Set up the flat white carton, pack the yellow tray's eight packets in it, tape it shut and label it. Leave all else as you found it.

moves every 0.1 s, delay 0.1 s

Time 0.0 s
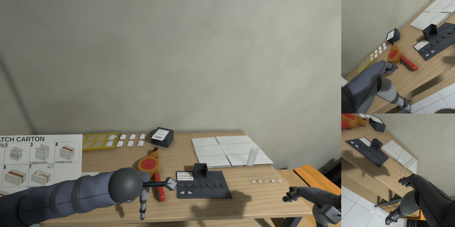C525 R602617316500600500496500600096t515488623i521606624m504606625r487607622l472604602e628514239 L482621334500600500504500400096t515512623i521394624m504394625r487393622l472396602e404586296 E498526

hold
R500498500 L500498500
R500494500e500494500 L500494500e500494500
R500489500e501489500 L500489500e500488500
R500484499e502484500 L500484500e500483500
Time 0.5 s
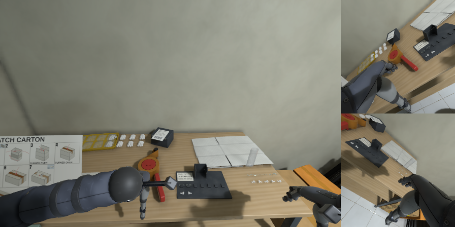C525 R602617316500600500496500600096t515488623i521606624m504606625r487607622l472604602e628514239 L482620334500600500504500400096t515512623i521394624m504394625r487393622l472396602e404586296 E498526

R500479499e500479500 L500479500e500480500
R500474500e497474500 L500474500e500477500
R499472500e495471500 L499472499e500475501
R499475500e497474500 L499475499e500477501
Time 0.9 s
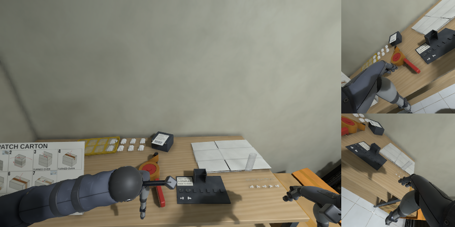C525 R602616316500600500496500600096t515488623i521606624m504606625r487607622l472604602e627512239 L482619334500600500504500400096t515512623i521394624m504394625r487393622l472396602e404586296 E498526

R500478500e499478500 L500478500e500479500
R501479500e500479500 L500479500e500479500
R501478500e500478500 L500479500e500478500
R500478500e500478500 L500478500e500478500
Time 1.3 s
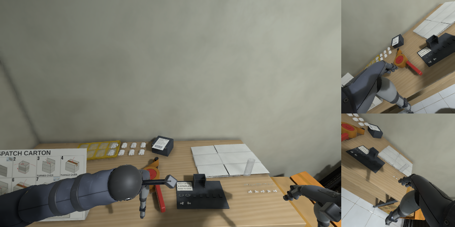C525 R602615316500600500496500600096t515488623i521606624m504606625r487607622l472604602e626511239 L482619334500600500504500400096t515512623i521394624m504394625r487393622l472396602e404585296 E498526

R499479500e501481500 L500480500e500479500
R499480500e501480500 L500480500e500479500
R500479500e500479500 L500479500e500479500
R500479500e500478500 L500478500e500479500
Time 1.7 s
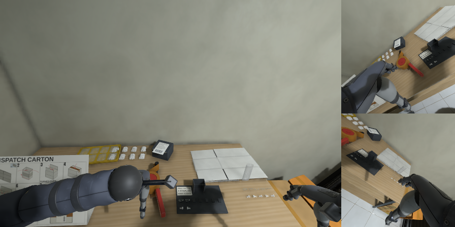C525 R602615316500600500496500600096t515488623i521606624m504606625r487607622l472604602e627512239 L482619334500600500504500400096t515512623i521394624m504394625r487393622l472396602e404585296 E498526

R500479500e501480500 L500479500e500479500
R500479500e500479500 L500479500e500479500
R500480500e501480500 L500480500e500480500
R500480500e501480500 L500480500e500480500
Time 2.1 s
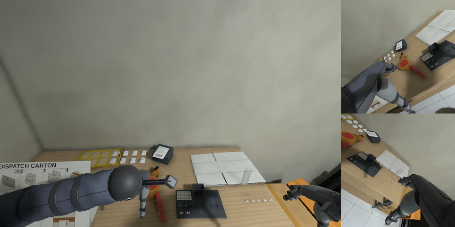C525 R602615316500600500496500600096t515488623i521606624m504606625r487607622l472604602e627512239 L482619334500600500504500400096t515512623i521394624m504394625r487393622l472396602e405585296 E498526

R500479500e501480500 L500479500e500479500
R500480499e501480500 L500480500e500479500
R500483499e504485500 L500483499e499481499
R500489500e505491500 L500489499e499486499
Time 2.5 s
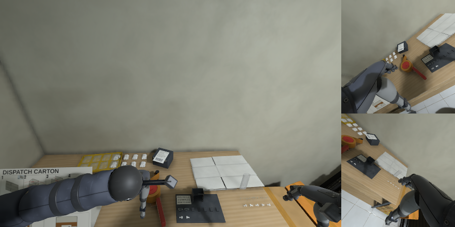C525 R602616316500600500496500600096t515488623i521606624m504606625r487607622l472604602e628513239 L482620334500600500504500400096t515512623i521394624m504394625r487393622l472396602e405586296 E498525

R500494500e503496500 L500495500e499493499
Re500498500
hold
hold
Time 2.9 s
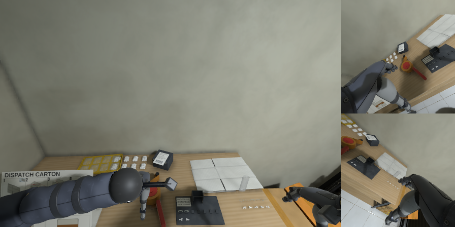C525 R602617316500600500496500600096t515488623i521606624m504606625r487607622l472604602e628514239 L482621334500600500504500400096t515512623i521394624m504394625r487393622l472396602e404586295 E498525

hold
R500500500
E512507
E538521
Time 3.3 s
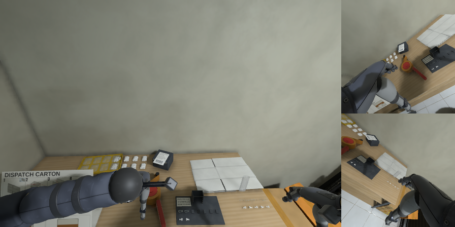C526 R603617316500600500497500600096t515488623i521606624m504606625r487607622l472604602e629514238 L483621335500600500503500400096t515512623i521394624m504394625r487393622l472396602e405586296 E498526

E572540
E601557
E617566
E615564
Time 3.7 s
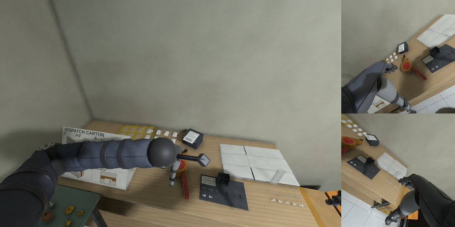C537 R627613277500600500532500595096t515488623i521606624m504606625r487607622l472604602e624510195 L523616337500600500468500405096t515512623i521394624m504394625r487393622l472396602e436582328 E519537

E594552
E559533
hold
hold
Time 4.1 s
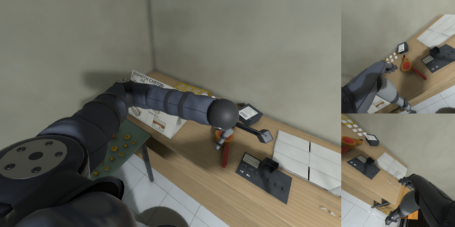C548 R636609237500600500561500580096t515488623i521606624m504606625r487607622l472604602e608506161 L556613327500600500439500420096t515512623i521394624m504394625r487393622l472396602e471578347 E537548

hold
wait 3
E498500
E484501
E457503
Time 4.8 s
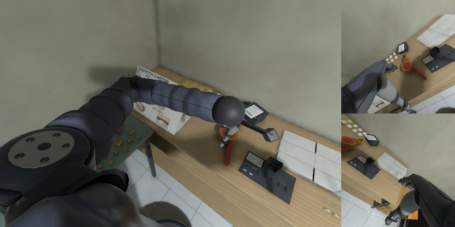C548 R636609236500600500561500579096t515488623i521606624m504606625r487607622l472604602e607506160 L556612327500600500439500421096t515512623i521394624m504394625r487393622l472396602e472578347 E538548

E423505
E391507
E367508
E355509
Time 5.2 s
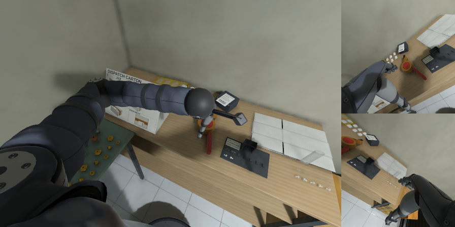C549 R627608279500600500532500595096t515488623i521606624m504606625r487607622l472604602e624505197 L523612339500600500468500405096t515512623i521394624m504394625r487393622l472396602e436577331 E519549

E356509
E371508
E398506
E434504
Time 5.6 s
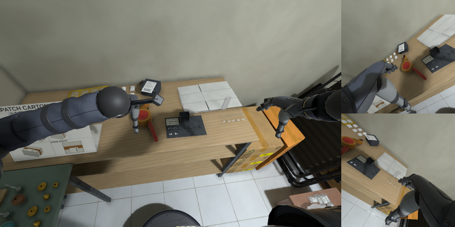C551 R580608339500600500474500597096t515488623i521606624m504606625r487607622l472604602e623505270 L459611331500600500526500403096t515512623i521394624m504394625r487393622l472396602e392577276 E485551

hold
hold
hold
hold
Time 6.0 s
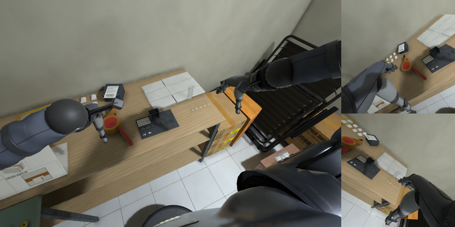C552 R561607351500600500458500591096t515488623i521606624m504606625r487607622l472604602e615504289 L443611322500600500542500409096t515512623i521394624m504394625r487393622l472396602e386577256 E475552

hold
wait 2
Re504504498
Re510510496
Re514515494
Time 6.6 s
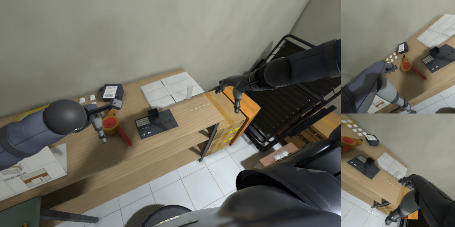C552 R560607351500600500458500591096t515488623i521606624m504606625r487607622l472604602e616506289 L443611322500600500542500409096t515512623i521394624m504394625r487393622l472396602e386576256 E475552

Re515518493
Re515520493
Re515521493
Re515522493
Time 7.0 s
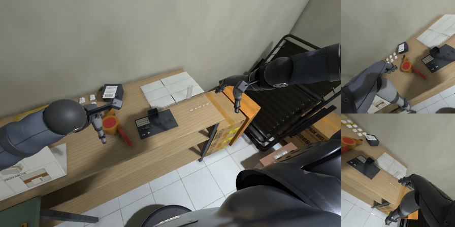C552 R560607351500600500458500591096t515488623i521606624m504606625r487607622l472604602e623515286 L443611322500600500542500409096t515512623i521394624m504394625r487393622l472396602e386576256 E475552

Re514523494
R490502501500496500500e511526503
R473505504500489500500e505534519
R460508507500484500500e503547529
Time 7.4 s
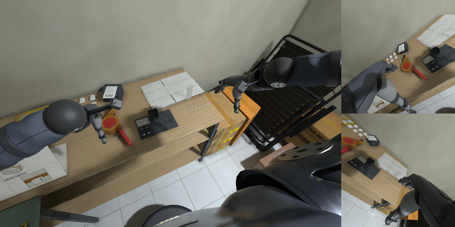C552 R557608351500600500454500589096t515488623i521606624m504606625r487607622l472604602e627527288 L443611322500600500542500409096t515512623i521394624m504394625r487393622l472396602e386577256 E475552

R455509509500483500500
R455509509500483500500
R457509507500483500500
R457509506501482500500
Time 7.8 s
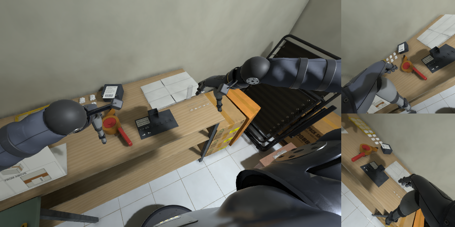C552 R539612354500600499433501575096t515488623i521606624m504606625r487607622l472604602e625560300 L443611322500600500542500409096t515512623i521394624m504394625r487393622l472396602e386577256 E475552

R455509507501482500500
R453509507500482500500
R453509507500482500500
R454509507500482500500
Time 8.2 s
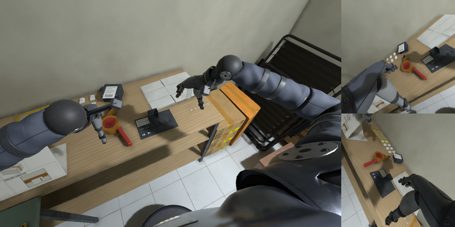C552 R520616357500600499416501554096t515488623i521606624m504606625r487607622l472604602e608585312 L443611322500600500542500409096t515512623i521394624m504394625r487393622l472396602e386577256 E475552

R456509506500482501500
R457508506501482501500
R456508507501483500500
R455509507500483500500
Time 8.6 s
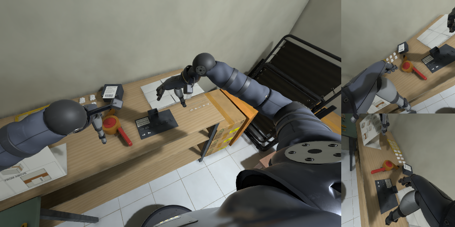C552 R501620360500600500405500530096t515488623i521606624m504606625r487607622l472604602e589593321 L443611322500600500542500409096t515512623i521394624m504394625r487393622l472396602e386577256 E475552

R455509507500483501500
R456509507501483501500
R457508507501482500500
R457508507500482500500
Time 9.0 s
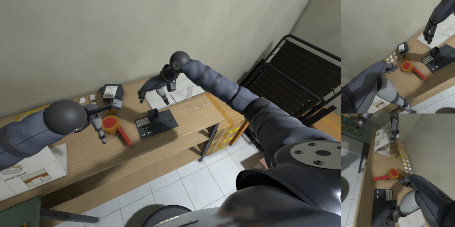C552 R482624363500600500400500505096t515488623i521606624m504606625r487607622l472604602e570595328 L443611322500600500542500409096t515512623i521394624m504394625r487393622l472396602e386577256 E475552

R456508507500483501500
R456509507500483501500
R456509507501483500500
R466507505501486500500
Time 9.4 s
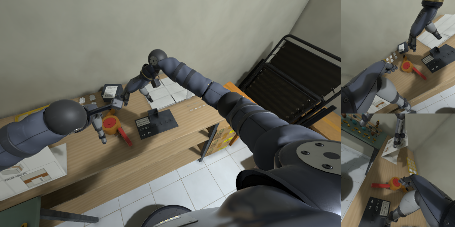C552 R463627367500600499402500479096t515488623i521606624m504606625r487607622l472604602e547592332 L443611322500600500542500409096t515512623i521394624m504394625r487393622l472396602e386577256 E475552

R484503502
R497500501
hold
R502500500
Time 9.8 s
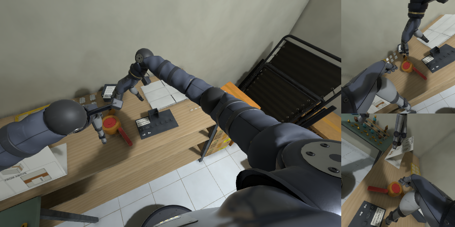C552 R456629368500600500405500470096t515488623i521606624m504606625r487607622l472604602e541590332 L443611322500600500542500409096t515512623i521394624m504394625r487393622l472396602e386577256 E475552

hold
hold
B500500495
B500500486
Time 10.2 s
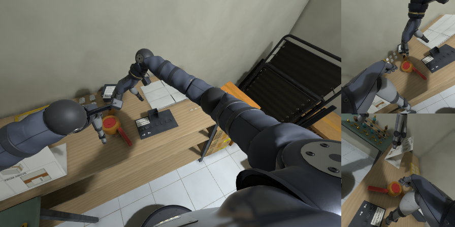C552 R457629368500600500405500470096t515488623i521606624m504606625r487607622l472604602e542590332 L443611322500600500542500409096t515512623i521394624m504394625r487393622l472396602e386577256 E475552

B500500475
R503500501 B500500465
L502500501 B500500455
B500500447
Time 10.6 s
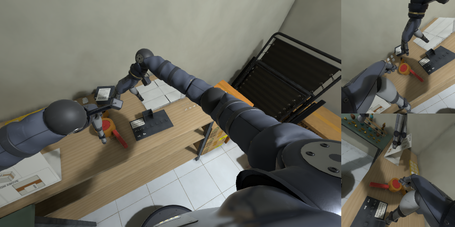C552 R457629368500600500405500470096t515488623i521606624m504606625r487607622l472604602e544590331 L443611322500600500542500409096t515512623i521394624m504394625r487393622l472396602e387577258 E475552

B500500440
R501499500 L501499500 B500500433
B500500427
B500500423
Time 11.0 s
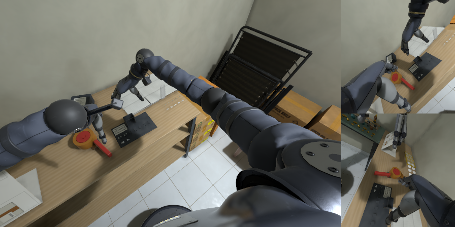C552 R457629368500600500405500470096t515488623i521606624m504606625r487607622l472604602e545590331 L444611322500600500542500409096t515512623i521394624m504394625r487393622l472396602e388577260 E475552

R501500500 B500500420
L501500500 B500500418
B500500418
B500500419
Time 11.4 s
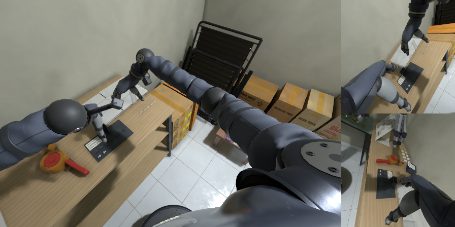C552 R457629368500600500405500470096t515488623i521606624m504606625r487607622l472604602e545590331 L444611322500600500542500409096t515512623i521394624m504394625r487393622l472396602e388577260 E475552

B500500420
B500500423
B500500428
B500500435
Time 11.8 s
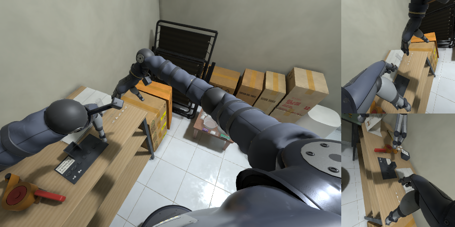C552 R457629368500600500405500470096t515488623i521606624m504606625r487607622l472604602e544590331 L444611322500600500542500409096t515512623i521394624m504394625r487393622l472396602e387577259 E475552

B500500441
B500500449
L499500499 B500500458
R499500499 B500500467
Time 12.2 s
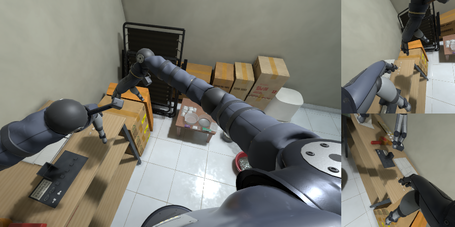C552 R457629368500600500405500470096t515488623i521606624m504606625r487607622l472604602e543590331 L443611322500600500542500409096t515512623i521394624m504394625r487393622l472396602e387577258 E475552

B500500477
R498500499 L499500499 B500500487
R498499499 L498500498 B502500496
B509500500
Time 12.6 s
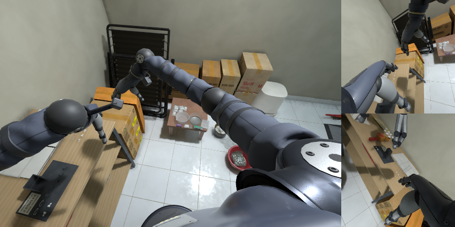C552 R457629368500600500405500470096t515488623i521606624m504606625r487607622l472604602e541590332 L443611322500600500542500409096t515512623i521394624m504394625r487393622l472396602e386577256 E475552

R499500500 B520500501
B531500501
B541500500
B549500500
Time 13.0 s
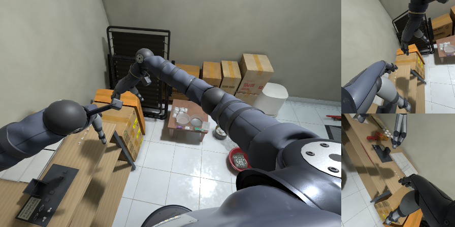C552 R456628368500600500405500470096t515488623i521606624m504606625r487607622l472604602e540590335 L443611322500600500542500409096t515512623i521394624m504394625r487393622l472396602e384577259 E475552

B556500500
B561500500
B564500500
L500500501 B565500500
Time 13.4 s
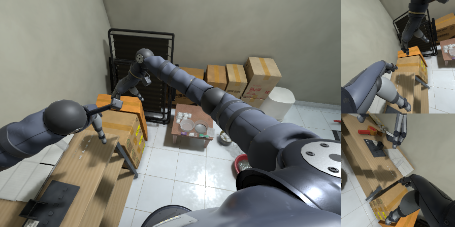C552 R457629368500600500405500470096t515488623i521606624m504606625r487607622l472604602e540590335 L443611322500600500542500409096t515512623i521394624m504394625r487393622l472396602e384577259 E475552

B564500500
B562500500
B557500500
B550500499
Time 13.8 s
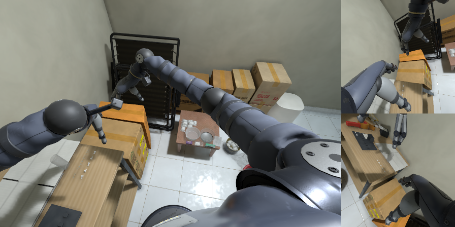C552 R457629367500600500405500470096t515488623i521606624m504606625r487607622l472604602e540590334 L443611321500600500542500409096t515512623i521394624m504394625r487393622l472396602e385577258 E475552

B541500499
B531500500
B520500500
B509500500
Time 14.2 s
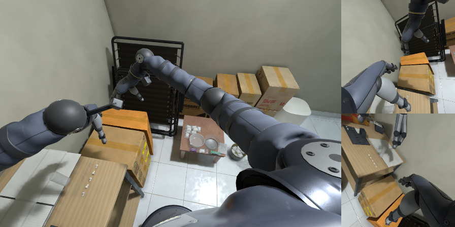C552 R457629367500600500405500470096t515488623i521606624m504606625r487607622l472604602e541590331 L443612321500600500542500409096t515512623i521394624m504394625r487393622l472396602e386577255 E475552

B502500502
B500500508
B500500516
B500500523
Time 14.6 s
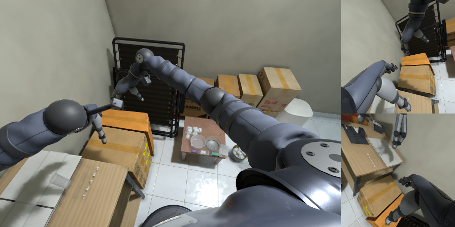C552 R456628368500600500405500470096t515488623i521606624m504606625r487607622l472604602e540590333 L443611322500600500542500409096t515512623i521394624m504394625r487393622l472396602e385577255 E475552

R497501501 L497501501 B500500529
B500500535
B500500541
B500500547
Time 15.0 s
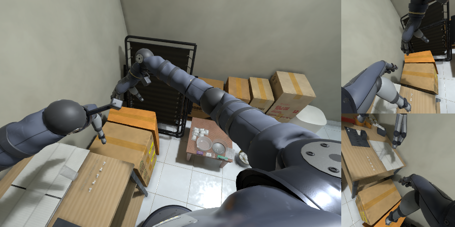C552 R456629367500600500405500470096t515488623i521606624m504606625r487607622l472604602e539590332 L443611321500600500542500409096t515512623i521394624m504394625r487393622l472396602e385577253 E475552

B500500553
R499500500 B500500559
B500500563
R499500499500499500500 L499500499 B500500568
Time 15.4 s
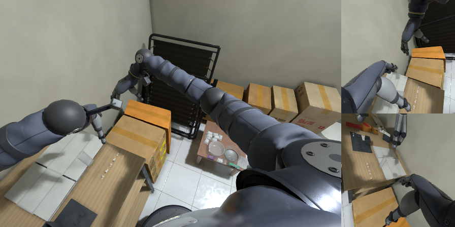C552 R456629368500600500405500470096t515488623i521606624m504606625r487607622l472604602e538590332 L443611321500600500542500409096t515512623i521394624m504394625r487393622l472396602e385577252 E475552

B500500572
B500500576
B500500578
B500500581
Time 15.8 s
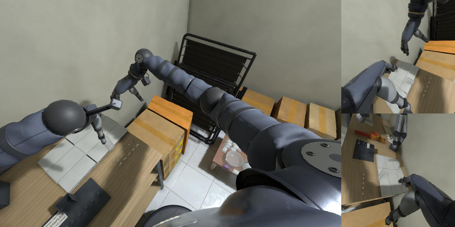C552 R456629367500600500405500469096t515488623i521606624m504606625r487607622l472604602e537590333 L443611321500600500542500409096t515512623i521394624m504394625r487393622l472396602e385577252 E475552

B500500583
B500500585
R499499499 B500500586
B500500587
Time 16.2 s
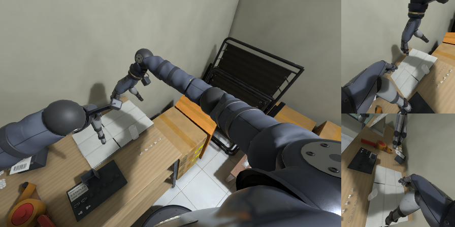C552 R456629367500600500405500469096t515488623i521606624m504606625r487607622l472604602e537590332 L443611321500600500542500409096t515512623i521394624m504394625r487393622l472396602e385577251 E475552

L500499499 B500500587
B500500587
B500500585
B500500584
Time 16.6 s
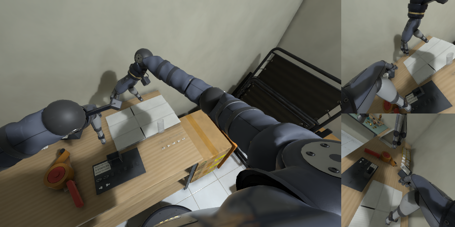C552 R456629367500600500405500469096t515488623i521606624m504606625r487607622l472604602e537590333 L443611321500600500542500409096t515512623i521394624m504394625r487393622l472396602e385577251 E475552

B500500581
B500500579
R501500500 B500500575
B500500571
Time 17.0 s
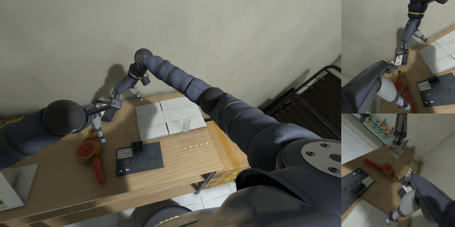C552 R456629367500600500405500469096t515488623i521606624m504606625r487607622l472604602e537590332 L443611321500600500542500409096t515512623i521394624m504394625r487393622l472396602e385577252 E475552

B500500567
L501500500 B500500562
B500500557
R501500500 B500500552
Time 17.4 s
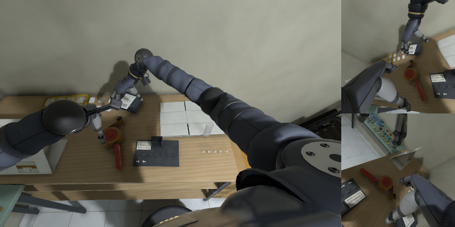C552 R456629368500600500405500469096t515488623i521606624m504606625r487607622l472604602e538590332 L443611321500600500542500409096t515512623i521394624m504394625r487393622l472396602e385577253 E475552

B500500547
L501500500 B500500540
R501499500 B500500533
B500500527
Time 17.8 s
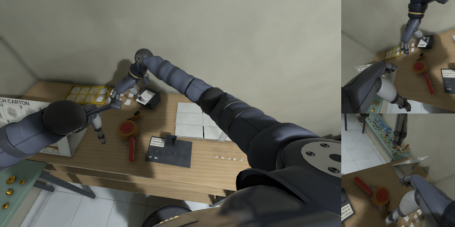C552 R456629368500600500405500469096t515488623i521606624m504606625r487607622l472604602e540590332 L443611321500600500542500409096t515512623i521394624m504394625r487393622l472396602e386577254 E475552

R502500500 B500500521
B500500514
R502500500500501500500 L501500501 B500500507
hold
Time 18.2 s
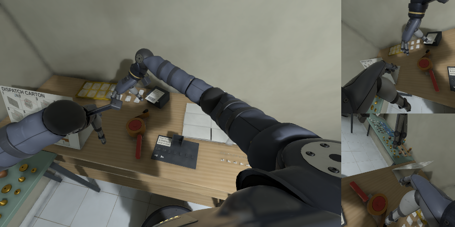C552 R457629368500600500405500469096t515488623i521606624m504606625r487607622l472604602e541590332 L443611321500600500542500409096t515512623i521394624m504394625r487393622l472396602e386577256 E475552

R501500501
hold
hold
hold
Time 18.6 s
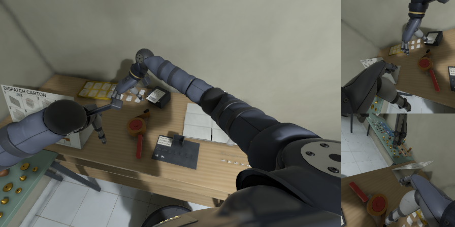C552 R457629368500600500405500470096t515488623i521606624m504606625r487607622l472604602e541590332 L443611322500600500542500409096t515512623i521394624m504394625r487393622l472396602e386577256 E475552

R500502500 L500502500
R500507500e500507500 L500507500e500507500
R501514500e500515500 L500514500e500515500
R500521500e500521500 L500521500e500521500
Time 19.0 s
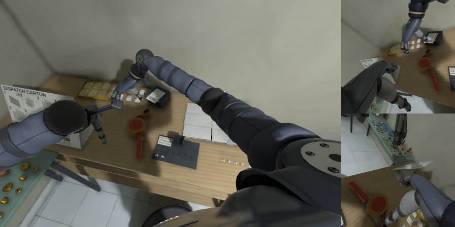C552 R457629368500600500405500470096t515488623i521606624m504606625r487607622l472604602e541591332 L443612322500600500542500409096t515512623i521394624m504394625r487393622l472396602e386578256 E475552

R500526500e500523499 L500525500e500524499
R500526500e500523499 L500525500e500523499
R500522500e500521500 L500522500e500521500
R500521500e500521500 L500522499e500521500
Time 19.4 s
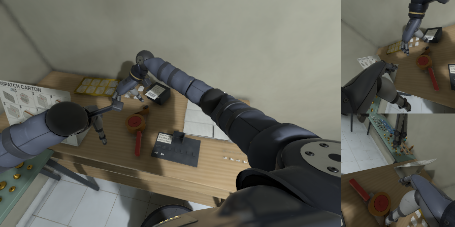C552 R457631368500600500405500470096t515488623i521606624m504606625r487607622l472604602e541592331 L443613322500600500542500409096t515512623i521394624m504394625r487393622l472396602e386579255 E475552

R500521500e500521500 L500521499e500522500
R500520500e500521500 L500521500e500521500
R500519500e500521500 L500520500e500520500
R500520500e500521500 L500520500e500521500
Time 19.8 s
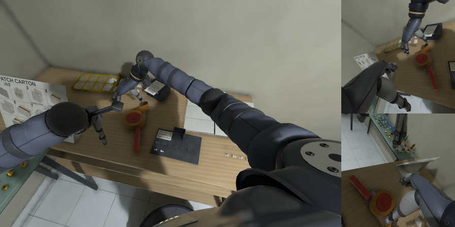C552 R457630368500600500405500470096t515488623i521606624m504606625r487607622l472604602e541592331 L443613322500600500542500409096t515512623i521394624m504394625r487393622l472396602e386579255 E475552

R500521499e500521500 L500520500e500521500
R500520499e500521500 L500520500e500521500
R500519500e500520500 L500519500e500520501
R501515500e501519501 L501515500e500518502
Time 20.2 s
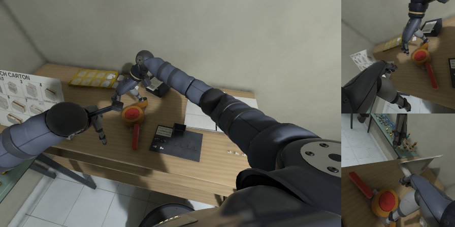C552 R457630368500600500405500470096t515488623i521606624m504606625r487607622l472604602e541592331 L443613322500600500542500409096t515512623i521394624m504394625r487393622l472396602e386579255 E475552

R501509500e501512501 L501509500e500511502
hold
hold
L500500499
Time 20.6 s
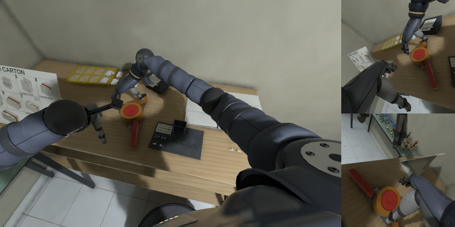C552 R457629368500600500405500470096t515488623i521606624m504606625r487607622l472604602e541590332 L443611322500600500542500409096t515512623i521394624m504394625r487393622l472396602e386577256 E475552

hold
hold
Rt500499500i500502500
Rt500493497i500508496m500504498r500502499
Rt500485492i500519489m500513492r500509495l500505497
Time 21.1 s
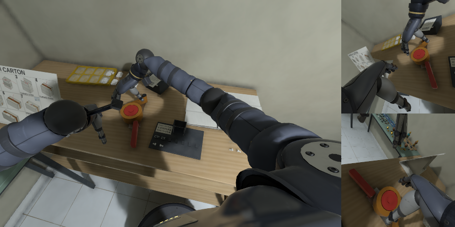C552 R457629368500600500405500470096t515487623i521606624m504606625r487607622l472604602e541590332 L443612322500600500542500409096t515512623i521394624m504394625r487393622l472396602e386577256 E475552

Rt501480488i500521486m500520487r500517489l499512491
Rt498483487i500518486m500519486r500518487l499515488
Rt499490490i500509490m500512490r500511491l498515486
Rr500509493
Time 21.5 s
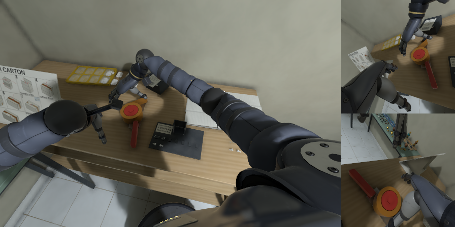C552 R457629368500600500405500470096t515466610i521627610m504627611r487624610l471617593e541590332 L443612322500600500542500409096t515512623i521394624m504394625r487393622l472396602e386577256 E475552

Rt501498498r500505496l499506493
Rl499503496
R498508501t501507506i500491507m500491507r500490508l502495505
R494522502t500512509i500488510m500488510r500487510l502495505
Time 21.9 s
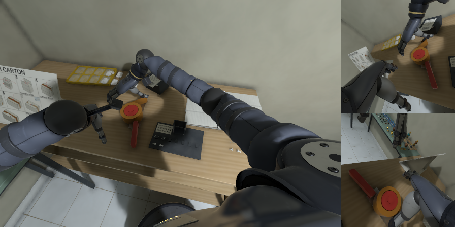C552 R457629368500600500405500470096t515464607i521630607m504630608r487630605l470623585e541590332 L443612322500600500542500409096t515512623i521394624m504394625r487393622l472396602e386577256 E475552

R493532502500499500500i500489509m500489509l501495506
R495533501t500507505i500495504m500495504l500497503
R498531500t500501502i500498501m500499500r500499501
R499529500t500510504i500491503m500496501
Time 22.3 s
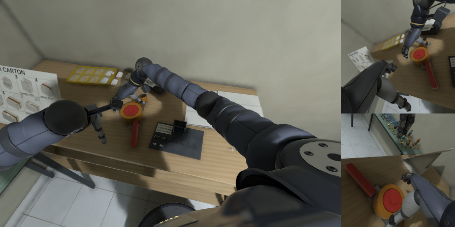C552 R455642368500600500405500469096t515476616i521618617m504618618r487618615l472616594e536594329 L443612322500600500542500409096t515512623i521394624m504394625r487393622l472396602e386577256 E475552

R500521500t500498498i500499500m500499500
R500510500t500499499m500500501
Rt500505502i500498501m500498501
R500500500t501522507i500488505m500493502
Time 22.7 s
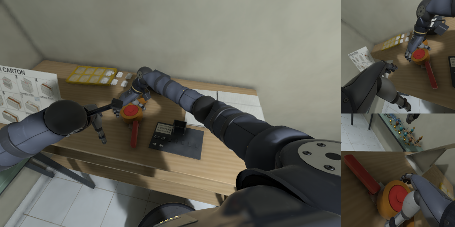C552 R454649368500600500405500469096t515477617i521616618m504617619r487618615l472615594e535595327 L443612322500600500542500409096t515512623i521394624m504394625r487393622l472396602e386577256 E475552

Rt500500501i500496503m500494504r500492505l500493505
Rt500495500i500495505m500491506r500488506l500489508
Rt500489496i500505499m500492504r500487505l500490507
Ri500506497m500489503r500488502l501490506
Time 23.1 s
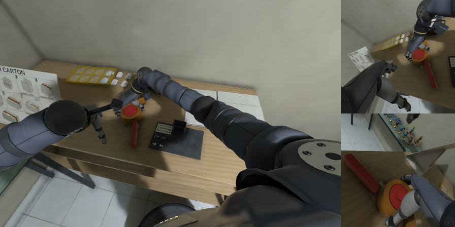C552 R454649369500600500405500469096t515482620i521609622m504610623r487611619l472609599e535595327 L443612322500600500542500409096t515512623i521394624m504394625r487393622l472396602e386577256 E475552

Rt500502500i500502499m500501500r500497501l500497502
Rt500525507i500487505m500497501
Rt501543507i499476507m500493500
Rt502552502i499472506m500488501
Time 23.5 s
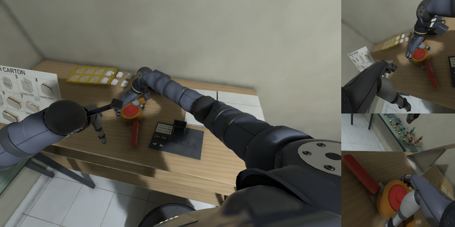C552 R454649369500600500405500469096t515487622i521607623m504605625r487604622l472602604e535595327 L443612322500600500542500409096t515512623i521394624m504394625r487393622l472396602e386577256 E475552

Rm500485501
Ri499473505m501482501r500498500
Rr500492502
hold
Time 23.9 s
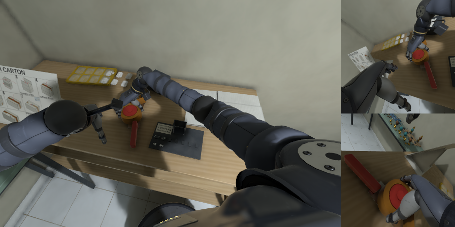C552 R454649369500600500405500469096t515492623i521607623m503607625r487604621l472602603e535595328 L443612322500600500542500409096t515512623i521394624m504394625r487393622l472396602e386577256 E475552

Rt501545499
hold
R501499500
R501496500
R501492500
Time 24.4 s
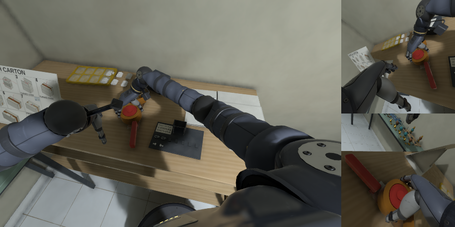C552 R454649368501600500405501469096t517492623i521608623m503608625r487604622l472602603e535595328 L443612322500600500542500409096t515512623i521394624m504394625r487393622l472396602e386577256 E475552

R500485500
R499485500t499543499i499471505m501480501r501494501
R499490500
hold
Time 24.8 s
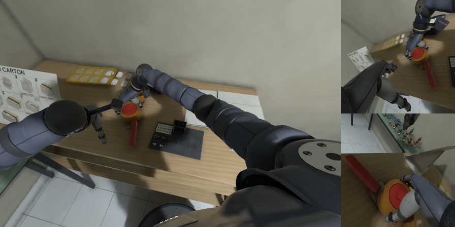C552 R454645369500600500405500469096t516492623i522608623m503608625r487604622l472602603e536594328 L443612322500600500542500409096t515512623i521394624m504394625r487393622l472396602e386577256 E475552

R500497500
hold
R505490501500502500500
R514476503500507500500
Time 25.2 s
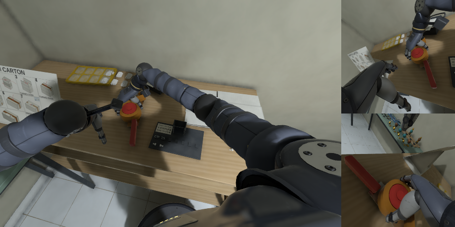C552 R454644368500600500405500469096t516492623i522607623m503607625r487604622l472602603e537594328 L443612322500600500542500409096t515512623i521394624m504394625r487393622l472396602e386577255 E475552

R523472506501512500500t499543499i498472505r501493501
R531480508501516500500
R535490510500519500500
R535493510500519500500e541504498
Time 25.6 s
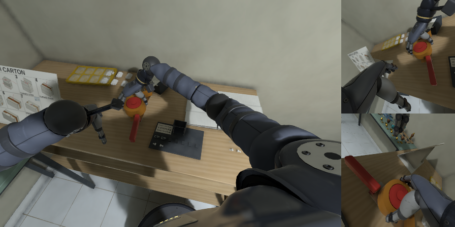C552 R465635372500600501401500488096t515492623i522607623m503607625r487603622l472602603e553596329 L443612322500600500542500409096t515512623i521394624m504394625r487393622l472396602e386577256 E475552

R534494510501519500500e540502497
R535494510501519500500
R534497509501518500500
R533503509501517500500t498542500m502480502r501492502
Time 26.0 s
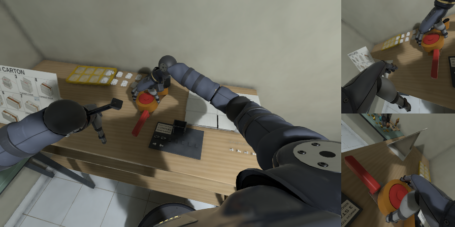C552 R478633375500600502401500513096t515492623i522607623m503607625r487604622l472602603e565596328 L443611322500600500542500409096t515512623i521394624m504394625r487393622l472396602e386577256 E475552

R526510507500514500500
R517515505500510500500
R508518502500505500500
R503520500
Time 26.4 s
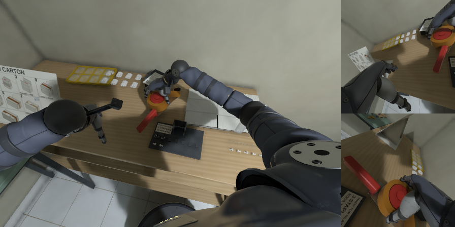C552 R489638379501600503406500535096t514490623i522606623m504607626r487603622l472602603e575599323 L443611322500600500542500409096t515512623i521394624m504394625r487393622l472396602e386577256 E475552

R501521499
R500522500t501543500m501481501r501494501
R500518500t501522503i498487503m501490501r500497501
R500509499t501500500i500499500m500499500r500499500
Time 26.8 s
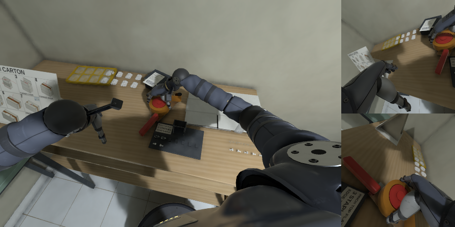C552 R490648379501600503406500535096t513490623i521606623m504607626r488603622l472602603e574602322 L443611322500600500542500409096t515512623i521394624m504394625r487393622l472396602e386577256 E475552

R500505498t501499500i501501499m500501499r500501500l500501499
Rt501498500i501501499m500502498r500502500l500502499
Rt501498500i501502499m500503498r500504499l500504498
Rt501494498i500508495m500507495r500508496l499509494
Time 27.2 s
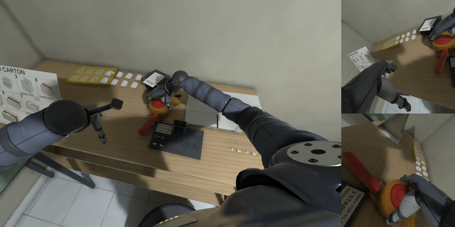C552 R490649379501600503406500535096t513487622i522609622m504609624r487605622l472602604e574602322 L443611322500600500542500409096t515512623i521394624m504394625r487393622l472396602e386577256 E475552

Rt502486492i499515490m500512492r500509495l500511492
Rt500487492i499512492m500508495r500509494
Rt499495496i500504498m500502499
Rt500502500i500496503
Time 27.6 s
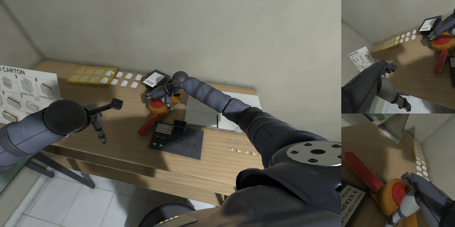C552 R490649379501600503406500535096t514473616i521623613m504620617r487616616l472612597e574602322 L443611322500600500542500409096t515512623i521394624m504394625r487393622l472396602e386577256 E475552

Ri500494504
Rt501502501
hold
hold
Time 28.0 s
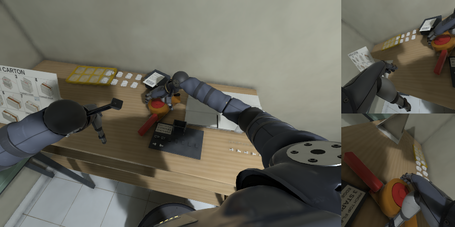C552 R490649379501600503406500535096t515477617i521617617m504618619r487618615l472613596e574602322 L443611322500600500542500409096t515512623i521394624m504394625r487393622l472396602e386577256 E475552

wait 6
R500490500
R500480500
R500473500
R500470499
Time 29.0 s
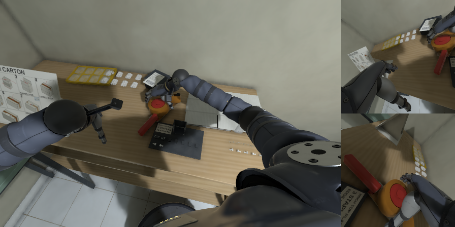C552 R490644379501600503406500535096t515477617i521617617m504618619r487618615l472613596e575600323 L443611322500600500542500409096t515512623i521394624m504394625r487393622l472396602e386577256 E475552

R500465499
R500464500
R500477500
hold
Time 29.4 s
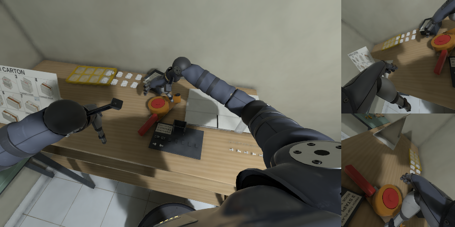C552 R490631379501600503406500535096t515477617i521617617m504618619r487618615l472613596e576597325 L443611322500600500542500409096t515512623i521394624m504394625r487393622l472396602e386577256 E475552

R500500500
hold
R501497499501501501500 L497498499501501500500
R510481494503503505500 L485490495505505501500
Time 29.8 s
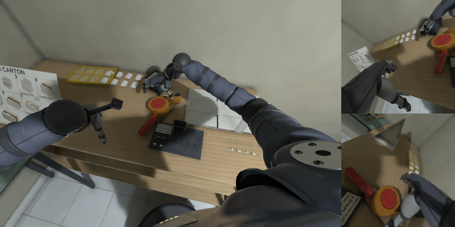C552 R490629379501600503406500535096t515477617i521617617m504618619r487618615l472613596e576596326 L443611322500600500542500409096t515512623i521394624m504394625r487393622l472396602e386577255 E475552

R520465488505505510500 L471482491509509502500
R525456485505506512500 L464477487511511502500
R525455483505506513500 L464476486512511502500
R524456485505506513500 L464477488512511502500
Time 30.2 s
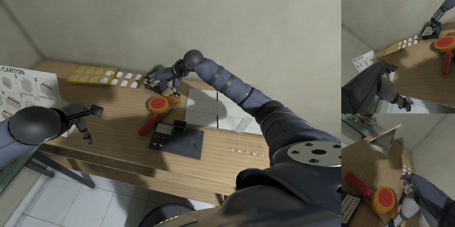C552 R497614375487599510410484541096t515477617i521617617m504618619r487618615l472613596e592593320 L431604319498599513530513405096t515512623i521394624m504394625r487393622l472396602e375572236 E475552

R524457486505507513500 L463477490512512502500
R524457486505507513500 L463477490512512502500
R525457485506506513500 L463477488512511501500
R525457485506506512500 L463477488512511501500
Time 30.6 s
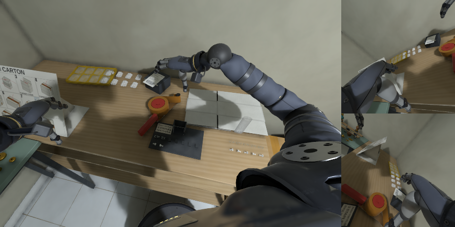C552 R507595369470593521420463547096t515477617i521617617m504618619r487618615l472613596e609586310 L415594314499595531513530406096t515512623i521394624m504394625r487393622l472396602e370564209 E475552

R523460486505506511500e535470476 L463478489511512502500
R513475492503504507500e522478485 L464479490511512502500
R504491498e507492495 L466479491511511501500
L477487495508506501500
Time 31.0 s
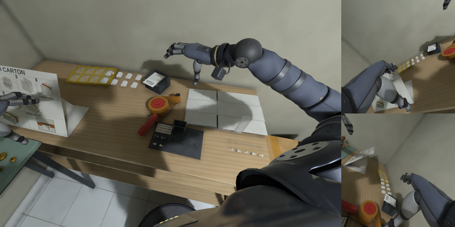C552 R514582365459587529429450550096t515477617i521617617m504618619r487618615l472613596e618578304 L400584310503589545496546411096t515512623i521394624m504394625r487393622l472396602e372555189 E475552

L491495499
L500500501500501500500
hold
hold
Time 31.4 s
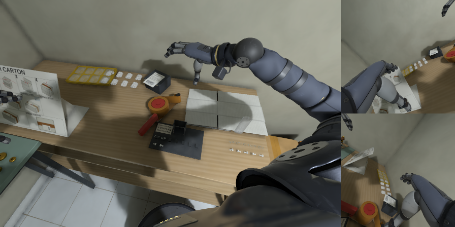C552 R514582365460587529429450550096t515477617i521617617m504618619r487618615l472613596e618578304 L396582310505587549492550414096t515512623i521394624m504394625r487393622l472396602e373554187 E475552

hold
B500500494
B500500482
R501500500 B500500467
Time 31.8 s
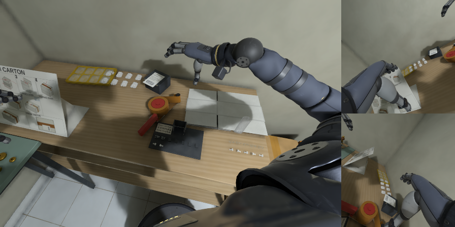C552 R514582365460587529429451550096t515477617i521617617m504618619r487618615l472613596e619578303 L396582310505587549492550414096t515512623i521394624m504394625r487393622l472396602e373554189 E475552

R502500500 L502500501 B500500454
B500500444
R502500500 B500500436
B500500429
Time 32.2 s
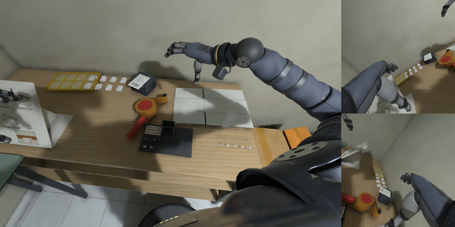C552 R515582365460587529429450550096t515477617i521617617m504618619r487618615l472613596e621578301 L396582310505587549492550414096t515512623i521394624m504394625r487393622l472396602e372554191 E475552

L501499500 B500500425
B500500423
B500500423
L500500500 B500500426
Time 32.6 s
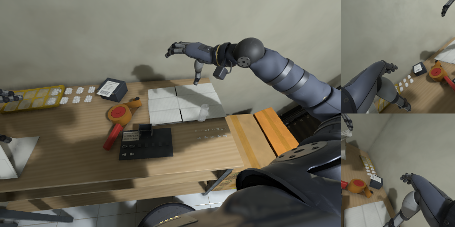C552 R515582365460587529429450550096t515477617i521617617m504618619r487618615l472613596e621578300 L396582310505587549492549413096t515512623i521394624m504394625r487393622l472396602e372554191 E475552

B500500432
B500500440
B500500450
R499500499 L499500499 B500500461
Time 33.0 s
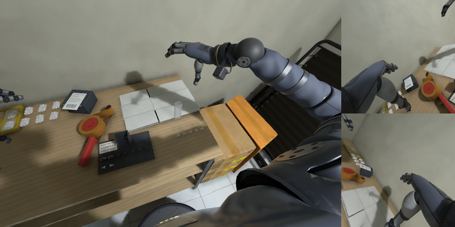C552 R515582365460587529429450550096t515477617i521617617m504618619r487618615l472613596e620578302 L396582310505587549492549413096t515512623i521394624m504394625r487393622l472396602e372554190 E475552

B500500474
B500500487
R498500500 L498500498
hold
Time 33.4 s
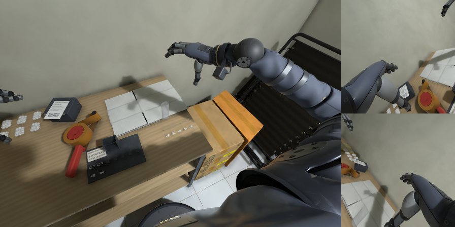C552 R515582364460587529429450550096t515477617i521617617m504618619r487618615l472613596e618578304 L396582310504587549492549413096t515512623i521394624m504394625r487393622l472396602e373554187 E475552

hold
hold
hold
R490515510497499497500t500505503i500496503m500494504r500495503l500488508 L517512510501498498500t500495501i500505501m500506500r500506500l500504502
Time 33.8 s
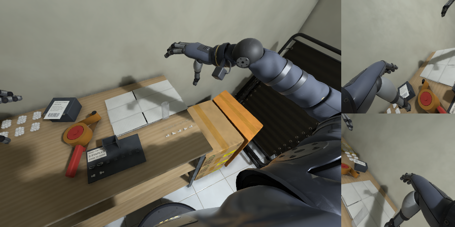C552 R514582365460587529429450550096t515477617i521617617m504618619r487618615l472613596e618578304 L396582310505587549492550413096t515512623i521394624m504394625r487393622l472396602e373554187 E475552

R479530519494498495500t500512507i500489507m500488507r500489507l500484510 L533524519501497496500t500489501i500512501m500512500r500512500l500509505
R473538524493497494500i500489507m500487506r500489506l500486508 L540529525502497495500t500488501i500513501m500512500r500512500
R473538524493497493500t500509504i500487505m500487503r500489504l500491504 L540528526503496495500t500487500i500512500m500512500r500512500l500506503
R474537522493497493500t500512502i500487502m500488500r500489501l500488503 L541527523503496495500t500488500i500511500m500512500r500512500l501509503
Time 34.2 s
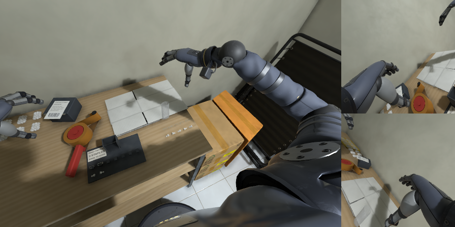C552 R506595372465592520424460551096t515487623i521607624m504606625r487607621l473594607e604589313 L409591317507586551498551414079t515501624i521407626m504406625r488405622l472404607e371565200 E475552

R475535521493498494500t500511502i500488501m500488500r500487500 L541526522503496495500t500488500i500511500m500512500r500512500l501510502
R476536521493498494500t500510500i500492499m500488500r500488500l500496500 L540527522502496495500t500487500i500511500m500512500r500512500l500511501
R475537522493497493500t500511499i500491499m500488500r500488500l500497499 L540528523502496495500t500489500i500511500m500512500r500512500l500513500
R475537523493497493500t500510500i500489500m500488500r500488500 L540528524502496496500t500490500i500511500m500512500r500512500l500512500e522544537
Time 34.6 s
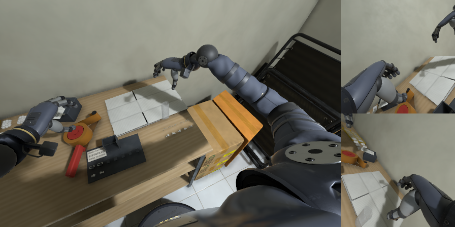C552 R496610381474596508419474552076t515500625i521592625m504590625r487592622l473585609e588594322 L427603327511583555508554416049t515485624i521421626m504421625r488421622l472417609e376584218 E475552

R475536523493498494500t500512500i500489500m500495500r500494500 L540527524502496496500t500492500i500506500m500505500r500505500l500506500e526542535
R475536522493498494500t500505500i500495500m500495500r500495500 L540527523503496496500t500498500i500504500m500504500r500504500l500505500e531542532
R475537522494498494500t500504500i500497500r500497500 L540528522503496495500t500497500e536541528
R475537523494498493500t501500500m500499500r500497500 L540528522502496495500t500494498i500506499m500503499e539538525
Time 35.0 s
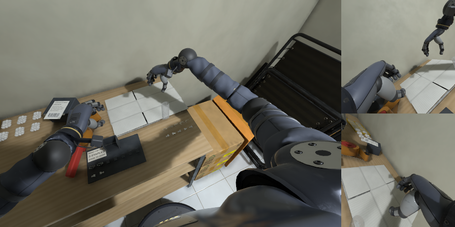C552 R485626390483599496415487550054t515512624i521581625m504581625r487582622l473582609e569595328 L444615337513580558516556419033t515478624i521430626m504429625r488429622l472427609e389602231 E475552

R476534521494498494500t501510499i500494499m500498499 L540528523502496495500t500498500i500501500m500501500e541534523
R485521513496499496500t500502500i500499500m500499500 L540528523502496495500e543531521
Rt500509500i500496500m500497500 L540528522502496495500e545528519
R502500500t499497500i500503500m500500501 L541527522503496496500i500499500e547524517
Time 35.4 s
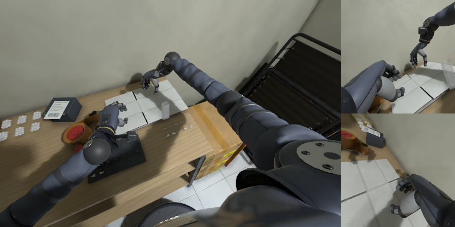C552 R478638396491599488413498549047t515517624i521577625m504579625r487580622l473582609e555593331 L461627347515578561525557422029t515475624i521432626m504431625r488430622l472428609e408615240 E475552

Ri500502500 L542527522503496496500e548520516
L540528523502496495500e549517515
L536526521502496495500e546513514
L523516513
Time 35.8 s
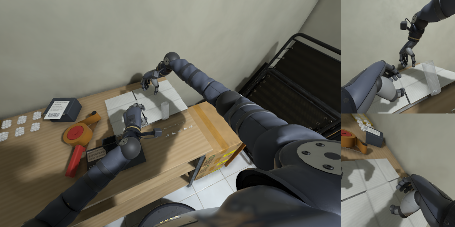C552 R477638396491599489413497549050t515514624i521579625m504579626r487580622l473582609e554593331 L478638357517575564534557425030t515476624i521431625m504431625r488430622l472428609e427623247 E475552

R500500500 L509505504
hold
hold
hold
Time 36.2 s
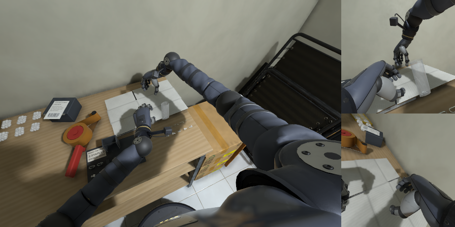C552 R478638397491599489413497549050t515514624i521579625m504579626r487580622l473582609e554593331 L482641360517574565535557426030t515476624i521431625m504431625r488430622l472428609e430623248 E475552

hold
R500507500 L499502499
R500513499 L497504498
R500517498 L496505497
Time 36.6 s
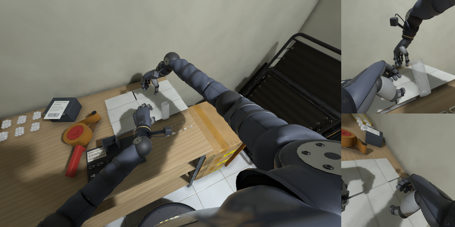C552 R477640397491599489413498549050t515514624i521579625m504579626r487580622l473582609e554594331 L482641359517574565535557426030t515476624i521431625m504431625r488430622l472428609e430623248 E475552

R499517498 L496504497
R500517499 L497504497
R500516499 L497504498
R500514499 L497504498
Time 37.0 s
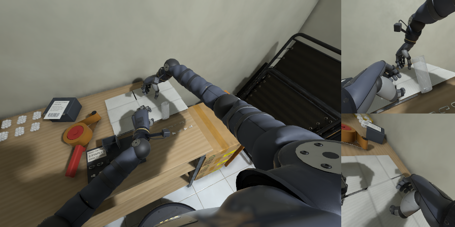C552 R477647396491599489413497549050t515514624i521579625m504579626r487580622l473582609e552596329 L480643358517574565535557426030t515476624i521431625m504431625r488430622l472428609e429624246 E475552

R500512499 L497505497
R500509500 L497505497
R500508500 L496505497
R499507500 L496504498
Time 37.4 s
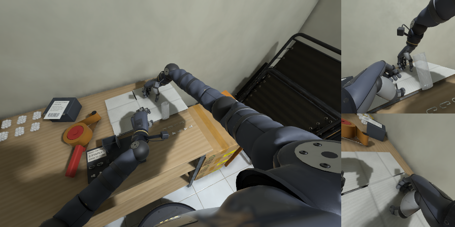C552 R478652396491599489413498549050t515514624i521579625m504579626r487580622l473582609e551597329 L479645357517574565535557426030t515476624i521431625m504431625r488430622l472428609e428624244 E475552

R500507500 L497504498
R500505500 L497504498
R501505499 L497505498
Rm499502500 L498504499
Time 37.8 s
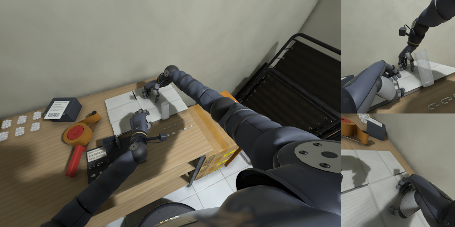C552 R477653396490599490413497549050t515514624i521579625m504578625r487580622l473582609e550597329 L477647357517574566535558426030t515476624i521431625m504431625r488430622l472428609e427625243 E475552

hold
Rt501501501m500503501
hold
hold
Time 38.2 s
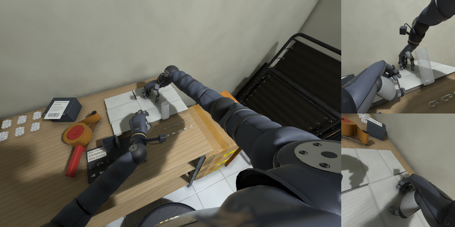C552 R477653396491599490413497549049t514514625i521579625m504578625r487580622l473582609e550598329 L477648356517574565535558426030t515476624i521431625m504431625r488430622l472428609e427625243 E475552

R501507500m500503501 L499505502
R500510500 L498511502
Rt501500500 L497514503
R501511499m499504502 L497514504
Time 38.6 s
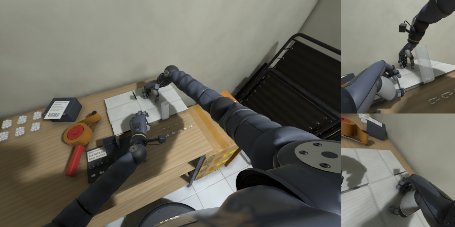C552 R477653397491599490413497549050t515514625i521579625m504578625r487580622l473582609e549597329 L476651357517574566535558426030t515476624i521431625m504431625r488430622l472428609e428625243 E475552

L497510506
Rt502501500 L497505508e498497506
Rm499505502 L497501509e498496508
L498501509
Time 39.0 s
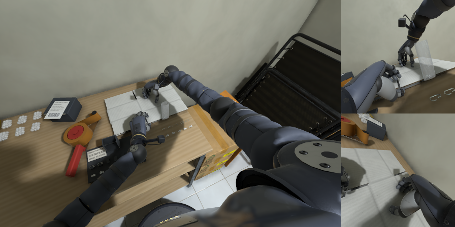C552 R477653397490599490413497549050t515514624i521579625m504578625r487580622l473582609e550597329 L476653359517574566535558426030t515476625i521431625m504431625r488430622l472428609e428624245 E475552

Rm500506502 L500501509
Rm500506502 L502501511
L503500512
L504499511t501495500
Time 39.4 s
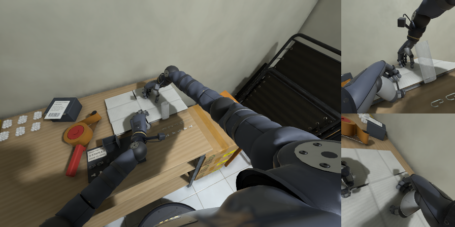C552 R477653397490599490413496549049t514515624i521579625m504580625r487580622l473582609e550598330 L476653362517574565535557426034t513480625i521431625m504431625r488430622l472428609e430624248 E475552

R500511499 L505499511t502493499
Rt504499500 L506498512t503491499
L506496514t505489499
Rt504498500 L505494514501500500500t505487499
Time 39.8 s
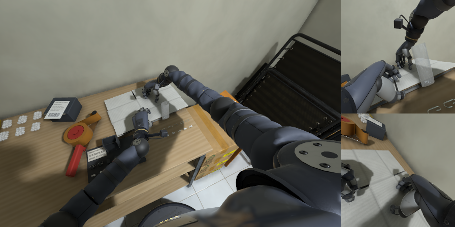C552 R477653397490599491413496549051t516515624i521579625m503583625r487580622l473582609e550597329 L479652365517574565535557426038t513484625i521431625m504431625r488430622l472428609e432623250 E475552

Rm501500501 L501490514t504485498
Rm501498501 L499488514t503488499i500501500r500503500l500503500
Rt502497501m502496501 L498490513t502480496i500506498m500503499r500506500l500506500
Rt502496501m502495501 L498493510t504467492i500513497m500507498
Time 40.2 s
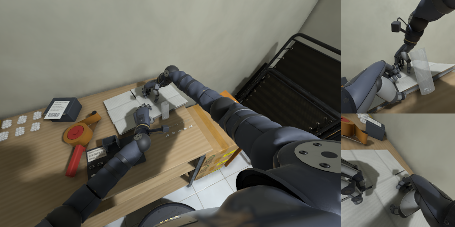C552 R477653397490599491413495549050t515517624i521579625m503585626r487580622l473582609e550597329 L480649368517574565535557425039t513487625i521433625m504431625r488433622l472431609e433622253 E475552

Rm502494500 L498496507t506453484i499518494m500510496
Rt503494501m501493500 L498496506t507452482i499516495m500509497
Rt503492501m500494499 Lm500505498
Rt505489501m500495499 L500494504t507473487i500502499
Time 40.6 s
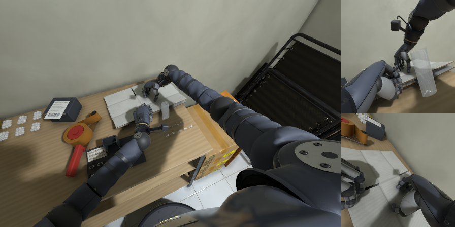C552 R477652398490599491413496549043t513521623i521579625m505580626r487580622l473582609e550597329 L479649369517574565535557425004t512464621i520450620m504441622r488436622l472434609e433621253 E475552

Rt505487501 L501495503t507469484i500504498m500503499
Rt506485502 L501496502
Rt506483502m499500500 L501497501t508464481i500511496m501510498r500507500l500507500
Rt507482502 Li500512495m501511497r500508500l500508500
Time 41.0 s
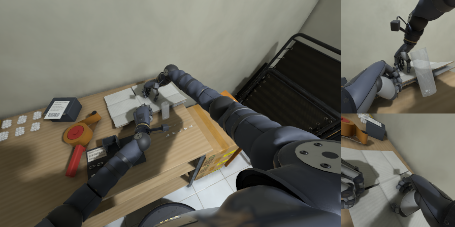C552 R477653397491599490413497549041t513521623i521579625m505576625r487580622l473582609e549597329 L480649368517574565535557426002t512462621i521450620m504440623r488436622l472436609e434622252 E475552

Rt507481501m499502500 L501496502t508465480r501508497
Rt507482500m500503500 Lt508470482i498511495m500507498r501507497l500504500
Rt507481500 Li497508497r500505498
Rt507481500 Li497508496r500502500
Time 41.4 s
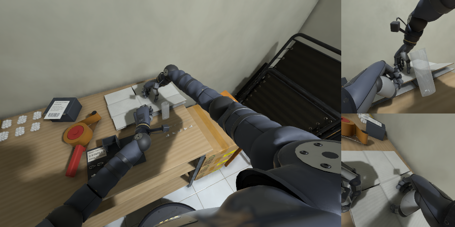C552 R477653397491599490413497549046t515518624i521579625m504579625r487580622l473582609e549597329 L480649368517574565535557426000t511456620i521453620m505445622r488447619l472443609e434622252 E475552

Rt507481500 Li499510495r500501500
Rt506480500 Lm500507497r500501500
hold
hold
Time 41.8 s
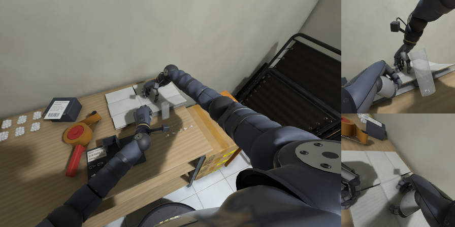C552 R477653397491599490413497549049t516515624i521579625m504579625r487580622l473582609e549597329 L480649368517574565535557426000t509456620i518453621m504445623r488448620l472444609e434622252 E475552

Rt505482500 Lt510474485i502508495m500505497r500499500l500499500
Rt505482500 Lt508491496i502498500m500497500r500493501l500493500
Lt506512503i501484504m500488502r499487502l500488500
Lt505520505i501478505m500487503r500490502
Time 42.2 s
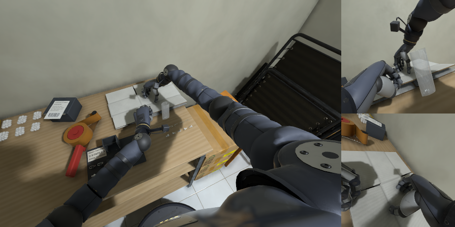C552 R477653397491599490413497549052t516512625i521579625m504579625r487580622l473582609e549597329 L480649368517574565535557426000t511459621i520449621m504442623r487441621l472437609e434622252 E475552

Lt505520504m500489502r500489501l501491500
Rt499509500i500495500m500497500
Rt498534495i500486498m500493499 Lt500503500l500497500
Rt500552487i500478495m500488498
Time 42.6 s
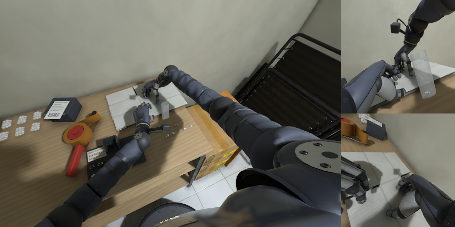C552 R477653397491599489413497549054t518507625i521574625m504579624r487580622l473582609e549597329 L480648369517574566535558426032t515478625i521431625m504431625r487431622l473429609e434622253 E475552

Rt502552484i499480495m500487498
Rt501529489i500491498m500492499r500492500l500494501 Lt500499500
Rt497467509i500521504m500510503r500500501l500500501
Rt497464510m500515503r500502501l500501500
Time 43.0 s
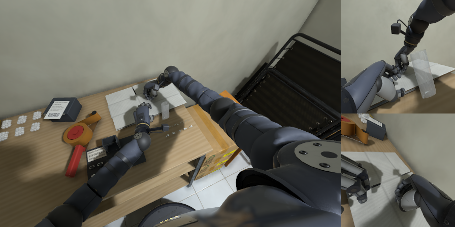C552 R477654397490599491413496549004t518546617i521563623m504568623r488577621l473579610e550598329 L480648368517574565535558426030t515476624i521431625m504431625r487430622l472428609e434622253 E475552

Rm500517503r500503501
Rt498482502m500514503
Rt498483502m500511502
Rt498483501m500509502
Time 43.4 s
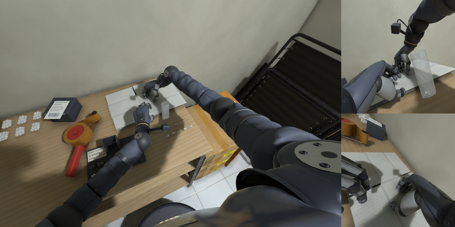C552 R477653397490599490413496549042t516523623i521579625m504580625r488580622l473582609e550598329 L480648368517574566535558426030t515476624i521431625m504431625r487430622l472428609e434622253 E475552

Rt499483501m500508502 L502501497
Rt499483501m500505502 L506501488e497503493
Rt499485501 L509501481
Rm499503502 L509501480
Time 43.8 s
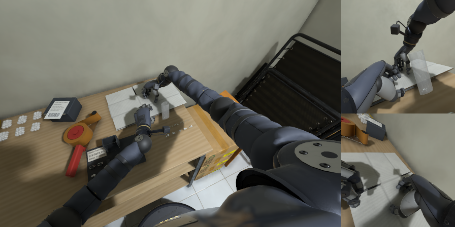C552 R477653397490599490413496549052t515514624i521579625m504583626r488580622l473582609e550597329 L482648364517573566535558426030t515476624i521431625m504431625r487430622l472428609e433623250 E475552

Rt499488500 L505502486
Rm500502501 L496503497
Rt499493500 L490504506500501500500
Rt499496500m500501501 L489504510
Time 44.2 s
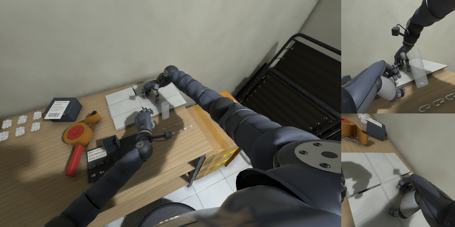C552 R476653397490599490413496549059t515507624i521579625m504583626r488580622l473582609e550597329 L481649361517573566535558426030t515476624i521431625m504431625r487430622l472428609e432624247 E475552

Rt499498500m500500501 L489504510
Rt499500500 L489504510
Rt500501500m500499500 L489503510
Rt500502500 L489503511499501500500
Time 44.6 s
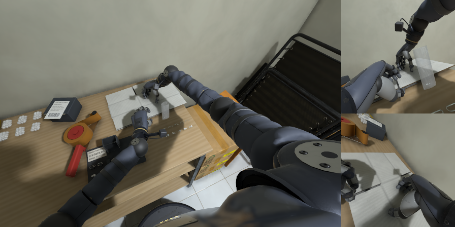C552 R476653397490599490413496549058t515508624i521579625m504583626r488580622l473582609e550597329 L477650364518573566534558426030t515476624i521431625m504431625r487430622l472428609e430623249 E475552

Rt500504500m499498500 L490503510e493495507
Rt500505500m499497500 L491504510e495495506
R503511499t500506500m499496500 L493503509
Rt500507500m500495500 L495503509
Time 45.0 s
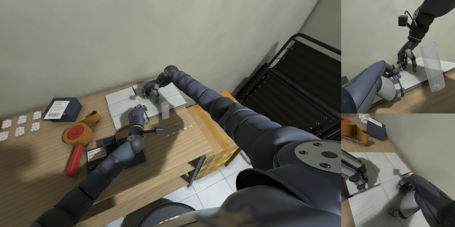C552 R477653397490599490413496549058t515508624i521579625m504583625r488580622l473582609e550597329 L473651368518574565534557425030t515476624i521431625m504431625r487430622l472428609e429621252 E475552

Rt500508500 L498502509
Rt500509500m500494500 L501501509
Rt500509500m500494500 L503501510500500500500
Rt500510500 L505501511t501496500
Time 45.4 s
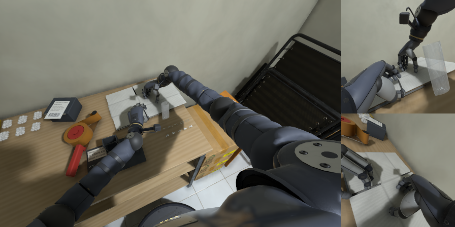C552 R477653397491599490413497549053t513511624i521579625m504580625r488580622l473582609e550597330 L473651371519574565533557425033t513479624i521431625m504431625r487430622l472428609e429620254 E475552

Rt502509500 L506500511t502495500
Rt504508500 L506499511t504494500
Rt506507500 L506498511t506492499
Rt507505500 L507496512t507491499
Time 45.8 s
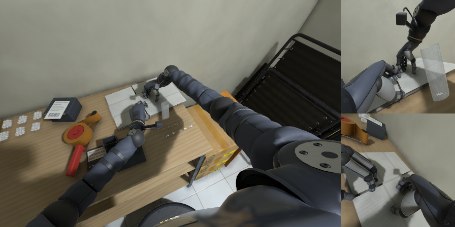C552 R477653397491599490413497549046t511517624i521579625m504578625r488580622l473582609e550597330 L475650373519574564533557425036t511482625i521431625m504431625r487430622l472428609e432619256 E475552

L507495514t508489499
Rt507501501m500499501 L505494516t508486498
Rt506499501 L502495515t503487498i500502500m500501500r500506500l500506500
Rt506496501m501500501 L500496512t503484498i500503500
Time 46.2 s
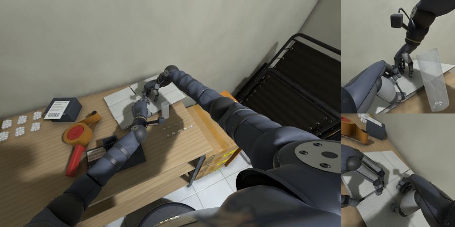C552 R477653398490599491413496549042t515521624i521579625m503577625r488580622l473582609e550597329 L476648377519575564533556424042t512489625i521431625m504431625r487431622l472429609e434618260 E475552

Rt505495501 L500498510i500503499
Rt505493501m501501501 L500499508
Rt504492501
Rt504491501m501502501
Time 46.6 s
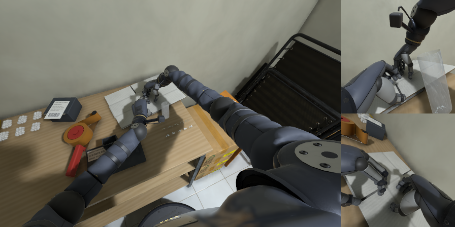C552 R477653397490599491413496549043t517520624i521579625m504577625r488580622l473582609e550597329 L476648379519575564533556424042t510490625i521435624m504432625r487436622l472434609e435617261 E475552

Rt503490501 L501499504
Rt503490501m501503501
Rt502489500 L502500503
Rt502489500m500504500 L502500502
Rt501489500m500504501
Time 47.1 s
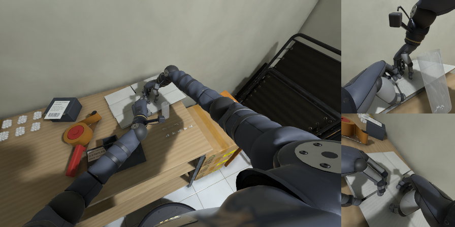C552 R477653397491599490413496549047t517516624i521579625m505577625r488580622l473582609e550597329 L477649378519575564533556424039t510487625i521435624m504432625r487436622l472434609e435618260 E475552

L501499504
Rt500491500m500504501
hold
Rm500505501
Rt499494500
Rt498495501
hold
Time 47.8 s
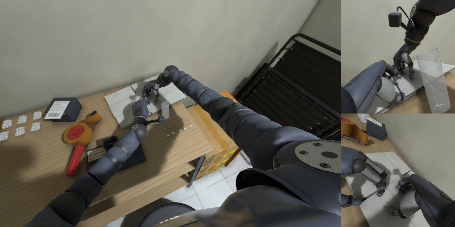C552 R477653397491599490413497549052t517512624i521579625m504579625r488580622l473582609e550597329 L477649378519575564533557425038t510486625i521435624m504432625r487436622l472434609e435618260 E475552

Rt498496501m500505502
Lt505485498
Rt499497500
hold
Rt499498500m500503501
hold
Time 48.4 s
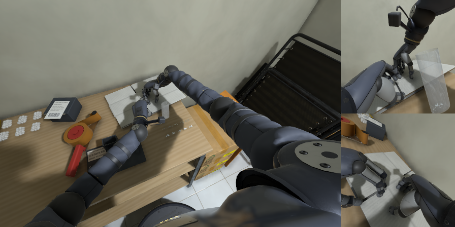C552 R477653397490599490413496549053t515512624i521579625m504580625r488580622l473582609e550597329 L477649378519574564533557425036t510484625i521435624m504432625r487436622l472434609e435618260 E475552

hold
Rt498499500
hold
Rm500502501
Rt498500499
hold
Rt498501500
Rm501501502
Rt498502500
Rt498502500
hold
Rt498503500
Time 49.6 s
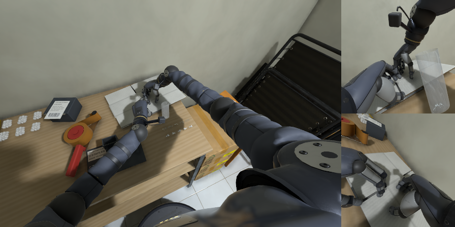C552 R477653397490599490413496550053t515512624i521579625m504580626r488580622l473582609e550598329 L477649378519574564533557425036t510484624i521435624m504432625r487436622l472434609e435618260 E475552

Rm500500501 Lt504488499m500501500
Rt498503500m500500501 Lt501495499i500502500m500502499r500501500l500501500
Rt497504500 Lt500501501i500500501m500503500r500503500l500504500
Lt500500501i500501501m500504500r500505500l500505500
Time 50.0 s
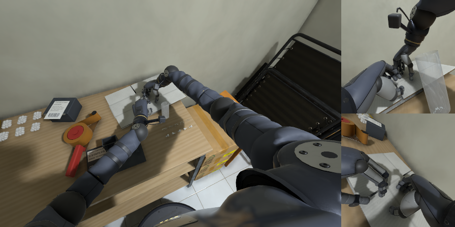C552 R477653397490599490413496549052t516513624i521579625m504580626r488580622l473582609e550598329 L477648378519574565533557425020t515469623i521435624m504433625r487437622l472435609e435618260 E475552

Li500502501m500503501r500505500l500505500
Rt497505500m500499500 Lt500497500i500504500m500504500r500505500l501506500
Lt500497500i500505500m500504500r500505500l501506500
Lt500497500i500505500m500505500r500505500l500506500
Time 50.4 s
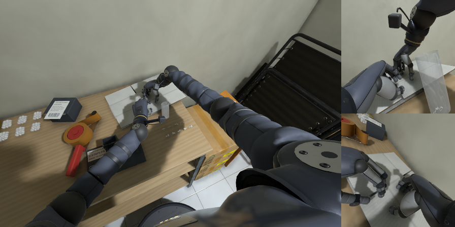C552 R477653397490599490413496549052t515513624i521579625m504581626r488580622l473582609e550597329 L477648378518574565534557425016t515469624i521438625m504438625r487443622l472442609e435618260 E475552

Rt497505500 Lt500497500i500505500m500504500r500505500l500504500
Lt500497500i500505500m500505500r500504500
Rt497506499m500498500 Lt500497500i500505500m500505500
Lt500496500i500505500m500505500
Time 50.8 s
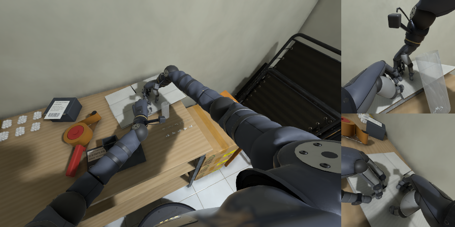C552 R477653397491599490413497549052t515513625i521579625m504581625r488580622l473582609e550597329 L477648378519574565534557425007t515465624i521444626m504443625r487448622l472447609e435618260 E475552

Rm500497500 Li500505500m500505500
Lt500496501m500504500
Rt497507500 Lt500496500
Rt498506500m501496501 Lt500495500
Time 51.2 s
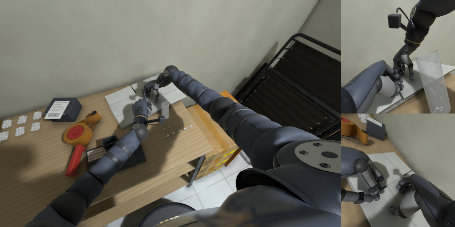C552 R477653397490599490413497549051t515514624i521579625m504581625r488580622l473582609e550597329 L477648378519574565534557425000t515462625i521449626m504449625r487449622l472447609e435618260 E475552

Lt501487495i499508497m500504498
Rt498506500 Lt503471486i499517492m500508496
Lt504468482i498519490m501509495
Lt504476488i500516493m501506497
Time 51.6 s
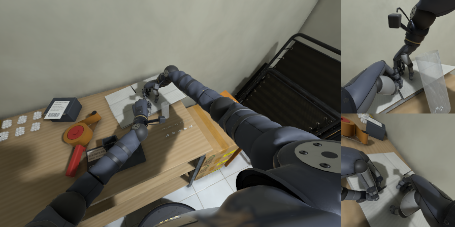C552 R477653397490599490413496549050t514515624i521579625m504580626r488580622l473582609e550597329 L477648378518574565534557425000t514456623i518448626m504451624r487449622l472447609e435618260 E475552

Lt503486493i502511495m500503498
Rt499505500m500496500 L500503503t501496498i500506498m499501500
Lt500503500i500502499m499499500
Rt499504500 Lm500499501
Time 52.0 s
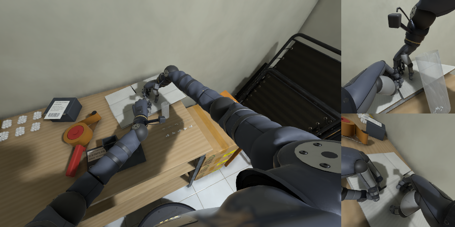C552 R477653397490599490413497549049t514515625i521579625m504580626r488580622l473582609e550597329 L477649379518574565534557425000t515456623i523448626m504451625r487449622l472447609e436618260 E475552

hold
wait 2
Rm499496499 Lt500503500i500497501m500495500r500495500l499496500
Lt500512501i501488501m500487500r500491500l500491500
Rt500503499 Lt500517501i501481502m500483500r500482501l500485500
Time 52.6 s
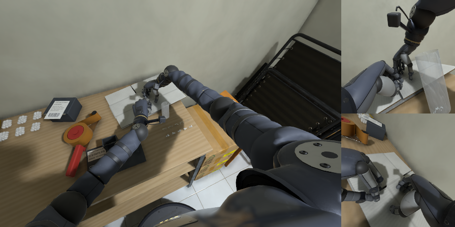C552 R477653397491599490413497549048t514516625i521579625m504577625r488580622l473582609e550597329 L477649379519574565534557425000t515460623i522447626m504448625r487447622l472445609e436618260 E475552

Lt500515501i499484500m500485500r500486500
Rm500501500 Lt500508500i498492499m500492500r500491500l500491500
Rt500502500m500501501 Lt500503500l500495500
Rm500502501
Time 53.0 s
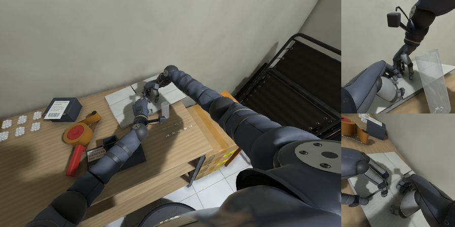C552 R477653397491599489413497549047t514516624i521579625m504576624r488580622l473582609e549597329 L477649379519574565534557425030t515476624i521430626m504431625r487431622l472430609e436618260 E475552

Rm500503501 Lt500500501
Rt501501501m500503502
Rm500504502
hold
Rt501500500m501505501
Rt501499500m500506501
L500501500
Rt501499501m500506502 L504501494e496502497
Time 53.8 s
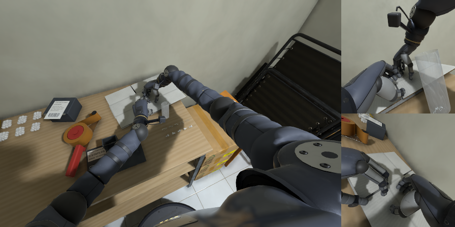C552 R477653397491599490413497549047t515516624i521579625m504577625r488580622l473582609e549597329 L477648379519574565534557425031t515476625i521430626m504431625r487431622l472428609e436618260 E475552

Rt501498501m500507502 L509502487e496505492
L512502483e499507489
L511502484
Rm500507502 L505505491500497500500
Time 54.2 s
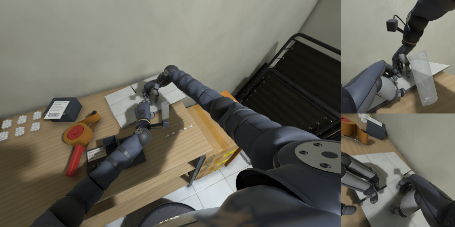C552 R477653397491599490413497549048t515516624i521579625m504578625r488580622l473582609e549597329 L481648372518574565534557425031t515476625i521430626m504431625r487431622l472428609e435620256 E475552

Rt501497500 L500510499500494500500
L497511506500493500500e512500504
L495510508500493500500e509497508
L493509509500493500500e507495510
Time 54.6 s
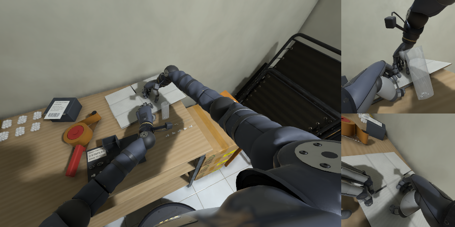C552 R477653397491599490413497549048t515516624i521579625m504579625r488580622l473582609e549597329 L480652372512573567541558429031t515476625i521430626m504431625r487431622l472428609e439621257 E475552

Rt501496501m499507501 L494507509500495500500e506494510
L495505509499497500500e502494509
Rm499507501 L495503508e498494509
L496502508e497494509
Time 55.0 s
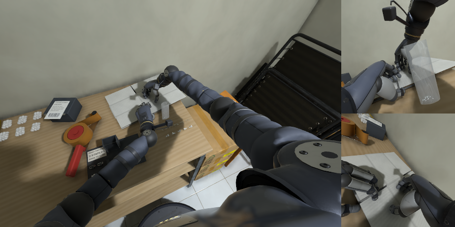C552 R477653397491599490413497549050t515516625i521579625m504582625r488580622l473582609e549597329 L478654376509574567544557431030t515476625i521430626m504431625r487431622l472428609e440618261 E475552

Rt501495500m500504501 L497502509e499493509
Rm500503501 L499503510e501492510
L501503512t500497499e503492511
Rm501501501 L502502512t501495499e504492511
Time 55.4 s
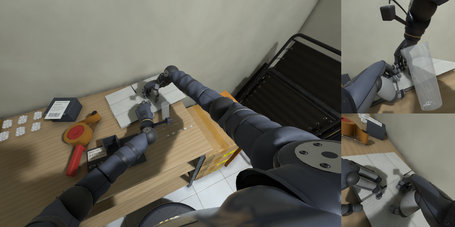C552 R477653397490599490413496549051t514516624i521579625m503583625r488580622l473582609e549597330 L479653378509574567544557431034t513480625i521430626m504431625r487431622l472428609e440615265 E475552

Rt502494501m501500501 L502501512e505492511
Rm501499501 L503499512t503492500e505491511
Rt502493501m501498501 L503498513t503491500e505491512
Rm501497500 L503497514t504488499e506490512
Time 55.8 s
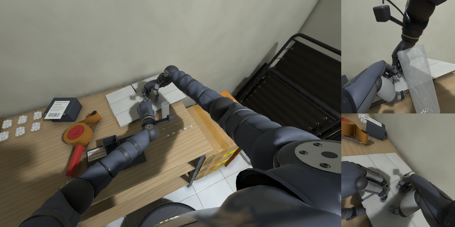C552 R477653397490599491413496549051t514516625i521579625m504583626r488580622l473582609e549597329 L481652381509574566544557430039t513484625i521430626m504431625r487431622l472428609e441612269 E475552

Rm501497500 L501495514501499500500t504485499e505489512
Rt503493500m501496500 L499491515t504482498e502487513
L498489514t503489499i500501500r500503500l500503500e499485514
Rm500497500 L496493511t502486497i500506498m500503499r500507500l500507500e498488511
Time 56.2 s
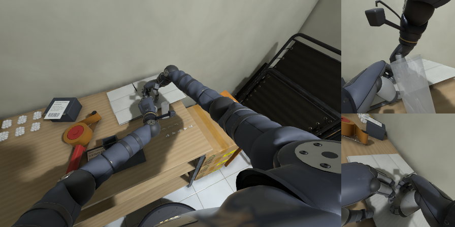C552 R477653397490599490413496549051t514514624i521579625m505581626r488580622l473582609e549597329 L481649385509574566545557431040t513485625i521431626m504431625r487431622l472429609e441608273 E475552

L497494509t502483497i500507498e499491508
Rt504494500 L497496507t503479497m500503499e500494505
Rm500498500 L498497506t503478497i500503500
Rm500498500 Lt504478497i500502500m500502500
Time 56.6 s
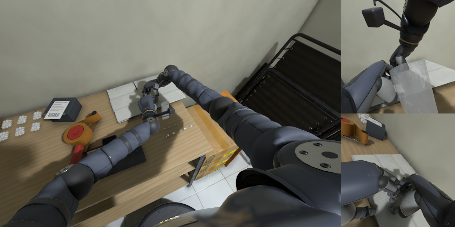C552 R477653397491599490413497549051t515514624i521579625m504580626r488580622l473582609e549597329 L481649386509574566545557431036t511486625i521437624m504434624r487438622l472435609e441605275 E475552

L500498503t505478497i500502500
L500498502t505477496i500502500
Rt504494501 L500499501t505476496
L500499502t505476495i500502499m500501499
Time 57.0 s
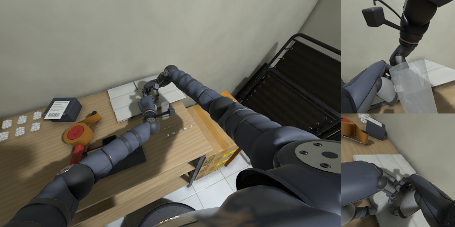C552 R477653397491599490413497549051t515514624i521579625m504579625r488580622l473582609e549597329 L481649385509574566545557431030t512483625i521440624m504436624r487438622l472435609e441606275 E475552

L500498502t505476495i500502499
Lt505476495i500502499
Lt505476495m500501500
L499497504t505476494i500502499
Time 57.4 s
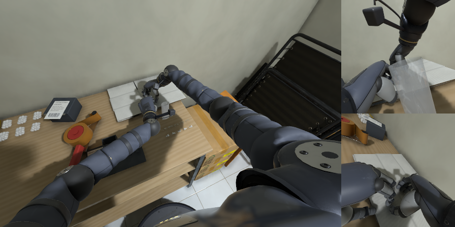C552 R477653397491599490413497549050t515514624i521579625m504579625r488580622l473582609e549597329 L481650385509574566545557431025t512480624i521442623m504437623r487438622l472435609e441606274 E475552

Rm500498500 Lt505475494
Lt505475493i500502500m500501500
Rt505494500 Lt506474493i500502500
Lt506474492m500501499
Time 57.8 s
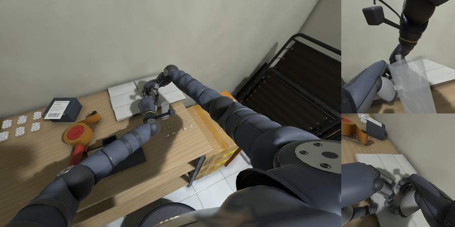C552 R477653397491599490413497549048t515516624i521579625m504578625r488580622l473582609e549597329 L481650385509574566545557431020t511476624i521444622m504438624r487438622l472435609e441606274 E475552

Rt505492501 Lt507474492i500502499m500501499
Rm499500500 Lt507474492
Rt505491501 Lt507474491i500502499m500501500
Rt503494500m500501500 Lt504483494i499507499m501506500r500504500l500504500
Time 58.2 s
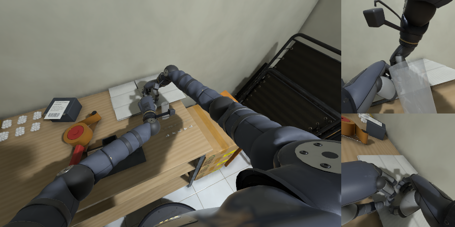C552 R477653397491599490413497549050t516513625i521579625m504578625r488580622l473582609e549597329 L481649386509574567545557431000t516455618i521445622m504439623r487438622l472435609e441606275 E475552

Lt501493498i499506499r500505500l500506500
Rm500502500 Lt499512507i500497503m500500503r500506500l500506500
Rt502494500m500502501 Lt499510506i501499502m499500502r500506500l501506500
Lt500506505i501500502m499501502r500506500l501506500
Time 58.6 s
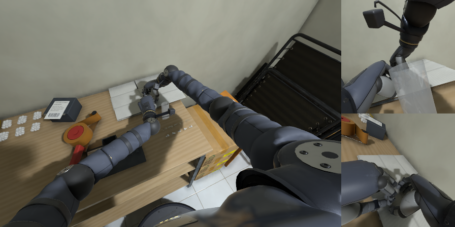C552 R477653397491599490413497549050t516513624i521579625m504578624r488580622l473582609e549597329 L481649386509574567545557431004t515461623i521443625m504442625r487444622l472442610e441606275 E475552

Rm500502501 Lt500499501i500504500m500504500r500505500
Rt502495501m501503501 Lt500496500i500505500m500505500
Rm501503502 Lt500495500i500505500m500505500
Rt501495501 Lt501493498i500504499m500502499
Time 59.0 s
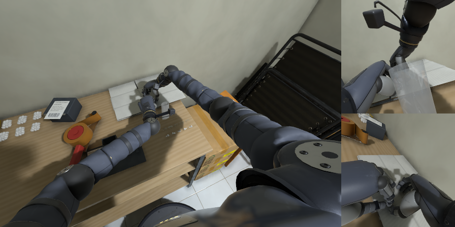C552 R477653397491599490413497549050t516514624i521579625m504578625r488580622l473582609e549597329 L481649386509574567545557431000t515460624i521447626m504447625r487449622l473447610e441606275 E475552

Rm500503501 Lt503475489i499514494m501506497
Rt501495500 Lt506461477i498523488m501511494
Rt500496500m500504501 Lt505468483i497519491m501509496
L499501499t504476487i497516493m500507497
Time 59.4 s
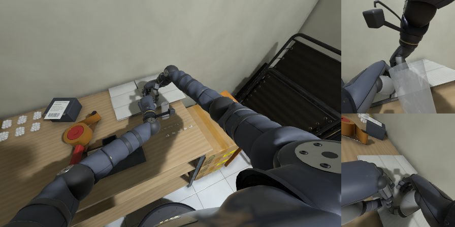C552 R477653397491599490413497549050t516514625i521579625m504578625r488580622l473582609e549597329 L481649386509574567545557431000t514451622i522448625m504449624r487449622l473447610e441606275 E475552

R502509497 L499499491t503487492i499510495m500503498r500497500l499498500
R502508497 L499498483t501505499i499498499m500495500r500492500l500494500
R501507498m500504501 L498497479500501500500t500518502i500487502m500489501r500492499l501494500
R501507497 L497496478500502500500t500514502i499493501m500494501r500496500l500496500
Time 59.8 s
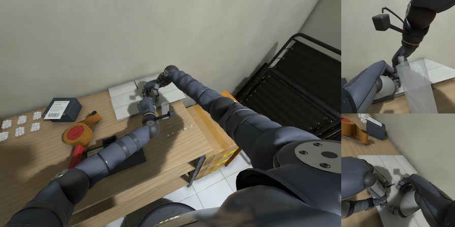C552 R477653397491599490413497549050t516514624i521579625m504579625r488580622l473582609e550597329 L481648379509574567544557431000t514456621i523445625m504444624r487443622l473442610e436609271 E475552

R500507492t500496500 L497495476500504500500t500518503i499488501m500489501r500491500l500491500
R499507487 L497495475500505500500t500514501i499490499m500489500r500489500l500491500e473503487
R499507484 L496495475500505500500m500491500r500490500l501492500
R498507483 L496494475500506500500l500494500
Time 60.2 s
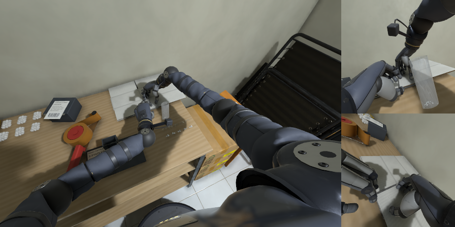C552 R476653393490599490413497549054t514512624i521579625m504583625r488580622l473582609e553599327 L479645368513574567540558429028t514475624i522432626m503432625r487432622l473432610e425610264 E475552

R498507483m501499501 L496495475500506500500t501501500
R498507484t502499500 L496495477500506500500t501499501i499500500m501500500
R498507484t502500501m501498501 L498497486t501499501
R498507483t502501501
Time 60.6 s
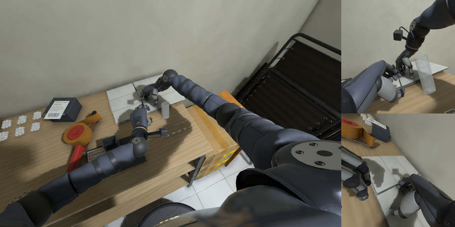C552 R475653388490599490413496549055t514511624i521579625m504582626r488580622l473582609e557602325 L478643359518573565534558426030t515476624i521430625m504431625r487430622l473429610e416611259 E475552

R499507483m500497501
R499507483t503502500 L500501501
R498507483m500496500
R498507484t503503500
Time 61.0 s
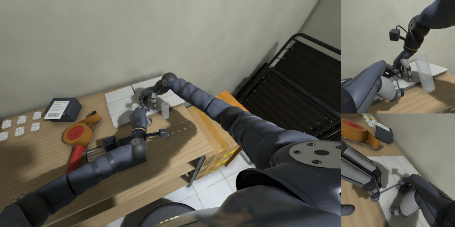C552 R474653381490599490413496549053t515512625i521579625m504582626r488580622l473582609e560604323 L478643359518574565534558426030t515476624i521431625m504431625r487430622l473429610e416611258 E475552

R499507489m501495500
Rt501503500
Rm501495499
Rt501504499m501494499
hold
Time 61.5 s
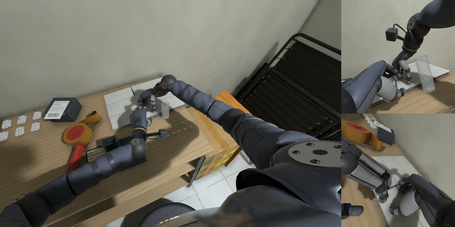C552 R474653379490599490413496549053t516513625i521579625m504581626r488580622l473582609e561605323 L478643359518574565534558426030t515476624i521431625m504431625r487430622l473429610e416611258 E475552

hold
Rt500503500 L500499500
Rt499502500m500494500
hold
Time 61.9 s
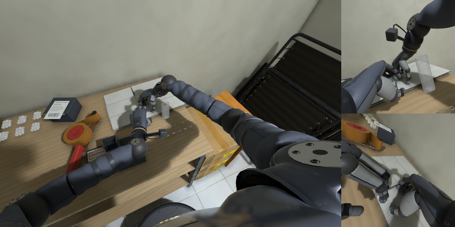C552 R474653379490599490413496549050t516515624i521579625m504580625r488580622l473582609e561605323 L478643359518574565534558426030t515476624i521431625m504431625r487430622l473429610e416611258 E475552

hold
R501498498t499501500
R502490501499500499500
R502488512501504498500t499499500
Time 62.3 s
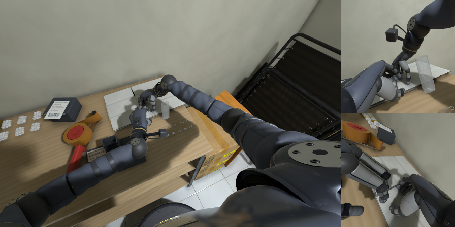C552 R474653379490599490413497549047t515516624i521579625m504577625r488580622l473582609e561605323 L478643359518574565534558426030t515476624i521431625m504431625r487430622l473429610e416611258 E475552

R503492523502507497500m500503500 L500501500
R503498528503508497500t500498500m500504500 L501504505e503498505
R502499530503509497500m500504500 L502508510
R502501529503509496500 L503510513
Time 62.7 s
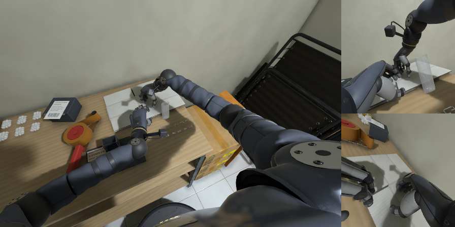C552 R475650389493600493418498557049t515515624i521579625m504578625r488580622l473582609e557601326 L479644361518573565534558426030t515476624i521431625m504431625r487430622l473429610e418610260 E475552

R503501529504509496500 L503511513
R503502529504509496500 L503511513
R503503527504509497500 L503510512
R502507518503506498500 L502510510
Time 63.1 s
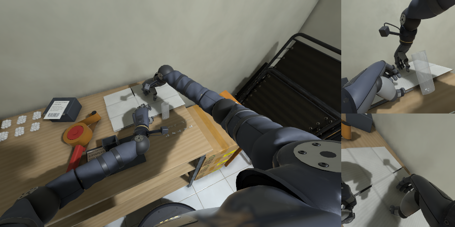C552 R476650400498600498425500567050t515514624i521579625m504579625r488580622l473582609e551598328 L480648365518574565534557426030t515476624i521431625m504431625r487430622l473429610e421611262 E475552

R501511508 L501511507
R500513502 L499511504
R500511500 L499509503
R501511499 L498506504
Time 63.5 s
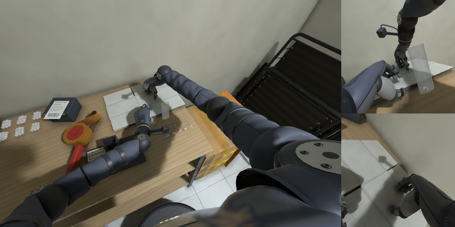C552 R477653405499600501429499571050t515513624i521578625m504579625r488580622l473582609e546597329 L480653369518574565534558426030t515476624i521431625m504431625r487430622l473429610e426612263 E475552

R501511499499500499500 L497503506
Rt500501501i501502501 L496502508
L496501508e500496505
L496498507t499499500e499495505
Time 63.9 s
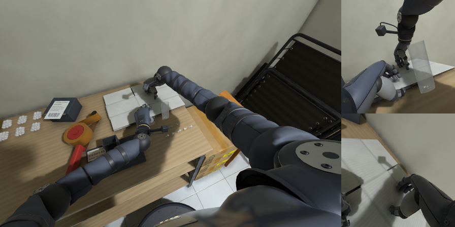C552 R477653406499600501429498571050t515514624i520578625m504579625r488580622l473582609e546597330 L479653371518573565534558426032t516477625i521431625m504431625r487430622l473429610e426611265 E475552

R500511499 L497494506500499500500e498496504
L497490506t499495499
Ri501503500 L497486506t499492499
L496483507t500490499
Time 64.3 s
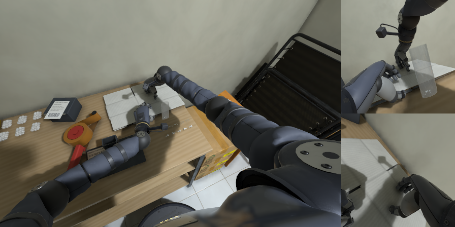C552 R476653406499600501429499571050t515514625i521578626m504579625r488580622l473582609e545597329 L479650372518574565535557426037t515483625i521431625m504431625r487430622l473429610e425609266 E475552

Rt500501500 L495482508t500488498
L495482510
L497484508t500498500
L500487502t500503501
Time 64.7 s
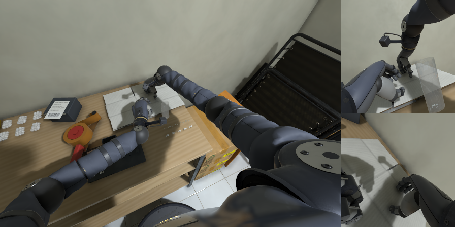C552 R477653406499600501429499571050t515514625i521579625m504579625r488580622l473582609e545597329 L477643375518573565535558426026t515472623i521431625m504431625r487430622l473429610e423607268 E475552

L502492496e494496501
Ri501503501 L503504492
L504516491
L505524490
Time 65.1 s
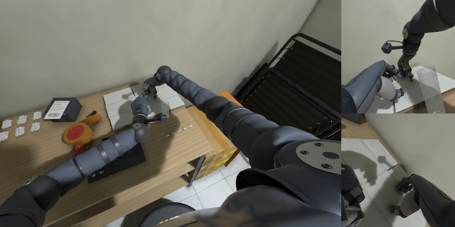C552 R476653406499600501429499571050t515514625i521579625m504579625r488580622l473582609e546597329 L479641372518573566535558426029t514475624i521431625m504431625r487430622l473429610e422607266 E475552

L505524491
Ri501503500 L502517495
hold
hold
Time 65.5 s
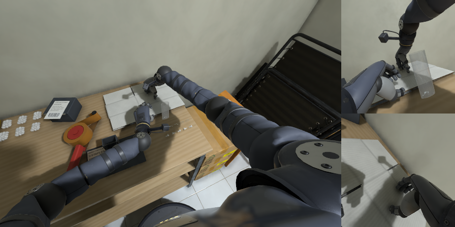C552 R476653406499600501429498571049t515515625i521579626m504579625r488580622l473582609e546597329 L480649369518573566535558426029t514475624i521431625m504431625r487430622l473429610e424611264 E475552

Rt500500499i501503500
hold
hold
L499501502
Rt500501501 L499502503
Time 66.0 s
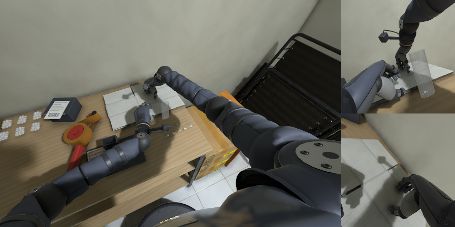C552 R476653406498600501429498571050t515514624i521579625m504579625r488580622l473582609e546597329 L480649369518573566535558426029t514475624i521431625m504431625r487430622l473429610e424611264 E475552

Ri501503501
hold
hold
L495505500
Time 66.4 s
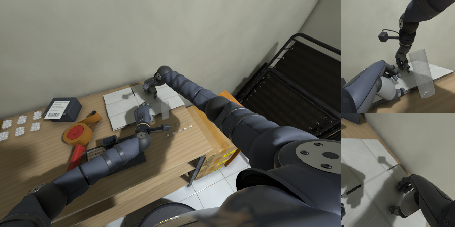C552 R477653406499600501429498571050t515514624i521579625m504579625r488580622l473582609e546597329 L480649369518573566535558426029t514475624i521431625m504431625r487430622l473429610e424611264 E475552

L491510499499501500500
L488513498e492499496
L488512498500501500500
L491509502
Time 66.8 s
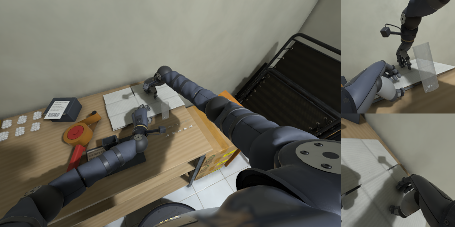C552 R477653406499600501429498571050t515514624i521579625m504579625r488580622l473582609e546597329 L476653368518574565534558426029t515475624i521431625m504431625r487430622l473429610e421611262 E475552

L493506505
L496503507
Ri500503500 L497503508t500501500
Rt500499500i500503500 L498502509
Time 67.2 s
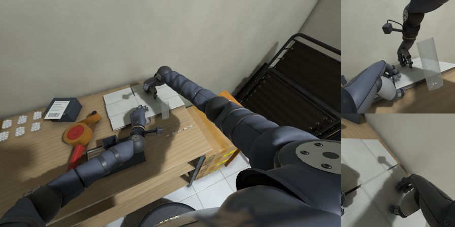C552 R477653406499600501429498571049t515515624i521580626m504579625r488580622l473582609e546597330 L475653370519574565534557425031t516477624i521431625m504431625r487430622l473429610e421611263 E475552

R500511499t500499500 L498500509t499499500
Rt500498500 L499498508500500500500
L500495508t499496500
Ri501502500 L500492507t500493499
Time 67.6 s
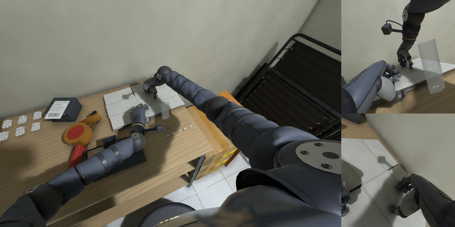C552 R476653406499600501429498571049t515515624i521580625m504579625r488580622l473582609e546597329 L475652371519574564533557425036t514482625i521431625m504431625r487430622l473429610e421610264 E475552

Ri501502500 L499489506t500491499
Rt501498500 L499487507t502489499
Rt501498501i501501501 L498486508t502487498
L498486508t503486498e496491507
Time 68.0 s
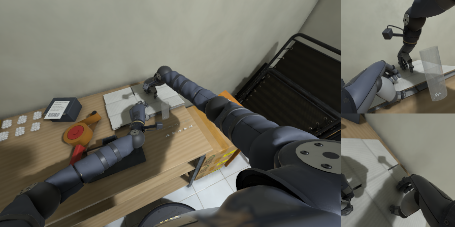C552 R477653406499600501429498571049t515516624i521581625m504579625r488580622l473582609e546597329 L475648372519574565533557425037t513483625i521431625m504431625r487430622l473429610e421608265 E475552

Rt500497501 L498486508t504485498
Ri501500500 L498491507t504485498
Rt500496500i501500500 Lt504485498
L499498504t504486497
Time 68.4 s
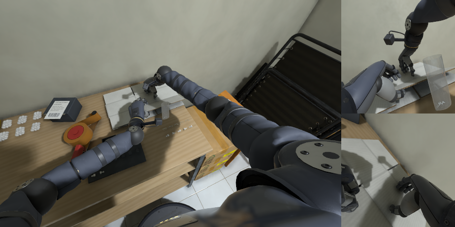C552 R476653406499600501429498571049t515516625i521580626m504579625r488580622l473582609e545597329 L474645373519574565533557425031t514477625i521431625m504431625r487430622l473429610e419606266 E475552

Rt501495500i501499500
hold
hold
hold
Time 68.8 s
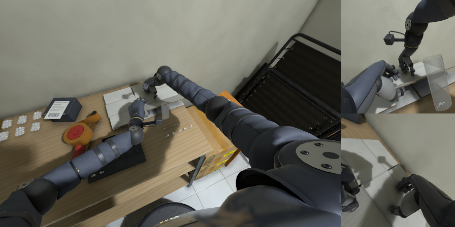C552 R476653406499600501429498571050t515515624i521580625m504579625r488580622l473582609e546597329 L474645373519574565533557425027t515473624i521431625m504431625r487430622l473429610e419606266 E475552

L500499506t503492499
Ri500499500 L501501509500501500500t503493499
Rt500495500 L502502511
L503502511t502494499
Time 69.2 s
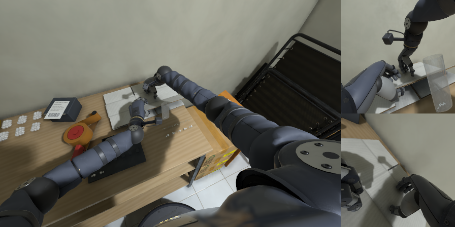C552 R476653406499600501429498571050t515515624i521580625m504579625r488580622l473582609e546597329 L475646375520574564533557425027t516473624i521431625m504431625r487430622l473429610e421606267 E475552

L503502512
Rt501495501i501499500 L502503512t501497500r500503500l500503500
L501503510t500492498i500504499m500502499r500506500l500505500
L499502507t501482495i500510497m500505498
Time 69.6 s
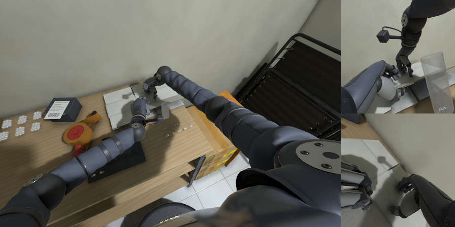C552 R476653406499600501429498571050t515515624i521580625m504579625r488580622l473582609e545597329 L476647378520574564532557425028t516474624i521431625m504431625r487432622l473430610e424606269 E475552

L499502506t503469488i499516495m500508497
Ri500498500 L498502505t503467486i499515495m500508497
L499500504t504468485i500512496m500507498
Rt501493500 L499499503t504474486i500510496m500505499
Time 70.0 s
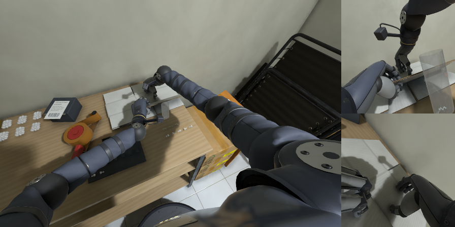C552 R476653406499600501429499571049t515516625i521580625m504579625r488580622l473582609e545596329 L476648379520574564533557425000t517457619i520444622m504440622r487436622l473434610e425607269 E475552

L499500502i500512495m500503499
Rt502492500 L500501501t504472484i499517493m500508498r500505500l500505500
L500501501t504471484l500506500
L500501501t504471483i499518492m500510497r500505500
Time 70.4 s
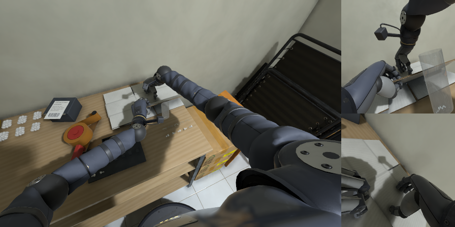C552 R476653406499600501429498571052t515513624i521580625m504579625r488580622l473582609e545597329 L476648378520574565533557425000t516457620i521444622m504441623r487438622l472438610e425607269 E475552

Ri500498501 Lt504469481i499519492r501507497l500504500
Rt501496501 Lt505468481m501511496r501508497
Rt501497501i500498501
Rt501499500 Lt505467480r501506498
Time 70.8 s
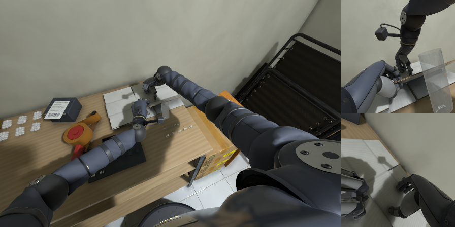C552 R476653406498600501429498571053t515511625i521579626m504579625r488580622l473582609e546597329 L476648378519573565532558425000t517458621i523446623m505442624r487440622l472441610e425607269 E475552

Rt501499500i500498500
Rt501500500
hold
Rt501501500i500498499
R505500499t500502500
R511479502
R514458506t500501500i500499500
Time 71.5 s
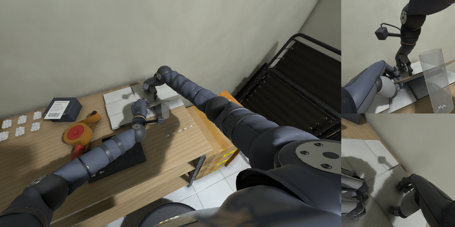C552 R477653405499600500429499571051t516513625i521579625m504579625r488580622l473582609e546597329 L476648378520573565532558425000t517458621i523446623m505442624r488440622l472441610e425607268 E475552

R514446506t500501500i500501500e521482511
R514446503 L500488499497500499500t504466479i497518491r500504499
R516448501500501500500t499501500 L500465499493500497500e482481509
R520452497499502501500t499508500i500491500m500492500r500491500l500491500 L500447500490499495500e476469515
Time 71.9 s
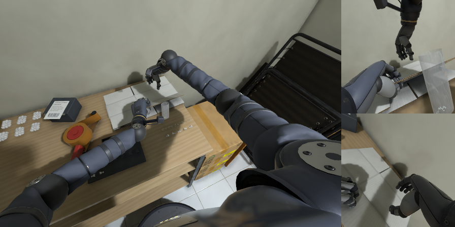C552 R484631407500600501429499571050t516514625i521578625m504579625r488580622l473582609e557589333 L476645378520575563533556424000t517458621i521445623m505442624r488440622l472442610e422604269 E475552

R525454490499504502500t500512500i500488500m500488500r500488500l500488500 L500443499488500495500e477463517
R530458483498505503500t500512500i500489500m500488500r500488500l500488500 L501444499486500494500e483461518
R532462478498506503500t500505499i500498500m500499500l500495500 L501445498484500493500i500520490r500504499e487459518
R533464476498506503500t501519495i500491498m500495499r500497500l500497500 L502449498482500492500e491459517
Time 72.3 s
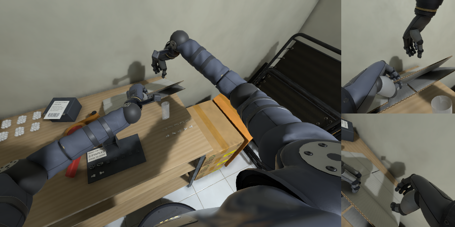C552 R495612402496600499434498575027t515525625i521567625m504567625r488568622l472569609e571586333 L476621377526583550537539416000t516457621i519444624m505443623r488442622l472442610e414588277 E475552

R533465475498507503500t500502499i500499500m500499500l500499500 L501453499481500492500e496461516
R533466475498507503500t501516495i500491497m500493498 L502455498481500492500i498521489m500509495e501463515
R533465475498506503500t499493502i500502501m500500501 L503453497482500492500e504464514
R534466475498506503500t500505499i500496499m500498499 L506450495484500492500e508466514
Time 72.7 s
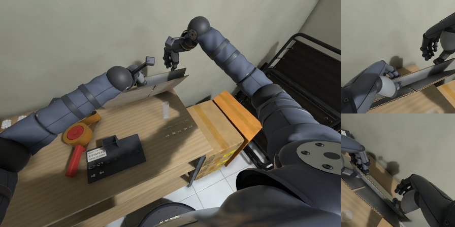C552 R509597392491600499442496581009t516539621i521561623m504564624r488566622l472568609e587583328 L477602376536589527540511409000t517456621i522445624m505442624r487441622l472442610e414572283 E475552

R533465475498507503500t499488504i500505502m500502501 L509447493486500494500t505469481r501506498e510467512
R533465475498507503500t499489503i500503501 L512445492490500495500e512465512
R533465475498506503500t499486504 L515445491493499497500i497522488m500511494r501508497
R533466475499506503500t500488502 L516446490495499497500i497521488l501503499
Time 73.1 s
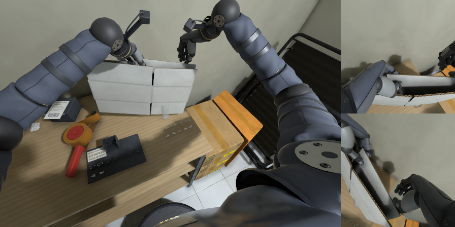C552 R523581381486599498451495587018t515532624i521565625m504565625r488566622l472568609e600577323 L482579372543590510539491408000t516456621i522445624m505442624r487438623l472440610e419558288 E475552

R533465475499507504500 L517447490496499497500
R533466474498507504500 L514449485496499497500e508461502
R533466474498506503500 L512451478497500497500t508467480i498518490l502506498e500460497
R532466474498506503500 L505458468497501497500
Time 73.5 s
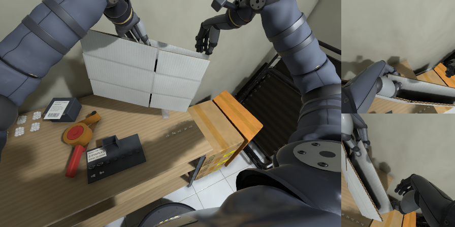C552 R537566370481598497460495591026t515524625i521565625m504565625r488566622l472568609e612568315 L489558365545589503537485408000t514457621i522447623m505442624r487437623l471439610e422542289 E475552

R532464475499507503500t500502500 L499473456497503498500t508468480i498520489r501507498l501502499
R514470475499507503500t500505499 L492485450497506499500
R482481474498508504500t500506499 L488494447498507499500t507466479i498524488m500512495r500503499e468505485
R458491473498509505500 L485499447498507499500e463498479
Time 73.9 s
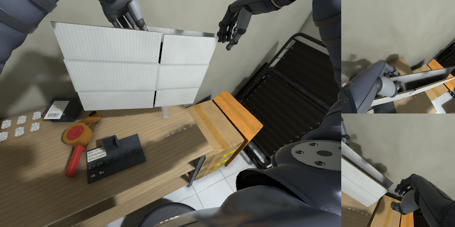C552 R545553360476597498470494595025t515525625i521565625m504565625r488566622l472568609e616562313 L488547347546589497530481407000t516457621i521445623m505444623r488443622l473444608e412540285 E475552

R450493474498509504500e469495533 L484502447498508499500e464497477
R450493473498509504500e470482530 L484502446498509500500
R453492472498509505500e468476528 L485502445498509500500
R454492471498509505500e465474528 L480505451498509500500
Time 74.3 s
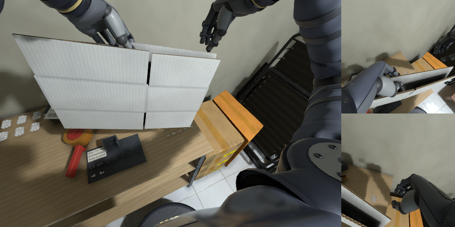C552 R525550348470595499483495599022t515528624i521565625m504565625r488566622l472568609e604557325 L483547323546588490519479404000t516457622i521445624m505445624r487444622l473444608e399541275 E475552

R453492472498509505500 L469511463498511500500t507465478i499525487m500511494r500501500
R451492473498509505500e459461521 L459517482497512499500
R449493474498510505500e463453515 L453522505497511499500
R452493473498510505500e461449509 L454524521498509500500
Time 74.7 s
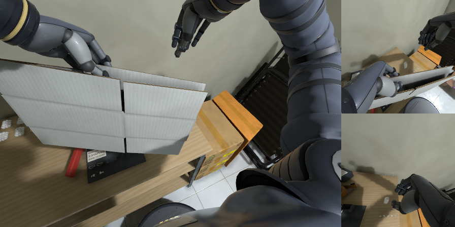C552 R504547337463593502497497600022t515528624i521565625m504565625r488566622l472568609e586541335 L469552311544587481504477403000t516457622i520445624m505445624r487444622l473444608e387551264 E475552

R453494472498509505500e456452506 L458524528498508500500
R455496474498507505500e457453499 L459523531499508500500
R457499477499505504500e461454492 L458523531499508500500
R459502479499504502500e465457488 L467518524499506501500
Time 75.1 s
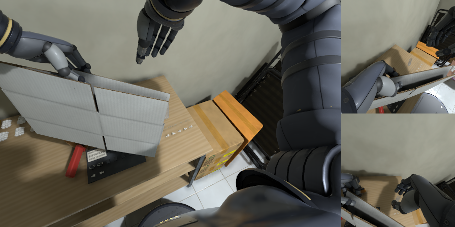C552 R484545325458590505509499600022t515528624i521565625m504565625r488566622l472568609e568521335 L450562322542587473491474404000t516457622i520445624m505445624r487444622l473444608e384559259 E475552

R462505480e465463486 L484508511
R464507481e464473488 L498501502
R465507482500500501500e461484492
R473506487
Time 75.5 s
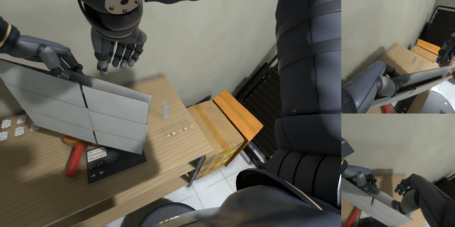C552 R468547317457590505512500599022t515528624i521565625m504565625r488566622l472568609e552508330 L444565327540587471488473404000t516457622i520445624m505445624r487444622l473444608e384559260 E475552

R486504494
R497501499
Li500525486
hold
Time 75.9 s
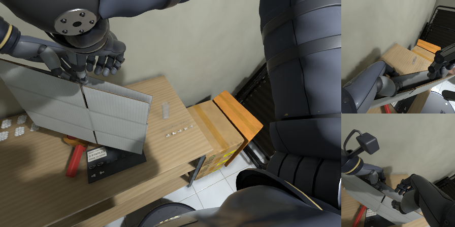C552 R462548315457590505512500599022t515528624i521565625m504565625r488566622l472568609e548508329 L444566327540587471488474404000t516457622i520445624m505445624r487444622l473444608e385559259 E475552

hold
hold
L500498499i499526485m500511493r500500501
R500500500 L501498498
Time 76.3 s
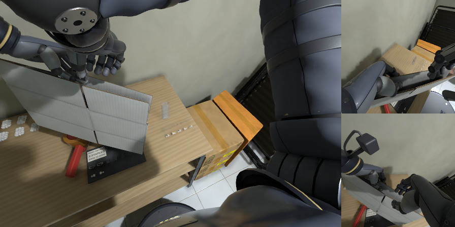C552 R462548315456590505512500599022t515528624i521565625m504565625r488566622l472568609e548508330 L444565327540587471488474404000t516457622i520445624m505445624r487444622l473444608e384559259 E475552

hold
Lr500503500
hold
Lr500501500
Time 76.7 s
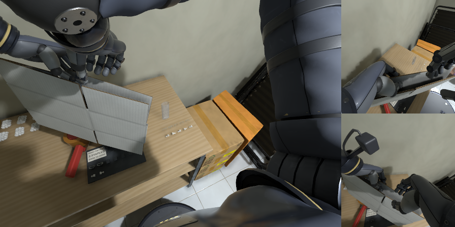C552 R462548315456590505512500599022t515528624i521565625m504565625r488566622l472568609e548508330 L444565326540587471488474404000t516457622i521445624m505445623r487444623l473444608e384559259 E475552

Lr500496501 B500500504
B500500513
Lt507466479i499524486m500509495r501505497 B500500526
L498499499r501509496 B500500539
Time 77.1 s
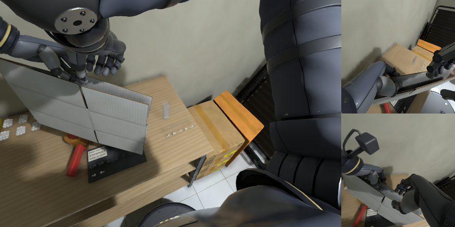C552 R462548315456590505512500599022t515528624i521565625m504565625r488566622l472568609e546508330 L444565326540587471488474404000t516457622i521445624m505444624r487441624l473444608e383559257 E475552

R498500498 Lr501510496 B500500550
Li499525486m500510495r501506498 B500500559
R499500499 L499500499r500502499 B500500566
Lt507465478r500499500 B500500572
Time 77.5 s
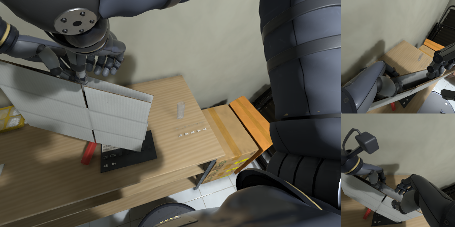C552 R462548315456590505512500599022t515528624i521565625m504565625r488566622l472568609e545508330 L444565326540587471488474404000t517457622i520445624m504446623r488447622l473444608e383559256 E475552

L500499499 B500500577
R499500499 L499499499i499526485r500502499 B500500579
B500500579
B500500577
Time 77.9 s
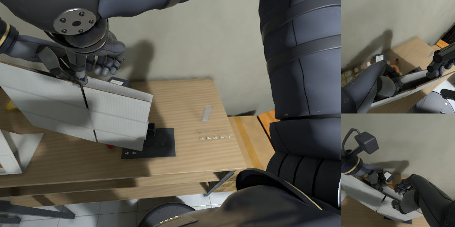C552 R462548315456590505512500599022t515528624i521565625m504565625r488566622l472568609e544508330 L444565326540587471488474404000t517457622i520445624m504445623r487446622l473444608e383559255 E475552

B500500573
B500500566
Lr501501500 B500500558
B500500549
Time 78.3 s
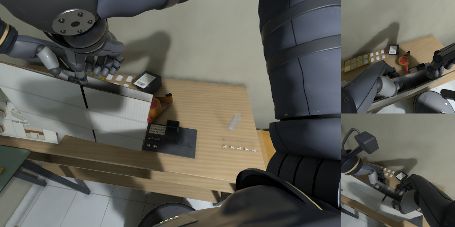C552 R462548315456590505512500599022t515528624i521565625m504565625r488566622l472568609e545508330 L444565326541587471488474404000t517457622i520445624m504446623r487446622l473444608e383559256 E475552

L502499500 B500500539
R502500500 Lm501509494r499500500 B500500527
B500500514
R503499501 L502500501
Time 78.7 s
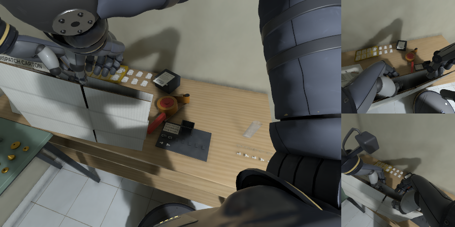C552 R462549315457590505512500599022t515528624i521565625m504565625r488566622l472568609e547508330 L444565326541587471488474404000t517457622i520445624m504446623r487445622l473444608e384559259 E475552

Lr500499501
hold
Lt507466479i499525486m501508496r501504498
Lr501503498
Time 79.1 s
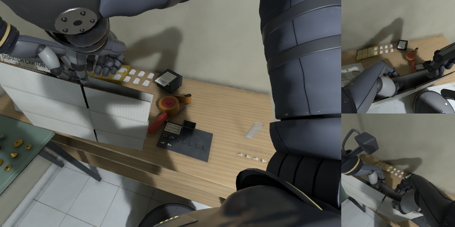C552 R462548315456590505512500599022t515528624i521565625m504565625r488566622l472568609e547508329 L444565326540587471488474404000t516457622i520445624m504445623r487444623l473444608e384559259 E475552

Lr501501499
L501499500i499526485r501502499
Lm500509495r501504498
hold
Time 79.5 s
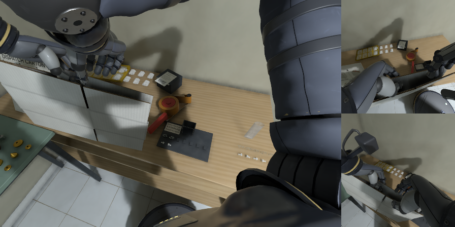C552 R462548315456590505512500599022t515528624i521565625m504565625r488566622l472568609e548508330 L444565326540587471488474404000t517457622i521445624m504445623r488445622l473444608e384559259 E475552

hold
R498503499507502498500e492487491
R496507498514504496500e482475480 Lt506465478r500502500
R495509497517504494500e477470474
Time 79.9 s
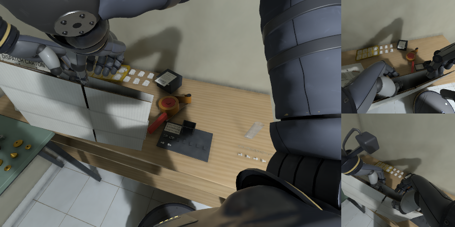C552 R462549315458590512514493599022t515528624i521565625m504565625r488566622l472568609e544503325 L444565326540587471488474404000t517457622i520445624m503445623r488446622l473444608e384559259 E475552

R495509497516505494500e474473472
R495509498516505494500e470479474 Lr499500500
R495511498516504495500e468483473
R495515499513504496500e471487474 Lr500499500
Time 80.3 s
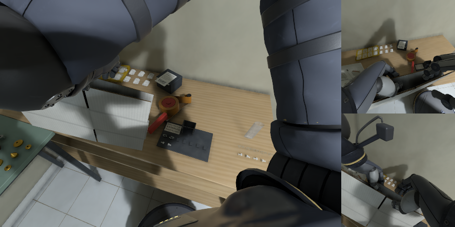C552 R460554315468587536519469593022t515528624i521565625m504565625r488566622l472568609e532494315 L444565326540587471488474404000t516457622i520445624m503445623r487445623l473444608e384559259 E475552

R496517499509503497500e474494481
R496518498e480503493
R496519499e483513505 Lr500502499
R496520500e485521513
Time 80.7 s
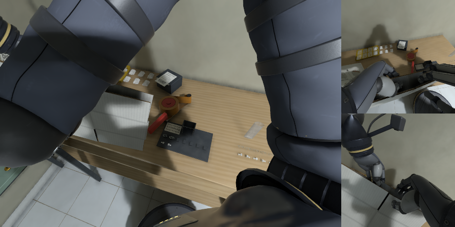C552 R458561315472584547521458588022t515528624i521565625m504565625r488566622l472568609e523495311 L444565326540587471488474404000t516457622i520445624m503445623r487444623l473444608e384559260 E475552

R497519500500500500500e486525516
R504515498e492522516
R511511496
R516507496e504498501
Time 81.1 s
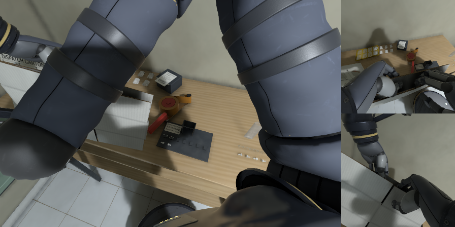C552 R458568314472584547521458588022t515528624i521565625m504565625r488566622l472568609e520503316 L444565326540587471488474404000t516457622i520445624m503445623r487445622l473444608e384559259 E475552

R518505497t500504500i500496500m500496500r500495500l500496500e507489493
R512501500t500505500i500495500m500495500r500494500l500495500e507490494
R505499503i500495500m500495500r500494500l500495500 Lm501510494r500501500
R502498505t500504500i500495500m500495500r500494500l500495500
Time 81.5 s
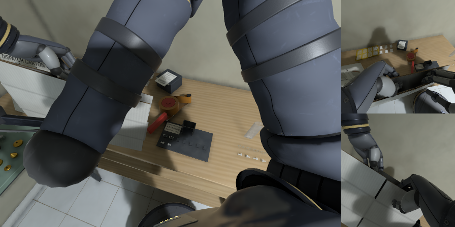C552 R464569314472584547521458588015t515532624i521562625m504561625r488561622l472564609e522499315 L444565326540587471488474404000t516457622i520445624m503445623r487445622l473444608e384559259 E475552

R501498506t500504500i500495500m500495500r500494500l500495500
R501498503t500504500i500495500m500495500r500494500l500495500 Lt507464477r500499501
Rt500504500i500494500m500495500r500494500l500495500
Rt500499500m500495500l500495500 Lr500498501
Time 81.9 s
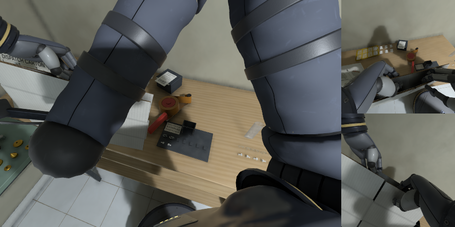C552 R464569316472584546521458588006t515535625i521556626m504556625r488554622l472558609e523499315 L444565326540587471488474404000t516457622i520445624m503445623r487444623l473444608e384559259 E475552

Rt501509497i500495498m500498499r500496499l500494500 Lt506466479i500525486m502508496r501504498
Rt503527489i499488494m500495497
Rt506542477i498481490m500492494l501497499 Lt507465478m501509495r500502499
Rt506543474i498479489m501491494r501494497l502497499
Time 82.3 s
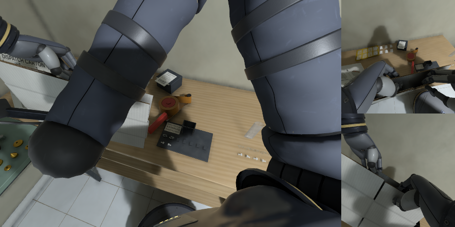C552 R464569316472584546520458588000t516538624i521552625m504552624r487551622l471553610e524499316 L444565326540587471488474404000t516457622i520445624m505445623r487444623l473444608e384559259 E475552

Rt506542474i498478489m501490495r501493497l502496499 Li500525486r500503499
R500499500500499500500m501490495 L500500500
R499500496499492500500i498478488 L499502503499501500500
R499501491498485501500r502493497 L498504507499502500500
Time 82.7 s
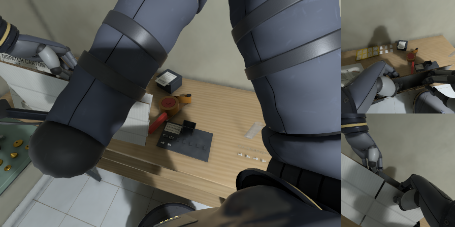C552 R464569315471584545518458589000t516539623i520553625m504551624r487550621l472552610e525499317 L444565327540587471488474404000t516457622i520446624m504444623r486444623l473444608e385559260 E475552

R500503489497481500500 L498505509500503501500m501510495r501502499
R501503488496479499500t505540475i498476487l499499500 L498505510500503501500
R502503488495479499500e529501511 L498505510500502500500
R502503488495479499500 L497504510500502500500
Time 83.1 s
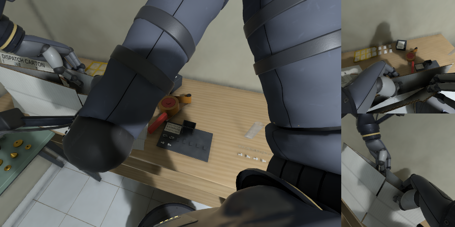C552 R463570310461586531492463592000t517540623i521553625m504551624r488549621l473550609e535500321 L444567330539587468484473405000t516457622i520445624m504445623r487444623l473444608e386560262 E475552

R503503488494479498500 L497504509500503501500
R505504488494479497500 L497504509500503501500
R507504489494479497500 L498504510500503500500
R507503490493479496500 L498504510500503500500
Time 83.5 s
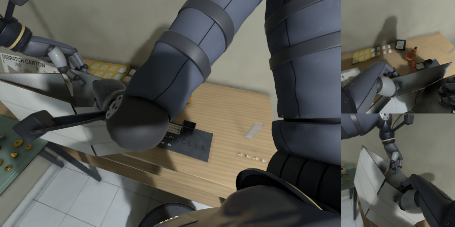C552 R464571306457589515467470589000t516540623i521553625m504551624r488549621l472550609e546502326 L443569333538586467480472406000t516457622i520445624m504445624r487445623l473444608e388560264 E475552

R508503491492480495500t504539476l501500500e543513507 L498504510500503500500
R509503491492480495500e542512504 L498504510500503501500t506466479i499524487m501508496r501506497
R510503491493479495500e540513502 L498504509500503501500
R511503492493479494500e536512501 L498504509500503500500t506465478i499525486m501509495r500503499
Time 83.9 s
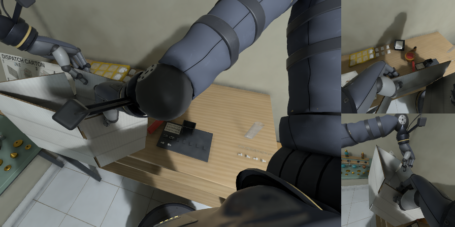C552 R467573302462592494441481578000t516540623i521552625m504551624r488549621l473550609e563508329 L442571337536586464476472407000t517457622i520445624m504445624r488446622l473444608e390560267 E475552

R512502494492480494500i498478489l500499500e532510498 L498504510500502500500
R512501495492480494500 L498504510500503500500
R513501496493480494500 L498503510501503501500r500499500
R514501496494480495500 L499502509501502501500
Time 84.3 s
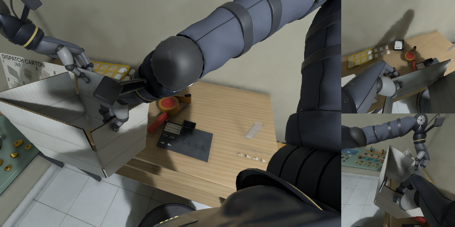C552 R473574298476593473417495555000t515539624i521551625m504551624r488550622l473549609e579513328 L442574341535586462472471409000t517457622i521445624m505446624r487447622l473444608e393560270 E475552

R515500497496480497500 L499501509500502500500
R517500498498480499500t505541475i499480489l500501500 L499500509500502500500t505465479m500507496r501506497
R518501499499480499500 L499499510
R518501500499481499500 L500498509501502501500t505465478m500508495r500502499
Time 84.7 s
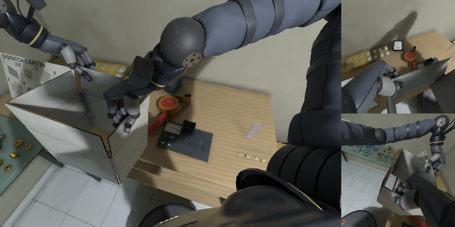C552 R479574298488593465404499529000t515539624i520551624m504551624r488550622l473549609e587522329 L442574345534586461469471409000t517457622i521445624m505446624r488447621l473444608e396560273 E475552

R518500501499481499500 L499498509
R518500502499480499500 L499499509500502500500
R519501504498480499500 L499499509
R519501505498480499500 L500499509501502501500
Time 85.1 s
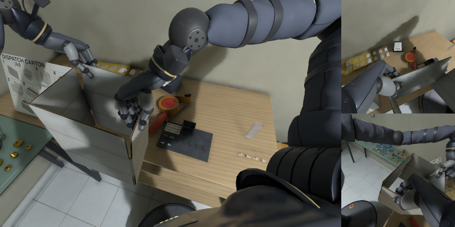C552 R487574299499593464400499500000t515538624i520551624m504551623r488550621l473550609e591531331 L442574348533586460467471410000t517457622i521445624m505446623r487447621l473444608e399558276 E475552

R519500506499481499500e503512501 L499498510
R519500507499481499500e501508501 L498498510501501501500
R519500508499480499500 L498498509500501500500
R519501509498480498500 L498499510500502500500t504464477r501501500
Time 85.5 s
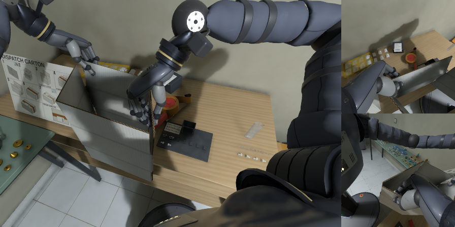C552 R495574302509593465404499472000t515538624i520551624m504551623r488550621l473550609e592536331 L442574352532586460465472411000t517457622i521445624m505446623r487447621l473444608e402556279 E475552

R518501511498480498500 L498499511
R518501512499480498500t506542474i499481490l500499499 L498499511501501501500
R517501513499481498500 L497498510501501501500
R517500513499481498500 L496498509501502501500
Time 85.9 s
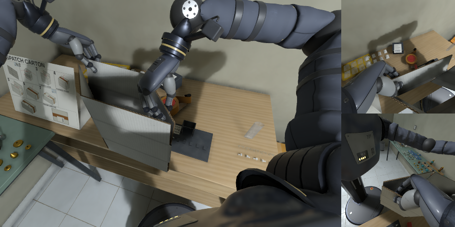C552 R502574308519593470416499446000t515539624i521551624m504550623r488549621l473549609e589539333 L442575356531586459463471412000t518457622i521445624m505446623r488446622l473444608e407554281 E475552

R517500514499480498500e489501505 L496498510t504465478m499507496r500506497
R516501515499479498500m501493497r500497498e489499505 L495499511500501501500
R515501516499479498500 L495499512500501501500t502464477r500500501
R514501516499480498500i498478488r500499500 L494498511501501501500m501506496r500496502
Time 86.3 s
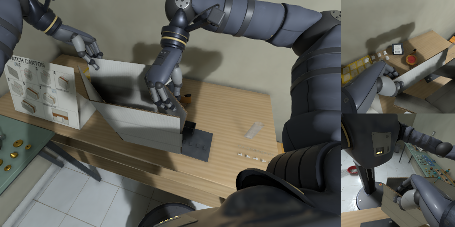C552 R508574316527593476434500425000t515539624i521553625m504550623r488546619l473549608e585539335 L443574359530586458460471413000t520458622i521445624m504448622r488450620l473444608e412551285 E475552

R510501509499487498500i498477488r500501501
R506501501499494498500r500499500 Lt500465478m501504498r500500499
Lt499465478r500503498
L494498500500498501500r500505498
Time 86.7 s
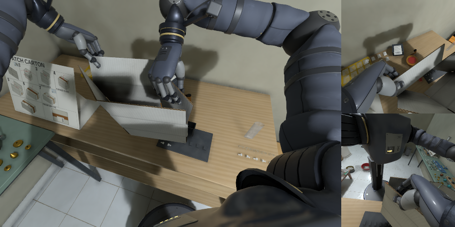C552 R510574320530593480445500417000t516539624i520553625m505549623r488545619l473549608e582539336 L443574361529586458459472413000t521457622i521445624m505448622r488447621l473444608e414550286 E475552

R505501496499500499500 L491499491500493501500
R506501495499501499500 L487499481501487501500
R505501494499502499500 L485499472501483501500t498464477r500494503
R504500493500502498500 L487498467500481500500e457515465
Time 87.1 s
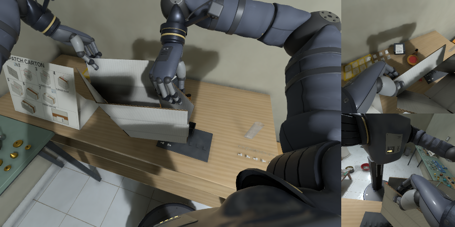C552 R511574320529593479443499418000t516539624i520553625m505550623r488545619l473549608e584540335 L441574356533586462470472409000t521457622i521445624m505447622r488450620l473444608e401556277 E475552

R505500494500502498500r501497499 L491498465500479500500
R506500495499503499500 L494499465500479500500t498465478m500504498r500502498
R506501496499503499500t505540475m500493497r501494497 L498499464500480500500
R505501496499504499500i498479489r501492496 L501499464499480500500r500505498
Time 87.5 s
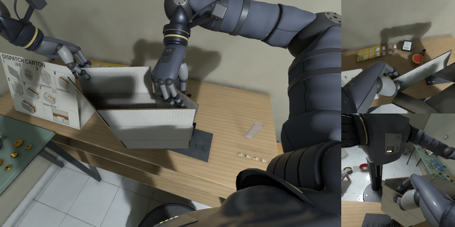C552 R512574318529593478440500420000t515539624i521552625m505551624r488549622l473549608e587540335 L439575342543586474497472404000t519457622i521445624m505446623r488446622l473444608e387562263 E475552

R503500496500504499500r502490495 L503498463499480500500t499464477m500507497r500502500
R503500496500504499500 L505499463500480500500
R503500496500504499500 L509499464500481500500r500499500
R504500496500504499500 L512499464499481500500
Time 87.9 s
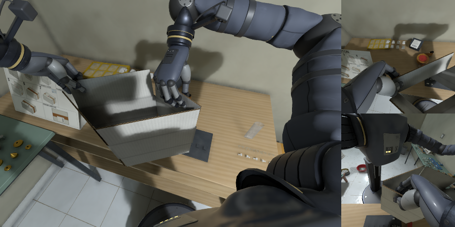C552 R513574317528593476436500423000t515539624i522552625m505551624r488549622l473549608e589540333 L442574327549586487524473407000t518457622i521445624m505446623r487446622l473444608e380563252 E475552

R504500497500504500500i497480490r502489494 L514499465499480500500
R504500497499504500500 L516499465499480500500r501504499
R504500496499504499500 L518499466499480500500
R503500496500505499500t505540477i498482491r502491495 L521499467499481500500
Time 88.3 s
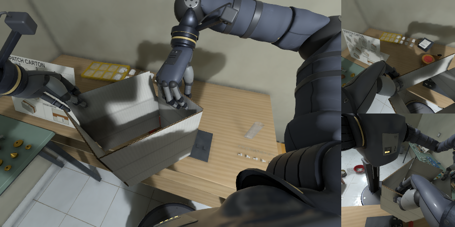C552 R515574315527593475432500426000t515539624i522551625m505551624r487550622l473549608e592541332 L448574313550586501549472417000t518457622i521445624m505445623r487446622l473444608e378561248 E475552

R502501498t502520492i499491496m500496499r501494497 L517499476500485500500r500501500
R502501499t500499500i501500500m500500499r500499500 L508500489
Rt500499500i501502500m500502500r500501500l500501500 Lr500499500
Rt500498499i500503500m500503500r500503500l499502500
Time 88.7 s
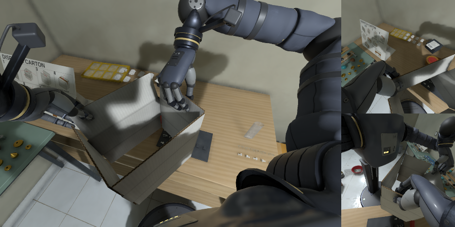C552 R515574314526593474430500428000t515536624i522552625m504552624r487550622l473549608e593541331 L453574306549586509562472427000t518457622i521445624m505445623r487446623l473444608e379560251 E475552

Rt500498499i500504500m500504500r500505500l500503500 L499499499
Rt500493499i500509500m500509500r500513500l499513501 Lt499464477r501504499
Rt500488501i500514501m500514501r500516500l500518501 Lt499465478i499524487m500506498r501508497
Rt501491501m500512501r500512499l500513501 Lt500464476i499525486m500507497r500504499
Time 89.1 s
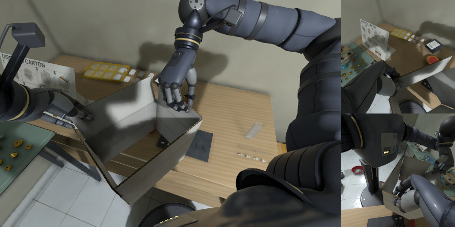C552 R515574314527593474430500429012t514532623i522559625m504559624r487560622l472558609e593541331 L453574305549586509562472427000t517458622i520446624m505446623r488446622l473444608e379560251 E475552

Rr500507500l500509500 Lr499500500
Rm500503500l500505500 L500500500500500499500t500463476r500497501
Rt500499500i499501499
Lm500506498r501500500
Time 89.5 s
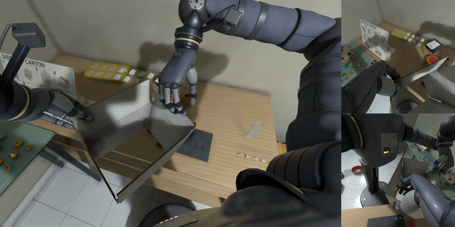C552 R515574314527593474430500429029t515525624i522568626m504569625r487569622l472571610e593541331 L453574305550586509562472427000t516458623i520446623m505446623r487445623l473444608e379560251 E475552

Ri500501500 Lr500504499
hold
hold
R500499500 Lr500499500
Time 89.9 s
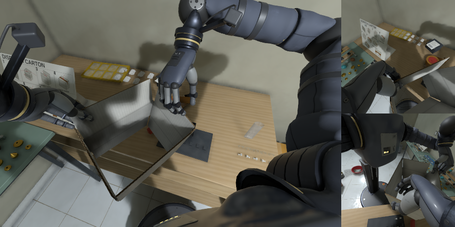C552 R515574314527593474430500429030t515524624i521569626m504569625r487570622l472572610e593541331 L453574305550586509562472427000t516458623i520446623m505446623r487445623l473444608e379560251 E475552

R500490500
R500477500e498488499
R500467499e496484499 Lt501463475i499524486r501503499
R500464499e496485499
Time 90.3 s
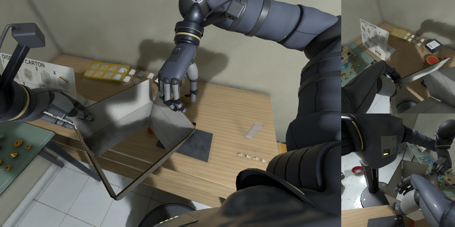C552 R515568314527593474430500429030t515524624i521569626m504569625r487570622l472572610e593537331 L453574305550586509562472427000t516458623i520446623m505445623r487444623l473444608e379560251 E475552

R500474499 Le500496499
R500488500 L500499500
hold
hold
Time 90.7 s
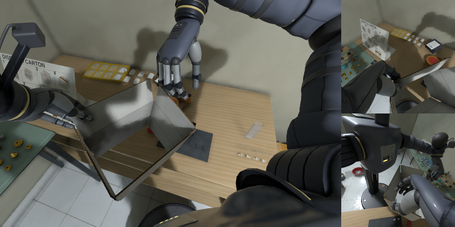C552 R515559314527593474430500429030t515524624i521569626m504569625r487570622l472572610e592534331 L453574305550586509562472427000t516458622i521446623m505445623r488445623l473444608e379559251 E475552

R503499499 L498498502500499499500
R518491493500501500500 L488488511499496497500
R531483491500502500500t500504500i500495500m500497500r500495500l500496500 L477479521499492495500
R521486505499508501500t500505500i500494500m500496500r500494500l500495500 L471479528499489494500
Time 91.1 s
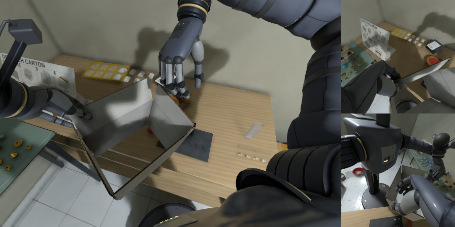C552 R520556313526593474429500430030t515524624i521569626m504569625r487570622l472572610e598535327 L450571309552585510564470429000t516458622i521446623m505445623r488445623l473444608e379558250 E475552

R501495523499514501500i500494500m500496500r500494500l500494500 L468486531499488494500t501462475r500501500
R482503537499517500500t500504500i500496500m500496500r500496500l500495500 L465493534499488493500
R471508541499517500500t500504500m500496500e485498509 L464499535499488493500
R467510541499517501500t501510497i499494498m500498499e484497509 L464505534499487493500
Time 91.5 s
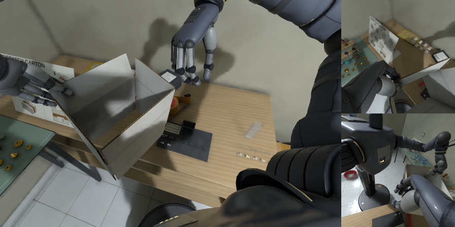C552 R519555323519593468416498445018t515530624i521562626m504564625r487562622l472565610e596535328 L436566322557580518572462442000t516458622i521446623m505445623r488444623l473444608e378558249 E475552

R469510540500517501500t500502500i500499500m500498500 L467510531499487493500r499500500
R470510540500517501500t500509497i500494498m500498499 L471518528499489494500
R470510540500517501500t501517494i500490497m500495499 L474526525500490495500
R469510541500517501500t500501500i500499500m499500500e480500509 L480533520500492496500
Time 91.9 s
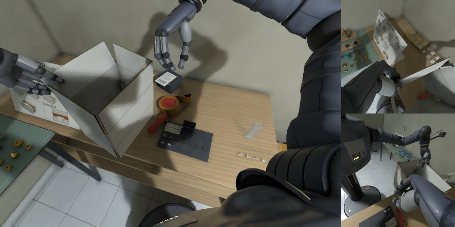C552 R505559340510592463406497467006t516538622i521557624m504561624r487562622l472564610e588535333 L423571336560576526577454455000t516458622i521446623m505445623r487444623l473444608e378562249 E475552

R468511540500518501500t499491503i500506502m500501501e479499509 L485535514500494497500
R468510540500518502500e479500508 L492534507
R469510539500517502500m500501501e477501508 L497530501
R470510540500517501500t500497501e474502508 L501518499
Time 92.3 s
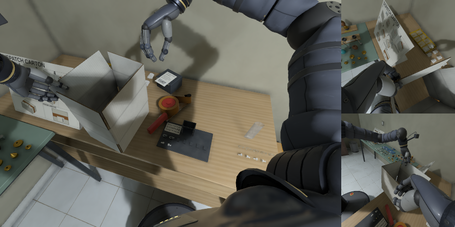C552 R492563357498592461400495492012t515534624i521560625m504561625r487562622l472564610e579535337 L418586341561574530578452461000t516458623i521446623m505445623r486444623l473444608e379569247 E475552

R469510540500518501500e473502508
R469510540500518501500e472503507 Lt502461474m500506498r501500500
R469510540500517501500e468501506
R469510539500517501500
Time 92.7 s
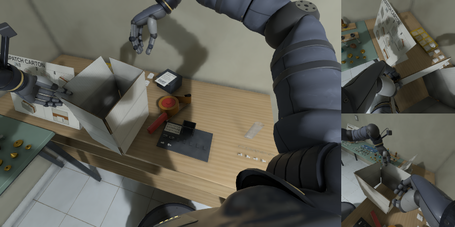C552 R479567374488591461402494518014t515532625i521561625m504561625r487562622l472564610e566536340 L418589341560574530578452461000t516458622i521446623m505445623r487443623l473444608e379570246 E475552

R470509536500516501500 L500499500500500499500r500502499
R481506523500511501500
hold
R500500501 L501499499
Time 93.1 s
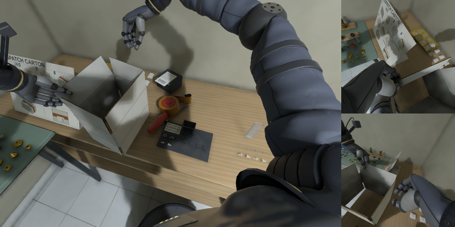C552 R469570386480591464407494536014t515532625i521561625m504561625r487562622l472564610e557538341 L418589341561574530578452461000t516458622i521446623m505445623r487444623l473444608e379569246 E475552

hold
hold
hold
R499500500 L499500500
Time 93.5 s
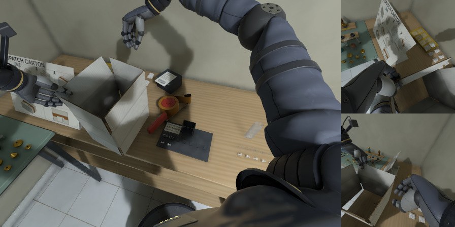C552 R469570387479591464407493536014t515532625i521561625m504561625r487562622l472564610e556538341 L418589341561574530578452461000t516458622i521446623m505445623r487444623l473444608e379570247 E475552

R499499499 L499500500
hold
hold
R500500500
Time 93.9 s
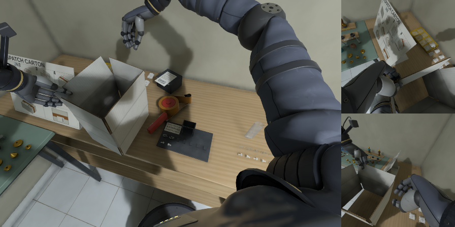C552 R469570386479591464407493536014t515532625i521561625m504561625r487562622l472564610e556538341 L418589341561574530578452461000t516458622i521446623m505445623r487444623l473444608e379570247 E475552

hold
R500503500 L501506500500499498500
R500507500 L502516500500499496500e499505495
R500511500 L502522500500499496500
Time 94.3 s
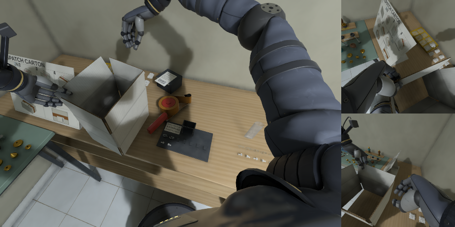C552 R468571386480591464407493536014t515532625i521561625m504561625r487562622l472564610e556538341 L418591341561573531578450462000t516458622i521446623m505445623r487444623l473444608e379571246 E475552

R500512500 L500521500
R500511500 L500515500t500478489i499513494m500503499r500501500
R501511499 L500507500t501500500i500501500m500501500r500500501
R501512499 Lt500501500i500499500m500498500r500498500l500498500
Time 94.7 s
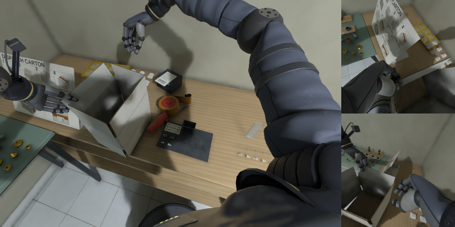C552 R468576387479591464407493536014t515532625i521561625m504561625r487562622l472564610e557541341 L418599342563571531577448462000t516459623i520446623m505445623r487444623l473444608e379574244 E475552

R500512500 Lt500502499i501497500m500497500r500497500l500497500
R500508500 Lt499502499i500496500m500496500r500495499l500495500
R500504500 Lt499510500i501491501m500491501r500489499l500491501
L498492500t499514501i501487501m500488501r501491499l500490501
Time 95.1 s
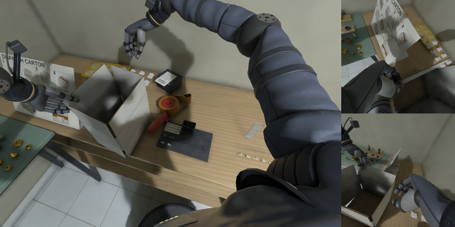C552 R468580386480591464407493536014t515532625i521561625m504561625r487562622l472564610e557543342 L418598342563571531577448462004t516462623i520443624m505442623r487441623l473441608e379574244 E475552

L495478501i501491501m500491501r501492499l500490501
L493467503t500506501m499496501
L493465503t500502501i500499501
L494473502
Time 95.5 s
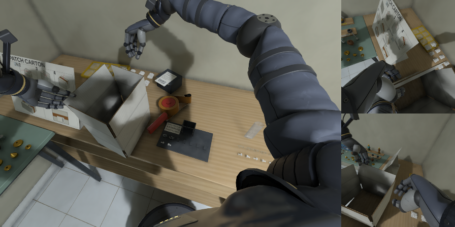C552 R469580387479591464407493536014t515532625i521561625m504561625r487562622l472564610e558543342 L416589343563571531577448462029t515475624i521432625m504431625r488430622l473429609e378569247 E475552

L497486501
hold
Lm500499500
hold
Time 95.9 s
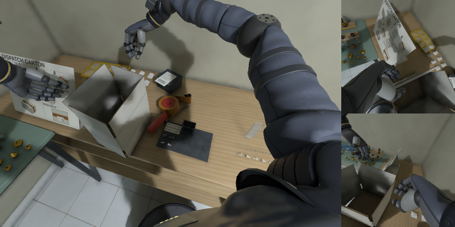C552 R469580387480591464407493536014t515532625i521561625m504561625r487562622l472564610e558543342 L415583343563571531577448462030t515476624i521431626m504430625r488430622l473428610e378567247 E475552

hold
hold
L501500500
R501500500
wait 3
Lt500502500i500496500
Lt499516502i500480500m500490501r499496500l499499500
Lt499536498i500462494m500470498r499485501l498489499
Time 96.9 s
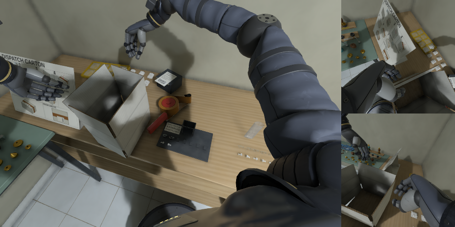C552 R469580387480591464407493536014t515532625i521561625m504561625r487562622l472564610e558543342 L415584343563571531577448462032t515477624i521429626m504430625r488430622l473428610e379567247 E475552

Lt499549488i500454487m500454491r499463496l498475496
Lt500543482i500462484m500452483r500449485l497457483
Lt500527483i500475486m500469486r501459485l497462479
Lt501512490i500488492m500484490l500476482
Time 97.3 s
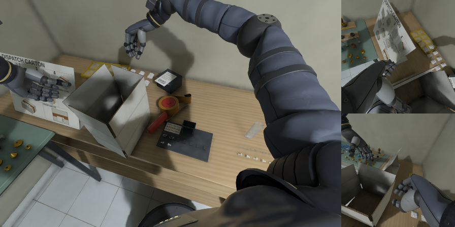C552 R469580387480591464407493536014t515532625i521561625m504561625r487562622l472564610e558543342 L415583343563571531577448462096t514529613i521378612m504379614r487385614l469393600e379567247 E475552

Lr500490493
Ll501495495
L502499499502502502500l500496495
L505497497506507507500
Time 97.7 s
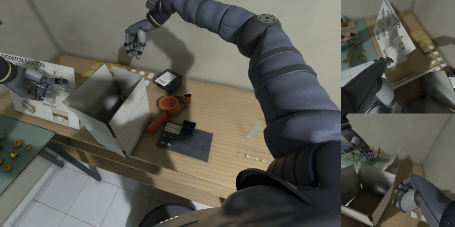C552 R469580387480591464407493536014t515532625i521561625m504561625r487562622l472564610e558543342 L415583343563571531577449462096t515536606i521370607m504369608r487369605l470378587e378567247 E475552

R500499499 L508496495509510510500
R500499499 L508495495510511511500
L507496495510511511500
L508496496510511511500
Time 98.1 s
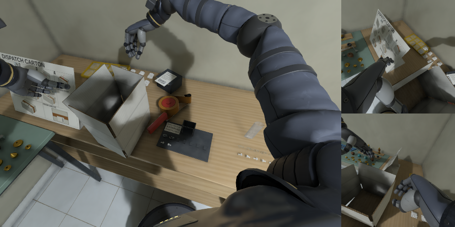C552 R469580387479591464407493536014t515532625i521561625m504561625r487562622l472564610e558543342 L418582341557576532576466445096t515536606i521370607m504369608r487369604l469375584e377568244 E475552

L508496496510510511500
L508496496510510511500
L508496495510511511500e496499489
L508496495510511510500e495499487
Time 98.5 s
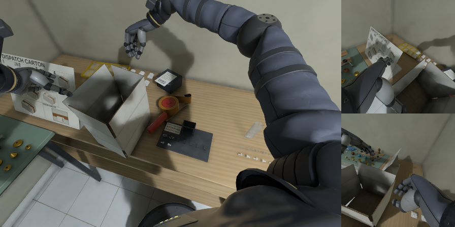C552 R469580386479591464407493536014t515532625i521561625m504561625r487562622l472564610e558543342 L421580340549580535570487430096t515536606i521370607m504369608r487369604l469375584e375568239 E475552

L508496495511511510500
L507497495511511511500
L508497495510510511500
L508496495510510510500
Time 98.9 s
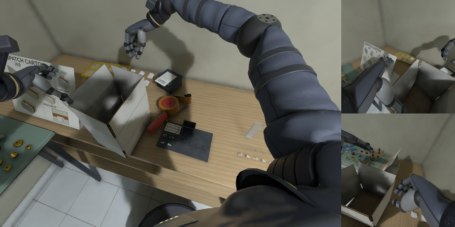C552 R469580386480591464407493536014t515532625i521561625m504561625r487562622l472564610e558543342 L424579338542581540558510419096t515536606i521370607m504369608r487369604l469375584e374569234 E475552

L508496495510511510500
L507497495510511511500
L507496495510511511500
L507496495510510511500
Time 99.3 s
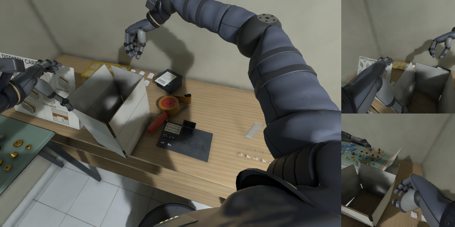C552 R469580386479591464407493536014t515532625i521561625m504561625r487562622l472564610e558543342 L427577336536581546542530414096t515536606i521370607m504369608r487369604l469375584e373570230 E475552

L508497495510510510500
L508497496510511510500
L507497495510511511500
L507497495510511511500
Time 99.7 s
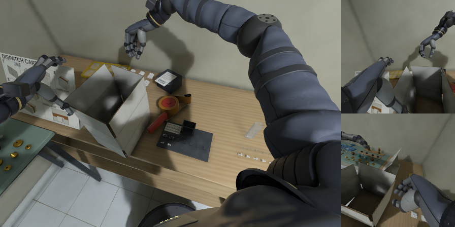C552 R469580386479591464407493536014t515532625i521561625m504561625r487562622l472564610e558543342 L430576334531579553522548415096t515536606i521370607m504369608r487369604l469375584e372570225 E475552

L507497495510511511500
L508496495510511510500
L508497495510510510500
L507497495510510510500e498496491
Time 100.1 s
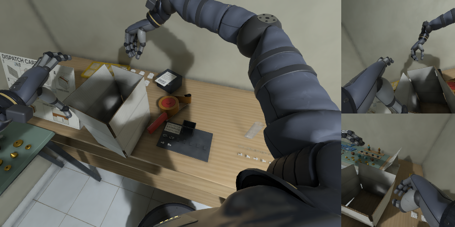C552 R469580386479591464407493536014t515532625i521561625m504561625r487562622l472564610e558543342 L433574332528575560500562422096t515536606i521370607m504369608r487369604l469375584e372570221 E475552

L507497496510511511500e498494493
L506497496510511511500e498493493
L505498496508508508500e499495495
L503499498504504504500
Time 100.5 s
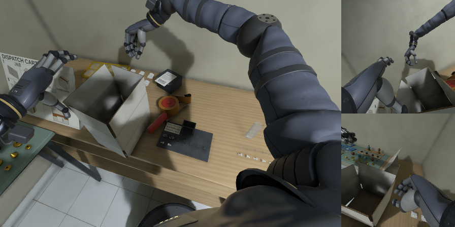C552 R469580386479591464407493536014t515532625i521561625m504561625r487562622l472564610e558543342 L436573331526570566478571433096t515536606i521370607m504369608r487369604l469375584e371568218 E475552

hold
hold
hold
R495508501
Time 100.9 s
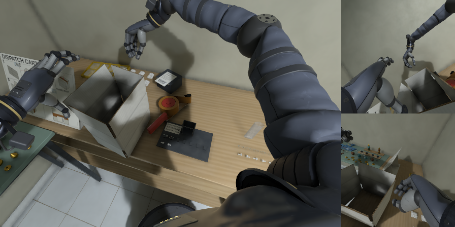C552 R469580386480591464407493536014t515532625i521561625m504561625r487562622l472564610e558543342 L436573331526570567475572435096t515536606i521370607m504369608r487369604l469375584e371567218 E475552

R489517503 L500501500
R486521503500499500500e483509501 L500509502
R486520503e484508500 L499518505500499500500
R486520503e483510500 L500523506
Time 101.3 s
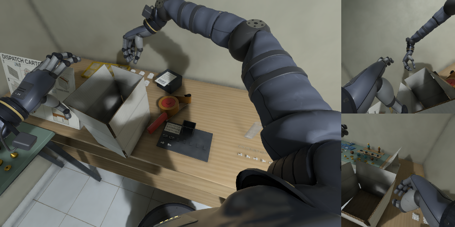C552 R464588388480591464407493535014t515532625i521561625m504561625r487562622l472564610e552546342 L436577332525570567475572435096t515536606i521370607m504369608r487369604l469375584e371570219 E475552

R487520503500499500500e481512499 L501523506500499500500
R487521503e479512499 L501523506
R487519502 L501521506500499500500
R489510496 L503512508
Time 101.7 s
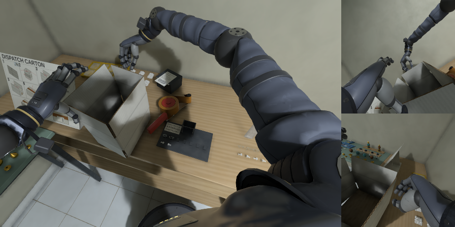C552 R458597389480591463406493534014t515532625i521561625m504561625r487562622l472564610e543551342 L436586334525570567476572435096t515536606i521370607m504369608r487369604l469375584e374577220 E475552

R492500490 L505502511
R494498486 L507497512
R493500484 L508499513
R491502483 L507502514
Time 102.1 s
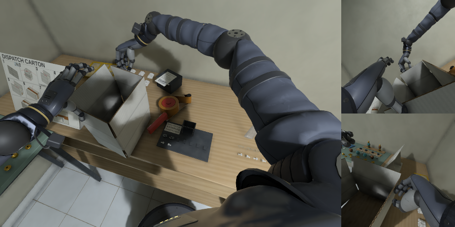C552 R455597384480591464406493534014t515532625i521561625m504561625r487562622l472564610e545551342 L438587339524570568476572434096t515536606i521370607m504369608r487369604l469375584e375580226 E475552

R491504482i500501500 L507503514
R491508482500499500500 L506505513t499500500
R492510481 L506508513
R493513483 L506510513
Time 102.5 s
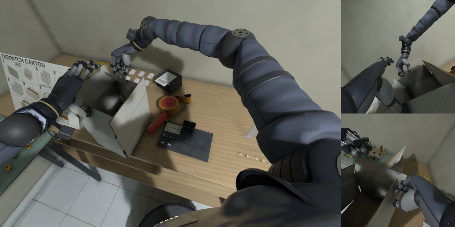C552 R452599378480591464406493534014t515532625i520560625m504561625r487562622l472564610e548551342 L441588344524570567476571434096t515537605i521370607m504369608r487369604l469375584e377581230 E475552

R494515485e502502501 L505513512t499499501
R495516487 L503515511
R496515490i501501500 L502516509
R497515492 L501517507t500499502
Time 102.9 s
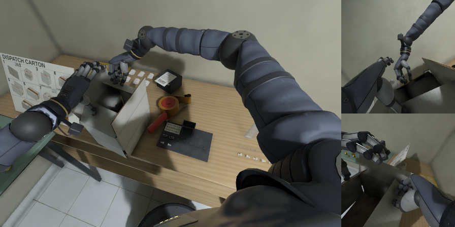C552 R449604373480591464406493534014t514532625i521561625m504561625r487562622l472564610e549552342 L443592348524570567476571434096t515537605i521370607m504369608r487369604l469375584e379584235 E475552

R499512496501500500500 L500518506
R506497508505501502500i500499500 L499515505
R514480520510502505500t502499500 L499512503
R521470524513503507500e532485499
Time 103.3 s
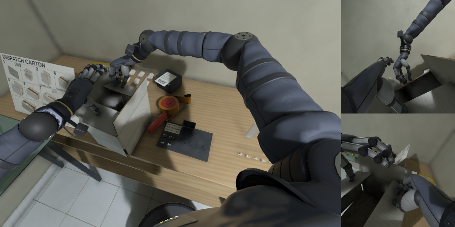C552 R452603375476593471407487534014t515533624i521561625m504561625r487562622l472564610e554552343 L443596350524571567476571434096t515534608i521370607m504369608r487369604l469375584e381587236 E475552

R526468518514503507500e536482498 L501506502500500499500t500502498
R531472501514503506500 L502507505494500502500
R535478482513503506500t499500500 L503511508488500504500t501503498
R538484470512503506500 L503513509484500506500t501503498
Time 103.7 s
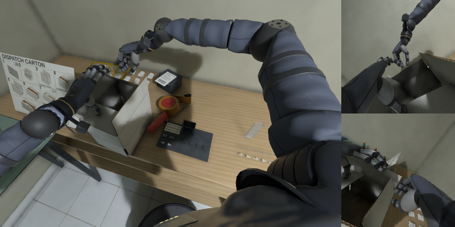C552 R464591377467594492411471534014t516532624i521561625m504561625r487562622l472564610e573543340 L444598352522577560474564427096t514535607i521370607m504369608r487369604l469375584e380581241 E475552

R537487466510502505500e552475479 L503514509483500506500t501503498
R534489465509502505500 L502514508483499506500
R531489466509502504500 L501514506484499505500t501502498e505473523
R526494467508501503500e537495478 L500514505486500505500
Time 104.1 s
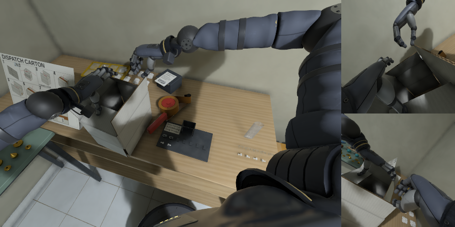C552 R479586363459591508415459533014t515532624i521561625m504561625r487562622l472564610e593533330 L445604354514591539469541414096t514537606i521370607m504369608r487369604l469375584e381567252 E475552

R520500469506500503500e532520484 L500513504487500505500
R516506472505501503500e527530487 L501512504487500504500
R507513474 L499512503488500504500t500501498
R497522474502500500500 L497512502489500504500t501497503i500504504r500504503l501503503
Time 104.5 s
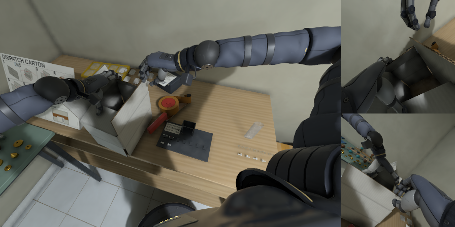C552 R486588351456588515417453530014t515532624i521561625m504561625r487562622l472564610e604542324 L445608355507598520467522408096t515537605i521370607m504369607r487369604l469375584e384560259 E475552

R491527474 L496509500492500503500t500495504i500503502m500503502r500506506l501504505
R490527477500500500500 L496507497494500502500
R494518485 L497508496495499502500t499494504i499503501r500501501l500501501
L498510496495499502500r500503501
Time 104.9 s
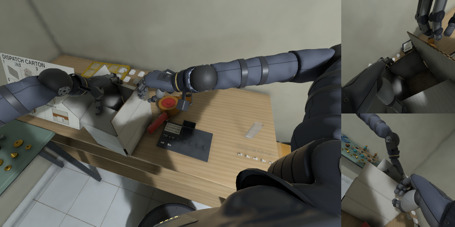C552 R483598342456588516417453530014t515532624i521561625m504561625r487562622l472564610e603553326 L444610355503599510466511406096t515534608i521373609m504371609r487372608l471380589e386558263 E475552

L498513497494500502500
L498516498493500502500i500501501r500502501
L498520499494500502500
L498523499495500501500l500499499
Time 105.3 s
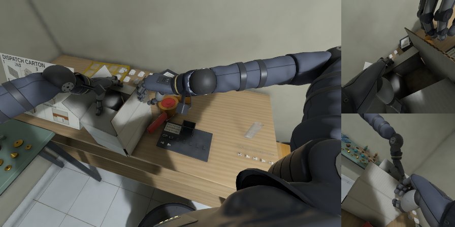C552 R483598342456588516417453530014t515532624i521561625m504561625r487562622l472564610e603553326 L444612354500600502466502406096t514533609i521373609m504371609r487373608l471380589e388557266 E475552

L498521499496500501500t501497503i500502501m500501501
Lt501496503
Lt501495504i500502502m500502502
hold
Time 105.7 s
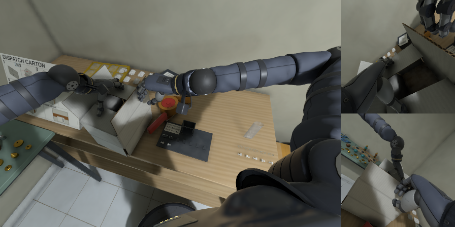C552 R483598342456588516417453530014t515532624i521561625m504561625r487562622l472564610e603553326 L444614355499600500466500406096t514532610i521374609m504370608r487374608l471379588e389558267 E475552

Lt501494504i500503502m500504502
Lt501493505i500505503m500505503r500501501
R498501502 Lt501492505i500506503
R498502503 Lt501491505
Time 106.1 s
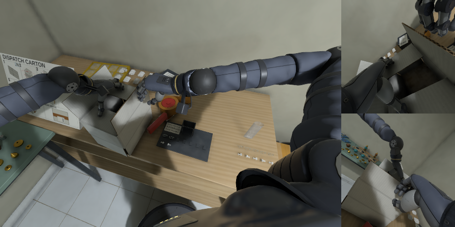C552 R483598342456588516417453530014t515532624i521561625m504561625r487562622l472564610e603553326 L444615355499600501466501406096t515530611i521374610m504370608r487374609l471379588e389558267 E475552

Lt500490506m500506504r500502501
R499501502 Li500506504
Lt500490506i500507504
Lt501489506m500507504
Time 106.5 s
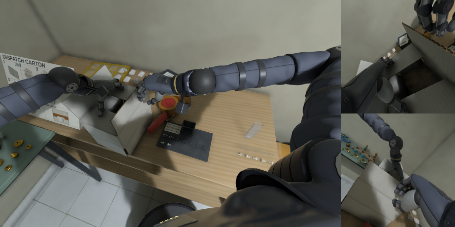C552 R482598342456588516417453530014t515532624i521561625m504561625r487562622l472564610e603553326 L444615355500600501466501406096t514527613i521375611m504371609r487376610l471379588e389558267 E475552

Lt501488506i500508504m500507504r500501501
Lt501489506m500508504r500501501
Lt501490505i500508505r500501501
Lt500491505i500509505m500508504r500501501
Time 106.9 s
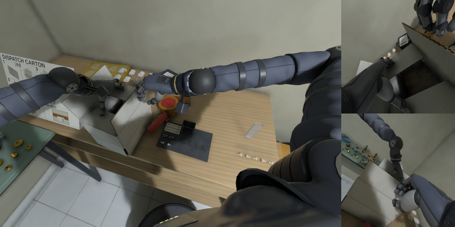C552 R482598342456588516417453530014t515532624i521561625m504561625r487562622l472564610e603553326 L444615355500600501466501406096t515519618i521377611m504372610r487377610l471379588e389558266 E475552

L498510497497501500500t500489504i500510505m500508504
L498509498498504500500t501489504i500510505m500508504r500501500
L498508498498506501500m500507504
L498508498498507501500t499500500i500504502m500504502r500499499
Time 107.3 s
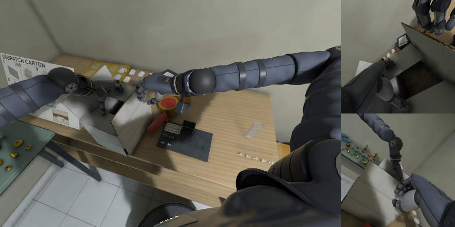C552 R483598342456588516417453530014t515532624i521561625m504561625r487562622l472564610e603553326 L444616354500600501462501408096t516510621i521383615m504378613r488378611l471379588e389559266 E475552

L499507498498506500500t499508497i500499500m500501501
Lt498512495i500496498m501499500r500498499
Lt499513495i501495498m501498500
L499505499t499511495i501496498m501497500
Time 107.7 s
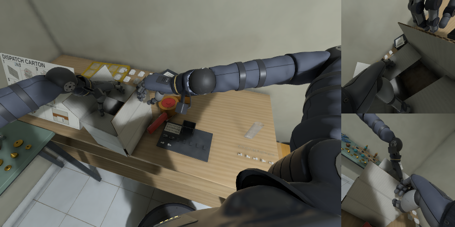C552 R483598342456588516417453530014t515532624i521561625m504561625r487562622l472564610e603553326 L444616354500600500457501410096t515517619i520382615m503379614r487376610l471379588e389559266 E475552

Lt500508496
Lt500506497i500498499r500499500
Lt500505497i500498499
hold
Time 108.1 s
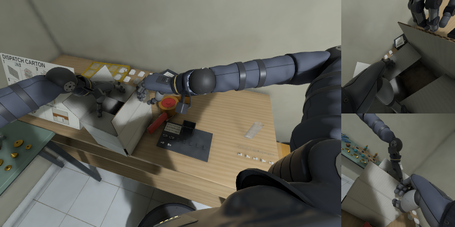C552 R483598342456588516417453530014t515532624i521561625m504561625r487562622l472564610e603553326 L444616354500600500457500410096t515527615i521378613m503379614r487375610l471379588e389560266 E475552

Lm501497499
R492498502500501500500 Lt500502499
R481494504500503500500 Lt500502499
R473495507500504499500
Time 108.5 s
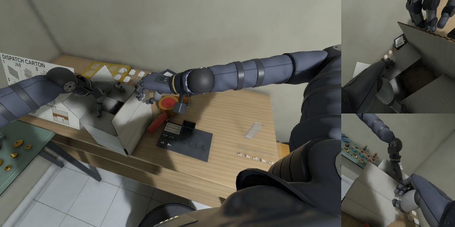C552 R479597343456588517417453531014t515532624i521561625m504561625r487562622l472564610e599553329 L444616354500600500457500410096t515528614i521377613m503378613r487375610l471379588e389560266 E475552

R472499510
R475504510499500499500
R478508509499500498500m500504501 Li500499500
R481512508499500497500m500505502e476498511
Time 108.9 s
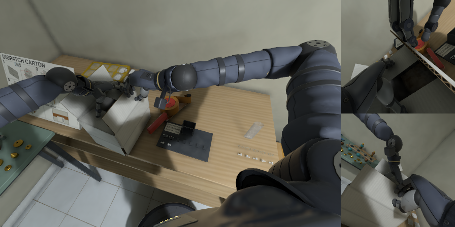C552 R469597347458589517417455533012t515532624i521561625m504558624r487562622l472564610e589554335 L443616354500600500457500410096t513530613i521377612m503376612r487375610l471379588e389560266 E475552

R482515508498500496500m500506502
R484517508498500494500 Lt502500500
R486519507497500493500i500502501m500505502
R491517505498500495500i500503501 L499492499t502501499i500500499m501499500r500499499e499491500
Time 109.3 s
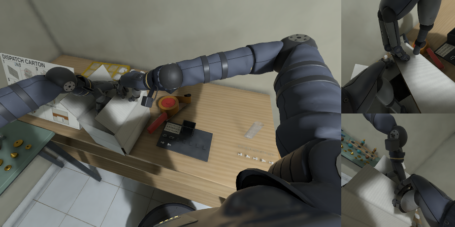C552 R462602349464592515414461534014t515532624i521559625m504562625r487562622l472564610e579552339 L443616354500600500457500410096t513530612i521376612m503376612r487375610l471379588e389560266 E475552

R496511503499500497500 L498473500t502504497i500497497m501497498r500497497l499498498
R499508501499500498500i500503501 L497459501t502505496i500495495m501494496r500495495l499496496
R499508502499500497500 L497453502t501505495i500495495r500495496l499496495
R497511502498500495500m499501501 L495452502499500500500i500497497
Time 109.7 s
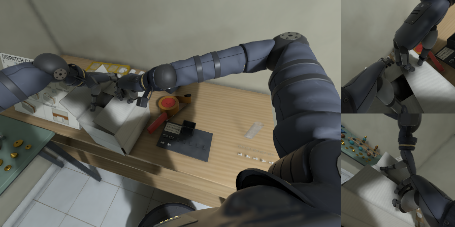C552 R461605350467594513413465535016t515532624i521561626m504564626r487562622l472564610e576551339 L443601354500600500457500410096t515535608i521372608m504371609r487370605l470377585e388552266 E475552

R496512503498500494500 L492454503499500499500
R497512502498500495500m499500500 L484466506497500495500e500487499
R499512502m500499500 L473482510495499490500e499500499
R500512502t501499501i500499500m500498500 L466496513494499486500e499510499
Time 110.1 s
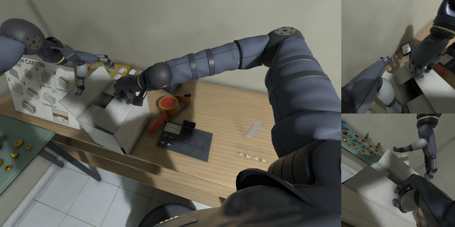C552 R460607350472595512411470535014t515535623i521563626m503564626r487562622l472564610e573549341 L436586356507600496457499410096t516536606i521371607m504370608r487369605l469375584e388547266 E475552

Ri500498499 L463504514494499485500
Rt501495501m501498499 L463505514494498485500
Rt500493502 L464505514493498485500
R500509501t500492502 L474504511495499489500
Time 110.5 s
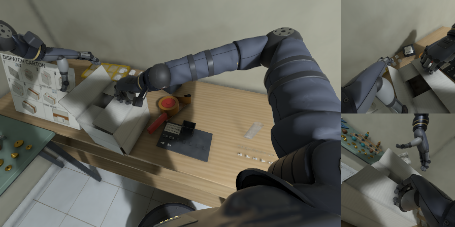C552 R460608350473595511411470535009t515537623i521561625m504562625r487562622l472564610e573549340 L422588361529595487459500409096t516536606i521371607m504370608r487369605l469375584e391553269 E475552

Rt500491503 L488503506
Rt500490503
Rt500489503
Rt500488503 L498501501
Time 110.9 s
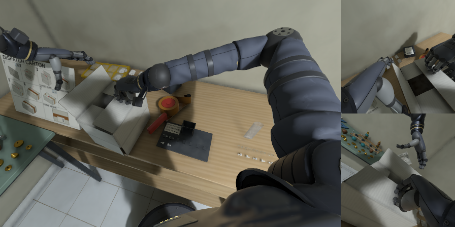C552 R460608350472595511411470535010t515537623i521561625m504561625r487562622l472564610e572549341 L420588362533593486459500409096t516536606i521371607m504370608r487369605l469375584e392554270 E475552

Rt500488503
Rt500487502
Rt500487502 L498502502
L497502502
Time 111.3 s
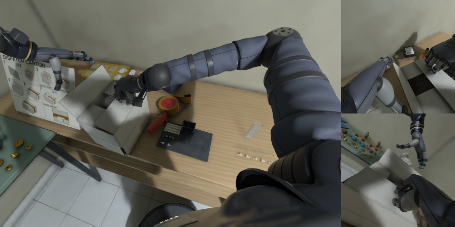C552 R460608350473595511411470535013t515533624i521561625m504561625r487562622l472564610e572549341 L419588362533593486459500409096t516536606i521371607m504370608r487369605l469375584e392554270 E475552

Rt501489502
hold
hold
hold
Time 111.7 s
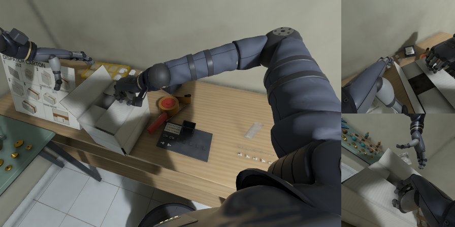C552 R460608350473596511411470535015t515531624i521561625m504561625r487562622l472564610e572549340 L419589363533593486459500409096t516536606i521371607m504370608r487369605l469375584e392554270 E475552

Rt501491502
L498507502
L496521503
Rt501492502 L493532504
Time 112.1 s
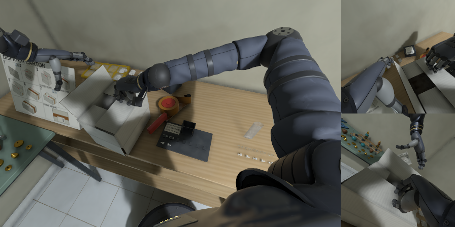C552 R460608350473596511411470535015t515531624i521561625m504561625r487562622l472564610e572549341 L418590363533593486459500409096t516536606i521371607m504370608r487369605l469375584e392555271 E475552

L492536504500499500500
L497527502500499501500
Rt501493501 L507510498502499505500
L515496495503500507500e488492488
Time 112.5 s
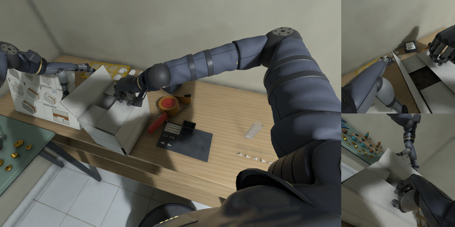C552 R460608350473596511411471535016t515530625i521561625m504561625r487562622l472564610e572549340 L417603363532594486460500408096t516536606i521371607m504370608r487369605l469375584e394561271 E475552

Rt500494501 L519494493503500507500
L520498492502500505500
Rt500495502 L519501493501500503500
L519505493501501502500
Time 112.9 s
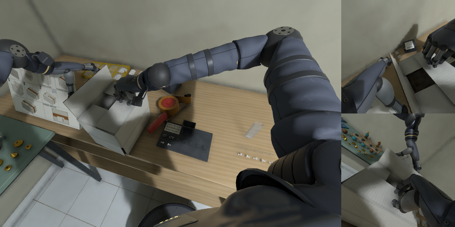C552 R460608350473596511411471535016t515530625i521561625m504561625r487562622l472564610e572549340 L425600360523597491461500408096t516536606i519370606m504370608r487369605l469375584e388558266 E475552

L519509494501501502500i503500501
Rt501496500 L518512494500501502500
Rt501497500 L516515495500501503500i504501502
L514517496501502505500i505503503
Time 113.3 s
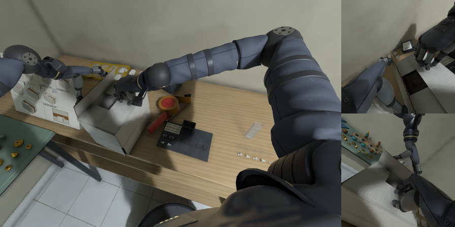C552 R460608350473596511411471535017t514529625i521561625m504561625r487562622l472564610e572549341 L432603358520598493462501408096t516536606i518367605m504370608r487369605l469375584e387558264 E475552

Rt502499500 L512520496501502507500
L510522497501501509500i506505504e501498501
Rt502500500 L508523498502501510500i505506505e502497503
L505522499501501510500t499500500i503507505e503498504
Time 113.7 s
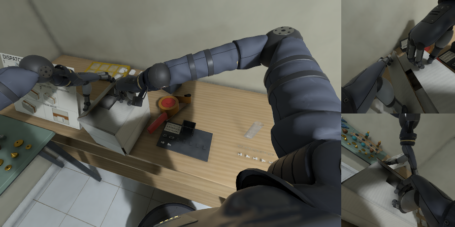C552 R460608350473596511411471535015t515531624i521561625m504561625r487562622l472564610e572549341 L436610356509600499461502408096t516537606i523367605m504370608r487369605l469375584e386558264 E475552

Rt502499501 L502521499500501507500i502507505e503501504
R500505501500500501500 L499515500
R502500500500500502500 L498503501498501500500i500505503
R504496500501500504500 L496493502497501496500t499499501i499504503
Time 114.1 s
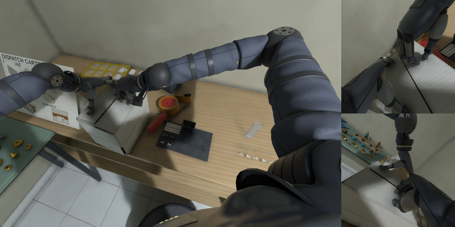C552 R460607350472595512411469535013t515533624i521561625m504561625r487562622l472564610e573549340 L437613356504600499461501408096t516537606i524371608m504369608r487369605l469375584e387557264 E475552

R506492499502500505500t501497501 L494486502495501492500i498503502
R509490497502500507500 L491484502494500491500
R512486495503499508500t499499500 L489484504495500491500i498503501
R511477496502499506500t499501499 L490478504496500493500t500494506i498509507m500508507r500509507l502507508
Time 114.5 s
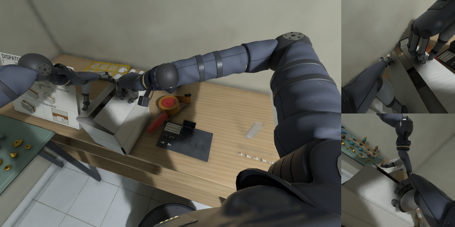C552 R464602349463592515415460534015t516531625i521561625m504561625r487562622l472564610e581552338 L434606356516598494460501408096t515536607i522373609m504370608r487369605l469375584e387558264 E475552

R506462498501500503500e511478495 L494463503t500488510i499511509m500512510r500513510l502511511
R501461499e505469497 L498460501499500499500t500488509i500510508m500512509r500513510l502511511e502481502
R500478498e500483499 L499476499t500491506i500511508m500513509r500512508l501511509e499487501
R500494499e500495500 Lt501495503i500512507m500512507r500512507l500511508e499495501
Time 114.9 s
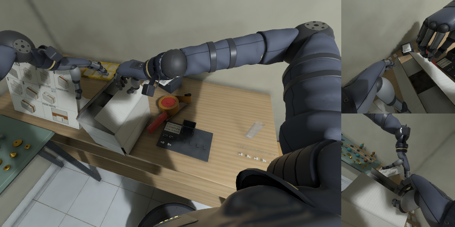C552 R465589348460591516416457533014t515532624i521561625m504561625r487562622l472564610e584544336 L433593357520598492460500408096t515524617i521385619m504383619r487384616l472388597e387552265 E475552

Lt500496502i500513506m500512506r500512505l500510507
Lt500496502i500514504m500512503r500512503l500509506
Lt500494503i500510502m500511501r500510501l501507504
Lt500492504i500507500m500506500l501506503
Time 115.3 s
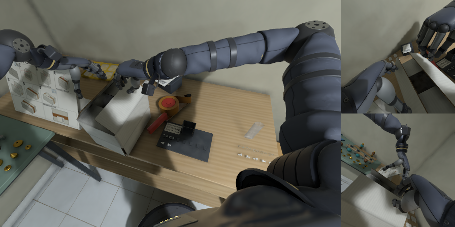C552 R465590348461591515416458533014t515532624i521561625m504561625r487562622l472564610e584544336 L433594357519598491460500408096t515518620i521402625m504399625r487399621l472400605e388552264 E475552

R501498499 L501499499t500490504i500504500m500505500r500506500l500503501
R501498499 L502499499t500489503m500504500l500502501
Lt500490501
R500500499 Lt500493500
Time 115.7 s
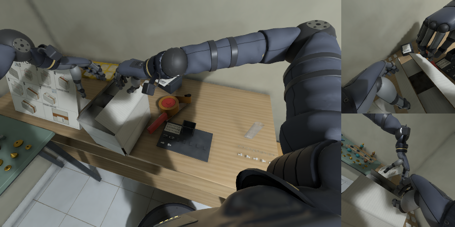C552 R465589348461591515416458533014t515532624i521561625m504561625r487562622l472564610e584544336 L433593357519598491460500408085t515505624i521405625m504405625r487405621l472403606e387552264 E475552

Lt500497501i500502500m500502500
Lt500498500i500501500m500501500l500501500
R505502505500500498500t500493500i500508500m500507500r500508500l500508500 L499495499501502500500i500499500
R518505518498500493500t500485500i500516500m500516500r501511500l501513500 L497485497501506501500i500499500
R530506530496500490500t500477500i500523500m500519500r501517500l499522500 L496479495502511501500t500505500i500495500m500495500r500495500l500496498
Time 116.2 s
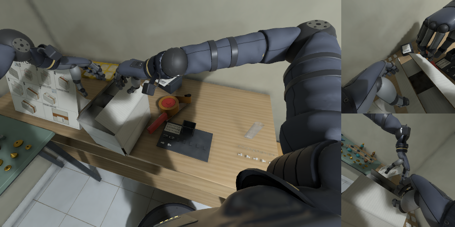C552 R467590349463592515415460533022t515528624i521565625m504565625r487566622l472568610e586541335 L433592356519598492458500409080t515501624i521406625m504406625r487405621l472405607e387552264 E475552

R535503535495500489500t500474500i500526500m500522500r500521501l499523498 L500484492503515501500i500495500
R535502536495500489500t500476500i500526500m500525500r500528500l500523494 L503494489503518502500
R533502535496500488500t500474497i500525497m500526499r500527497l501520491 L503499489503519502500r500499500
R532509532496500488500t500477493i500523492m500527493r500524494l501519488 L504499489503519501500l500499500
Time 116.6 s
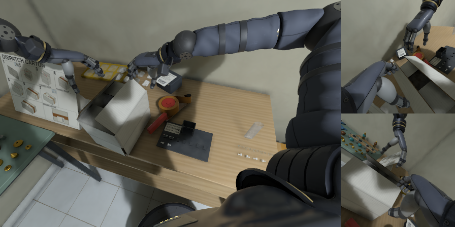C552 R480591362476597509410474536075t515502625i521594626m504590626r488589623l472594608e589533332 L433586353515598492442502419090t515506624i521401625m504401625r487400621l472401605e387552264 E475552

R529520529496499490500t498483492r500515495 L505500488502518501500
R525531525496499491500t499491495m500510495r500512495 L505500488502518502500e501499501
R520539519497500493500t500496497l499506495 L505500488503518502500
R515543515498500495500e495515505 L505500488503519502500
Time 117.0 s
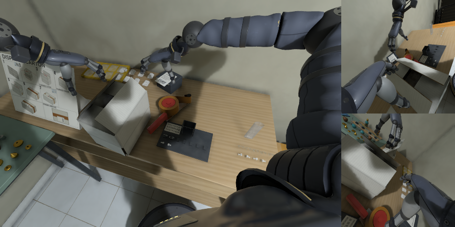C552 R494601376492600503407492536096t514478617i521616618m504617619r488616616l473610598e590539333 L434586348510599492420504441090t515506624i521401625m504401625r487400621l472400605e388553265 E475552

R512546511499500496500t501499500l499504497e492514506 L505501488503519502500
R509547510500500496500 L504501488503518502500
R509548509500500497500l499503498 L504501488503518501500
R508541508499500497500 L505501488502518501500
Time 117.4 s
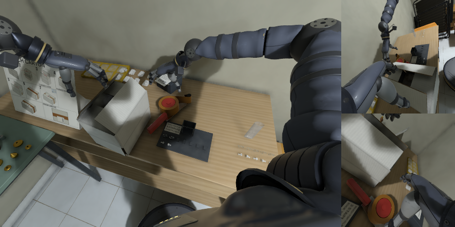C552 R499621380498600501407498536096t515477617i521617618m504617619r488618615l473614595e587546335 L436586343506600495406504465090t515506624i521401625m504401625r487400621l472400605e389554266 E475552

R505522505 L505501488502518502500
R501506501 L505501487503518502500
L505500487503519502500
L504500489502516501500
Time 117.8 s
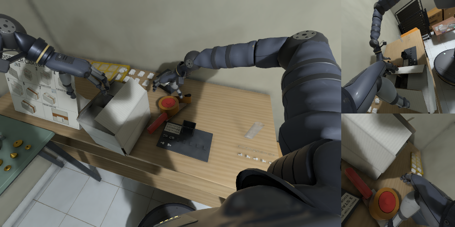C552 R501630382500600500407500536096t515477617i521617618m504617619r488618615l472614595e585549336 L438587338502600499400502491090t515506624i521401625m504401625r487400621l472400605e390555267 E475552

L502500495501508501500
hold
L499500500500500500500
hold
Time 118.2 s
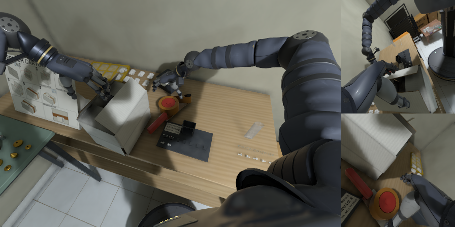C552 R501629382500600500407500536096t515477617i521617618m504617619r488618615l472614595e585549336 L439587336501600500400501503090t515506624i521401625m504401625r487400621l472400605e390555267 E475552

hold
R500514500
R500529500e493512503
R500535500500501500500e490514504
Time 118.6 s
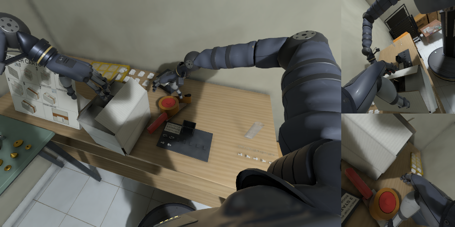C552 R501633382500600500407500536096t515476617i521617618m504617619r488618615l472614595e584552337 L439587336501600500400501503090t515506624i521401625m504401625r487400621l472400605e390555268 E475552

R500531501e492515503 L500500500e499495498
R500529499e493517502 Le499496498
R501526499e494515501
R501517499
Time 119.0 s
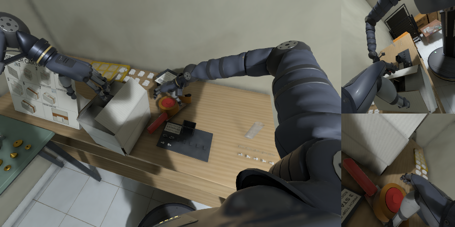C552 R501645382500600500407500537096t515476617i521617618m504617619r488618615l472614595e581557337 L439587336501600500400501502090t515506624i521401625m504401625r487400621l472400605e390554267 E475552

hold
hold
R500499500t500503502i500495503m500496503r500495503l500496503
Rt500513506i500488507m500488506r500488507l500489508
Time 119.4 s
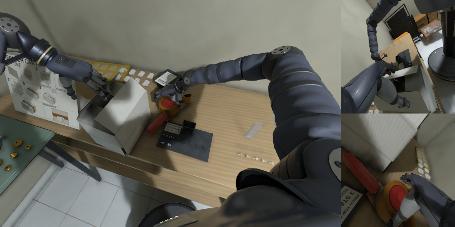C552 R501649382500600500407500537096t515477618i521616618m504617619r488617616l472613596e580559338 L439587336501600500400501503090t515506624i521401625m504401625r487400621l472400605e390554267 E475552

Ri500488507m500488506r500488506l500489507
Rt500501500i500486504m500488503r500488503l500488507
Rt501495496i500498500m500490501r500488501
Rt500509503i500496502m500501500r500497500l499500500
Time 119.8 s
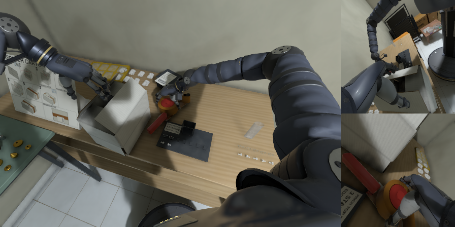C552 R501649382500600500407500537096t515480619i521604624m504602625r488601621l472598606e580559337 L439587336501600500400501503090t515506624i521401625m504401625r487400621l472400605e390554267 E475552

Rt500532506i499491503m500500501
Rt501547505i499477505m500492501l500504498
Rt502548502i499470505m500484501r500497501
Rt502546501i499468506m500482501r500490502l500502499
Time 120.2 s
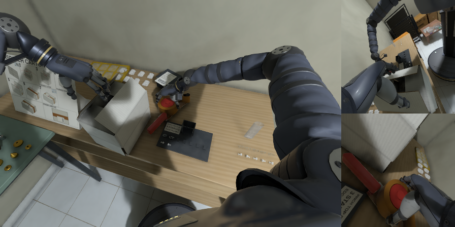C552 R501649382500600500407500537096t515490623i522608623m504606625r488603621l472600604e580559338 L439587336501600500400501503090t515506624i521401625m504401625r487400621l472400605e390555267 E475552

Ri498467506
Rr500492501
Ri498466506
R500499500
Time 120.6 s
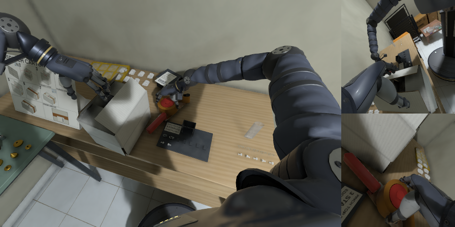C552 R501649382500600500407500537096t517489623i521609623m503606625r487602622l472601604e580559338 L439587336501600500400501503090t515506624i521401625m504401625r487400621l472400605e390555267 E475552

R500495500
R499490500t499545500i499465506m502482501r501492501
R499485501
R500487500t497544500i499464506
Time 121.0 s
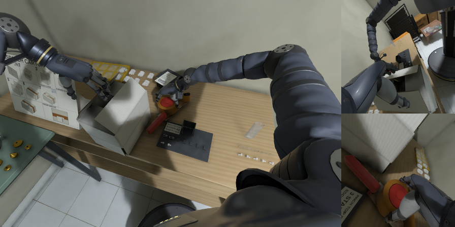C552 R501646382500600500407500537096t518490623i522609623m503606625r487602622l472601604e581557337 L439587336501600500400501503090t515506624i521401625m504401625r487400621l472400605e390554267 E475552

R500492499
hold
Rt498543500r501491502
R500495500
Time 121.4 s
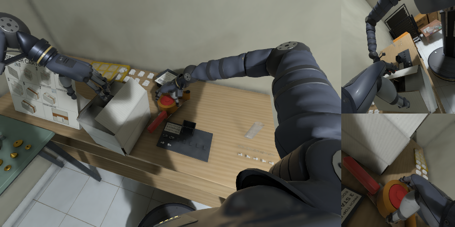C552 R501644382500600500407500537096t515490623i522607624m504605626r487602622l472601604e582556337 L439587336501600500400501503090t515506624i521401625m504401625r487400621l472400605e390554267 E475552

R500476500
R501456501502498499500e509476497 Le500500500
R502454503506494496500t499542500i497465505e507473497
R503466506509491493500e501480499
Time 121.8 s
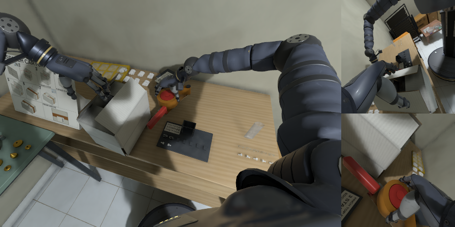C552 R501631383502600504406501534096t515490623i522608623m504606625r487603622l472601604e584549336 L439587336501600500400501503090t515506624i521401625m504401625r487400621l472400605e390555267 E475552

R504480508511489491500e498486500
R504489510512489491500e496490501
R505494509512489491500t498541500i497463506m502480501r501491502e495490501
R504495508512488491500
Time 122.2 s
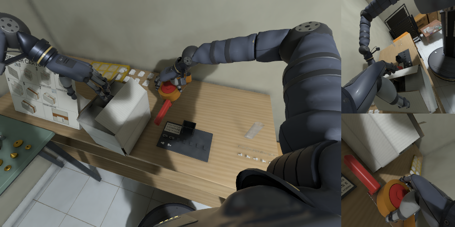C552 R504625387513597522402509519096t516490623i522608623m504606626r487602622l472601604e583544336 L439587336501600500400501503090t515506624i521401625m504401625r487400621l472400605e390555267 E475552

R503493508512488491500
R503494508512488491500t498541501i498464505e497498501
R504493509512488491500e501502500
R504494509512489491500
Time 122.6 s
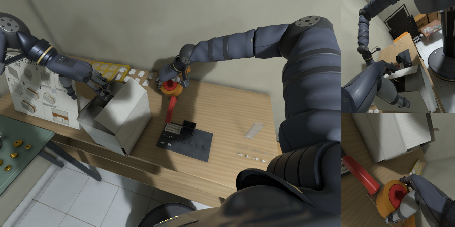C552 R506623392520589542402520504096t516489623i522607624m504605626r488602622l472601604e582543336 L439587336501600500400501503090t515506624i521401625m504401625r487400621l472400605e390555267 E475552

R504493510512489491500
R502492509511488490500
R502491509511488490500
R501491509511489490500t498541501i497462505r501492501e497499501
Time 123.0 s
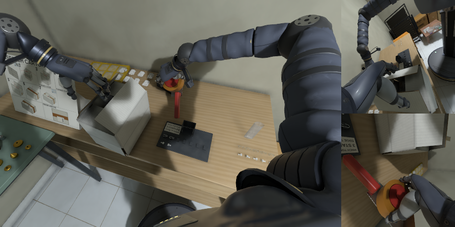C552 R507620397523577560406534492096t516489623i522608624m504605626r488602623l472601604e581541337 L439587336501600500400501503090t515506624i521401625m504401625r487400621l472400605e390555267 E475552

R502492509511489490500e498502501
R502492509511488490500e498501501
R501491508511488489500
R500490508511489489500
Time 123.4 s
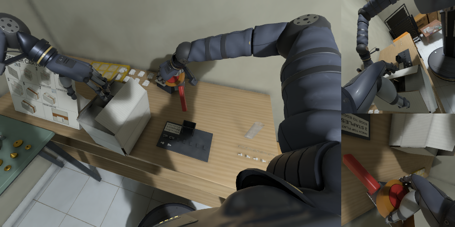C552 R508616402522563575415550483096t516489623i522608624m504605626r488602622l472601604e580541337 L439587336501600500400501503090t515506624i521401625m504401625r487400621l472400605e390555267 E475552

R499490508511489489500
R500491508511489489500
R499490508511488489500e498502501
R499490508510489489500e501504500
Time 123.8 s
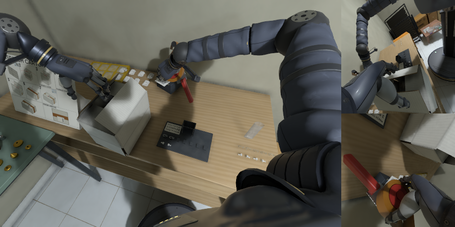C552 R507612406517546587428566479096t516489623i522608624m504605626r488602622l472601604e579540337 L439587336501600500400501503090t515506624i521401625m504401625r487400621l472400605e390555267 E475552

R499490508510489489500e497500501
R498490508511489489500t497541501i497461505r502492501
R497490507511489488500
R497490506510489488500e497500501
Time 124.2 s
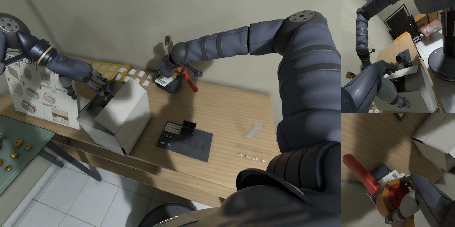C552 R506608410509530595443580480096t516489623i522608624m504605626r488602622l472601604e577539338 L439587336501600500400501503090t515506624i521401625m504401625r487400621l472400605e390555267 E475552

R497490506510489488500e499504501
R497491506510489488500e498503501
R497491506511490488500e496499501
R496490506511490488500
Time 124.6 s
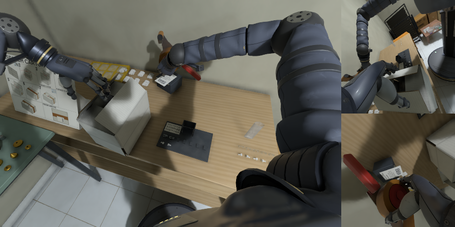C552 R505604413499517598459590484096t516489623i522608624m504605626r488602622l472601604e577540338 L439587336501600500400501503090t515506624i521401625m504401625r487400621l472400605e390555267 E475552

R494490505510490488500
R494491504510490488500e499505501
R495492504510490488500i497460505e500506501
R495493504510490487500 L501501499t500503500i500496500m500496501r500496500l500497499
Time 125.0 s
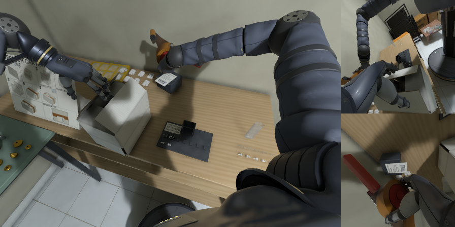C552 R502600416484503599480598494096t516489623i522608624m504605626r488602622l472601604e575541338 L439587336501600500400501503090t515506624i521401625m504401625r487400621l472400605e390555267 E475552

R494491503511490487500 L502509499500501500500t500506499i500494499m500493500r500494500l500495497
R493492502511490487500e497502501 L501519498500502500500r500494500
R492493502510490487500e499506501 L501523498500502501500
R492494502510491487500e498505501 L502522498t500498501i500503501m500504500r500505500l500504502
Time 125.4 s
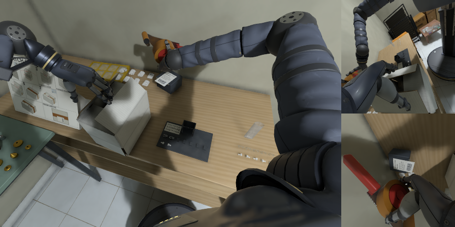C552 R498597417469492595499600508096t516489623i522608624m504605626r488602622l472601604e574541339 L439594335501600500400501505096t515512623i521395624m504395625r487393621l473398603e390558267 E475552

R493493502510491487500 L503516498500498498500t500496501i500504501m500505500r500505500
R492494501510491487500 L502511498500495496500t500492501i500508501m500509500r500508500l500505502
R491493500511491487500e498504501 L501508498500494497500t500489501i500510500m500505500r500506500
R491494499511491487500e500508501 L500507499500493500500t500492502i500503501m500501500r500501500l499499500
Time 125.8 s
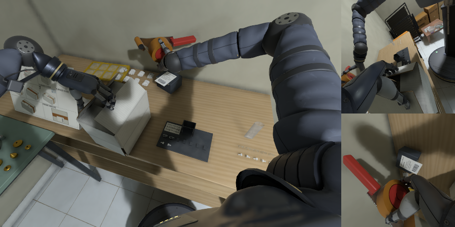C552 R494594418454486588516596524096t515489623i522608624m504605626r488602622l472601604e572542339 L440599335504600500400504499087t514505625i521404626m504402625r487401621l473406607e389562265 E475552

R493496500510492487500 L500508499500493501500r500502500
R492496500510492487500 L501508499500494500500t501495500i500500501m500502500l499499500
R490496499511492487500e497504501 L500509499500494500500
R490496498511492487500e499508501 L499510500500494501500r500502501
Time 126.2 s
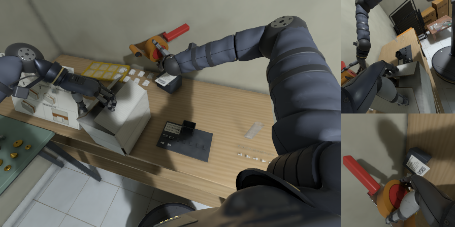C552 R490593418441483579530586541096t515489623i522608624m504606626r488602622l472601604e571544340 L440602335503600500401503490081t514499625i521405627m505403625r488403621l472405607e387563263 E475552

R491497498511492487500 L499511500500494501500t501497500i500501499
R491498498511492487500 L500511499500495501500t501496500i500502499m499503500l500501500
R489499497511492486500e497505501 L499512499499495501500t501495501i500503500m499503501l500502501
R489499497511493486500e498508501 L499513499499496501500t502493500i500505500m499504501l500502501
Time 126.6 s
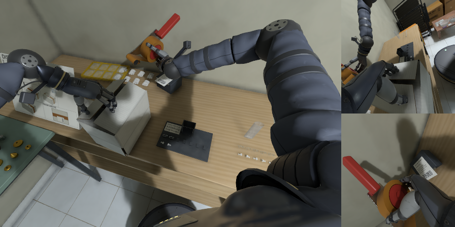C552 R485593416429485568540571558096t514489623i522608624m504606626r488602622l472601604e569546341 L440605335502600500402502482074t513495625i521407626m505405625r488404622l472407608e386564261 E475552

R491499497511493487500t501541501r501491502 L499513500500497501500t502493500i500505500m499504501l500502501
R491500497511493487500e497505501 L500513500500498502500t502493500i500504500m500504500
R490500497511493487500e496503501 L500513500499498502500t502490500i500504500m500505500l500502501
R490501496511493487500e497506501 L500514499499498501500t501489499i500505500m500506500l500503501
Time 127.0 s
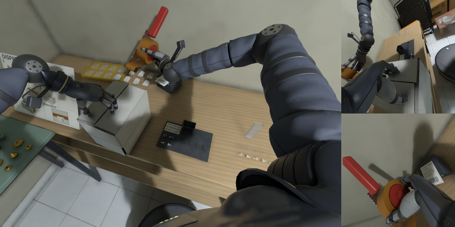C552 R481593415420490558546552572096t514489623i522607624m504606626r488602622l472601604e568548341 L440609335499600501402499479067t514492625i521412626m504407625r488404622l472409609e386565261 E475552

R489501495511493486500r501492501e501508500 Lt502487499i500505500m500506500r500501500
R490501495511493486500 Lt502486499i499508500m500506500l500504500
R490502496511493487500 Lt502485498i499512499m500508500l500506500
R490502497511494488500 Lt502484497i499514499m500508499r500501500l500506500
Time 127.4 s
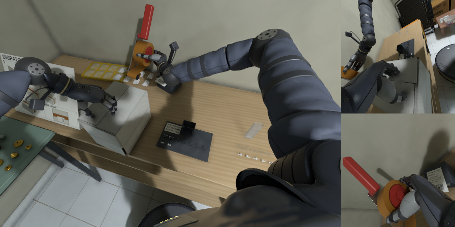C552 R477594412413497550546532583096t514489623i522607624m503606626r487602622l472601604e568550341 L440610335500600501402500478056t515485625i521412626m504415625r488405622l472414610e386566261 E475552

R493501498507496493500e499502500 Lt502483496i500516498m500508499l500504500
Re502505500 Lt501485496i500517498m500508499r500502500
R500499500500500500500 Lt501488497i500517498m500507499
Rt502542501i497461505m503482501r501491502 Lt500491498r500502500
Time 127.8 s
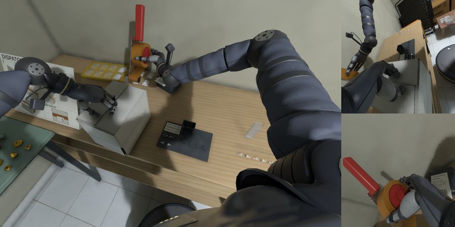C552 R474595411411501545544521587096t514489623i522607624m503606626r487602622l472601604e567551341 L441610335500600500402500478023t516464620i520426624m504426624r488407622l472419609e386566261 E475552

R499499500 L497507499t500501501i500505500m500501500
R498504500 Lt499510503i501499501m500498501
R496514499498499502500 Lt499514504i501497501m500496501
R495524498496498503500 Lt499515504i501496501
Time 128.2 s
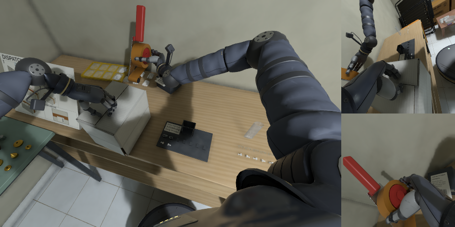C552 R474597411411501545544523587096t514489623i521608624m504606626r487602623l472601604e566553341 L441610335500600501403500478024t516467621i521429624m504426624r488408622l472419609e386566261 E475552

R496528496496498502500 Lt499513503i500496501r500499500
R496526494497500501500 Lt499510502i500495501m500498501
R495520490498500501500 Lt499509501
R494513486498500501500 Lt499509501
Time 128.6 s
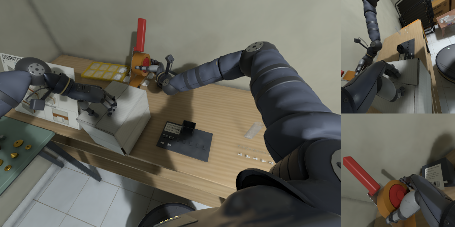C552 R472608408410501544542528586096t514489623i521608624m504606626r487602623l472601604e564559341 L440610335500600501403500478032t516474623i521428624m504424625r488407622l472419609e386566261 E475552

R494506485 Lt499509501m500498501r500499500
R495499487 Li500495501
R494492490500499500500
R495487493501499500500t505541501i496460505m501481501r501492502 Lt498506501r500499499
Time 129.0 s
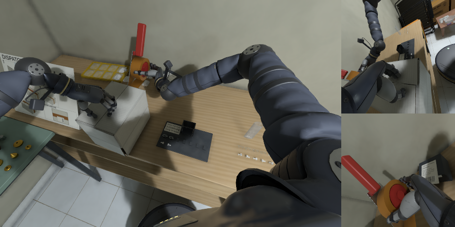C552 R471608404411500545543527586096t511491623i523608623m505607626r488604622l472601604e564559341 L440610335500600500402500478036t517478623i521428624m505425624r488406622l472419609e386566260 E475552

R495485495501498500500
R496485495500498500500t509541501i495462505r500491502
R497485496499498500500 Lr500501500
R496484496499498500500t511541501m500481501
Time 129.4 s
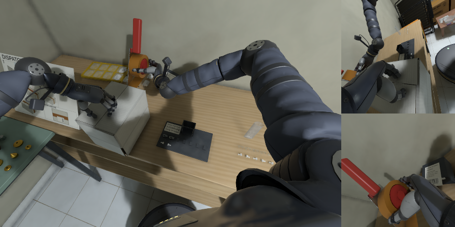C552 R471602403411500545543524587096t509491623i523608624m505607626r488604622l472601604e565556341 L440610335500600500402500478036t517478624i521428624m505425625r488406621l472419609e386566261 E475552

R496484496500499500500
R496484496501499500500
R496482497502498499500t511542501r500491502
R497478499504498499500e501487500
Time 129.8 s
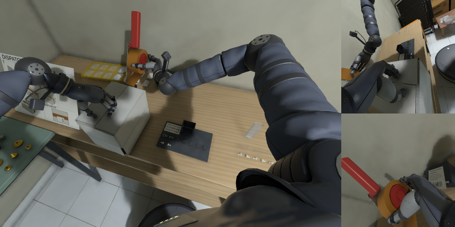C552 R471595403411500545544520588096t511490623i522607624m504606626r487603623l472601604e566553341 L440610335500600500402500478036t517478624i521428624m505425625r488406621l472419609e386566261 E475552

R498471500508499497500
R500471501509500497500t506542501r501494501
R500482502
R500495501501500500500
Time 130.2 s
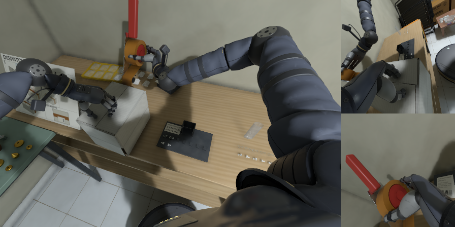C552 R471586403410499544544509589096t521490623i520608623m502605626r486601623l472601604e567548342 L440610335500600501402500478038t516478624i520427625m504424625r488406621l472419609e386566261 E475552

Rt499541500
R500500501
Rt498541500m504484500r502495501
Rt497542500i499463504
R499500502
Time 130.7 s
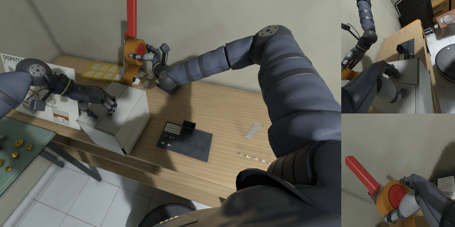C552 R471586403410499544544509590096t520490623i520607624m502604626r487600623l472601604e567548341 L440610335500600500402500478038t516478624i521427625m505424625r488406621l472419609e386566261 E475552

Rt496542501r502495501
hold
R499500501501500500500
Rt500542501i498466504
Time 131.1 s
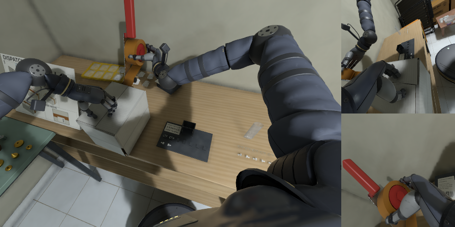C552 R471586404410499544544509590096t514488623i521605624m503604626r488601623l472601604e567548341 L440610335500600500402500478038t516478624i521427625m505424625r488406621l472419609e386566261 E475552

R500500501
L499505500
L499502500
L499501500
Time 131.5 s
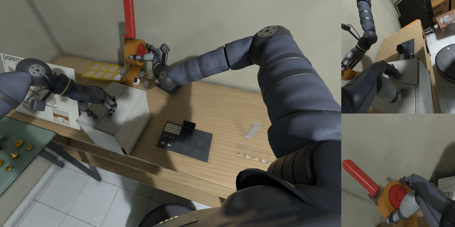C552 R471586404410499544544508590096t514490623i521606624m503605626r488602623l472601604e567548341 L440610335499600500402500478039t516479624i521427625m505424625r488406621l472419609e386566261 E475552

hold
hold
hold
Rt503542501m503482501r500493501e500499500 Le499500500
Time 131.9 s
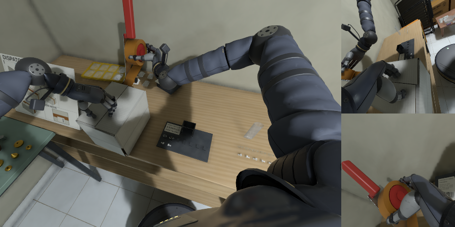C552 R471586403410499544544508590096t513489623i521606624m503605626r488602623l472601604e567548341 L440610335499600500402499478041t516480624i521424625m505424625r488406621l472419609e386566261 E475552

L499503500
R499500500e499499500 Le500499500
Re499497500 Le500498499
Re498497500 L499504500e501497499
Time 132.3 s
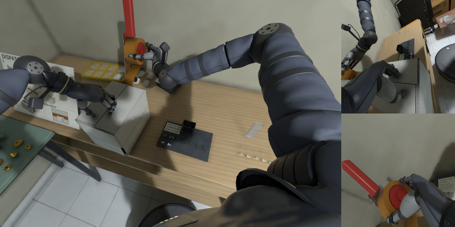C552 R470585404410499544544508590096t513490623i521606624m503605626r487602623l472601604e567547341 L440609335499600500402499478042t516481624i521424625m505423625r488406621l472419609e386564261 E475552

R500501500 Le501497499
Re498495501 Le501495499
Re497495501 Le501495499
Rt503542501r500493501e497494501 Le501494499
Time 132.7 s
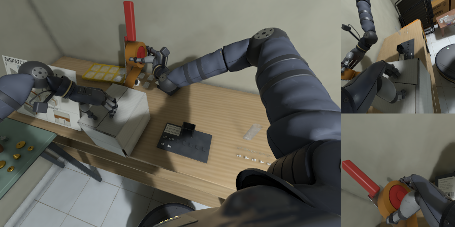C552 R471590404410499544544508590096t514489623i521605624m503605626r487602623l472601604e565550341 L440614335499600500402499478042t516481624i521424625m505423625r488406621l472419609e386566260 E475552

Re496493500 Le502493499
Re496492500 Le502492499
Re495492500 Le502491499
Re495493500 Le503492499
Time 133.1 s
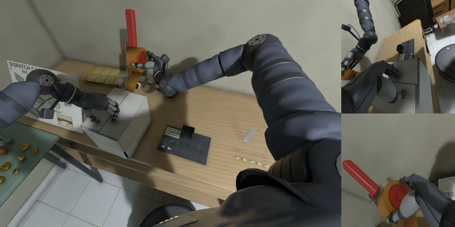C552 R470597404410499544544508590096t515489623i521606624m503605626r487602623l472601604e563554342 L440621335499600500402499478042t516481624i521423625m505423625r488406621l472419609e387569260 E475552

Re495492500 Le503491499
Re495493500 Le503491500
Re495494499 Le503492500
R500500500e495493499 Le504492500
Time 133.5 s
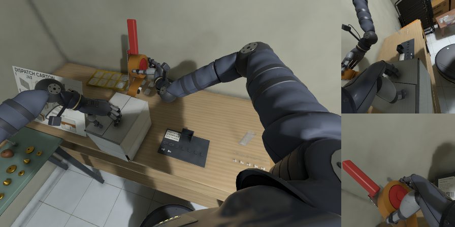C552 R470605404410499544544508590096t515489623i521606624m503605626r487602623l472601604e561559342 L440629335499600500402499478042t516481624i521423625m505423625r488406621l472419609e388573260 E475552

Re494492499 Le504491500
Re494493499 Le504491500
Re495493498 Le504492500
Re495494498 Le505492500
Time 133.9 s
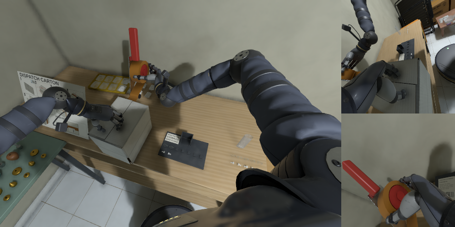C552 R471613404410499544544508590096t515489623i521606624m503605626r487602623l472601604e558565341 L440637335499600500402499478042t516481624i521423625m505423625r488406621l472419609e389577260 E475552

Re494493498 Le505491500
Re494493498 Le505491500
Re494493497 Le506492500
Re493493497 Le506491500
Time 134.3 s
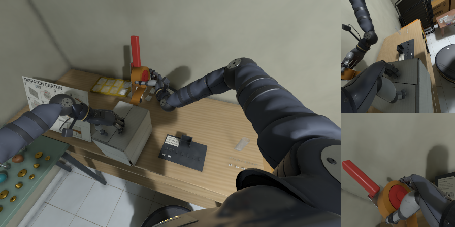C552 R471622404410499544544508590096t515489623i521605624m503605626r487602623l472601604e556570340 L440645335499600500402499478042t516481624i521423625m505423625r488406621l472419609e391580261 E475552

Re493493497 Le506491501
R500499500e494494497 Le506492501
Re494494496 Le507492500
Re493494496 Le507491501
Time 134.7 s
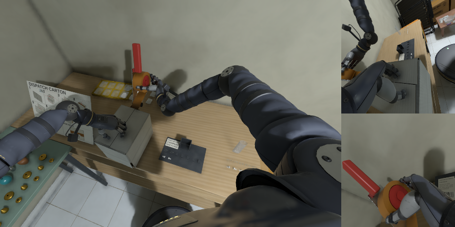C552 R471629404410499544544508590096t515489623i521605624m503605626r487602623l472601604e552576338 L440653335499600500402499478042t516481624i521423625m505423625r488406621l472419609e394584261 E475552

Re494495496 Le506493501
Ri497466504e496496497 L499503499e505496500
Le504497500
R500498500
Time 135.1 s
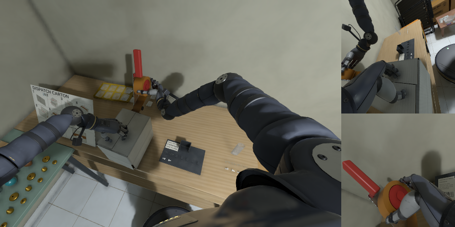C552 R471636404410499544544508590096t515489623i521606624m503605626r487602623l472601604e550580337 L440659335499600500402499478043t516481624i520423625m505423625r488406621l472419609e395588261 E475552

hold
hold
hold
hold
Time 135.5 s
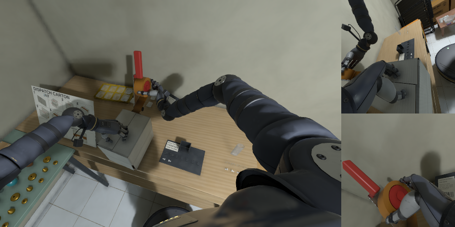C552 R471636403410499544544508590096t515489623i521605624m503605626r487601623l472601604e550581337 L440660335499600500402499478043t516481624i520423625m505423625r488406621l472419609e396588261 E475552

hold
R499499500e504504498
Re511511495
Re516518492
Re517519491
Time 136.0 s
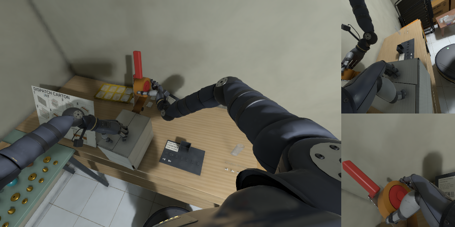C552 R470637404410499544544508590096t515489623i521605624m503605626r487602623l472601604e554586335 L440660335499600500402499478043t516481624i520423625m505423625r488406621l472419609e396588261 E475552

Re514517491
Re512519490
Re512520488
Re511520487
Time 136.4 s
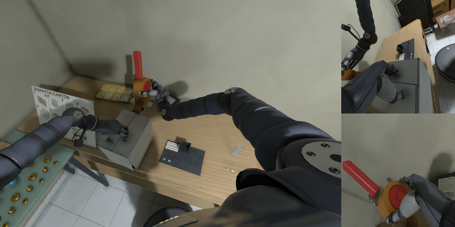C552 R470637403410499544544508590096t515489623i521605624m503605626r487601623l472601604e559594331 L440660335499600500402499478043t516481624i520423625m505423625r488406621l472419609e396588261 E475552

Re508519486
Re506519485
Re505520485
Re504520484
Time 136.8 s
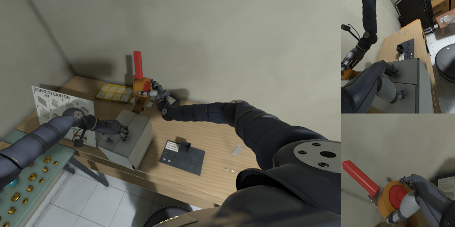C552 R470637404410499544544508590096t515489623i521605624m503604626r487601623l472601604e562602324 L440661335499600500402499478043t516481624i520423625m505423625r488406621l472419609e396589261 E475552

Re502519484
Re500519483
Re498519482
Re496518481
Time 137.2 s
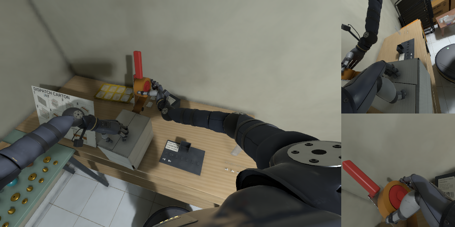C552 R470637403410499544544508590096t515489623i521605624m503604626r487601623l472601604e562610317 L440660335499600500402499478043t516481624i520423625m505423625r488406621l472419609e396588261 E475552

Re494517481
Re492517481
Re490517480
Re489516480
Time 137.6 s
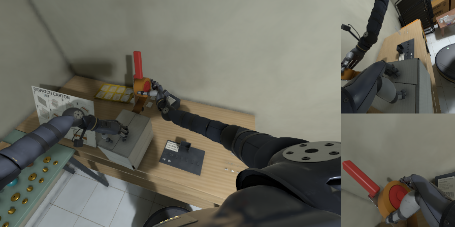C552 R470637404410499544544508590096t515489623i521605624m503605626r487601623l472601604e559618309 L440660335499600500402499478043t516481624i520423625m505423625r488406621l472419609e396588261 E475552

Re487514481
Re490509486
R500499500
hold
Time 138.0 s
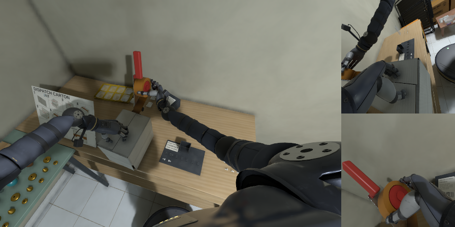C552 R471637403410499544544508590096t515489623i521605624m503605626r487602623l472601604e555622304 L440660335499600500402499478043t516481624i520423625m505423625r488406621l472419609e396588261 E475552

hold
hold
L499506500
L499508500
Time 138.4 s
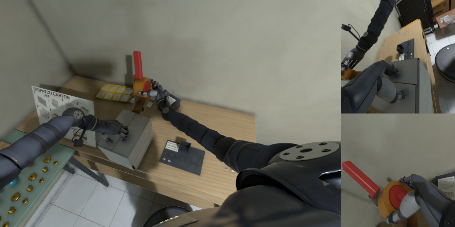C552 R471637404410499544544508590096t515489623i521605624m503605626r487602623l472601604e555622304 L440661335499600500402499478043t516481624i521424625m505423625r488406621l472419609e396589261 E475552

L499507499
hold
hold
R493495489505498500500t500542500m503482501r501493501 L498508499
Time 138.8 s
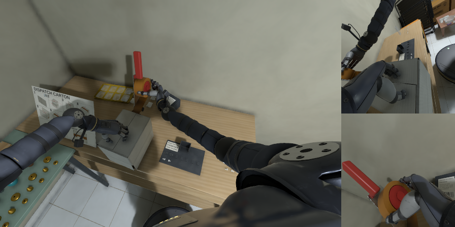C552 R471637404410499544544508590096t515489623i521605624m503605626r487602623l472601604e555622304 L440661335500600500403500478043t516482624i521424625m504424625r488406621l472419609e396589261 E475552

R488490477511497499500 L498509499
R487493472515498497500 L498510499
R489499475515499496500
R491505481514500496500
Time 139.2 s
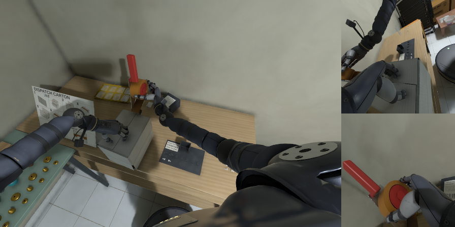C552 R466634393409495541541489591096t515491623i521607624m503606626r487603622l472601604e556623303 L440661336500600501403500478043t516482624i521424625m505424625r488406621l472419609e396589262 E475552

R493506486513500496500
R491501480513500495500
R488498470514500494500
R485497463514499494500
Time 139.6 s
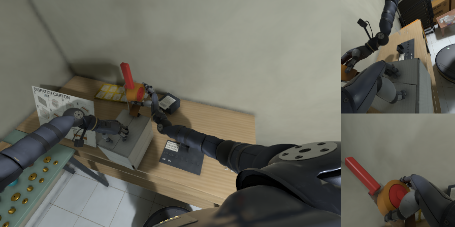C552 R462634384409493540540469586096t520492624i521608623m503607626r487603622l472601604e556624301 L440661336500600500403500478043t516482624i521424625m505424625r488406621l472419609e396589262 E475552

R484497460514499495500
R484498459514500495500
R484499461512500495500t495541499i498463505m504479501r502491502 L497508499t499502500r500501500
R489501473508500497500 L494498500499499500500t499504500i500496500m499496500r500502500l500498500
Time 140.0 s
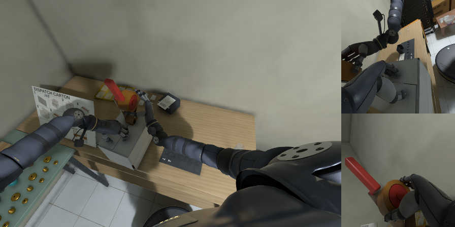C552 R456632366408492538537450578096t519492624i521608623m503607626r487603622l472601604e556627295 L440661336500600500403500478043t516482624i521424625m504424625r488407621l472419609e396589262 E475552

R494502486t494541499 L487488501498498498500t499508500i500492500m500492500r500504500l501498500
R496503493 L473485504497496494500t500510500i501491500m500491500r500505500l500493500
R497503493500500499500i498463505r501492502 L461490504496494490500
R498503492 L455502504495493488500
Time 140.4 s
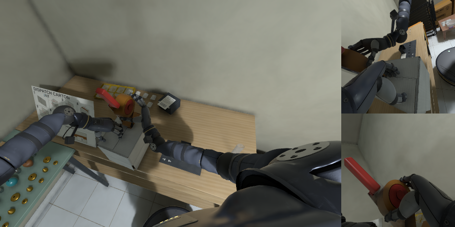C552 R454631361408491538536447576096t519492624i522608623m504607626r488603623l472601604e556628292 L430657336508600496404506472062t515491624i521414625m504414625r488412621l472412609e394588260 E475552

R498503492 L456510505496493489500t500502500l500499500
R497503494500499500500t494541499 L472518503497495493500
R497503493 L490522501
R496503487501500499500 L500517500
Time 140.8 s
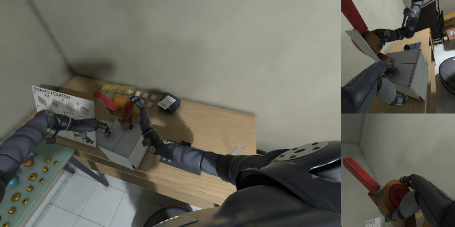C552 R453631358408491537536446576096t517492624i522608623m504607626r488604623l472601604e556628290 L419662337520598493408517465064t515493624i521414625m505414624r488412621l472411609e401591265 E475552

R493503478
R490504475501500499500 Lm498498502
R489504476
R489505476501500499500 Lm498498503
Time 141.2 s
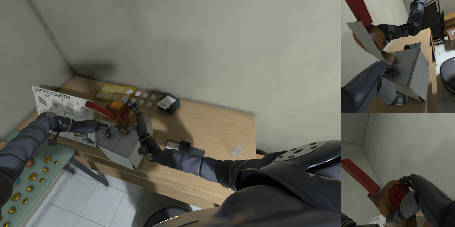C552 R450631348408491537536444574096t515491623i523607624m505606626r489604623l472601604e555630286 L419663338521598494408518465065t515493624i521414625m505413623r488412621l472411609e402592266 E475552

R490505475
R490505476500500499500 Lm498499503
R490505476500500499500
R489505476501500499500 L499509501m498498503
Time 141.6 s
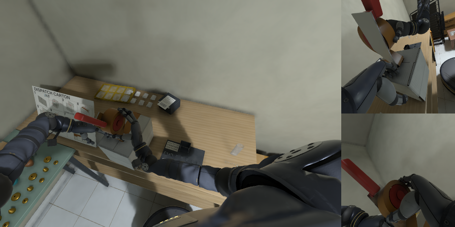C552 R445631337408490537536442573096t514491623i523607624m505607626r489604623l472601604e552632280 L419662338521598495408518465065t515493624i521414625m504414624r488412621l472411609e401592266 E475552

R489505476t499541500i496464505
R490505476500499499500
R490504476501499498500
R490503478503500497500
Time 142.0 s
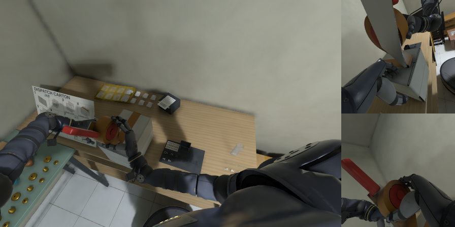C552 R442631326407490537535439572096t515492623i523607624m505606626r489603623l472601604e551633275 L419662338521598495408518466065t515493624i521414625m504414625r488412621l472411609e401592266 E475552

R490503478506500497500
R488502472511500496500e492502482
R486500466514500494500e489502470 Lm498497502
R489497475510500496500e492501476
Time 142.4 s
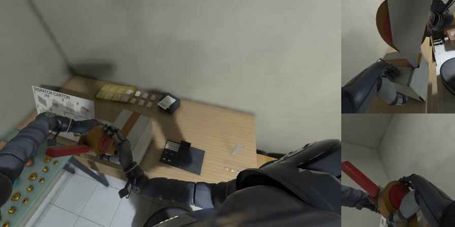C552 R437631313407491536531427561096t512490623i522606624m505605626r488603623l472601604e547634266 L419662337521598495408518466065t515493624i521414625m505414625r488412621l472411609e401591265 E475552

R495498491t502542501m502481501r500492501e497500490
Lm497497502
Rt503542501
hold
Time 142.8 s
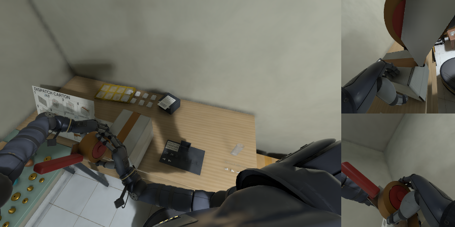C552 R436630310407491535530425559096t512490623i522604625m504604626r488602623l472601604e546634264 L419662338521598495408518466065t515493624i521414625m504413625r488412621l472411609e401592266 E475552

hold
hold
R499501503t504543501i496468504m502482501
hold
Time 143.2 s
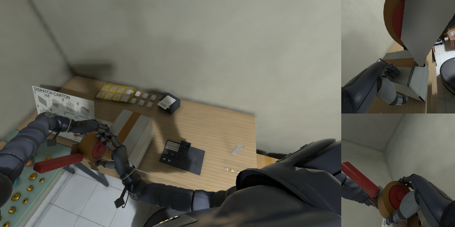C552 R436630310407491535529425559096t514489623i522605625m504604626r488602623l472601604e547634264 L419662338521598495408518466065t515494624i521414625m504413625r488412621l472411609e402592266 E475552

hold
hold
R496512495508500499500
R494523490514501498500
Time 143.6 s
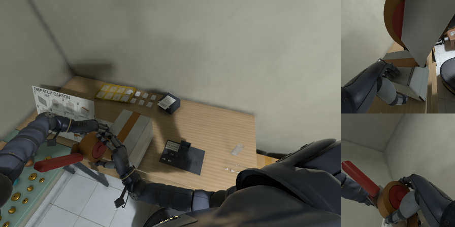C552 R435632309407490535529422556096t516489623i521605624m504604626r487601623l472601604e545634265 L419662338521598495408518466065t515494624i521414625m504413625r488412621l472411609e401592266 E475552

R497520498512501498500e489497517
R502509510507500498500
R505503517
R505502516 Lm497497503
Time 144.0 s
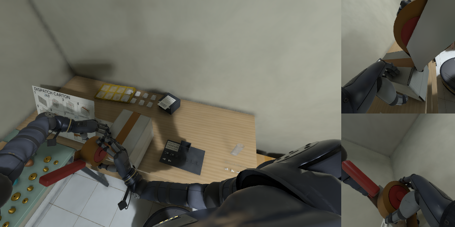C552 R436638310407488534527415545096t518489623i521605625m504604627r487600623l472601604e543633271 L419662338521598495408518466066t515494624i521414625m504412625r488412621l472411609e402592266 E475552

R503502511
R501504506
R500508503501500500500t495542500i498466504 Lm499500502
R499512503 Lm499501501
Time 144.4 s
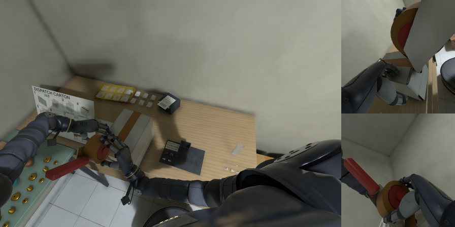C552 R437639312407488534527415546096t521489623i520605624m503603627r487600624l472601604e543633273 L419662338522598495408519465067t515494624i521414625m503410626r488412621l472411609e402591266 E475552

R500514503 Lm499502501
R500515503t493543500i499467504r502496500 Lm499503501
R500515503501500499500e490497508 Lm500504501
R500514503e490496509
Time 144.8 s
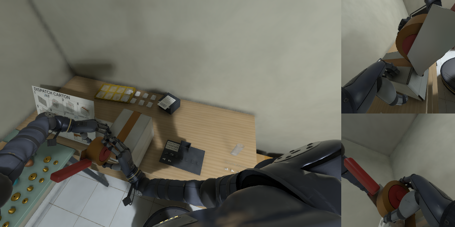C552 R436645312407488534527415546096t521489623i521605625m503603627r488600623l472601604e538632274 L419662338522598495408519465067t515494624i521414625m503410626r488412621l472411609e402592266 E475552

R500514504502500499500t492543500m504484500r502495501e489496508 Lm500504501
R501513504501501500500e489497506 Lm500505501
R501505504496501502500e497499503
R501496505489500504500t490543500e507501502 Lm500505501
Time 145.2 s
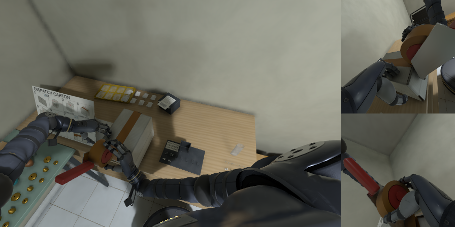C552 R437650313407488535528417548096t520489623i521605625m504604626r488600623l472601604e535631275 L419662338522598495408519465066t515494624i521414625m504411625r488412621l472411609e402592266 E475552

R502492508485500506500e512502502 Lm500506501
R504493512484500506500e512502500
R505495515483500506500e512503494 Lm499506501
R505495514484500506500 Lm499506501
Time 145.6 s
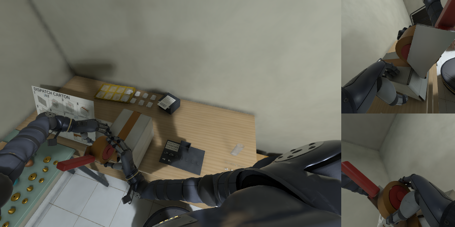C552 R438647316408489537535434566096t514489623i522604625m505604626r489601623l472601604e540632275 L419662338521598495408518465066t515494624i521414625m504411625r488412621l472411609e402592266 E475552

R501492504489500504500 Lm499507501
R497485495495500502500 Lm500507501
R496471493497501501500 Lm500507501
R498459497497501501500
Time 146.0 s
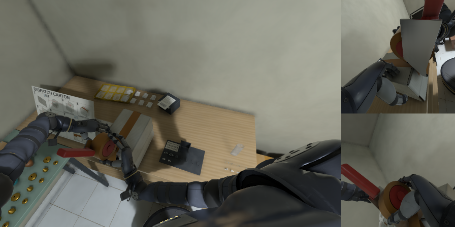C552 R438640316408489539538443573096t510490623i523605624m505606626r489604622l472601604e544633271 L419662338522598495408518465065t515494624i521414625m504412625r488412621l472411609e402591265 E475552

R499453500496500502500t502542501i496467504m502480501r500490502e511504473
R500456501496499502500e503503456 Lm500507501
R500472502498500501500t504542501r499490502e498501466
Re498499487
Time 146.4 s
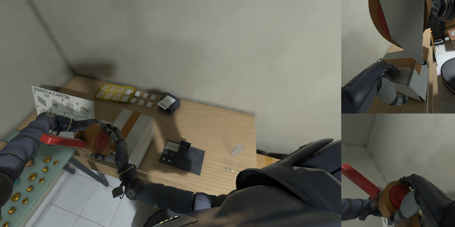C552 R438624316408490539538448576096t510490623i522606624m504606626r488604622l472601604e547634261 L419662338521598495408518465065t515494624i521414625m504413625r488412621l472411609e401592265 E475552

R499499502
R500500502t505542501r500491502
R502498501500500501500 L498506498m500507501
R516489497498500503500e514501488 L497489499496497501500
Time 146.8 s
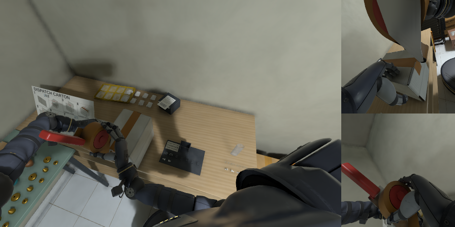C552 R438623316409490539538448576096t513489623i522606624m504606626r487603623l472601604e547634257 L419662338521598495408518465065t515494624i521414625m504413625r488412621l472411609e402591265 E475552

R530482497495500505500e525500478 L497471502495493500500t500495500i500505500m500508500r500504500l500502500e479486489
R531488503492499508500e524499484 L499462506495488497500t500487500i500513500m500510499r500512500l500510500e478483489
R526498511489498511500t503542501 L501467507494485495500t500487500i500513500m500513499r500512500
R519507518487497513500 L500475509494483494500t500489500i500512500m500512500r500512500l500506499
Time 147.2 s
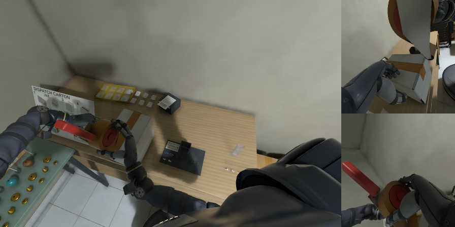C552 R449618317409486539541458581096t514490623i522606624m504606626r487603623l472601604e555634251 L419651339525596491414518453048t515486624i521422625m504424625r488420621l473419611e396587262 E475552

R515510521486498514500 L499478510494483494500t500490500i500511500m500507500r500512500l500508499
R513512522486498514500 L497480510494483494500t500491500i500504500m500505500r500510500l500510500
R513511520486498513500 L498480509494483494500t500496500i500504500r500505500l500510500
R514511519487498513500 L499480508494483494500t500497500i500503500r500503500l500505500
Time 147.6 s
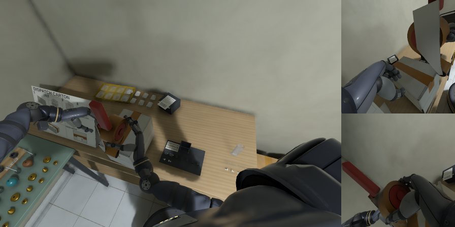C552 R457623326412475540544487589096t515490623i522606624m504606626r487603623l472601604e559634253 L419641343537592490433520429025t515473624i521433625m504435625r488434621l472430610e391584257 E475552

R515510519487499513500 L500479507494483494500t500497500i499502500r500501500l500503500
R516511522487499513500 L500480508494483494500t501483496i499508498m500505499
R515512522486499513500 L499481509494483494500t500495499i500502500m500501500
R515512522486500513500 L499481508494483494500t501487496i500508498m500504499e490489492
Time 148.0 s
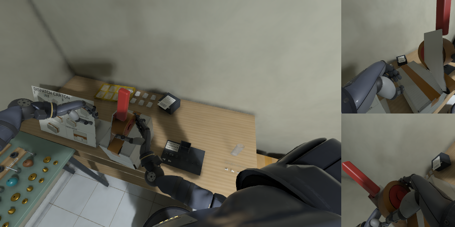C552 R463628336417466544542514590096t515490623i522606624m504606626r487603623l472601604e560634256 L418632347547588493454517413009t516463622i521439624m504438625r488435621l472433610e387582254 E475552

R516512521487501513500e505500508 L499481508494483494500t499508502i500496501m500498501
R517512521487502514500e509499518 L499480507494483493500i500496501
R517511521487502514500e512498524 L499480507494483493500
R517511523487502513500e513497526 L500480508494483494500
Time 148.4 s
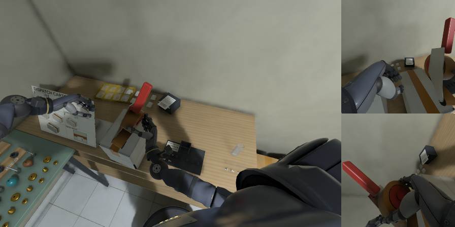C552 R470633345425460553539539584096t515490623i521606624m504606626r487603623l472601604e563634263 L418624351557582498479512403018t515470624i521436625m504436625r488435621l472433610e383577251 E475552

R517512523487501513500e511498520 L500481508494483494500m500499500
R517512522487502513500e506499510 L500481508494483494500
R517511520488503513500 L499480507494483494500
R517510520488503514500 L499479507494483494500
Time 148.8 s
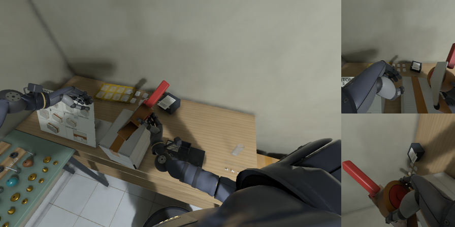C552 R478638355435457563531561573096t516490623i521606624m504606626r487603623l472601604e566633268 L418615355563577506505504400020t515471624i521436625m504436625r488435621l472433610e380570249 E475552

R518511520488503514500 L499480507494483494500
R519511521488505514500 L500480508494483494500
R519511520488505513500 L500480508494483494500
R519511519488505513500 L500480508494483494500
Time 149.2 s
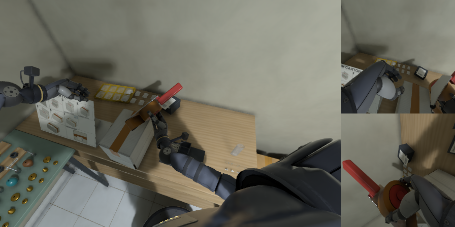C552 R486644364448458575521578559096t516490623i521607624m504606626r487603623l472601604e567633269 L418606359567573516529494405020t515471624i521436625m504435625r488435621l472433610e378561249 E475552

R519510519488505513500 L500480507494482493500
R519510519489506514500 L501480507494482493500e501474505
R519509518489506514500 L500480507494483494500e503473505
R518510517489506514500i497465505r501493501 L500480507494483494500
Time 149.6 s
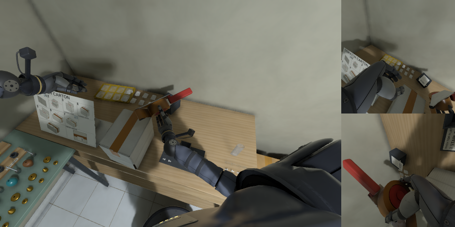C552 R495649373463463585508590543096t517490623i521607624m504606626r487603623l472601604e567633270 L418598362568568527551482416020t515471624i521436625m504435625r488435621l472433610e379551251 E475552

R518509517489507513500 L500481507494484494500
R519509516489507513500 L501488504496490496500
R519508515489507513500 L500496501
R518507514490508513500
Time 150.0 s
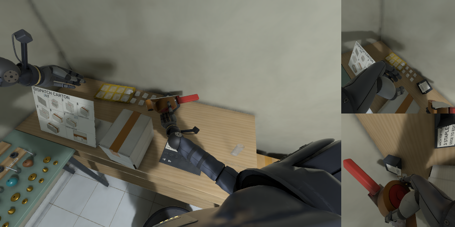C552 R504654380479472594492596527096t518491623i521607624m504606626r487603623l472601604e567632273 L418593364567566533562475426020t515471624i521436625m504435625r488435621l472433610e380546252 E475552

R517506513490508513500t498541500i497464505
R517506512490508513500
R518506512490509513500
R518506512490509513500
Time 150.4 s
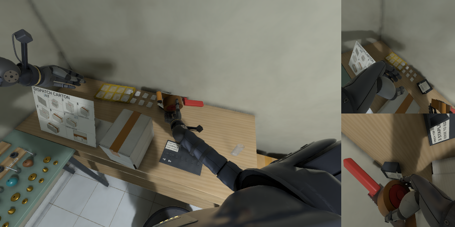C552 R512657386495484599476596514096t518491623i521608623m504606626r487603623l472601604e568631276 L418593365567566533562475426020t515471624i521436625m504435625r488435621l472433610e380546252 E475552

R517505511490509513500t496541500i498463505r502492502
R517504510490509513500e499499506
R516503509491509513500
R515502509491510513500 L500499499
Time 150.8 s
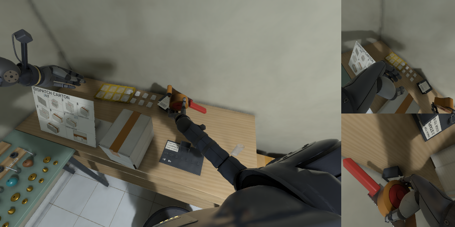C552 R519660390510500599459591505096t518491623i522608624m504606626r488603623l472601604e568631279 L418593365567566533562475426020t515471624i521436625m504435625r488435621l472433610e380546252 E475552

R515502508491510513500
R514501507491510512500
R514501507491510512500
R513499506491511513500
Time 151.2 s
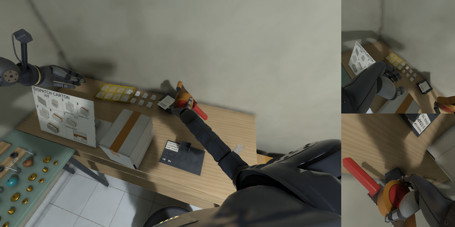C552 R526662394523516596443582500096t518491623i522608624m504606626r488603623l472601604e568630282 L418593365567566533562475426020t515471624i521436625m504435625r488435621l472433610e380546252 E475552

R513499505492511513500
R512498504492511512500
R512497504491511512500
R511496504491511512500
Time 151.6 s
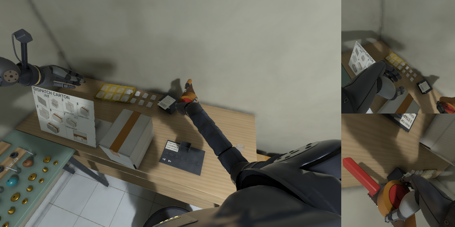C552 R532662396534534588428570500096t518491623i522608624m504606626r488603623l472601604e567629285 L418593365567566533562475426020t515471624i521436625m504435625r488435621l472433610e380546252 E475552

R510496504492511512500
R509495504492511512500e492499507
R509494503492511512500t495541500r501492501e492498507
R509493502492511512500e493498508
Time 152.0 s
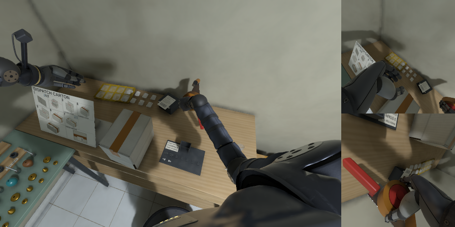C552 R536662397539551576417556505096t518491623i522608624m504606626r488603623l472601604e564628288 L418593365567566533562475426020t515471624i521436625m504435625r488435621l472433610e380546252 E475552

R508492502492511512500e494497509
R507491501491511513500e493497510
R506489501491511513500
R505490501492512512500
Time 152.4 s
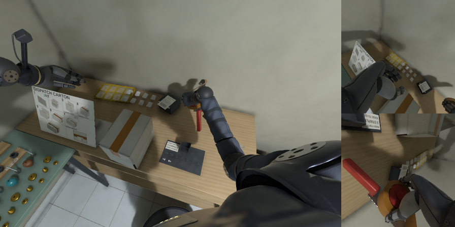C552 R539659397539568562409540513096t517491623i522607624m504606626r488603623l472601604e561627292 L418593365567566533562475426020t515471624i521436625m504435625r488435621l472433610e380546252 E475552

R505489501492512512500
R505487500491511512500
R505485501491511512500
R504485501492511512500
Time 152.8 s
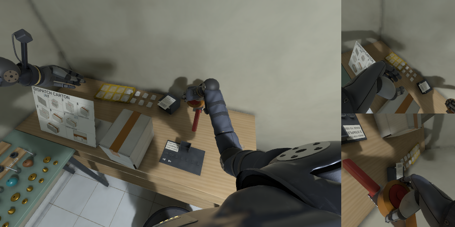C552 R541655398535582546406526524096t517491623i522607624m504606626r488604623l472601604e559625297 L418593365567566533562475426020t515471624i521436625m504435625r488435621l472433610e380546252 E475552

R503484500492511512500
R503483500491511512500
R503482500491511512500
R502480500491511512500
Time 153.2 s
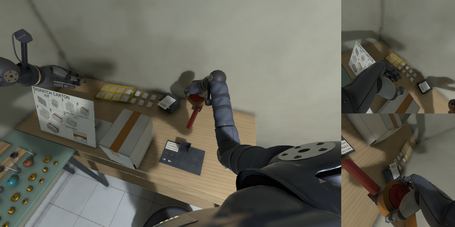C552 R542649397525592530408513537096t516491623i522607624m504607626r488604623l472601604e557622302 L418593365567566533562475426020t515471624i521436625m504435625r488435621l472433610e380546252 E475552

R501479500491511513500
R501479500491511513500e491491513
R501479500491510512500e491491513
R500478500491510512500
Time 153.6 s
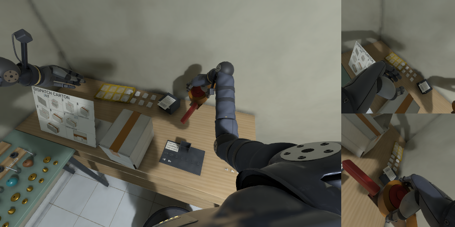C552 R542641397510598514413502550096t516491623i522607624m504607626r488604623l472601604e554619307 L418593365567566533562475426020t515471624i521436625m504435625r488435621l472433610e380546252 E475552

R501478500491510513500
R501478500491511513500
R501479499492510512500
R500486499495506507500
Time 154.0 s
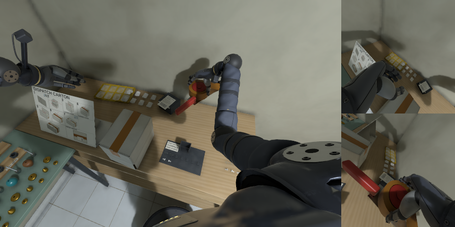C552 R542632396492600501423493563096t515491623i522607624m504607626r488604623l472601604e552615312 L418593365567566533562475426020t515471624i521436625m504435625r488435621l472433610e380546252 E475552

hold
hold
R500499499500500500500
hold
R500499499 L500501499
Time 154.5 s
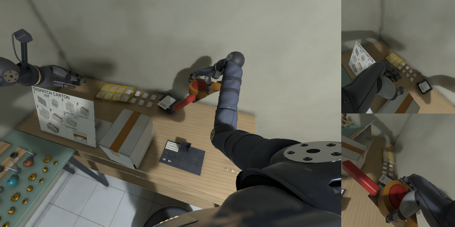C552 R542631396490600500424493565096t515491623i522607624m504607626r488604623l472601604e552615313 L418593365567566533562475426020t515471624i521436625m504435625r488435621l472433610e380546252 E475552

R500503499e499504501 L500505499e500504500
R500509499e499510501 L500510499e500509500
R500514500e500516501 L500515499e500516500
R500518500e500519501 L500519500e500520500
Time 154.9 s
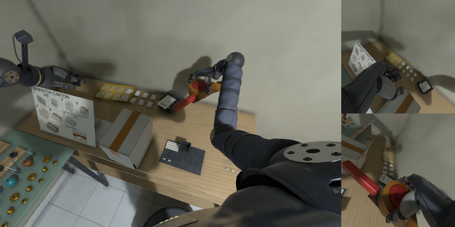C552 R542632396490600500424493565096t515491623i522607624m504607626r488604623l472601604e551616313 L418593365567566533562475426020t515471624i521436625m504435625r488435621l472433610e380546252 E475552

R500523500e500522499 L500525500e500523500
R500524499e500522499 L500525499e500523501
R500521499t499541500r500491502e500521500 L500523499e500522500
R500519499e500520500 L499520499e500521500
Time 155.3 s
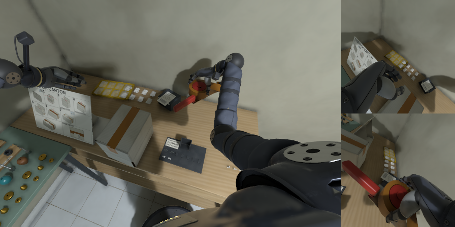C552 R542633396490600500424493565096t515491623i522607624m504607626r488604623l472601604e551616312 L418595364567566533562475426020t515471624i521436625m504435625r488435621l472433610e380547252 E475552

R500519499e501520500 L500520499e500521500
R500518499e500520501 L500519499e500520500
R500518500e500520501 L500520499e500520500
R500518500e500520501 L500519499e500520500
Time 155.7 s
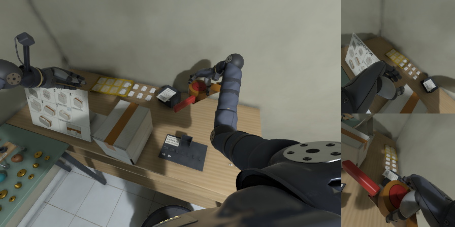C552 R542633396490600500424493565096t515491623i522607624m504607626r488604623l472601604e551616312 L418595365567566533562475426020t515471624i521436625m504435625r488435621l472433610e380547252 E475552

R500519499e500520501 L500520499e500521500
R500519499e500521500 L500521499e500521500
R500518499e500521501 L500520499e500521500
R500520500e500521501 L500521499e500522500
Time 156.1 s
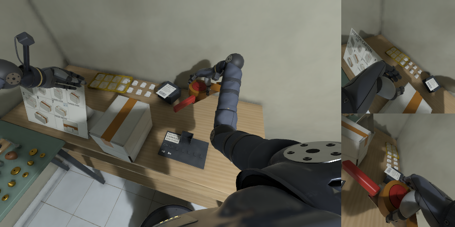C552 R542633396490600500424493565096t515491623i522607624m504607626r488604623l472601604e551616312 L418595365567566533562475426020t515471624i521436625m504435625r488435621l472433610e380547252 E475552

R500520500e500521501 L500521499e500521500
R500520499e500521500 L500522499e500522500
R500518499e500520501 L500519500e500521500
R500518499e500520501 L500520499e500521500
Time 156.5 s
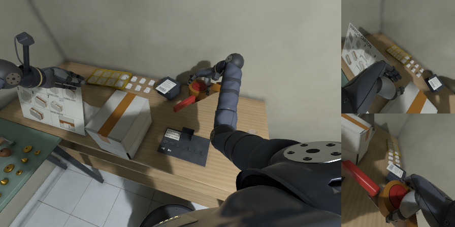C552 R542633396490600500424493565096t515491623i522607624m504607626r488604623l472601604e551616312 L418595364567566533562475426020t515471624i521436625m504435625r488435621l472433610e380547252 E475552

R500519500e500520501 L500520499e500520500
R500519500e500520501 L500520499e500520500
R500515499e500520501 L499517500e500519500
R500510499e500517502 L499512500e500516500
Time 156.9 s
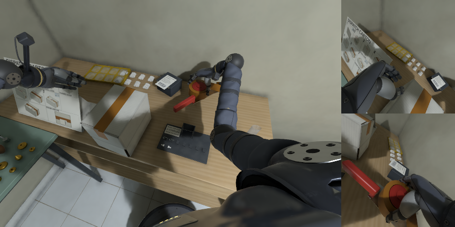C552 R542633397490600500424493565096t515491623i522607624m504607626r488604623l472601604e551616312 L418594364567566533562475426020t515471624i521436625m504435625r488435621l472433610e380547252 E475552

R500504499e500510502 L500506499e500509500
hold
hold
hold
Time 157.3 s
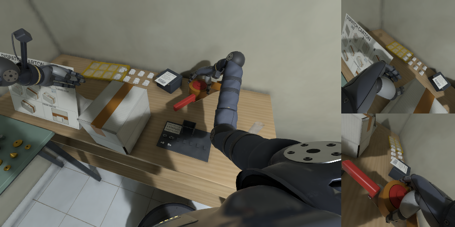C552 R542631396490600500424493565096t515491623i522607624m504607626r488604623l472601604e551615313 L418593365567566533562475426020t515471624i521436625m504435625r488435621l472433610e380545252 E475552

hold
hold
R497483511506498499500
R493466522513496498500
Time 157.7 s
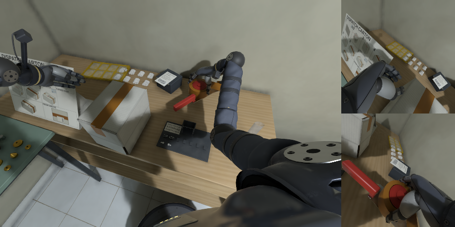C552 R542629398491600503423491564096t516491623i522607624m504607626r488604623l472601604e551614314 L418593365567566533562475426020t515471624i521436625m504435625r488435621l472433610e380545252 E475552

R487458525515494498500
R482466518513493498500
R486490502504494500500
R495515486495497502500
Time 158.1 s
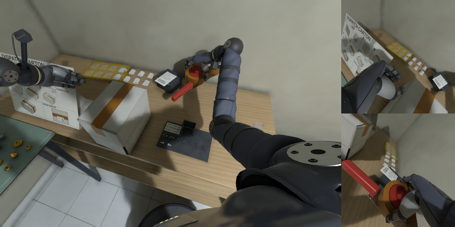C552 R536616407493598519418483555096t516491623i522607624m504607626r488604623l472601604e550609318 L418593365567566533562475426020t515471624i521436625m504435625r488435621l472433610e380545252 E475552

R510531479489501503500
R521534480487505503500e505512487
R520532485490506502500
R512528491494504500500
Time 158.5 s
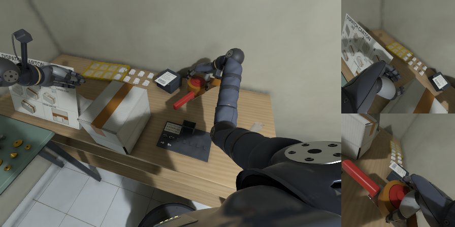C552 R541631398489599503421489560096t516491623i522607624m504607626r488604623l472601604e552614313 L418593365567566533562475426020t515471624i521436625m504435625r488435621l472433610e379545252 E475552

R505524495497502500500
R502521498
R501520499t500541500i496464505
R501519499
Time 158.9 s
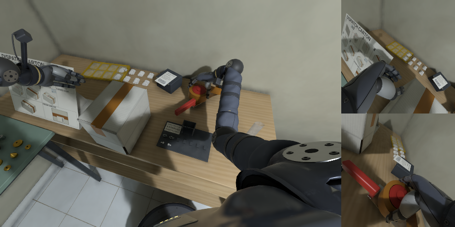C552 R543641397489599500422491562096t516491623i522607624m504607626r488604623l472601604e553617310 L418593365567566533562475426020t515471624i521436625m504435625r488435621l472433610e380545252 E475552

R500519499
R499519499t499531502i497473505m502484501r501494501
R499511500t499510502i499491503m501495501r500498500
Rt500499500i500501500m500501500r500501500l500501500
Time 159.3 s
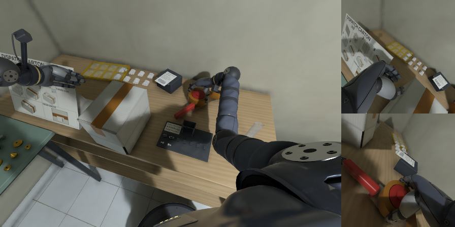C552 R543648397489599500422491562096t517490623i521608623m504607626r488604623l472601604e554618309 L418593365567566533562475426020t515471624i521436625m504435625r488435621l472433610e380545253 E475552

R500503500t499498500i500502499m500502499r500502499l500502499
Rt500498500i500502499m500503498r500504498l500503498
Rt500499499i500504497m501504497r500505497l500504498
Rt500491495i500511492m500511492r500512493l500511493
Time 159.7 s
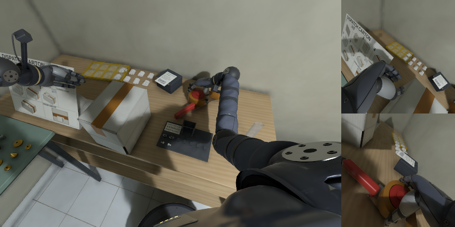C552 R543648397489599500422491562096t516485622i522610622m504610624r487608621l473602604e554618309 L418593365567566533562475426020t515471624i521436625m504435625r488435621l472433610e380545253 E475552

Rt499487492i500513489m500508494
Rt496489492i499510491m500504497
Rt499496497i499500499r500502499l499504497
Rt500502501i500495504l499504497
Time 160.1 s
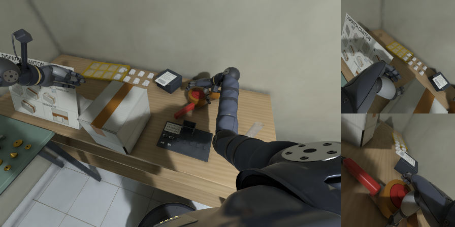C552 R543649397489599500422491562096t514473614i521622613m504618619r487618615l473611598e554618309 L418593365567566533562475426020t515471624i521436625m504435625r488435621l472433610e380545252 E475552

hold
Rt500502501
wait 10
R500499499
R501499498
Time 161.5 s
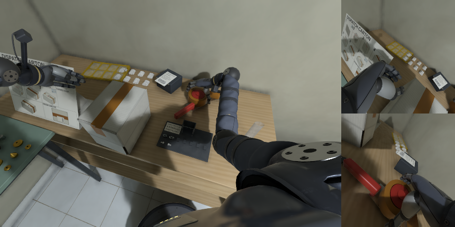C552 R543649397489599500422491562096t515476617i521617617m504617619r487618615l472614595e554618309 L418593365567566533562475426020t515471624i521436625m504435625r488435621l472433610e380545252 E475552

R501499497
hold
hold
hold
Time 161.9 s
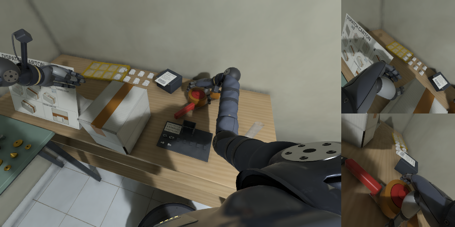C552 R543648396489599500422491562096t515476617i521617617m504617619r487618615l472614595e554618308 L418593365567566533562475426020t515471624i521436625m504435625r488435621l472433610e380545253 E475552

R500477500 L501522499500499500500
R499456498499501498500t500503502i500498502m500496503r500496503l500496503 L501545498
R493458488497504494500t500512507i500490507m500488507r500488506l500489508e500498502 L501557498499499499500
R486474476494506490500i500489507m500488506r500487506e500506491 L500555498500499499500
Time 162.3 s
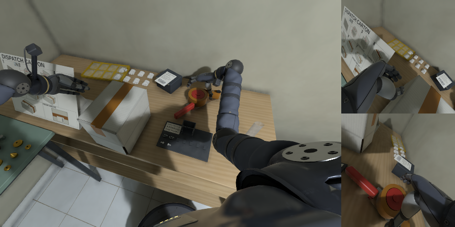C552 R542636394493600499423495564096t515480619i521615620m504613622r487613618l472610598e553617310 L418608364567566534563474426020t515471624i521436625m504435625r488435621l472433610e380552254 E475552

R481490467494509488500i500485506m500487503r500488503l500491506e503513482 L502548498
R479499465495512488500t500512503i500485503m500488501r500490501l501491505e508516476 L502540498500499500500
R475503464499514490500t500511502m500490500r500494500l501492504e514517472 L501532499
R472501465503515493500i500496500m500495500r500494500l500496502e511516470 L500527500
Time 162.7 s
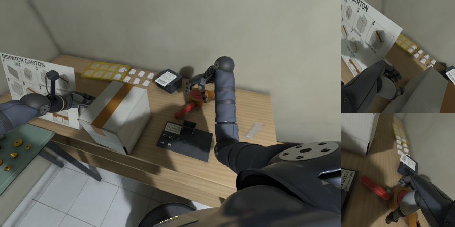C552 R534633379509599493436511576086t515495625i521595626m504597626r487599621l472598606e557624300 L419626364567565535563474427020t515471624i521436625m504435625r488435621l472433610e382561256 E475552

R470500468507515498500t500504500i500499500m500498500l500498501e507515469 L500516500
R469498473510515502500t501509501i500495500m500498500e508513470
R469498476511513506500t500501500i500499500m500499500e511510472
R470499479511512509500t500509501i500496501m500497500e512508473
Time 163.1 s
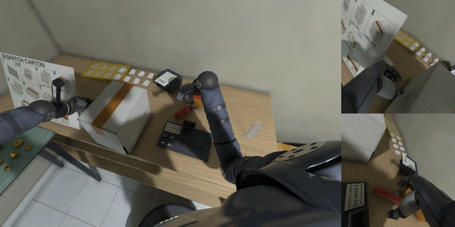C552 R521633368508600505453499589075t515503625i521592626m504594625r488595621l472596607e561629287 L419630364567565535563474427020t515471624i521436625m504435625r488435621l472433610e383563257 E475552

R472499481510511512500t500496499i500502500m500501500e513506475
R473499483510510513500m500501500e514505477 L500500500
R475498484509508514500e510504476
R476497484509507515500e507504474
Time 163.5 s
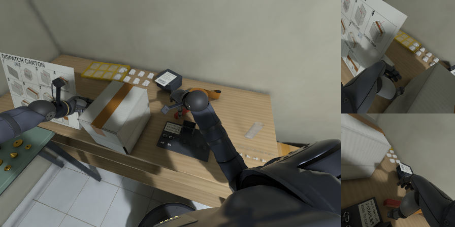C552 R509632361491598519469479593079t515500625i521594626m504594625r488595621l472596607e566632277 L419630364567566535563474427020t515471624i521436625m504435625r488435621l472433610e383563257 E475552

R477497484508507516500e509503476
R479497484508507516500e510502478
R481497485507506517500e507502476
R482496485507505517500e507501477
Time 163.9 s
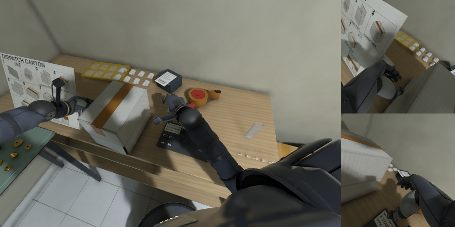C552 R499630354471590533485462591080t515499624i521594626m504594625r488595621l472596607e569633267 L419630364567566535563474427020t515471624i521436625m504435625r488435621l472433610e383563257 E475552

R483495485506505517500e509499480
R485495485506505518500e510498483
R487494485506504518500e510498483
R488494485505503518500e508498482
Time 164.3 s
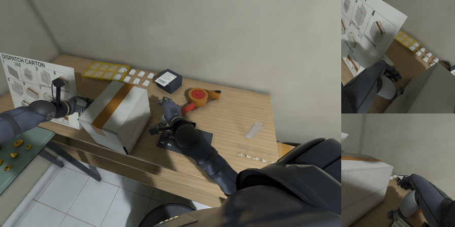C552 R491628348453577543502452588080t515499624i521594626m504594625r488595621l472596607e573632259 L419630364567566535563474427020t515471624i521436625m504435625r488435621l472433610e383563257 E475552

R490493485505503518500e506497482
R491493485505503518500e504498481
R491493485505503518500e501498480
R490494486504503519500e497498480
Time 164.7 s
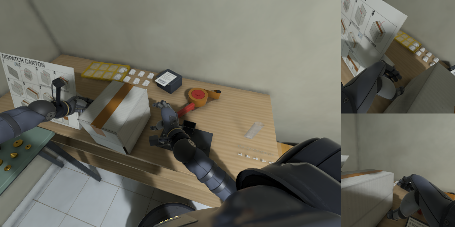C552 R487624342437559551519449584080t515499624i521594626m504594625r488595621l472596607e574631250 L419630364567566535563474427020t515471624i521436625m504435625r488435621l472433610e383563257 E475552

R487499489504503517500e489499480
R483505493504502515500e483501482
R481512498502501509500e485503496
R482516503e491504509
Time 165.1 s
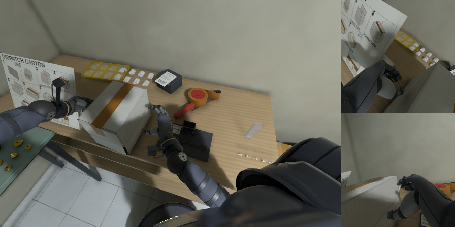C552 R479625339428542555532450581080t515499624i521594626m504594625r488595621l472596607e569632245 L419630364567566535563474427020t515471624i521436625m504435625r488435621l472433610e383563257 E475552

R490511505e496503511
R497504502
hold
hold
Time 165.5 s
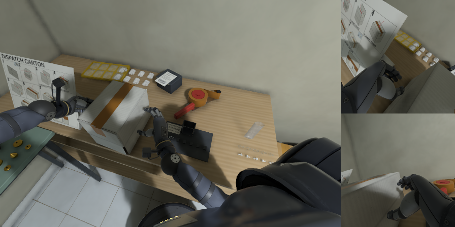C552 R477628340428542555532450581080t515499624i521594626m504594625r488595621l472596607e567632247 L419630364567566535563474427020t515471624i521436625m504435625r488435621l472433610e383563257 E475552

R493500503e499501512 L504500498
R486500507500499500500e497503522 L507500498
R486500507e496503522 L508500498
R490500504500500500500e497502515 L506500498
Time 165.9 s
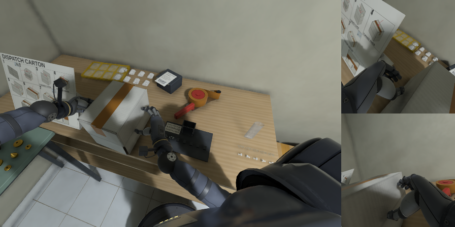C552 R472628342427542555532450581080t515499624i521594626m504594625r488595621l472596607e567633253 L421630363567566535563474427020t515471624i521436625m504435625r488435621l472433610e383563256 E475552

R494500501e498501508
R497497500e500500505 L502498499
R499487500e505499515 L502488500t500504501
R500476500502499500500t501501500e510498525 L502477500t501505501
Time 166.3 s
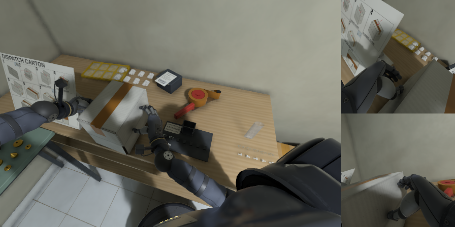C552 R471626342428542555532450581081t514499624i521594626m504594625r488595621l472596607e567633258 L421628362567566535563474427016t514467623i521436625m504435625r488435621l472433610e382562256 E475552

R500474500509498500500e511498522 L502473500t501506501
R500478499516497499500i501500499e511498514 L503476500t501507502
R499481498521495498500 L502479500
R499483498523494498500 L502481499t501508502
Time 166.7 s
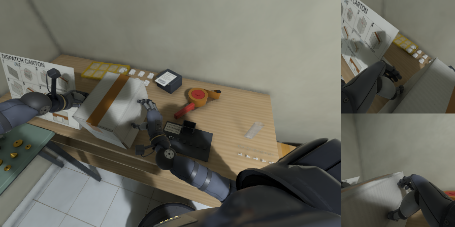C552 R471616342426532559528435570081t514499624i521594625m504594625r488595621l472596607e572632265 L421618363567566535563474427017t514468624i521436625m504435625r488435621l472433610e381557255 E475552

R499485499523494498500t502502500 L502482499t502508501e499489499
R500486499523493497500e508498515 L503484500t502508501e499489499
R500487499523493496500t503502501i500500501e519486535 L503485500t502509501
R500488499523493496500e522480545 L503486499
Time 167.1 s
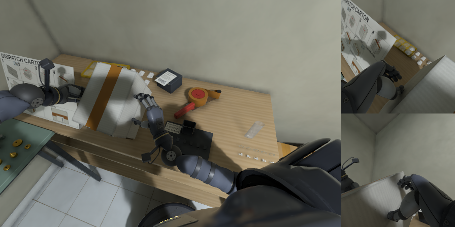C552 R471609342422515560519414547081t514499624i521595625m504594625r488595621l472596607e579629275 L421610362567566535564474427018t515468624i521436625m504435625r488435621l472433610e380552254 E475552

R501490501523493495500 L503487499t501510502
R500492500522492494500 L504490499
R500491500522492494500i501499500 L504490499
R499492500521492493500i501499500 L504491499
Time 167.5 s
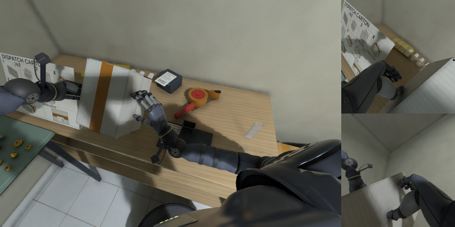C552 R472605341416503554508402518080t516499625i521594625m504594625r488595621l472596607e586621290 L422606362567566535564474427019t516469624i521436625m504435625r488435621l472433610e380550253 E475552

R499493501521493492500t500504501i500498501m500499500 L503493499t500510501
R500494501521493492500t500510501i500495501m500497500 L504494499500501500500
R500496501521493492500t500515501i500493501m500496500e508471536 L504495499
R500497501521493491500t501521500i500489501m500495500e506466539 L504496499
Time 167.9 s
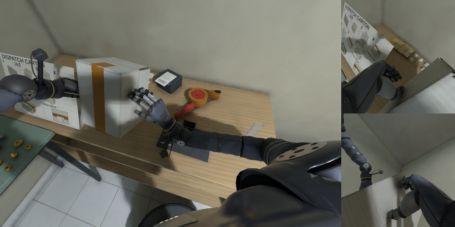C552 R472603341411497546497401488073t515504625i521592626m504592625r488595621l472596607e590611304 L422603362567566535563474427019t515470624i521436625m504435625r488435621l472433610e380549253 E475552

R500498501521493490500i500491500e505465536 L504497499t500511502
R499499501520493489500t500505500i500496500m500499500e503466531 Lt500511502
R499500501520494489500t499494500i500500499m500502500e502466528 L504499499
R500501501520495489500t499490500i500503500m500504500e501466526 L505501499t501511502
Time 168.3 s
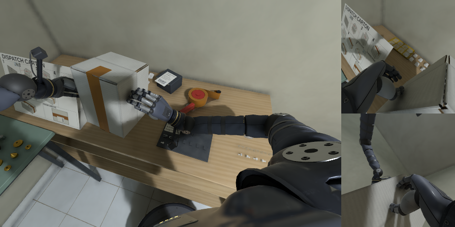C552 R473603340407498536486410458056t516517625i521587626m504589625r488595621l472596607e593597317 L422603362567566535563474427020t514470624i521436625m504435625r488435621l472433610e379549252 E475552

R500503501520495488500t499489500i500504500e500467523 L505503498
R499504501520494488500t500491500i500504500e499467521 L505504499500501500500
R499505501520494488500t500492500m500503501e498467519 L505505499
R499506500520495487500i500502500e497467517 L505507499t502511502
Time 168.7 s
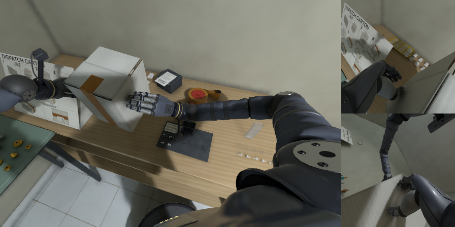C552 R473604340404504529477429433069t515507626i521591626m504591625r488595621l472596607e593583325 L423604361567566534563474427020t514471624i521436625m504435625r488435621l472433610e379549252 E475552

R499507500520496487500t500495499e497466515 L505508498500501499500
R499507500519496487500t500496499e495467514 L505509498
R499509501519496486500i500501499e495468512 L505512498
R499510501519497486500e494468511 L505513499t503511501
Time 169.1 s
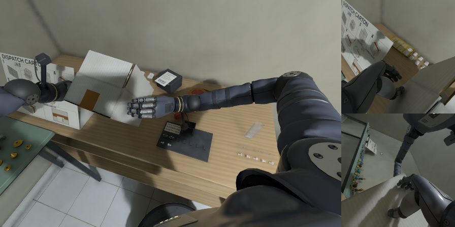C552 R474608340404514526471456415074t515503625i521592626m504592625r488595621l472596607e592570331 L423608361567566534562474426020t514470625i521436625m504435625r488435621l472433610e380551253 E475552

R499512500519498486500e491467511 L505514499500501500500
R498513499519498486500t500498500i500501500e489469510 L505515499
R498513499520497486500e488468509 L505516499
R498514499520498486500e485469509 L504517499t501512502
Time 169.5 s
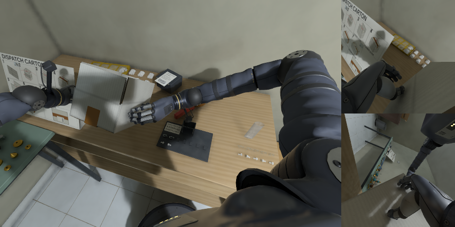C552 R475614340407525528468487406076t516502625i521594625m504593626r488595621l472596607e588557334 L424614361568566533562474426019t516470624i521436625m504435625r488435621l472433610e380554253 E475552

R498516500519498485500e485474507 L505518499
R498518499519499485500e484476506 L505520499t501512502
R498519499519499486500e482479506 L505521499
R498520499519500486500e480481506 L505522499
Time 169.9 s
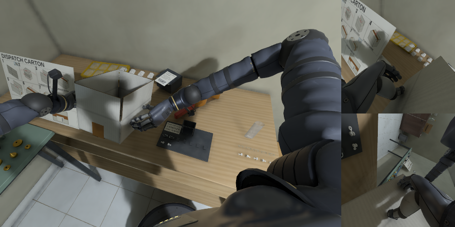C552 R475621339413534535471519406077t516502625i521594625m504593626r488595621l472596607e583546337 L424621360568566534562474426020t515470624i521436625m504435625r488435621l472433610e381558254 E475552

R497521499520500485500e477484507 L505523499t501512501
R497523499519501486500e480494506 L505526499500501500500t501513501
R498525499513501490500e485507505 L505527499
R498528499507500494500 L505530499
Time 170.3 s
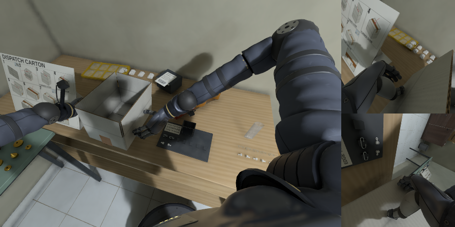C552 R476632339420540545475546415076t517503625i521594625m504593626r488595621l472596607e577545339 L425632360568566533562474426020t515471624i521436625m504435625r488435621l472433610e383564256 E475552

R497530500504500497500 L505532500
R497533500 L505534499
R497523500 L505525499
R498511500 L504512500
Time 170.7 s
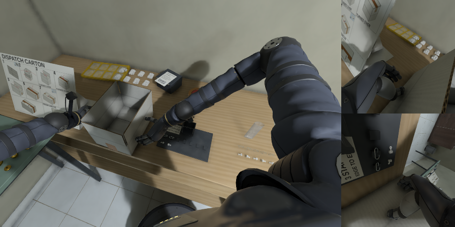C552 R476644339421540546477550416078t516500625i521594625m504593626r488595621l472596607e575556339 L425644360568566533562474426020t515471624i521436625m504435625r488435621l472433610e385571257 E475552

R501504499 L502505500t501513502
R506502498 L500502501
R513501495 L496501502t500510502
R518500493 L492500504t499505501e502491506
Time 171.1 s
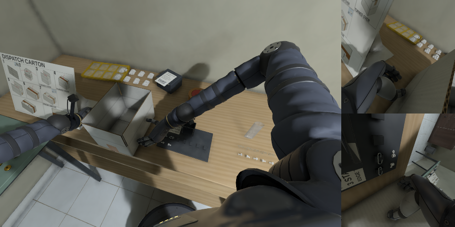C552 R479645338421540546477550417078t515501625i521594625m504593626r488596621l472596607e578557338 L424645361568565533561474425031t516481626i521436625m504435625r488435621l472433610e386571258 E475552

R514500493t500499500m500501500 L492500503t499494500e501492504
Lt499489499e501496503
R500500499 Lt499490498
hold
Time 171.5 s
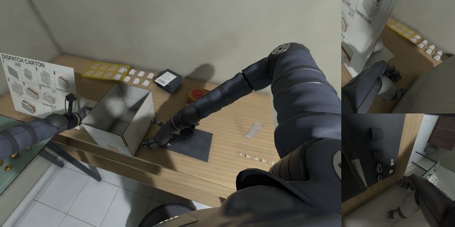C552 R482645337421540546477550417079t515500625i521594625m504594626r488595621l472596607e582557337 L422645362568566533561474426023t515473625i521436625m504435625r488435621l472433610e386569260 E475552

hold
Lt500499500
R502489500497500502500 L500487500
R505469499493500505500 L498466501
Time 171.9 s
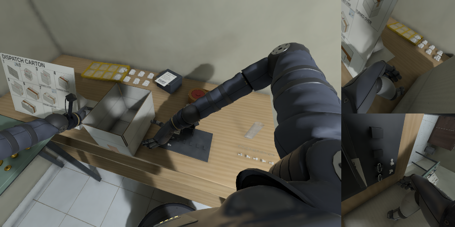C552 R482644336421540545476548416079t515500625i521594625m504594626r488595621l472596607e582555337 L422644361568566533561474426020t515471624i521436625m504435625r488435621l472433610e386568259 E475552

R507457499488500509500e505460497 L496450501e489469492
R506458499483500513500e507468495 L496445500e491466493
R505464500480501515500e511486494 L495446497499499502500e491466491
R505469502478501516500e514499494 L492448492497497505500e491466486
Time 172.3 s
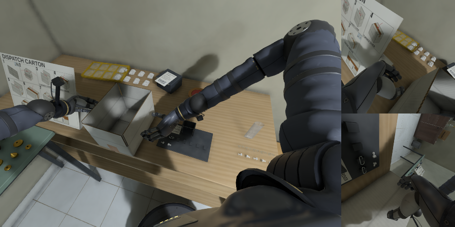C552 R485626336414536537470523408079t515500625i521594625m504594626r488595621l472596607e586543336 L420622362567566534563474426020t515471624i521436625m504435625r488435621l472433610e381555256 E475552

R504472502477501517500e516510494 L490453484495496509500t500508500i500492500m500492500r500492500l500492500e491466483
R503473501477501517500e518518493 L487460477493494512500t500517500i500484500m500484500r500484500l500486500e492466481
R504476500477502517500e519525492 L486467473492492514500i500485500m500485500r500485500l500487500e495470484
R505480500477503517500e515525493 L486472472492492515500l501490499e497472485
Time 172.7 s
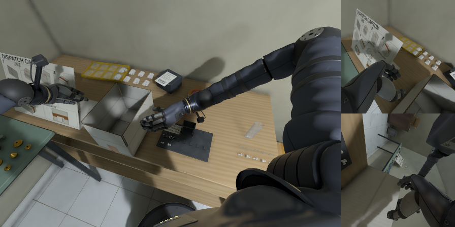C552 R486615336408527529467489406079t515500625i521594625m504594626r488595621l472596607e591546333 L415606354555577533571478433042t515481625i521425626m504424626r488424622l472423610e379544250 E475552

R505483499477504516500e513526493 L486475472492492515500e499474487
R504484499477505516500e511526493 L485476472491492515500l500497500e501475490
R504486499476506516500e507523494 L486477472491492514500e502476491
R504488498476506516500 L486477473491492514500e504476493
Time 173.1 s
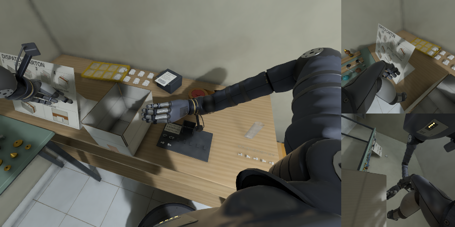C552 R488607336405513528469446422079t515500625i521594625m504594626r488595621l472596607e597559330 L407594341530591527583489446053t515488624i521419625m504419626r488419622l472416609e378530243 E475552

R504489498477506515500 L486477473491492515500
R503489498477507514500 L486477473491492515500
R504489501476508513500 L487477473491492515500
R504489503476508512500 L486477473491492515500
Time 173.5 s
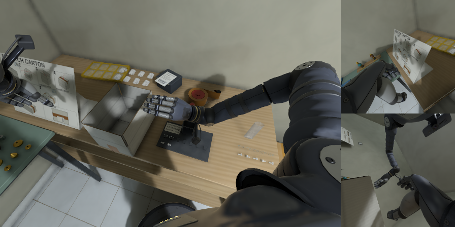C552 R489602336406504535477417449079t515500625i521594625m504594626r488595621l472596607e598566328 L400584329507598518590502457054t515488624i521419625m504419626r488419622l472416609e380521240 E475552

R504487507476509510500 L486477473491492515500
R504485514475511507500 L486478474491492515500e509480497
R504483523476513502500 L489483480493494512500e508483498
R505481533477513495500 L495491490
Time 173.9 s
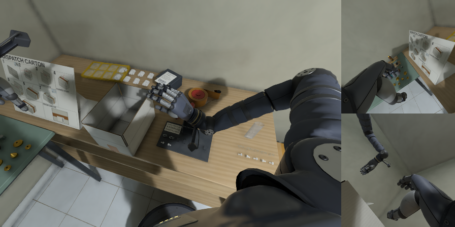C552 R491596342412510547481403486079t515500625i521594625m504594626r488595621l472596607e601567325 L394575318485599507593516466054t515488624i521419625m504419626r488419622l472416609e383514238 E475552

R504480541478513490500
R504480546479513486500
R503480547480512484500e515473491
R503481546482511485500e507473497
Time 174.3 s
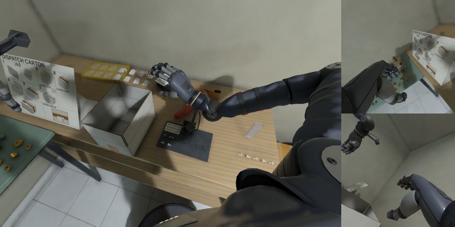C552 R493589361427541554464409521079t515500625i521594625m504594626r488595621l472596607e609558321 L393575317484599506593517466054t515488624i521419625m504419626r488419622l472416609e383513238 E475552

R503483538485509487500
R502490521491505492500
R501496507
hold
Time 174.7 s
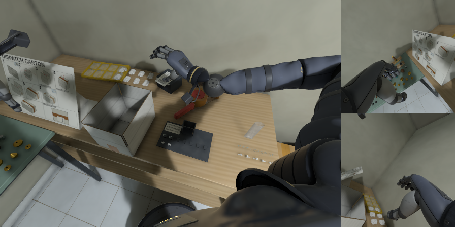C552 R495585371437558552456418537079t515500625i521594625m504594626r488595621l472596607e610551320 L394575317484599506593517466054t515488624i521419625m504419626r488419622l472416609e383513238 E475552

hold
hold
B500500497
B500500492
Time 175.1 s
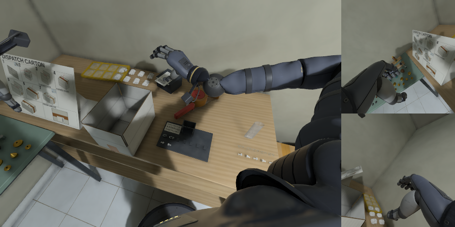C552 R495585371437557553456418537079t515500625i521594625m504594626r488595621l472596607e610551321 L394575317484599506593517466054t515488624i521419625m504419626r488419622l472416609e383513238 E475552

R500500500 B500500487
B500500482
B500500477
R501500500 B500500472
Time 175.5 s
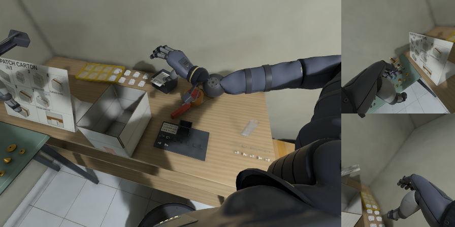C552 R495585371437557553456418537079t515500625i521594625m504594626r488595621l472596607e610551321 L394575317484599506593517466054t515488624i521419625m504419626r488419622l472416609e383513238 E475552

B500500468
B500500464
L501500500 B500500459
L501500501 B500500455
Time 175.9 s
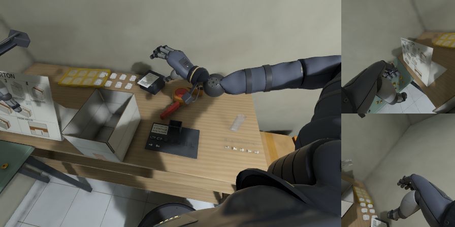C552 R495585371437557553456418537079t515500625i521594625m504594626r488595621l472596607e610551320 L394575317484599506593517466054t515488624i521419625m504419626r488419622l472416609e383513238 E475552

R501500500 B500500451
B500500447
B500500443
B500500439
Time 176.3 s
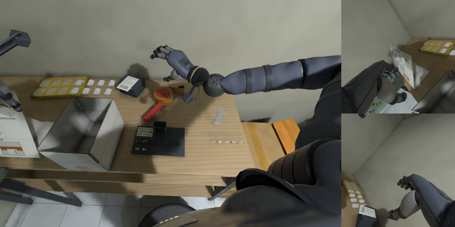C552 R495585371437557553456418537079t515500625i521594625m504594626r488595621l472596607e610551320 L394575318484599506593517466054t515488624i521419625m504419626r488419622l472416609e384513239 E475552

B500500436
B500500432
R501500500 B500500429
B500500426
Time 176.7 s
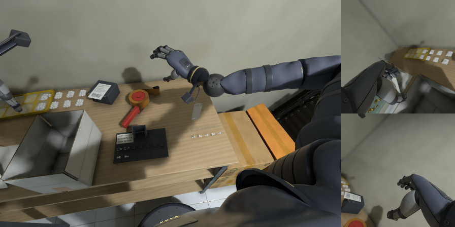C552 R495585371437557553456418537079t515500625i521594625m504594626r488595621l472596607e610551320 L394575318484599506593517466054t515488624i521419625m504419626r488419622l472416609e384513239 E475552

B500500424
L501500500 B500500422
B500500420
B500500417
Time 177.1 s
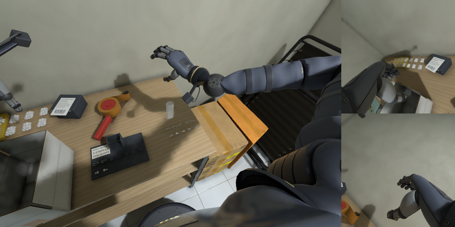C552 R495585371437557553456418537079t515500625i521594625m504594626r488595621l472596607e610552320 L394575318484599506593517466054t515488624i521419625m504419626r488419622l472416609e384513239 E475552

B500500415
B500500414
B500500413
B500500412
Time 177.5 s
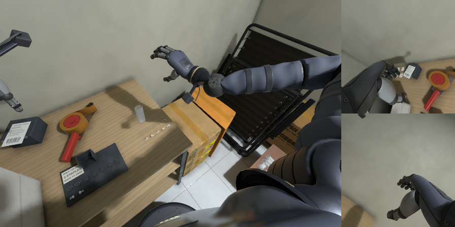C552 R495585371437557553456418537079t515500625i521594625m504594626r488595621l472596607e610552320 L394575318484599506593517466054t515488624i521419625m504419626r488419622l472416609e384513239 E475552

B500500411
B500500411
R501499500 B500500411
B500500411
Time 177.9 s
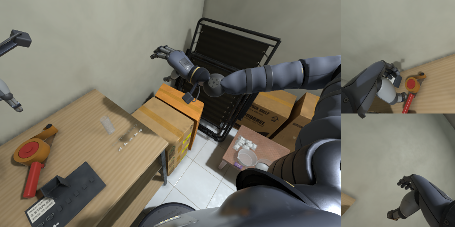C552 R495585371437557553456418537079t515500625i521594625m504594626r488595621l472596607e610552320 L394575318484599506593517466054t515488624i521419625m504419626r488419622l472416609e384513239 E475552

B500500411
B500500412
R500500499 L500499500 B500500413
B500500414
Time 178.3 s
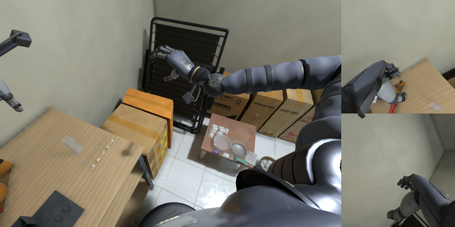C552 R495585371437557553456418537079t515500625i521594625m504594626r488595621l472596607e610552320 L394575318484599506593517466054t515488624i521419625m504419626r488419622l472416609e384513239 E475552

B500500416
B500500418
L500500499 B500500420
B500500422
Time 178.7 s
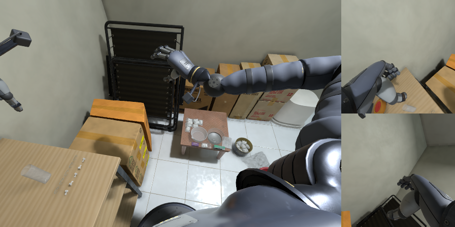C552 R495585371437557553456418537079t515500625i521594625m504594626r488595621l472596607e610552320 L394575318484599506593517466054t515488624i521419625m504419626r488419622l472416609e384513239 E475552

B500500425
B500500428
B500500431
B500500434
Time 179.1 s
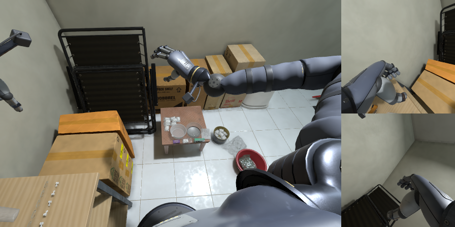C552 R495585371437557553456418537079t515500625i521594625m504594626r488595621l472596607e607552322 L394575318484599506593517466054t515488624i521419625m504419626r488419622l472416609e383513236 E475552

R499499500 B500500437
B500500441
B500500445
L499500499 B500500449
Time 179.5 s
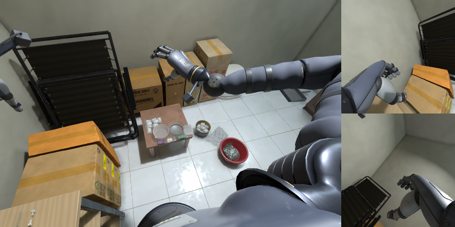C552 R495585371437557553456418537079t515500625i521594625m504594626r488595621l472596607e610551320 L394575318484599506593517466054t515488624i521419625m504419626r488419622l472416609e383513239 E475552

R499500499 B500500453
B500500457
B500500461
B500500466
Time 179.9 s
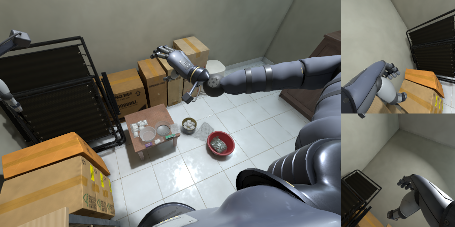C552 R495585371437557553456418537079t515500625i521594625m504594626r488595621l472596607e610552320 L394575318484599506593517466054t515488624i521419625m504419626r488419622l472416609e383513239 E475552

L500500499 B500500470
B500500475
B500500480
R499500500 B500500485
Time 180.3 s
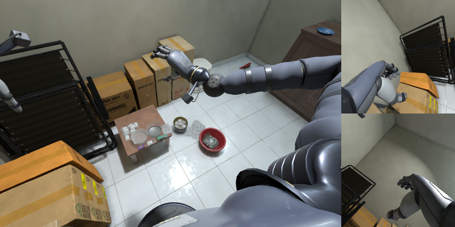C552 R495585371437557553456418537079t515500625i521594625m504594626r488595621l472596607e610552320 L394575317484599506593517466054t515488624i521419625m504419626r488419622l472416609e383513239 E475552

R498500500 L499500499 B500500490
B500500494
hold
hold
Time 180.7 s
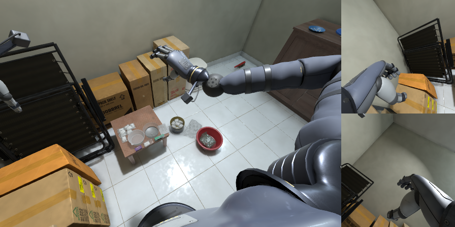C552 R495585371437557553456418537079t515500625i521594625m504594626r488595621l472596607e609552321 L393575317484599506593517466054t515488624i521419625m504419626r488419622l472416609e383513238 E475552

hold
B498500500
B493500501
B484500502
B475500504
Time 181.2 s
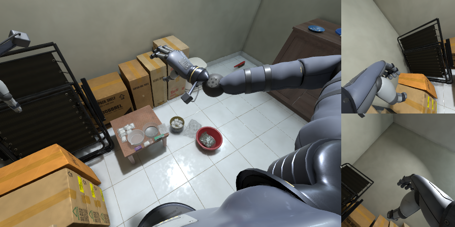C552 R495585371437557552456418537079t515500625i521594625m504594626r488595621l472596607e610551319 L394575317484599506593517466054t515488624i521419625m504419626r488419622l472416609e384513236 E475552

B467500505
B460500507
B453500508
B447499508
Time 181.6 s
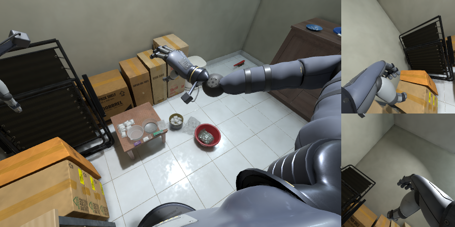C552 R495585371437557553456418537079t515500625i521594625m504594626r488595621l472596607e610551318 L394575317484599506593517466054t515488624i521419625m504419626r488419622l472416609e384513235 E475552

B442499509
B437499508
B433500508
B430499509
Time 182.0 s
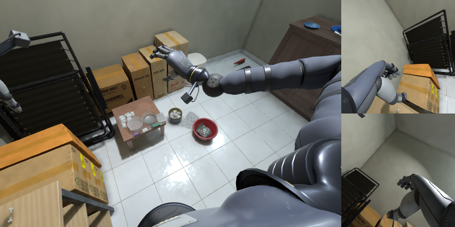C552 R495585371437557553456418537079t515500625i521594625m504594626r488595621l472596607e610551320 L394575317484599506593517466054t515488624i521419625m504419626r488419622l472416609e384513238 E475552

B428499511
B428499511
B428499509
B430499510
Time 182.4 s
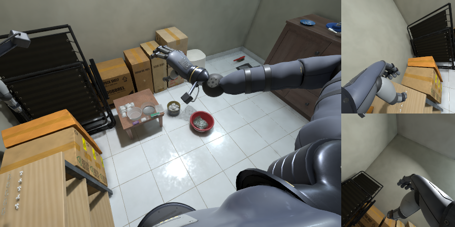C552 R495585371437557553456418537079t515500625i521594625m504594626r488595621l472596607e611552318 L394575317484599506593517466054t515488624i521419625m504419626r488419622l472416609e385513235 E475552

B432500509
B435500508
B439500509
B445499510
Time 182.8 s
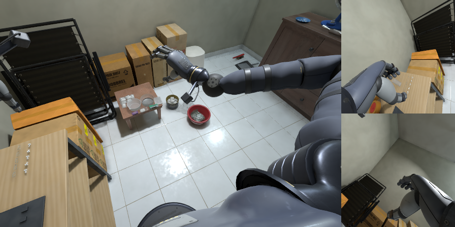C552 R494585371437557553456418537079t515500625i521594625m504594626r488595621l472596607e610552318 L393575317484599506593517466054t515488624i521419625m504419626r488419622l472416609e384513235 E475552

B451500508
B458500505
B465500504
B473500505
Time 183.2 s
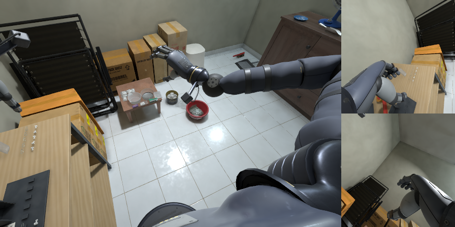C552 R494585372437557553456418537079t515500625i521594625m504594626r488595621l472596607e610552320 L393575317484599506593517466054t515488624i521419625m504419626r488419622l472416609e384514237 E475552

B481500503
B489500502
B496500503
B500500508
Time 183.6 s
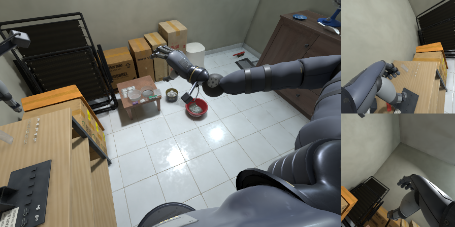C552 R494585372437557553456418537079t515500625i521594625m504594626r488595621l472596607e609552321 L393575317484599506593517466054t515488624i521419625m504419626r488419622l472416609e383514239 E475552

B501500518
B501500529
R498499498 L498500497 B500500539
B500500547
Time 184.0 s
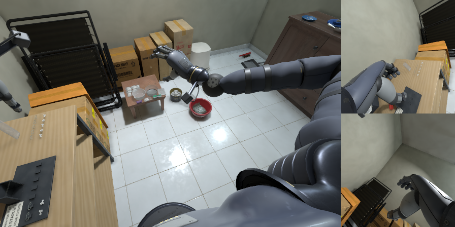C552 R494585371437557553456418537079t515500625i521594625m504594626r488595621l472596607e607551322 L393575317484599506593517466054t515488624i521419625m504419626r488419622l472416609e383513236 E475552

B500500555
R499500500 B500500562
B500500569
B500500574
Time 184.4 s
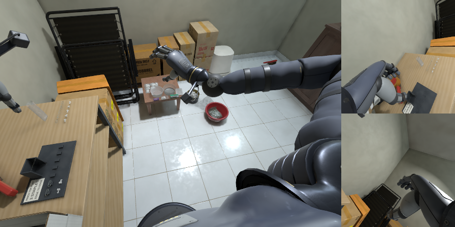C552 R494585371437557553456418537079t515500625i521594625m504594626r488595621l472596607e606551323 L393575317484599506593517466054t515488624i521419625m504419626r488419622l472416609e382514234 E475552

L499499498 B500500578
B500500580
B500500582
R500500500 L500500500 B500500583
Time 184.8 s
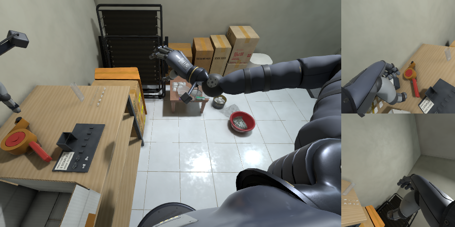C552 R494585371437557553456418537079t515500625i521594625m504594626r488595621l472596607e606551324 L393575317484599506593517466054t515488624i521419625m504419626r488419622l472416609e383514234 E475552

B500500582
B500500579
B500500575
B500500571
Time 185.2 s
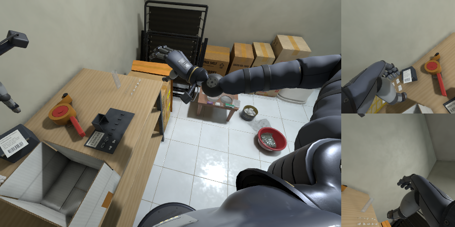C552 R494585371437557553456418537079t515500625i521594625m504594626r488595621l472596607e606551324 L393575317484599506593517466054t515488624i521419625m504419626r488419622l472416609e383514234 E475552

B500500565
L501500500 B500500558
B500500549
B500500541
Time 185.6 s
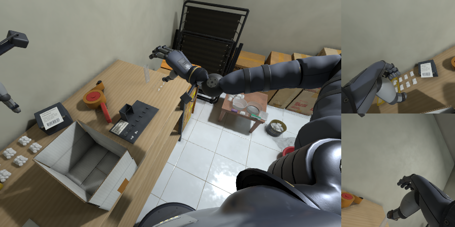C552 R494585371437557553456418537079t515500625i521594625m504594626r488595621l472596607e607551323 L393575317484599506593517466054t515488624i521419625m504419626r488419622l472416609e383514236 E475552

R502499500 L502499501 B500500531
B500500522
R502500500 B500500511
R502500500 L501500501
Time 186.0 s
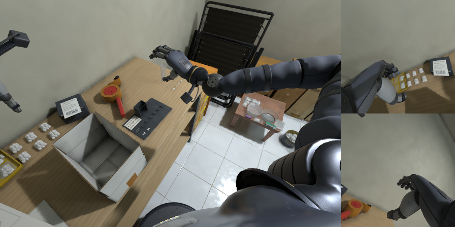C552 R494585371437557553456418537079t515500625i521594625m504594626r488595621l472596607e609552321 L393575317484599506593517466054t515488624i521419625m504419626r488419622l472416609e383514238 E475552

hold
hold
hold
hold
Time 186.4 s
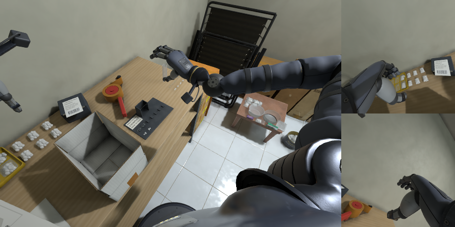C552 R495585371437557553456418537079t515500625i521594625m504594626r488595621l472596607e609552321 L393575317484599506593517466054t515488624i521419625m504419626r488419622l472416609e383514238 E475552

E501500
E516499
E543497
E577495
E609493
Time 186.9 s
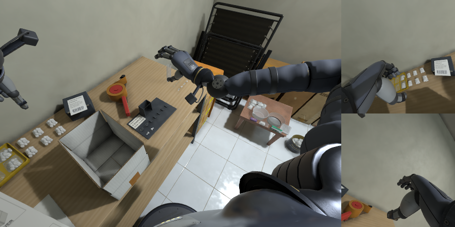C552 R508585372442557558460418541079t515500625i521594625m504594626r488595621l472596607e617552310 L402575327485599508589517458054t515488624i521419625m504419626r488419622l472416609e384514250 E481552

E633492
E646491
E646491
E633491
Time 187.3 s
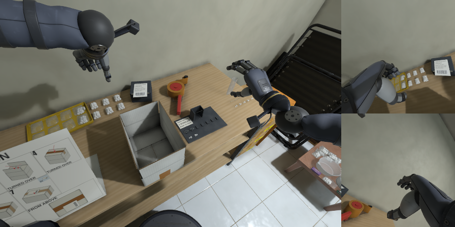C550 R581586349482557580487418556079t515500625i521594625m504594626r488595621l472596607e642552239 L468576367491599514554517417054t515488624i521419625m504419626r488419622l472416609e412514310 E512550

E608493
E574495
hold
hold
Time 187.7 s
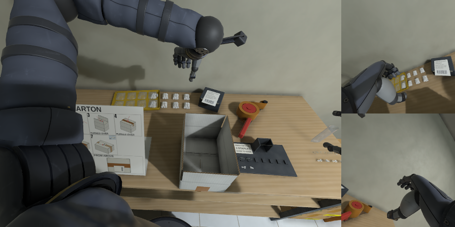C548 R625586304518557580513418556079t515500625i521594625m504594626r488595621l472596607e632553178 L530576369498599517513517402054t515488624i521419625m504419626r488419622l472416609e455515342 E538548

hold
hold
hold
hold
hold
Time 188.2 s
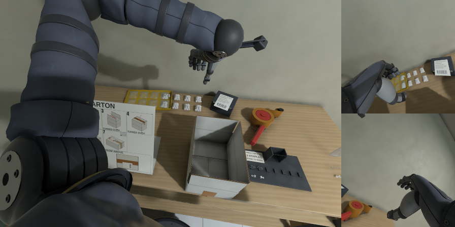C548 R627586299521557579515418555079t515500625i521594625m504594626r488595621l472596607e630553174 L535576368499599517509517402054t515488624i521419625m504419626r488419622l472416609e459515344 E540548

L488508508500493499500
L476516516500485498500
L469520520499482497500
L469519521499482497500e487510503
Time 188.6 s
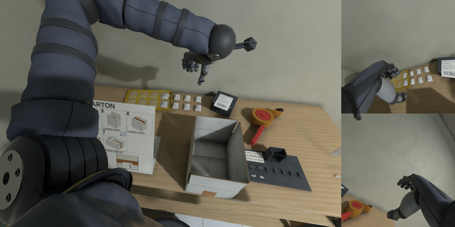C548 R627586299521557579515418555079t515500625i521594625m504594626r488595621l472596607e630553174 L527582373498599516526516405054t515488624i521419625m504419626r488419622l472416609e455519345 E540548

L470520520500482498500
L471519519500482498500
L471519519499482498500
L470519520499482498500
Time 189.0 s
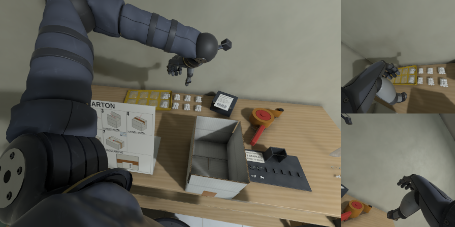C548 R627586299521557579515418555079t515500625i521594625m504594626r488595621l472596607e630553174 L514590382498599515551514415054t515488624i521419625m504419626r488419622l472416609e450524347 E540548

L470520520500482498500
L470520520500482497500
L471519520500482497500
L471519519500482498500e488517502
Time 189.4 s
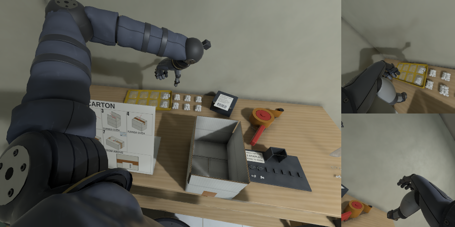C548 R627586299521557579515418555079t515500625i521594625m504594626r488595621l472596607e630553174 L501598390498599513572511431054t515488624i521419625m504419626r488419622l472416609e446530348 E540548

L470519519500482498500
L470519520500483498500
L470519520500483498500
L471519519500482498500
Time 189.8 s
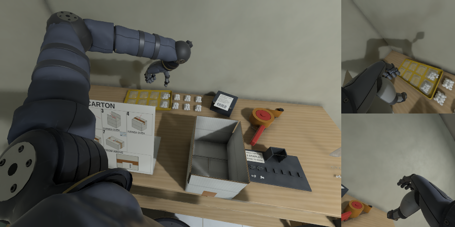C548 R627586299521557579515418555079t515500625i521594625m504594626r488595621l472596607e630553174 L490606397498599513586508449054t515488624i521419625m504419626r488419622l472416609e443536348 E540548

L470520519499482497500
L470521520499482497500e497517502
L469524521500483498500
L468529521500483498500
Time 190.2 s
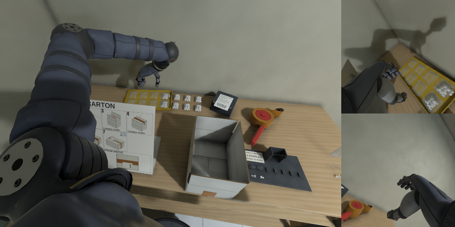C548 R627586299521557579515418555079t515500625i521594625m504594626r488595621l472596607e630553174 L476616407498599511597504477054t515488624i521419625m504419626r488419622l472416609e442544349 E540548

L471535520500486498500
L475539518500490499500
L480544515500494499500
L485544512
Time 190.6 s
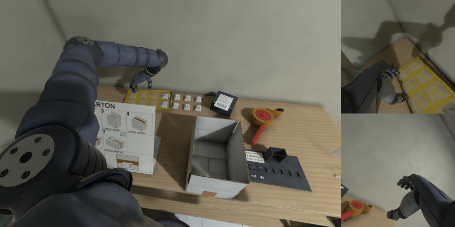C548 R627586299521557579515418555079t515500625i521594625m504594626r488595621l472596607e630553174 L465633415499600510600502493054t515488624i521419625m504419626r488419622l472416609e445553351 E540548

L491528506501500500500
L497509502
hold
L500499499
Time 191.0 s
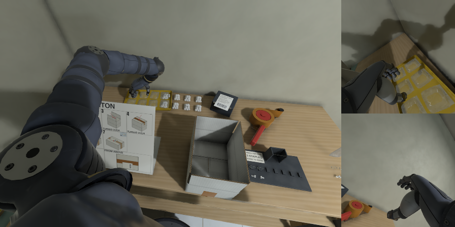C548 R627586299521557579515418555079t515500625i521594625m504594626r488595621l472596607e630553174 L463640417499599511600502493054t515488624i521419625m504419626r488419622l472416609e447557351 E540548

L500502499499501500500
L497513499495503500500
L495523498491504500500
L495527498492504500500
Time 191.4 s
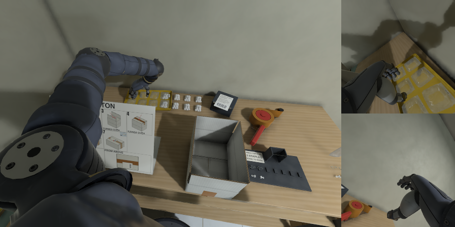C548 R627586299521557579515418555079t515500625i521594625m504594626r488595621l472596607e630553174 L461645416499600504599501489054t515488624i521419625m504419626r488419622l472416609e449560351 E540548

L498525499496502499500
L499523500
L500521500500500500500
L500513500
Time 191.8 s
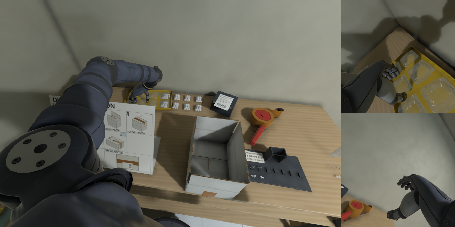C548 R627586299521557579515418555079t515500625i521594625m504594626r488595621l472596607e630553174 L461655416500600500599500488054t515488624i521419625m504419626r488419622l472416609e453566351 E540548

hold
L500500500
Lt500495500i500504500m500505500r500504500l500503500
Lt500488500i500512500m500512500r500512500l500511500
Lt500488500i500512500m500512500r500512500l500511500
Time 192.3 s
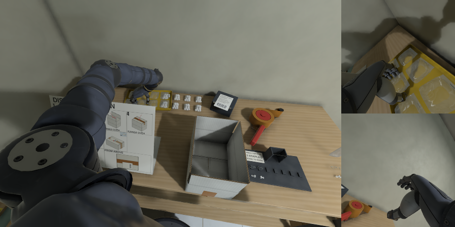C548 R627586299521557579515418555079t515500625i521594625m504594626r488595621l472596607e630553174 L461657415500600500599500488049t515485625i521421626m504422626r488421622l472418610e454567351 E540548

Lt500489500i500511500r500511500l500510500
Lt501496499i500502499m500501499l500507500
Lt501492498i500504499m500503499r500506500l500507500
L500499500t501489497i500506498m500505499r500505500l500506500
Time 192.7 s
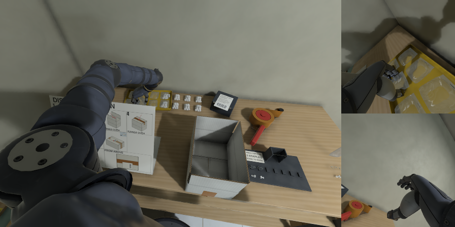C548 R627586299521557579515418555079t515500625i521594625m504594626r488595621l472596607e630553174 L461657415500600500599500488027t515474624i521433625m504431625r488434622l472431610e453567351 E540548

L500494500i500506499
L500487500
L500480500i500502500m500502500r500502500l500502500
L500474499t500498500i500502500m500502500r500502500l500503500
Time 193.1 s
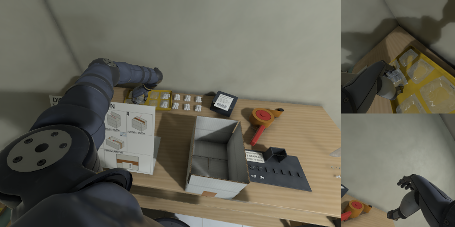C548 R627586299521557579515418555079t515500625i521594625m504594626r488595621l472596607e630553174 L461654415500600500599500487012t516464622i521438624m504436624r488438622l472436610e452565351 E540548

L500469500t500499500r500502500
L500469500t500501501r500502500
L500480500t499503501r500502500l501502500
Lt499504502i500499501
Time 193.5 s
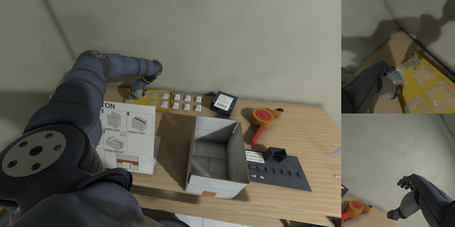C548 R627586299521557579515418555079t515500625i521594625m504594626r488595621l472596607e630553174 L461642415500600500599500487009t516463622i521440624m504438624r488440622l472438610e447559351 E540548

Lt499504501i500498501
Lm500500501r500501500
Lr500502500l500501500
hold
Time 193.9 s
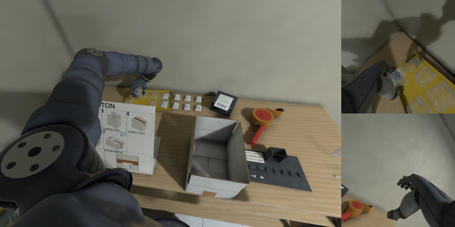C548 R627586299521557579515418555079t515500625i521594625m504594626r488595621l472596607e630553174 L461640415500600500599500488015t515468623i521438625m504438625r488442622l473440610e446558351 E540548

L502498498500501500500t500501501
L513488491499507498500e491489499
L527475483498514496500e483480497
L534467478498518496500m500501500l500501500e482480495
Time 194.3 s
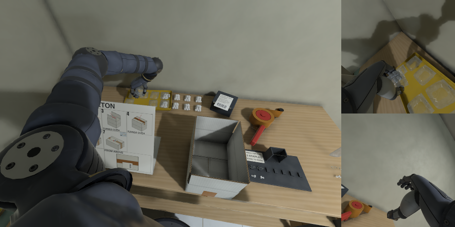C548 R627586299521557579515418555079t515500625i521594625m504594626r488595621l472596607e630553173 L465637413502600499598498481016t515469624i521438625m504438625r488443622l473441610e443554350 E540548

L536465476498519496500e485481495
L536467476497518495500
L536467478497518495500i500501501r500501500
L536468477497518496500
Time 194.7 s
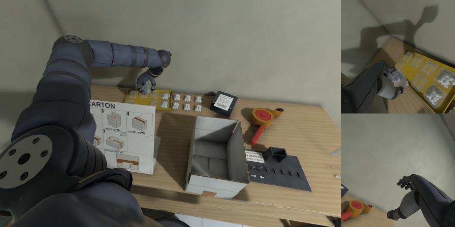C548 R627586299521557579515418555079t515500625i521594625m504594626r488595621l472596607e630553174 L480622403507600495589491455015t515469624i521438625m504439625r488443622l473442610e437547348 E540548

L535470475497518496500t500499500i500501500m500501500
L537473473497519495500i500501500r500501500l500501500
L538476471497519495500e504488500
L539480469497518495500t500499500i500501500m500501500
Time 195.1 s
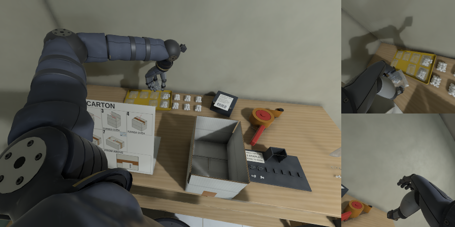C548 R627586299521557579515418555079t515500625i521594625m504594626r488595621l472596607e630553174 L496610392511599489573484433014t515468624i521439626m504440625r488444622l473442610e437543348 E540548

L539484466497518495500r500501500l500501500
L539489464497517496500t500499500m500501500
L539493462498517496500t500499500i500501500
L539497461498516496500r500501500l500501500e517494504
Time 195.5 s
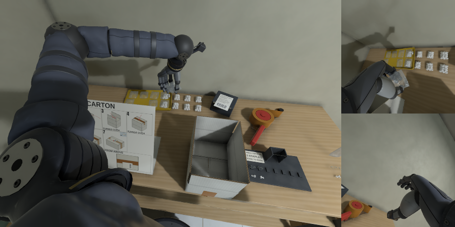C548 R627586299521557579515418555079t515500625i521594625m504594626r488595621l472596607e630553174 L513604377513597482552478417012t515468624i521440625m504440625r488445622l473443610e442540349 E540548

L539499461497516496500t500499500i500501500m500501500e519492504
L538500461497516496500
L538500460498516495500t500499500i500501500r500501500l500501500
L538500460498516495500m500501500
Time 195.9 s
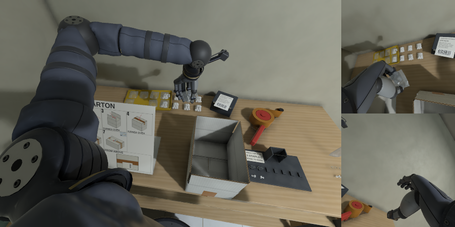C548 R627586299521557579515418555079t515500625i521594625m504594626r488595621l472596607e630553174 L529603360514596476529472408010t515467624i521441626m504441625r488446622l472444610e451538351 E540548

L538500460497516496500t500499500e529496503
L538500460497516496500t500499500i500501500r500501500e531496502
L538500460498515496500m500501500l500501500e533498501
L538504461498515496500t500499500i500501500e535501500
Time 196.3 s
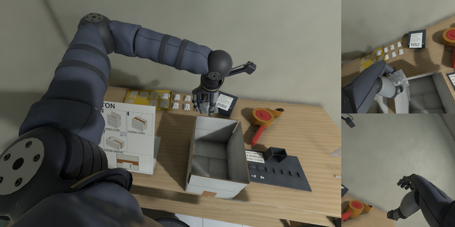C548 R627586299521557579515418555079t515500625i521594625m504594626r488595621l472596607e630553174 L545603342513594469505468405009t515466624i521442626m504442625r488447622l472445610e464537352 E540548

L537510463498515496500t500499500r500501500e536505499
L530524470498512497500i500501500m500501500l500501500e530513500
L521539478498509497500t500499500r500501500e524519500
L511549488499505498500i500501500
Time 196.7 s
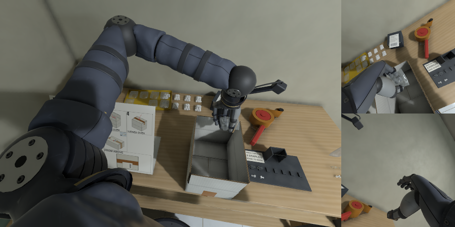C548 R627586300521557579515418555079t515500625i521594625m504594626r488595621l472596607e630553174 L559611328510593464486466407007t515465624i521443626m504443625r488448622l472446610e478542351 E540548

L503554496t500498500m500501500r500501500l500501500
L499556500i500501500
L499555500r500501500
L500549500i500502500m500501500r500501500l500501500e507527498
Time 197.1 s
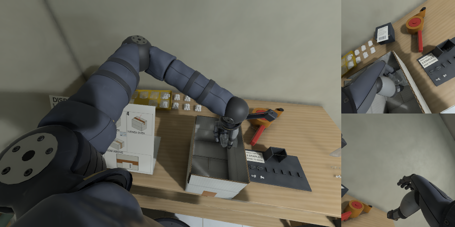C548 R627586299521557579515418555079t515500625i521594625m504594626r488595621l472596607e630553174 L561633326510592463482466408005t515464625i521444626m504444625r488449622l472447610e482555351 E540548

L500541500t500499500e508520497
L500533500m500501500r500501500
L499526500l500501500
L499515500t499503500i500496500m500496500r499495501l499496501
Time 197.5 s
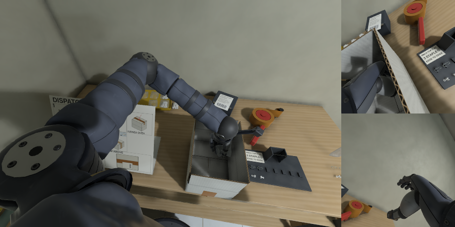C548 R627586299521557579515418555079t515500625i521594625m504594626r488595621l472596607e630553174 L561650326511592463482466408003t516463625i521445626m504445625r488450622l472448610e485563350 E540548

Lt499512500i500487500m499487500r499485501l499488501
Lt500518500i500481500m500482500r500473501l500480500
Lt500516500i500484500m500484500r501481499l501479499
Lr501489498l501486499
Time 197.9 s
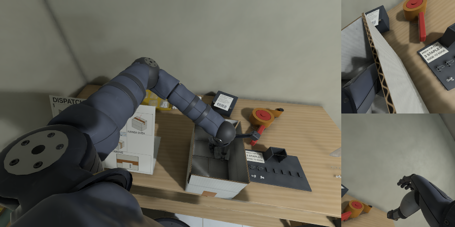C548 R627586299521557579515418555079t515500625i521594625m504594626r488595621l472596607e630553174 L561653325511593464482466408031t515476625i521430626m504431625r487430623l471433610e485564350 E540548

Lr500497499l501492499
hold
L500500500r500499500
hold
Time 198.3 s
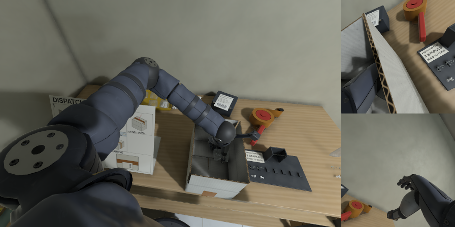C548 R627586299521557579515418555079t515500625i521594625m504594626r488595621l472596607e630553174 L561653326511593464482466408043t515482625i521425626m504425625r487424622l472422609e485564350 E540548

hold
L500500500
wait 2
L500485500
L500469500
L500457500e493474504
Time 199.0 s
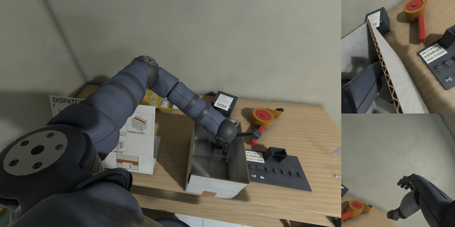C548 R627586299521557579515418555079t515500625i521594625m504594626r488595621l472596607e630553174 L561649326511593464483466408043t515483625i521425626m504424625r488424622l472422609e485563350 E540548

L500452500e493469504
L500448500e493468502
L500447500e492471501
L499447501e491473500
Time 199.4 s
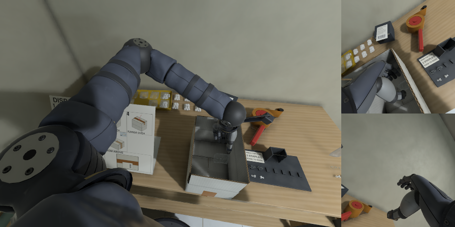C548 R627587299521557579515418555079t515500625i521594625m504594626r488595621l472596607e630553174 L561628326511593464483466408043t515483625i521425626m504424625r488424622l472422609e482552351 E540548

L496449505500499501500t500503500i500496500m500496500r500497500l500497500e489473499
L489454514501495502500t500507500i500492500m500492500r500492500l501495500e482476500
L481463525501491502500e476481500
L473478534501488503500l500496500e470489501
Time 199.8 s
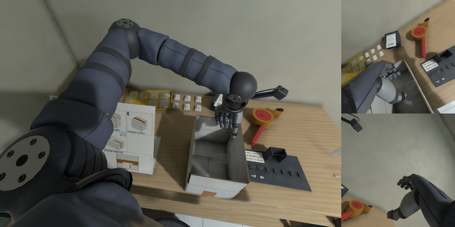C548 R627586300521557579515418555079t515500625i521594625m504594626r488595621l472596607e630553174 L557606332512593466490467406055t515488625i521418626m504418625r488417622l473417609e473539352 E540548

L469490540502486504500l499497500e470496501
L467498542502485504500e472499500
L468500542503484504500e475498499
L468500542503484504500
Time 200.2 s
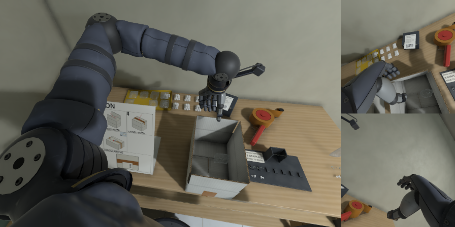C548 R627586299521557579515418555079t515500625i521594625m504594626r488595621l472596607e630553174 L543603349514595471512470406058t515489625i521417626m504417625r488416622l472414609e461537351 E540548

L468500541503485504500
L467500542502485504500
L467500542502485504500
L467502541503484505500e486501498
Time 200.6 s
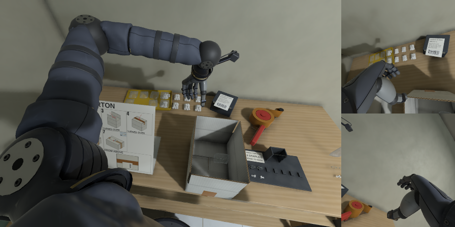C548 R627586299521557579515418555079t515500625i521594625m504594626r488595621l472596607e630553174 L530603367514596477535474410058t515489625i521417626m504417625r488416622l472414609e451539351 E540548

L467504540503484505500e489500498
L468507539503484504500e492503499
L466512538503483504500e491506499
L466517535503482505500e495508500
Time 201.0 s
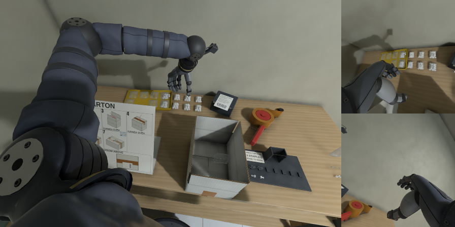C548 R627586299521557579515418555079t515500625i521594625m504594626r488595621l472596607e630553174 L515606384513598484557480420058t515489625i521417626m504417625r488416622l472414609e447540350 E540548

L466521533503482505500e498509501
L467525531503483505500e499510501
L468528528503483505500e503511502
L469531525504483505500
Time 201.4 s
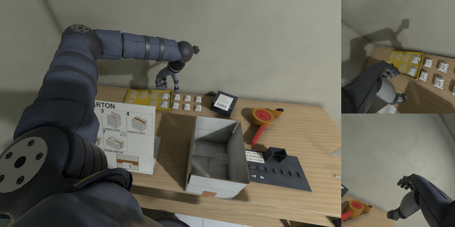C548 R627586299521557579515418555079t515500625i521594625m504594626r488595621l472596607e630553174 L501617398509599491577487437058t515489625i521417626m504417625r488416622l472414609e447544351 E540548

L469533524504482505500
L468535524503482504500
L468534524503483504500
L469534524503483504500
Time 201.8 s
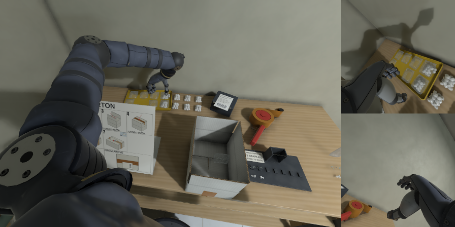C548 R627586299521557579515418555079t515500625i521594625m504594626r488595621l472596607e630553174 L487631408504600497591495459058t515489625i521417626m504417625r488416622l472414609e451552352 E540548

L471532522503484504500e520519503
L482520513502490503500
L494506505
hold
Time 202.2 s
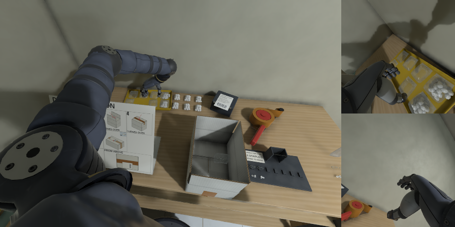C548 R627586299521557579515418555079t515500625i521594625m504594626r488595621l472596607e630553173 L479640415500600500596500473058t515489625i521417626m504417625r488416622l472414609e456557352 E540548

L500499499
L500502499
L499513500
L498524499500499500500
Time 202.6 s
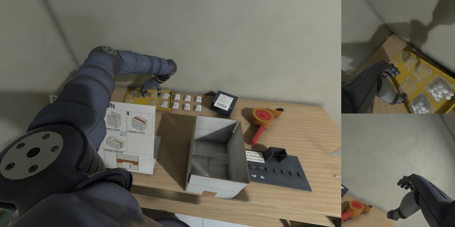C548 R627586299521557579515418555079t515500625i521594625m504594626r488595621l472596607e630553174 L479642415500600500596500473058t515489625i521417626m504417625r488416622l472414609e457558353 E540548

L498526499
L499524500
L500523500
L500521499
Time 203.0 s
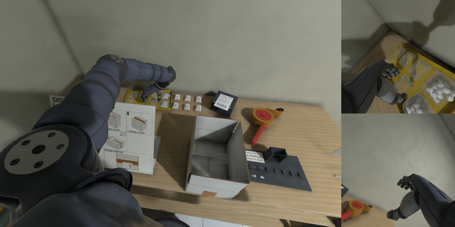C548 R627586299521557579515418555079t515500625i521594625m504594626r488595621l472596607e630553174 L478653415500600500597500474058t515489625i521417626m504417625r488416622l472414609e460565352 E540548

L499513499
hold
hold
Lt500496500i500504500m500504500r500504500l500504500
Lt500488500i500511500m500512500r500512500l500512500
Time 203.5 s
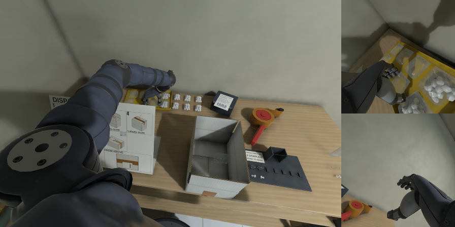C548 R627586299521557579515418555079t515500625i521594625m504594626r488595621l472596607e630553174 L478656414500600500597500474057t515489625i521417626m504417625r488416622l472414609e461567352 E540548

Li500511500m500512500r500512500l500512500
Lt500489500i500513500m500512500r500512500l500511500
Lt500495500i500507500m500505500r500505500l500505500
Lt500496500i500506500m500505500r500505500l500505500
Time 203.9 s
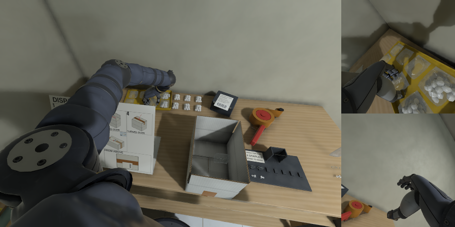C548 R627586299521557579515418555079t515500625i521594625m504594626r488595621l472596607e630553174 L478656414500600500597500474031t515477625i521431626m504431625r488430622l472428609e461567352 E540548

Lt500499500m500501500r500504500
Lt500495499i500505499m500502500r500508500l501508500
Lt501490498i500507498m500503499r500508500l501508500
Lt501488497i500507498m500504499
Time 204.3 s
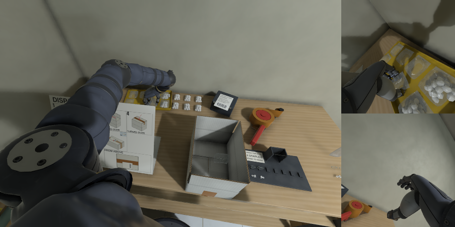C548 R627586299521557579515418555079t515500625i521594625m504594626r488595621l472596607e630553174 L478656414500600500597500474023t515473624i521436625m504434625r488437622l472435609e461567352 E540548

L500499500t501493498
L500494500t500499500i500501500r500502500l500502500
L500488500t499503501
L500480500t499504501i500499501r500502500
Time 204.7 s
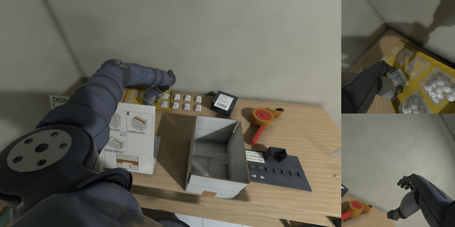C548 R627586299521557579515418555079t515500625i521594625m504594626r488595621l472596607e630553174 L478655414500600500597500474011t516465623i521441624m504437624r488442622l473440609e460566352 E540548

L500474500l500501500e492483502
L500469500t500502501e490480501
L500469500t500502501l500501500e491481501
L500480500
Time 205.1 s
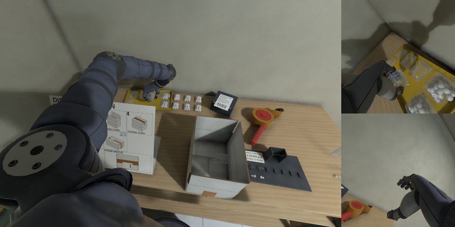C548 R627586299521557579515418555079t515500625i521594625m504594626r488595621l472596607e630553174 L478644414500600500597500474015t515469624i521440625m504437624r488443622l473441609e456558352 E540548

Lm500501501r500501500l500501500
hold
hold
Lt500499500i500501500m500501500r500501500l500501500
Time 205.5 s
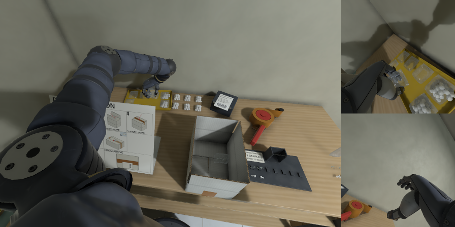C548 R627586299521557579515418555079t515500625i521594625m504594626r488595621l472596607e630553174 L478640414500600500597500474016t515470624i521440625m504438625r488444622l473442609e456557352 E540548

hold
L506492495499504499500
L517479486498511498500m500501500r500501500l500501500
L525468479496516497500
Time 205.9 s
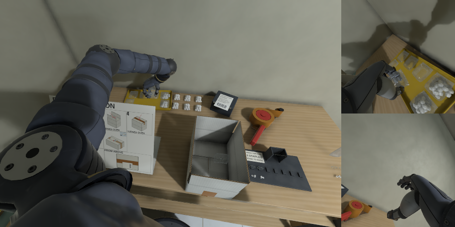C548 R627586299521557579515418555079t515500625i521594625m504594626r488595621l472596607e630553173 L481636412501600498594498467014t515469624i521441625m504439625r488445622l472443609e453554352 E540548

L527464476496518497500
L528465476496518496500i500501500
L528466477495518496500
L528468476495517497500t500499500r500501500e493484497
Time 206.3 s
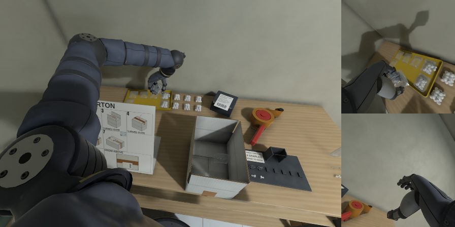C548 R627586299521557579515418555079t515500625i521594625m504594626r488595621l472596607e630553174 L493621402505600491582491444013t515469624i521442625m504439625r488445622l472444609e446547351 E540548

L528469475495517497500e495484497
L528472472495518496500m500501500l500501500e497487498
L529476470495518496500e498489498
L529480468495517496500e501491499
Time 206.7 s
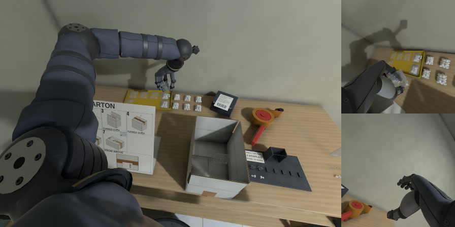C548 R627586299521557579515418555079t515500625i521594625m504594626r488595621l472596607e630553174 L506610390507598483564483425012t515468624i521442625m504440625r488446622l472444609e445541350 E540548

L529484466495517497500t500499500i500501500e502492499
L529488463495518497500
L530491460495518496500r500501500
L530495458495517496500m500501500l500501500
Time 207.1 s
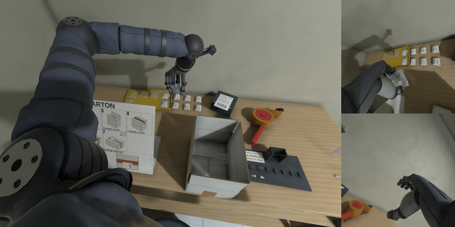C548 R627586299521557579515418555079t515500625i521594625m504594626r488595621l472596607e630553174 L518604373506597475542475413011t515468624i521443625m504440625r488446622l472445609e447538350 E540548

L529498457495517496500e512496502
L529500456495517496500e515495502
L530500456496517496500t500499500i500501500
L530501455496517497500
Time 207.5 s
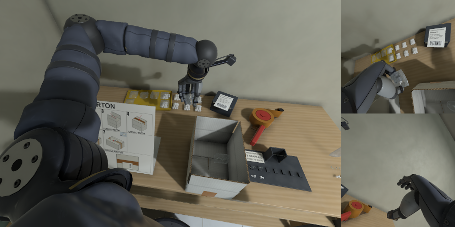C548 R627586299521557579515418555079t515500625i521594625m504594626r488595621l472596607e630553174 L531603355504595468518468407010t515467624i521443625m504441625r488447622l472445609e453537351 E540548

L529500455495517497500r500501500
L529503457495517496500e523500502
L528510458495517496500m500501500l500501500e527502501
L524522464496514497500
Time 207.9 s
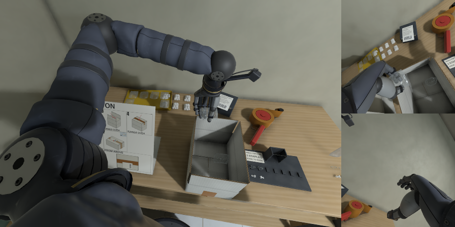C548 R627586299521557579515418555079t515500625i521594625m504594626r488595621l472596607e630553174 L543605336499592461492461408009t515467624i521444625m504441625r488448622l472446609e464538352 E540548

L517537475497509498500t500499500
L509548486498505498500i500501500
L503552495e510525502
L500553500r500501500e509526501
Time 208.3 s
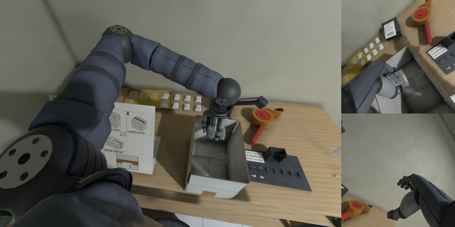C548 R627586299521557579515418555079t515500625i521594625m504594626r488595621l472596607e630553174 L548623328497591459483459411008t515466624i521444625m504442625r488448622l472446609e471546352 E540548

L499554501t500499500e510526501
L499550500501500500500m500501500
L500541500l500501500
L500533500i500501500
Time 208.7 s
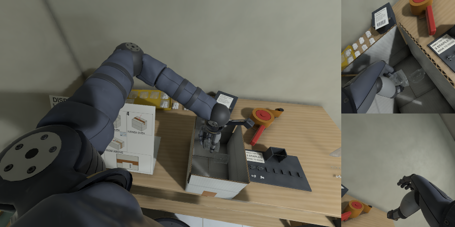C548 R627586299521557579515418555079t515500625i521594625m504594626r488595621l472596607e630553174 L548644328497591459483459410007t515465624i521445625m504443625r488449622l472447609e475557352 E540548

L500528500r500501500
L499520500t500501500i500499500m500499500r500498500l500498500
Lt500507500i500491501m500492500r499490501l497489501
Lt500514500i500482501m500484500r500479500l500483501
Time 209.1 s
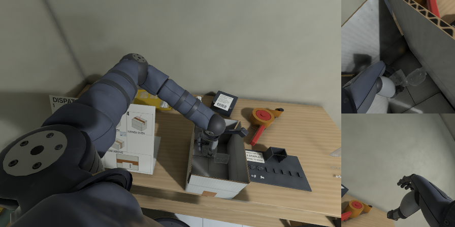C548 R627586299521557579515418555079t515500625i521594625m504594626r488595621l472596607e630553174 L548653328497591459483459410010t515467624i521443625m504441625r487446622l472444610e477563352 E540548

Lt500515500i500482500m500484500l500482500
Lm500489500r501490499l501488499
Lr500492500l501491499
Li500498500l501494499
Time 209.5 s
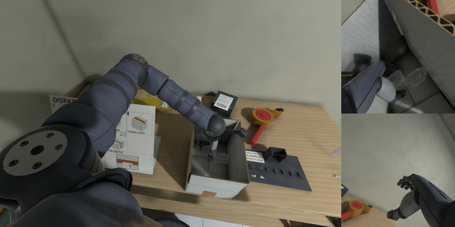C548 R627586299521557579515418555079t515500625i521594625m504594626r488595621l472596607e630553174 L548653328498591459483459410041t515481624i521425625m504425625r488428622l472425609e477563352 E540548

L500500500r500496500
hold
hold
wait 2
L500485500
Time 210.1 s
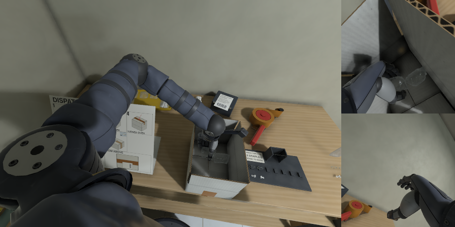C548 R627586299521557579515418555079t515500625i521594625m504594626r488595621l472596607e630553174 L548653328498591459483460410043t515482624i521424625m504424625r488424622l472422609e477563352 E540548

L500469500e496481502
L500456500e492473503
Re500501500 L499451500e491472502
L500447500e489473501
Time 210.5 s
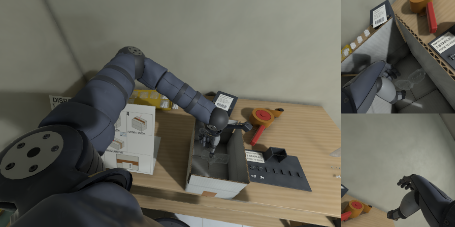C548 R627586299521557579515418555079t515500625i521594625m504594626r488595621l472596607e630553174 L548639328498591459483460410043t515482624i521424625m504424625r488424622l472422609e474553353 E540548

L500446500e490472500
L498446501e491472498
L496447505500498501500t500504500i500496500m500496500r500496500l500496500e488474498
L486455514501494501500t500506500i500494500m500494500r500494500l500495500e478480498
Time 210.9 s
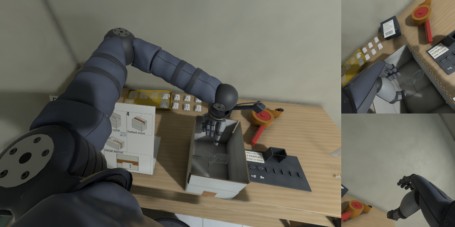C548 R627586299521557579515418555079t515500625i521594625m504594626r488595621l472596607e630554174 L547616329498591460483460410043t515482624i521424625m504424625r488424622l472421609e469542352 E540548

L476465524502491502500t500505500i500495500e472483497
L467480532502488503500l500498500e466491497
L463492536502485503500e464499497
L462498538503484503500e465502496
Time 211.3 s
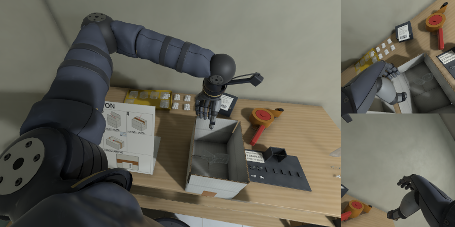C548 R627586299521557579515418555079t515500625i521594625m504594626r488595621l472596607e630553174 L536604340501592462498462408054t515487624i521419625m504419625r488418622l472417609e455537351 E540548

L462499539504484504500e468503495
L462500539504485504500e470504494
L462500538504485504500e471504493
L462500538503485504500e474505493
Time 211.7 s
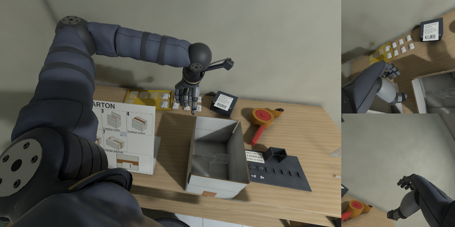C548 R627586299521557579515418555079t515500625i521594625m504594626r488595621l472596607e630554174 L520603356505594467521467408054t515488624i521419625m504418625r488418622l472416609e441539348 E540548

L462500538503484503500e477505493
L462501538504484503500
L462501538504484504500
L462503537504484504500
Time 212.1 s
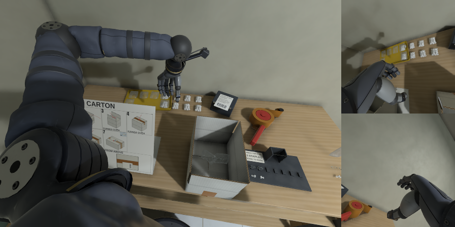C548 R627586299521557579515418555079t515500625i521594625m504594626r488595621l472596607e630553174 L504603373508596473544473414054t515488624i521419625m504418625r488418622l472416609e432541345 E540548

L462506536504484504500
L461511534504483504500
L461515532504482504500e493504497
L462519530504482504500e495504498
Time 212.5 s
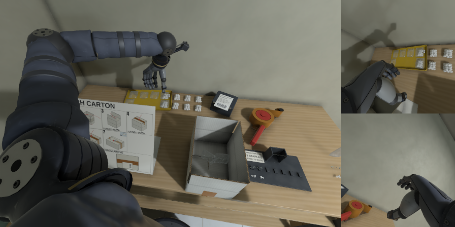C548 R627586299521557579515418555079t515500625i521594625m504594626r488595621l472596607e630553174 L488607388508598480565480427054t515488624i521419625m504418625r488418622l472416609e428544344 E540548

L463521528505482504500e497506499
L464526525505482504500e499507500
L465529523504483504500
L465530522504483504500
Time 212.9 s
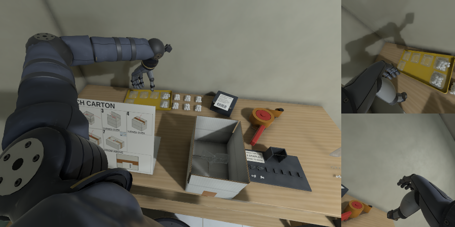C548 R627586299521557579515418555079t515500625i521594625m504594626r488595621l472596607e630553174 L472617400507599488583488446054t515488624i521419625m504418625r488418622l472416609e428547344 E540548

L465531521504482504500
L466531521505482504500
L466531520505482504500
L466531521504482504500e519511508
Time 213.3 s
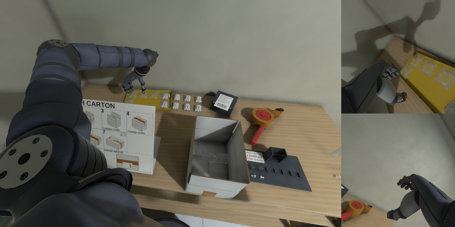C548 R627586299521557579515418555079t515500625i521594625m504594626r488595621l472596607e630553174 L457630410503600495595495469054t515488624i521419625m504418625r488418622l472416609e432552346 E540548

L468530519504484503500
L480518512503490502500
L493506504
hold
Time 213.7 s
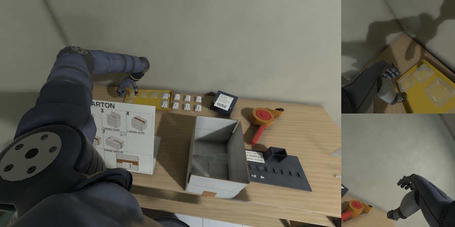C548 R627586299521557579515418555079t515500625i521594625m504594626r488595621l472596607e630553173 L446640416500600499599500487054t515488624i521419625m504418625r488418622l472416609e437556348 E540548

hold
L499511499500493500500
L497522500500486500500
L497527500500487500500
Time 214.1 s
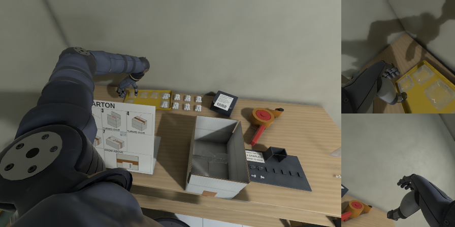C548 R627586300521557579515418555079t515500625i521594625m504594626r488595621l472596607e630553174 L445643416500600500600500494054t515488624i521419625m504418625r488418622l472416609e442560350 E540548

L498526500500492500500
L499525499
L500522499
L500513500
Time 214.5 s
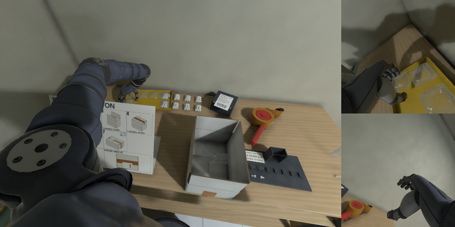C548 R627586299521557579515418555079t515500625i521594625m504594626r488595621l472596607e630553173 L445653416500600500600500504054t515488624i521419625m504418625r488418622l472416609e447566350 E540548

hold
L499503500500500500500
Lt500495500i500504500m500504500r500504500l500505500
Lt500487500i500512500m500511500r500512500l500513500
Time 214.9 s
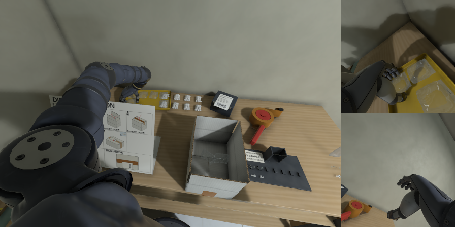C548 R627586300521557579515418555079t515500625i521594625m504594626r488595621l472596607e630553174 L445656416499600500600501505053t515488624i521419625m504420625r488418622l472416609e449568351 E540548

Li500512500m500511500r500512500l500513500
Lt500489500i500511500m500511500r500511500l500506500
L500500500t500497500m500504500l500504500
Lt500496500m500504500
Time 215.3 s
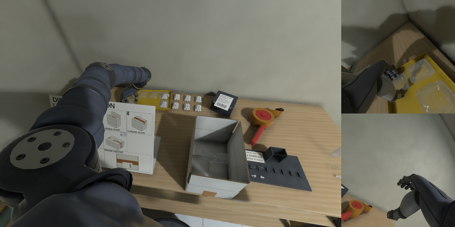C548 R627586299521557579515418555079t515500625i521594625m504594626r488595621l472596607e630553174 L445656416500600500600500505028t515475625i521432626m504432625r488432622l472429609e449568350 E540548

Lt500498499i500502499m500501500r500506500l500507500
Lt500493498i500505499m500502500r500506500l500507500
Lt501489497i500507498m500503499
Li500506499
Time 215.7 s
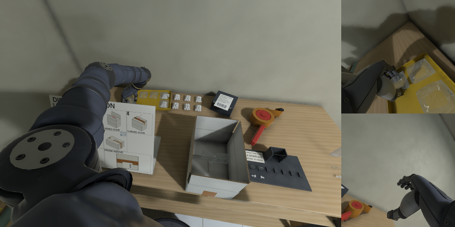C548 R627586299521557579515418555079t515500625i521594625m504594626r488595621l472596607e630553173 L445656416500600500600500504020t515470623i521437625m504434625r488438622l472436609e449568350 E540548

L500499500r500502500
L500494500t500499500m500501500l501501500
L500487500t500502501i500500501r500502500l501502500
L500480500t499503502i500499501m500500501
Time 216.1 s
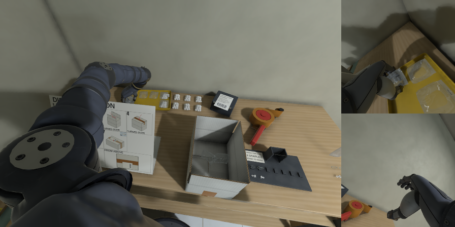C548 R627586299521557579515418555079t515500625i521594625m504594626r488595621l472596607e630553173 L445655416500600500600500504009t516463622i521441624m504437624r488440622l472438609e448567350 E540548

L500474500t499503502m500500501r500502500l500502500
L500469500t500502501m500501501l500502500e488479499
L500469500t500501500m500502500r500503500l500502500
L500480500i500501500l500502500
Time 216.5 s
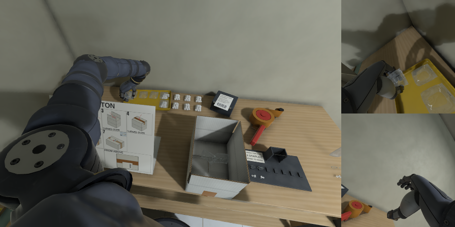C548 R627586299521557579515418555079t515500625i521594625m504594626r488595621l472596607e630553174 L445643416500600500600500504013t515467624i521441625m504437625r488442622l473441609e443559350 E540548

hold
Lt500501500
hold
Li500499500
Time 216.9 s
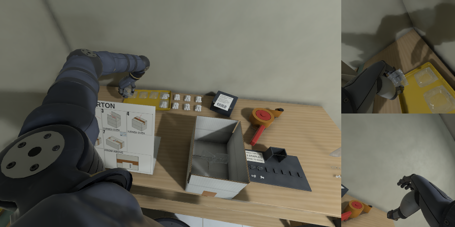C548 R627586299521557579515418555079t515500625i521594625m504594626r488595621l472596607e630553173 L445640416500600500600500504013t515468624i521441625m504438625r488444622l473442609e442558350 E540548

hold
L509493496499504499500
L525483489498510497500
L538474483498515495500
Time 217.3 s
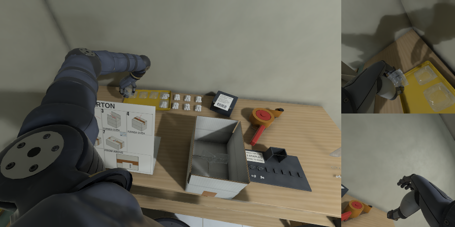C548 R627586299521557579515418555079t515500625i521594625m504594626r488595621l472596607e630553173 L449637414502600498600498498014t515468624i521440625m504438625r488444622l473442609e440556349 E540548

L541471481497517494500
L541471482497517494500e490485496
L541472483497516494500e494485497
L541473483496516494500e497488498
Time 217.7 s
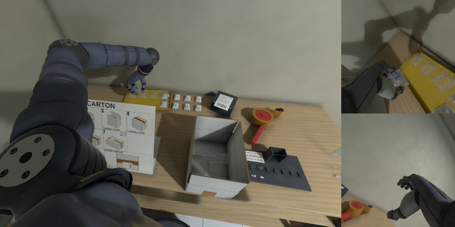C548 R627586299521557579515418555079t515500625i521594625m504594626r488595621l472596607e630553174 L467625406509599494596489474014t515468624i521440625m504438625r488444622l473442609e434549347 E540548

L541473482496517494500e501489500
L542473481497517494500
L542473480497517494500
L541476477497517495500
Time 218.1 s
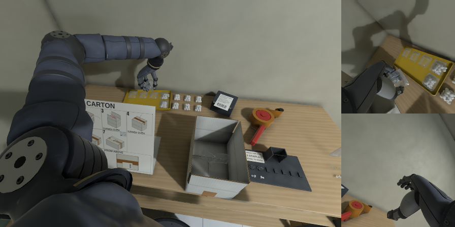C548 R627586299521557579515418555079t515500625i521594625m504594626r488595621l472596607e630553174 L485613398515598486585480452014t515468624i521440625m504438625r488444622l473442609e435545347 E540548

L540479474497516495500
L538482470497516494500e506490501
L537485467496516494500
L535489463496516494500
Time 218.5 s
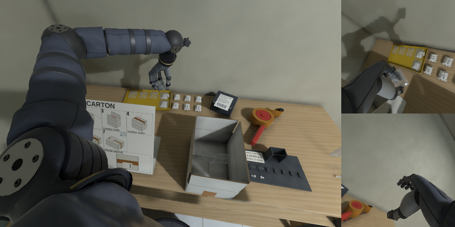C548 R627586299521557579515418555079t515500625i521594625m504594626r488595621l472596607e630553174 L502605385518596478569472434014t515468624i521440625m504438625r488444622l473442609e437541347 E540548

L533493460497515495500
L531497458497514495500
L530499457497514495500
L529500456497514495500e511497503
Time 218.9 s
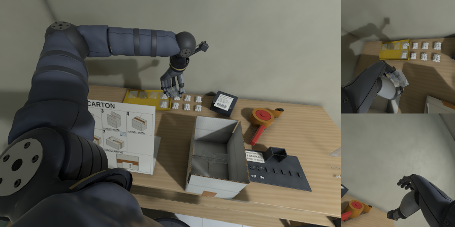C548 R627586299521557579515418555079t515500625i521594625m504594626r488595621l472596607e630553174 L516603367519593470551464422014t515468624i521440625m504438625r488444622l473442609e440541348 E540548

L529500455497514495500e513494503
L528499455498513495500
L528500455497513495500
L529500456497513495500
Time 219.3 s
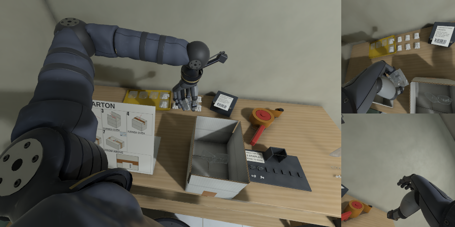C548 R627586299521557579515418555079t515500625i521594625m504594626r488595621l472596607e630553174 L528603348519591463532459415014t515468624i521440625m504438625r488444622l473442609e447539350 E540548

L529500456497514495500
L529500456497514496500e527495504
L528500455497513496500e532494502
L529500455498513495500e531496502
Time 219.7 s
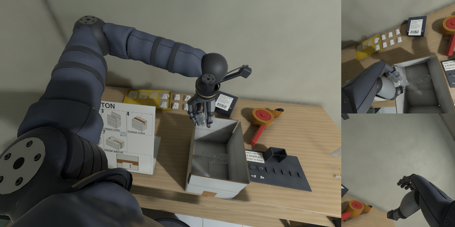C548 R627586299521557579515418555079t515500625i521594625m504594626r488595621l472596607e630553174 L540603328516588456512454412014t515468624i521440625m504438625r488444622l473442609e459538351 E540548

L529500455497514495500e535500500
L528504457497513495500e536502499
L527510458497513495500
L523522464498511496500
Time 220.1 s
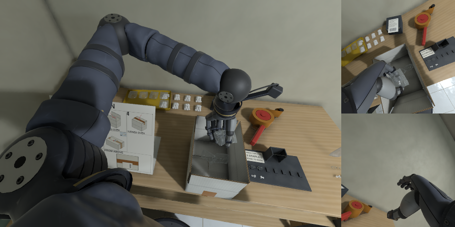C548 R627586299521557579515418555079t515500625i521594625m504594626r488595621l472596607e630553174 L552605309513586450491451413014t515468624i521440625m504438625r488444622l473442609e474539351 E540548

L516537475499507497500
L509547486499504498500
L503552495e513528499
L500554500
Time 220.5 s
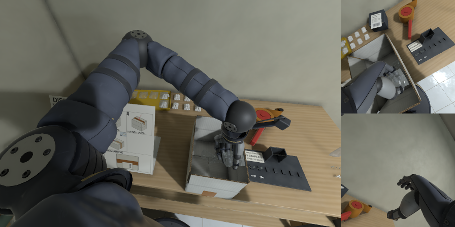C548 R627586299521557579515418555079t515500625i521594625m504594626r488595621l472596607e630553174 L557624302511585448484450415014t515468624i521440625m504438625r488444622l473442609e484549351 E540548

L499553501
L499549500
L500541500e506522497
L500534500
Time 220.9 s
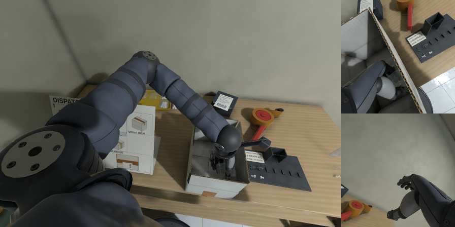C548 R627586299521557579515418555079t515500625i521594625m504594626r488595621l472596607e630553174 L557644302511584448484450415014t515468624i521440625m504438625r488444622l473442609e487562350 E540548

L500528501
L499519500t500502500i500499500m500499500r500498500l500498500
L499508500t500507501i500493501m500493501r499491500l499491501
Lt500512501i500486501m500488501r500483500l499486501
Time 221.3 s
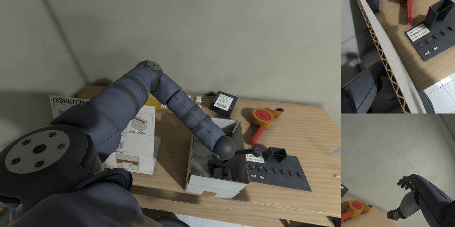C548 R627586299521557579515418555079t515500625i521594625m504594626r488595621l472596607e630553174 L557653302511585448484450415018t515470624i521438625m504437625r487442622l472439609e487567349 E540548

Lt500512500i500486500m500488500r500486500l500484500
Lt500508500r500489500l500488499
Lm500495500r500494500l501493499
Lm500496500
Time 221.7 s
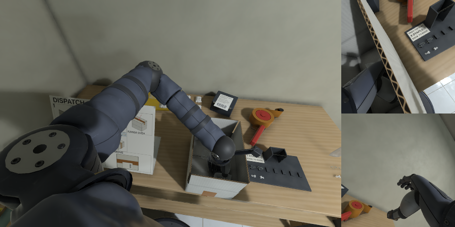C548 R627586299521557579515418555079t515500625i521594625m504594626r488595621l472596607e630553174 L557653302511585448484450415041t515482624i521425625m504426625r487426622l472423609e487567349 E540548

Lm500496500r500497500
Lr500497500
Lr500497500
Lr500497500
Lm500497501r500497500
Lr500497500
L500493500r500497500
L500478500m499498501
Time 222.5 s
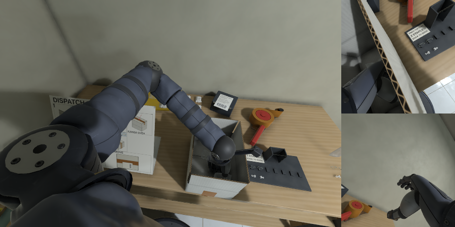C548 R627586299521557579515418555079t515500625i521594625m504594626r488595621l472596607e630553174 L557652302511585448484450415043t515482624i521424625m504423625r488423621l473422609e487566349 E540548

L501462500m500501500r500500501e496477504
L500452500m500502500r500502500e495470504
L500447500r500502500e494467504
L500445500m500501500e493466502
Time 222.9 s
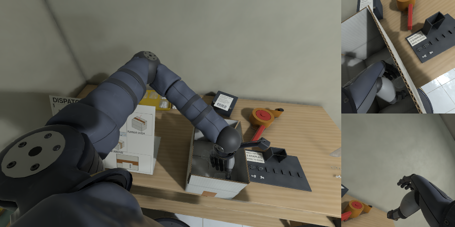C548 R627586299521557579515418555079t515500625i521594625m504594626r488595621l472596607e630554174 L557636302512585448484450415043t515482624i521424625m504423625r488423622l473422609e485555351 E540548

L499445501
L498445504500499501500
L493452514502496501500t500508500i500492500m500493500r500493500l500493500
L487461527504491501500
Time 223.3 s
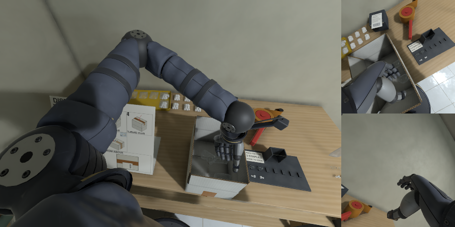C548 R627587299521557579515418555079t515500625i521594625m504594626r488595621l472596607e630554174 L556613303512585449485451414043t515482624i521424625m504424625r488423621l473422609e480542351 E540548

L482474539506487502500t500506500r500494500l500494500e470481501
L479488546507485502500e469489501
L478497549507484502500e469495501
L477500549507484502500
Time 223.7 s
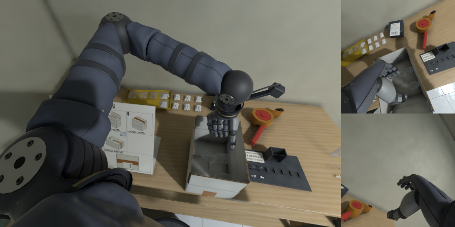C548 R627586299521557579515418555079t515500625i521594625m504594626r488595621l472596607e630553174 L548603321519589460503458409057t515489624i521417625m504417625r487417622l473414609e467537351 E540548

L477500549508484503500
L478500549508484503500
L478500549508484502500
L478500549508483502500e482499498
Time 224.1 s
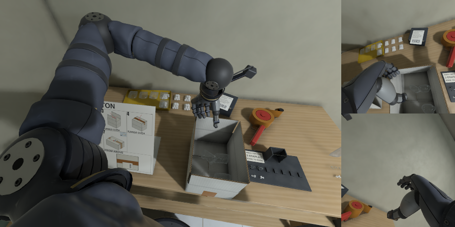C548 R627586299521557579515418555079t515500625i521594625m504594626r488595621l472596607e630553174 L539603342524594475526469409058t515489624i521417625m504417625r487416622l473414609e456538351 E540548

L478500549508483502500e485499498
L478499549509484502500e488500498
L478500549508484503500e491502499
L478500549508484503500e494501499
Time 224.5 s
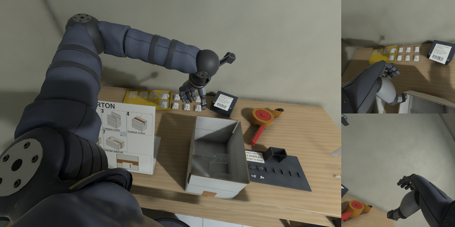C548 R627586299521557579515418555079t515500625i521594625m504594626r488595621l472596607e630553174 L530603364525596492549480415058t515489624i521417625m504417625r487416622l473414609e451538350 E540548

L478501548508484502500
L477502548508484502500
L475504547508484502500
L473508545508484502500
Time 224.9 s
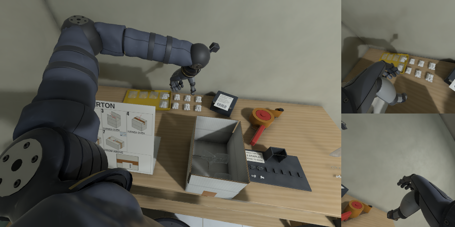C548 R627586299521557579515418555079t515500625i521594625m504594626r488595621l472596607e630553174 L521604383522597506566489425058t515489624i521417625m504417625r487416622l473414609e449539350 E540548

L470512542507486502500e496505500
L467516539507487502500e496506500
L465518536506488501500e494509500
L463522532505489501500e493512500
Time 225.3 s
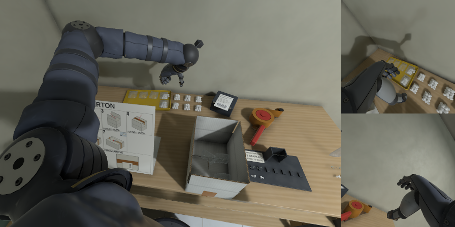C548 R627586299521557579515418555079t515500625i521594625m504594626r488595621l472596607e630553174 L506609404516596522582499442058t515489624i521417625m504417625r487416622l473414609e447543350 E540548

L462525529505490501500e493513500
L461527527505491501500e492512499
L461528525505492501500
L461528524504492502500
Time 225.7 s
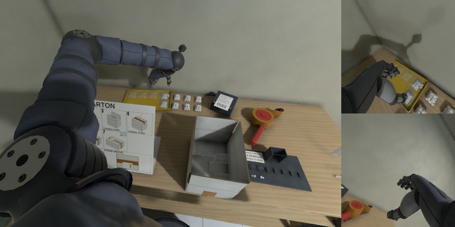C548 R627586299521557579515418555079t515500625i521594625m504594626r488595621l472596607e630553174 L490620416511595530589504455058t515489624i521417625m504417625r487416622l473414609e444548350 E540548

L461527525504492502500e495521500
L461528525504492501500e498521499
L460528525504491501500e503517500
L461527525505491501500
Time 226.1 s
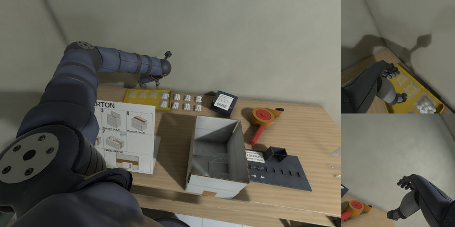C548 R627586299521557579515418555079t515500625i521594625m504594626r488595621l472596607e630553173 L475631426506593535593508464058t515489624i521417625m504417625r487416622l473414609e443554350 E540548

L470522519504494501500
L486510509
L497501502
hold
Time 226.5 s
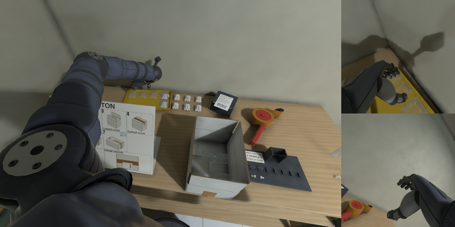C548 R627586299521557579515418555079t515500625i521594625m504594626r488595621l472596607e630553173 L462640434502592540596510473058t515489624i521417625m504417625r487416622l473414609e445560350 E540548

hold
L498513500
L497525500
L497529500
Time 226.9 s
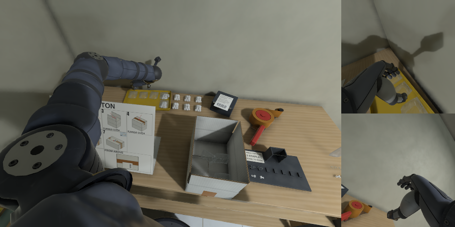C548 R627586299521557579515418555079t515500625i521594625m504594626r488595621l472596607e630553174 L462641434502592540596510473058t515489624i521417625m504417625r487416622l473414609e446561351 E540548

L499525500
L500523499
L500520499
L500512500
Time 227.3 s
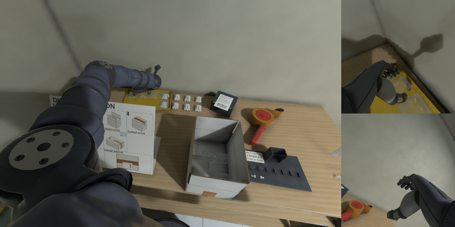C548 R627586299521557579515418555079t515500625i521594625m504594626r488595621l472596607e630553174 L461653434502592540596510473058t515489624i521417625m504417625r487416622l473414609e450568350 E540548

L500504500
hold
Lt500494500i500505500m500504500r500504500l500504500
Lt500487500i500512500m500512500r500512500l500512500
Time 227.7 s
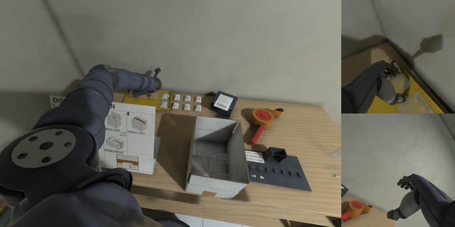C548 R627586299521557579515418555079t515500625i521594625m504594626r488595621l472596607e630553174 L461656434502592540596510473056t515489624i521418625m504418625r487417622l473415609e451570350 E540548

Lt500487500i500512500m500512500r500512500l500512500
Lt500489500i500512500m500513500r500512500l500512500
L500501500t500499500i500501500m500501500r500507500l500505500
Lt500494498i500503499m500502499r500507500l500505500
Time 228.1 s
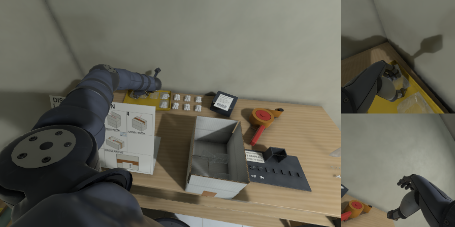C548 R627586299521557579515418555079t515500625i521594625m504594626r488595621l472596607e630553174 L461656434501592540596510473029t515476625i521431625m504431626r488430622l472430609e451570350 E540548

Lt500489497i500506499m500503499r500507500l500505500
hold
L501501500
L501496500t500496499i500503499m500503499r500504500l500502500
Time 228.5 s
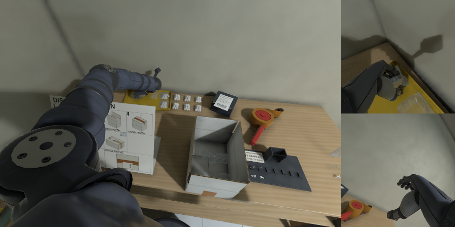C548 R627586300521557579515418555079t515500625i521594625m504594626r488595621l472596607e630553174 L461655434501592540596511473016t515466622i521436624m504434625r488435622l472435609e451570350 E540548

L500490500t500497500l500502500e495490501
L499480501t500499500i500501500m500502500e492484501
L500473500t500503502i500499501m500500501r500502500l500501500
L500469500l500501500
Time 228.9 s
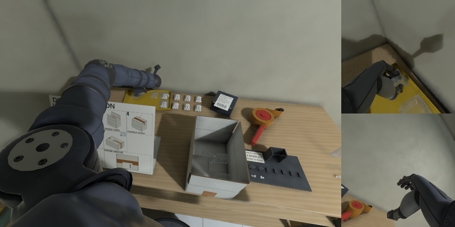C548 R627586299521557579515418555079t515500625i521594625m504594626r488595621l472596607e630553174 L461648434502592540596510473013t515465622i521437624m504436625r488438622l472436609e448565350 E540548

L500469500r500502500l500502500
L500480500i500501500m500501500r500502500l500502500
L500493500t500499500m500502500l500502500
Lr500502500
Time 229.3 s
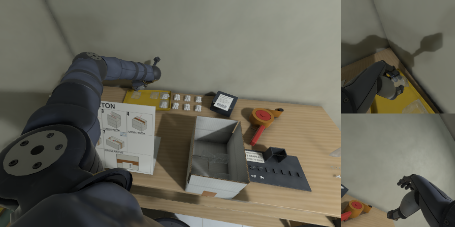C548 R627586299521557579515418555079t515500625i521594625m504594626r488595621l472596607e630553174 L461640434502592540596510473016t515467624i521437625m504437625r488440622l472439609e444561350 E540548

Lt499500500l500501500
Lt500501500l500501500
hold
L504495495499503500500t500501500
L515484482495509499500
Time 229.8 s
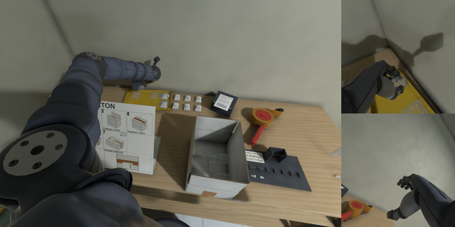C548 R627586299521557579515418555079t515500625i521594625m504594626r488595621l472596607e630553174 L461640434502592540596510473015t515468624i521437625m504438625r488442622l472440609e443560350 E540548

L524473471492513499500e475479494
L527469467491515500500t500501500e476480493
L528469466491516500500e480483492
L529469467491517499500
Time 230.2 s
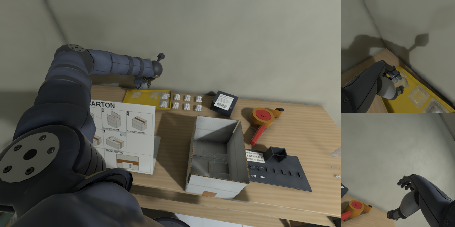C548 R627586300521557579515418555079t515500625i521594625m504594626r488595621l472596607e630553174 L472629422509595529589506454016t515469624i521437625m504438625r488442622l472440609e433552347 E540548

L529471467491517499500
L528471467491516499500
L528471467491516500500
L529473465491516500500
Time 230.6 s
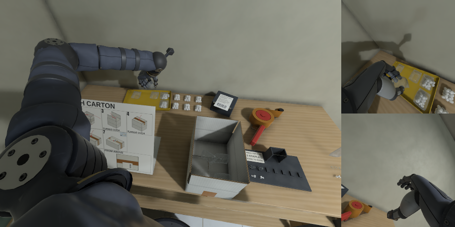C548 R627586299521557579515418555079t515500625i521594625m504594626r488595621l472596607e630553174 L484616407515598514575497434017t515470624i521437625m504438625r488442622l472440609e428548344 E540548

L529477463491516499500e498490498
L529481461491515499500
L528484459491515499500
L528487457491515499500
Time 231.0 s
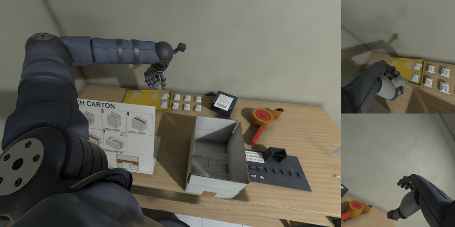C548 R627586299521557579515418555079t515500625i521594625m504594626r488595621l472596607e630553174 L496607390517598498558488420017t515470624i521437625m504438625r488442622l472440609e427545344 E540548

L527491457492514500500
L526495456492513500500e510493504
L526498454492513499500e512492504
L526499454493513499500
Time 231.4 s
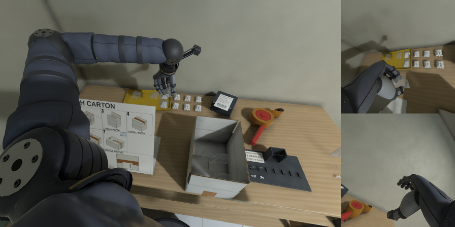C548 R627586299521557579515418555079t515500625i521594625m504594626r488595621l472596607e630554174 L508604371516597483541478411017t515470624i521437625m504438625r488442622l472440609e431542345 E540548

L525500454493513499500
L525501454492513500500
L526500454492513500500
L526500454493513499500e525493507
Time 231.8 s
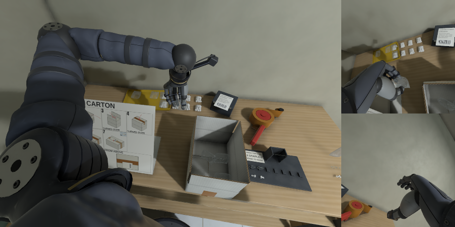C548 R627586299521557579515418555079t515500625i521594625m504594626r488595621l472596607e630553174 L518603351511595470523468408017t515470624i521437625m504438625r488442622l472440609e440540348 E540548

L526500454493512499500e529491506
L526500454492512499500
L526500454492513499500
L526500454493513499500
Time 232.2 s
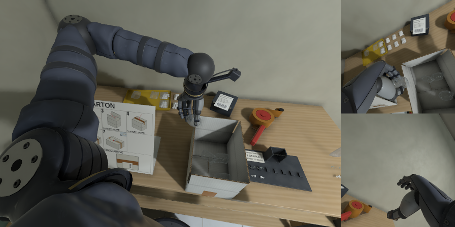C548 R627586299521557579515418555079t515500625i521594625m504594626r488595621l472596607e630553174 L529603331506591459506459409017t515470624i521437625m504438625r488442622l472440609e453538351 E540548

L525503454493513500500
L525510455493512500500e539501503
L522520461494510499500e537506501
L516534472495507499500
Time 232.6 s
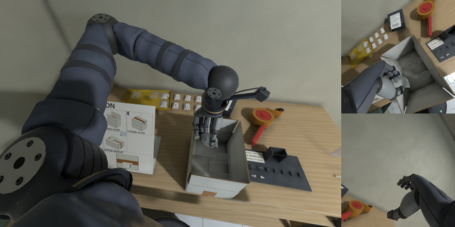C548 R627586299521557579515418555079t515500625i521594625m504594626r488595621l472596607e630553174 L540606311498586450489450414017t515470624i521437625m504438625r488442622l472440609e470539352 E540548

L509546483497505499500
L503552493
L500553499
L500553501e508528499
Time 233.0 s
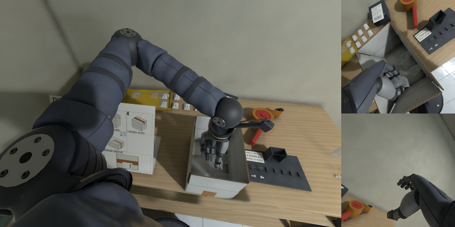C548 R627586299521557579515418555079t515500625i521594625m504594626r488595621l472596607e630553174 L543625304495585447484447417017t515470624i521437625m504438625r488442622l472440609e477551352 E540548

L500550500e509526498
L500543500e506524498
L499536500e506521497
L499529500500500500500
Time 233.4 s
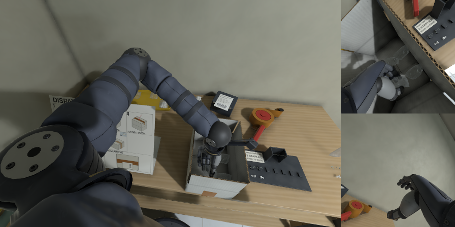C548 R627586299521557579515418555079t515500625i521594625m504594626r488595621l472596607e630554174 L543646304495585447484447417017t515470624i521437625m504438625r488442622l472440609e480561351 E540548

L500521500i500499500m500499500
L500510501t500505501i500495501m500495501r499494500l500494501
Lt500510501i500490501m500489501r500487500l499489501
L500499500t500512500i500488500m500488500r500489499l500485500
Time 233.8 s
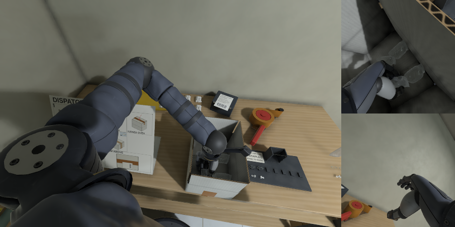C548 R627586299521557579515418555079t515500625i521594625m504594626r488595621l472596607e630553174 L543653304495584447484447417022t515472624i521434625m504435625r487439622l472437610e481565351 E540548

Li500492500r500489500l501490499
Li500496500m500495500r500492500l501492499
Lm500497500
Li500498500m500497500
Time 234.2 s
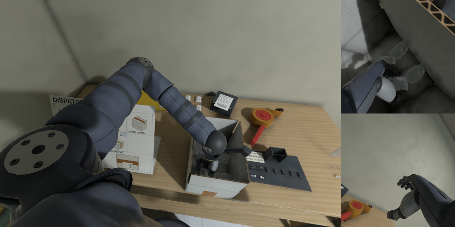C548 R627586299521557579515418555079t515500625i521594625m504594626r488595621l472596607e630553174 L543653304495585447484447417041t515482624i521426625m504426625r488425622l472423609e481565351 E540548

Li500497500
hold
Lm500497501
hold
hold
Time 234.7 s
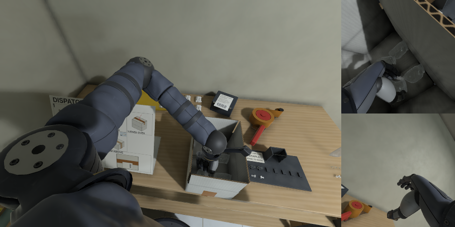C548 R627586299521557579515418555079t515500625i521594625m504594626r488595621l472596607e630553174 L543653304495585447484447417043t515482624i521425625m504424625r488423622l472422609e481565351 E540548

Lm500498501
hold
Li500498501
L500500500
L500488500
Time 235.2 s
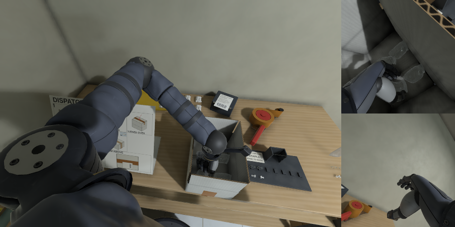C548 R627586299521557579515418555079t515500625i521594625m504594626r488595621l472596607e630553174 L543652304495585447484447417043t515482624i521425626m504424625r488423622l472422609e481564351 E540548

L500473500
L500458500i500500499m500501500
L499451500i500501499e493470503
L500447500e494467501
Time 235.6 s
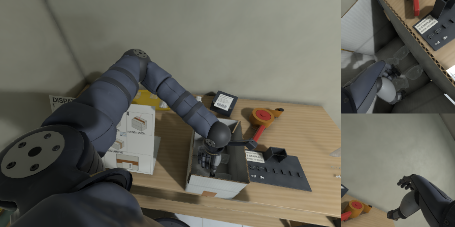C548 R627586299521557579515418555079t515500625i521594625m504594626r488595621l472596607e630553174 L543637304495585447484447417044t515482624i521423625m504423626r488423622l472422609e478555352 E540548

L500446500i500501500e491469501
L499446501500499500500e491470499
L498448505501498500500t500504500i500496500m500497499r500496500l500496500e489469498
L495454517503495500500t500507500i500493500m500493499r500493500l500493500
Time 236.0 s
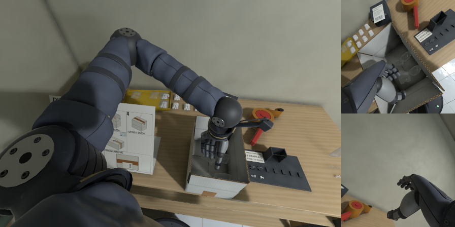C548 R627586299521557579515418555079t515500625i521594625m504594626r488595621l472596607e630553174 L543614305497585448485448416045t515483624i521423625m504423626r488423622l472421609e474542352 E540548

L492463531505491500500i500493500l500493500
L489477542507487500500m500496500
L487490548509485500500
L487497551509484500500
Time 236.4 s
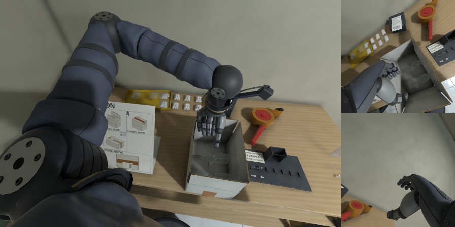C548 R627586299521557579515418555079t515500625i521594625m504594626r488595621l472596607e630553174 L539603322505590457500457410057t515489624i521417625m504417625r488417622l472414609e463536351 E540548

L487500551510484500500
L487500551510484500500e483498498
L487500551510484500500
L487499551510484500500
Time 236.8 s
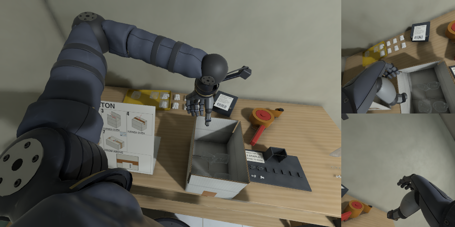C548 R627586299521557579515418555079t515500625i521594625m504594626r488595621l472596607e630553174 L534603345514595472522469407057t515489624i521417625m504417625r488417622l472414609e454537351 E540548

L487500550510484501500
L488500550510484500500
L488501550510484500500e497499499
L487501550510484500500
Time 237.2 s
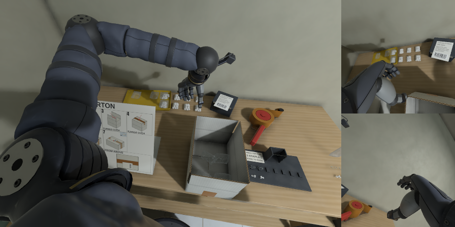C548 R627586299521557579515418555079t515500625i521594625m504594626r488595621l472596607e630553174 L528603367518598489544482412057t515489624i521417625m504417625r488417622l472414609e451537350 E540548

L487500550510484500500
L484504549510485500500
L482508548510485500500
L478512546509486500500
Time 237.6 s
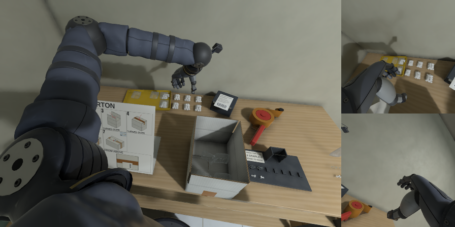C548 R627586299521557579515418555079t515500625i521594625m504594626r488595621l472596607e630553174 L522605389518598507563494422057t515489624i521417625m504417625r488417622l472414609e451540351 E540548

L475515543508487500500e498508501
L472519539508488500500e498508501
L470523536508489500500e497511501
L467526533507490500500e493513500
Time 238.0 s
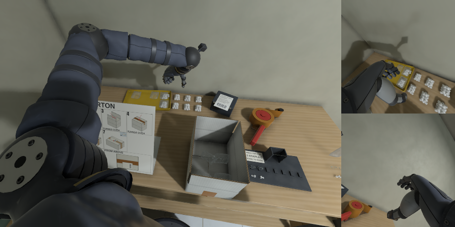C548 R627586299521557579515418555079t515500625i521594625m504594626r488595621l472596607e630553174 L512612404516597520574501433057t515489624i521417625m504417625r488417622l472414609e450543351 E540548

L466528530505491499500e493514500
L465529528505492500500e495513500
L466530527505492500500
L466530527505492500500
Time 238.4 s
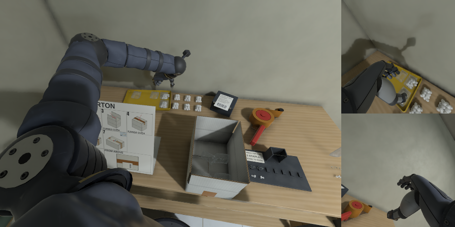C548 R627586299521557579515418555079t515500625i521594625m504594626r488595621l472596607e630553174 L495625419513595530583506445057t515489624i521417625m504417625r488417622l472414609e448550351 E540548

L465530528505492500500
L465529528505492500500
L468527526505493500500
L479518517504496500500
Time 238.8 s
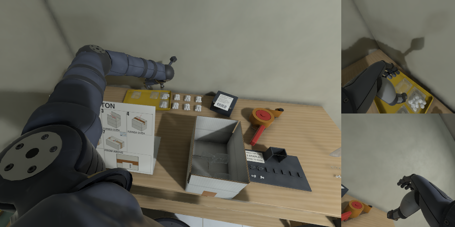C548 R627586299521557579515418555079t515500625i521594625m504594626r488595621l472596607e630553173 L481638431509592537589509455057t515489624i521417625m504417625r488417622l472414609e449558351 E540548

L492507506502498500500
hold
hold
L502512499
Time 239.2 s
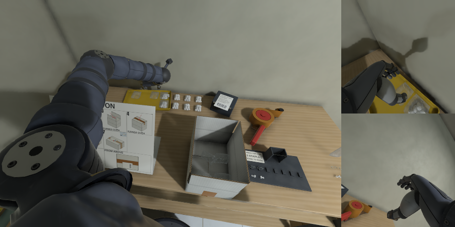C548 R627586299521557579515418555079t515500625i521594625m504594626r488595621l472596607e630553174 L478640433509592539590510457057t515489624i521417625m504417625r488417622l472414609e450560352 E540548

L503524500500499500500
L503528500
L502525500
L500523499
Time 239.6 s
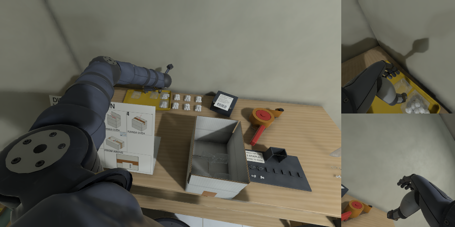C548 R627586299521557579515418555079t515500625i521594625m504594626r488595621l472596607e630553173 L479650433508592539590510458057t515489624i521417625m504417625r488417622l472414609e455566351 E540548

L499520499
L500512500
L500505500
hold
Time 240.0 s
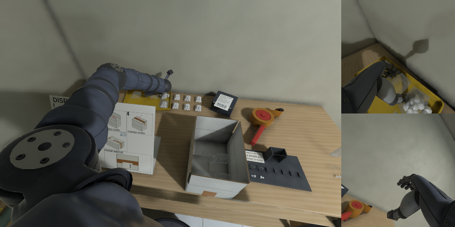C548 R627586299521557579515418555079t515500625i521594625m504594626r488595621l472596607e630553174 L479656433508592539590510458057t515489624i521417625m504417625r488417622l472414609e457570351 E540548

Lt500495500i500504500m500504500r500504500l500504500
Lt500487500i500512500m500512500r500512500l500512500
Li500512500m500512500r500512500l500512500
Lt500489500i500512500m500512500r500512500l500511500
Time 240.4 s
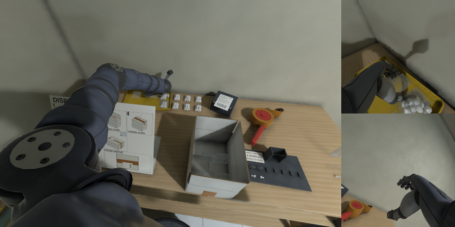C548 R627586299521557579515418555079t515500625i521594625m504594626r488595621l472596607e630553174 L479655433508592539590510458038t515479624i521426625m504426625r488425622l472424609e457570351 E540548

L501501500t500501500i500501500m500499500r500507500l500505500
Lt500497500i500502500m500501500r500506500l500505500
Lt500491498i500505499m500502499r500506500l500504500
Lt500488498i500507499m500505499
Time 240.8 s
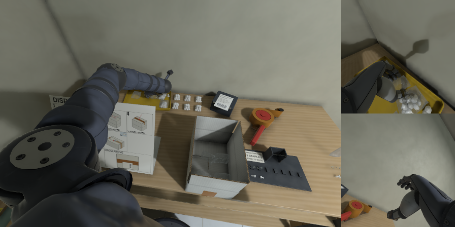C548 R627586300521557579515418555079t515500625i521594625m504594626r488595621l472596607e630553174 L479655433508592539590510458029t515475624i521431625m504430625r488432622l472431609e457570351 E540548

L501501500i500506499l500503500
L501496500t500494499i500504499m500503500r499504500l500503500
L500489500i500503499m500503500r499504500l500503500
L500480500i500502500r500503500l500503500
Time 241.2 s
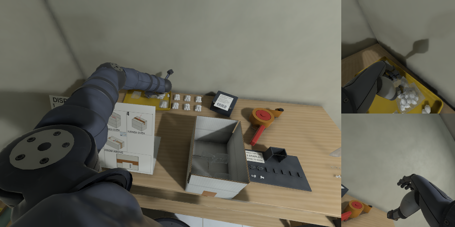C548 R627586299521557579515418555079t515500625i521594625m504594626r488595621l472596607e630553173 L479653433508592539590510458014t515465622i521437624m504434624r487437622l472435609e456568351 E540548

L500473500t500502501i500500501r500503500
L500469500t500503501l500502500
L499469500t500503501m500501500r500502500l501502500
L500480500i500501500r500502500
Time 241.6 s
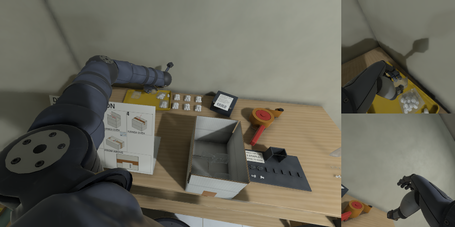C548 R627586299521557579515418555079t515500625i521594625m504594626r488595621l472596607e630553174 L479641433508592539590510458016t515467623i521437625m504436624r487440622l472438609e450562351 E540548

hold
Lm500501501l500501500
hold
Lt500504501i500496500m500498500r500493499l500494500
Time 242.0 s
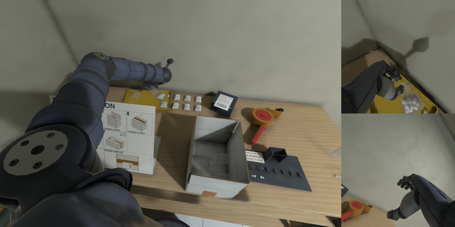C548 R627586299521557579515418555079t515500625i521594625m504594626r488595621l472596607e630553173 L479640433508592539590510458015t515468623i521438625m504437625r487441622l473439609e450561351 E540548

Lm500498500
Lm500498500r500494500l500494500
hold
hold
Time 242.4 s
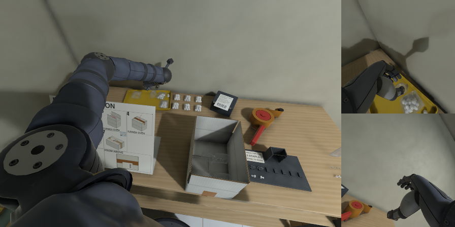C548 R627586299521557579515418555079t515500625i521594625m504594626r488595621l472596607e630553174 L479640433508592539590510458022t515471624i521434625m504435625r487434622l473432609e450561351 E540548

hold
L499499500
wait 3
Lt500509500i500491500m500491500r500491500l500491500
Lt500518500i500483500m500482500r500487500l500483500
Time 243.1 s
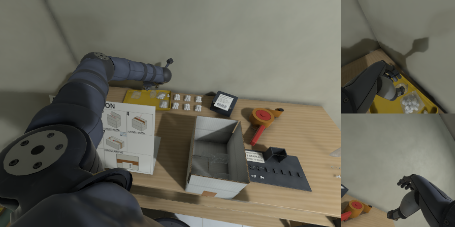C548 R627586299521557579515418555079t515500625i521594625m504594626r488595621l472596607e630553174 L479639433508592539590510458023t515472624i521434625m504434625r487434622l473432609e449561351 E540548

Lt500519500i500482500m500482500r500483500l500484500
Lr500488500
Ll500496500
Ll500498500
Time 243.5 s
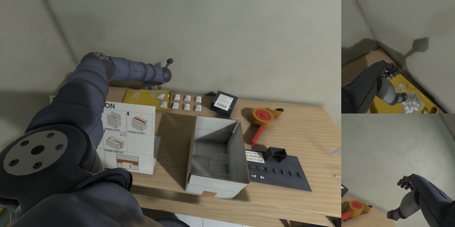C548 R627586299521557579515418555079t515500625i521594625m504594626r488595621l472596607e630553174 L479639433508592539590510458061t515491624i521415625m504416625r487416622l472414610e449561351 E540548

hold
hold
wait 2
L497507501500495500500t500497500i500502500r500504500l500503500
L494515502500491500500t500492500i500504500m500502500
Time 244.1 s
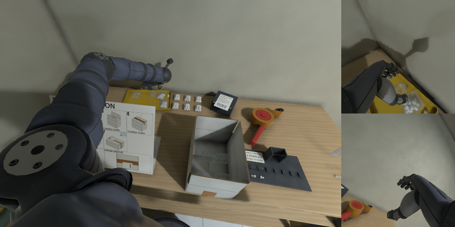C548 R627586299521557579515418555079t515500625i521594625m504594626r488595621l472596607e630553174 L479640433508592539590510458062t515492624i521415625m504415625r487415622l472413610e451562351 E540548

L496520502500493500500t500498500i500502500m500501500
L498520501t500495500i500504500m500502500
L500519500t500501500i500501500m500503500
L499517500t500497500i500502500m500501500
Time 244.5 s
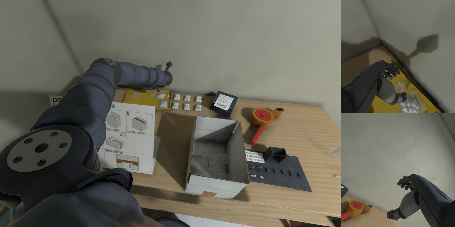C548 R627586299521557579515418555079t515500625i521594625m504594626r488595621l472596607e630553173 L477648434505592540593510466054t515487624i521419625m504417625r487418622l472416610e455568351 E540548

L500511500t500501500i500500501m500501500
L500504500m500501500
Lm500501500
Lt500496500i500504500m500504500r500504500l500503500
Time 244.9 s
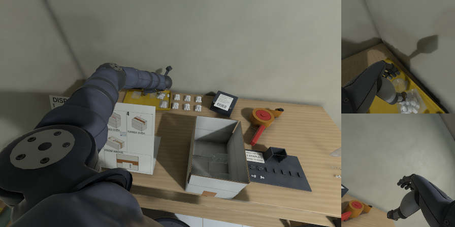C548 R627586299521557579515418555079t515500625i521594625m504594626r488595621l472596607e630553174 L477652434505592540593510466053t515487624i521419626m504419625r487418622l472416610e457570351 E540548

Lt500488500i500512499m500512500r500512500l500510500
Li500513499m500512500r500512500l500510499
Lt500489500i500513500m500512500r500513500l500510499
Lt500490500i500510500m500510500r500506500l500511500
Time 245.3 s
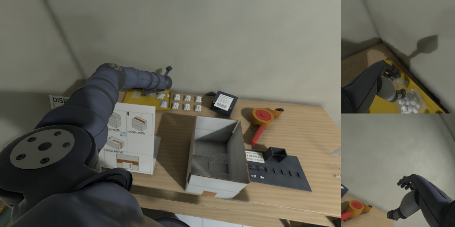C548 R627586299521557579515418555079t515500625i521594625m504594626r488595621l472596607e630553174 L477652434505592540593510466029t515476624i521432625m504431625r487431622l472427609e457570351 E540548

Li500505500m500505500r500506500l500505500
Lt500497500i500503500m500504500r500504500l500505500
Lm500501500r500508500l500507500
Lt500495498i500505499m500503499r500507499l500509500
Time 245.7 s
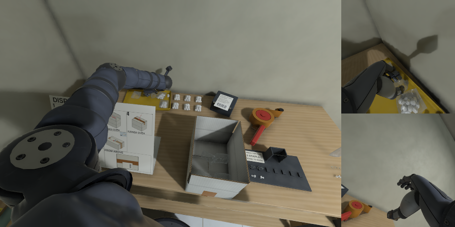C548 R627586299521557579515418555079t515500625i521594625m504594626r488595621l472596607e630553174 L477652434505592540593510466016t515469624i521438626m504438625r487438622l472435609e457570351 E540548

Lt501491497i500507498m500504499r500506499
hold
hold
Lt500497500l500501500
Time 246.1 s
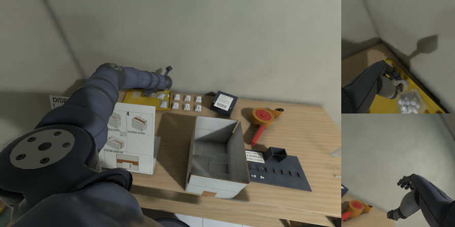C548 R627586299521557579515418555079t515500625i521594625m504594626r488595621l472596607e630553174 L477652434505592540593510466003t516461622i521445624m504441624r487444621l472442609e457570351 E540548

L500496500r500501500
L500492500t499500500l500501500
L500485500t499502501i500500501r500502500l500502500
L500480499t499503501
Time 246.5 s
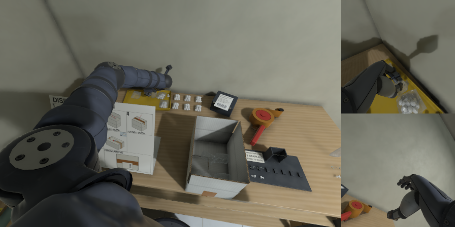C548 R627586299521557579515418555079t515500625i521594625m504594626r488595621l472596607e630553174 L477648434505592540593510466003t516461622i521445624m504441624r487445621l472443609e455568351 E540548

L500475500t500504502i500499501e492483502
L499474500r500501500
L500482500r500501500l501501500
Lt500503501i500495501m500497501r500493500l501493500
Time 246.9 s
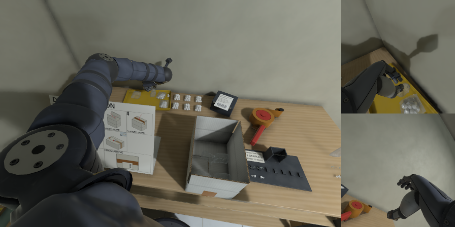C548 R627586300521557579515418555079t515500625i521594625m504594626r488595621l472596607e630553174 L477639434505591540593510466007t515465624i521444625m504442624r487447621l472445609e452561352 E540548

L500500500r501494500l500492500
Li500496500r500493500
Ll500497500
hold
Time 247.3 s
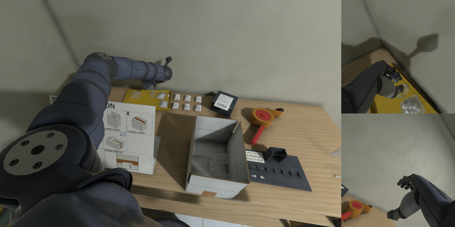C548 R627586299521557579515418555079t515500625i521594625m504594626r488595621l472596607e630553173 L477639434505592540593510466013t515467625i521439625m504439625r487439621l472437609e452561351 E540548

Lt500507500i500493500m500493500r500492500l500493500
L499501501499500500500t500516499i500485500m500485500r500485500l499485500
L497502501t500516499i500485500m500485500r500485500l499485500
L497502501499500500500i500490500r500490500l500490500
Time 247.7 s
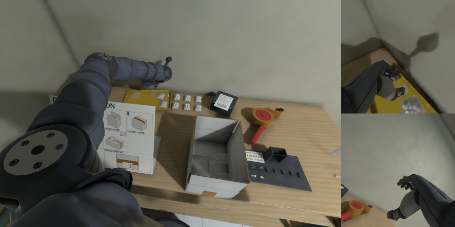C548 R627586299521557579515418555079t515500625i521594625m504594626r488595621l472596607e630553174 L477639434505592539593510466038t515480624i521426625m504426625r487426621l472424609e452562352 E540548

L497502501l501496500
L497502501499500500500
L497502501
L497502501499500500500
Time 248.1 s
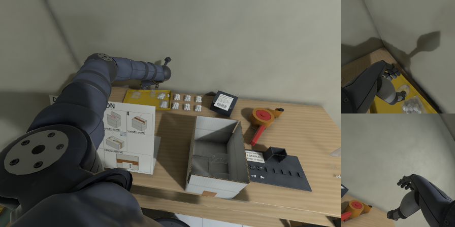C548 R627586299521557579515418555079t515500625i521594625m504594626r488595621l472596607e630553174 L476640434505592538593509465047t515484624i521423625m504422625r487422621l472420609e452562352 E540548

L497502501
L498502501499501500500
L498507501
L498514501
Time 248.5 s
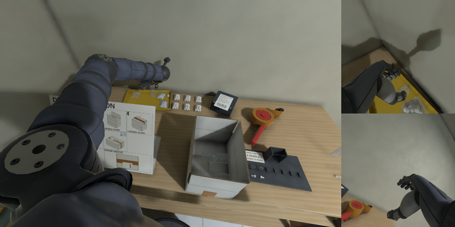C548 R627586299521557579515418555079t515500625i521594625m504594626r488595621l472596607e630553174 L475641435505593537593509465047t515484624i521423625m504422625r487422621l472420609e452563351 E540548

L499520500
L500522500
L500523500
L500523500
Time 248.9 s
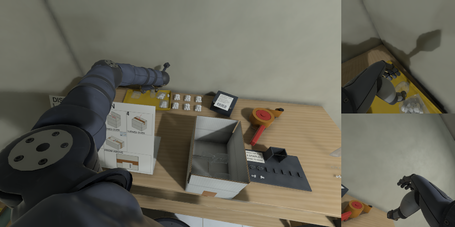C548 R627586299521557579515418555079t515500625i521594625m504594626r488595621l472596607e630553173 L474651435505593537593509465047t515484624i521423625m504422625r487422621l472420609e455569351 E540548

L500518499
hold
L500502500
hold
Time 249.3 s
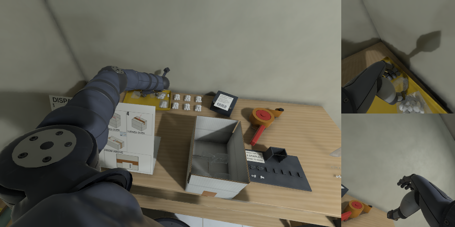C548 R627586299521557579515418555079t515500625i521594625m504594626r488595621l472596607e630553173 L474655435505593537593509465047t515484624i521423625m504422625r487422621l472420609e458572351 E540548

Lt500492501i500508500m500509500r500508500l500508500
Lt500488501i500512500m500512500r500512500l500511500
Lt500488500i500512500m500512500r500512500l500511500
Lt500490500i500505500m500506500r500510500l500505500
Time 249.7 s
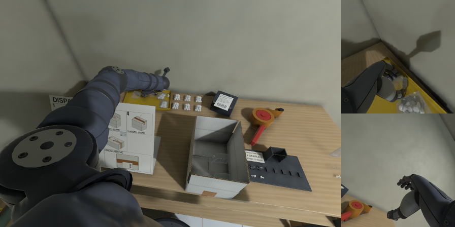C548 R627586299521557579515418555079t515500625i521594625m504594626r488595621l472596607e630553174 L474655435505593537593509465026t515474625i521433625m504433625r487432621l472430609e458572351 E540548

Lt500496500i500505500m500505500r500505500l500505500
Lt500497500r500504500l500504500
Lt500497499r500507500l500508500
Lt500492498i500505499m500503499r500507500l500507500
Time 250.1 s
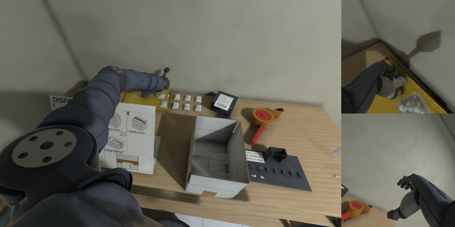C548 R627586299521557579515418555079t515500625i521594625m504594626r488595621l472596607e630553174 L474655435505593537593509465016t515469624i521438625m504438626r487438621l472436609e458572351 E540548

Lt501489497i500506499m500504499r500506500l500506500
hold
Lt500497499r500503500
Lt499501501r500503500l500502500
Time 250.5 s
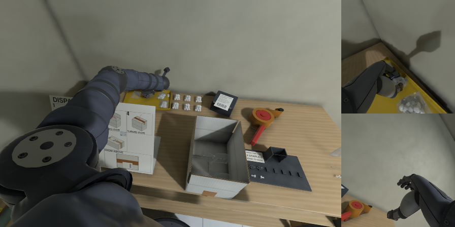C548 R627586300521557579515418555079t515500625i521594625m504594626r488595621l472596607e630553174 L474655435505593537593509465003t516460622i521443625m504441625r487443622l472442609e458572351 E540548

L501499500t499503501i500499500r500503500
L501494500r500503500
L500487500t500501500l501501500
L500479500t500501500e492484502
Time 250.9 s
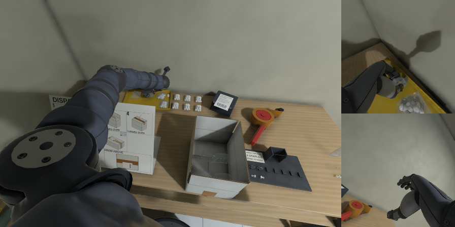C548 R627586299521557579515418555079t515500625i521594625m504594626r488595621l472596607e630553173 L474653435505593537593509464007t515464623i521442625m504442625r487446622l472444610e456570351 E540548

L499472500t500501501
L500466500t500501501
L500471500
L500485500m500500501r500501500l500501500
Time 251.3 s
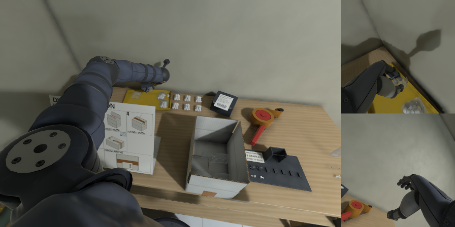C548 R627586299521557579515418555079t515500625i521594625m504594626r488595621l472596607e630553174 L474640435505593537593509465008t515465624i521442625m504442625r487446622l473444610e451563351 E540548

hold
hold
Lm500501500r500501500
hold
L502497497499501500500
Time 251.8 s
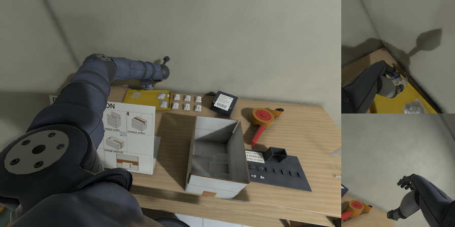C548 R627586299521557579515418555079t515500625i521594625m504594626r488595621l472596607e630553174 L474639435505593537593509465008t515465624i521442625m504442625r487447622l473445609e451562351 E540548

L513486487497506499500
L524474475495512499500
L529469468493515499500e477478496
L529468467493516499500e481479496
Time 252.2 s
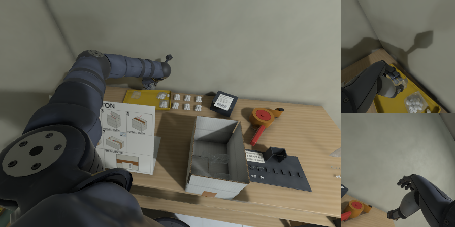C548 R627586299521557579515418555079t515500625i521594625m504594626r488595621l472596607e630554173 L481632427510595531588506454008t515465624i521442625m504443625r487447622l473445609e444556350 E540548

L530468468493516499500e484482495
L531469469493516498500e488485496
L531470468492515498500
L530470467492515499500
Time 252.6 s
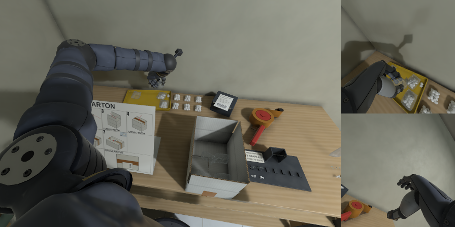C548 R627586299521557579515418555079t515500625i521594625m504594626r488595621l472596607e630553174 L495619413518597518575499434008t515465624i521442625m504443625r487447622l473445609e438549348 E540548

L530472465493516499500
L531476464493516498500
L531481461493515498500e503489500
L531484459493515499500
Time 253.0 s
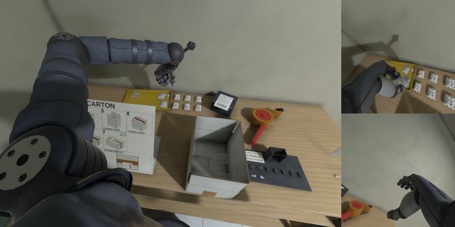C548 R627586299521557579515418555079t515500625i521594625m504594626r488595621l472596607e630553174 L508608398522597504558490419008t515465624i521442625m504443625r487447622l473445609e437545348 E540548

L531488457494515499500
L530492456494514498500
L529496455493513499500
L528499455493513499500e516496504
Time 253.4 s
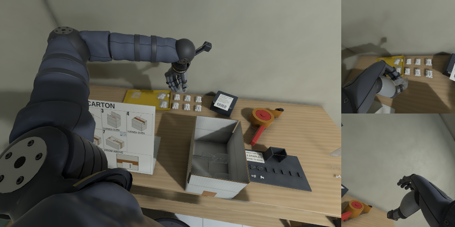C548 R627586299521557579515418555079t515500625i521594625m504594626r488595621l472596607e630553174 L521603379523597490540481410008t515465624i521442625m504443625r487447622l473445609e441543349 E540548

L528500454494513499500e517494504
L528500454495512498500e519495504
L529500454494512498500e523496504
L529500454494513499500
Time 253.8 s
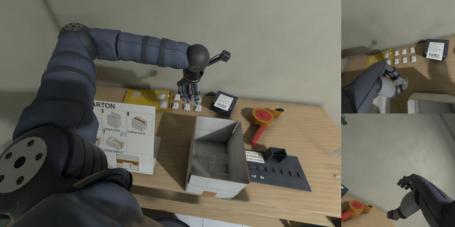C548 R627586299521557579515418555079t515500625i521594625m504594626r488595621l472596607e630554174 L533604359522595478523473406008t515465624i521442625m504443625r487447622l473445609e449542351 E540548

L529500454494513499500
L528500453494513499500
L528500453494513499500
L528501454494512498500e534497500
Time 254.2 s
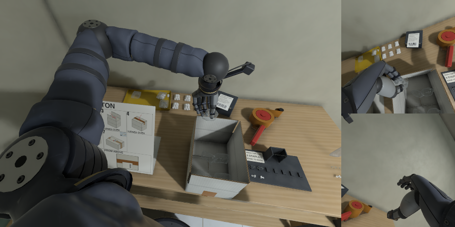C548 R627586299521557579515418555079t515500625i521594625m504594626r488595621l472596607e630553174 L545603338518593467504465406008t515465624i521442625m504443625r487447622l473445609e462541352 E540548

L528504455494512498500
L527510457495512499500
L522525465496510499500
L516540475497507499500
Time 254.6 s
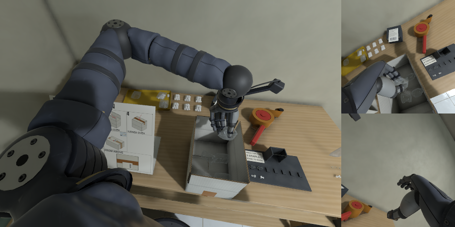C548 R627586299521557579515418555079t515500625i521594625m504594626r488595621l472596607e630553174 L556606319512589457487458410008t515465624i521442625m504443625r487447622l473445609e476543352 E540548

L508550487e515526500
L502554496499501499500e510527500
L499555500e505530499
L499554500e505531498
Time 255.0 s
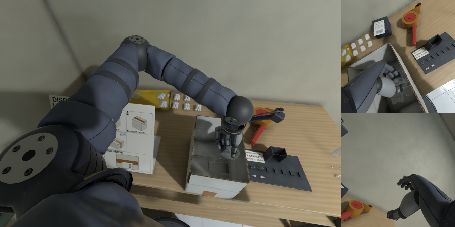C548 R627586299521557579515418555079t515500625i521594625m504594626r488595621l472596607e630553174 L559628314511588454483456412008t515465624i521442625m504443625r487447622l473445609e482555351 E540548

L499548500e506526497
L500539500
L500531500
L500525501i500500501
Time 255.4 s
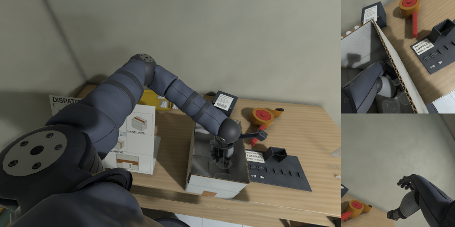C548 R627586299521557579515418555079t515500625i521594625m504594626r488595621l472596607e630553174 L559647314511588454483456412008t515465624i521442625m504443625r487447622l473445609e484565350 E540548

L500515501t500504500i500496501m500496500r500495500l499495501
Lt500511500i500489501m500488500r500485500l498487501
Lt500516500i500484500m500484500r500480500l500481500
Li500487500m500484500r500486499l500486499
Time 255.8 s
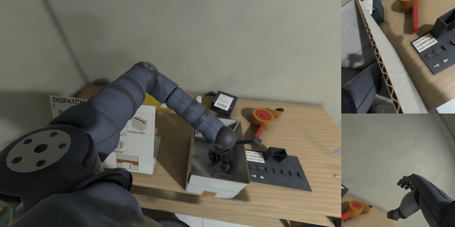C548 R627586299521557579515418555079t515500625i521594625m504594626r488595621l472596607e630553174 L559652314511588454483456412022t515472624i521435626m504436625r487438622l471437611e484568349 E540548

Lm500488500r500490499l501491499
Lm500495500r500495500l501494499
Lm500501500
Lm500502500l500497500
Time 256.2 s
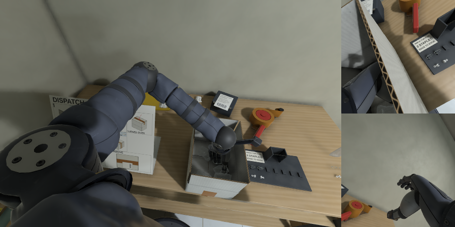C548 R627586299521557579515418555079t515500625i521594625m504594626r488595621l472596607e630553174 L559652314511588454483456412043t515481624i521425626m504422625r487425621l472424609e484568349 E540548

hold
hold
hold
L499485500
L499469500e496480504
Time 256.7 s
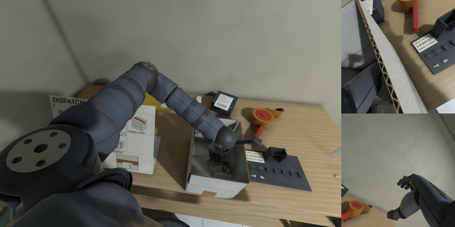C548 R627586299521557579515418555079t515500625i521594625m504594626r488595621l472596607e630553174 L559652314511588454483456412043t515482624i521425626m504424625r487424622l472421609e484568349 E540548

L500457500e496474504
L500451499e494472504
L500448500e494471503
L500447500e495470501
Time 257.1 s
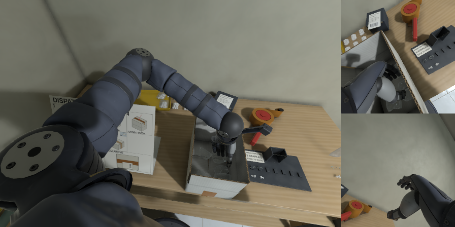C548 R627586299521557579515418555079t515500625i521594625m504594626r488595621l472596607e630553174 L559630314511588455483457412043t515482624i521425626m504424625r487424622l472421609e481555351 E540548

L499447501e492470501
L497448504500499501500t500504500i500496500m500497500r500496500l500497500
L491455514501496501500t500508500i500492500m500493500r500492500l500493500
L483464526502493501500
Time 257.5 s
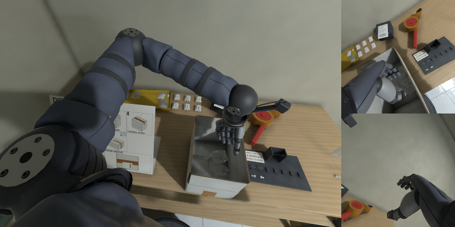C548 R627586300521557579515418555079t515500625i521594625m504594626r488595621l472596607e630553174 L557609317512589456486457411049t515485624i521421626m504421625r487420622l472418610e476543352 E540548

L476479537503491502500
L473492543504489502500e466494501
L472499545504488502500e466497500
L472500545505488503500e469499499
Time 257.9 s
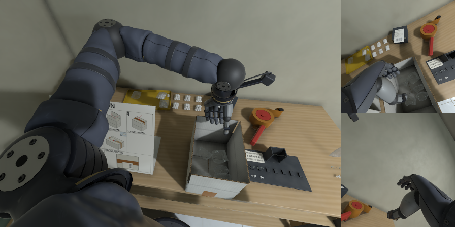C548 R627586299521557579515418555079t515500625i521594625m504594626r488595621l472596607e630553173 L547603334516591462501462408058t515490624i521417626m504417625r487416622l472414609e462540352 E540548

L472500545505488503500e471501498
L472500544505488502500e473501497
L471500545505488502500
L471500545504488502500
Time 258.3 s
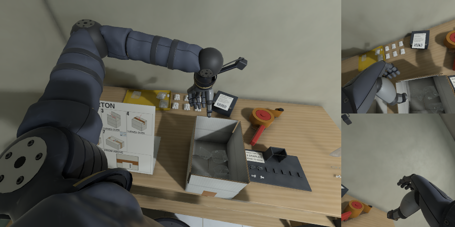C548 R627586299521557579515418555079t515500625i521594625m504594626r488595621l472596607e630553174 L535603354519594472519468407058t515490624i521417626m504417625r487416622l472414609e450541351 E540548

L472500545504488502500
L473500544505488503500
L473500544505488503500e485499496
L472500544505488502500
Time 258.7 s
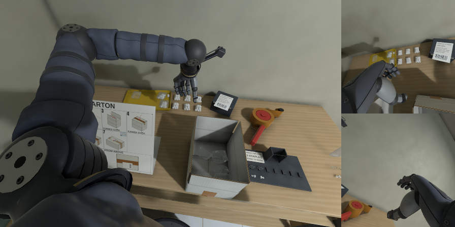C548 R627586299521557579515418555079t515500625i521594625m504594626r488595621l472596607e630553174 L523603373520596481536475410058t515490624i521417626m504417625r487416622l472414609e443542349 E540548

L472499545505488502500
L472500544505488502500
L473500545505488502500
L472500544505488502500e497500499
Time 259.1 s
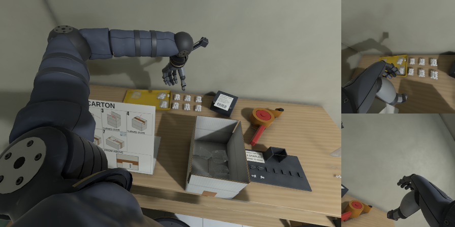C548 R627586299521557579515418555079t515500625i521594625m504594626r488595621l472596607e630553174 L513603390520597490550481415058t515490624i521417626m504417625r487416622l472414609e439543348 E540548

L471502543505488502500
L470504542505488502500
L468509539505488503500
L466512537505488502500
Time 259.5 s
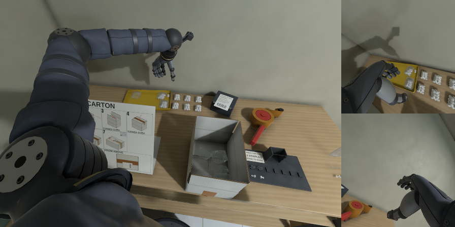C548 R627586299521557579515418555079t515500625i521594625m504594626r488595621l472596607e630553174 L498605411517599501566489426058t515490624i521417626m504417625r487416622l472414609e439545348 E540548

L464518533504488502500e498505499
L462521528504489502500e498507500
L461525523504490502500e496508499
L460529519504490502500
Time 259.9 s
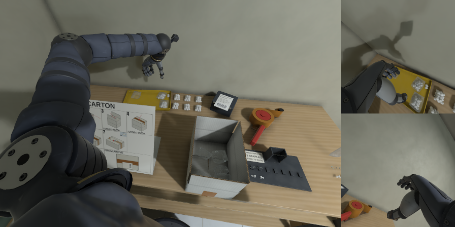C548 R627586299521557579515418555079t515500625i521594625m504594626r488595621l472596607e630553174 L482614424514599509578495437058t515490624i521417626m504417625r487416622l472414609e438548348 E540548

L460531516504491502500
L461533514504491502500
L461533513504491501500
L461533513504492501500
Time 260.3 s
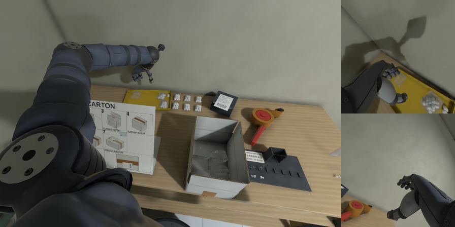C548 R627586299521557579515418555079t515500625i521594625m504594626r488595621l472596607e630554174 L465628431510598515585500448058t515490624i521417626m504417625r487416622l472414609e436554348 E540548

L461533513503492502500
L464530512503492502500
L478519507502495501500
L492506502
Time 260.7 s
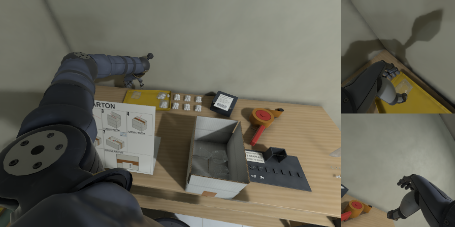C548 R627586299521557579515418555079t515500625i521594625m504594626r488595621l472596607e630554173 L451640435506598520590503457058t515490624i521417626m504417625r487416622l472414609e438561348 E540548

L500499500
hold
L500502500
L498513499e505503502
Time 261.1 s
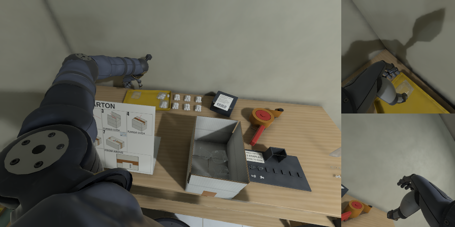C548 R627586299521557579515418555079t515500625i521594625m504594626r488595621l472596607e630554174 L450640436506598520590503457058t515490624i521417626m504417625r487416622l472414609e438561348 E540548

L497524497e507508502
L498526497e508512502
L499524498e509513501
L500523500e511513500
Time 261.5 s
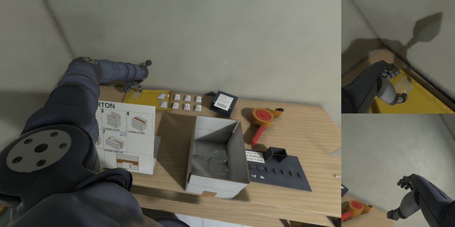C548 R627586299521557579515418555079t515500625i521594625m504594626r488595621l472596607e630553174 L450650435506598520590503457058t515490624i521417626m504417625r487416622l472414609e442565349 E540548

L500521500e511513501
L500513500
hold
hold
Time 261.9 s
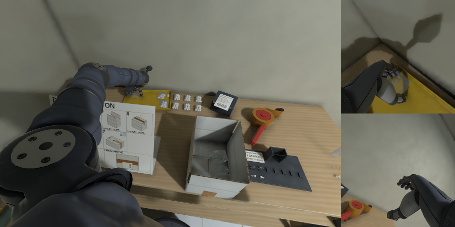C548 R627586299521557579515418555079t515500625i521594625m504594626r488595621l472596607e630553173 L449656435506598520590503457058t515490624i521417626m504417625r487416622l472414609e445568349 E540548

Lt500495500i500504500m500504500r500504500l500504500
Lt500487500i500511500m500512500r500512500l500511500
L500500500t500487500i500511500m500512500r500512500l500511500
Lt500489500i500513500m500512500r500512500l500511500
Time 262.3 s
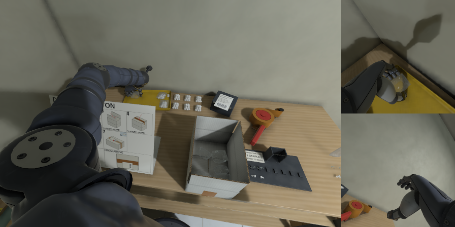C548 R627586299521557579515418555079t515500625i521594625m504594626r488595621l472596607e630553173 L450656435506598520590503457039t515480625i521426626m504427625r487426622l472424609e445568349 E540548

Lt500491500i500507500m500505500r500506500l500509500
Lt500497500i500507500m500505500r500506500l500505500
Lt500496500m500504500l500503500
Lt500498499i500504499m500502500r500508500l500506500
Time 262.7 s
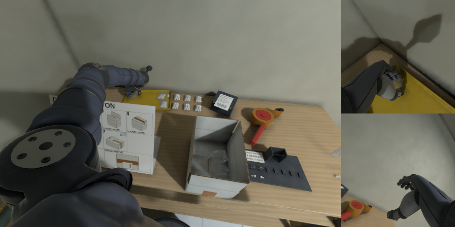C548 R627586299521557579515418555079t515500625i521594625m504594626r488595621l472596607e630553174 L450656435506598520590503457024t515473625i521435626m504434625r487434622l472432610e445568349 E540548

Lt500492498i500506498m500502499r500507500l500507500
Lt501489497i500508498m500503499r500506500
L500499500t500494498i500504499m500502499
L500494500t500498500m500501500l501501500
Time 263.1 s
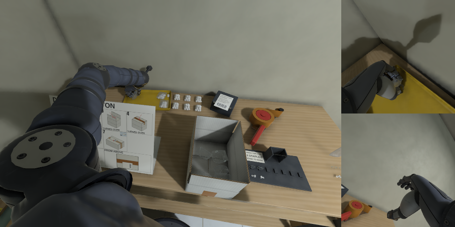C548 R627586299521557579515418555079t515500625i521594625m504594626r488595621l472596607e630553174 L449656435506598520590503457009t516464622i521442624m504437624r487441622l472439610e445568349 E540548

L500488500t500501501r500501500l500502500
L500480500t500503502i500499501
L500474499t500502501r500502500
L500469500m500501500l500501500
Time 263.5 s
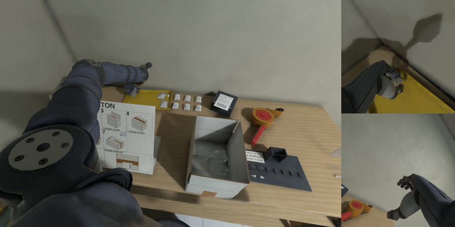C548 R627586299521557579515418555079t515500625i521594625m504594626r488595621l472596607e630553173 L450650435506598520590503457012t516466624i521441625m504437625r487442622l472440610e442565349 E540548

L500469500i500501500m500502500r500502500l501502500
L500480500t500501500
hold
hold
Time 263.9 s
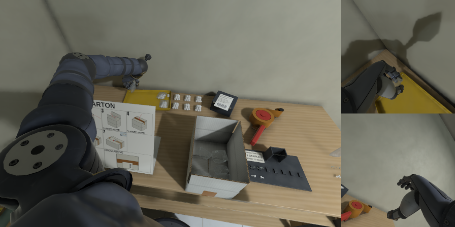C548 R627586299521557579515418555079t515500625i521594625m504594626r488595621l472596607e630553174 L450639435506598520590503457012t516467624i521442625m504439625r487444622l473442610e437560348 E540548

hold
Lt500501500
L502497498500501500500i500499500
L513485488498506500500e489487497
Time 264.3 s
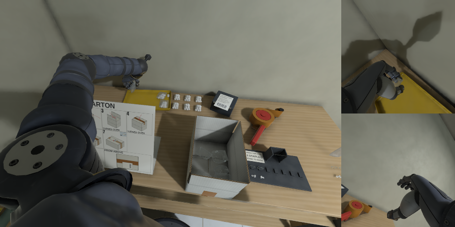C548 R627586299521557579515418555079t515500625i521594625m504594626r488595621l472596607e630553173 L450639434506598520590503457013t515468624i521442625m504439625r487444622l473443609e437560348 E540548

L525473478495510499500m500500501
L531466472494513499500
L532465471494514499500
L533465471494514499500
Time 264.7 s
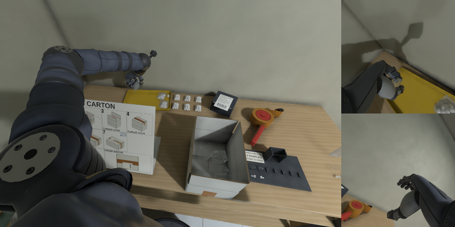C548 R627586300521557579515418555079t515500625i521594625m504594626r488595621l472596607e630554174 L462627424510599512581499442013t515468624i521441625m504439626r487444622l473443609e428553345 E540548

L533466472493514498500
L533466472493514498500
L532466471493514499500e496489497
L533468469494514499500e498488498
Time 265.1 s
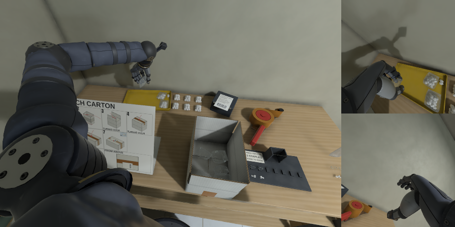C548 R627586299521557579515418555079t515500625i521594625m504594626r488595621l472596607e630554174 L476612411513599500568491427013t515468624i521441625m504439626r487444622l473443609e424549342 E540548

L534470468494514499500
L534474466493513499500
L535478464493513499500
L535483462494513499500
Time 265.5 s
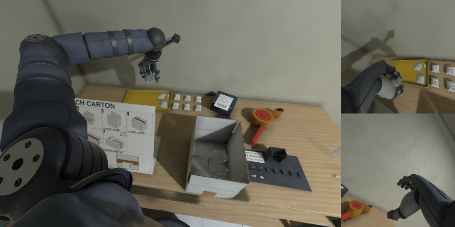C548 R627586299521557579515418555079t515500625i521594625m504594626r488595621l472596607e630553174 L490601396513599489552484416013t515468624i521441625m504439626r487444622l473443609e425545342 E540548

L534487460494513498500
L534492458494513498500e510492504
L534496457494512499500
L533499457494512499500
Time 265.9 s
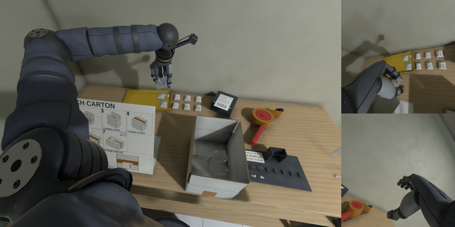C548 R627586299521557579515418555079t515500625i521594625m504594626r488595621l472596607e630553174 L505597378512597479535476410013t515468624i521441625m504439626r487444622l473443609e430542344 E540548

L533500456494512499500
L533500456495511499500
L533500456495511499500e524492508
L533501456494511499500e526492508
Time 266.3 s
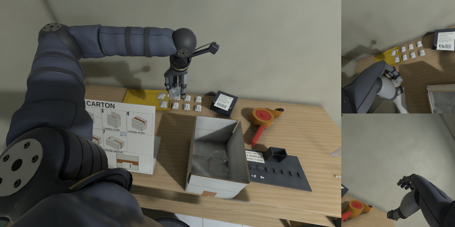C548 R627586299521557579515418555079t515500625i521594625m504594626r488595621l472596607e630553174 L519597359508595470519469407013t515468624i521441625m504439626r487444622l473443609e438540348 E540548

L533500456494512499500e529492507
L533500456495512499500e532495507
L533500456495511499500e534494506
L533500456494511499500e538493504
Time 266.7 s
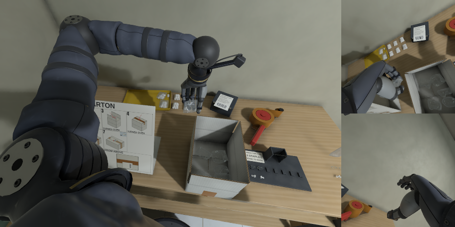C548 R627586299521557579515418555079t515500625i521594625m504594626r488595621l472596607e630553174 L533597339504592462503462408013t515468624i521441625m504439626r487444622l473443609e452538351 E540548

L533502456495511499500
L532508457495511498500
L529518460495510498500
L522532470496508499500
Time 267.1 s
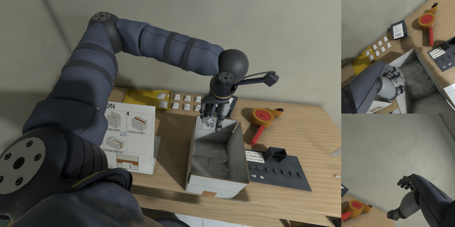C548 R627586300521557579515418555079t515500625i521594625m504594626r488595621l472596607e630553174 L546601321498589455488455411013t515468624i521441625m504439626r487444622l473443609e469538352 E540548

L515544481497505500500
L507552491e516523501
L502555497500501499500
L500555500
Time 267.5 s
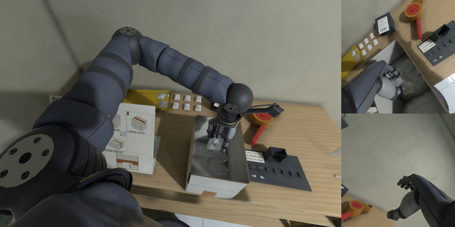C548 R627586299521557579515418555079t515500625i521594625m504594626r488595621l472596607e630553173 L550621315496588453484453413013t515468624i521441625m504439626r487444622l473443609e477547352 E540548

L500554500
L499548500
L499540500e505521498
L500532500e505515498
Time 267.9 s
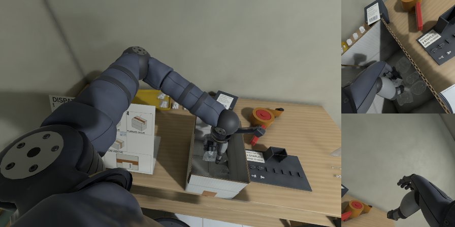C548 R627586299521557579515418555079t515500625i521594625m504594626r488595621l472596607e630553173 L550642315496588453483453413013t515468624i521441625m504439626r487444622l473443609e480559351 E540548

L500526500m500499500e505511498
L499515500t500504501i500496501m500496500r500496500l499495500e501508499
Lt500510501i500489501m500490500r500490500l500491501
Lt500513501i500485501m500487500r501486500l498482500
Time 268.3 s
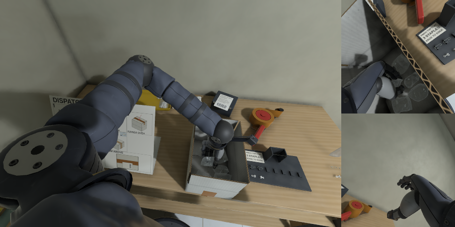C548 R627586299521557579515418555079t515500625i521594625m504594626r488595621l472596607e630553174 L550649315496588453483453413021t515472624i521436626m504434626r487440622l472438610e481563351 E540548

L500499500i500488500l500485500
Lt500506500r500489500l500489499
hold
hold
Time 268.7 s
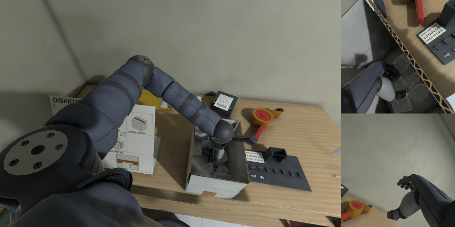C548 R627586299521557579515418555079t515500625i521594625m504594626r488595621l472596607e630554174 L550649316497588453483453413042t515482625i521425626m504425626r488425622l472422609e481563351 E540548

hold
hold
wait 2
L500485500
L500468500
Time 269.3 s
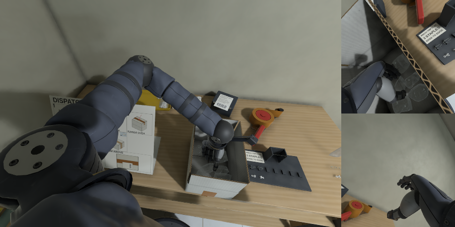C548 R627586299521557579515418555079t515500625i521594625m504594626r488595621l472596607e630553174 L550647315496588453483453413042t515482625i521424626m504425626r487424622l472422609e481562351 E540548

L500454500
L499449499e493471503
L500445500e494466501
L499444502
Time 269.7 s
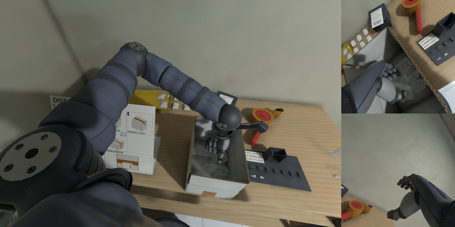C548 R627587299521557579515418555079t515500625i521594625m504594626r488595621l472596607e630554174 L550626316497589454483454413043t515482625i521424626m504425626r487424622l472422609e478551352 E540548

L496446507500497501500
L492451515501494501500t500503500i500497500m500497500r500497500l500497500
L486464529503490502500t500508500i500492500m500492500r500492500l501495500
L480478541505486503500l501495500
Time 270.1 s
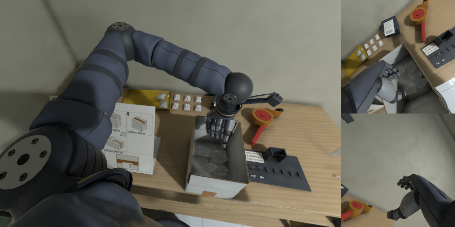C548 R627586300521557579515418555079t515500625i521594625m504594626r488595621l472596607e630554174 L547606322500590456491456411049t515485625i521421626m504421626r487421622l472419609e470541352 E540548

L477490548505483503500l500495500e472492499
L476497550506482503500e473495499
L476500551506482503500e476499499
L476500550507482503500e479502499
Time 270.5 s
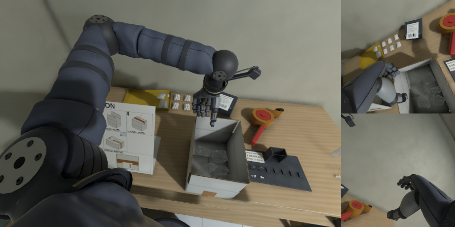C548 R627586299521557579515418555079t515500625i521594625m504594626r488595621l472596607e630553174 L537603344506593464517463409058t515490625i521417626m504417626r487416622l472414609e459539352 E540548

L476500550507482503500e484500498
L476500549506482503500
L476502548506483503500
L476505546506482504500
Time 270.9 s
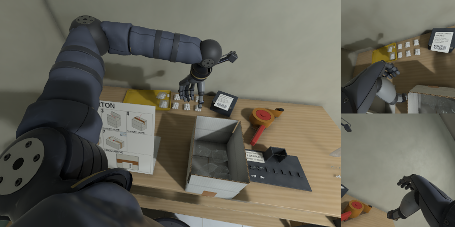C548 R627586299521557579515418555079t515500625i521594625m504594626r488595621l472596607e630553174 L527603365511596474542472413058t515490625i521417626m504417626r487416622l472414609e452539351 E540548

L476509544507482504500
L476513542507482503500
L476517539507482503500e500506501
L476520536507482503500e501506501
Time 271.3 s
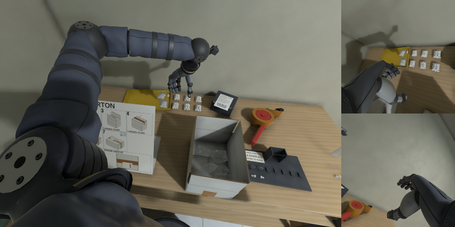C548 R627586299521557579515418555079t515500625i521594625m504594626r488595621l472596607e630553174 L516609384511598486565482426058t515490625i521417626m504417626r487416622l472414609e451542351 E540548

L477524533507482503500e504510502
L476528530506482503500e505512502
L476531529506482503500e507513502
L476532528507482503500e509514502
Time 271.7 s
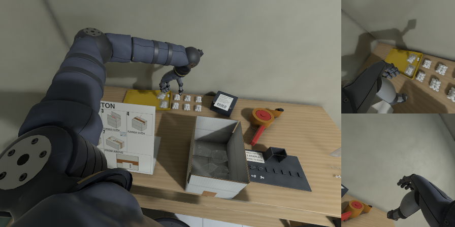C548 R627586299521557579515418555079t515500625i521594625m504594626r488595621l472596607e630553174 L506620398509600498583491444058t515490625i521417626m504417626r487416622l472414609e453547352 E540548

L476533527507482503500
L476534527507482503500
L476534527506482503500
L478531525506484503500
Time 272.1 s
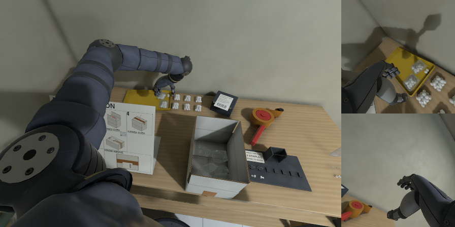C548 R627586299521557579515418555079t515500625i521594625m504594626r488595621l472596607e630553174 L496635410503600509595500468058t515490625i521417626m504417626r487416622l472414609e459555353 E540548

L486519516504490502500
L495507505
hold
hold
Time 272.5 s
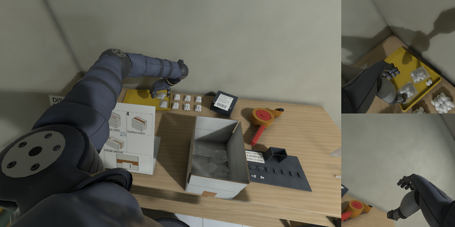C548 R627586299521557579515418555079t515500625i521594625m504594626r488595621l472596607e630553174 L492640414501599512597502477058t515490625i521417626m504417626r487416622l472414609e463559353 E540548

hold
hold
L500500501
hold
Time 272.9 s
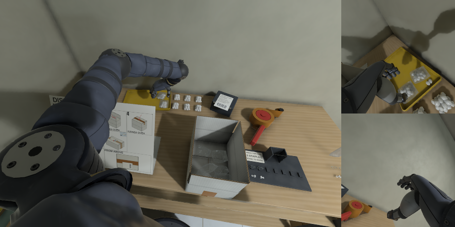C548 R627586299521557579515418555079t515500625i521594625m504594626r488595621l472596607e630553173 L492640414501599512597502477058t515490625i521417626m504417626r487416622l472414609e463559353 E540548

L501500500
hold
hold
hold
L499512501501498500500
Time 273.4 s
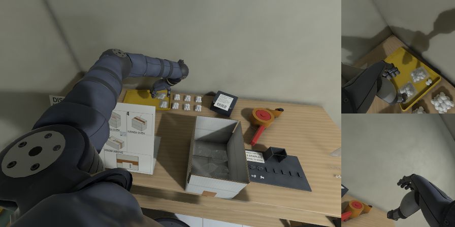C548 R627586299521557579515418555079t515500625i521594625m504594626r488595621l472596607e630553174 L492640414501599512597502477058t515490625i521417626m504417626r487416622l472414609e463559353 E540548

L499524502502496499500
L499528502
L500525501501498500500
L500523500e512511497
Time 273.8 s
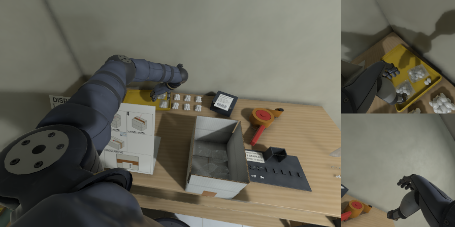C548 R627586299521557579515418555079t515500625i521594625m504594626r488595621l472596607e630553173 L492649415501599514598502480058t515490625i521417626m504417626r487416622l472414609e467566352 E540548

L500521499
L499512500
hold
L500500500
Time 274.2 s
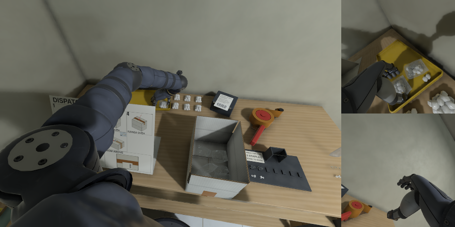C548 R627586299521557579515418555079t515500625i521594625m504594626r488595621l472596607e630553174 L492656415501599514598502481058t515490625i521417626m504417626r487416622l472414609e470569351 E540548

Lt500495500i500504500m500504500r500504500l500504500
Lt500487500i500512500m500512500r500512500l500511500
Lm500512500l500511500
Lt500489500i500512500m500513500r500513499l500511500
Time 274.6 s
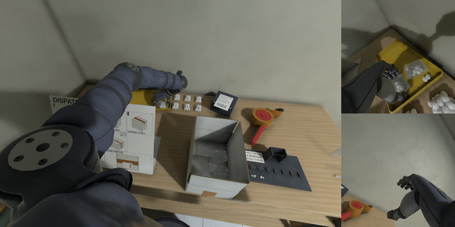C548 R627586299521557579515418555079t515500625i521594625m504594626r488595621l472596607e630553174 L492656415501599514598502481039t515480625i521426626m504426626r487426622l472424609e470569351 E540548

Lt500496500i500506500m500506500r500506499l500504500
Lt500496500i500506500m500505500r500505500l500505500
Lt500499499i500502499m500501499r500504500l500505500
Lt500494498i500504499m500503499r500507500l500509500
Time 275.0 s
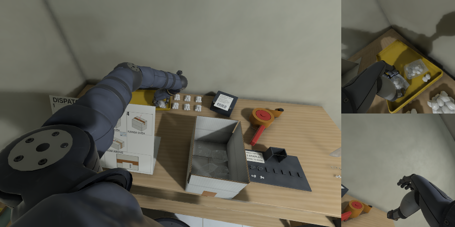C548 R627586299521557579515418555079t515500625i521594625m504594626r488595621l472596607e630553174 L492656415501599514598502481027t515475625i521434626m504433625r487433622l472431610e470569351 E540548

Lt500490498i500506499m500504499r500507500
Lt500488498i500507499
L500499500
L500494500m500503500r500502500l501502500
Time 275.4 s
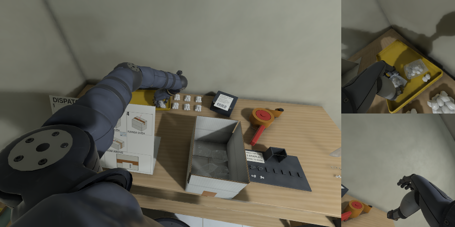C548 R627586299521557579515418555079t515500625i521594625m504594626r488595621l472596607e630553174 L492656415501599514598502481011t516465623i521440624m504437625r487440622l472438609e470569351 E540548

L500487500t501500500r500502500l500503500
L499480500t500502500r500503500
L500474500t500503501i500500501l500503500
L500469500t499503501i500499501
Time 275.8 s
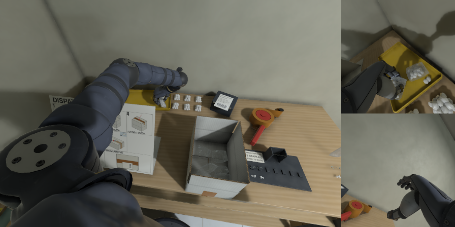C548 R627586299521557579515418555079t515500625i521594625m504594626r488595621l472596607e630553174 L492649415501599514598502481010t516465623i521441624m504439625r487443622l472441610e467565352 E540548

L500469500t499503501
L500480500r500501500
Lt500505501i500494501m500495501r500494499l499490500
hold
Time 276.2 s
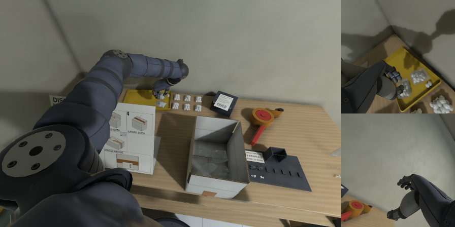C548 R627586299521557579515418555079t515500625i521594625m504594626r488595621l472596607e630553174 L492640415501599514598502481015t515469624i521439625m504438625r487443622l472440610e464560353 E540548

Li500495500r500493500l500492500
Lr500494501
hold
Lt500509500i500492500m500491500r500489500l501491500
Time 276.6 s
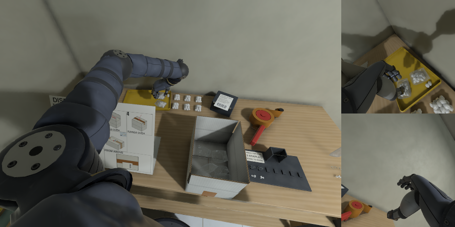C548 R627586299521557579515418555079t515500625i521594625m504594626r488595621l472596607e630553174 L492640415501599514598502481023t515472624i521434625m504434626r487434622l472432610e464560353 E540548

Lt500517500i500483500m500483500r500484500l500484500
Lt500519500i500481500m500482500r500486500l500483500
Lm500488500r500487500l501490500
hold
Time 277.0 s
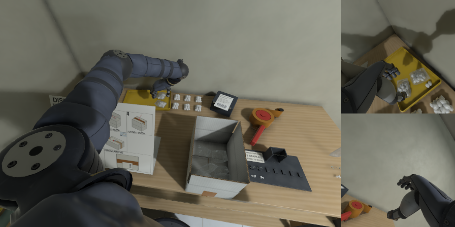C548 R627586299521557579515418555079t515500625i521594625m504594626r488595621l472596607e630553174 L492640415501599514598502481060t515490625i521415625m504416626r487418622l472414610e464560353 E540548

Ll500497499
Lt500501500
hold
hold
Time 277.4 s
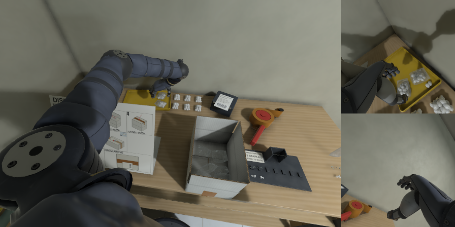C548 R627586299521557579515418555079t515500625i521594625m504594626r488595621l472596607e630553174 L492640415501599514598502481064t515493624i521414625m504414626r487413622l472411609e464560353 E540548

L499505513504504500500t500498500i500502500m500502500r500501500l500502500
L497510525508508500500t500496500m500501499r500503500
L496513531509509500500t500492500i500504500m500502499l500502500
L497514530509509500500t500498500i500501500m500501500
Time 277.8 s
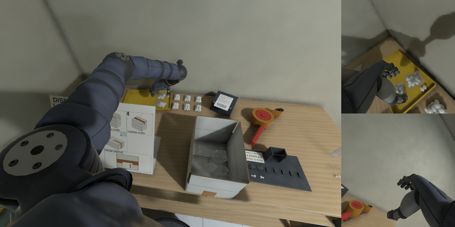C548 R627586299521557579515418555079t515500625i521594625m504594626r488595621l472596607e630553174 L491643424502597522596504473058t515489624i521416625m504416625r487415622l472413609e465563352 E540548

L498518522507507500500t500501500
L499521513505505500500
L499523506
L500523502
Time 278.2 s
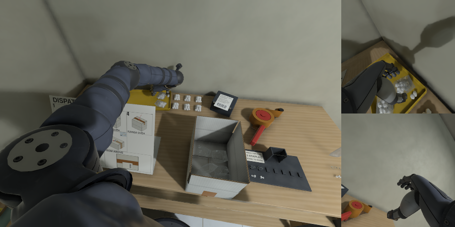C548 R627586299521557579515418555079t515500625i521594625m504594626r488595621l472596607e630553174 L490652431504596529594506466058t515489624i521416625m504416625r487416622l472414609e469570351 E540548

L500515500
hold
hold
Lt500496500i500504500m500504500r500504500l500505500
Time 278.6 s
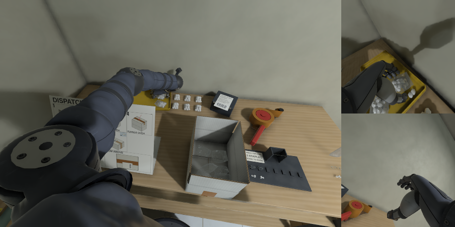C548 R627586299521557579515418555079t515500625i521594625m504594626r488595621l472596607e630553174 L490656431504596529594506466058t515490624i521416625m504416625r487416622l472414609e471573350 E540548

L500500500t500488500i500512500m500512500r500512500l500513500
Li500512500m500512500r500512500l500513500
Lt500489500i500512500m500512500r500512500l500512500
Lt500490500i500512500m500513500r500513500l500512500
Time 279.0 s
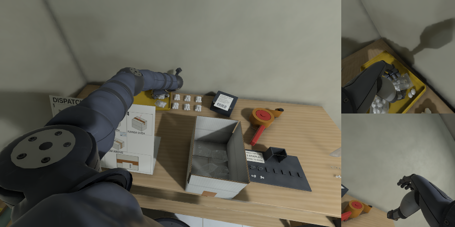C548 R627586299521557579515418555079t515500625i521594625m504594626r488595621l472596607e630553174 L490656431504596529594506466035t515479625i521429625m504429626r487428622l472428609e471573350 E540548

Lt500490500i500511500m500511500r500511500l500505500
Lt500491500i500506500m500506500r500506500l501505500
Lt500495500i500504500m500503500r500503500
Lt500497499m500503499r500505500l500506500
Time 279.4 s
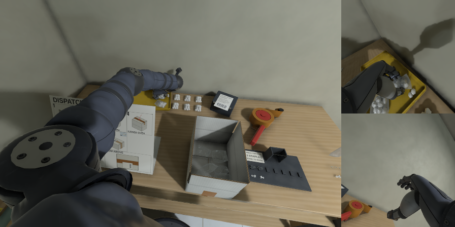C548 R627586299521557579515418555079t515500625i521594625m504594626r488595621l472596607e630553174 L490656431504596529594507466017t515470625i521438626m504438626r487438622l473436609e471573350 E540548

Lt500493498i500506499m500505499r500508500l500509500
Lt500493498r500508499
hold
Lm500503499l500502500
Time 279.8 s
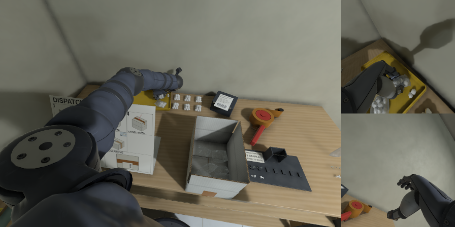C548 R627586299521557579515418555079t515500625i521594625m504594626r488595621l472596607e630553174 L490656431504596529594507466009t516467624i521443625m504442625r487445622l473444609e471573350 E540548

L500497500t500497499r500502500
L500493500l500501500
L500488501t499499500r500502500
L500484500t499500500e494486503
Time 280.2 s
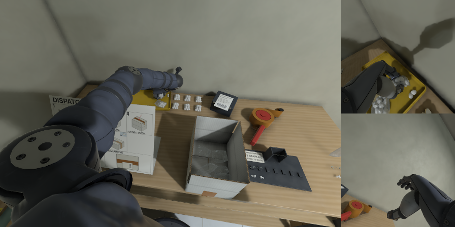C548 R627586299521557579515418555079t515500625i521594625m504594626r488595621l472596607e630553174 L491653431504596529594506466008t516466624i521444625m504443625r487447622l472446609e470571351 E540548

L500479500l500501500
L500475500
L500474500m500501500
L499476500
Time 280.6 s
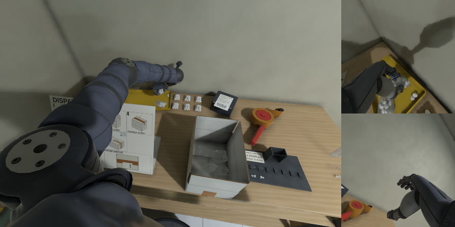C548 R627586299521557579515418555079t515500625i521594625m504594626r488595621l472596607e630553174 L490643431504595529594506466008t515467624i521444625m504444625r487448622l472446609e466564352 E540548

L500486500
L500495500
hold
hold
hold
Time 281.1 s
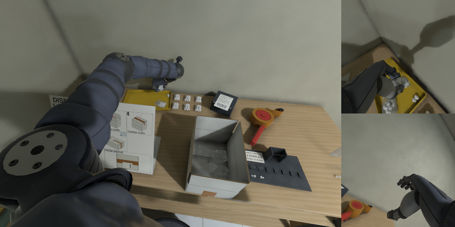C548 R627586299521557579515418555079t515500625i521594625m504594626r488595621l472596607e630553174 L490640431504596529594506466008t515467624i521444625m504444625r487448622l472447609e464562353 E540548

hold
hold
hold
hold
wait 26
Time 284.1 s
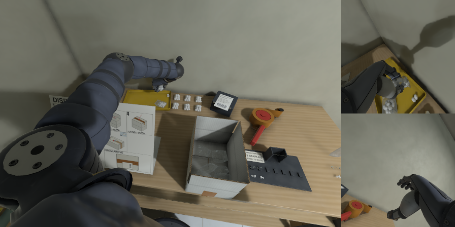C548 R627586299521557579515418555079t515500625i521594625m504594626r488595621l472596607e630553174 L490640431504596529594506466008t515466624i521444625m504444625r487448622l472446609e464562353 E540548

hold
hold
L511485488498507499500
L523471475496514499500e477473501
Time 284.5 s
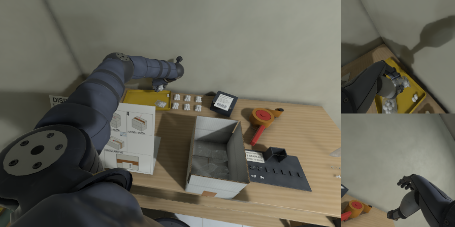C548 R627586299521557579515418555079t515500625i521594625m504594626r488595621l472596607e630553173 L492638429505596528593506463008t515466624i521444625m504444625r487448622l472446609e462560352 E540548

L528463470495518499500e477471501
L528464469495518500500e481475498
L528465470495517500500e486478498
L528467470495517500500
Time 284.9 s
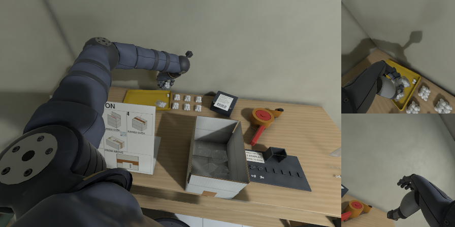C548 R627586300521557579515418555079t515500625i521594625m504594626r488595621l472596607e630553174 L505622416512597519580502440008t515466624i521444625m504444625r487448622l472447609e454549352 E540548

L529468469494518499500
L529469467494518499500
L528473464495517500500
L529477462495517500500e499486498
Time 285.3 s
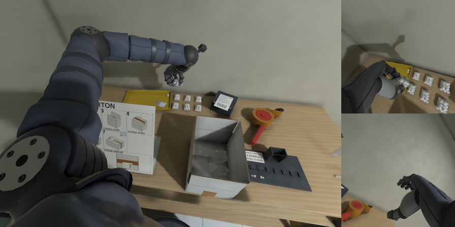C548 R627586299521557579515418555079t515500625i521594625m504594626r488595621l472596607e630553174 L517610401516598508562496422008t515466624i521444625m504444625r487448622l472447609e451543351 E540548

L529482460494517499500e503488499
L529487457494517499500e503490499
L528492455495517499500
L527495455495516500500
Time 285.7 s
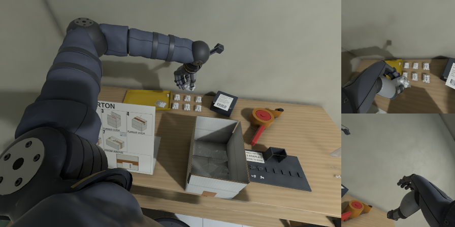C548 R627586299521557579515418555079t515500625i521594625m504594626r488595621l472596607e630553174 L529604383518598497540490409008t515466624i521444625m504444625r487448622l472447609e452539351 E540548

L526498454495515500500
L526500453495515499500e514496501
L526500453495515499500e516496501
L526499453496515500500e519496501
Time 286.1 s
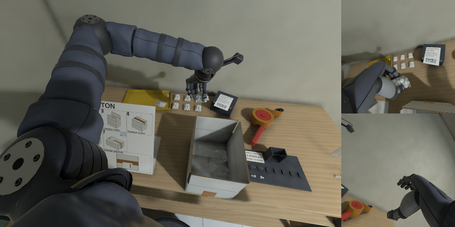C548 R627586299521557579515418555079t515500625i521594625m504594626r488595621l472596607e630554174 L540603362516598486519483403008t515466624i521444625m504444625r487448622l472447609e458538351 E540548

L526500453496515500500e523495500
L526501454495515499500
L526502454495515499500
L525505454495514500500
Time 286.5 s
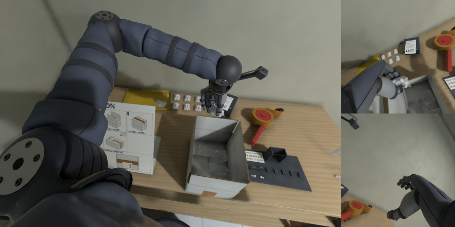C548 R627586299521557579515418555079t515500625i521594625m504594626r488595621l472596607e630553174 L551604342512597477497477403008t515466624i521444625m504444625r487448622l472447609e468536351 E540548

L522517460496513500500
L519531467497511499500e527514499
L511544480498506499500e520519500
L505551492499502500500e514525501
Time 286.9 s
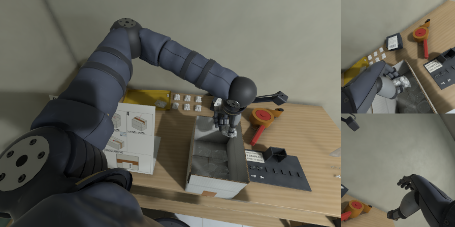C548 R627586299521557579515418555079t515500625i521594625m504594626r488595621l472596607e630553174 L559615328509595471483473405008t515466624i521444625m504444625r487448622l472447609e479542351 E540548

L501554498499501500500e510529501
L499553500e508531500
L499546500e506526499
L500538500e507522498
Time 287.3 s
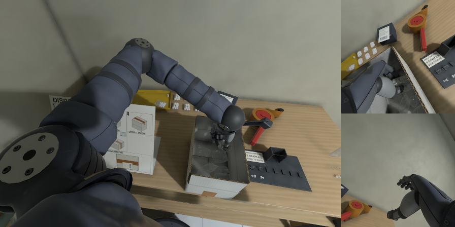C548 R627586299521557579515418555079t515500625i521594625m504594626r488595621l472596607e630553173 L559637327508595470482472406008t515466624i521444625m504444625r487448622l472447609e484554351 E540548

L500530500e505518498
L499525500t500500501i500499500e504515498
L499514500t500504501i500495501m500495501r500495501l499494501
Lt500510501i500487501m500487501r500484501l498485501
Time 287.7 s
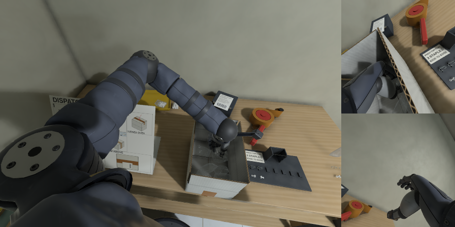C548 R627586299521557579515418555079t515500625i521594625m504594626r488595621l472596607e630553173 L559648327508595470482472406010t515468625i521442625m504443625r487447622l472445609e485560350 E540548

L500500500t500514500i500483500m500482500r500479500l500481500
Li500486499m500486499r501486499
Lt500507499r501490499l501490499
Li500497500l501493499
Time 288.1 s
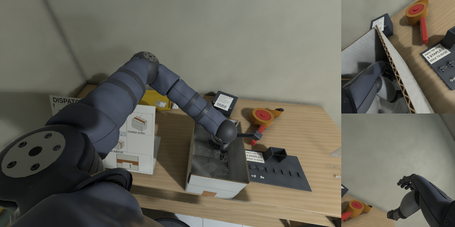C548 R627586299521557579515418555079t515500625i521594625m504594626r488595621l472596607e630553174 L559648327508595470482472406041t515481625i521425625m504425625r488427622l472426610e485560350 E540548

hold
hold
hold
hold
L500484500
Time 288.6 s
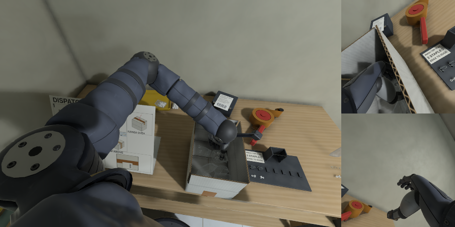C548 R627586299521557579515418555079t515500625i521594625m504594626r488595621l472596607e630553174 L559648327508595470482472406043t515482624i521424625m504424625r488424622l473421609e485560350 E540548

L500468500
L500455500e493474503
L499450500e491470502
L500446500e491468501
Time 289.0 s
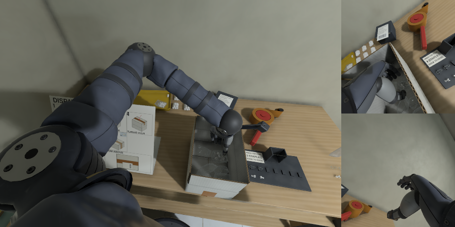C548 R627586299521557579515418555079t515500625i521594625m504594626r488595621l472596607e630554174 L559631327509595471482473406043t515482624i521424625m504424625r488424622l473421609e482551351 E540548

L499446501e491470499
L496447508e485471499
L490452516501501500500t500504500i500496500m500495500r500495500l500496500
L482464528502502500500t500506500i500494500m500494500r500494500l500494500
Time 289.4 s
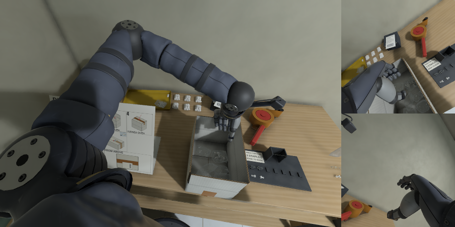C548 R627586300521557579515418555079t515500625i521594625m504594626r488595621l472596607e630553174 L557609331509595471482473405044t515483624i521424625m504423625r488423622l473421609e475538351 E540548

L474480538503503501500
L471492545503503501500
L470498547503503501500e459503499
L471500547504504501500e462502497
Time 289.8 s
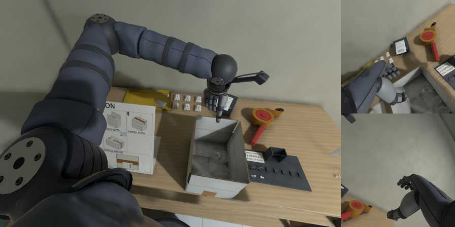C548 R627586299521557579515418555079t515500625i521594625m504594626r488595621l472596607e630553173 L546603348506597475478477405054t515488624i521419625m504419625r488418622l473416609e458538351 E540548

L471500546504504501500e465505496
L470500545504503501500e467506495
L470501546504503501500e469507494
L469504546504503501500e473509494
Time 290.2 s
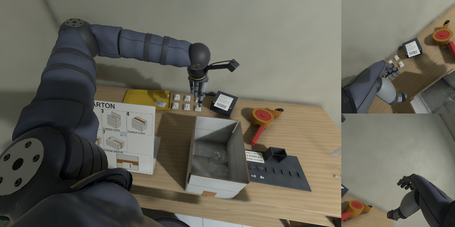C548 R627586299521557579515418555079t515500625i521594625m504594626r488595621l472596607e630554174 L533603368504598480473482406054t515488624i521418625m504418625r488418622l473416609e444540349 E540548

L469508544504503500500e474509493
L468513541504503500500e477508493
L468518539504504501500
L468523537504504501500
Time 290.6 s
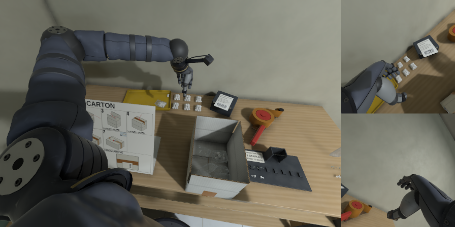C548 R627586299521557579515418555079t515500625i521594625m504594626r488595621l472596607e630553174 L519608387502599485468486406054t515488624i521418625m504418625r488418622l473416609e434544347 E540548

L468528534504504501500
L468533530504503501500
L468536527504503501500
L469537526505503500500
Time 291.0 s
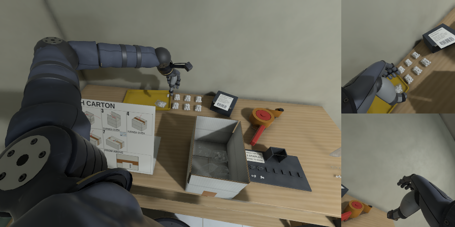C548 R627586299521557579515418555079t515500625i521594625m504594626r488595621l472596607e630553173 L506622400500600490463491408054t515488624i521418625m504418625r488418622l473416609e428550344 E540548

L470537526505504500500e496508497
L469537525504504501500
L472534524504503501500
L482522515
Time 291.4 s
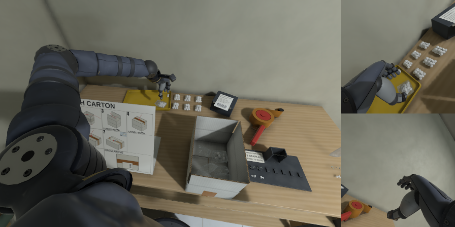C548 R627586299521557579515418555079t515500625i521594625m504594626r488595621l472596607e630553174 L493638411499600496458496409054t515488624i521418625m504418625r488418622l473416609e427554344 E540548

hold
L500500500
hold
hold
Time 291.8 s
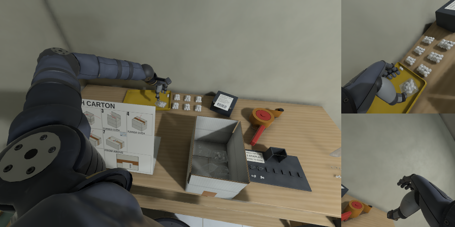C548 R627586299521557579515418555079t515500625i521594625m504594626r488595621l472596607e630553174 L491640413499600497458497409054t515488624i521418625m504418625r488418622l473416609e427555344 E540548

hold
L499512500
L498524499
L498528499
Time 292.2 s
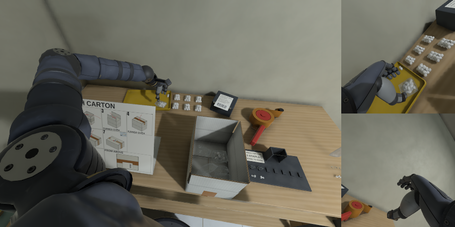C548 R627586299521557579515418555079t515500625i521594625m504594626r488595621l472596607e630554174 L491645412499600497458497409054t515488624i521418625m504418625r488418622l473416609e429557345 E540548

L499525500
L500523500
L500521499
L500513500
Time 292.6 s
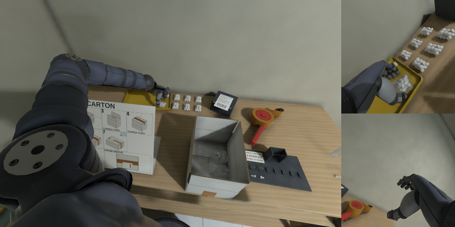C548 R627586299521557579515418555079t515500625i521594625m504594626r488595621l472596607e630553174 L491655412499600497458497409054t515488624i521418625m504418625r488418622l473416609e433561346 E540548

hold
hold
Lt500495500i500504500m500504500r500504500l500506500
Lt500487500i500512500m500512500r500512500l500513500
Li500512500r500512500l500513500
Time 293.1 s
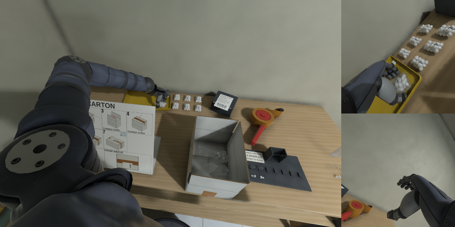C548 R627586299521557579515418555079t515500625i521594625m504594626r488595621l472596607e630553174 L491656412499600497458497409050t515486624i521421625m504421625r488420622l473419609e433561346 E540548

Lt500489500i500512500m500512500r500512500l500513500
Lt500491500i500512500m500512500r500511500l500505500
Lt500491500i500505500m500505500r500505500l500505500
Lt500497500i500506500m500505500r500505500l500504500
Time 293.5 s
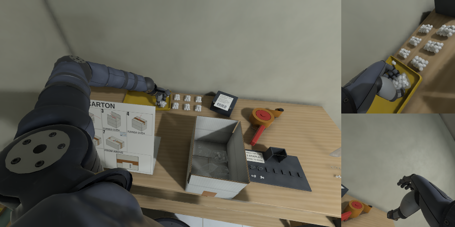C548 R627586299521557579515418555079t515500625i521594625m504594626r488595621l472596607e630553174 L491656412499600497458497409022t515473624i521436626m504436625r488436622l472433609e433561346 E540548

Lt500496500
Lt500499500i500502500m501501500r500506500l500506500
Lt500493498i499504499m501502499r500506500l500506500
Lt501488497i499506498m500504499r500505500l500505500
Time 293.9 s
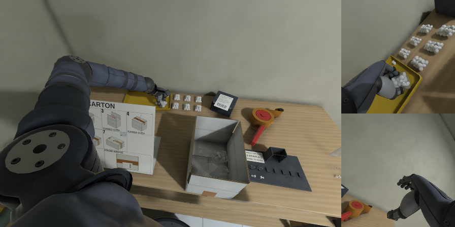C548 R627586299521557579515418555079t515500625i521594625m504594626r488595621l472596607e630553174 L491656412499600497458497409017t515470625i521439626m504438625r488441622l472439609e433561346 E540548

Lt501488497i499507498
Lm500503499
Lt500492498m500503499r500502500l500501500
L500499500t501494498l500502500
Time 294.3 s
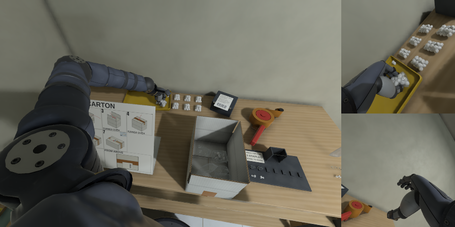C548 R627586299521557579515418555079t515500625i521594625m504594626r488595621l472596607e630553174 L491656412499600497458497409008t515464623i520442625m504440625r488444622l472442609e433561346 E540548

L500496500t501496499i500502499
L500492500t501498500i500501500
L500488500t501499500m500502500e496493499
L500484500t501500500i500500501r500501500e496489499
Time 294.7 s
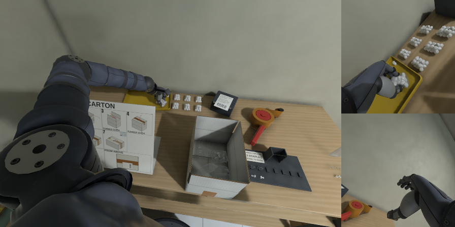C548 R627586299521557579515418555079t515500625i521594625m504594626r488595621l472596607e630554174 L491654412499600497458497409008t515465624i521443625m504441625r488446622l472444609e432560346 E540548

L500479499l500501500e492490497
L500475499r500501500
L500474500r500501500
L500476500
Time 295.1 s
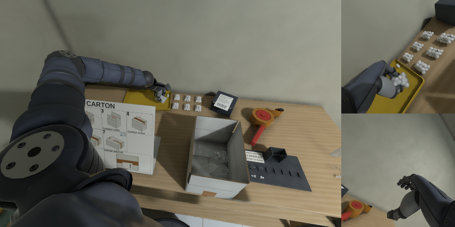C548 R627586299521557579515418555079t515500625i521594625m504594626r488595621l472596607e630553174 L491645412499600497458497409008t515465624i521443625m504441625r488447622l472445609e428556344 E540548

L500486500
L500495500
hold
hold
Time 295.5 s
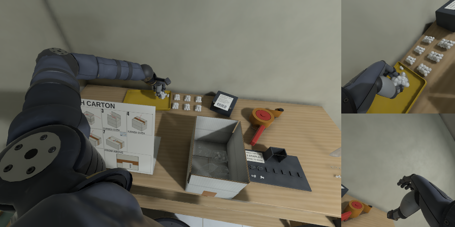C548 R627586299521557579515418555079t515500625i521594625m504594626r488595621l472596607e630553174 L491640412499600497458497409008t515465624i521443625m504441625r488448622l472445609e427555344 E540548

hold
hold
hold
hold
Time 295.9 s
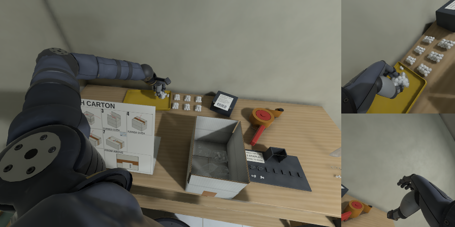C548 R627586299521557579515418555079t515500625i521594625m504594626r488595621l472596607e630553174 L491640412499600497458497409008t515465624i521443625m504441625r488448622l472445609e427555344 E540548

hold
hold
hold
hold
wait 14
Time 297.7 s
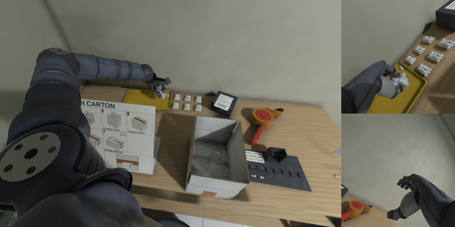C548 R627586299521557579515418555079t515500625i521594625m504594626r488595621l472596607e630553174 L491640412499600497458497409008t515465624i521443625m504441625r488448622l472445609e427555344 E540548

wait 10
L502497498
L512484489498499500500
L523469479496497501500
L529460474495497501500
L529460473495497501500e505486502
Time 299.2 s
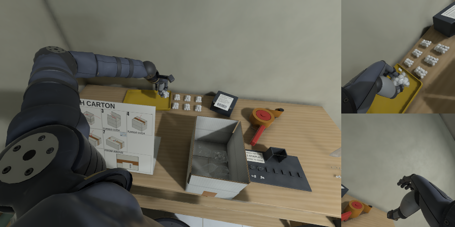C548 R627586299521557579515418555079t515500625i521594625m504594626r488595621l472596607e630553173 L497631406498600493461493408008t515465624i521443625m504441625r488448622l472445609e427552343 E540548

L529461472495497501500e507485503
L529463471495496501500e510486504
L529466469494496501500e513486505
L530470466494496501500
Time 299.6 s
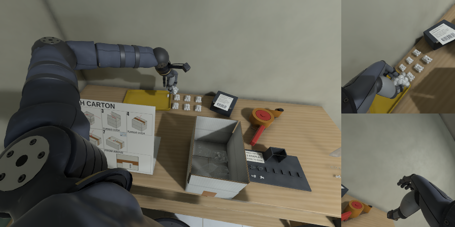C548 R627586299521557579515418555079t515500625i521594625m504594626r488595621l472596607e630553174 L509615394498599487466487407008t515465624i521443625m504441625r488448622l472445609e430546345 E540548

L530475462494497501500
L530480459495497501500
L529486456495496501500
L528491455495496501500e523488506
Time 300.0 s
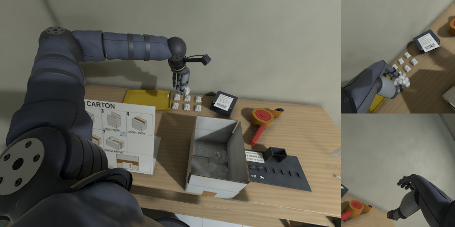C548 R627586299521557579515418555079t515500625i521594625m504594626r488595621l472596607e630554174 L522605377497598479471479407008t515465624i521443625m504441625r488448622l472445609e438542348 E540548

L527496454494497501500e525489506
L527498453495497501500e527492506
L526500451495497500500e529493505
L526500451495497500500e532493504
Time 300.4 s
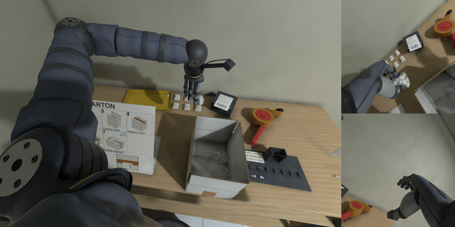C548 R627586299521557579515418555079t515500625i521594625m504594626r488595621l472596607e630554174 L534603357497596472476472407008t515465624i521443625m504441625r488448622l472445609e450538350 E540548

L526501452495497501500e534493504
L526504453495497501500e537496503
L523515457495497501500e537502502
L519529464496497501500e536509501
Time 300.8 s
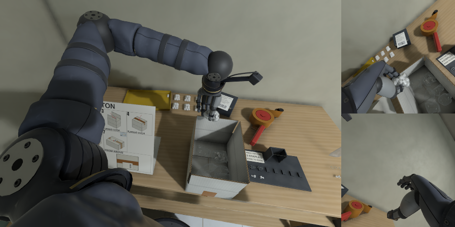C548 R627586299521557579515418555079t515500625i521594625m504594626r488595621l472596607e630554174 L544605336498594465481466408008t515465624i521443625m504441625r488448622l472445609e465536351 E540548

L512542477
L506550490
L501555497499500499500
L500554500e510528501
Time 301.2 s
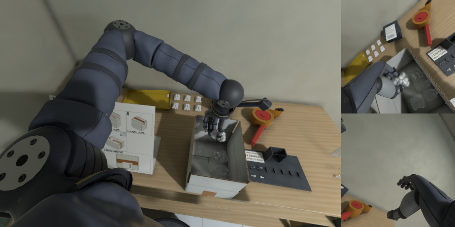C548 R627586299521557579515418555079t515500625i521594625m504594626r488595621l472596607e630553174 L549623328498593463483463409008t515465624i521443625m504441625r488448622l472445609e474546352 E540548

L500548500e510524500
L500539500e508520499
L499532500
L499525500t499500500
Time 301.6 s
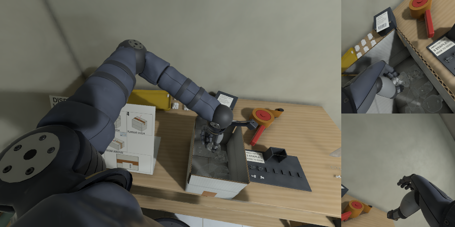C548 R627586299521557579515418555079t515500625i521594625m504594626r488595621l472596607e630554174 L549642328498592462483462409008t515465624i521443625m504441625r488448622l472445609e478555352 E540548

L499514500t500504500i501496500m500497500r499494500l500495501
Lt500511500i501487500m500489500r500488500l499485501
Lt500515500i500483500m500484500r500477500l500480500
Lt500513500i500486500m501486500r500483500l500486500
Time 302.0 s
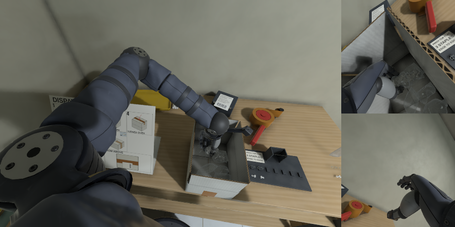C548 R627586299521557579515418555079t515500625i521594625m504594626r488595621l472596607e630553173 L549647328498593462483462409022t515472624i521435625m503435625r487439622l471436610e478558352 E540548

Lr500489500l501490499
L500500500m500497500
Lr500498500
hold
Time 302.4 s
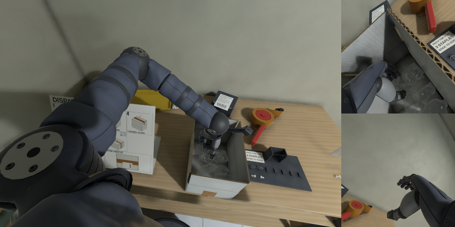C548 R627586299521557579515418555079t515500625i521594625m504594626r488595621l472596607e630553173 L549647328498593462483462409043t515482624i521424625m504424625r488425622l472422609e478558352 E540548

hold
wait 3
Re499505498 Le500499500
Re498512496
Re497516495
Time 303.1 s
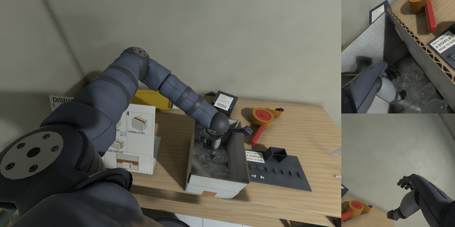C548 R627586299521557579515418555079t515500625i521594625m504594626r488595621l472596607e630556173 L549648328498593462483462409043t515482624i521424625m504424625r487424622l472422609e479558352 E540548

Re497517494
Re497516494
Re497515496
Re497514497
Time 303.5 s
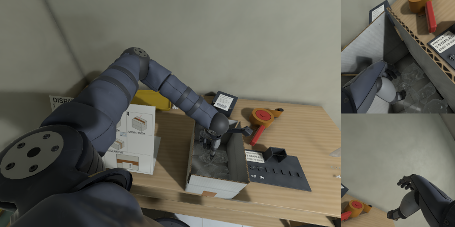C548 R627586299521557579515418555079t515500625i521594625m504594626r488595621l472596607e628563171 L549648328498593462483462409043t515482624i521424625m504424625r487424622l472422609e479558352 E540548

Re497514496
Re496516497 L500500500
Re496515497
Re496515498
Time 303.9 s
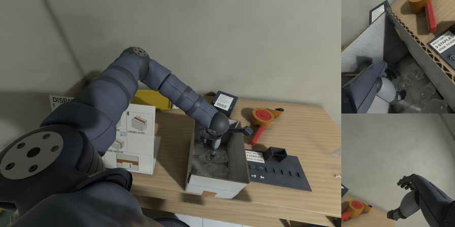C548 R627586299521557579515418555079t515500625i521594625m504594626r488595621l472596607e627569169 L549647328498593462483463409043t515482624i521424625m504424625r487424622l472422609e479558352 E540548

Re495517498
Re495516498
Re494517498
Re494518499
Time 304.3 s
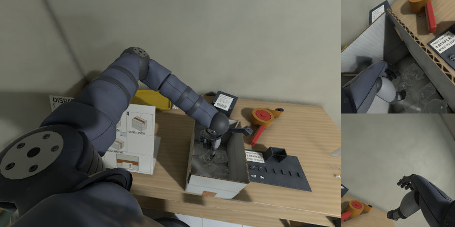C548 R627586299521557579515418555079t515500625i521594625m504594626r488595621l472596607e625576168 L549648328498593462483462409043t515482624i521424625m504424625r487424622l472422609e479558352 E540548

Re494517499
hold
hold
hold
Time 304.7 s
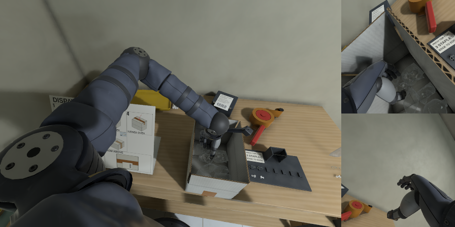C548 R627586299521557579515418555079t515500625i521594625m504594626r488595621l472596607e623580168 L549647328498593462483462409043t515482624i521424625m504424625r487424622l472422609e479558352 E540548

hold
R490502503496498500500t500504500i500494500m500496500r500494500l500496502 L500485500
R481504506491496501500t500511500i500487500m500489500r500487500l500489502 L500469500
R476504507489495501500i500488500m500488500r500487500l500489502 L499457499
R476504506489495500500t500510500i500488500m500488500r500488500l500488501 L499452497e493471500
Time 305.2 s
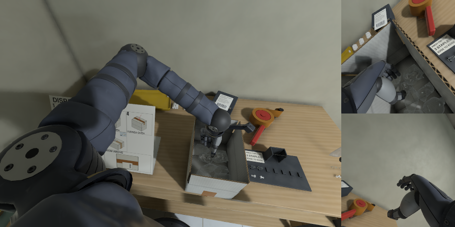C548 R622587301517564575513423562065t515506625i521585625m504587626r488586621l473587609e626575171 L549639328498593462483463409043t515482624i521424625m504424625r487424622l472422609e476552352 E540548

R476504506489495500500t500510500i500488500m500488500r500488500l500488500 L499448496
R477505506489495501500t500510500i500488500m500487500r500488500l500488500 L500447495
R477505507489495501500t500509500i500488500m500487500r500488500l500489500 L500447495500501500500
R476505507490495501500t500510500i500489500m500488500r500489500l500490500 L502449497500503500500e493473496
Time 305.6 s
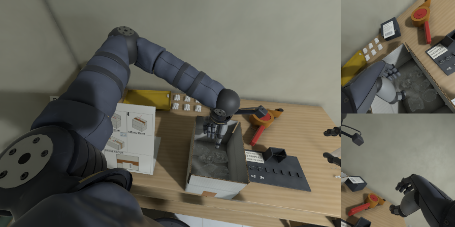C548 R612591303512575565509434575038t515518625i521570625m504572626r488571621l473573609e629571178 L549618326499593463482463409043t515482624i521424625m504424625r487424622l472422609e472541352 E540548

R476505507490495501500t500511500i500495500m500494500r500495500l500495500 L507460499501509499500
R476505507489495501500t500503499m500498499r500496500l500496500 L512472500502514497500t500504501i500496500m500496500r500496500l500495500
R477504507489495501500t501512497i500492498m500495498 L516484501503517496500t500512501i500487500m500488500r500487500l500487500
R477505507489495501500t500503500i500498500m500498500 L516492503503518496500t500520500i500480500m500480500r500481500l500482497
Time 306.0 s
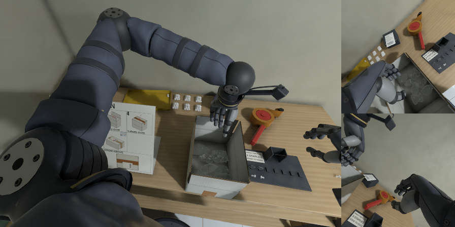C548 R601592306507584553504446584021t515527624i521563625m504563625r488563621l472565609e632567188 L552601326496594465468466412048t515485625i521422625m504422626r487421622l472419609e472534351 E540548

R477505508489495501500t501510498i500496499m500498499 L516496503503518496500t500525499i500476499m500475500r500477499l500481493
R477505508489495500500t502523492i499489496m500494498 L515498503503518496500t500526494i500475494m500474495r500481497l500480489
R476505507489495500500t500502500i500499500m500499500 L515499503503517495500t500522492i500477490m500479492r500476491l500481487
R476505507490495501500t500507498i500496499m500497500 L516499503503517495500t500522487i500476484m500478486r500472484l498478481e503502500
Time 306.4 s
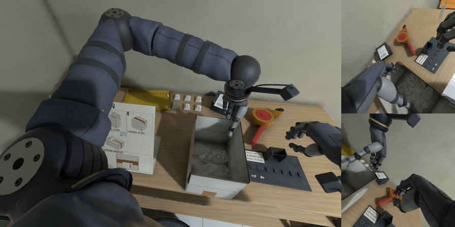C548 R591595309503592539497461592000t516544620i520554623m504558624r488562621l472564609e633564200 L559600327493595471444472422096t515515622i521392623m504391623r487395620l472394601e473536351 E540548

R477504507490495501500t499489504i501507502m500504502 L516499503503518495500t499518486i500484488e503501500
R477505507489495501500 L515499503503518496500i500489491m500487491
R477505508489495501500e497489531 L515499502503517496500m500493495r500496496l499496495
R477505507490495501500 L515499502503517495500t501502498
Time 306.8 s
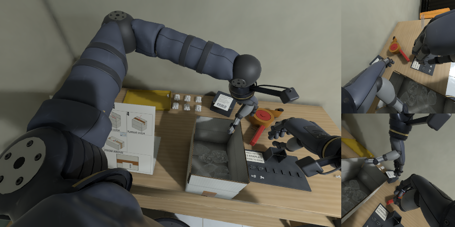C548 R581598311499597524491476597011t515535624i521561625m504561625r488562621l472564609e632561213 L565600329492597477424479438096t514535607i521372608m504372610r487370606l470376585e474537351 E540548

R486503504494497500500 L515499503503518495500
Rt500499500 L515499503503517496500
L515499502503517496500
L515499501503517496500
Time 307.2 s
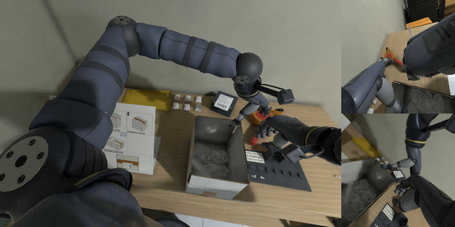C548 R576599312498599517487483598013t515533624i521562625m504561626r488562621l472564609e632560217 L572600330493598484410487459096t515536606i521370607m504369608r487369604l470376584e476540351 E540548

L515499503503518495500
L515499503503518495500
L515499503503517496500
L515499503503517496500e508505499
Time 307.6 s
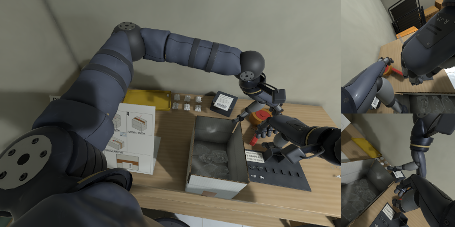C548 R576599312498598517487483598014t515533624i521562625m504561626r488562621l472564609e631560217 L579599331496599490401494484096t515536606i521370607m504369608r487369604l470376584e479543351 E540548

L515499503503518495500
L514498502503517496500
L508499502502510497500
hold
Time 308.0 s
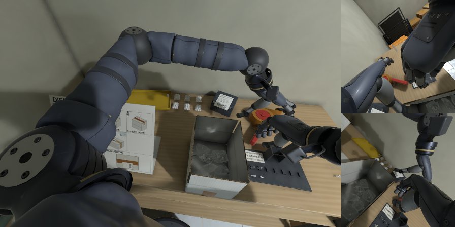C548 R576599312498598517487483598014t515533624i521562625m504561626r488562621l472564609e631560217 L585598333499600494400500508096t515536606i521370607m504369608r487369604l470376584e482546351 E540548

hold
L499500499500500500500
hold
R500500500 B500500495
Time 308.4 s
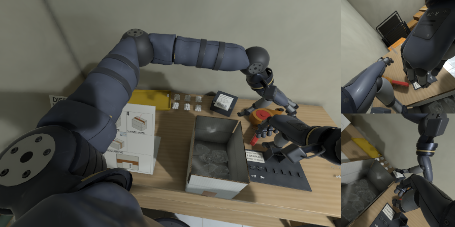C548 R576599312498598517487483598014t515533624i521562625m504561626r488562621l472564609e631560217 L585598333500600495400501509096t515536606i521370607m504369608r487369604l470376584e482546351 E540548

B500500487
B500500476
L502500499 B500500466
L502500498 B500500457
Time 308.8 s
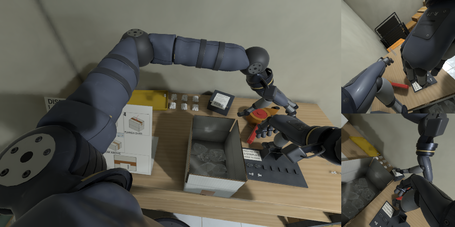C548 R576599312498598517487483598014t515533624i521562625m504561626r488562621l472564609e632560215 L585598333500600494400501509096t515536606i521370607m504369608r487369604l470376584e485546351 E540548

R501500499 B500500449
R501500499 B500500442
L500499499 B500500436
L501499499 B500500430
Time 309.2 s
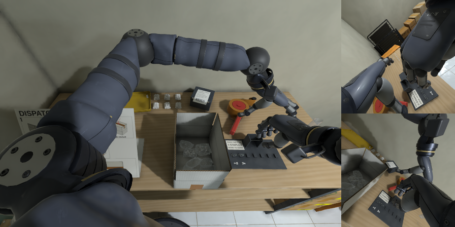C548 R577599312498598517487483598014t515533624i521562625m504561626r488562621l472564609e631560213 L585598332500600494400501509096t515536606i521370607m504369608r487369604l470376584e486546351 E540548

B500500425
B500500421
B500500419
R500499499 B500500417
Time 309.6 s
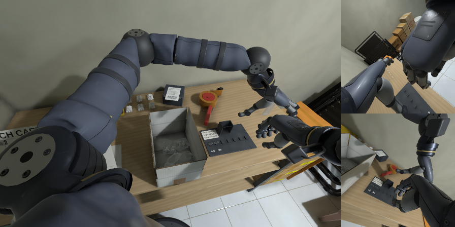C548 R576599312498598517487483598014t515533624i521562625m504561626r488562621l472564609e631560213 L585598332500600494400500509096t515536606i521370607m504369608r487369604l470376584e487546351 E540548

B500500417
B500500418
B500500421
B500500424
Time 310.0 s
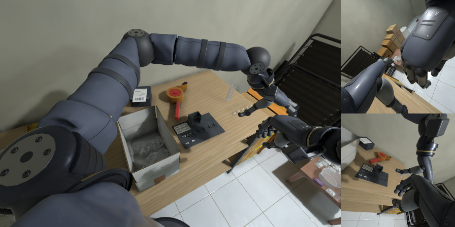C548 R577598312498598517487483598014t515533624i521562625m504561626r488562621l472564609e631560213 L585598332500600494400500509096t515536606i521370607m504369608r487369604l470376584e486546351 E540548

B500500429
R499500500 B500500434
B500500441
B500500449
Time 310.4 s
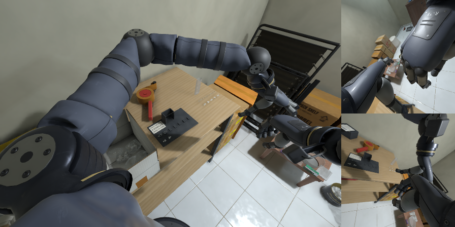C548 R577598312498598517487482598014t515533624i521562625m504561626r488562621l472564609e631560214 L585598332500600495400500509096t515536606i521370607m504369608r487369604l470376584e485546351 E540548

B500500457
L498500501 B500500466
R499500501 B500500475
B500500485
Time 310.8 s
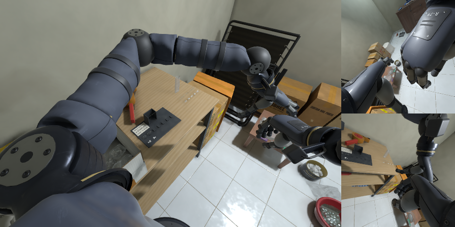C548 R576599312498598517487482598014t515533624i521562625m504561626r488562621l472564609e631560216 L585598333500600495400500509096t515536606i521370607m504369608r487369604l470376584e483546351 E540548

R498500501 L499500501
B505500500
B513500501
B522500501
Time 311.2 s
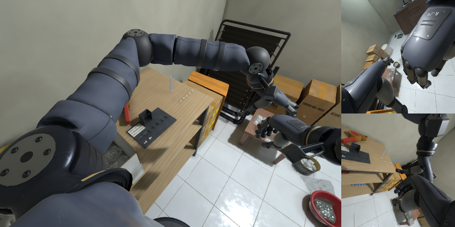C548 R576598312498598518487482598014t515533624i521562625m504561626r488562621l472564609e633560219 L585598333500600495400501509096t515536606i521370607m504369608r487369604l470376584e484546352 E540548

B530500500
B539500500
B546500500
B552500501
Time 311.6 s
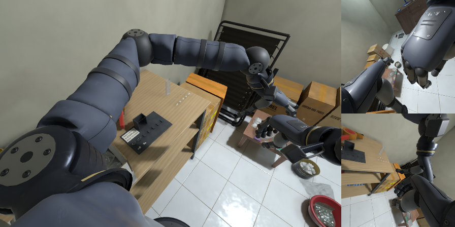C548 R576598312498598517487482598014t515533624i521562625m504561626r488562621l472564609e633560220 L585598333500600495400501509096t515536606i521370607m504369608r487369604l470376584e484546353 E540548

B558500501
B563500500
B567500500
B569500500
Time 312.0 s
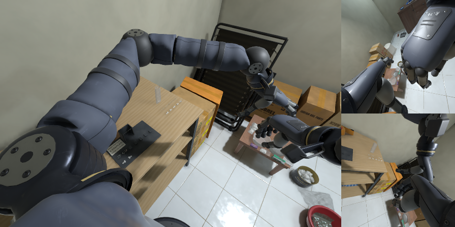C548 R576598312498598517487482598014t515533624i521562625m504561626r488562621l472564609e634560220 L585598333500600495400501509096t515536606i521370607m504369608r487369604l470376584e485546354 E540548

L500500500 B571500500
B571500500
B571500500
B569500500
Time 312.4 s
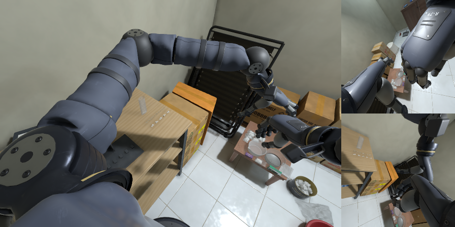C548 R576599312498598517487483598014t515533624i521562625m504561626r488562621l472564609e634560220 L585598333500600494400500509096t515536606i521370607m504369608r487369604l470376584e485546354 E540548

B567500500
B562500501
B557500501
R499499499 B552500500
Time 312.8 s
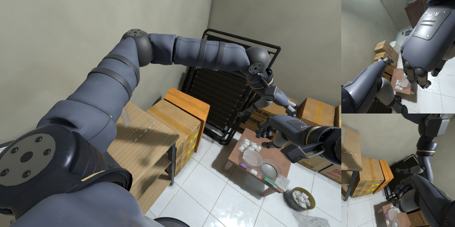C548 R576599312498598517487483598014t515533624i521562625m504561626r488562621l472564609e633560219 L585599333500600494400500509096t515536606i521370607m504369608r487369604l470376584e484546353 E540548

B546500500
B538500500
B530500500
B521500500
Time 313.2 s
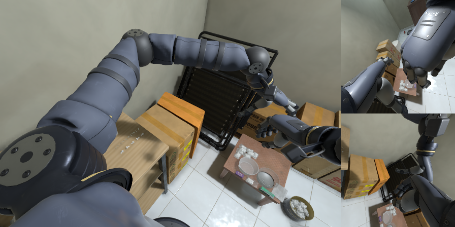C548 R576599312498599517487483598014t515533624i521562625m504561626r488562621l472564609e632560217 L585599333500600494400500509096t515536606i521370607m504369608r487369604l470376584e483546351 E540548

B512500500
hold
B501500503
B500500508
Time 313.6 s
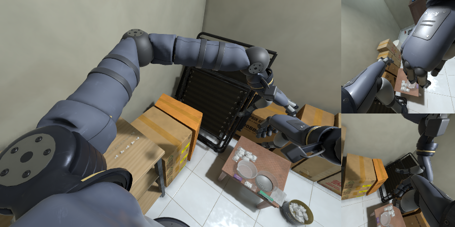C548 R576599312498598517487483598014t515533624i521562625m504561626r488562621l472564609e631560217 L585598333500600494400500509096t515536606i521370607m504369608r487369604l470376584e482546351 E540548

B500500514
B500500519
B500500524
B500500529
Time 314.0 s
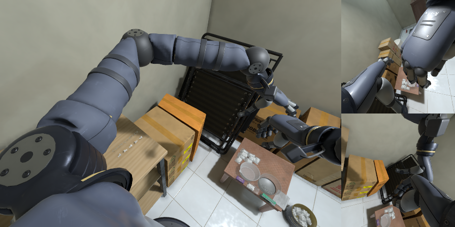C548 R576599312498598517487483598014t515533624i521562625m504561626r488562621l472564609e631560218 L585598333500600495400500509096t515536606i521370607m504369608r487369604l470376584e481546351 E540548

R499499500 L499499500 B500500534
B500500539
R499500501 L499500501 B500500543
B500500547
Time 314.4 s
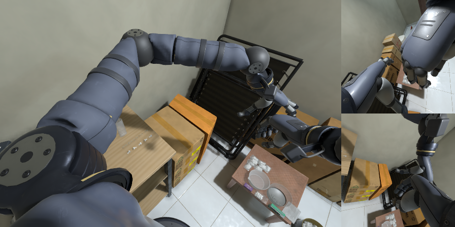C548 R576598312498598517487483598014t515533624i521562625m504561626r488562621l472564609e631560220 L585598333500600495400500509096t515536606i521370607m504369608r487369604l470376584e480546351 E540548

B500500552
L499500500 B500500556
B500500560
B500500563
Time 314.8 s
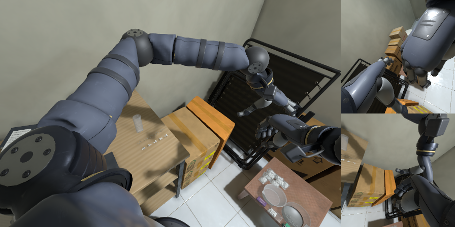C548 R576599312498598517487483598014t515533624i521562625m504561626r488562621l472564609e631560221 L585598333500600495400500509096t515536606i521370607m504369608r487369604l470376584e479546351 E540548

B500500567
B500500570
R499500500 B500500574
B500500576
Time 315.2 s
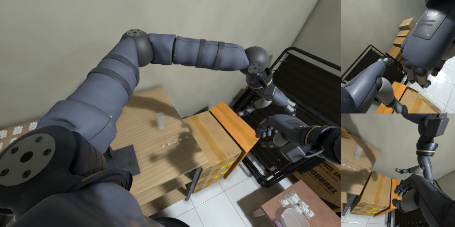C548 R576599312498598517487483598014t515533624i521562625m504561626r488562621l472564609e631560221 L585598333500600494400500509096t515536606i521370607m504369608r487369604l470376584e478546350 E540548

R499500500500499500500 B500500579
L499500500 B500500581
B500500583
B500500585
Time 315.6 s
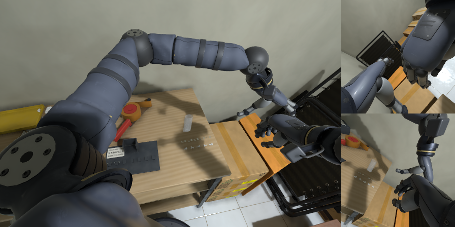C548 R576599312498598517486483598014t515533624i521562625m504561626r488562621l472564609e631560222 L585598333500600494400500509096t515536606i521370607m504369608r487369604l470376584e478546350 E540548

B500500586
B500500587
B500500588
B500500589
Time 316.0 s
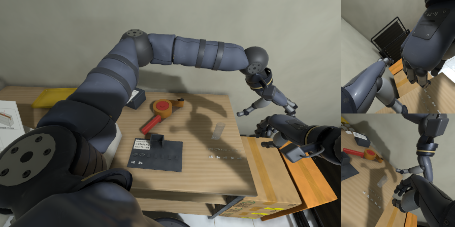C548 R576599312498598517486483598014t515533624i521562625m504561626r488562621l472564609e631560222 L585598333500600494400500509096t515536606i521370607m504369608r487369604l470376584e477546350 E540548

R499499500 B500500589
B500500589
B500500589
B500500588
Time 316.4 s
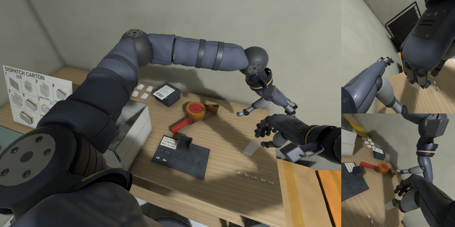C548 R576599313498598517486483598014t515533624i521562625m504561626r488562621l472564609e631560222 L585598333500600494400500509096t515536606i521370607m504369608r487369604l470376584e477546350 E540548

B500500587
B500500585
B500500584
B500500582
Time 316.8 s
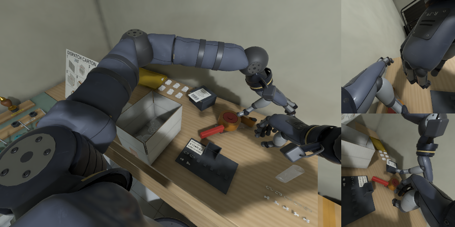C548 R576599313498598517486483598014t515533624i521562625m504561626r488562621l472564609e631560222 L585598333500600494400501509096t515536606i521370607m504369608r487369604l470376584e478546350 E540548

R500500499 B500500580
B500500577
B500500574
B500500571
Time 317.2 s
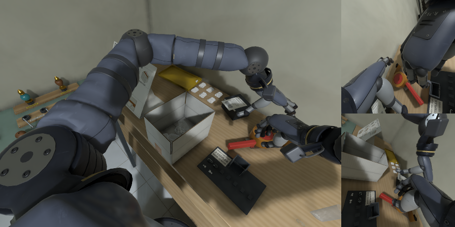C548 R576599312498598517486483598014t515533624i521562625m504561626r488562621l472564609e631560221 L585598333500600494400501509096t515536606i521370607m504369608r487369604l470376584e478546350 E540548

B500500568
B500500564
B500500561
B500500557
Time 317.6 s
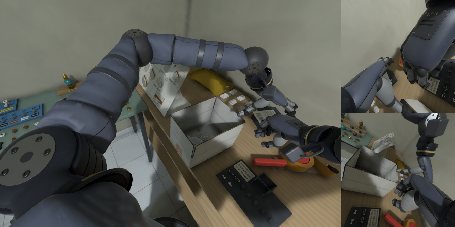C548 R576599312498598517486483598014t515533624i521562625m504561626r488562621l472564609e631560220 L585598333500600494400501509096t515536606i521370607m504369608r487369604l470376584e479546350 E540548

B500500553
L501499499 B500500548
R501500499 B500500544
B500500539
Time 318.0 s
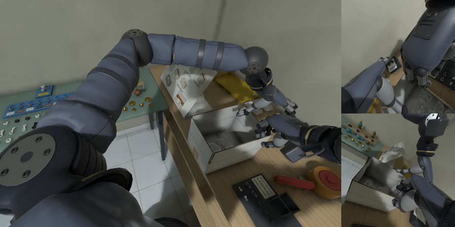C548 R576599312498598517486483598014t515533624i521562625m504561626r488562621l472564609e631560219 L585598333500600494400501509096t515536606i521370607m504369608r487369604l470376584e480546351 E540548

B500500534
R500499499500501500500 B500500530
B500500525
B500500520
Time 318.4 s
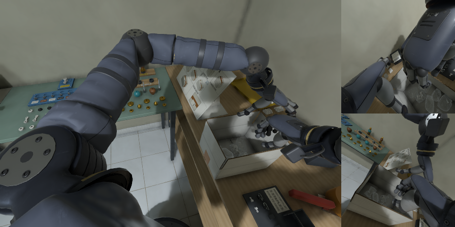C548 R576598312498598517487483598014t515533624i521562625m504561626r488562621l472564609e631560218 L585598333500600494400501509096t515536606i521370607m504369608r487369604l470376584e481546351 E540548

R501500500 B500500514
L501500499 B500500509
B500500504
hold
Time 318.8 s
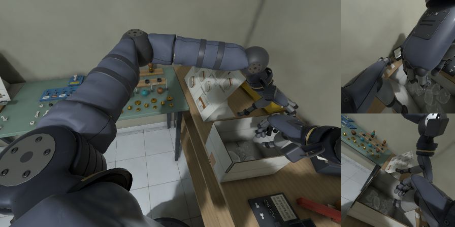C548 R576598312498598517487483598014t515533624i521562625m504561626r488562621l472564609e631560217 L585598333500600494400501509096t515536606i521370607m504369608r487369604l470376584e482546351 E540548

hold
E499500
E486501
E458502
E424503
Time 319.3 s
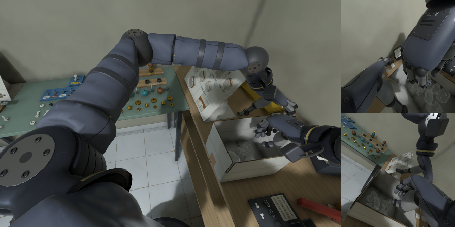C548 R574598314497598517485483597014t515533624i521562625m504561626r488562621l472564609e632560221 L582598335500600494400500507096t515536606i521370607m504369608r487369604l470376584e479546350 E538548

E395504
E382505
E388505
E412504
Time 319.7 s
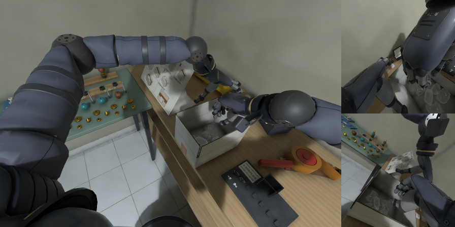C549 R534598335491598515446483582014t515533624i521562625m504561626r488562621l472564609e624559274 L532598358502600495406500465096t515536606i521370607m504369608r487369604l470376584e432546329 E514549

hold
hold
hold
hold
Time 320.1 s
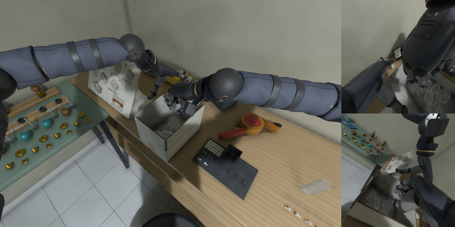C549 R508598339487598512428483567014t515533624i521562625m504561626r488562621l472564609e611559301 L502598361503600496417500444096t515536606i521370607m504369608r487369604l470376584e411545310 E500549

hold
hold
hold
L496511498
R499502499 L492523497
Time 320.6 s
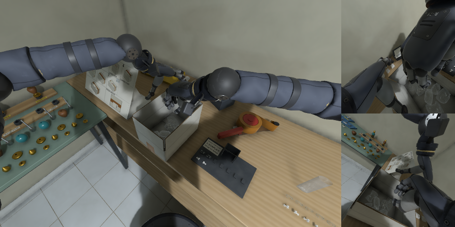C549 R508598339487598512428483567014t515533624i521562625m504561626r488562621l472564609e611559301 L501599361503600496417501444096t515536606i521370607m504369608r487369604l470376584e410546309 E500550

R494512498 L490529496
R489523496500499500500 L490528497
R488529494 L491529497
R490529495 L492529497500499501500e496509499
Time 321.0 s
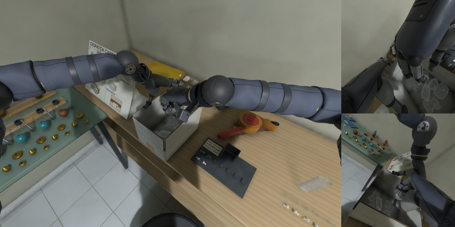C549 R504606338487599512427483566014t515533624i521562625m504561626r488562621l472564609e608564303 L497612359504600496417500444096t515536606i521370607m504369608r487369604l470376584e407553307 E500550

R494529497 L496528498
R499527498 L498525500
R506517494 L491517508
R512506489e512499491 L483506515
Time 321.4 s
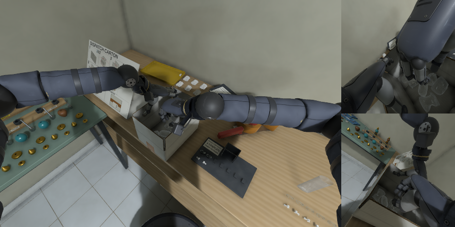C549 R503616336487598512427483566014t515533624i521562625m504561626r488562621l472564609e607571301 L494621360503600496418500443096t515536606i521370607m504369608r487369604l470376584e407556307 E500550

R513500487 L482500516
R512499488 L486499512
R511501489 L488501510
R511502491t500496501 L489502510t497501499l499499498
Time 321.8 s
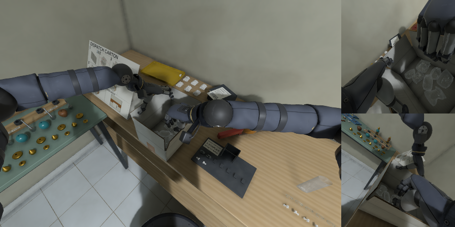C549 R508616332487598512427482566010t515536624i521562625m504561626r488562621l472564609e613570298 L488622365503600496418500443096t519536607i521370607m504369608r487369604l470376584e405558306 E500550

R510504492 L489503510
R507503493t500493501 L491503508t494501499l499498497
R499500500t500493501 L499500501t492501499l499498498
R493495507499500500500t500492501 L506494494t491501499
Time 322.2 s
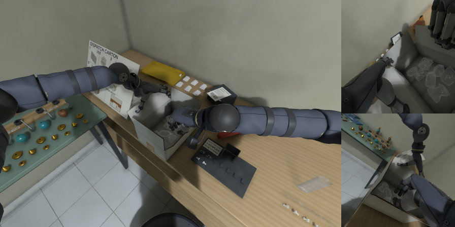C549 R511617330487598512427483566011t515535624i521562625m504561626r488562621l472564609e615571296 L486623368503600496418500442096t519536607i521370607m504369608r487369604l470376585e405559306 E500550

R492481511496499502500t500492501 L507479492503500496500t491501499l499498496
R496468514494499503500 L503465493506498493500t492501498e485486491
R506469524492499504500t499495501 L501459491509497491500t494501498l500500499e480485487
R515479535491499505500t499499501 L501461487510497490500l500500501e477488484
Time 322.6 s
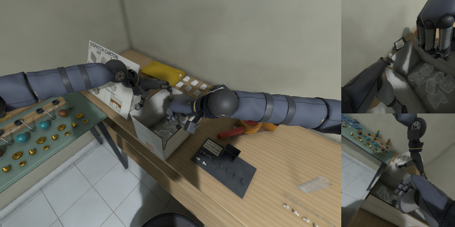C549 R510608336484599504427486567018t515528625i521562625m504561626r488562621l472564609e614564298 L488611365511599504420511440096t510537606i521370607m504369608r487369604l469374581e400554303 E500549

R523489543491499506500t500503500 L499472483510496489500t503500500l500500501
R526494546491499506500t500505499 L496480481511495489500t505500501l500501502
R527497547491499505500 L494488478511495488500
R525497546492499505500 L494491475512496488500
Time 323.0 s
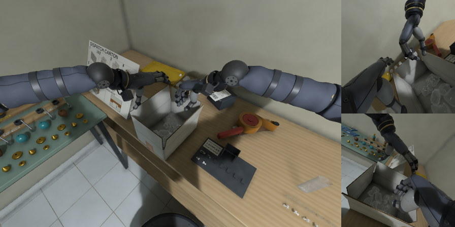C549 R520604354476596490427489567015t515531624i521562625m504561626r488562621l472564609e615562298 L487601357526594521428533439096t514536606i521370607m504369608r487369604l469376584e388555292 E500550

R525498545492499504500 L493493475512496488500
R526498545492499504500 L494493476511495488500l500499499
R526497545492499504500 L494493476511495488500
R524496541493499504500 L494494476512495488500
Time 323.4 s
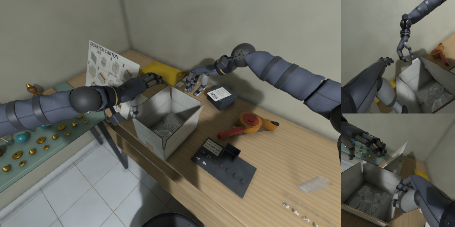C549 R530603373470593478426492567014t515532624i521562625m504561626r488562621l472564609e607565303 L485597347540583539440555442096t515536607i521370607m504369608r487369604l469375584e380568279 E500550

R515496525 L493494477512495488500
R505498509499500500500 L493494478511496489500
L496495485508498493500
hold
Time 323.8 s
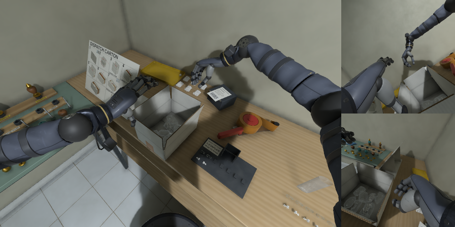C549 R534602380468591474426493567014t515532624i521562625m504561626r488562621l472564609e602565307 L483594339548570553453572449096t515536607i521370607m504369608r487369604l469375583e376580266 E500550

hold
hold
hold
hold
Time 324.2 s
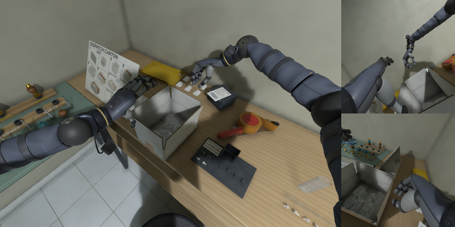C549 R534602380468591474426494567014t515532624i521562625m504561626r488562621l472564609e602565306 L483594339549569553453572449096t515536607i521370607m504369608r487369604l469375583e376580265 E500550

R500499499
L500500499
R500500500
hold
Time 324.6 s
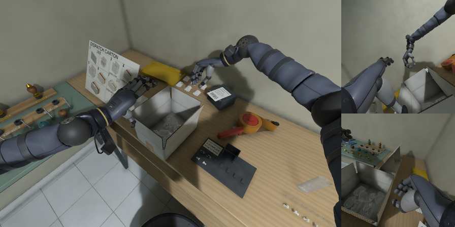C549 R534602379468591474426493567014t515532624i521562625m504561626r488562621l472564609e602565306 L483594339549569553453572449096t515536607i521370607m504369608r487369604l469375583e376580265 E500550

hold
R495511502 L500509502500499500500
R490522505e490507504 L501519504
R487528506500499500500e485510507 L502524506
R487527507e485511505 L502523507
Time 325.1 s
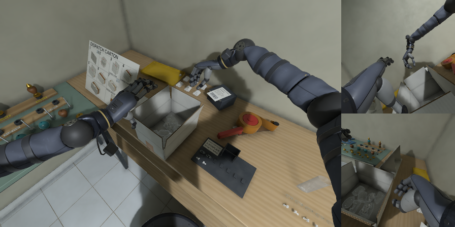C549 R531608381468591474426493567014t515532624i521562625m504561626r488562621l472564609e598567308 L483599340548569554453572449096t515536607i521370607m504369608r487369604l469375583e378585265 E500550

R488528506e484513505 L502523506500499500500
R489524504e485511505 L503521505
R489514498 L505512507
R489503491 L507502509
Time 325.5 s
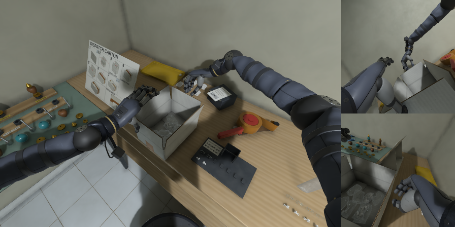C549 R526618383468591474426494567014t515532624i521562625m504561626r488562621l472564609e593572309 L484608343548569554454572448096t515536607i521370607m504369608r487369604l469375583e381591264 E500550

R490499487 L509498510
R490499486 L510499511
R488502485500499501500 L510502512
R488505485 L510503512
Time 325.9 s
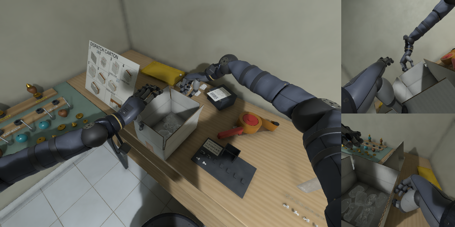C549 R522619378469591474426493567014t515532624i521561625m504561626r488562621l472564609e596573308 L488608348548569554454572448096t515537606i521370607m504369608r487369604l469375583e385593270 E500550

R488508486 L510505511
R488510486 L510507511t501499500e510505511
R489513487 L510510511e510508509
R490514489 L509512511
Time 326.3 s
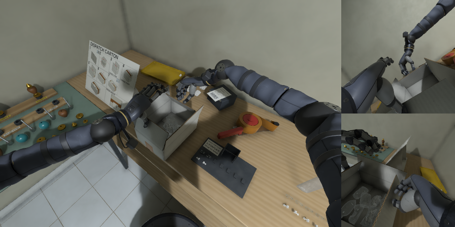C549 R517622373468591475426492566014t515532624i521561625m504561626r488562621l472564609e598575306 L492611352547570554453571448096t515537605i521370607m504369608r487369604l469375583e388594275 E500550

R492515491 L507513508
R494515493 L506514507
R495516494e499502500 L505516506t501498502
R498513497500500500500t501500501e500502499 L504516504
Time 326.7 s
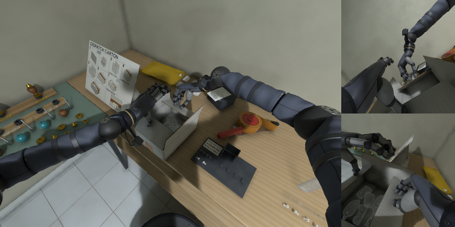C549 R514626370468591474425493566014t514532624i521562625m504561626r488562621l472564609e598577306 L495615355547570554453571448096t515537605i521370607m504369608r487369604l469375583e392598276 E500550

R509496505505501500500 L502511502
R521480512511503500500t501500501
R529470514515503501500t500499500 Lt501499501
R530468508516503501500t500498500 L502502501499500500500t501500501
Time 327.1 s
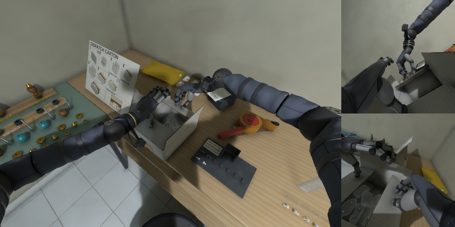C549 R520623372468593484427486567013t516533625i521562625m504561626r488562621l472564609e605574303 L495619356547570554453571448096t515536606i521370607m504369608r487369604l469375583e393600275 E500550

R528472491516503501500t500499500 L505505504495500504500
R525477473515503501500 L506508507490500509500
R523483460513503501500e544485461 L507511507487500512500
R521486455513503502500 L507512507486500512500
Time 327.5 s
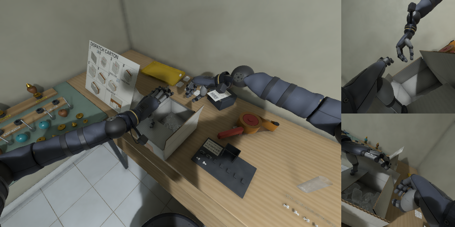C549 R531612367466594508430470565014t515532625i521562625m504561626r488562621l472564609e622569289 L497621358540579546447561441096t515537606i521370607m504369608r487369604l469375583e394588286 E500550

R519487453512502502500 L506512507486500512500
R516489453512501501500 L505512506486499512500
R510498456510501500500t499500500 L504513506486499512500
R502508460508501501500 L504513505487500512500
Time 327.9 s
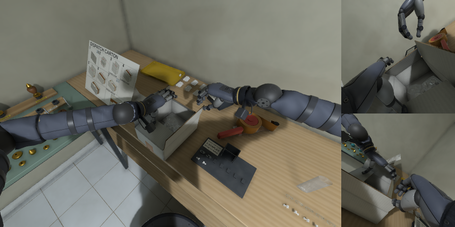C549 R538606348465590526433457560014t515532625i521562625m504561626r488562621l472564609e635566270 L498626360524593527438536430096t515536606i521370607m504369608r487369604l469375583e400574300 E500550

R493518469 L504512504488500510500
R487526477501500500500 L503510503490500508500t500496504m500505504r500505504l501503504e518481516
R484529482 L501507501494500505500t500498502i500502502m500502501r500507506l502505506e512487510
R485528484 L498505498496500503500t500495504i500504503m500503501e505494504
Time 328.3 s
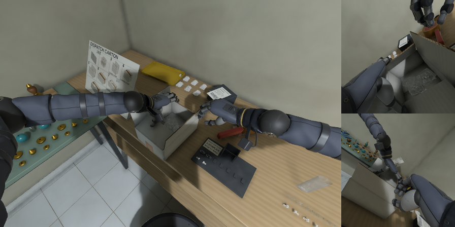C549 R535615335465588531434453558014t515532625i521562625m504561626r488562621l472564609e635575265 L499631360510599511434515426096t515536607i521370607m504370609r487371606l470376585e407565307 E500550

R490517490 L497505497496499503500t500495503r500501500
L498508497496500503500t500495504r500501501
L499512498496500504500i500502501l500501501
L499515499495500504500m501501501r501500500
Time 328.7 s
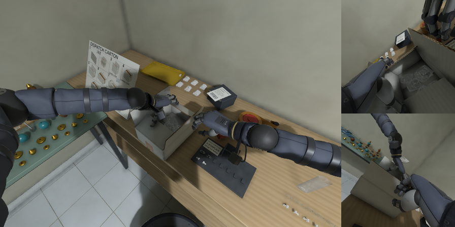C549 R532620332465588531434453558014t515532625i521562625m504561626r488562621l472564609e634579264 L498632359505600506434508426096t515533609i521372609m503371609r487373608l471380589e409563308 E500550

L499517500495500504500t501497502i500503502m501502502r500501501
L499518500496500503500t501497502l500499498
R500501501 L499516499497499502500t500496502i500503502m500503502
Lt500495503i500503502r500502501
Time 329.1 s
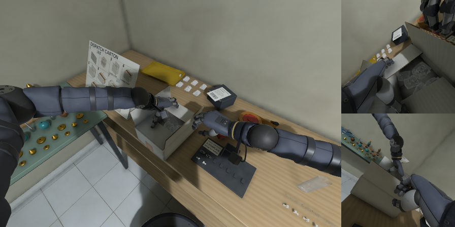C549 R532620332465588531434453558014t515532625i521562625m504561626r488562621l472564609e634579265 L498636360500600501433501425096t515531611i521374610m504371609r487374609l471380589e412564310 E500550

hold
hold
hold
hold
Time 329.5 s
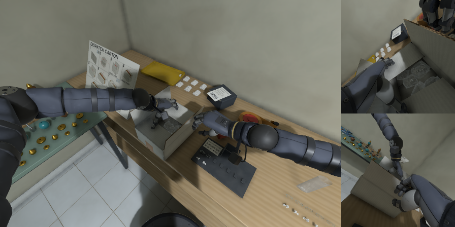C549 R532620332465588531434453558014t515532625i521562625m504561626r488562621l472564609e634579264 L498637359500600501434500425096t514530611i521375611m504371609r487376610l471380588e412564310 E500550

R500501502
hold
R500501502
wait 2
R489494507500501500500
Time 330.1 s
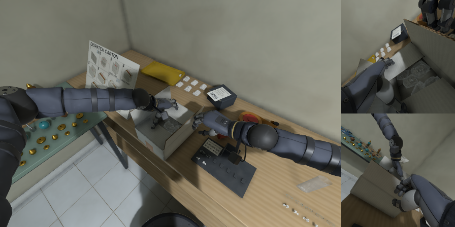C549 R532621333465588531434453558014t515532625i521562625m504561626r488562621l472564609e634579265 L498637359500600501434500425096t514530611i521375611m504371609r487376610l471380588e412564310 E500550

R479489513500503500500
R476491517 Lt501496503i500502501m500504503
R479496519499501499500m500501500
R482501518
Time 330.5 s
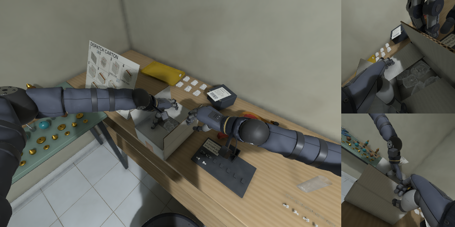C549 R524618338466588532435453560013t515532625i521562625m504558625r488562621l472564609e628584274 L498637359500600501434500425096t514529612i521376611m504371609r487376610l471380588e412564310 E500550

R484505517499500499500m500504501 Lt501496503m500505503
R485508515499500498500m500506502 Li500502501
R486510514499500498500m499507502
R487513513498499497500m499508502 Lt501495502
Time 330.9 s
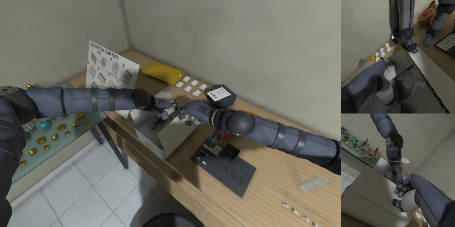C549 R518619344468590531434455561011t515532625i521560625m504558624r488562621l472564609e621587281 L498637360500600501434500425096t514529613i521376611m504371609r487376610l471380588e412564310 E500550

R488515512496499496500i500502501 Lm500505503
R490517510495500495500i500503501m500505502
R492518508495500496500m500504502 L499502500t501497502i500502501l500501502
R495514505497500497500i500504501 L498484501t501500500i500500501m500504502r500499499l500500501
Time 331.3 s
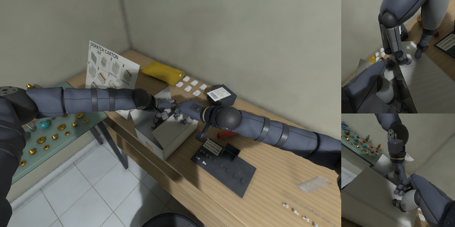C549 R514624348472592526432462563014t515532625i521559625m504563625r488562621l472564609e616588287 L498637359500600501434500425096t514527613i521377611m504371609r487376610l471380588e412564310 E500550

R498508503 L498462503t501506496i500496497m500501500r500496497l499498498e494474500
R499507502498501498500e498497504 L498448503t500509494i500493496m500497498r500494495l499495494
R499509501497501497500i500503501m500501501e496496506 L497446503499500500500t500508494m500496497l499496495
R499511502497500496500m500500501 L491452507497501497500
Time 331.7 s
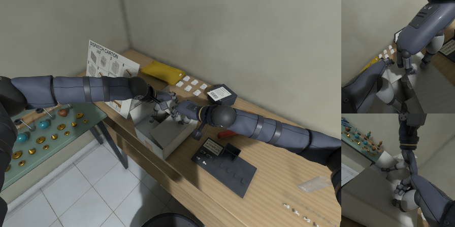C549 R512626349475594524431465564015t515532625i521561625m504564626r488562621l472564609e614587289 L497621360499600500434499425096t515533609i521372608m504371609r487371606l470377586e410552309 E500550

R498513502496500496500 L483462514494502494500i500499499
R498513503497500497500i500499500m500498500 L474479522491502491500i500500499
R498513503t501498500i500498499m500497499 L468496526489502488500
L465506528488503486500
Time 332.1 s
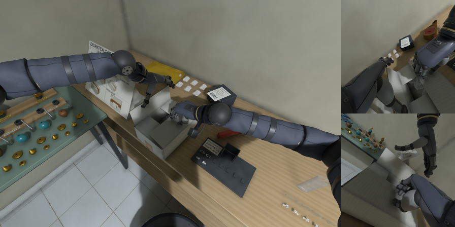C549 R512629350478596520430470565015t514533624i521563626m504564626r488562621l472564609e612587291 L490608366509599490432499427096t515536606i521370607m504370608r487369605l470376585e404552306 E500550

L467506526488503486500
Rt501499500 L479504517493502491500
L493502506
L501500501500500500500
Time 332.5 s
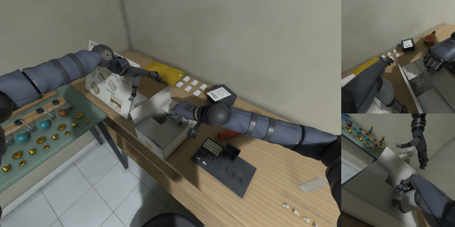C549 R512629350479596520430471565014t515533624i521562625m504562626r488562621l472564609e612587291 L479609374524594477429500429096t515536606i521370607m504370608r487369605l470376585e403559305 E500550

Rt501498501 L501500500
hold
hold
Rt500497501 L499501502
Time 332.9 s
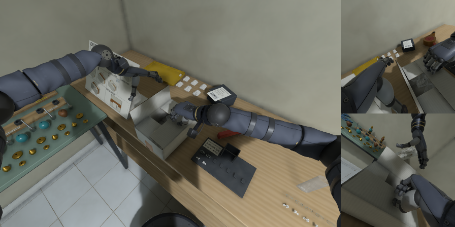C549 R512630350479596520430471565013t515534624i521562625m504562626r488562621l472564609e612587291 L479609374524594477430500429096t515536606i521370607m504370608r487369605l470376585e403559305 E500550

L499502502
Rt501496502
hold
hold
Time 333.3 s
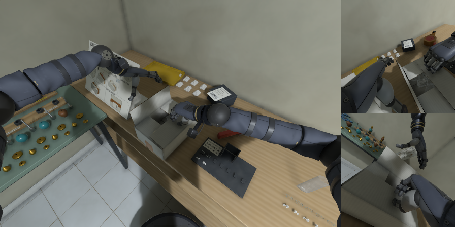C549 R512629350479596520430470565013t515534624i521562625m504562626r488562621l472564609e612587291 L479609374524594477430500429096t515536606i521370607m504370608r487369605l470376585e403560305 E500550

hold
Rt500495501 L500513502
L499527503
L498534503
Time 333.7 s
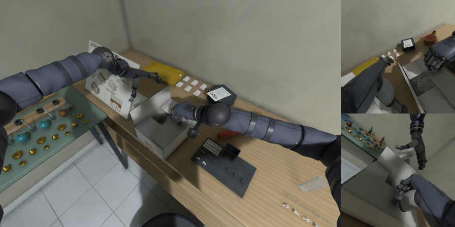C549 R511629350478596520430470565013t515533625i521562625m504562626r488562621l472564609e612587291 L479615374524594477430500429096t515536606i521370607m504370608r487369605l470376585e404562305 E500550

L499530502e505512502
Rt500495501 L505516496502501502500
L511502490505500505500
Rt500495501 L514496487505500505500
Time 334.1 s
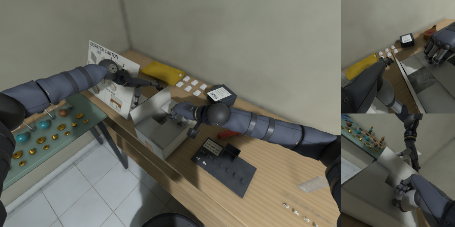C549 R511629350478596520430470565014t515533625i521562625m504562626r488562621l472564609e612587291 L481622373520596480429500429096t515536606i521370607m504370608r487369605l470376585e405564305 E500550

L515498487503500503500
L515503487502500502500
L515505487
L515508487501501502500i504500501
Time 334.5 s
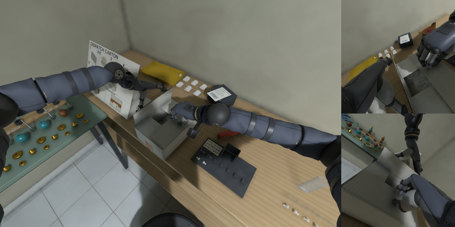C549 R512629350479596520430470565014t515532625i521562625m504562626r488562621l472564609e612587291 L486622368517597484430501429096t515536606i518370606m504370608r487369605l470376585e404562305 E500550

L514511487501502502500
L513515488502502503500
Rt502497500 L512517489502502504500i506504503
L511519490503501506500i506505504e509497506
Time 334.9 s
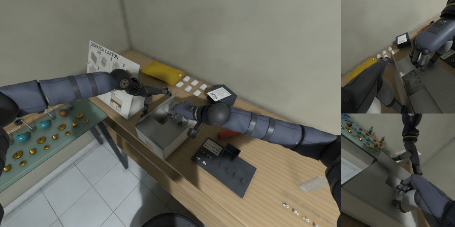C549 R512629350479596520430471565016t514531625i521562625m504562626r488562621l472564609e612587291 L491626364515598488430502429096t514537606i519367604m504370608r487369605l470376585e405561306 E500550

L509520492505501508500i506506504
L506521494505501508500t501500501i504506505
Rt502498501 L504521496505501508500i503506505
L502520498504501507500t500499501i502506505
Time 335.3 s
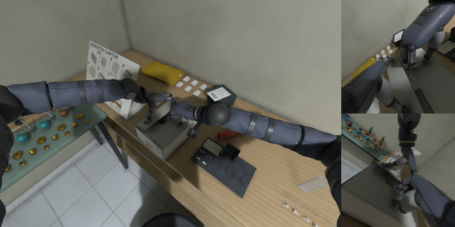C549 R512630350479596520430470565015t515531624i521562625m504562626r488562621l472564609e612587291 L494632362505600497430501429096t516537606i524369606m504370608r487369605l470376585e408561308 E500550

L500517499i500506504
R501502499500500501500 L498507500499500501500
R502497498501500502500 L496496502497500498500t498499501i498504502
R504493496503500504500 L495488504494500496500m501501501
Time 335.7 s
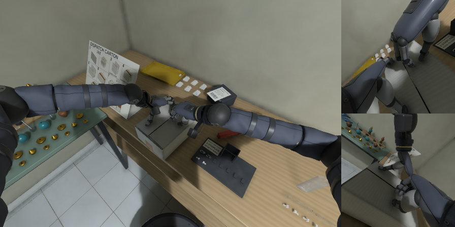C549 R512628349477595521430469564015t515532624i521562625m504562626r488562621l472564609e613587290 L494634361504600497429501429096t516537606i525371608m504369608r487369605l470376585e408561308 E500550

R506490494505501505500 L493484505492500494500i497503502
R508488492505501506500 L491483507492500493500i497503502
R510483491505500505500t500501500 L491481508493500493500t500496504i498505504m500504504r500504504l501504505e494495497
R508469494503500503500t499502500 L495469505495500496500t500489509i499511509m499512510r500512510l502511511
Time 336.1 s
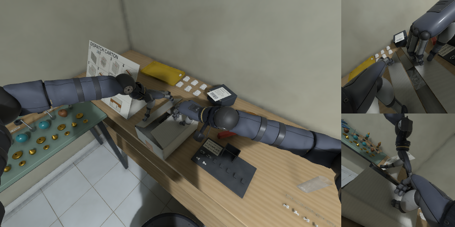C549 R515622346471591528433459562017t516530625i521562625m504561626r488562621l472564609e618587284 L491626363514598487429501429096t515535607i521374610m505371609r487370605l470377586e405559306 E500550

R504458497 L498458502t500488510i500510509r500512510l502511511
R501469499 L500468500t500490507i500511508m500512509r500513509l501511509
R499489499t499501499 Lt500494504i500513508m500512508r500513508l500511508
Lt500496502i500514507m500512507r500513506l500510507
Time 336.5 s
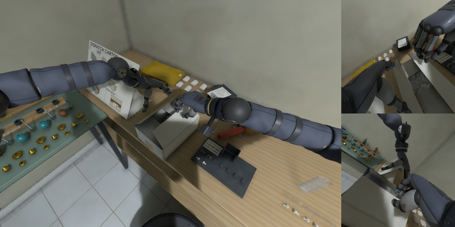C549 R516610346470591529434458562015t515532625i521562625m504561626r488562621l472564609e620582286 L491614364515598485429500429096t515523618i521387621m504386621r488386618l472392599e404554306 E500550

R500501501 Lt500496502i500514505m500513504r500512504l500510506
Lt500495502i500513502m500513501r500511501l501508504
Lt500492504i500507500m500511500r500506500l500506503
R500500499 L500499499t500489505i500504500r500505500l500502501
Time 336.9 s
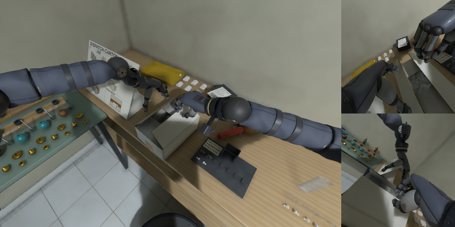C549 R515610346470591529434458562014t515532624i521562625m504561626r488562621l472564609e620582285 L491615364515598485429500429096t515516621i521404625m504402625r488401621l472402606e404554306 E500550

R500500499 L501499499t500489504m500504501r500504500
Lt500489502l500501501
Lt500494500m500501500
Lt500496500
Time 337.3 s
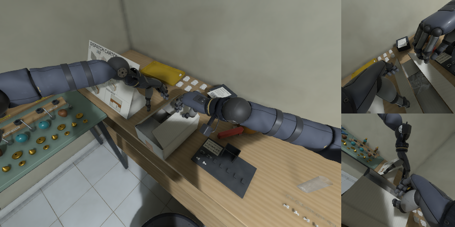C549 R516610346470591529434458562014t515532624i521562625m504561626r488562621l472564609e620582285 L491614363515598485429500429082t515503625i521405626m504406626r488405621l472404606e404554306 E500550

Lt500499500i500501500
R511502502499501499500t500491500i500509500m500509499r500509500l500509500 L498494499500503500500t500498500
R529507506497502498500t500482500i500517500m500516499r500515500l499516500 L496483499501508500500t500496500i500501500m500501500
R543510509495503496500t500476500i500524500m500518500r500521500l498523500 L495479496503512500500
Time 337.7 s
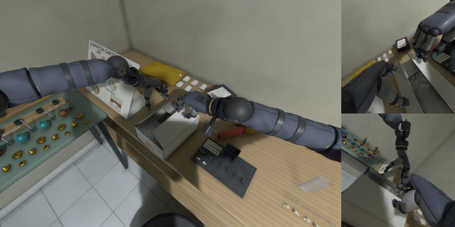C549 R521612347472592527434461564030t515524624i521570625m504569625r487570622l472572610e624580283 L490611363514598485426500433079t515500625i521406626m504406625r488405621l472405607e404554305 E500550

R547510510494504495500t500473500i500526500m500522501r500525500l500523497 L497486492504516500500t500501500i500498500m500498500r500498500l500497499
R546510510494504495500t501476500i500523500m500526501r500524501l500521494e517479485 L498495489503518501500t500506500i500495500m500495500r500496500l500496498
R545511510495504495500t500474495i500525495m500526498r500523498l501518491e515480485 L499499488503518501500t500507500i500495500m500494500l500496498
R546511511495504495500t499480494i500522492m500522495r500522494l501518489 L500500488503518500500
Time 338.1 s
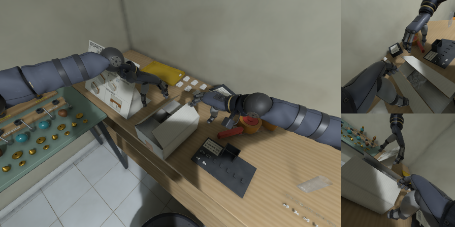C549 R541617351480596521435471570094t515492624i521602625m504600626r487600622l471601604e631571276 L489608359510599487412503453087t515504625i521402626m504402625r488401621l473402605e402555304 E500550

R547511511494504495500t498485493m500517493r500517493 L500500487503519500500
R547511510494504495500t500492496r500511495 L500500487503519501500e502504501
R546511510494504495500t501496498l499504496 L500500487504518501500e501500501
R546511510494504495500l499503497 L500501487504518501500
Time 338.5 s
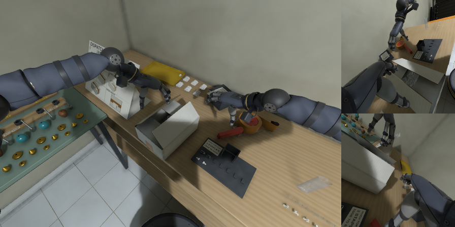C549 R561621355487598514438481576096t515478617i521617618m504617619r487617615l473612597e634567271 L489607354506599490402504479090t515506625i521401626m504400625r488401621l472401605e402557305 E500549

R546511510494504495500 L499501487503518500500
R546510511495504495500 L500500487503519500500
R546511511495504495500e501495498 L500501487503519501500
R546511510495505495500 L500501487503518501500
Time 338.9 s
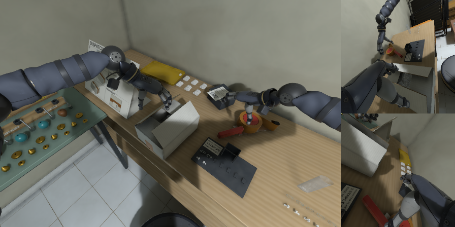C549 R581626359495600506442492581096t515477617i521617618m504617619r487618615l473612597e636566269 L489608348503600494400503507090t515506625i521401626m504400625r488401621l472401605e404558305 E500550

R546511510494505495500 L500501487503518501500
R536509508495503496500 L500502487503518501500
R517503505 L500500487503518500500
R504501501 L499501490502514500500
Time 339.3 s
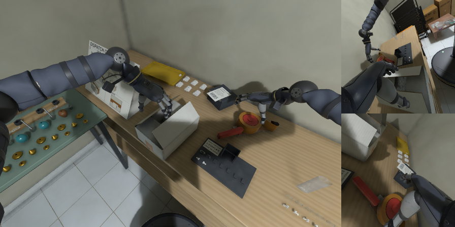C549 R596630362500600500445500584096t515477617i521617618m504617619r487618615l473612597e635566269 L489609343501600499406502533090t515506625i521401626m504400625r488401621l472401605e405560306 E500550

L499500495501507500500
L499500499
hold
hold
L500500500
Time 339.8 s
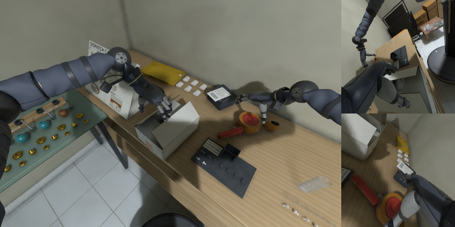C549 R596630362500600500445500584096t515477617i521617618m504617619r487618615l473612597e635566269 L489609342501600499408501539090t515506625i521401626m504400625r488401621l472401605e406560306 E500550

hold
R499499500
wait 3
R507509502
R515519505
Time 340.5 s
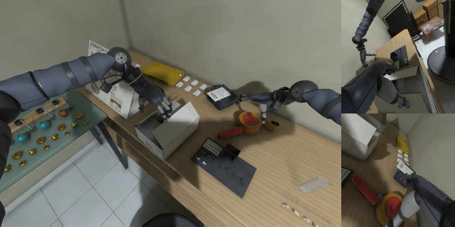C549 R597631363500600500445500584096t515477617i521617618m504617619r487618615l473612597e635567270 L489609342501600499408501539090t515506625i521401626m504400625r488401621l472401605e406560306 E500550

R518525506
R516525505
R511524502
R505523501
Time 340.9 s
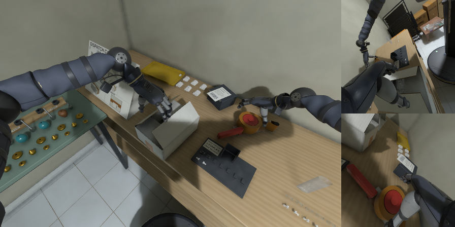C549 R603641364500600500445500584096t515477617i521617618m504617619r487618615l473612597e633571271 L489609342501600499408501539090t515506625i521401626m504400625r488401621l472401605e405560306 E500550

R501522500
R500520500
R500513500
R500505500
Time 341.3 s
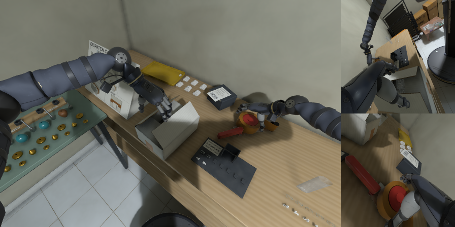C549 R604649365500600500445500584096t515477617i521617618m504617619r487618615l473612597e632574272 L489609342501600499408501539090t515506625i521401626m504400625r488401621l472401605e406560306 E500550

hold
Rt500503501i500495503m500496502r500495503l499492506
Rt500512506i500487507m500488506r500488506l500484510
Rr500488506
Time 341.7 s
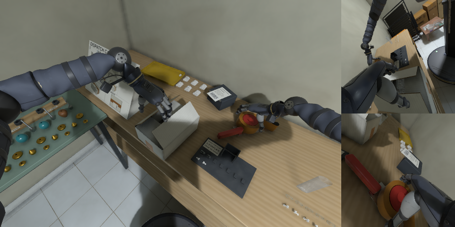C549 R604650365500600500445500584096t515481619i521612621m504612621r487613618l472604603e632575273 L489609342501600499408501539090t515506625i521401626m504400625r488401621l472401605e406560306 E500550

Ri500487504m500489504r500489503l500491505
Rt500495497i499500500m500490501r500490501l500496502
Rt500509502i500496501m500500501r500497500l500505498
Rt501530505i499488504m501497501
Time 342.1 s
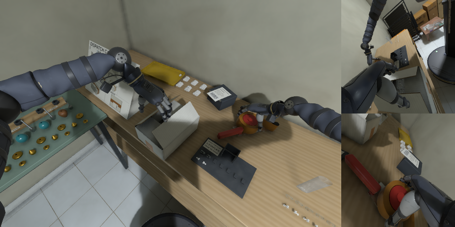C549 R603650365500600500445500584096t515482620i521606624m503603625r487600621l472596607e632575272 L489609342501600499408501539090t515506625i521401626m504400625r488401621l472401605e406560306 E500550

Rt501550504i499476505m501493501
R500500500t502551501i499471505m500487501
Rt502547500i499468505m500485501r500493501
Rr501491502
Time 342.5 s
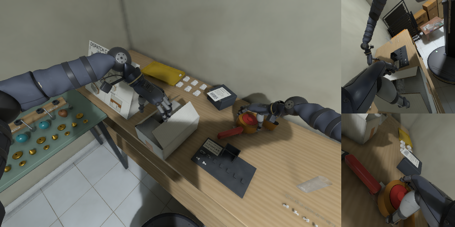C549 R604649365500600500445500584096t515490623i522607624m503606625r487602621l473599605e632575273 L489609342501600499408501539090t515506625i521401626m504400625r488401621l472401605e406560306 E500550

Rm501484501r501493502
R500500499m501485501r501496501
R500497500t501547500r500492501
R500494500e502494500
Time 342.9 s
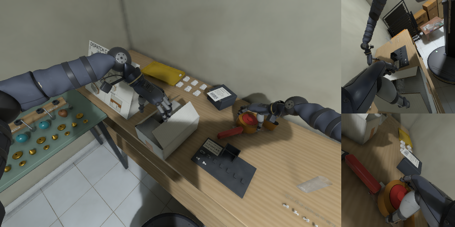C549 R604649364500600500445501584096t516490623i522606624m504607625r487602622l473599605e632575272 L489609342501600499408501539090t515506625i521401626m504400625r488401621l472401605e405560306 E500550

R500489500
R500484500
R499488500
R499492500
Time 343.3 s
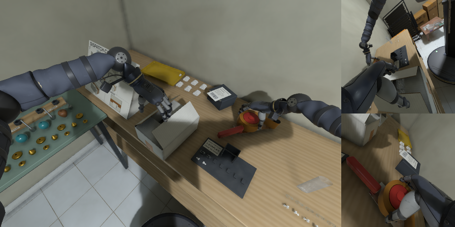C549 R604645364500600500445500584096t517489623i522606624m503607625r487602621l473599605e633572272 L489609342501600499408501539090t515506625i521401626m504400625r488401621l472401605e405560306 E500550

Rt499547500i498470505r502491501
hold
R500495500 L500502499t500504499i500495499m500496500r500495500l500496498
R499475500500501501500t498547500 L500510499501502501500
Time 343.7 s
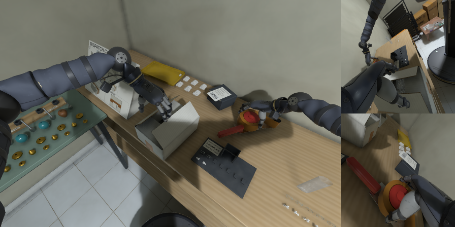C549 R603644364500600500445500584096t516489623i522607624m503607625r487602621l473599605e633572272 L489609342501600499408501539092t515506624i521400625m504400625r488400621l472400604e405560306 E500550

R497456502500502502500 L500519500501503501500
R492455506500505507500 L500523500500503501500e505507502
R485467508500508513500 L500523500t500493501i500506501m500505500r500505500l500503502
R483479511500509517500 L501518499499498498500i500508501r500506500
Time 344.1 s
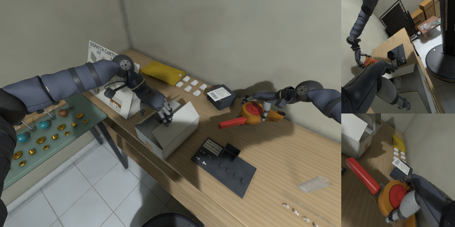C549 R600628367490600500452495587096t516489623i522607624m503607625r487603621l473599605e635567270 L489618342500600500409500542095t515508624i521398625m504398625r488397621l473398603e407563307 E500550

R482487512500510517500 L502512498499495496500t500493500i500510500m500509500r500509500l500506503
R482492511499510517500t498546500i497469505m502483501 L500507498499493497500t500498500i500504500m500505500l500508504
R481493511500510517500 L499507499500493499500t500502500i500506500m500508500r500501500l500508503
R482495511500510516500e497505504 L499508500500494500500i500505500m500501500l500508503
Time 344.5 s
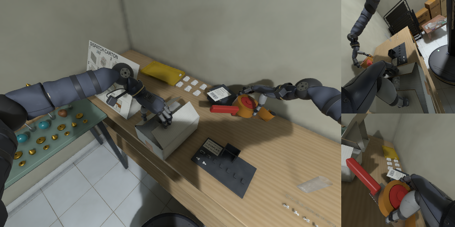C549 R591624372466594503467485593096t515489623i522607624m503607625r487603621l473599605e633570272 L489622342503600499406504534082t514504624i521407626m504405625r488404621l473407608e405566305 E500550

R482495511500510516500e497505504 L499508500500494501500i500508500
R482495511500510517500e497507502 L499509500500494501500t501494501i500499500r500501500l500501501
R482496510500510517500 L499510499500494501500t502490501i500499500m500502500
R482496510500510516500 L500511499500494501500r500502500
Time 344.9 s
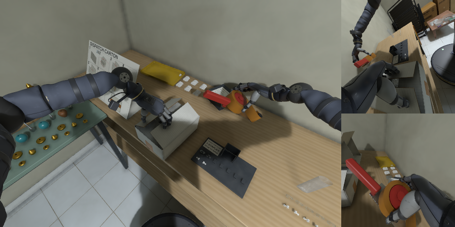C549 R583622377445583510486479597096t514489623i522607624m503607625r487603621l473599605e632573273 L489624342502600499404502526079t514502625i521411626m504406625r488404621l473410609e404567304 E500550

R482495511500510516500 L500511499500495501500t501491501i500502500m500504500r500502500l500501500
R481496511500510517500 L500511499500496501500t501491500i500504500m500504500l500501500
R481497510500510517500t501545500i497468505m503483501r502489502 L500511499500496501500t501490500i500504500m500504500r500502500l499501500
R481497510500510516500 L500512499500497501500t502489500i500504500m500505500r500502500l499500499
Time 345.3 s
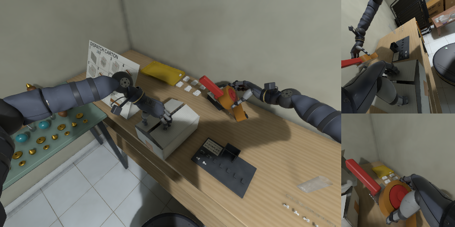C549 R574621382429568519506479598096t513489623i522607624m503607625r487603621l473599605e629578275 L489628342501600500402501520071t513497625i521414626m505409624r488406621l474415610e403568304 E500550

R481496511500510516500 L500512499500498501500t502488500i500504500m499506501r500502500l499500499
R481496511500509517500 L500513499500498501500t502488500i500504500m499507501r500502500l499500499
R481497511499509517500 L500513499t502488500i500504500r500502500l499500498
R481497511499510516500t502545501i496468505 L500510499500499501500t502488500i500505500m500506500r500502500l499500498
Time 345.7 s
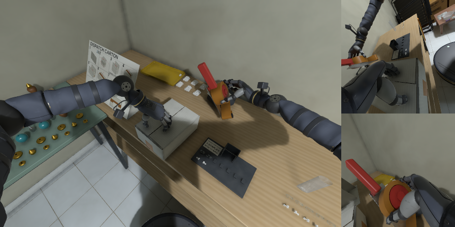C549 R566619387418549529524483596096t513489623i522607624m503607625r487603621l473599605e625585276 L489631342500600501402500517061t514492624i521417625m504414625r488409621l473418611e404569304 E500550

R480497511500510516500 L498509499t501489500i500506500m500506500r500502500l499501498
R479498510500510517500 L495508497500499501500t501490500i500507500m500506500r500502500e497499498
R480497511500510517500 L493508494499498501500t501490499i500508500m500505500r500502500e492497495
R479496511500510516500t503545501 L491508491499497501500t501491499i500510500m500504500r500502500
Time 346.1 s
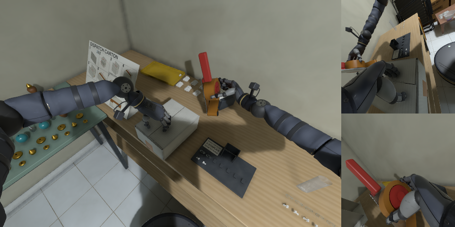C549 R557617392414528542541491591096t513489623i521607624m503607625r487603621l473599605e619593278 L489631341500600501401500515049t513484624i520418625m504421625r488411621l472419609e402568303 E500550

R479497511500510516500 L490508490499497501500t502492499i500510499m500504499r500502500
R477496510500510517500 L489508490500497501500
R477497510500510517500e470529502 L489508490500497502500t502498500i501505500m500501500r500502500
R477497511500510516500e466529502 L492508493t502502501i501503500
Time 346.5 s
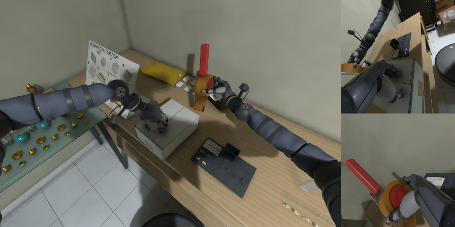C549 R549615396416510553553502585096t514489623i521607624m503607625r487603621l473599605e612600279 L486631339501600501401500511037t513475623i520423625m504424624r488413621l472419609e399568301 E500550

R479497510500509515500e467525502 Lt502505501i501502500m500499501
R487497506500506510500 Li501502500
Lt501507501i501501500m500499500
R500499500
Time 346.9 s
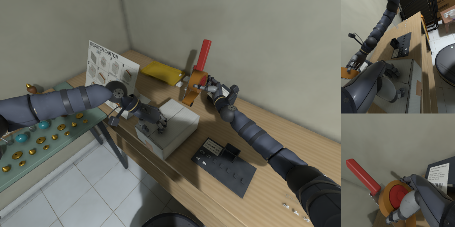C549 R543614400422496562561512578096t514489623i521607624m503607625r487603621l473599605e600610280 L486631338500600501400500509038t514476623i520422625m504423625r488414621l472419609e397567299 E500550

R500499499t503544501i496467505 L497508497
Lt501506501
hold
R498499500 Li501501501
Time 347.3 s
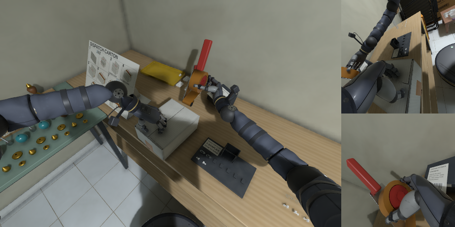C549 R543614400422496562561512578096t515489623i521607624m503607625r487602621l473599605e600610280 L485631338500600501400500509040t515478624i520422625m504423625r488414621l472419609e397567299 E500550

R498498500 L497508497499501501500
hold
Li501500500m500499500
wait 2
R504507490503505498500t501543501i497466505r502489502 L499508498
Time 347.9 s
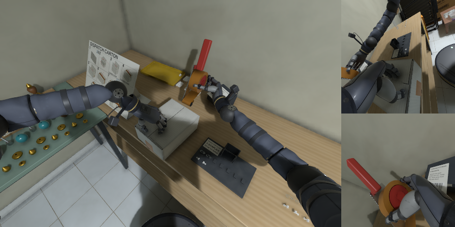C549 R543614400421496562561512578096t515489623i521607624m503607625r487602621l473599605e600610280 L485631338500600501400500509041t514479624i520422625m504422625r488414621l472419609e397567299 E500550

R509515481505509496500 L500508499
R505521481504507497500 L500508499t500505501
R498520489503503499500
R493520494
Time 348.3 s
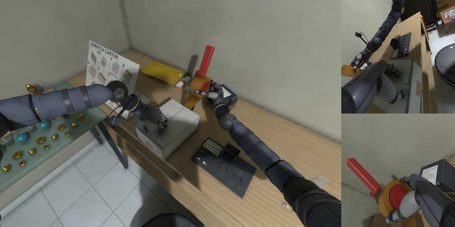C549 R545620394427496568568505573096t516489623i521607624m503607625r487602622l473599605e594620271 L486631338500600501400500510042t515480624i520424625m504422625r488414621l472419609e398567300 E500550

R493515495
R492507493499500501500t500543501
R491502491 L498508499
R493495494499500501500
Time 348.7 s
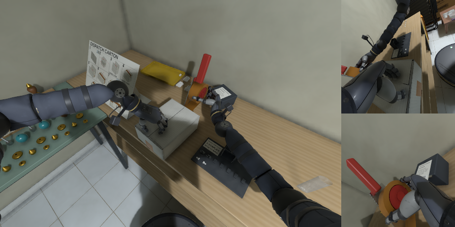C549 R543625391428496569569505573096t512489623i521607624m503607625r487603622l473599605e591623267 L486631338500600501400500510042t515481624i521424625m504422625r488414621l472419609e398567300 E500550

R494491497498499502500
R496487499t509542501i495465504
R496488500498499502500t512541501 L497508499
R497487500t514541501i495466504
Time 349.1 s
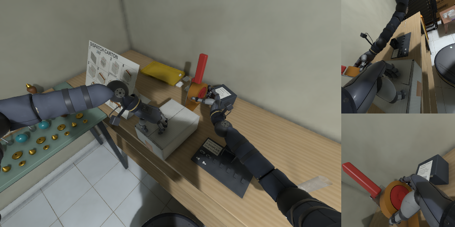C549 R542622390427496569569506573096t507491622i522606624m504607625r488604621l473599605e595620269 L486631338499600501400499510042t515481624i521425625m504422625r488414621l472419609e398567300 E500550

R497487500498499503500
R497487500497499503500t514541501m501483500
R496488500
R498487502t514541501i494466504
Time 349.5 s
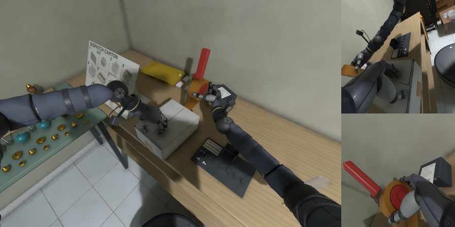C549 R543616391428496569568507573096t511490623i522606624m504608625r488604621l473599605e599617272 L486631338499600500401499510043t515481624i521425625m504422625r488414621l472419609e398567300 E500550

R500486503
R502479504500500501500
R502475504502500499500 L498508500
R503481504502500498500t500542501m503485501
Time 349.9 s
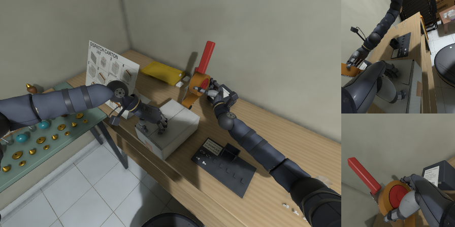C549 R543609392427496568568506573096t524489623i518605624m502606625r486600622l473599605e603612275 L486631338499600501400499510042t515481624i521424625m504422625r488414621l472419609e398567300 E500550

Rt496542501i500467504r502492501
Rt494542501
Rt493542501m503486501r503492501
Rt493542500i501468504
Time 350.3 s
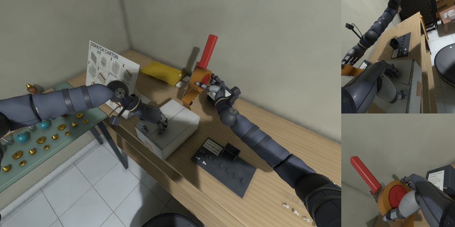C549 R544606392427496568568504573096t522489623i517605624m503605625r486600622l473599605e604611275 L486631338499600501400499510043t515481624i521424625m504422625r488414621l472419609e398567300 E500550

Rt493542500
R500500501
R501501502
hold
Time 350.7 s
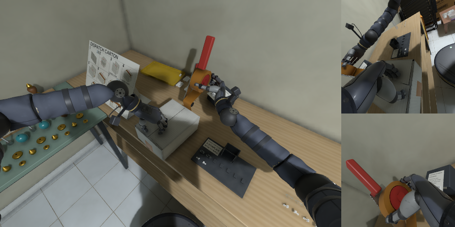C549 R544606393427496568568504573096t515490623i519604624m505606625r487602622l473599605e604611275 L486631338499600501400499510043t515481624i521424625m504422625r488414621l472419609e398567300 E500550

Rt499541500m501485501r503489502
hold
hold
R493492489504501497500
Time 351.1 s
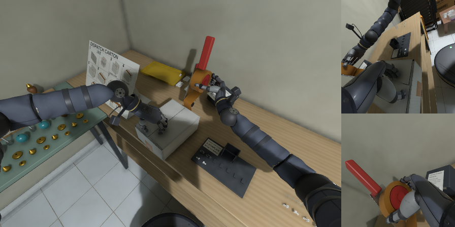C549 R544606393427496568568504573096t513490623i519604624m505606625r487602622l473599605e604611275 L486631338499600501400499510043t515481624i521425625m504422625r488414621l472419609e398567300 E500550

R486485479508502493500
R481489476511501491500
R480498480512500490500t503541501i500469504m500484501r502489502
R483505485511500490500
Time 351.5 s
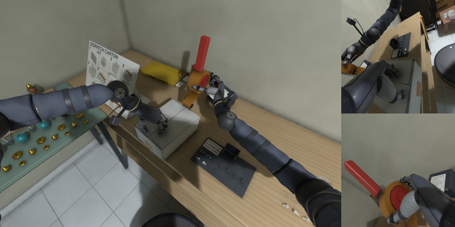C549 R538603385428496569569488572096t512490623i520604624m505606625r487603622l473599605e602616270 L486631338499600501400499510043t515481624i521425625m504422625r488414621l472419609e398567301 E500550

R487505489510500491500
R483502484510500491500
R476498477510500490500t498542501m499485501r502492501
R470497472510499489500
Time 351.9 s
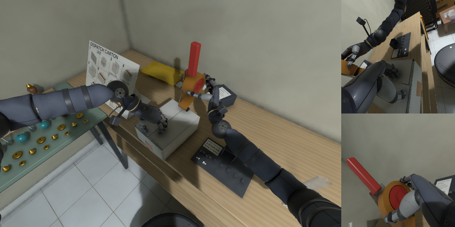C549 R532603378427495568566468568096t519490623i520604624m505605625r487601623l473599605e598620266 L486631338499600501400499510043t515481624i521425625m504422625r488414621l472419609e398567301 E500550

R468497470510499489500
R467498468511500489500t494542500
R468500469510500490500 L498506501t500503500
R477501479506500493500 L495498503499500500500t500505501i500496501m500498501l500498500
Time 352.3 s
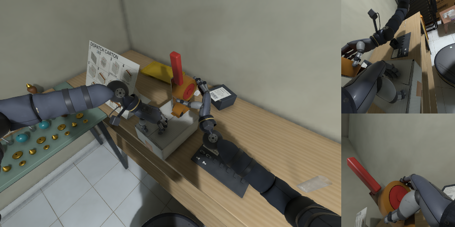C549 R519600364427496568560448561096t518490623i520604624m504605625r487601622l473599605e594624262 L486631338499600501400499510043t515481624i521425625m504422625r488414621l472419609e398567301 E500550

R487503489t494541500i500468504r502491501 L491488508498500498500t500509501i500492501m500494501r500499500l501497501
R492504494501499498500 L482484519495499494500t500510500i500491500m500492500l500492500
R493504493501499498500 L474489527492499492500m500493500
R493504493501500498500 L469501532491499491500
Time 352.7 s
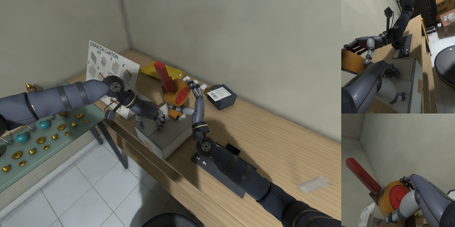C549 R513600359426496567557442559096t516490623i521604624m505606625r488602622l473599605e593625260 L481626343505600495401505509060t515490625i521416625m504415625r488413621l473413610e397568299 E500550

R493504494 L470510531491499491500
R493505495500500499500 L481518519494499494500
R492505493500499498500 L494521507e506508502
R488505487501499498500 L500515500
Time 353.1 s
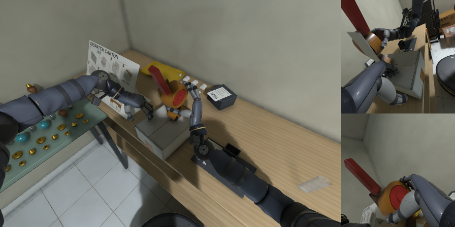C549 R511599356426496568556440557096t515491623i521604624m505606625r488602622l473599605e592626259 L471631352516598485402517506064t515493624i521414625m504413626r488413621l472411609e400574299 E500550

R482505482501500498500
R479505481500500498500 L500507500
R478505481500499498500
R479505480501499498500
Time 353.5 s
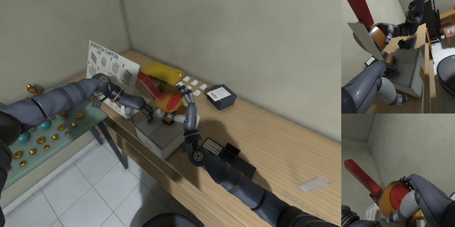C549 R504599349426496567554437556096t514490623i522604624m505607625r488603622l473599605e588628257 L472632353517598486402518507064t515493624i521414625m505413624r488413621l472411609e400574300 E500550

R479505480501500498500t499541501m499483501r501489502
R479505480500500498500
R478505480500500498500 Lm499499502
R478505480500499498500
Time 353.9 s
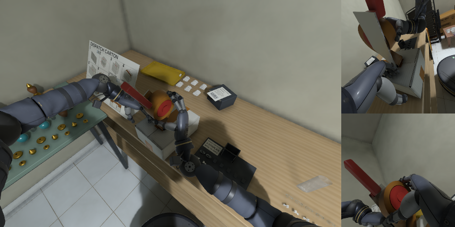C549 R495599340426496567553434554096t514490623i522604625m505606625r488602622l473599605e582631253 L471632353517598486402518507064t515493624i521414625m505414624r488413621l472411609e400574300 E500550

R478505481500499498500e490503494
R479505481501499498500t501541501m498483501
R479505481501500498500 Lm499498502
R480505482501500496500
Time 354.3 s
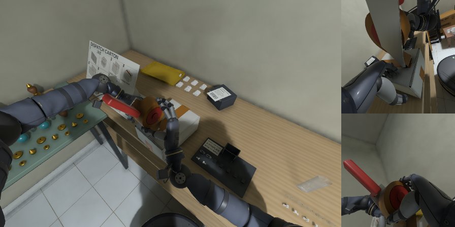C549 R486600331426496567551431551096t513489623i522604625m505606625r488603622l473599605e578632250 L471632353517598486402518507064t515493624i521414625m505414625r488413621l472411609e400574300 E500550

R481504483503499495500t502541501
R477502479506499492500 Lm498498502
R474501475508500491500
R482498482506500494500
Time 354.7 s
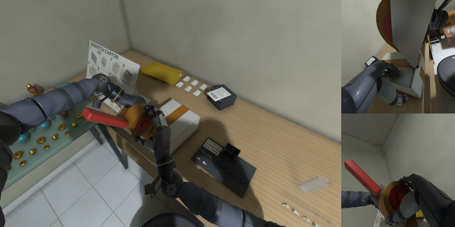C549 R479600324426498567545424547096t515489623i521603625m504605625r488602622l473599605e575633249 L472632353517598486402518507064t515493624i521414625m504414625r488413621l472411609e400574300 E500550

Lm498497502
R500499501t502543501i499471504m499486501r501492501
hold
hold
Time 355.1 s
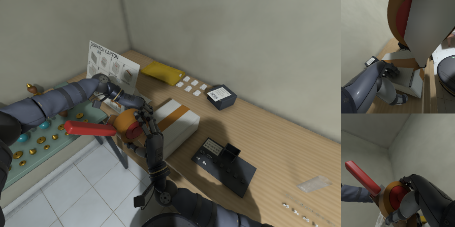C549 R474600319426498567540419543096t516488623i521604625m504605625r487601622l473599605e573634248 L471632353517597486402518507064t515493624i521414625m504414626r488413621l472411609e400574300 E500550

Lm498497501
R499506499503499498500t499542501i500468504
R496518495508497494500
R498522497508496493500 L501507500
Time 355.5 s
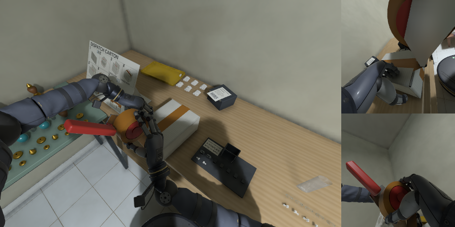C549 R474602318425498566538417541096t516489623i521604625m503605625r487601622l473599605e575633250 L472632353517597486402518507065t515493624i521414625m504413625r488413621l472411609e400574300 E500550

R505514506505498496500
R511505512502499498500
R512501513501500499500e511495510
R509501509e508497508 Lm499498501
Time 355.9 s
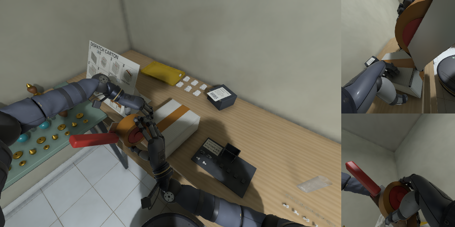C549 R475607320422498563532412536096t519487623i521603625m503604625r487600623l473599605e580631254 L472632353517598486402518507065t515493624i521414625m503412625r488413621l472411609e400574300 E500550

R505503505t494543501i500470504r502493501 Lm500500501
R502506503
R501510502t491544501 Lm501502501
R502513502
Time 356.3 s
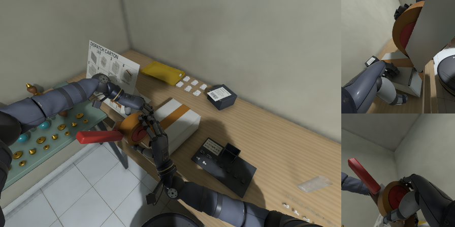C549 R477609321423498563532413537096t521487623i520604625m503604626r487599623l473599605e581631255 L472632353517598486402518506066t515493624i521414625m503410625r488413621l472411609e400574300 E500550

R502514502502500499500t489544501i501469504m500487501r503494501 Lm501503501
R502514502 Lm501504500
R501514502t488544501m501487501
R501514502502501498500t487545501 Lm501505500
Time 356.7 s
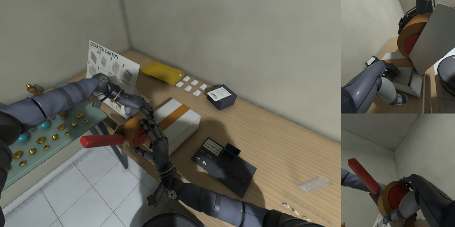C549 R477615321422498563532413536096t521487623i520603625m503604626r488600623l473599605e580631256 L472632353517598486402518506066t515493624i521414625m503410625r488413621l472411609e400574300 E500550

R502514503 Lm501506501
R502509503499501501500t486545500
R502500503494501506500 Lm501506501
R504493505491501509500 Lm501506501
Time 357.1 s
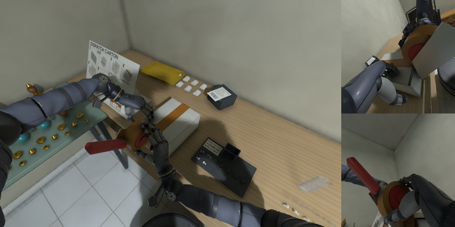C549 R477619321423498563534414538096t517487623i521603625m504604626r488600623l473599605e579631254 L472632353517598486402518506066t515493624i521414625m504411625r488413621l472411609e400574300 E500550

R508492508489501511500 Lm501507501
R511493511488500512500
R512494512487500513500e500501495
R507493508490501510500e498501495
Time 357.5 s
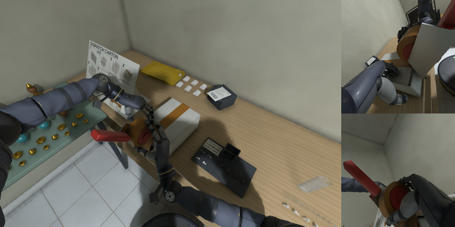C549 R480616325423495563547429553096t511488622i522603625m505605626r489602622l473599605e578632251 L472632353517598486402518506065t515493624i521414625m504411625r488413621l472411609e400574300 E500550

R498489499494501505500t496543501i500470504 Lm502507500
R492478493499501501500 Lm502508500
R491464491502501499500t502543501
R491455491504500497500t508543502i498473503m498485500r500489502
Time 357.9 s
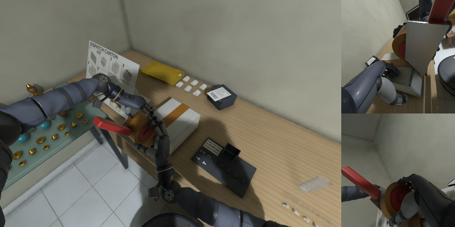C549 R479609324424495565553437557096t503489621i523602626m505605626r489603622l473599605e575633248 L472632353517598486402518506065t515493624i521414625m505413625r488413621l472411609e400574299 E500550

R491452491504500496500t510543502e489502497 Lm500506501
R493462493t511543502e490501499
R497481497502500499500e495501500
R499496500501500500500t507543502i498472504r501491502e499500501 Lm499505501
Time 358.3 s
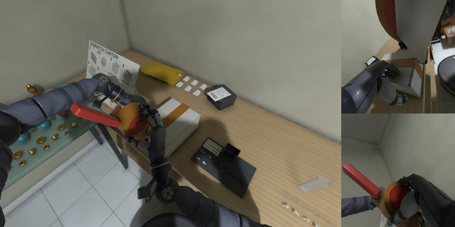C549 R476593321424496564550433555096t512489622i522602625m504605625r488602622l473599605e571634247 L472632353517598486402518506064t515493624i521414625m505414625r488413621l472411609e400574300 E500550

R500500501
hold
R507495494501499499500t503544501i499470504m499486501r501493501 Lm499504500
R520487482501499498500
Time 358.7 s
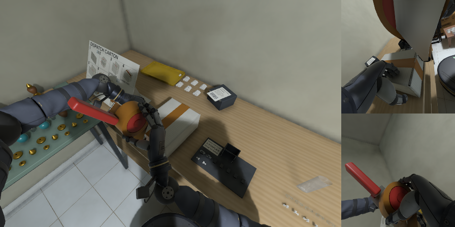C549 R476592320424496564550432554096t515487623i521603625m503604625r488601623l473599605e572634247 L472632353517598486402518507064t515493624i521414625m504414625r488413621l472411609e400574300 E500550

R522484482503497495500 Lm500504500
R510488494506494490500
R497494508508492486500 Lm500504501
R490497515508492485500 Lm500503501
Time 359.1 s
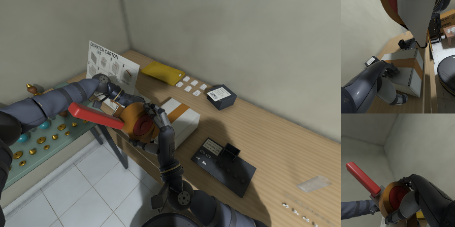C549 R482587315420499560541426553096t517488623i521603625m503604625r487601623l473599605e580632245 L471632353517598486402518506064t515493624i521414625m504414625r488413621l472411609e400574300 E500550

R490499516507492485500
R492500516507492485500t500544501m501486501
R495502517507492485500 Lm500503501
R497503517506492485500 Lm500503501
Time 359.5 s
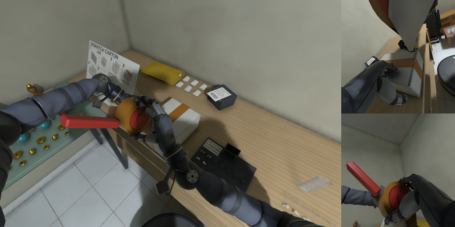C549 R479588321415512551516414548096t517487623i521603625m503604625r487601623l473599605e586629256 L472632353517598486402518507064t515493624i521414625m504414625r488413621l472411609e400574300 E500550

R499505518505493484500t499544501
R501507518505493484500 Lm499502501
R505508519504493483500
R508509520503493483500
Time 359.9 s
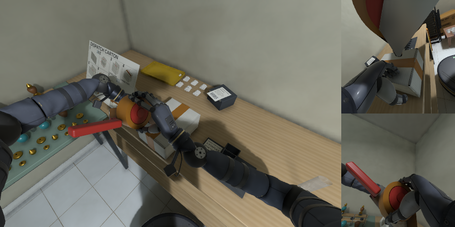C549 R478591328415531542487409540096t516488623i521603625m504604626r488601623l473599605e598615277 L472632353517598486402518507064t515493624i521414625m504414625r488413621l472411609e400574300 E500550

R511510521503493483500t499543501
R514511521503493483500 Lm500502502
R518512521502494483500
R521512521501494483500
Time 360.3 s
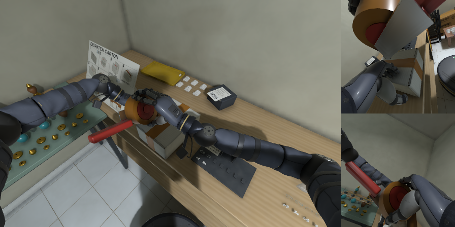C549 R483597337421550535460414533096t516487623i521603625m504604626r488601623l473599605e608595289 L472632353517598486402518507064t515493624i521414625m504414625r488413621l472411609e400574300 E500550

R525512521500494482500 Lm500501501
R529512521500495482500
R533512521499495483500 L500500498t500508500i500492500m499492501r500492500l500493497
R536512519498495483500 L500486498t500516500i500483500m499481501r500485500l500487494
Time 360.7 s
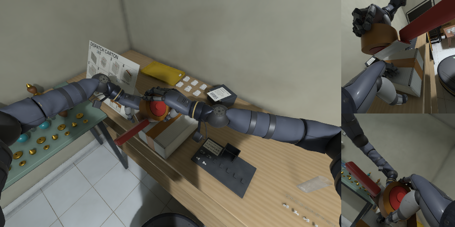C549 R495603345434569529437428529096t516487623i521603625m504604626r488601623l473599605e615574295 L472632353517598486402518507065t515493624i521413625m504413626r488413621l472411609e400574299 E500550

R540511518497495482500e511460501 L506475498501502504500t500521497i500481498m499472498r500479499l500487494
R544510515496495482500t498544501e511466497 L516473498504506506500i500487497m500483497
R548509513496496482500e511471494 L525482496505510508500m501495497l500493496
R550508512495496483500e509474494 L531491497506513508500
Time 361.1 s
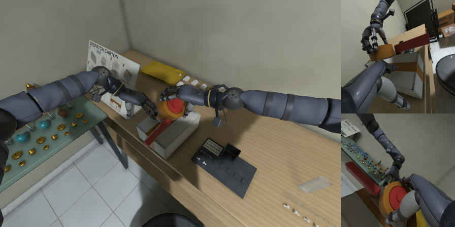C549 R513609352452585521419448526096t515488623i521603625m504604626r488601623l473599605e620559293 L476623352510599488401512513096t515514622i521396625m503388624r488391621l472396603e402568303 E500550

R551507510494496484500e508479493 L532497497507514509500
R551504506493496485500e508482493 L532499496507514509500l499499499
R551502503493496486500e508485491 L532497496507513509500
R552500500493497487500e507487492 L532499495507513509500
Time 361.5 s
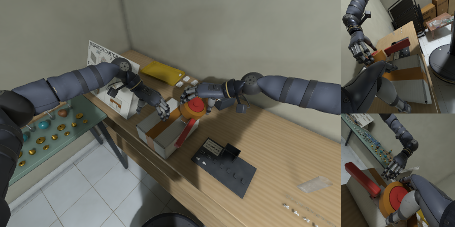C550 R535613355473596510408471525096t514488623i521603625m504605626r488601623l473599605e623552290 L488622351495600497406497533096t515515622i521396625m504390624r488391620l472394601e414564310 E500550

R552498497492497487500e508489490 L532498496507513509500
R552497494492497488500e507489491 L532499496507514509500l500498499
R551496492492497489500e506490492 L532499496507514509500
R551493492491497489500e506491491 L531498496507513509500
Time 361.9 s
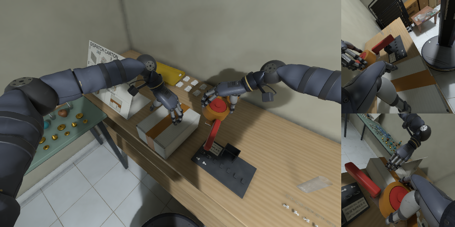C549 R558613353490599498403491523096t514489623i521603625m504605626r488601623l473599605e627547285 L501622350482598510416480550096t515515622i521396625m504390624r488391620l472395602e430560316 E500550

R539494492493498491500t501543501e503494496 L530501496507513508500l499498499
R518496496e501497499 L529504496507513508500
R503499499499499499500e499498501 L522512497505510506500
L512519499503505503500
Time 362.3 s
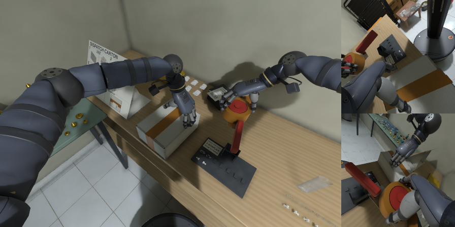C549 R572611350500600490402502521096t514488623i521603625m504605626r488601623l473599605e628546284 L514622349474594523430465562096t515516621i521396625m504390624r488391620l472393600e445558318 E500550

L503525500501502501500
L499525500
R499498499 L499519500
L499509499
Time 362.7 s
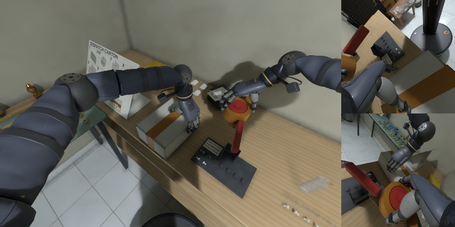C549 R572611350500599490402502520096t515489623i521603625m504605626r488601623l473599605e628546284 L516632349472593525432463563096t515516621i521396625m504390624r488391620l471392600e448563318 E500550

Rt502543501
hold
hold
L500500500
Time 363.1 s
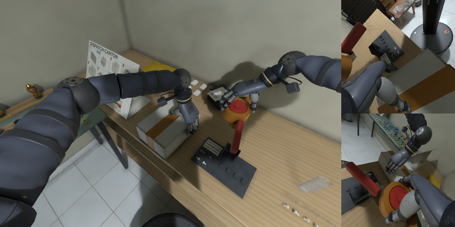C549 R572611350500599490402502520096t516488623i521604625m504605626r488601623l473599605e628546284 L515634349473593526432463563096t515516621i521396625m504390624r488391620l471392600e447563318 E500550

hold
R499498499
hold
hold
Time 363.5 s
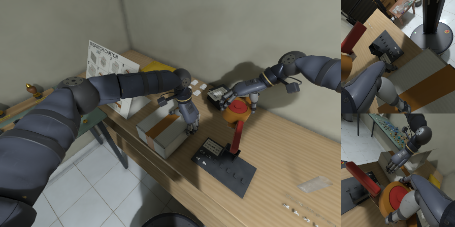C549 R572611350500599490402502520096t517488623i521604625m504605626r488601623l473599605e628545284 L515634349473593526432463563096t515516621i521396625m504390624r488391620l471392600e448564318 E500550

R500498499t498543501i499469504
hold
L499499500
L494499505500499500500
L489499511500498500500
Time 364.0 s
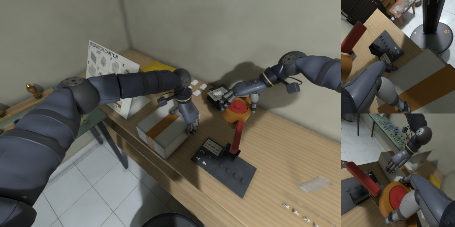C549 R572611350500600490402502520096t516488623i521604625m504605626r488601623l473599605e628546283 L515634350473593525432463563096t515516621i521396625m504390624r488391620l471392600e447564318 E500550

L485500513500497500500e494498500
L483500513500496500500i500494497e492497500
L483500513500495500500i500493496e492498500
L484500513500495500500i500493496
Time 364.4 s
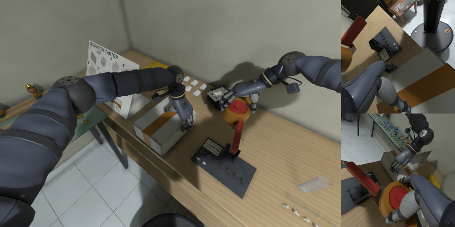C549 R572611350500599490402502520096t516488623i521604625m504605626r488601623l473599605e628546284 L508634356471593524428463559096t515516621i521393624m504390624r488391620l471392600e444563318 E500550

L484500513500495500500i501494496
L484500513500495500500i501495496
Rt497543501 L484500513501495500500i501494495
L484499512501495500500i500498497
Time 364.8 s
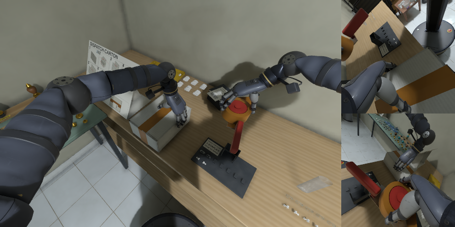C549 R572611350500599490402502520096t516488623i521604625m504605626r488601623l473599605e628546283 L502634361470593522424463554096t515516621i522388620m504390623r488390620l471392600e441563318 E500550

L490499508i500502501
L496500502500499500500i499504503
hold
hold
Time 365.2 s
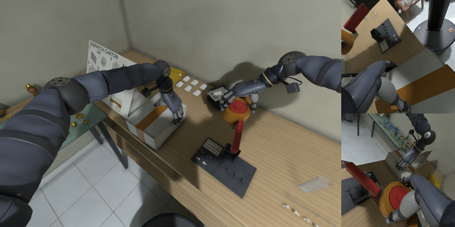C549 R572611350500599490402502520096t515488623i521604625m504605626r488602623l473599605e628546283 L499634363469593521423463551096t515516621i521390622m504390623r488390620l471392600e440564317 E500550

Li500501501
L500499500
L499499501
L495499504500499500500
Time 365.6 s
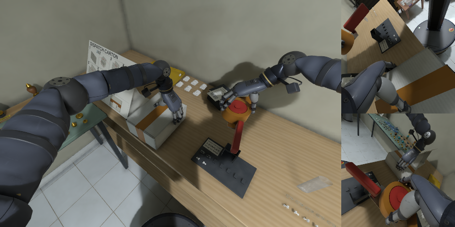C549 R572611350500599490402502520096t515488623i521604625m504605626r488602623l473599605e628546283 L499634364469593521423463551096t515515622i521391623m504390623r488390620l471392600e440563317 E500550

L490500507
L488500509500498500500
L488500508
L489500508500499500500
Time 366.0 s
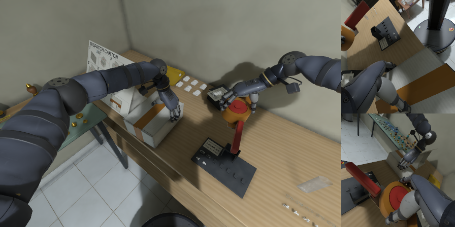C549 R572611350500599490402502520096t515488623i521604625m504605626r488602623l473599605e628546283 L495634367469593520422463550096t515515622i521391623m504390623r488390620l471392600e439564317 E500550

Rt500542502 L489500508500499500500m500501501
L489499509500498500500
L491499507
L495500504
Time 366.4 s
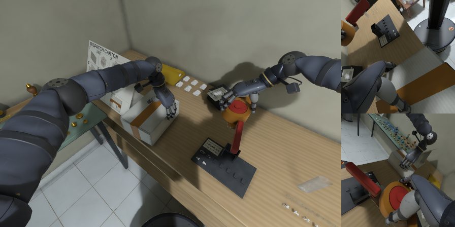C549 R572611350500599490402502520096t515488623i521604625m504605626r488602623l473599605e628546283 L491634370468593519421463548096t515515622i521391623m504390624r488390620l471392600e439564317 E500550

L498500501m499501500
hold
Lm500502500
hold
hold
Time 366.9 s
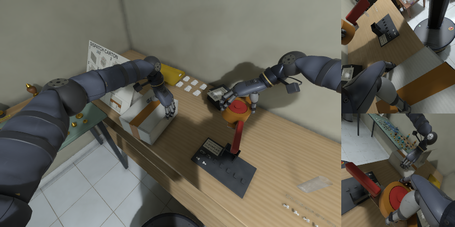C549 R572611350500599490402502520096t515488623i521604625m504605626r488602623l473599605e628546284 L490634371468593519421463548096t515515622i521391623m504391624r488390620l471392600e439564317 E500550

L499499500m500501500
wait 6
Rt501543502
hold
Lm500500499
L502494498
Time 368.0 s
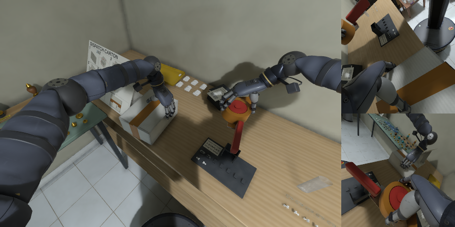C549 R572611350500599490402502520096t515488623i521604625m504605626r488601623l473599605e628546283 L490634371468593519421463548096t515515622i521391623m504391624r488390620l471392600e439564317 E500550

L505485496e498488501
L506474497501498499500m500500501
L504466499502496496500
R491502503 L502467502503493493500t500491503i500509503m500506502r500509501l501509505
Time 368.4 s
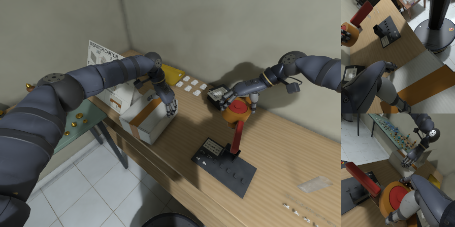C549 R572611350500599490402502520096t515488623i521604625m504605626r488601623l473599605e628545283 L492626370469593520419463546096t515515622i521391623m504391624r488390620l471392600e436558317 E500550

R475510510 L500475506504489490500t500488503i500513503m500512502r500513501l501511506
R463516515 L499484508504487487500m500511501r500510501
R459518517 L498488510504487486500i500510500m500512500r500512500
R459518517500500501500e474507527 L498490509505487487500i500511500m500512500r500513500
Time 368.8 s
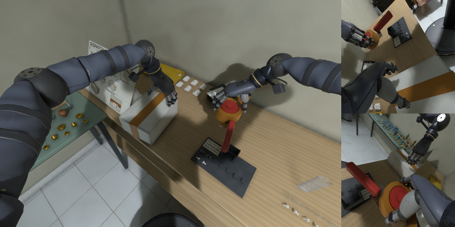C549 R561616355500599490402502520096t516488623i521604625m504605626r488601623l473599605e620548293 L493616373481596521408475531086t515504625i521404626m504402625r488402621l472403606e427557316 E500550

R460517515e472508527 L499491507505487487500t500494500i500511500m500512500r500512500l500505502
R461517515e471509525 L500492507505487487500t500489500i500512500m500512500r500512500l500513503
R461517516e469510524 L499493508505487487500t500489500i500512500m500512500r500512500l500519503
R463519515500499501500e469512520 L499493508505486487500t500490500i500512500m500512500r500512500l500516501
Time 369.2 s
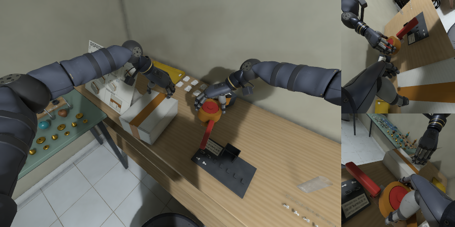C549 R544625362499599489402501520096t516488623i521604625m504605626r488601623l473599605e608553304 L493613377494596526401491511063t515496625i521418625m504417625r488419621l473412609e417560312 E500550

R467522513 L499493508505486487500t500490500i500505500m500505500r500505500l500510500
R475523510 L500492508505487487500t500490500i500505500m500505500r500503500
R486526505 L500494507505487487500t500490500
R495525502 L500492508506487487500t500499500i500504500
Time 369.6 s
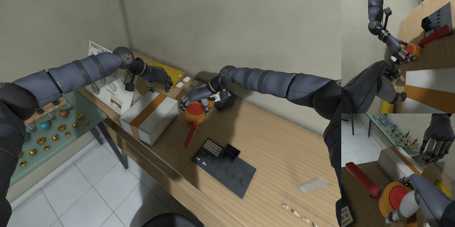C549 R532636367498599489402500519096t516488623i521604625m504605626r488601623l473599605e597561309 L493611381507594532401510491042t515484625i521427626m504427625r488427621l473426609e410563308 E500550

R499526500 L500493508506487487500t501495499i500504499m500503499e486504492
R501522499e495512501 L499493507505487487500t500498500i501500500m500501500e487501493
R500514499 L499493508505487487500t501493499i500501500m500501500e490501494
R500507500 L499493508505487487500t500498500i500498500m500499500e491501494
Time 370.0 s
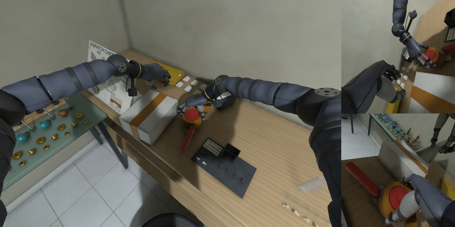C550 R531645367498599489402500519096t516488623i521604625m504605626r488601623l473599605e594566310 L493607385517589542409530473034t515479624i521431625m504429625r488428621l473426609e405563305 E500550

R500507499 L500494507505487487500
R500506500t499522504i499484504m500493501r501496501l500501500 L501494506505487487500i500498500
R500502500t499500500i500499500m500500501r500500501 L502493507505487486500
R500501499t500499500i500501500m500502500r500502500 L501494508505486487500
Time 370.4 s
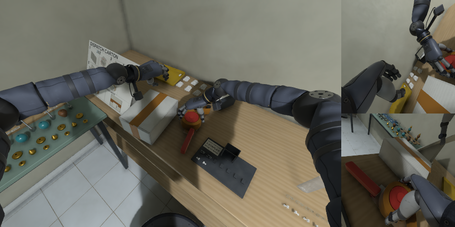C549 R531648367498599489402500519096t516486622i521604625m504605626r488601623l473600605e593568310 L494604388525582552423549460033t515477624i521429625m504429625r488428621l473426609e402571302 E500550

Rt500499499i500502499m500503498r500503499l500502499 L499494509505486487500
Rt501500500i500503499m500504497r500505498l500503498 L499493509506486487500
Rt500497498i500512494m500508495r500509496l500509494 L500494509506486487500
Rt502493496i500511493m500508496r500509495l500509494 L500496507504489490500
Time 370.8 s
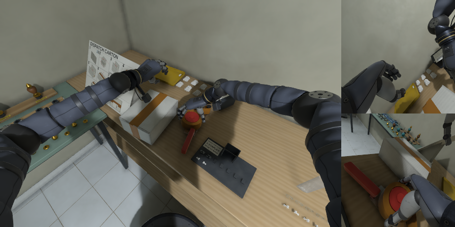C549 R531648367498599489402500519096t516482621i521606624m504608624r488606622l473602604e594568310 L494600392529572563443566451033t515477624i521429625m504429625r488428621l473426609e409594296 E500550

R500500500t502494496i500507495m500504498r500507496
Rt501498498i500501498l499506496 L499499501501498499500
Rt500502501r500502499 L500499500
hold
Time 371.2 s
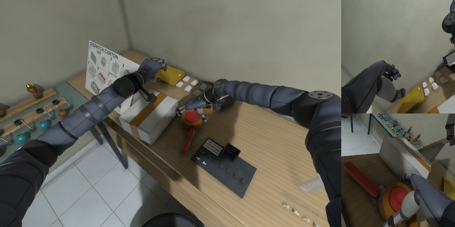C549 R531649367498599489402500519096t517477617i521614619m504614621r488614617l472610598e594568310 L494600394528568567452571448033t515477624i521429625m504429625r488428621l473426609e412599294 E500550

Rt500502501
Rt498501500
hold
hold
hold
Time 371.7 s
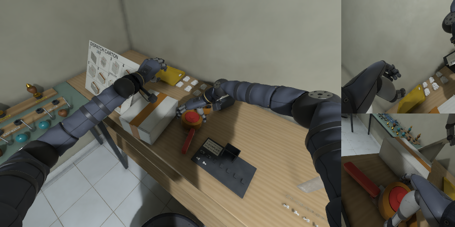C549 R531648367498599489402500519096t516480619i521614619m504614621r488615617l472611597e594568310 L494599394528568567451571448033t515477624i521429625m504429625r488428621l473426609e412599294 E500550

L501500499
hold
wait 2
R500488500
R500474500
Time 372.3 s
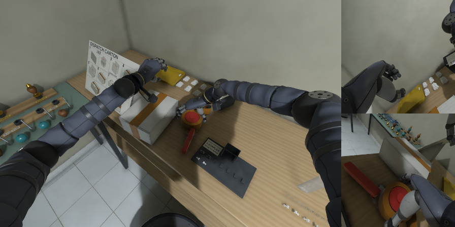C549 R531648367498599489402500519096t515480619i521614619m504614621r488615617l472611597e594567310 L494600394528568567451571449033t515477624i521429625m504429625r488428621l473426609e412599294 E500550

R500462500
R501458499501501500500t500505502i500497502m500496502r500497502l500491506e511472499
R507456498501507499500t500512506i500489506m500488505r500489505l500485509e517465495
R512457496501512499500m500488504r500489504e524463487
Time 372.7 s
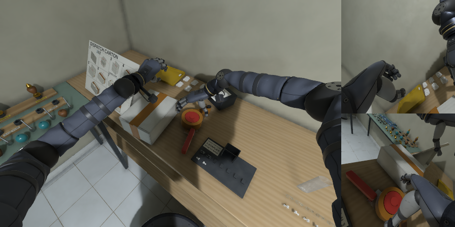C549 R531632367498600490402500521096t515482620i521613620m504612622r488613618l472607601e600554309 L494599394528568567451571448033t515477624i521429625m504429625r488428621l473426609e412599294 E500550

R515463495502515499500t500510504i500488504m500489502r500489503 L500499500
R516469494503516499500t500509501i500489501m500488500r500489501
R517472495503517499500t500507500i500488500m500488500r500487500l500497501
R516473495502517499500t499506500i500489500m500488500r500489500l500490503
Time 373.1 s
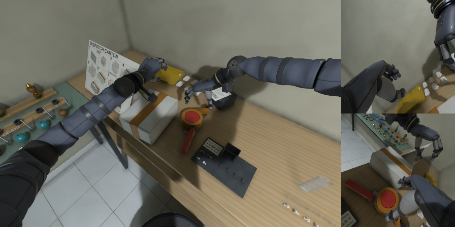C549 R538617365498600495409500542085t516496625i521596626m504595625r488597622l472597606e610541301 L494599394528568567451571449033t515477624i521429625m504429625r488428621l473426609e412599294 E500550

R516474495502517499500t499511500i500488500m500488500r500489500l500483503
R516474495502517498500t500512500i500488500m500488500r500488500l500482502e513473482
R516473495502517498500t500511500i500488500m500488500r500488500l500487500e514479481
R515475495502516499500t500510500i500488500m500488500r500488500l500490500e514487482
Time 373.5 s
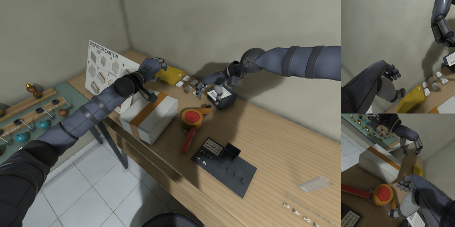C549 R545606363499600498423500564058t515508625i521581625m504580625r488582622l472578609e616530293 L494599394528568567451571449033t515477624i521429625m504429625r488428621l473426609e412599294 E500550

R510485497501510499500t500510500i500488500m500489500r500488500l500495500e510495488
R504494499t500510500i500495500m500495500r500495500l500496500e504500496
R500500500500500500500t500511500i500496500m500496500r500495500
Rt500504499i500496499
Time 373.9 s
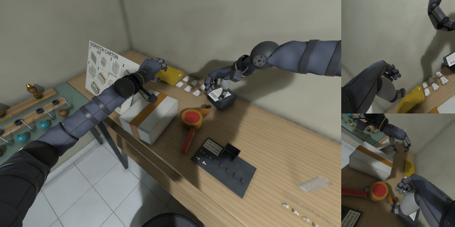C549 R548600362500600500431500572036t515518625i521569625m504569625r488570622l472571609e618529291 L494599394528568567451571449033t515477624i521429625m504429625r488428621l473426609e412599294 E500550

R499500500t502518495i500488497m500493498
Rt500505499i500498500m500499500
Rt501517496i500494499m500497499 B500500491
Rt499494502i500506501m500503501 B500500475
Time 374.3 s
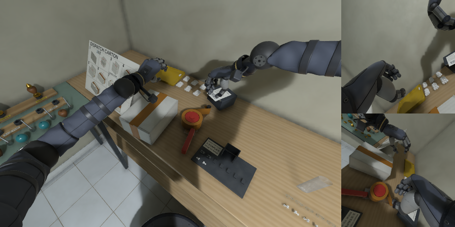C549 R548600362500600500431500572017t516532622i521563624m504565625r488568622l472570609e619529290 L494600394528568567451571449033t515477624i521429625m504429625r488428621l473426609e413599295 E500550

R502500500 L501500500 B500500456
L504500500 B500500442
R504500499t500496501i500502501 B500500434
L502499499 B500500433
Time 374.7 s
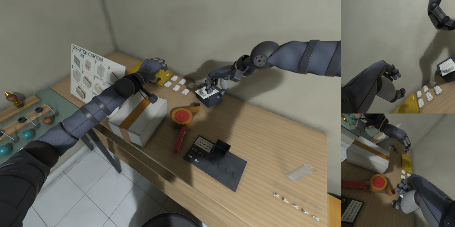C549 R549601362500600500431500572025t515527624i521567625m504567625r488568622l472570609e621530287 L495600394528568567451571449033t515477624i521429625m504429625r488428621l473426609e415599297 E500550

B500500439
B500500449
B500500464
R498500500 L498500500 B500500482
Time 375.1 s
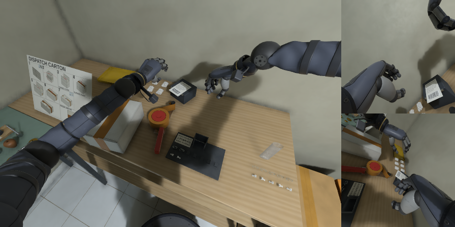C549 R549601362500600500431499572026t515526624i521568626m504567625r488568622l472570609e619530289 L495600394528568567451571448033t515477624i521429625m504429625r488428621l473426609e413599295 E500550

hold
R497500500 L496500500
hold
hold
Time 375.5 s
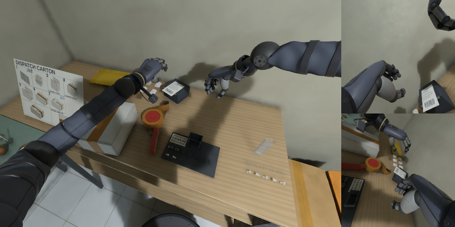C549 R548601362500600500431500572026t515526624i521568626m504567625r488568622l472570609e619530290 L494600394528568567452571448033t515477624i521429625m504429625r488428621l473426609e412599294 E500550

hold
hold
L500500500
hold
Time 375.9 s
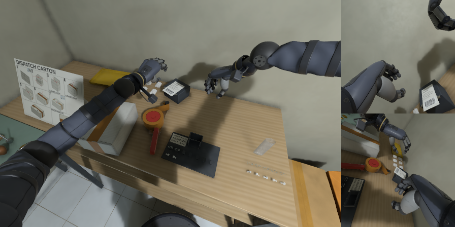C549 R548601362500600500431500572026t515526624i521568626m504567625r488568622l472570609e618530290 L494600394528568567451571449033t515477624i521429625m504429625r488428621l473426609e412599294 E500550

hold
hold
L501521501
L502543503
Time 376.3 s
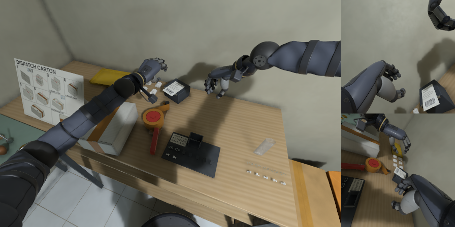C549 R548601362500600500431500572026t515526624i521568626m504567625r488568622l472570609e619530290 L494600394528568568451571449033t515477624i521429625m504429625r488428621l473426609e413600293 E500550

L502554504
L502552504
L502552503
L502548502
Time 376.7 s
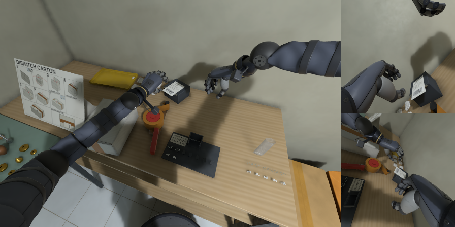C549 R548601362500600500431500572026t515526624i521568626m504567625r488568622l472570609e619530290 L495622395528568567451571448033t515477624i521429625m504429625r488428621l473426609e420610288 E500550

L501530501
hold
L500501500
hold
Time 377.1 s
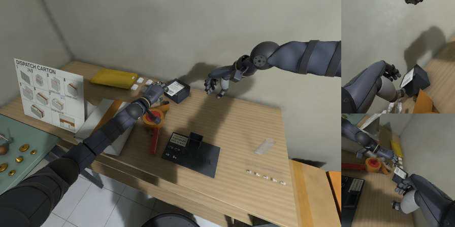C549 R548601362500600500431500572026t515526624i521568626m504567625r488568622l472570609e619530290 L496633396528568567451571449033t515477624i521429625m504429625r488428621l473426609e424613287 E500550

L501500501
L503504509
L507509517
L508511519
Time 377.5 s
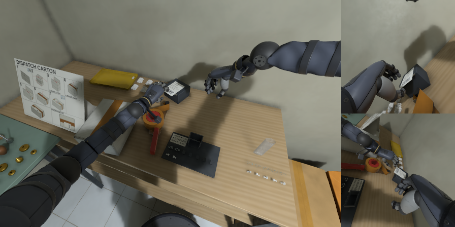C549 R548601362500600500431500572026t515526624i521568626m504567625r488568622l472570609e619530291 L497634399528568567452571449033t515477624i521429625m504429625r488428621l473426609e425612288 E500550

L508510517
L506510515
L506510513
L506507514
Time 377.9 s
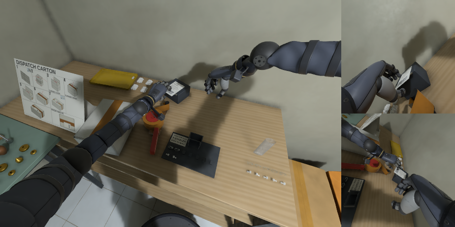C549 R548601362500600500431500572026t515526624i521568626m504567625r488568622l472570609e619530290 L500639406528568567451571449033t515477624i521429625m504429625r488428621l473426609e435609295 E500550

L507505513
L504501509
hold
hold
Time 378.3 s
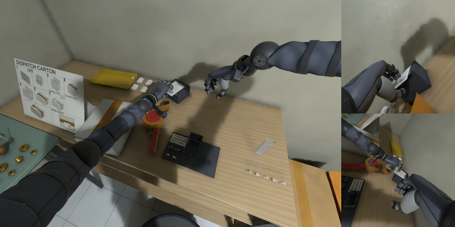C549 R548601362500600500431500572026t515526624i521568626m504567625r488568622l472570609e618530290 L502641410528568567451571449033t515477624i521429625m504429625r488428621l473426609e439606298 E500550

L500500499t500496500i500504500m500503500r500504500l500504500
Lm500504500l500505500
Lt500496500i500505500m500504500r500505500l500505500
Lt500496500i500505500m500504500r500504500l500505500
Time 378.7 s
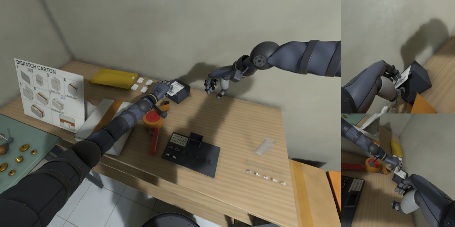C549 R548601362500600500431500572026t515526624i521568626m504567625r488568622l472570609e619530290 L502641410528568567451571448026t515473624i521433625m504432625r488432621l473430609e439606298 E500550

Lt500496500i500505500m500504500r500504500l500505500
Lt500496500i500505500m500504500r500504500l500505500
Lt500496500i500505500m500504500r500504500l500505500
Lt500496500i500505500m500504500r500504500l500505500
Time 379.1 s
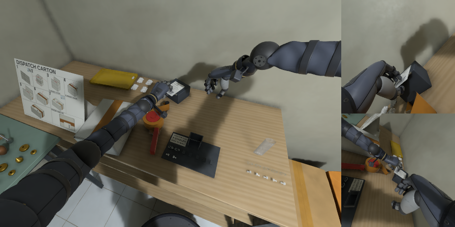C549 R548601362500600500431500572026t515526624i521568626m504567625r488568622l472570609e619530290 L502641410528568567451571449016t516469624i521439625m504437625r488437621l473437609e439606298 E500550

Lt499496500i500505500m500504500r500504500l500505500
Lt499496500i500505500m500504500r500504500l500505500
Lt500496500i500501500m500504500r500505500l500505500
Lt500495500m500504501r500505500l500505500
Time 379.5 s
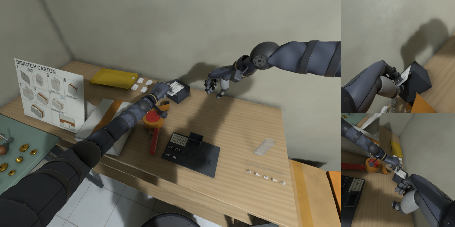C549 R548601362500600500431500572026t515526624i521568626m504567625r488568622l472570609e619530291 L502640410528568567452571449009t515466625i521442626m504442625r488442621l473443609e439606298 E500550

Lt500500499i500500499m500504500r500505500l500504500
Lm500505500r500505500
Lt500495499i500503499m500501499
Lt501490498i500505499m500501499
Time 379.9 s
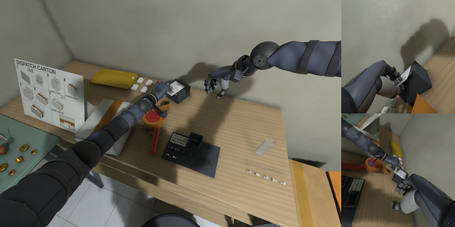C549 R548601362500600500431500572026t515526624i521568626m504567625r488568622l472570609e619530290 L502640410528568567452571449008t515467624i521442625m504445626r488448622l473447609e439606298 E500550

hold
Li500505499m500503499
Lt501494498i499506498
L500498501t501494498i499507498m500504498
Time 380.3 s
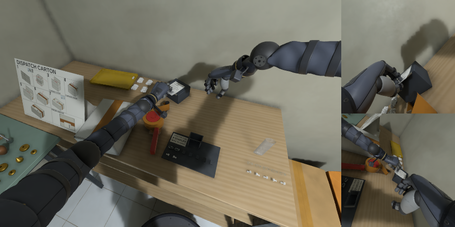C549 R548601362500600500431500572026t515526624i521568626m504567625r488568622l472570609e619530291 L502640410528568568452571449003t515462624i521443626m504444625r488449622l473447609e439606298 E500550

L500495501t501493498
L500493501t501493498i500507497m500504498r500501500
L500492500t501493498i500507497
L499487499l500501500
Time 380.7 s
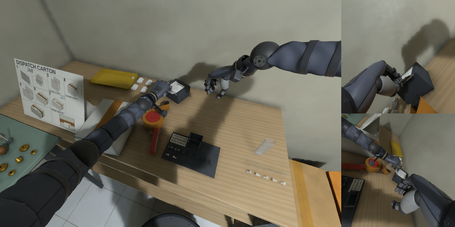C549 R548601362500600500431500572026t515526624i521568626m504567625r488568622l472570609e619530290 L502638410528568567451571448000t515459623i521446624m504447624r488449622l473447609e438606298 E500550

L499481498t501495499i500504499m501501500
L499478497t500497499i500503499
L498477497i500502499
L497473495
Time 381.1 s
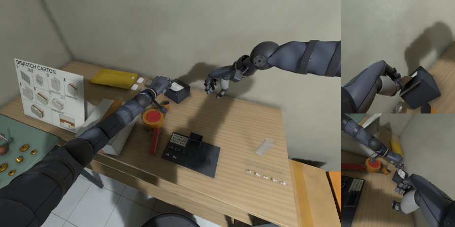C549 R548601362500600500431500572026t515526624i521568626m504567625r488568622l472570609e619530290 L501629409528568567451571449000t515459623i521447624m505446625r488449622l473448609e433604299 E500550

L496467491m500502499
L495462487
L493460485
L493460485
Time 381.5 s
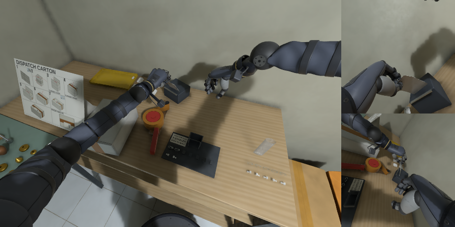C549 R548601362500600500431500572026t515526624i521568626m504567625r488568622l472570609e619530290 L499614404528568567451571448000t515459623i521446624m504447624r488449622l473448609e423601298 E500550

L494463486
L496477491
hold
L500499500
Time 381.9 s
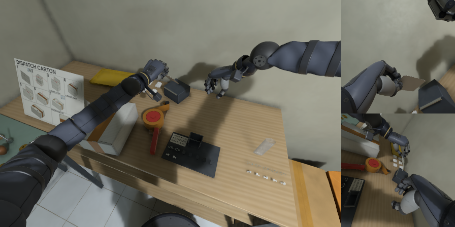C549 R548601362500600500431500572026t515526624i521568626m504567625r488568622l472570609e619530290 L497604400528568567451571448000t515459623i521446624m504447624r488449622l473448609e417598298 E500550

hold
R498501502 L502500496501501499500
R489509512 L508503478506501496500
R479519523 L515506458512501493500
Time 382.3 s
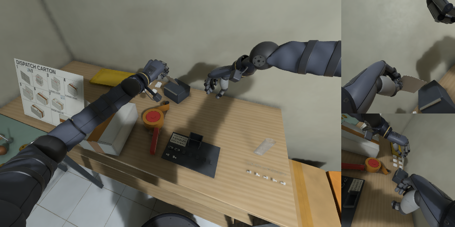C549 R546602364500600500431500572026t515526624i521568626m504567625r488568622l472570609e616530293 L499604397530565569453573451000t515459623i521446624m504447624r488449622l473448609e418602295 E500550

R474524528 L517508448515502491500i499503499
R474523529 L515507451515501491500t500495499i499504499m500502499
R474523529501501500500 L510504469510500495500t500494498
R476522527e468515523 L504502488i500505499m500503499
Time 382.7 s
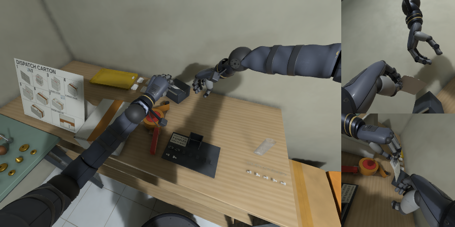C549 R536612377500600500431500572026t515526624i521568626m504567625r488568622l472570609e604537305 L505606379537548579461586467000t515459623i520447624m504447624r488449622l473448609e427623274 E500550

R485514518 Lr500501500
Lt500497499i500503499m500502499
R500499500
Ll500501500
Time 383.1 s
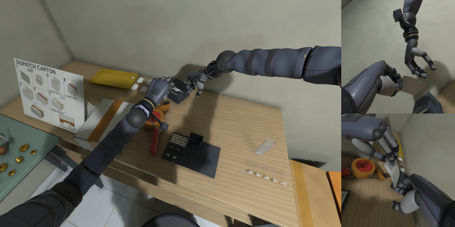C549 R532616381500600500431500573026t515526624i521568626m504567625r488568622l472570609e599540308 L505606378537547580461586467000t515459623i521447625m504447624r488450622l473448609e427623273 E500550

L501499499
hold
hold
R500500501
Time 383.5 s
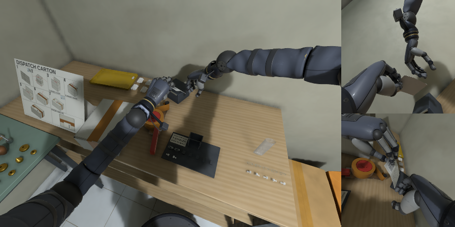C549 R532616381500600501431499573026t515526624i521568626m504567625r488568622l472570609e599539308 L505606378537547580461586467000t515459623i521447625m504447624r488450622l473449609e427623273 E500550

hold
hold
hold
R500500500 B500500501
B500500507
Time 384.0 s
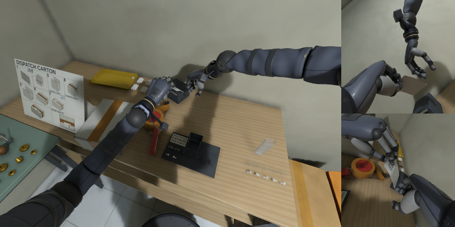C549 R532616381500600501431499573026t515526624i521568626m504567625r488568622l472570609e598540308 L505606378538547580461586467000t515459623i521447625m504447624r488450622l473449609e427623274 E500550

B500500520
R499500500 L499500500 B500500535
R497500500 L497500500 B500500549
B500500559
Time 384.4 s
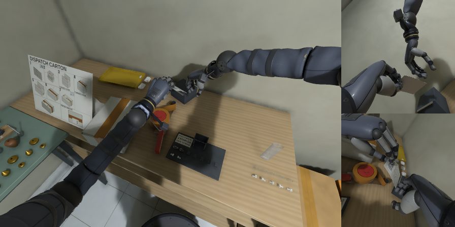C549 R532616381500600501431499573026t515526624i521568626m504567625r488568622l472570609e598540308 L505606378537547580461586467000t515459623i521447625m504447624r488450622l473449609e427623274 E500550

L498500500 B500500568
R499499500 B500500573
B500500575
L499500499 B500500574
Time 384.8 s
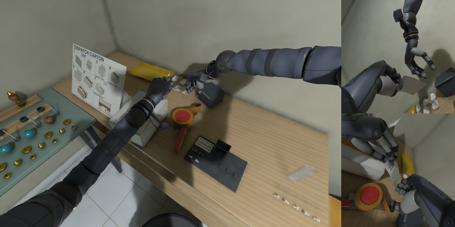C549 R531616381500600501431499573026t515526624i521568626m504567625r488568622l472570609e598540308 L505606379537547580461586467000t515459623i521447625m504447624r488450622l473449609e427623274 E500550

B500500572
R500500499 B500500566
L501499500 B500500556
B500500544
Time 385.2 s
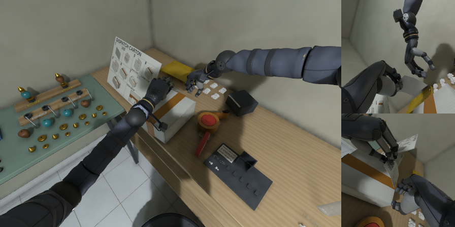C549 R531616381500600500431500573026t515526624i521568626m504567625r488568622l472570609e598540308 L505606378538547580461586467000t515459623i521447625m504447624r488450622l473449609e427623273 E500550

R502500500 B500500531
L502500499i500504499m500501500 B500500517
R503500499 L503500500
hold
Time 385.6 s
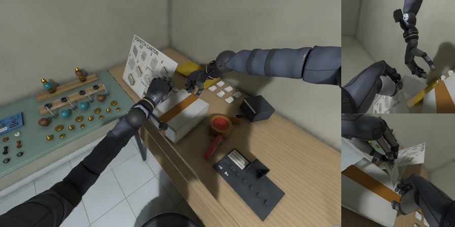C549 R532616381500600501431500573026t515526624i521568626m504567625r488568622l472570609e599540308 L505606378538547580461586467000t515459624i521448625m504447625r488450622l473449609e427623274 E500550

L501499500
hold
hold
hold
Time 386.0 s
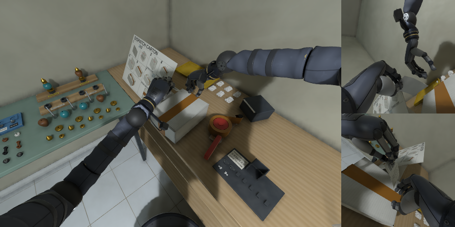C549 R532616381500600501431499573026t515526624i521568626m504567625r488568622l472570609e599540308 L505606379538547580461586467000t515460624i521448625m504447625r488450622l473449609e427623274 E500550

hold
L501507500499501499500
L502514501497501498500
L502517501497501497500
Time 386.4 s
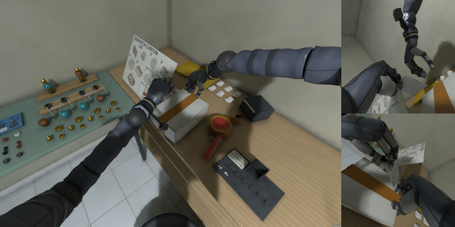C549 R532616381500600501431499573026t515526624i521568626m504567625r488568622l472570609e599540308 L506609379539548578461586466000t515460624i521448625m504447625r488450622l473449609e428623273 E500550

L501516501497501497500
L501514500
R499500501 L500512499
R493501505 L497511497500500499500
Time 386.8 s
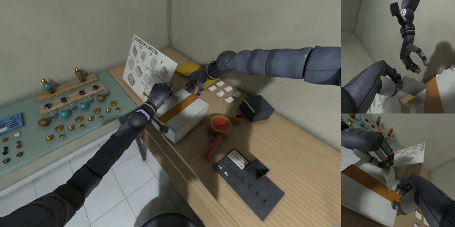C549 R532616381500600501431499573026t515526624i521568626m504567625r488568622l472570609e598540308 L506615379541549577463586464000t515460624i521448625m504447625r488450622l473449609e429625271 E500550

R486503509 L494511495501500499500
R482504511 L493512494501500499500
R482505512500499500500 L493513494501500498500
R483504512 L494513494502500498500
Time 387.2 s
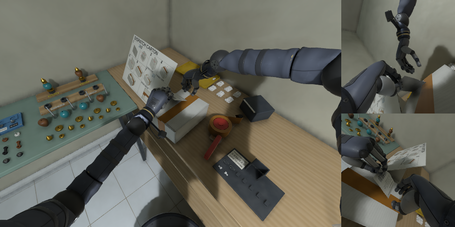C549 R525618386500600500431500572026t515526624i521568626m504567625r488568622l472570609e592543312 L504620377542547577465587465000t515460624i521448625m504447625r488450622l473449609e430627267 E500550

R483504512 L496513495
R483504512 L496513496501500499500
R484504511 L496512496501500499500
R490502507 L497509497501500499500
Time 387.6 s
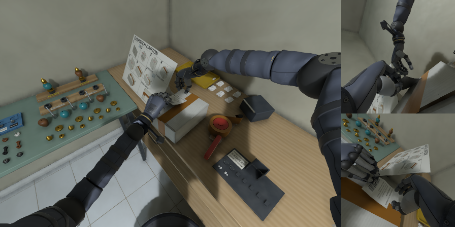C549 R518619391500600500431500572026t515526624i521568626m504567625r488568622l472570609e584548315 L502625375543545578467588467000t515460624i521448625m504447625r488450622l473449609e431629262 E500550

L499503499
hold
hold
hold
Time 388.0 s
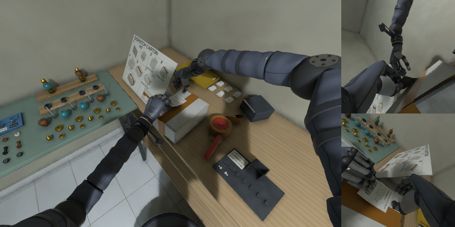C549 R517620391500600500431499572026t515526624i521568626m504567625r488568622l472570609e582548315 L501626374543545579467589468000t515460624i521448625m504447625r488450622l473449609e431629262 E500550

hold
R498510498 L502500502
R496519496e494507503 L504500504
R496523496e494508502 L506500505
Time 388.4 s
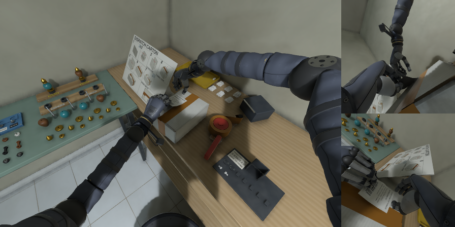C549 R516623391500600500431499572026t515526624i521568626m504567625r488568622l472570609e582549316 L502626375543544579467589468000t515460624i521448625m504447625r488450622l473449609e432629263 E500550

R498519498e497509501 L505500505
R499516498e498509501 L505499504
R499513499e497509501 L505499504
R500509499e498506501
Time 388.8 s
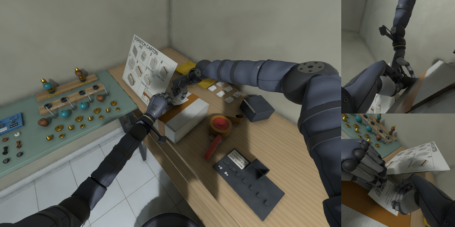C549 R516630390500600501431499572026t515526624i521567625m504567625r488568622l472570609e580553316 L505626377543544579467589468000t515460624i521448625m504447625r488450622l473449609e434629265 E500550

Re500503500 Lt500497499i500502499
Lt500499500i500501500m500501500
Lt500501500i500499500m500499500r500499500l500499500
Lt500502500i500497500m500498500r500497500l500497500
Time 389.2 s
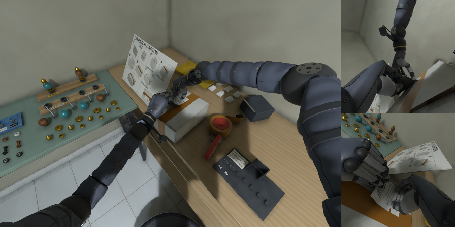C549 R516630390499600501431499572025t515526624i521567625m504567625r488568622l472570609e581553316 L505625377543545579467589468000t515461624i521448625m504446625r488450622l473449609e434629265 E500550

Lt500503500i500496500m500496500r500496500l500496500
Lt500504500i500495500m500495500r500495500l500495500
Ri500501500 Lt500511500i500489500m500490500r500486500l500486500
Lt500512500m500491500
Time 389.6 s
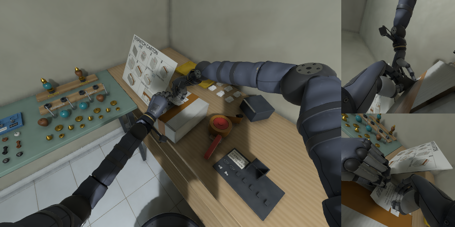C549 R516630390499600501431499572025t515527624i521567625m504567625r488568622l472570609e581553316 L505625378543544579467589468011t515466624i521441625m504440625r488443621l473441609e434629265 E500550

Lt500512500i500493501r500490500l500490500
Rt500499501 Lt499508500i500497501
L499501500
L495501496
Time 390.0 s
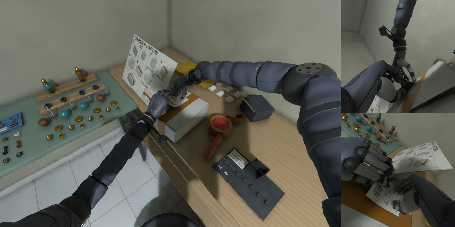C549 R516630390500600501431499572025t515527624i521568625m504567625r488568622l472570609e580553316 L505625378543544579467589468029t515478624i521434626m504434625r488433621l473432609e434629265 E500550

L490500491t499500500
Rt498498500 L487500488t499499500
L486500487t499498500
Rt495497500 L484498488t498497500
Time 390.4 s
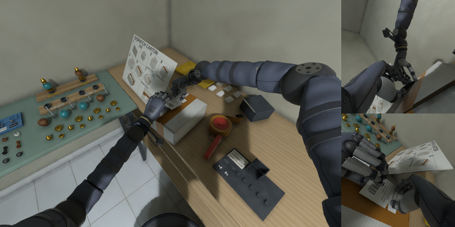C549 R515630390500600500431499572025t518527624i521568625m504567625r488568622l472570609e580553316 L500625373543544579467589468028t516477624i521434626m504434625r488433621l473431609e430629261 E500550

L482496489t498497500
Rt495497500 L476491490
L469485491t498498500
Rt498499500 L467480494
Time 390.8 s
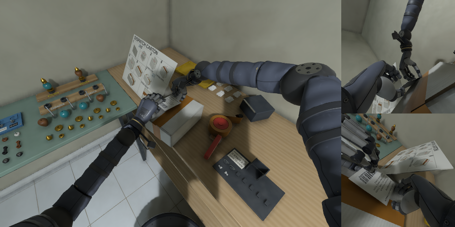C549 R516630390500600501431499572027t514526624i521568625m504567625r488568622l472570609e580553316 L490622369543544579467589468025t514474624i521434626m504434625r488433621l473431609e420627257 E500550

L467477499t499503500i500495500m500495500r500496500l500495500
L467471504t500509499i500492500m500492500r500492500l500492500
L467467509t500510499
Rt499499500 L466465511t500508499
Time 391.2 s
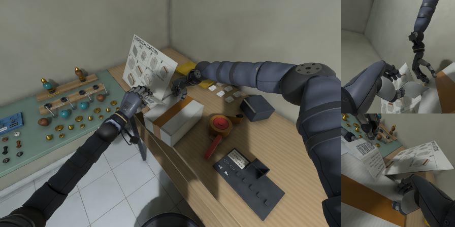C549 R516630390500600501431499572027t514526624i521568625m504567625r488568622l472570609e580553316 L476610370543545579467589468039t514481624i521427626m504427625r488426622l473424609e405619259 E500550

L469466511t500505500
L481478508t501502500
Rt500500501 L494492503
Lt501499500
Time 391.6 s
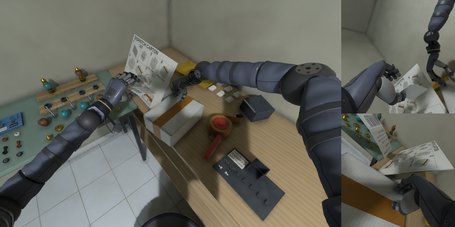C549 R516630390500600501431499572027t514526624i521567625m504567625r488568622l472570609e581553316 L468600373543545578467589468044t514485624i521426626m504426625r488425622l473424609e396611262 E500550

hold
Lt501498501
Rt500499500 Lt501498501
L500501502t500497501
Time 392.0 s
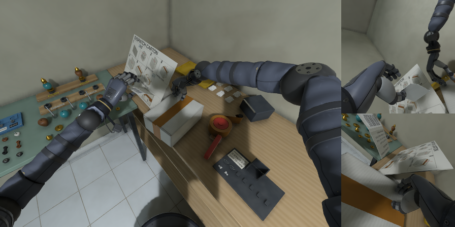C549 R516630390500600501431499572026t515526625i521568625m504567625r488568622l472570609e580553316 L468600373543544579467589468043t515484624i521426626m504426625r488425622l473424609e396611262 E500550

hold
Rt500500499 L501501501t500498500
hold
hold
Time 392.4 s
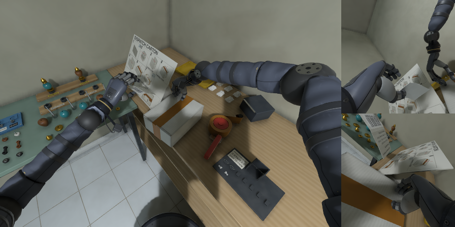C549 R516630390500600501431499572026t515526624i521568625m504567625r488568622l472570609e580553316 L468601373543544579467589468040t515481625i521426626m504426625r488425622l473424609e396611262 E500550

hold
hold
Rt500503500i500499500m500499500
Rt501508498i500496499m500498499
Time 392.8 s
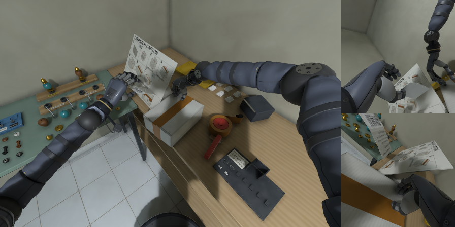C549 R516630390500600501431499572026t515526624i521567625m504567625r488568622l472570609e580553316 L468601373543544579467589468040t515481625i521426626m504426625r488425622l473424609e396611262 E500550

Rt501514497i500493498m500497499
R500498500t501511497 L510501499500500501500
R500490500t499494502i500503501m500502501 L525502495499499503500t499501500
R499483499500499500500t499489503m500503501 L537503491499499504500
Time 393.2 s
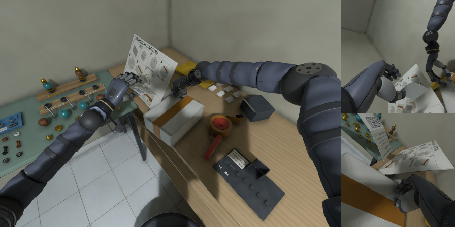C549 R516629390500600501431499572012t516536622i521562624m504565625r488568622l472570609e581552316 L473601372542546579466588467040t515481625i521426626m504426625r488425622l473424609e399613262 E500550

R498480497500497500500e503489499 L540503490498499504500
R497480497500496500500e502488499 L538505493498499504500
R496480498500496500500 L536506497499499503500
R496487498 L530509501500499502500
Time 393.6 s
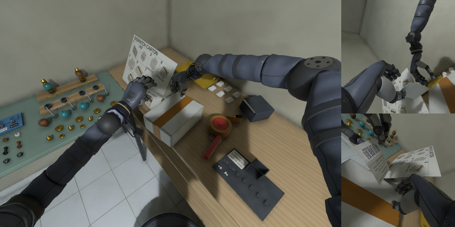C549 R514622389500600501427499569026t515526624i521567625m504567625r488568622l472570609e582548316 L488604370538550578462585464041t515482625i521426626m504426625r488425622l473424609e410619265 E500550

R498493499 L524510505t500501499
L520511509
L518511511
L513512508499500500500
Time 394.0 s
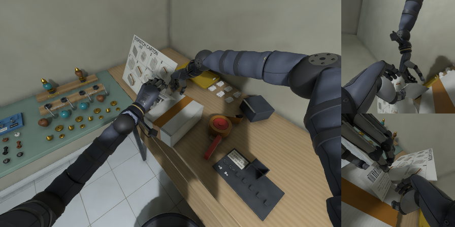C549 R514620389500600501427499568026t515526624i521567625m504567625r488568622l472570609e582547316 L498609373537550578461585464041t514482624i521426626m504426625r488425622l473424609e420623268 E500550

L506513503
L499514498499500501500t501499501
L495515495497500503500
R500500500 L494516494495500505500
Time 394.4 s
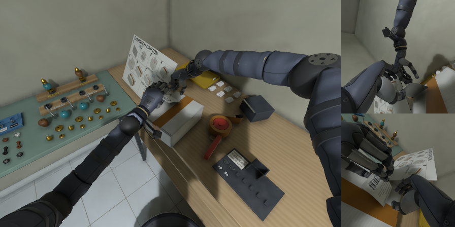C549 R514620389500600501427499568026t515526624i521567625m504567625r488568622l472570609e582547316 L498615373536553577459583462041t515482624i521426626m504426625r488425622l473424609e421624267 E500550

L495517495494500506500
L496516497494500506500
L498514498495500505500
L499511499496500503500
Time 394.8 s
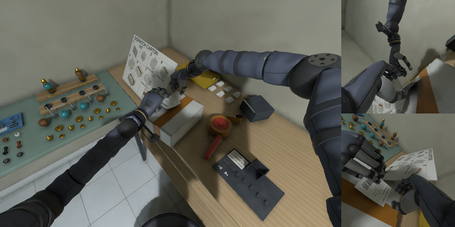C549 R514620389500600500427500568026t515526624i521567625m504567625r488568622l472570609e582548315 L497622371531561572453576456041t515482625i521426626m504426625r488425622l473424609e416622268 E500550

L500509500496500503500
L500506500e494495507
L500502500499500501500e496497504
hold
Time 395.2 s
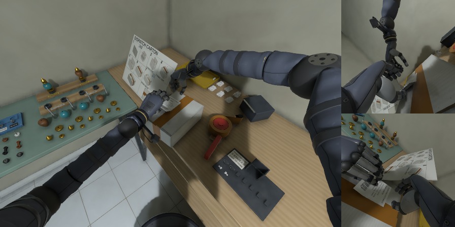C549 R514620389500600500427500568026t515526624i521567625m504567625r488568622l472570609e582547315 L496624371529565570451573453041t516482625i521426626m504426625r488425622l473424609e414620269 E500550

hold
Lt499500500
hold
hold
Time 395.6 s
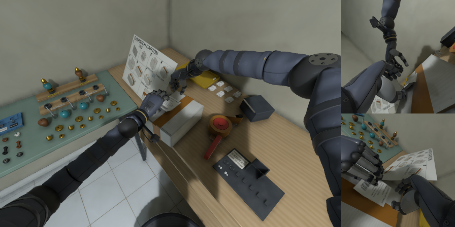C549 R514620389500600501427499568026t515526624i521567625m504567625r488568622l472570609e582547316 L496624371529565570451573453041t515482625i521426626m504426625r488425622l473424609e414620270 E500550

L501499499
hold
hold
R499501499499499501500
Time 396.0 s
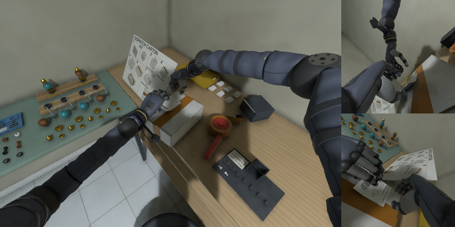C549 R514620389500600500427500568026t515526624i521567625m504567625r488568622l472570609e582547315 L497624371529565570451573453041t514482625i521426626m504426625r488425622l473424609e414620269 E500550

R495506494496499506500 L500501499t500500499
R492512490493499511500 L500501498
R491516488492499514500 L501501498
R491517489492500514500 L501501498t501500500
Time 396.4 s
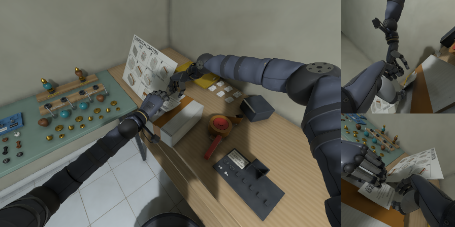C549 R510624385486599492426495567026t515526624i521567625m504567625r488568622l472570609e584556315 L497624370529565570451573453040t514481624i521426626m504426625r488425622l473424609e414620269 E500550

R494515492495500509500
R496513495498500504500
R498512498
R499511499 Lt501500501
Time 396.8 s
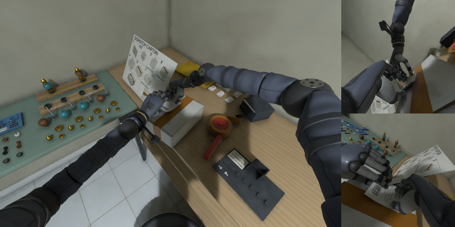C549 R508630382478597487427492568026t515526624i521567625m504567625r488568622l472570609e585563314 L497625370529565570451573453041t515482624i521426626m504426625r488425622l473424609e414620269 E500550

R500507500
L501500501499500501500
L502501503495500504500
L502501504492500508500t501499500
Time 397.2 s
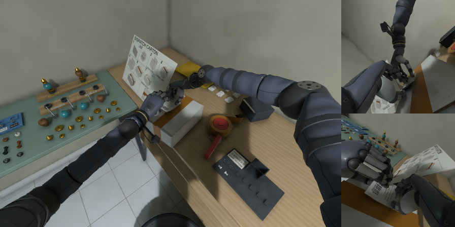C549 R508630383478597488427492568026t516526624i521567625m504567625r488568622l472570609e585564315 L497625370528567568449571451041t515482625i521426626m504426625r488425622l473424609e413619271 E500550

L502501504489500510500t500499500
L502502504488500511500
L503502504488500511500
Rt498500500 L503502504488500511500
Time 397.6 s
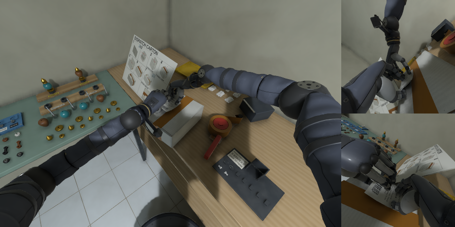C549 R508630383478597488427492568026t516526624i521567625m504567625r488568622l472570609e585564315 L498626371516581556439553441040t515481625i521426626m504426625r488425622l473424609e411609283 E500550

L503502504488500511500
L502502503489500509500
L501501502493500506500
hold
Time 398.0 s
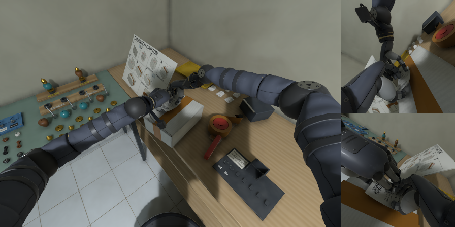C549 R508630383478597488427492568026t516526624i521567625m504567625r488568622l472570609e584564314 L498627372505590544434536434040t515481625i521426626m504426625r488425622l473424609e412602292 E500550

hold
hold
hold
L500501502
L500501503
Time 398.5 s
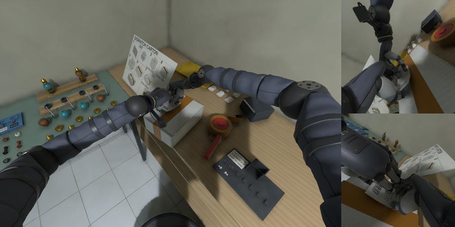C549 R508630383478597488427492568026t515526624i521567625m504567625r488568622l472570609e584564315 L498627372505590544433535434040t515481625i521426626m504426625r488425622l473424609e413602292 E500550

Rt498500501
hold
hold
hold
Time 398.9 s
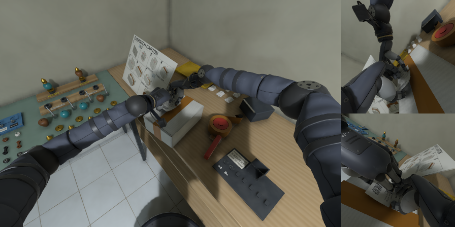C549 R508630383478597488427492568026t515527625i521567625m504567625r488568622l472570609e585564315 L498627372505590544433536434040t515481625i521426626m504426625r488425622l473424609e413602292 E500550

Rt498499500 L498501499
R500505499 L496501497
Rt498499499 L494501496
L496500497
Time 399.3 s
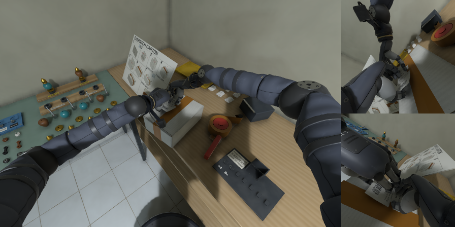C549 R508630383478597487427492568026t515527625i521567625m504567625r488568622l472570609e585564314 L497627371505590544433536434040t515481625i521426626m504426625r488425622l473424609e411602291 E500550

hold
hold
R500500501
hold
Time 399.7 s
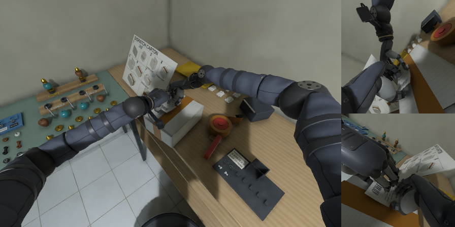C549 R508630383478597487427492568026t514526624i521567625m504567625r488568622l472570609e585564314 L497627370505590544433536434040t515481625i521426626m504426625r488425622l473424609e411602291 E500550

hold
R500501499t501500500
Rt501500501
Rt501500501
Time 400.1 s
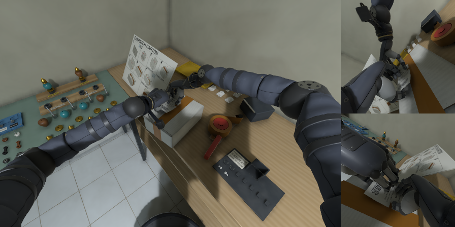C549 R508630383478597488427492568026t514526624i521567625m504567625r488568622l472570609e585564314 L497627370505590544433535434040t515481625i521426626m504426625r488425622l473424609e411602290 E500550

R500502499t501500501 L499500499
R499505499 L497500497
R499506498t502499500 L496500495
L495500494
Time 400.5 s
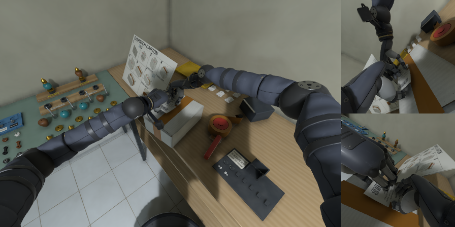C549 R508630383478597488427492568025t514527624i521567625m504567625r488568622l472570609e585564314 L496627369505590544433536434040t515481625i521426626m504426625r488425622l473424609e410602290 E500550

R499506499 L496500496
hold
Rt502498501
hold
hold
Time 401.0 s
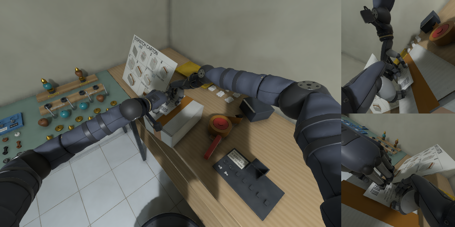C549 R508630383478597488427492568025t514527624i521567625m504567625r488568622l472570609e585564314 L495627368505590544433536434040t515481625i521426626m504426625r488425622l473424609e408602289 E500550

hold
Rt502497500
L499501500
hold
Rt503497501
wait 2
L493488493
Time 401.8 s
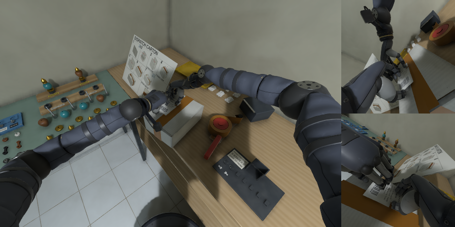C549 R508630383478597488427492568026t515527624i521567625m504567625r488568622l472570609e584564314 L495627368505590544433536434040t515481625i521426626m504426625r488425622l473424609e408602289 E500550

R499504498 L484475484
R499497497 L474469479
R497490497500500499500t502497501 L468470478
R492490493504500494500t500499500 L465471477
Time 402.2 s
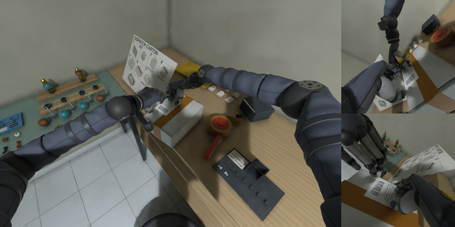C549 R508629382479597487427493568028t517524625i521567625m504567625r488568622l472570609e585562314 L485615360505590544433536434040t515481625i521426626m504426625r488425622l473424609e398596284 E500550

R486496486507500489500t498502500 L463471476
R482500482509499486500 L462471475
R483500483508499486500 L464474477
R490500490505500491500 L478484486
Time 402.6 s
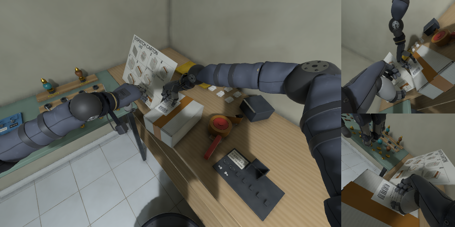C549 R502628376497600498425499566026t515526625i521567625m504567625r488568622l472570609e579548316 L469603350505590544433536434040t515481625i521426626m504426625r488425622l473424609e383585274 E500550

L493494495
L501500501
L502501502500500500500
hold
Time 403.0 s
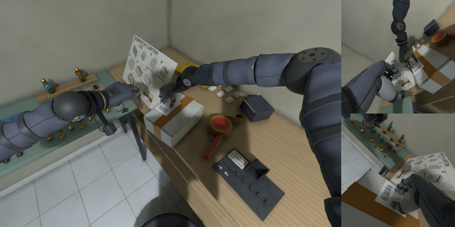C550 R501628375500600500426500567026t515526625i521567625m504567625r488568622l472570609e577545316 L467602348505590544433536434040t515481625i521426626m504426625r488425622l473424609e380583271 E500550

hold
hold
hold
R501508501
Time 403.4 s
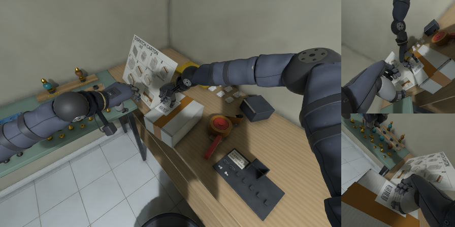C549 R502628375500600500426500567026t515526625i521567625m504567625r488568622l472570609e578545316 L468602348505590544434536434040t515481625i521426626m504426625r488425622l473424609e381584272 E500550

R500514501
R499512500
hold
hold
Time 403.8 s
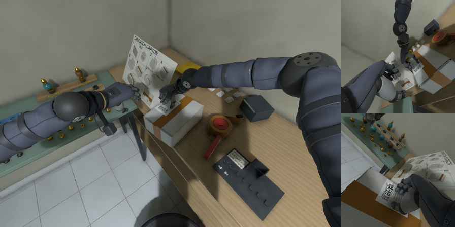C549 R501631376500600500425500567027t514525625i521567625m504567625r488568622l472570609e577548317 L467602349505590544434536435040t515481625i521426626m504426625r488425622l473424609e381584272 E500550

R500505501t501501499
R500498500t501502499
R502492503 L500500501
R513491515t500501500
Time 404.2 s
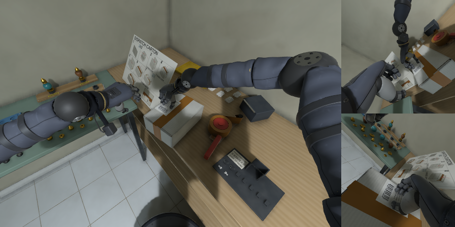C549 R502629376500600500425500567026t515527624i521567625m504567625r488568622l472570609e577547316 L468602348505590544434536434040t515481625i521426626m504426625r488425622l473424609e381584272 E500550

R523496524
R519507518t500499500
R507514508
R499511501
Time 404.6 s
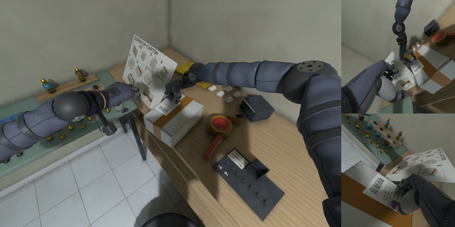C549 R508631383499600500426500567026t515526624i521566625m504567625r488568622l472570609e579553316 L467602348505590544433536434040t515481625i521426626m504426625r488425622l473424609e380584272 E500550

hold
Ri500501500
R500504499500500500500t501506499i500498500m500498500
R500498499t501512498i500495499m500497499e500494501
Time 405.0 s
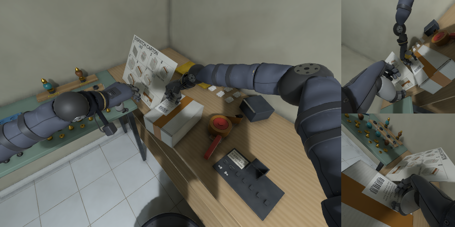C549 R508631383499600500426499567026t515526624i521566625m504567625r488568622l472570609e580553317 L468602348505590544433536435040t515481625i521426626m504426625r488425622l473424609e381584272 E500550

R498491497t502516496i500492498m500496499e500489500
R487488486t500496501i500503500m500502500e497481500 Le499498501
R476492473i500506501m500503501e491477501
R470497467
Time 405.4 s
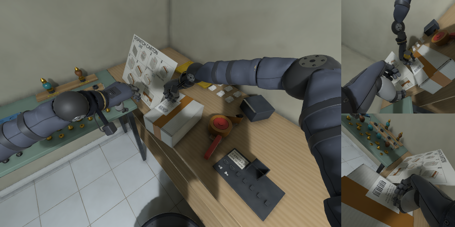C550 R504628379499600500426499567016t516533623i521563624m504565625r488568622l472570609e579549316 L468601348505590544434536434040t515481625i521426626m504426625r488425622l473424609e381583272 E500550

R472504468i500502501e489490501
R482510480e495508502
R494515493e502518501
R501511500e504514500
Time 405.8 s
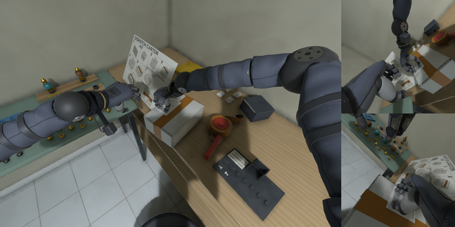C549 R495631369499600501426499567026t515526624i521567625m504567625r488568622l472570609e576547317 L468602348505590544434536434040t515481625i521426626m504426625r488425622l473424609e381583272 E500550

hold
hold
R501504500
R502494500
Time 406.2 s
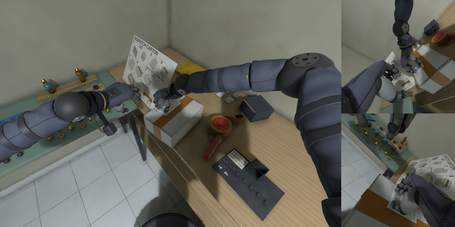C549 R495631369499600501426499567026t515527624i521567625m504567625r488568622l472570609e576548317 L468602348505590544434536435040t515481625i521426626m504426625r488425622l473424609e381583272 E500550

R504481500t499499501
R511469500
R521466497
R531467495t500501500e531478488
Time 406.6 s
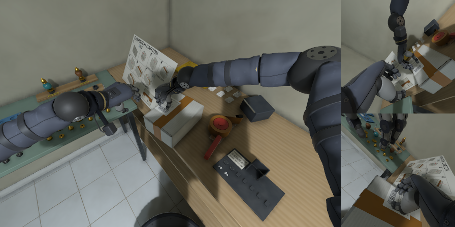C549 R498622368500600500426499567027t515526625i521567626m504567625r488568622l472570609e579544316 L468602348505590544434536434040t515481625i521426626m504426625r488425622l473424609e381583272 E500550

R537468495e534478485
R539468496
R539468496
R539468495
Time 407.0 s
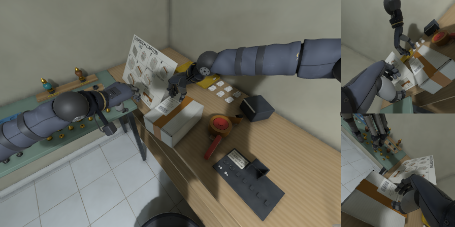C549 R516607366499600501426499567026t515526625i521567626m504567625r488568622l472570609e597534308 L468602348505590544434536435040t515481625i521426626m504426625r488425622l473424609e381583272 E500550

R536470495
R522481497
hold
hold
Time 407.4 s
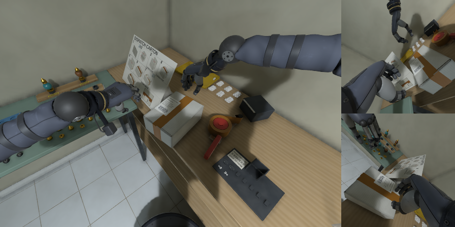C549 R525598365499600501426499567026t515526625i521567626m504567625r488568622l472570609e606533302 L467602348505590544433536435040t515481625i521426626m504426625r488425622l473424609e380583272 E500550

R499501501
R502500498t500497500i500503500m500504500r500503500l500504500 L500503499500500499500
R512495490t500488500i500511500m500512500r500512500l501511500e510494491 L501517496502502494500
R522490481t500480500i500519500m500519500r500517500l500519500 L501534492504504488500
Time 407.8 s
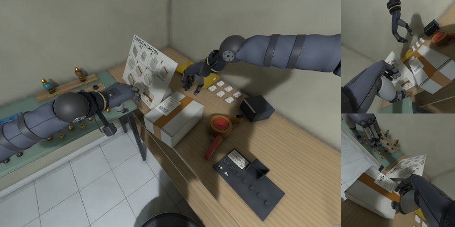C550 R527598363500600500426500567034t515523625i521571626m504572625r488572622l472574609e608532300 L468605348509589545434539436040t515481625i521426626m504426625r488425622l473423609e380584269 E500550

R526487477t500475500i500524500m500524500r500523500l500519498 L500543489505505485500
R526488475t500478500i500521500m500521500r500520500l500516496 L500543488505506484500
R526489476r500514499l500510496 L500543489505506485500
R525490479r500507499 L501545490505506485500
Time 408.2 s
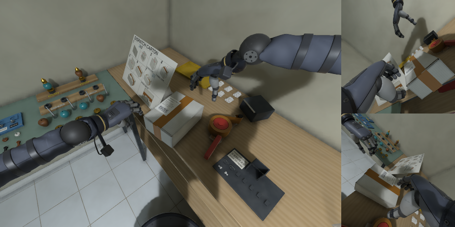C549 R538593354499600501426499567088t514495625i521598626m504598626r488597622l472596606e620531290 L469622344531581549440557444040t515481625i521426626m504426625r488425622l473423609e378591255 E500550

R515493487l500503499 L502545490505505485500
R505497495r500501500l500502499 L502544491505505485500
L504540497504504488500
L508534504502503492500
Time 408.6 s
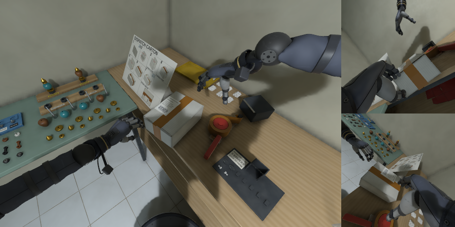C549 R542591350499600501426499567090t515494625i521599626m504599626r488600621l473598606e623531286 L470641341551569551450572452040t515481625i521426626m504426625r488425622l473423609e384603248 E500550

L512526510501501496500
L513520513
L513511513500500500500
L511503511
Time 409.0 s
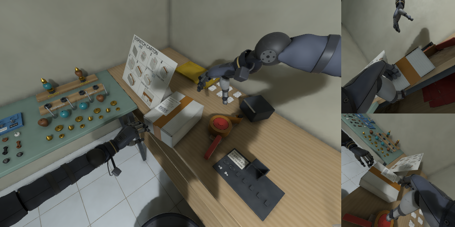C549 R542591350499600500426499567090t515494625i521599626m504599626r488600621l473597606e623531286 L476649345554567551452574454040t515481625i521426626m504426625r488425622l473423609e390609253 E500550

L510500510
L510500509
L511500509
L512500509
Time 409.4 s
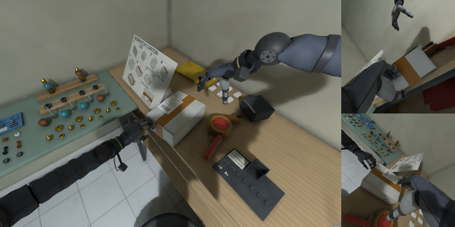C549 R542591350500600500426499567090t515494625i521599626m504599626r488600621l473597606e623531286 L480650349554567551452574454040t515481625i521426626m504426625r488425622l473423609e394611257 E500550

L511499510
L510499509
L506500506
L501500500
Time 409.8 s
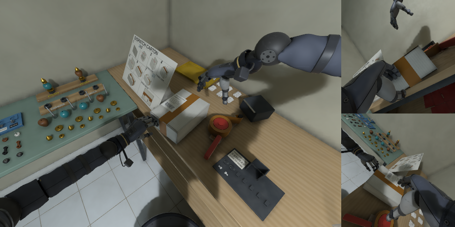C549 R542591350500600500426499567090t515494625i521599626m504599626r488600621l473597606e623531286 L484650353554567551452574454040t515481625i521426626m504426625r488425622l473423609e397612260 E500550

L490495489
L481488479t500503500i500496500m500496501r500497500l500496500
L477475474t500512500i500488500m500488500r500488500l500488500
L478461474t500520500i500480500m500480500r500482500l500484498
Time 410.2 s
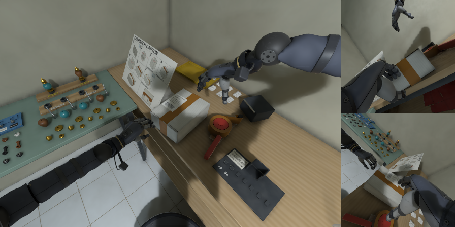C549 R542591350500600500426499567090t515494625i521599626m504599626r488600621l473597606e623531286 L478644346554567551452574453048t515484625i521421626m504421626r488421622l473418610e390608253 E500550

L479454476t500521500i500480500m500479500r500479500l500485496
L480453477i500487499l500490496
L480453478l499493497
L481456479
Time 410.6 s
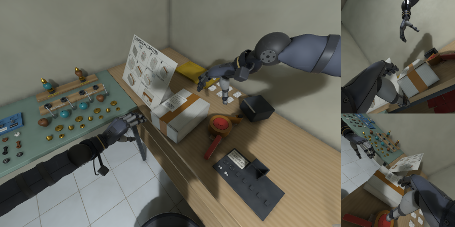C549 R542591350499600500426499567090t515494625i521599626m504599626r488600621l473597606e623531286 L469624336553567551452574453089t515505625i521402625m504401626r488401622l473402605e378595243 E500550

L489472487i500499500
L497490495
hold
hold
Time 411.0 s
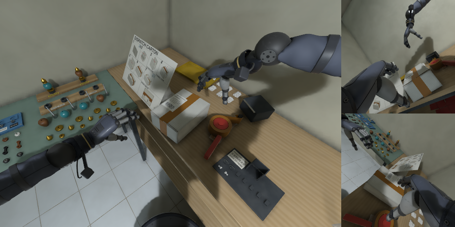C549 R542591350499600500426499567090t515494625i521599626m504599626r488600621l473597606e623531286 L466617332554567551452574454090t515506625i521401625m504401626r488400622l472401605e374589240 E500550

hold
hold
hold
hold
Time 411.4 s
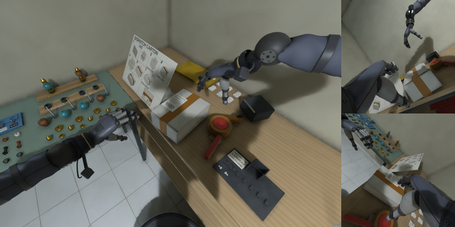C549 R542591350500600500426499567090t515494625i521599626m504599626r488600621l473597606e623531286 L466617332554567551452574454090t515506625i521401625m504401626r488400622l472401605e375589240 E500550

hold
hold
hold
hold
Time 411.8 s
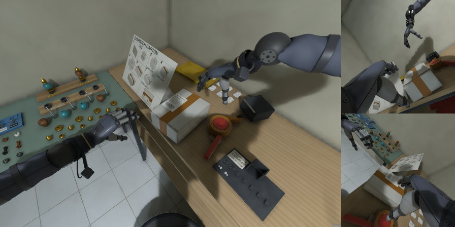C549 R542591350500600500426499567090t515494625i521599626m504599626r488600621l473598606e623531286 L466617332554567551452574454090t515506625i521401625m504401626r488400622l472401605e375589240 E500550

hold
hold
hold
hold
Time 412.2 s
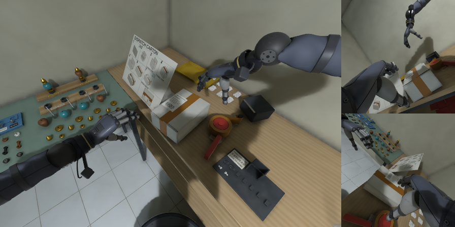C549 R542591350500600500426499567090t515494625i521599626m504599626r488600621l473598606e623531286 L466617332554567551452574454090t515506625i521401625m504401626r488400622l472401605e375589240 E500550

done
